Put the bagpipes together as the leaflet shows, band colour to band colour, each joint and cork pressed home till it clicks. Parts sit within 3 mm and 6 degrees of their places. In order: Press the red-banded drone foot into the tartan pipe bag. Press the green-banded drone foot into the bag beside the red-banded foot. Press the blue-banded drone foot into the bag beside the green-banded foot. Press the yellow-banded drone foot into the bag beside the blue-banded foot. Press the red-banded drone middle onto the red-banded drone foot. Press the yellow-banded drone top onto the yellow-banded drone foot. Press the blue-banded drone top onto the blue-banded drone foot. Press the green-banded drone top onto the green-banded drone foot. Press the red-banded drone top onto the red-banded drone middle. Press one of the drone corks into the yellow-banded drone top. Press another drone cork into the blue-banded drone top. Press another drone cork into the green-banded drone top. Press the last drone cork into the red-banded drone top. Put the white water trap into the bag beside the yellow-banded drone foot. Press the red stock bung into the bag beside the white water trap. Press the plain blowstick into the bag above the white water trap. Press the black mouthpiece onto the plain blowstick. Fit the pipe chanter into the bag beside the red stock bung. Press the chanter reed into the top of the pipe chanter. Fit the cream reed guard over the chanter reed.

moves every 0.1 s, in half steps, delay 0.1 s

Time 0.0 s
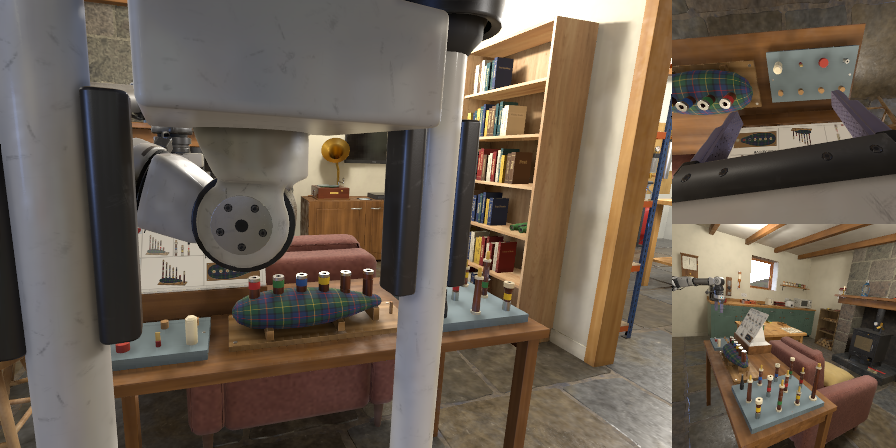C511 R417538438500600501410500457110e390492352

hold
R500494500
R500480500e500482500
R500464500e500464500
R500454500e500454500
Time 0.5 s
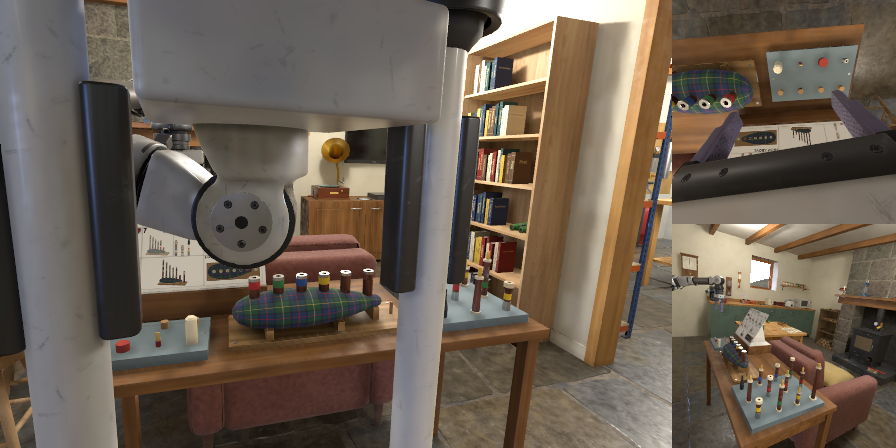C511 R417534438500600501410500457110e390489352

R500456500e500456500
R500466500e500462500
R500482500e498480500
Re498496500
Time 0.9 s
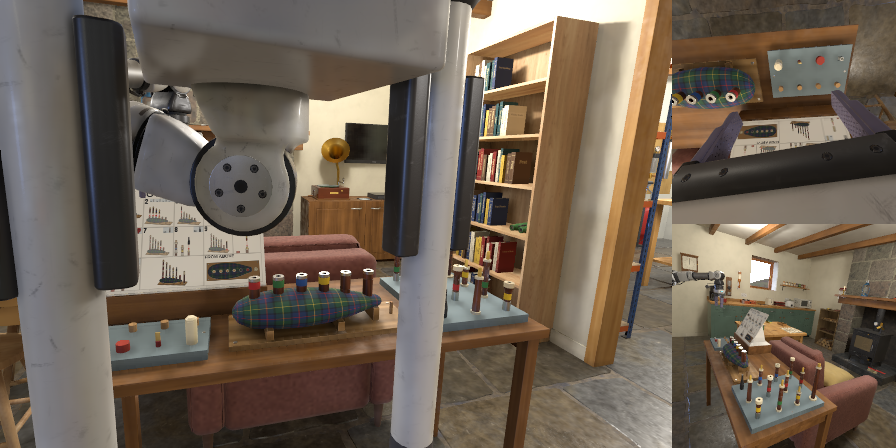C511 R417527438500600501410500457110e390481352

hold
hold
hold
hold
B500498500
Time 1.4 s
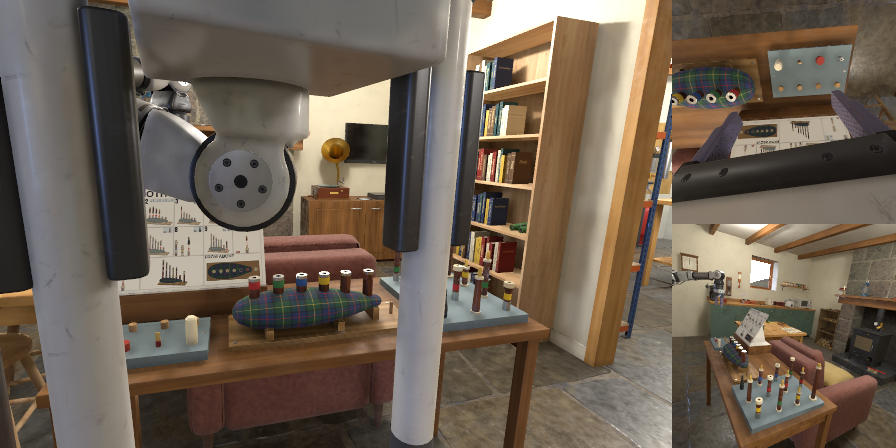C511 R417527438500600501410500457110e390482352

B501494499
B502490497
B502485496
B502481495
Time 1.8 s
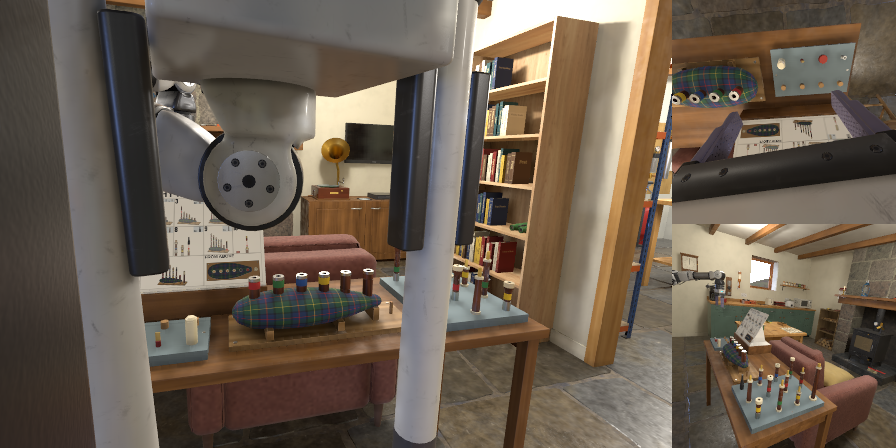C511 R421527440500600501409500458110e393482355

B503476495
B504472494
B505469493
B505466492
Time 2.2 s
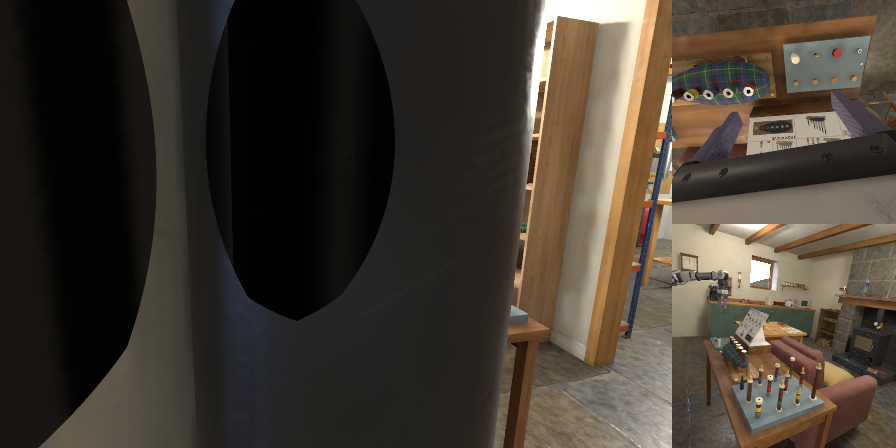C511 R433527448500600501409500459110e404482363

B505463491
B505460490
B506457490
B506456490
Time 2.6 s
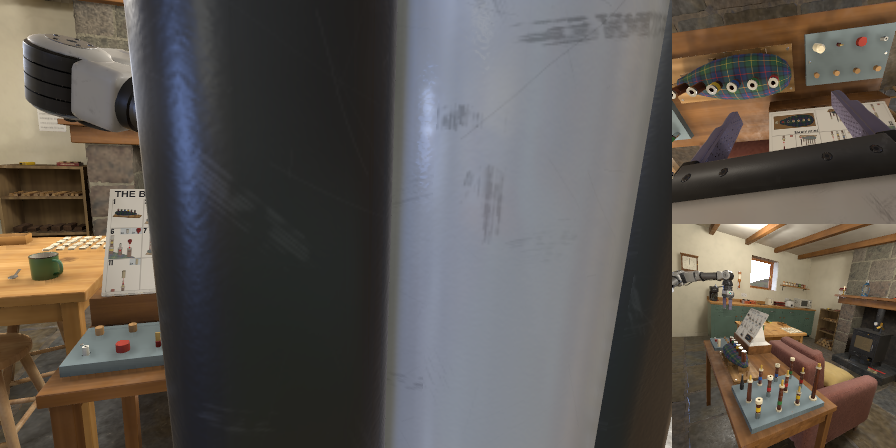C511 R451527458500600501408500462110e419482374

B506455489
B506454489
B506453489
B506453489
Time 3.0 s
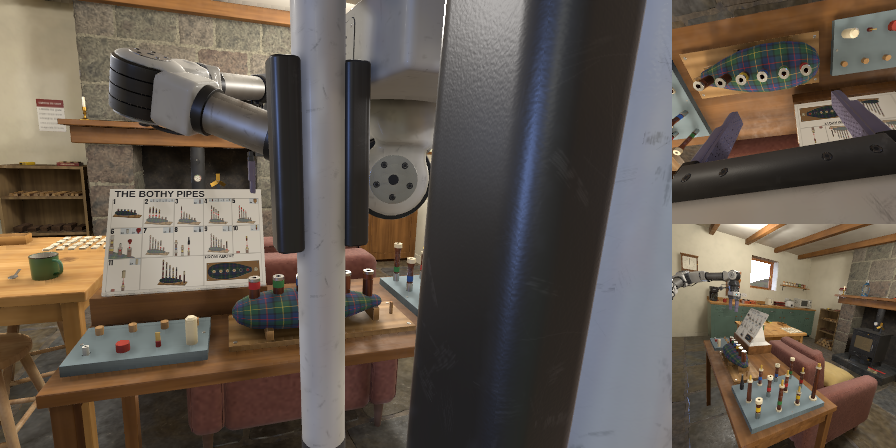C511 R472527470500600501406500465110e438482387

B506454489
B506455489
B506456490
B506458490
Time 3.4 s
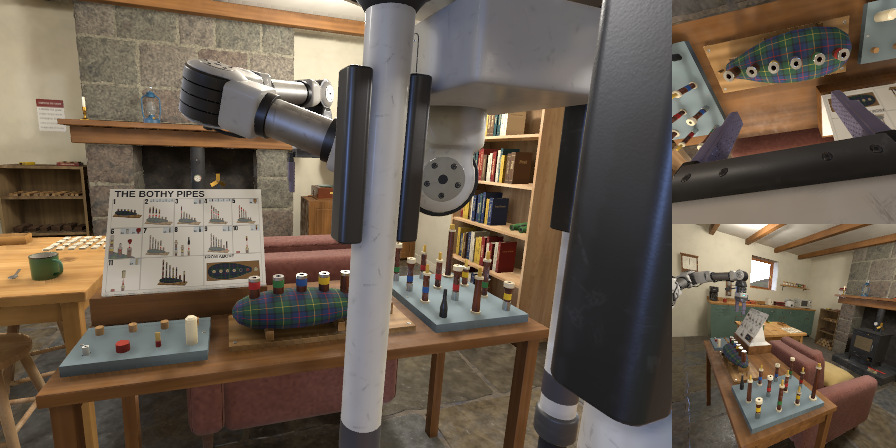C511 R493527481500600501405500468110e457482399

B506461491
B505464491
B504467492
B504470493
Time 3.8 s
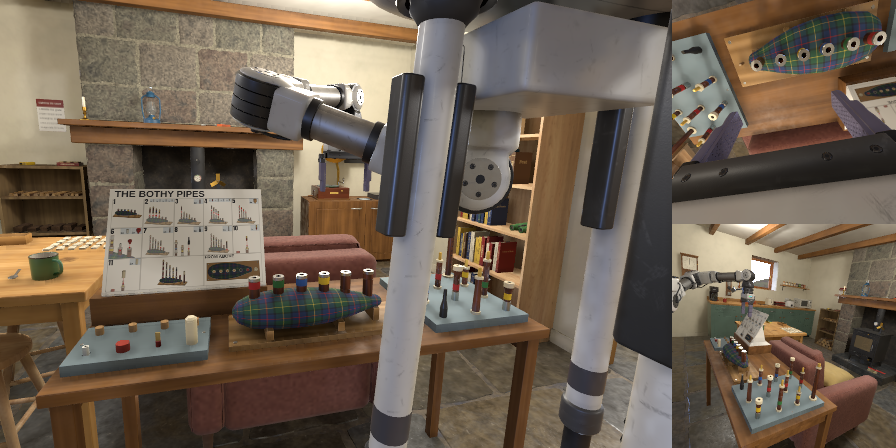C511 R511527490500600500405500470110e472482408

B504473494
B503477494
B503482495
B502486497
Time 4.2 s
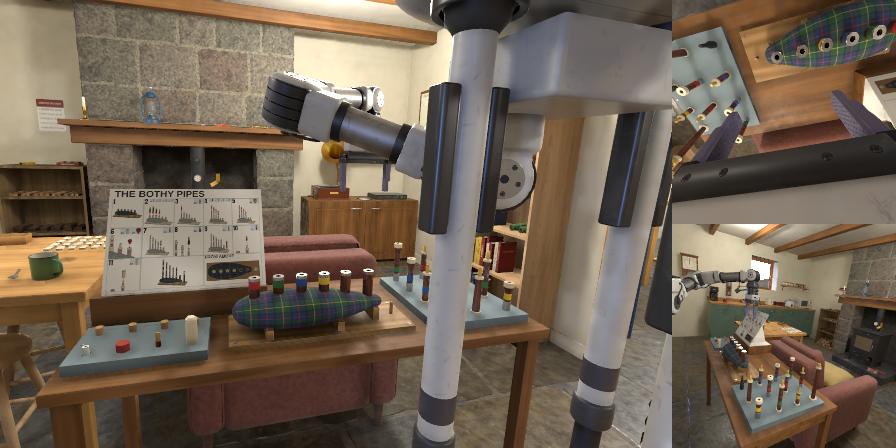C511 R522527495500600500404500472110e482482414

B501491498
B500495499
hold
hold
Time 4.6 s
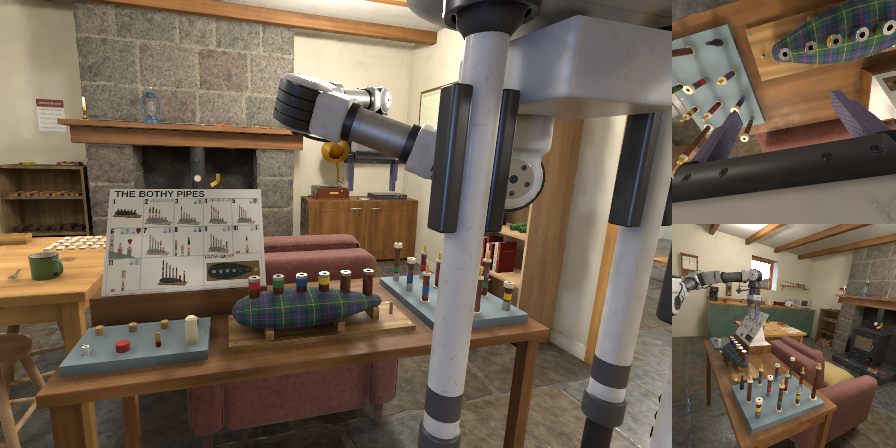C511 R525527496500600501404500472110e485482416

hold
hold
hold
E512500
E538499
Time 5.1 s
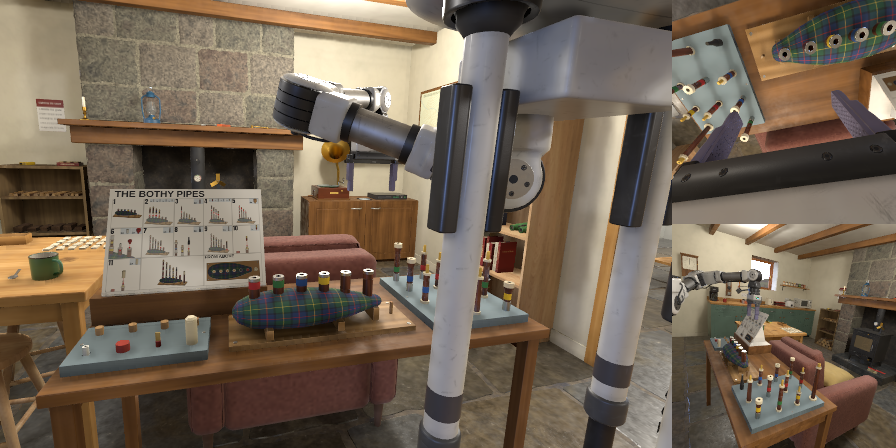C511 R525527496500600501404500472110e485482416

E571498
E595498
E601498
E585498
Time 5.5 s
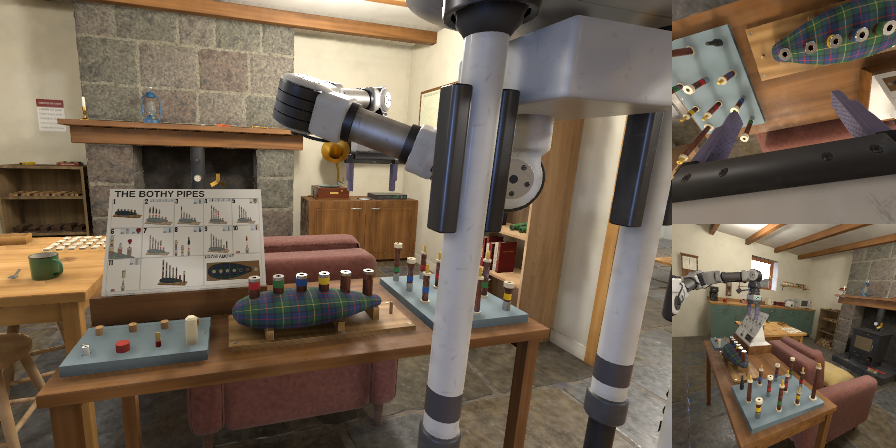C511 R525527496500600501404500472110e485482416

hold
hold
hold
hold
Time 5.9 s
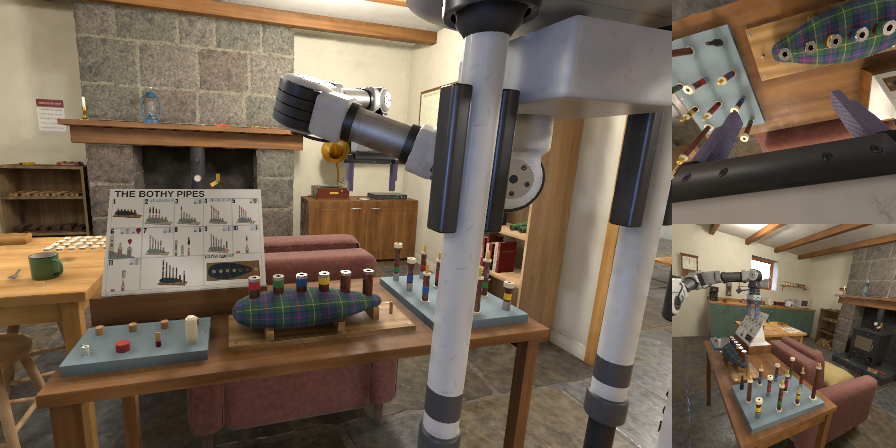C511 R525527496500600501404500472110e485482416

hold
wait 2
R518512513500494500460
R539524526500486500460
R562538543500478500460
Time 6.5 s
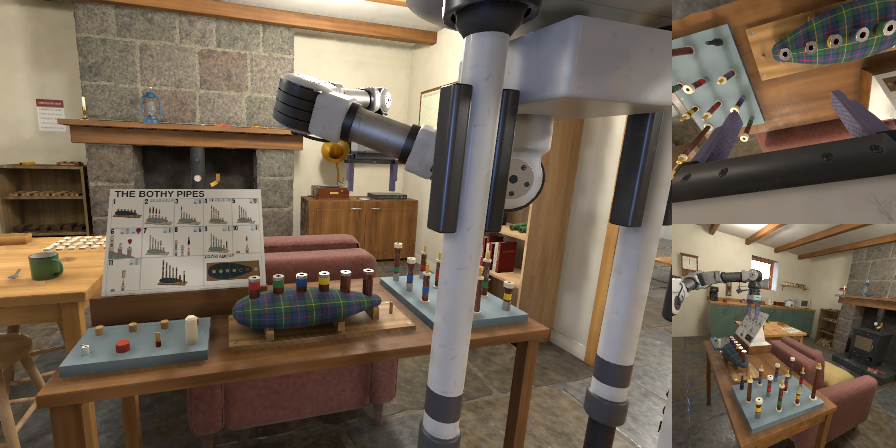C511 R527528497500600500405500469110e485482419

R575546553500470500500
R584552557500464500460
R584552557500462500460
R582550556500460500471
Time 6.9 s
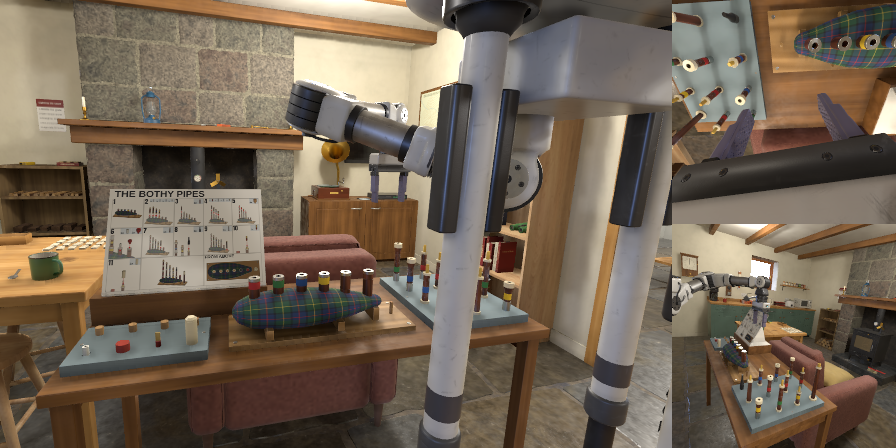C511 R543538508500600500414500449070e491482437

R581550554500460500500
R579550553500460500500
R577550552503460499500
R577548554503460499500
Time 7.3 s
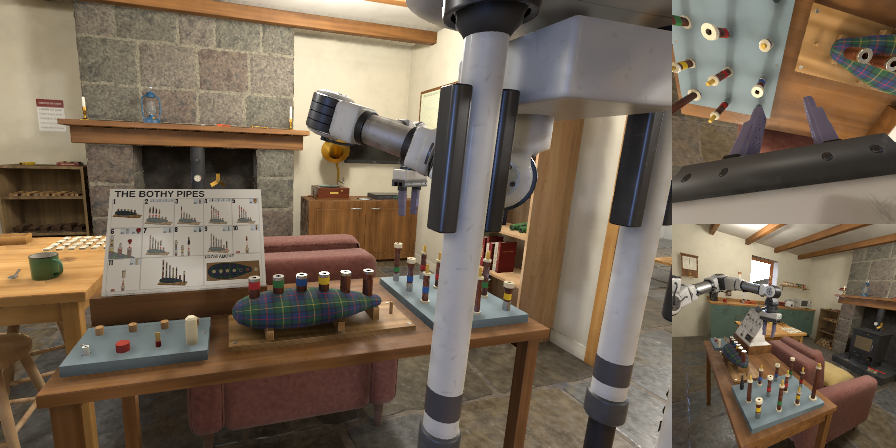C511 R559548519500600499432499427043e501484454

R577550554500460500500
R578554555500462500500
R580558556500462500500
R577564552503464499500
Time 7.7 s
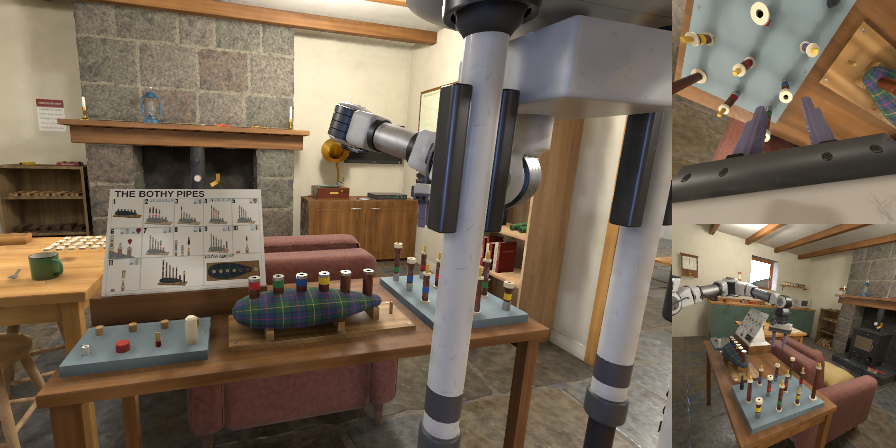C511 R575559530500600499455499411043e514489469

R570566549503466499500
R552560536501474498500
R533548524500484500500
R513528510502492501500
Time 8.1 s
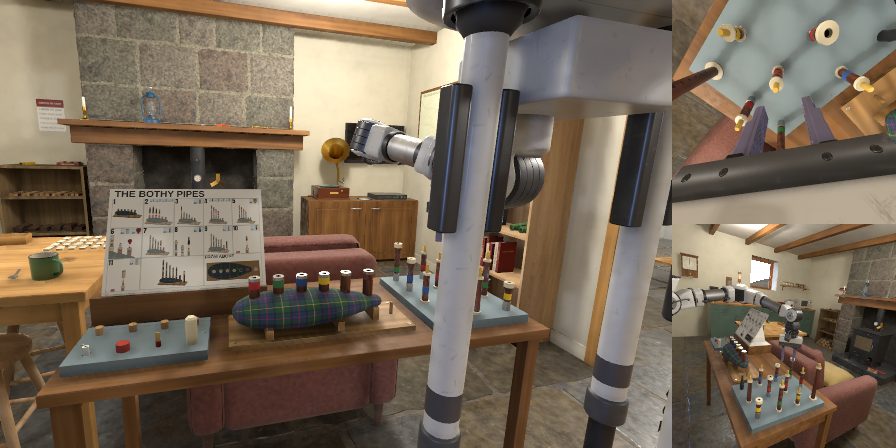C511 R588572539500600499475499403043e525496478

hold
hold
hold
hold
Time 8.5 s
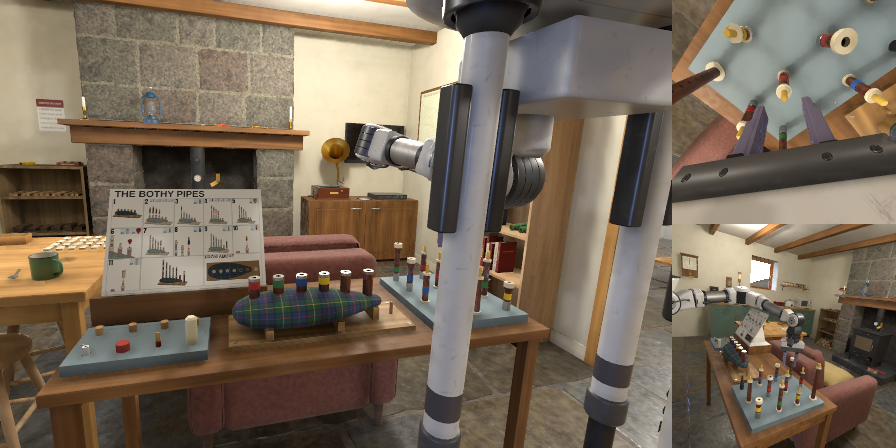C511 R589574540500600500477500403043e525497478

hold
R501524498
R503554499
R503586499
R502600501
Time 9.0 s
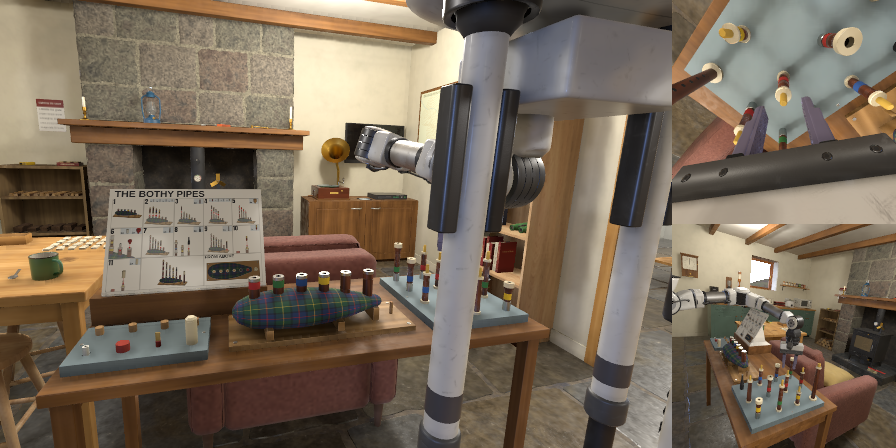C511 R589581540500600500477500403043e526502480

R500590500
R500564500
R500532500
R501512498
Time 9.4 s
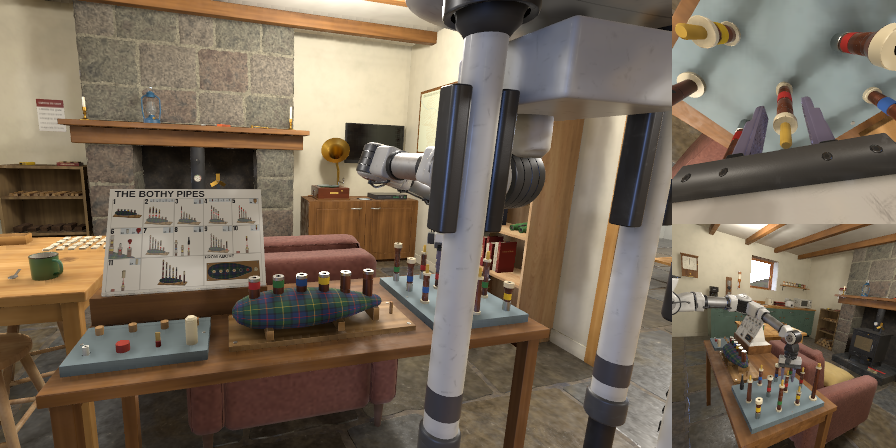C511 R589597540500600499477499403043e527509481

hold
hold
R500500500500500500460
R500500500500500500460
R500498500500500500460
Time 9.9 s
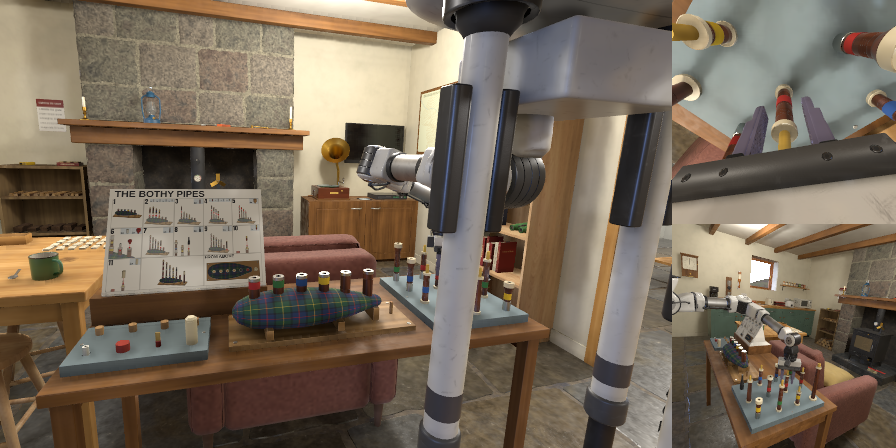C511 R589598540500600500477500403042e527509481

hold
R500500500500500500473
hold
R500498500
R500480500
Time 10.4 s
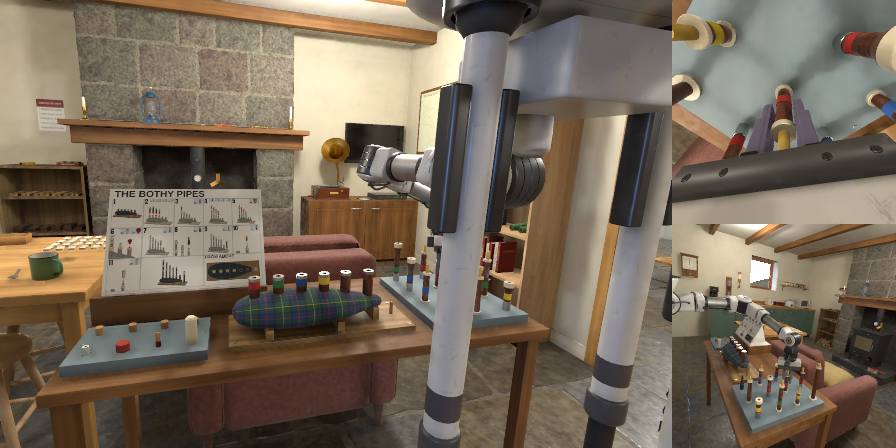C511 R589598540500600500477500403023e527509481

R500460500
R500438500
R500428500
R499434502
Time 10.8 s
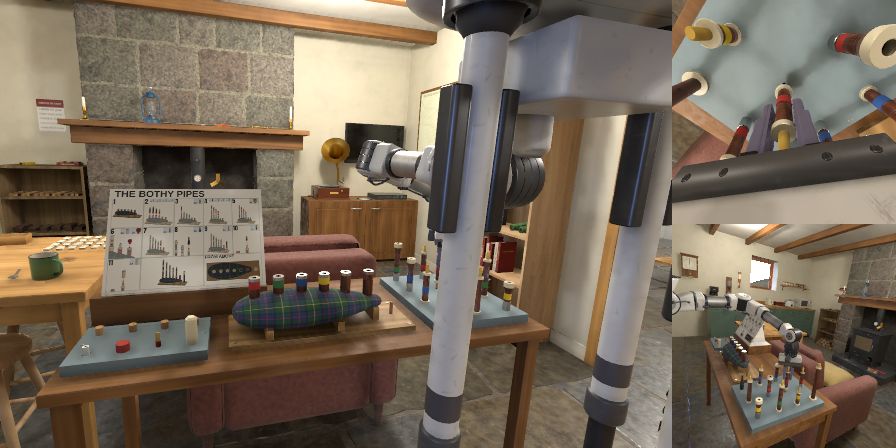C511 R589589540500600500477500403023e526503480

R500454500
R500476500
hold
hold
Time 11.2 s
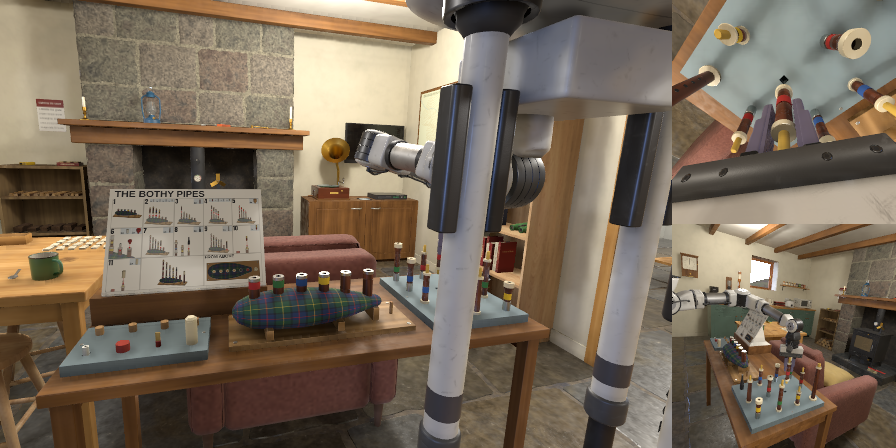C511 R589580540500600500477500403023e525500479

hold
R490480489
R476460476
R453446457
R437446441
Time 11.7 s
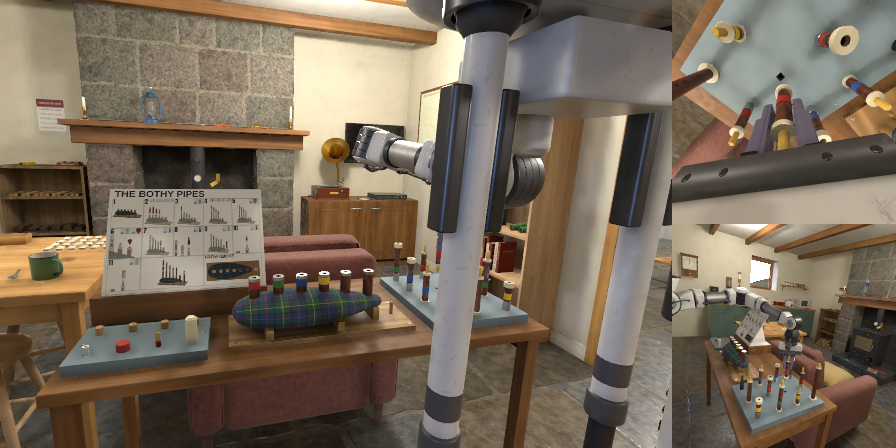C511 R586575537500600500477500403023e520495475

R420452434
R412458432
R406468436
R402474439
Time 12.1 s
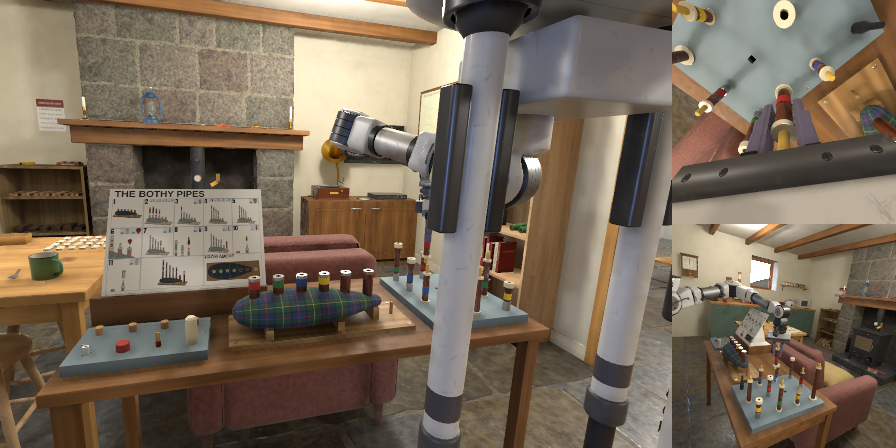C511 R570566523500600501477501403023e504488459

R398480443
R397482447
R394486448
R394486448
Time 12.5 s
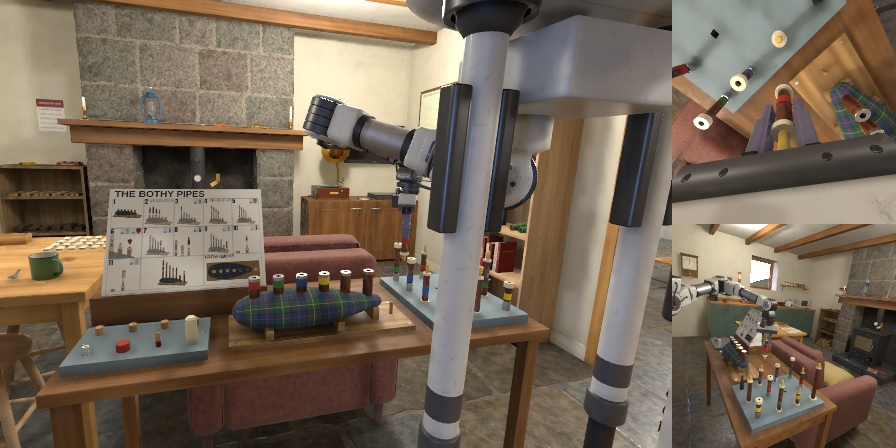C511 R549561512500600500477500403023e492485440

R396486449
R396486449
R395486451e478488407
R396486449
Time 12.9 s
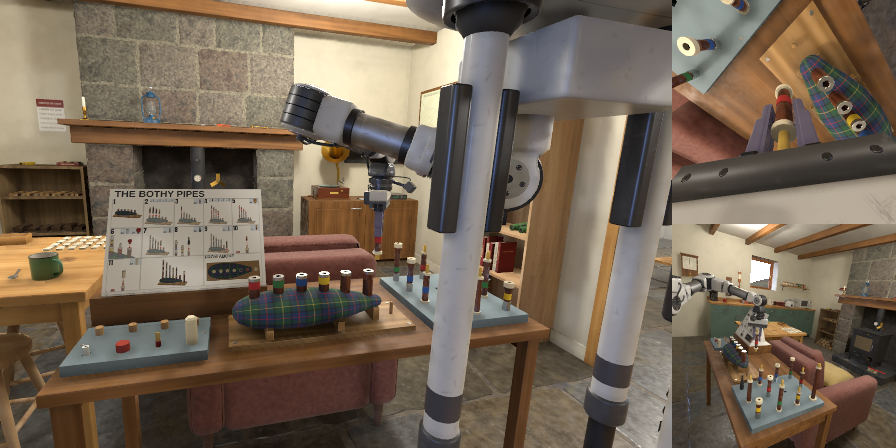C511 R527559501500600500477500403023e485483420

R396486449
R396488449
R395488451
R395488451
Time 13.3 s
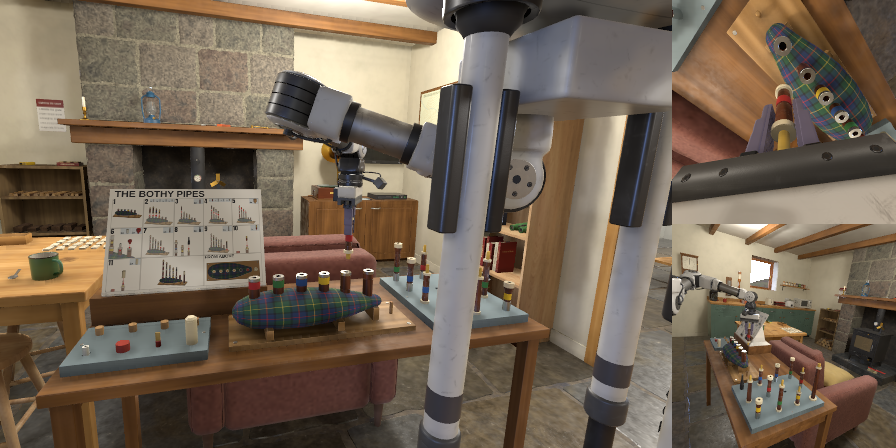C511 R505556491500600500477500403023e483483402

R396488449500500500500
R396488449
R396488449
R395490451
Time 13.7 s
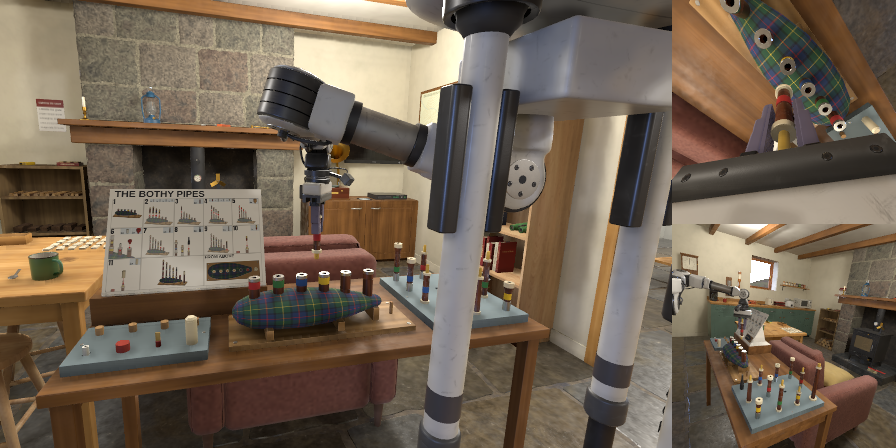C511 R484553480501600500477500403023e483485389

R394494448
R396500449
R403512452
R417524461
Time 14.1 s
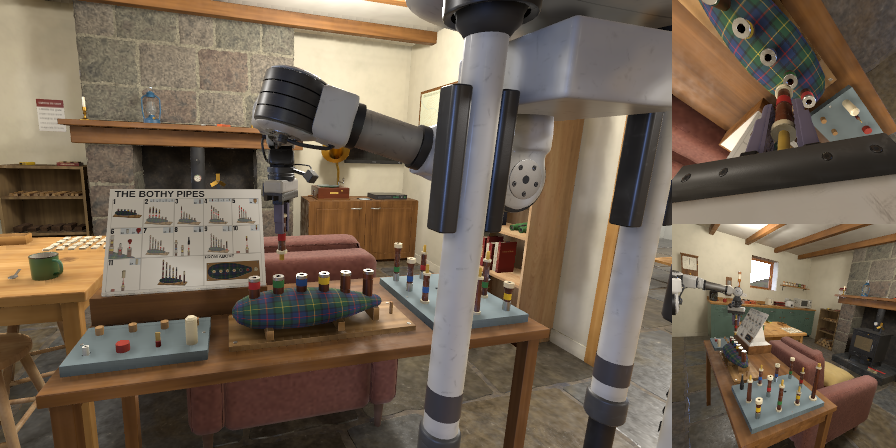C511 R462553470501600500477500403023e484488382

R444534473
R473538488
R493524497
hold
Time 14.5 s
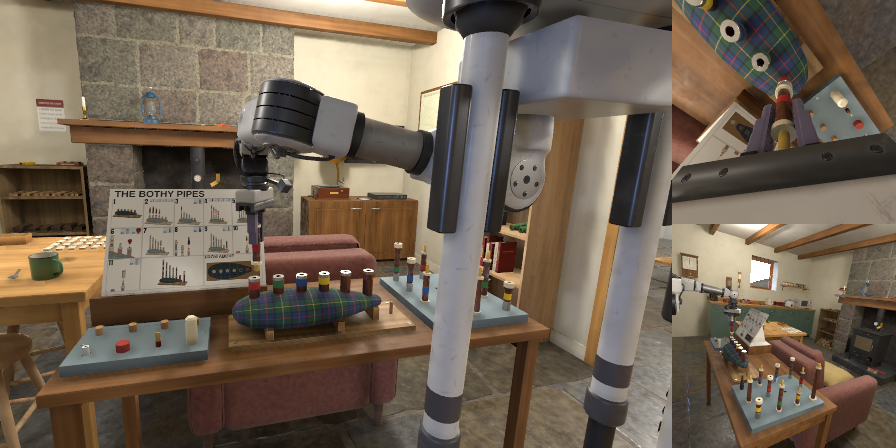C511 R452559465500600500477500403023e483492380

R500500500
hold
hold
hold
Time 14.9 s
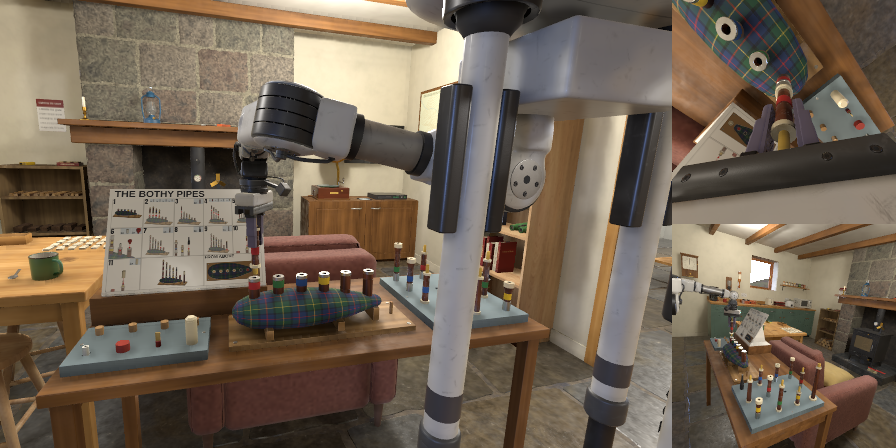C511 R452560465500600500477500403023e483492380

R500502500
R497506503
R494510504
R497510503
R499510502
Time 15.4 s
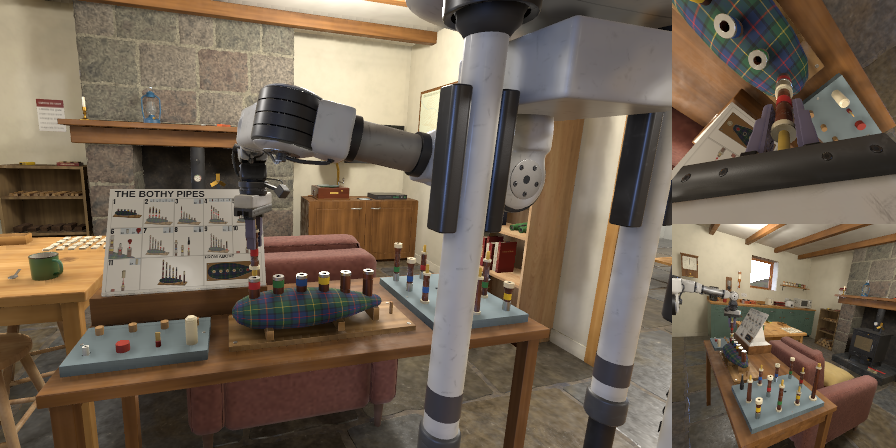C511 R451561465500600500477500403023e483493381

R500510500
R500512500
R500512500
R500512500
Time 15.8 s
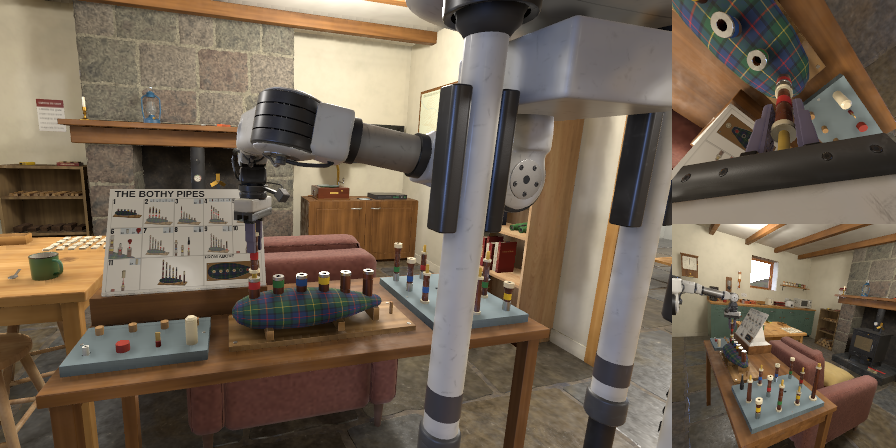C511 R451564465500600500477500403023e483494381

R500512500
R500512500
R500512500
R500512500
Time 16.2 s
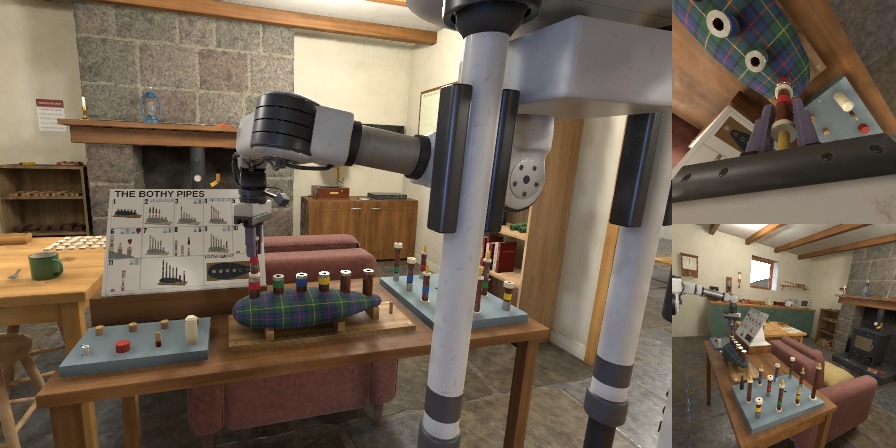C511 R451566465500600500477500403023e482495381

R500512500
R500516500
R500520500
R500522500
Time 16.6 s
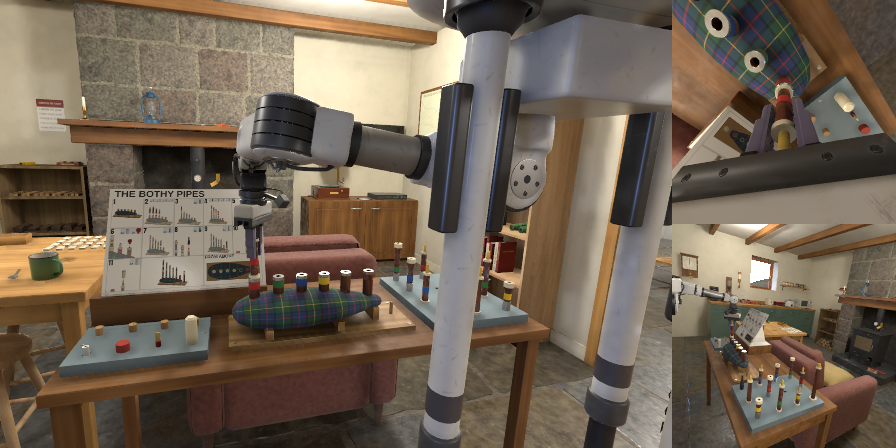C511 R451567465500600500477500403023e482495381

R500518500
R500512500
R500508500
R500502500
R500500500
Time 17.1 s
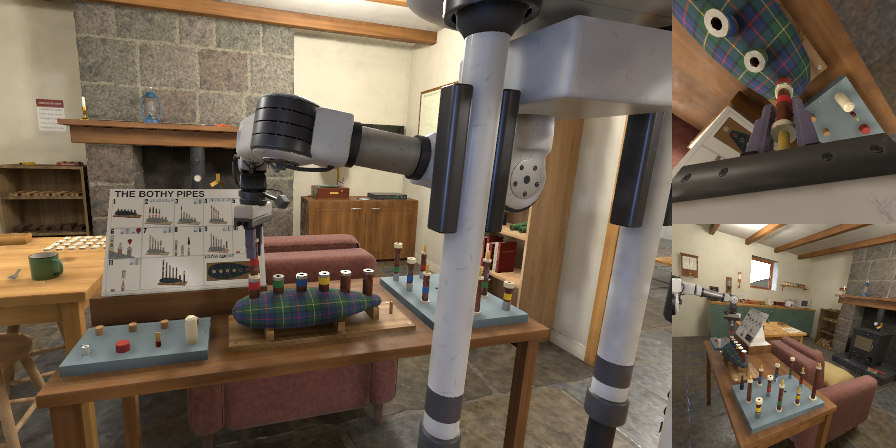C511 R451567465500600500477500403023e482495381

hold
hold
R502500501500500500520
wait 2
R500500500
hold
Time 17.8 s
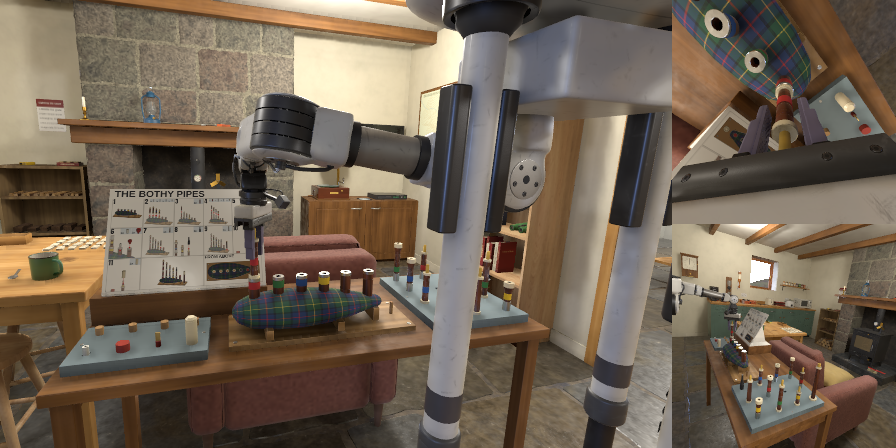C511 R451567465500600500477500403043e482495381

hold
R500494500
R500474500
R500446500
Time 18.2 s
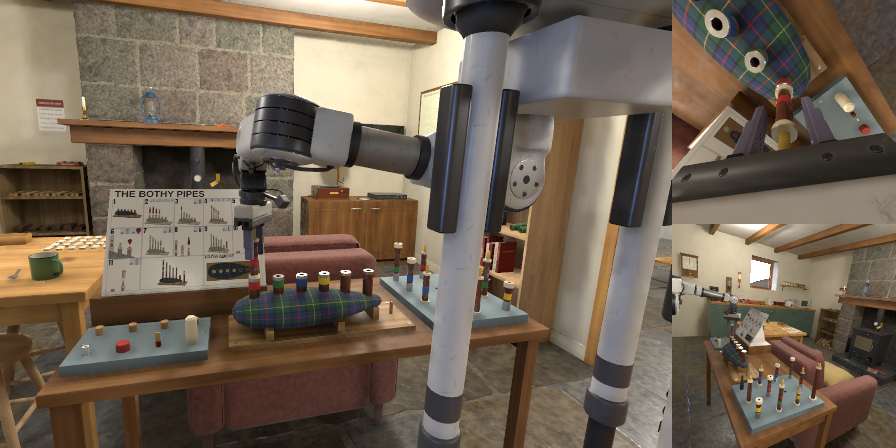C511 R451566465500600500477500403043e483494381

R503420499
R511406500
R536418507
R565442516
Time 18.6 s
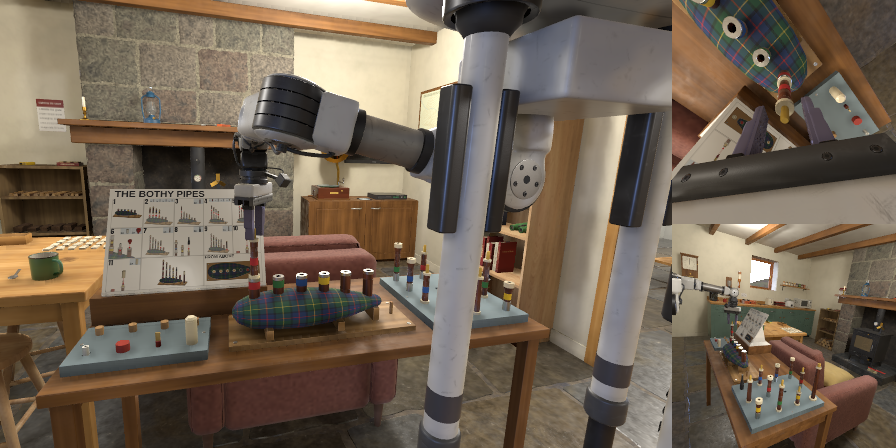C511 R453550466500600500477500403043e485486380

R592470526
R606488532e506472511
R613500537e504476521
R613506537e493504525
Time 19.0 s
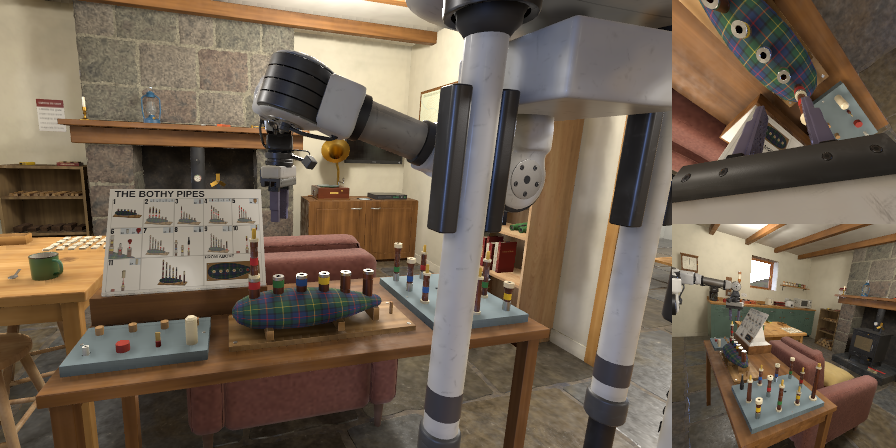C511 R472544471499600500477500403043e486480382

R612510539e485524537
R610512538
R610512538
R611512536
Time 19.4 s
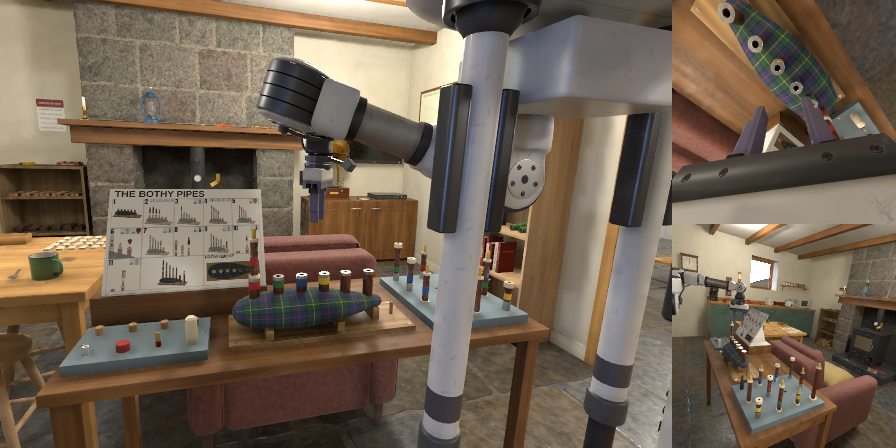C511 R495546479499600500477500403043e484482391

R610514538
R610514538
R610514538
R610514538
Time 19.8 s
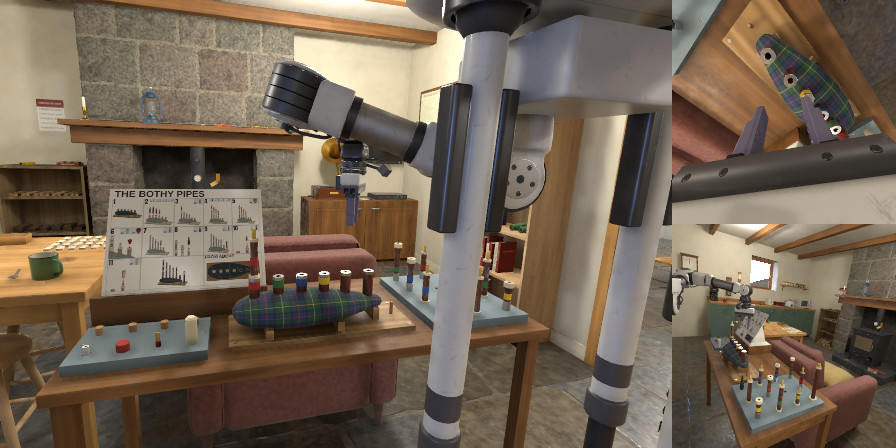C511 R518548487500600500477500403043e484480406

R610514538e502526593
R610514538e507532597
R610514538
R608514537
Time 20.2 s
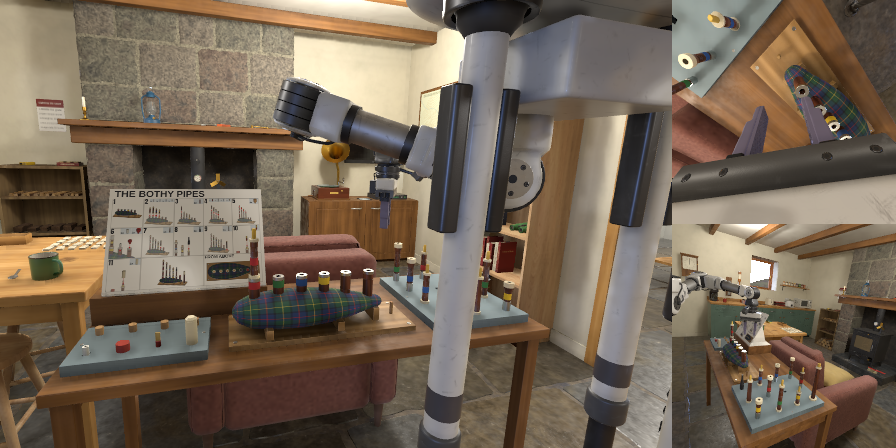C511 R540551495500600500477500403043e487483426

R610514538
R610514538
R610516538
R610516538501500498500
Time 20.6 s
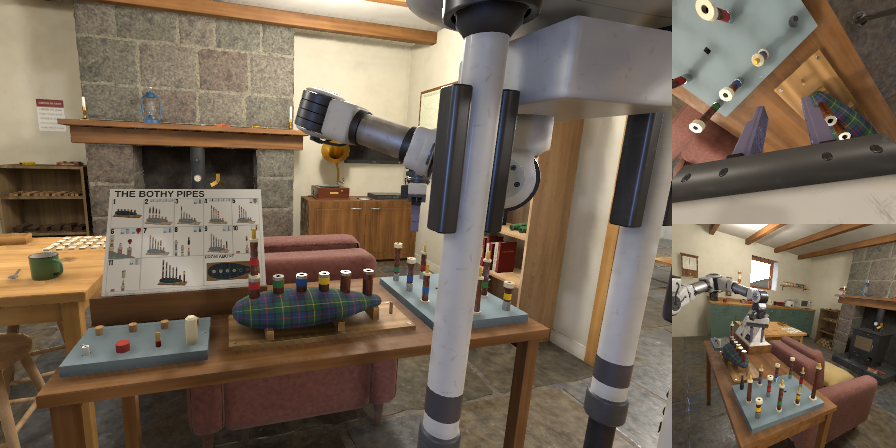C511 R563554503500600500477500403043e496483447

R610516538
R610516538
R610516538
R610518538
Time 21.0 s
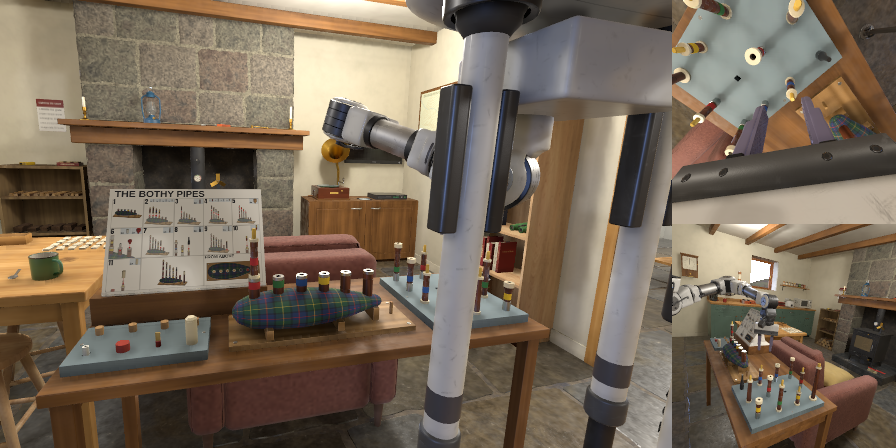C511 R586558511500600500477500403043e512485466

R610520538
R608524537
R604530536
R595534534
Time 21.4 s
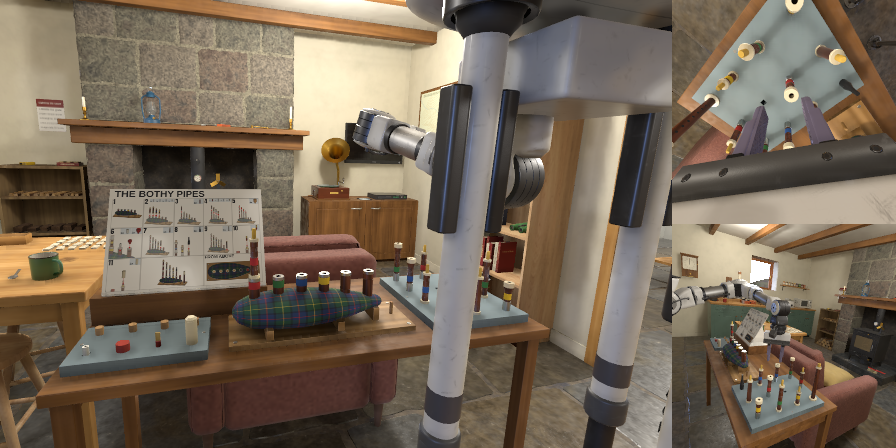C511 R608562518500600500477500403043e531490480

R570538525
R543534517
R516522507
hold
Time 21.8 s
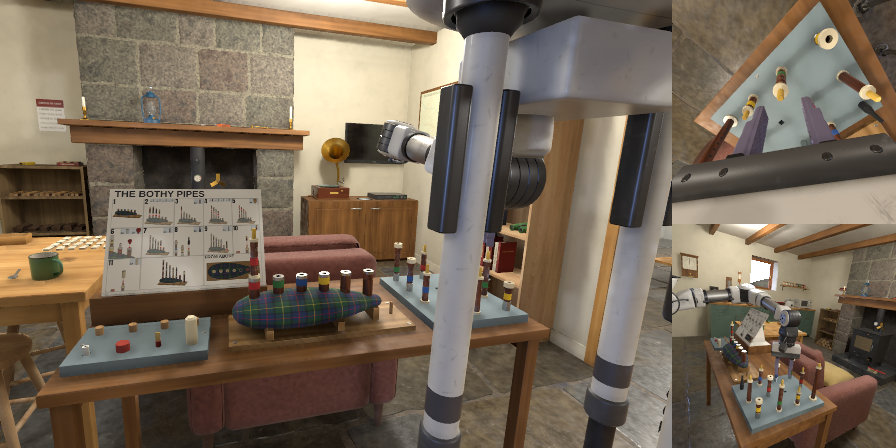C511 R621570523500600500477500403043e541494485

R500500500
hold
R500504500
R500524500
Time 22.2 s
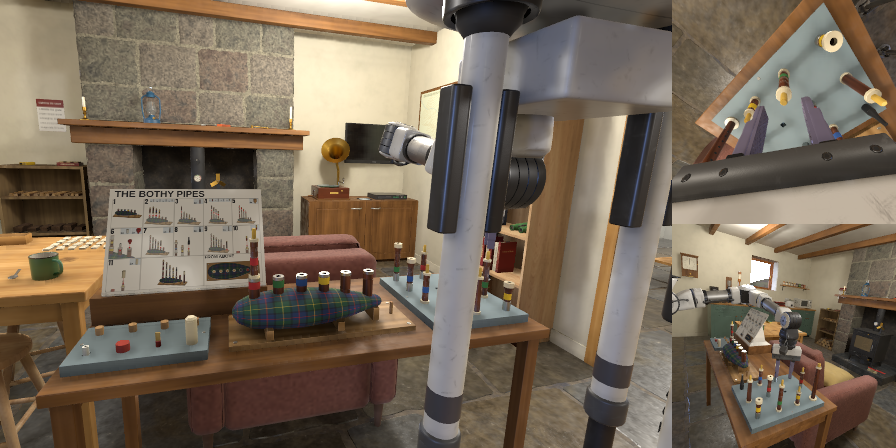C511 R622570523501600500477500403043e541494485

R500550500
R500578500
R500592500
R500580500
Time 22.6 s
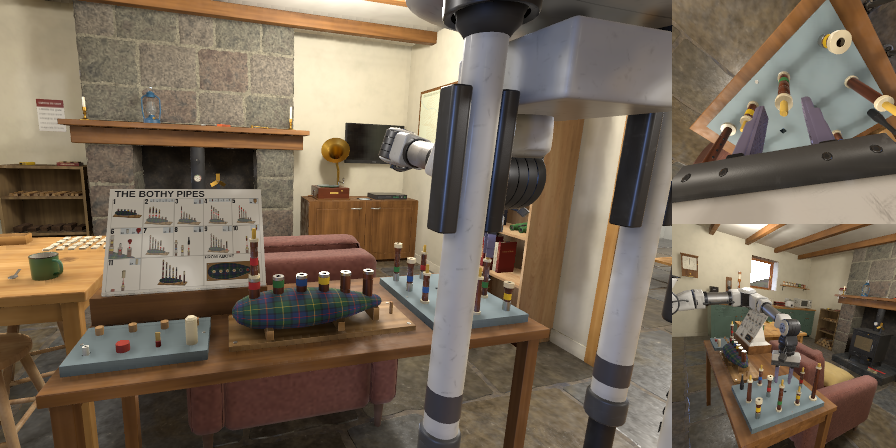C511 R622582523501600500477500403043e542502487

R500556500
R500526500
hold
hold
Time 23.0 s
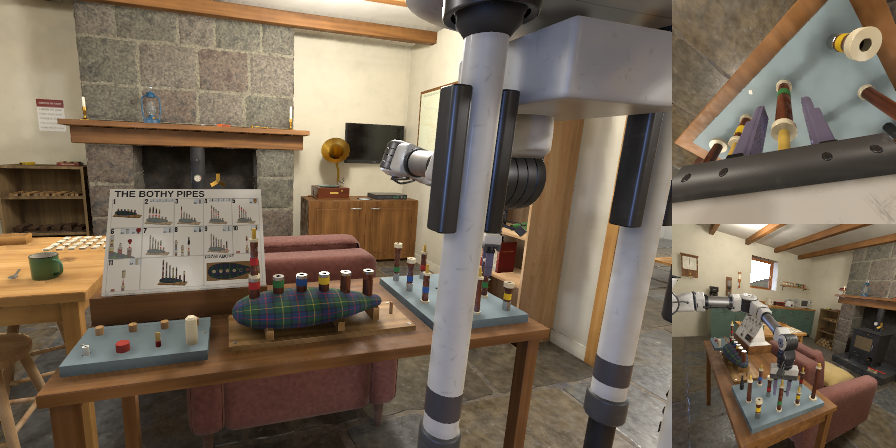C511 R622592523501600500477500403043e543506487

hold
R500500500
R500500500500500500460
R500500500500500500460
R500500500500500500460
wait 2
R500500500500500500470
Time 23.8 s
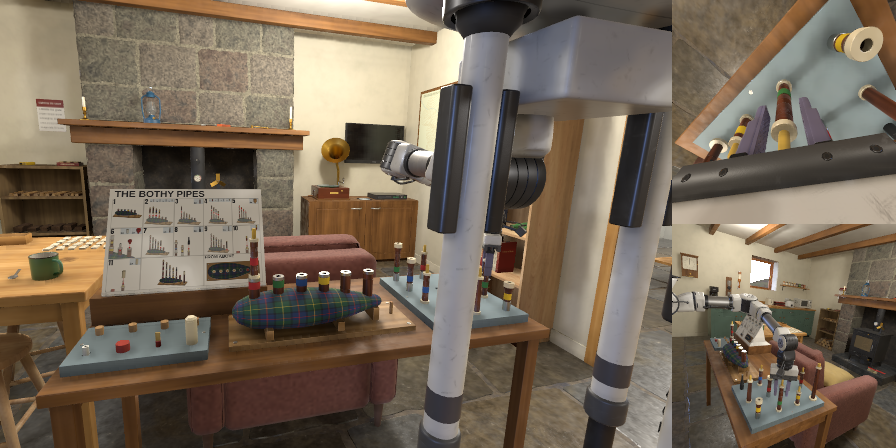C511 R622592523501600500477500403024e542506487

hold
hold
R500496500
R500478500
R500458500
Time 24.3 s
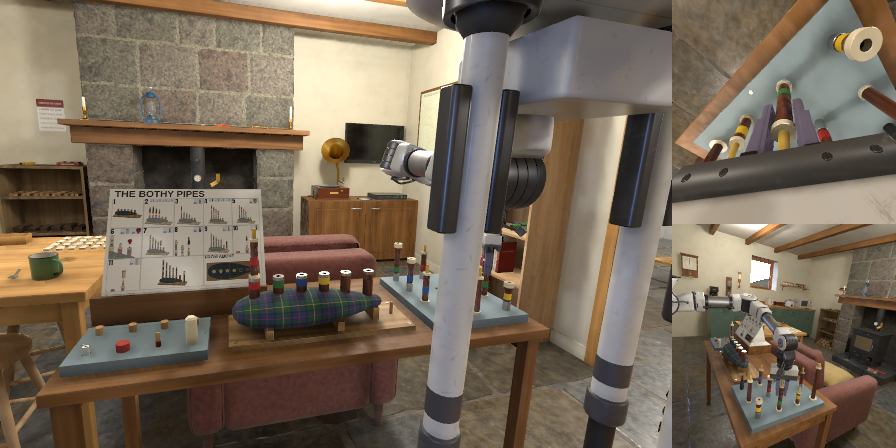C511 R622590523501600500477500403023e542505487

R500438500
R498428499
R499436502
R500454500
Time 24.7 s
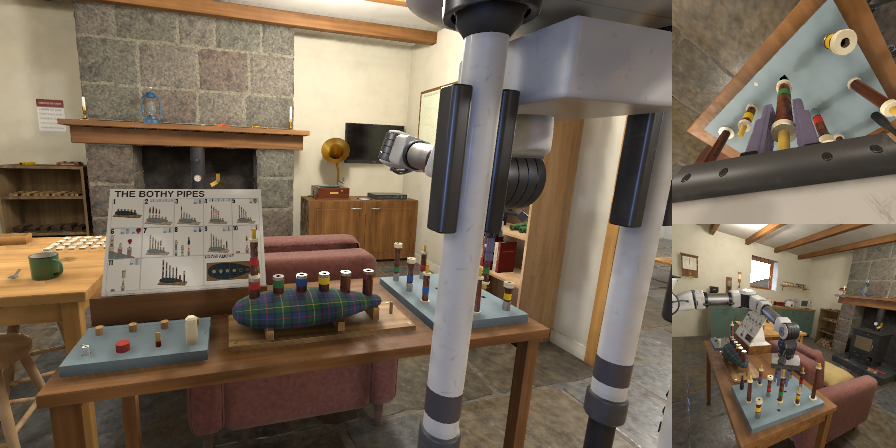C511 R621577523501600501477501403023e541498486

R500478500
hold
R500500500
hold
R498496499
R489476495
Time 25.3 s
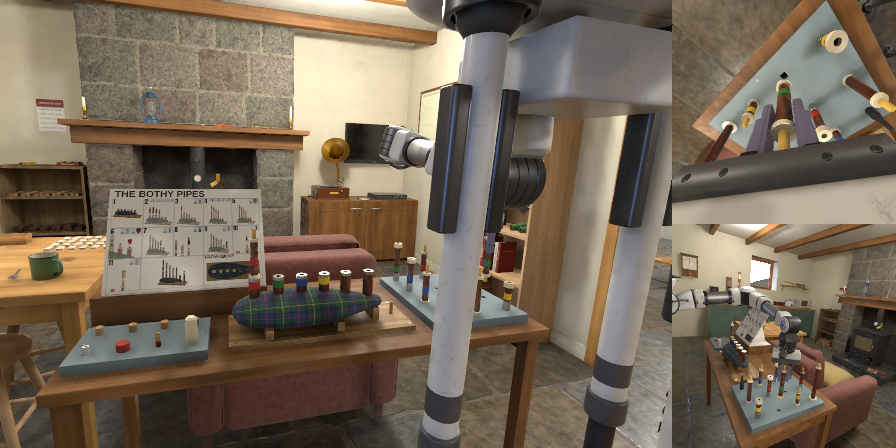C511 R621574523501600500477500403023e541496485

R474454489
R451436478
R430428471
R414432466
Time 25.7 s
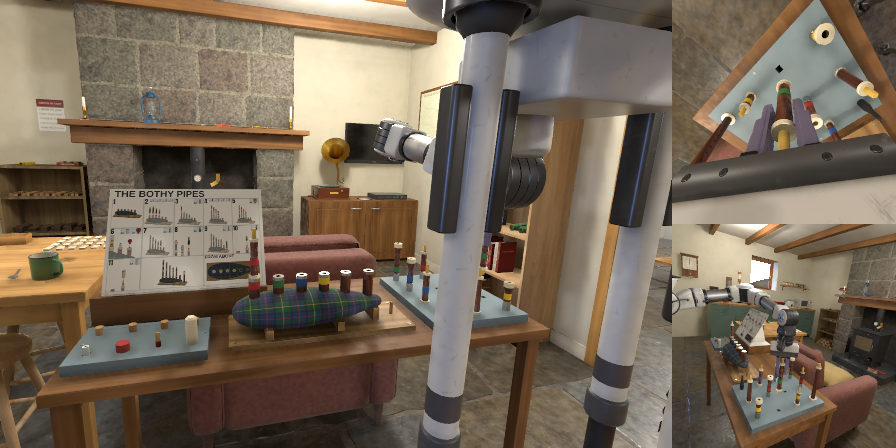C511 R615564520501600501477501403023e531489480

R407442463
R401456462
R394468462
R390478462
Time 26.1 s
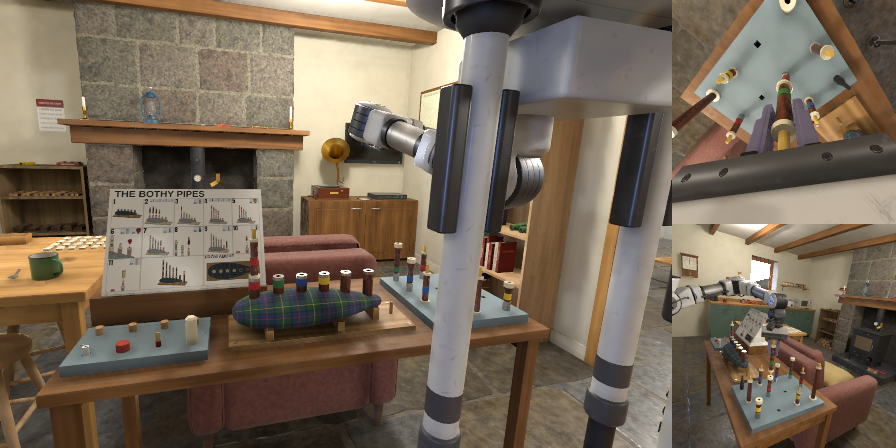C511 R595553513501600501477501403023e514483467

R389484464
R389488464
R389490464
R389490464
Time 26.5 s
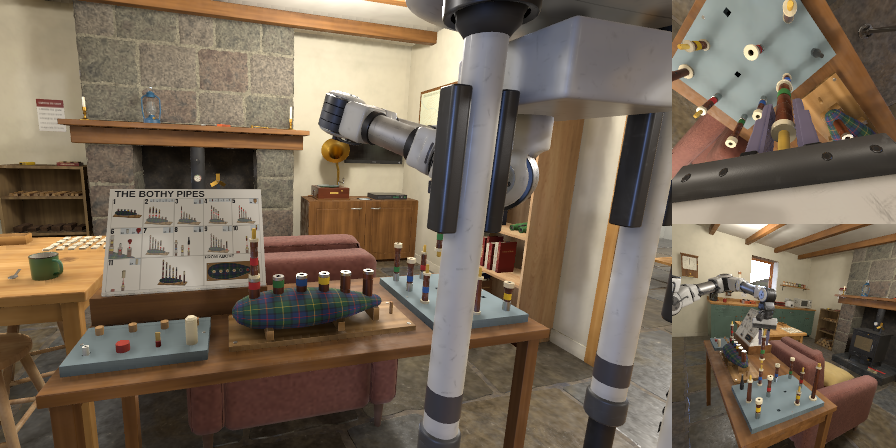C511 R572550505501600501477501403023e498482448

R389490464
R389492464
R389494464
R389494464
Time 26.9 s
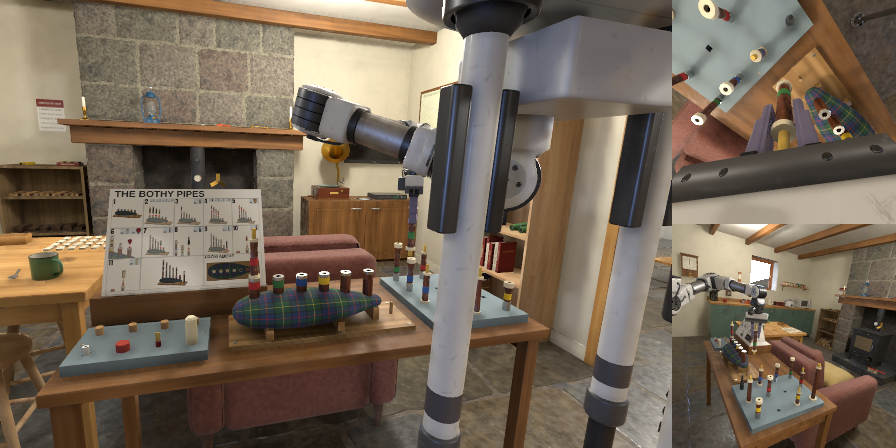C511 R550548497501600501477501403023e487483428

R389494464
R391494464
R391494464
R389494464
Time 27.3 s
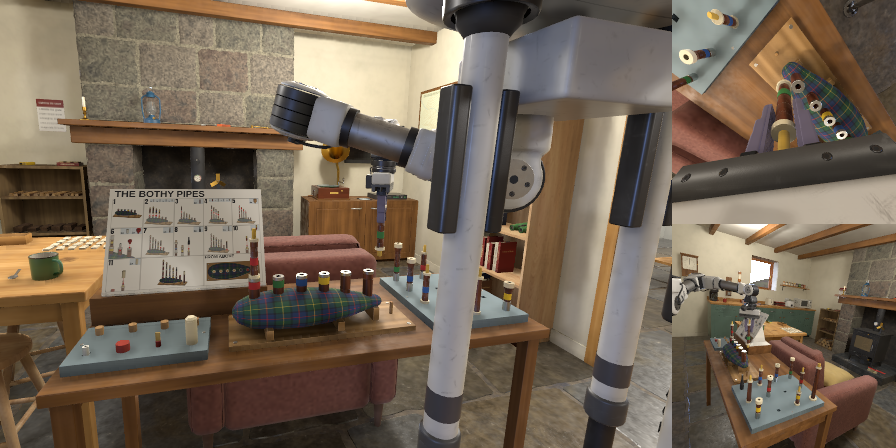C511 R527547490501600501477501403023e482486408

R389496464
R389496464
R389496464
R389498464
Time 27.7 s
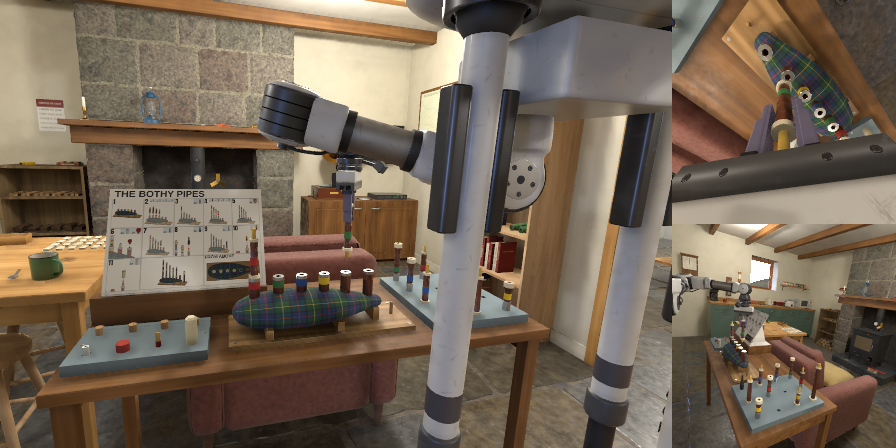C511 R504546482501600501477501403023e482489392

R389500464
R389502464
R391508464
R399522466
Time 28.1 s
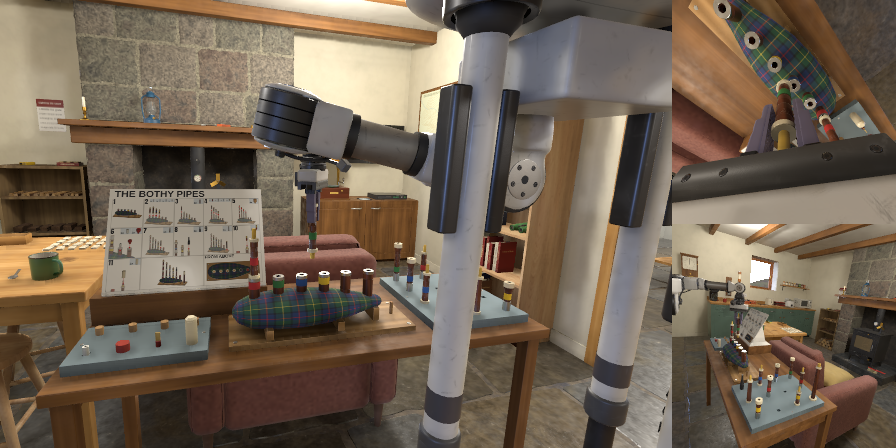C511 R481546475501600500477501403023e482492383

R416532473
R446540483
R475536493
R494524499500500500500
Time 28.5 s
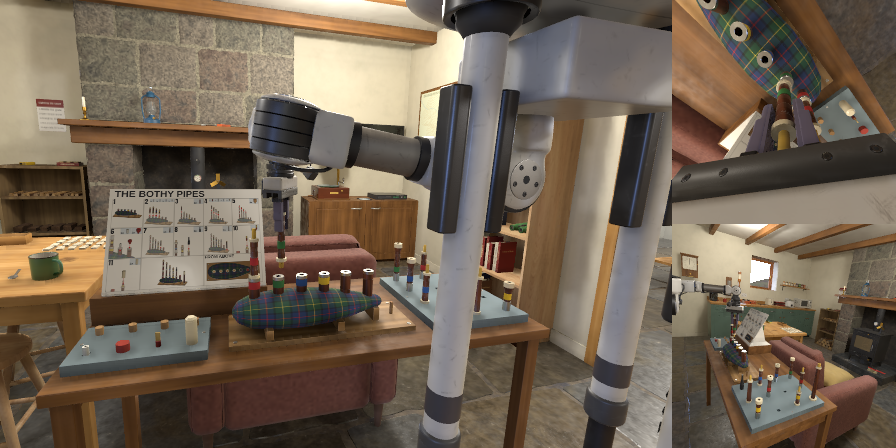C511 R466553470501600500477500403023e482497380

hold
hold
hold
R500500500
R500502500
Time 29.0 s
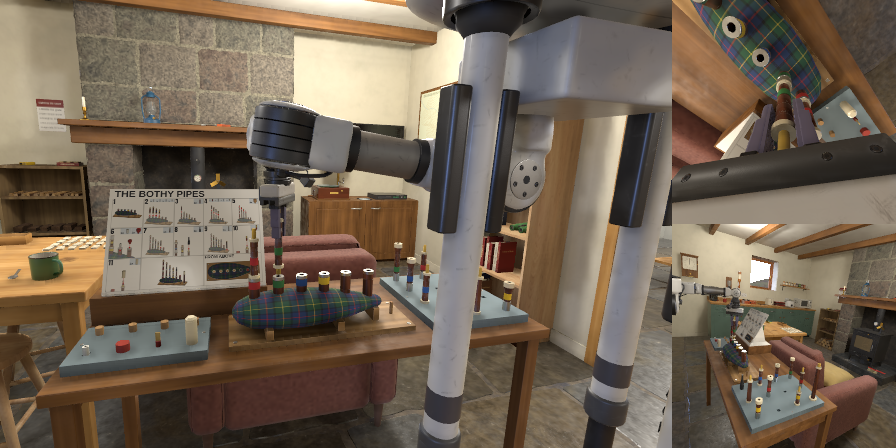C511 R466555470501600500477500403023e482497380

R499506502
R501510503
R502512501
R501512498
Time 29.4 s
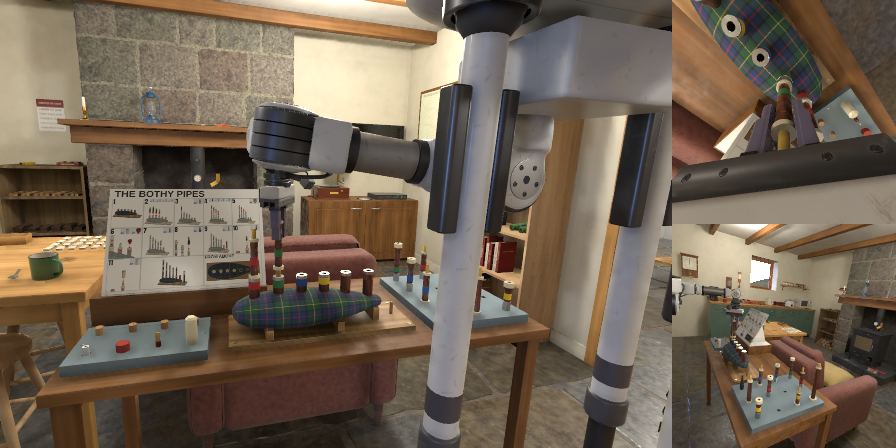C511 R466556470501600500477500403023e482498381

R500512500
R500512500
R500512500
R500512500
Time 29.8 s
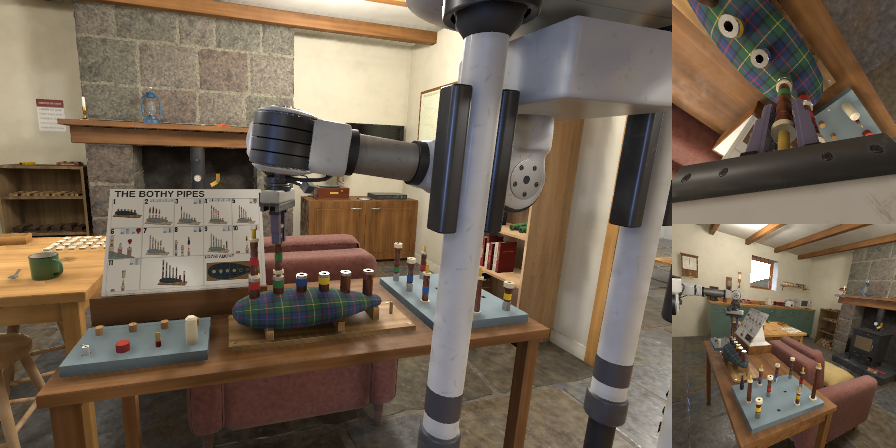C511 R466559470501600500477500403023e482499381

R500512500
R500512500
R500512500
R500518500
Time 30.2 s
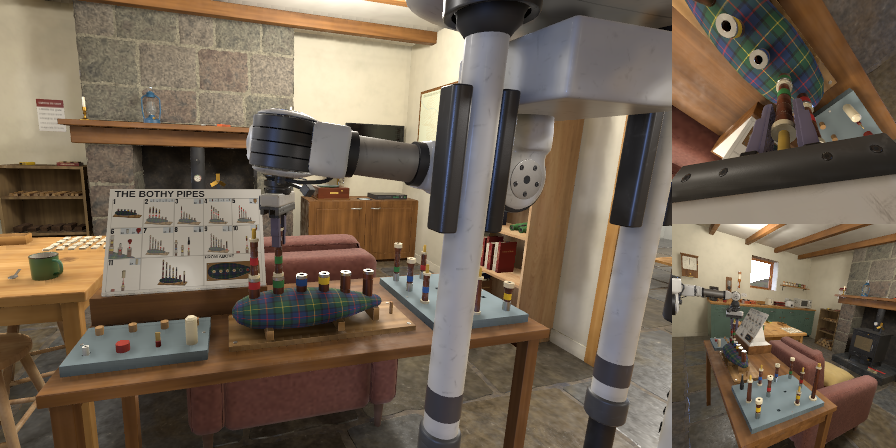C511 R466560470501600500477500403023e482500381

R500520500
R500516500
R500510500
R500506500
R500500500
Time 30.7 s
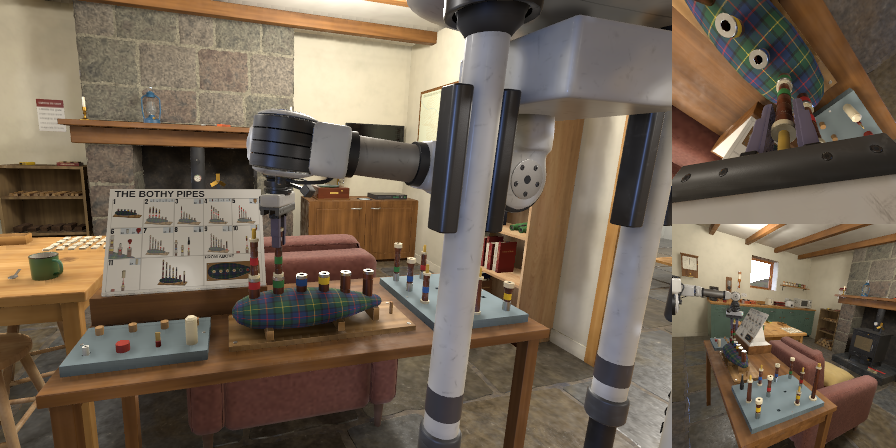C511 R466560470500600500477501403023e482500380

R500498500
hold
hold
R500498500500500500520
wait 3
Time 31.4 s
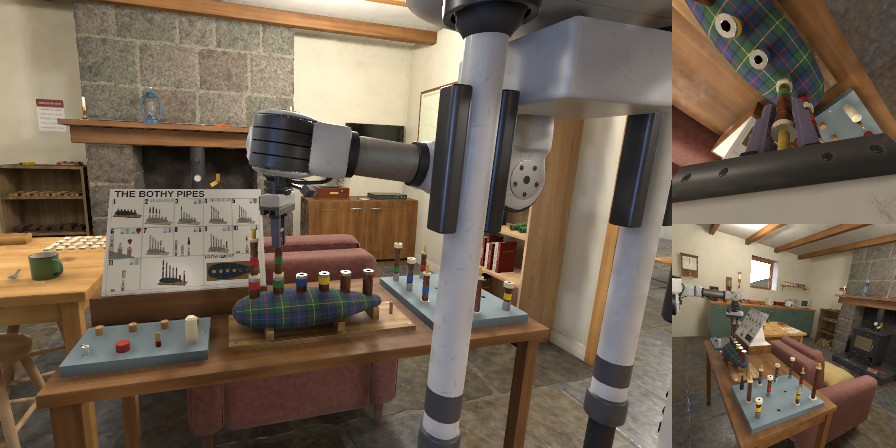C511 R466560470501600500477501403023e482500380

hold
hold
R500490500
R500466500
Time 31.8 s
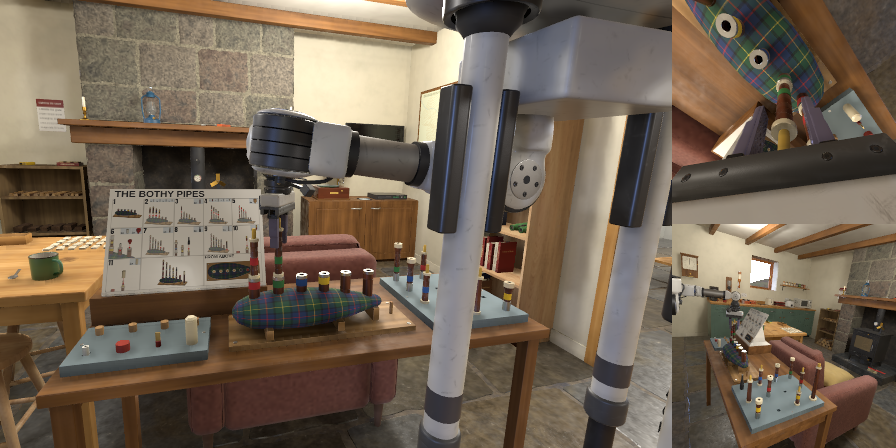C511 R466560470501600500477501403043e482500380

R500438500
R502416501
R516414503
R542434508
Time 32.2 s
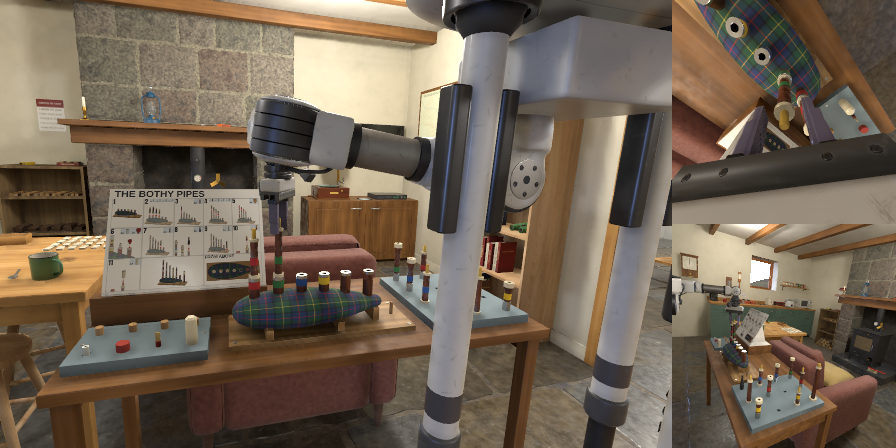C511 R466546470500600501477501403043e483492381

R571464517
R593492526498500499500
R603512533
R606524537
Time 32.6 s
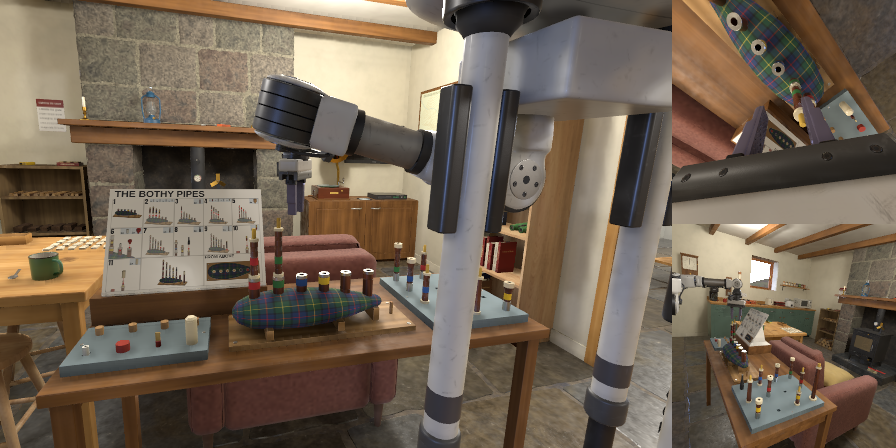C511 R482540474500600500477500403043e483488384

R606530538
R605534540
R605534540
R603534539
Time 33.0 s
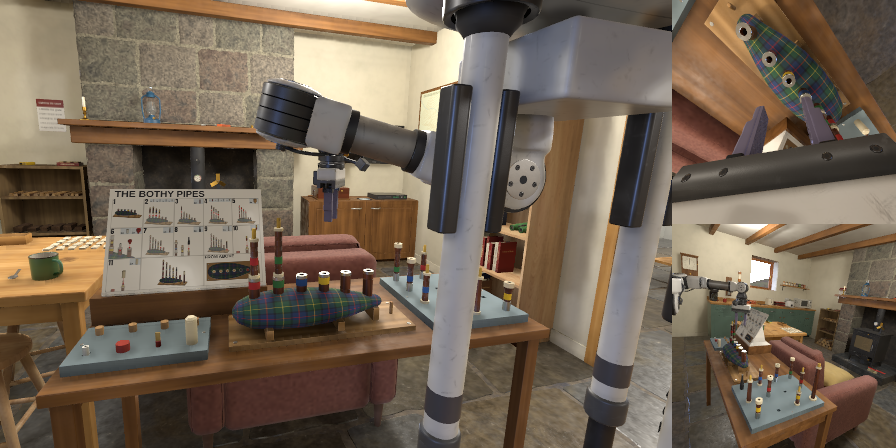C511 R503546482500600500477500403043e482489396

R603534539
R603536539
R603536539
R604536538
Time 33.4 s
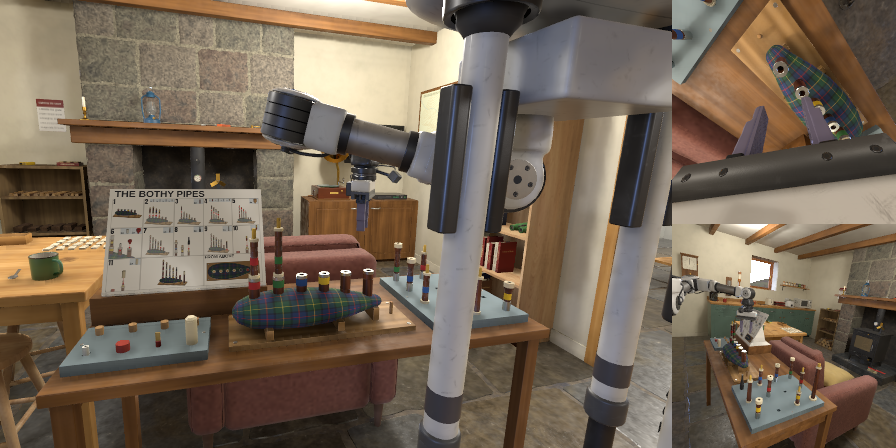C511 R525554490501600500477500403043e482490413

R601536539
R601538539
R601538539
R601540539
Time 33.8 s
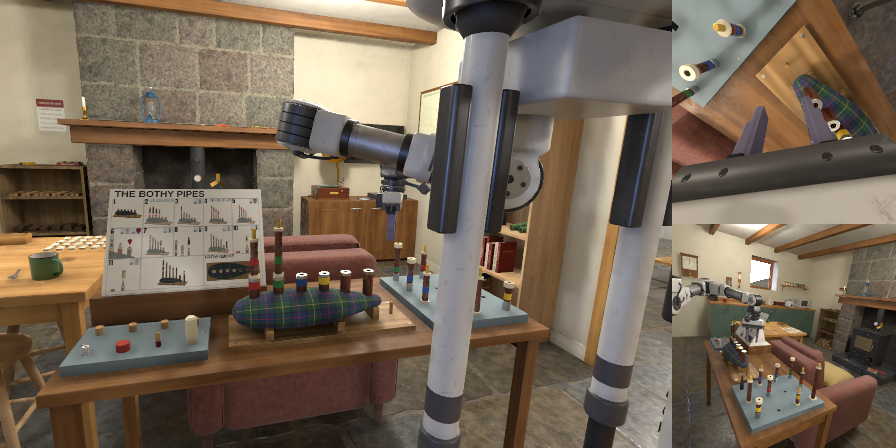C511 R546561498501600500477500403043e487492433

R599544538
R594550535
R579552529
R555548520
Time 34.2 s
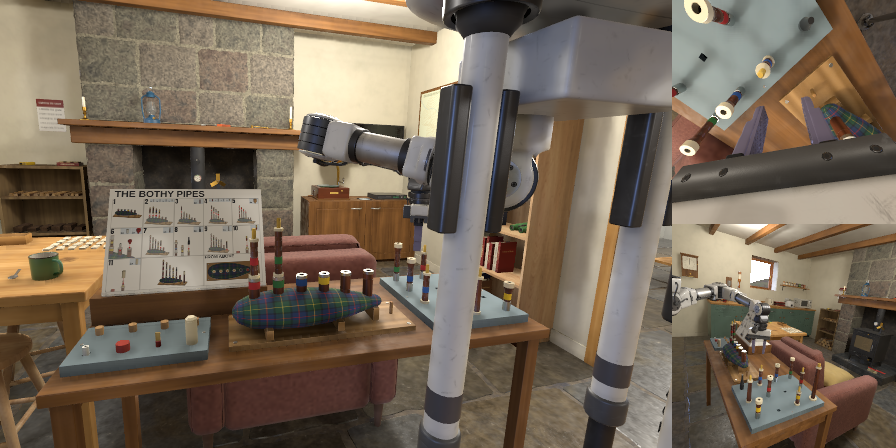C511 R566571506501600500477500403043e496497452

R529534513
R513518506
hold
hold
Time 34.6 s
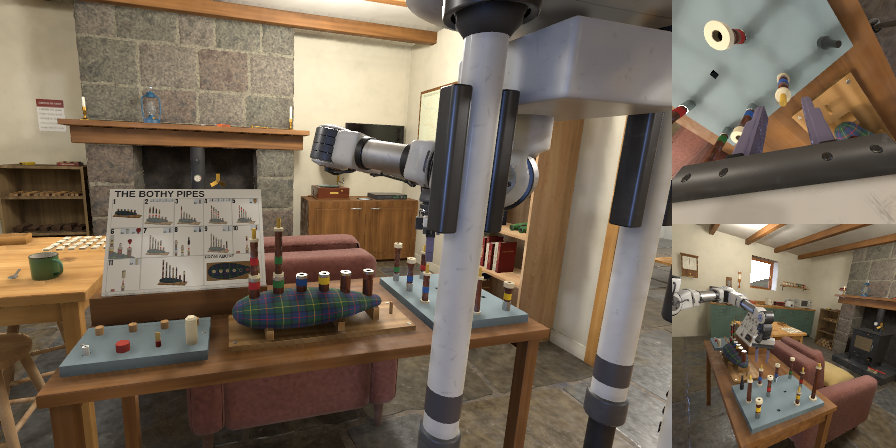C511 R571577508501600500477500403043e499499457

R498498499
hold
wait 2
R498498499
hold
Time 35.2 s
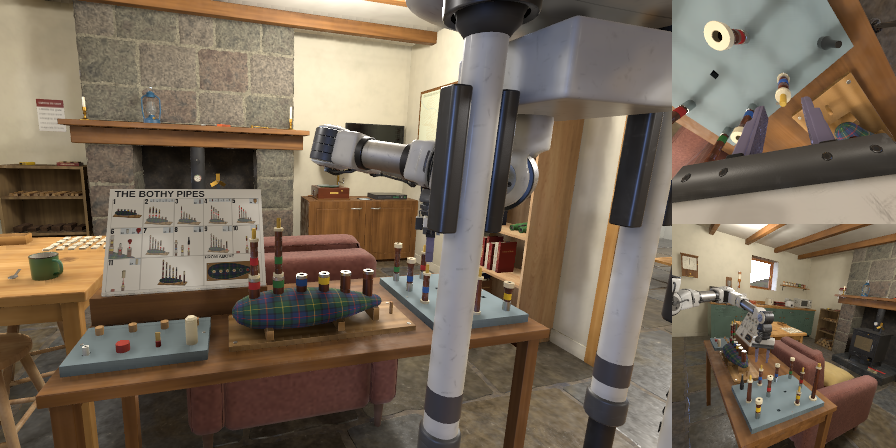C511 R571577508501600500477500403043e499499456

hold
hold
R499524502
R498552504
R498580504
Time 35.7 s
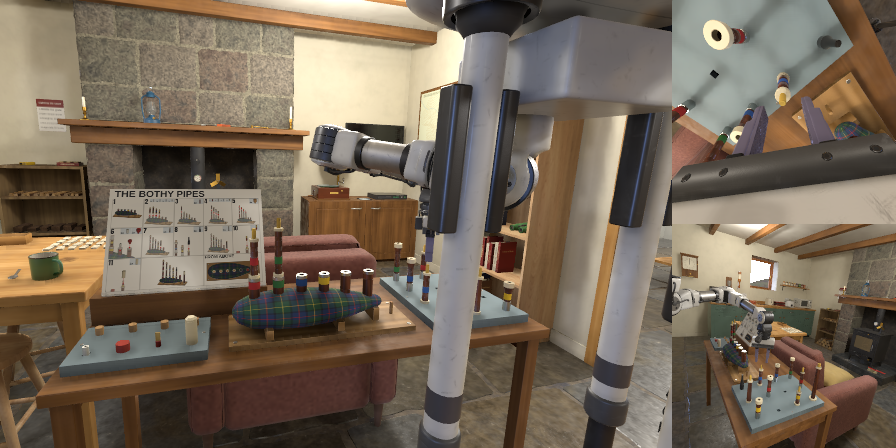C511 R571580508501600500477500403043e499502457

R501592503
R500582500
R500560500
R499530502
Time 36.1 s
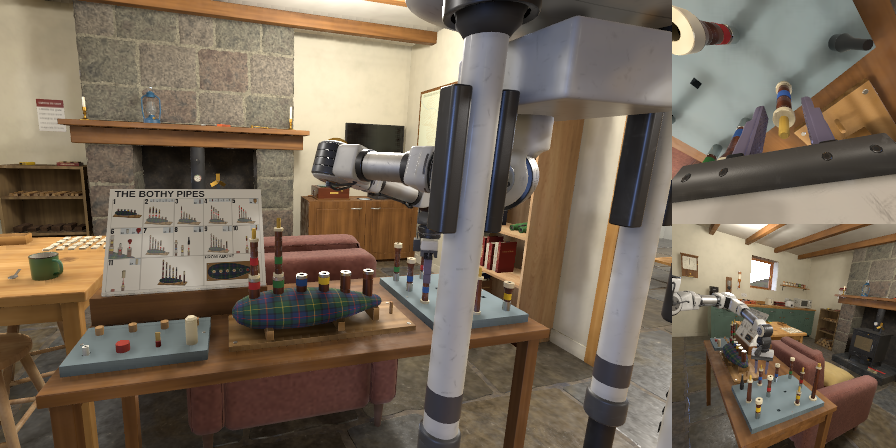C511 R571597508501600500477500403043e500510459

R500512500
hold
hold
R500498500500500500460
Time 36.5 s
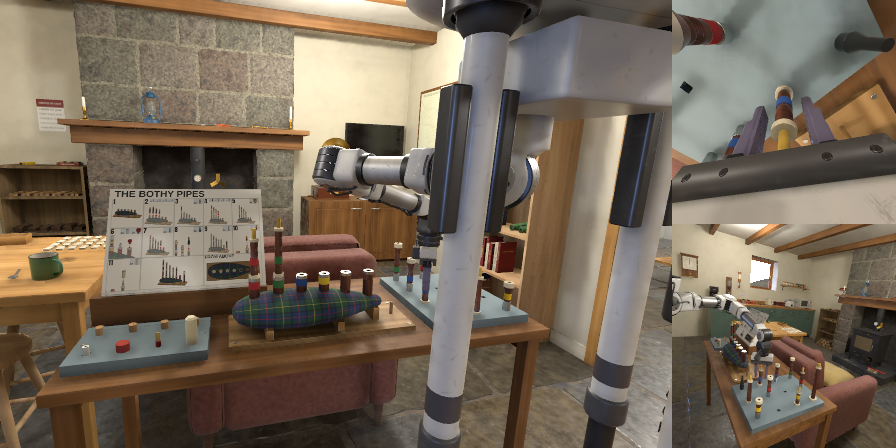C511 R571599508501600500477500403043e500511459

R500498500500500500460
R500500500500500500460
R500500500500500500466
hold
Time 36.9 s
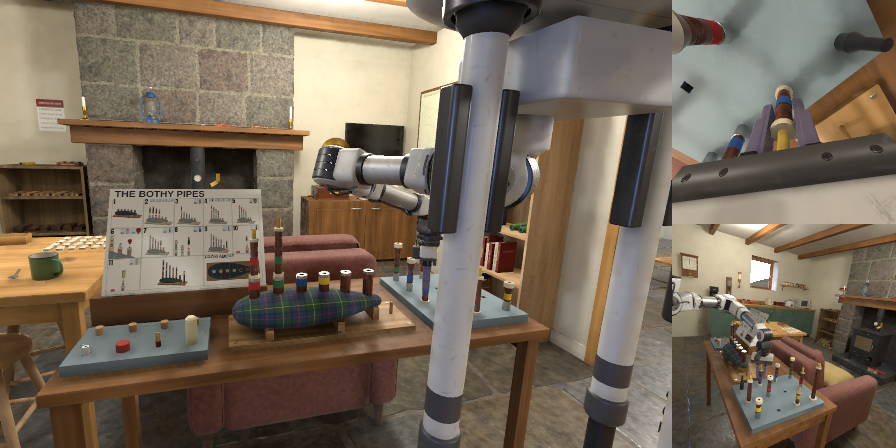C511 R571599508501600500477500403023e500511459

hold
R500496500
R500480500
R500460500
R500440500
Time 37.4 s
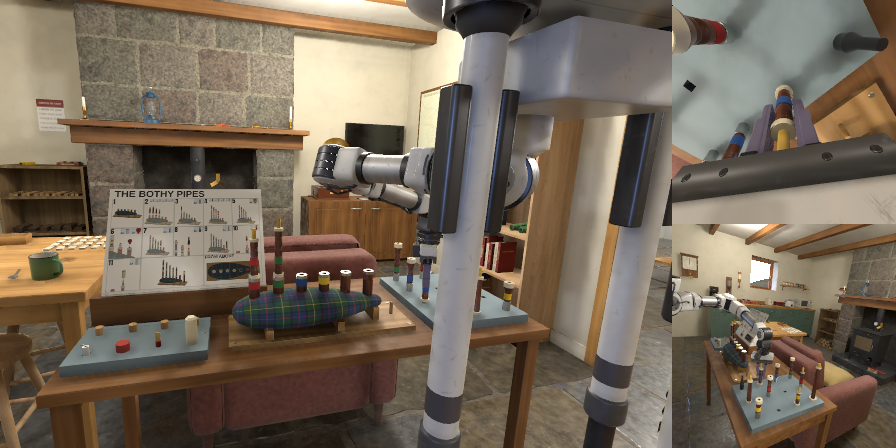C511 R571595508501600500477500403023e500509459

R500430500
R500436500
R500452500
R500476500
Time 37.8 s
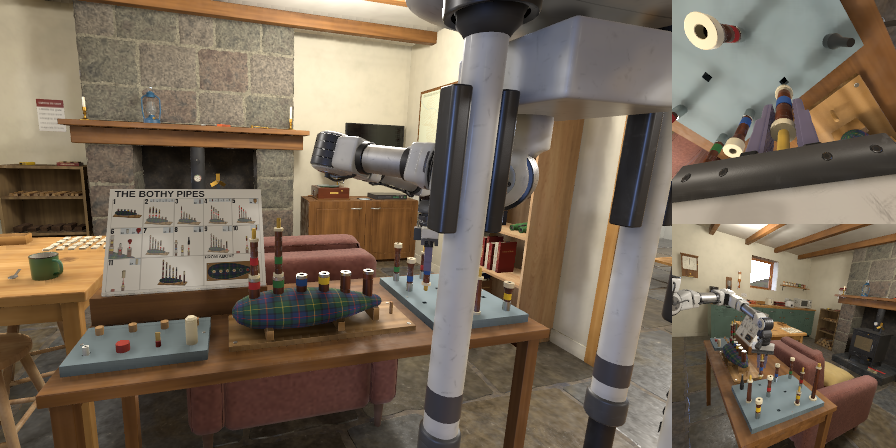C511 R571583508501600500477500403023e499502457

R500492500
hold
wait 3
R500502500
hold
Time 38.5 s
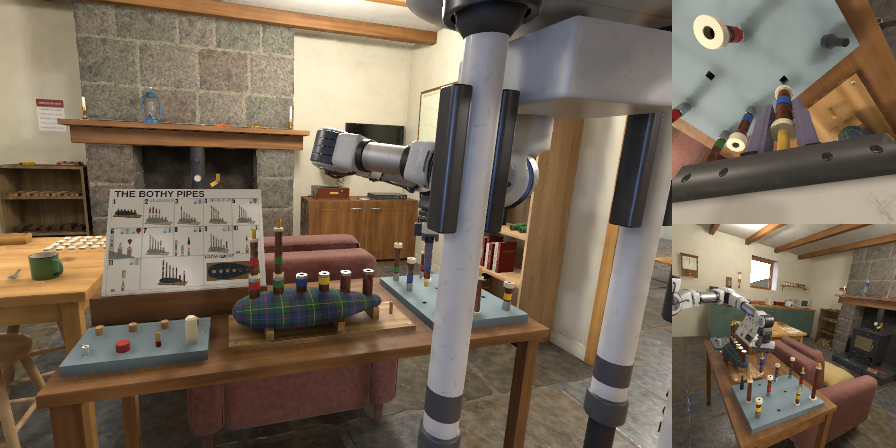C511 R571582508501600500477500403023e499501457

hold
hold
R486480496
R468460488
R439446479
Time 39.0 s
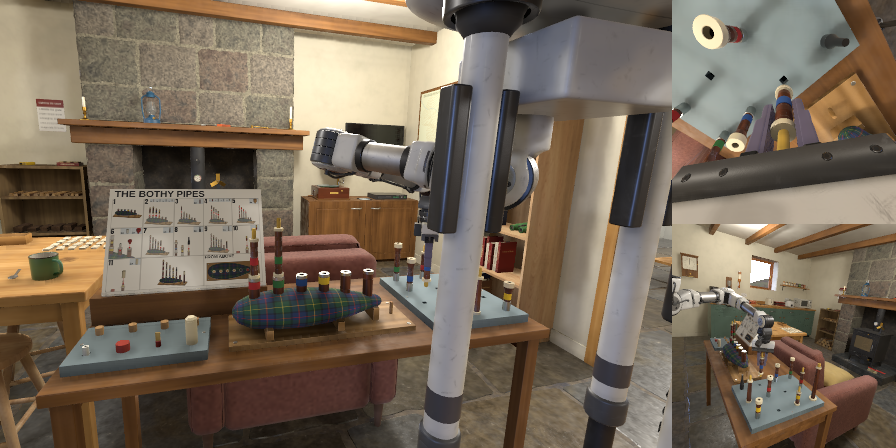C511 R569579508501600500477500403023e497499454

R417444470
R401448467
R397452465
R396458464
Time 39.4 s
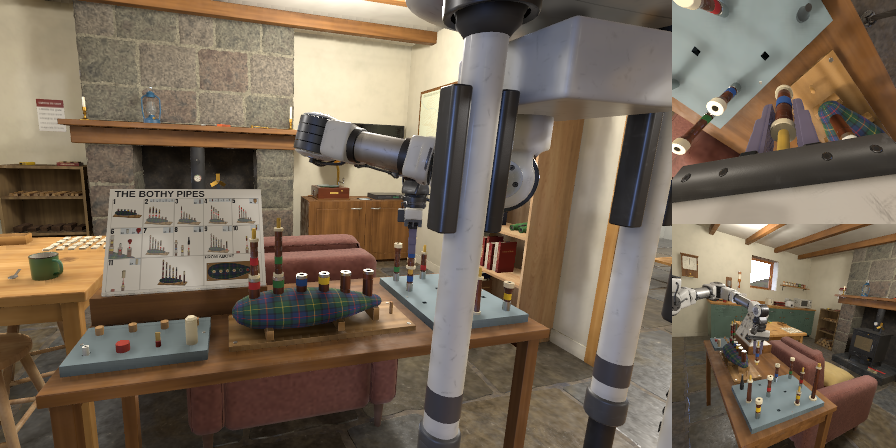C511 R552569502501600500477501403023e488492436

R394460462
R393464461
R392468463
R391474460
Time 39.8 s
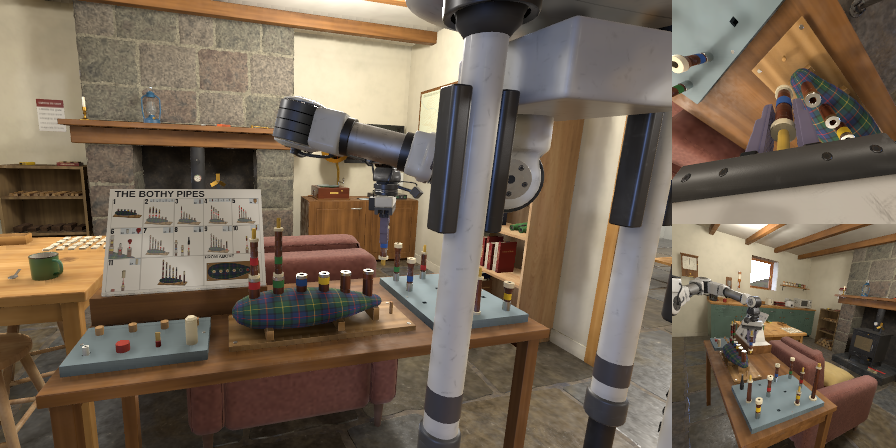C511 R530560494501600500477501403023e482489415

R392478458
R392482456
R391486455
R391490455
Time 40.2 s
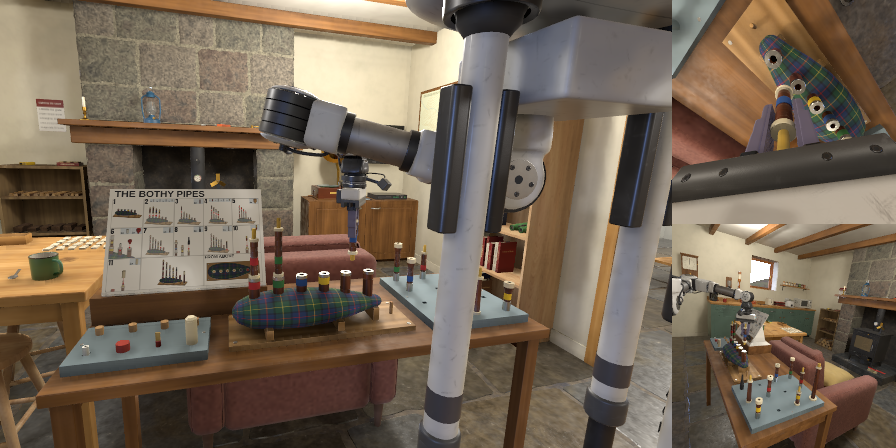C511 R508556485501600500477500403023e481489397

R392496458500500500500
R398510459
R411524464
R441534476
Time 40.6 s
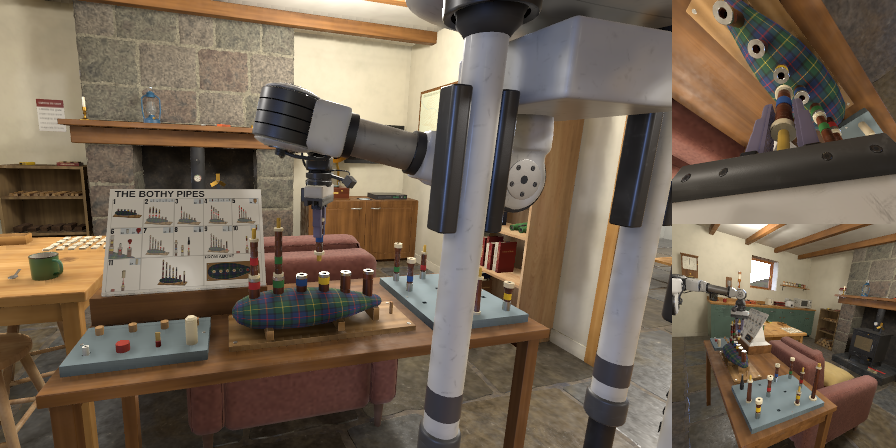C511 R486557476502600500477501403023e482492385

R470536489
R491524496
hold
R502500501
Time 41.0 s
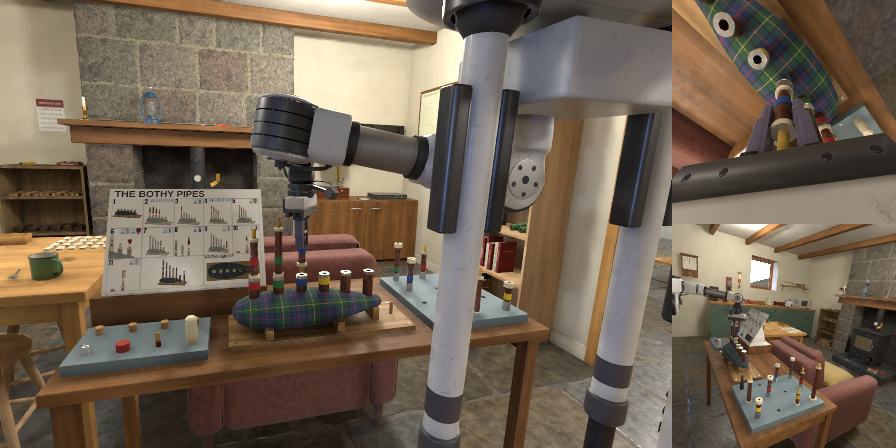C511 R480562474501600500477500403023e482495384

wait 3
R500500500
R500502500
R500506500
R500508500
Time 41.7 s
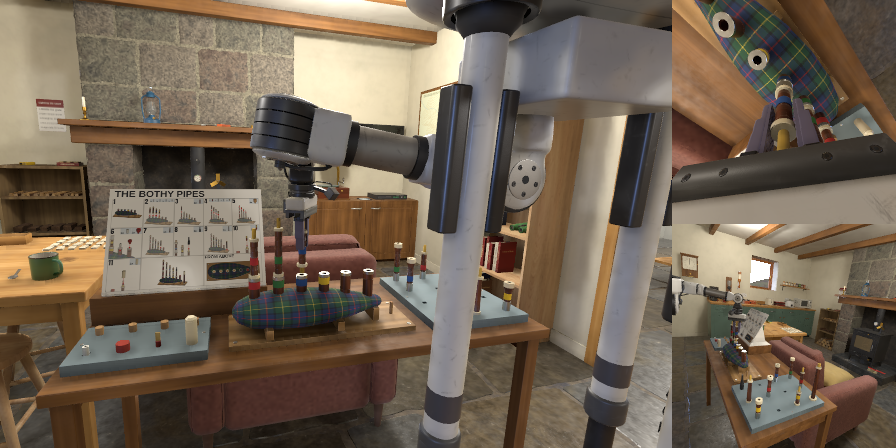C511 R480563474501600500477500403023e482495384

R500510500
R500512500
R500512500
R500512500
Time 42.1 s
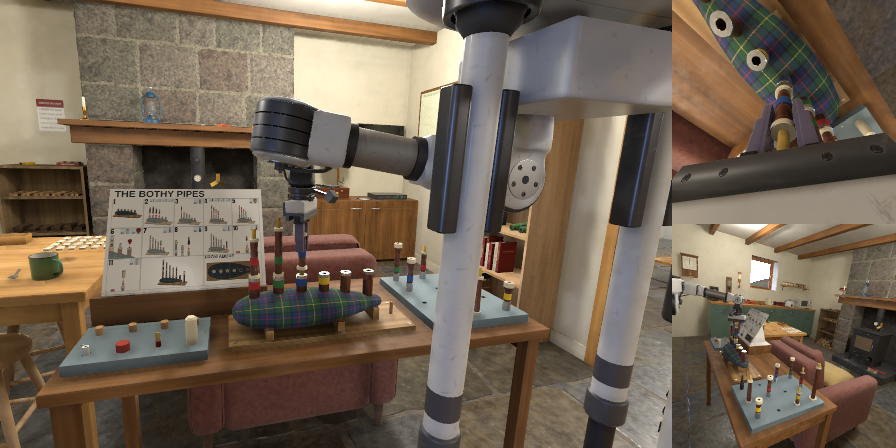C511 R480565474501600500477500403023e482496384

R500512500
R500512500
R500512500
R500512500
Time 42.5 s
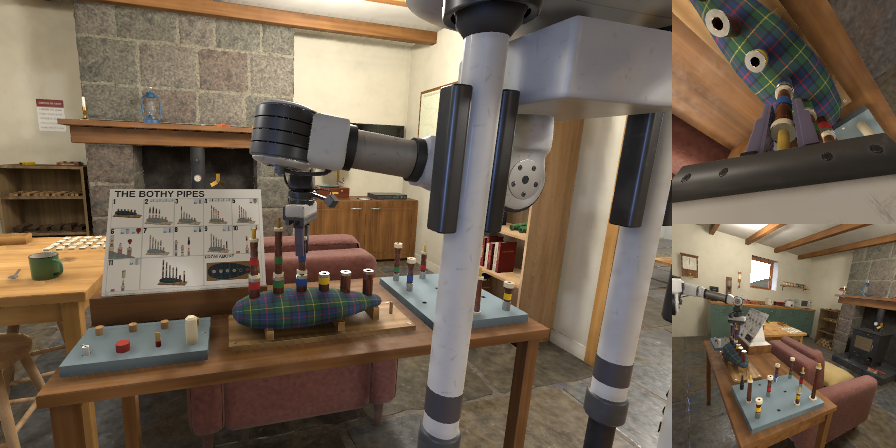C511 R480567474501600500477500403023e481497384

R500512500
R500516500
R500520500
R500518500
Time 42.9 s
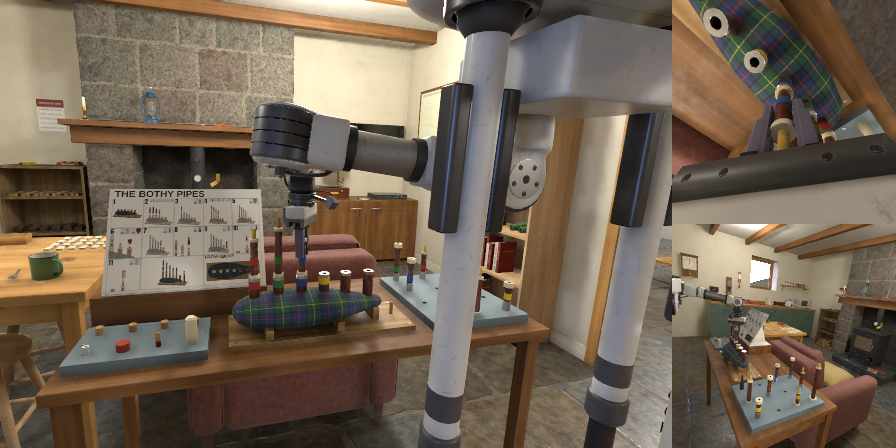C511 R480568474501600500477500403023e481498384

R500510500
R500506500
R502500501
R502498501
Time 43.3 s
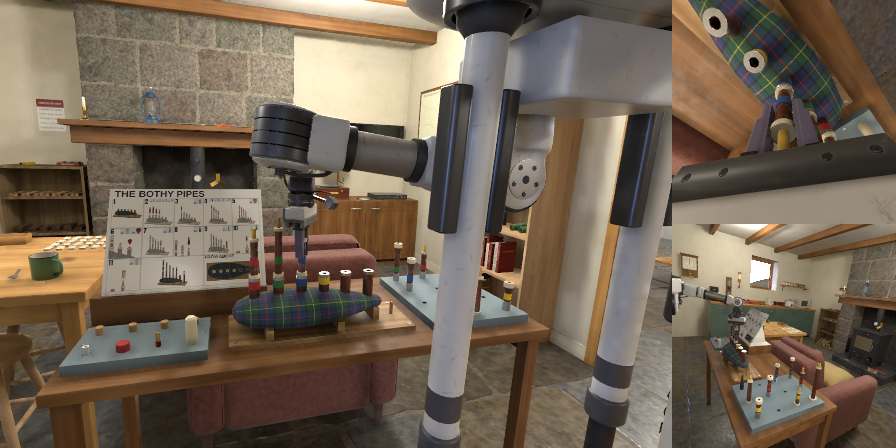C511 R480568474501600500477501403023e481498384

hold
hold
R500498500498500499520
hold
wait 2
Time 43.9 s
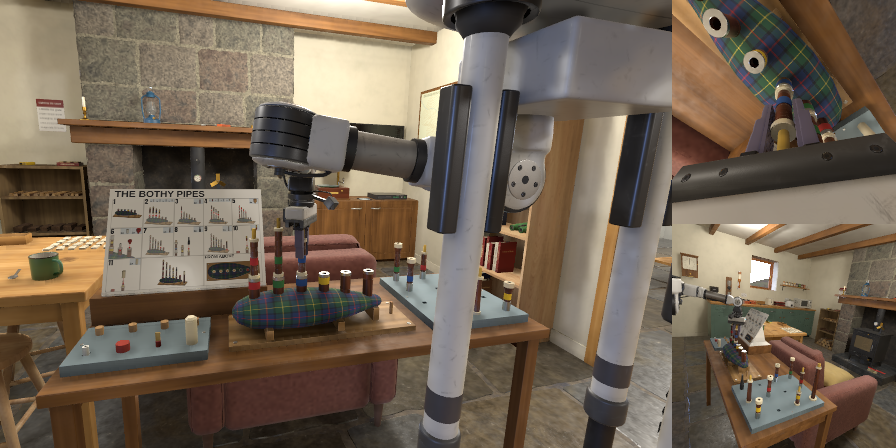C511 R480568474501600500477500403023e481498384

hold
hold
R500500500
hold
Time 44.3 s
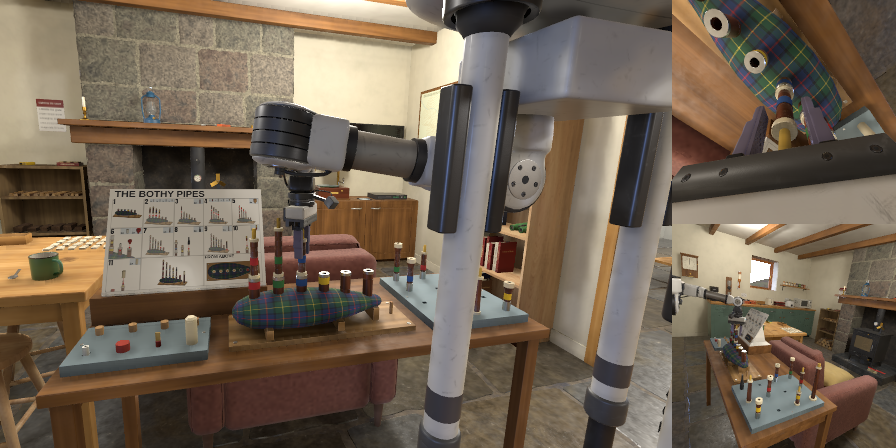C511 R480568474501600500477500403043e481497385

R500490500
R500468500
R500440500
R503416499
R514408504
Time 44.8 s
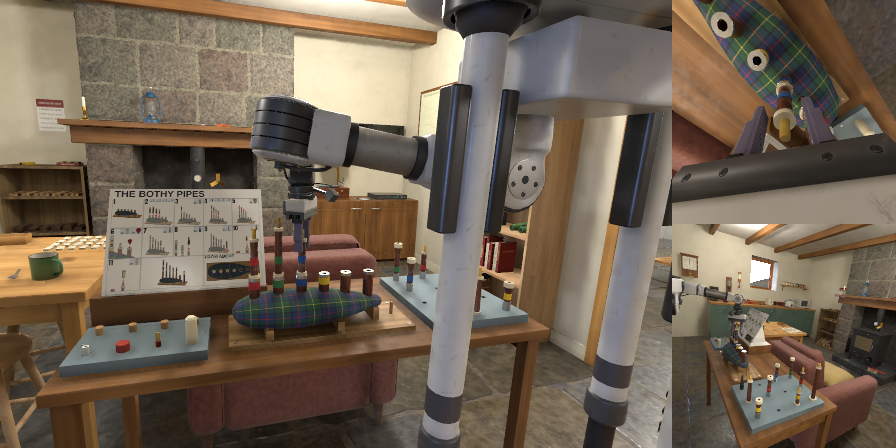C511 R480559474501600500477500403043e482492384

R539424515
R568452530
R590480543
R600500551
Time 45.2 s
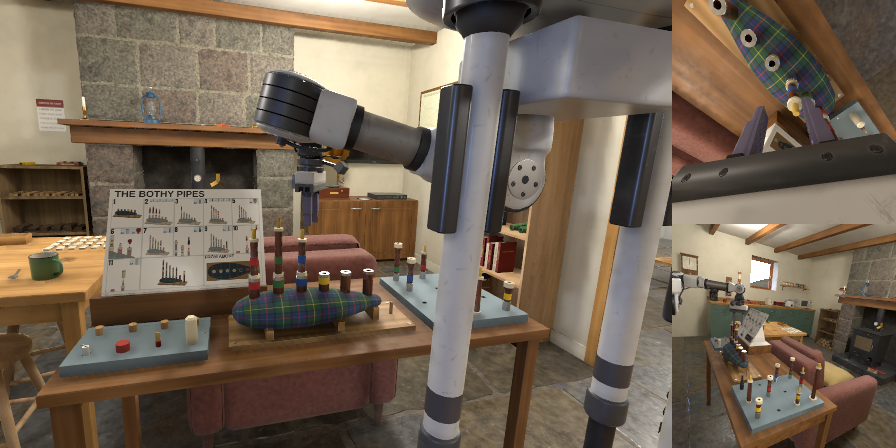C511 R490546478501600500477500403043e483485390

R603512555
R602520556
R602522556
R602524556
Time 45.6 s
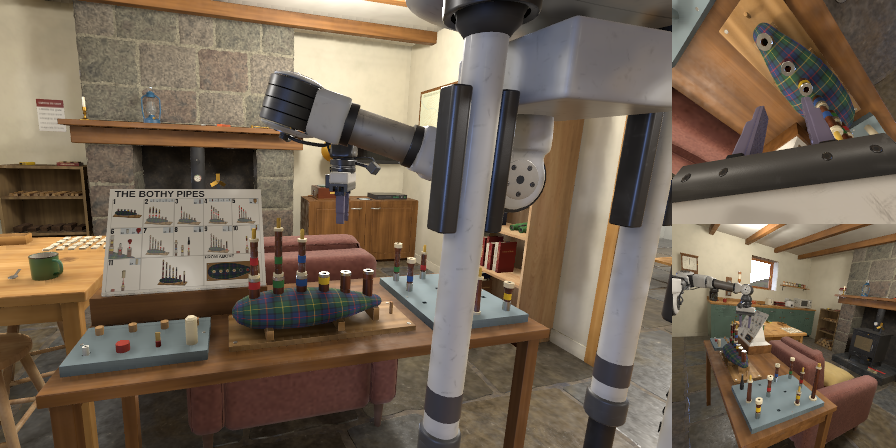C511 R511548490501600499477500403043e483484406

R600524556
R600524556502500501500
R600526556
R600526556
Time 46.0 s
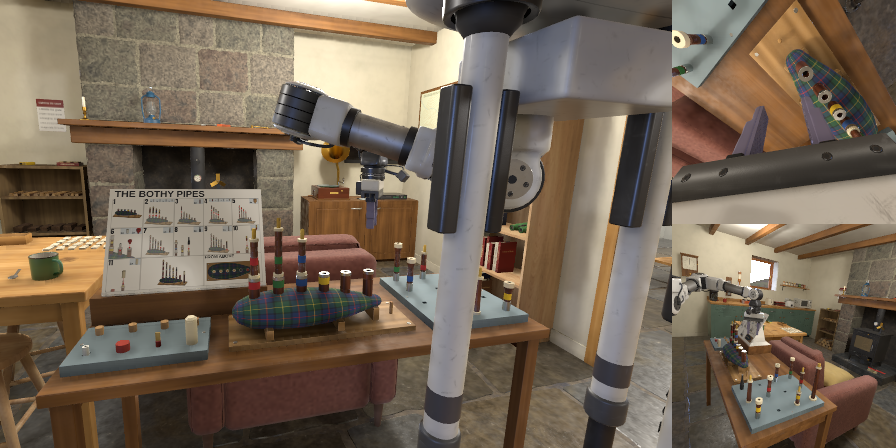C511 R532553501501600500477500403043e486485426

R599526558
R599526558
R600528556
R600528556
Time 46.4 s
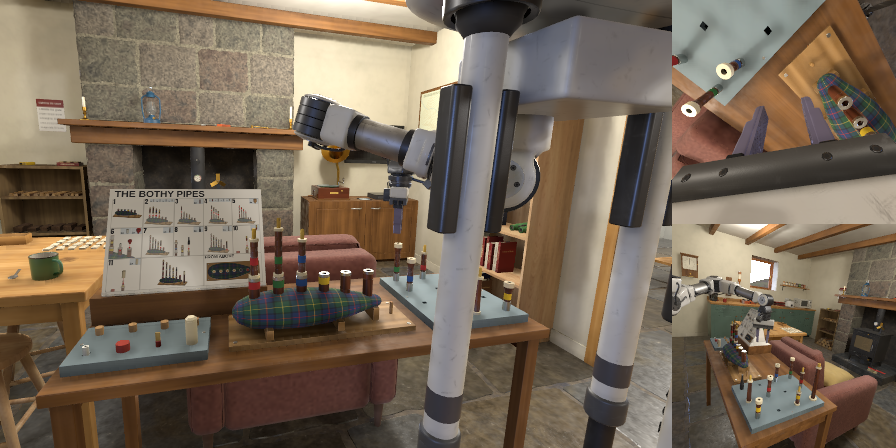C511 R552559513501600500477500403043e495487447

R600528556
R600528556
R600528556
R599528558502500501500
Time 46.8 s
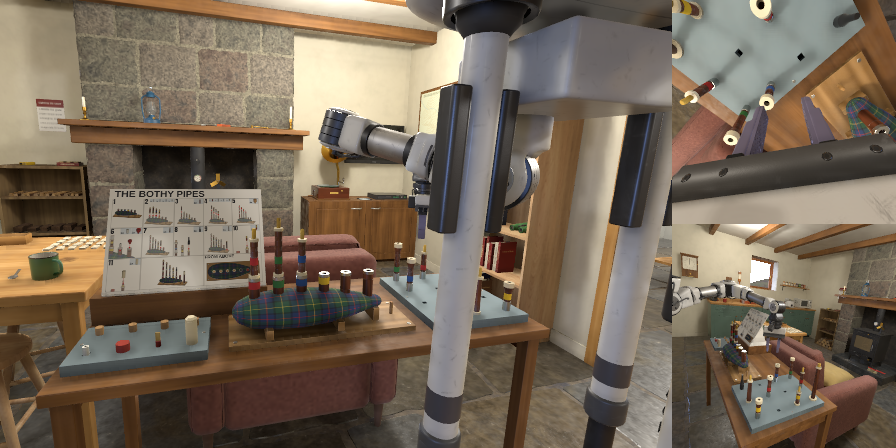C511 R573565524501600500477500403043e509492466

R600530556
R600532556
R598534555
R596536554
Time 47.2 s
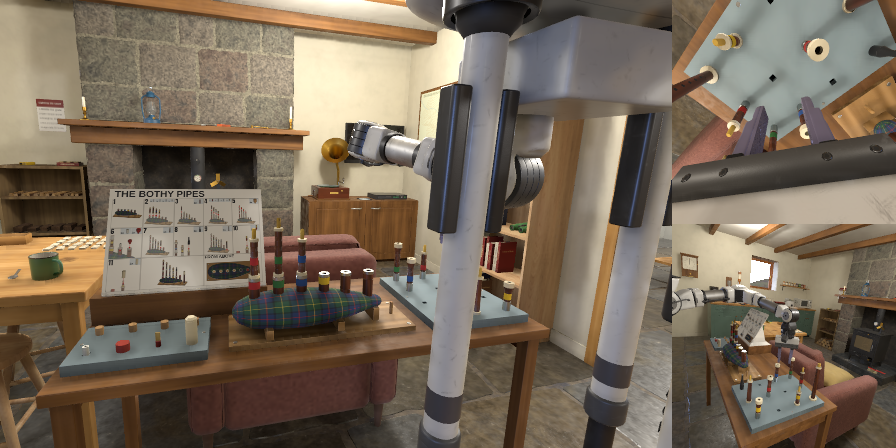C511 R594571536500600500477500403043e528497480

R593542552
R580548547
R557546534
R530536520
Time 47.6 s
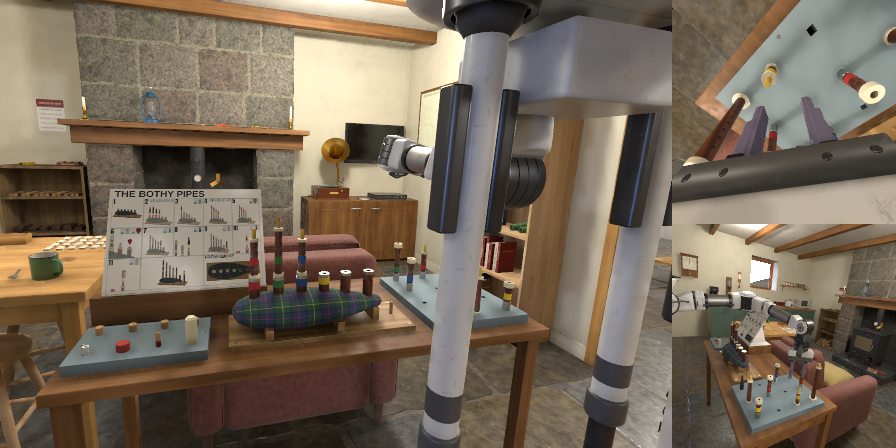C511 R611580546500600500477500403043e545505488

R512518508
hold
R499500502
hold
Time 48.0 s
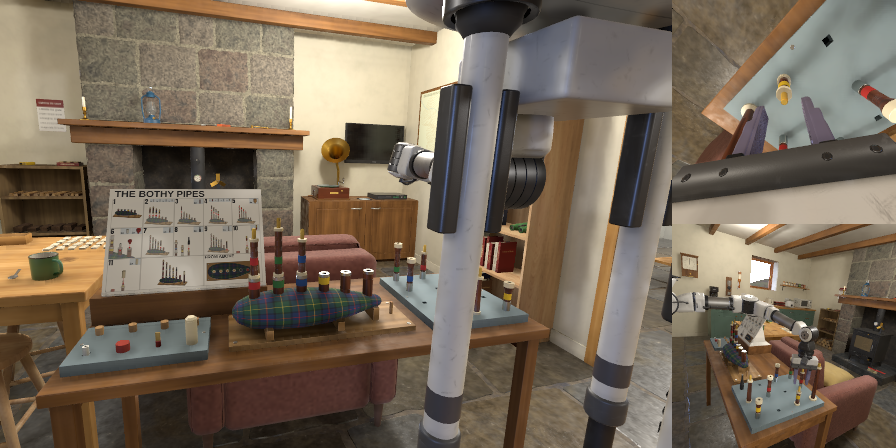C511 R614584547500600500477500403043e547507489

R498510499
R500530500
R500556500
R500582500
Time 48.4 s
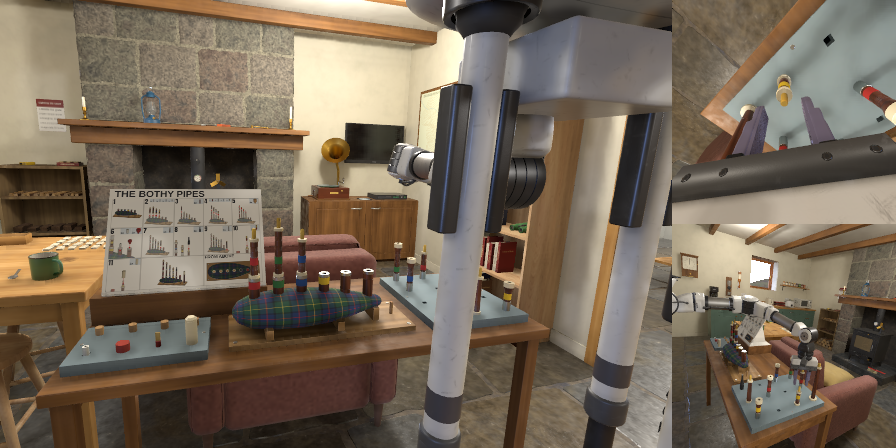C511 R614588547500600500477500403043e548510489

R501588498
R501574498
R500550500
R499524502
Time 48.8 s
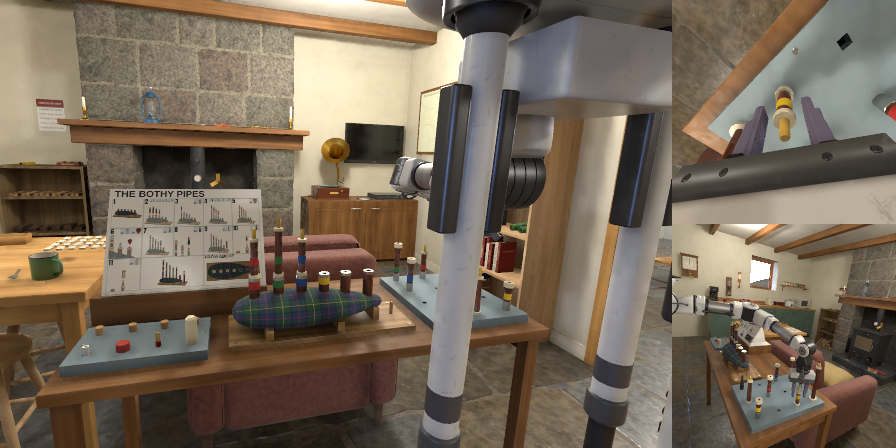C511 R614604547500600500477500403043e550518489

hold
hold
hold
R501500498500500500460
R500500500500500500460
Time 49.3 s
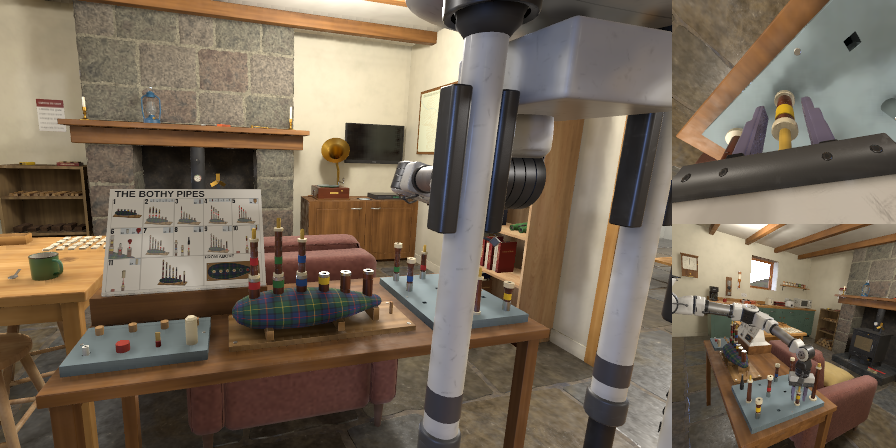C511 R614605547500600500477500403043e550518489

R500500500500500500460
hold
R500500500500500500466
R500500500
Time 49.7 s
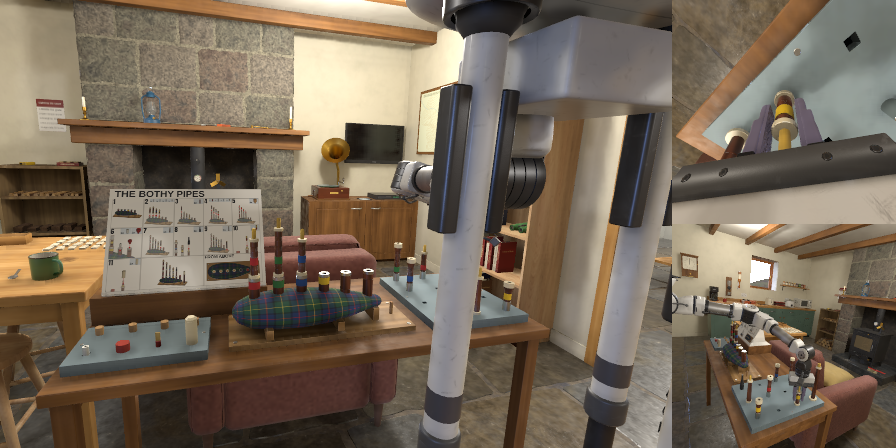C511 R614605547500600500477500403023e550518489

R500492500
R500474500
R500454500
R500434500
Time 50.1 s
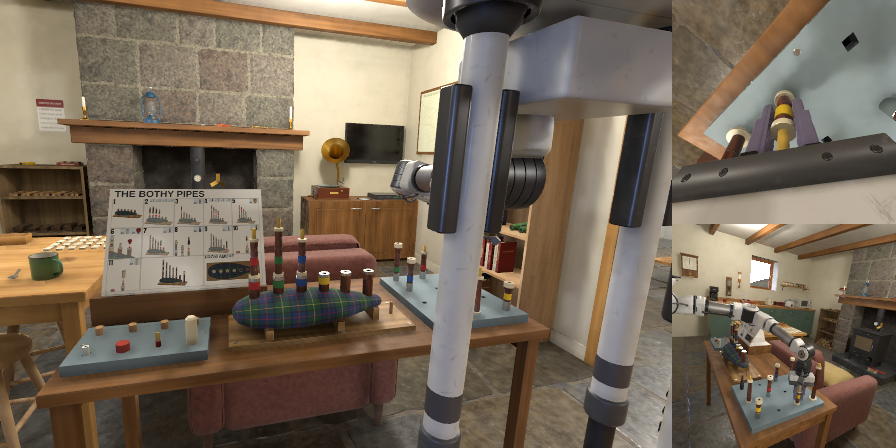C511 R614602547500600500477500403023e549516489

R500428500
R500438500
R500460500
R500482500
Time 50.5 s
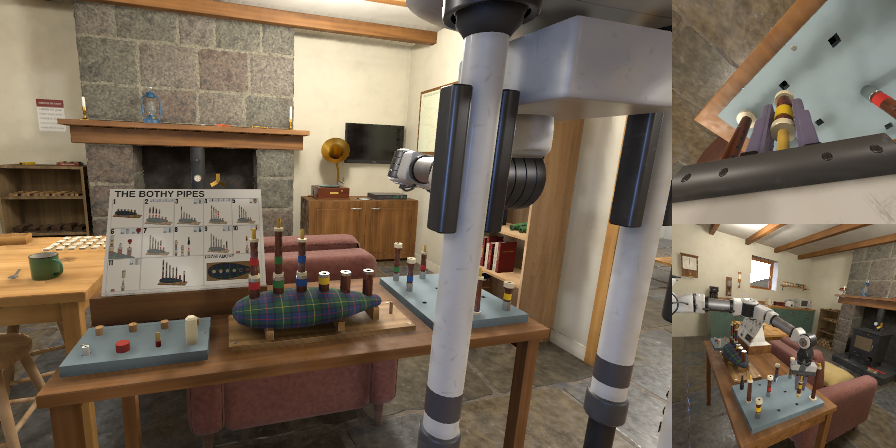C511 R614589547500600501477501403023e548509489

hold
hold
R484482491
R466464478
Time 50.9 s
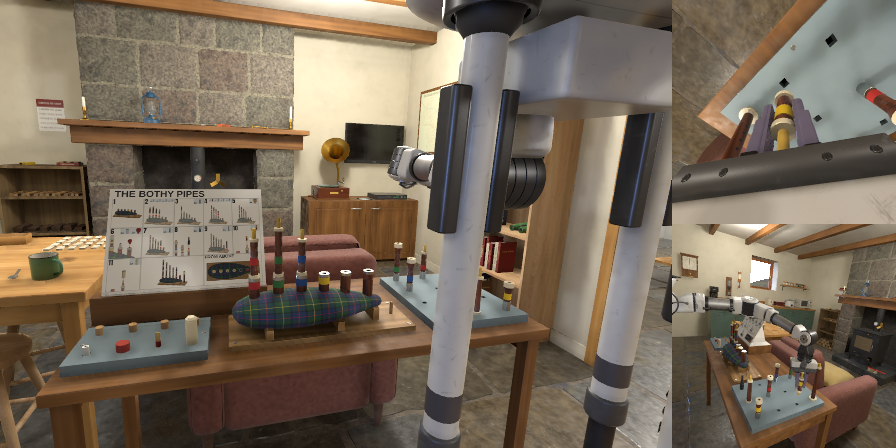C511 R614588547500600500477500403023e546508488

R438454463
R417458450
R403464441
R399470437
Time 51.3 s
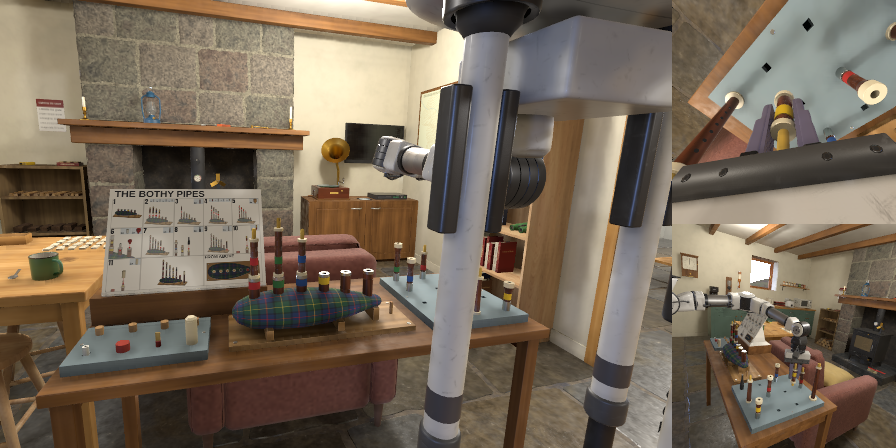C511 R600579539500600501477501403023e529500481

R397476436
R396478438
R396478438
R398478439
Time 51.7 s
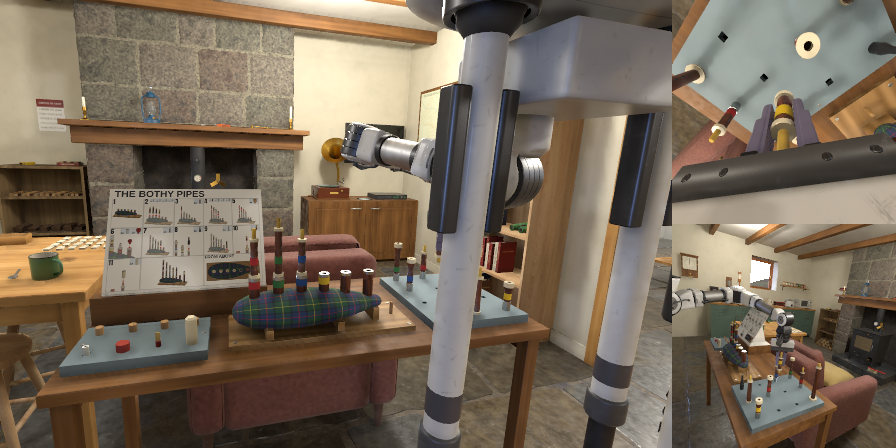C511 R580574526500600501477501403023e509495467

R398480439
R397480441
R395480440
R395482440
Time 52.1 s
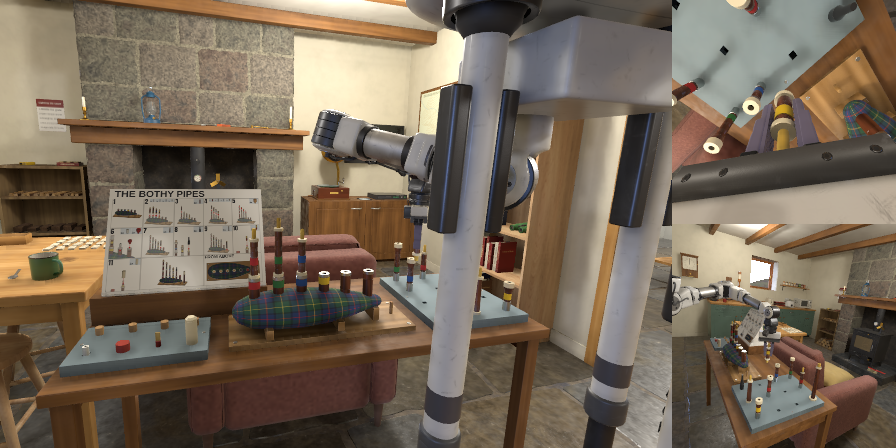C511 R559570514501600501477501403023e495490448

R395482440
R396482443
R396482443
R396482443500500500500
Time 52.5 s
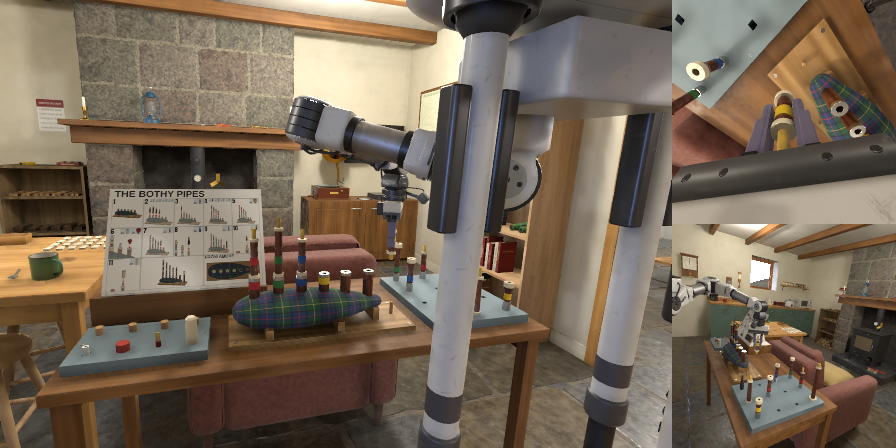C511 R537566502500600501477501403023e485487426

R396482443
R396484443
R394486444
R396492445
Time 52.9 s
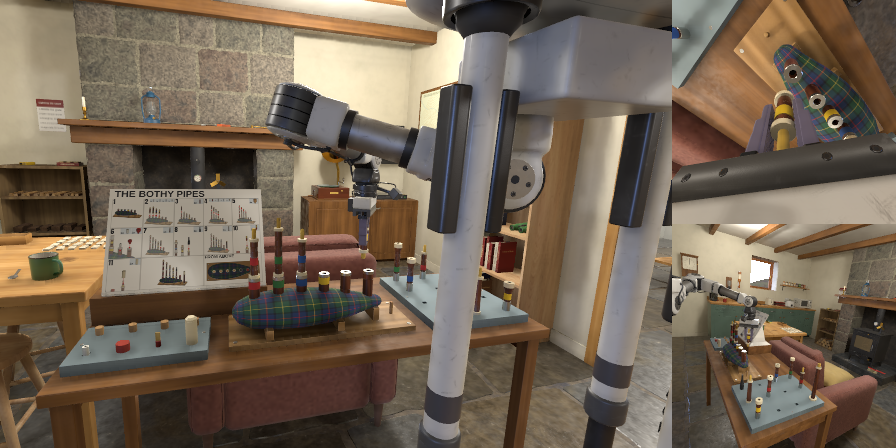C511 R516562490501600501477501403023e482486404

R403506448
R415520455501500498500
R441532469
R472536485
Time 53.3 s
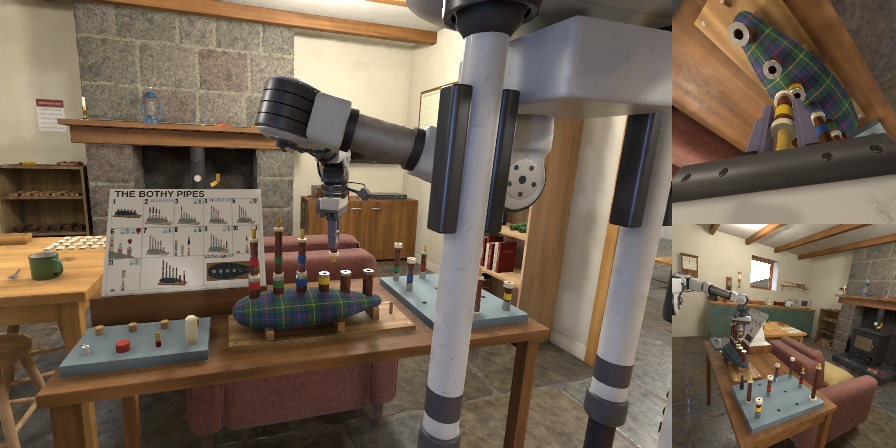C511 R496564480502600501477502403023e482490390

R491524496
R498508499
R500500500
hold
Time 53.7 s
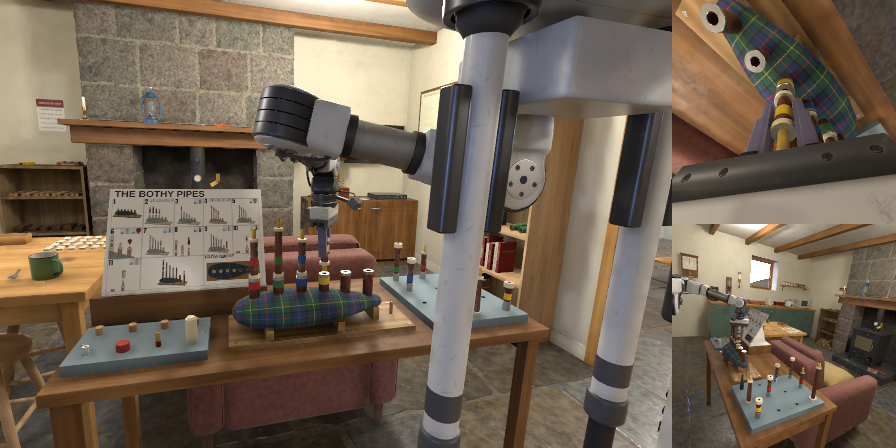C511 R494568478501600501477502403023e482491390

hold
R500502500
R500506500
R501510498
R500512500
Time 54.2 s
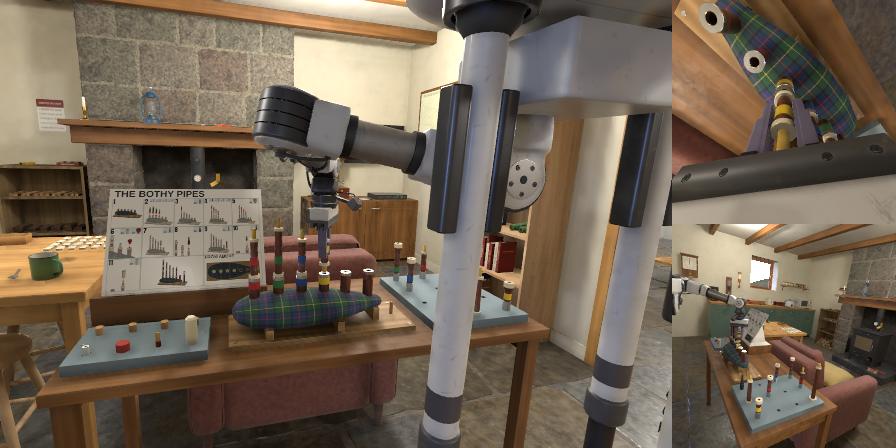C511 R494569478501600501477502403023e481492390

R500512500
R500510500
R500510500
R500512500
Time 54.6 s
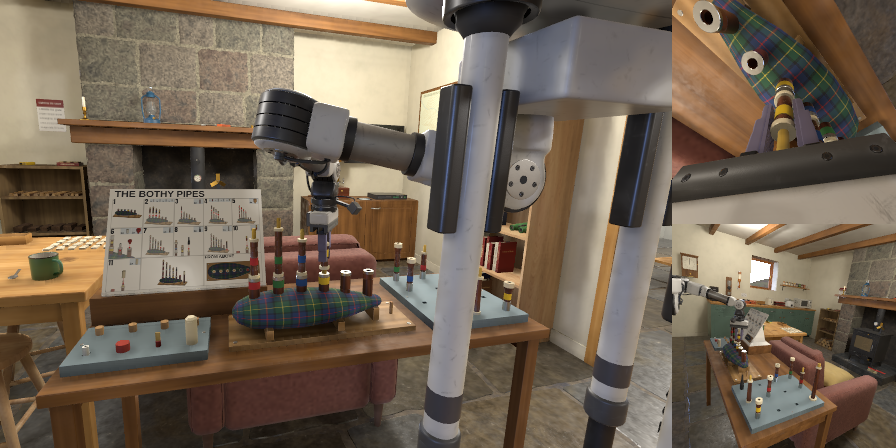C511 R494572478501600502477502403023e481493390

R500512500
R500512500
R500512500
R500512500
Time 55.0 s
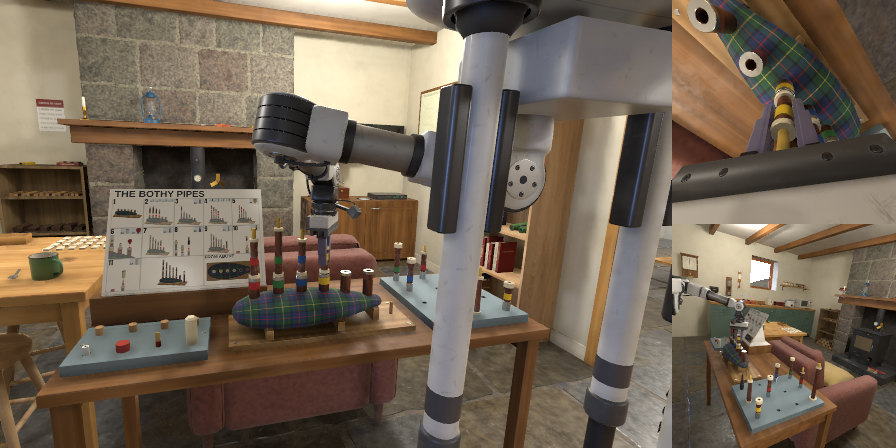C511 R494574478501600501477502403023e481494391

R500514500
R500518500
hold
R500514500
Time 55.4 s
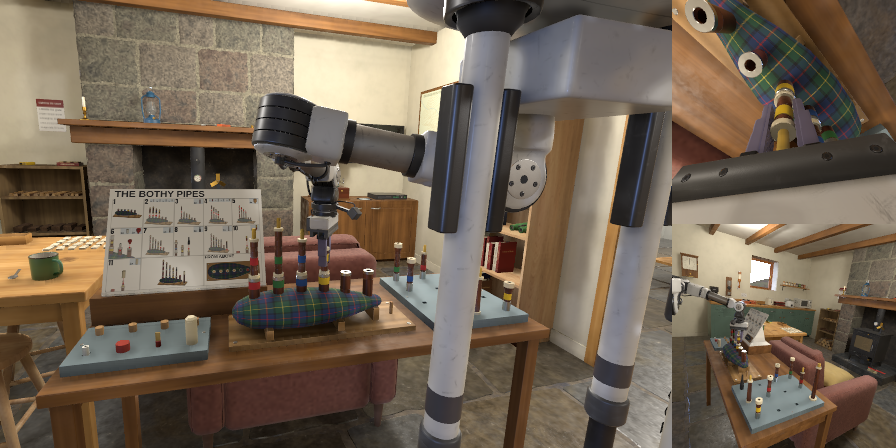C511 R494574478501600502477502403023e481494391

R500508500
R500504500
R500498500
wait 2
R500498500498500499520
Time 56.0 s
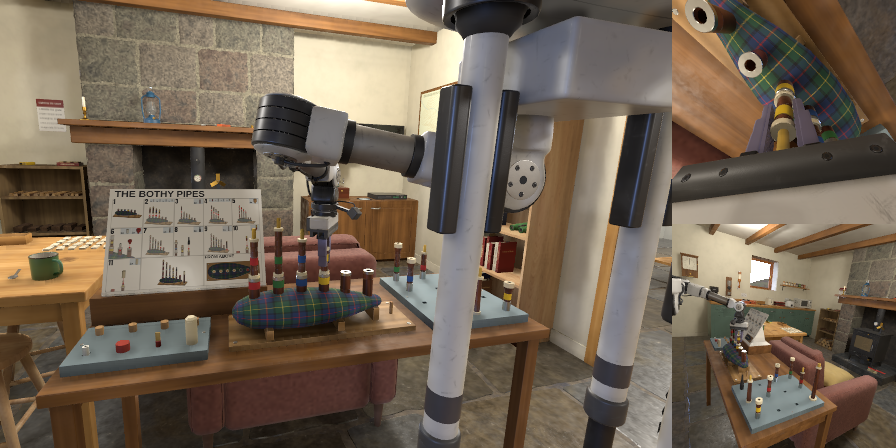C511 R494574478501600502477502403023e481494390

hold
hold
hold
hold
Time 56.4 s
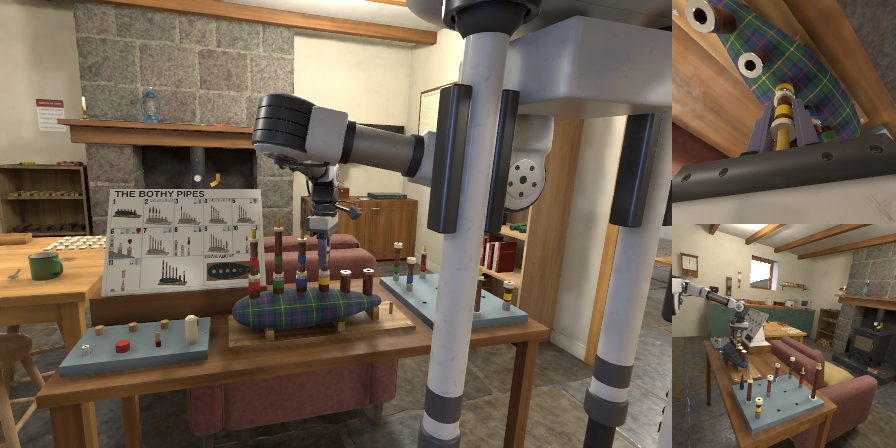C511 R494574478501600501477501403037e481494391

hold
R500490500
R500466500
R500438500
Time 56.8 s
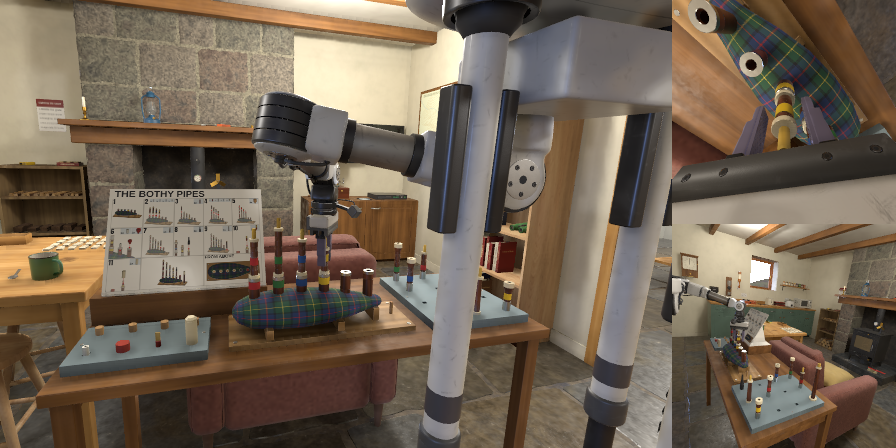C511 R494571479501600501477501403043e481492390

R504412502
R514406508
R537422530
R560450551
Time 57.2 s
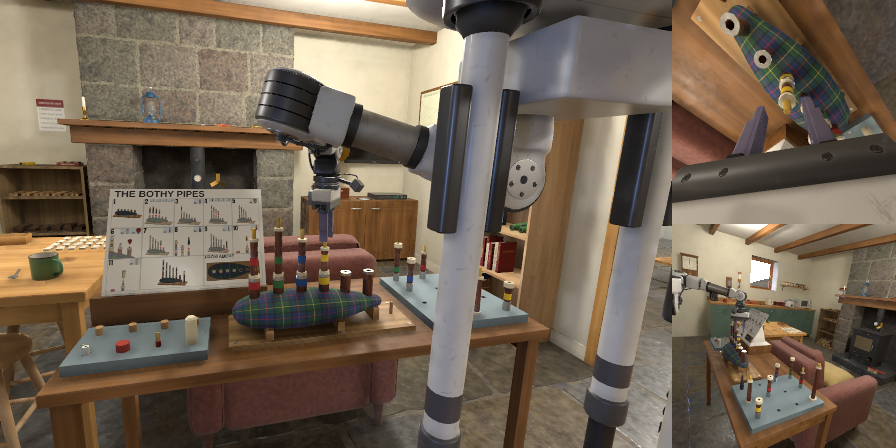C511 R498554481501600501477501403043e483484391

R577478567499500502500
R587498576
R589510581
R586516582
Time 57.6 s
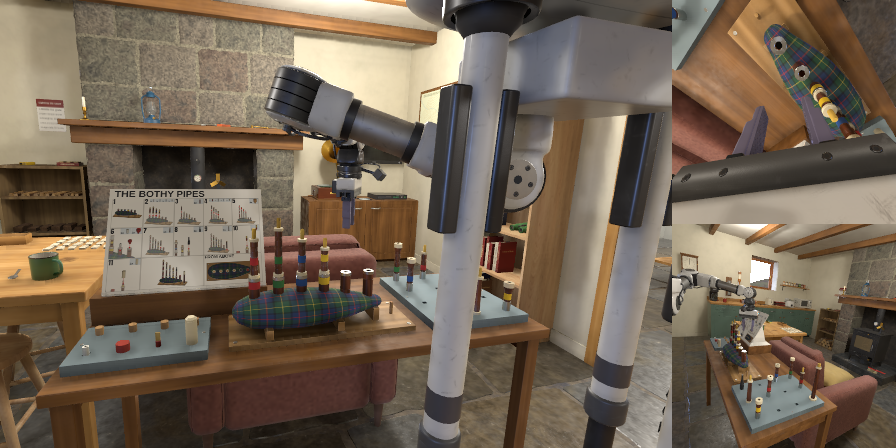C511 R514551496500600501477501403043e484481411

R586520582
R586520582
R586522582
R583522583500500500500
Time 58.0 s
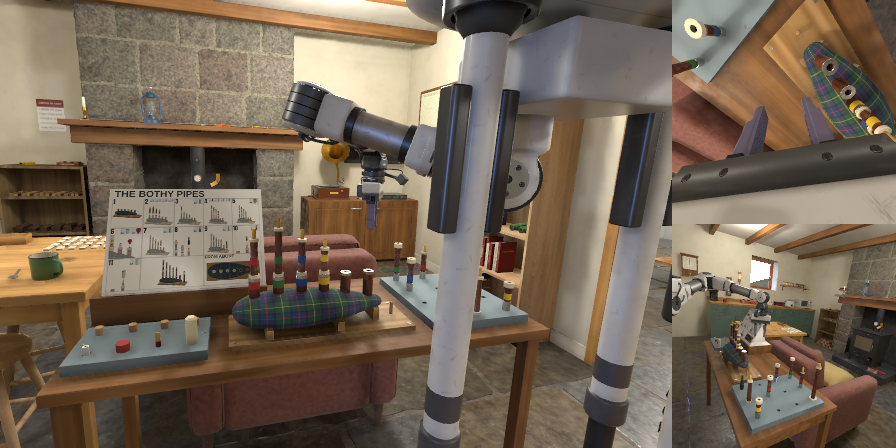C511 R532556513501600500477500403043e489483434

R583524583
R585522584
R585522584
R583522583
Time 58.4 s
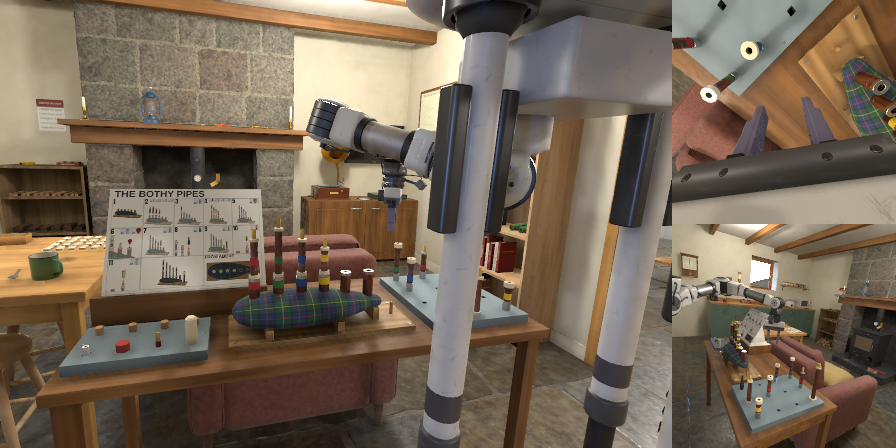C511 R550560530501600500477500403043e501488455

R581524584
R582524585
R582526585
R581530584
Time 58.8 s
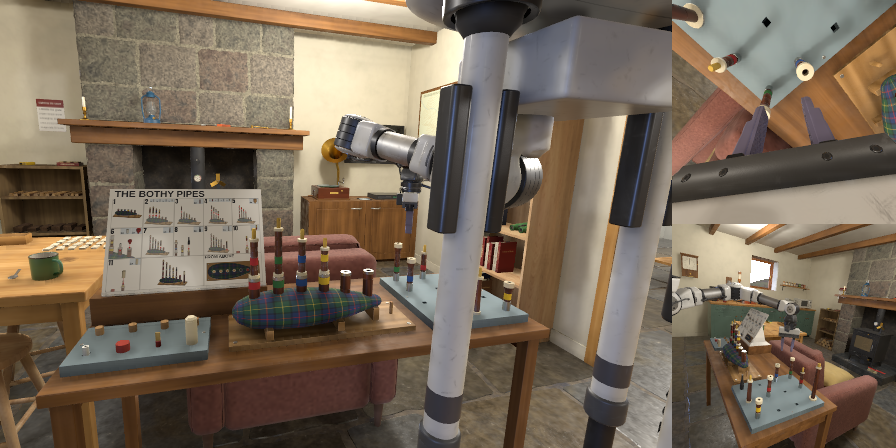C511 R567565547501600499477500403043e517494473

R577536583
R567542571
R547542552502500501500
R526534531
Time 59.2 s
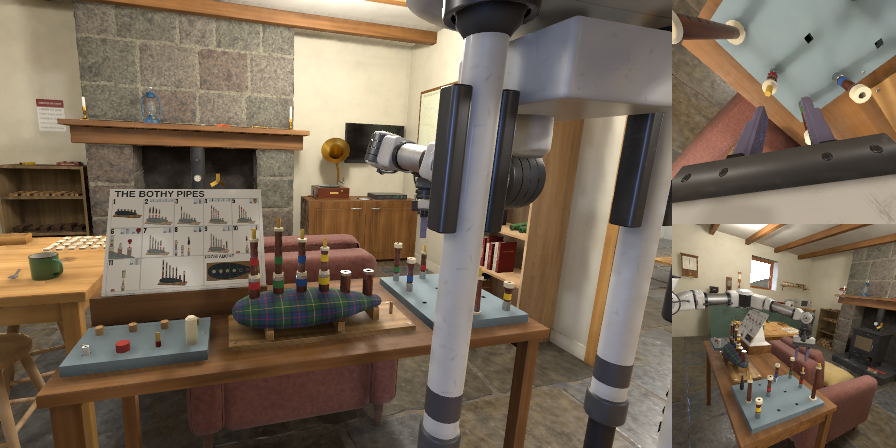C511 R581574561500600499477499403043e535502484

R509520515
hold
R500500500500500500500
hold
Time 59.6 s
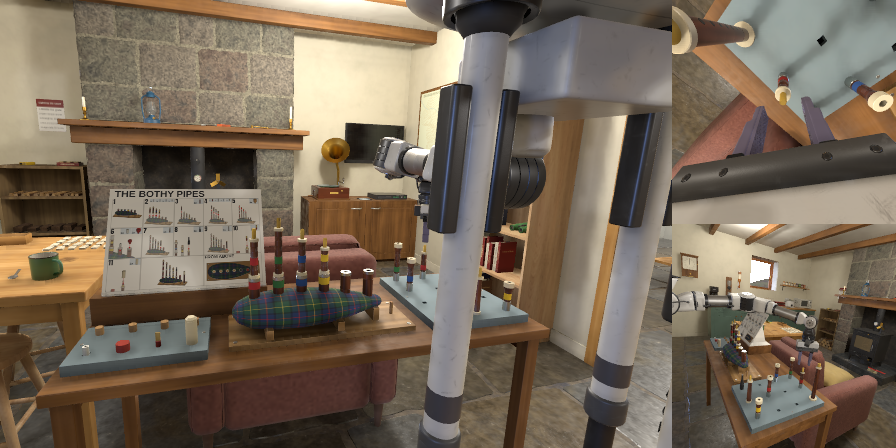C511 R582576563500600500477500403043e538504485

hold
R499524502
R499550502
R501580503
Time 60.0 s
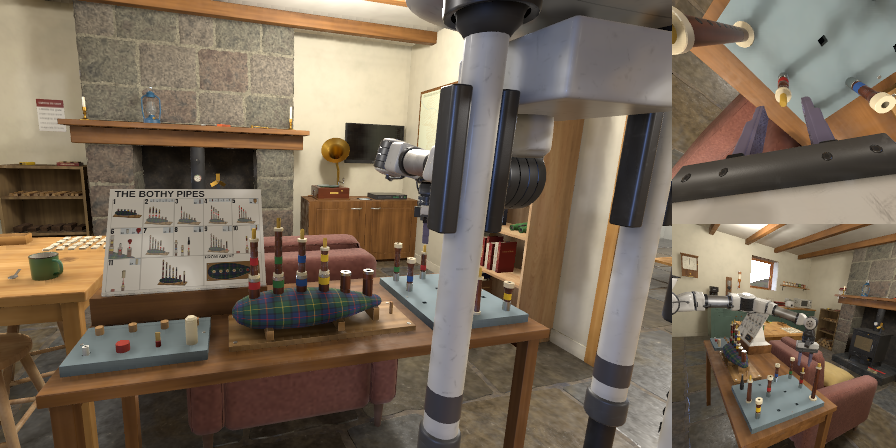C511 R582581563500600499477499403043e538506486

R501590503
R500582500
R498558499
R500530500
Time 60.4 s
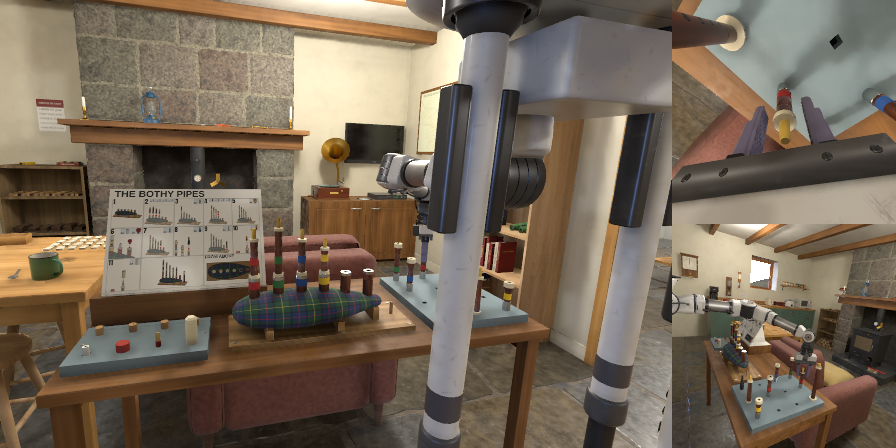C511 R582597564500600499477499403043e541515487

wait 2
R500500500
R500500500500500500460
R500500500500500500460
R500500500500500500460
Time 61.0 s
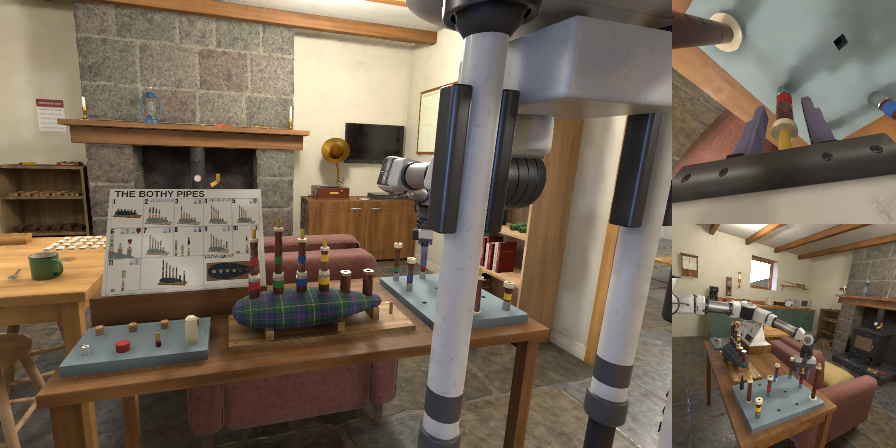C511 R582598564500600500477500403043e541516487

R500500500500500500461
hold
hold
R500498500
R500482500
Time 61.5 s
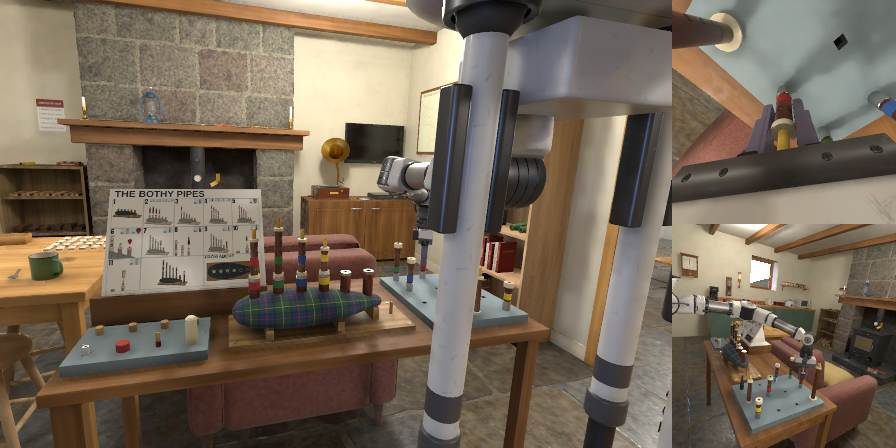C511 R582598564500600500477500403023e541516487

R500460500
R500436500
R500426500
R500436500
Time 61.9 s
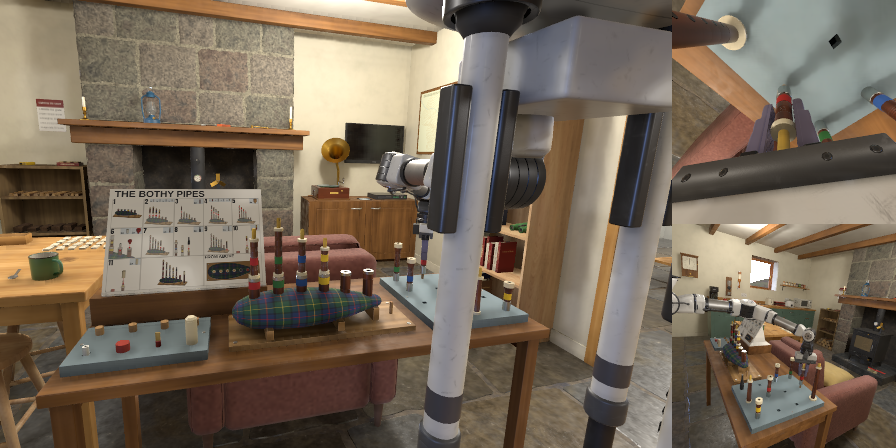C511 R582589564500600500477500403023e539510486

R498454499
R500476500
R500490500
hold
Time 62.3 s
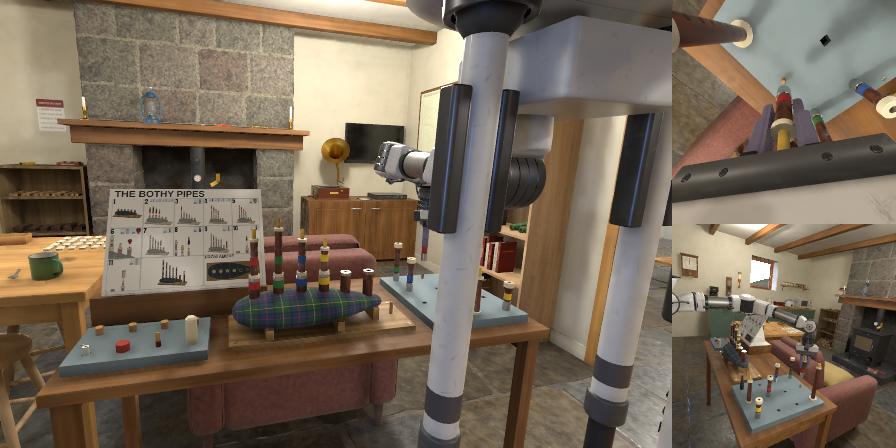C511 R582580564500600500477500403023e538506486

hold
R490482489
R476460476
R454444455
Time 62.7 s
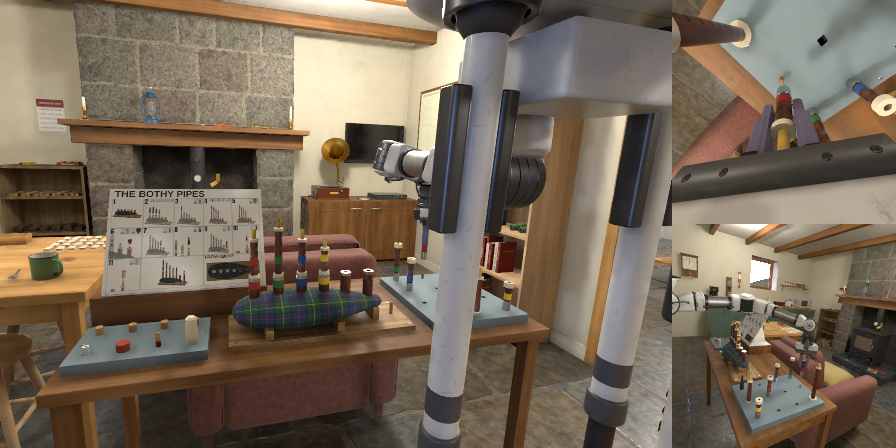C511 R580577561500600500477500403023e535504484

R438442437
R425448427
R420452425
R418458424
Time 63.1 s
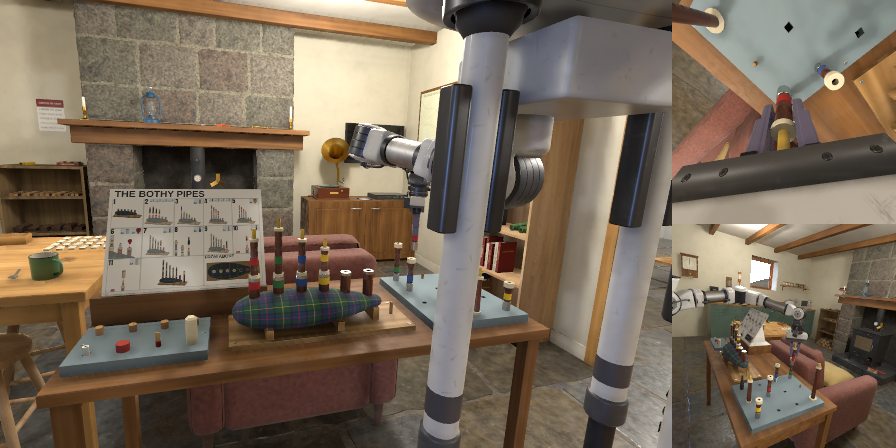C511 R566566548500600501477501403023e516494473

R415460425
R414462427
R412462428e436464417
R412462428
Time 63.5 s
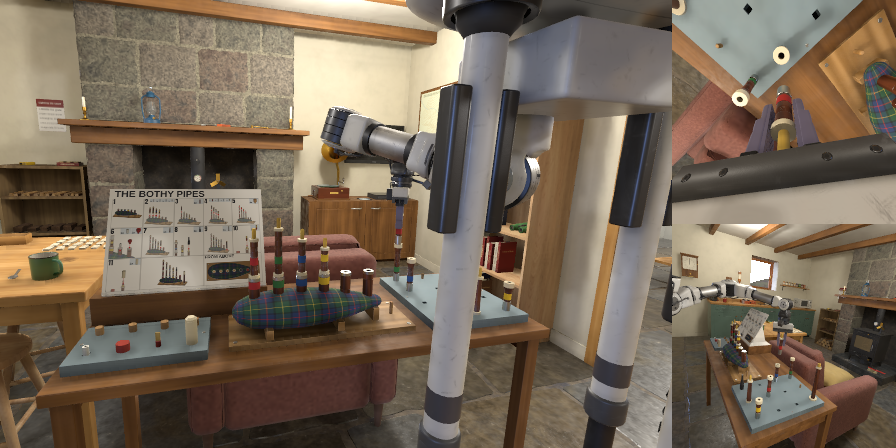C511 R548558533500600500477500403023e501487456

R411460430
R411462430
R409462433
R409462433
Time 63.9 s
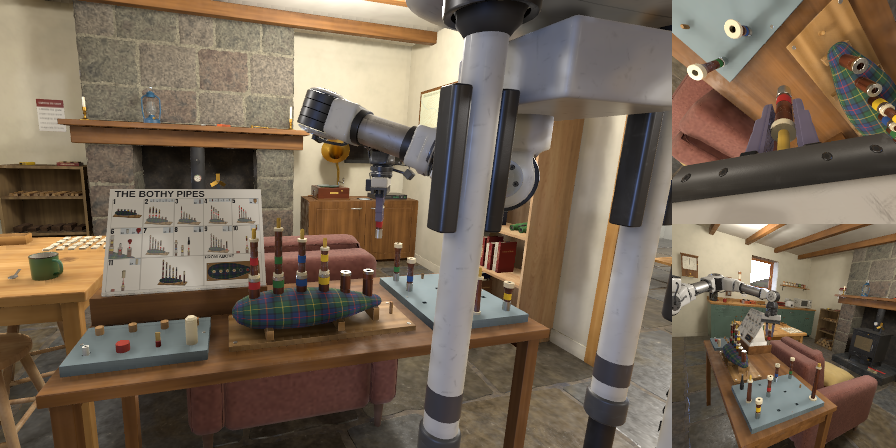C511 R530550519500600500477500403023e491482437

R409462433
R409462435e469508412
R408462437e472518415
R407462439e480510417
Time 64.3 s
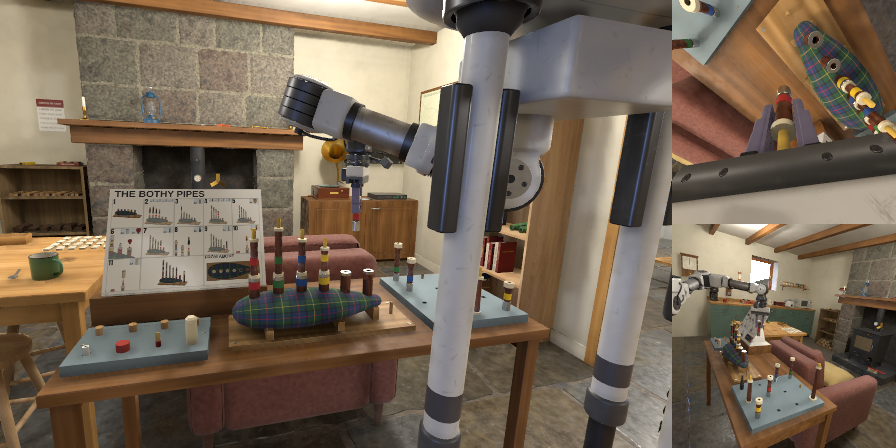C511 R511542505500600500477500403023e485482418

R407462439
R407462439
R406464440
R403464441
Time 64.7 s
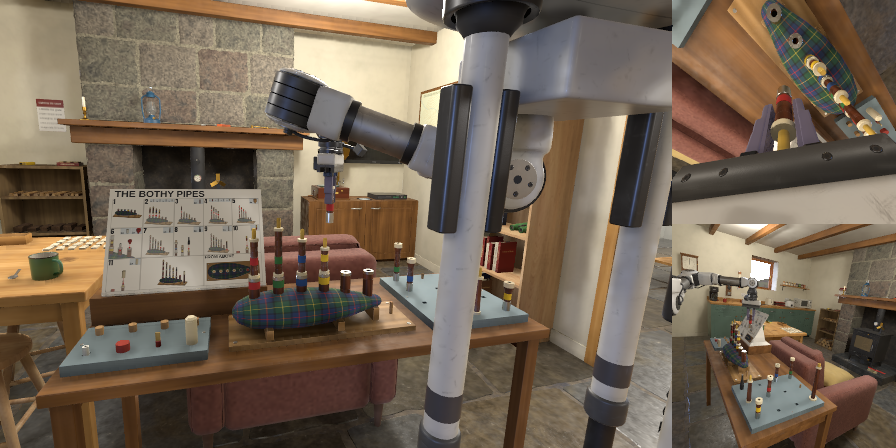C511 R492534492500600500477500403023e483482402

R403466441
R403466441
R403470441
R402478439
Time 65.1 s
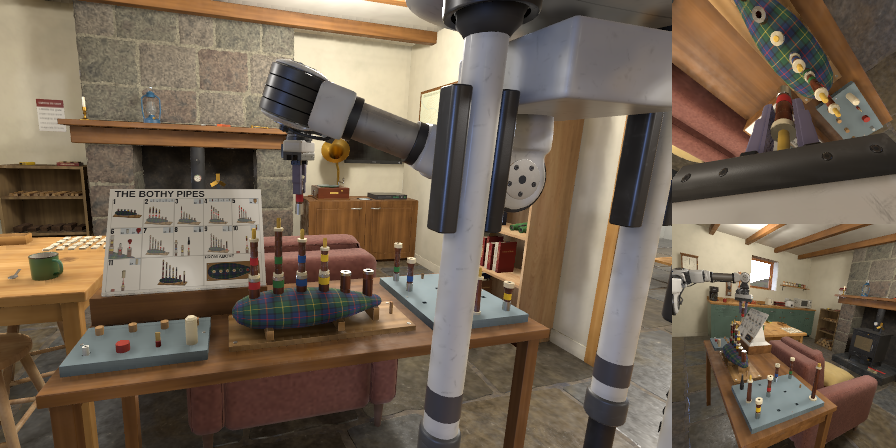C511 R472527480500600500477500403023e484481392

R406488436e506500457
R414508437e507498459
R427526443e506504463
R454540462
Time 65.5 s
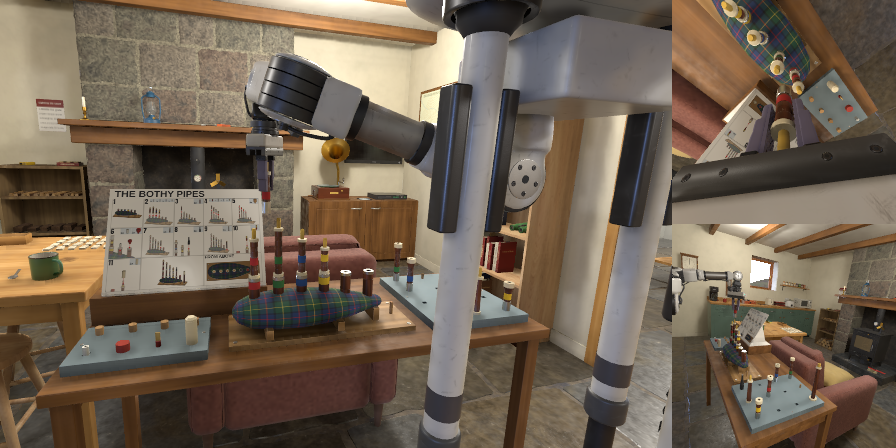C511 R454528467500600500477500403023e485482383

R478540481
R495526496
R500510500
hold
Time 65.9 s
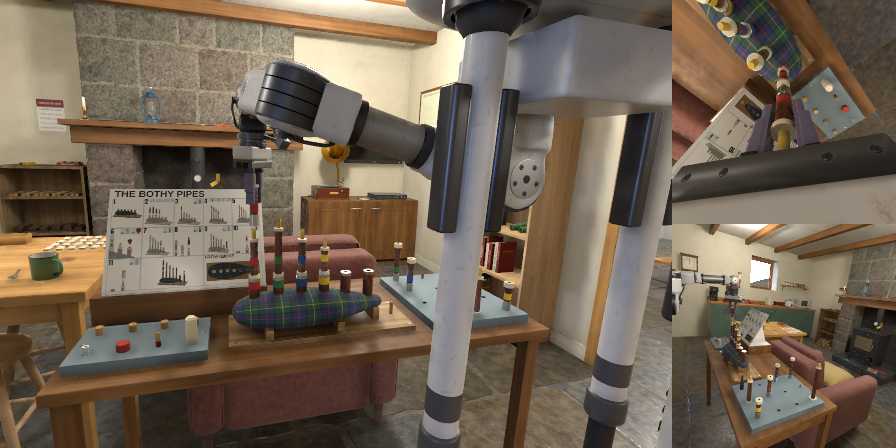C511 R452534465500600500477500403023e485485382

hold
R499500502
R499502502
R497504503
R497508503
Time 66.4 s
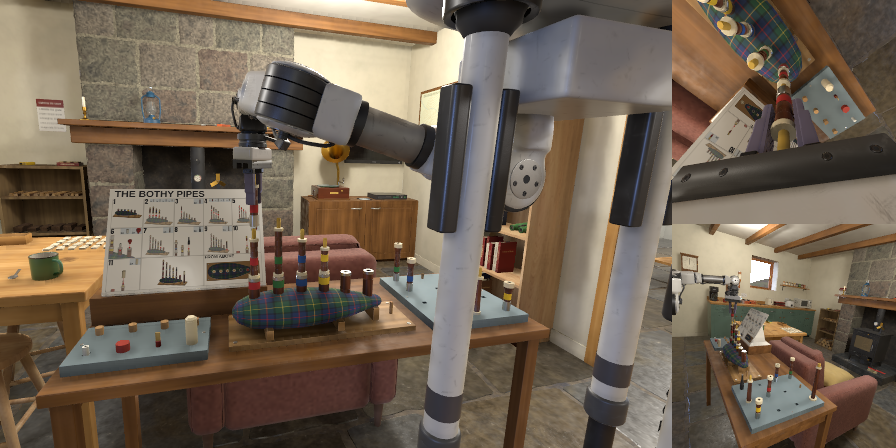C511 R451534465500600500477500403023e484485382

R499510502
R500512500
R501512498
R500512500
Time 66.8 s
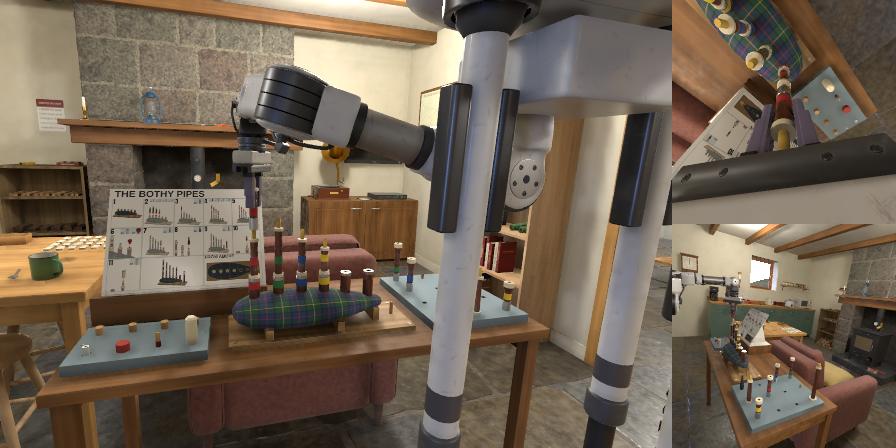C511 R451537465500600499477499403023e484486382

R500512500
R500512500
R500512500
R500512500
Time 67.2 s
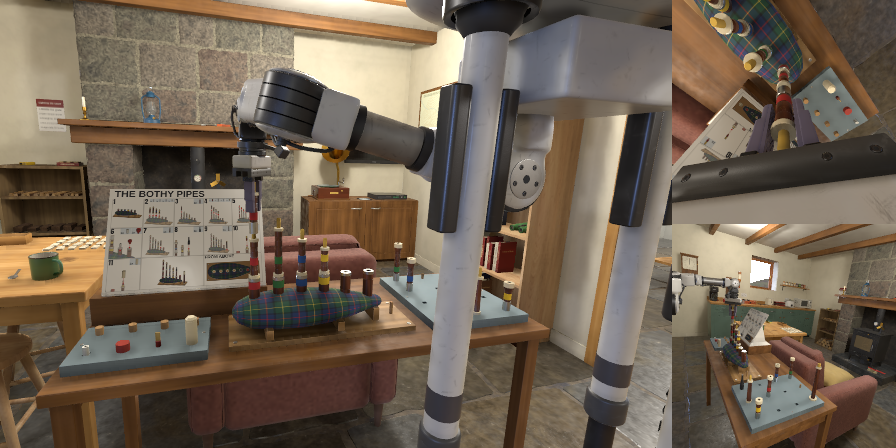C511 R451539465500600500477500403023e484487382

R500512500
R500512500
R500512500
R500512500
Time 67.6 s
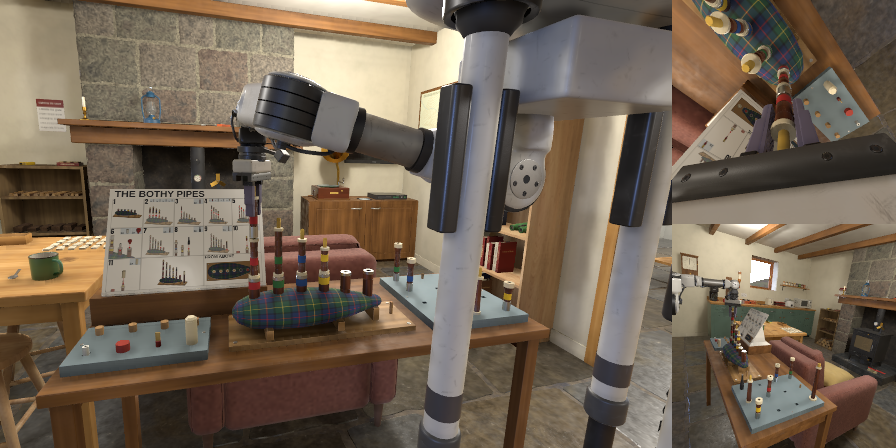C511 R451541466500600500477500403023e484488381

R500512500
R500518500
R500516500501500498500
R500512500
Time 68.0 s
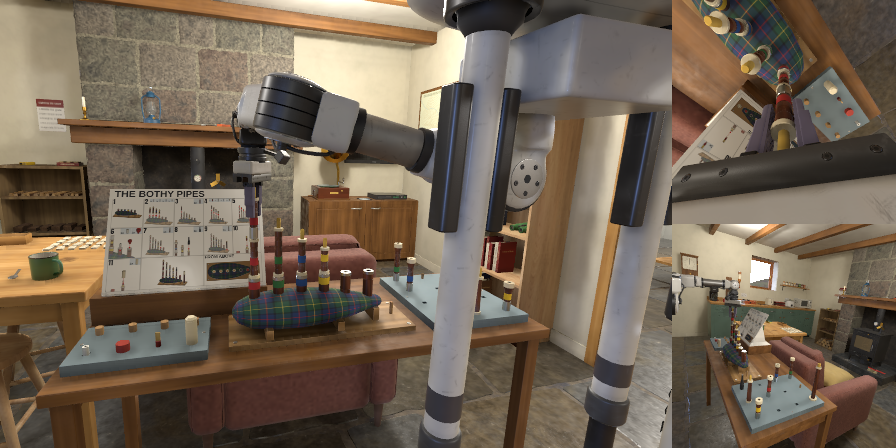C511 R451542465500600500477500403023e484489381

R499506502
R501500503
R502496501
hold
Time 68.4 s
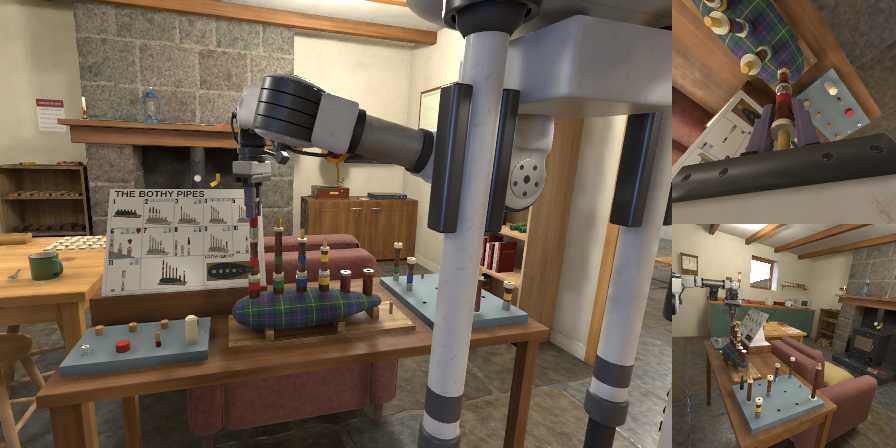C511 R451542465500600500477500403023e484489381

hold
R499496502500500500524
hold
hold
hold
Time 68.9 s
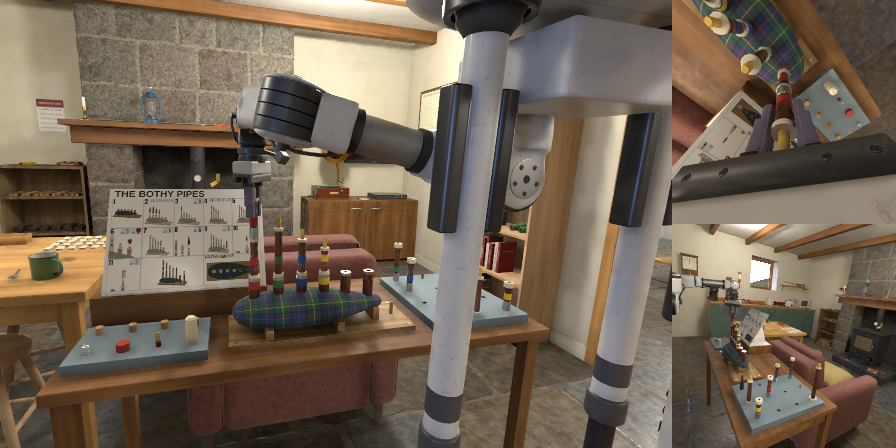C511 R451541466500600500477500403037e484489381

hold
hold
R501486498
R501462498
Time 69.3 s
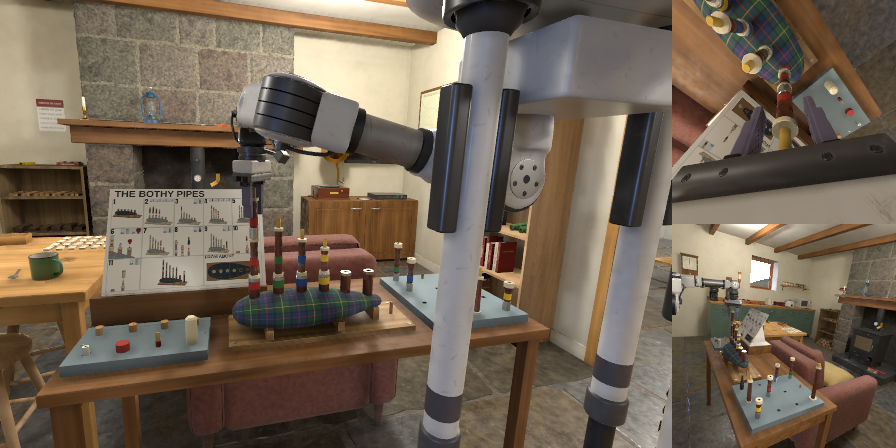C511 R451540466500600500477500403047e484488381

R500434500
R502414501
R520416500
R548438502
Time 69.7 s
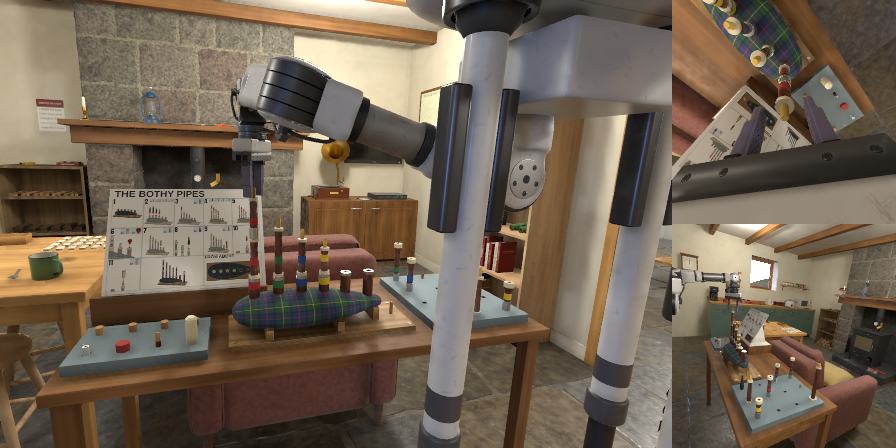C511 R452525466500600500477500403047e486481383

R576468506
R600496512
R611514517
R614524520e505488498
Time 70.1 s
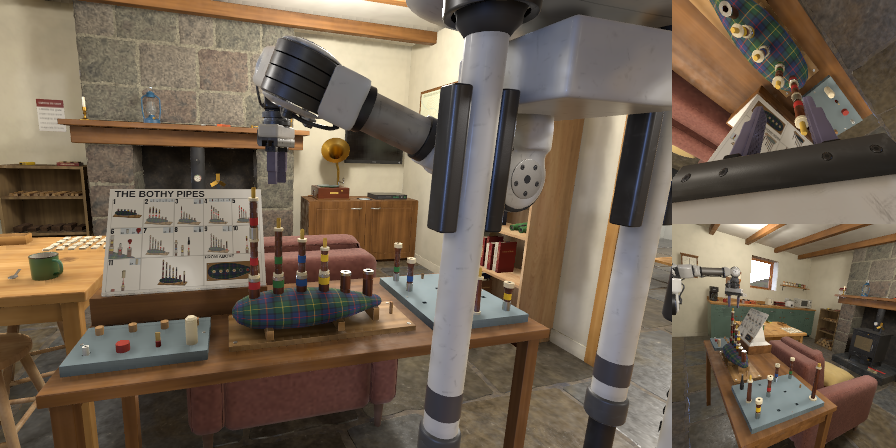C511 R471522468500600500477500403047e488477380

R613530522
R613534522
R613534522e486522527
R611534521e482528536
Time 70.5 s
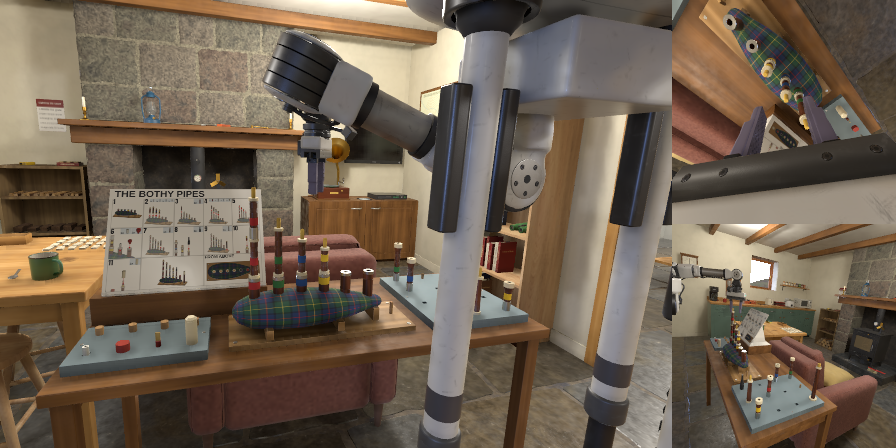C511 R494528472500600500477500403047e487477382

R610536523e486516542
R608536522500500500500e493498550
R611536521
R611536521e490512570
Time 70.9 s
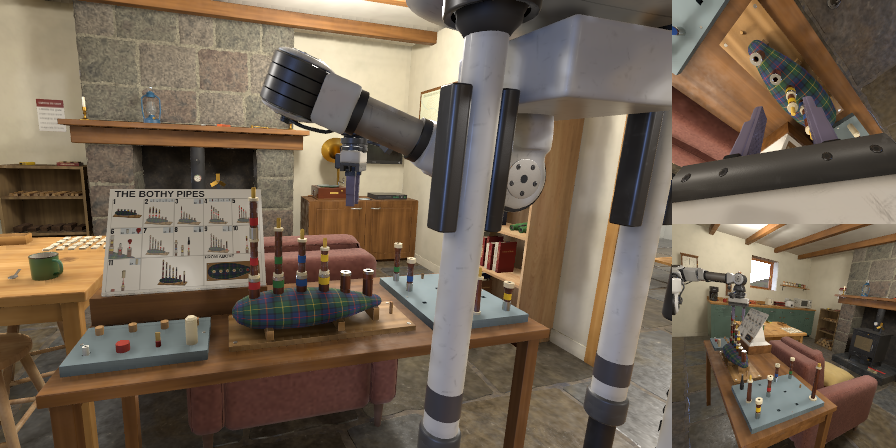C511 R517536477499600500477500403047e485478392

R608536522e487528582
R608538522e493524589
R608538522e505504592
R609538520
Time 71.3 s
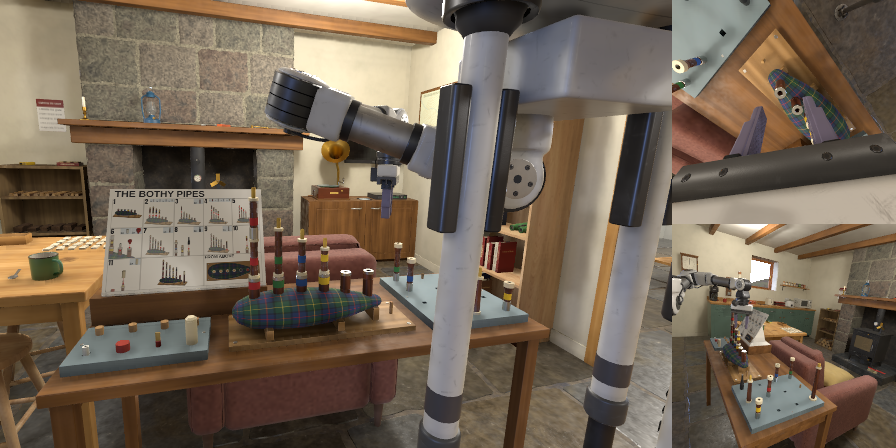C511 R539543482500600500477500403047e484481410

R607538521
R607540521
R607540521
R608540522
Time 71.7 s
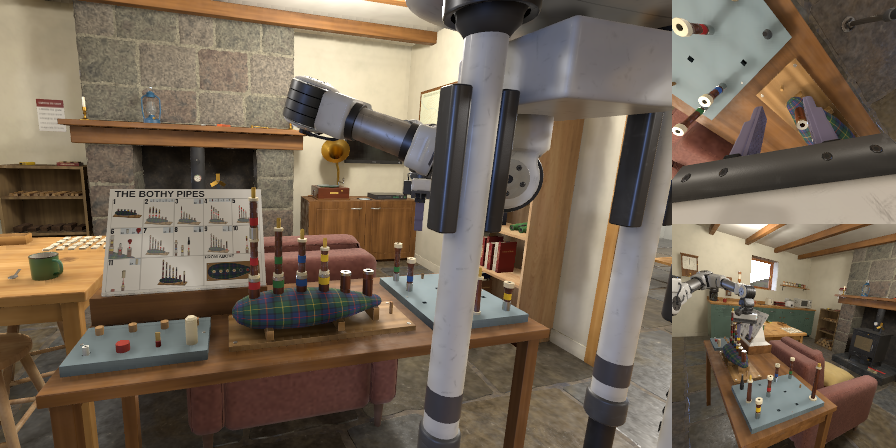C511 R562552486500600500477500403047e490480433

R608540522
R607542521
R607542521
R607542521
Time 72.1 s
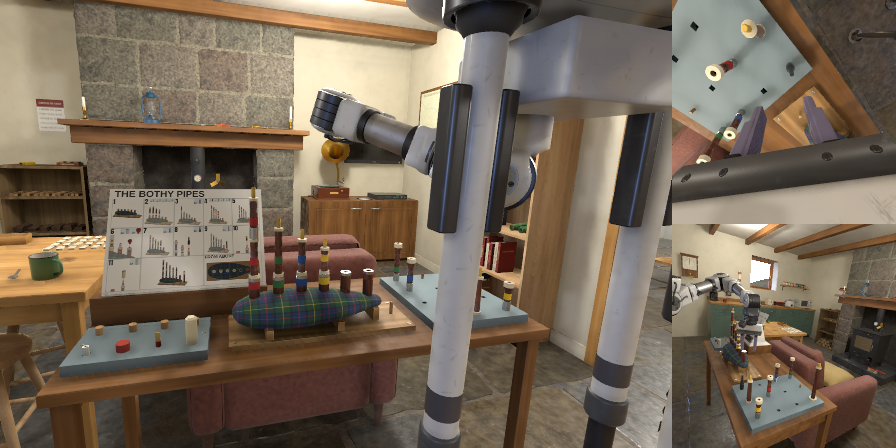C511 R584560490500600500477500403047e503482456

R607544521
R607544521
R607546521
R605548521
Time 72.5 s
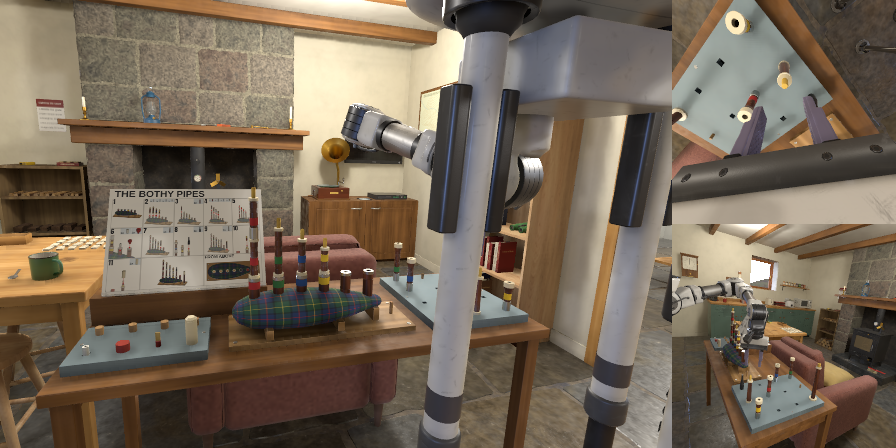C511 R606570495500600499477499403047e521487474

R600554521
R594558520
R576558516
R552552510
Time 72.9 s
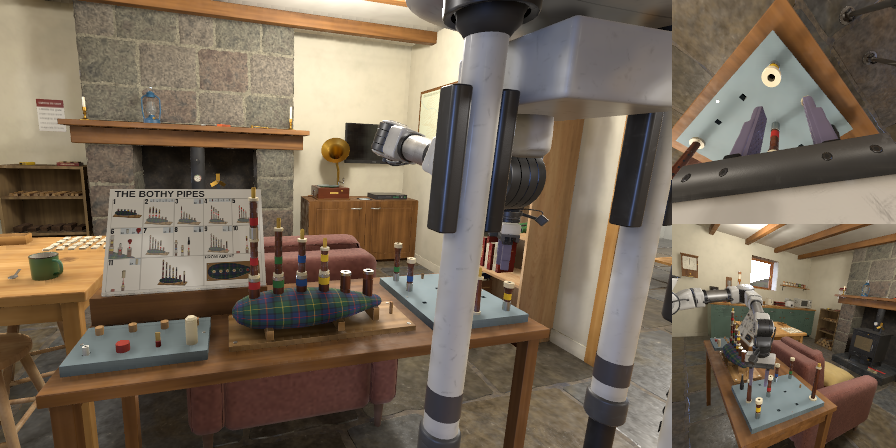C511 R625581498500600499477499403047e540496485

R528536506
hold
R502504501
hold
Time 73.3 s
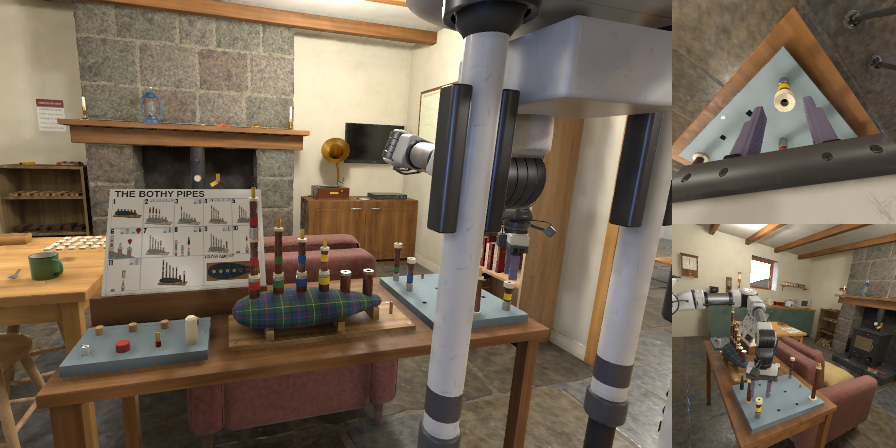C511 R629586499500600500477500403047e544499487

hold
R498516499
R498536499
R498558499
R500566500
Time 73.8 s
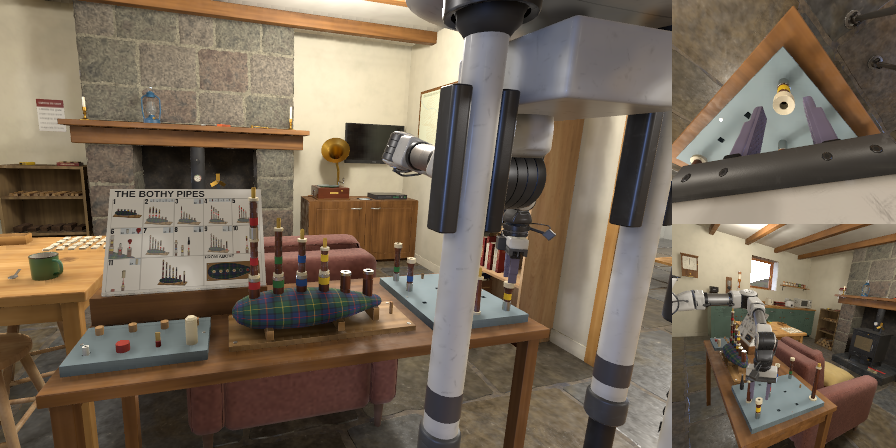C511 R629591499500600500477500403047e544503487

R500560500
R500542500
R500522500
hold
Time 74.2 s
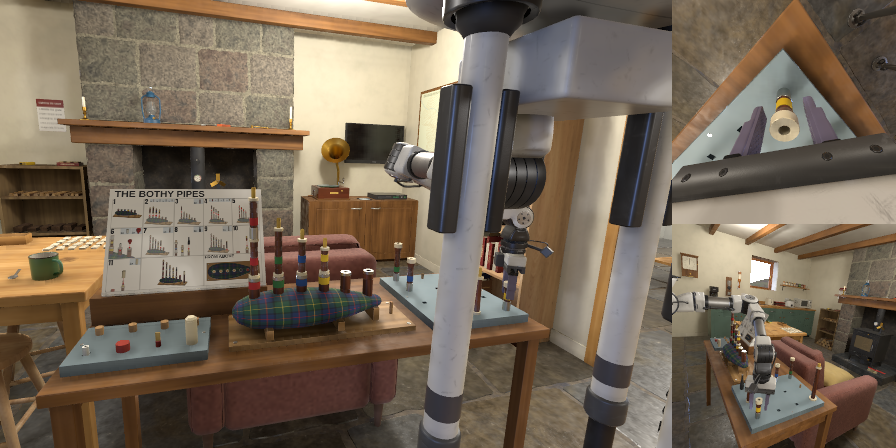C511 R628602499500600500477500403047e546508488

hold
hold
R500500500500498500460
R500500500500498500460
R500500500500500500460
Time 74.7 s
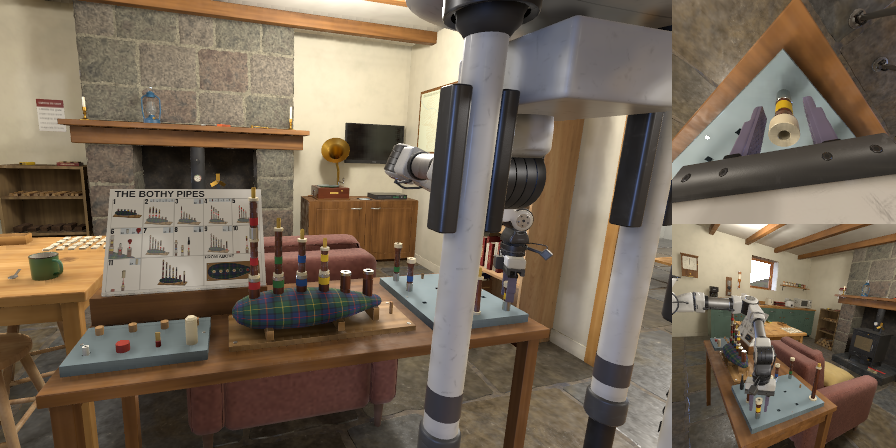C511 R628602499500600500478500402038e546508488

R500500500500500500462
hold
hold
R500490500
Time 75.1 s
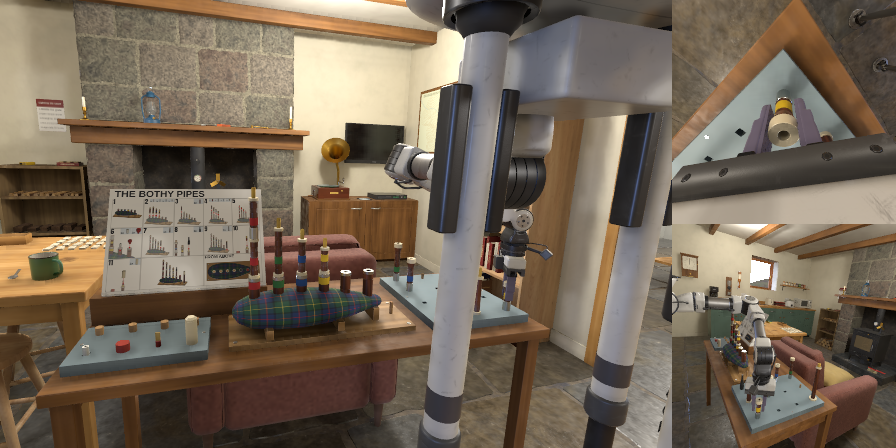C511 R628602499500600500478500402026e546508488

R500470500
R500448500
R500432500
R500430500
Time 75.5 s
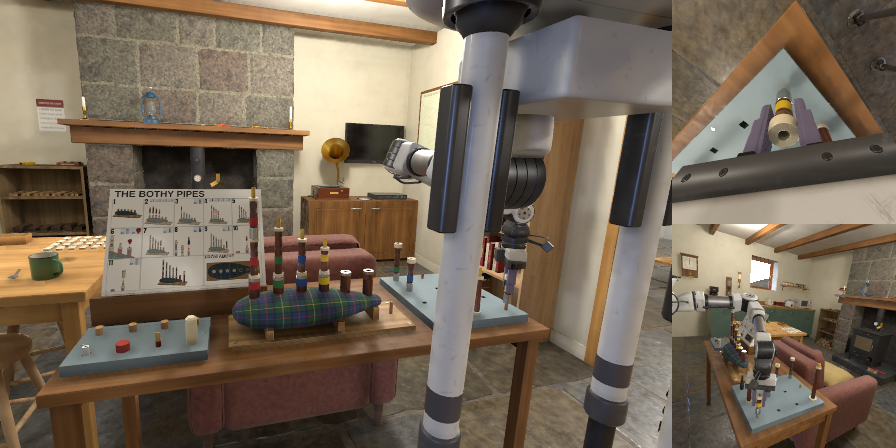C511 R629593499500600500478500402026e544503487

R500442500
R500464500
hold
hold
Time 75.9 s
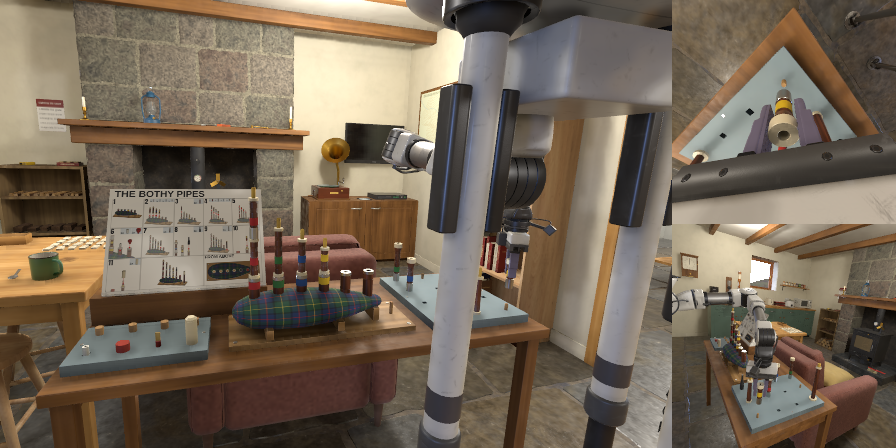C511 R629585499500600500478500402026e543498487

hold
R487480501
R471458500
R446438502
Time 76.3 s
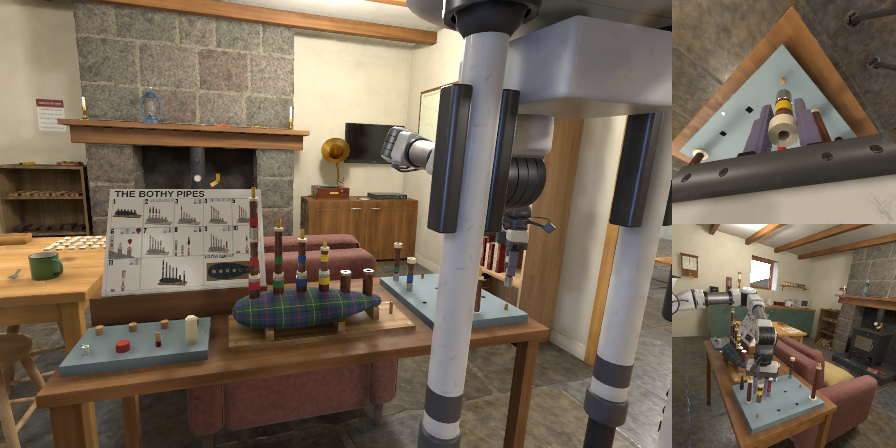C511 R626581499500600500478500402026e540496485

R426434500
R408436500
R401444497
R398450492
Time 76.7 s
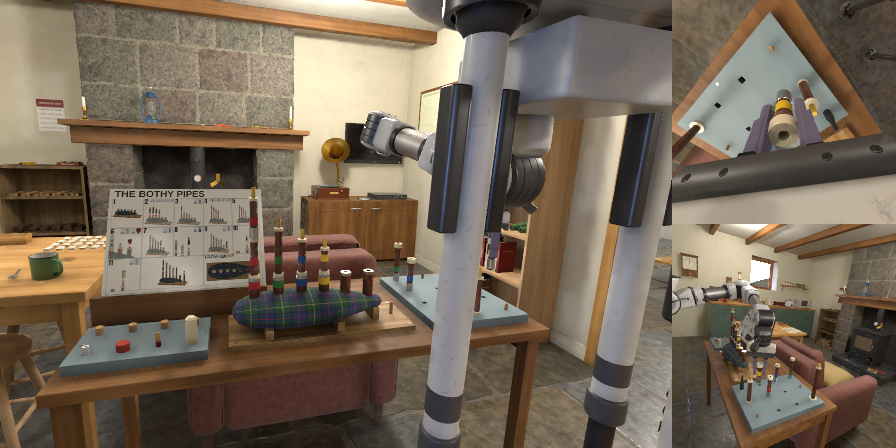C511 R609568499501600500478500402026e524487475

R395456486
R392464482
R392468482
R393468480
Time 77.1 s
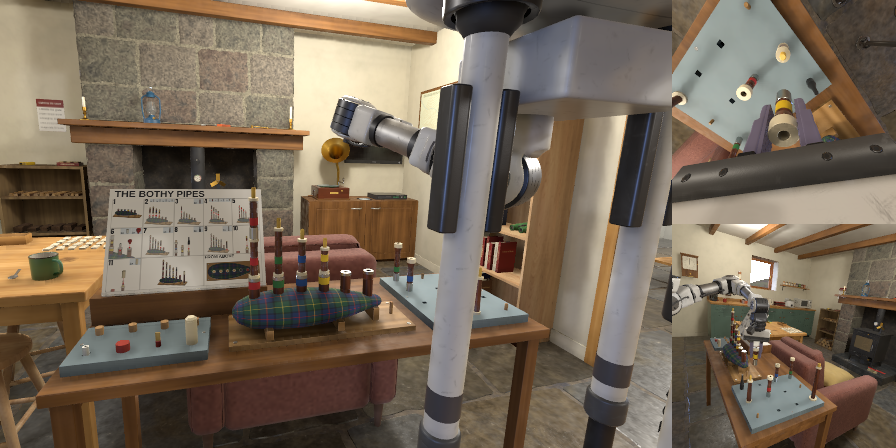C511 R587560496500600500478500402026e506482459

R393468479
R392470478
R391472480
R391472480
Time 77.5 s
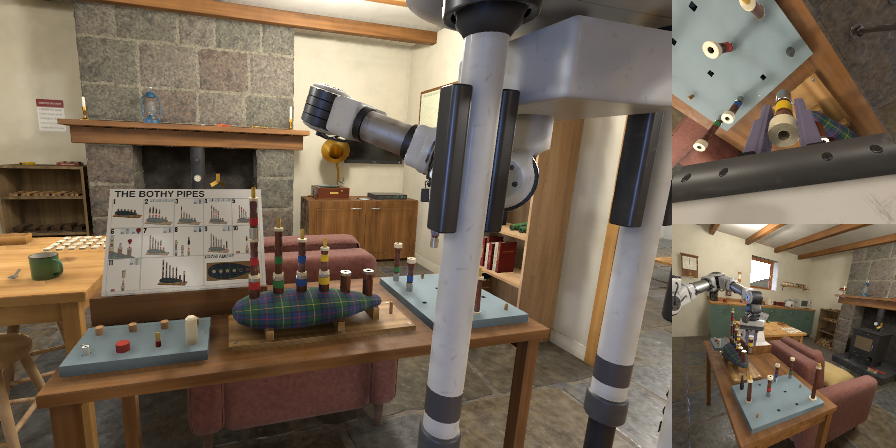C511 R564553492500600500478500402026e492480438

R391472480
R392472478
R391472480
R391472480499502502500
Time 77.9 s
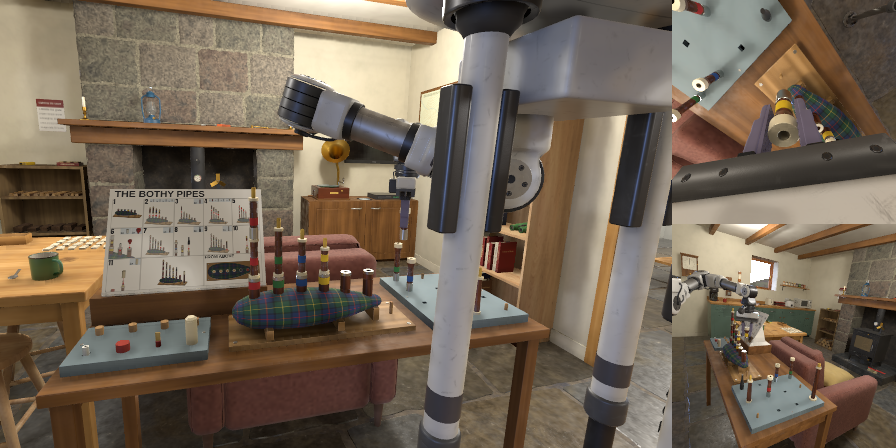C511 R542547487500600500478500402026e485481417

R391472480
R391474480
R391476480
R390478481
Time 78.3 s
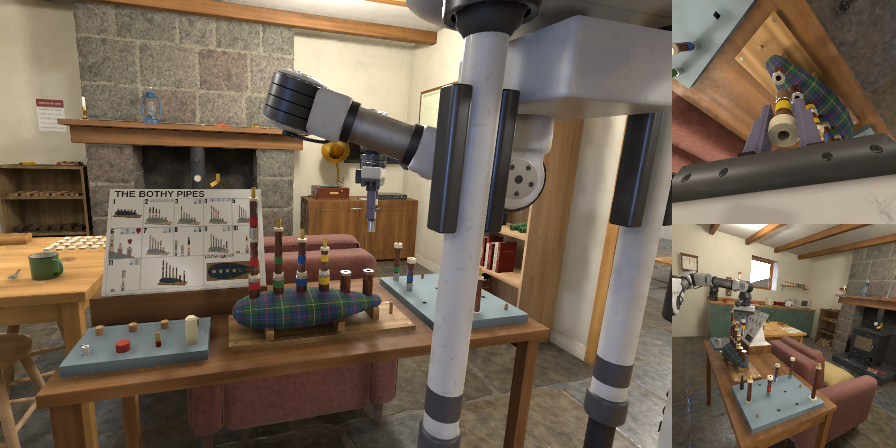C511 R519542483500600500477500403026e483483400

R390482481
R399496481
R413512483
R441526489
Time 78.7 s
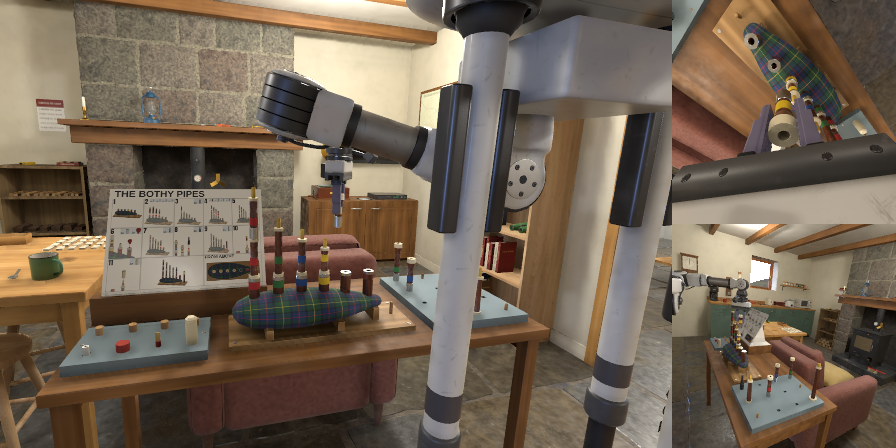C511 R498541479500600500477500403026e483486390

R471532496
R491524500500500500500
hold
hold
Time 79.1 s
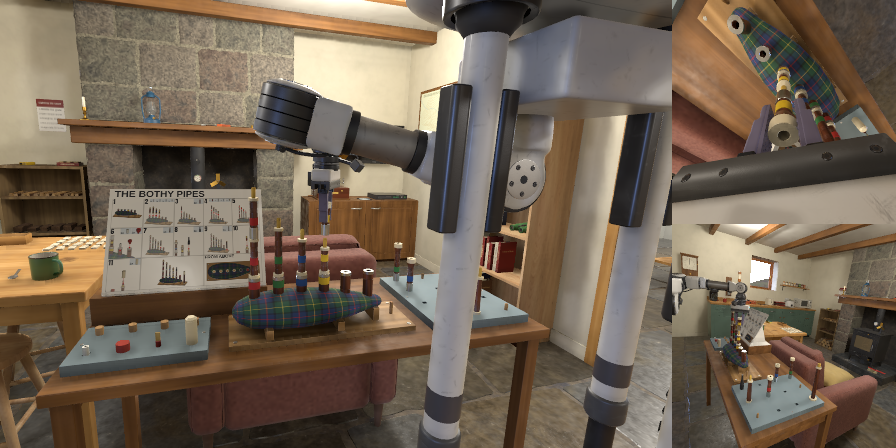C511 R494545478500600500477500403026e482489389

hold
R500502500
R500504500
R500508500
R502510501
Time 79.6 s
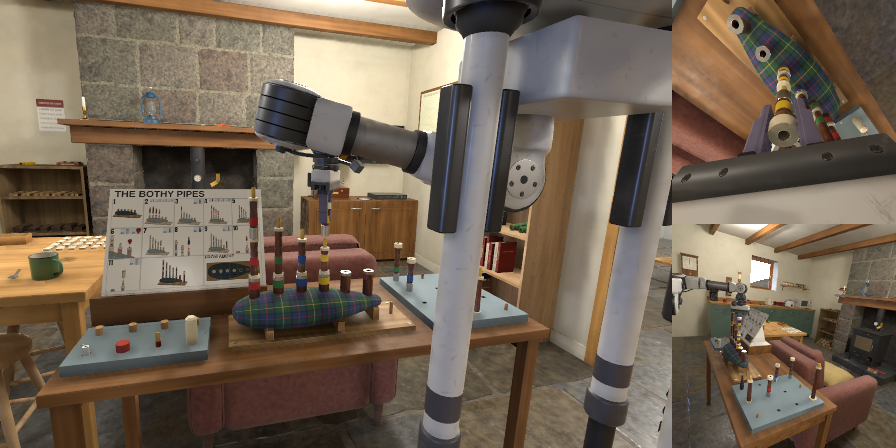C511 R494546478500600500477500403026e482489389

R502512501
R501512498
R501512498
R500512500
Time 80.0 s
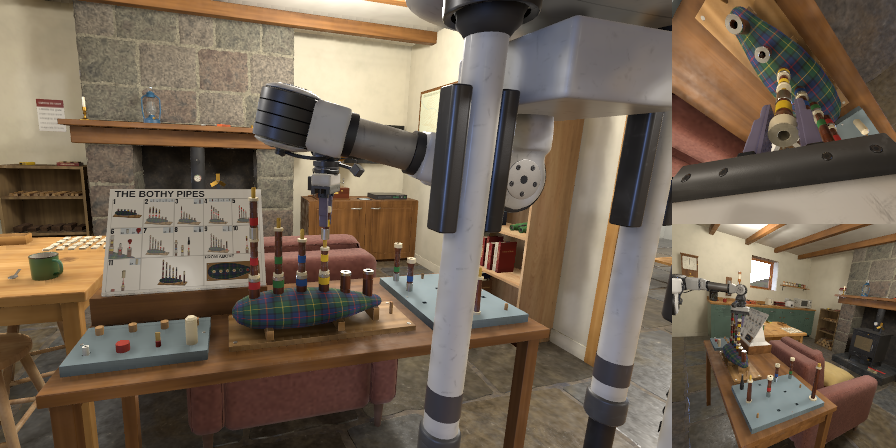C511 R494549478500600500477500403026e482491389

R500512500
R500512500
R500512500
R500512500
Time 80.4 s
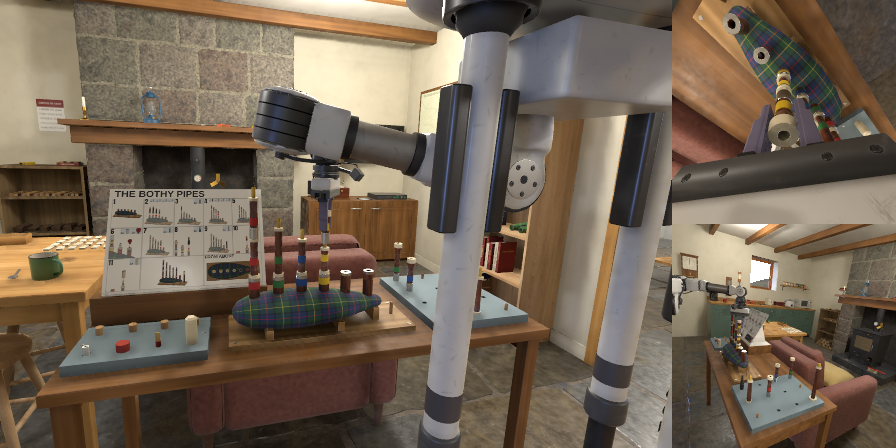C511 R494551478500600500477500403026e482492389

R500512500
R500512500
R500512500
R500512500
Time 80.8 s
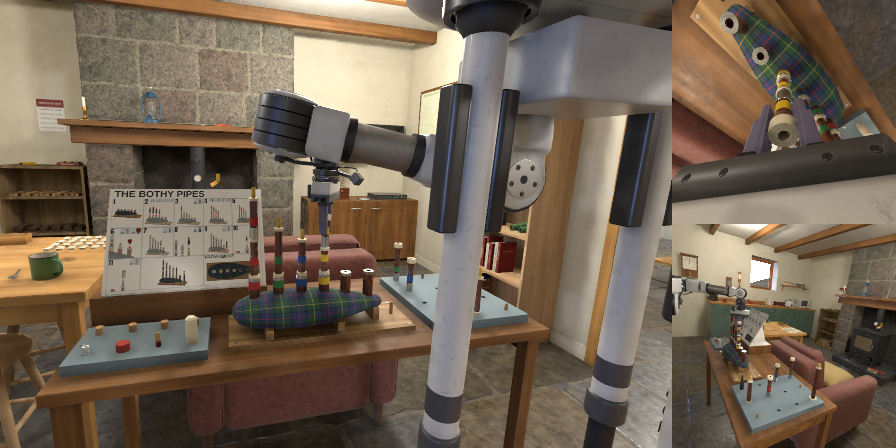C511 R494553478500600500477500403026e481493389

R500516500
R500518500
R500514500
R500508500
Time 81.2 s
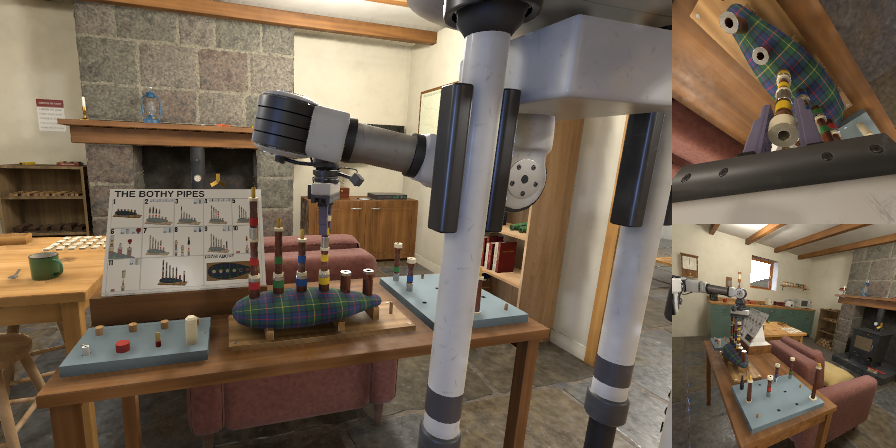C511 R494554478500600500477500403026e481493389

R500502500
R500498500
R500496500
hold
hold
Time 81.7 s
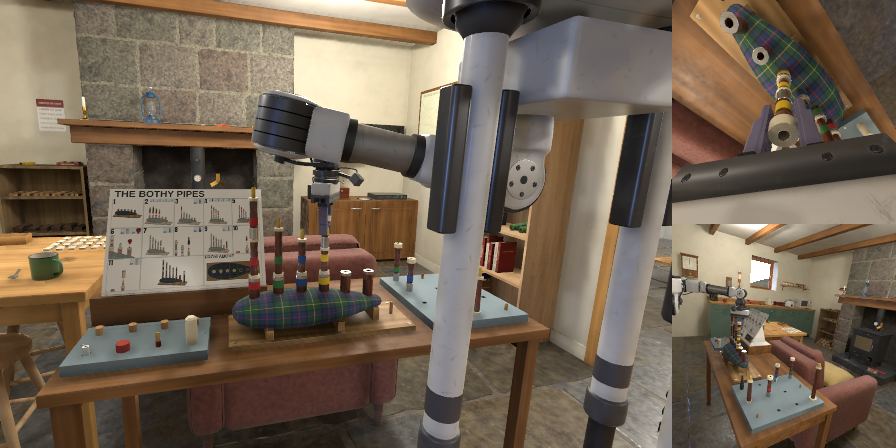C511 R494554478500600500477500403026e481493389

R500500500500500500500
hold
hold
hold
R500500500500500500520
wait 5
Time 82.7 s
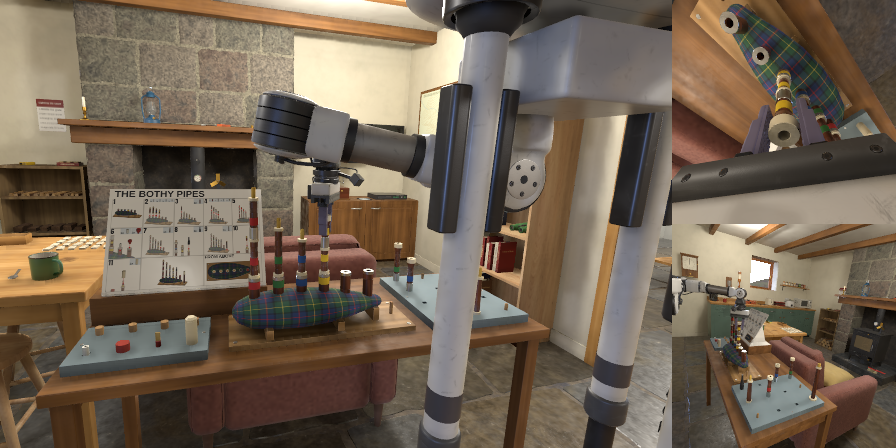C511 R494554478500600500477500403045e481493389

hold
hold
R500490500
R500466500
R504444502
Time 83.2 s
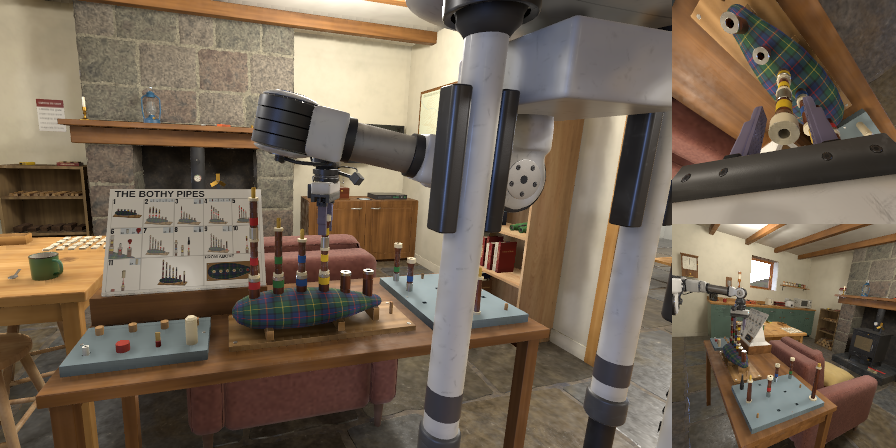C511 R494551478500600500477500403046e482492389

R513430506
R530436516
R555458533
R577488548
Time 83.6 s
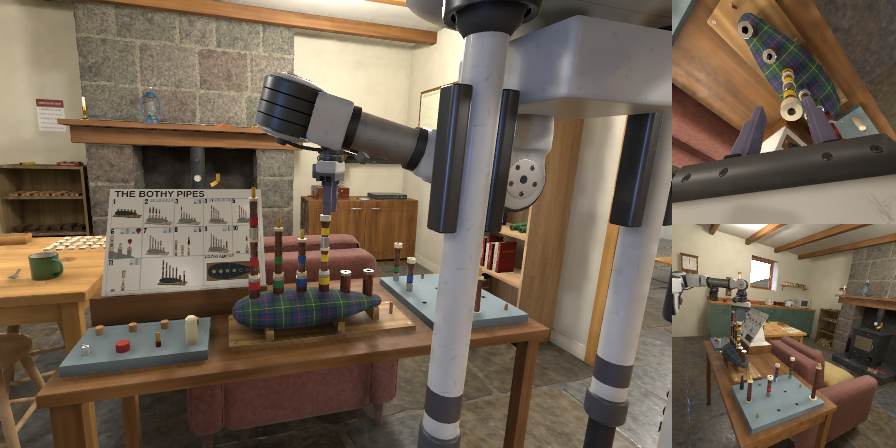C511 R500539482500600500477500403046e483485393

R586514558
R586532563
R584542566
R582548565
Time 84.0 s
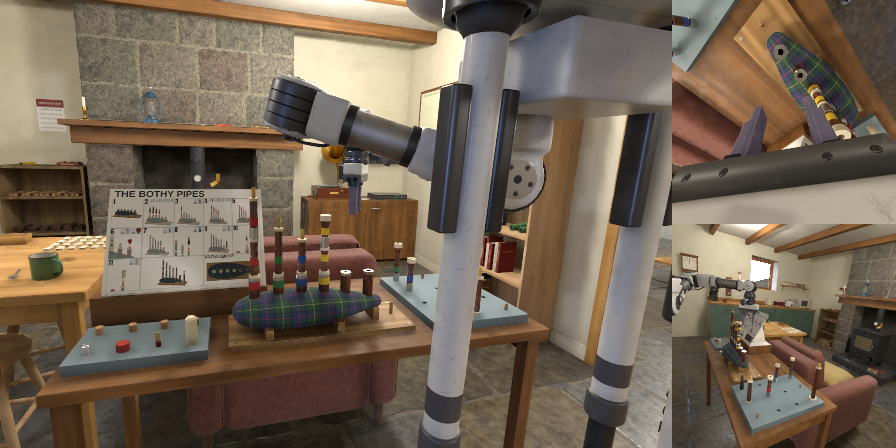C511 R518544494500600500477500403046e483485411

R581550565500500500500
R579550564
R578550566
R578550566
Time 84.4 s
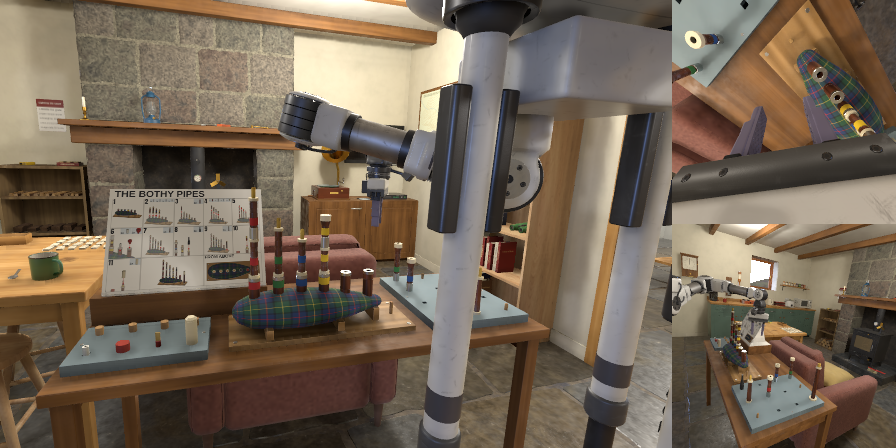C511 R534554508499600499477499403046e487488431

R579552564
R577554563
R576556565
R573558561
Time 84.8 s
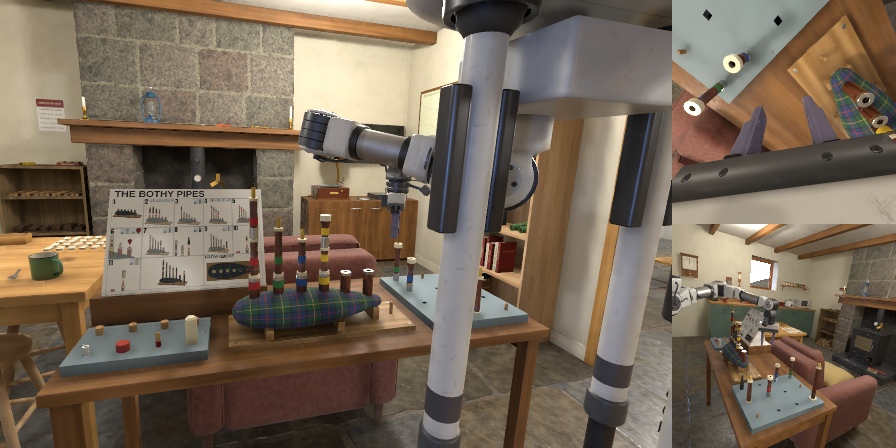C511 R550565521500600499477499403046e495494451

R571562558
R559562550
R541554536
R523538521
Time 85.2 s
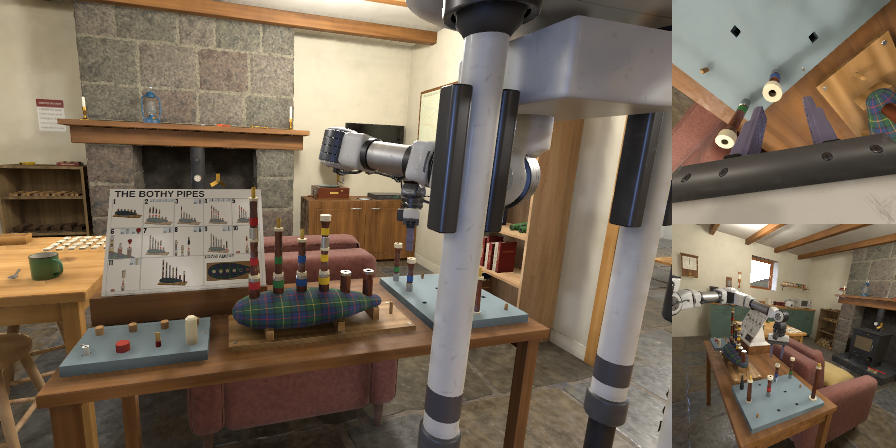C511 R563578531499600499477499403046e505502464

R509518509
hold
hold
hold
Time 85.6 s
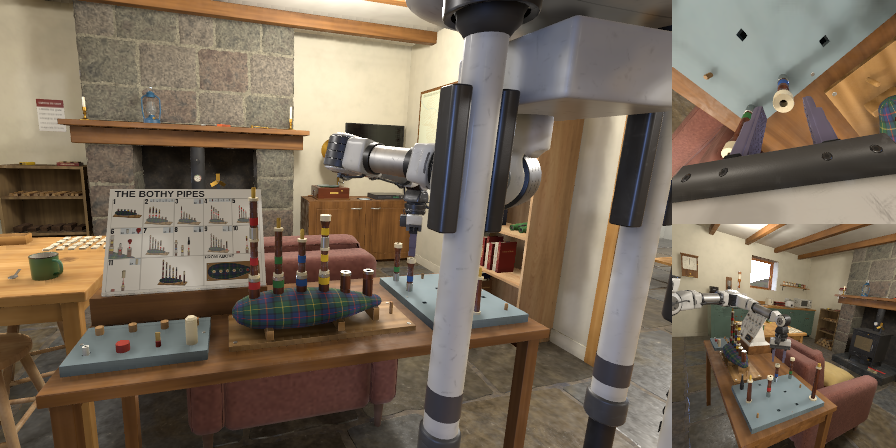C511 R564580532500600500477500403046e506503465

R500518500
R497536501
R497558501
R499564502
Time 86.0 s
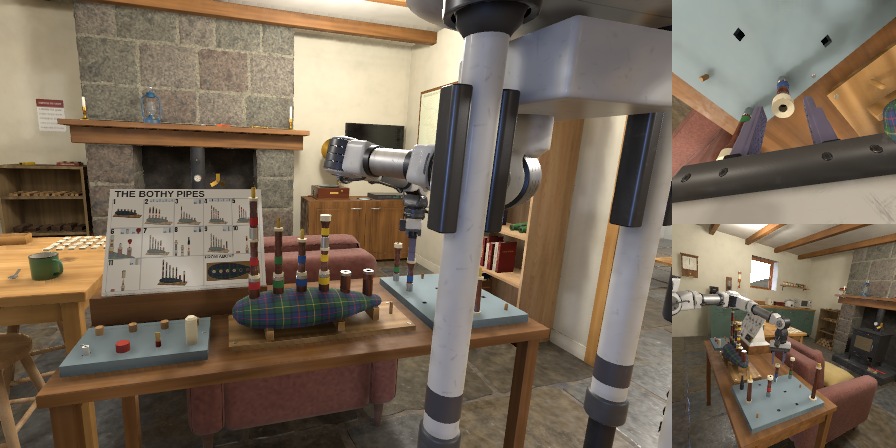C511 R563587532500600500477500403046e506506466

R501558498
R500542500
R500522500
R502508501
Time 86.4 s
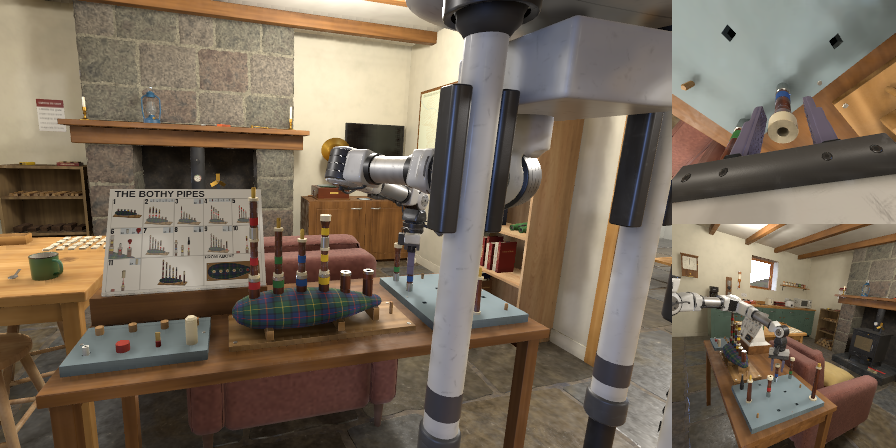C511 R564596532500600500477500403046e507511467

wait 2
R500500500500500500460
R498500499500500500460
R498500499500500500460
R500500500500500500460
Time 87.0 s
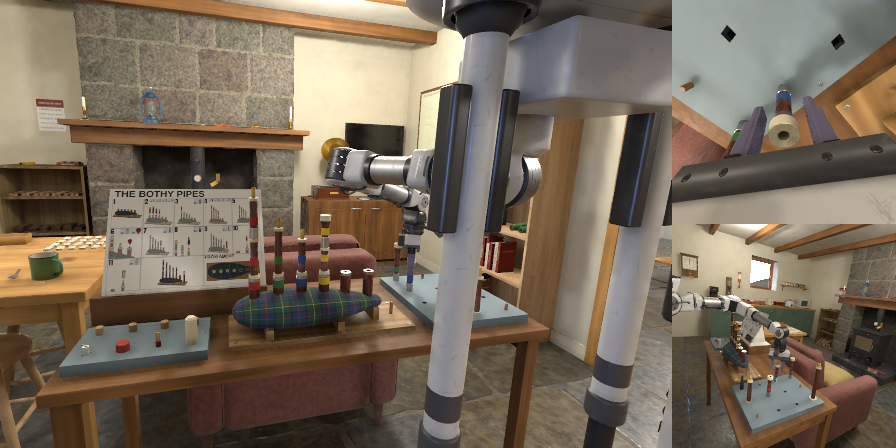C511 R564596532500600500477500403035e507511466

R500500500500500500472
hold
R500496500
R500480500
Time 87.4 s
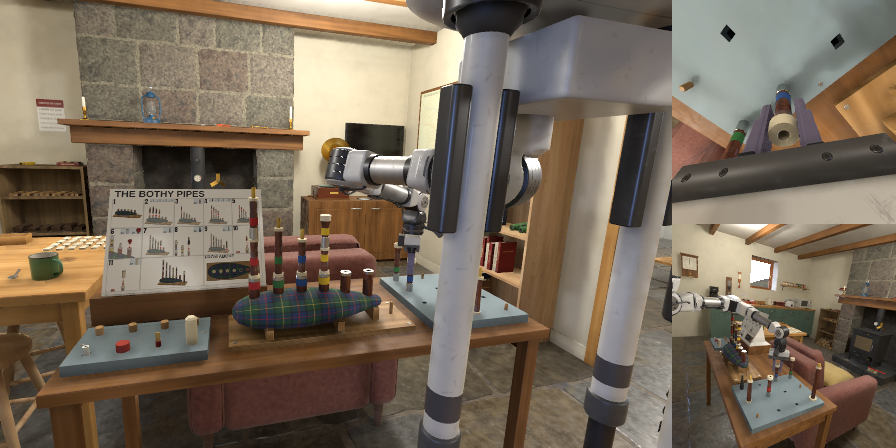C511 R564596532500600500477500403027e507511466

R500460500
R500438500
R500428500
R500436500
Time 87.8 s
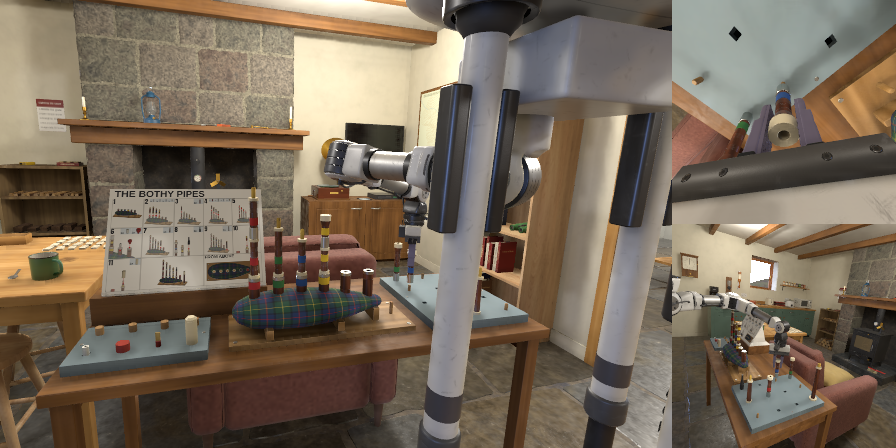C511 R564585532500600500477500403026e506505465

R500454500
R500476500
R500490500
hold
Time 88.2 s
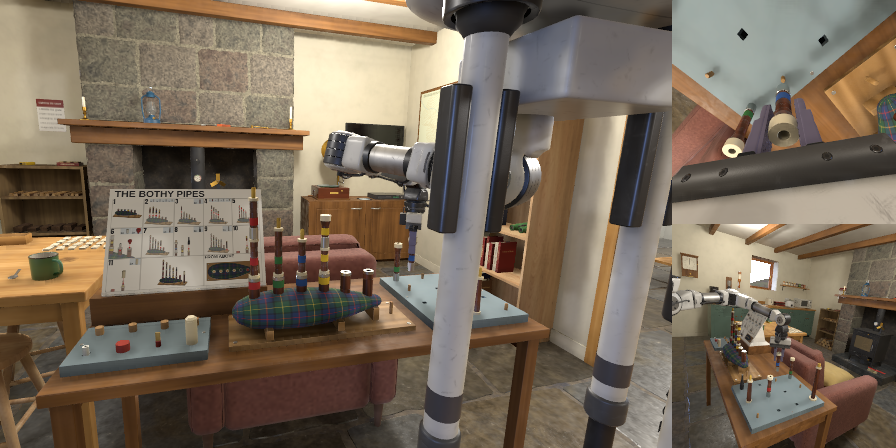C511 R564578532500600500477500403026e506502465

hold
R489480495
R477460488
R457440474
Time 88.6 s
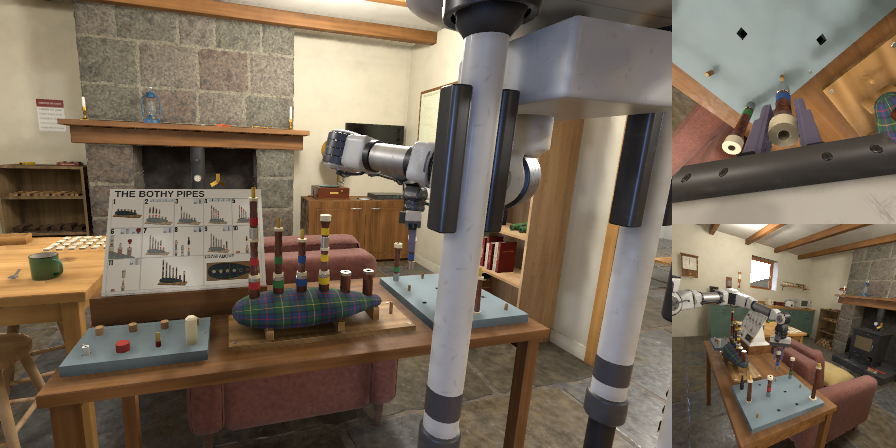C511 R561574531500600500477500403026e504500463

R441434460
R426432454498500499500
R421436451
R419438451
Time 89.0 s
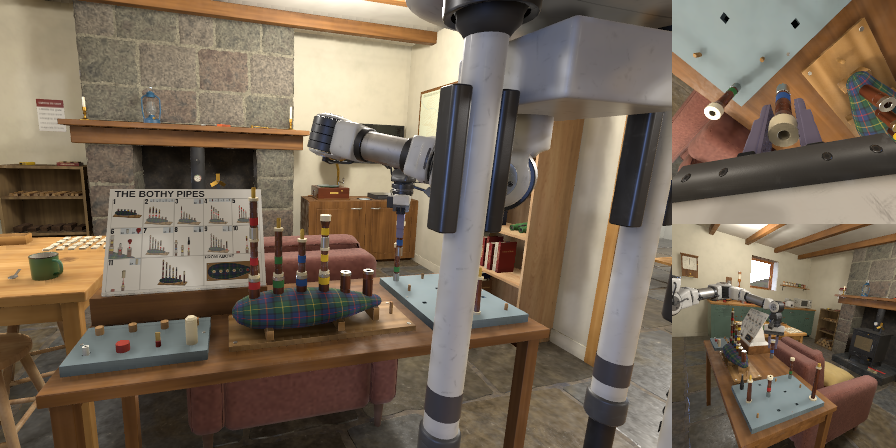C511 R548561522500600500477500403026e495492449

R419440451
R417442450
R416444452
R416444452
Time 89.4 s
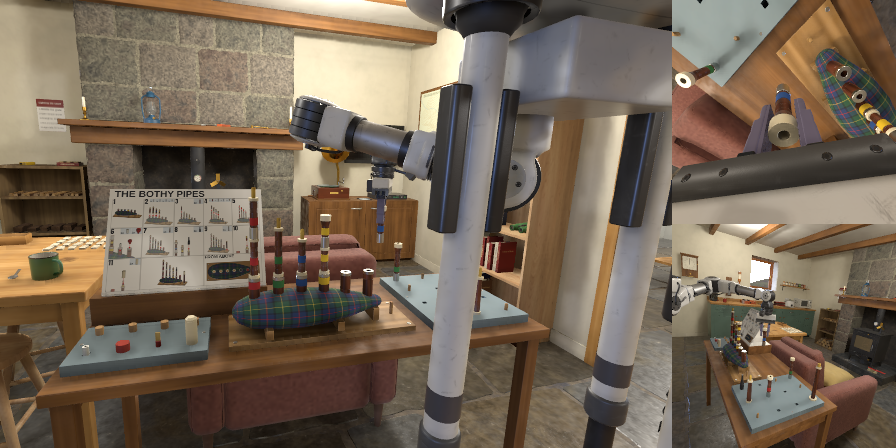C511 R531549512500600500477500403026e488486432

R415444451
R415444451
R415446451498500499500
R415448451
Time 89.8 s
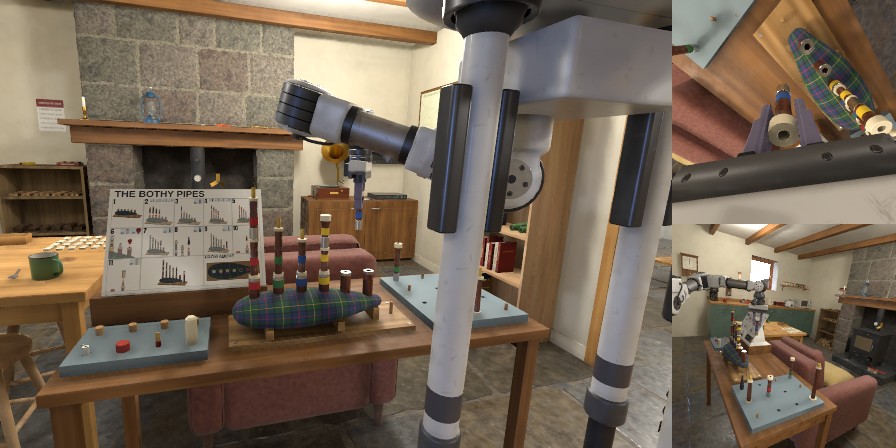C511 R513537502500600500477500403026e485482416

R413450450
R414452448
R413456444
R417468436
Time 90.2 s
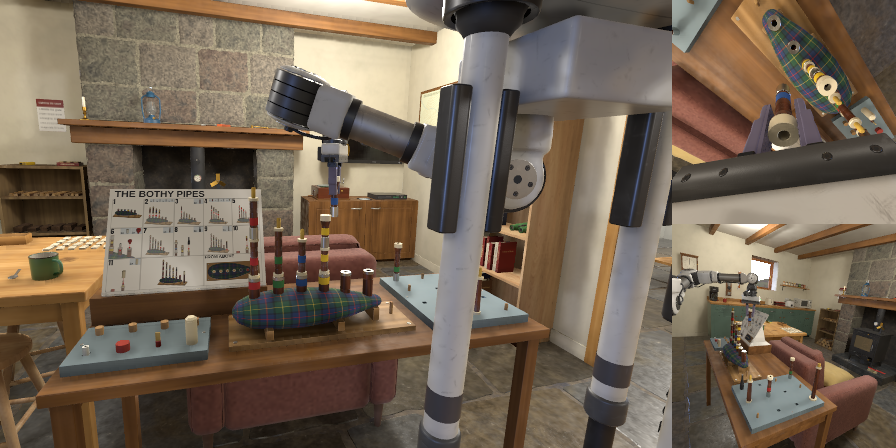C511 R495527491501600499477499403026e484480402

R422482430
R434508427
R451528434
R472540455
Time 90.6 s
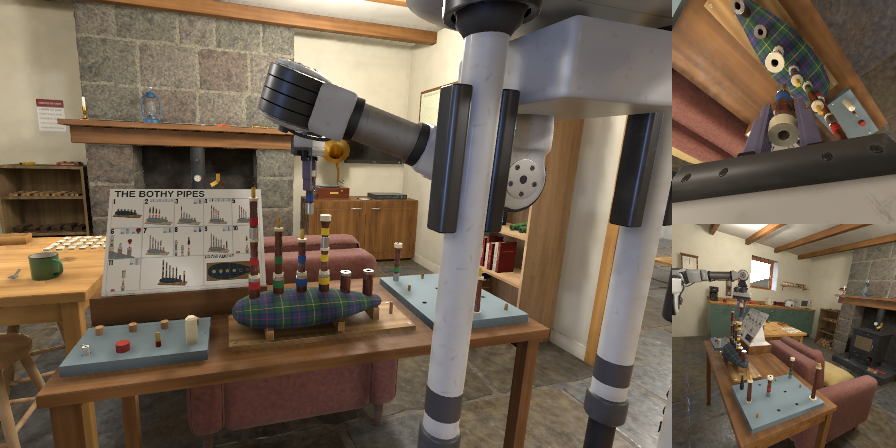C511 R481528477501600499477499403026e484483388

R487538479
R498524495
hold
R500500500
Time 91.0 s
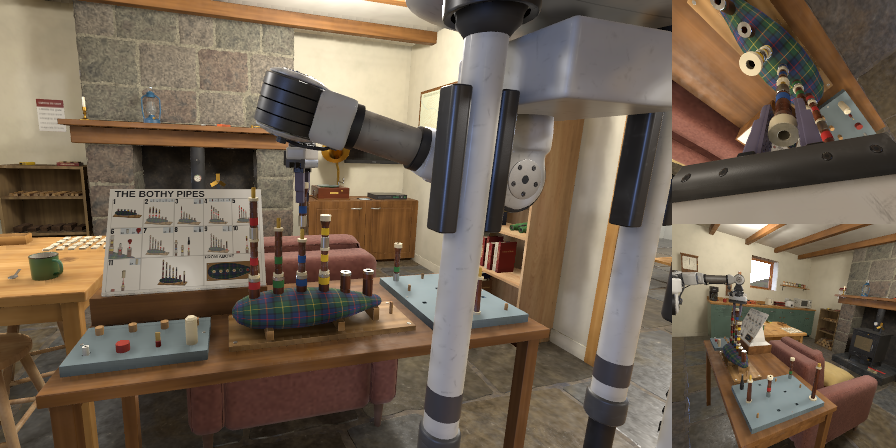C511 R480533474500600499477499403026e484486385

R500500500
hold
R500504500
R498506499
R498508499
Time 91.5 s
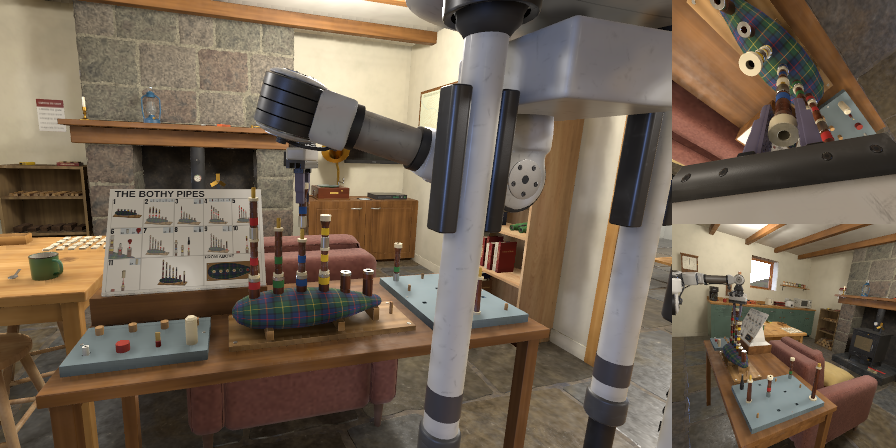C511 R480534474500600499477499403026e484486385

R500510500
R500512500
R500512500
R500512500
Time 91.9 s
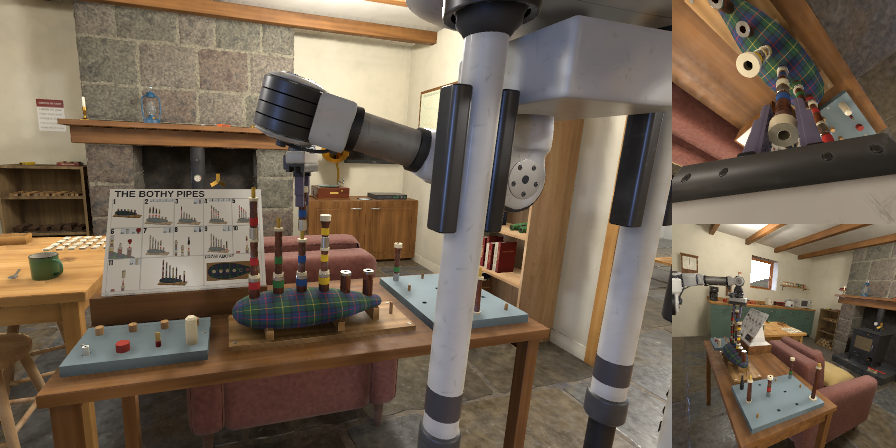C511 R480536474500600499477499403026e483488384

R500512500
R500512500
R500512500
R500512500
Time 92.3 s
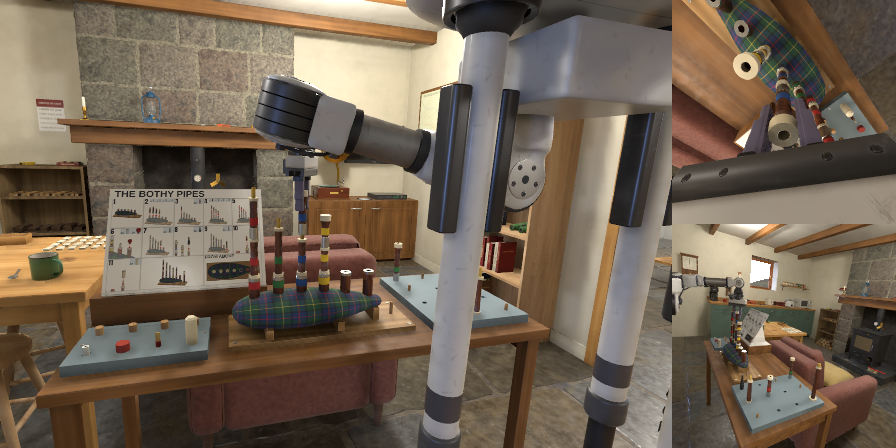C511 R480539474500600499477499403026e483489384

R500512500
R500512500
R500512500
R500512500
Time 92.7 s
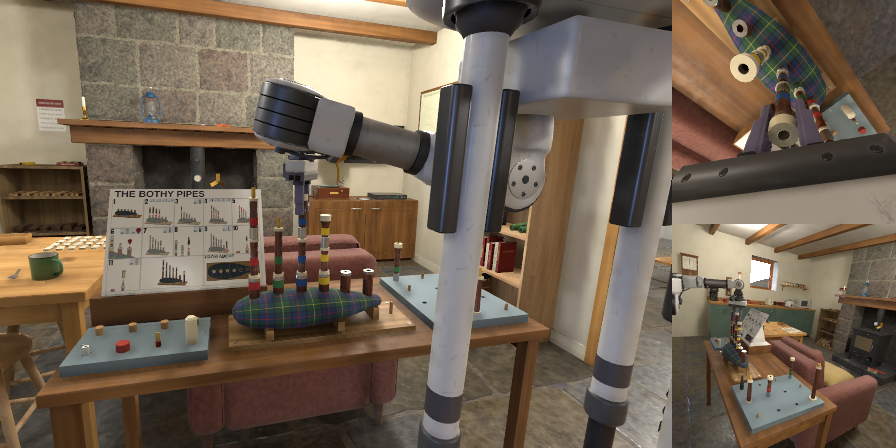C511 R480541474500600499477499403026e483490384

R500514500
R500518500
hold
R500512500
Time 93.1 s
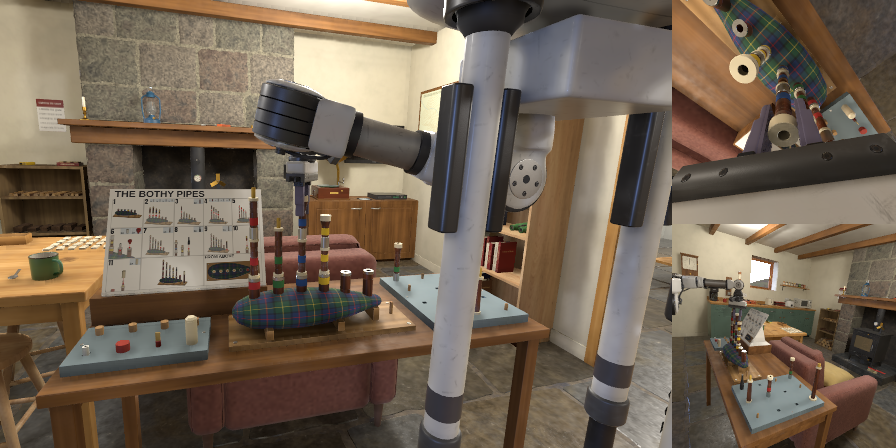C511 R480541474500600499477499403026e483490384

R498506499
R498500499498500499500
R500496500
hold
hold
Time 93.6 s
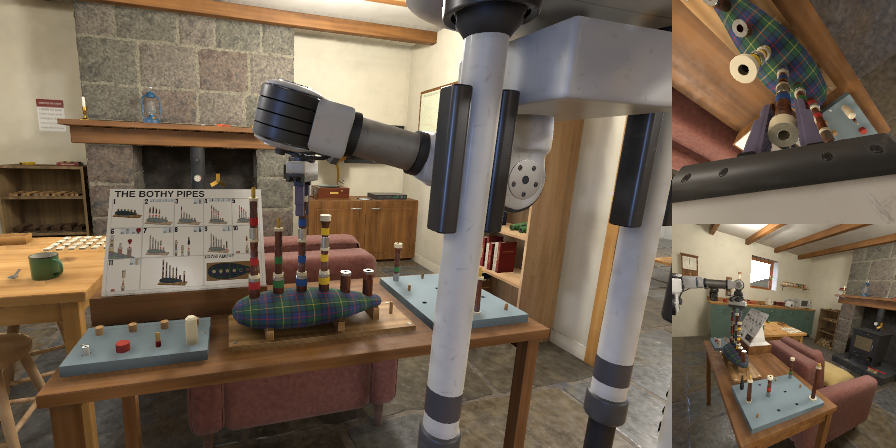C511 R480541474500600499477499403026e483490384

R500500500500500500500
hold
hold
hold
R500500500500500500520
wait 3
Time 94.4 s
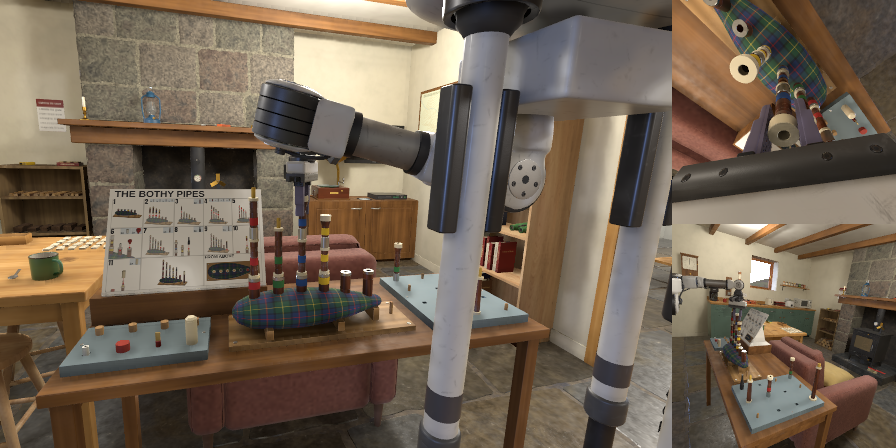C511 R480541474500600499477499403040e483490384

hold
hold
R500490500
R498466499498500499500
R501442503
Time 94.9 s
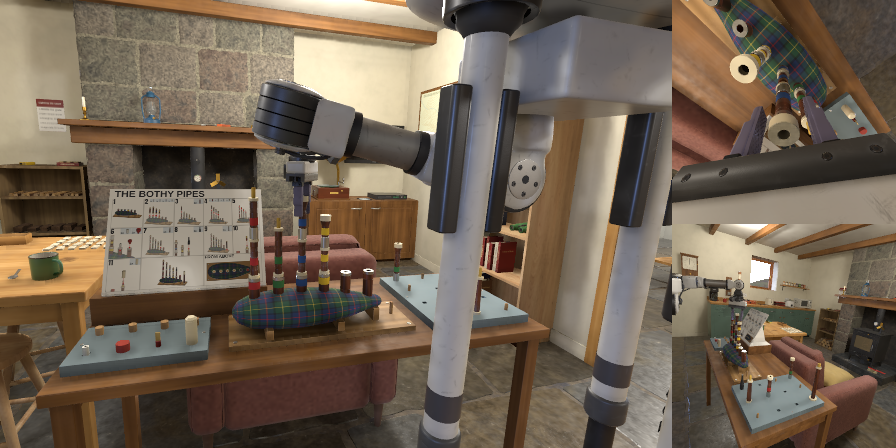C511 R480540474500600499477499403046e483489385

R511428509
R528432521
R551454543
R571482562
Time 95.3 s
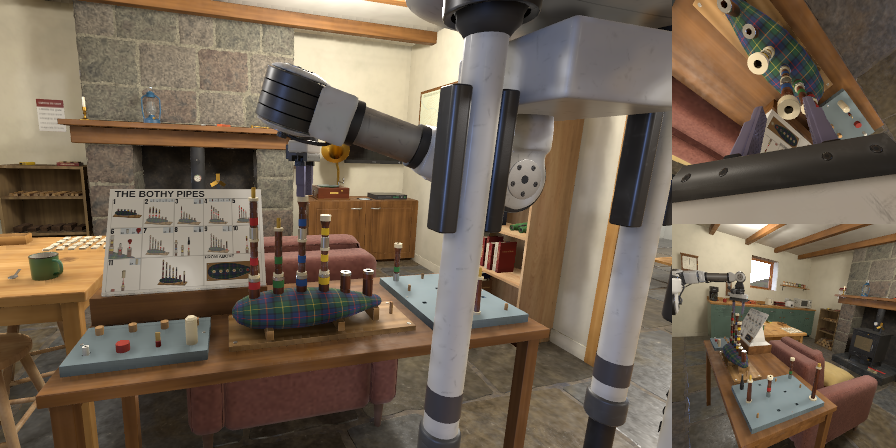C511 R483526477500600499477499403046e484482390

R578510575
R578528576
R575538577
R573544577502500501500
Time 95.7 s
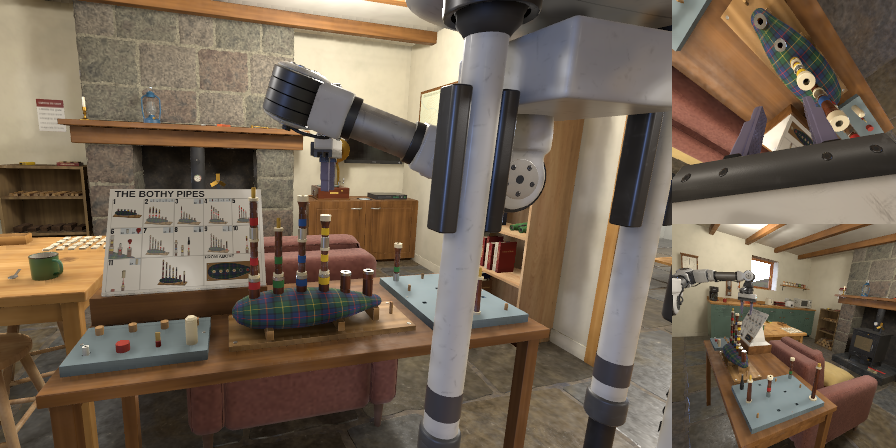C511 R499528492500600498477498403046e484481407

R572546578
R572546578
R572546578
R570548578
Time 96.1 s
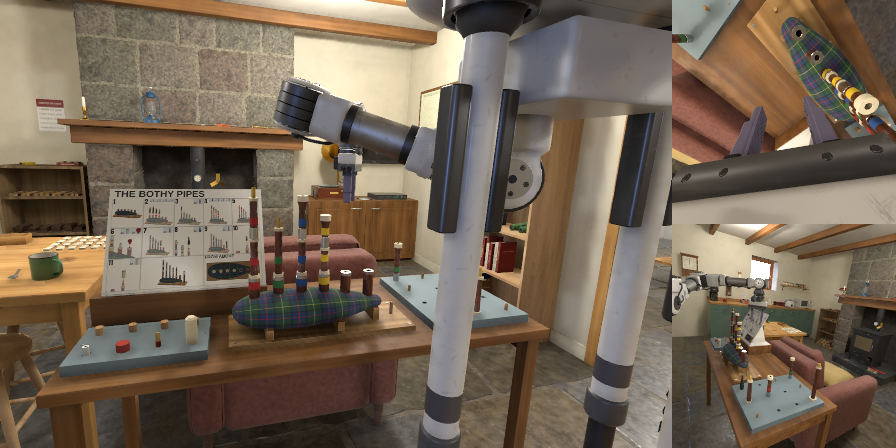C511 R514538508500600498477498403046e486484425

R570548578
R570548578503500499500
R570546579
R570548579
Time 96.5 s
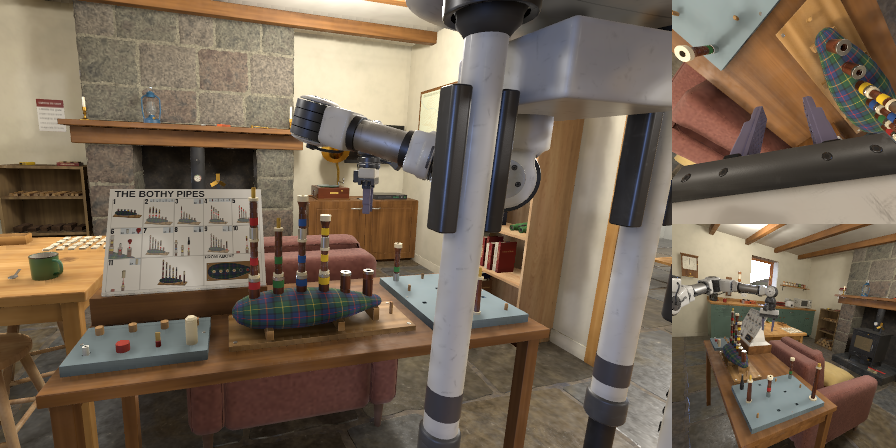C511 R529548524500600499477499403046e493489444

R570548579
R568550579
R566550578
R566554578
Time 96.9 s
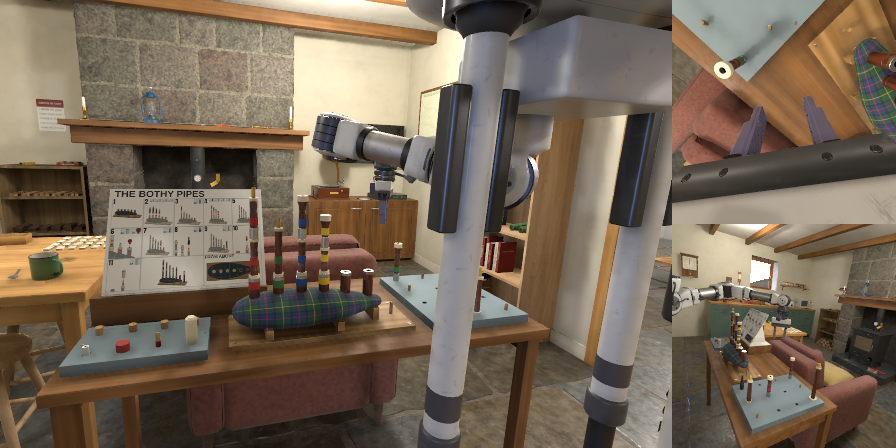C511 R543558540500600499477499403046e504495462

R561558573
R553560563
R537552545
R520540524
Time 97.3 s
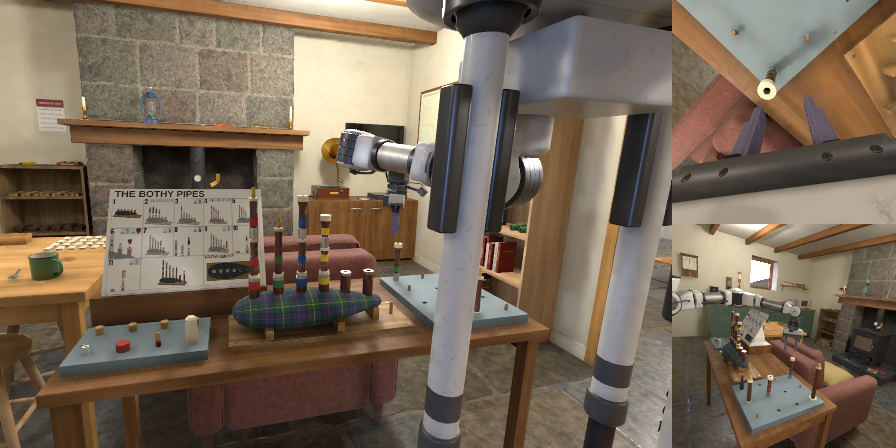C511 R555570554500600499477499403046e517503474

R507520510
hold
hold
R498498499502500501500
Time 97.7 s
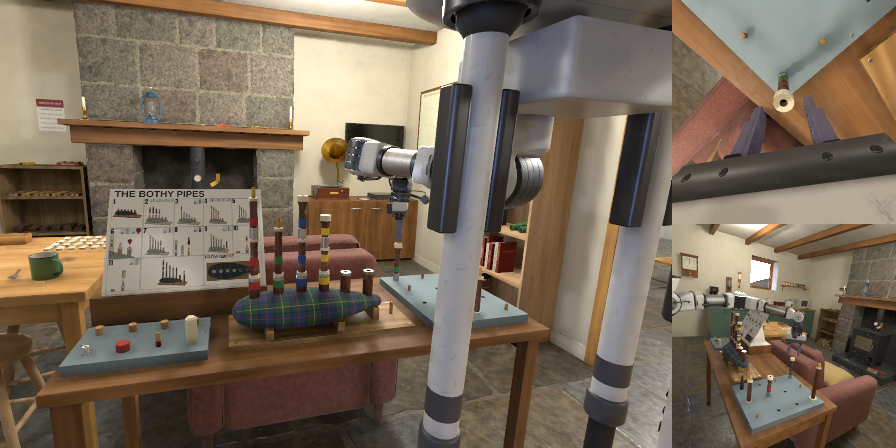C511 R557574556500600499477499403046e518505475

hold
R500506500
R500524500
R500544500
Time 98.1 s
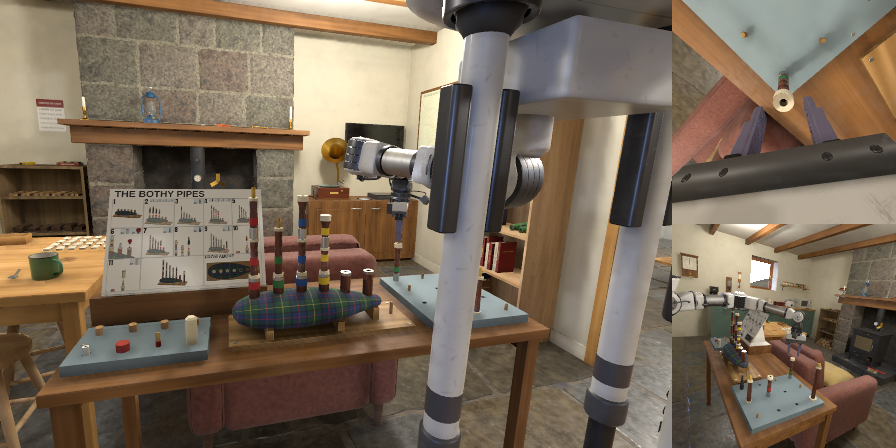C511 R557575556500600500477500403046e518505475

R500560500
R500564500
R500554500
R499538502
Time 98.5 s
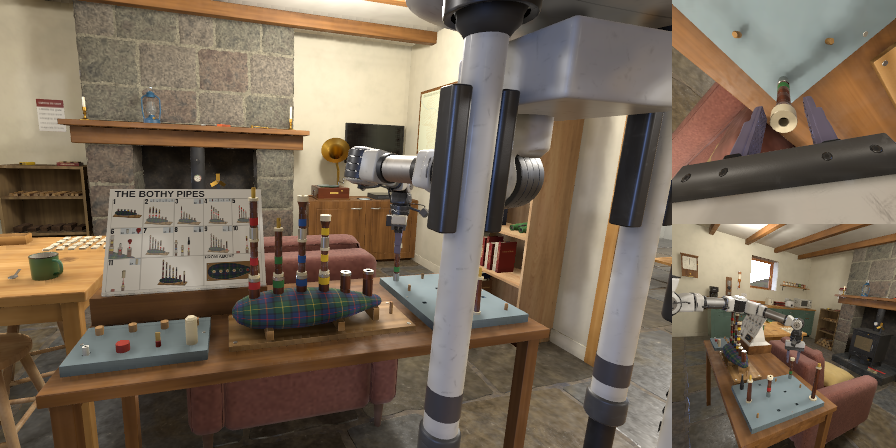C511 R556587556500600500477500403046e519511476

R500518500
hold
hold
hold
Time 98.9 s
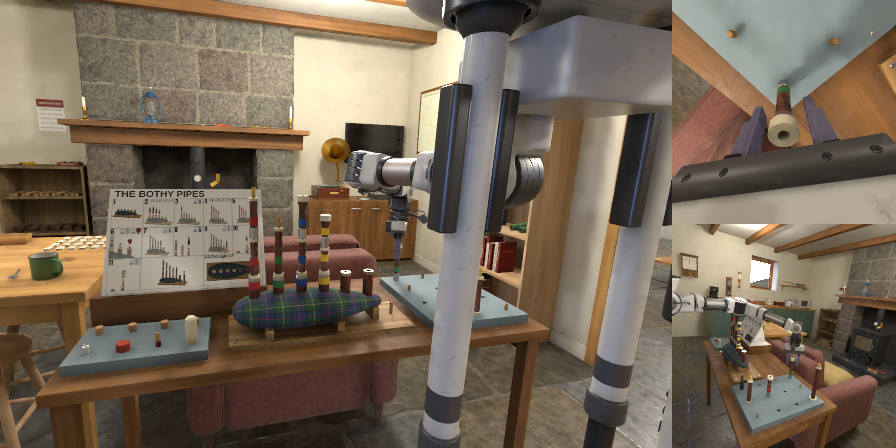C511 R557590556500600500477500403046e519513476

R499500502500500500460
R500500500500500500460
R500500500500500500460
hold
hold
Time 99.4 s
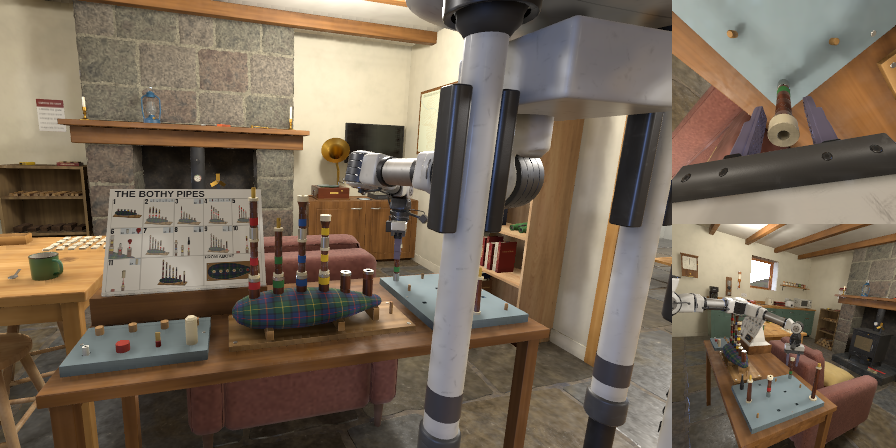C511 R556590556500600500477500403035e519513476

R500500500500500500465
hold
hold
R500492500
R500474500
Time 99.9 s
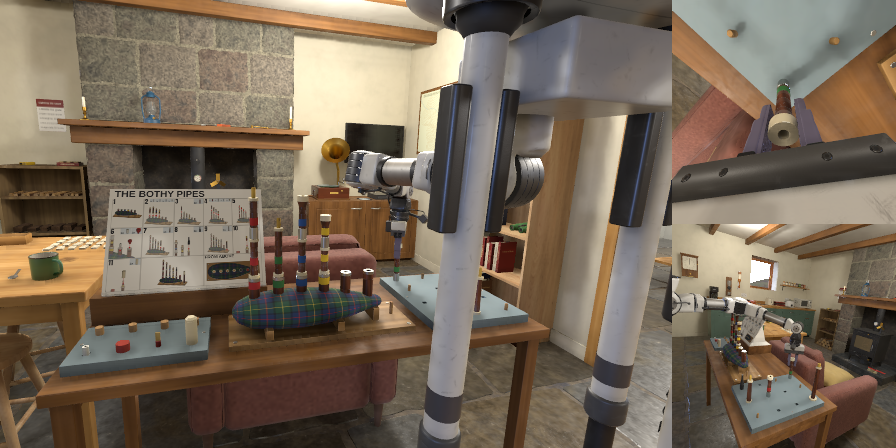C511 R556589556500600500477500403027e519512476

R500452500
R500434500
R500428500
R500440500
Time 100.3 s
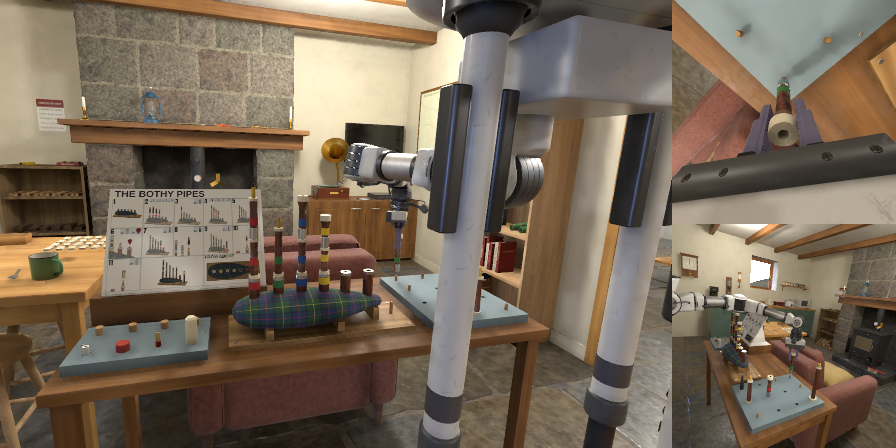C511 R556577556500600500477500403027e518506475

R502460501
R500482500
R500494500
hold
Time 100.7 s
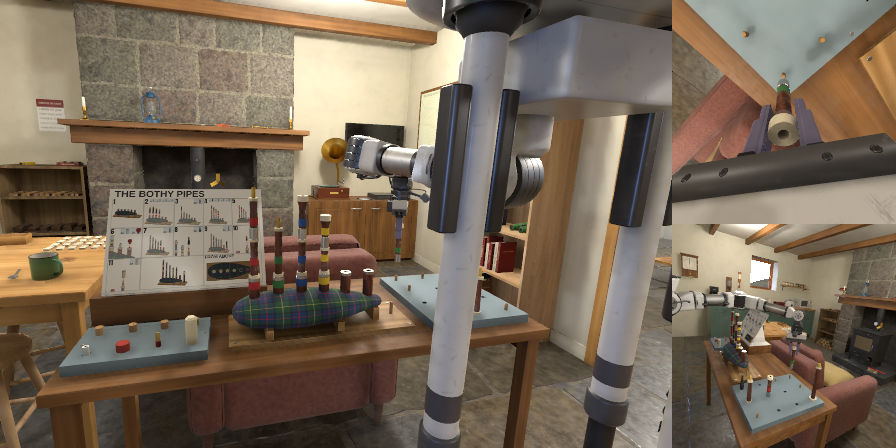C511 R556572556500600500477500403027e518504475

hold
R494480489
R486462472
R470444449
R458440428
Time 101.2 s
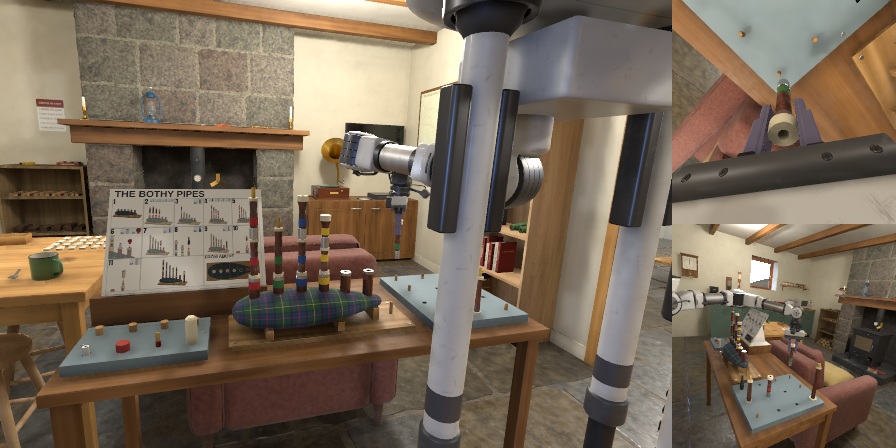C511 R554566551500600500477500403027e512499470

R450442416
R448448411
R449452409
R447454408
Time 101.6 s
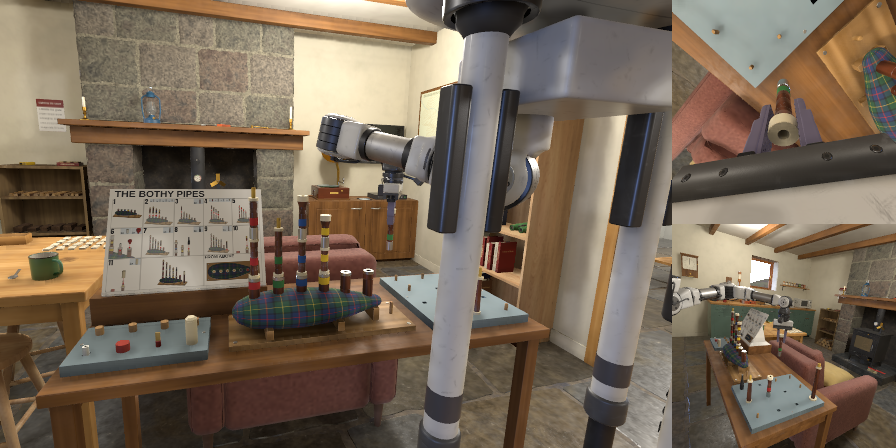C511 R543554533500600501477501403027e499491454

R447452408
R445454407
R447454408
R447454408
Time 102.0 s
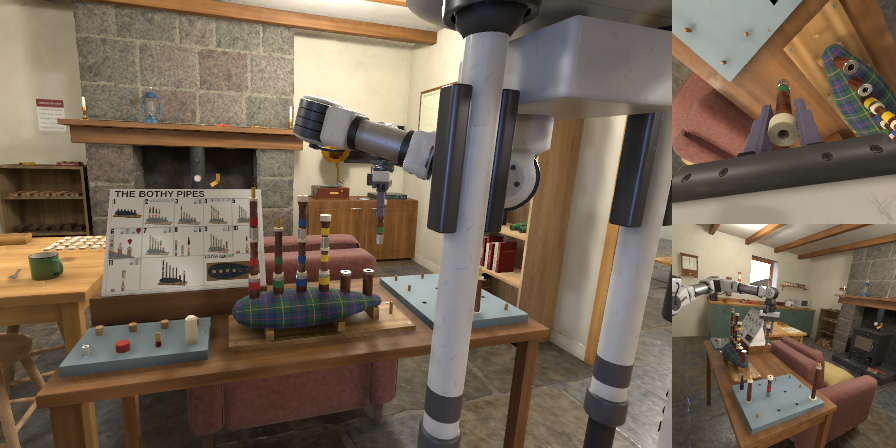C511 R533545515500600501477501403027e489485435

R447452408
R444452409
R444452409
R444452409
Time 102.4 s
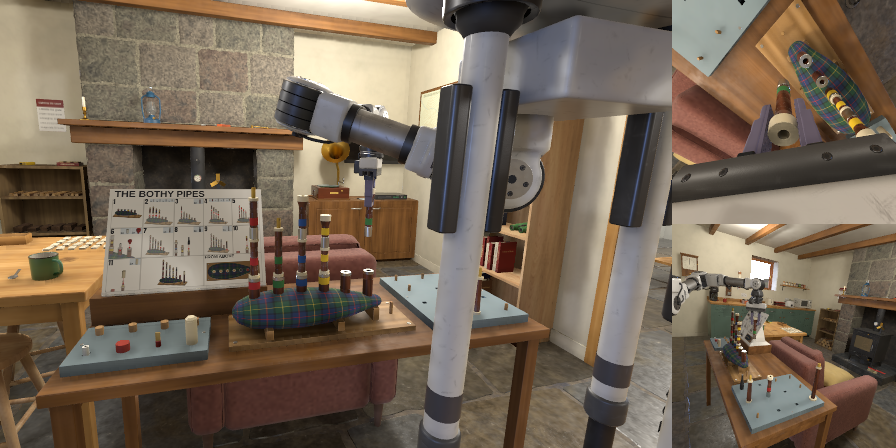C511 R522535496500600501477501403027e484481413

R443450413
R442450415
R436452417
R431454419
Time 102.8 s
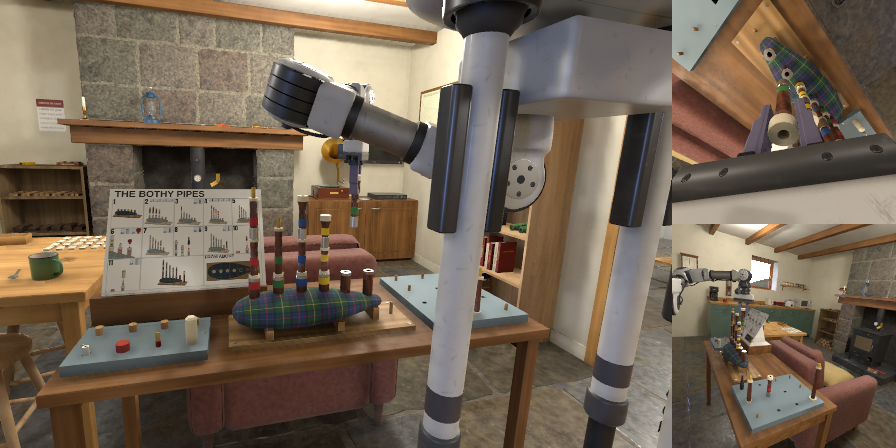C511 R510525479500600501477501403027e484480392

R423456426
R415460436498500499500e515500432
R405464449
R400466460
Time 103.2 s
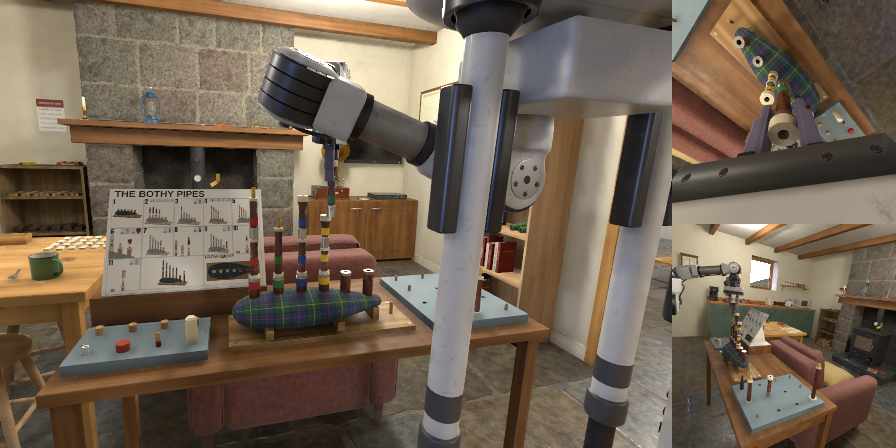C511 R493517465501600500477500403027e487481378

R394472481
R393482505
R405500530
R426516543
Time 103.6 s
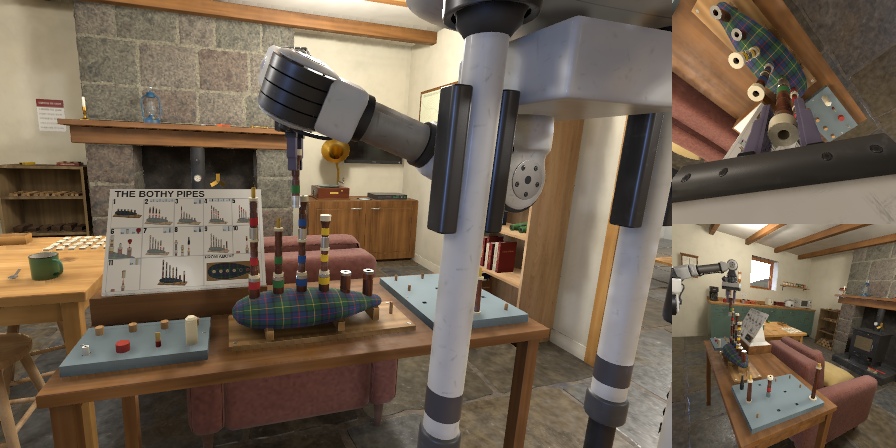C511 R472513464501600500477500403027e486482380

R455530537e495494531
R478534521e504482511
R494524508e505486498
Re502494501
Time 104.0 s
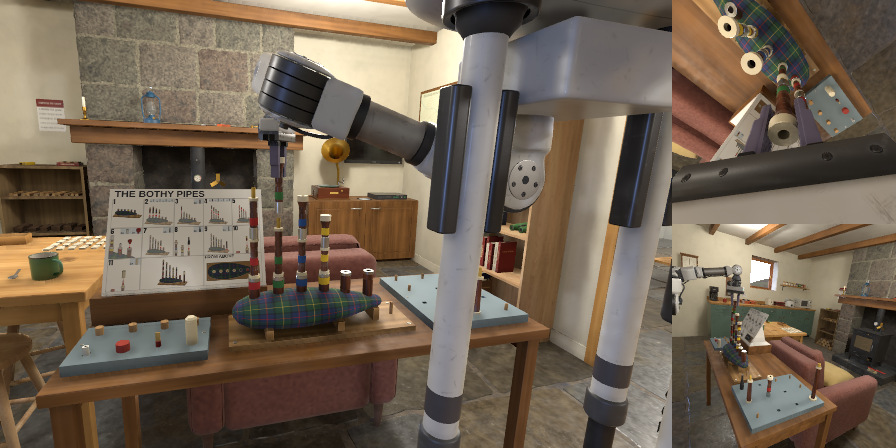C511 R466519469500600500477500403027e486481384

hold
hold
hold
R497504501
R497508503
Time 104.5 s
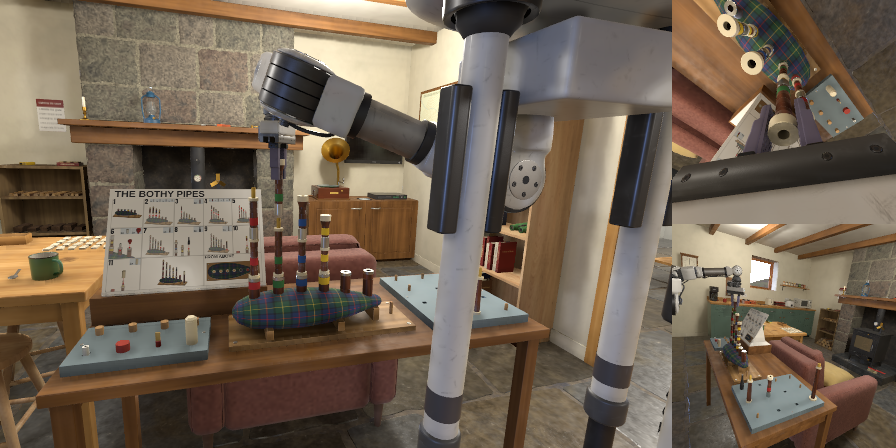C511 R465519470500600500477500403027e486481384

R497512503
R499512502
R502512501
R502512501
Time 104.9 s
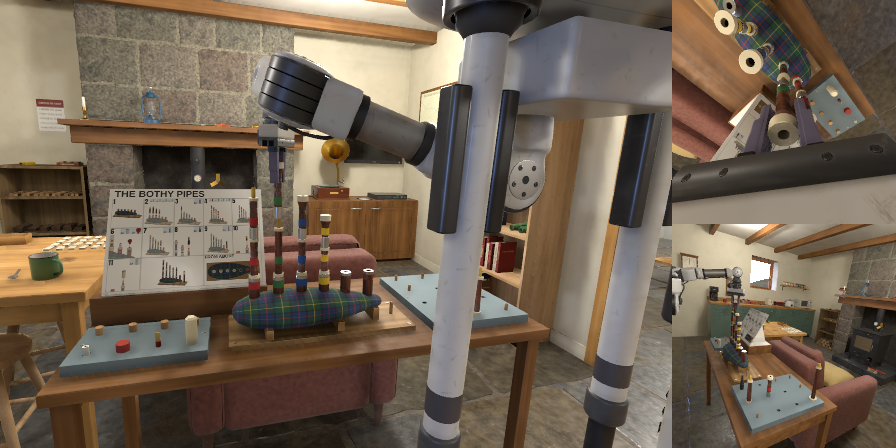C511 R465521470500600500477500403027e485481384

R500516500
R500522500
R500526500
R500532500
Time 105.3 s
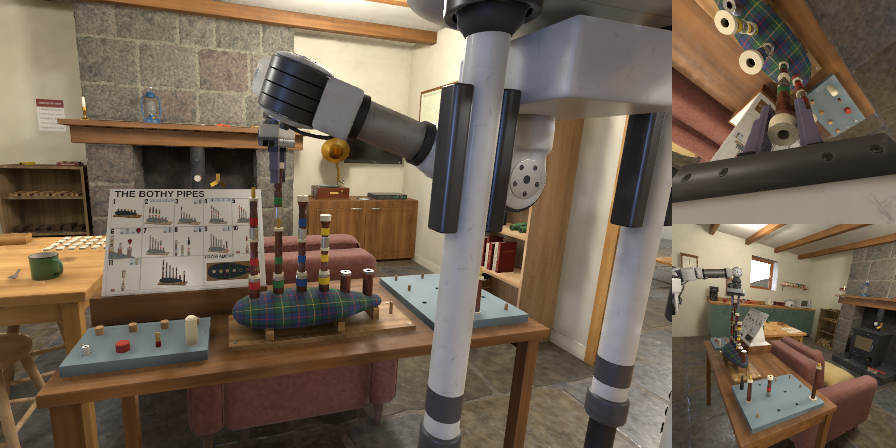C511 R465521470500600500477500403027e485482384

R498534499
R497534501
R498532499
R500532500
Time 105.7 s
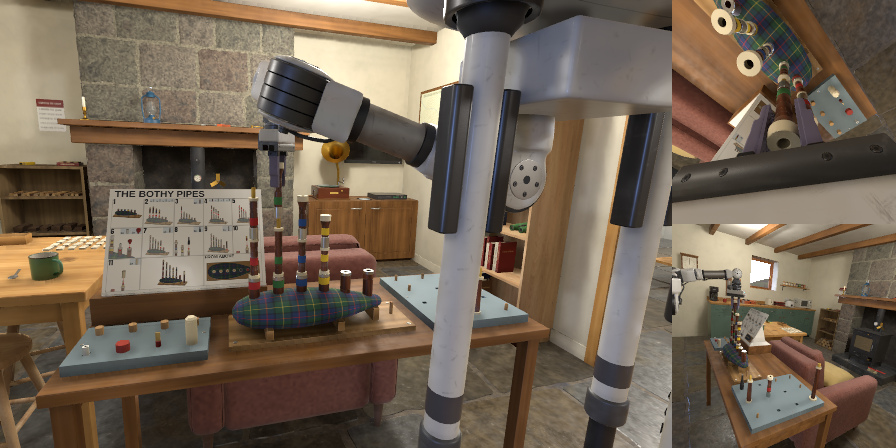C511 R465524470500600500477500403027e485483384

R500532500
R500532500
R498536499
R497502501
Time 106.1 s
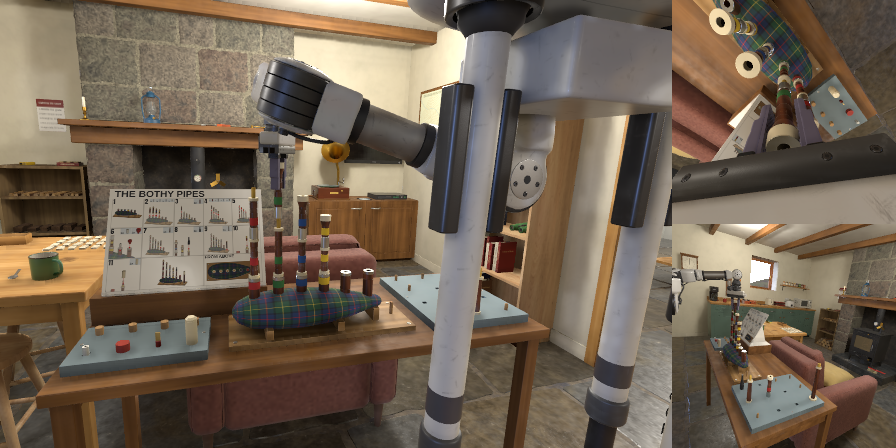C511 R465525470499600500477500403027e485484383

hold
hold
hold
hold
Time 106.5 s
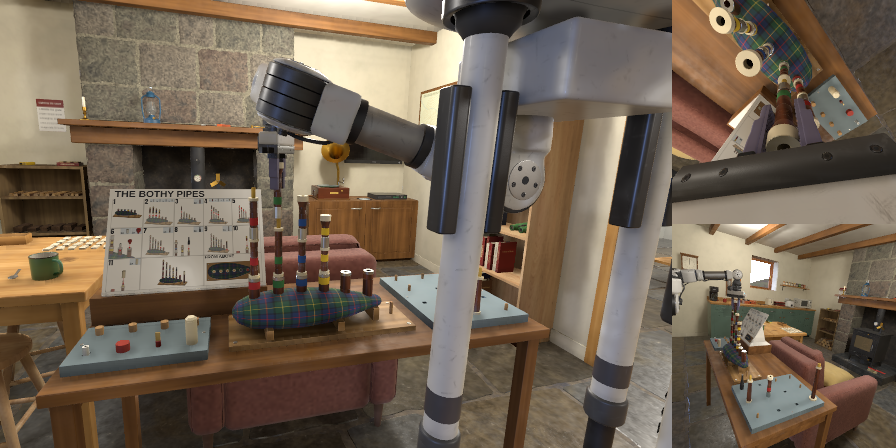C511 R465525470500600500477500403026e485484384

hold
R501516498
R501530498
R500532500
hold
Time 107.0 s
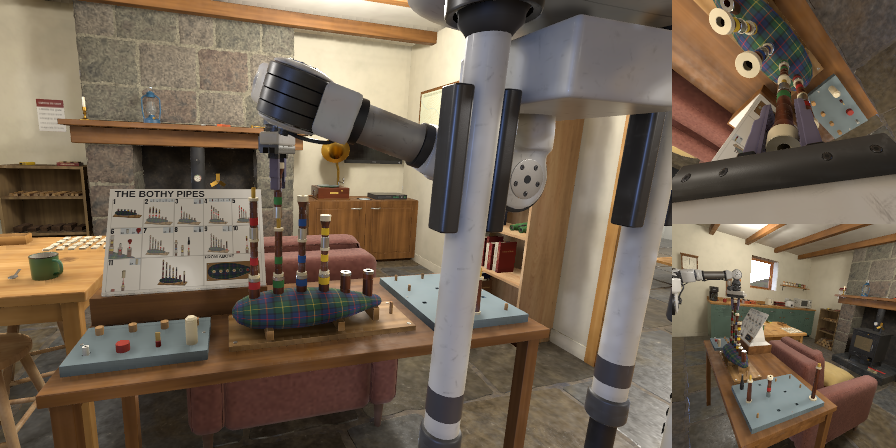C511 R465525470499600501477501403026e485484383

hold
R505530498494500484500
R512526497492500470500
R517524497490500463500e492512523
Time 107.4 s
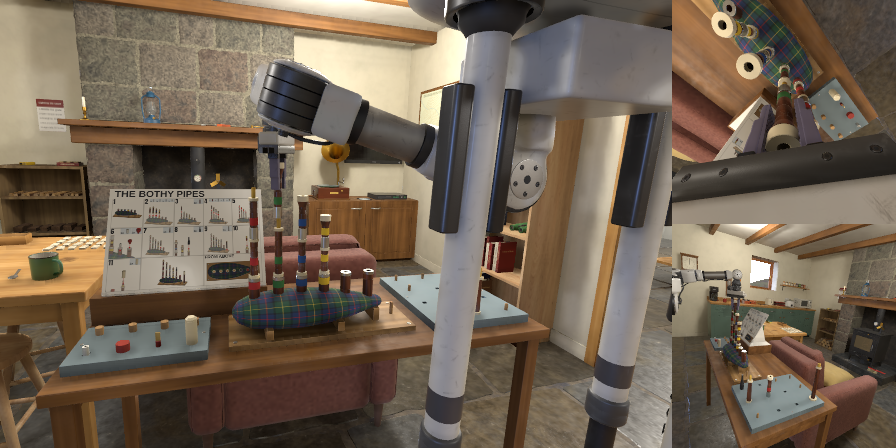C511 R466525470508600498477500403027e484485385

R519520497489500462500e496502524
R517514497490500463500e496502524
R515510496490500463500e496500529
R515506496490500463500e497500527
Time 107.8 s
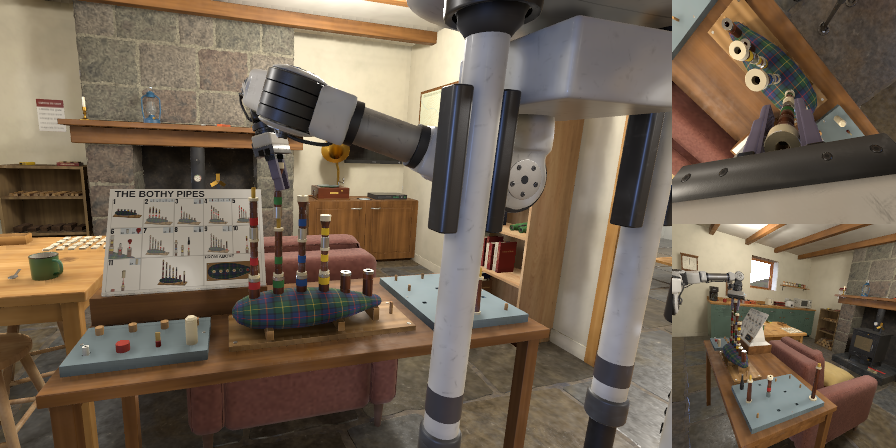C511 R469525469532594493477500403027e483484391

R517504497490500463500e494510528
R517502497490500463500e496508529
R517500497491500465500e497504527
R512502497495500476500e499498517
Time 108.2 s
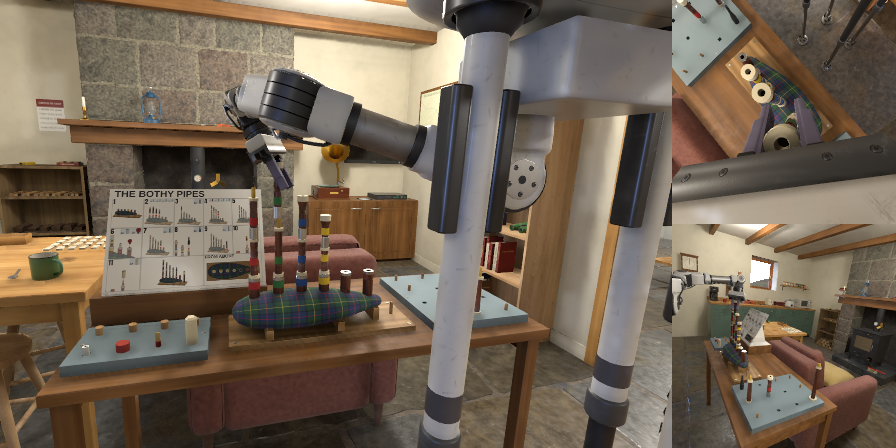C511 R472524468554583487478500403027e483484396

Re498504505
R503506499
hold
hold
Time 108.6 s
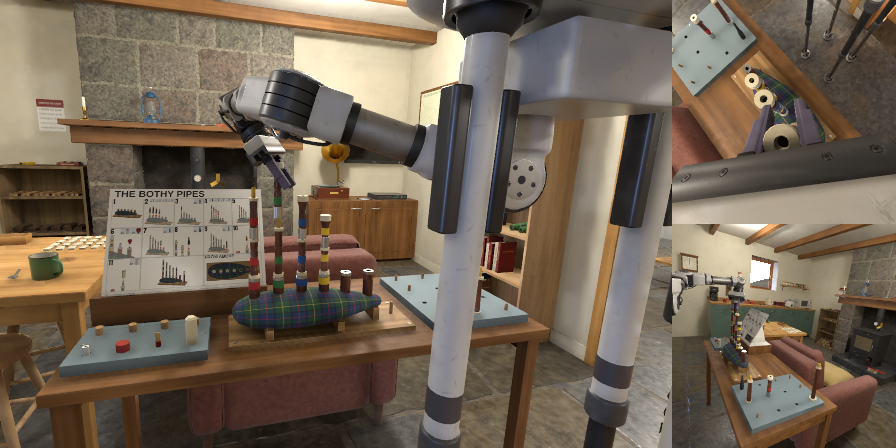C511 R473523468557581487477500403026e483484397

R503496497498500499500
R506488496
R506486496
hold
hold
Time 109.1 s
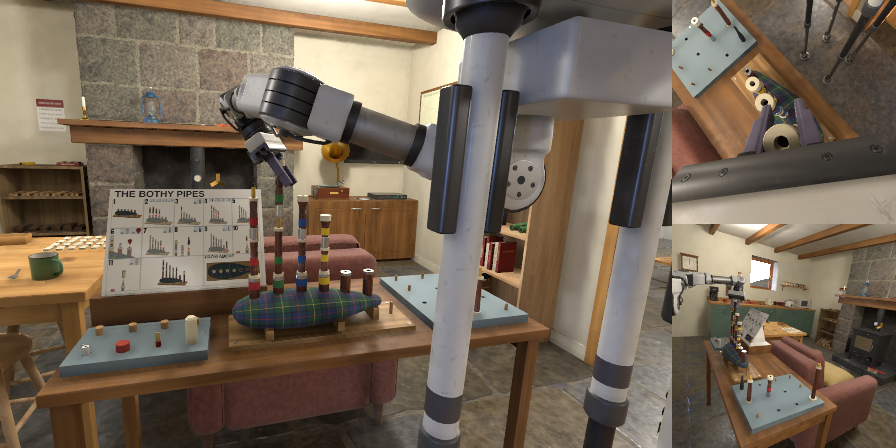C511 R474522467558581486477500403026e483483396

hold
R499500502
R498498504
R498500504
R498506504
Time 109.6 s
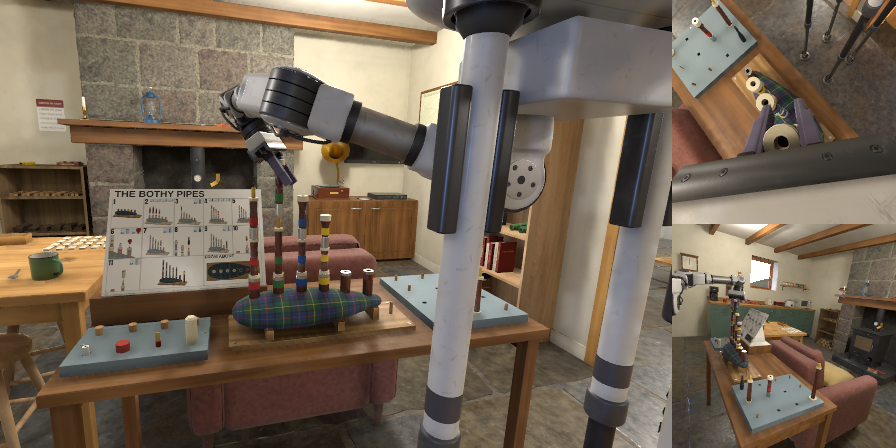C511 R474521468558581486477500403026e483483397

R499510502
R500512500
hold
hold
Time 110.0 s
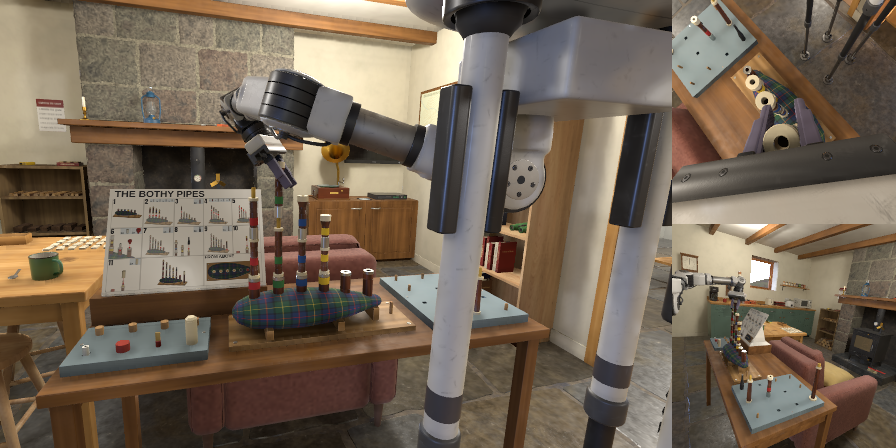C511 R474523468558580486477500403026e483484397

hold
R500502500
R500508500
R500512500
R500512500
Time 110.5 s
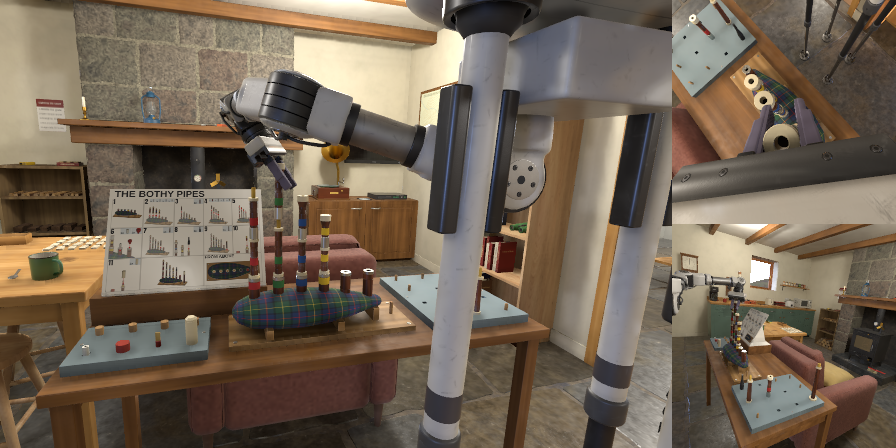C511 R474525468558581486477499403026e483485397

R500512500
R502512501
R502514501
R500512500
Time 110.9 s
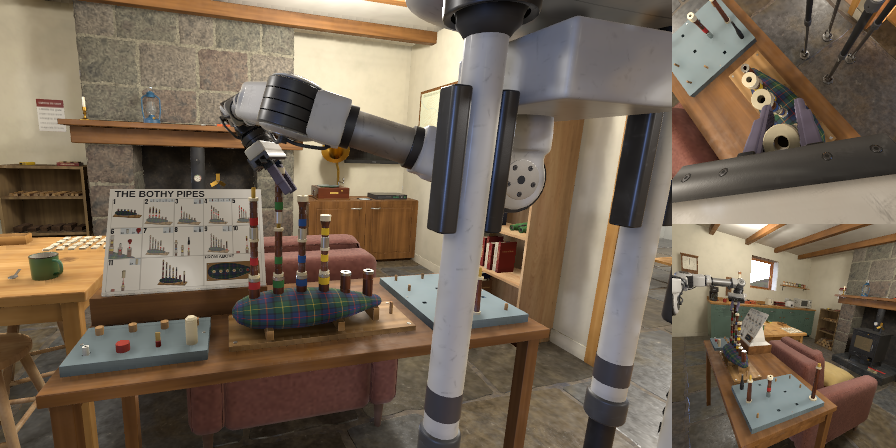C511 R474527468557581486477499403026e482486396

R499512502
R499512502
R499512502
R502512501e500498500
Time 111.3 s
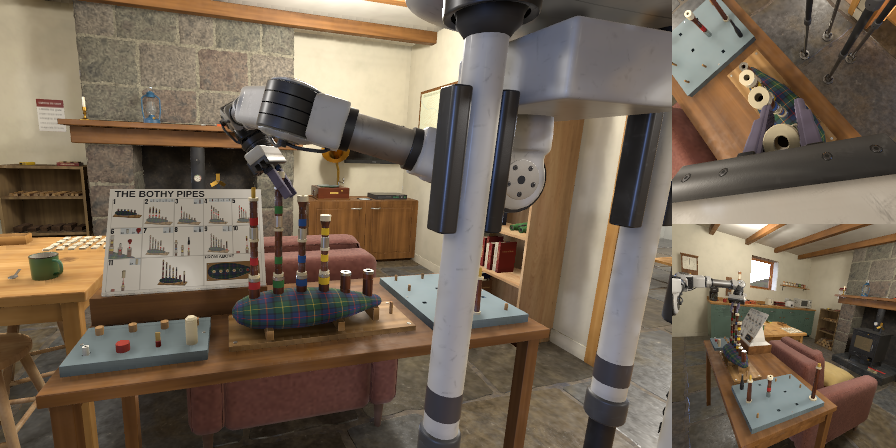C511 R474529468558580486477499403026e482487396

R502510501
R500506500
R499500502
R499496502
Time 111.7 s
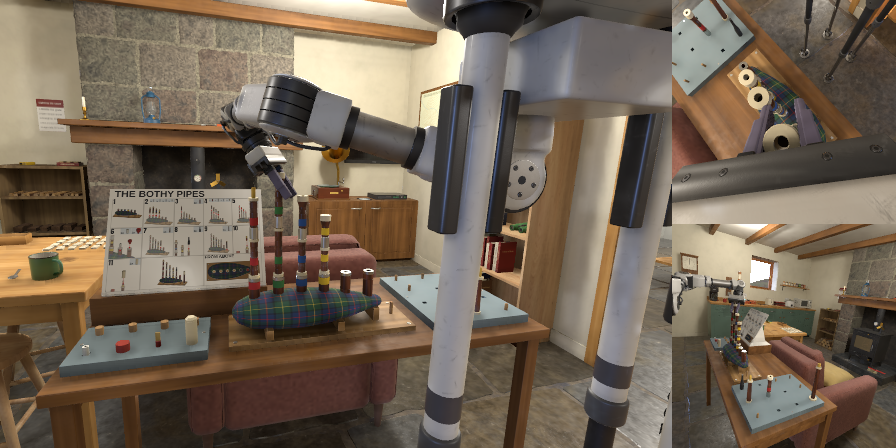C511 R474529468558581486477499403026e482486396

R500492500
R502490501
hold
hold
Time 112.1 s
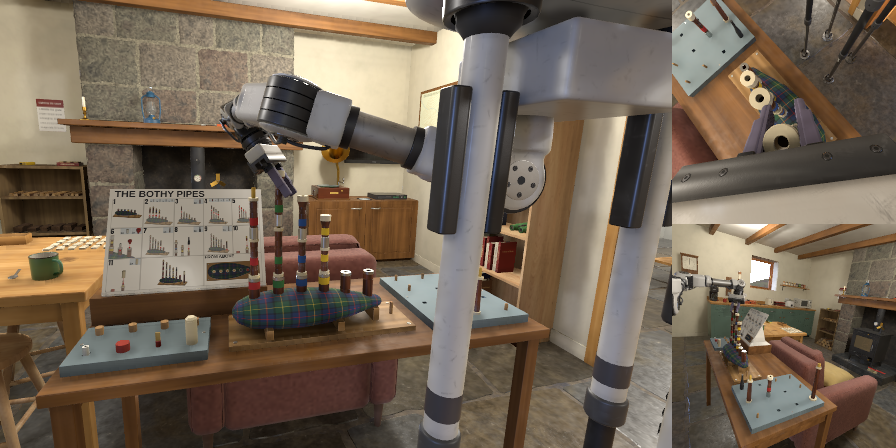C511 R474528468558581486477499403026e482486396

hold
R500502500
R500506500
R499510502
R499514502
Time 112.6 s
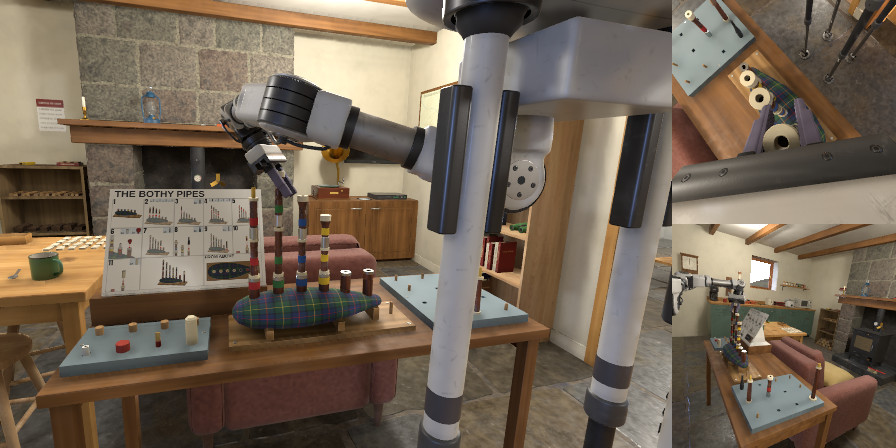C511 R474529468558581486477499403026e482486396

R500514500
R500516500
R499514502
R499508502
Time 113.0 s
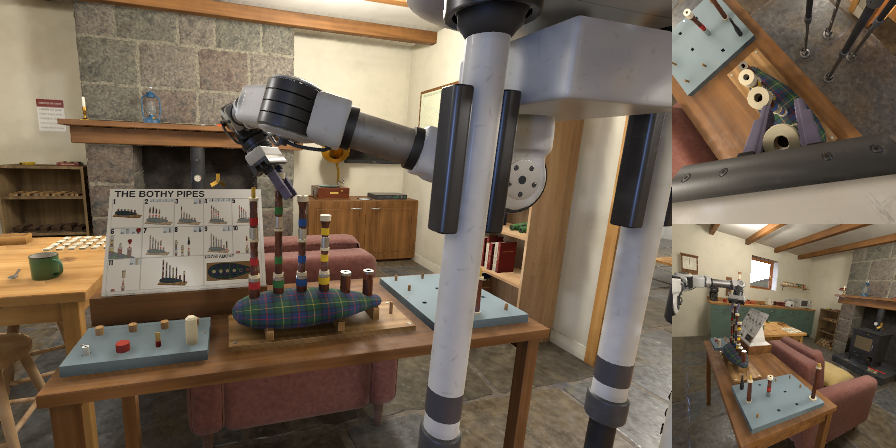C511 R474530468557581487477500403026e482487396

R501502503
R501496503
R500492500
hold
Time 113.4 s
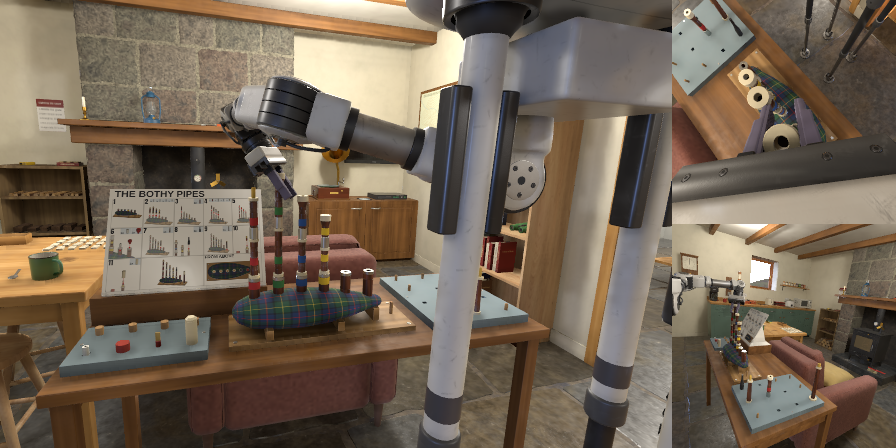C511 R474530468558581487477500403026e482487396

R499492502
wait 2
R500500500
hold
R500500500500500500500
hold
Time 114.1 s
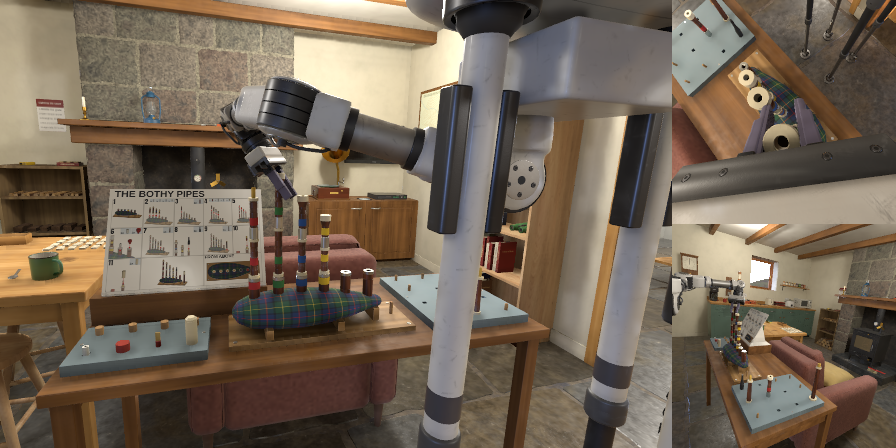C511 R474530468558580487477500403026e482487396

R500500500500500500520
hold
hold
hold
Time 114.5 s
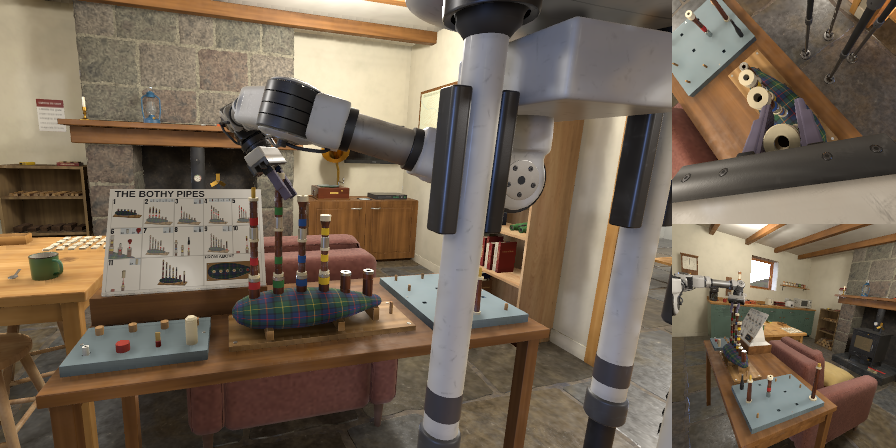C511 R474530468558580487477500403042e482487396

hold
hold
R497494501
R485474504
R475456506
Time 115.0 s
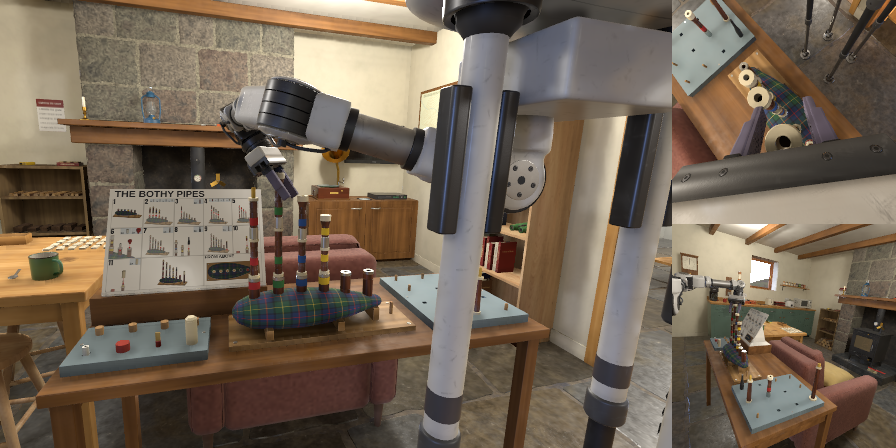C511 R473529468558580486477500403046e482487397

R480448504499500502500e511462525
R499452502e517450510
R537468501500500504500e518452484
R571490503501500507500e515464463
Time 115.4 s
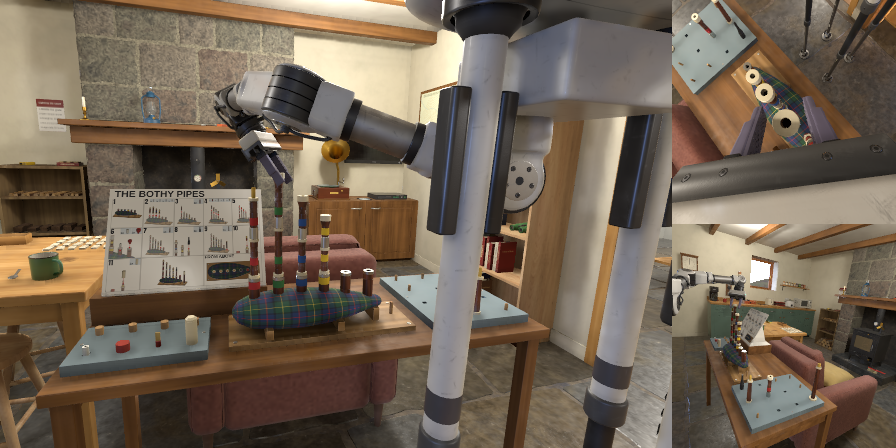C511 R471519469557581486478499403046e485478399

R591512512502500510500e513474462
R599524524504500511500e503498473
R601536534503500512500e495516487
R600540536503500512500e494514499
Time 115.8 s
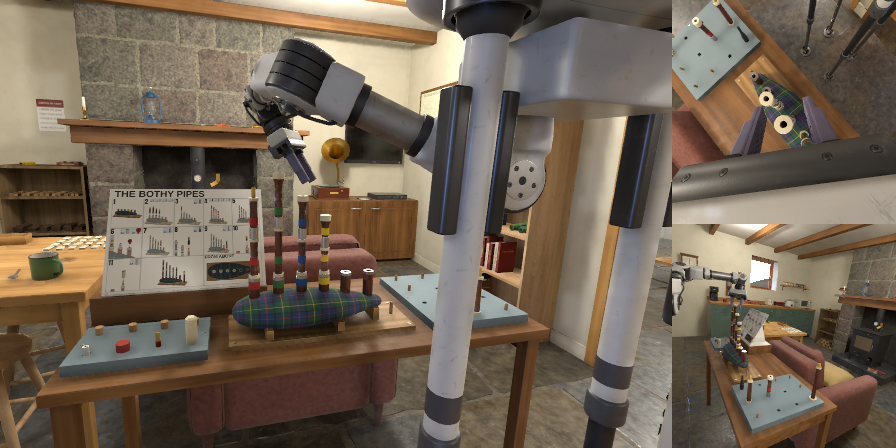C511 R490522472551585488477499403046e486477393

R599542538503500512500e497504512
R597544539503500512500e491520520
R596544541503500512500e490522528
R594546540505500513500e488528536
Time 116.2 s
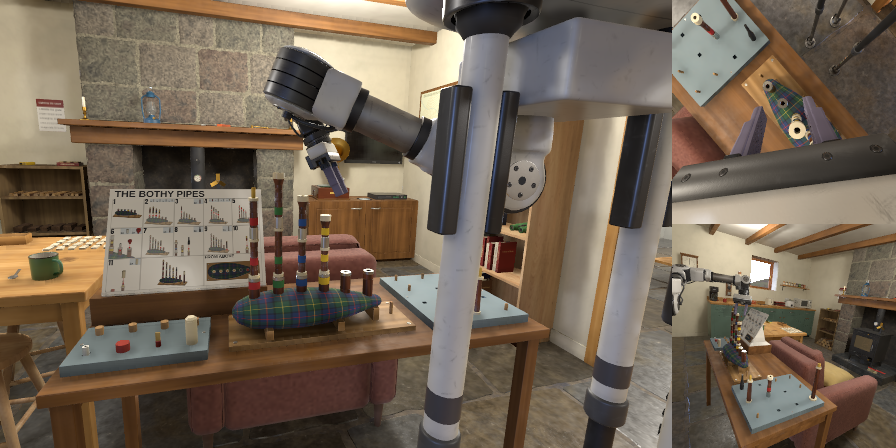C511 R510530480543590489477499403046e485479397

R595544538505500513500e490524546
R595544538505500513500
R594544540504500515500
R592546539504500515500
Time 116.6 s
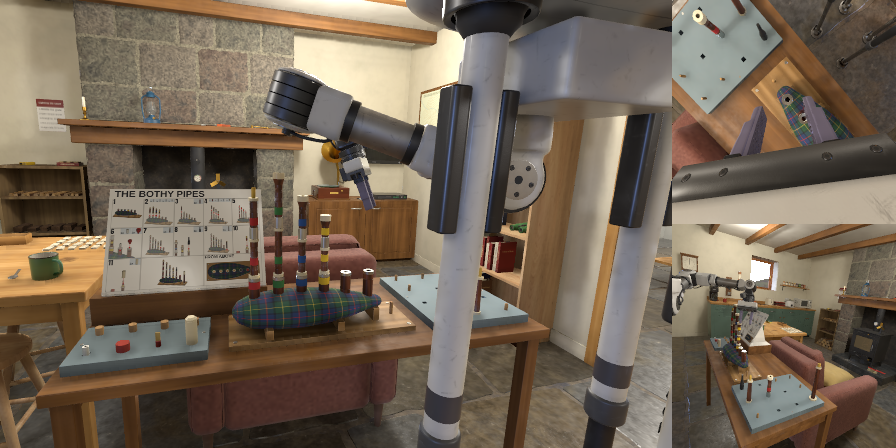C511 R529539488533594492477499403046e484481408

R593546537504500515500e510508581
R593546537505500513500e512520586
R592546539505500513500e522510593
R592546539503498512500
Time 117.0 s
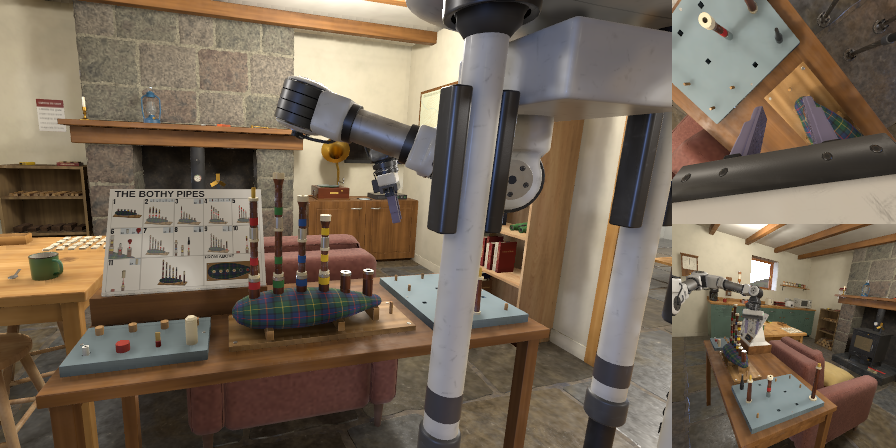C511 R548549496523597494477499403046e487483426

R593546537502498514500
R593546537504500515500
R590546538505500513500
R590548538505500513500
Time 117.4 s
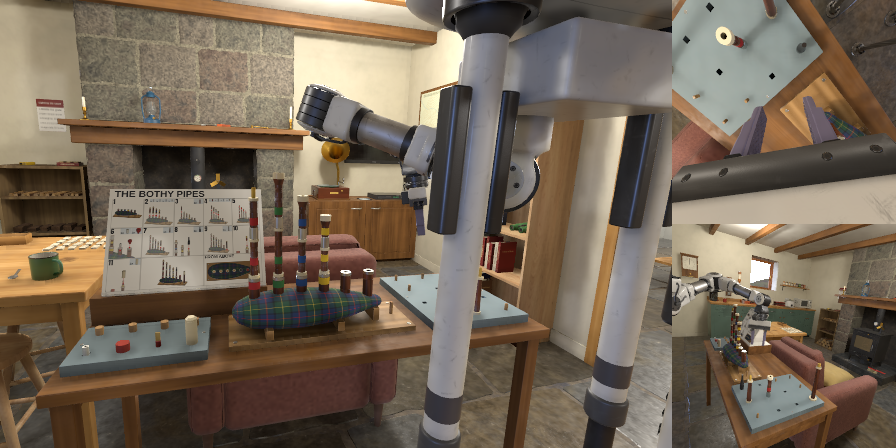C511 R568559504513599496478499403046e498481448

R590550538503500512500
R590552538504500511500
R584558533504500511500
R575560529503500508500
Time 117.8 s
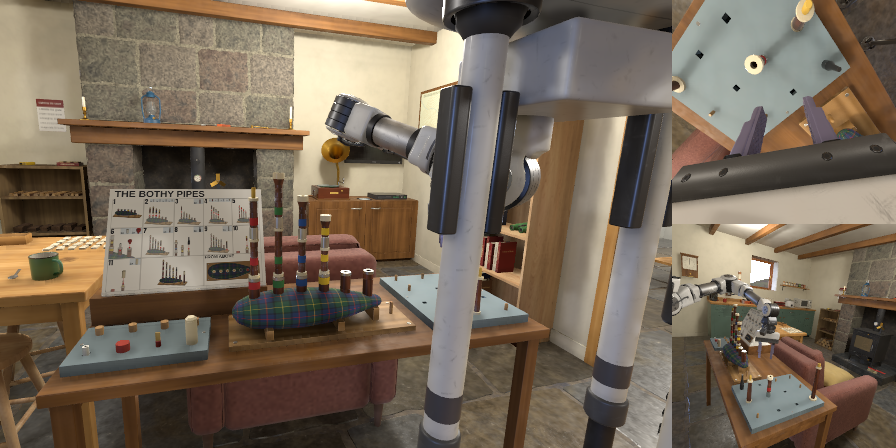C511 R586569512505600498478499402046e513485467

R554554522504500506500
R531542514502500505500
R513522506
hold
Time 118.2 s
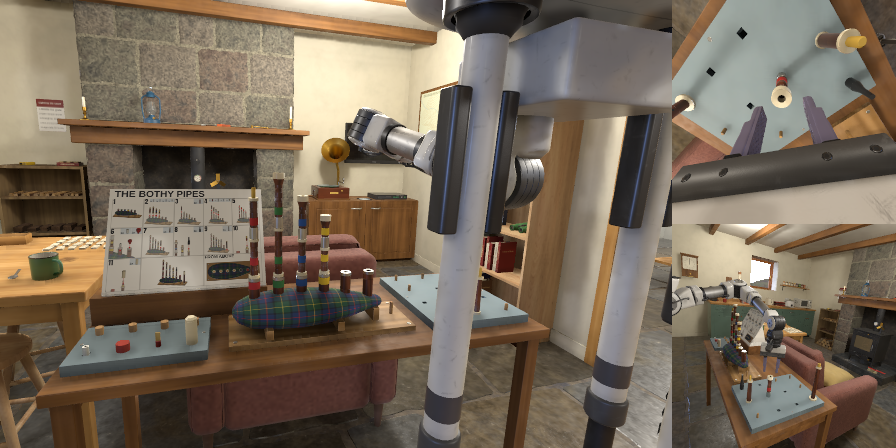C511 R596580516500600499478499402046e522489475

hold
hold
hold
R500516500
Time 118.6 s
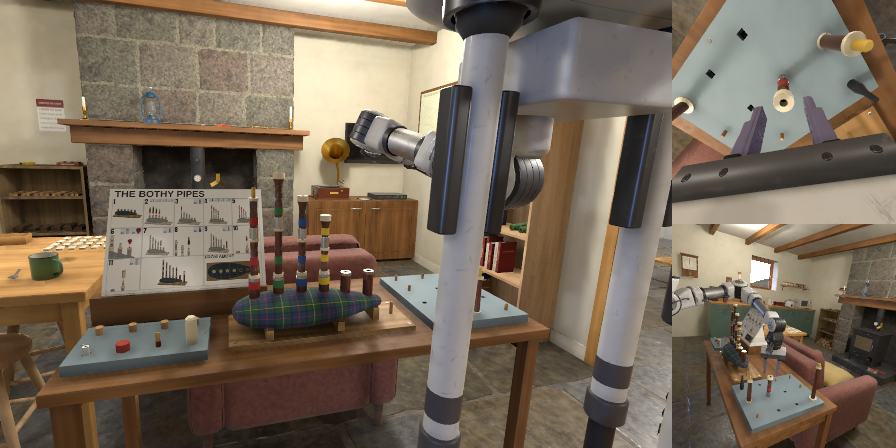C511 R596580516500600499478499402046e522489475

R498536499
R498558499
R499566502
R500558500
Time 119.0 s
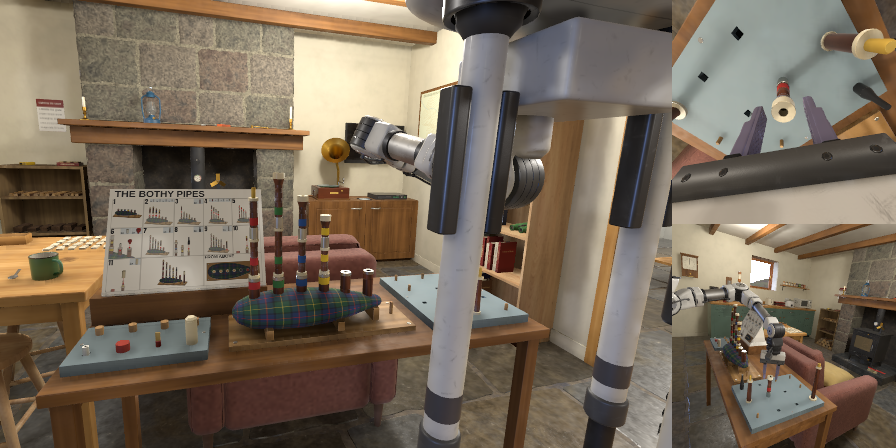C511 R596590516500600499478499402046e523495477

R501542498
R500522500
hold
hold
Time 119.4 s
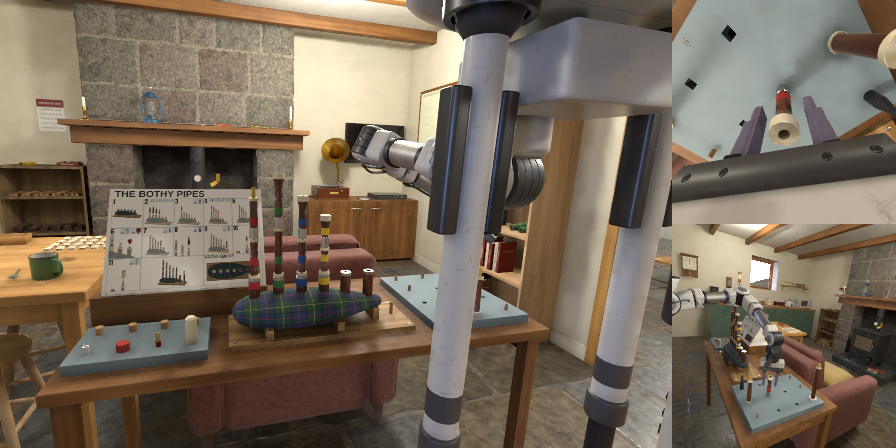C511 R596596516500600499478499402046e524498478

hold
R500500500500500500460
R500500500500500500460
R500500500500500500460
hold
R500500500500500500468
hold
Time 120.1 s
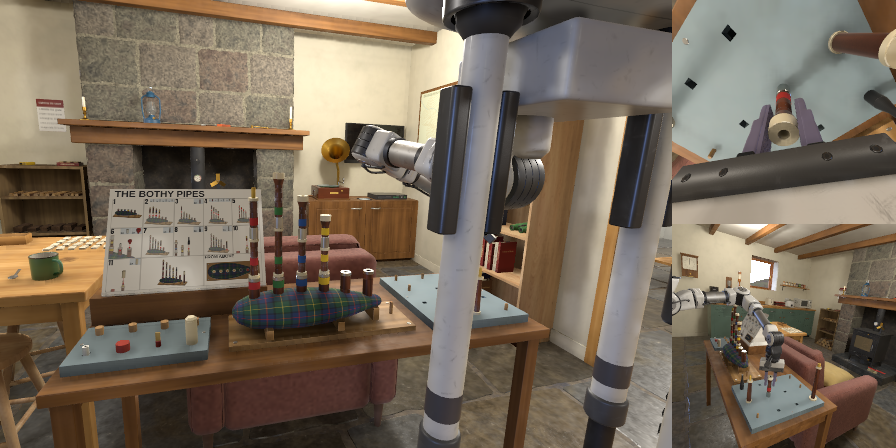C511 R596596516500600499478499402027e524498478

R500488500
R500470500
R500448500
R500432500
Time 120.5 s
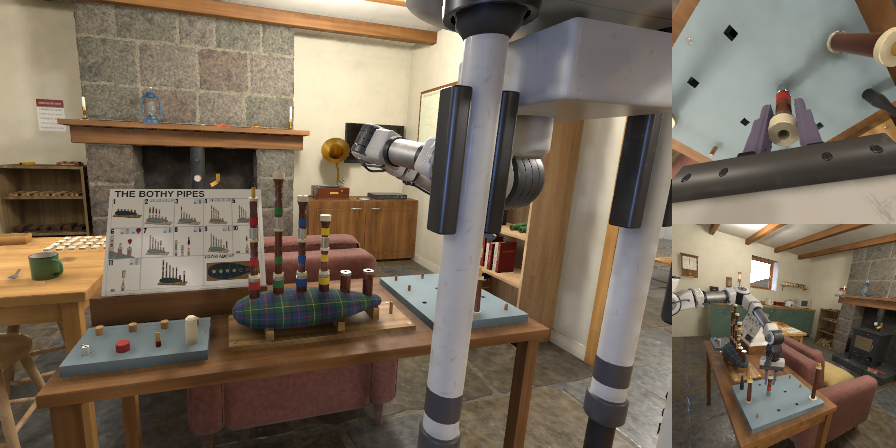C511 R596592516500600499478499402026e523495477

R500430500
R500444500
R500464500
hold
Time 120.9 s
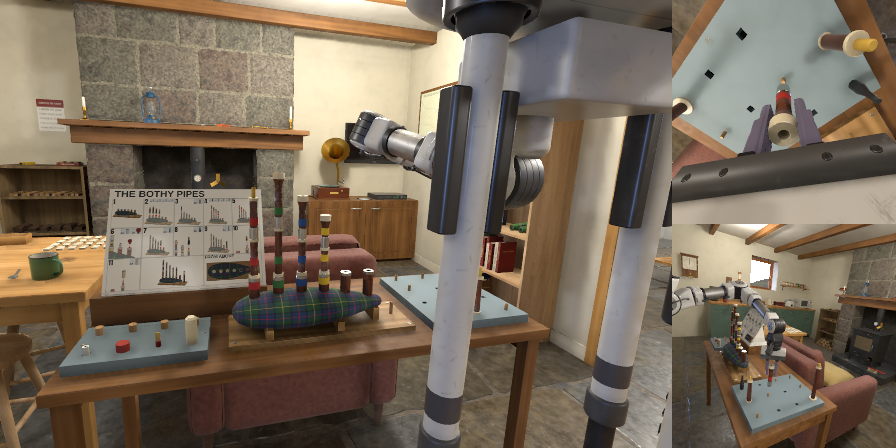C511 R596579516500600499478499402026e522489475

hold
hold
hold
R491480496
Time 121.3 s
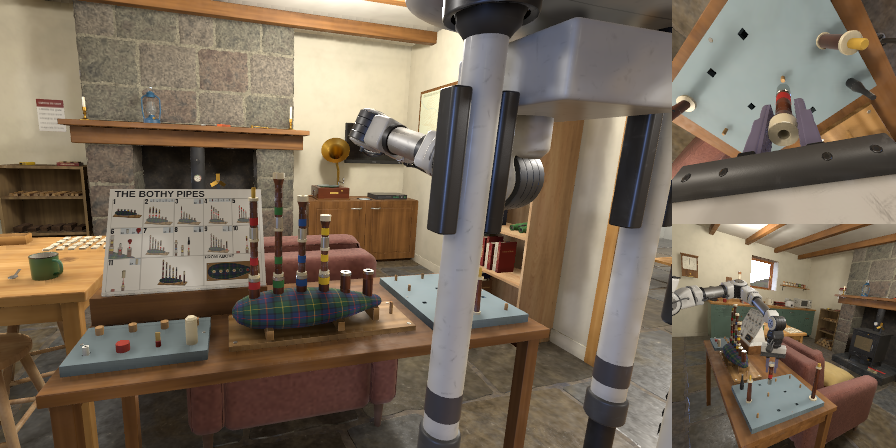C511 R596578516500600499478499402026e522488475

R475458491
R453438483
R434430477e436482443
R418428472e426488430
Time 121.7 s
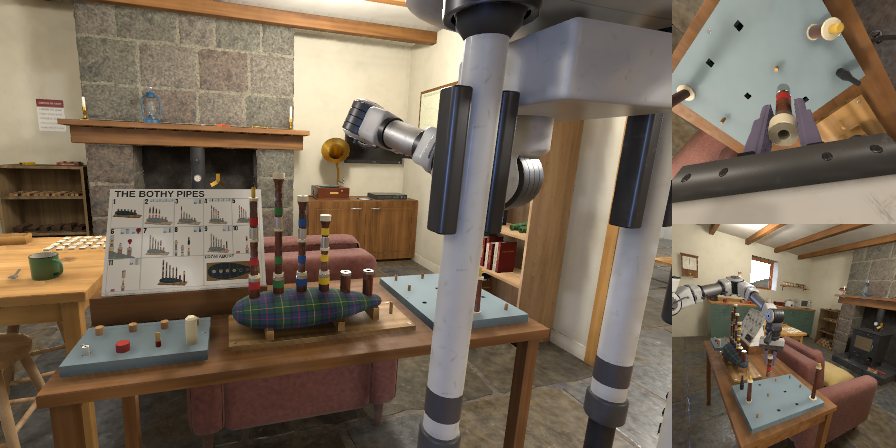C511 R588567513500600500478500402026e514483467

R412432472e425502427
R410434471e429508424
R410438471e437496419
R408440470e448484415
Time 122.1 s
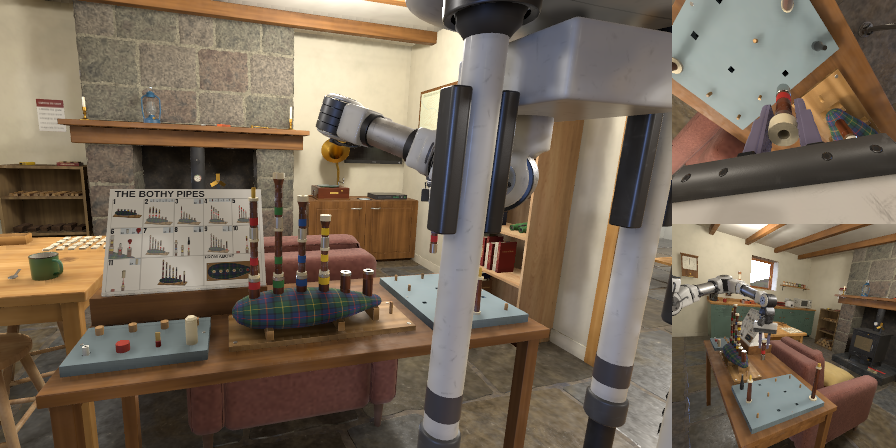C511 R569553507501600500478500402026e499483451

R408440470e456476412
R409440468e460482412
R408440470e462504419
R408440470e461524426
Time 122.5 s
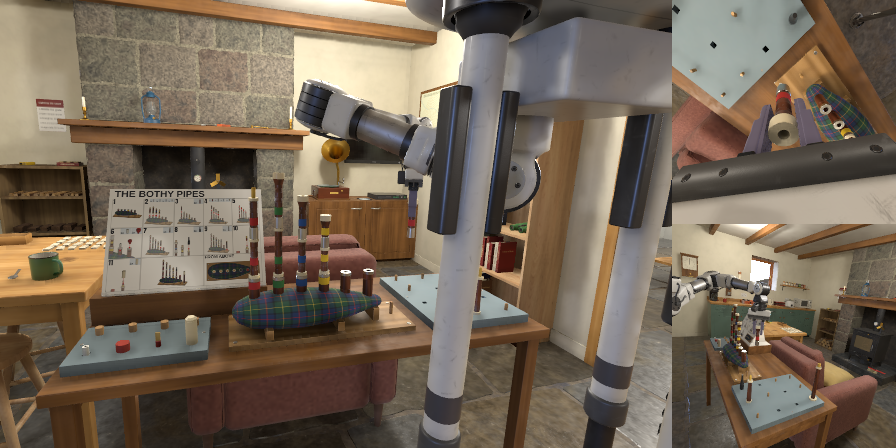C511 R550541500500600500478500402026e490480433

R406442469498502499500
R406442469
R406442471
R407442472e496478430
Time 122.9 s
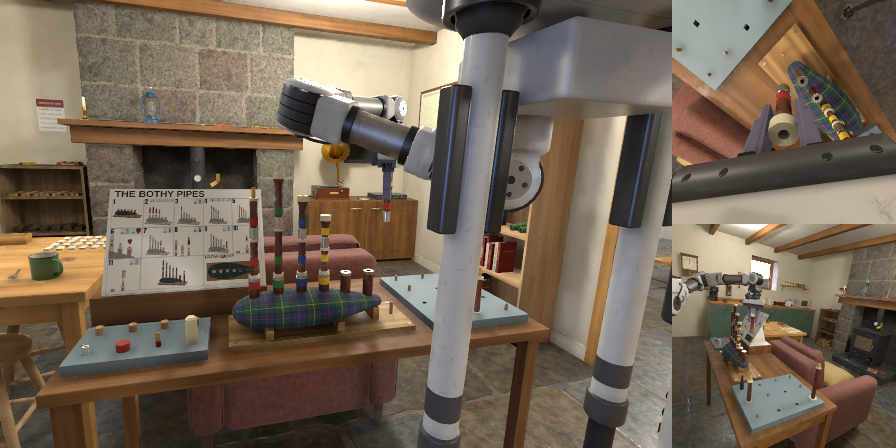C511 R531529494501600499477500403026e485482417

R408444470e500474432
R406442469
R406444471
R406444471
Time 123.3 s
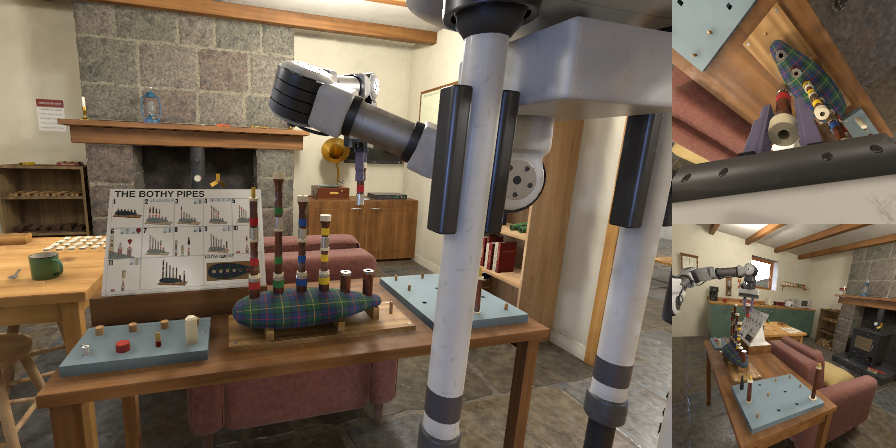C511 R512517488501600499477499403026e485479404

R406446471
R406444469
R405446468
R402448469
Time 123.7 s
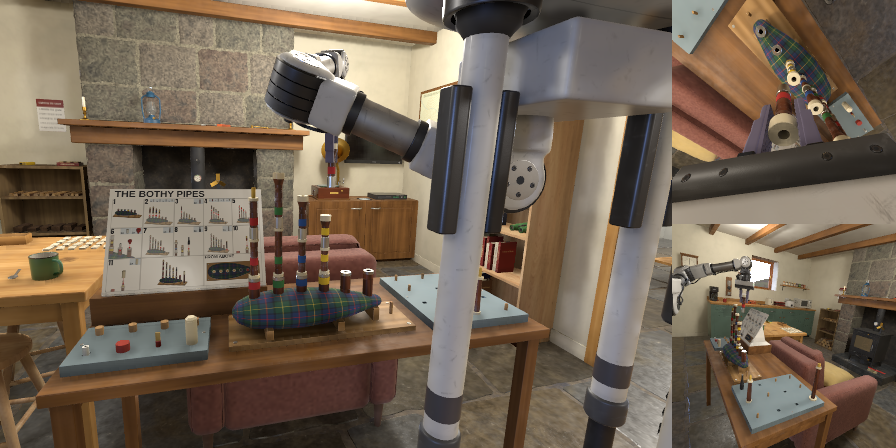C511 R492505481501600499477499403026e485478397

R402450469
R403454467497500501500e514472484
R399462466e515470487
R398478463499500502500
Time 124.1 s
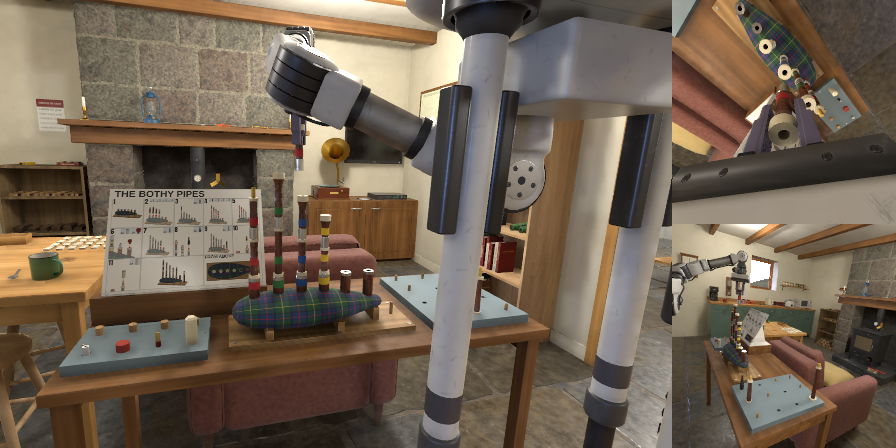C511 R472496474501600498477498403026e487473394

R400500460e503498484
R411530460e499510478
R428550466e493522477
R457556479
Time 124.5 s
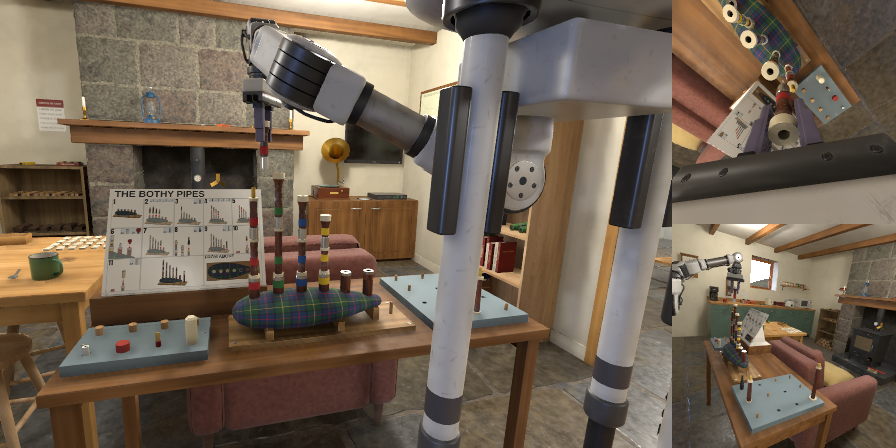C511 R454500466501600498477498403026e487475390

R480546491
R496526498
R500510500
hold
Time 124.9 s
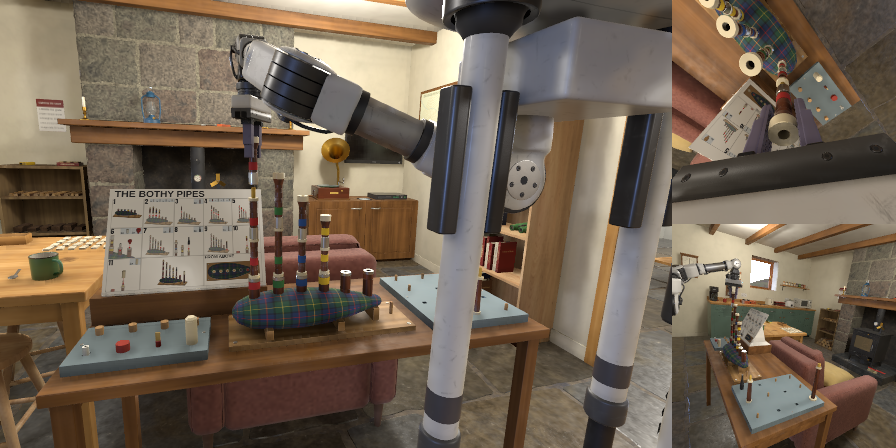C511 R451507465500600498477498403026e486479388

hold
hold
R499502502
R498504504
R499508502
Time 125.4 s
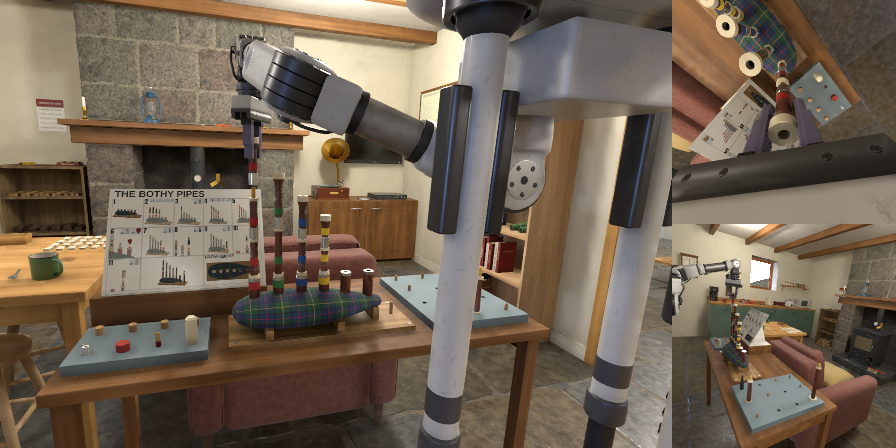C511 R451507465500600498477498403026e485479389

R500510500
R498512499
R500512500
R500514500
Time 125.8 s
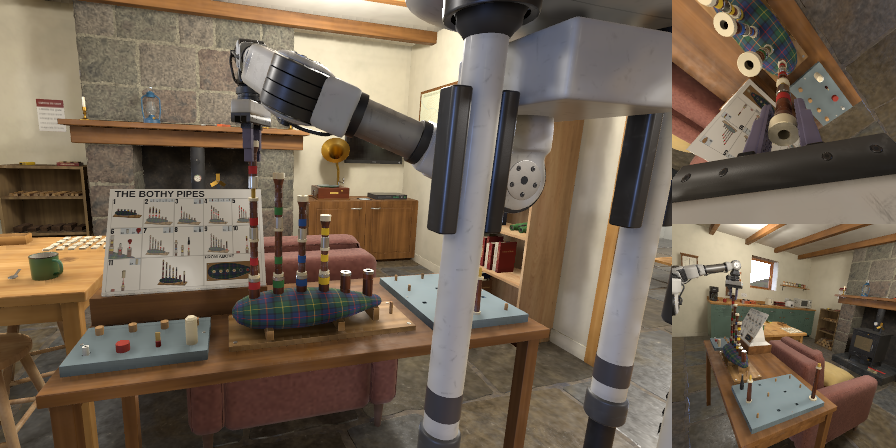C511 R451509466501600498477498403026e485480388

R500514500
R500512500
R500510500
R500512500
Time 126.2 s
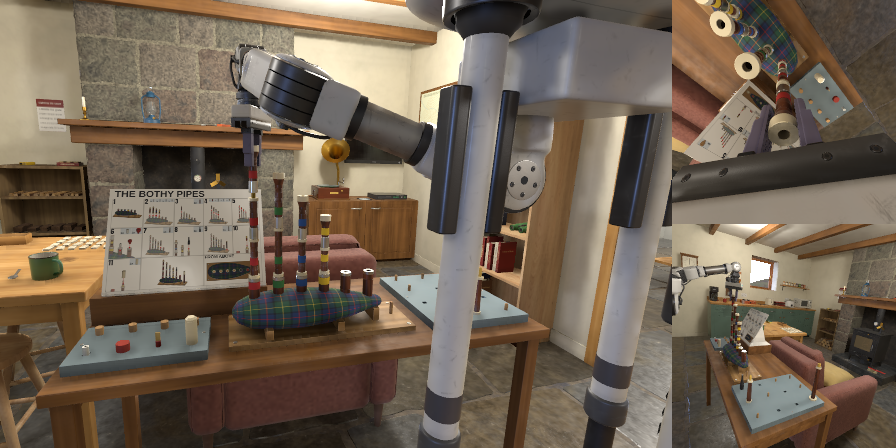C511 R451512465500600498477498403026e485481388

R500512500
R500512500
R500512500
R500512500
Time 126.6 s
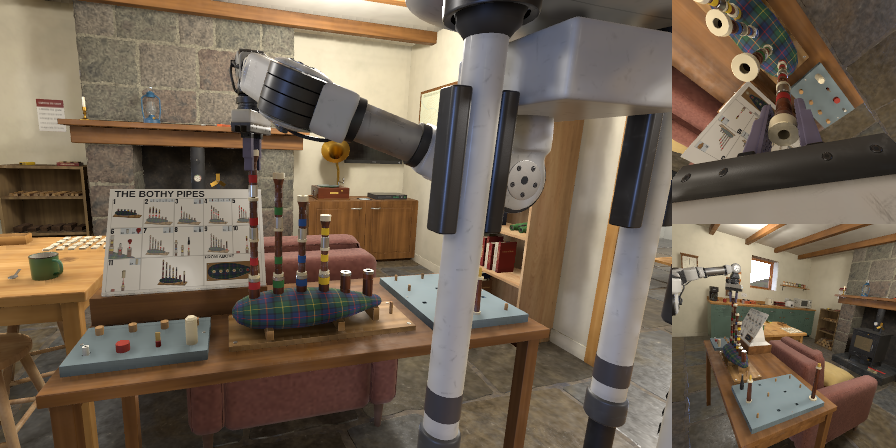C511 R451514465500600498477498403026e484483387

R500514500e502496495
R499518502e504492495
Re502498496
R497512501
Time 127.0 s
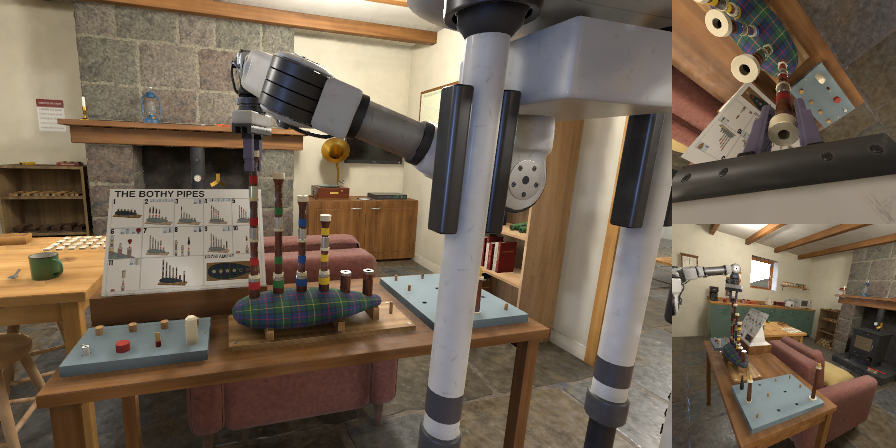C511 R451515465500600498477498403026e485481387

R498506499e503494499
R500502500e504488500
R500498500e504488502
R499496502e503492503
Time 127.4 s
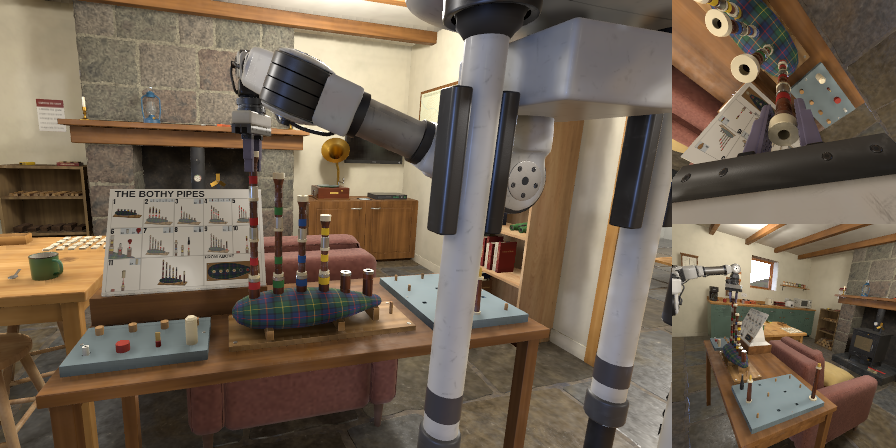C511 R451515465500600498477499403026e486479386

hold
R500496500
hold
R500500500500500500500
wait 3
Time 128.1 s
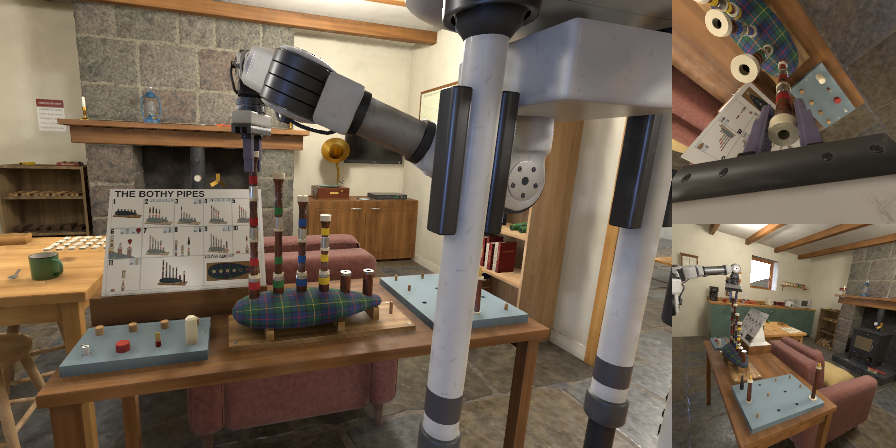C511 R451515465500600499477499403026e486479386

R500500500500500500518
hold
hold
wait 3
R500498500
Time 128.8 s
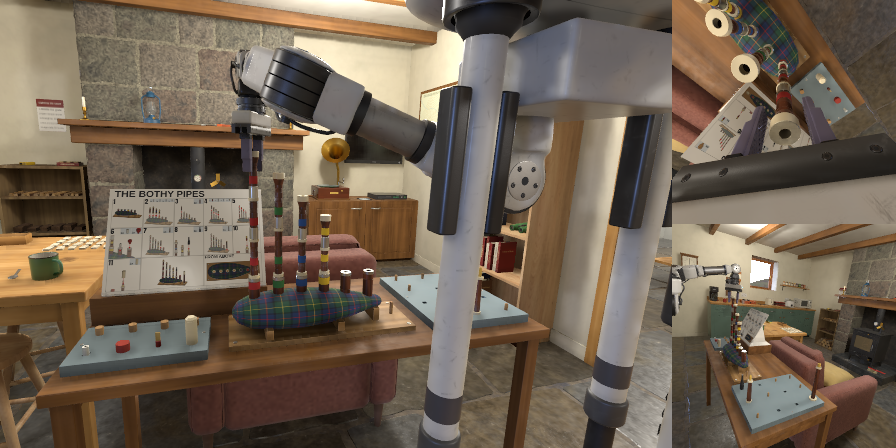C511 R451515466500600499477499403044e486479386

R500484500
R500466500
R499444502
R499430502e507476523
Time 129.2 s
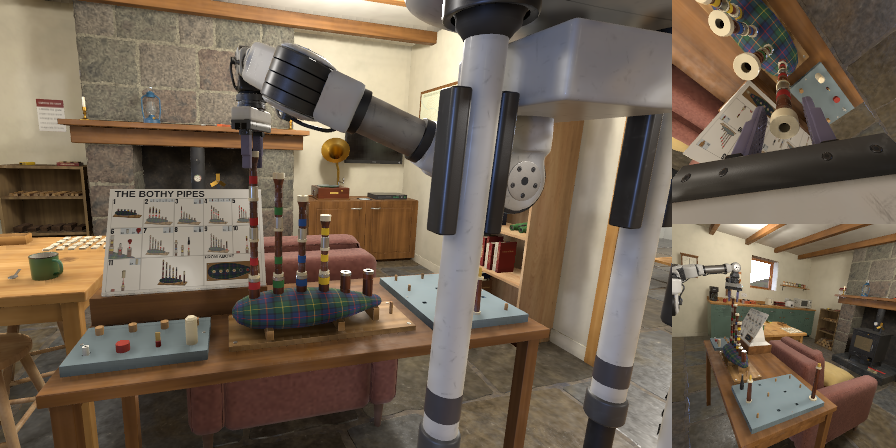C511 R451510465500600499477499403044e487476388

R500436500e503484523
R500454500e500494520
R500474500e497502512
Re497502507
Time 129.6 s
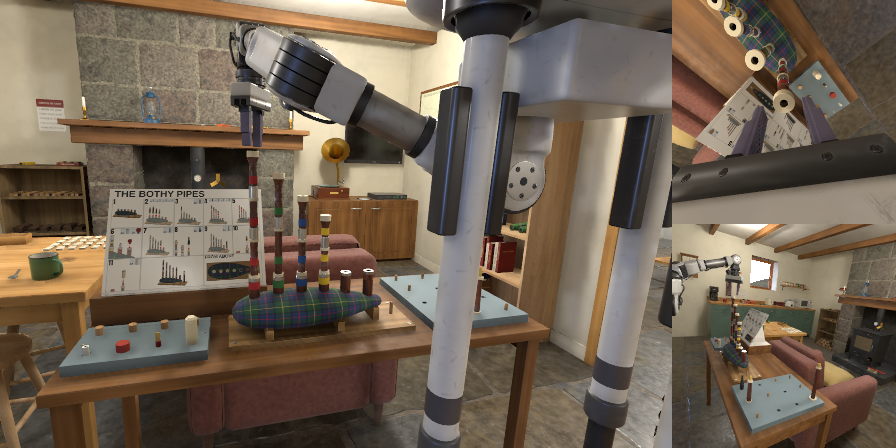C511 R451498466500600499477499403044e487474391

R500498500
hold
hold
B500503500
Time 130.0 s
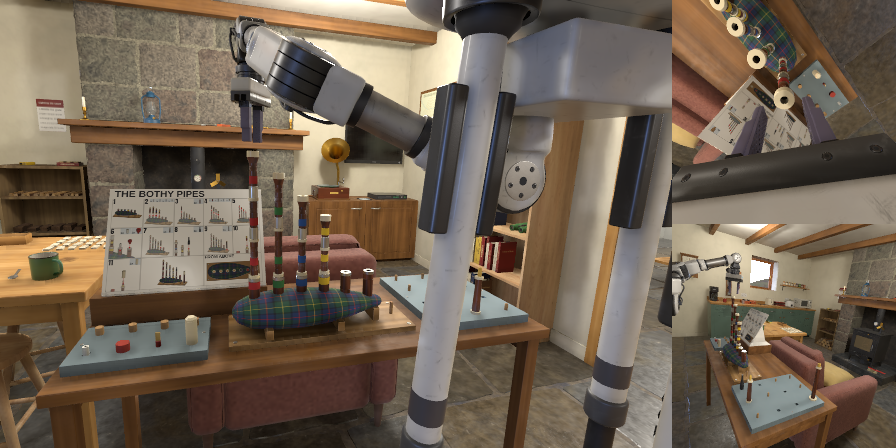C511 R451498466500600499477499403044e487474392

B500508500
B499516500
R496502498 B499523500
B499529500
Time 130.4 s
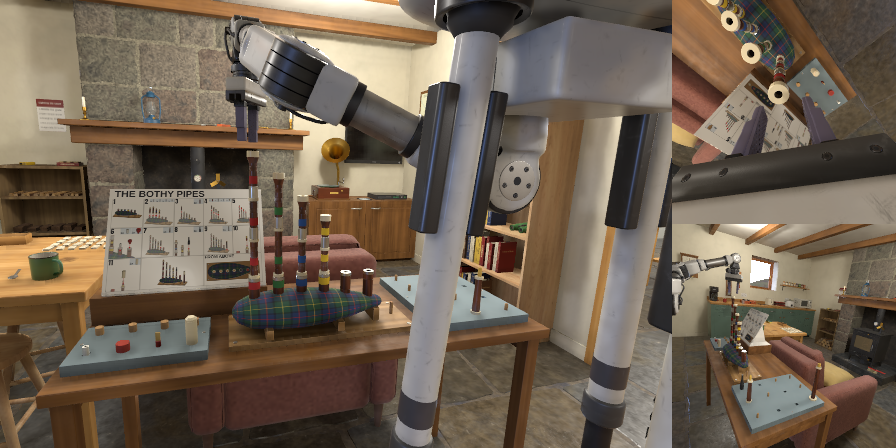C511 R446498464500600498477499403044e482474390

B499534500
B499538500
B499541500
B499542500
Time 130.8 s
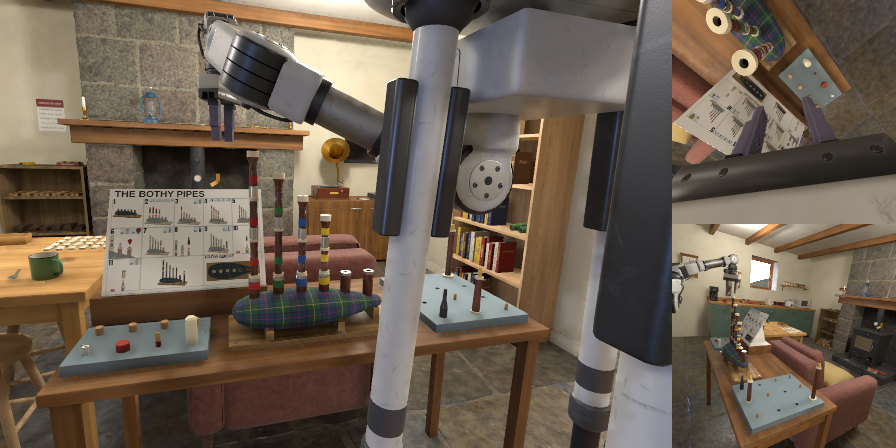C511 R431498459500600499477499403044e467475385

B499542500
B499541500
B499539500
B499535500
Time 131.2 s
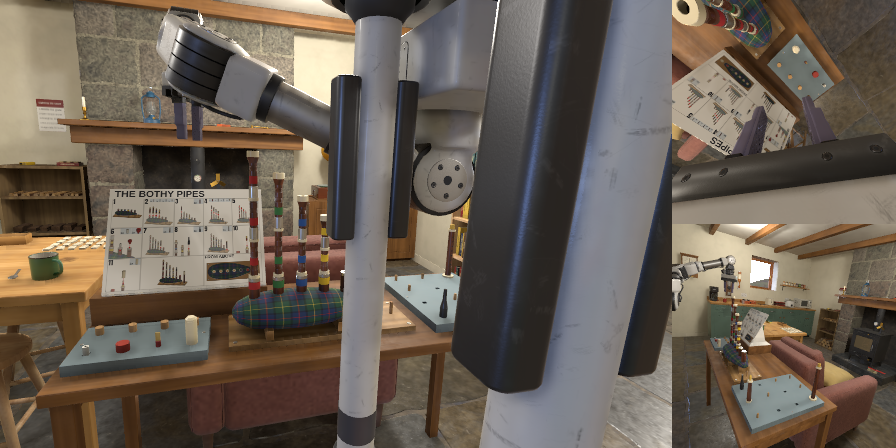C511 R415498454500600499477499403044e451475380

B499530500
B499525500
B499518500
B500511500
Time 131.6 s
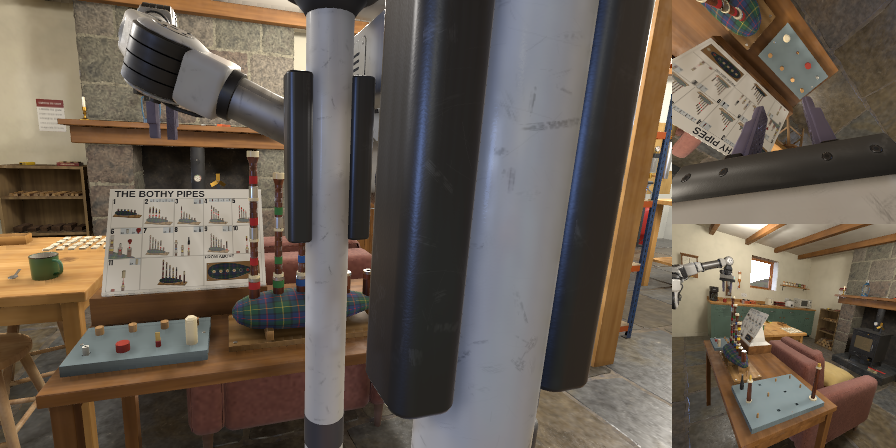C511 R405498451501600499477499403044e441475377

hold
hold
hold
hold
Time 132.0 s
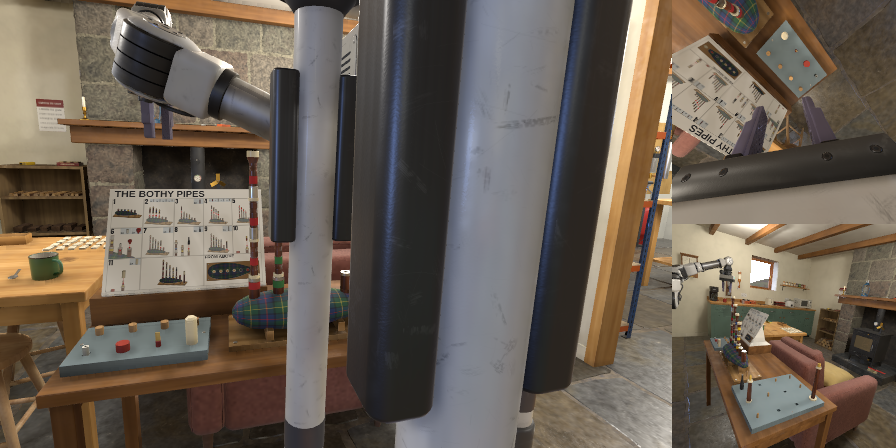C511 R404498451500600499477499403044e440475377

hold
hold
hold
R504524502500498500491
R506550505500494500500
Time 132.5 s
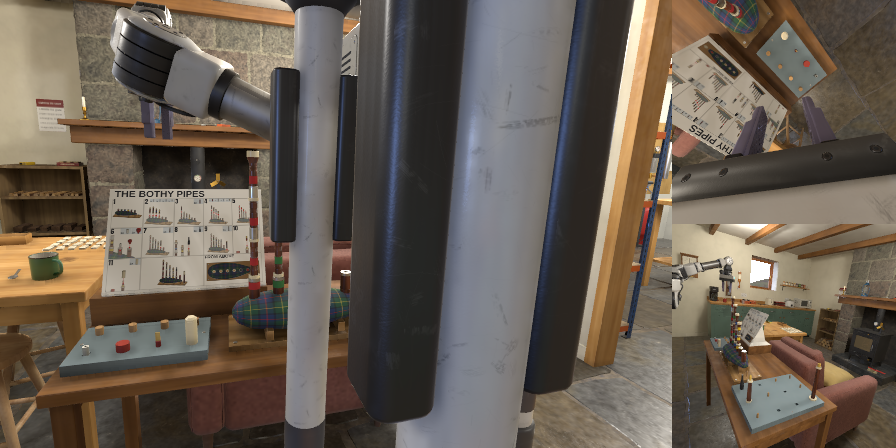C511 R404498451500600499477499403044e440475376

R509580509500490500500
R512598512500488500500
R514610513500486500500
R514612513500484500500
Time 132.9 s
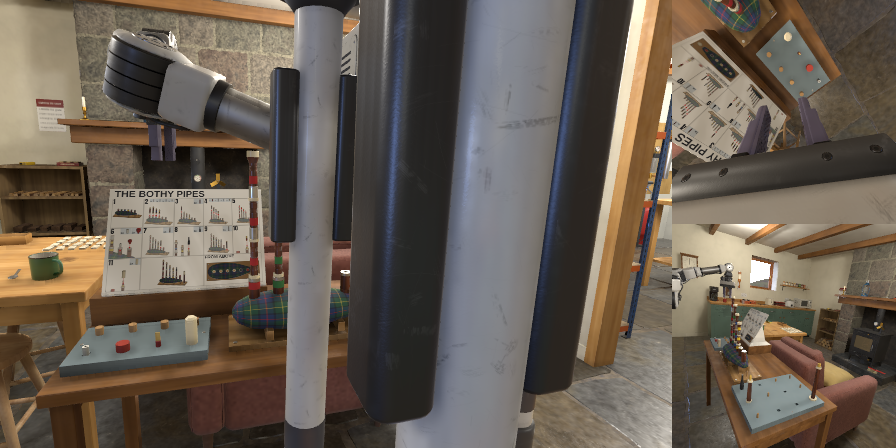C511 R406515452500600498484498401035e437484372

R515612511502482501500
R515612511502482501500
R513612510500482500500
R512612512501480498500
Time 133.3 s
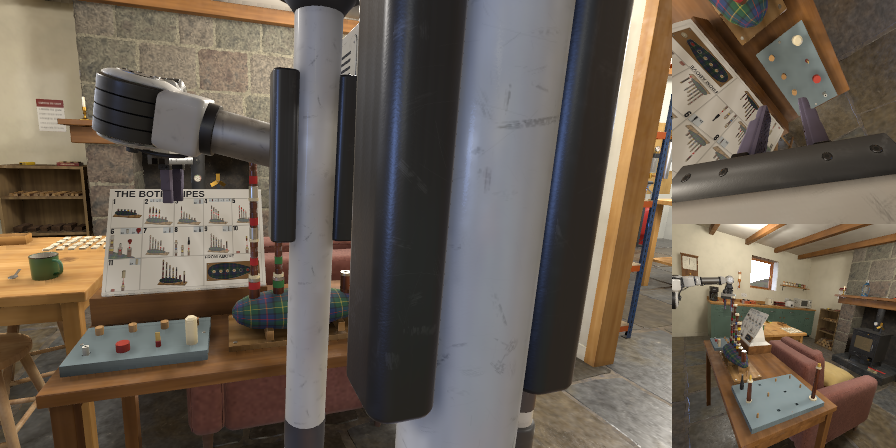C511 R409538455500600499497499400035e435495370

R514612513502480501500
R512612512502482501500
R513612510500482500500
R513612510500482500500
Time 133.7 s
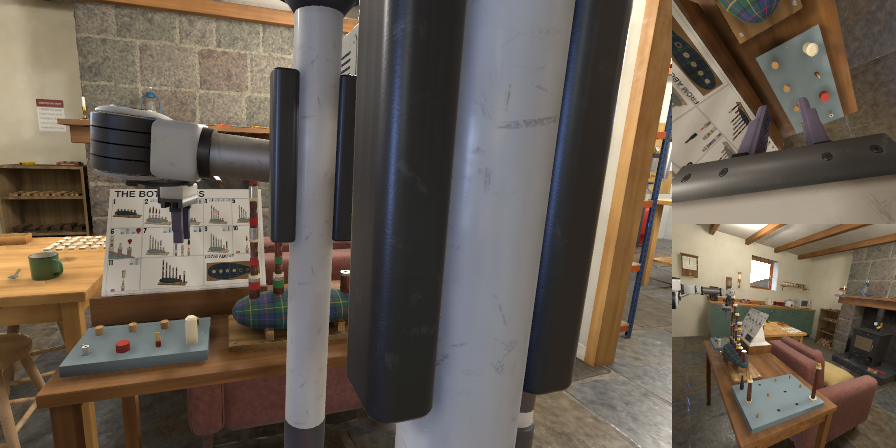C511 R411562457500600499510499401035e433506370

R512612512502482501500
R512610512502484501500
R511610509500484500500
R512604508500486500500
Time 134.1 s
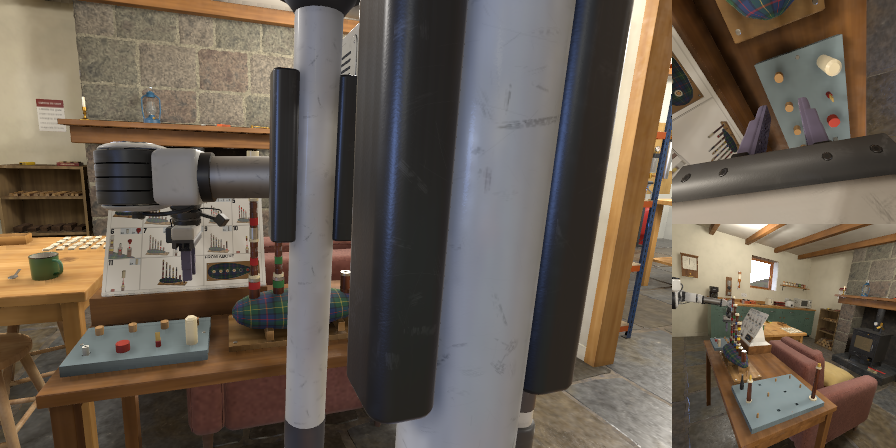C511 R414585460500600499522499403035e433517373

R508584506502490501500
R506558505502494501500
R504528502
R502510501
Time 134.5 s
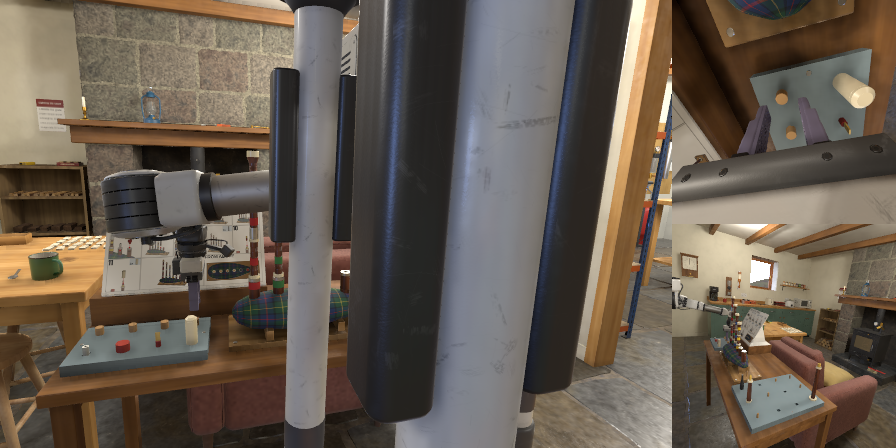C511 R416601461500600500529499404035e433523374

hold
hold
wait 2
R496518500
R492538503
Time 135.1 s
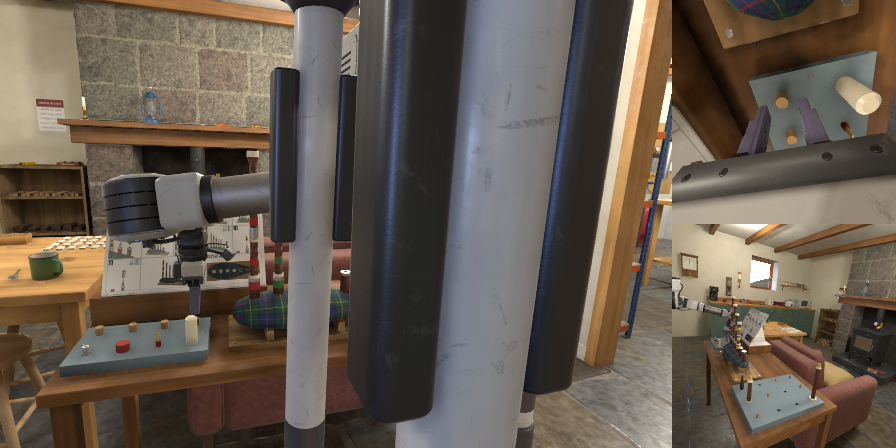C511 R416602461500600500529500404035e434524374

R492548503e504530511
R495540502e504526506
R500524500e503516503
hold
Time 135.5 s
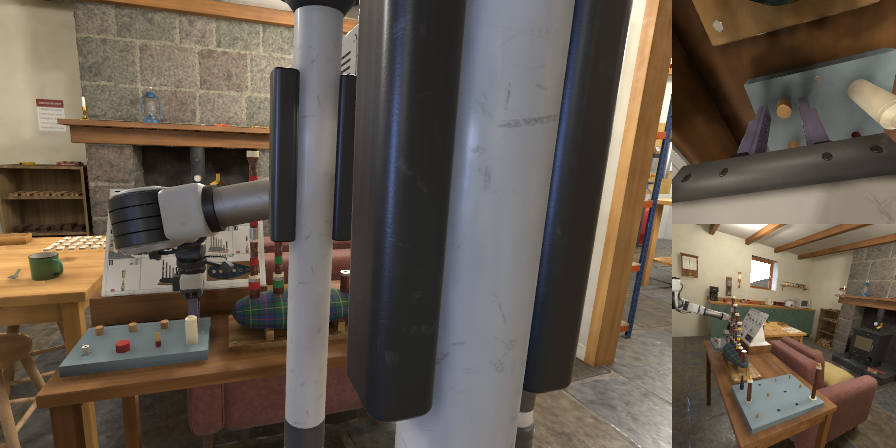C511 R415610461500600500529499404035e434529376

R500500500
hold
R500500500500500500465
hold
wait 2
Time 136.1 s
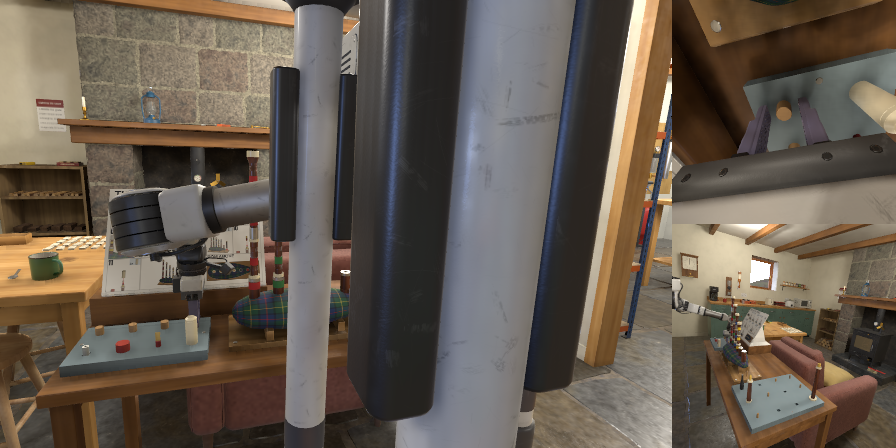C511 R415610461500600500529500404029e434529376

hold
hold
R500498500
R500482500
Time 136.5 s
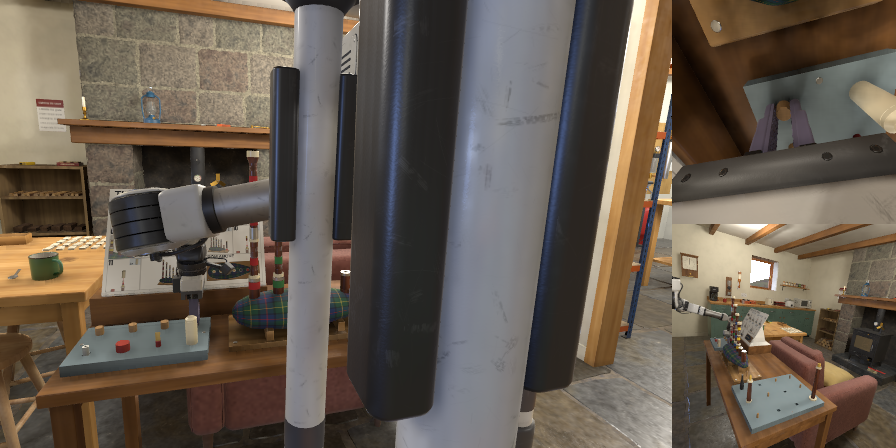C511 R415610461500600500529500404017e434529376

R500460500
R498438499
R501428498
R500436500
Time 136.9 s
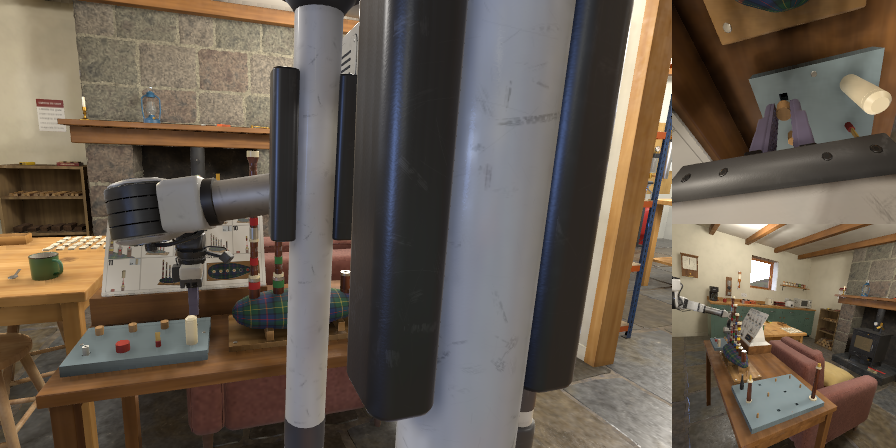C511 R415599461500600500529500404017e433523374

R500454500
R500476500
hold
hold
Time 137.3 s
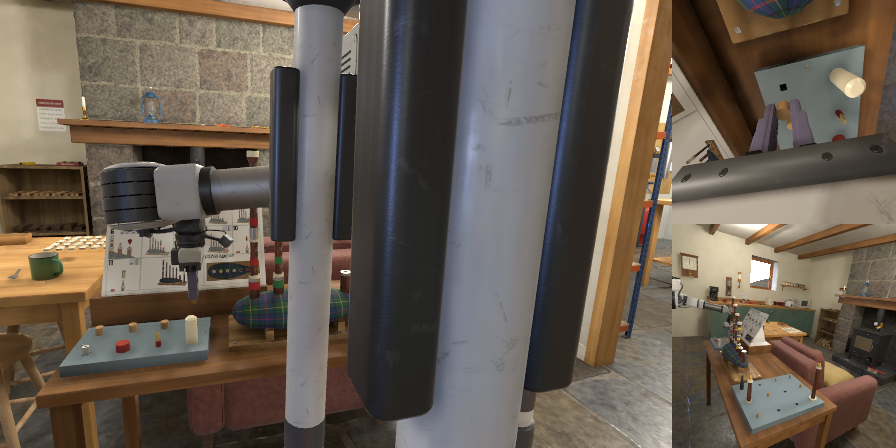C511 R415593461500600500529500404017e433519374

hold
R502480490
R507456479
R519434462e505472459
R534426449
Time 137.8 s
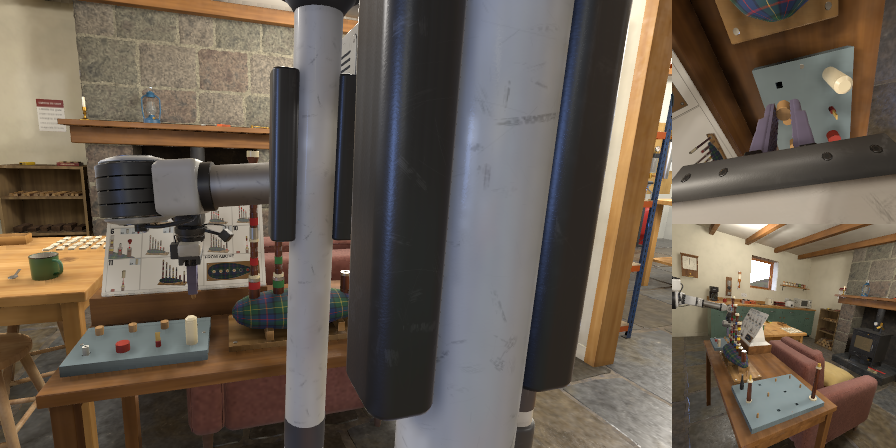C511 R416585457500600500529500404017e434516369

R549422445
R562424449498500499500
R572428456
R578430463
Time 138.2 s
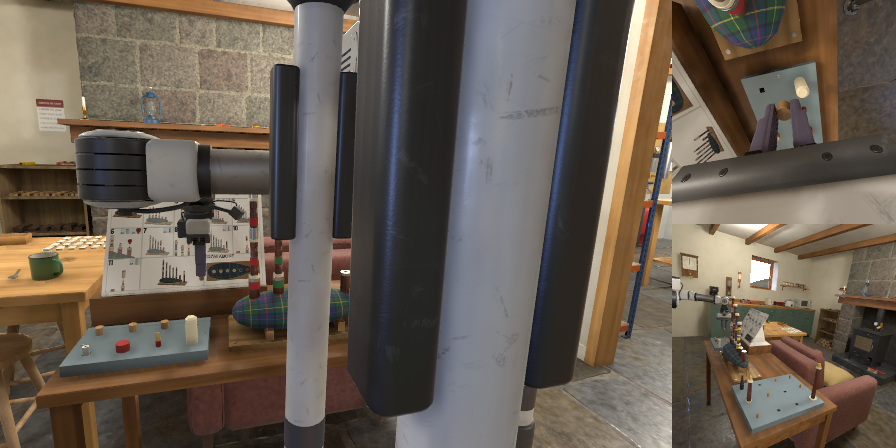C511 R428569447499600500529500404017e437507357

R582432469
R586432475
R588432480
R589432487
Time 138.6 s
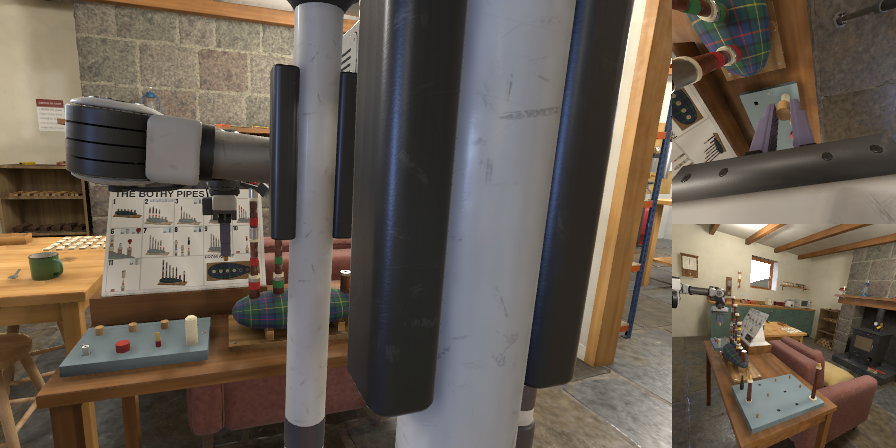C511 R445555442500600500529500404017e439499351

R590434501
R589434511
R590436525498500499500
R587440535
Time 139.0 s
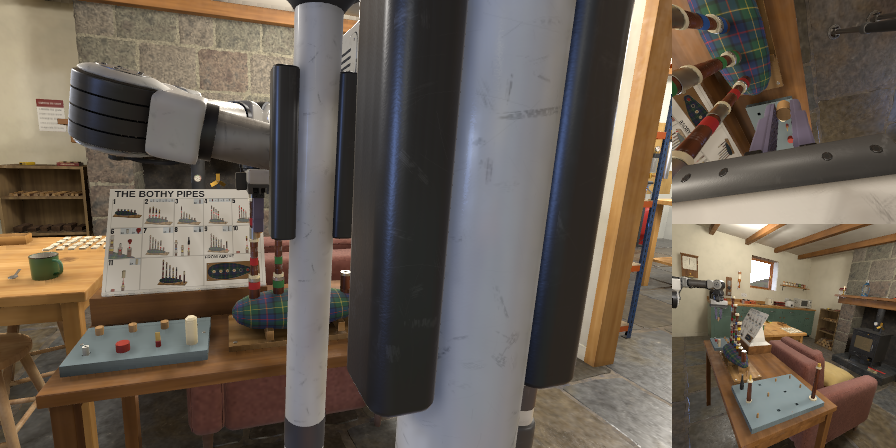C511 R463542443500600499529500404017e439490357

R586446547
R582450556
R578456566
R574464575
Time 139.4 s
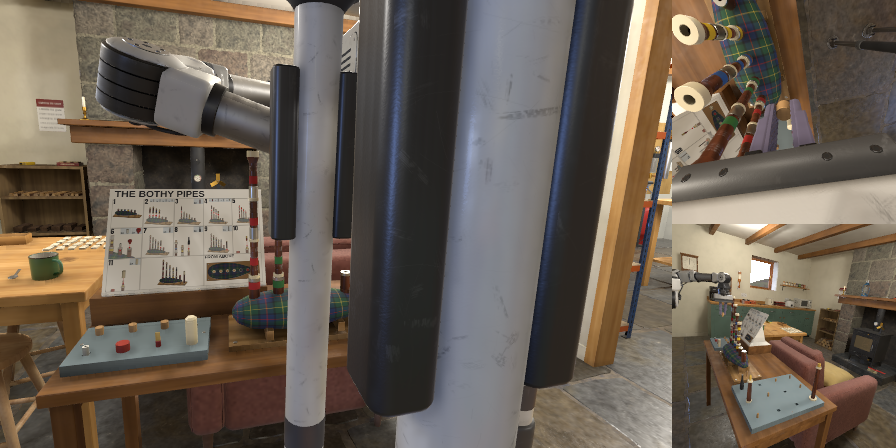C511 R480531454500600499529499404017e438480375

R570476584e505482621
R561490589e504508624
R547512587e507514611
R532530576e511510588
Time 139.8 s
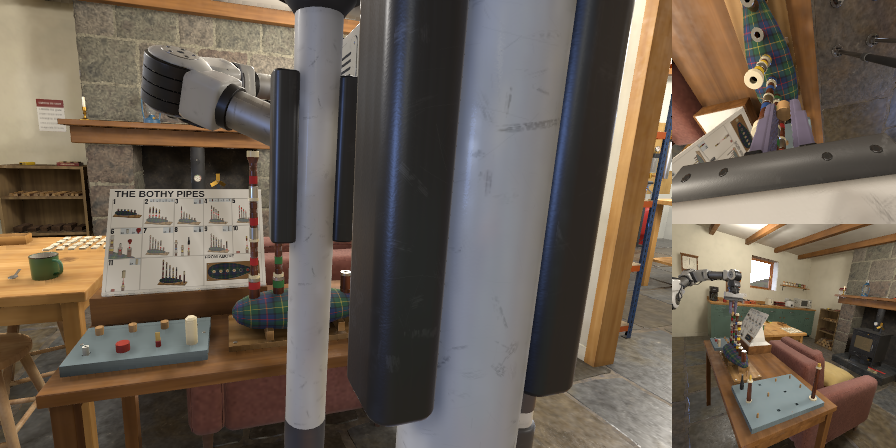C511 R493529472500600498529498404017e439478400

R519538550
R507538523
R501524507
hold
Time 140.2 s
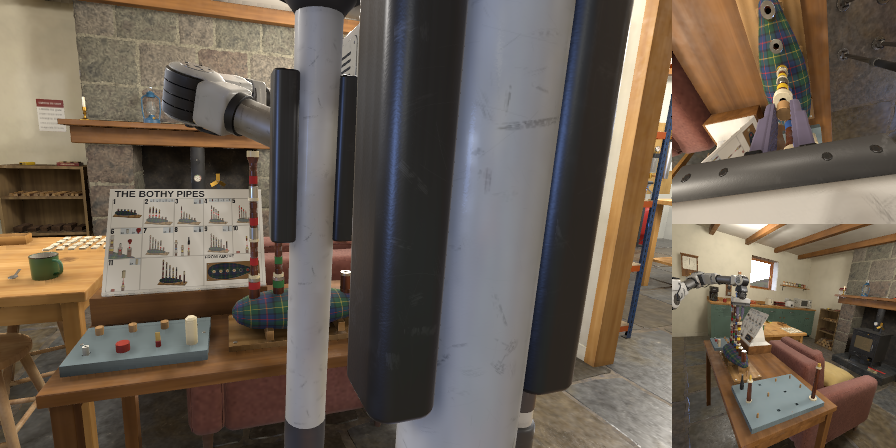C511 R496536478500600499529499404017e440481408

hold
hold
R498502499
R496502500
R496506500
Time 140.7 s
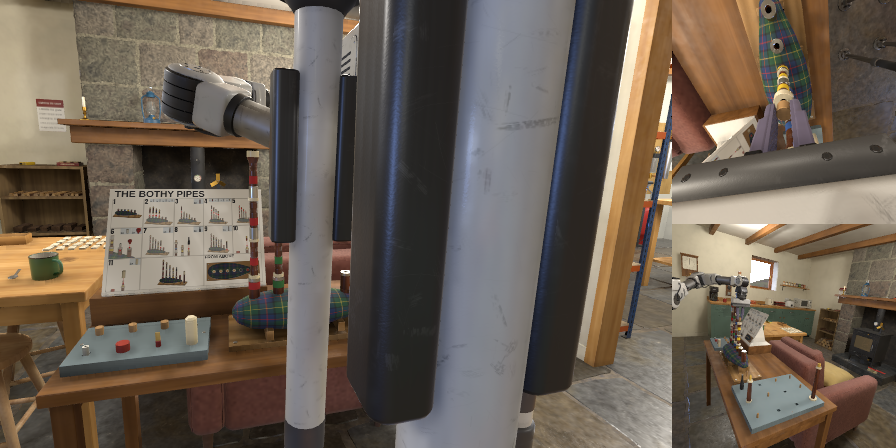C511 R495536479500600499529499404017e440481407

R498510499
R500512500
R500512500
R500512500
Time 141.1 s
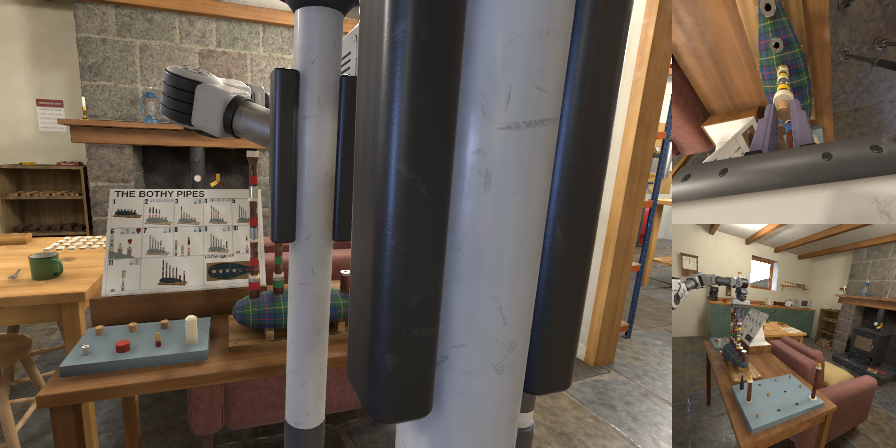C511 R495538479500600499529499404017e439482407

R500512500
R500512500
R500512500
R500514500
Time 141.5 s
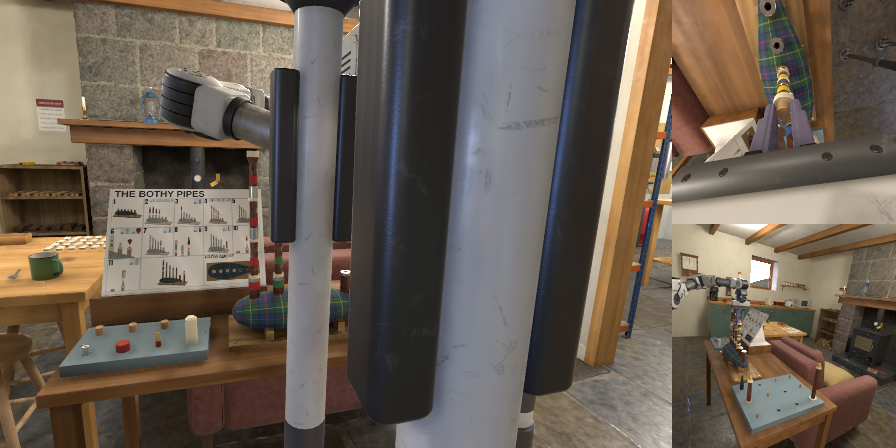C511 R495540479500600499529499404017e439483408

R500518500
R500516500
R500510500
R500504500
R500500500
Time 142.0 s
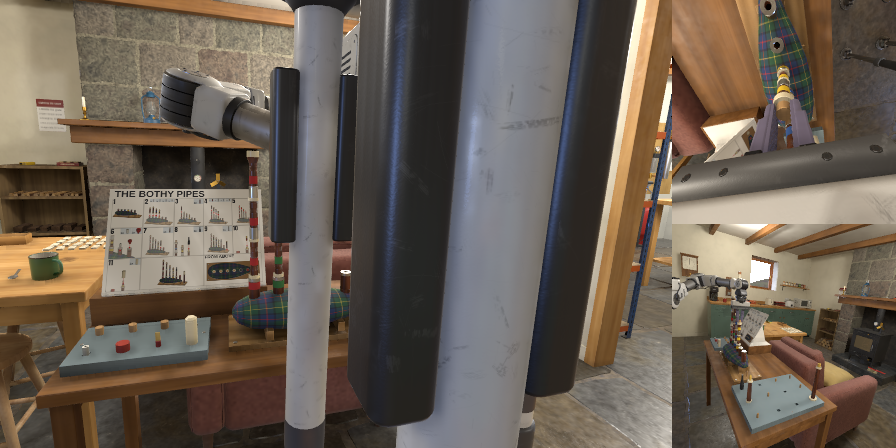C511 R495540479500600500529500404017e439483408

R500496500
hold
hold
R500500500
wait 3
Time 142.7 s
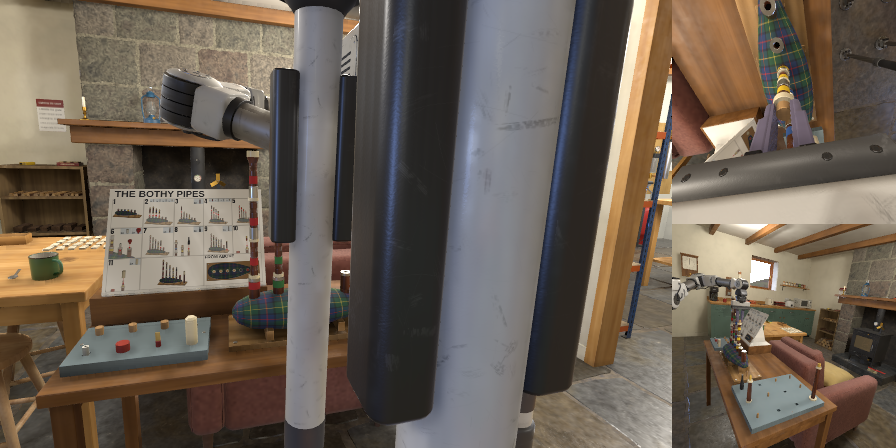C511 R495540479500600499529499404017e439483407

R500500500500500500519
hold
hold
hold
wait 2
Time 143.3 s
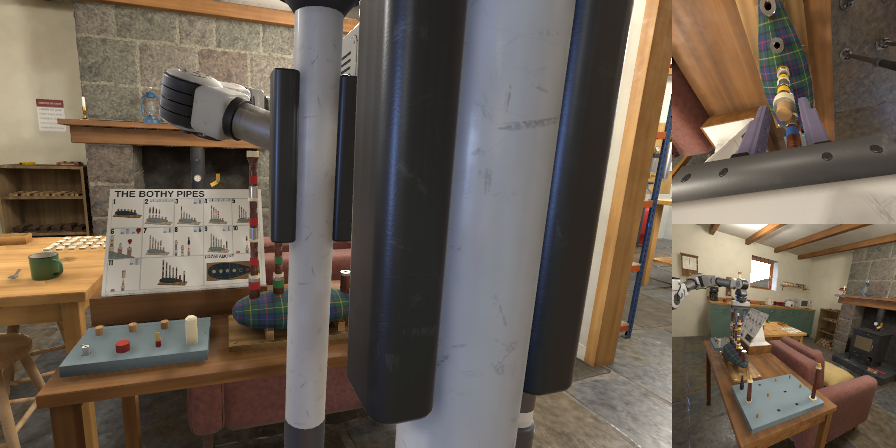C511 R495540479500600499529499404036e439483407

R502492496
R500470489
R497454472
R490452443
R479464419
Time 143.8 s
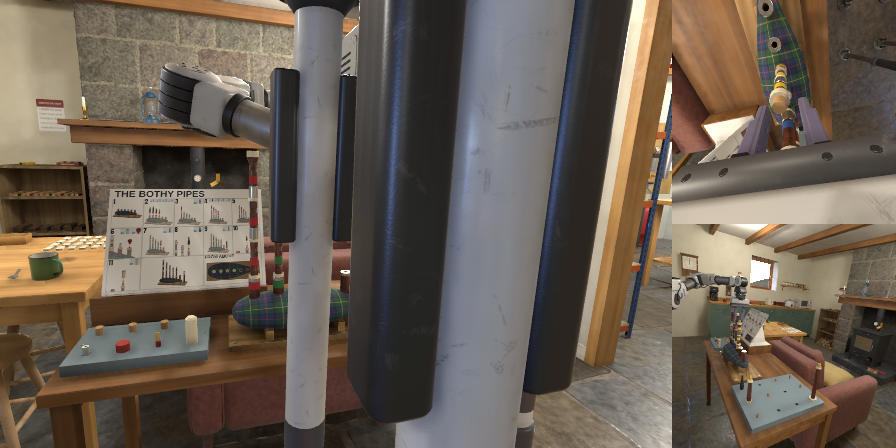C511 R495534475500600500529499404036e439480401

R458482407
R440502409
R425518418
R417530430
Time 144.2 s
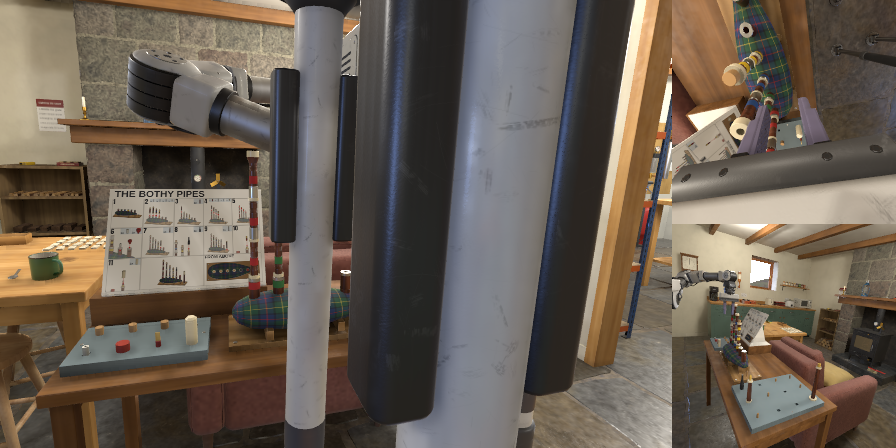C511 R485531457500600500529500404036e436485378

R412540441
R410550451
R411558460
R411562469
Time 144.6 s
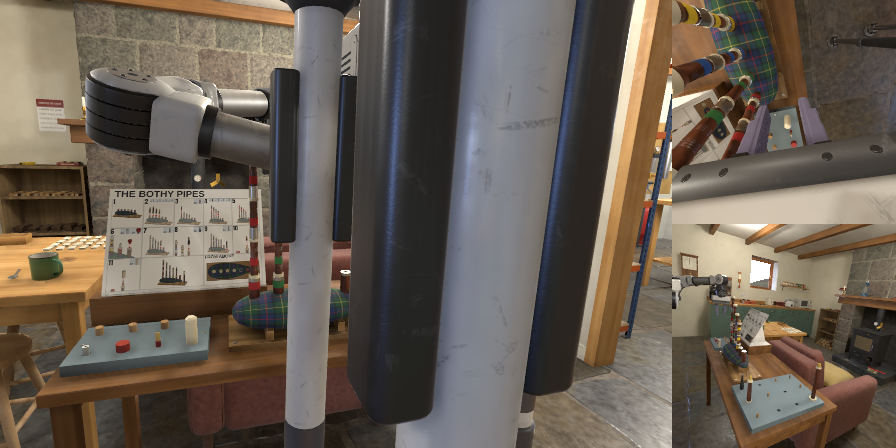C511 R467540445501600500529500404036e437496359

R411566478
R412570487
R412572500
R412572511
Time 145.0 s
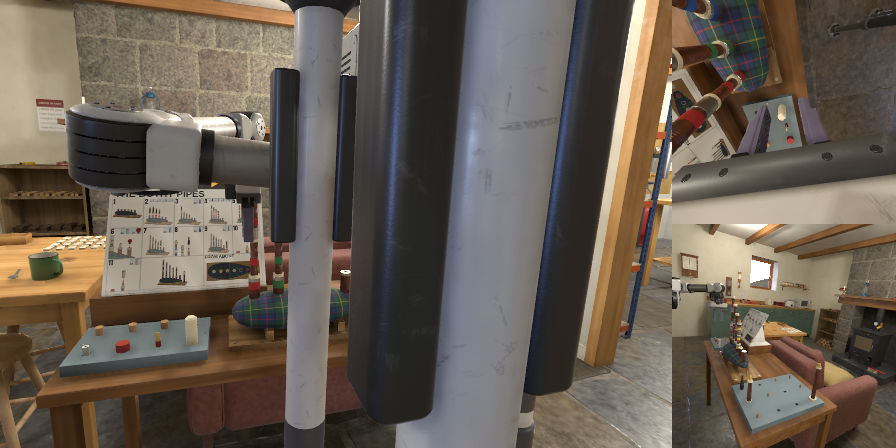C511 R449553441501600499529499404036e439506352

R412572520
R412572524
R414570530
R414570531
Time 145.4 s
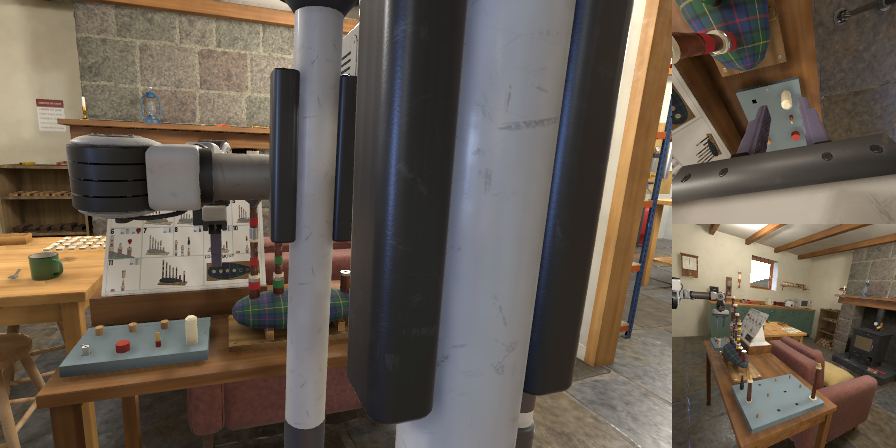C511 R431568444501600499529499404036e437513355

R415572532
R415574532
R415574532
R420576532
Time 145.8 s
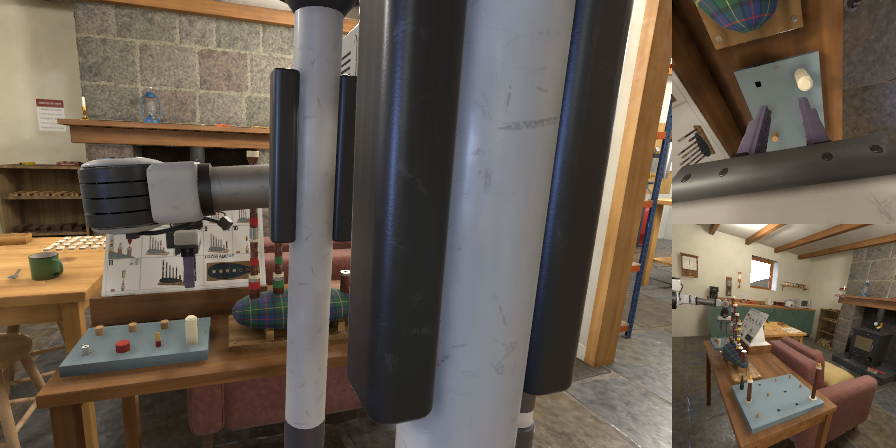C511 R414583450501600499529498404036e435520364

R425580530
R438576527
R457562518
R475542513
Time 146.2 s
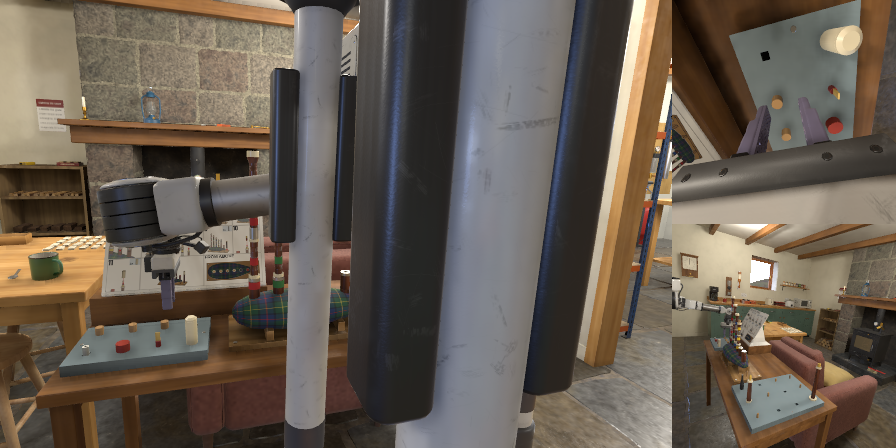C511 R400599455501600498529498404036e434526374

R490522507
R498506504502500501500
R499500502
hold
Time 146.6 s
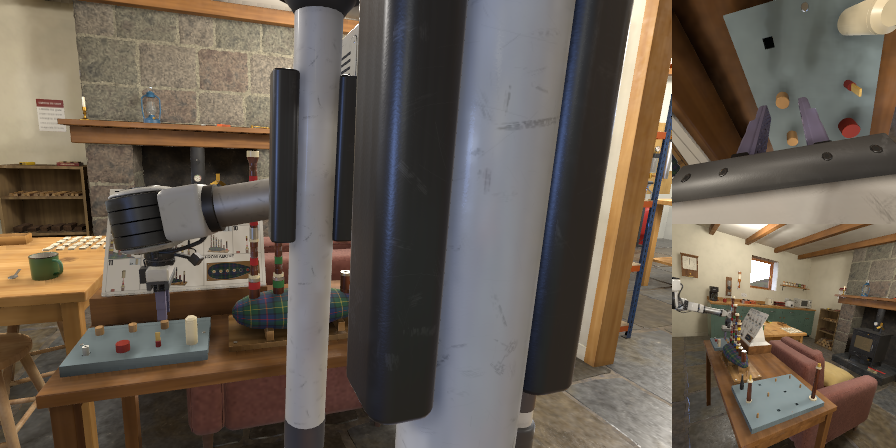C511 R398603456500600499529499404036e434528375

hold
hold
R502514501
R501528503
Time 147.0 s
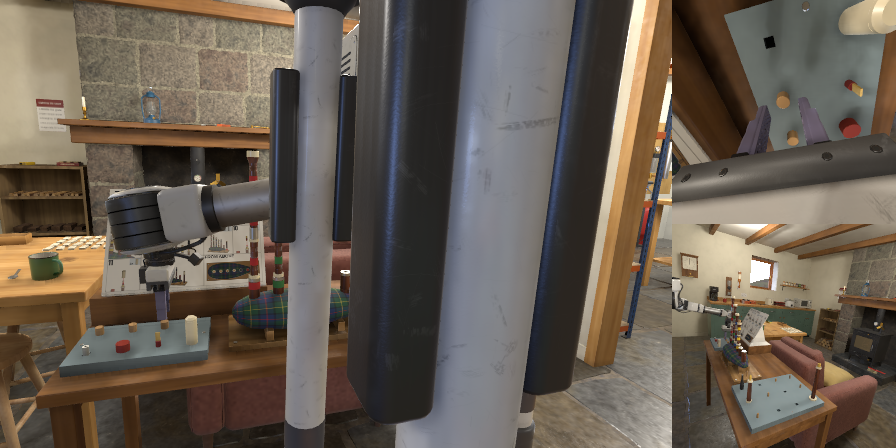C511 R398604456500600499529499404036e434528375

R501536503
R499532502
R500520500
hold
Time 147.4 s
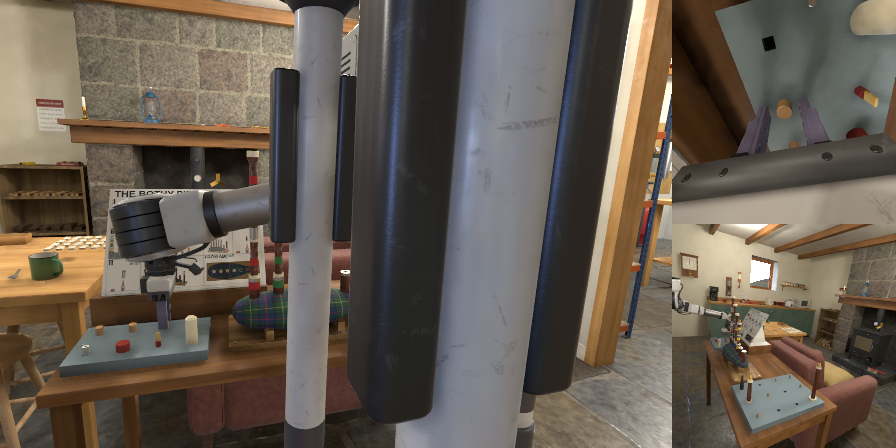C511 R398610456500600499529499404036e435531376

hold
hold
R500500500500500500464
hold
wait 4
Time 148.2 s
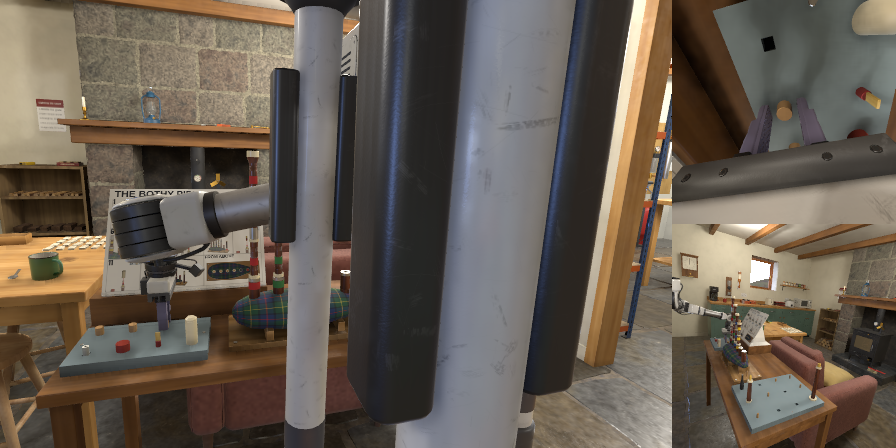C511 R398610456500600499529499404018e435531376

hold
hold
R500490500
R500472500e500490491
R500448500e498482490
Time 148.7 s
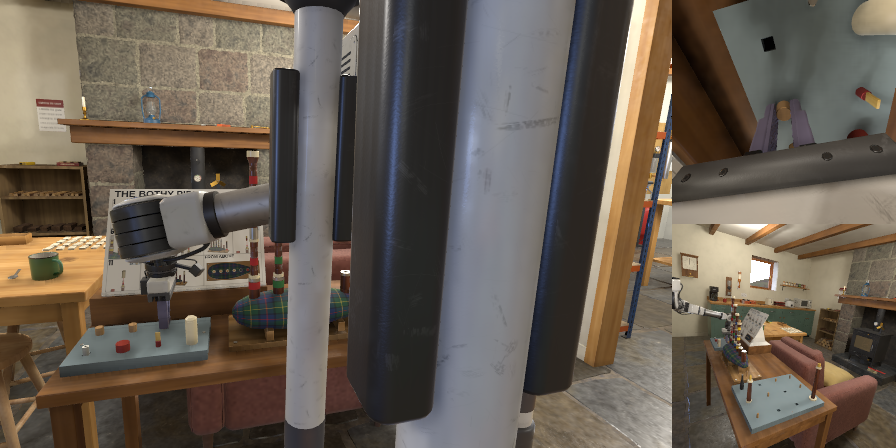C511 R398609456500600499529499404017e434530376

R500430500
R498430499
R501444498
R500466500
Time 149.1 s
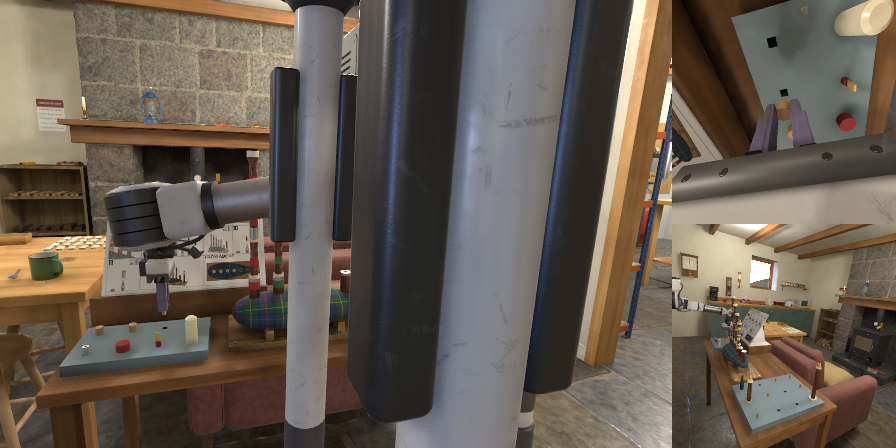C511 R398596456500600499529499404017e434524374

R500484500
hold
hold
hold
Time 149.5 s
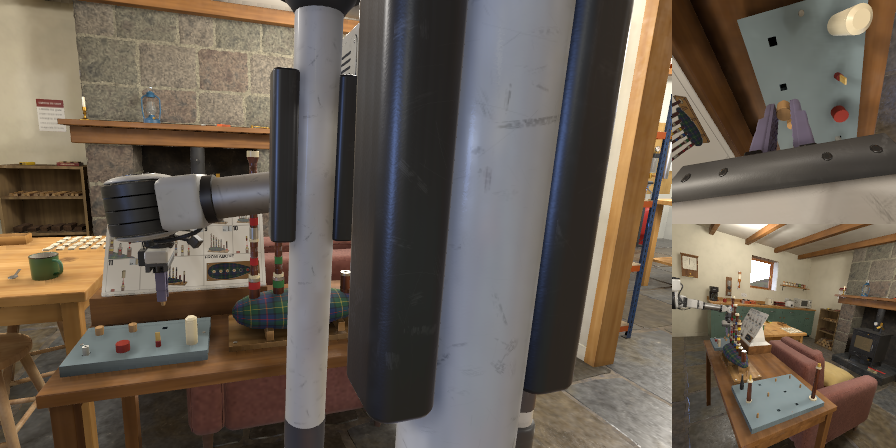C511 R398592456500600499529499404017e433523374

R507478499
R518452495
R532422488
R543408482
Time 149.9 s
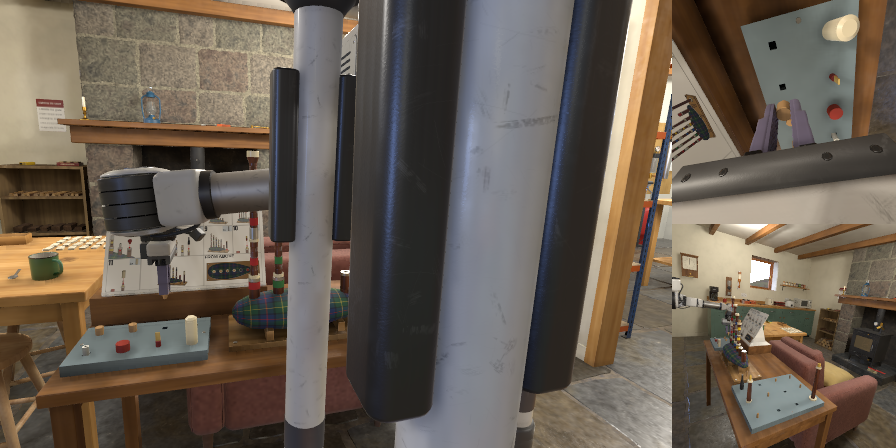C511 R401584455500600499529499404017e433519371

R553402480
R560402479
R562402479e508458468
R562402479
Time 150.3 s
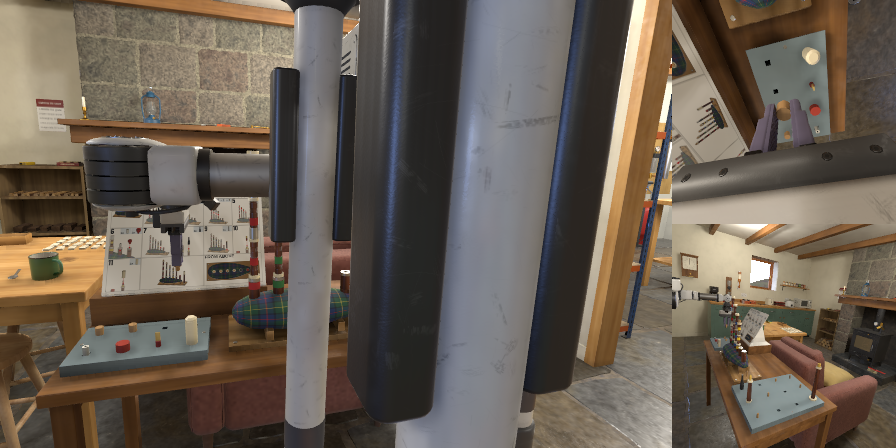C511 R413564451500600500529500404017e435509363

R564404478
R565404481
R566404484e514432482
R567404486e520416485
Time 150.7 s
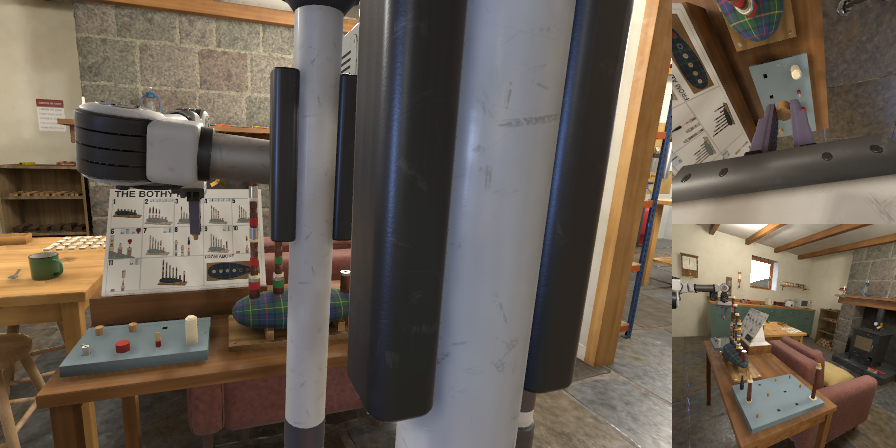C511 R426544447500600500529500404017e437498358

R571406492e519422491
R575408499
R579414505
R585422512
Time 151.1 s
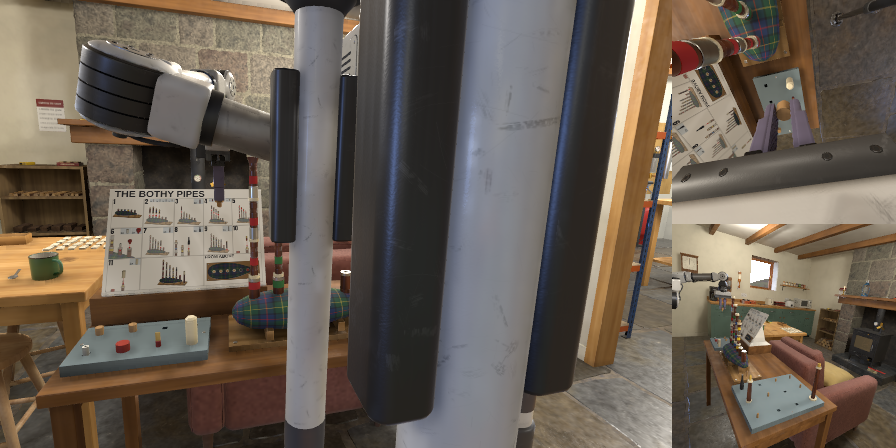C511 R441525446500600500529500404017e440484358

R593434522
R599448533
R598460546e497468566
R595470558500500500500e494474583
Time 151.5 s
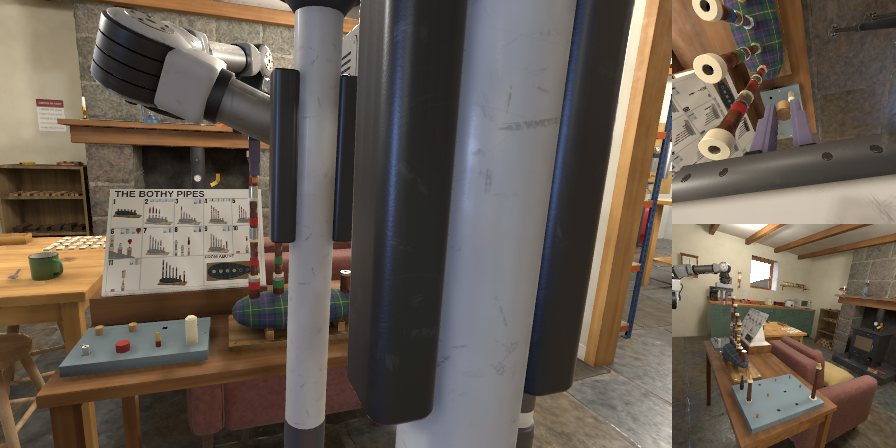C511 R461513453500600500529500404017e441475367

R589486570e492484597
R581502578
R563528579
R548550570
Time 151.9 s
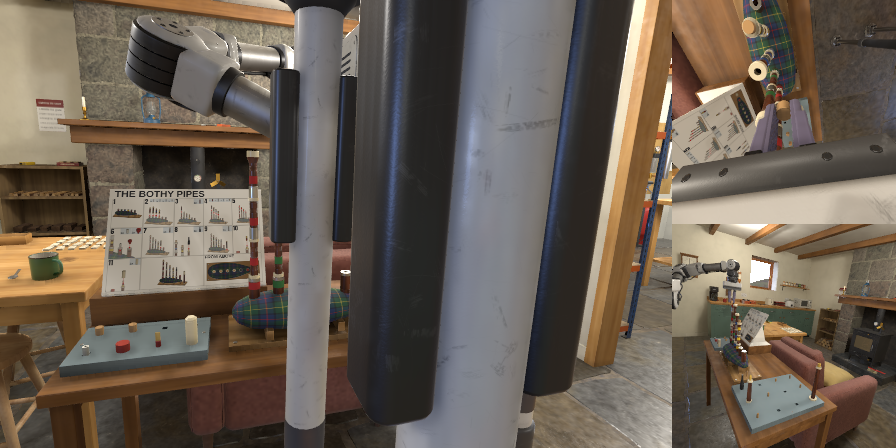C511 R477514468500600499529499404017e441472387

R528556545
R510546522
R501526507
hold
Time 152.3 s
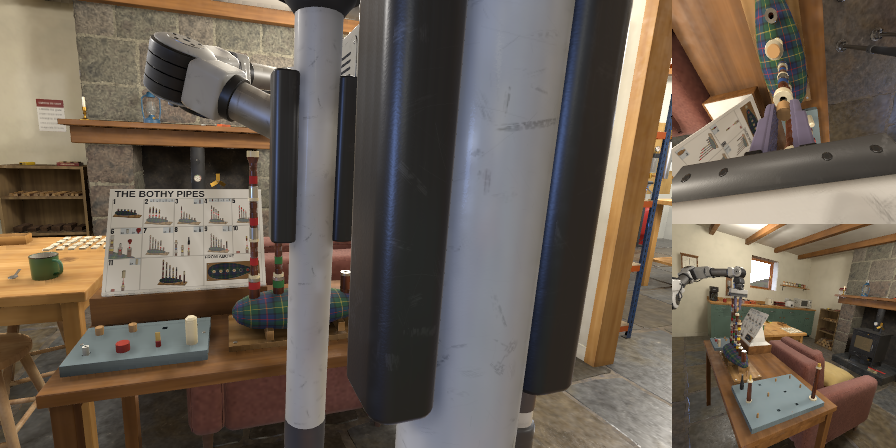C511 R481523474500600500529500404017e440474394

R500502500
hold
hold
R498504499
R496506498
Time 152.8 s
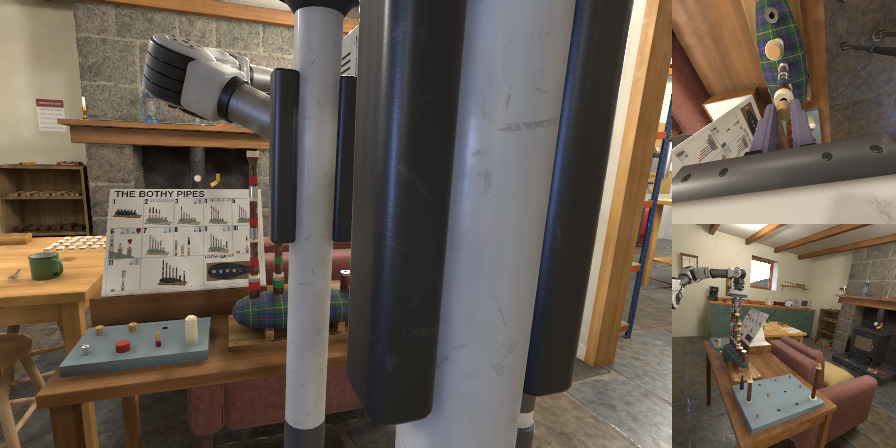C511 R481523474500600500529500404017e440474394

R496510498
R498512499
R500512500
R502512501
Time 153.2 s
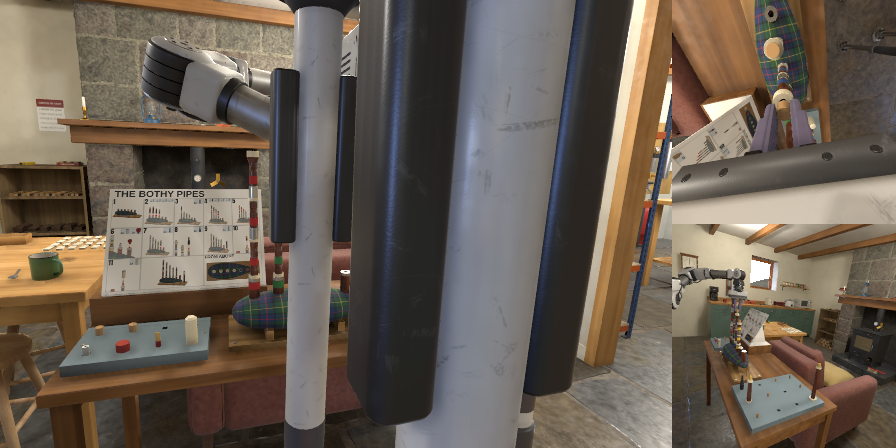C511 R480525474500600500529500404017e440475394

R500512500
R500512500
R500512500
R500514500
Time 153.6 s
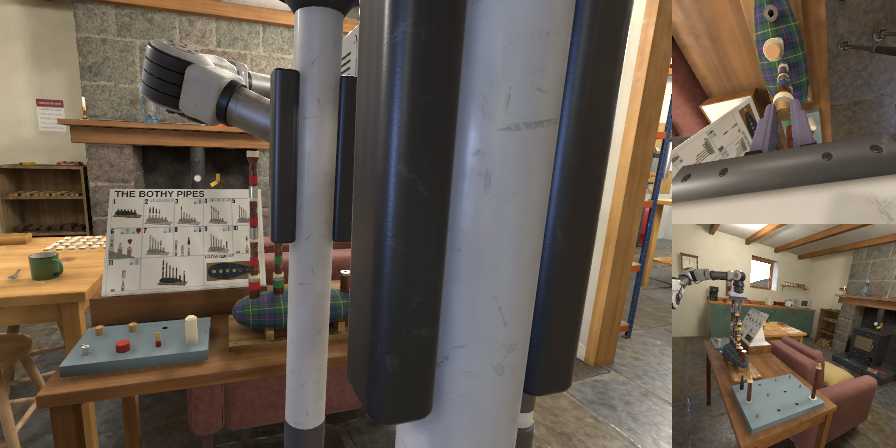C511 R480527474500600500529500404017e439476394

R500518500
R500518500
R500512500
R500508500
R500502500
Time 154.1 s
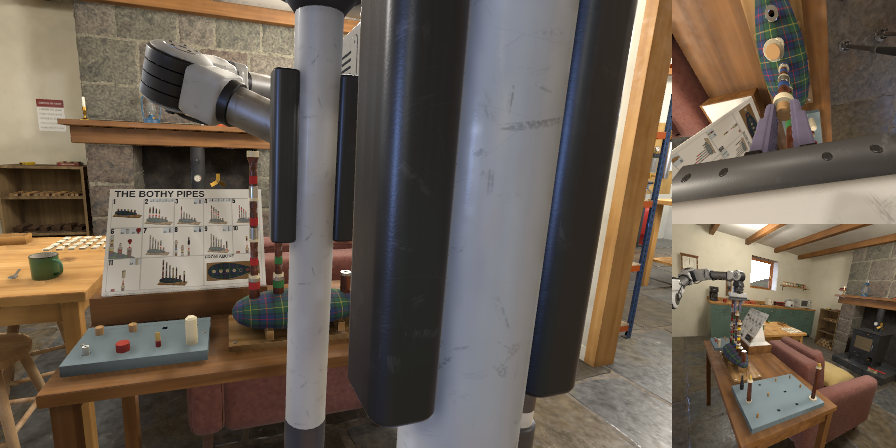C511 R480527474500600500529500404017e439476394

R500498500
hold
hold
R501498498500500500519
hold
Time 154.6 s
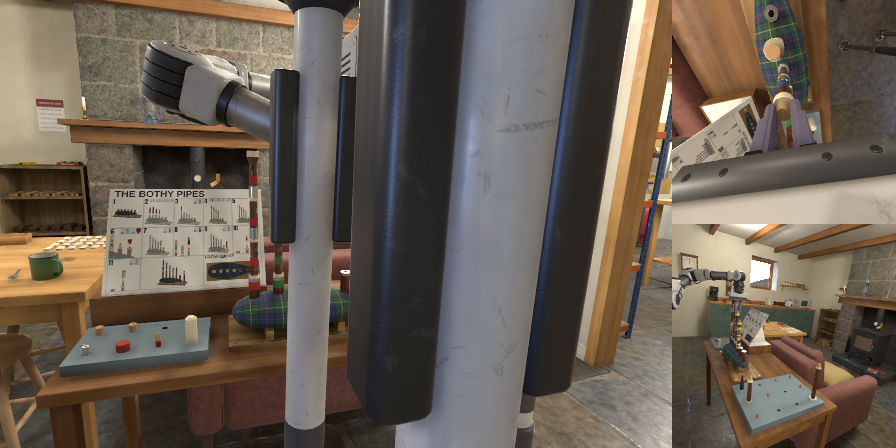C511 R480527474500600500529500404017e439476394

hold
R500498500
hold
hold
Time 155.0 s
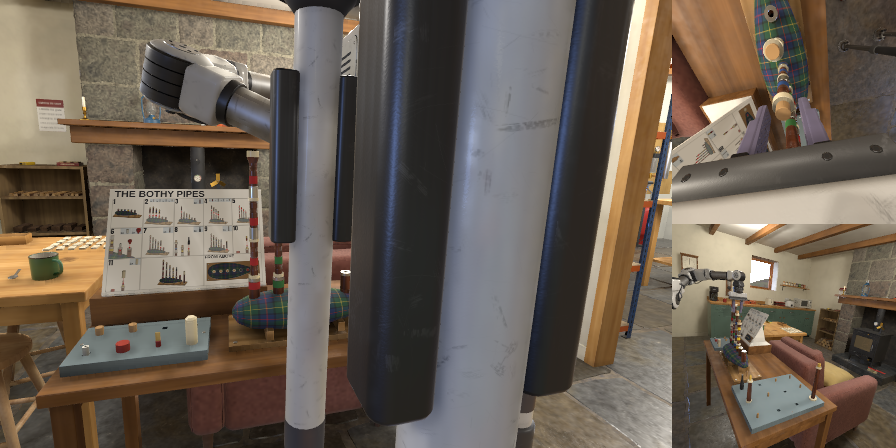C511 R480527474500600500529500404036e439476394

R500488496
R499468487
R498460466
R495468437
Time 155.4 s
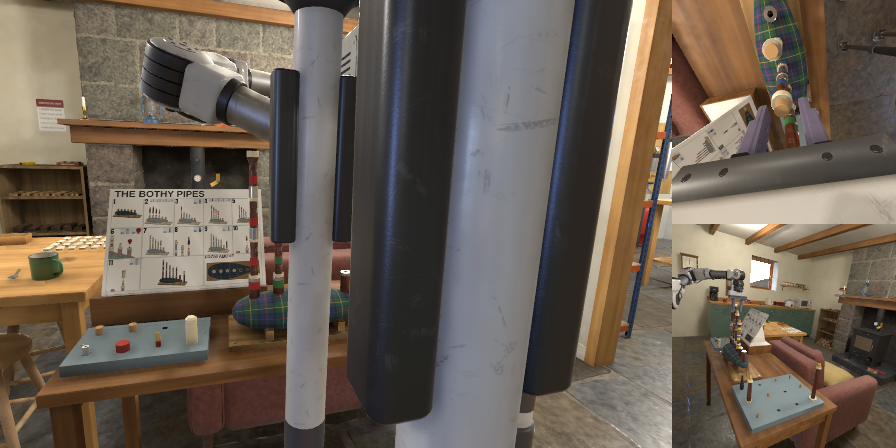C511 R480523472500600500529500404036e440474391

R486494415
R470524405
R454548412
R441562421
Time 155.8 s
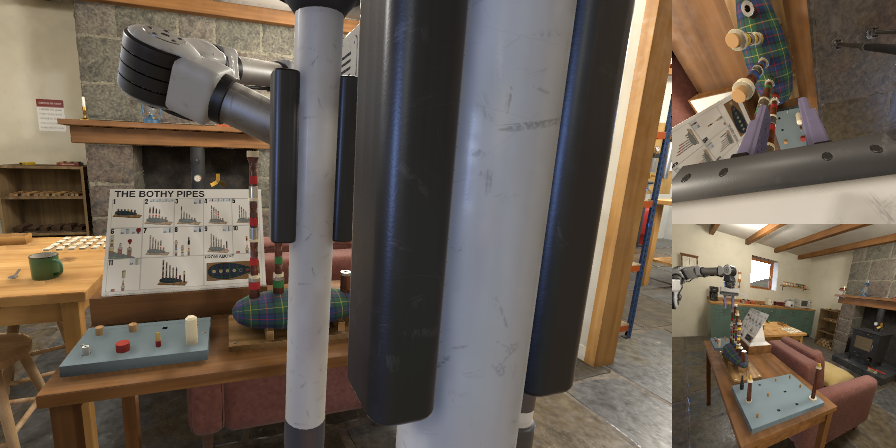C511 R476524455500600500529500404036e438480371

R431568434e505556406
R423570448
R417570465
R411570478
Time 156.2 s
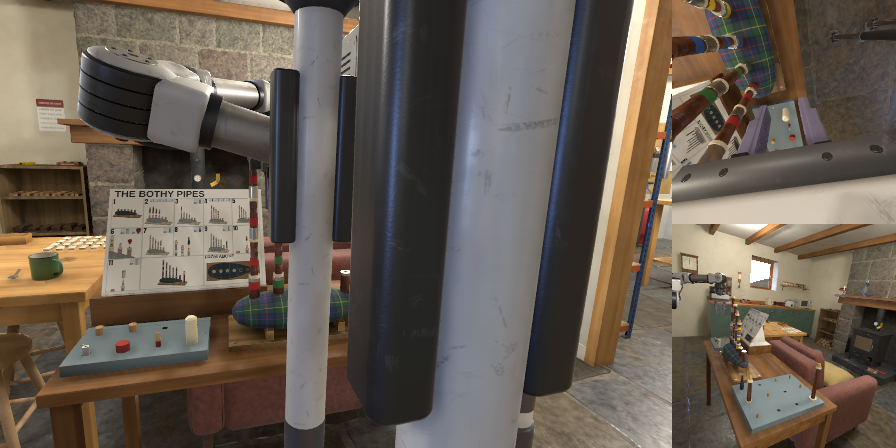C511 R462538443500600500529500404036e440492354

R408570490
R406570500500500500500
R405568508
R403568511
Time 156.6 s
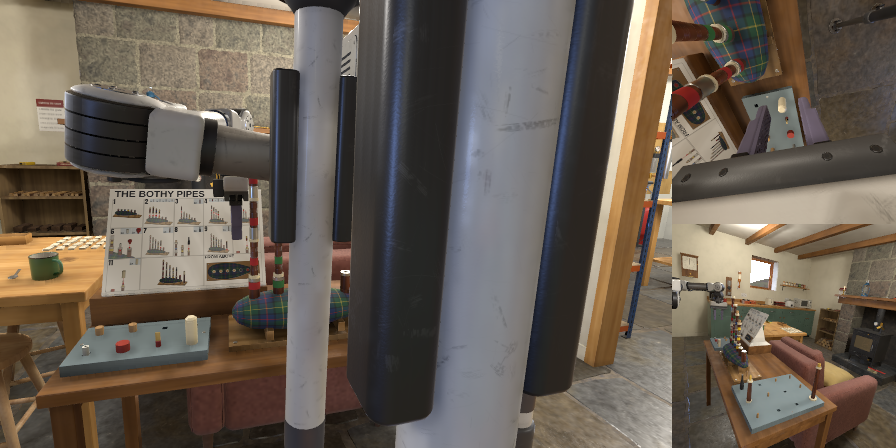C511 R443552441501600500529500404036e439502351

R404568514
R403568516
R403566520
R403566520
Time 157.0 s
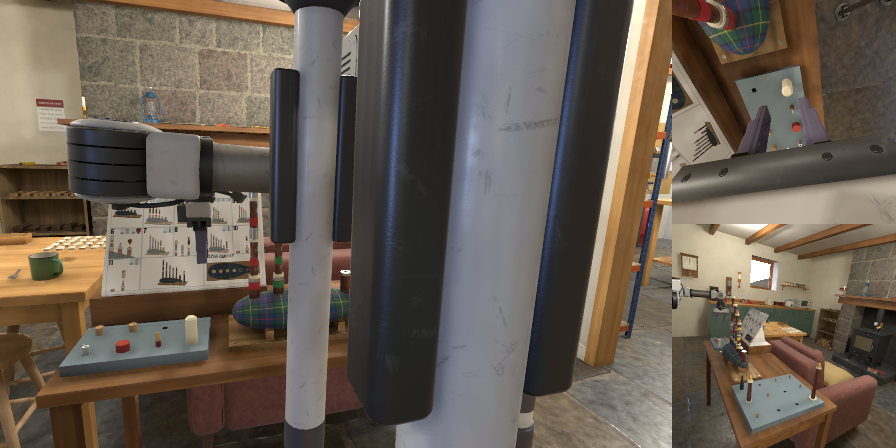C511 R423566443501600500529499404036e437509355

R403568520
R403568520
R405568521
R407570522
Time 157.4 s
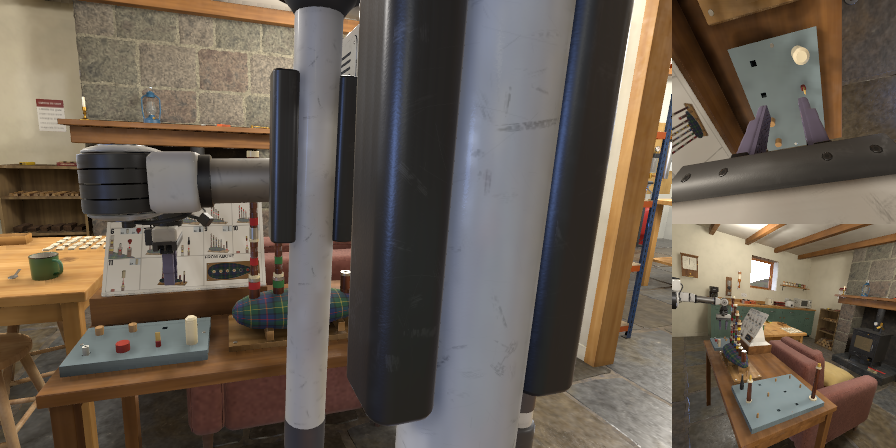C511 R404581447501600499529499404036e435516364

R410574519
R415576519
R429572516
R452560514
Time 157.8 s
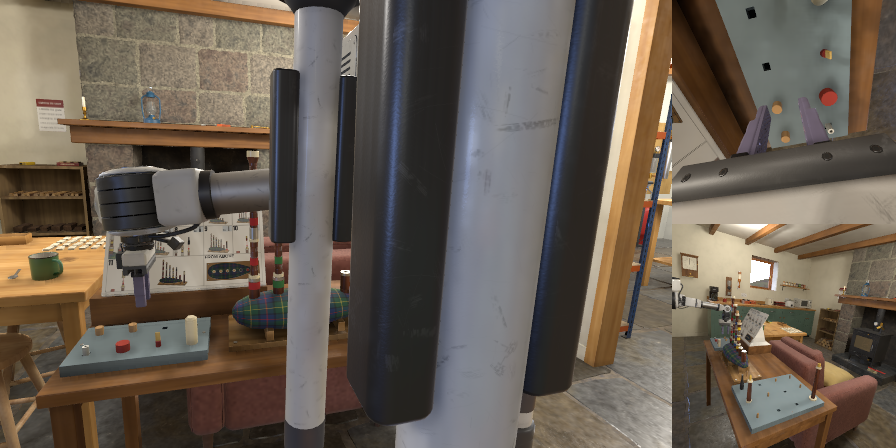C511 R386596450501600499529499404036e433524376

R474538508
R491516505
hold
hold
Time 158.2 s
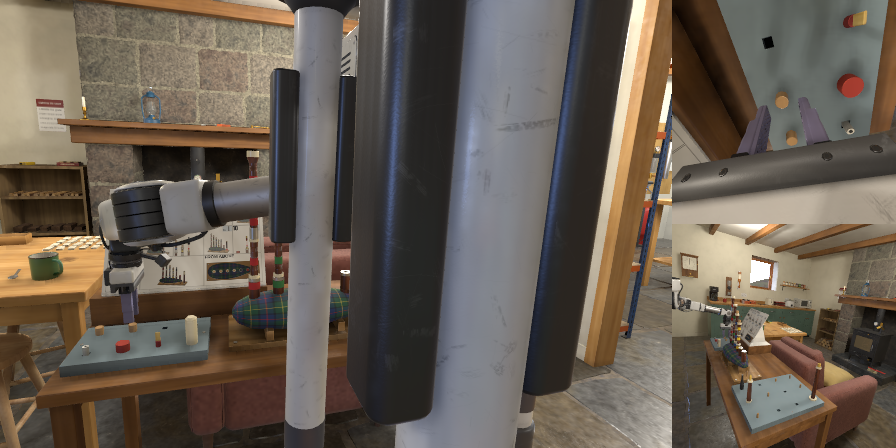C511 R381603451500600499529499404036e433526379

hold
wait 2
R499498502
hold
hold
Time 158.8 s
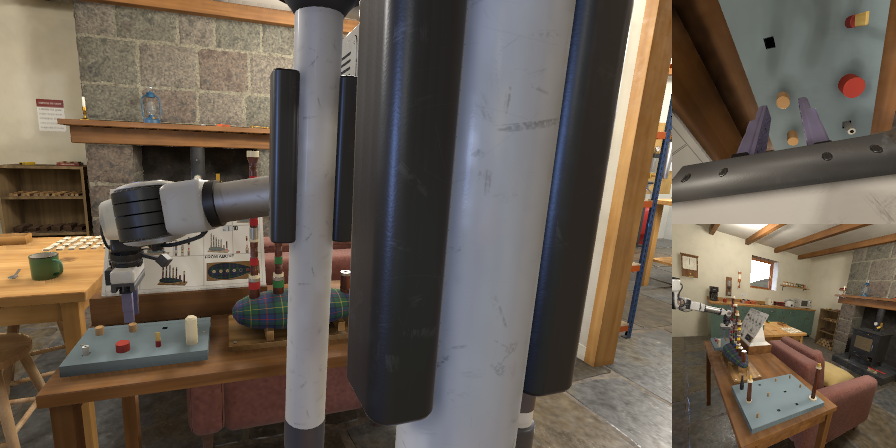C511 R381603451500600499529499404036e433526379

hold
R499516502
R499532502
R499540502
R498532499
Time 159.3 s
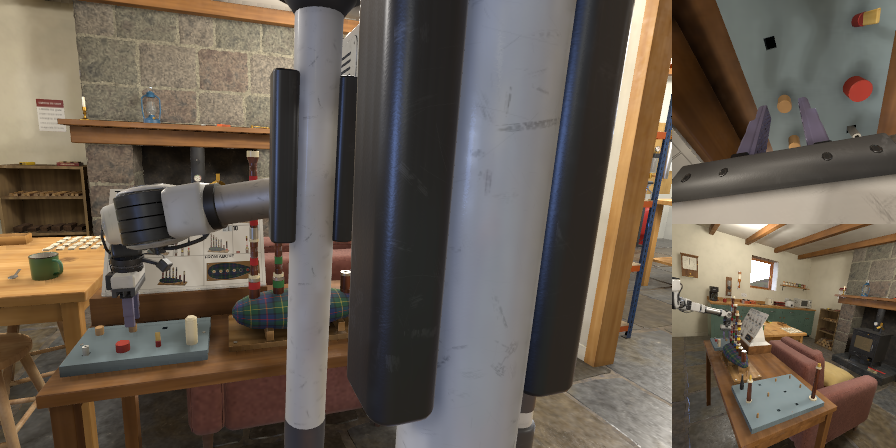C511 R381608451500600499529499404036e434529381

R500518500
hold
R500502500
hold
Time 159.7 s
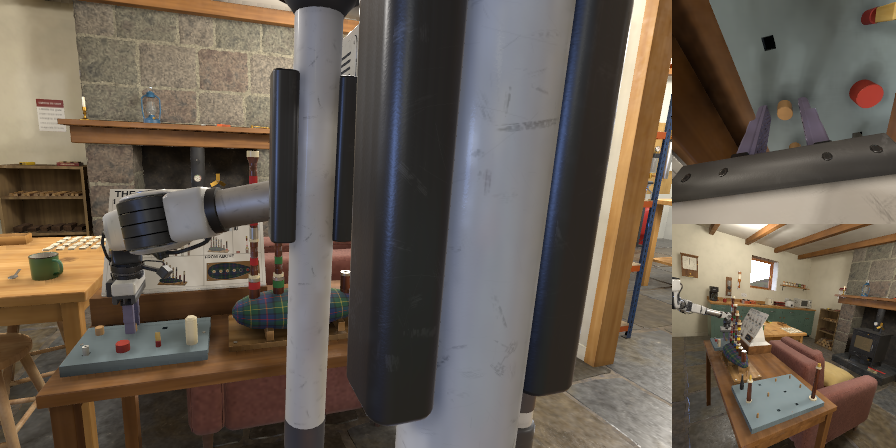C511 R381610451500600499529499404036e434530381

R500500500500500500464
hold
hold
hold
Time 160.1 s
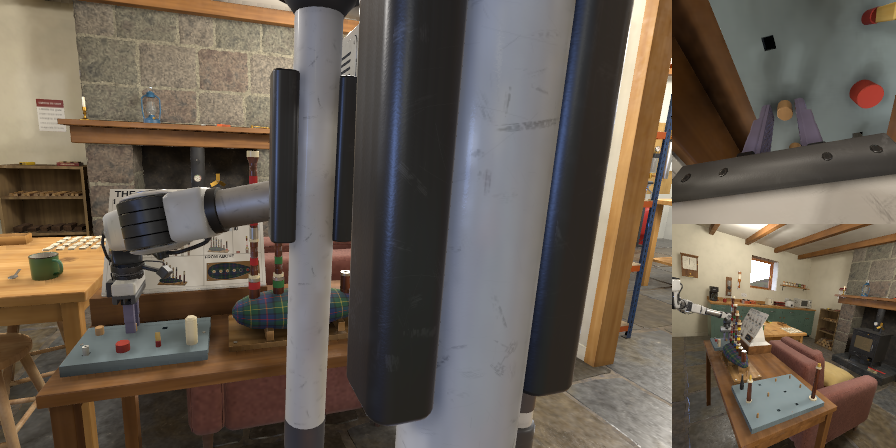C511 R381610451500600499529499404018e434530381

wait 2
R500498500
R500482500
R500460500
R500438500
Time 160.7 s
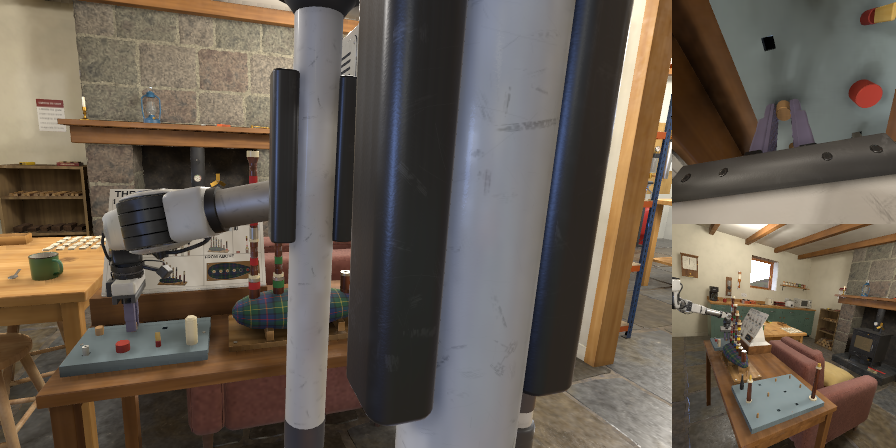C511 R381608451500600499529499404017e434528381

R500428500
R500436500
R500452500
R500476500
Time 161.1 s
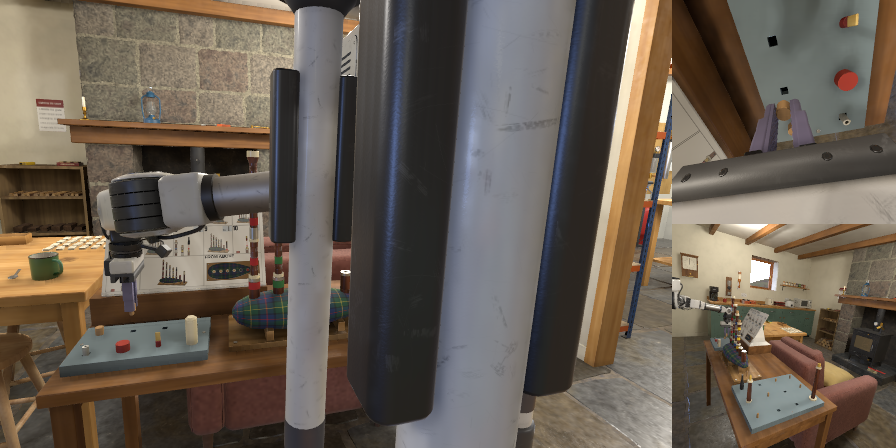C511 R381595451500600500529500404017e433521378

R500490500
R500500500
hold
R502498501
R510478498e500496489
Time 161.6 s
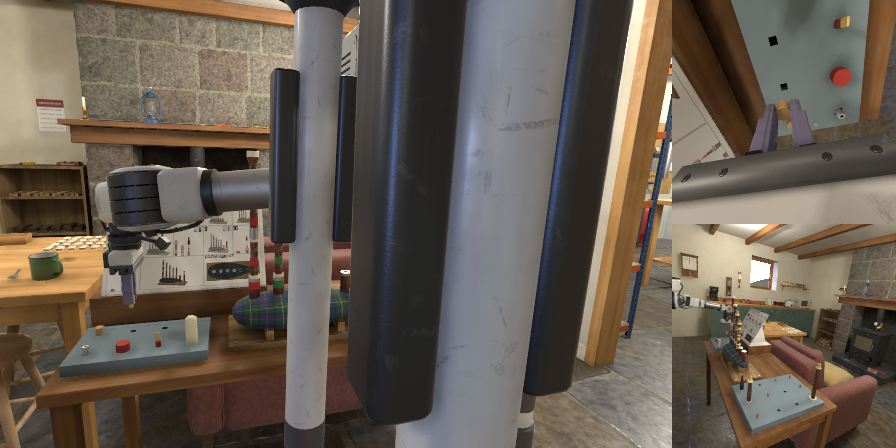C511 R381593451500600499529499404017e433521378

R521454496
R538430493
R555414494
R569408493
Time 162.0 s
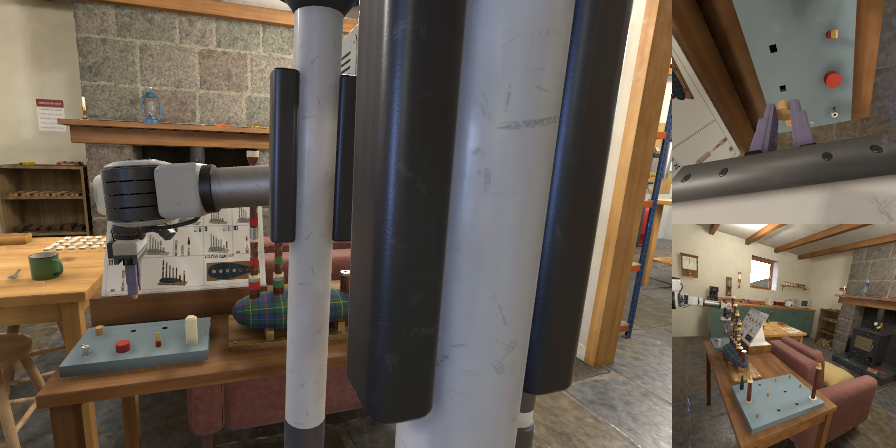C511 R387582451499600500529500404017e433515372

R576410492
R578412491499500497500
R578414491
R578414491
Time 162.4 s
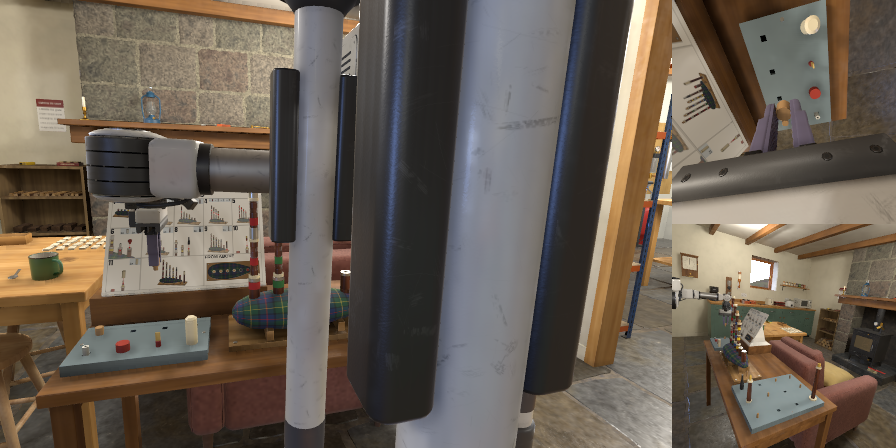C511 R402564449500600500529500404017e435505364

R580414492
R582414493
R582416493
R581416495e510464487
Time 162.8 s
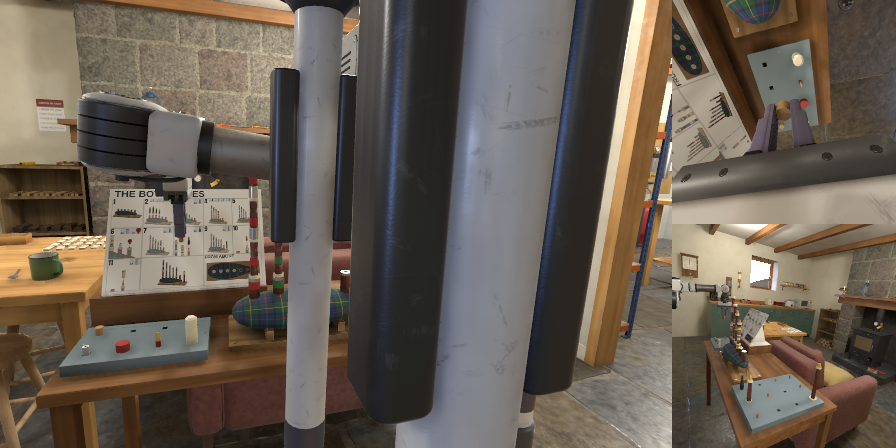C511 R418546448500600500529500404017e437496359

R580416497
R581416499
R585418501
R587420506
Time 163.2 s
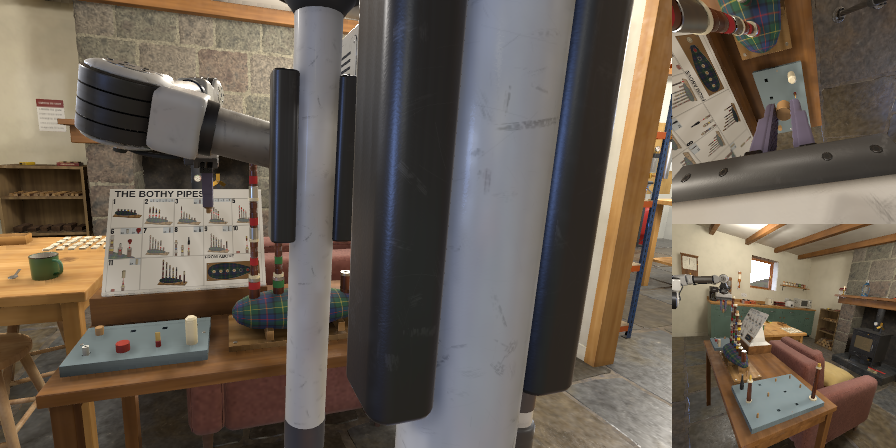C511 R435529447500600500529500404017e439487359

R589424511
R591428521
R589434531
R580440551501498498500e502456569
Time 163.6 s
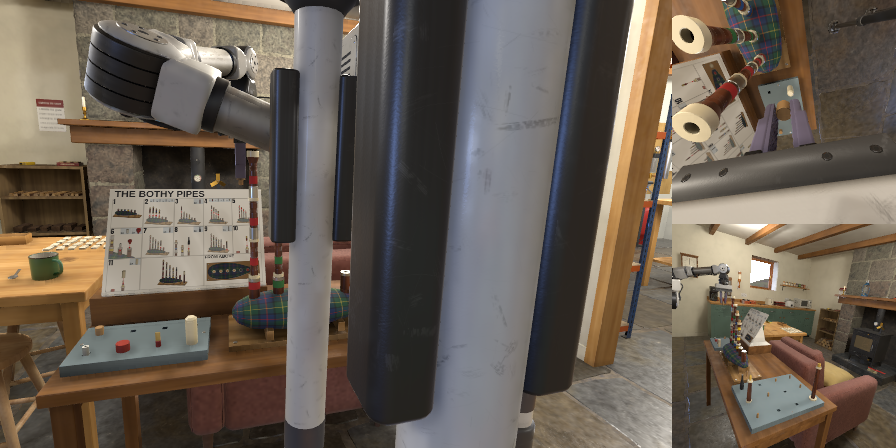C511 R453514450500600500529500404017e441477365

R569450570e494476592
R547470582e493488600
R526492579
R510514555
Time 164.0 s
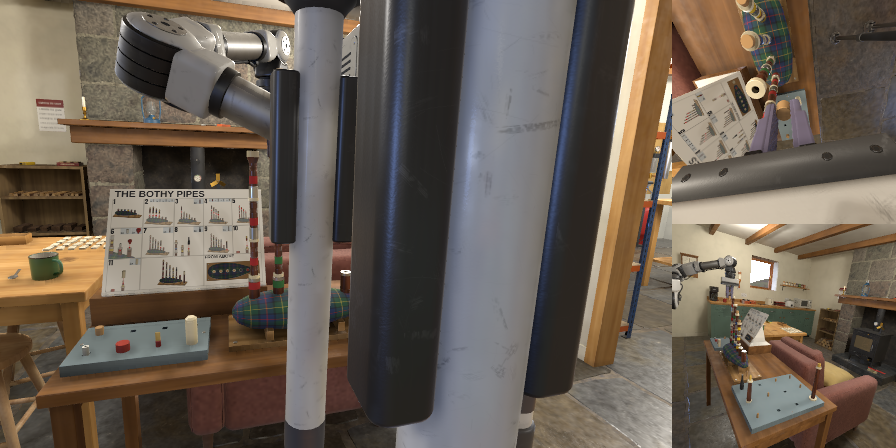C511 R465505464501600500530499405017e440473383

R505528528
R500524511
hold
hold
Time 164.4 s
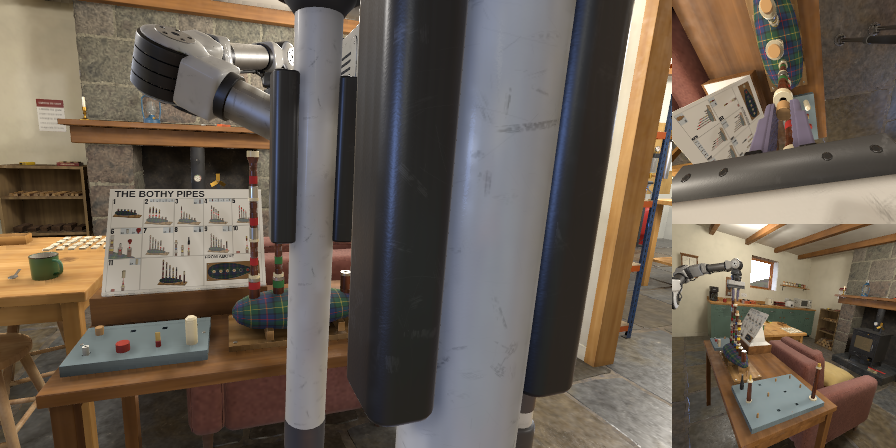C511 R466509470501600500530500405017e440474386

hold
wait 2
R499500497
hold
hold
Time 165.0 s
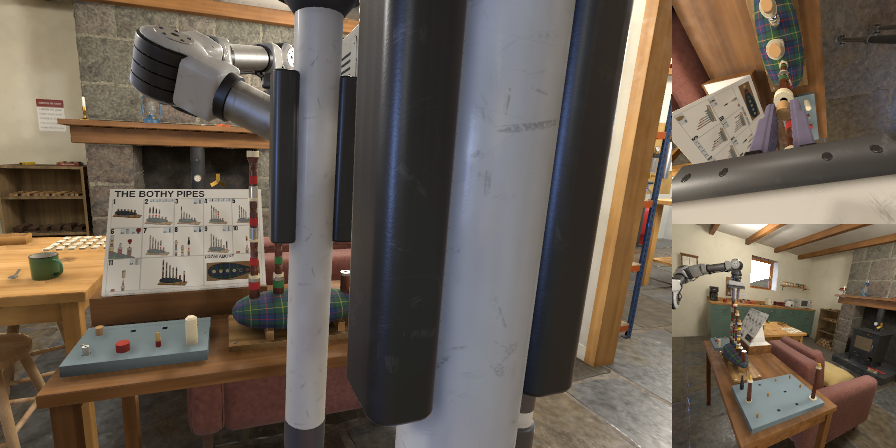C511 R466509470501600500530500405017e440474386

hold
R502502501
R502504501
R499506502
R499508502
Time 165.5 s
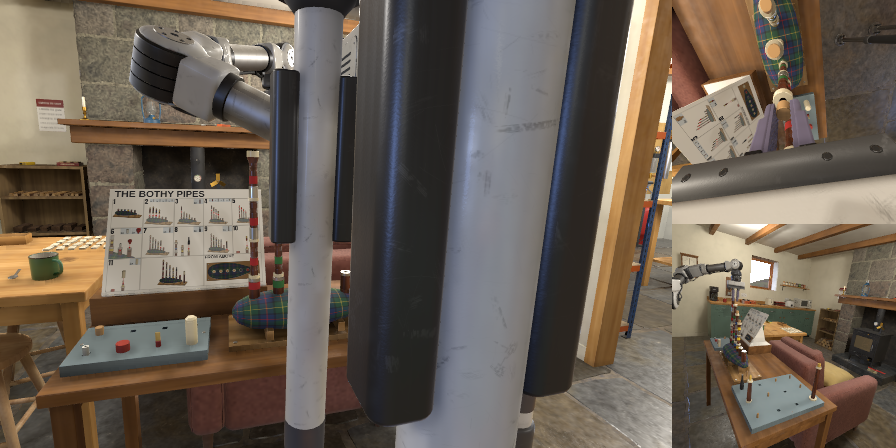C511 R466510470501600500530500405017e440474386

R499512502
R500514500
R500512500
R500512500
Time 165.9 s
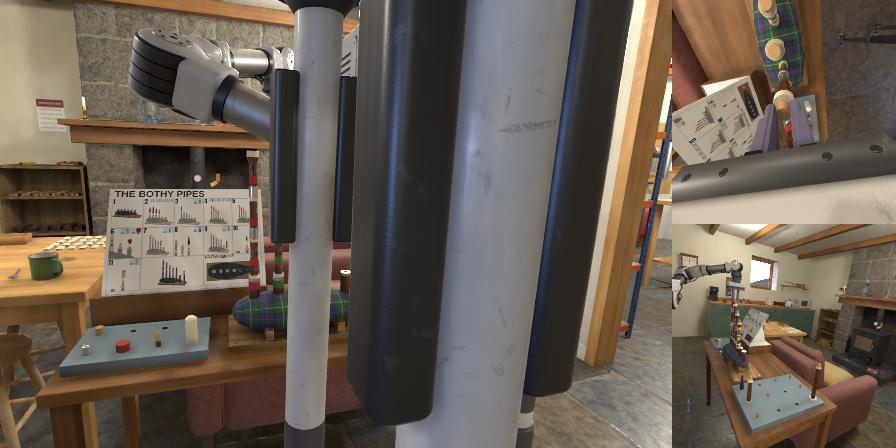C511 R466512470501600500530500405017e439475386

R500512500
R500512500
R500512500
R500516500
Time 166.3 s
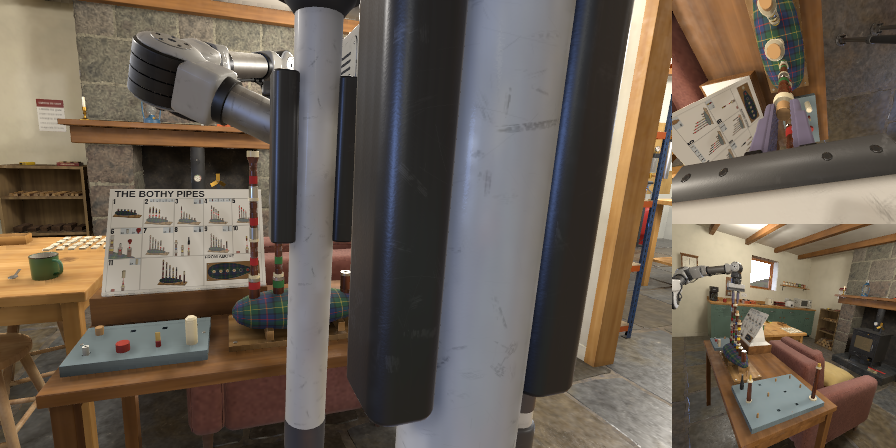C511 R466514470501600501530500405017e439476386

R500518500
R500512500
R502506501
R502502501
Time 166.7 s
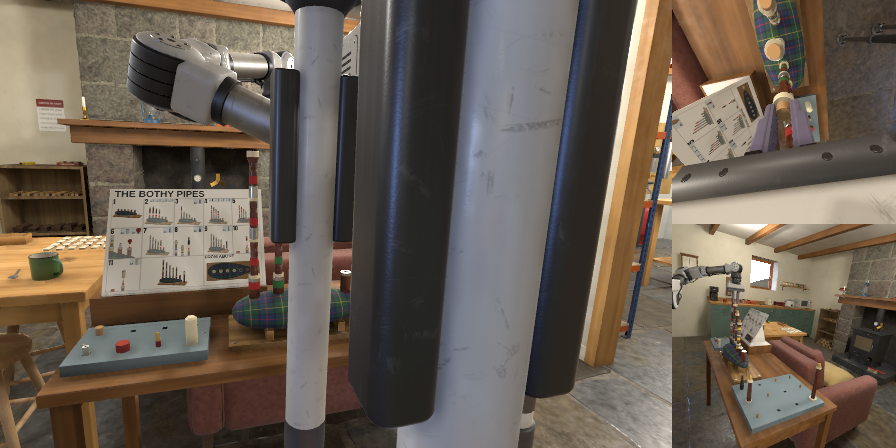C511 R466514470501600501530500405017e439476386

R500498500
R501496498
hold
hold
hold
R500500500
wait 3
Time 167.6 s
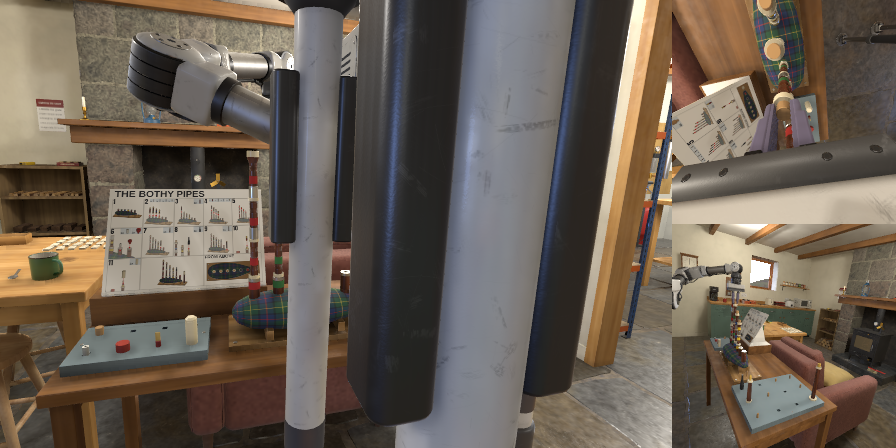C511 R466514470501600500530500405017e439476386

R501500498500500500519
hold
hold
hold
hold
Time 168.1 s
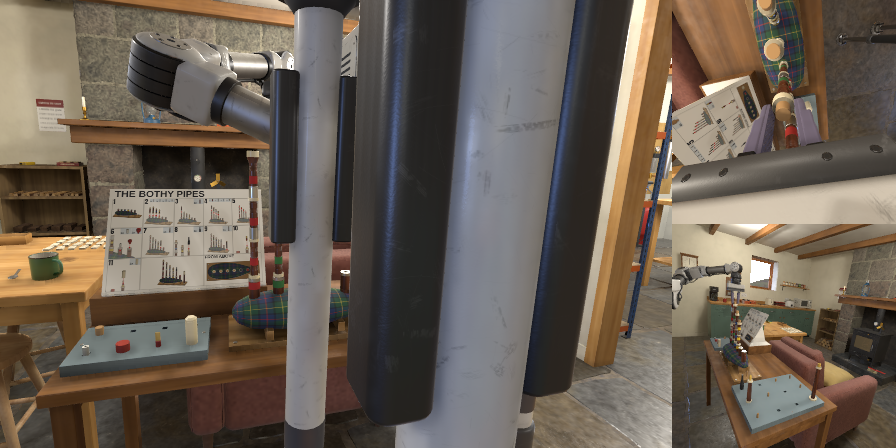C511 R466514470501600501530500405036e439476385

hold
R497490501
R494468499
R481446494
R452434485
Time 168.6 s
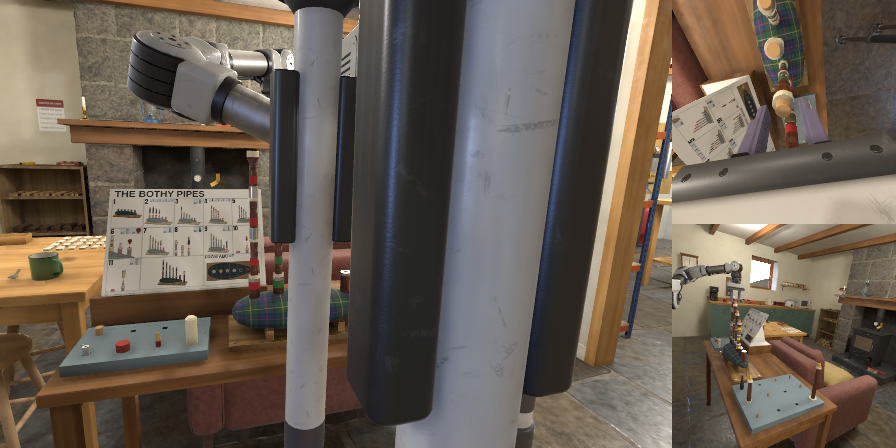C511 R465510470501600501530500404036e440474385

R426442475
R406466471
R397498471
R396528473
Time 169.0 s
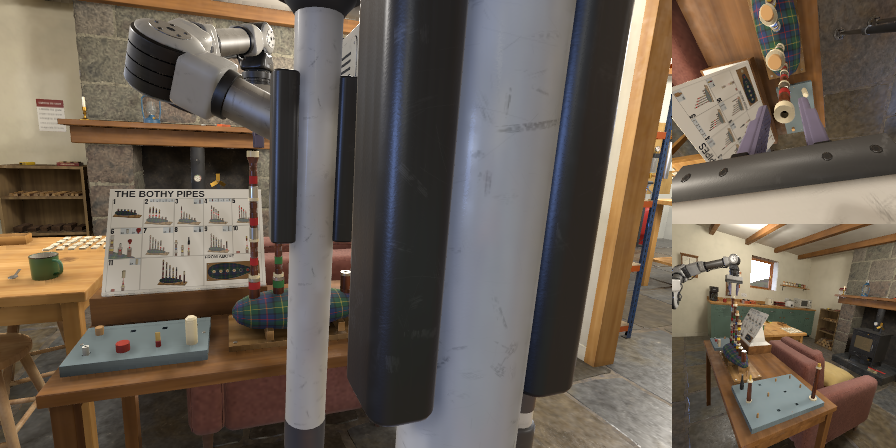C511 R449500464501600501530500405036e439475380

R401548477e494522469
R403562481e501508468
R409568483499502502500e498514475
R412572482
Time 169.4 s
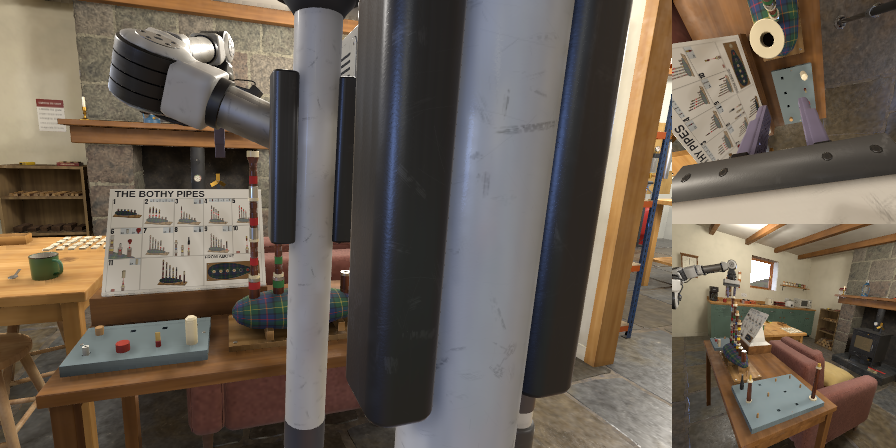C511 R429510460501600500530500405036e438479374

R414576486
R417578485
R421580486
R423582485
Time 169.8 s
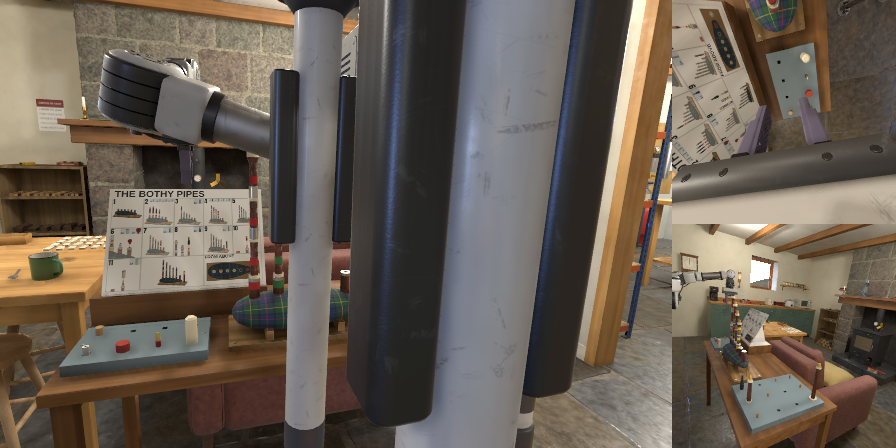C511 R411526457501600500529499404036e436489372

R423586485
R426588484
R430590486
R433590488
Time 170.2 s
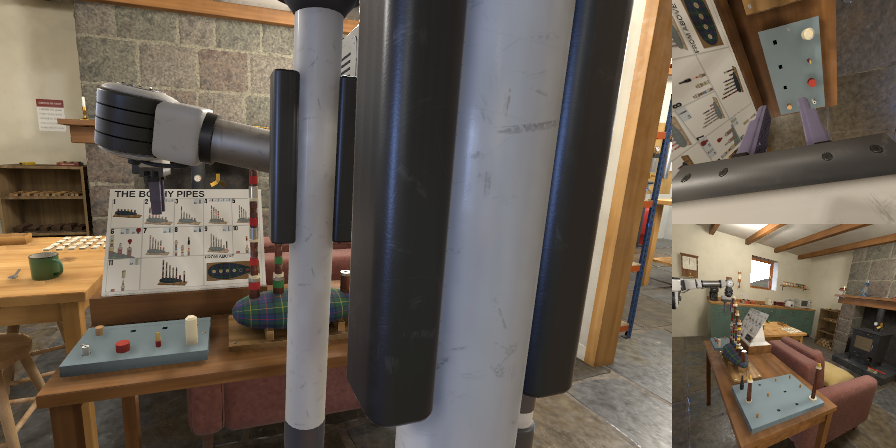C511 R396544453501600500529499404036e434498373

R435592488
R438594487
R440598488
R442598487
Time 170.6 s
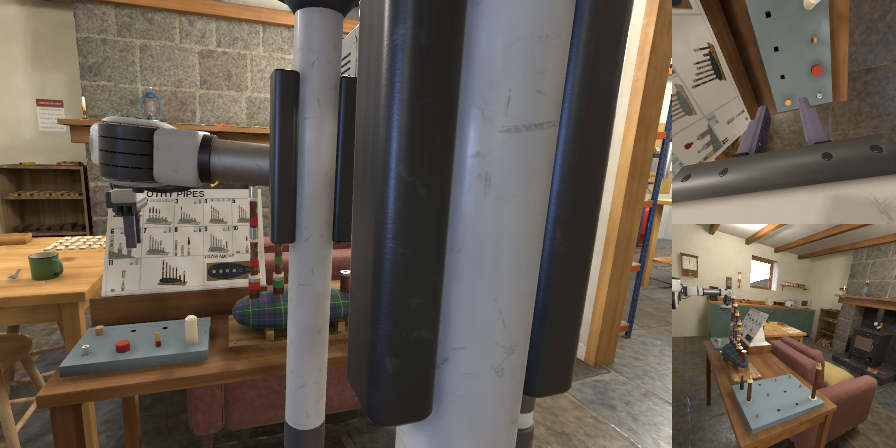C511 R383563450501600499529499404036e432508376

R444600488
R446600489
R449602491
R455602493
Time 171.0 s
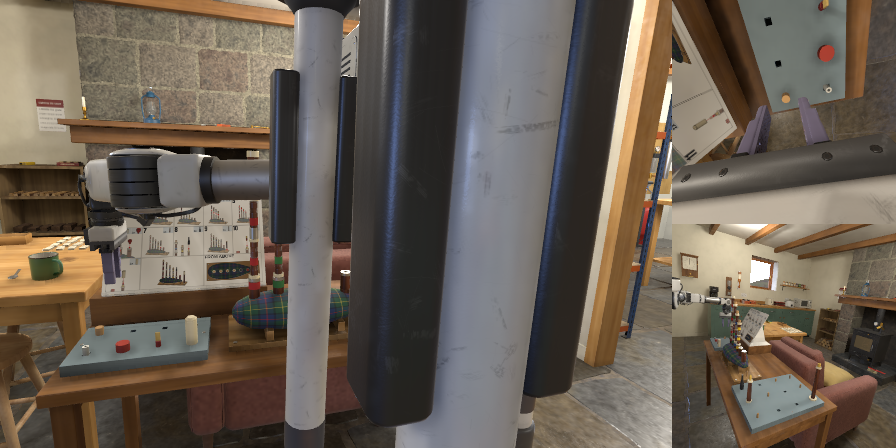C511 R371584447501600499529499404036e432518383

R463594494
R476574496
R487548499
R496522500
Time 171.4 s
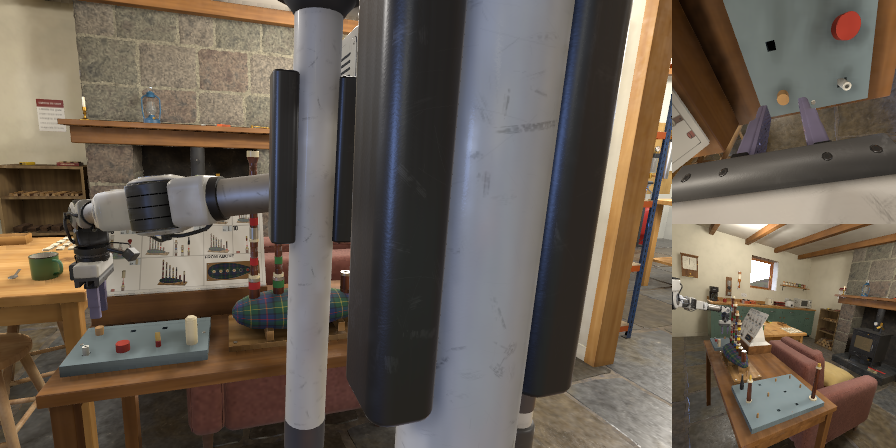C511 R365601446501600499529499404036e433526390

hold
R499500502
hold
hold
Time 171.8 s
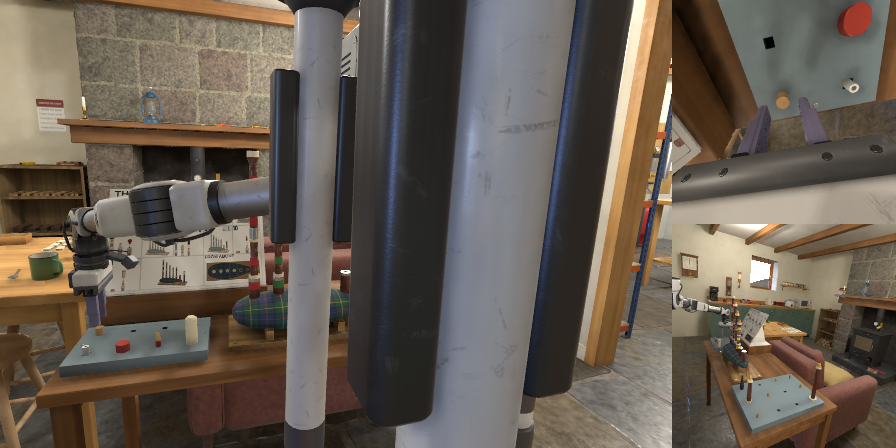C511 R364603446500600499529499404036e433527390

hold
R500514500
R499530502
R501538503
R499532502
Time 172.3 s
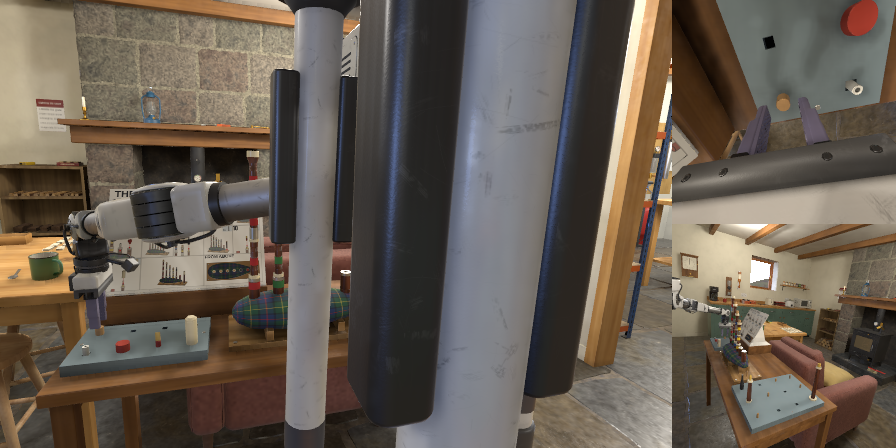C511 R364607446500600499529499404036e434529392

R501520498
R500506500
hold
hold
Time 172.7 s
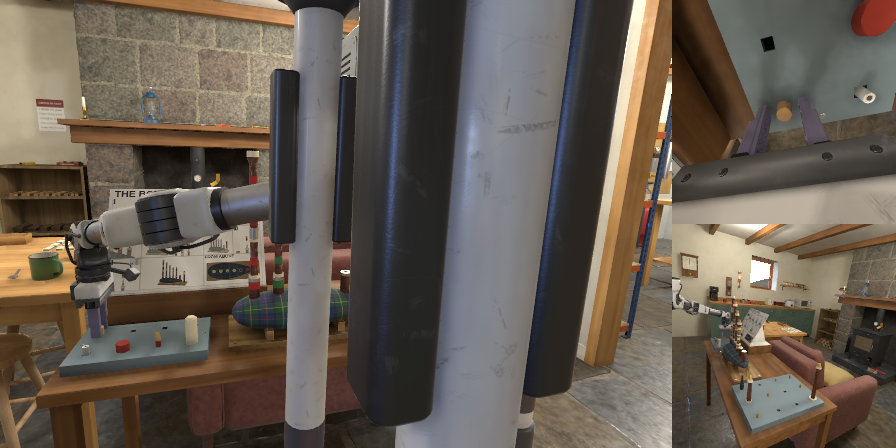C511 R364610446500600499529499404036e434530393

hold
hold
R500500500500500500464
hold
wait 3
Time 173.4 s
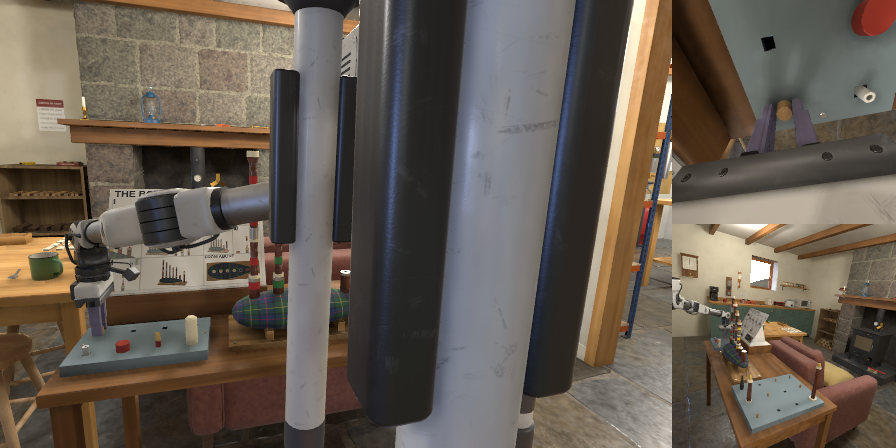C511 R364610446500600499529499404017e434530393

hold
R500490500
R500472500
R500448500
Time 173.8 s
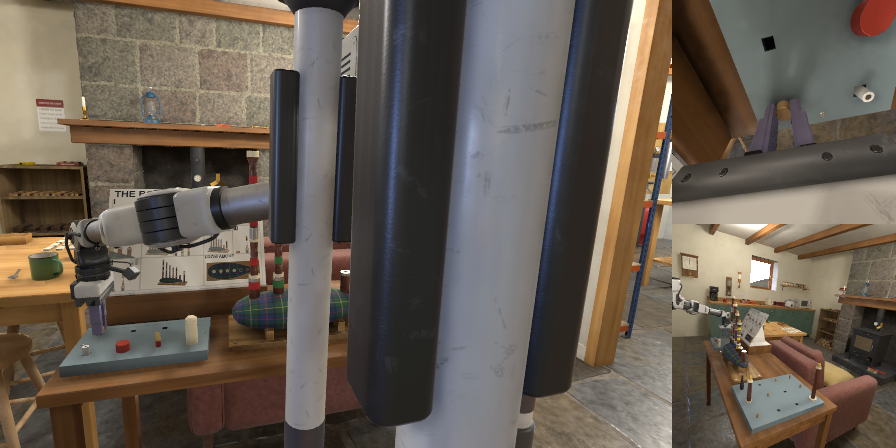C511 R365608446500600499529499404017e434529392

R501430498
R501430498
R500444500
R500466500
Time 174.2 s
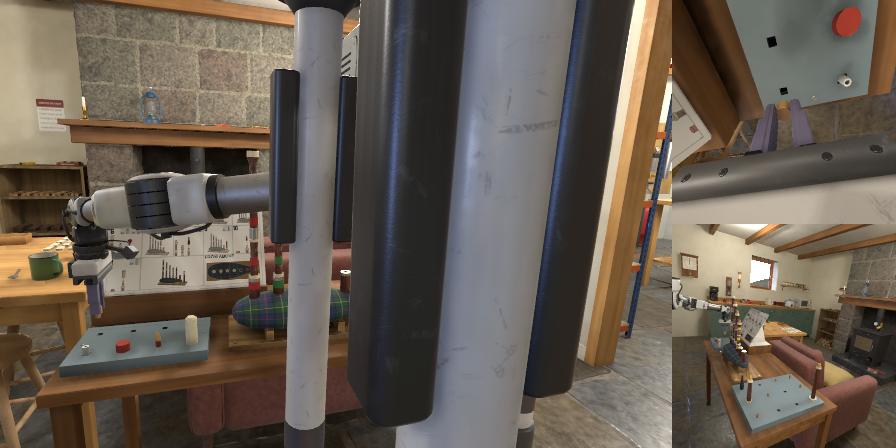C511 R364595446500600499529499404017e433522388

R500484500
hold
hold
hold
R508478501
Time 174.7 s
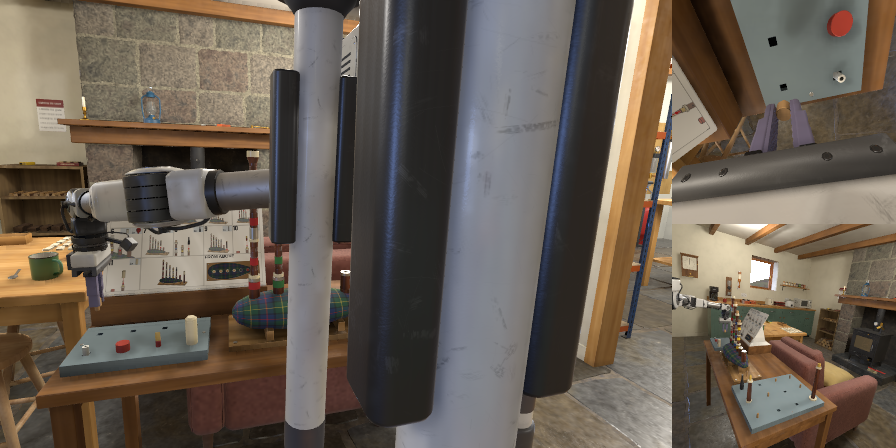C511 R364593446500600499529499404017e432521388

R520454505
R536426507
R552414510
R564406513
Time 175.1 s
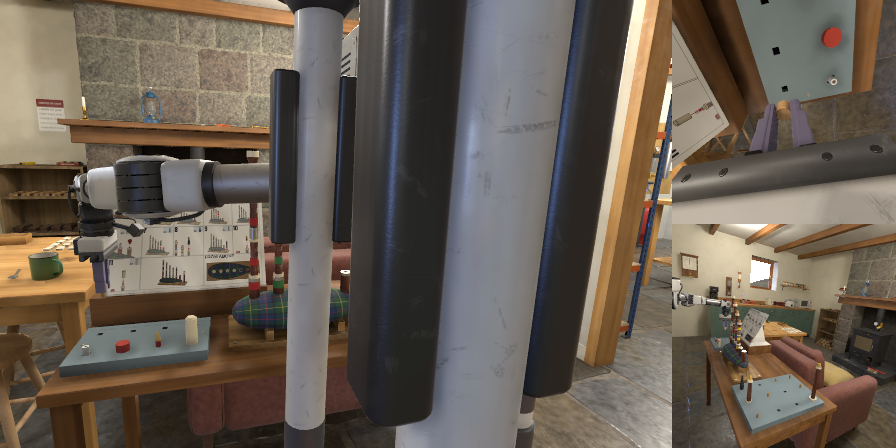C511 R371580448500600500529500404017e432514381

R570408514
R572408515e502460470
R572410515
R574412516
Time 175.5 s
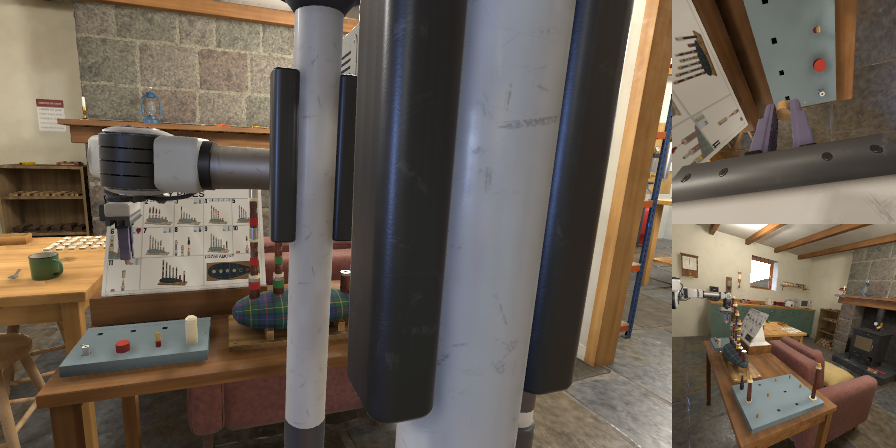C511 R385561451500600500529500404017e433505374

R576414516
R576412516
R575412518
R575412518
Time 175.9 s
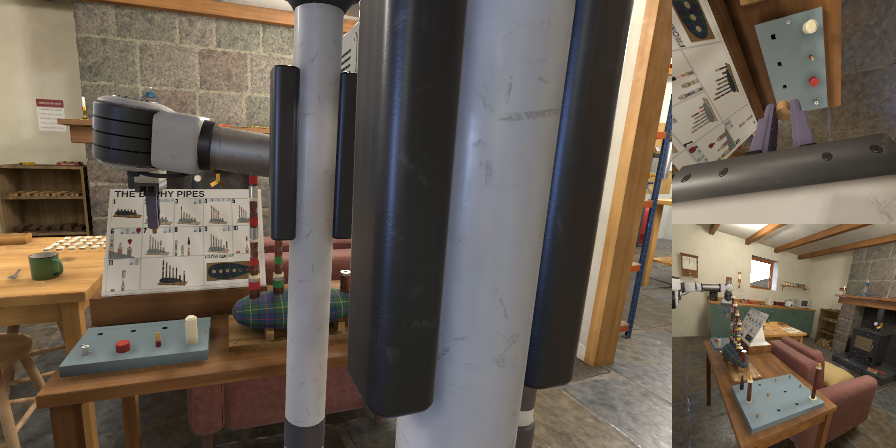C511 R401543454500600500529500404017e434496371

R576412516
R576412516
R576412516
R575412518
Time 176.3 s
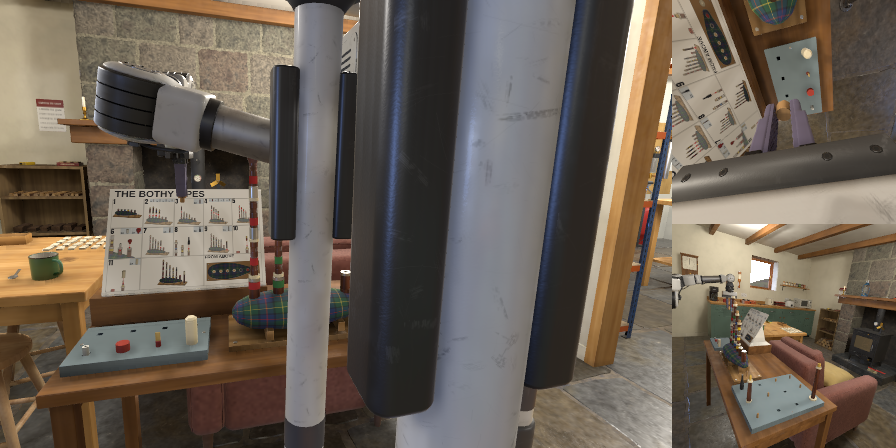C511 R416525457500600500529500404017e436486372

R575414518
R576414516
R579416515
R580418518e516462529
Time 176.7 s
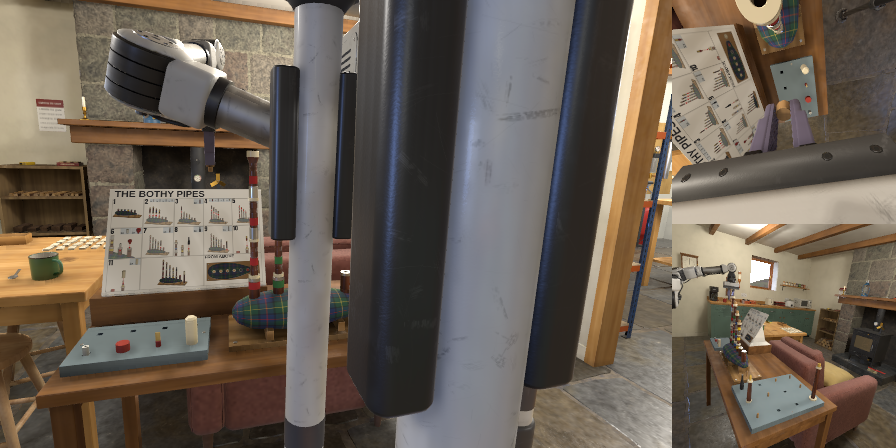C511 R432507461500600500529500404017e439476375

R581424519e510478537
R578440517e506484536
R570462516
R551494509
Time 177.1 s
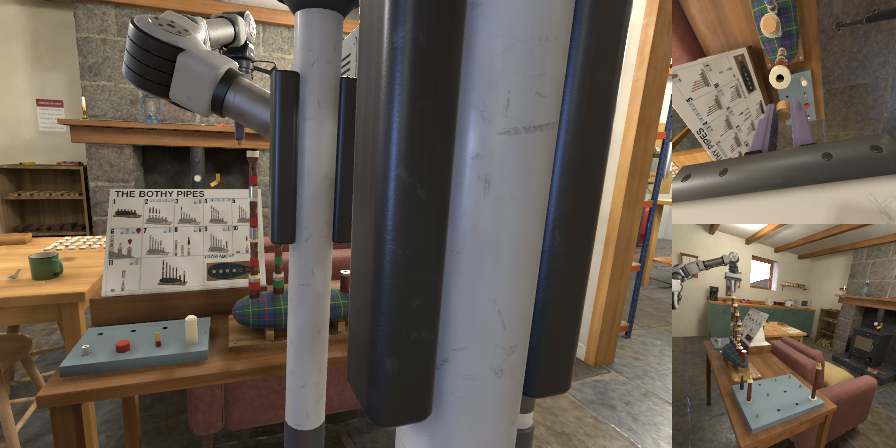C511 R448494465500600500529500404017e441472382

R528518506
R510520502
hold
hold
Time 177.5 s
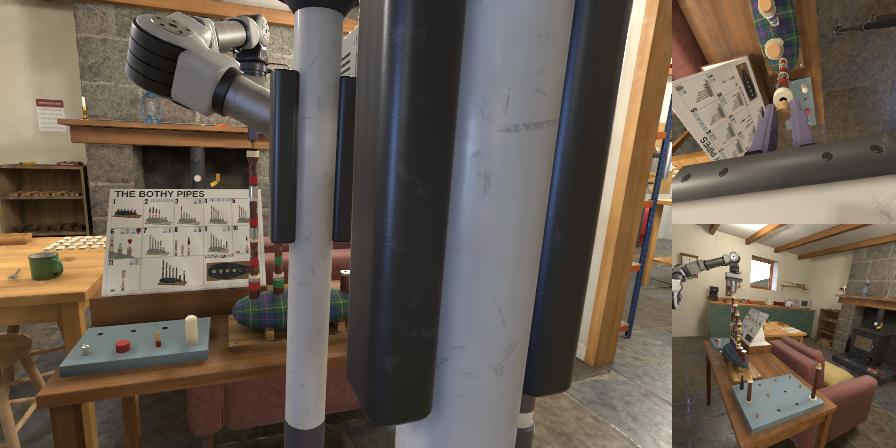C511 R452497465501600500529500404017e441472382

R500500500
hold
R499504502
R499506502
R499510502
R500510500
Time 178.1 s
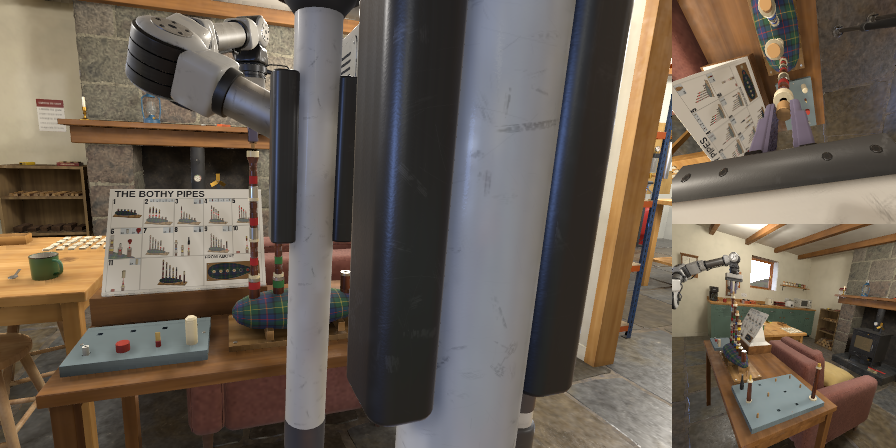C511 R451498466501600500529500404017e440473382

R500512500
R500512500
R500512500
R500512500
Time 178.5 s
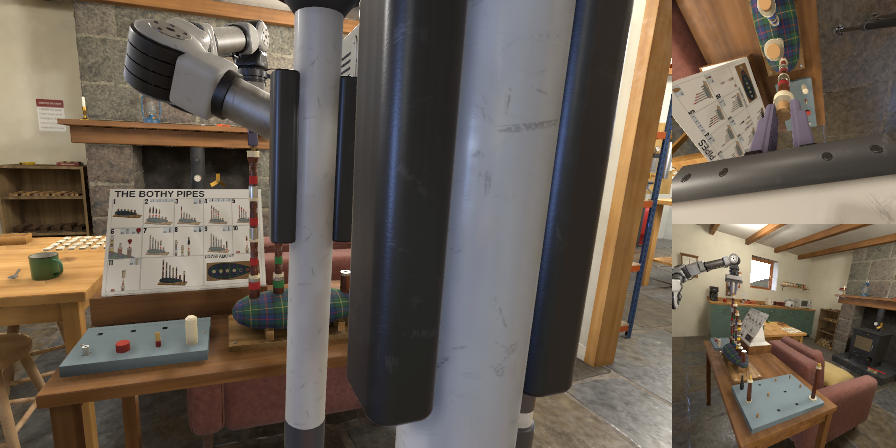C511 R451500466501600500529500404017e440474382

R500512500
R500512500
R498516499
hold
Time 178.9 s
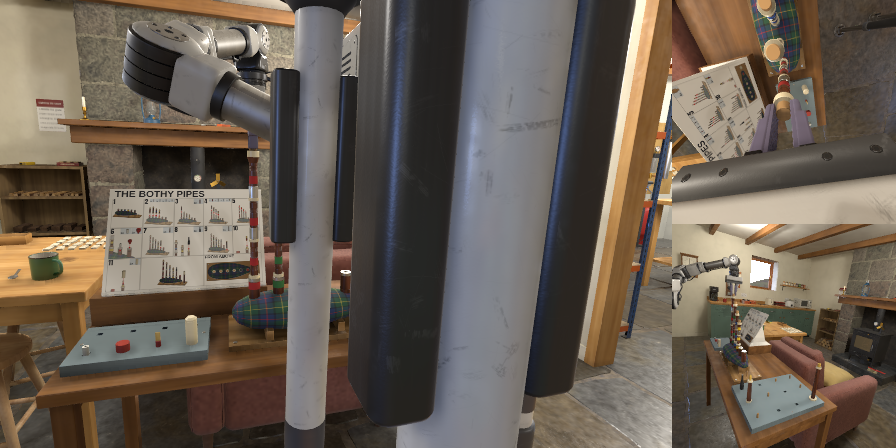C511 R452501466500600501529500404017e440475382

R499512502
R500506500
R500502500
R500496500
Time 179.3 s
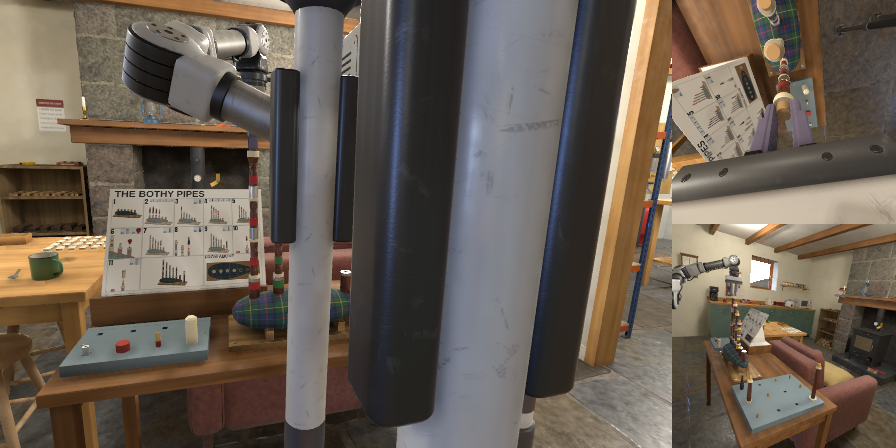C511 R451501466500600500529500404017e440475382

R500496500
hold
hold
R500500500
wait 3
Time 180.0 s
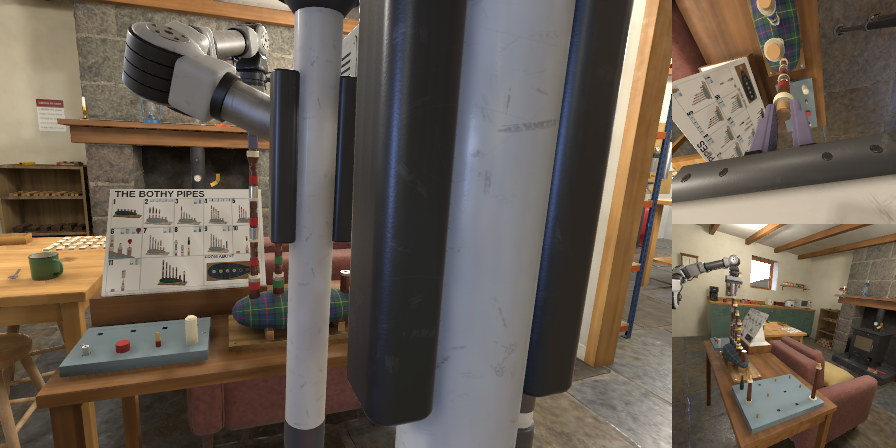C511 R451501466501600500529500404017e440475382

R500500500500500500517
hold
hold
hold
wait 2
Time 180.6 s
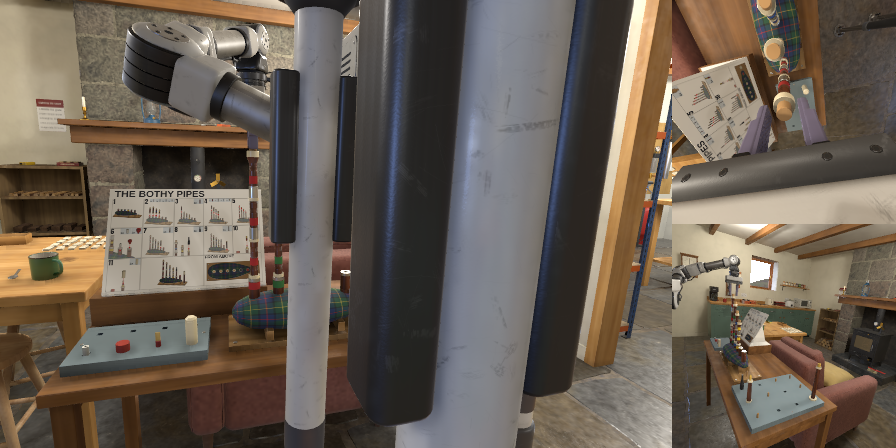C511 R451501466501600500529500404034e440475382

R496492498
R488478497
R471476491
R447500481499500502500
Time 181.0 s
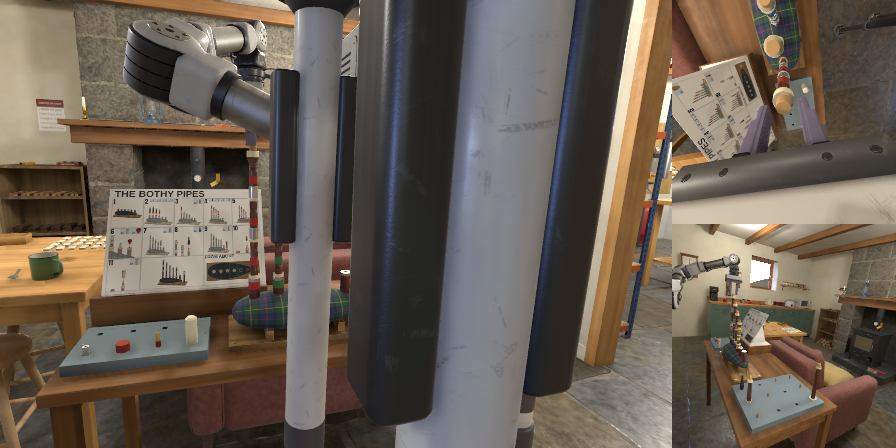C511 R449498465501600500529500404034e440474381

R427532472498500504500
R420562464498500505500e494526454
R420578462498500505500e501516444
R424586459497500507500e500520445
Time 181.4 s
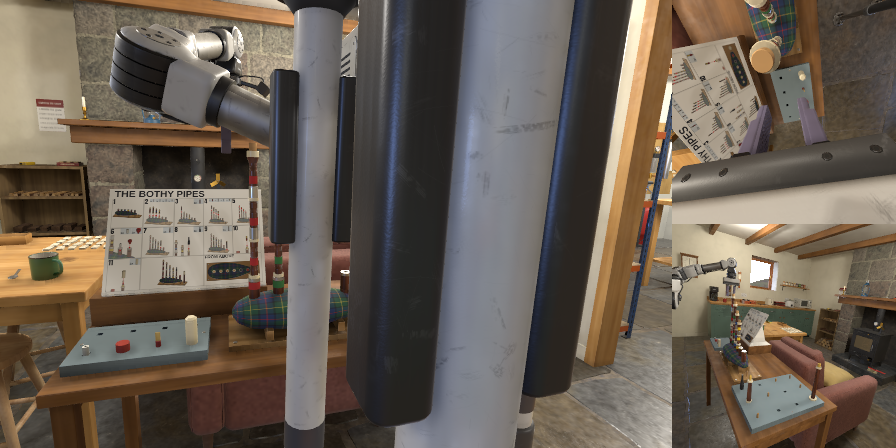C511 R433509458498600499529500404034e439478373

R428588459499500508500e497532453
R429590462499500508500e495544458
R429590462499500506500
R429590462497500507500
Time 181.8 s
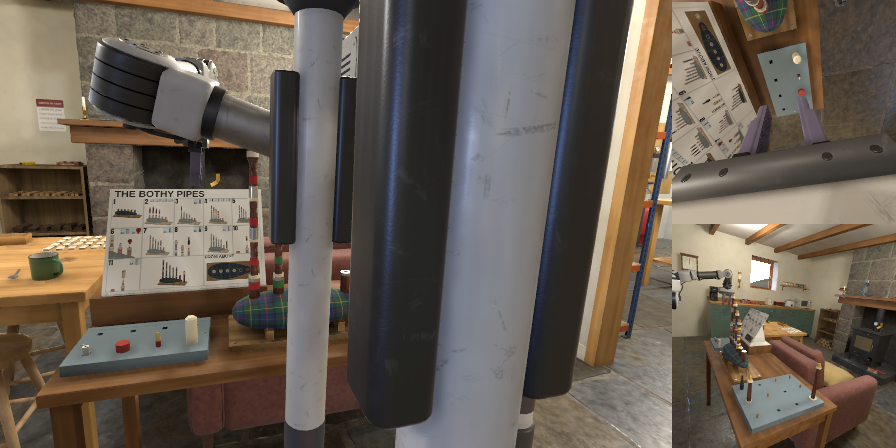C511 R418527450493600498529500404034e438486364

R431592463497500507500
R433592463499500508500
R431594463499500508500
R433594463499500508500
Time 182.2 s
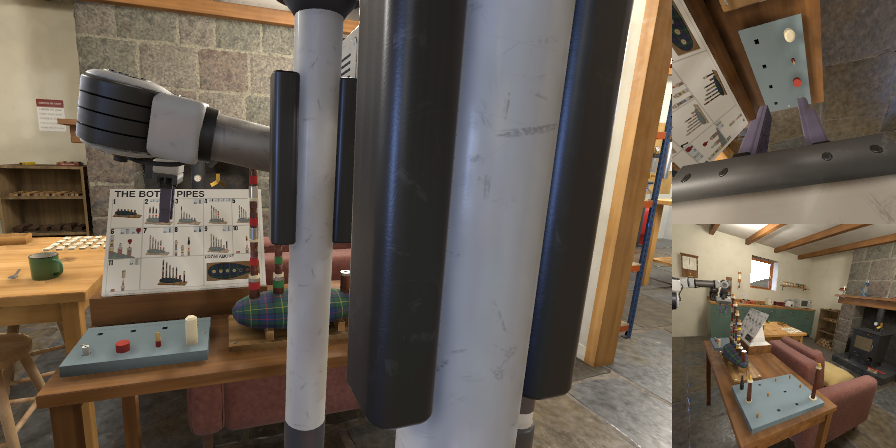C511 R404546442488599496529499404034e437496358

R432594465499500508500
R434594466499500508500
R434594466497500507500
R437596465497500507500
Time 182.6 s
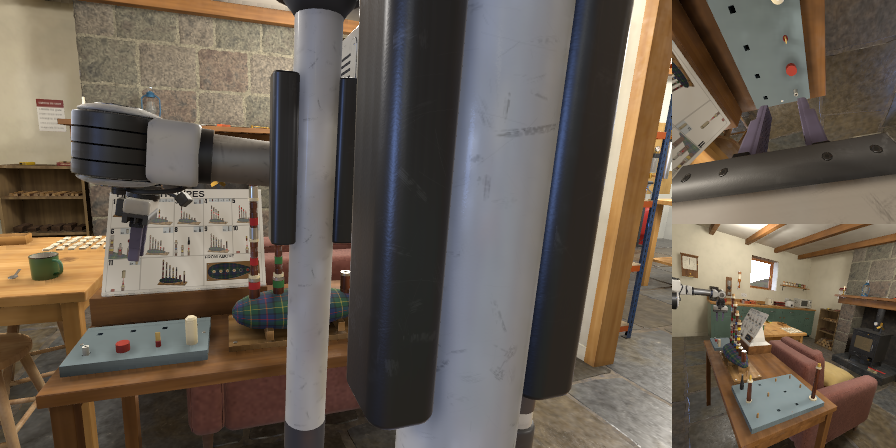C511 R391566435483598494529499404034e437505356

R436596467499500508500
R438598468499500506500
R440598469499500506500
R445600471499500506500
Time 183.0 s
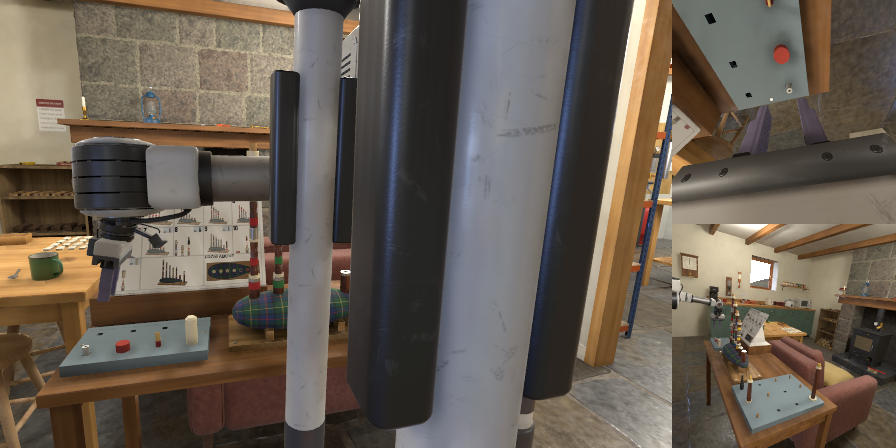C511 R378586428479597493529499404034e437514356

R453592477499500506500e499552513
R469574486e502548510
R484550493500500504500e501530507
R493524497
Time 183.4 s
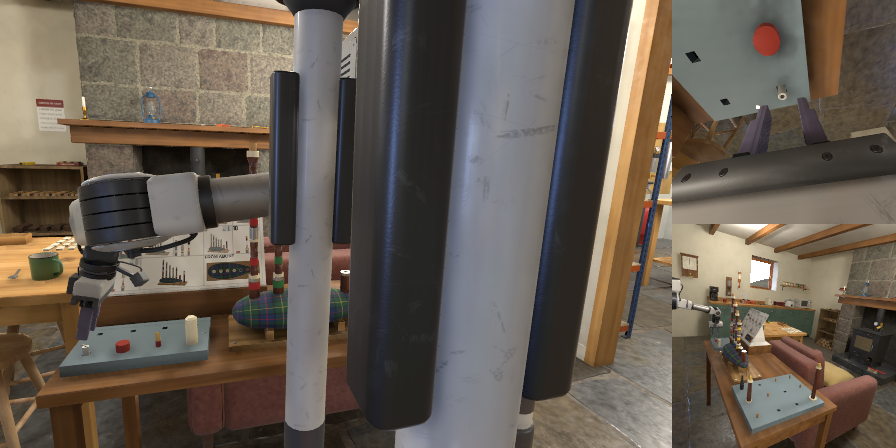C511 R371602424476597492529499404034e437523358

hold
hold
R499512502
R497526503
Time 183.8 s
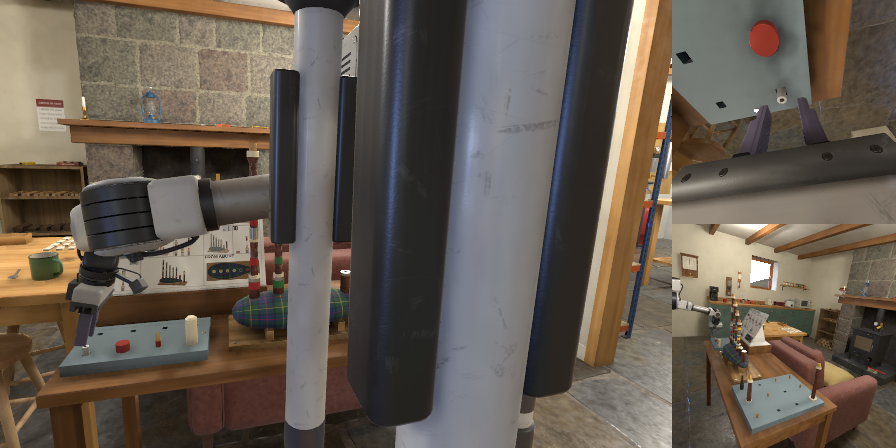C511 R370604424475597492529500404034e437524358

R497534503
R497530501
R500516500
hold
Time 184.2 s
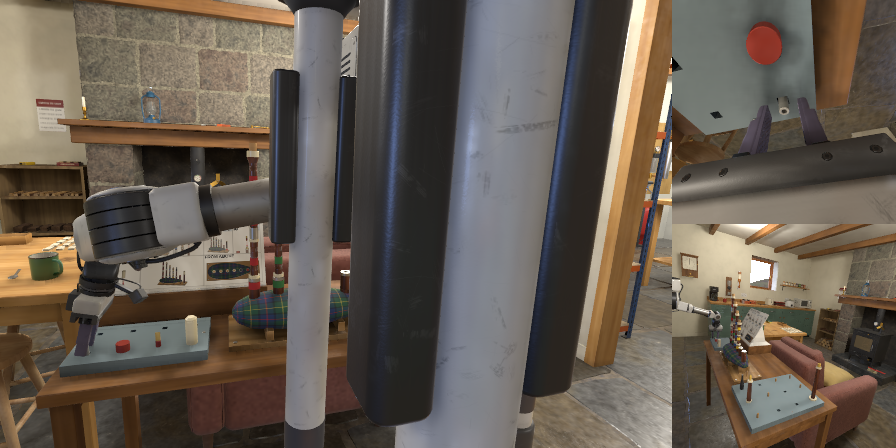C511 R370609424475597492529499404034e437527360

hold
hold
R500500500500500500466
hold
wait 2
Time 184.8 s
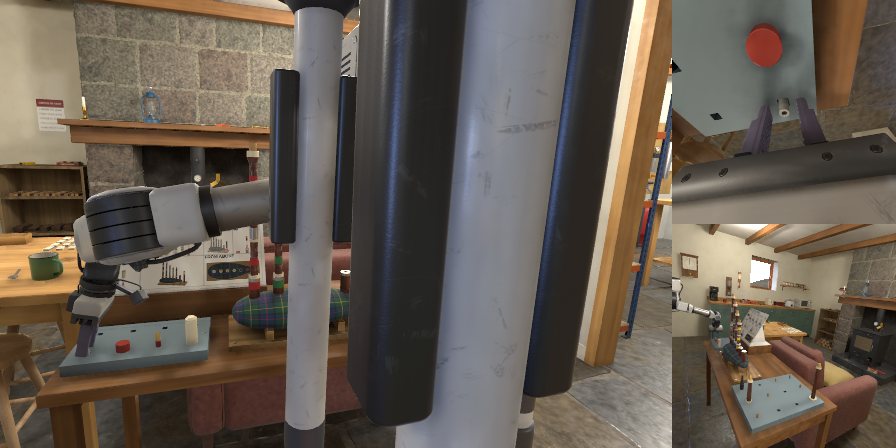C511 R370609425475597492529500404017e437527360

hold
hold
R500492500
R500474500
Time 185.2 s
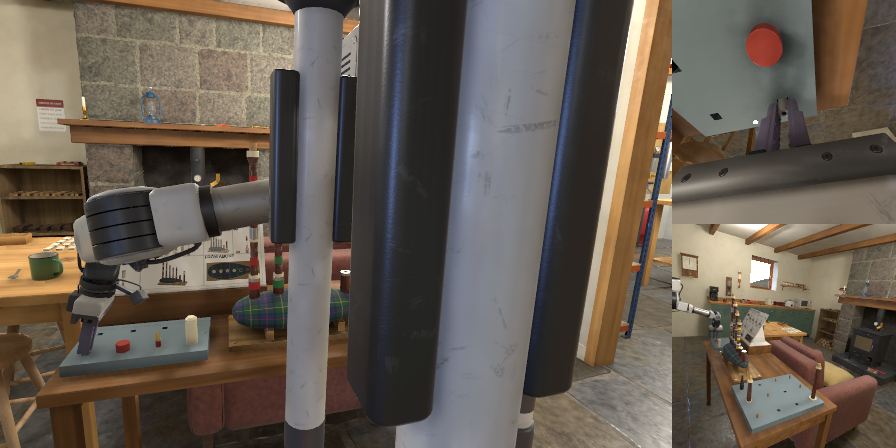C511 R370609425475597492529499404011e437527360

R500452500
R500430500
R500420500
R499418497
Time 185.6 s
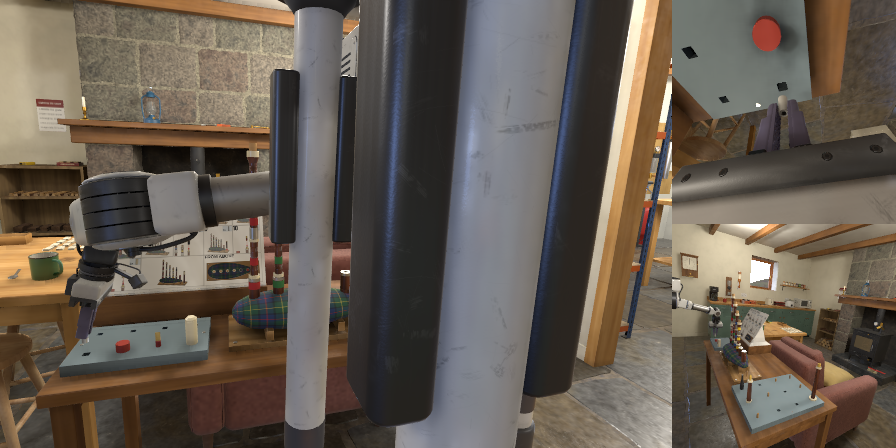C511 R370596425475597492529500404011e437520358

R498430499e498470495
R500448500
R502470501
R500484500
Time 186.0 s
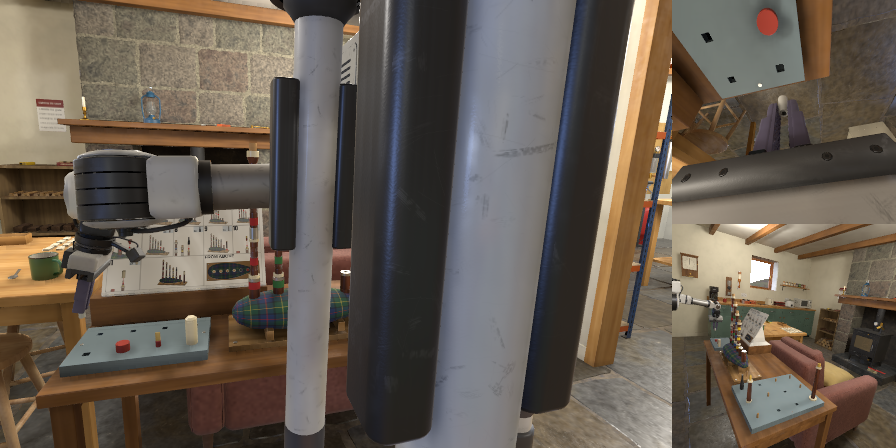C511 R370585425475597492529500404011e437514356

hold
hold
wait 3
B500496500
B501490500
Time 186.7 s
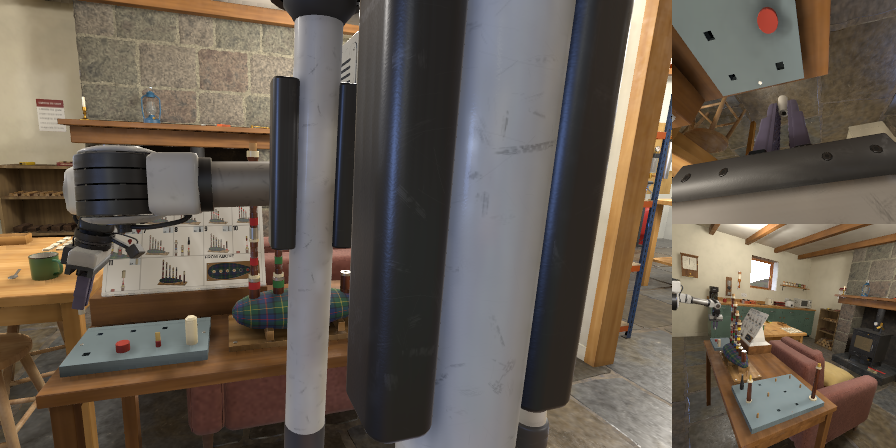C511 R370584425475597492529500404011e437514356

B501482500
B501475500
B502469500
B502465500
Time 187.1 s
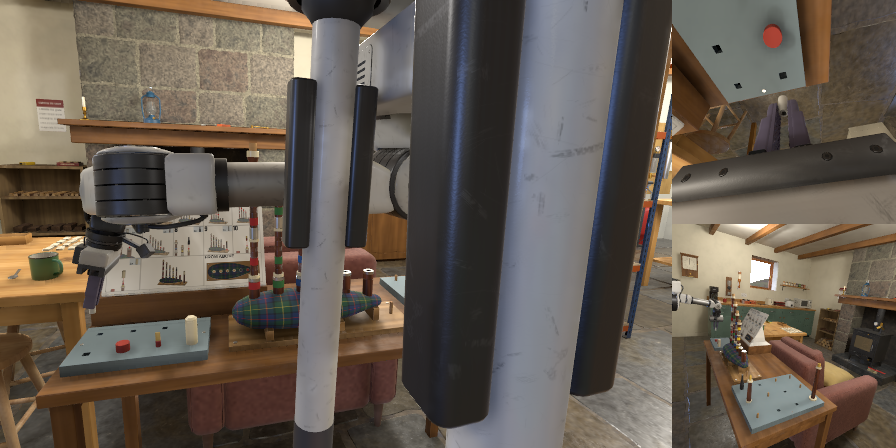C511 R377585427475597492529500404011e446514360

B503461500
B502458500
B503457500
B502459500
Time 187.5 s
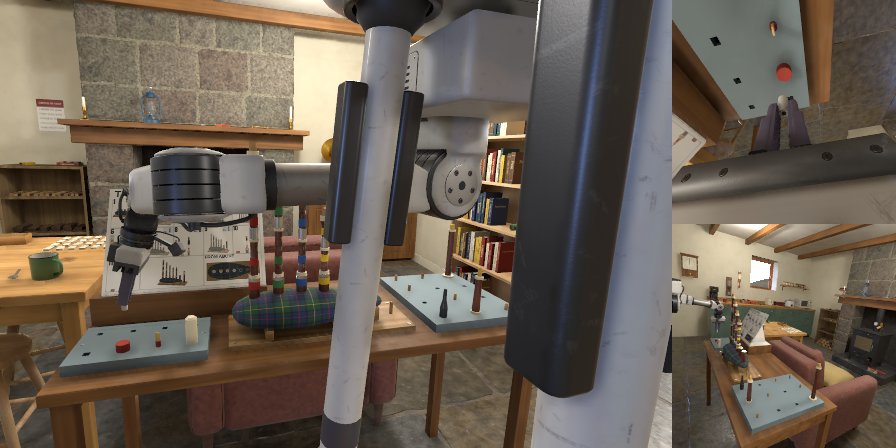C511 R393585433475597492529500404011e462514365

B502461500
B502464500
B502468500
B502474500
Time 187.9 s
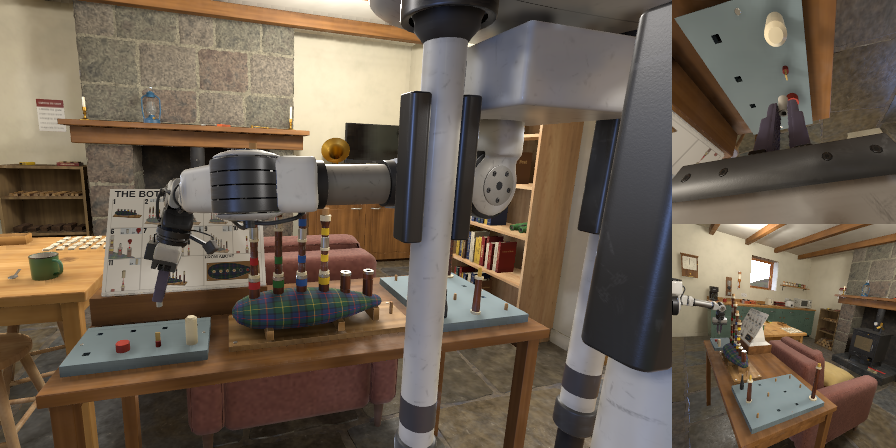C511 R408584438475597492529500404011e476514370

B501481500
B501488500
hold
hold
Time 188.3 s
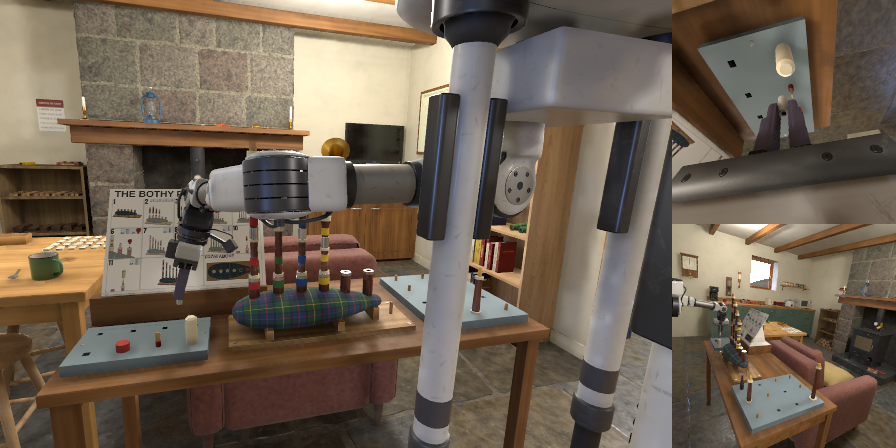C511 R415584440475597492529500404011e481514372

hold
hold
hold
hold
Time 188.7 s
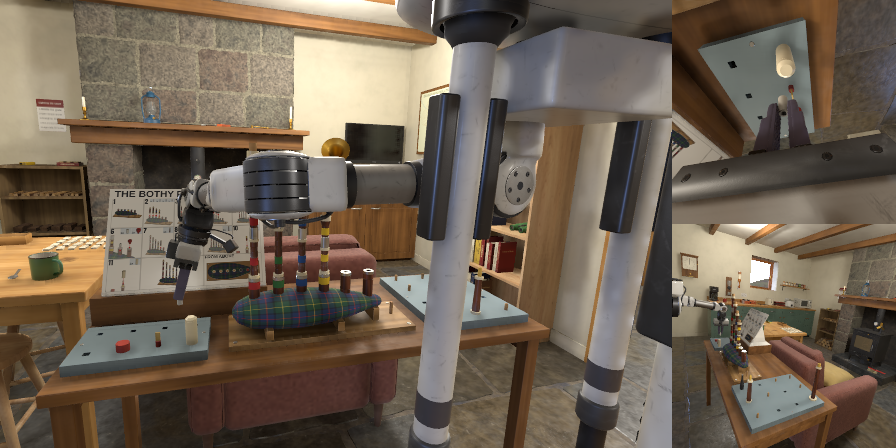C511 R414584440475597492529500404011e481514372

hold
R512482497
R527462493
R553446484
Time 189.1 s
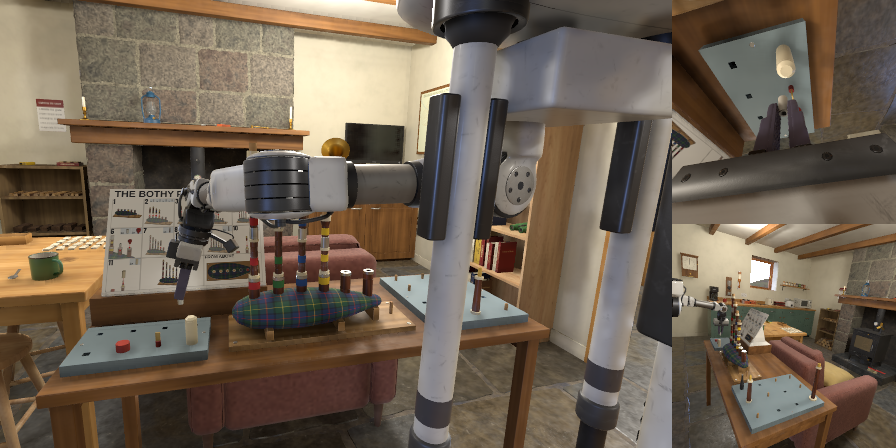C511 R416582440475597492529500404011e482512370

R574442481
R592446480
R599450485
R603456496
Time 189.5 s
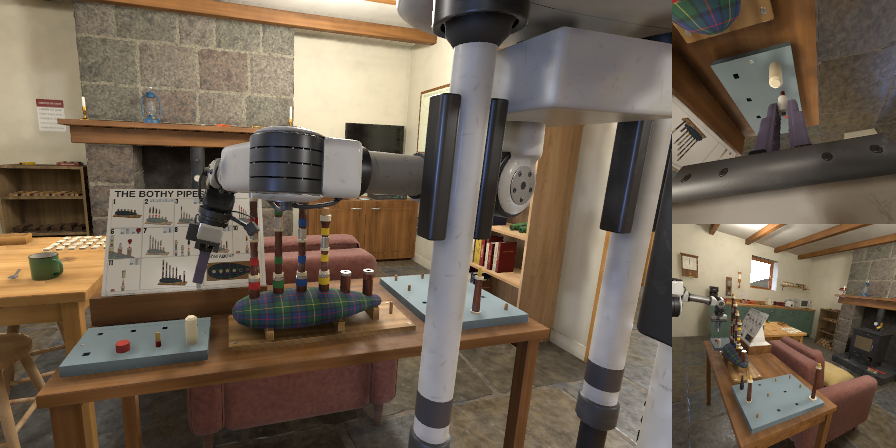C511 R432571437474596493529500404011e487504359

R603456509e517474477
R604460518e510482487
R603462524
R603462529
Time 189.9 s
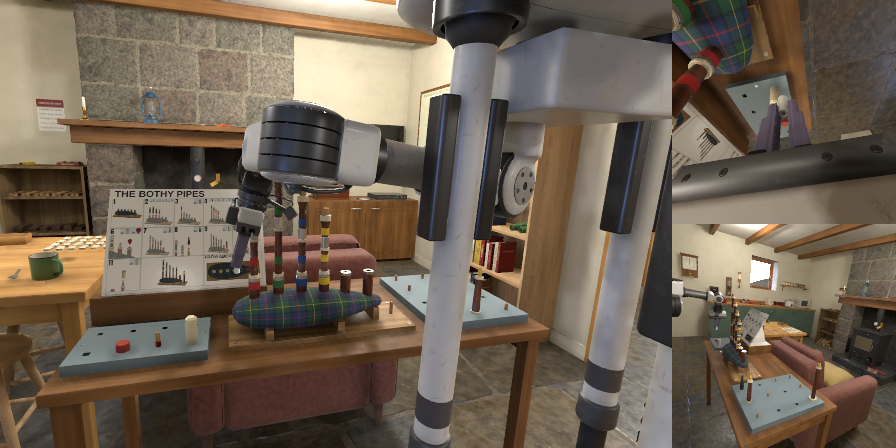C511 R452562439475596493529500404011e490499355

R602464532
R603466535
R602470537
R599474542
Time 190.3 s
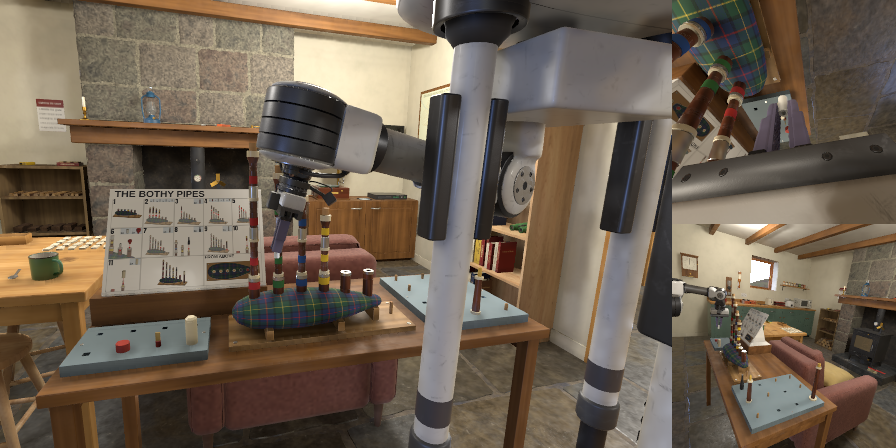C511 R473555445475596493529500404011e489493360

R597478552
R590488564
R584500572
R578516576
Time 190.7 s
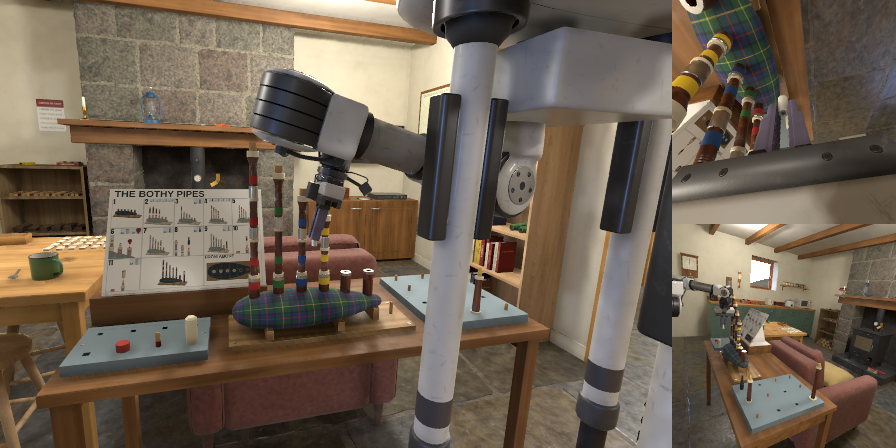C511 R493551456475597492529500404011e483489376

R572528578501500498500
R559546579e477524615
R544558579e484532609
R524572570e489540589
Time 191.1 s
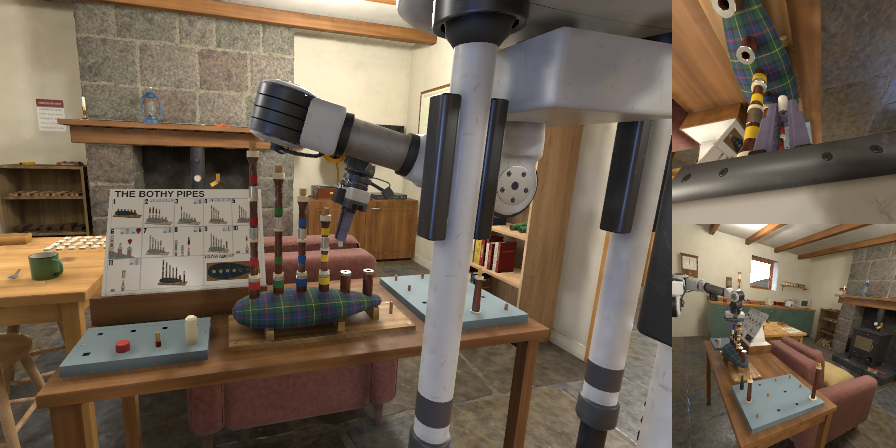C511 R506558473476597492529499404011e479492400

R508576556
R501566533
R498548514
R498524504
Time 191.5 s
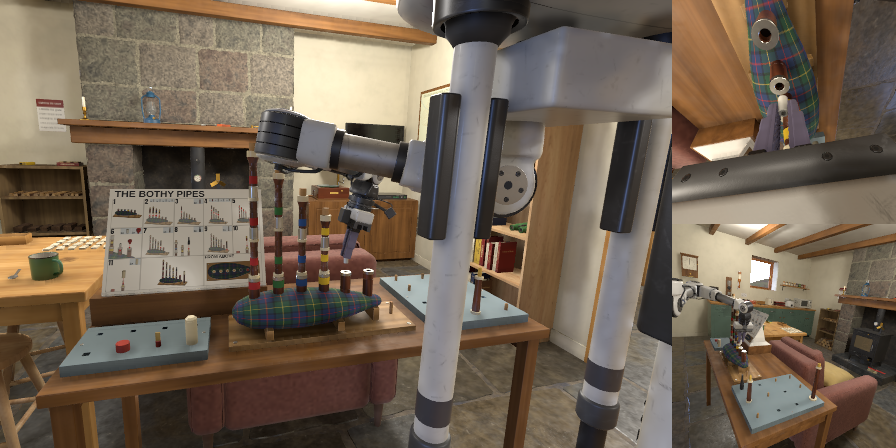C511 R508572482476597492529499404011e478499410

hold
hold
hold
R501502498
R501506498
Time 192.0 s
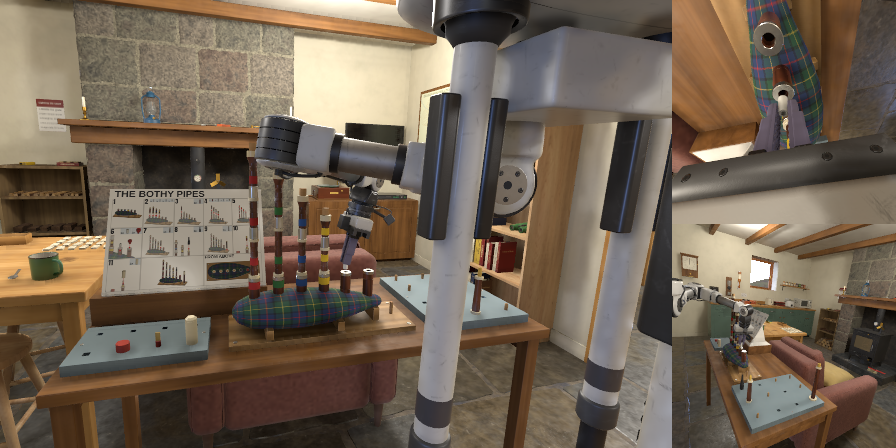C511 R508574483476597493529500404011e478499410

R501510498
R503512499
R503512499
R500512500
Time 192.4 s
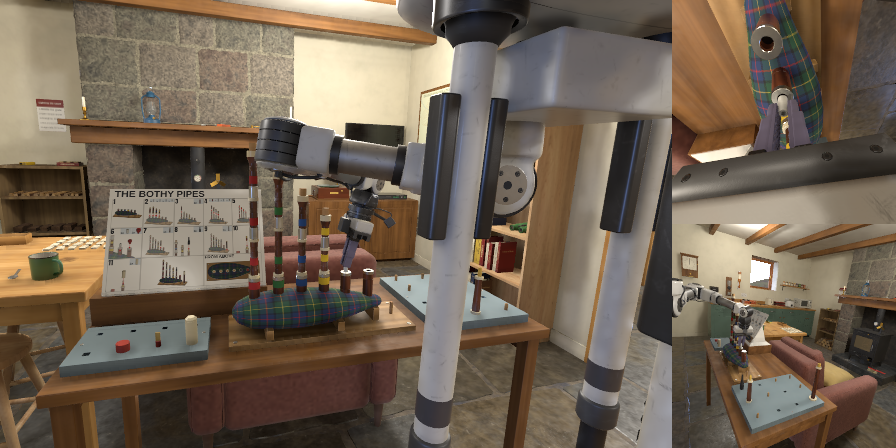C511 R509577482476597493529500404011e478501411

R498512499
R500510500
R500506500
hold
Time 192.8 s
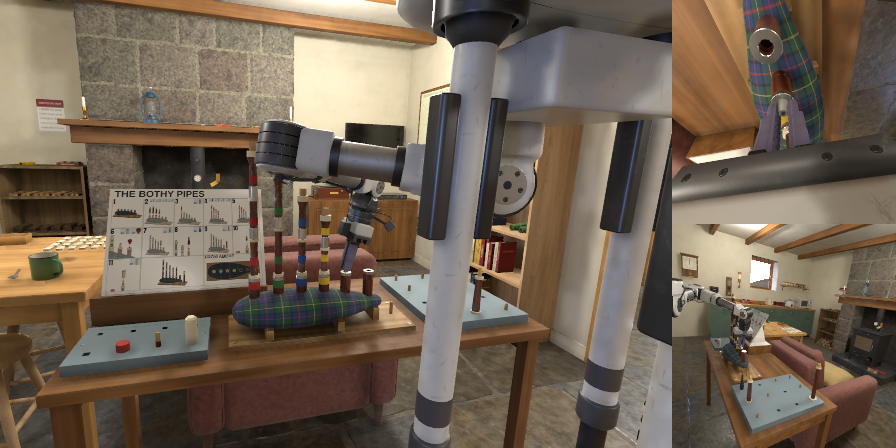C511 R508579482476597493529500404011e477502411

hold
R500500500500500500534
hold
hold
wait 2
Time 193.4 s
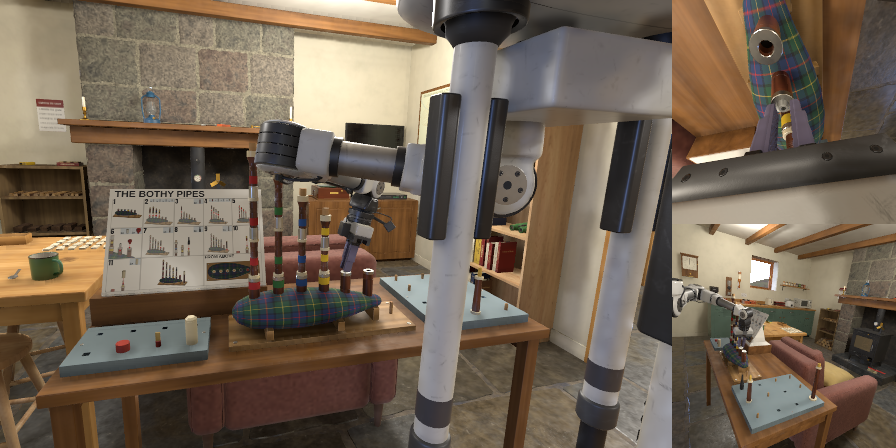C511 R508579482476597493529500404031e477502411

hold
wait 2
R500498500
R502480496
R503456493
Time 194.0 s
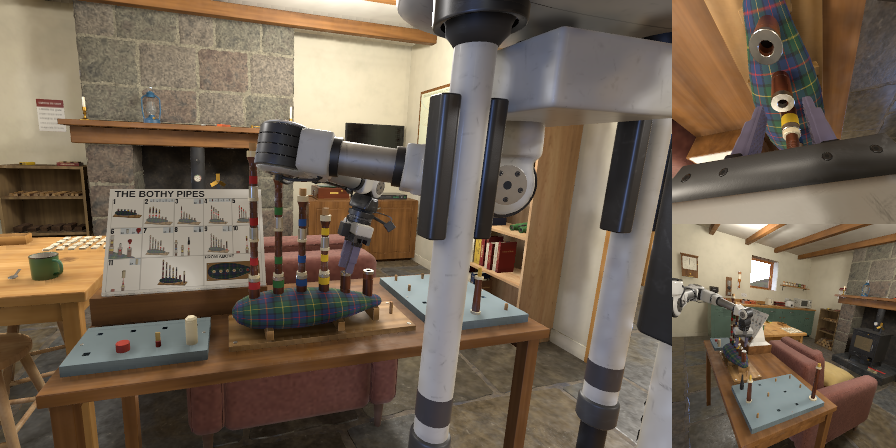C511 R508578482476597493529500404045e477501410

R505428478
R506412461
R499406445e508454429
R486412433
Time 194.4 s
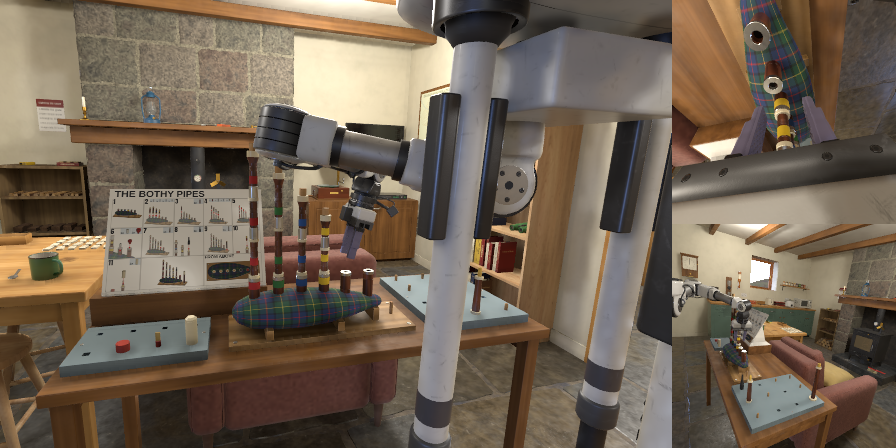C511 R509563477476597493529500404045e479492401

R465426427
R442444428
R424470429
R414492429
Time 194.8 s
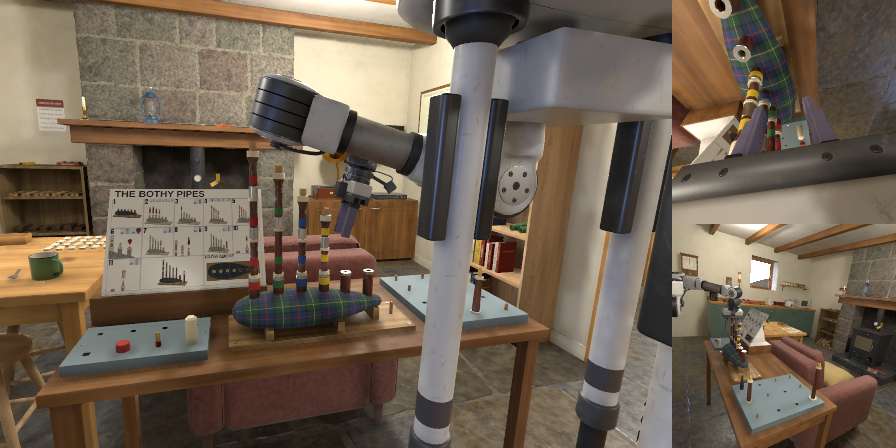C511 R501549462476597493529501404045e483488379

R409512435
R408526441
R406538451
R403544457
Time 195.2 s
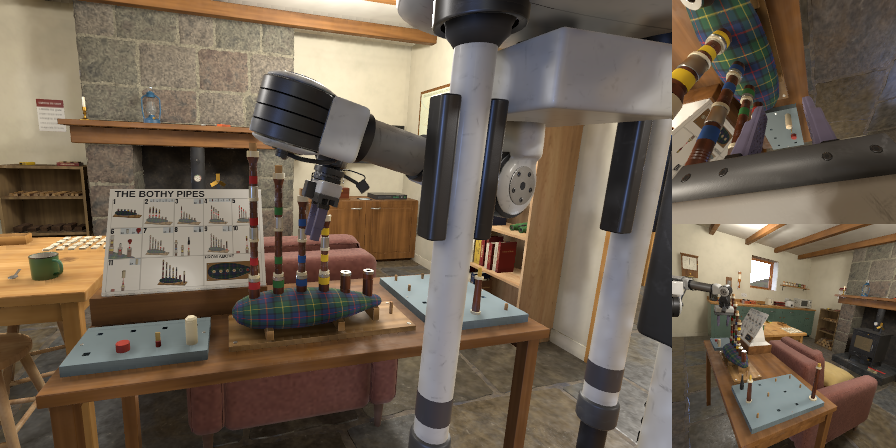C511 R482552449476597493529500404045e488493362

R402546465
R400548469
R401548471
R400548473e499536493
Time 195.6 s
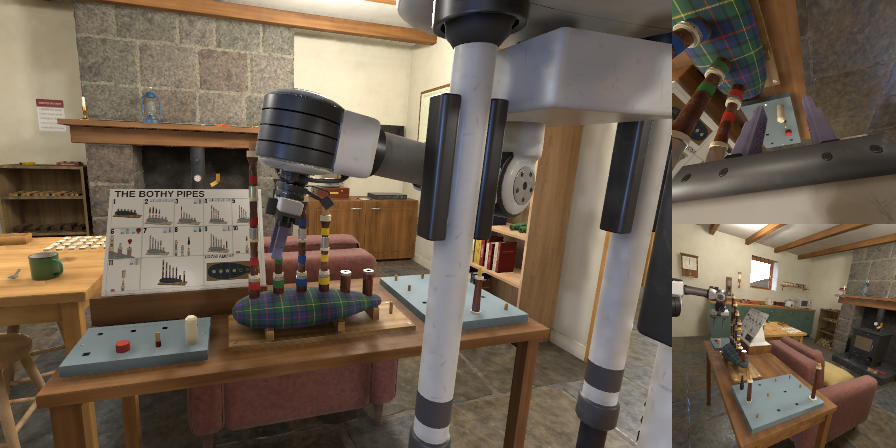C511 R462562442476597492529500404045e490499356

R399548477
R398548478
R396548482
R397548485
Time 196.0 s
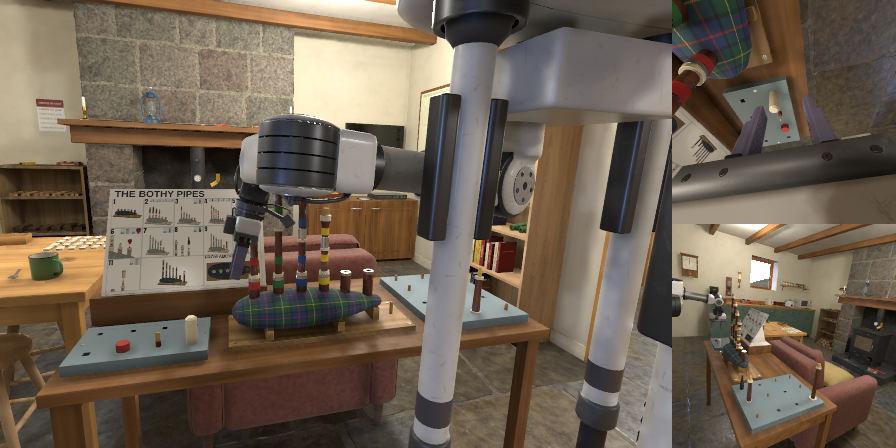C511 R441572436476597492529499404045e488506357

R396548488
R395546490
R394546492
R395546490
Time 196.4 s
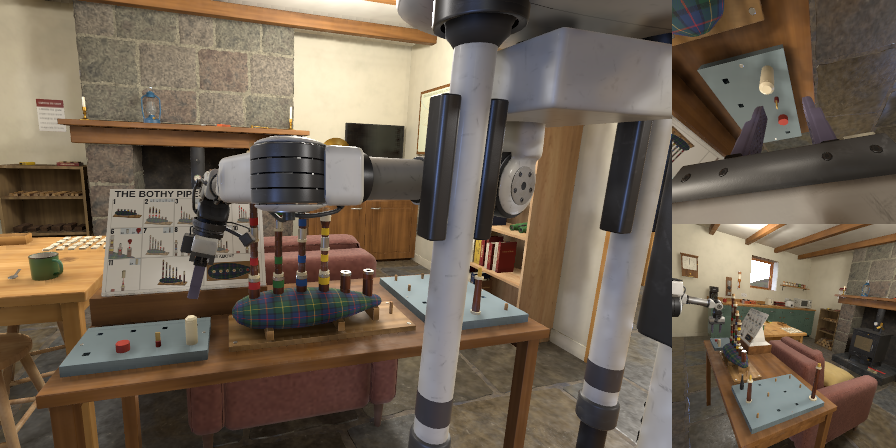C511 R420581433476597492529499404045e484512365

R397550491
R398552494
R402556493501500503500
R410558495
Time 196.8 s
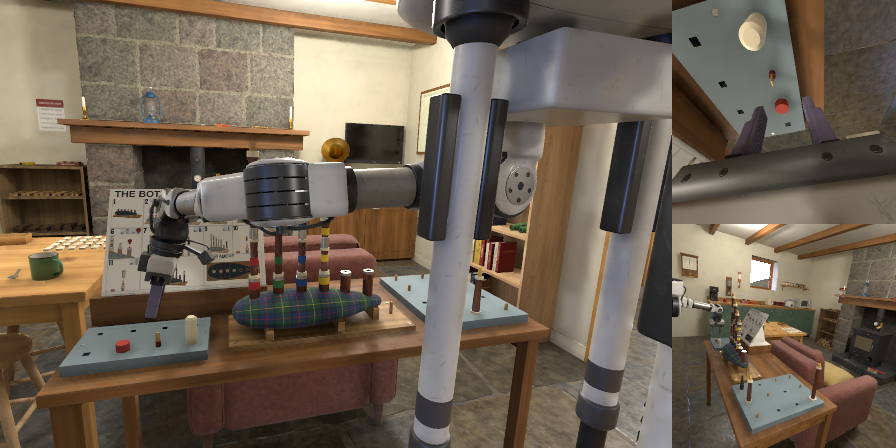C511 R399592430477597492529499404045e480520378

R432554496
R458546501
R479526504
R493510506
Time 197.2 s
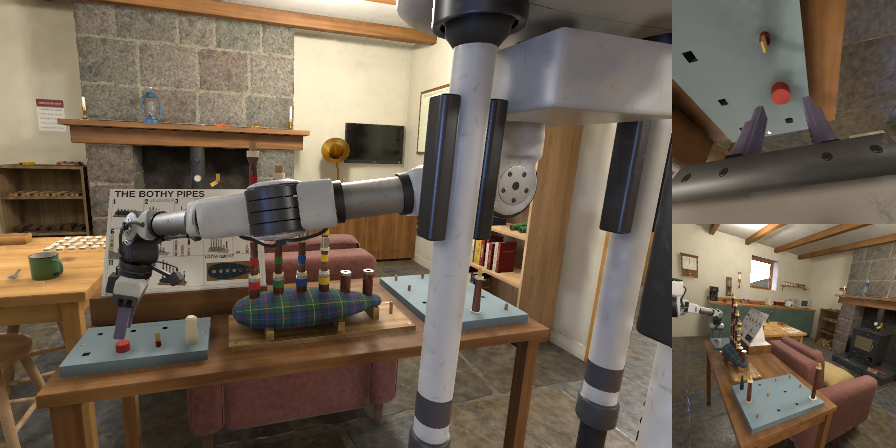C511 R387602429476597492529499404045e478526390

R498500504
hold
hold
hold
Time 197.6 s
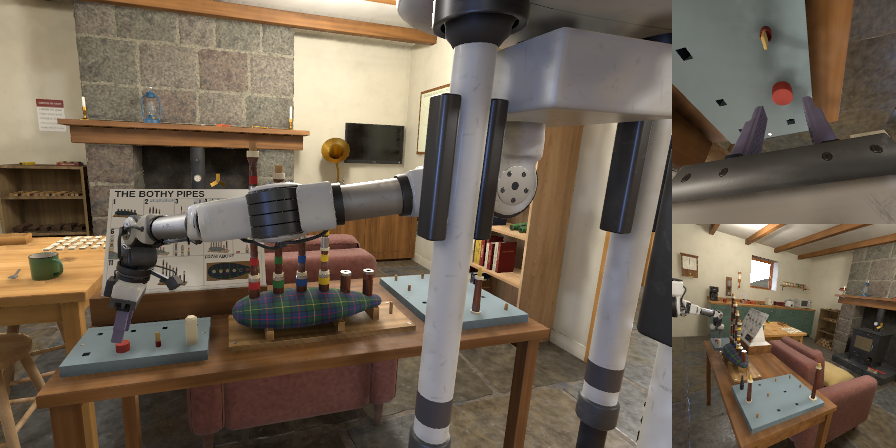C511 R387603429475597492529500404045e478526390

R499500502
R498500504
hold
hold
hold
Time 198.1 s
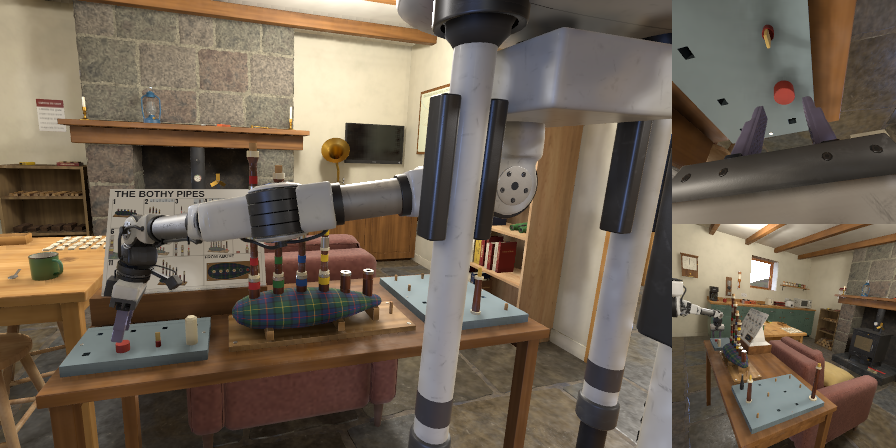C511 R386603430475597492529500404045e478526391

R503514499
R503528497
R503536497
R501530498
R501518498
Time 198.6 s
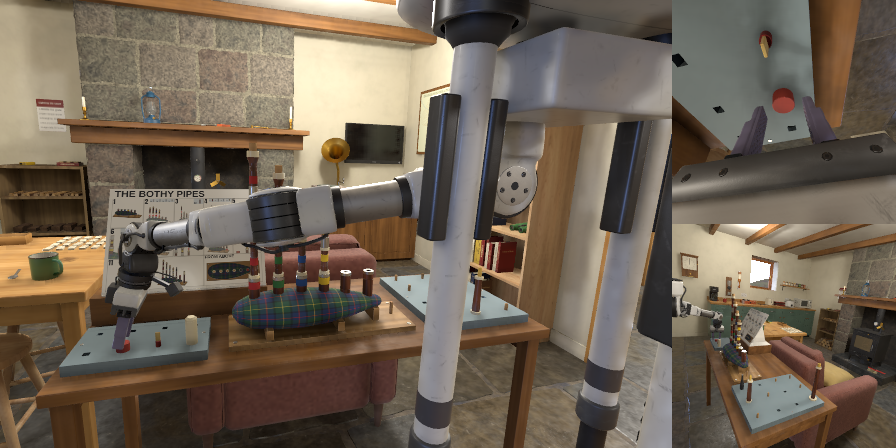C511 R387608429475597492529500404045e478529392

hold
R500500500
hold
R500500500500500500460
R500500500500500500460
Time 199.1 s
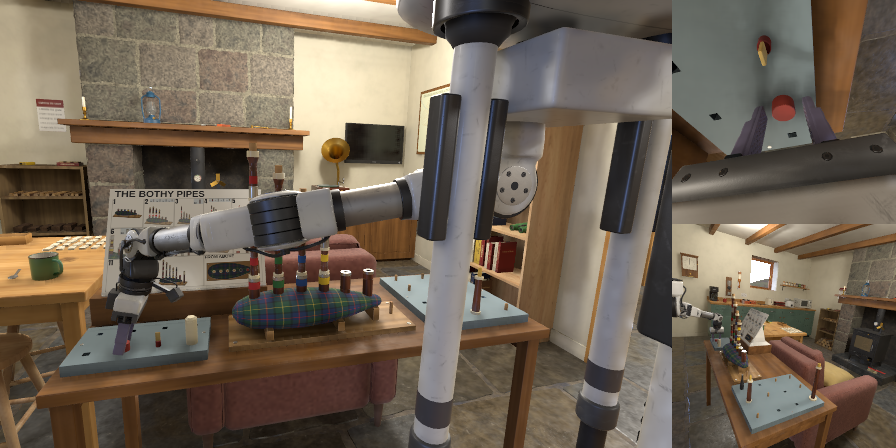C511 R387610429475597492529500404045e478530392

R500500500500500500460
hold
R500500500500500500462
hold
R500496500
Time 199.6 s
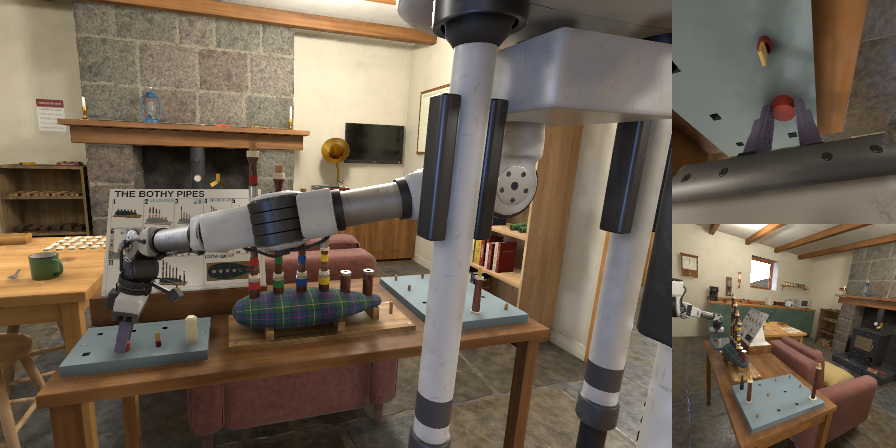C511 R387610429475597492529500404026e478530392

R500480500
R500460500
R500438500
R500428500
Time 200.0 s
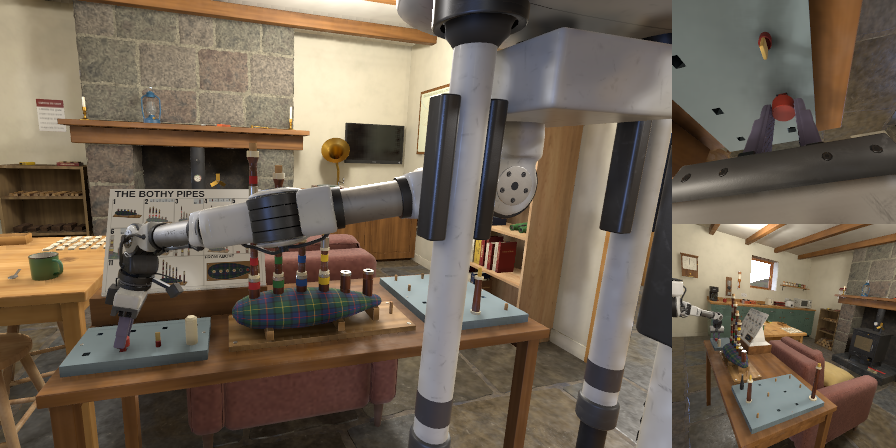C511 R387604429475597492529500404026e478526389

R500434500
R501454498e497484492
R500476500
R500492500
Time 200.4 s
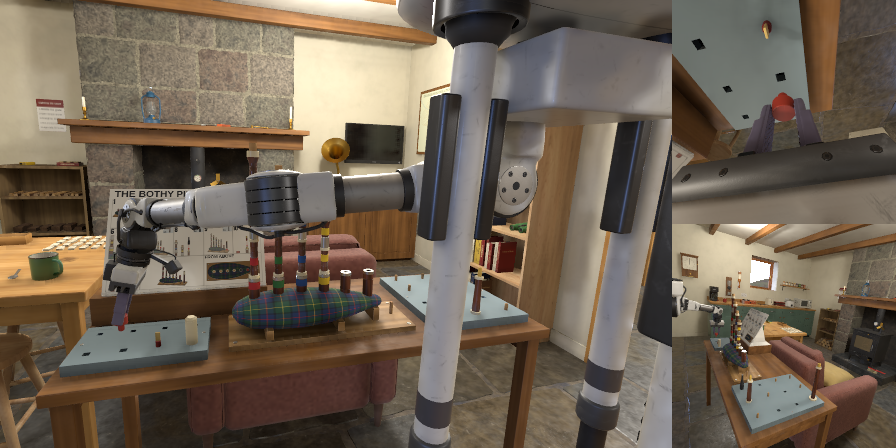C511 R387592429475597492529500404026e478521387

hold
hold
hold
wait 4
R513480499
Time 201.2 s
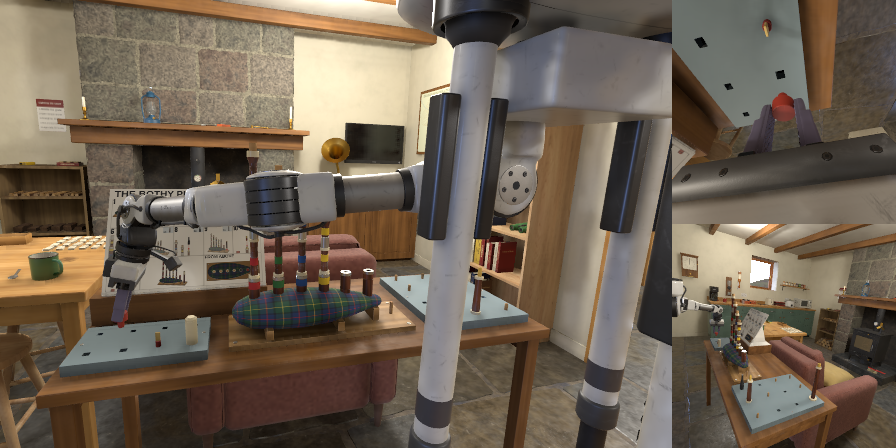C511 R387592429475597492529500404026e478521387

R530458502
R553440504
R575436509
R592436510
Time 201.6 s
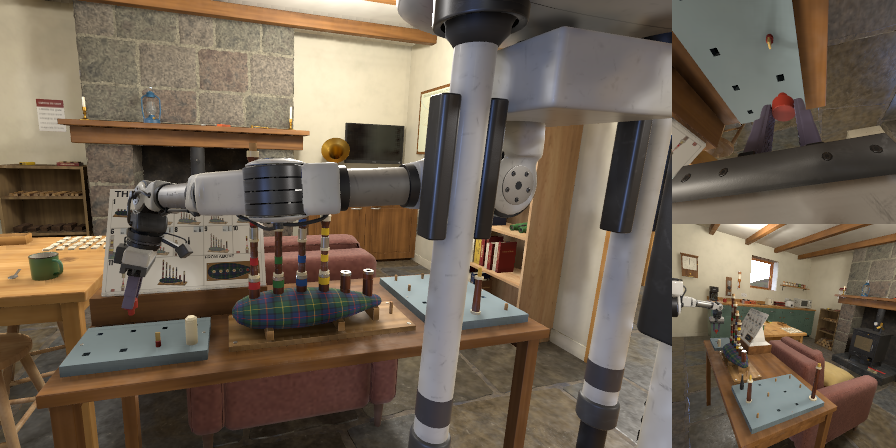C511 R397582430475596492529500404026e480514376

R600438512
R604444513
R604448513
R606452512e524468456
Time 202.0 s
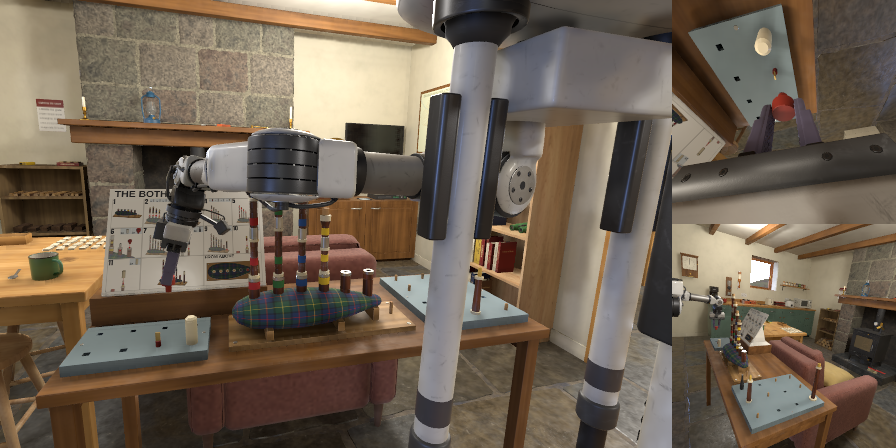C511 R417570433474596493529500404026e485505364

R606452512e520474465
R607456515
R606456519
R608462522
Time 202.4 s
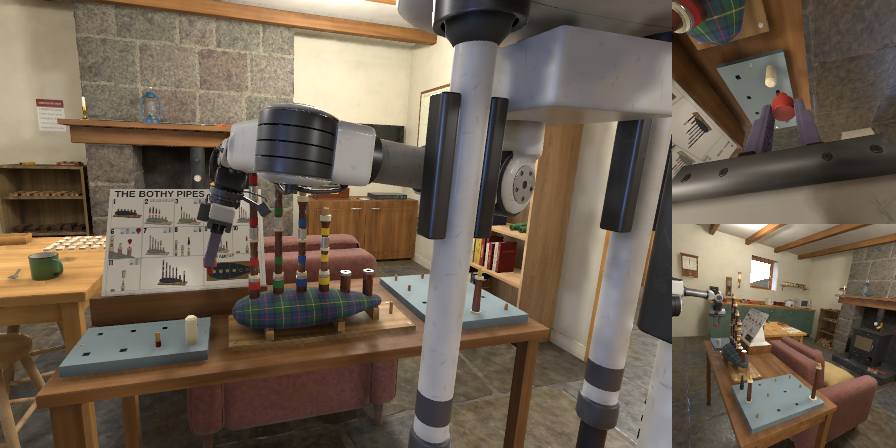C511 R439560436475596493529500404026e489500357

R609464527
R608468528
R607470530
R607472535
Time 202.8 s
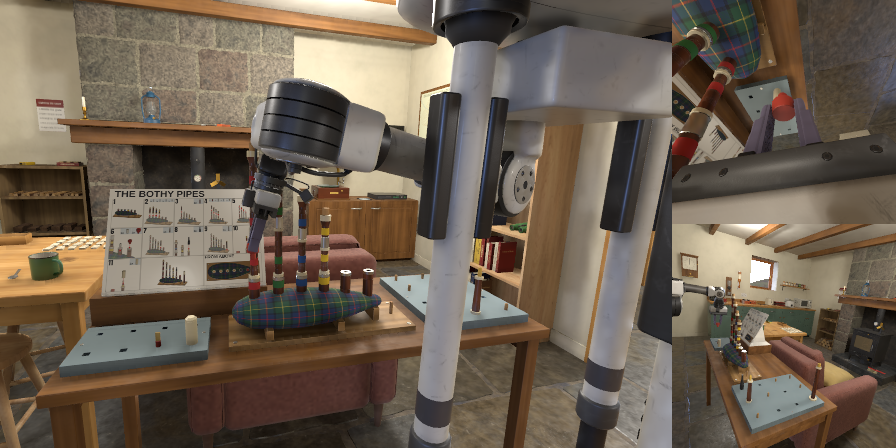C511 R461553442475596493529500404026e491494356

R608474537
R608478542e483484543
R606482547
R599490558
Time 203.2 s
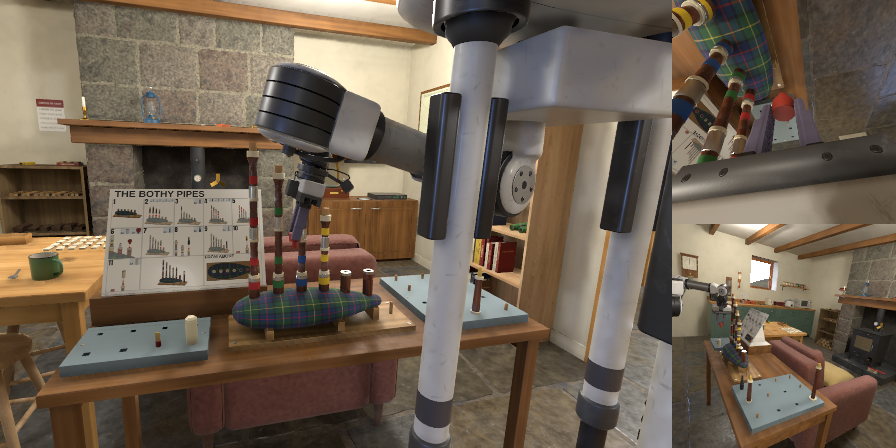C511 R483549450475597493529501404026e488489364

R593496566
R591506571
R587516574
R583530574
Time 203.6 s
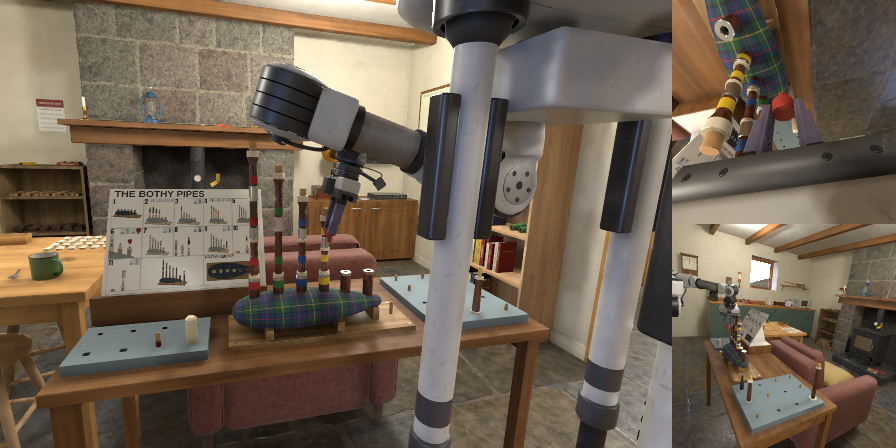C511 R502550464475597493529500404026e482486385

R578538576
R574548575
R568556572
R559564564
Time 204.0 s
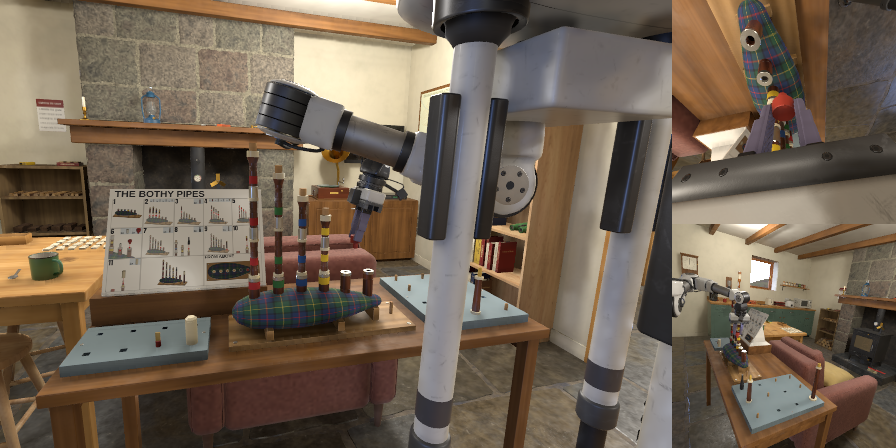C511 R517559479475597492529500404026e480488411

R548568554501500498500
R529560533
R515548515
R505526504
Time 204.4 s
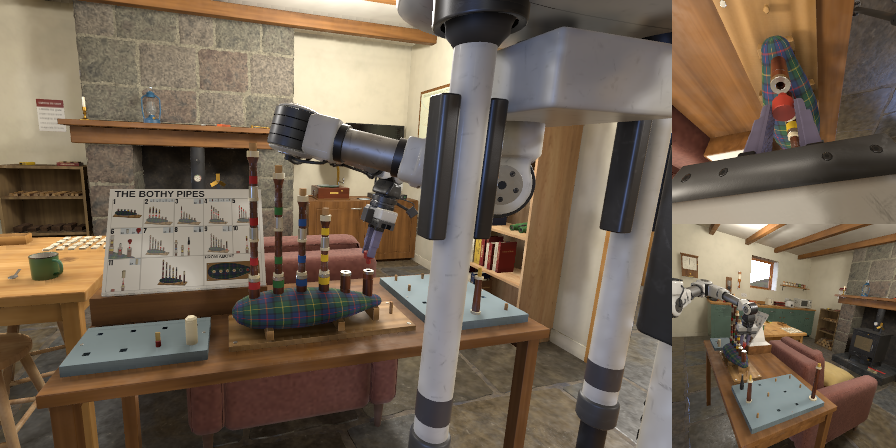C511 R524572487476597492529500404026e481494424

hold
hold
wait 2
R498500499
R498502499
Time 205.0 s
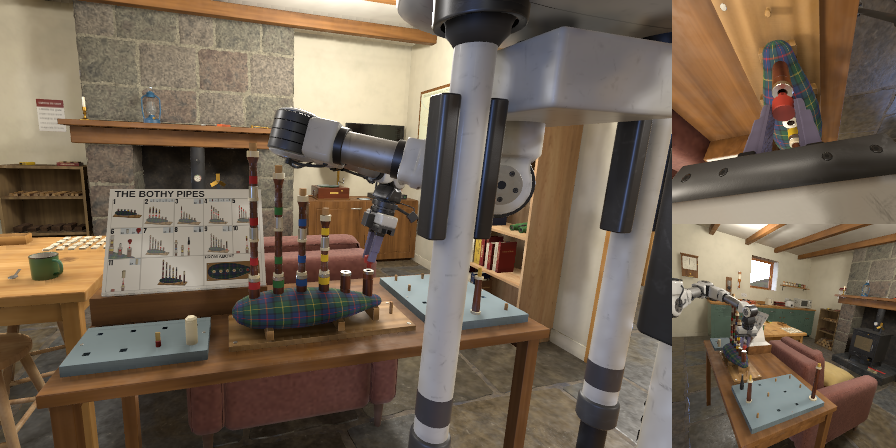C511 R524573487476597493529500404026e481495425

R498506499
R500508500
R500510500
R500512500
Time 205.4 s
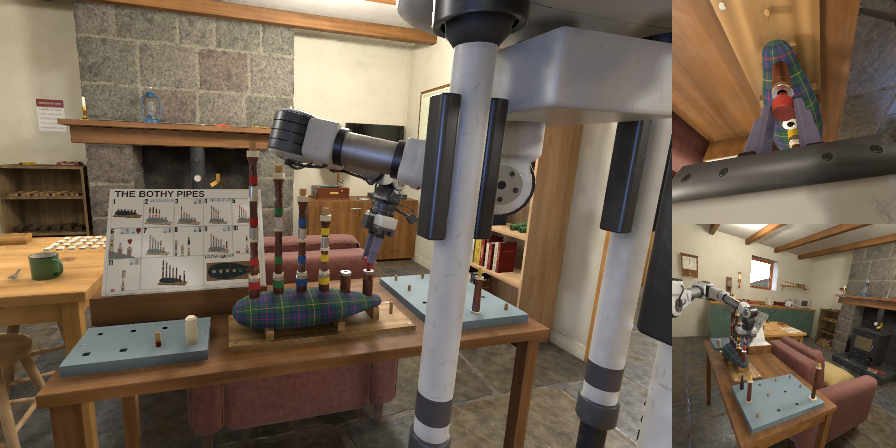C511 R524574487476597493529500404026e481496425

R500512500
R500512500
R500514500
R500516500
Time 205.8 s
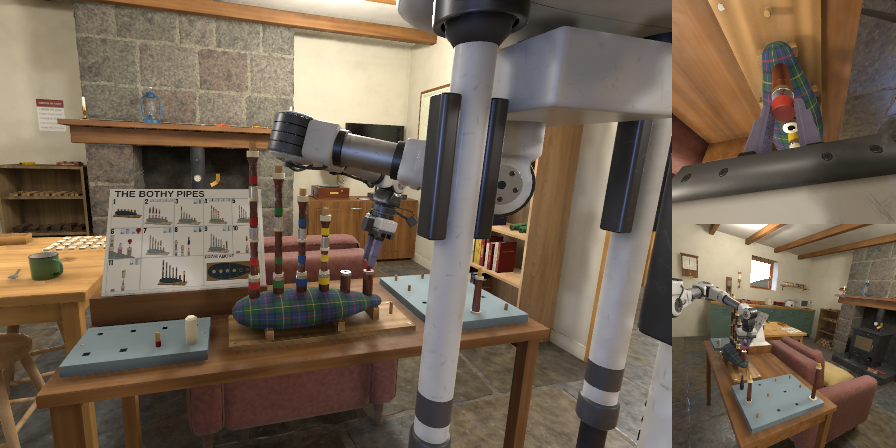C511 R524576487476597493529500404026e481497425

R500518500
R500516500
R500520500
R500524500
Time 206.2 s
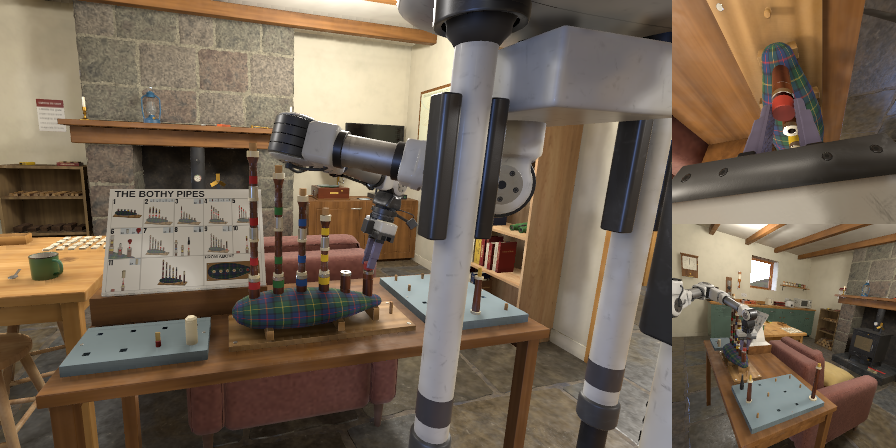C511 R524578487475597493529500404026e481497426

R500524500
R499502502500500500500
hold
hold
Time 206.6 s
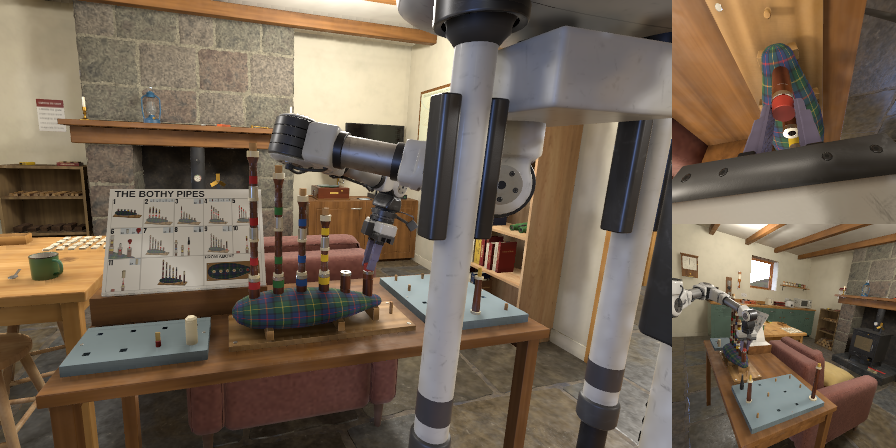C511 R524579487476597492529500404026e481497426

R500502500
hold
hold
R500502500500500500517
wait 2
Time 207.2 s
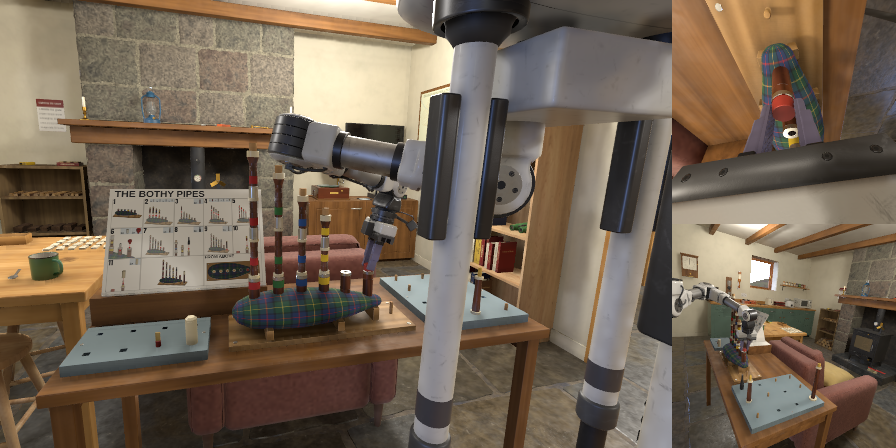C511 R524579487475597493529500404026e481497426

hold
hold
R506484501
R515464500501500498500
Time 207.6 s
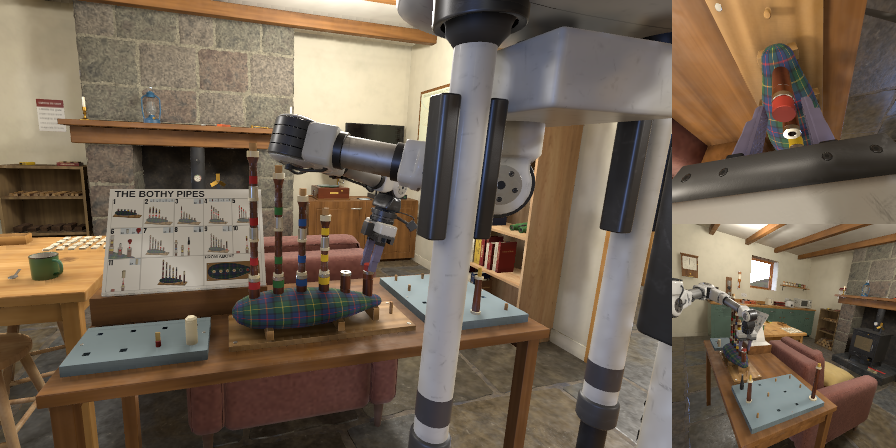C511 R524579487476597493529500404043e481497426

R545454503
R577458504
R605470505
R614482505501500498500
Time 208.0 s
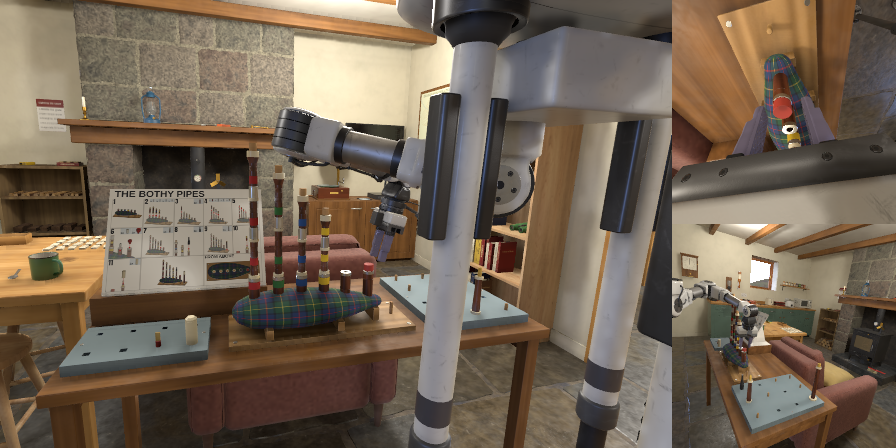C511 R536570488476597493529501404043e485493435

R618488505
R618492505500502496500
R618496507
R618498507e568512594
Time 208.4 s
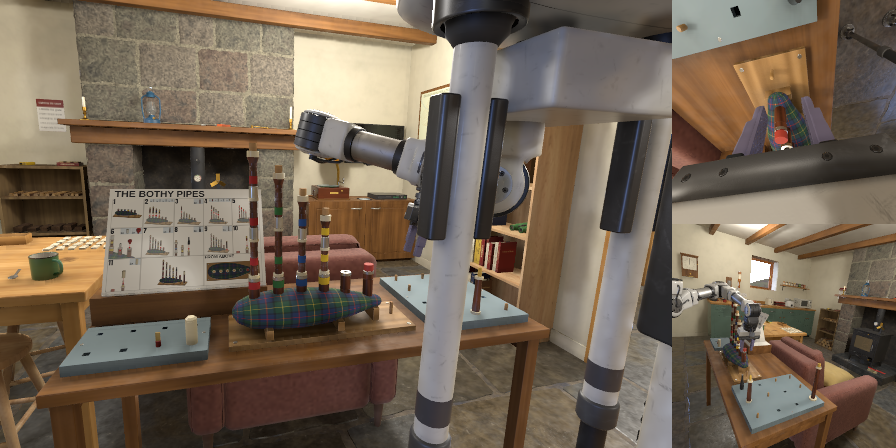C511 R560568489478597494529500404043e496493454

R618500505501500498500
R620502506502500496500
R618508507
R613514507
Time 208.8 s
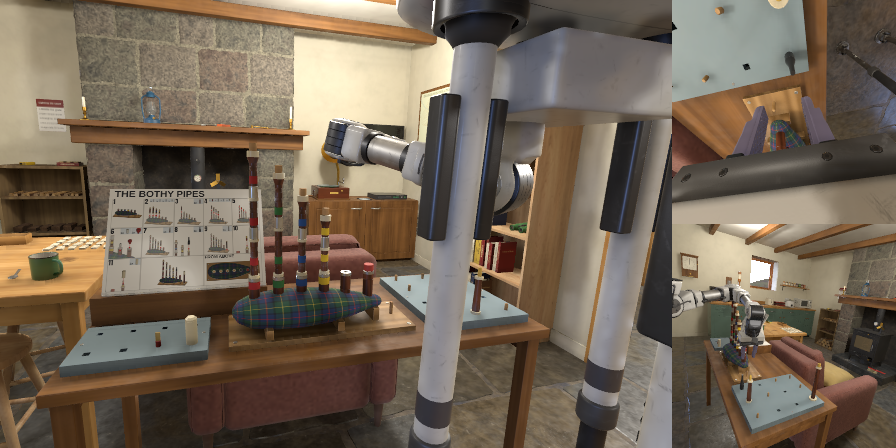C511 R585568490479598494528500404043e513495472

R592522506501500498500
R564528504
R532524501
hold
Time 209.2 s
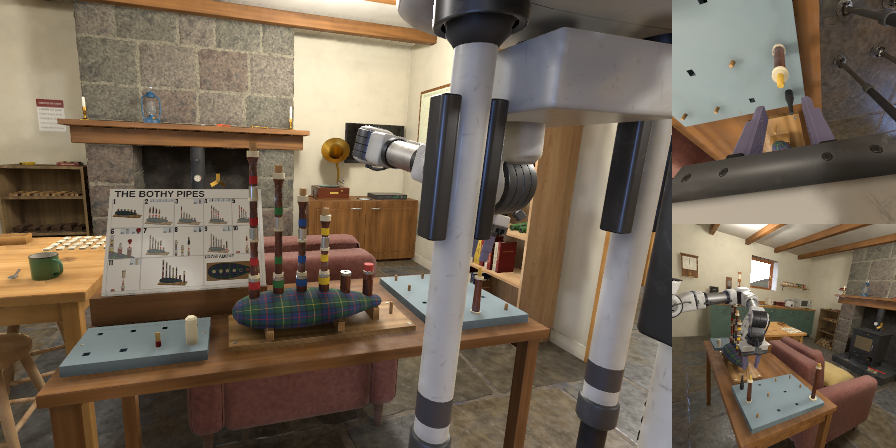C511 R601573491480598494529500404043e526499481

R502502501501500498500
hold
hold
R497514501
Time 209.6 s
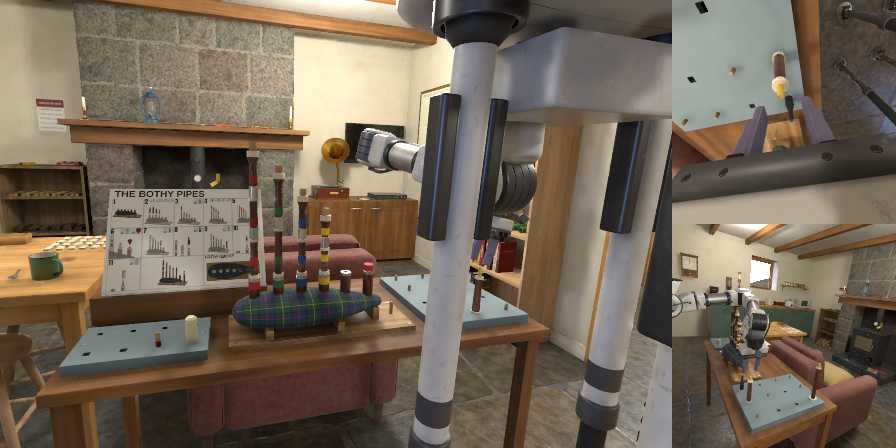C511 R602573491480598494529500404043e526499481

R495536502
R495564502
R497584501
R500582500
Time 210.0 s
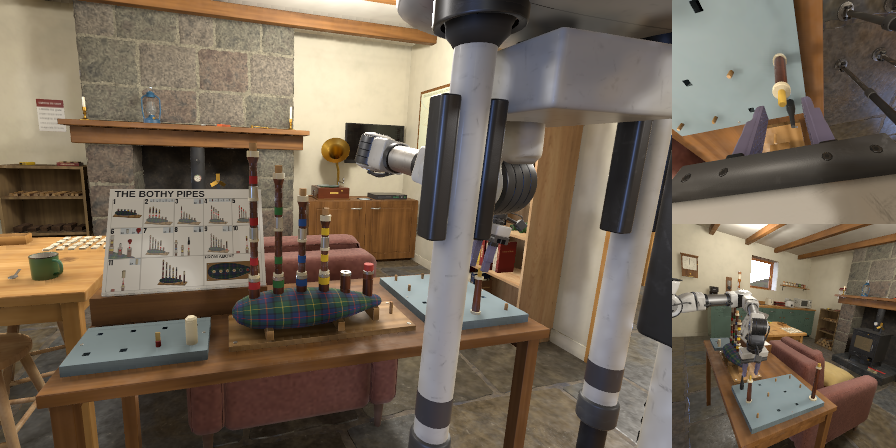C511 R601582491480598494529500404043e526505482

R501564498
R500536500
hold
hold
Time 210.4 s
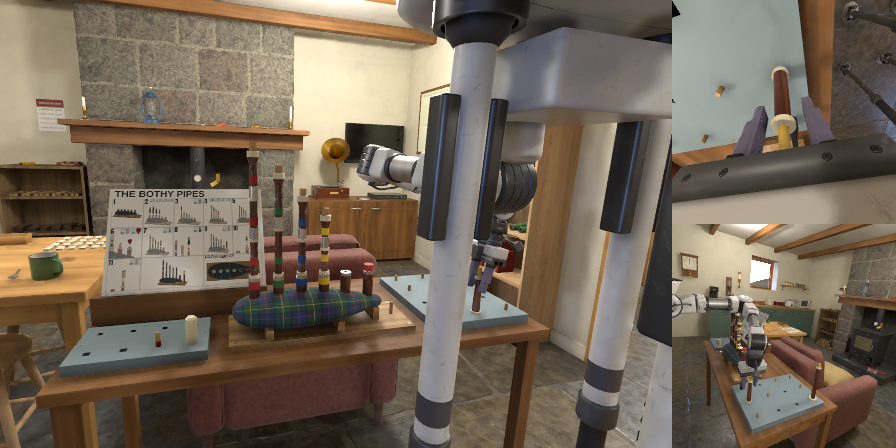C511 R601594491480598494529500404043e527509483

hold
hold
R500500500500500500460
R500500500500500500460
R500500500500500500460
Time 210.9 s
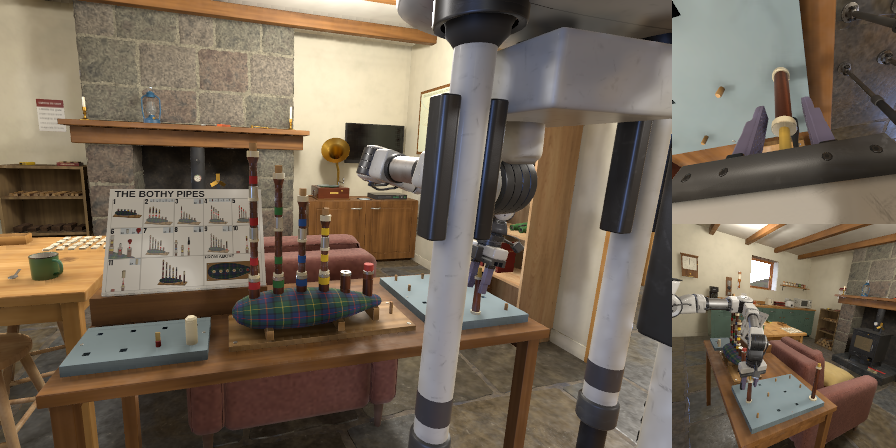C511 R601594491480598495529500404037e527509483

R500500500500500500463
hold
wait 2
R500486500e496498498
R500468500e491490496
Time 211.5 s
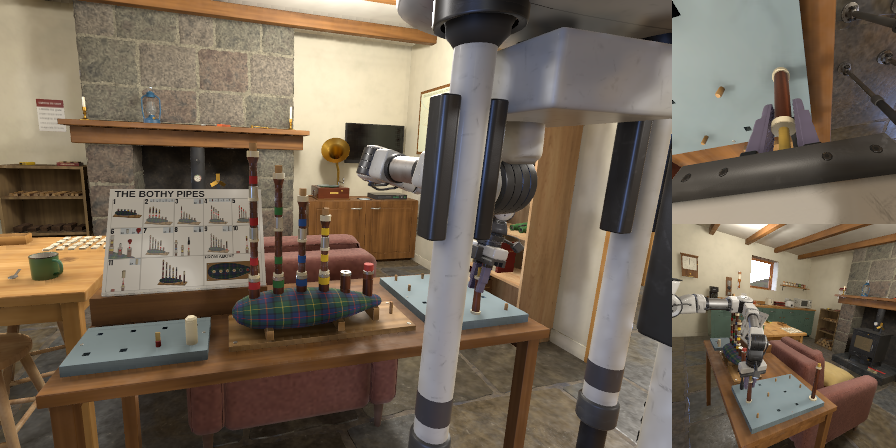C511 R601594491480598494529500404023e527509483

R500446500
R500430500
R500430500
R498446499
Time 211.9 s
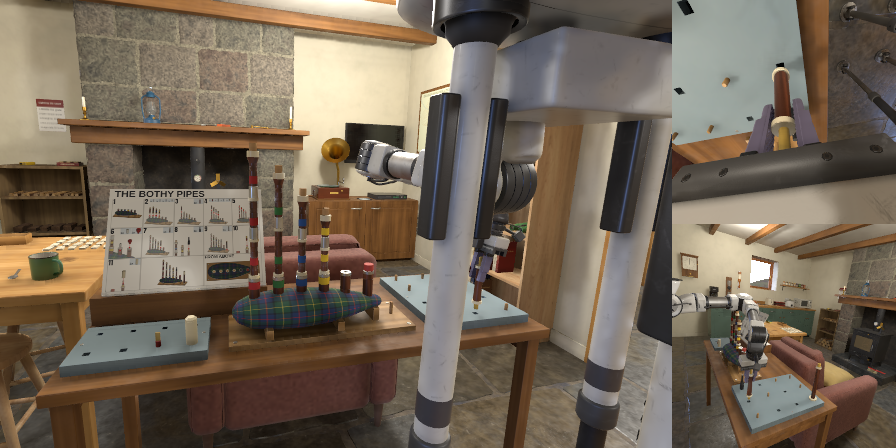C511 R601582491481598495529500404023e525503481

R500470500
R500488500
hold
hold
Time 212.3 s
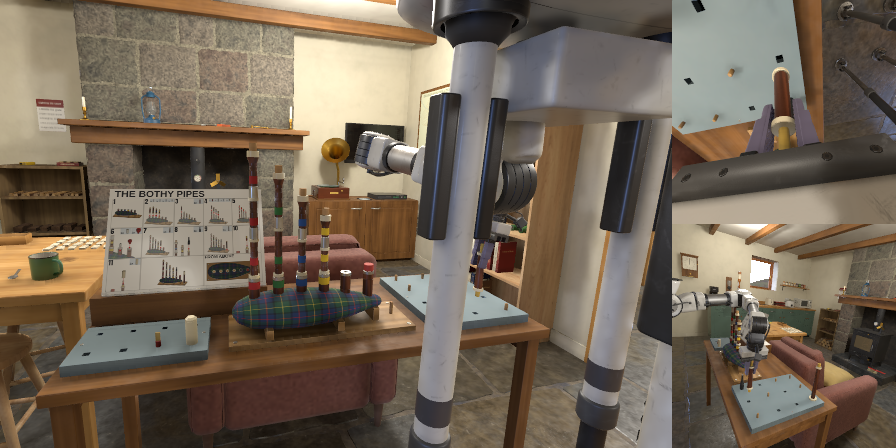C511 R601576491480598494529500404023e525501481

R486482498
R465462495
R435450493
R413450489
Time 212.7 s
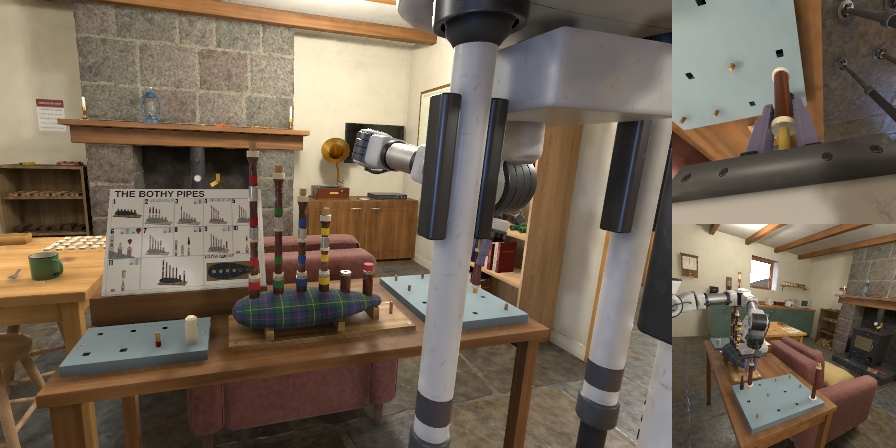C511 R597571490481598495528500404023e518497476

R398452487
R394456488
R391462489
R389464488e424490405
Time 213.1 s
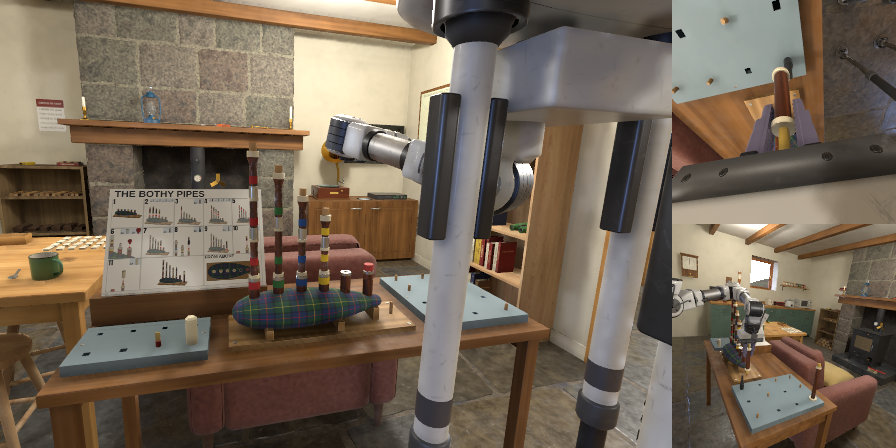C511 R576562488481598495529500404023e500491459

R389466488
R390468486499500502500
R389468488
R389468488
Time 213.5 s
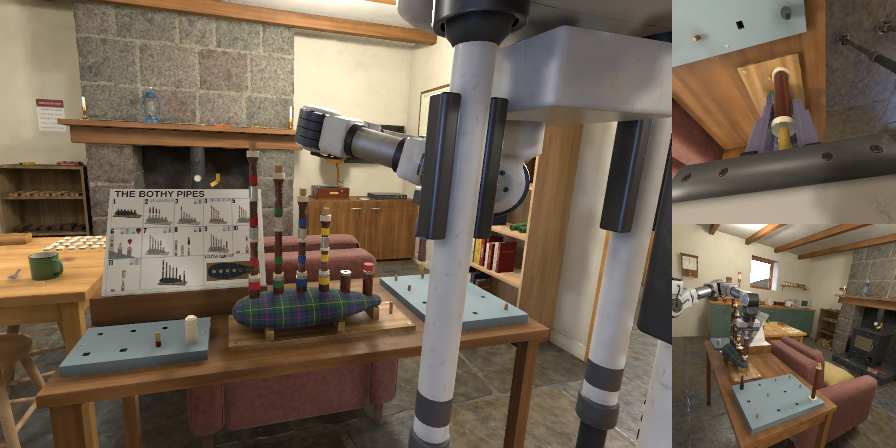C511 R553555486481598495528501404023e487489438

R388472487
R387476489
R386482491
R388492491
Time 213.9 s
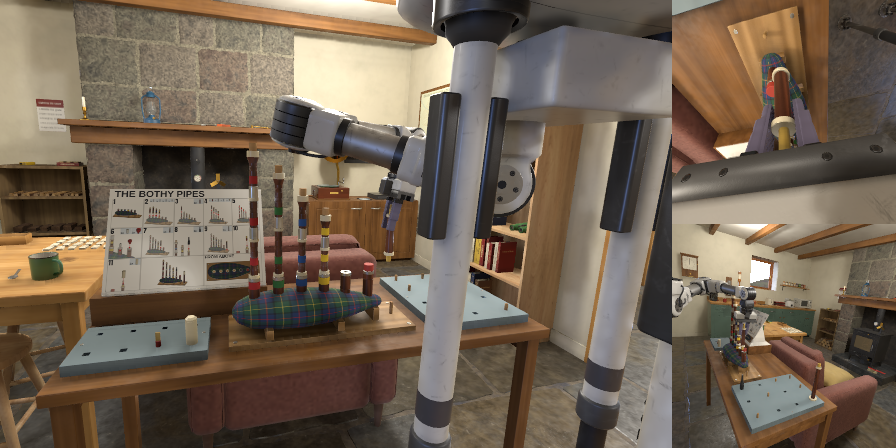C511 R530549483480598495529500404023e480490416

R395510495
R409528497
R442538498501500503500
R472538499
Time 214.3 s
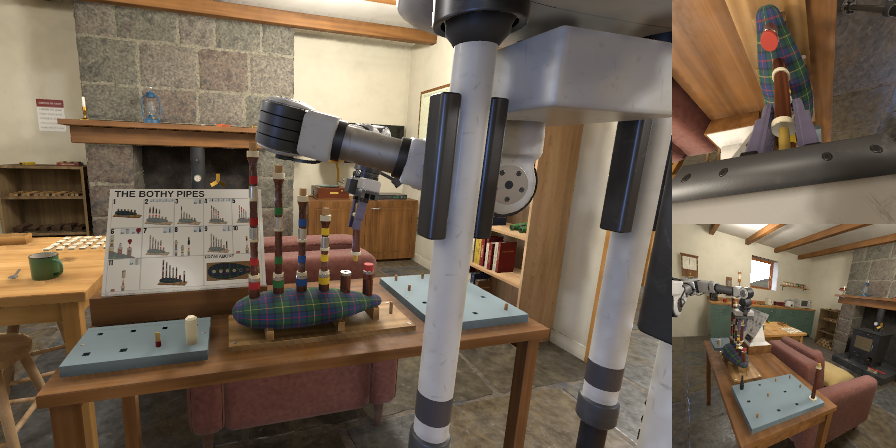C511 R509552482480598494529500404023e478494405

R491524500
hold
hold
hold
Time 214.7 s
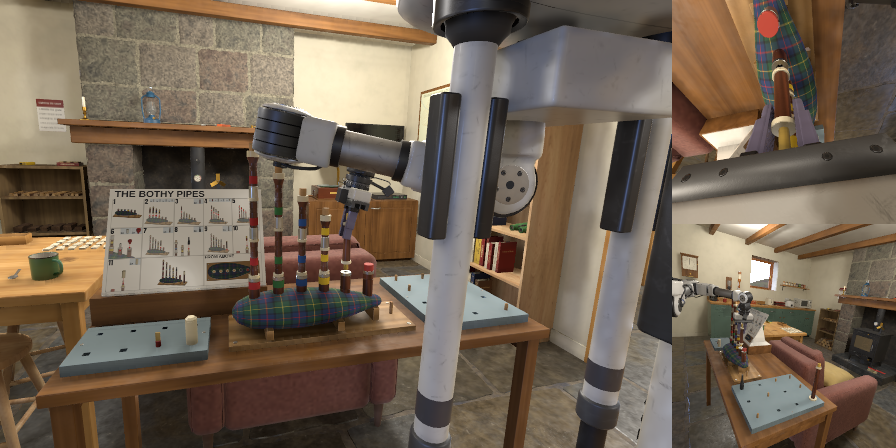C511 R507556482479598495529501404023e478495404

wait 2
R500502500
R502506501
R502510501
R500510500
R500512500
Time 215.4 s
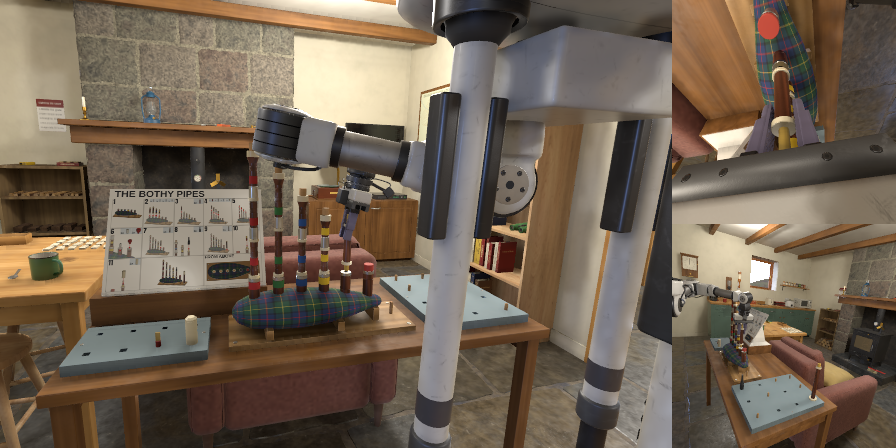C511 R507558482479598495529501404023e478496405

R500512500
R500512500
R500512500
R500514500
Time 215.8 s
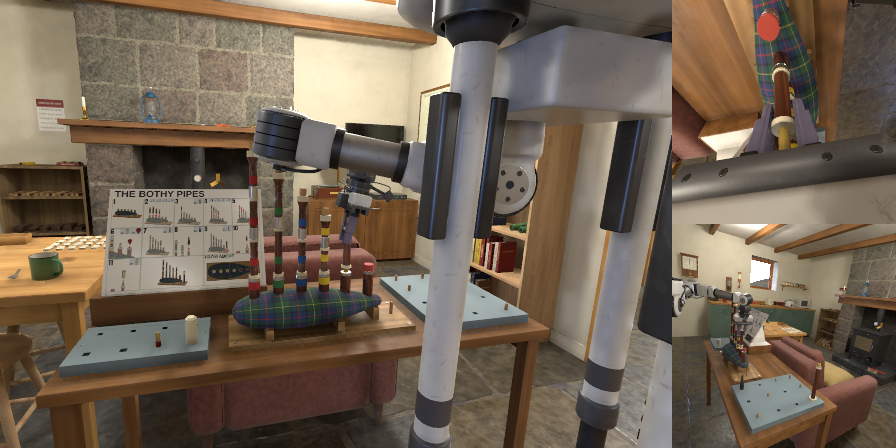C511 R507560482479598495529501404023e478497405

R500516500
R500516500
R500516500
R500520500
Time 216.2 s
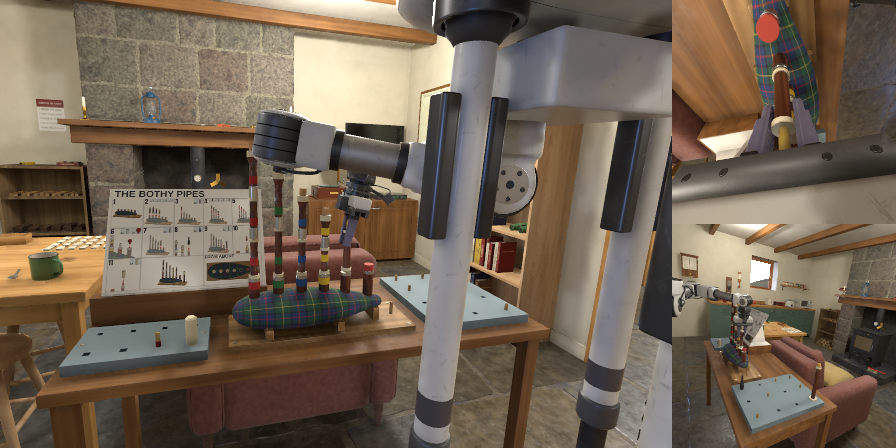C511 R507562482479598495529501404023e478498405

R500524500
R500522500
R501516498
R500512500
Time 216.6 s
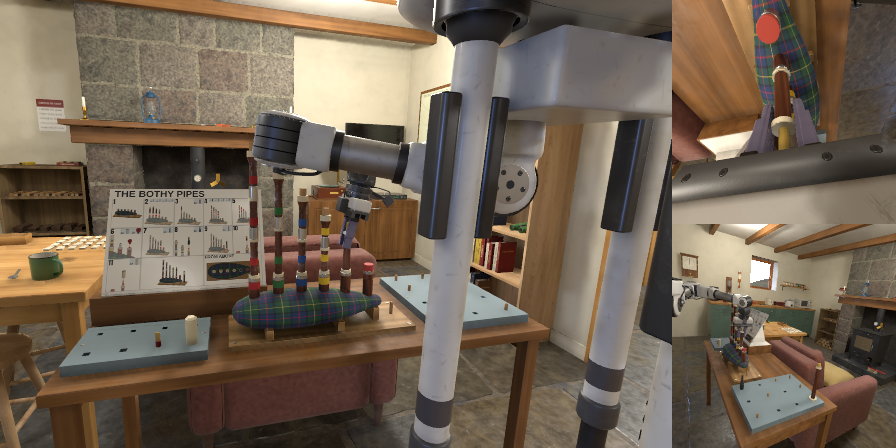C511 R507563482479598495529502404023e477498405

R500506500
R500502500
R501498498
hold
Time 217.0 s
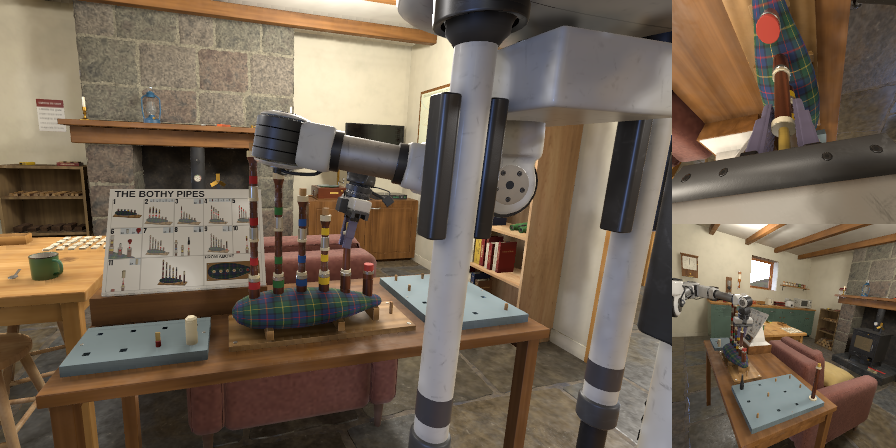C511 R507563482479598495529501404023e477498405

hold
R501498498498500499518
hold
hold
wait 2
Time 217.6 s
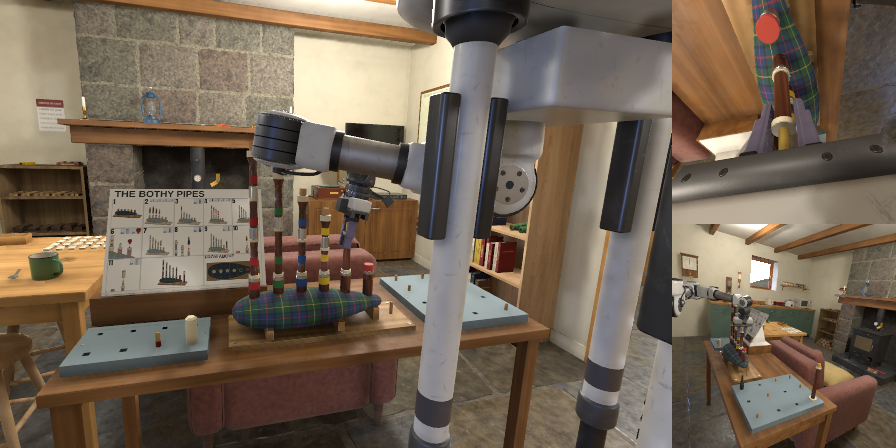C511 R507562482479598495529501404038e478498405

hold
R499492502
R499470502e501494498
R502444501
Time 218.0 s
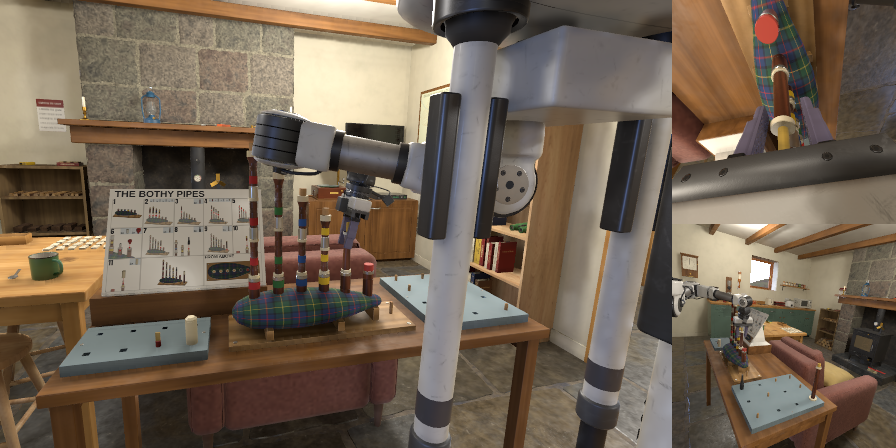C511 R507561482479598495529501404041e478497405

R503424499
R514424504501500498500
R540450509
R566484514500500496500
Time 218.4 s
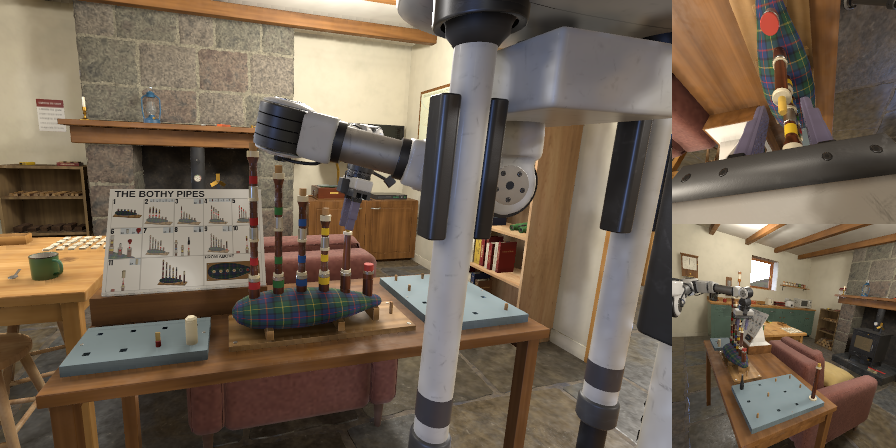C511 R509547482480598495529501404041e479491406

R588516513501500494500
R601538510501500492500
R605552505502500490500
R603556504502500490500
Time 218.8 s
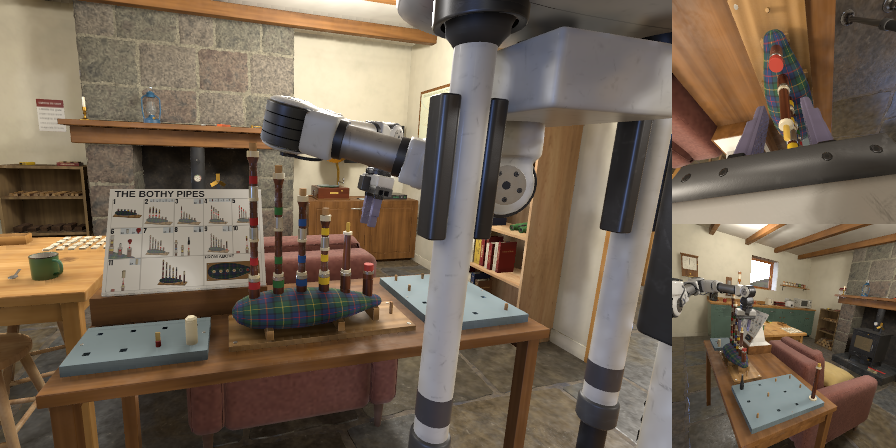C511 R528551485484599496529501404041e480492419

R601558504502500490500
R599560503502500490500
R600560501503500488500e516544571
R598562500503500488500e524548574
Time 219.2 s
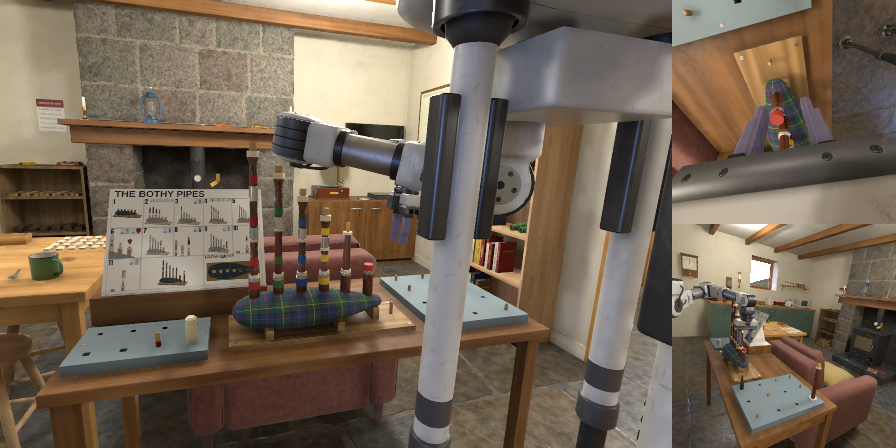C511 R549563486491600497529500404041e483499434

R597564499502500490500e525544572
R593566498504500491500e530546570
R588570494504500491500
R576568492501500492500
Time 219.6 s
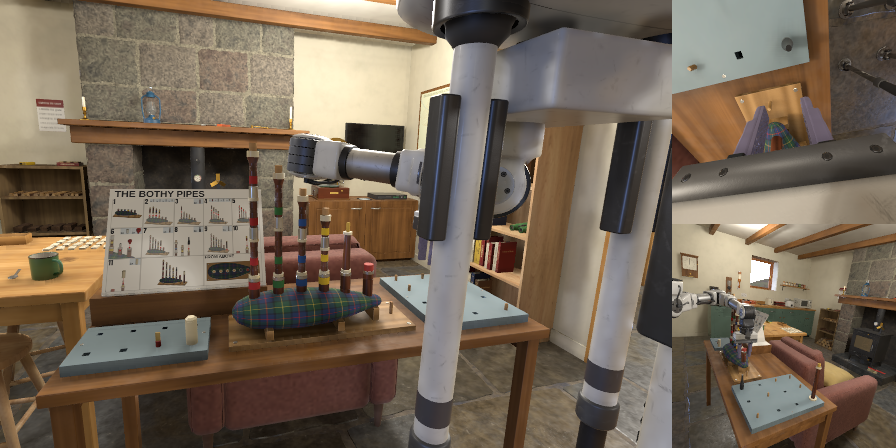C511 R568576485497600499529500404041e489509449

R552558492501500494500
R528540495502500496500
R511520496
hold
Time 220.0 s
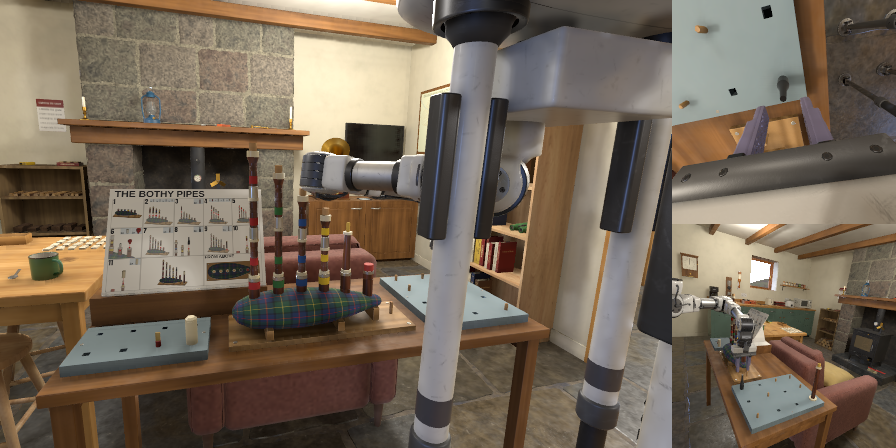C511 R578587484501600500529500404041e493515454

hold
hold
R501522503
R500550504
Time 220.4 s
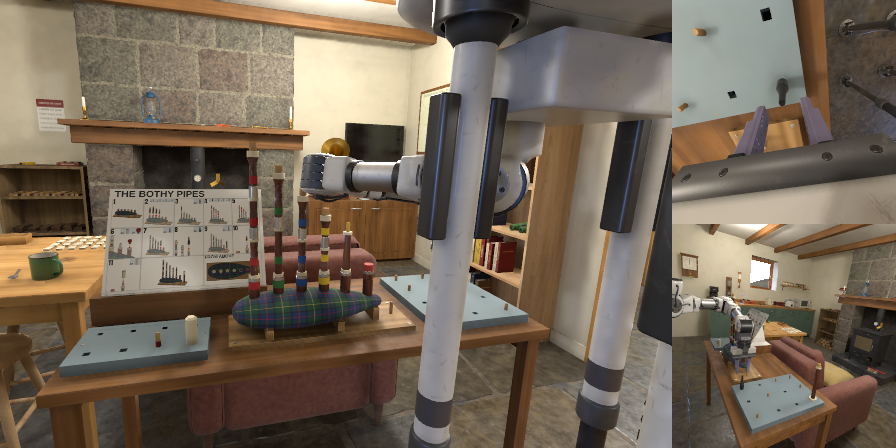C511 R578589484501600500529500404041e493515454

R500580504
R499592502
R500582500
R500560500e505540498
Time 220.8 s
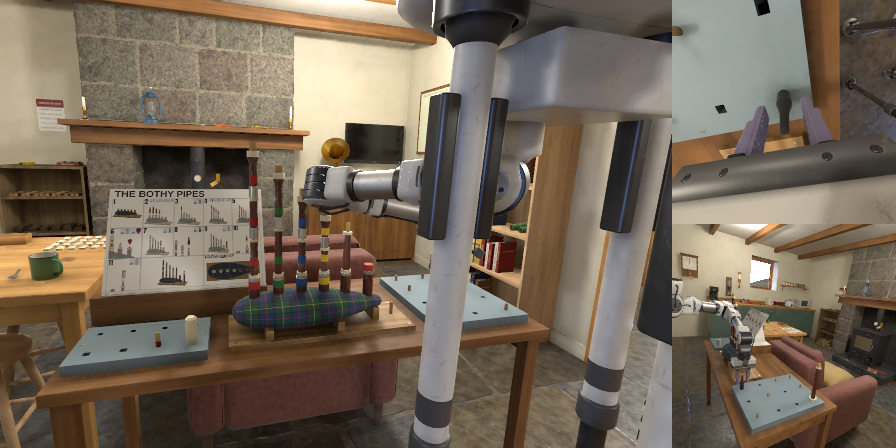C511 R578606484501600500529500404041e495524455

R500532500e502526496
Re499510497
hold
hold
hold
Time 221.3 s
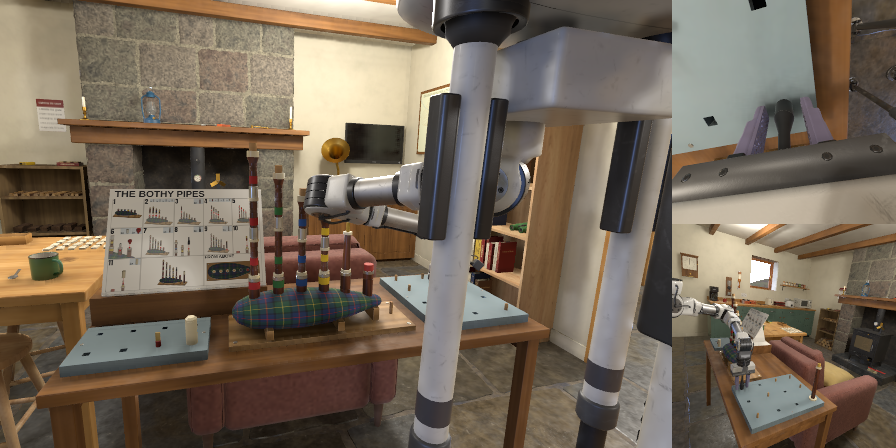C511 R578610484501600500529500404041e495527455

hold
R500500500500500500460
hold
hold
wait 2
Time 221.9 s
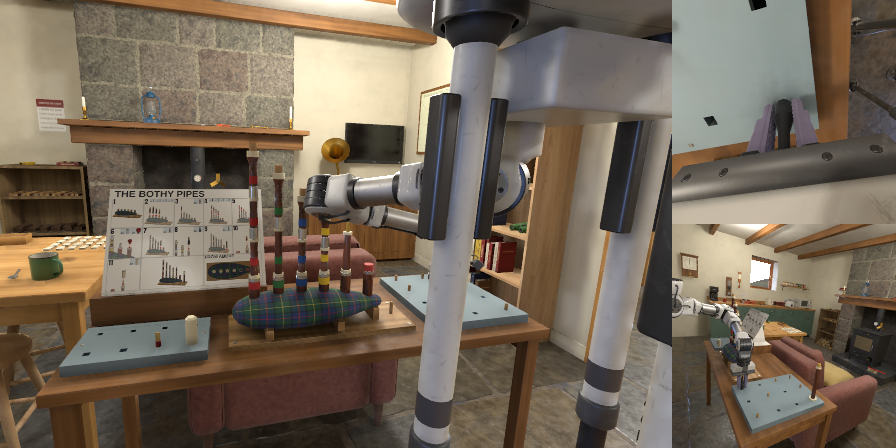C511 R578610484501600500529500404020e495527455

hold
R500490500
R500470500
R500448500
R500432500
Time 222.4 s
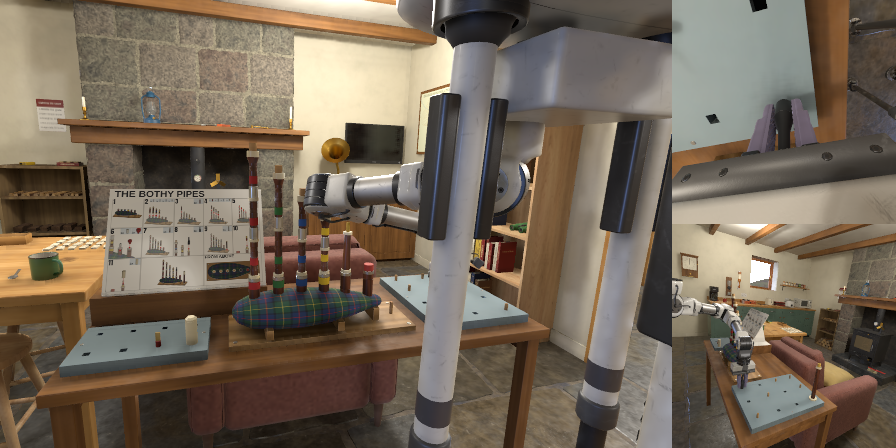C511 R578606484501600500529500404020e494524455

R500432500
R500444500
R500464500
hold
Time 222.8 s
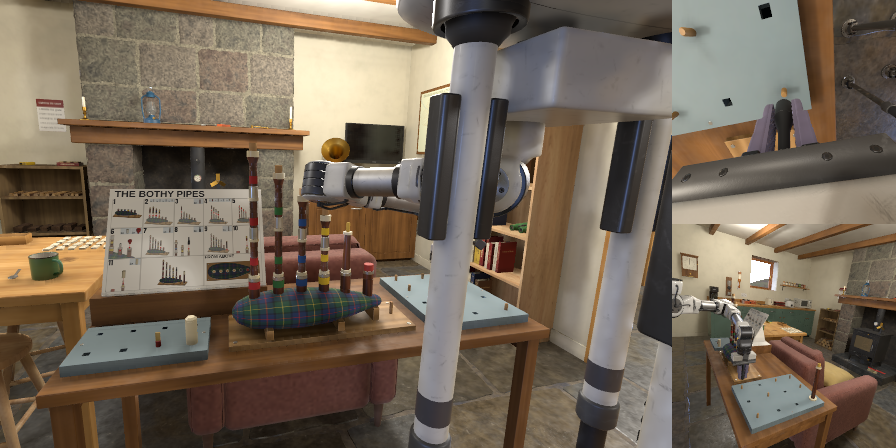C511 R578593484501600500529500404020e494517455

hold
hold
R489478506
R474456510
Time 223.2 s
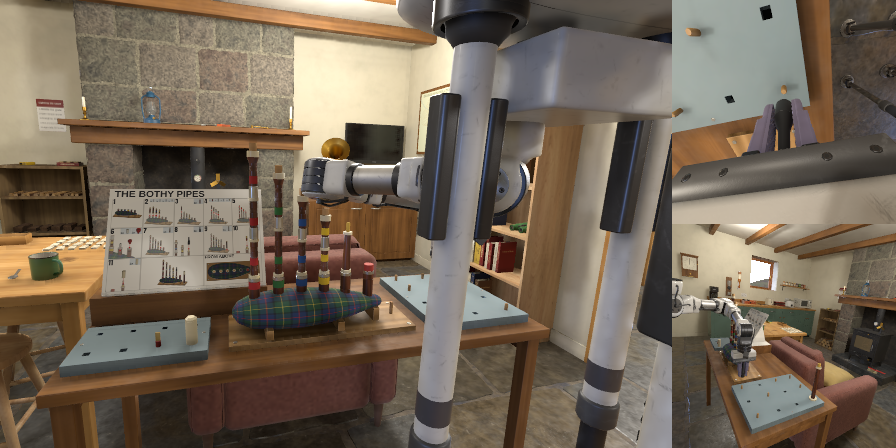C511 R578592484501600500529500404020e493516454

R450434515
R433426514
R419422510e458458422
R413424503
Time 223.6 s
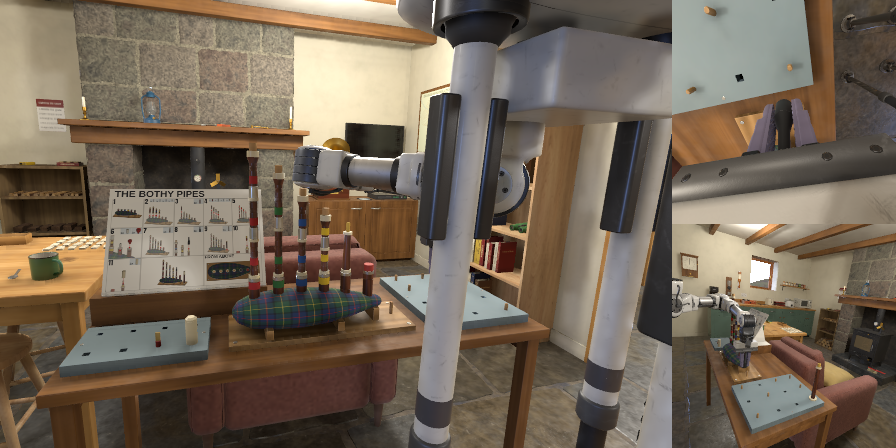C511 R567578487501600501529500404020e486507442

R409426499
R408428496
R409428492
R407430491
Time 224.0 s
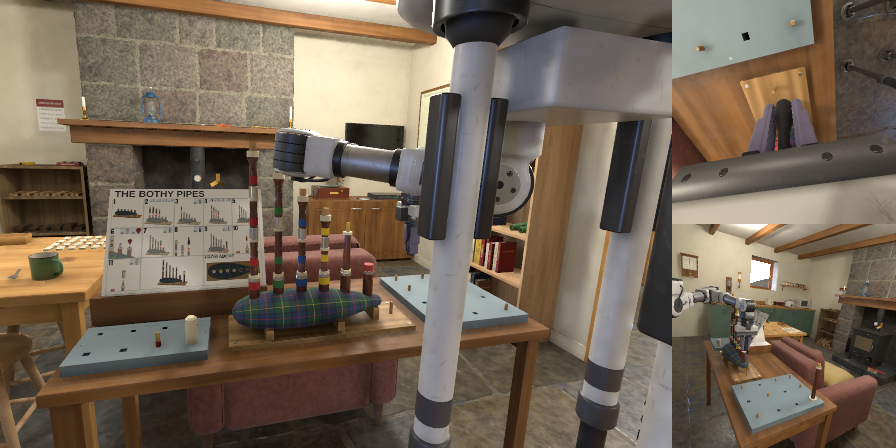C511 R548563487501600501529500404020e480500424

R407430491
R406432491
R406432489
R406438489499498502500
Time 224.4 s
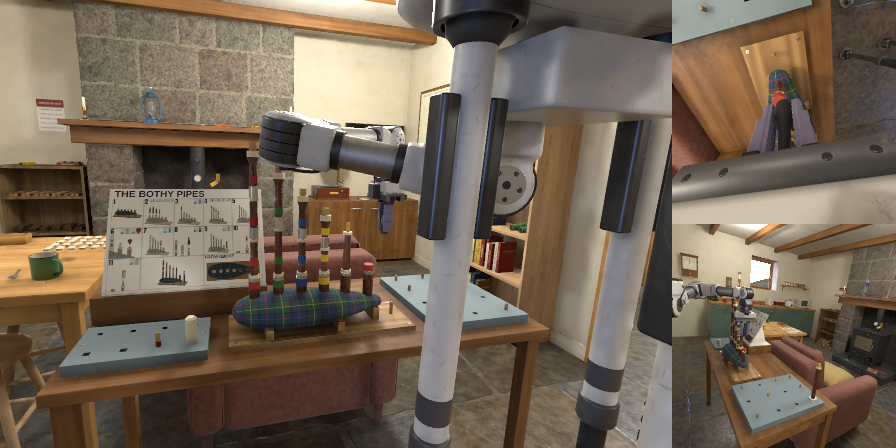C511 R529548485501600501529500404020e478496407

R410452490
R420472493
R447500496
R473520497
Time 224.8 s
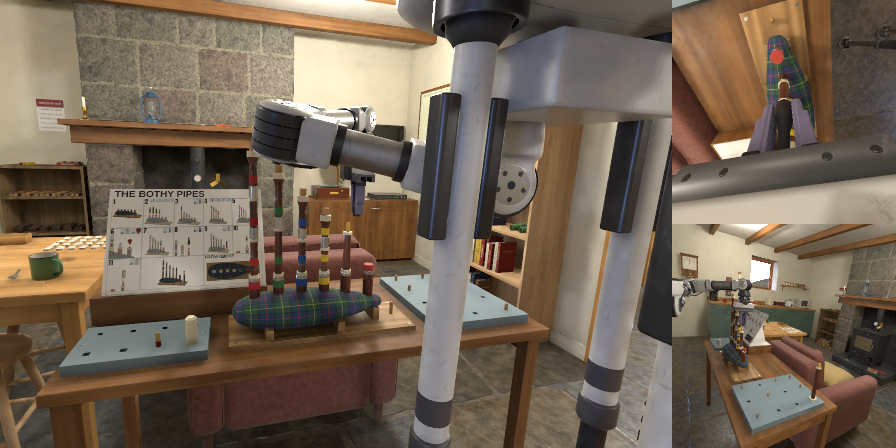C511 R512540483501600500530500405020e478495399

R490522498
hold
hold
hold
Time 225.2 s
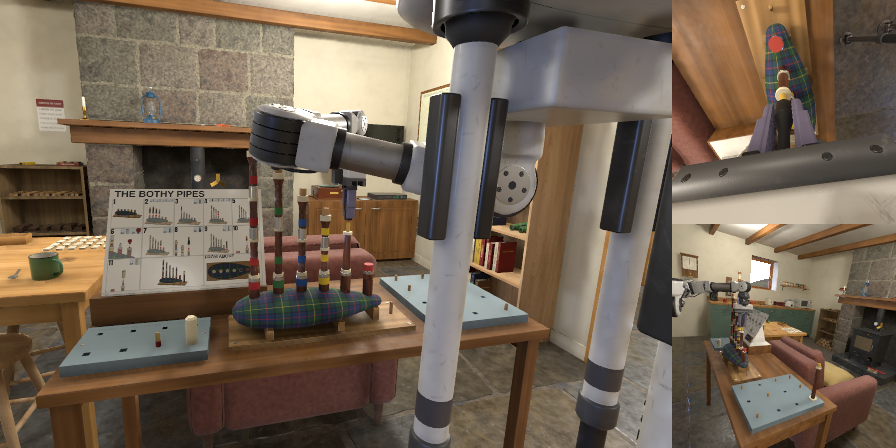C511 R509543482500600500530500405020e478496398

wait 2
R501502503
R501506503
R501508503
R500510500
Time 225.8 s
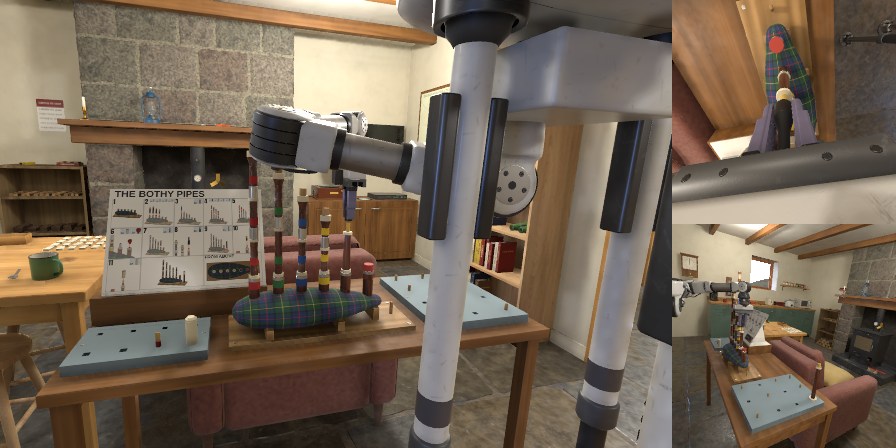C511 R510544483500600500530500405020e478497399

R500512500
R500512500
R500512500
R500512500
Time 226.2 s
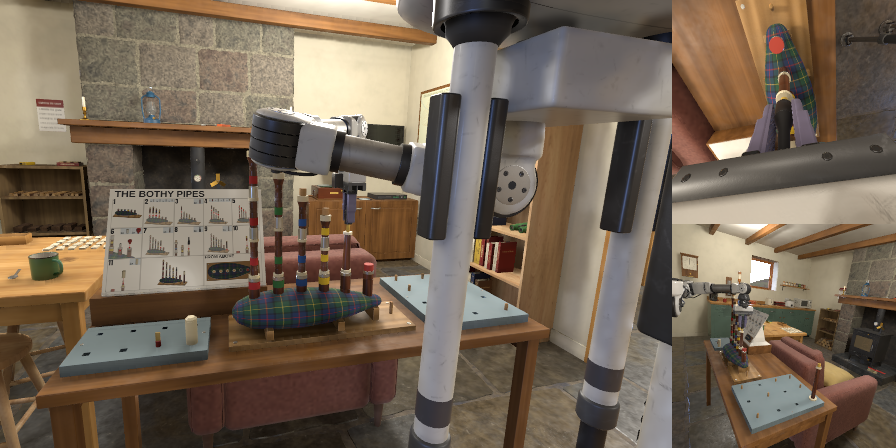C511 R510546483500600500530500405020e477498398

R500512500
R500514500
R500516500
R500516500
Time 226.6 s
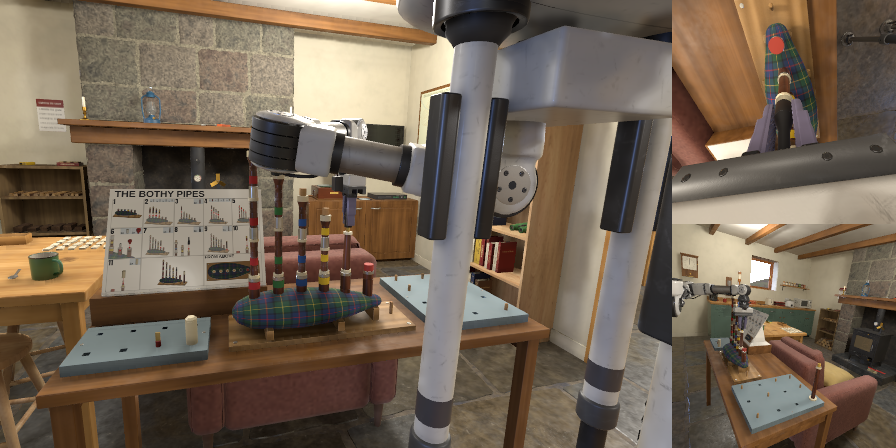C511 R510549483500600500530500405020e477499398

R500514500
R500518500
R500520500
R500524500
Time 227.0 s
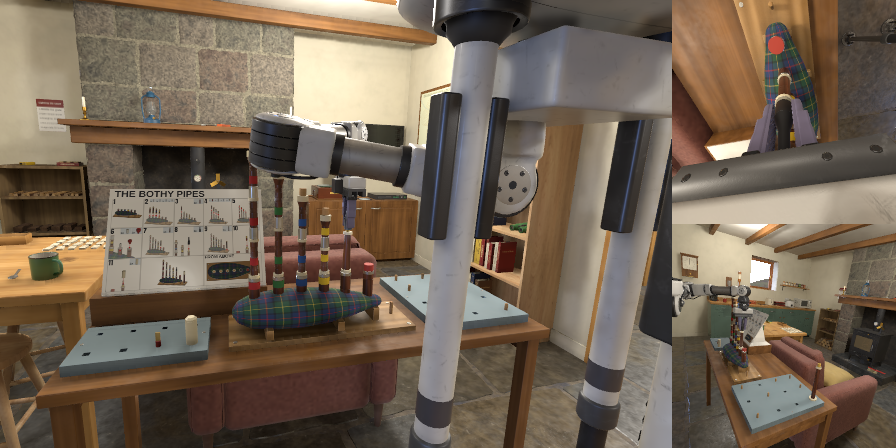C511 R510550483500600500530500405020e477500398

R500522500e497522501
R500518500e497520501
R502514501e498510499
R502510501
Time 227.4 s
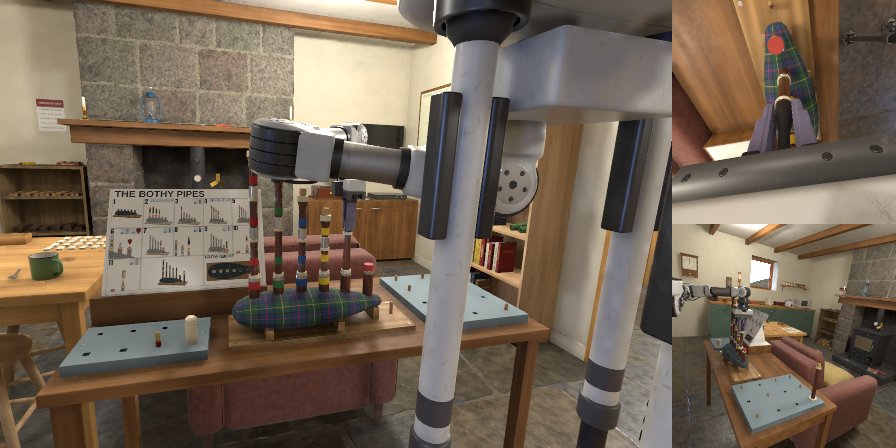C511 R510551483500600501530501405020e477501398

R502504501
R500500500
R500498500
hold
hold
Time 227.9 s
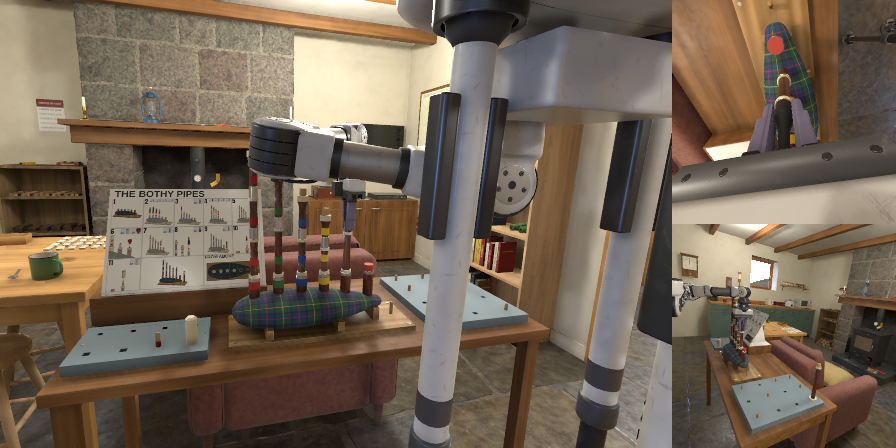C511 R510551483500600500530500405020e477501398

R502498501500500500525
hold
hold
hold
hold
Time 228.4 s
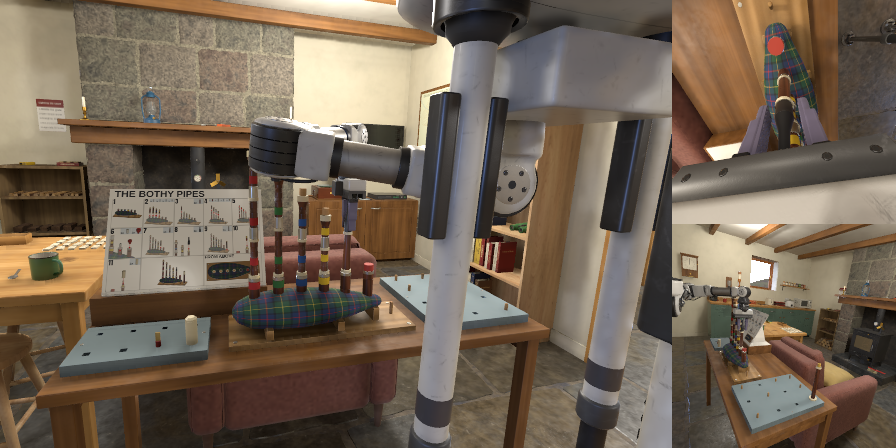C511 R510551483500600500530500404045e477501399

hold
R498486499
R498462499
R500434500
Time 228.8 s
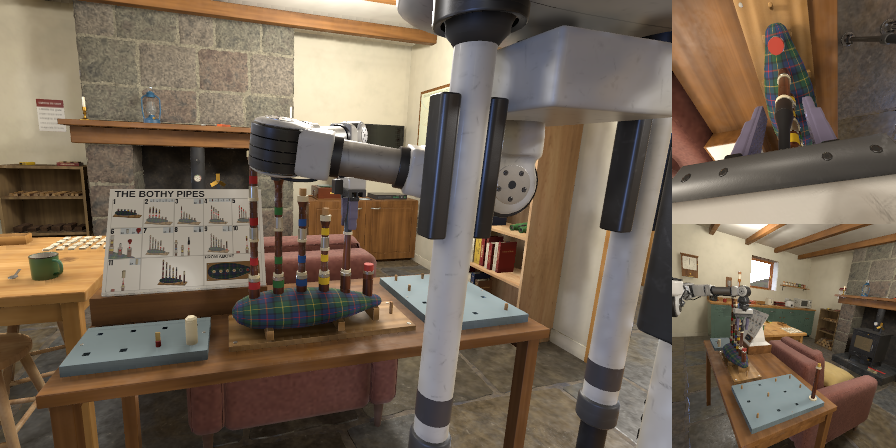C511 R510547483500600500530500405045e477499399

R504412502
R518412513
R542434528
R565464546
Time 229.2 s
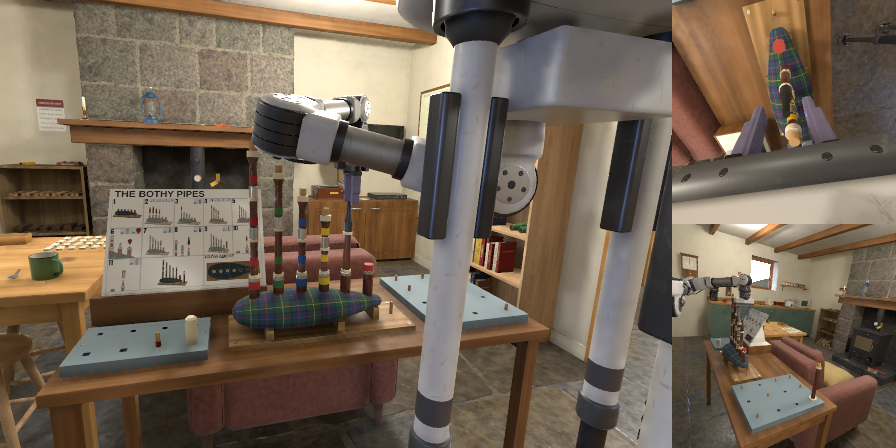C511 R514531485500600500530500405045e479490403

R581490565
R587506574
R588516577
R588520579
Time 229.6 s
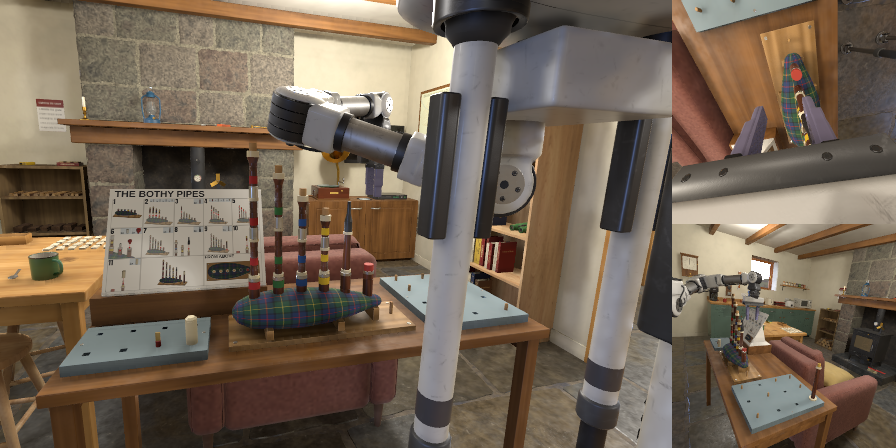C511 R531531499500600500530500405045e483486424

R588522579
R588522579
R586524578
R585524580
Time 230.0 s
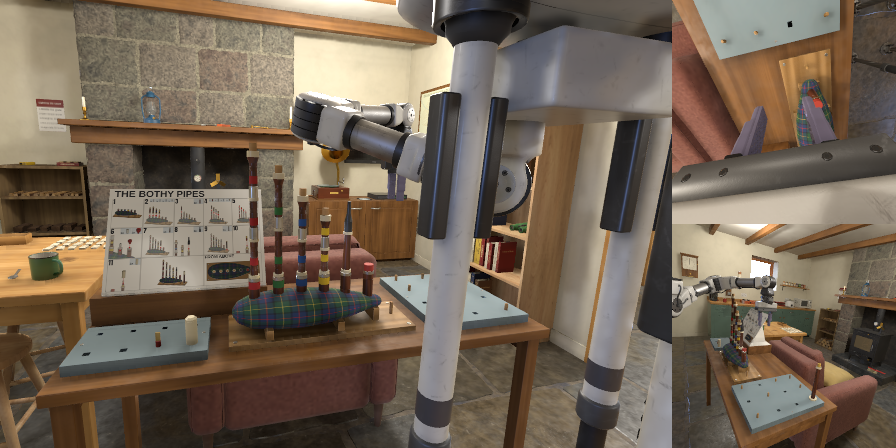C511 R549535515500600500530500405045e492485445

R585524580503502499500
R584524581
R584524581
R584526581
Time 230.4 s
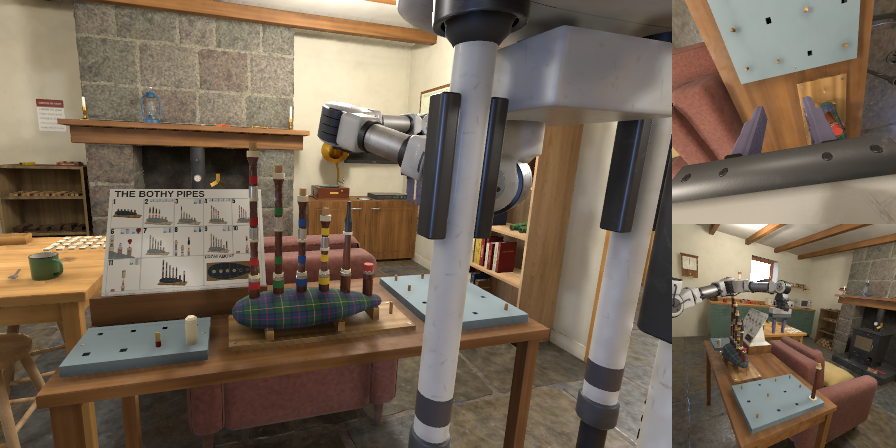C511 R566540532500600500529500404045e506487464

R584526581
R583526583
R583524583
R583528583
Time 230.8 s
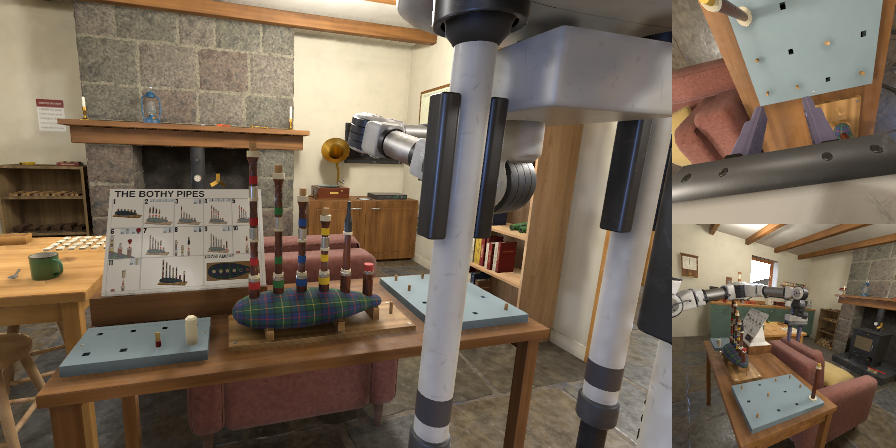C511 R584545549501600500529500404045e525491479

R581530582
R580534582
R576540580
R565544566
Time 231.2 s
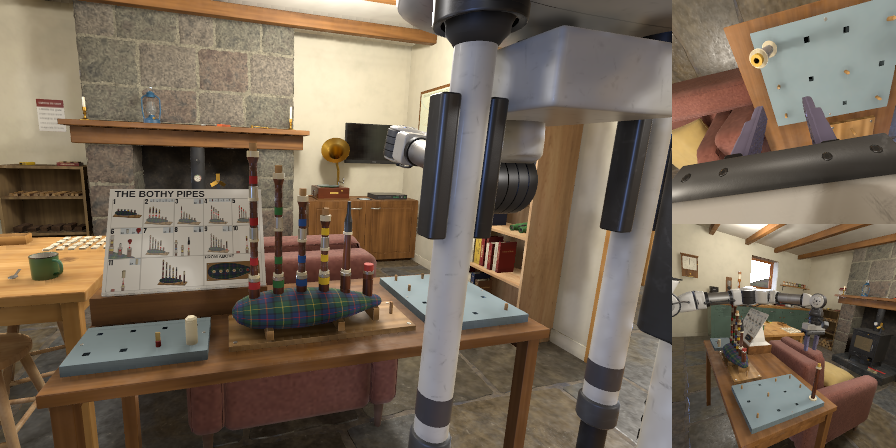C511 R600552565501600500529500404045e550497489

R543544546
R521534527
R506518511
hold
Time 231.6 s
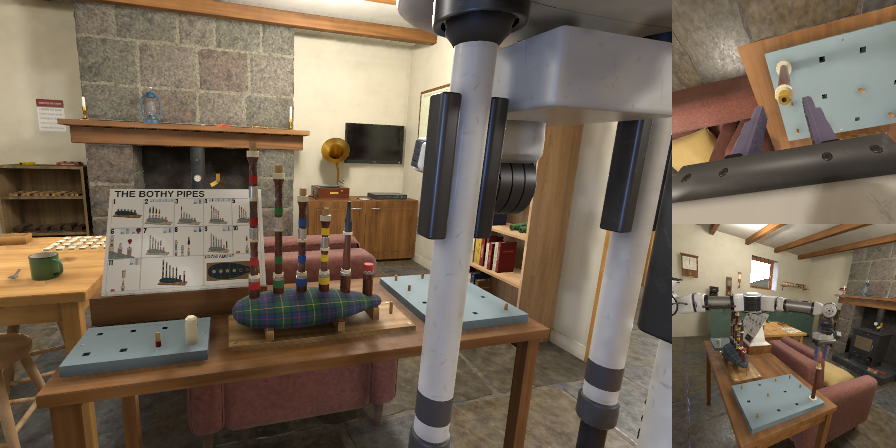C511 R607558571500600500529500404045e563502491

hold
hold
R500522500
R503548499
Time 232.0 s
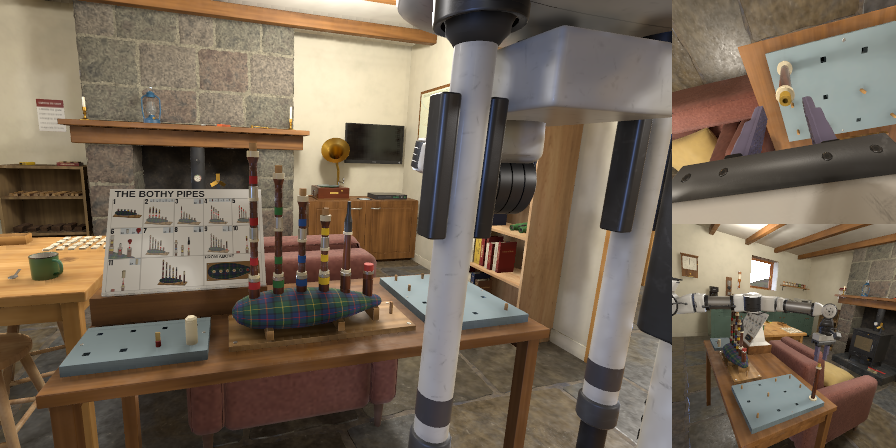C511 R607560571500600501529501404045e563503492

R503578499
R500590500
R500582500
R500560500
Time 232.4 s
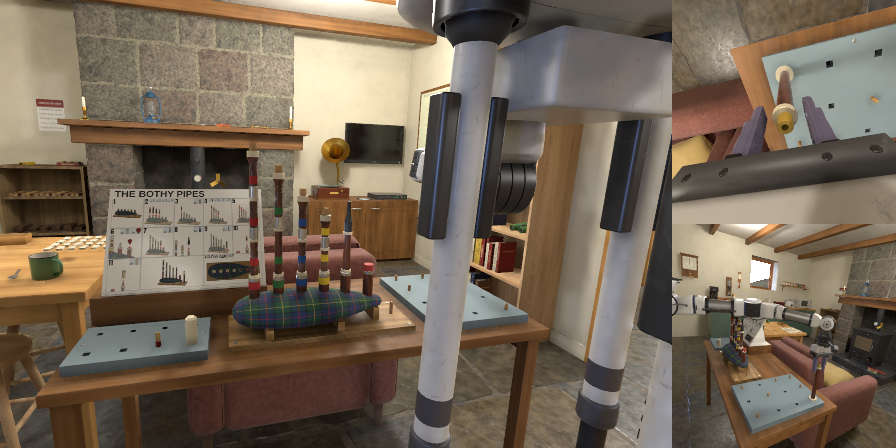C511 R607576571500600500529500404045e562511492

R500530500
hold
hold
hold
hold
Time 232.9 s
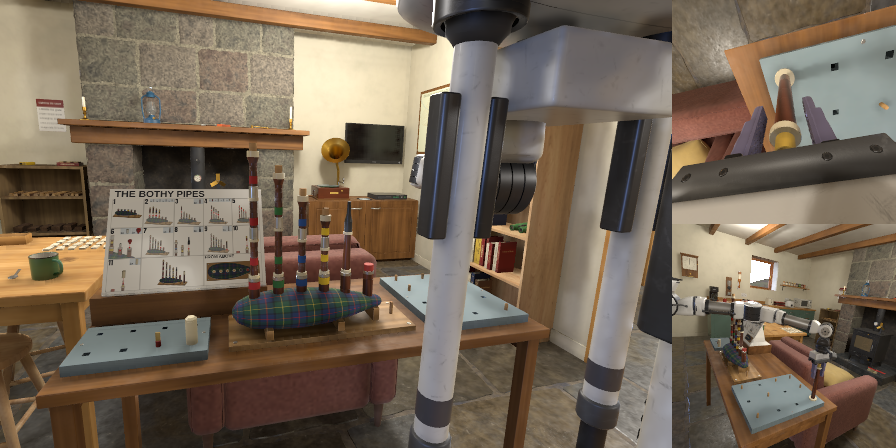C511 R607580571500600501529500404045e562513492

R500500500498500499460
R500500500498500499460
R501500498500500500460
hold
R500500500
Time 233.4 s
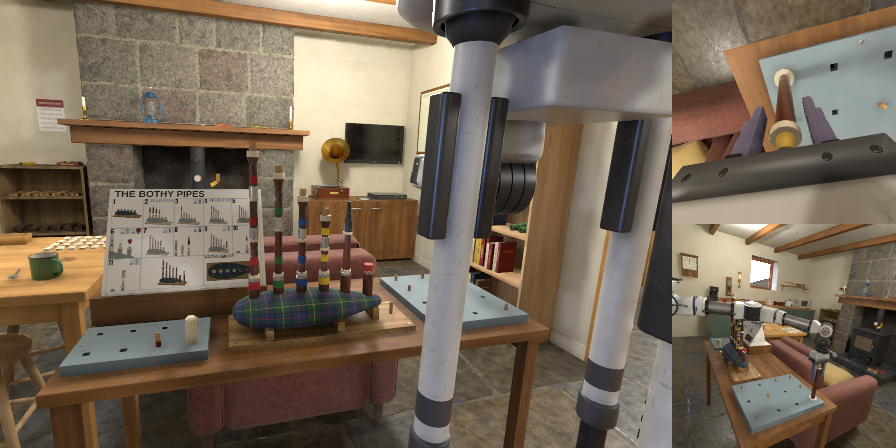C511 R607580571500600500529500404045e562513492

hold
hold
hold
R500500500500500500465
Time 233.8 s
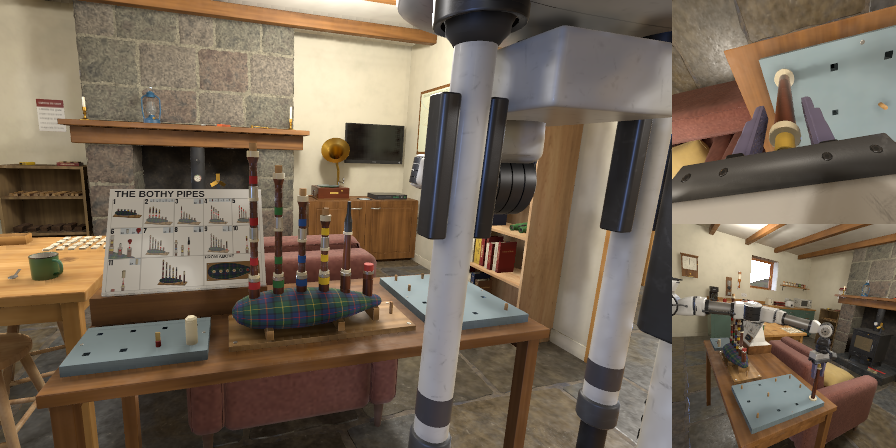C511 R607580571500600500529500404028e563513492

hold
R500492500
R500478500
R500462500
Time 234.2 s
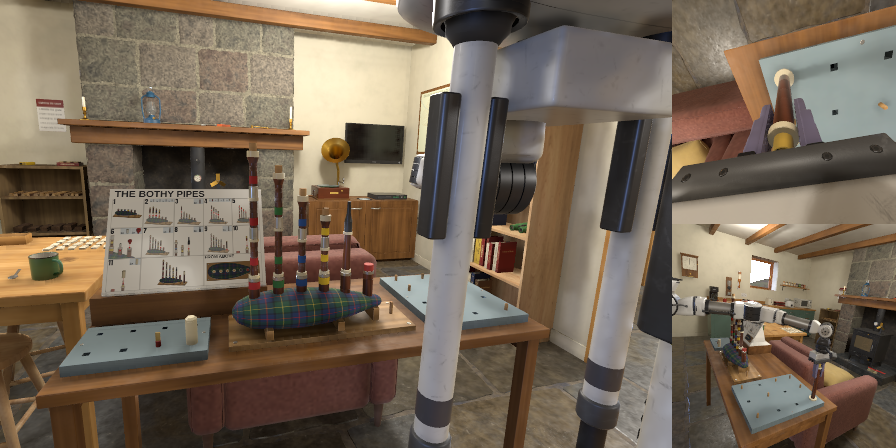C511 R607579571500600500529500404026e562512492

R500450500
R500450500
R500460500
R500474500
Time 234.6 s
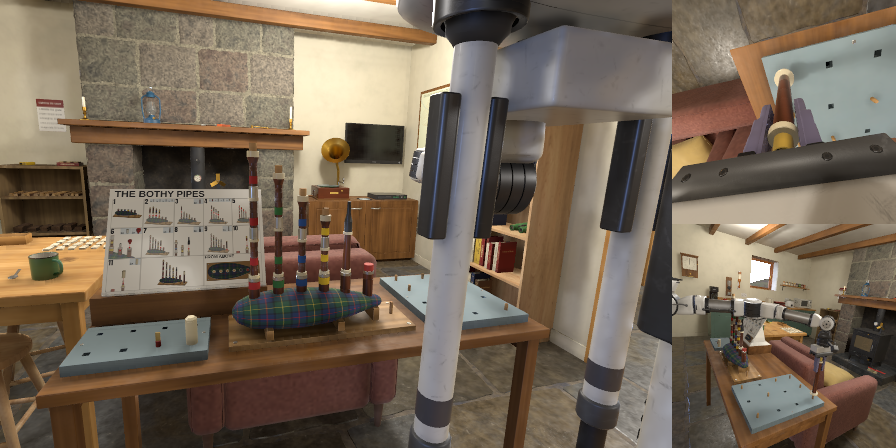C511 R607570571500600500529500404026e562508492

R500488500
hold
hold
R487486485
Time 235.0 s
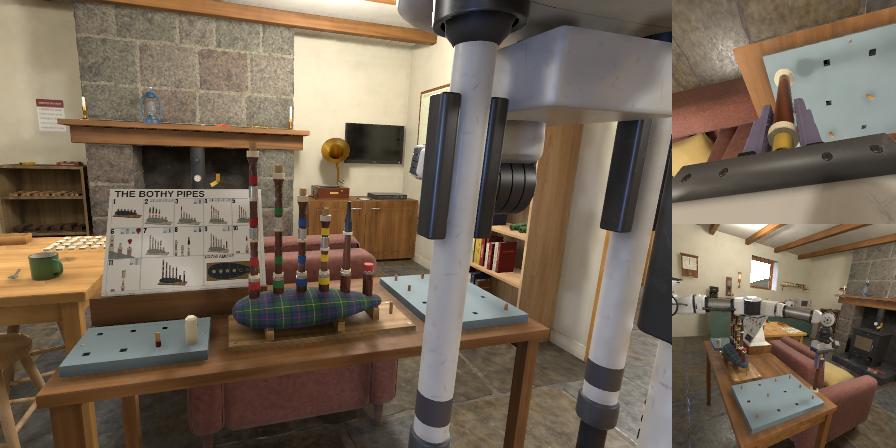C511 R607567571500600500529500404026e562507492

R472472465
R450466440
R437476421
R426486410
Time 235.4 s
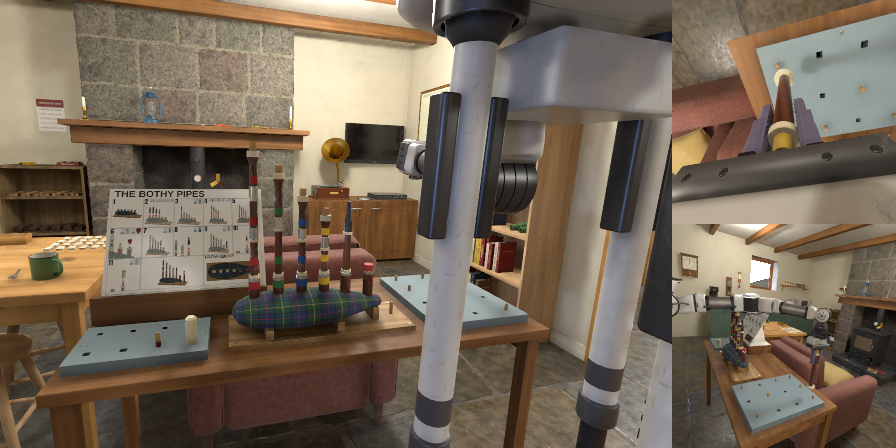C511 R600563563500600501529501404026e543501488

R424492405
R424496405
R424498405
R423500407
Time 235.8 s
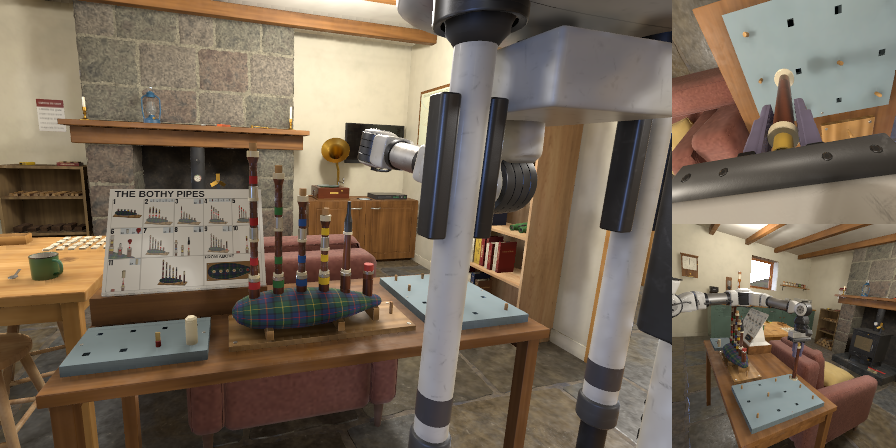C511 R585561544501600501529501404026e519498477

R423502407
R423502407
R424502405499500502500
R423502407
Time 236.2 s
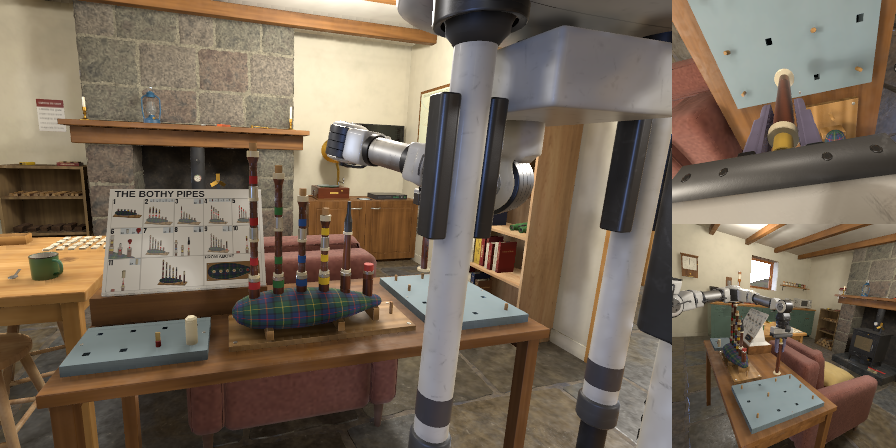C511 R569561525501600501529501404026e501495461

R423504407
R423508408
R424514409
R428524415
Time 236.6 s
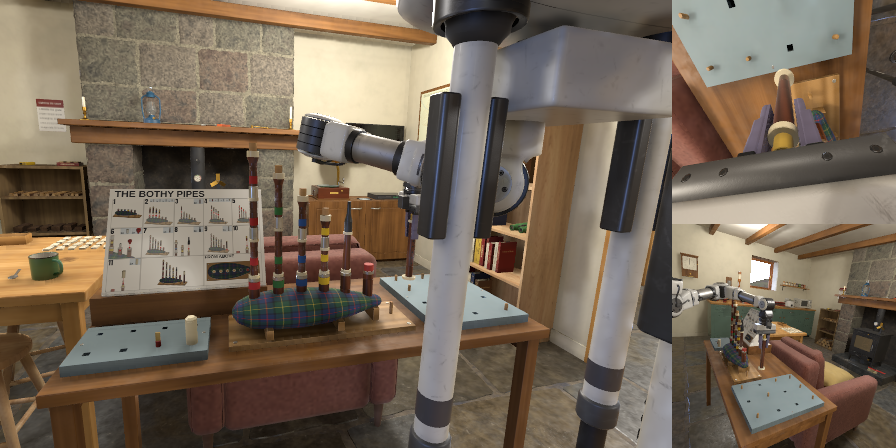C511 R554562506500600501529501404026e487494441

R437534426
R458542451
R480540476
R494526493
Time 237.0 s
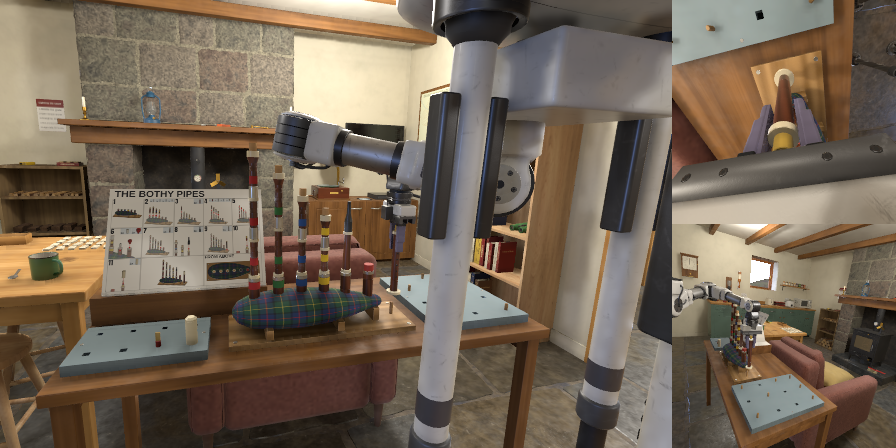C511 R543570493500600501529501404026e481497428

hold
R500500500
hold
hold
R503502499
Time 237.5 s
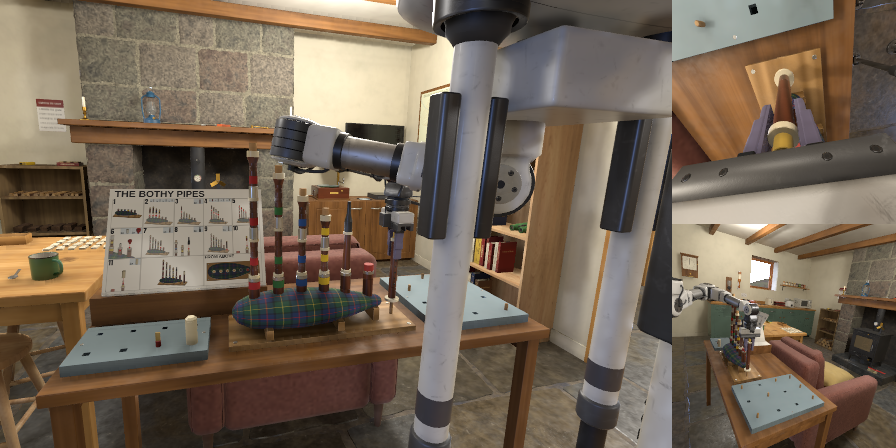C511 R543572493500600501529501404026e481498428

R503504499
R503508499
R500510500
R500512500
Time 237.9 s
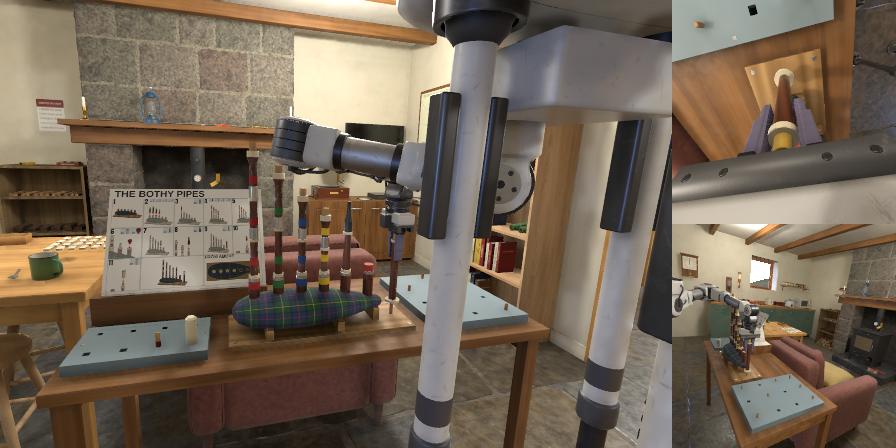C511 R543573493500600501529501404026e481499428

R500512500
R500512500
R500512500
R500512500
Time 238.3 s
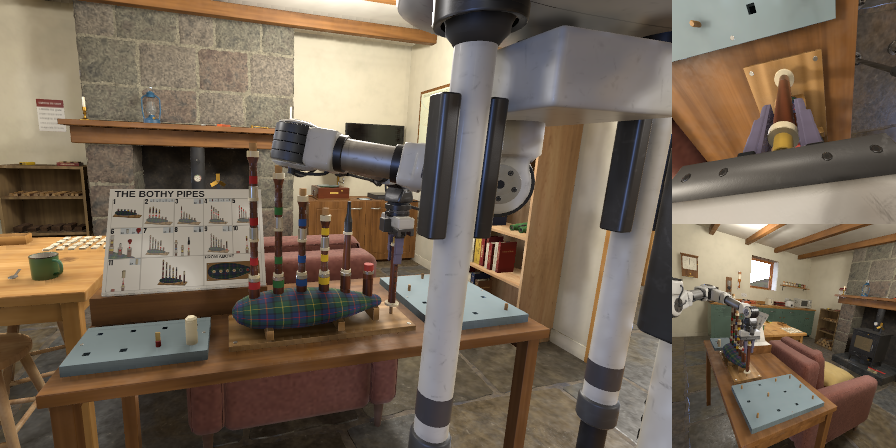C511 R543576493500600501529501404026e481500428

R500512500
R500512500e499516502
R500512500e499516502
R500510500e498510499
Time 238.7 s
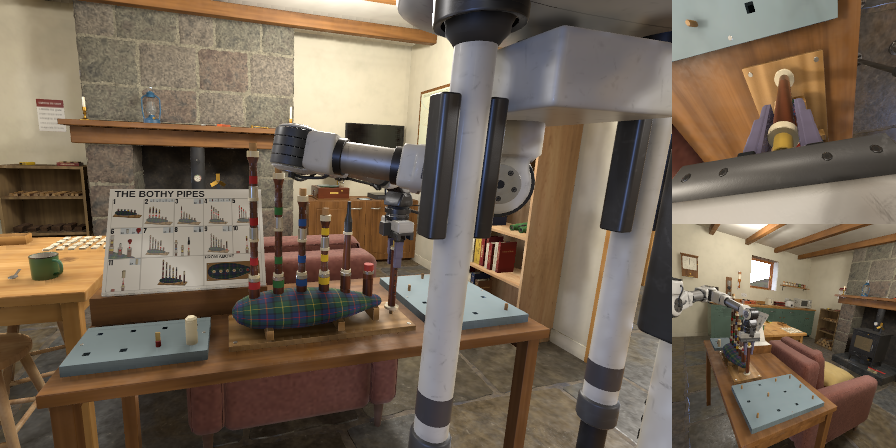C511 R543579493500600501529501404026e481502429

R500510500e501504503
R500512500
R500512500
R500512500
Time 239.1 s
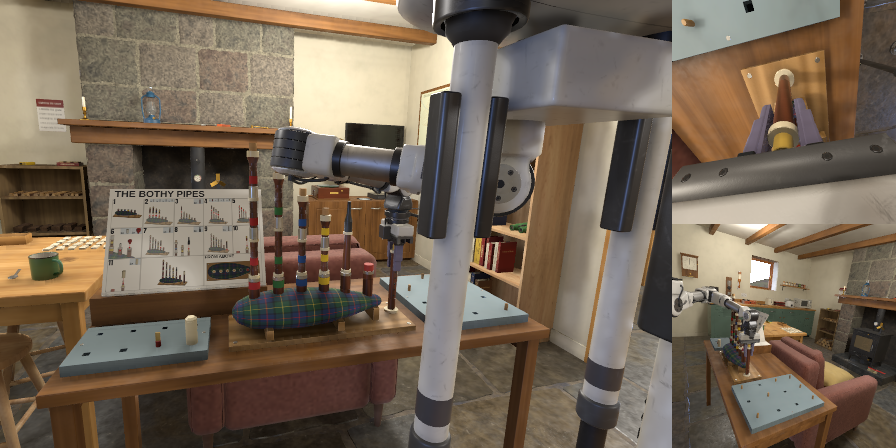C511 R543581493500600501529501404026e481503429

R500510500
hold
R500500500
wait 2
R500500500500500500517
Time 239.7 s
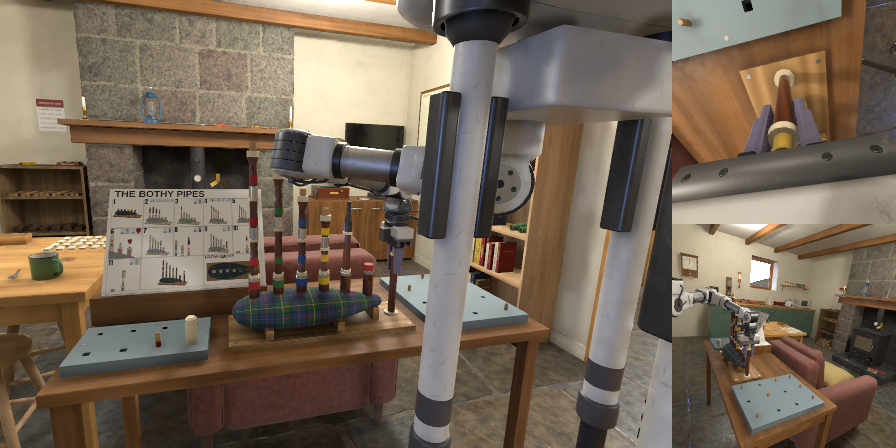C511 R543582493500600501529501404026e481504429

hold
hold
hold
hold
hold
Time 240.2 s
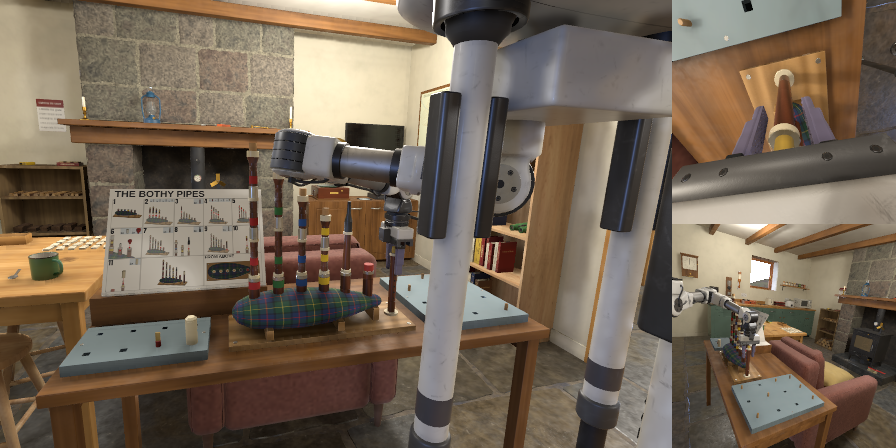C511 R543582493500600501529501404043e481504429

R500488500
R500464500
R500436500
R497410497
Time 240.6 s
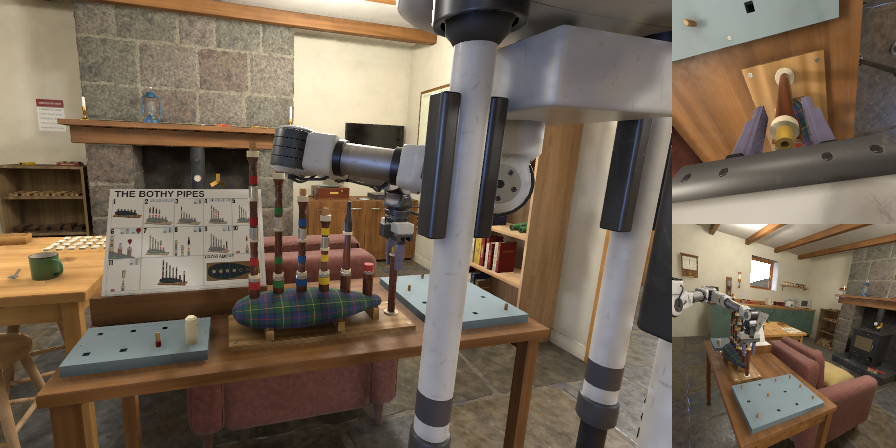C511 R543575493500600501529501404043e481500428

R487400485
R468404464
R450418445
R434432431
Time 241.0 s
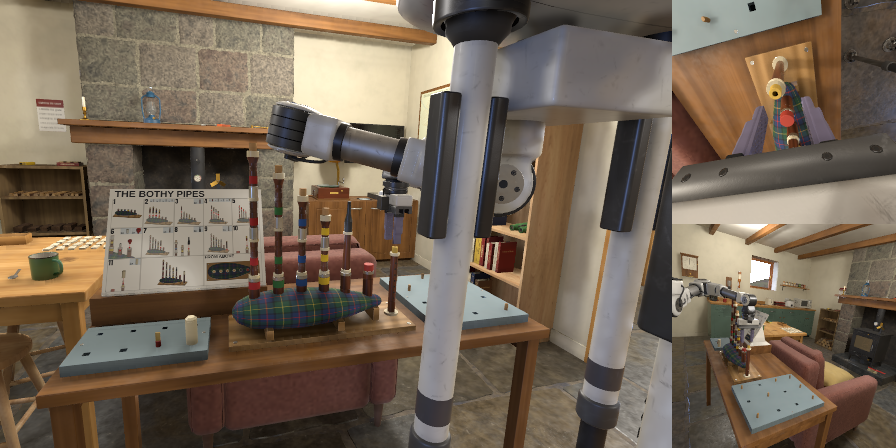C511 R537556486500600501529501404043e480491416

R426446425
R422456424
R418466424
R410480427
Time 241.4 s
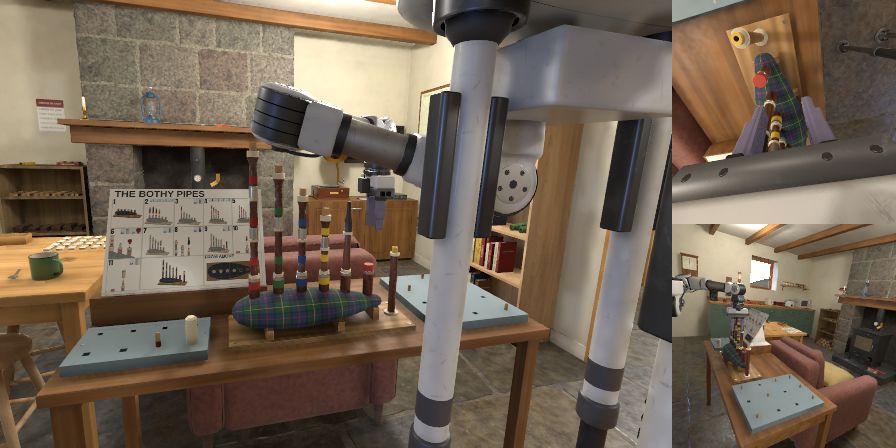C511 R522546471500600501529501404043e480489390

R404496431
R400510435
R398518439
R398522444498500499500
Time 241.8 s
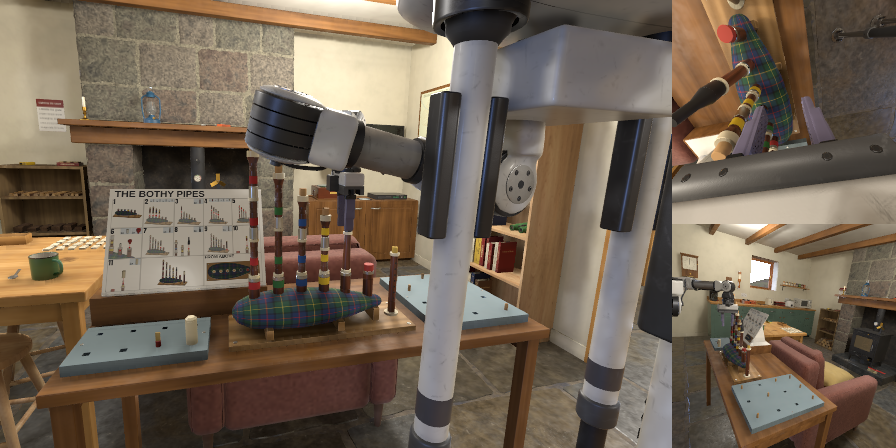C511 R501547458500600501529501404043e484496368

R397526447
R396532453
R395536460
R394538463
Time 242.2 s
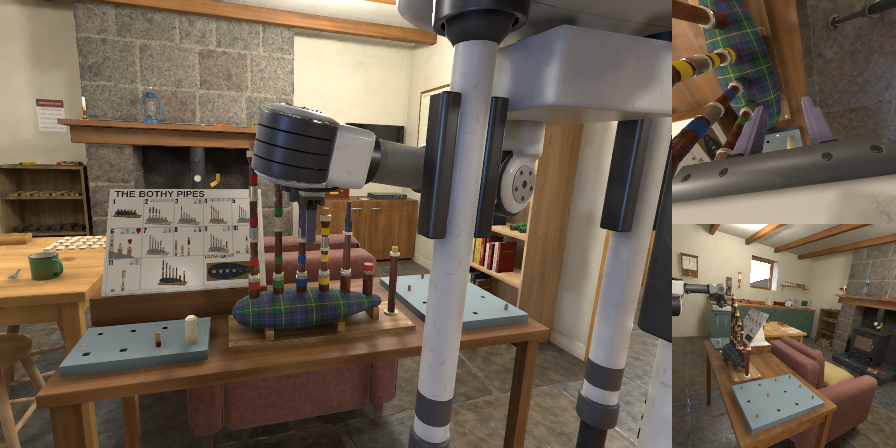C511 R480553447501600501529500404043e488502357

R393540465
R394542468
R393546474
R393550480
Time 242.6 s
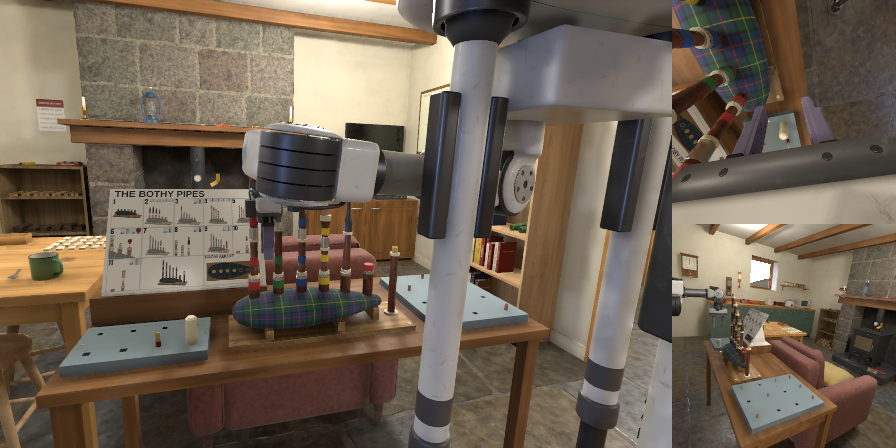C511 R458562440501600500529500404043e489507355

R393552485e484532526
R394554488
R395556490499500502500
R396558493
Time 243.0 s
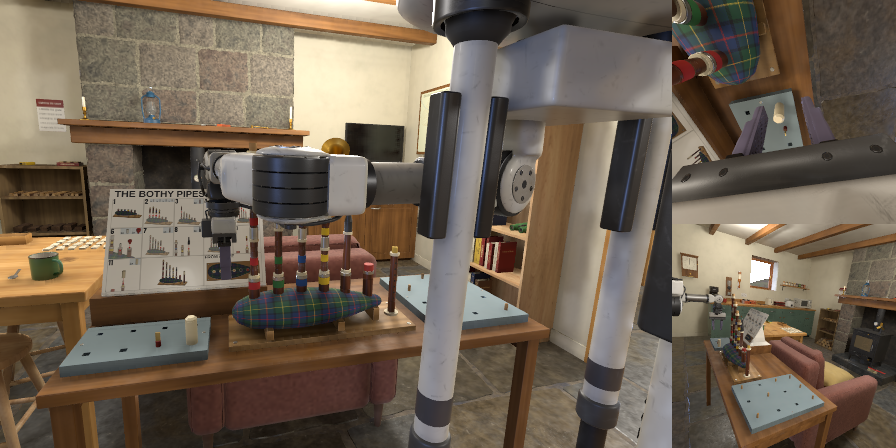C511 R437573437501600500529500404043e486514361

R397560495
R399564494
R401568495
R408572496
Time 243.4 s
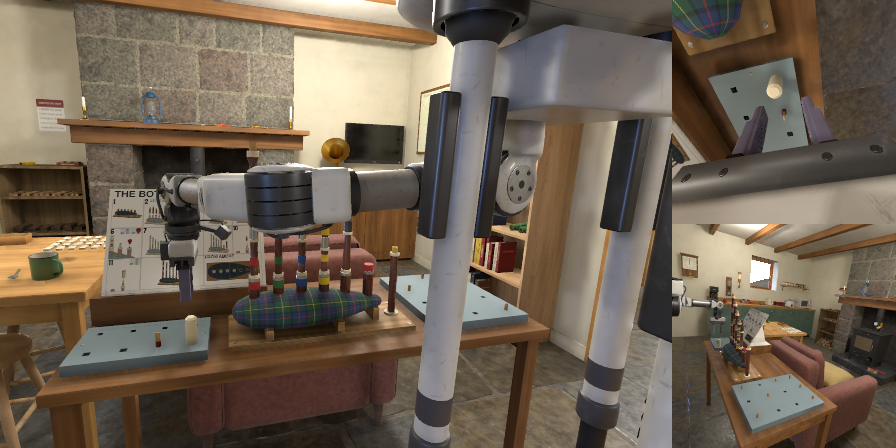C511 R416586435501600500529499404043e481519373

R425572497
R448562499
R471542500
R488520503
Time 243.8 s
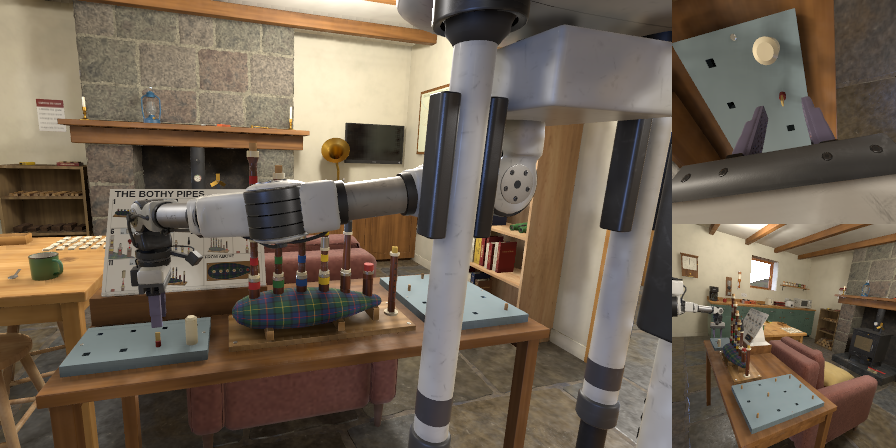C511 R405598434501600499529499404043e479525385

hold
hold
hold
hold
R499524502
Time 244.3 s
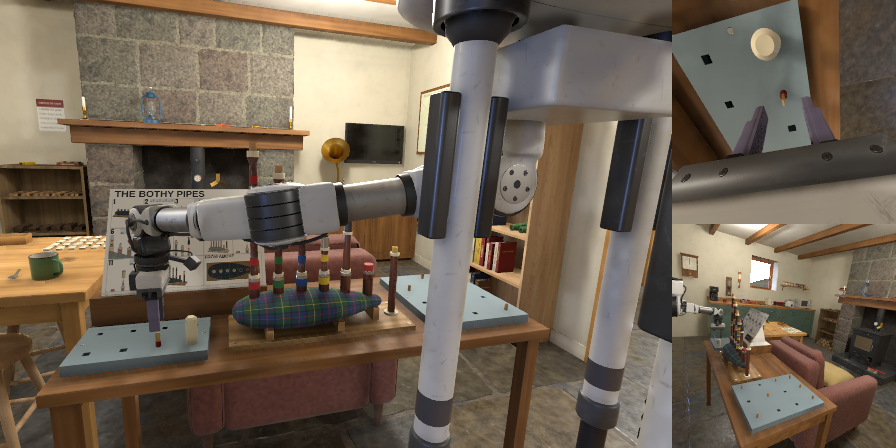C511 R405599434500600499529499404043e479526385

R497548503
R498560504
R499552502
R500532500
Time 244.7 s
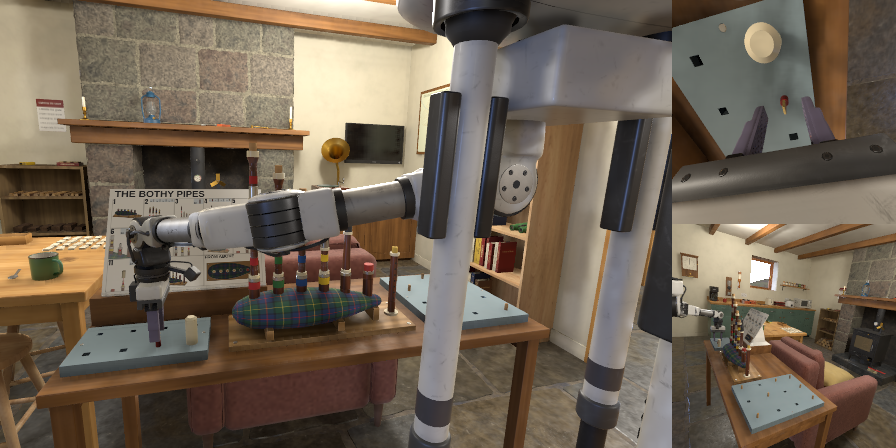C511 R404608435500600499529499404043e479531388

hold
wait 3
R500500500500500500460
R500500500500500500460
R500500500500500500460
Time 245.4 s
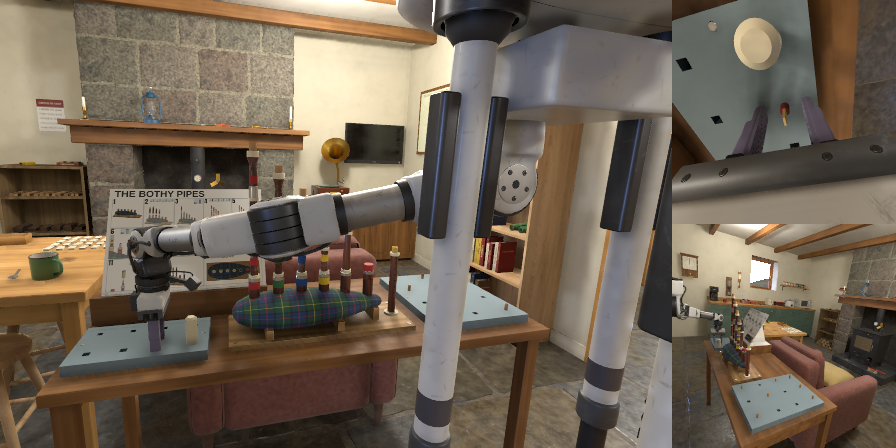C511 R404610434500600499529499404043e479532389

hold
R500500500500500500468
hold
hold
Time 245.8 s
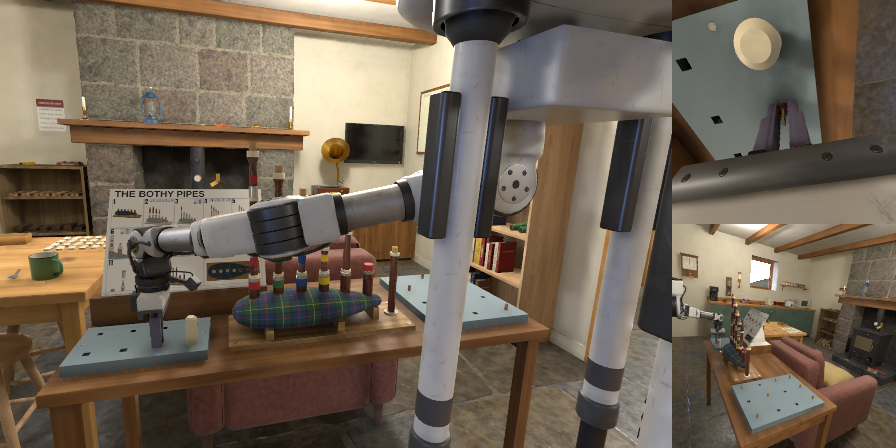C511 R404610434500600499529499404010e479532389

hold
R499496502
R499480502
R499460502
R502438501
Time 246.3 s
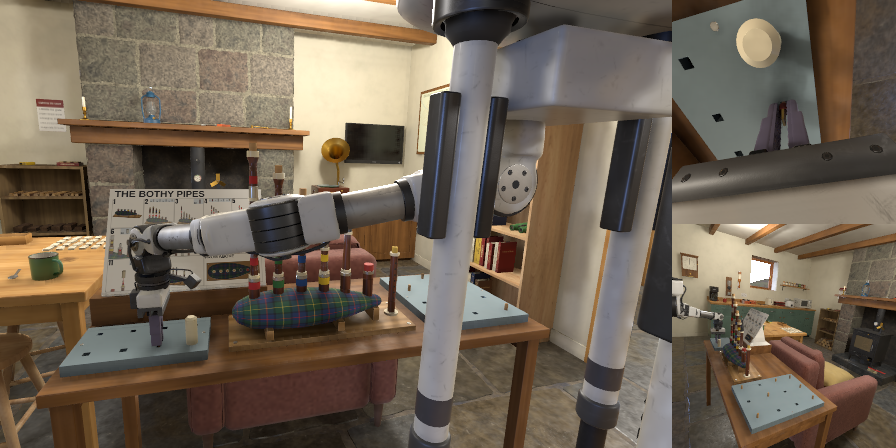C511 R404607435500600499529499404010e479529388

R503428499
R500434500
R500452500
R500476500
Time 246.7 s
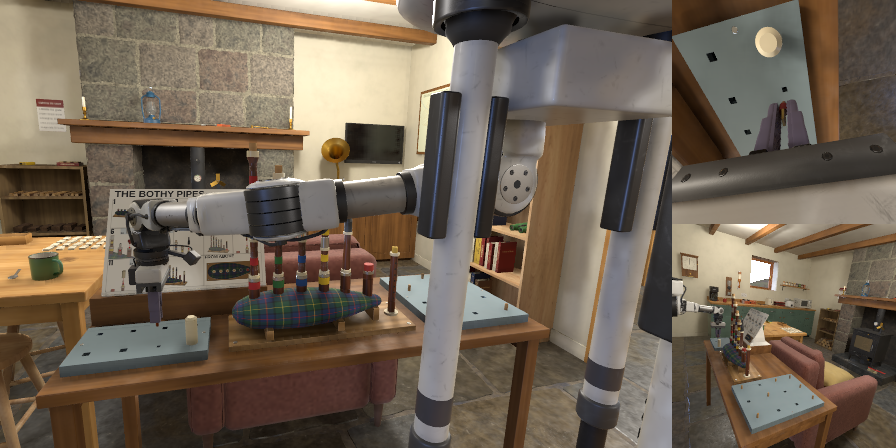C511 R404594435500600500529500404010e479523385

hold
hold
hold
R511480500
R525456502
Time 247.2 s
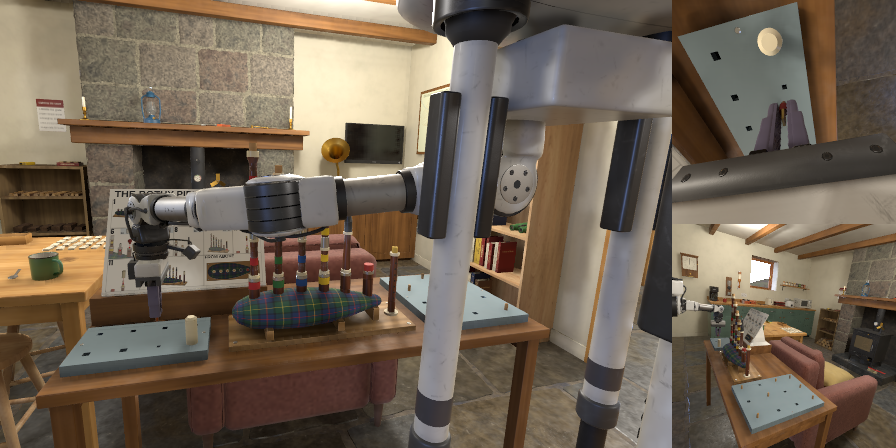C511 R404593435500600499529499404010e479522384

R549432504e510472448
R570424505e514472439
R583424506
R591428508
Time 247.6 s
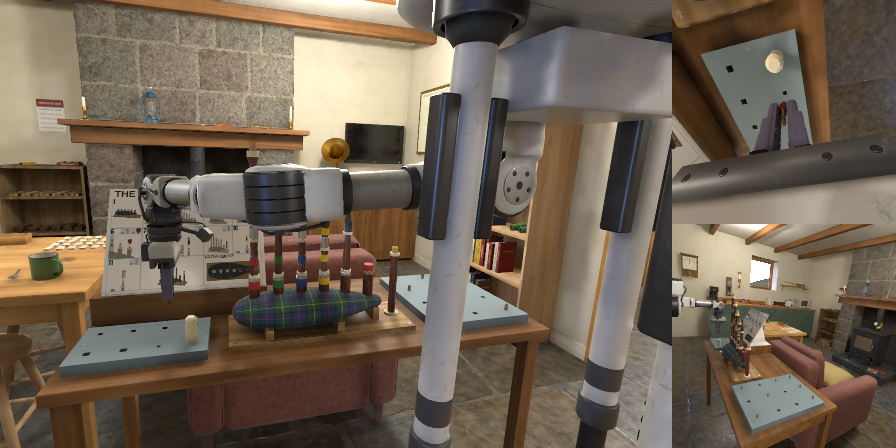C511 R415579436499600500529500404010e481516372

R595432508
R599434509
R601438510
R601442510499500497500
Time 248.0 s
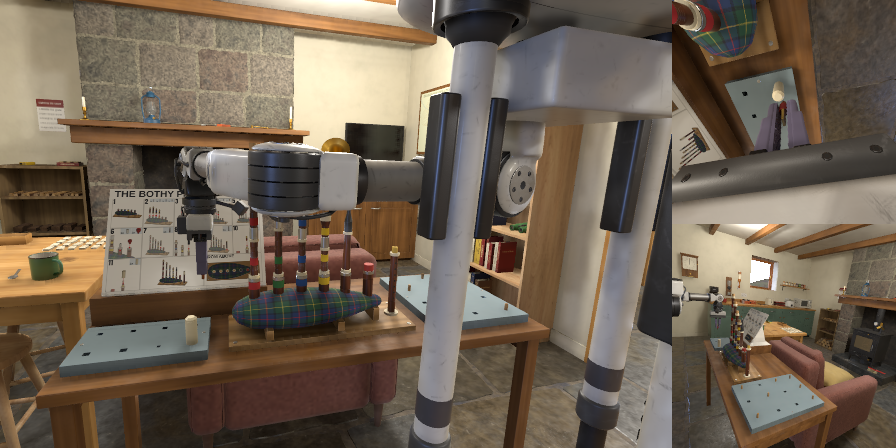C511 R434565438499600500529500404010e486509361

R602446513
R605448516
R607452521
R607456526
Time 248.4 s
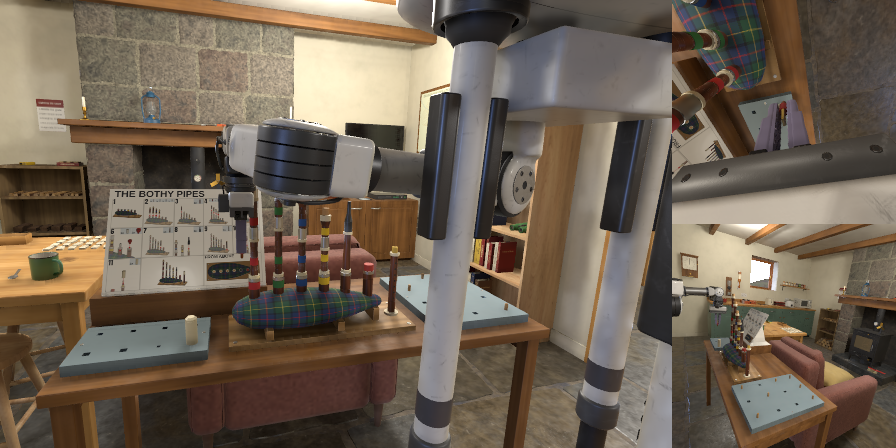C511 R455554440499600500529500404010e489503357

R605462529
R606466532
R607472541
R606476547
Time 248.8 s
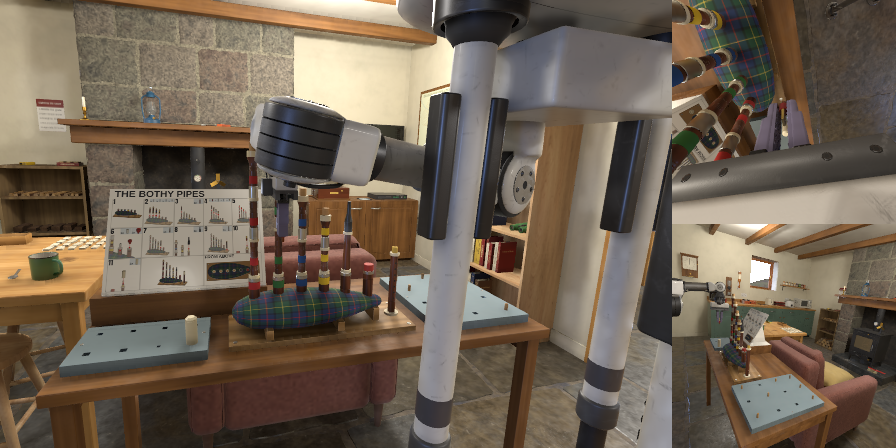C511 R477546446500600499529500404010e489497358

R603482553
R601488558
R599494562
R598500566
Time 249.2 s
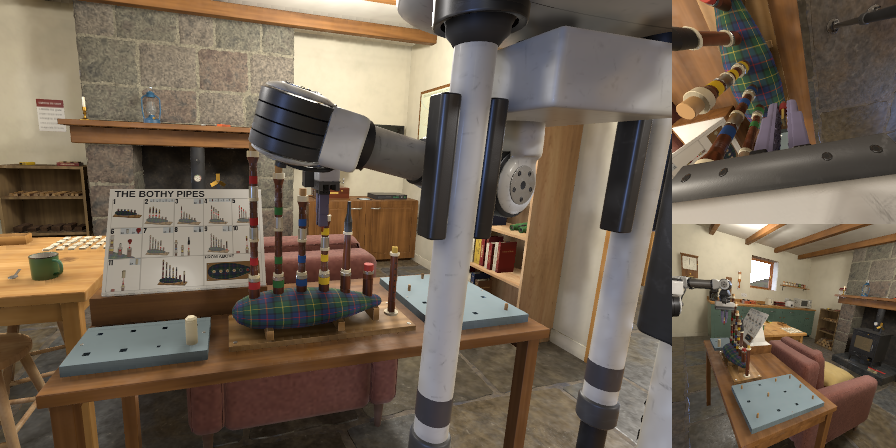C511 R498543458500600499529499404010e484492371

R595506567501498498500
R594508568
R592512569
R591516571
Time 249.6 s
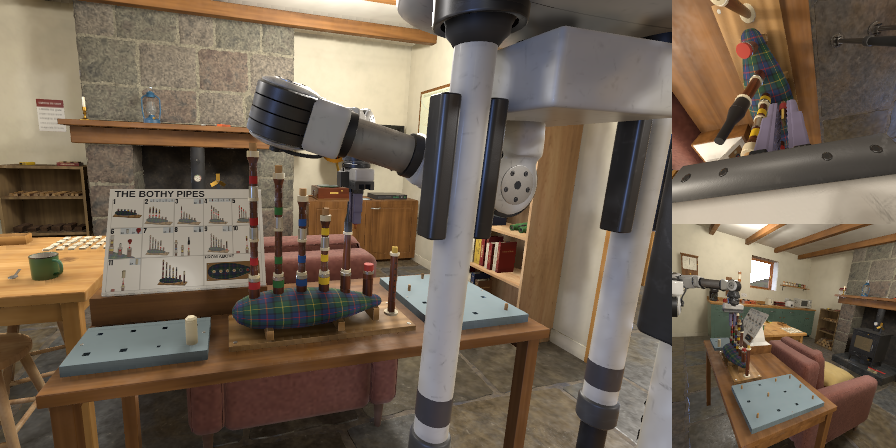C511 R518544471501600499530499405010e480488392

R588520572
R584526572
R575540567
R564550557
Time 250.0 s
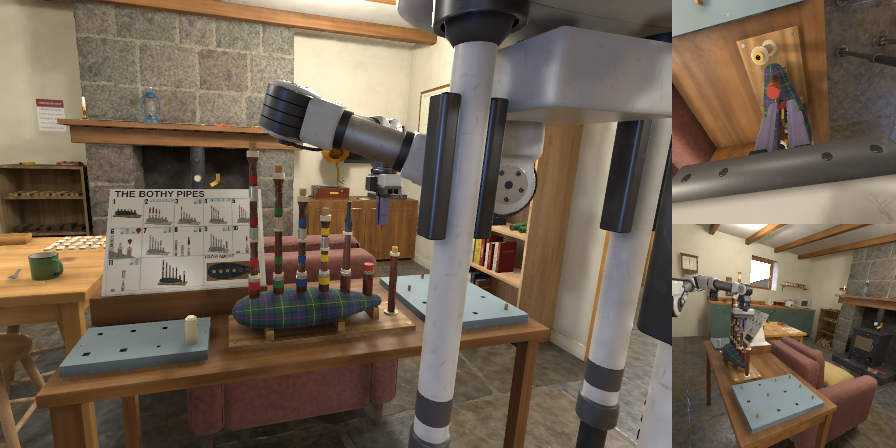C511 R536549486501600499530499404010e482486417

R541550536
R519542517
R505526504
hold
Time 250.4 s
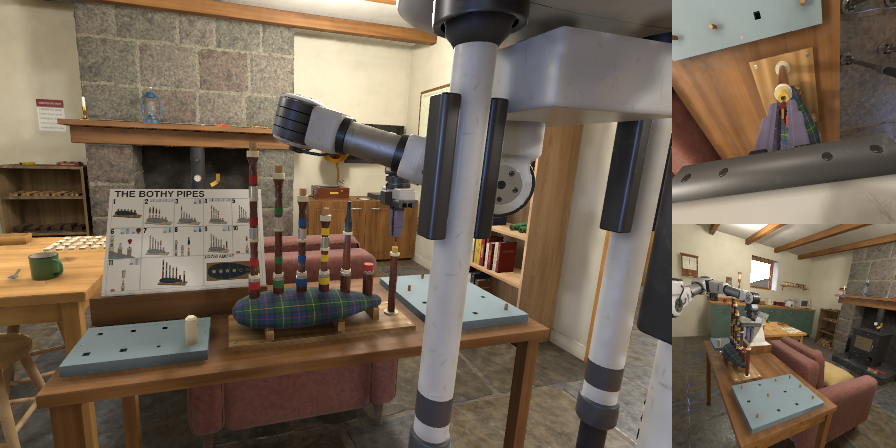C511 R543559493501600500530499404010e483489426

hold
hold
R498500499
R498504499
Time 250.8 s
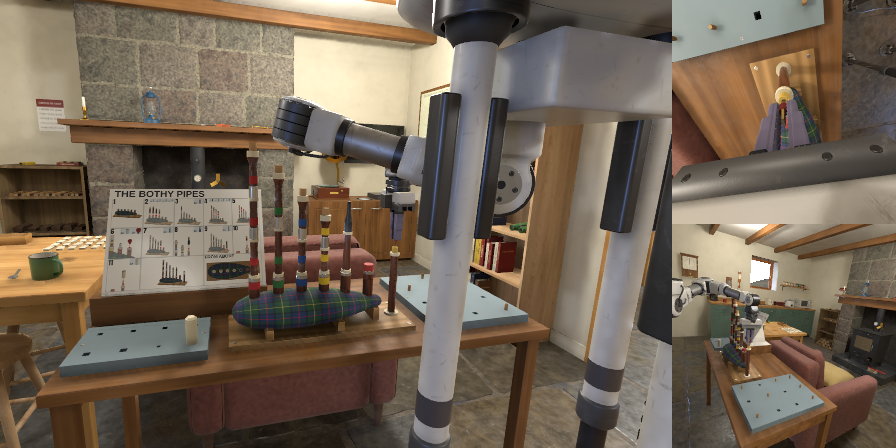C511 R543559493501600500530500404010e483489426

R498508499
R498510499
R500510500
R501510498
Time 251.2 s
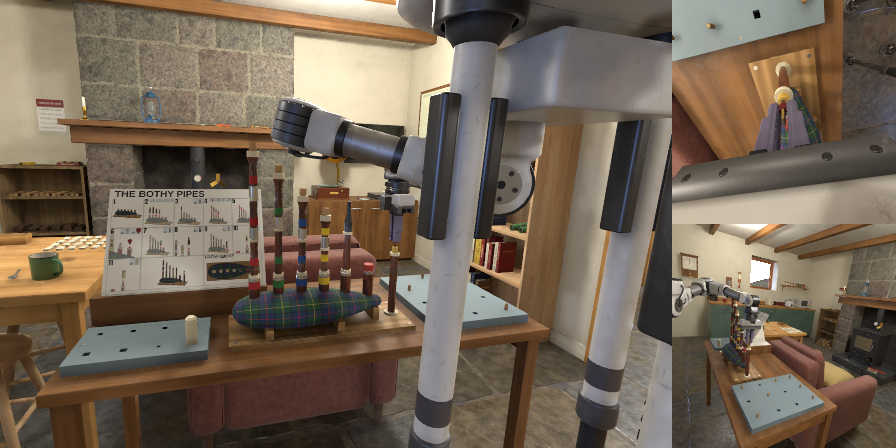C511 R543561493501600500530499404010e482490426

hold
hold
hold
R499502502
R499506502
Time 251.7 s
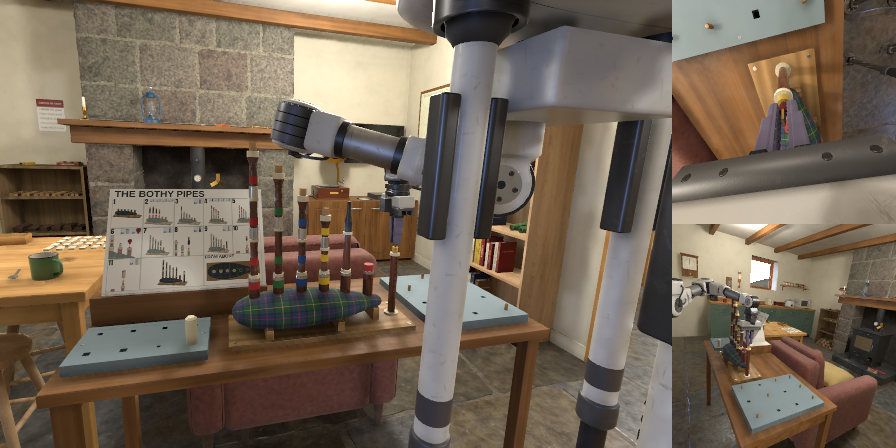C511 R543562492501600500530500404010e482491426

R500510500
R500512500
R500512500
R500514500
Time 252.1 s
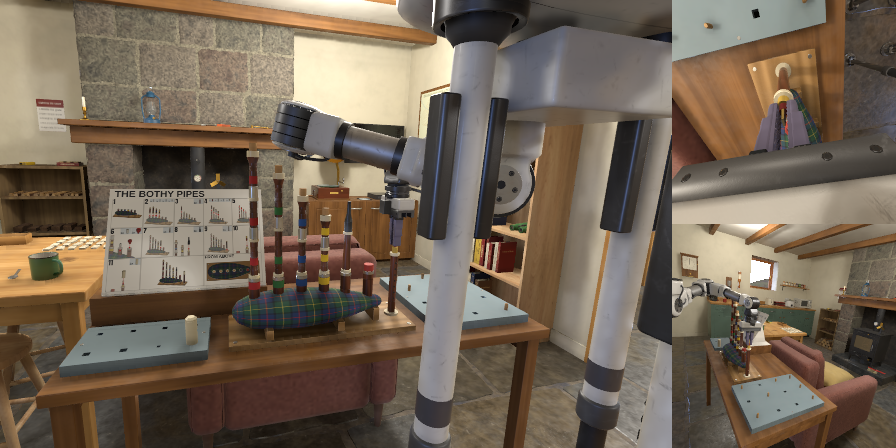C511 R543563492501600500530500404010e482491426

R500518500
R500514500
R500508500
R500500500
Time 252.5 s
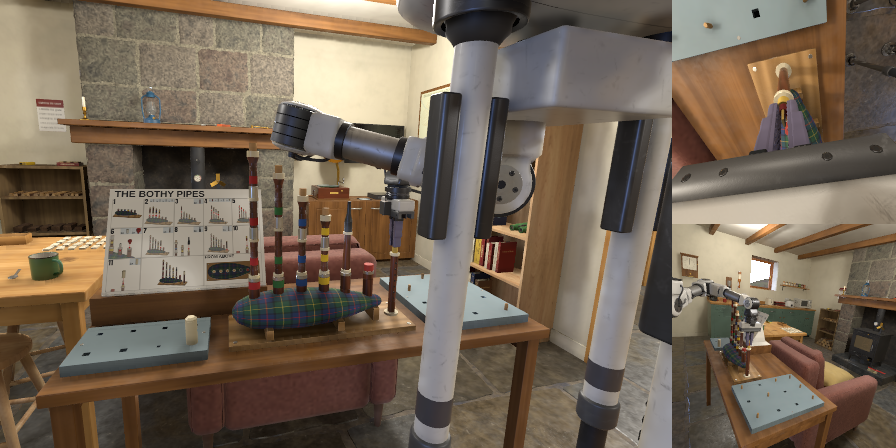C511 R543564492501600500530500404010e482492426

R500498500
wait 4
R500500500500500500534
hold
hold
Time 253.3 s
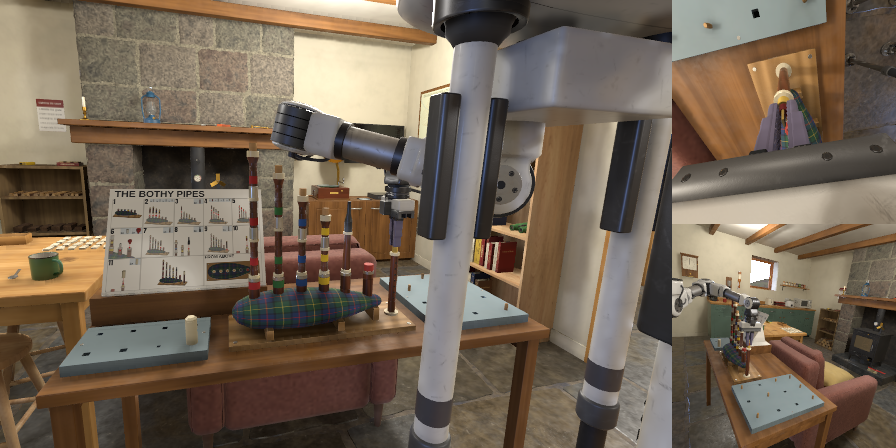C511 R543564493501600500530500404010e482492426

hold
hold
hold
R500496500
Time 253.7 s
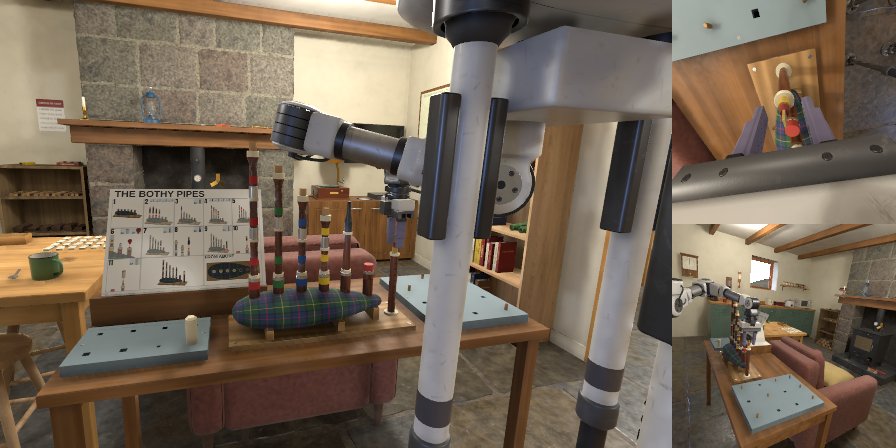C511 R543564492501600500530500404044e482492426

R498476499
R495454496
R482438481
R464436464
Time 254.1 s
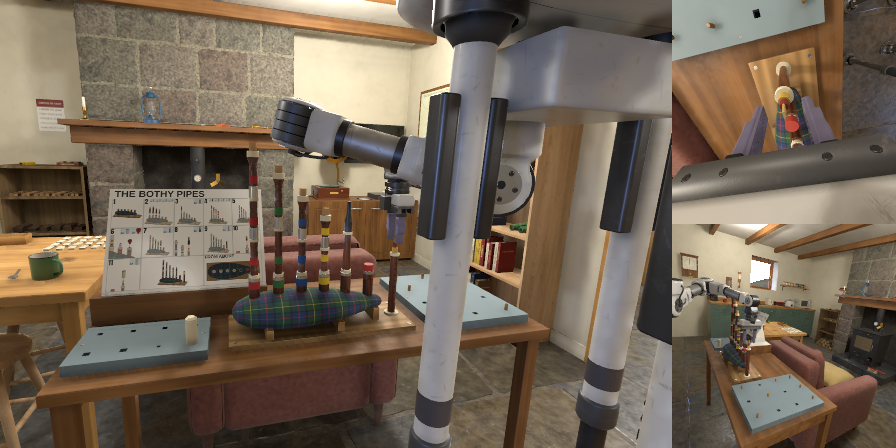C511 R542557492501600500529500404044e482488423

R445448442
R434464427
R427478419
R422486419
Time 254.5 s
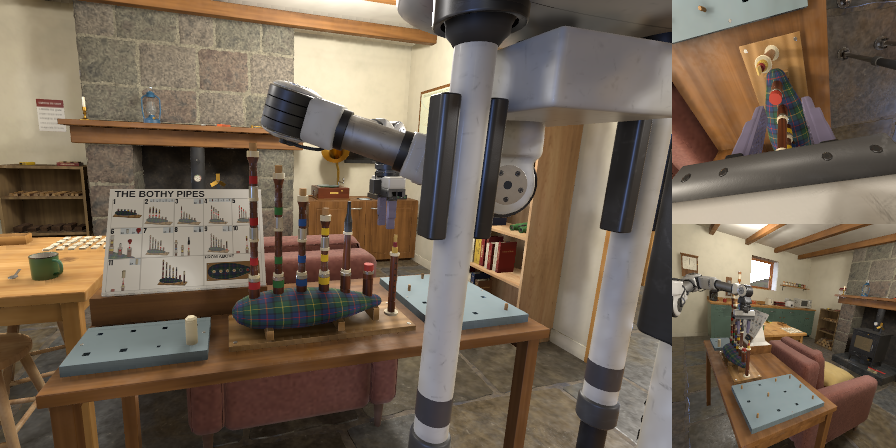C511 R530547479501600500530500404044e480486400

R418494424
R413502430
R409512435
R407520439
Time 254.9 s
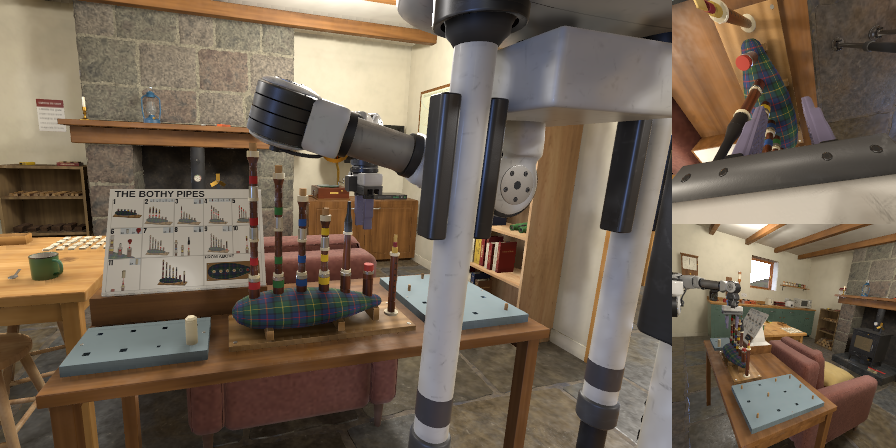C511 R513547464501600500529500404044e482492376

R407524443
R405528447
R404532450
R401536456
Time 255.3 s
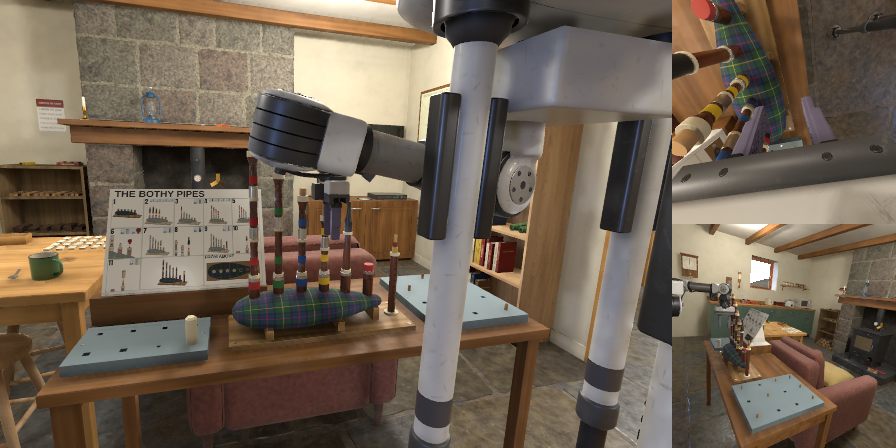C511 R494552452501600500530500404044e487499361

R401536462
R401540467
R400542468
R399544472
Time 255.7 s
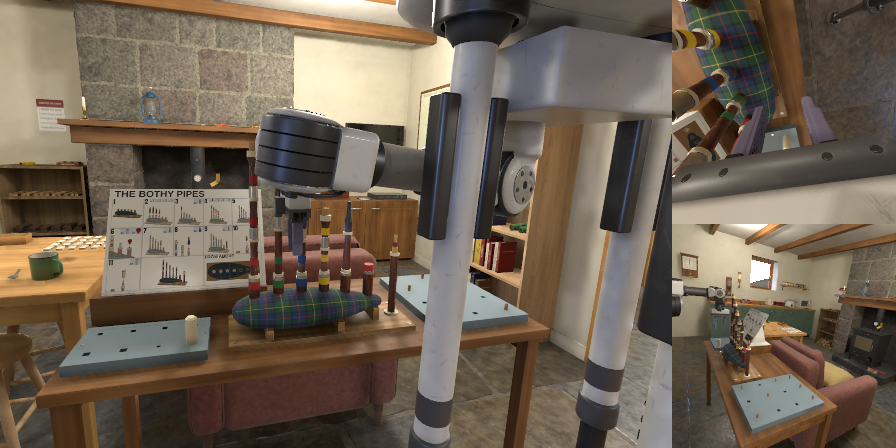C511 R473560444501600500530499404044e489504355

R399544477
R398546483
R399548490
R399550496
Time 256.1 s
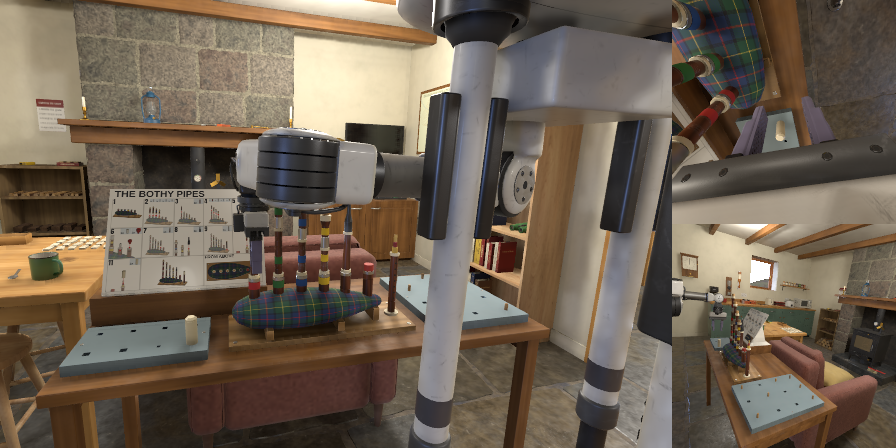C511 R453569439501600499530499404044e488510357

R399552501
R400554503501502503500
R408560505
R416562506
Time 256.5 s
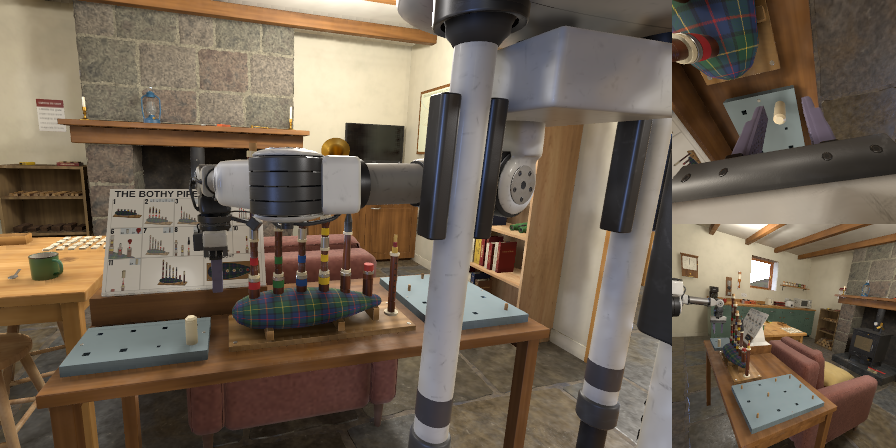C511 R432580439501600499529499404044e483515367

R438556505
R463546505
R485526504
hold
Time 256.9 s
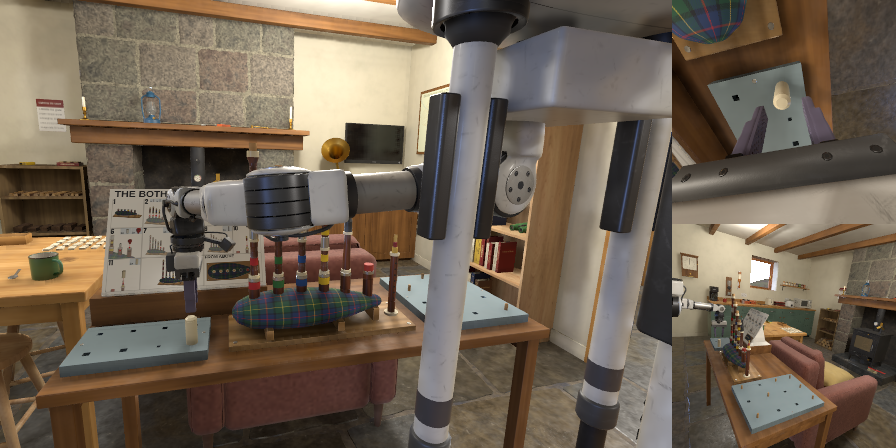C511 R421591439501600499529499404044e481520373

hold
hold
R499500502
hold
R499510502
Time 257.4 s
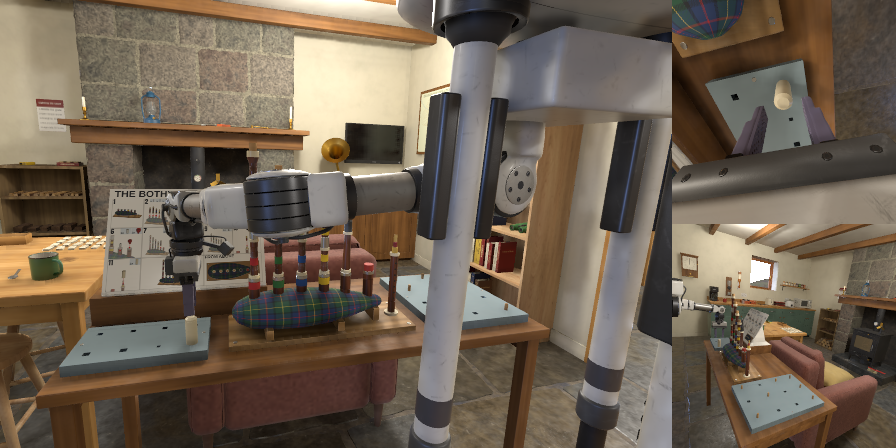C511 R421592439500600499529499404044e481520373

R499528502
R499550502
R497570501e501540512
R500572500e505546509
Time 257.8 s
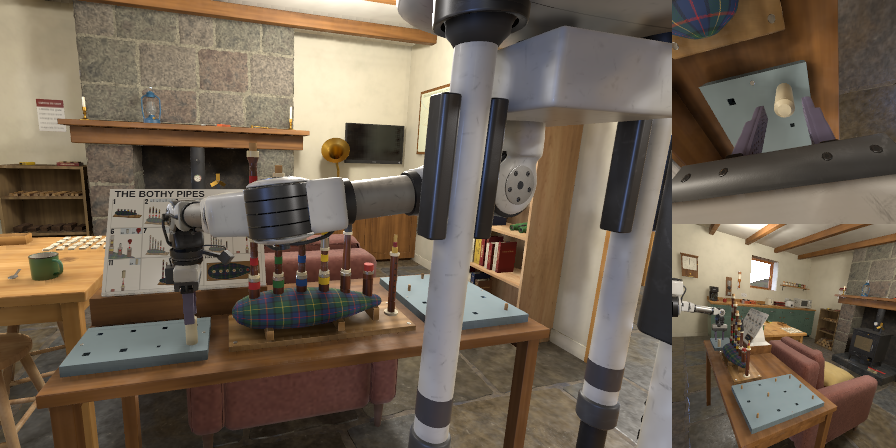C511 R421601439500600499529499404044e481525375

R500558500e502534510
R500534500
R500514500
hold
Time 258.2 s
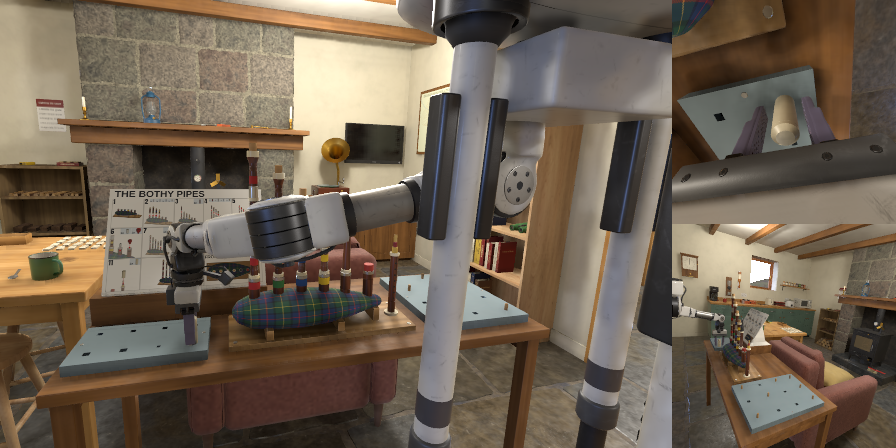C511 R421609439500600499529499404044e482530376

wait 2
R500500500500500500460
R500500500500500500460
R500500500500500500460
hold
R500500500500500500460
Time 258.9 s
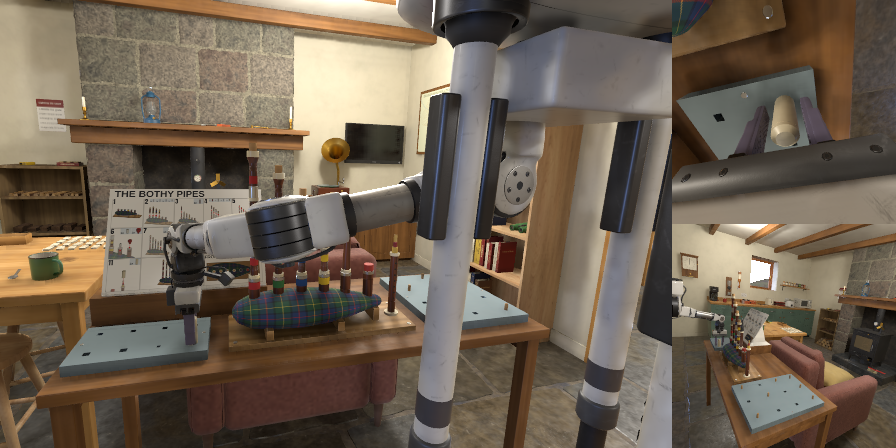C511 R421609439500600499529499404025e482530376

hold
R500498500
R500482500
R500460500
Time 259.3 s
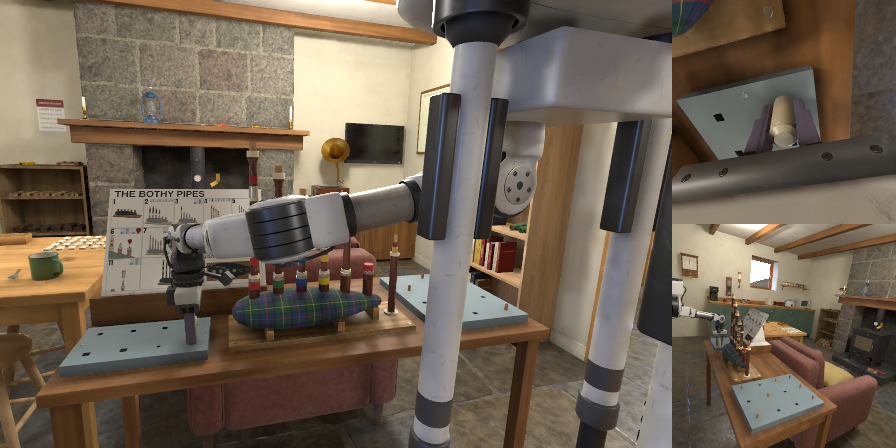C511 R421608439500600499529499404025e482529376

R500438500
R500428500
R498434499
R500452500
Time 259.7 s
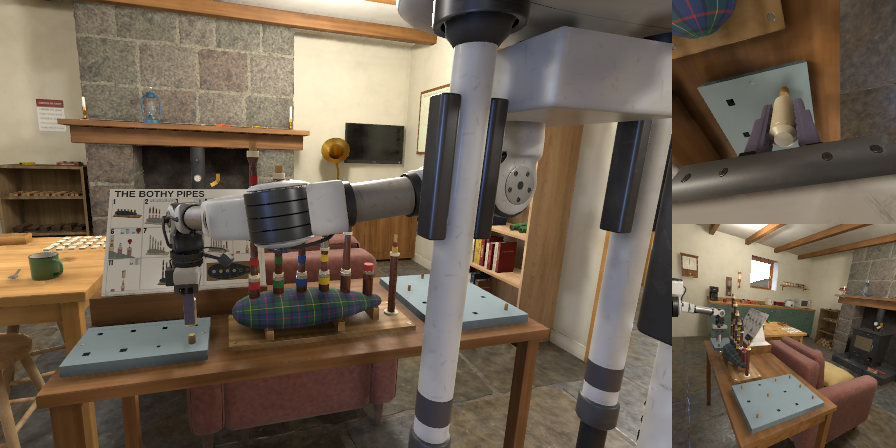C511 R421595439500600500529500404025e481522374

R500476500
R500492500
hold
hold
R513480499
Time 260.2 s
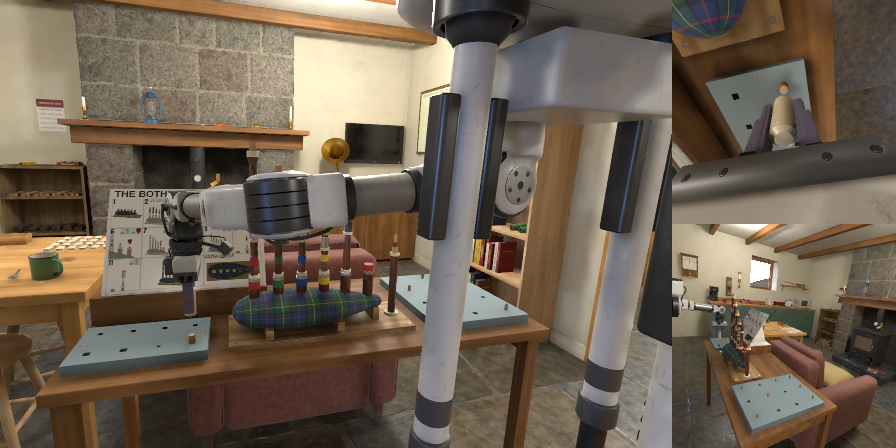C511 R421591439500600500529499404024e481521373

R530456500
R555436499
R578432498
R595434499e521470448
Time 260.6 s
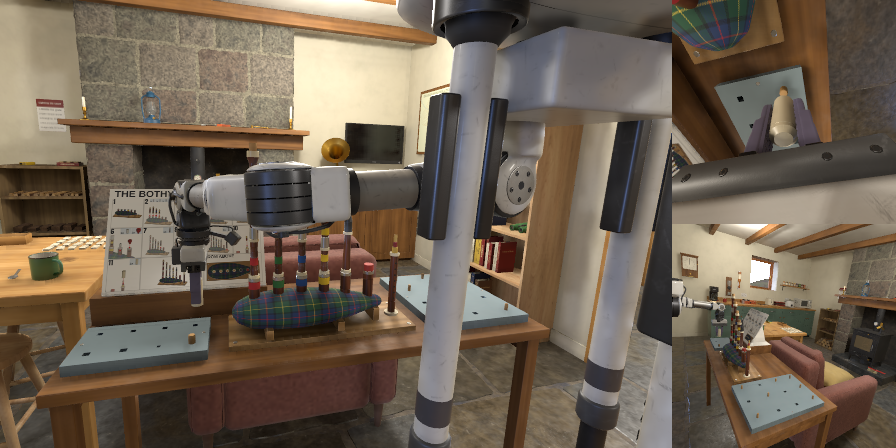C511 R429582439500600500529500404025e484514366

R603438500
R605444501
R605444505
R606448512
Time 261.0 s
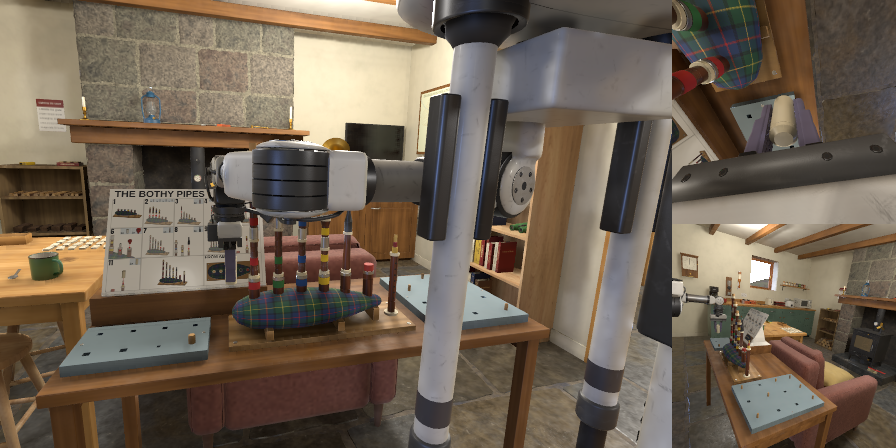C511 R449570440499600500529500404025e488508357

R607450520
R607452526
R604452531e497480507
R605456534e492480518
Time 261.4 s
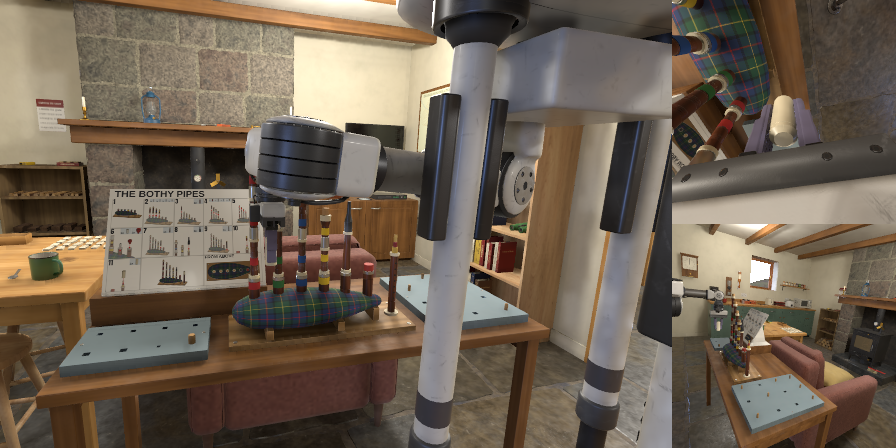C511 R471559444500600500529500404025e489503356

R606460538
R605464545
R602466550
R600470556
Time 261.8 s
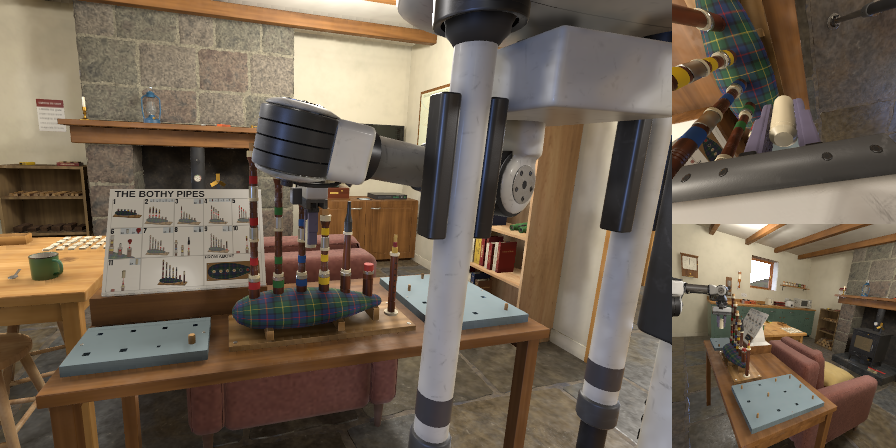C511 R492551452500600500529500404025e486497364

R599476564501498498500
R597480567
R593482570
R593484572
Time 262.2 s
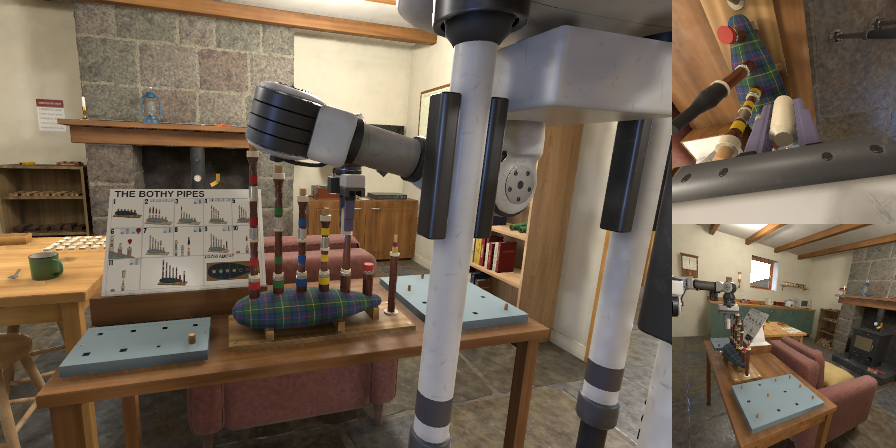C511 R512546465500600500530500405025e481490383

R591488576
R588492579
R585498580
R578512575
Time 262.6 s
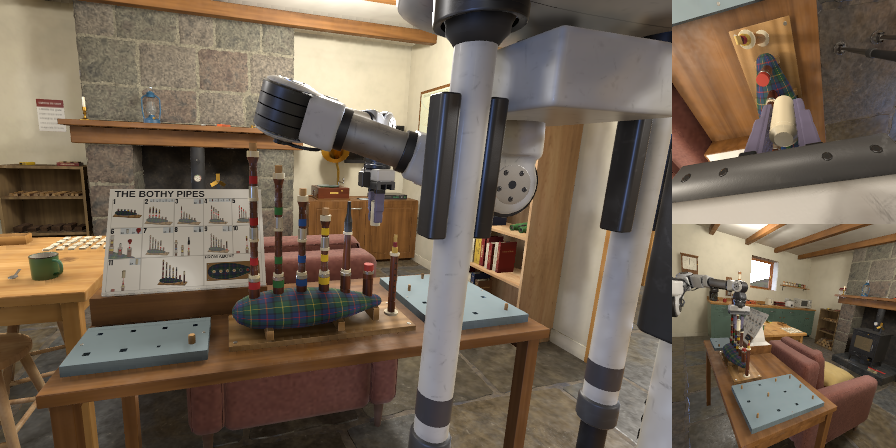C511 R531544481500600500530500404025e481484409

R567526565
R542538543
R520538520
R505526504
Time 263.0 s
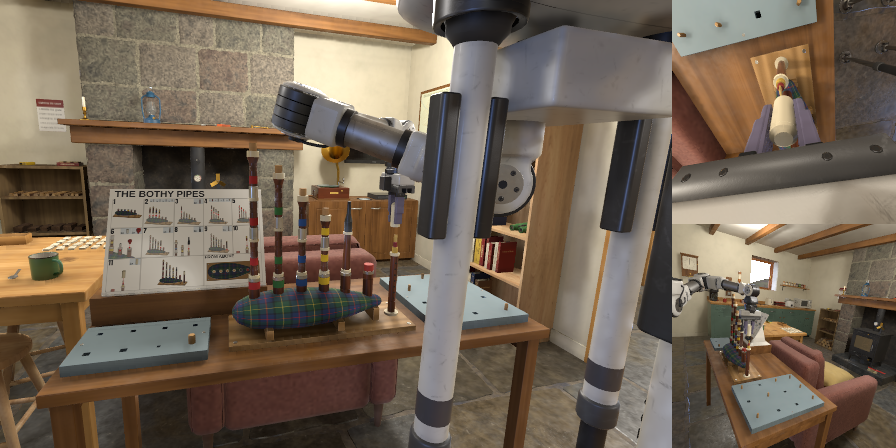C511 R543550492501600500530500404025e483485424

hold
hold
hold
R500500500
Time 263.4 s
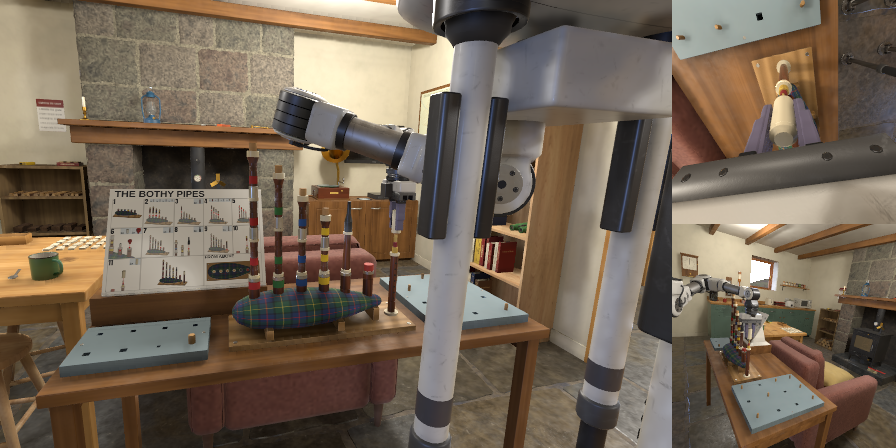C511 R543552492501600500530500404025e483486424

R500504500
R500508500
R500510500
R500512500
R500512500
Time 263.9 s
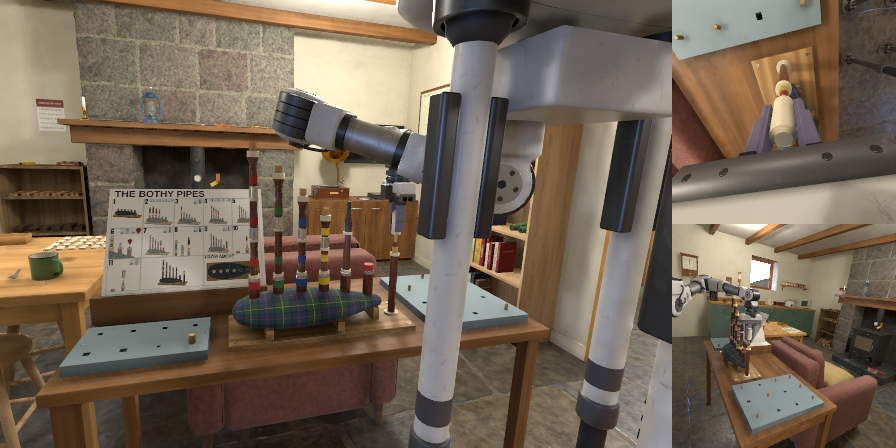C511 R543553492501600500530500404025e483487424

R500512500
R500512500
R500512500
R500512500
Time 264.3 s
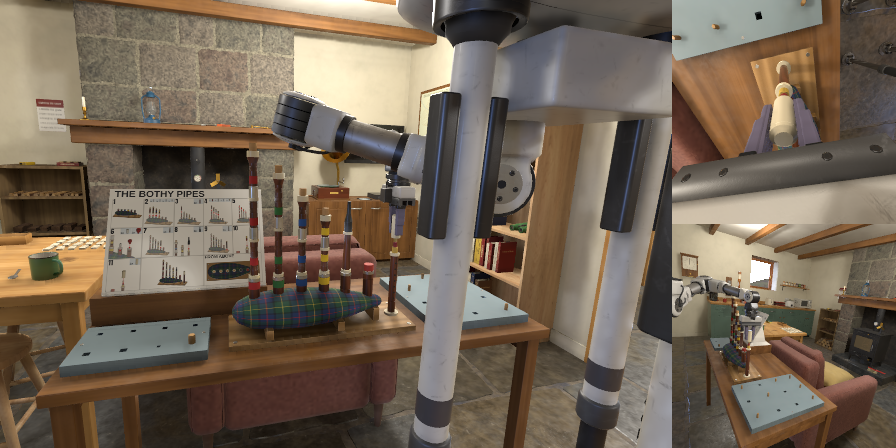C511 R543556492501600500530500404025e483488425

R500512500
R500512500
R500510500
R500510500
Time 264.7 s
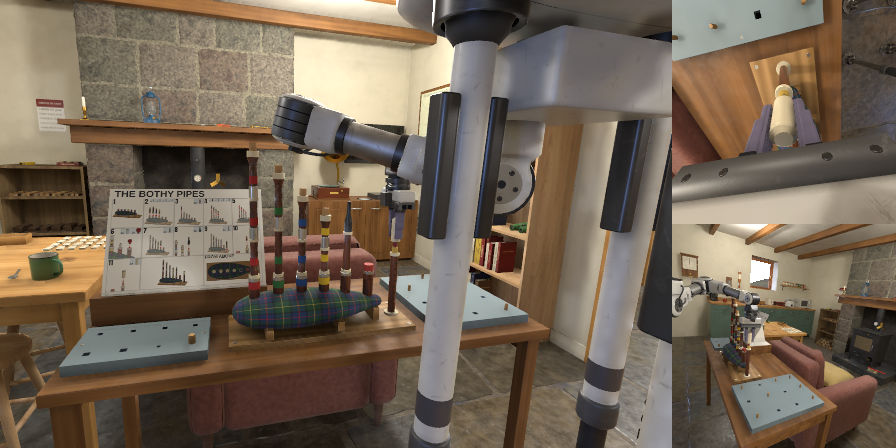C511 R543558492501600500530500404025e483489425

R500512500
R500512500
R500512500
R500512500
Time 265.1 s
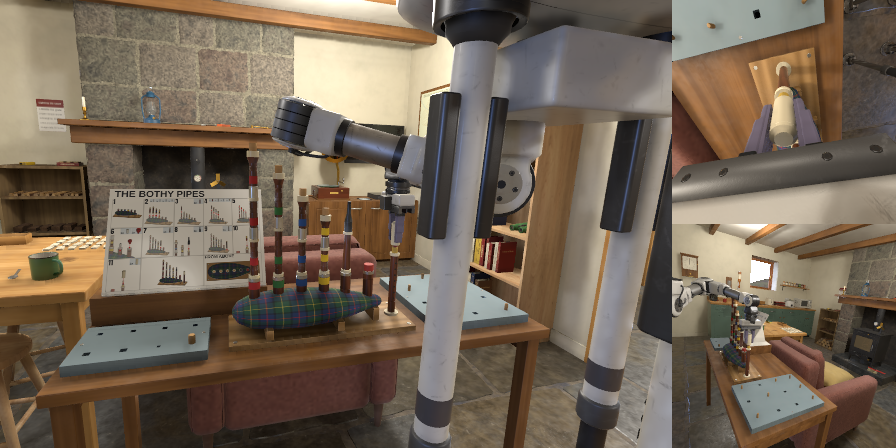C511 R543561492501600500530500404025e482490425

R500512500
R500510500
hold
hold
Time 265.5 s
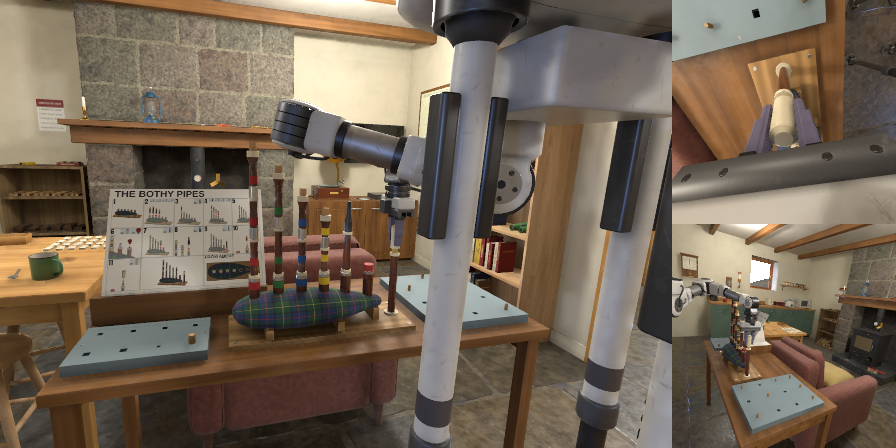C511 R543563492501600500530500404025e482491426

hold
R500502500
R500506500
R500510500
R500512500
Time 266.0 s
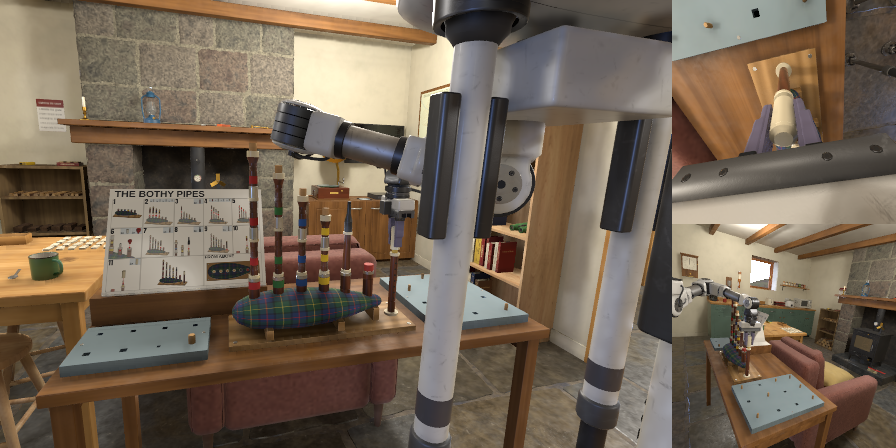C511 R543564492501600500530500404025e482491426

R500512500
R500512500
R500512500
R500516500
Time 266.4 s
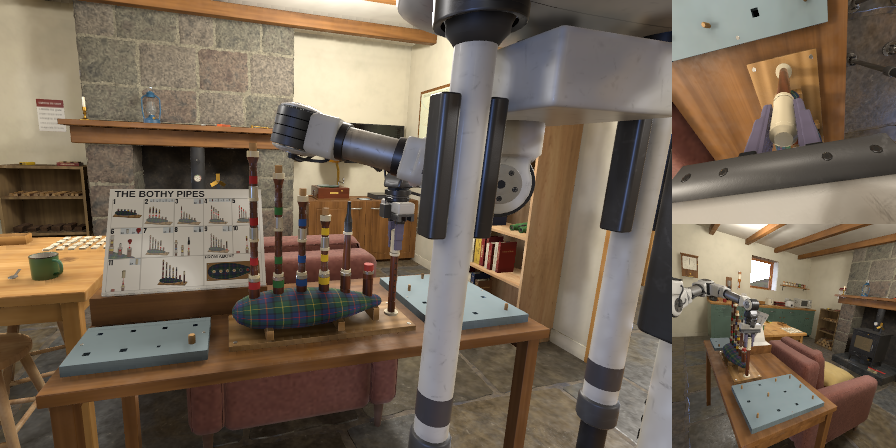C511 R543566492501600500530500404025e482492426

R500518500500500500500
R500514500
R500508500
R500504500
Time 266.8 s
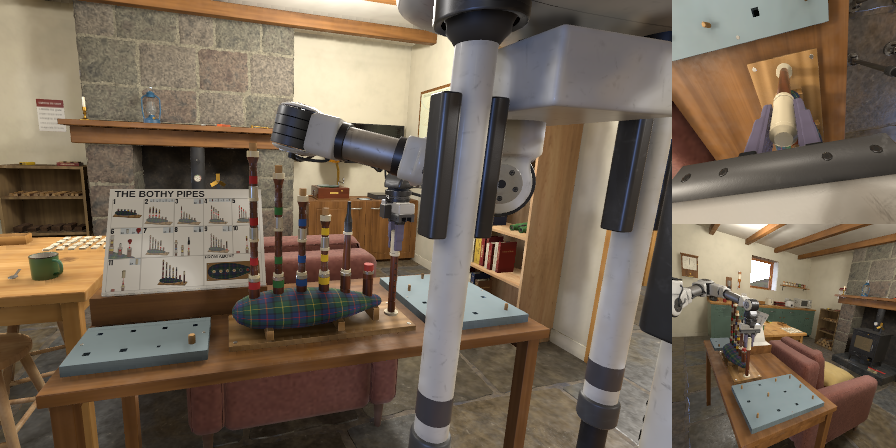C511 R543566492500600501530501404025e482492426

R500502500
hold
hold
R500502500500500500525
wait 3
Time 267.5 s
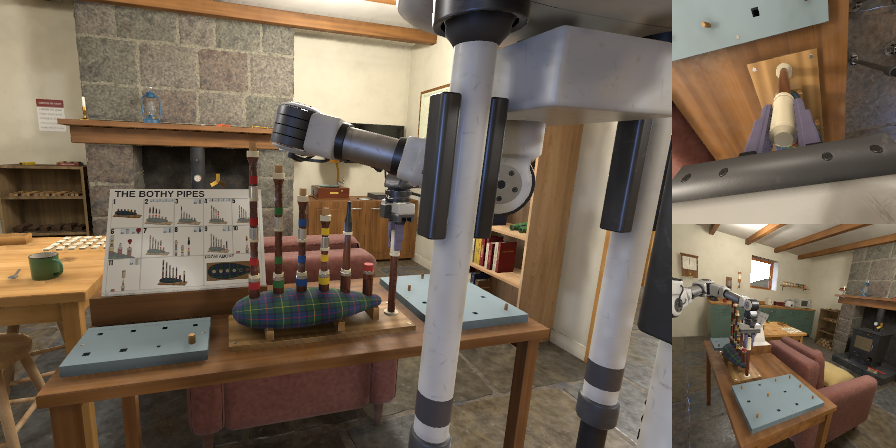C511 R543566492500600501530500404033e482492426

hold
hold
R500488500
R500470500
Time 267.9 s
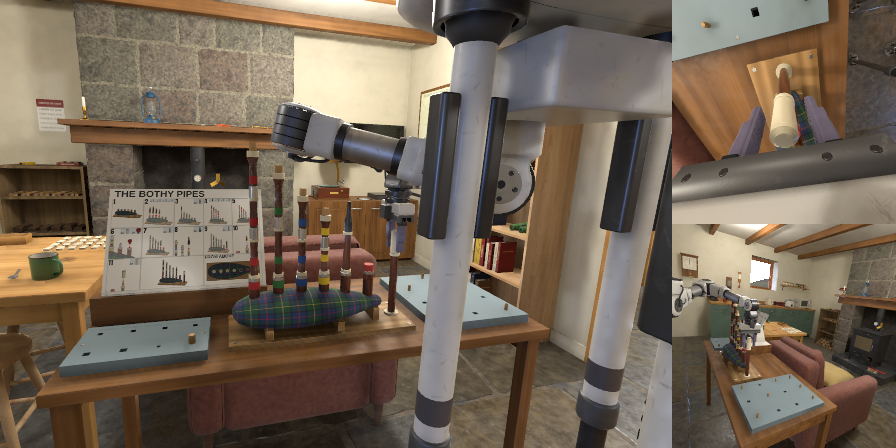C511 R543566492500600501530500404050e482492426

R500448500
R505430498
R519424491
R541428481
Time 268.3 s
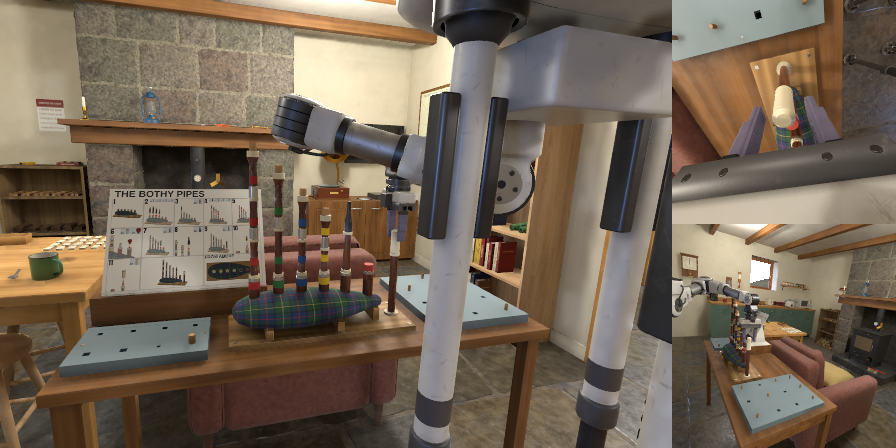C511 R544554492500600501530501404050e483486424

R558436473e513476515
R563440471e508498526
R556452473e509500528
R542466479
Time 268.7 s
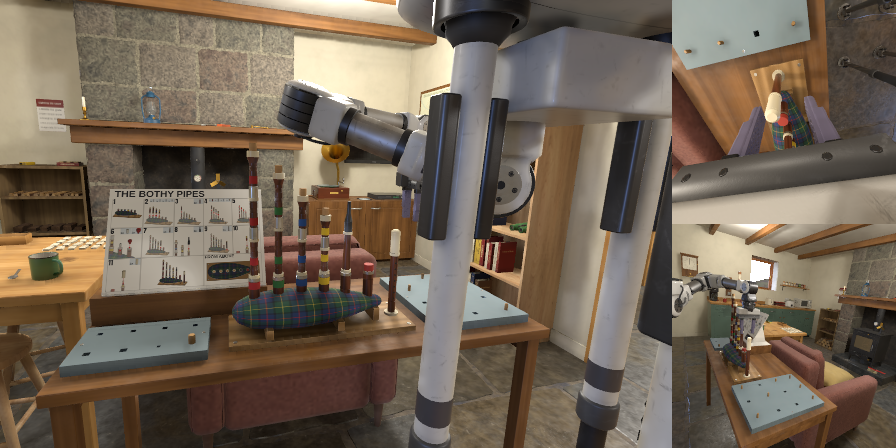C511 R555541487501600501530501404050e486483429

R525480487
R511490494
hold
hold
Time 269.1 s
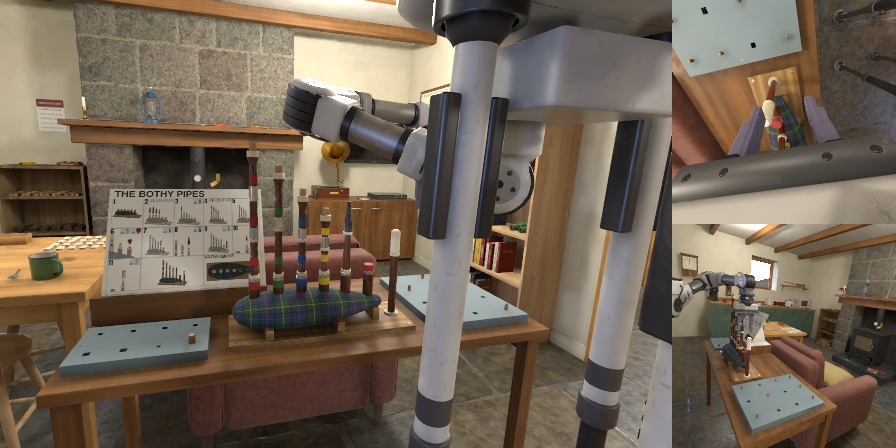C511 R560537484501600501530500404050e487481430

hold
hold
hold
hold
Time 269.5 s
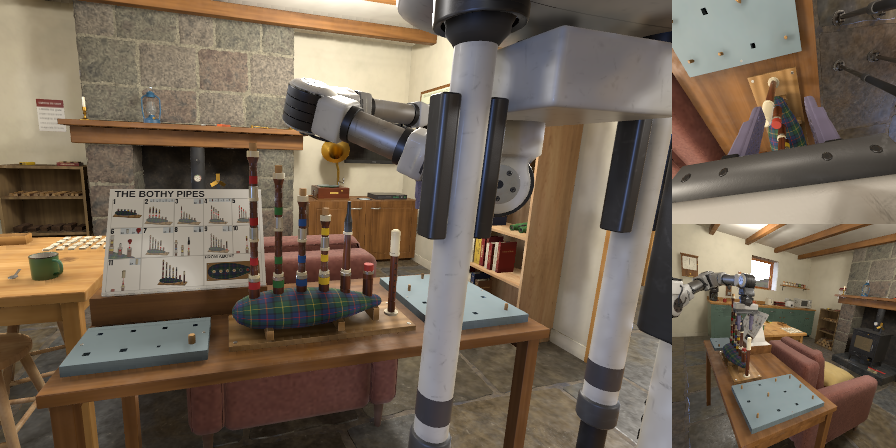C511 R560537484501600501530500404050e487481430

hold
hold
hold
hold
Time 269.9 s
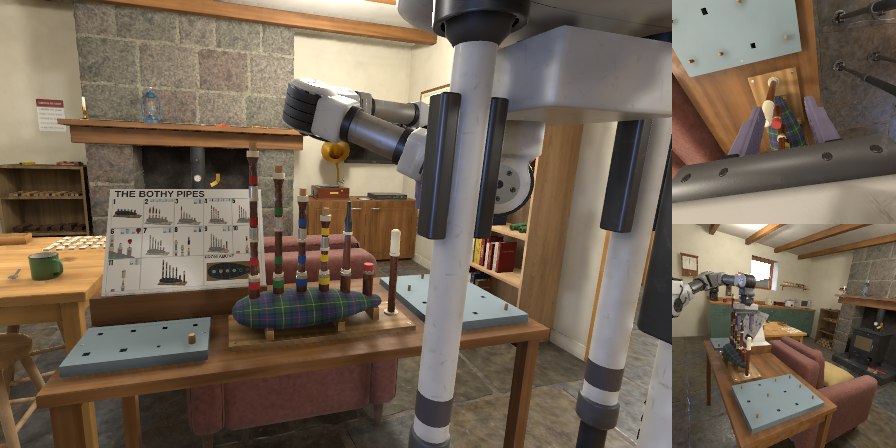C511 R560537484501600501530500404050e487481430

done
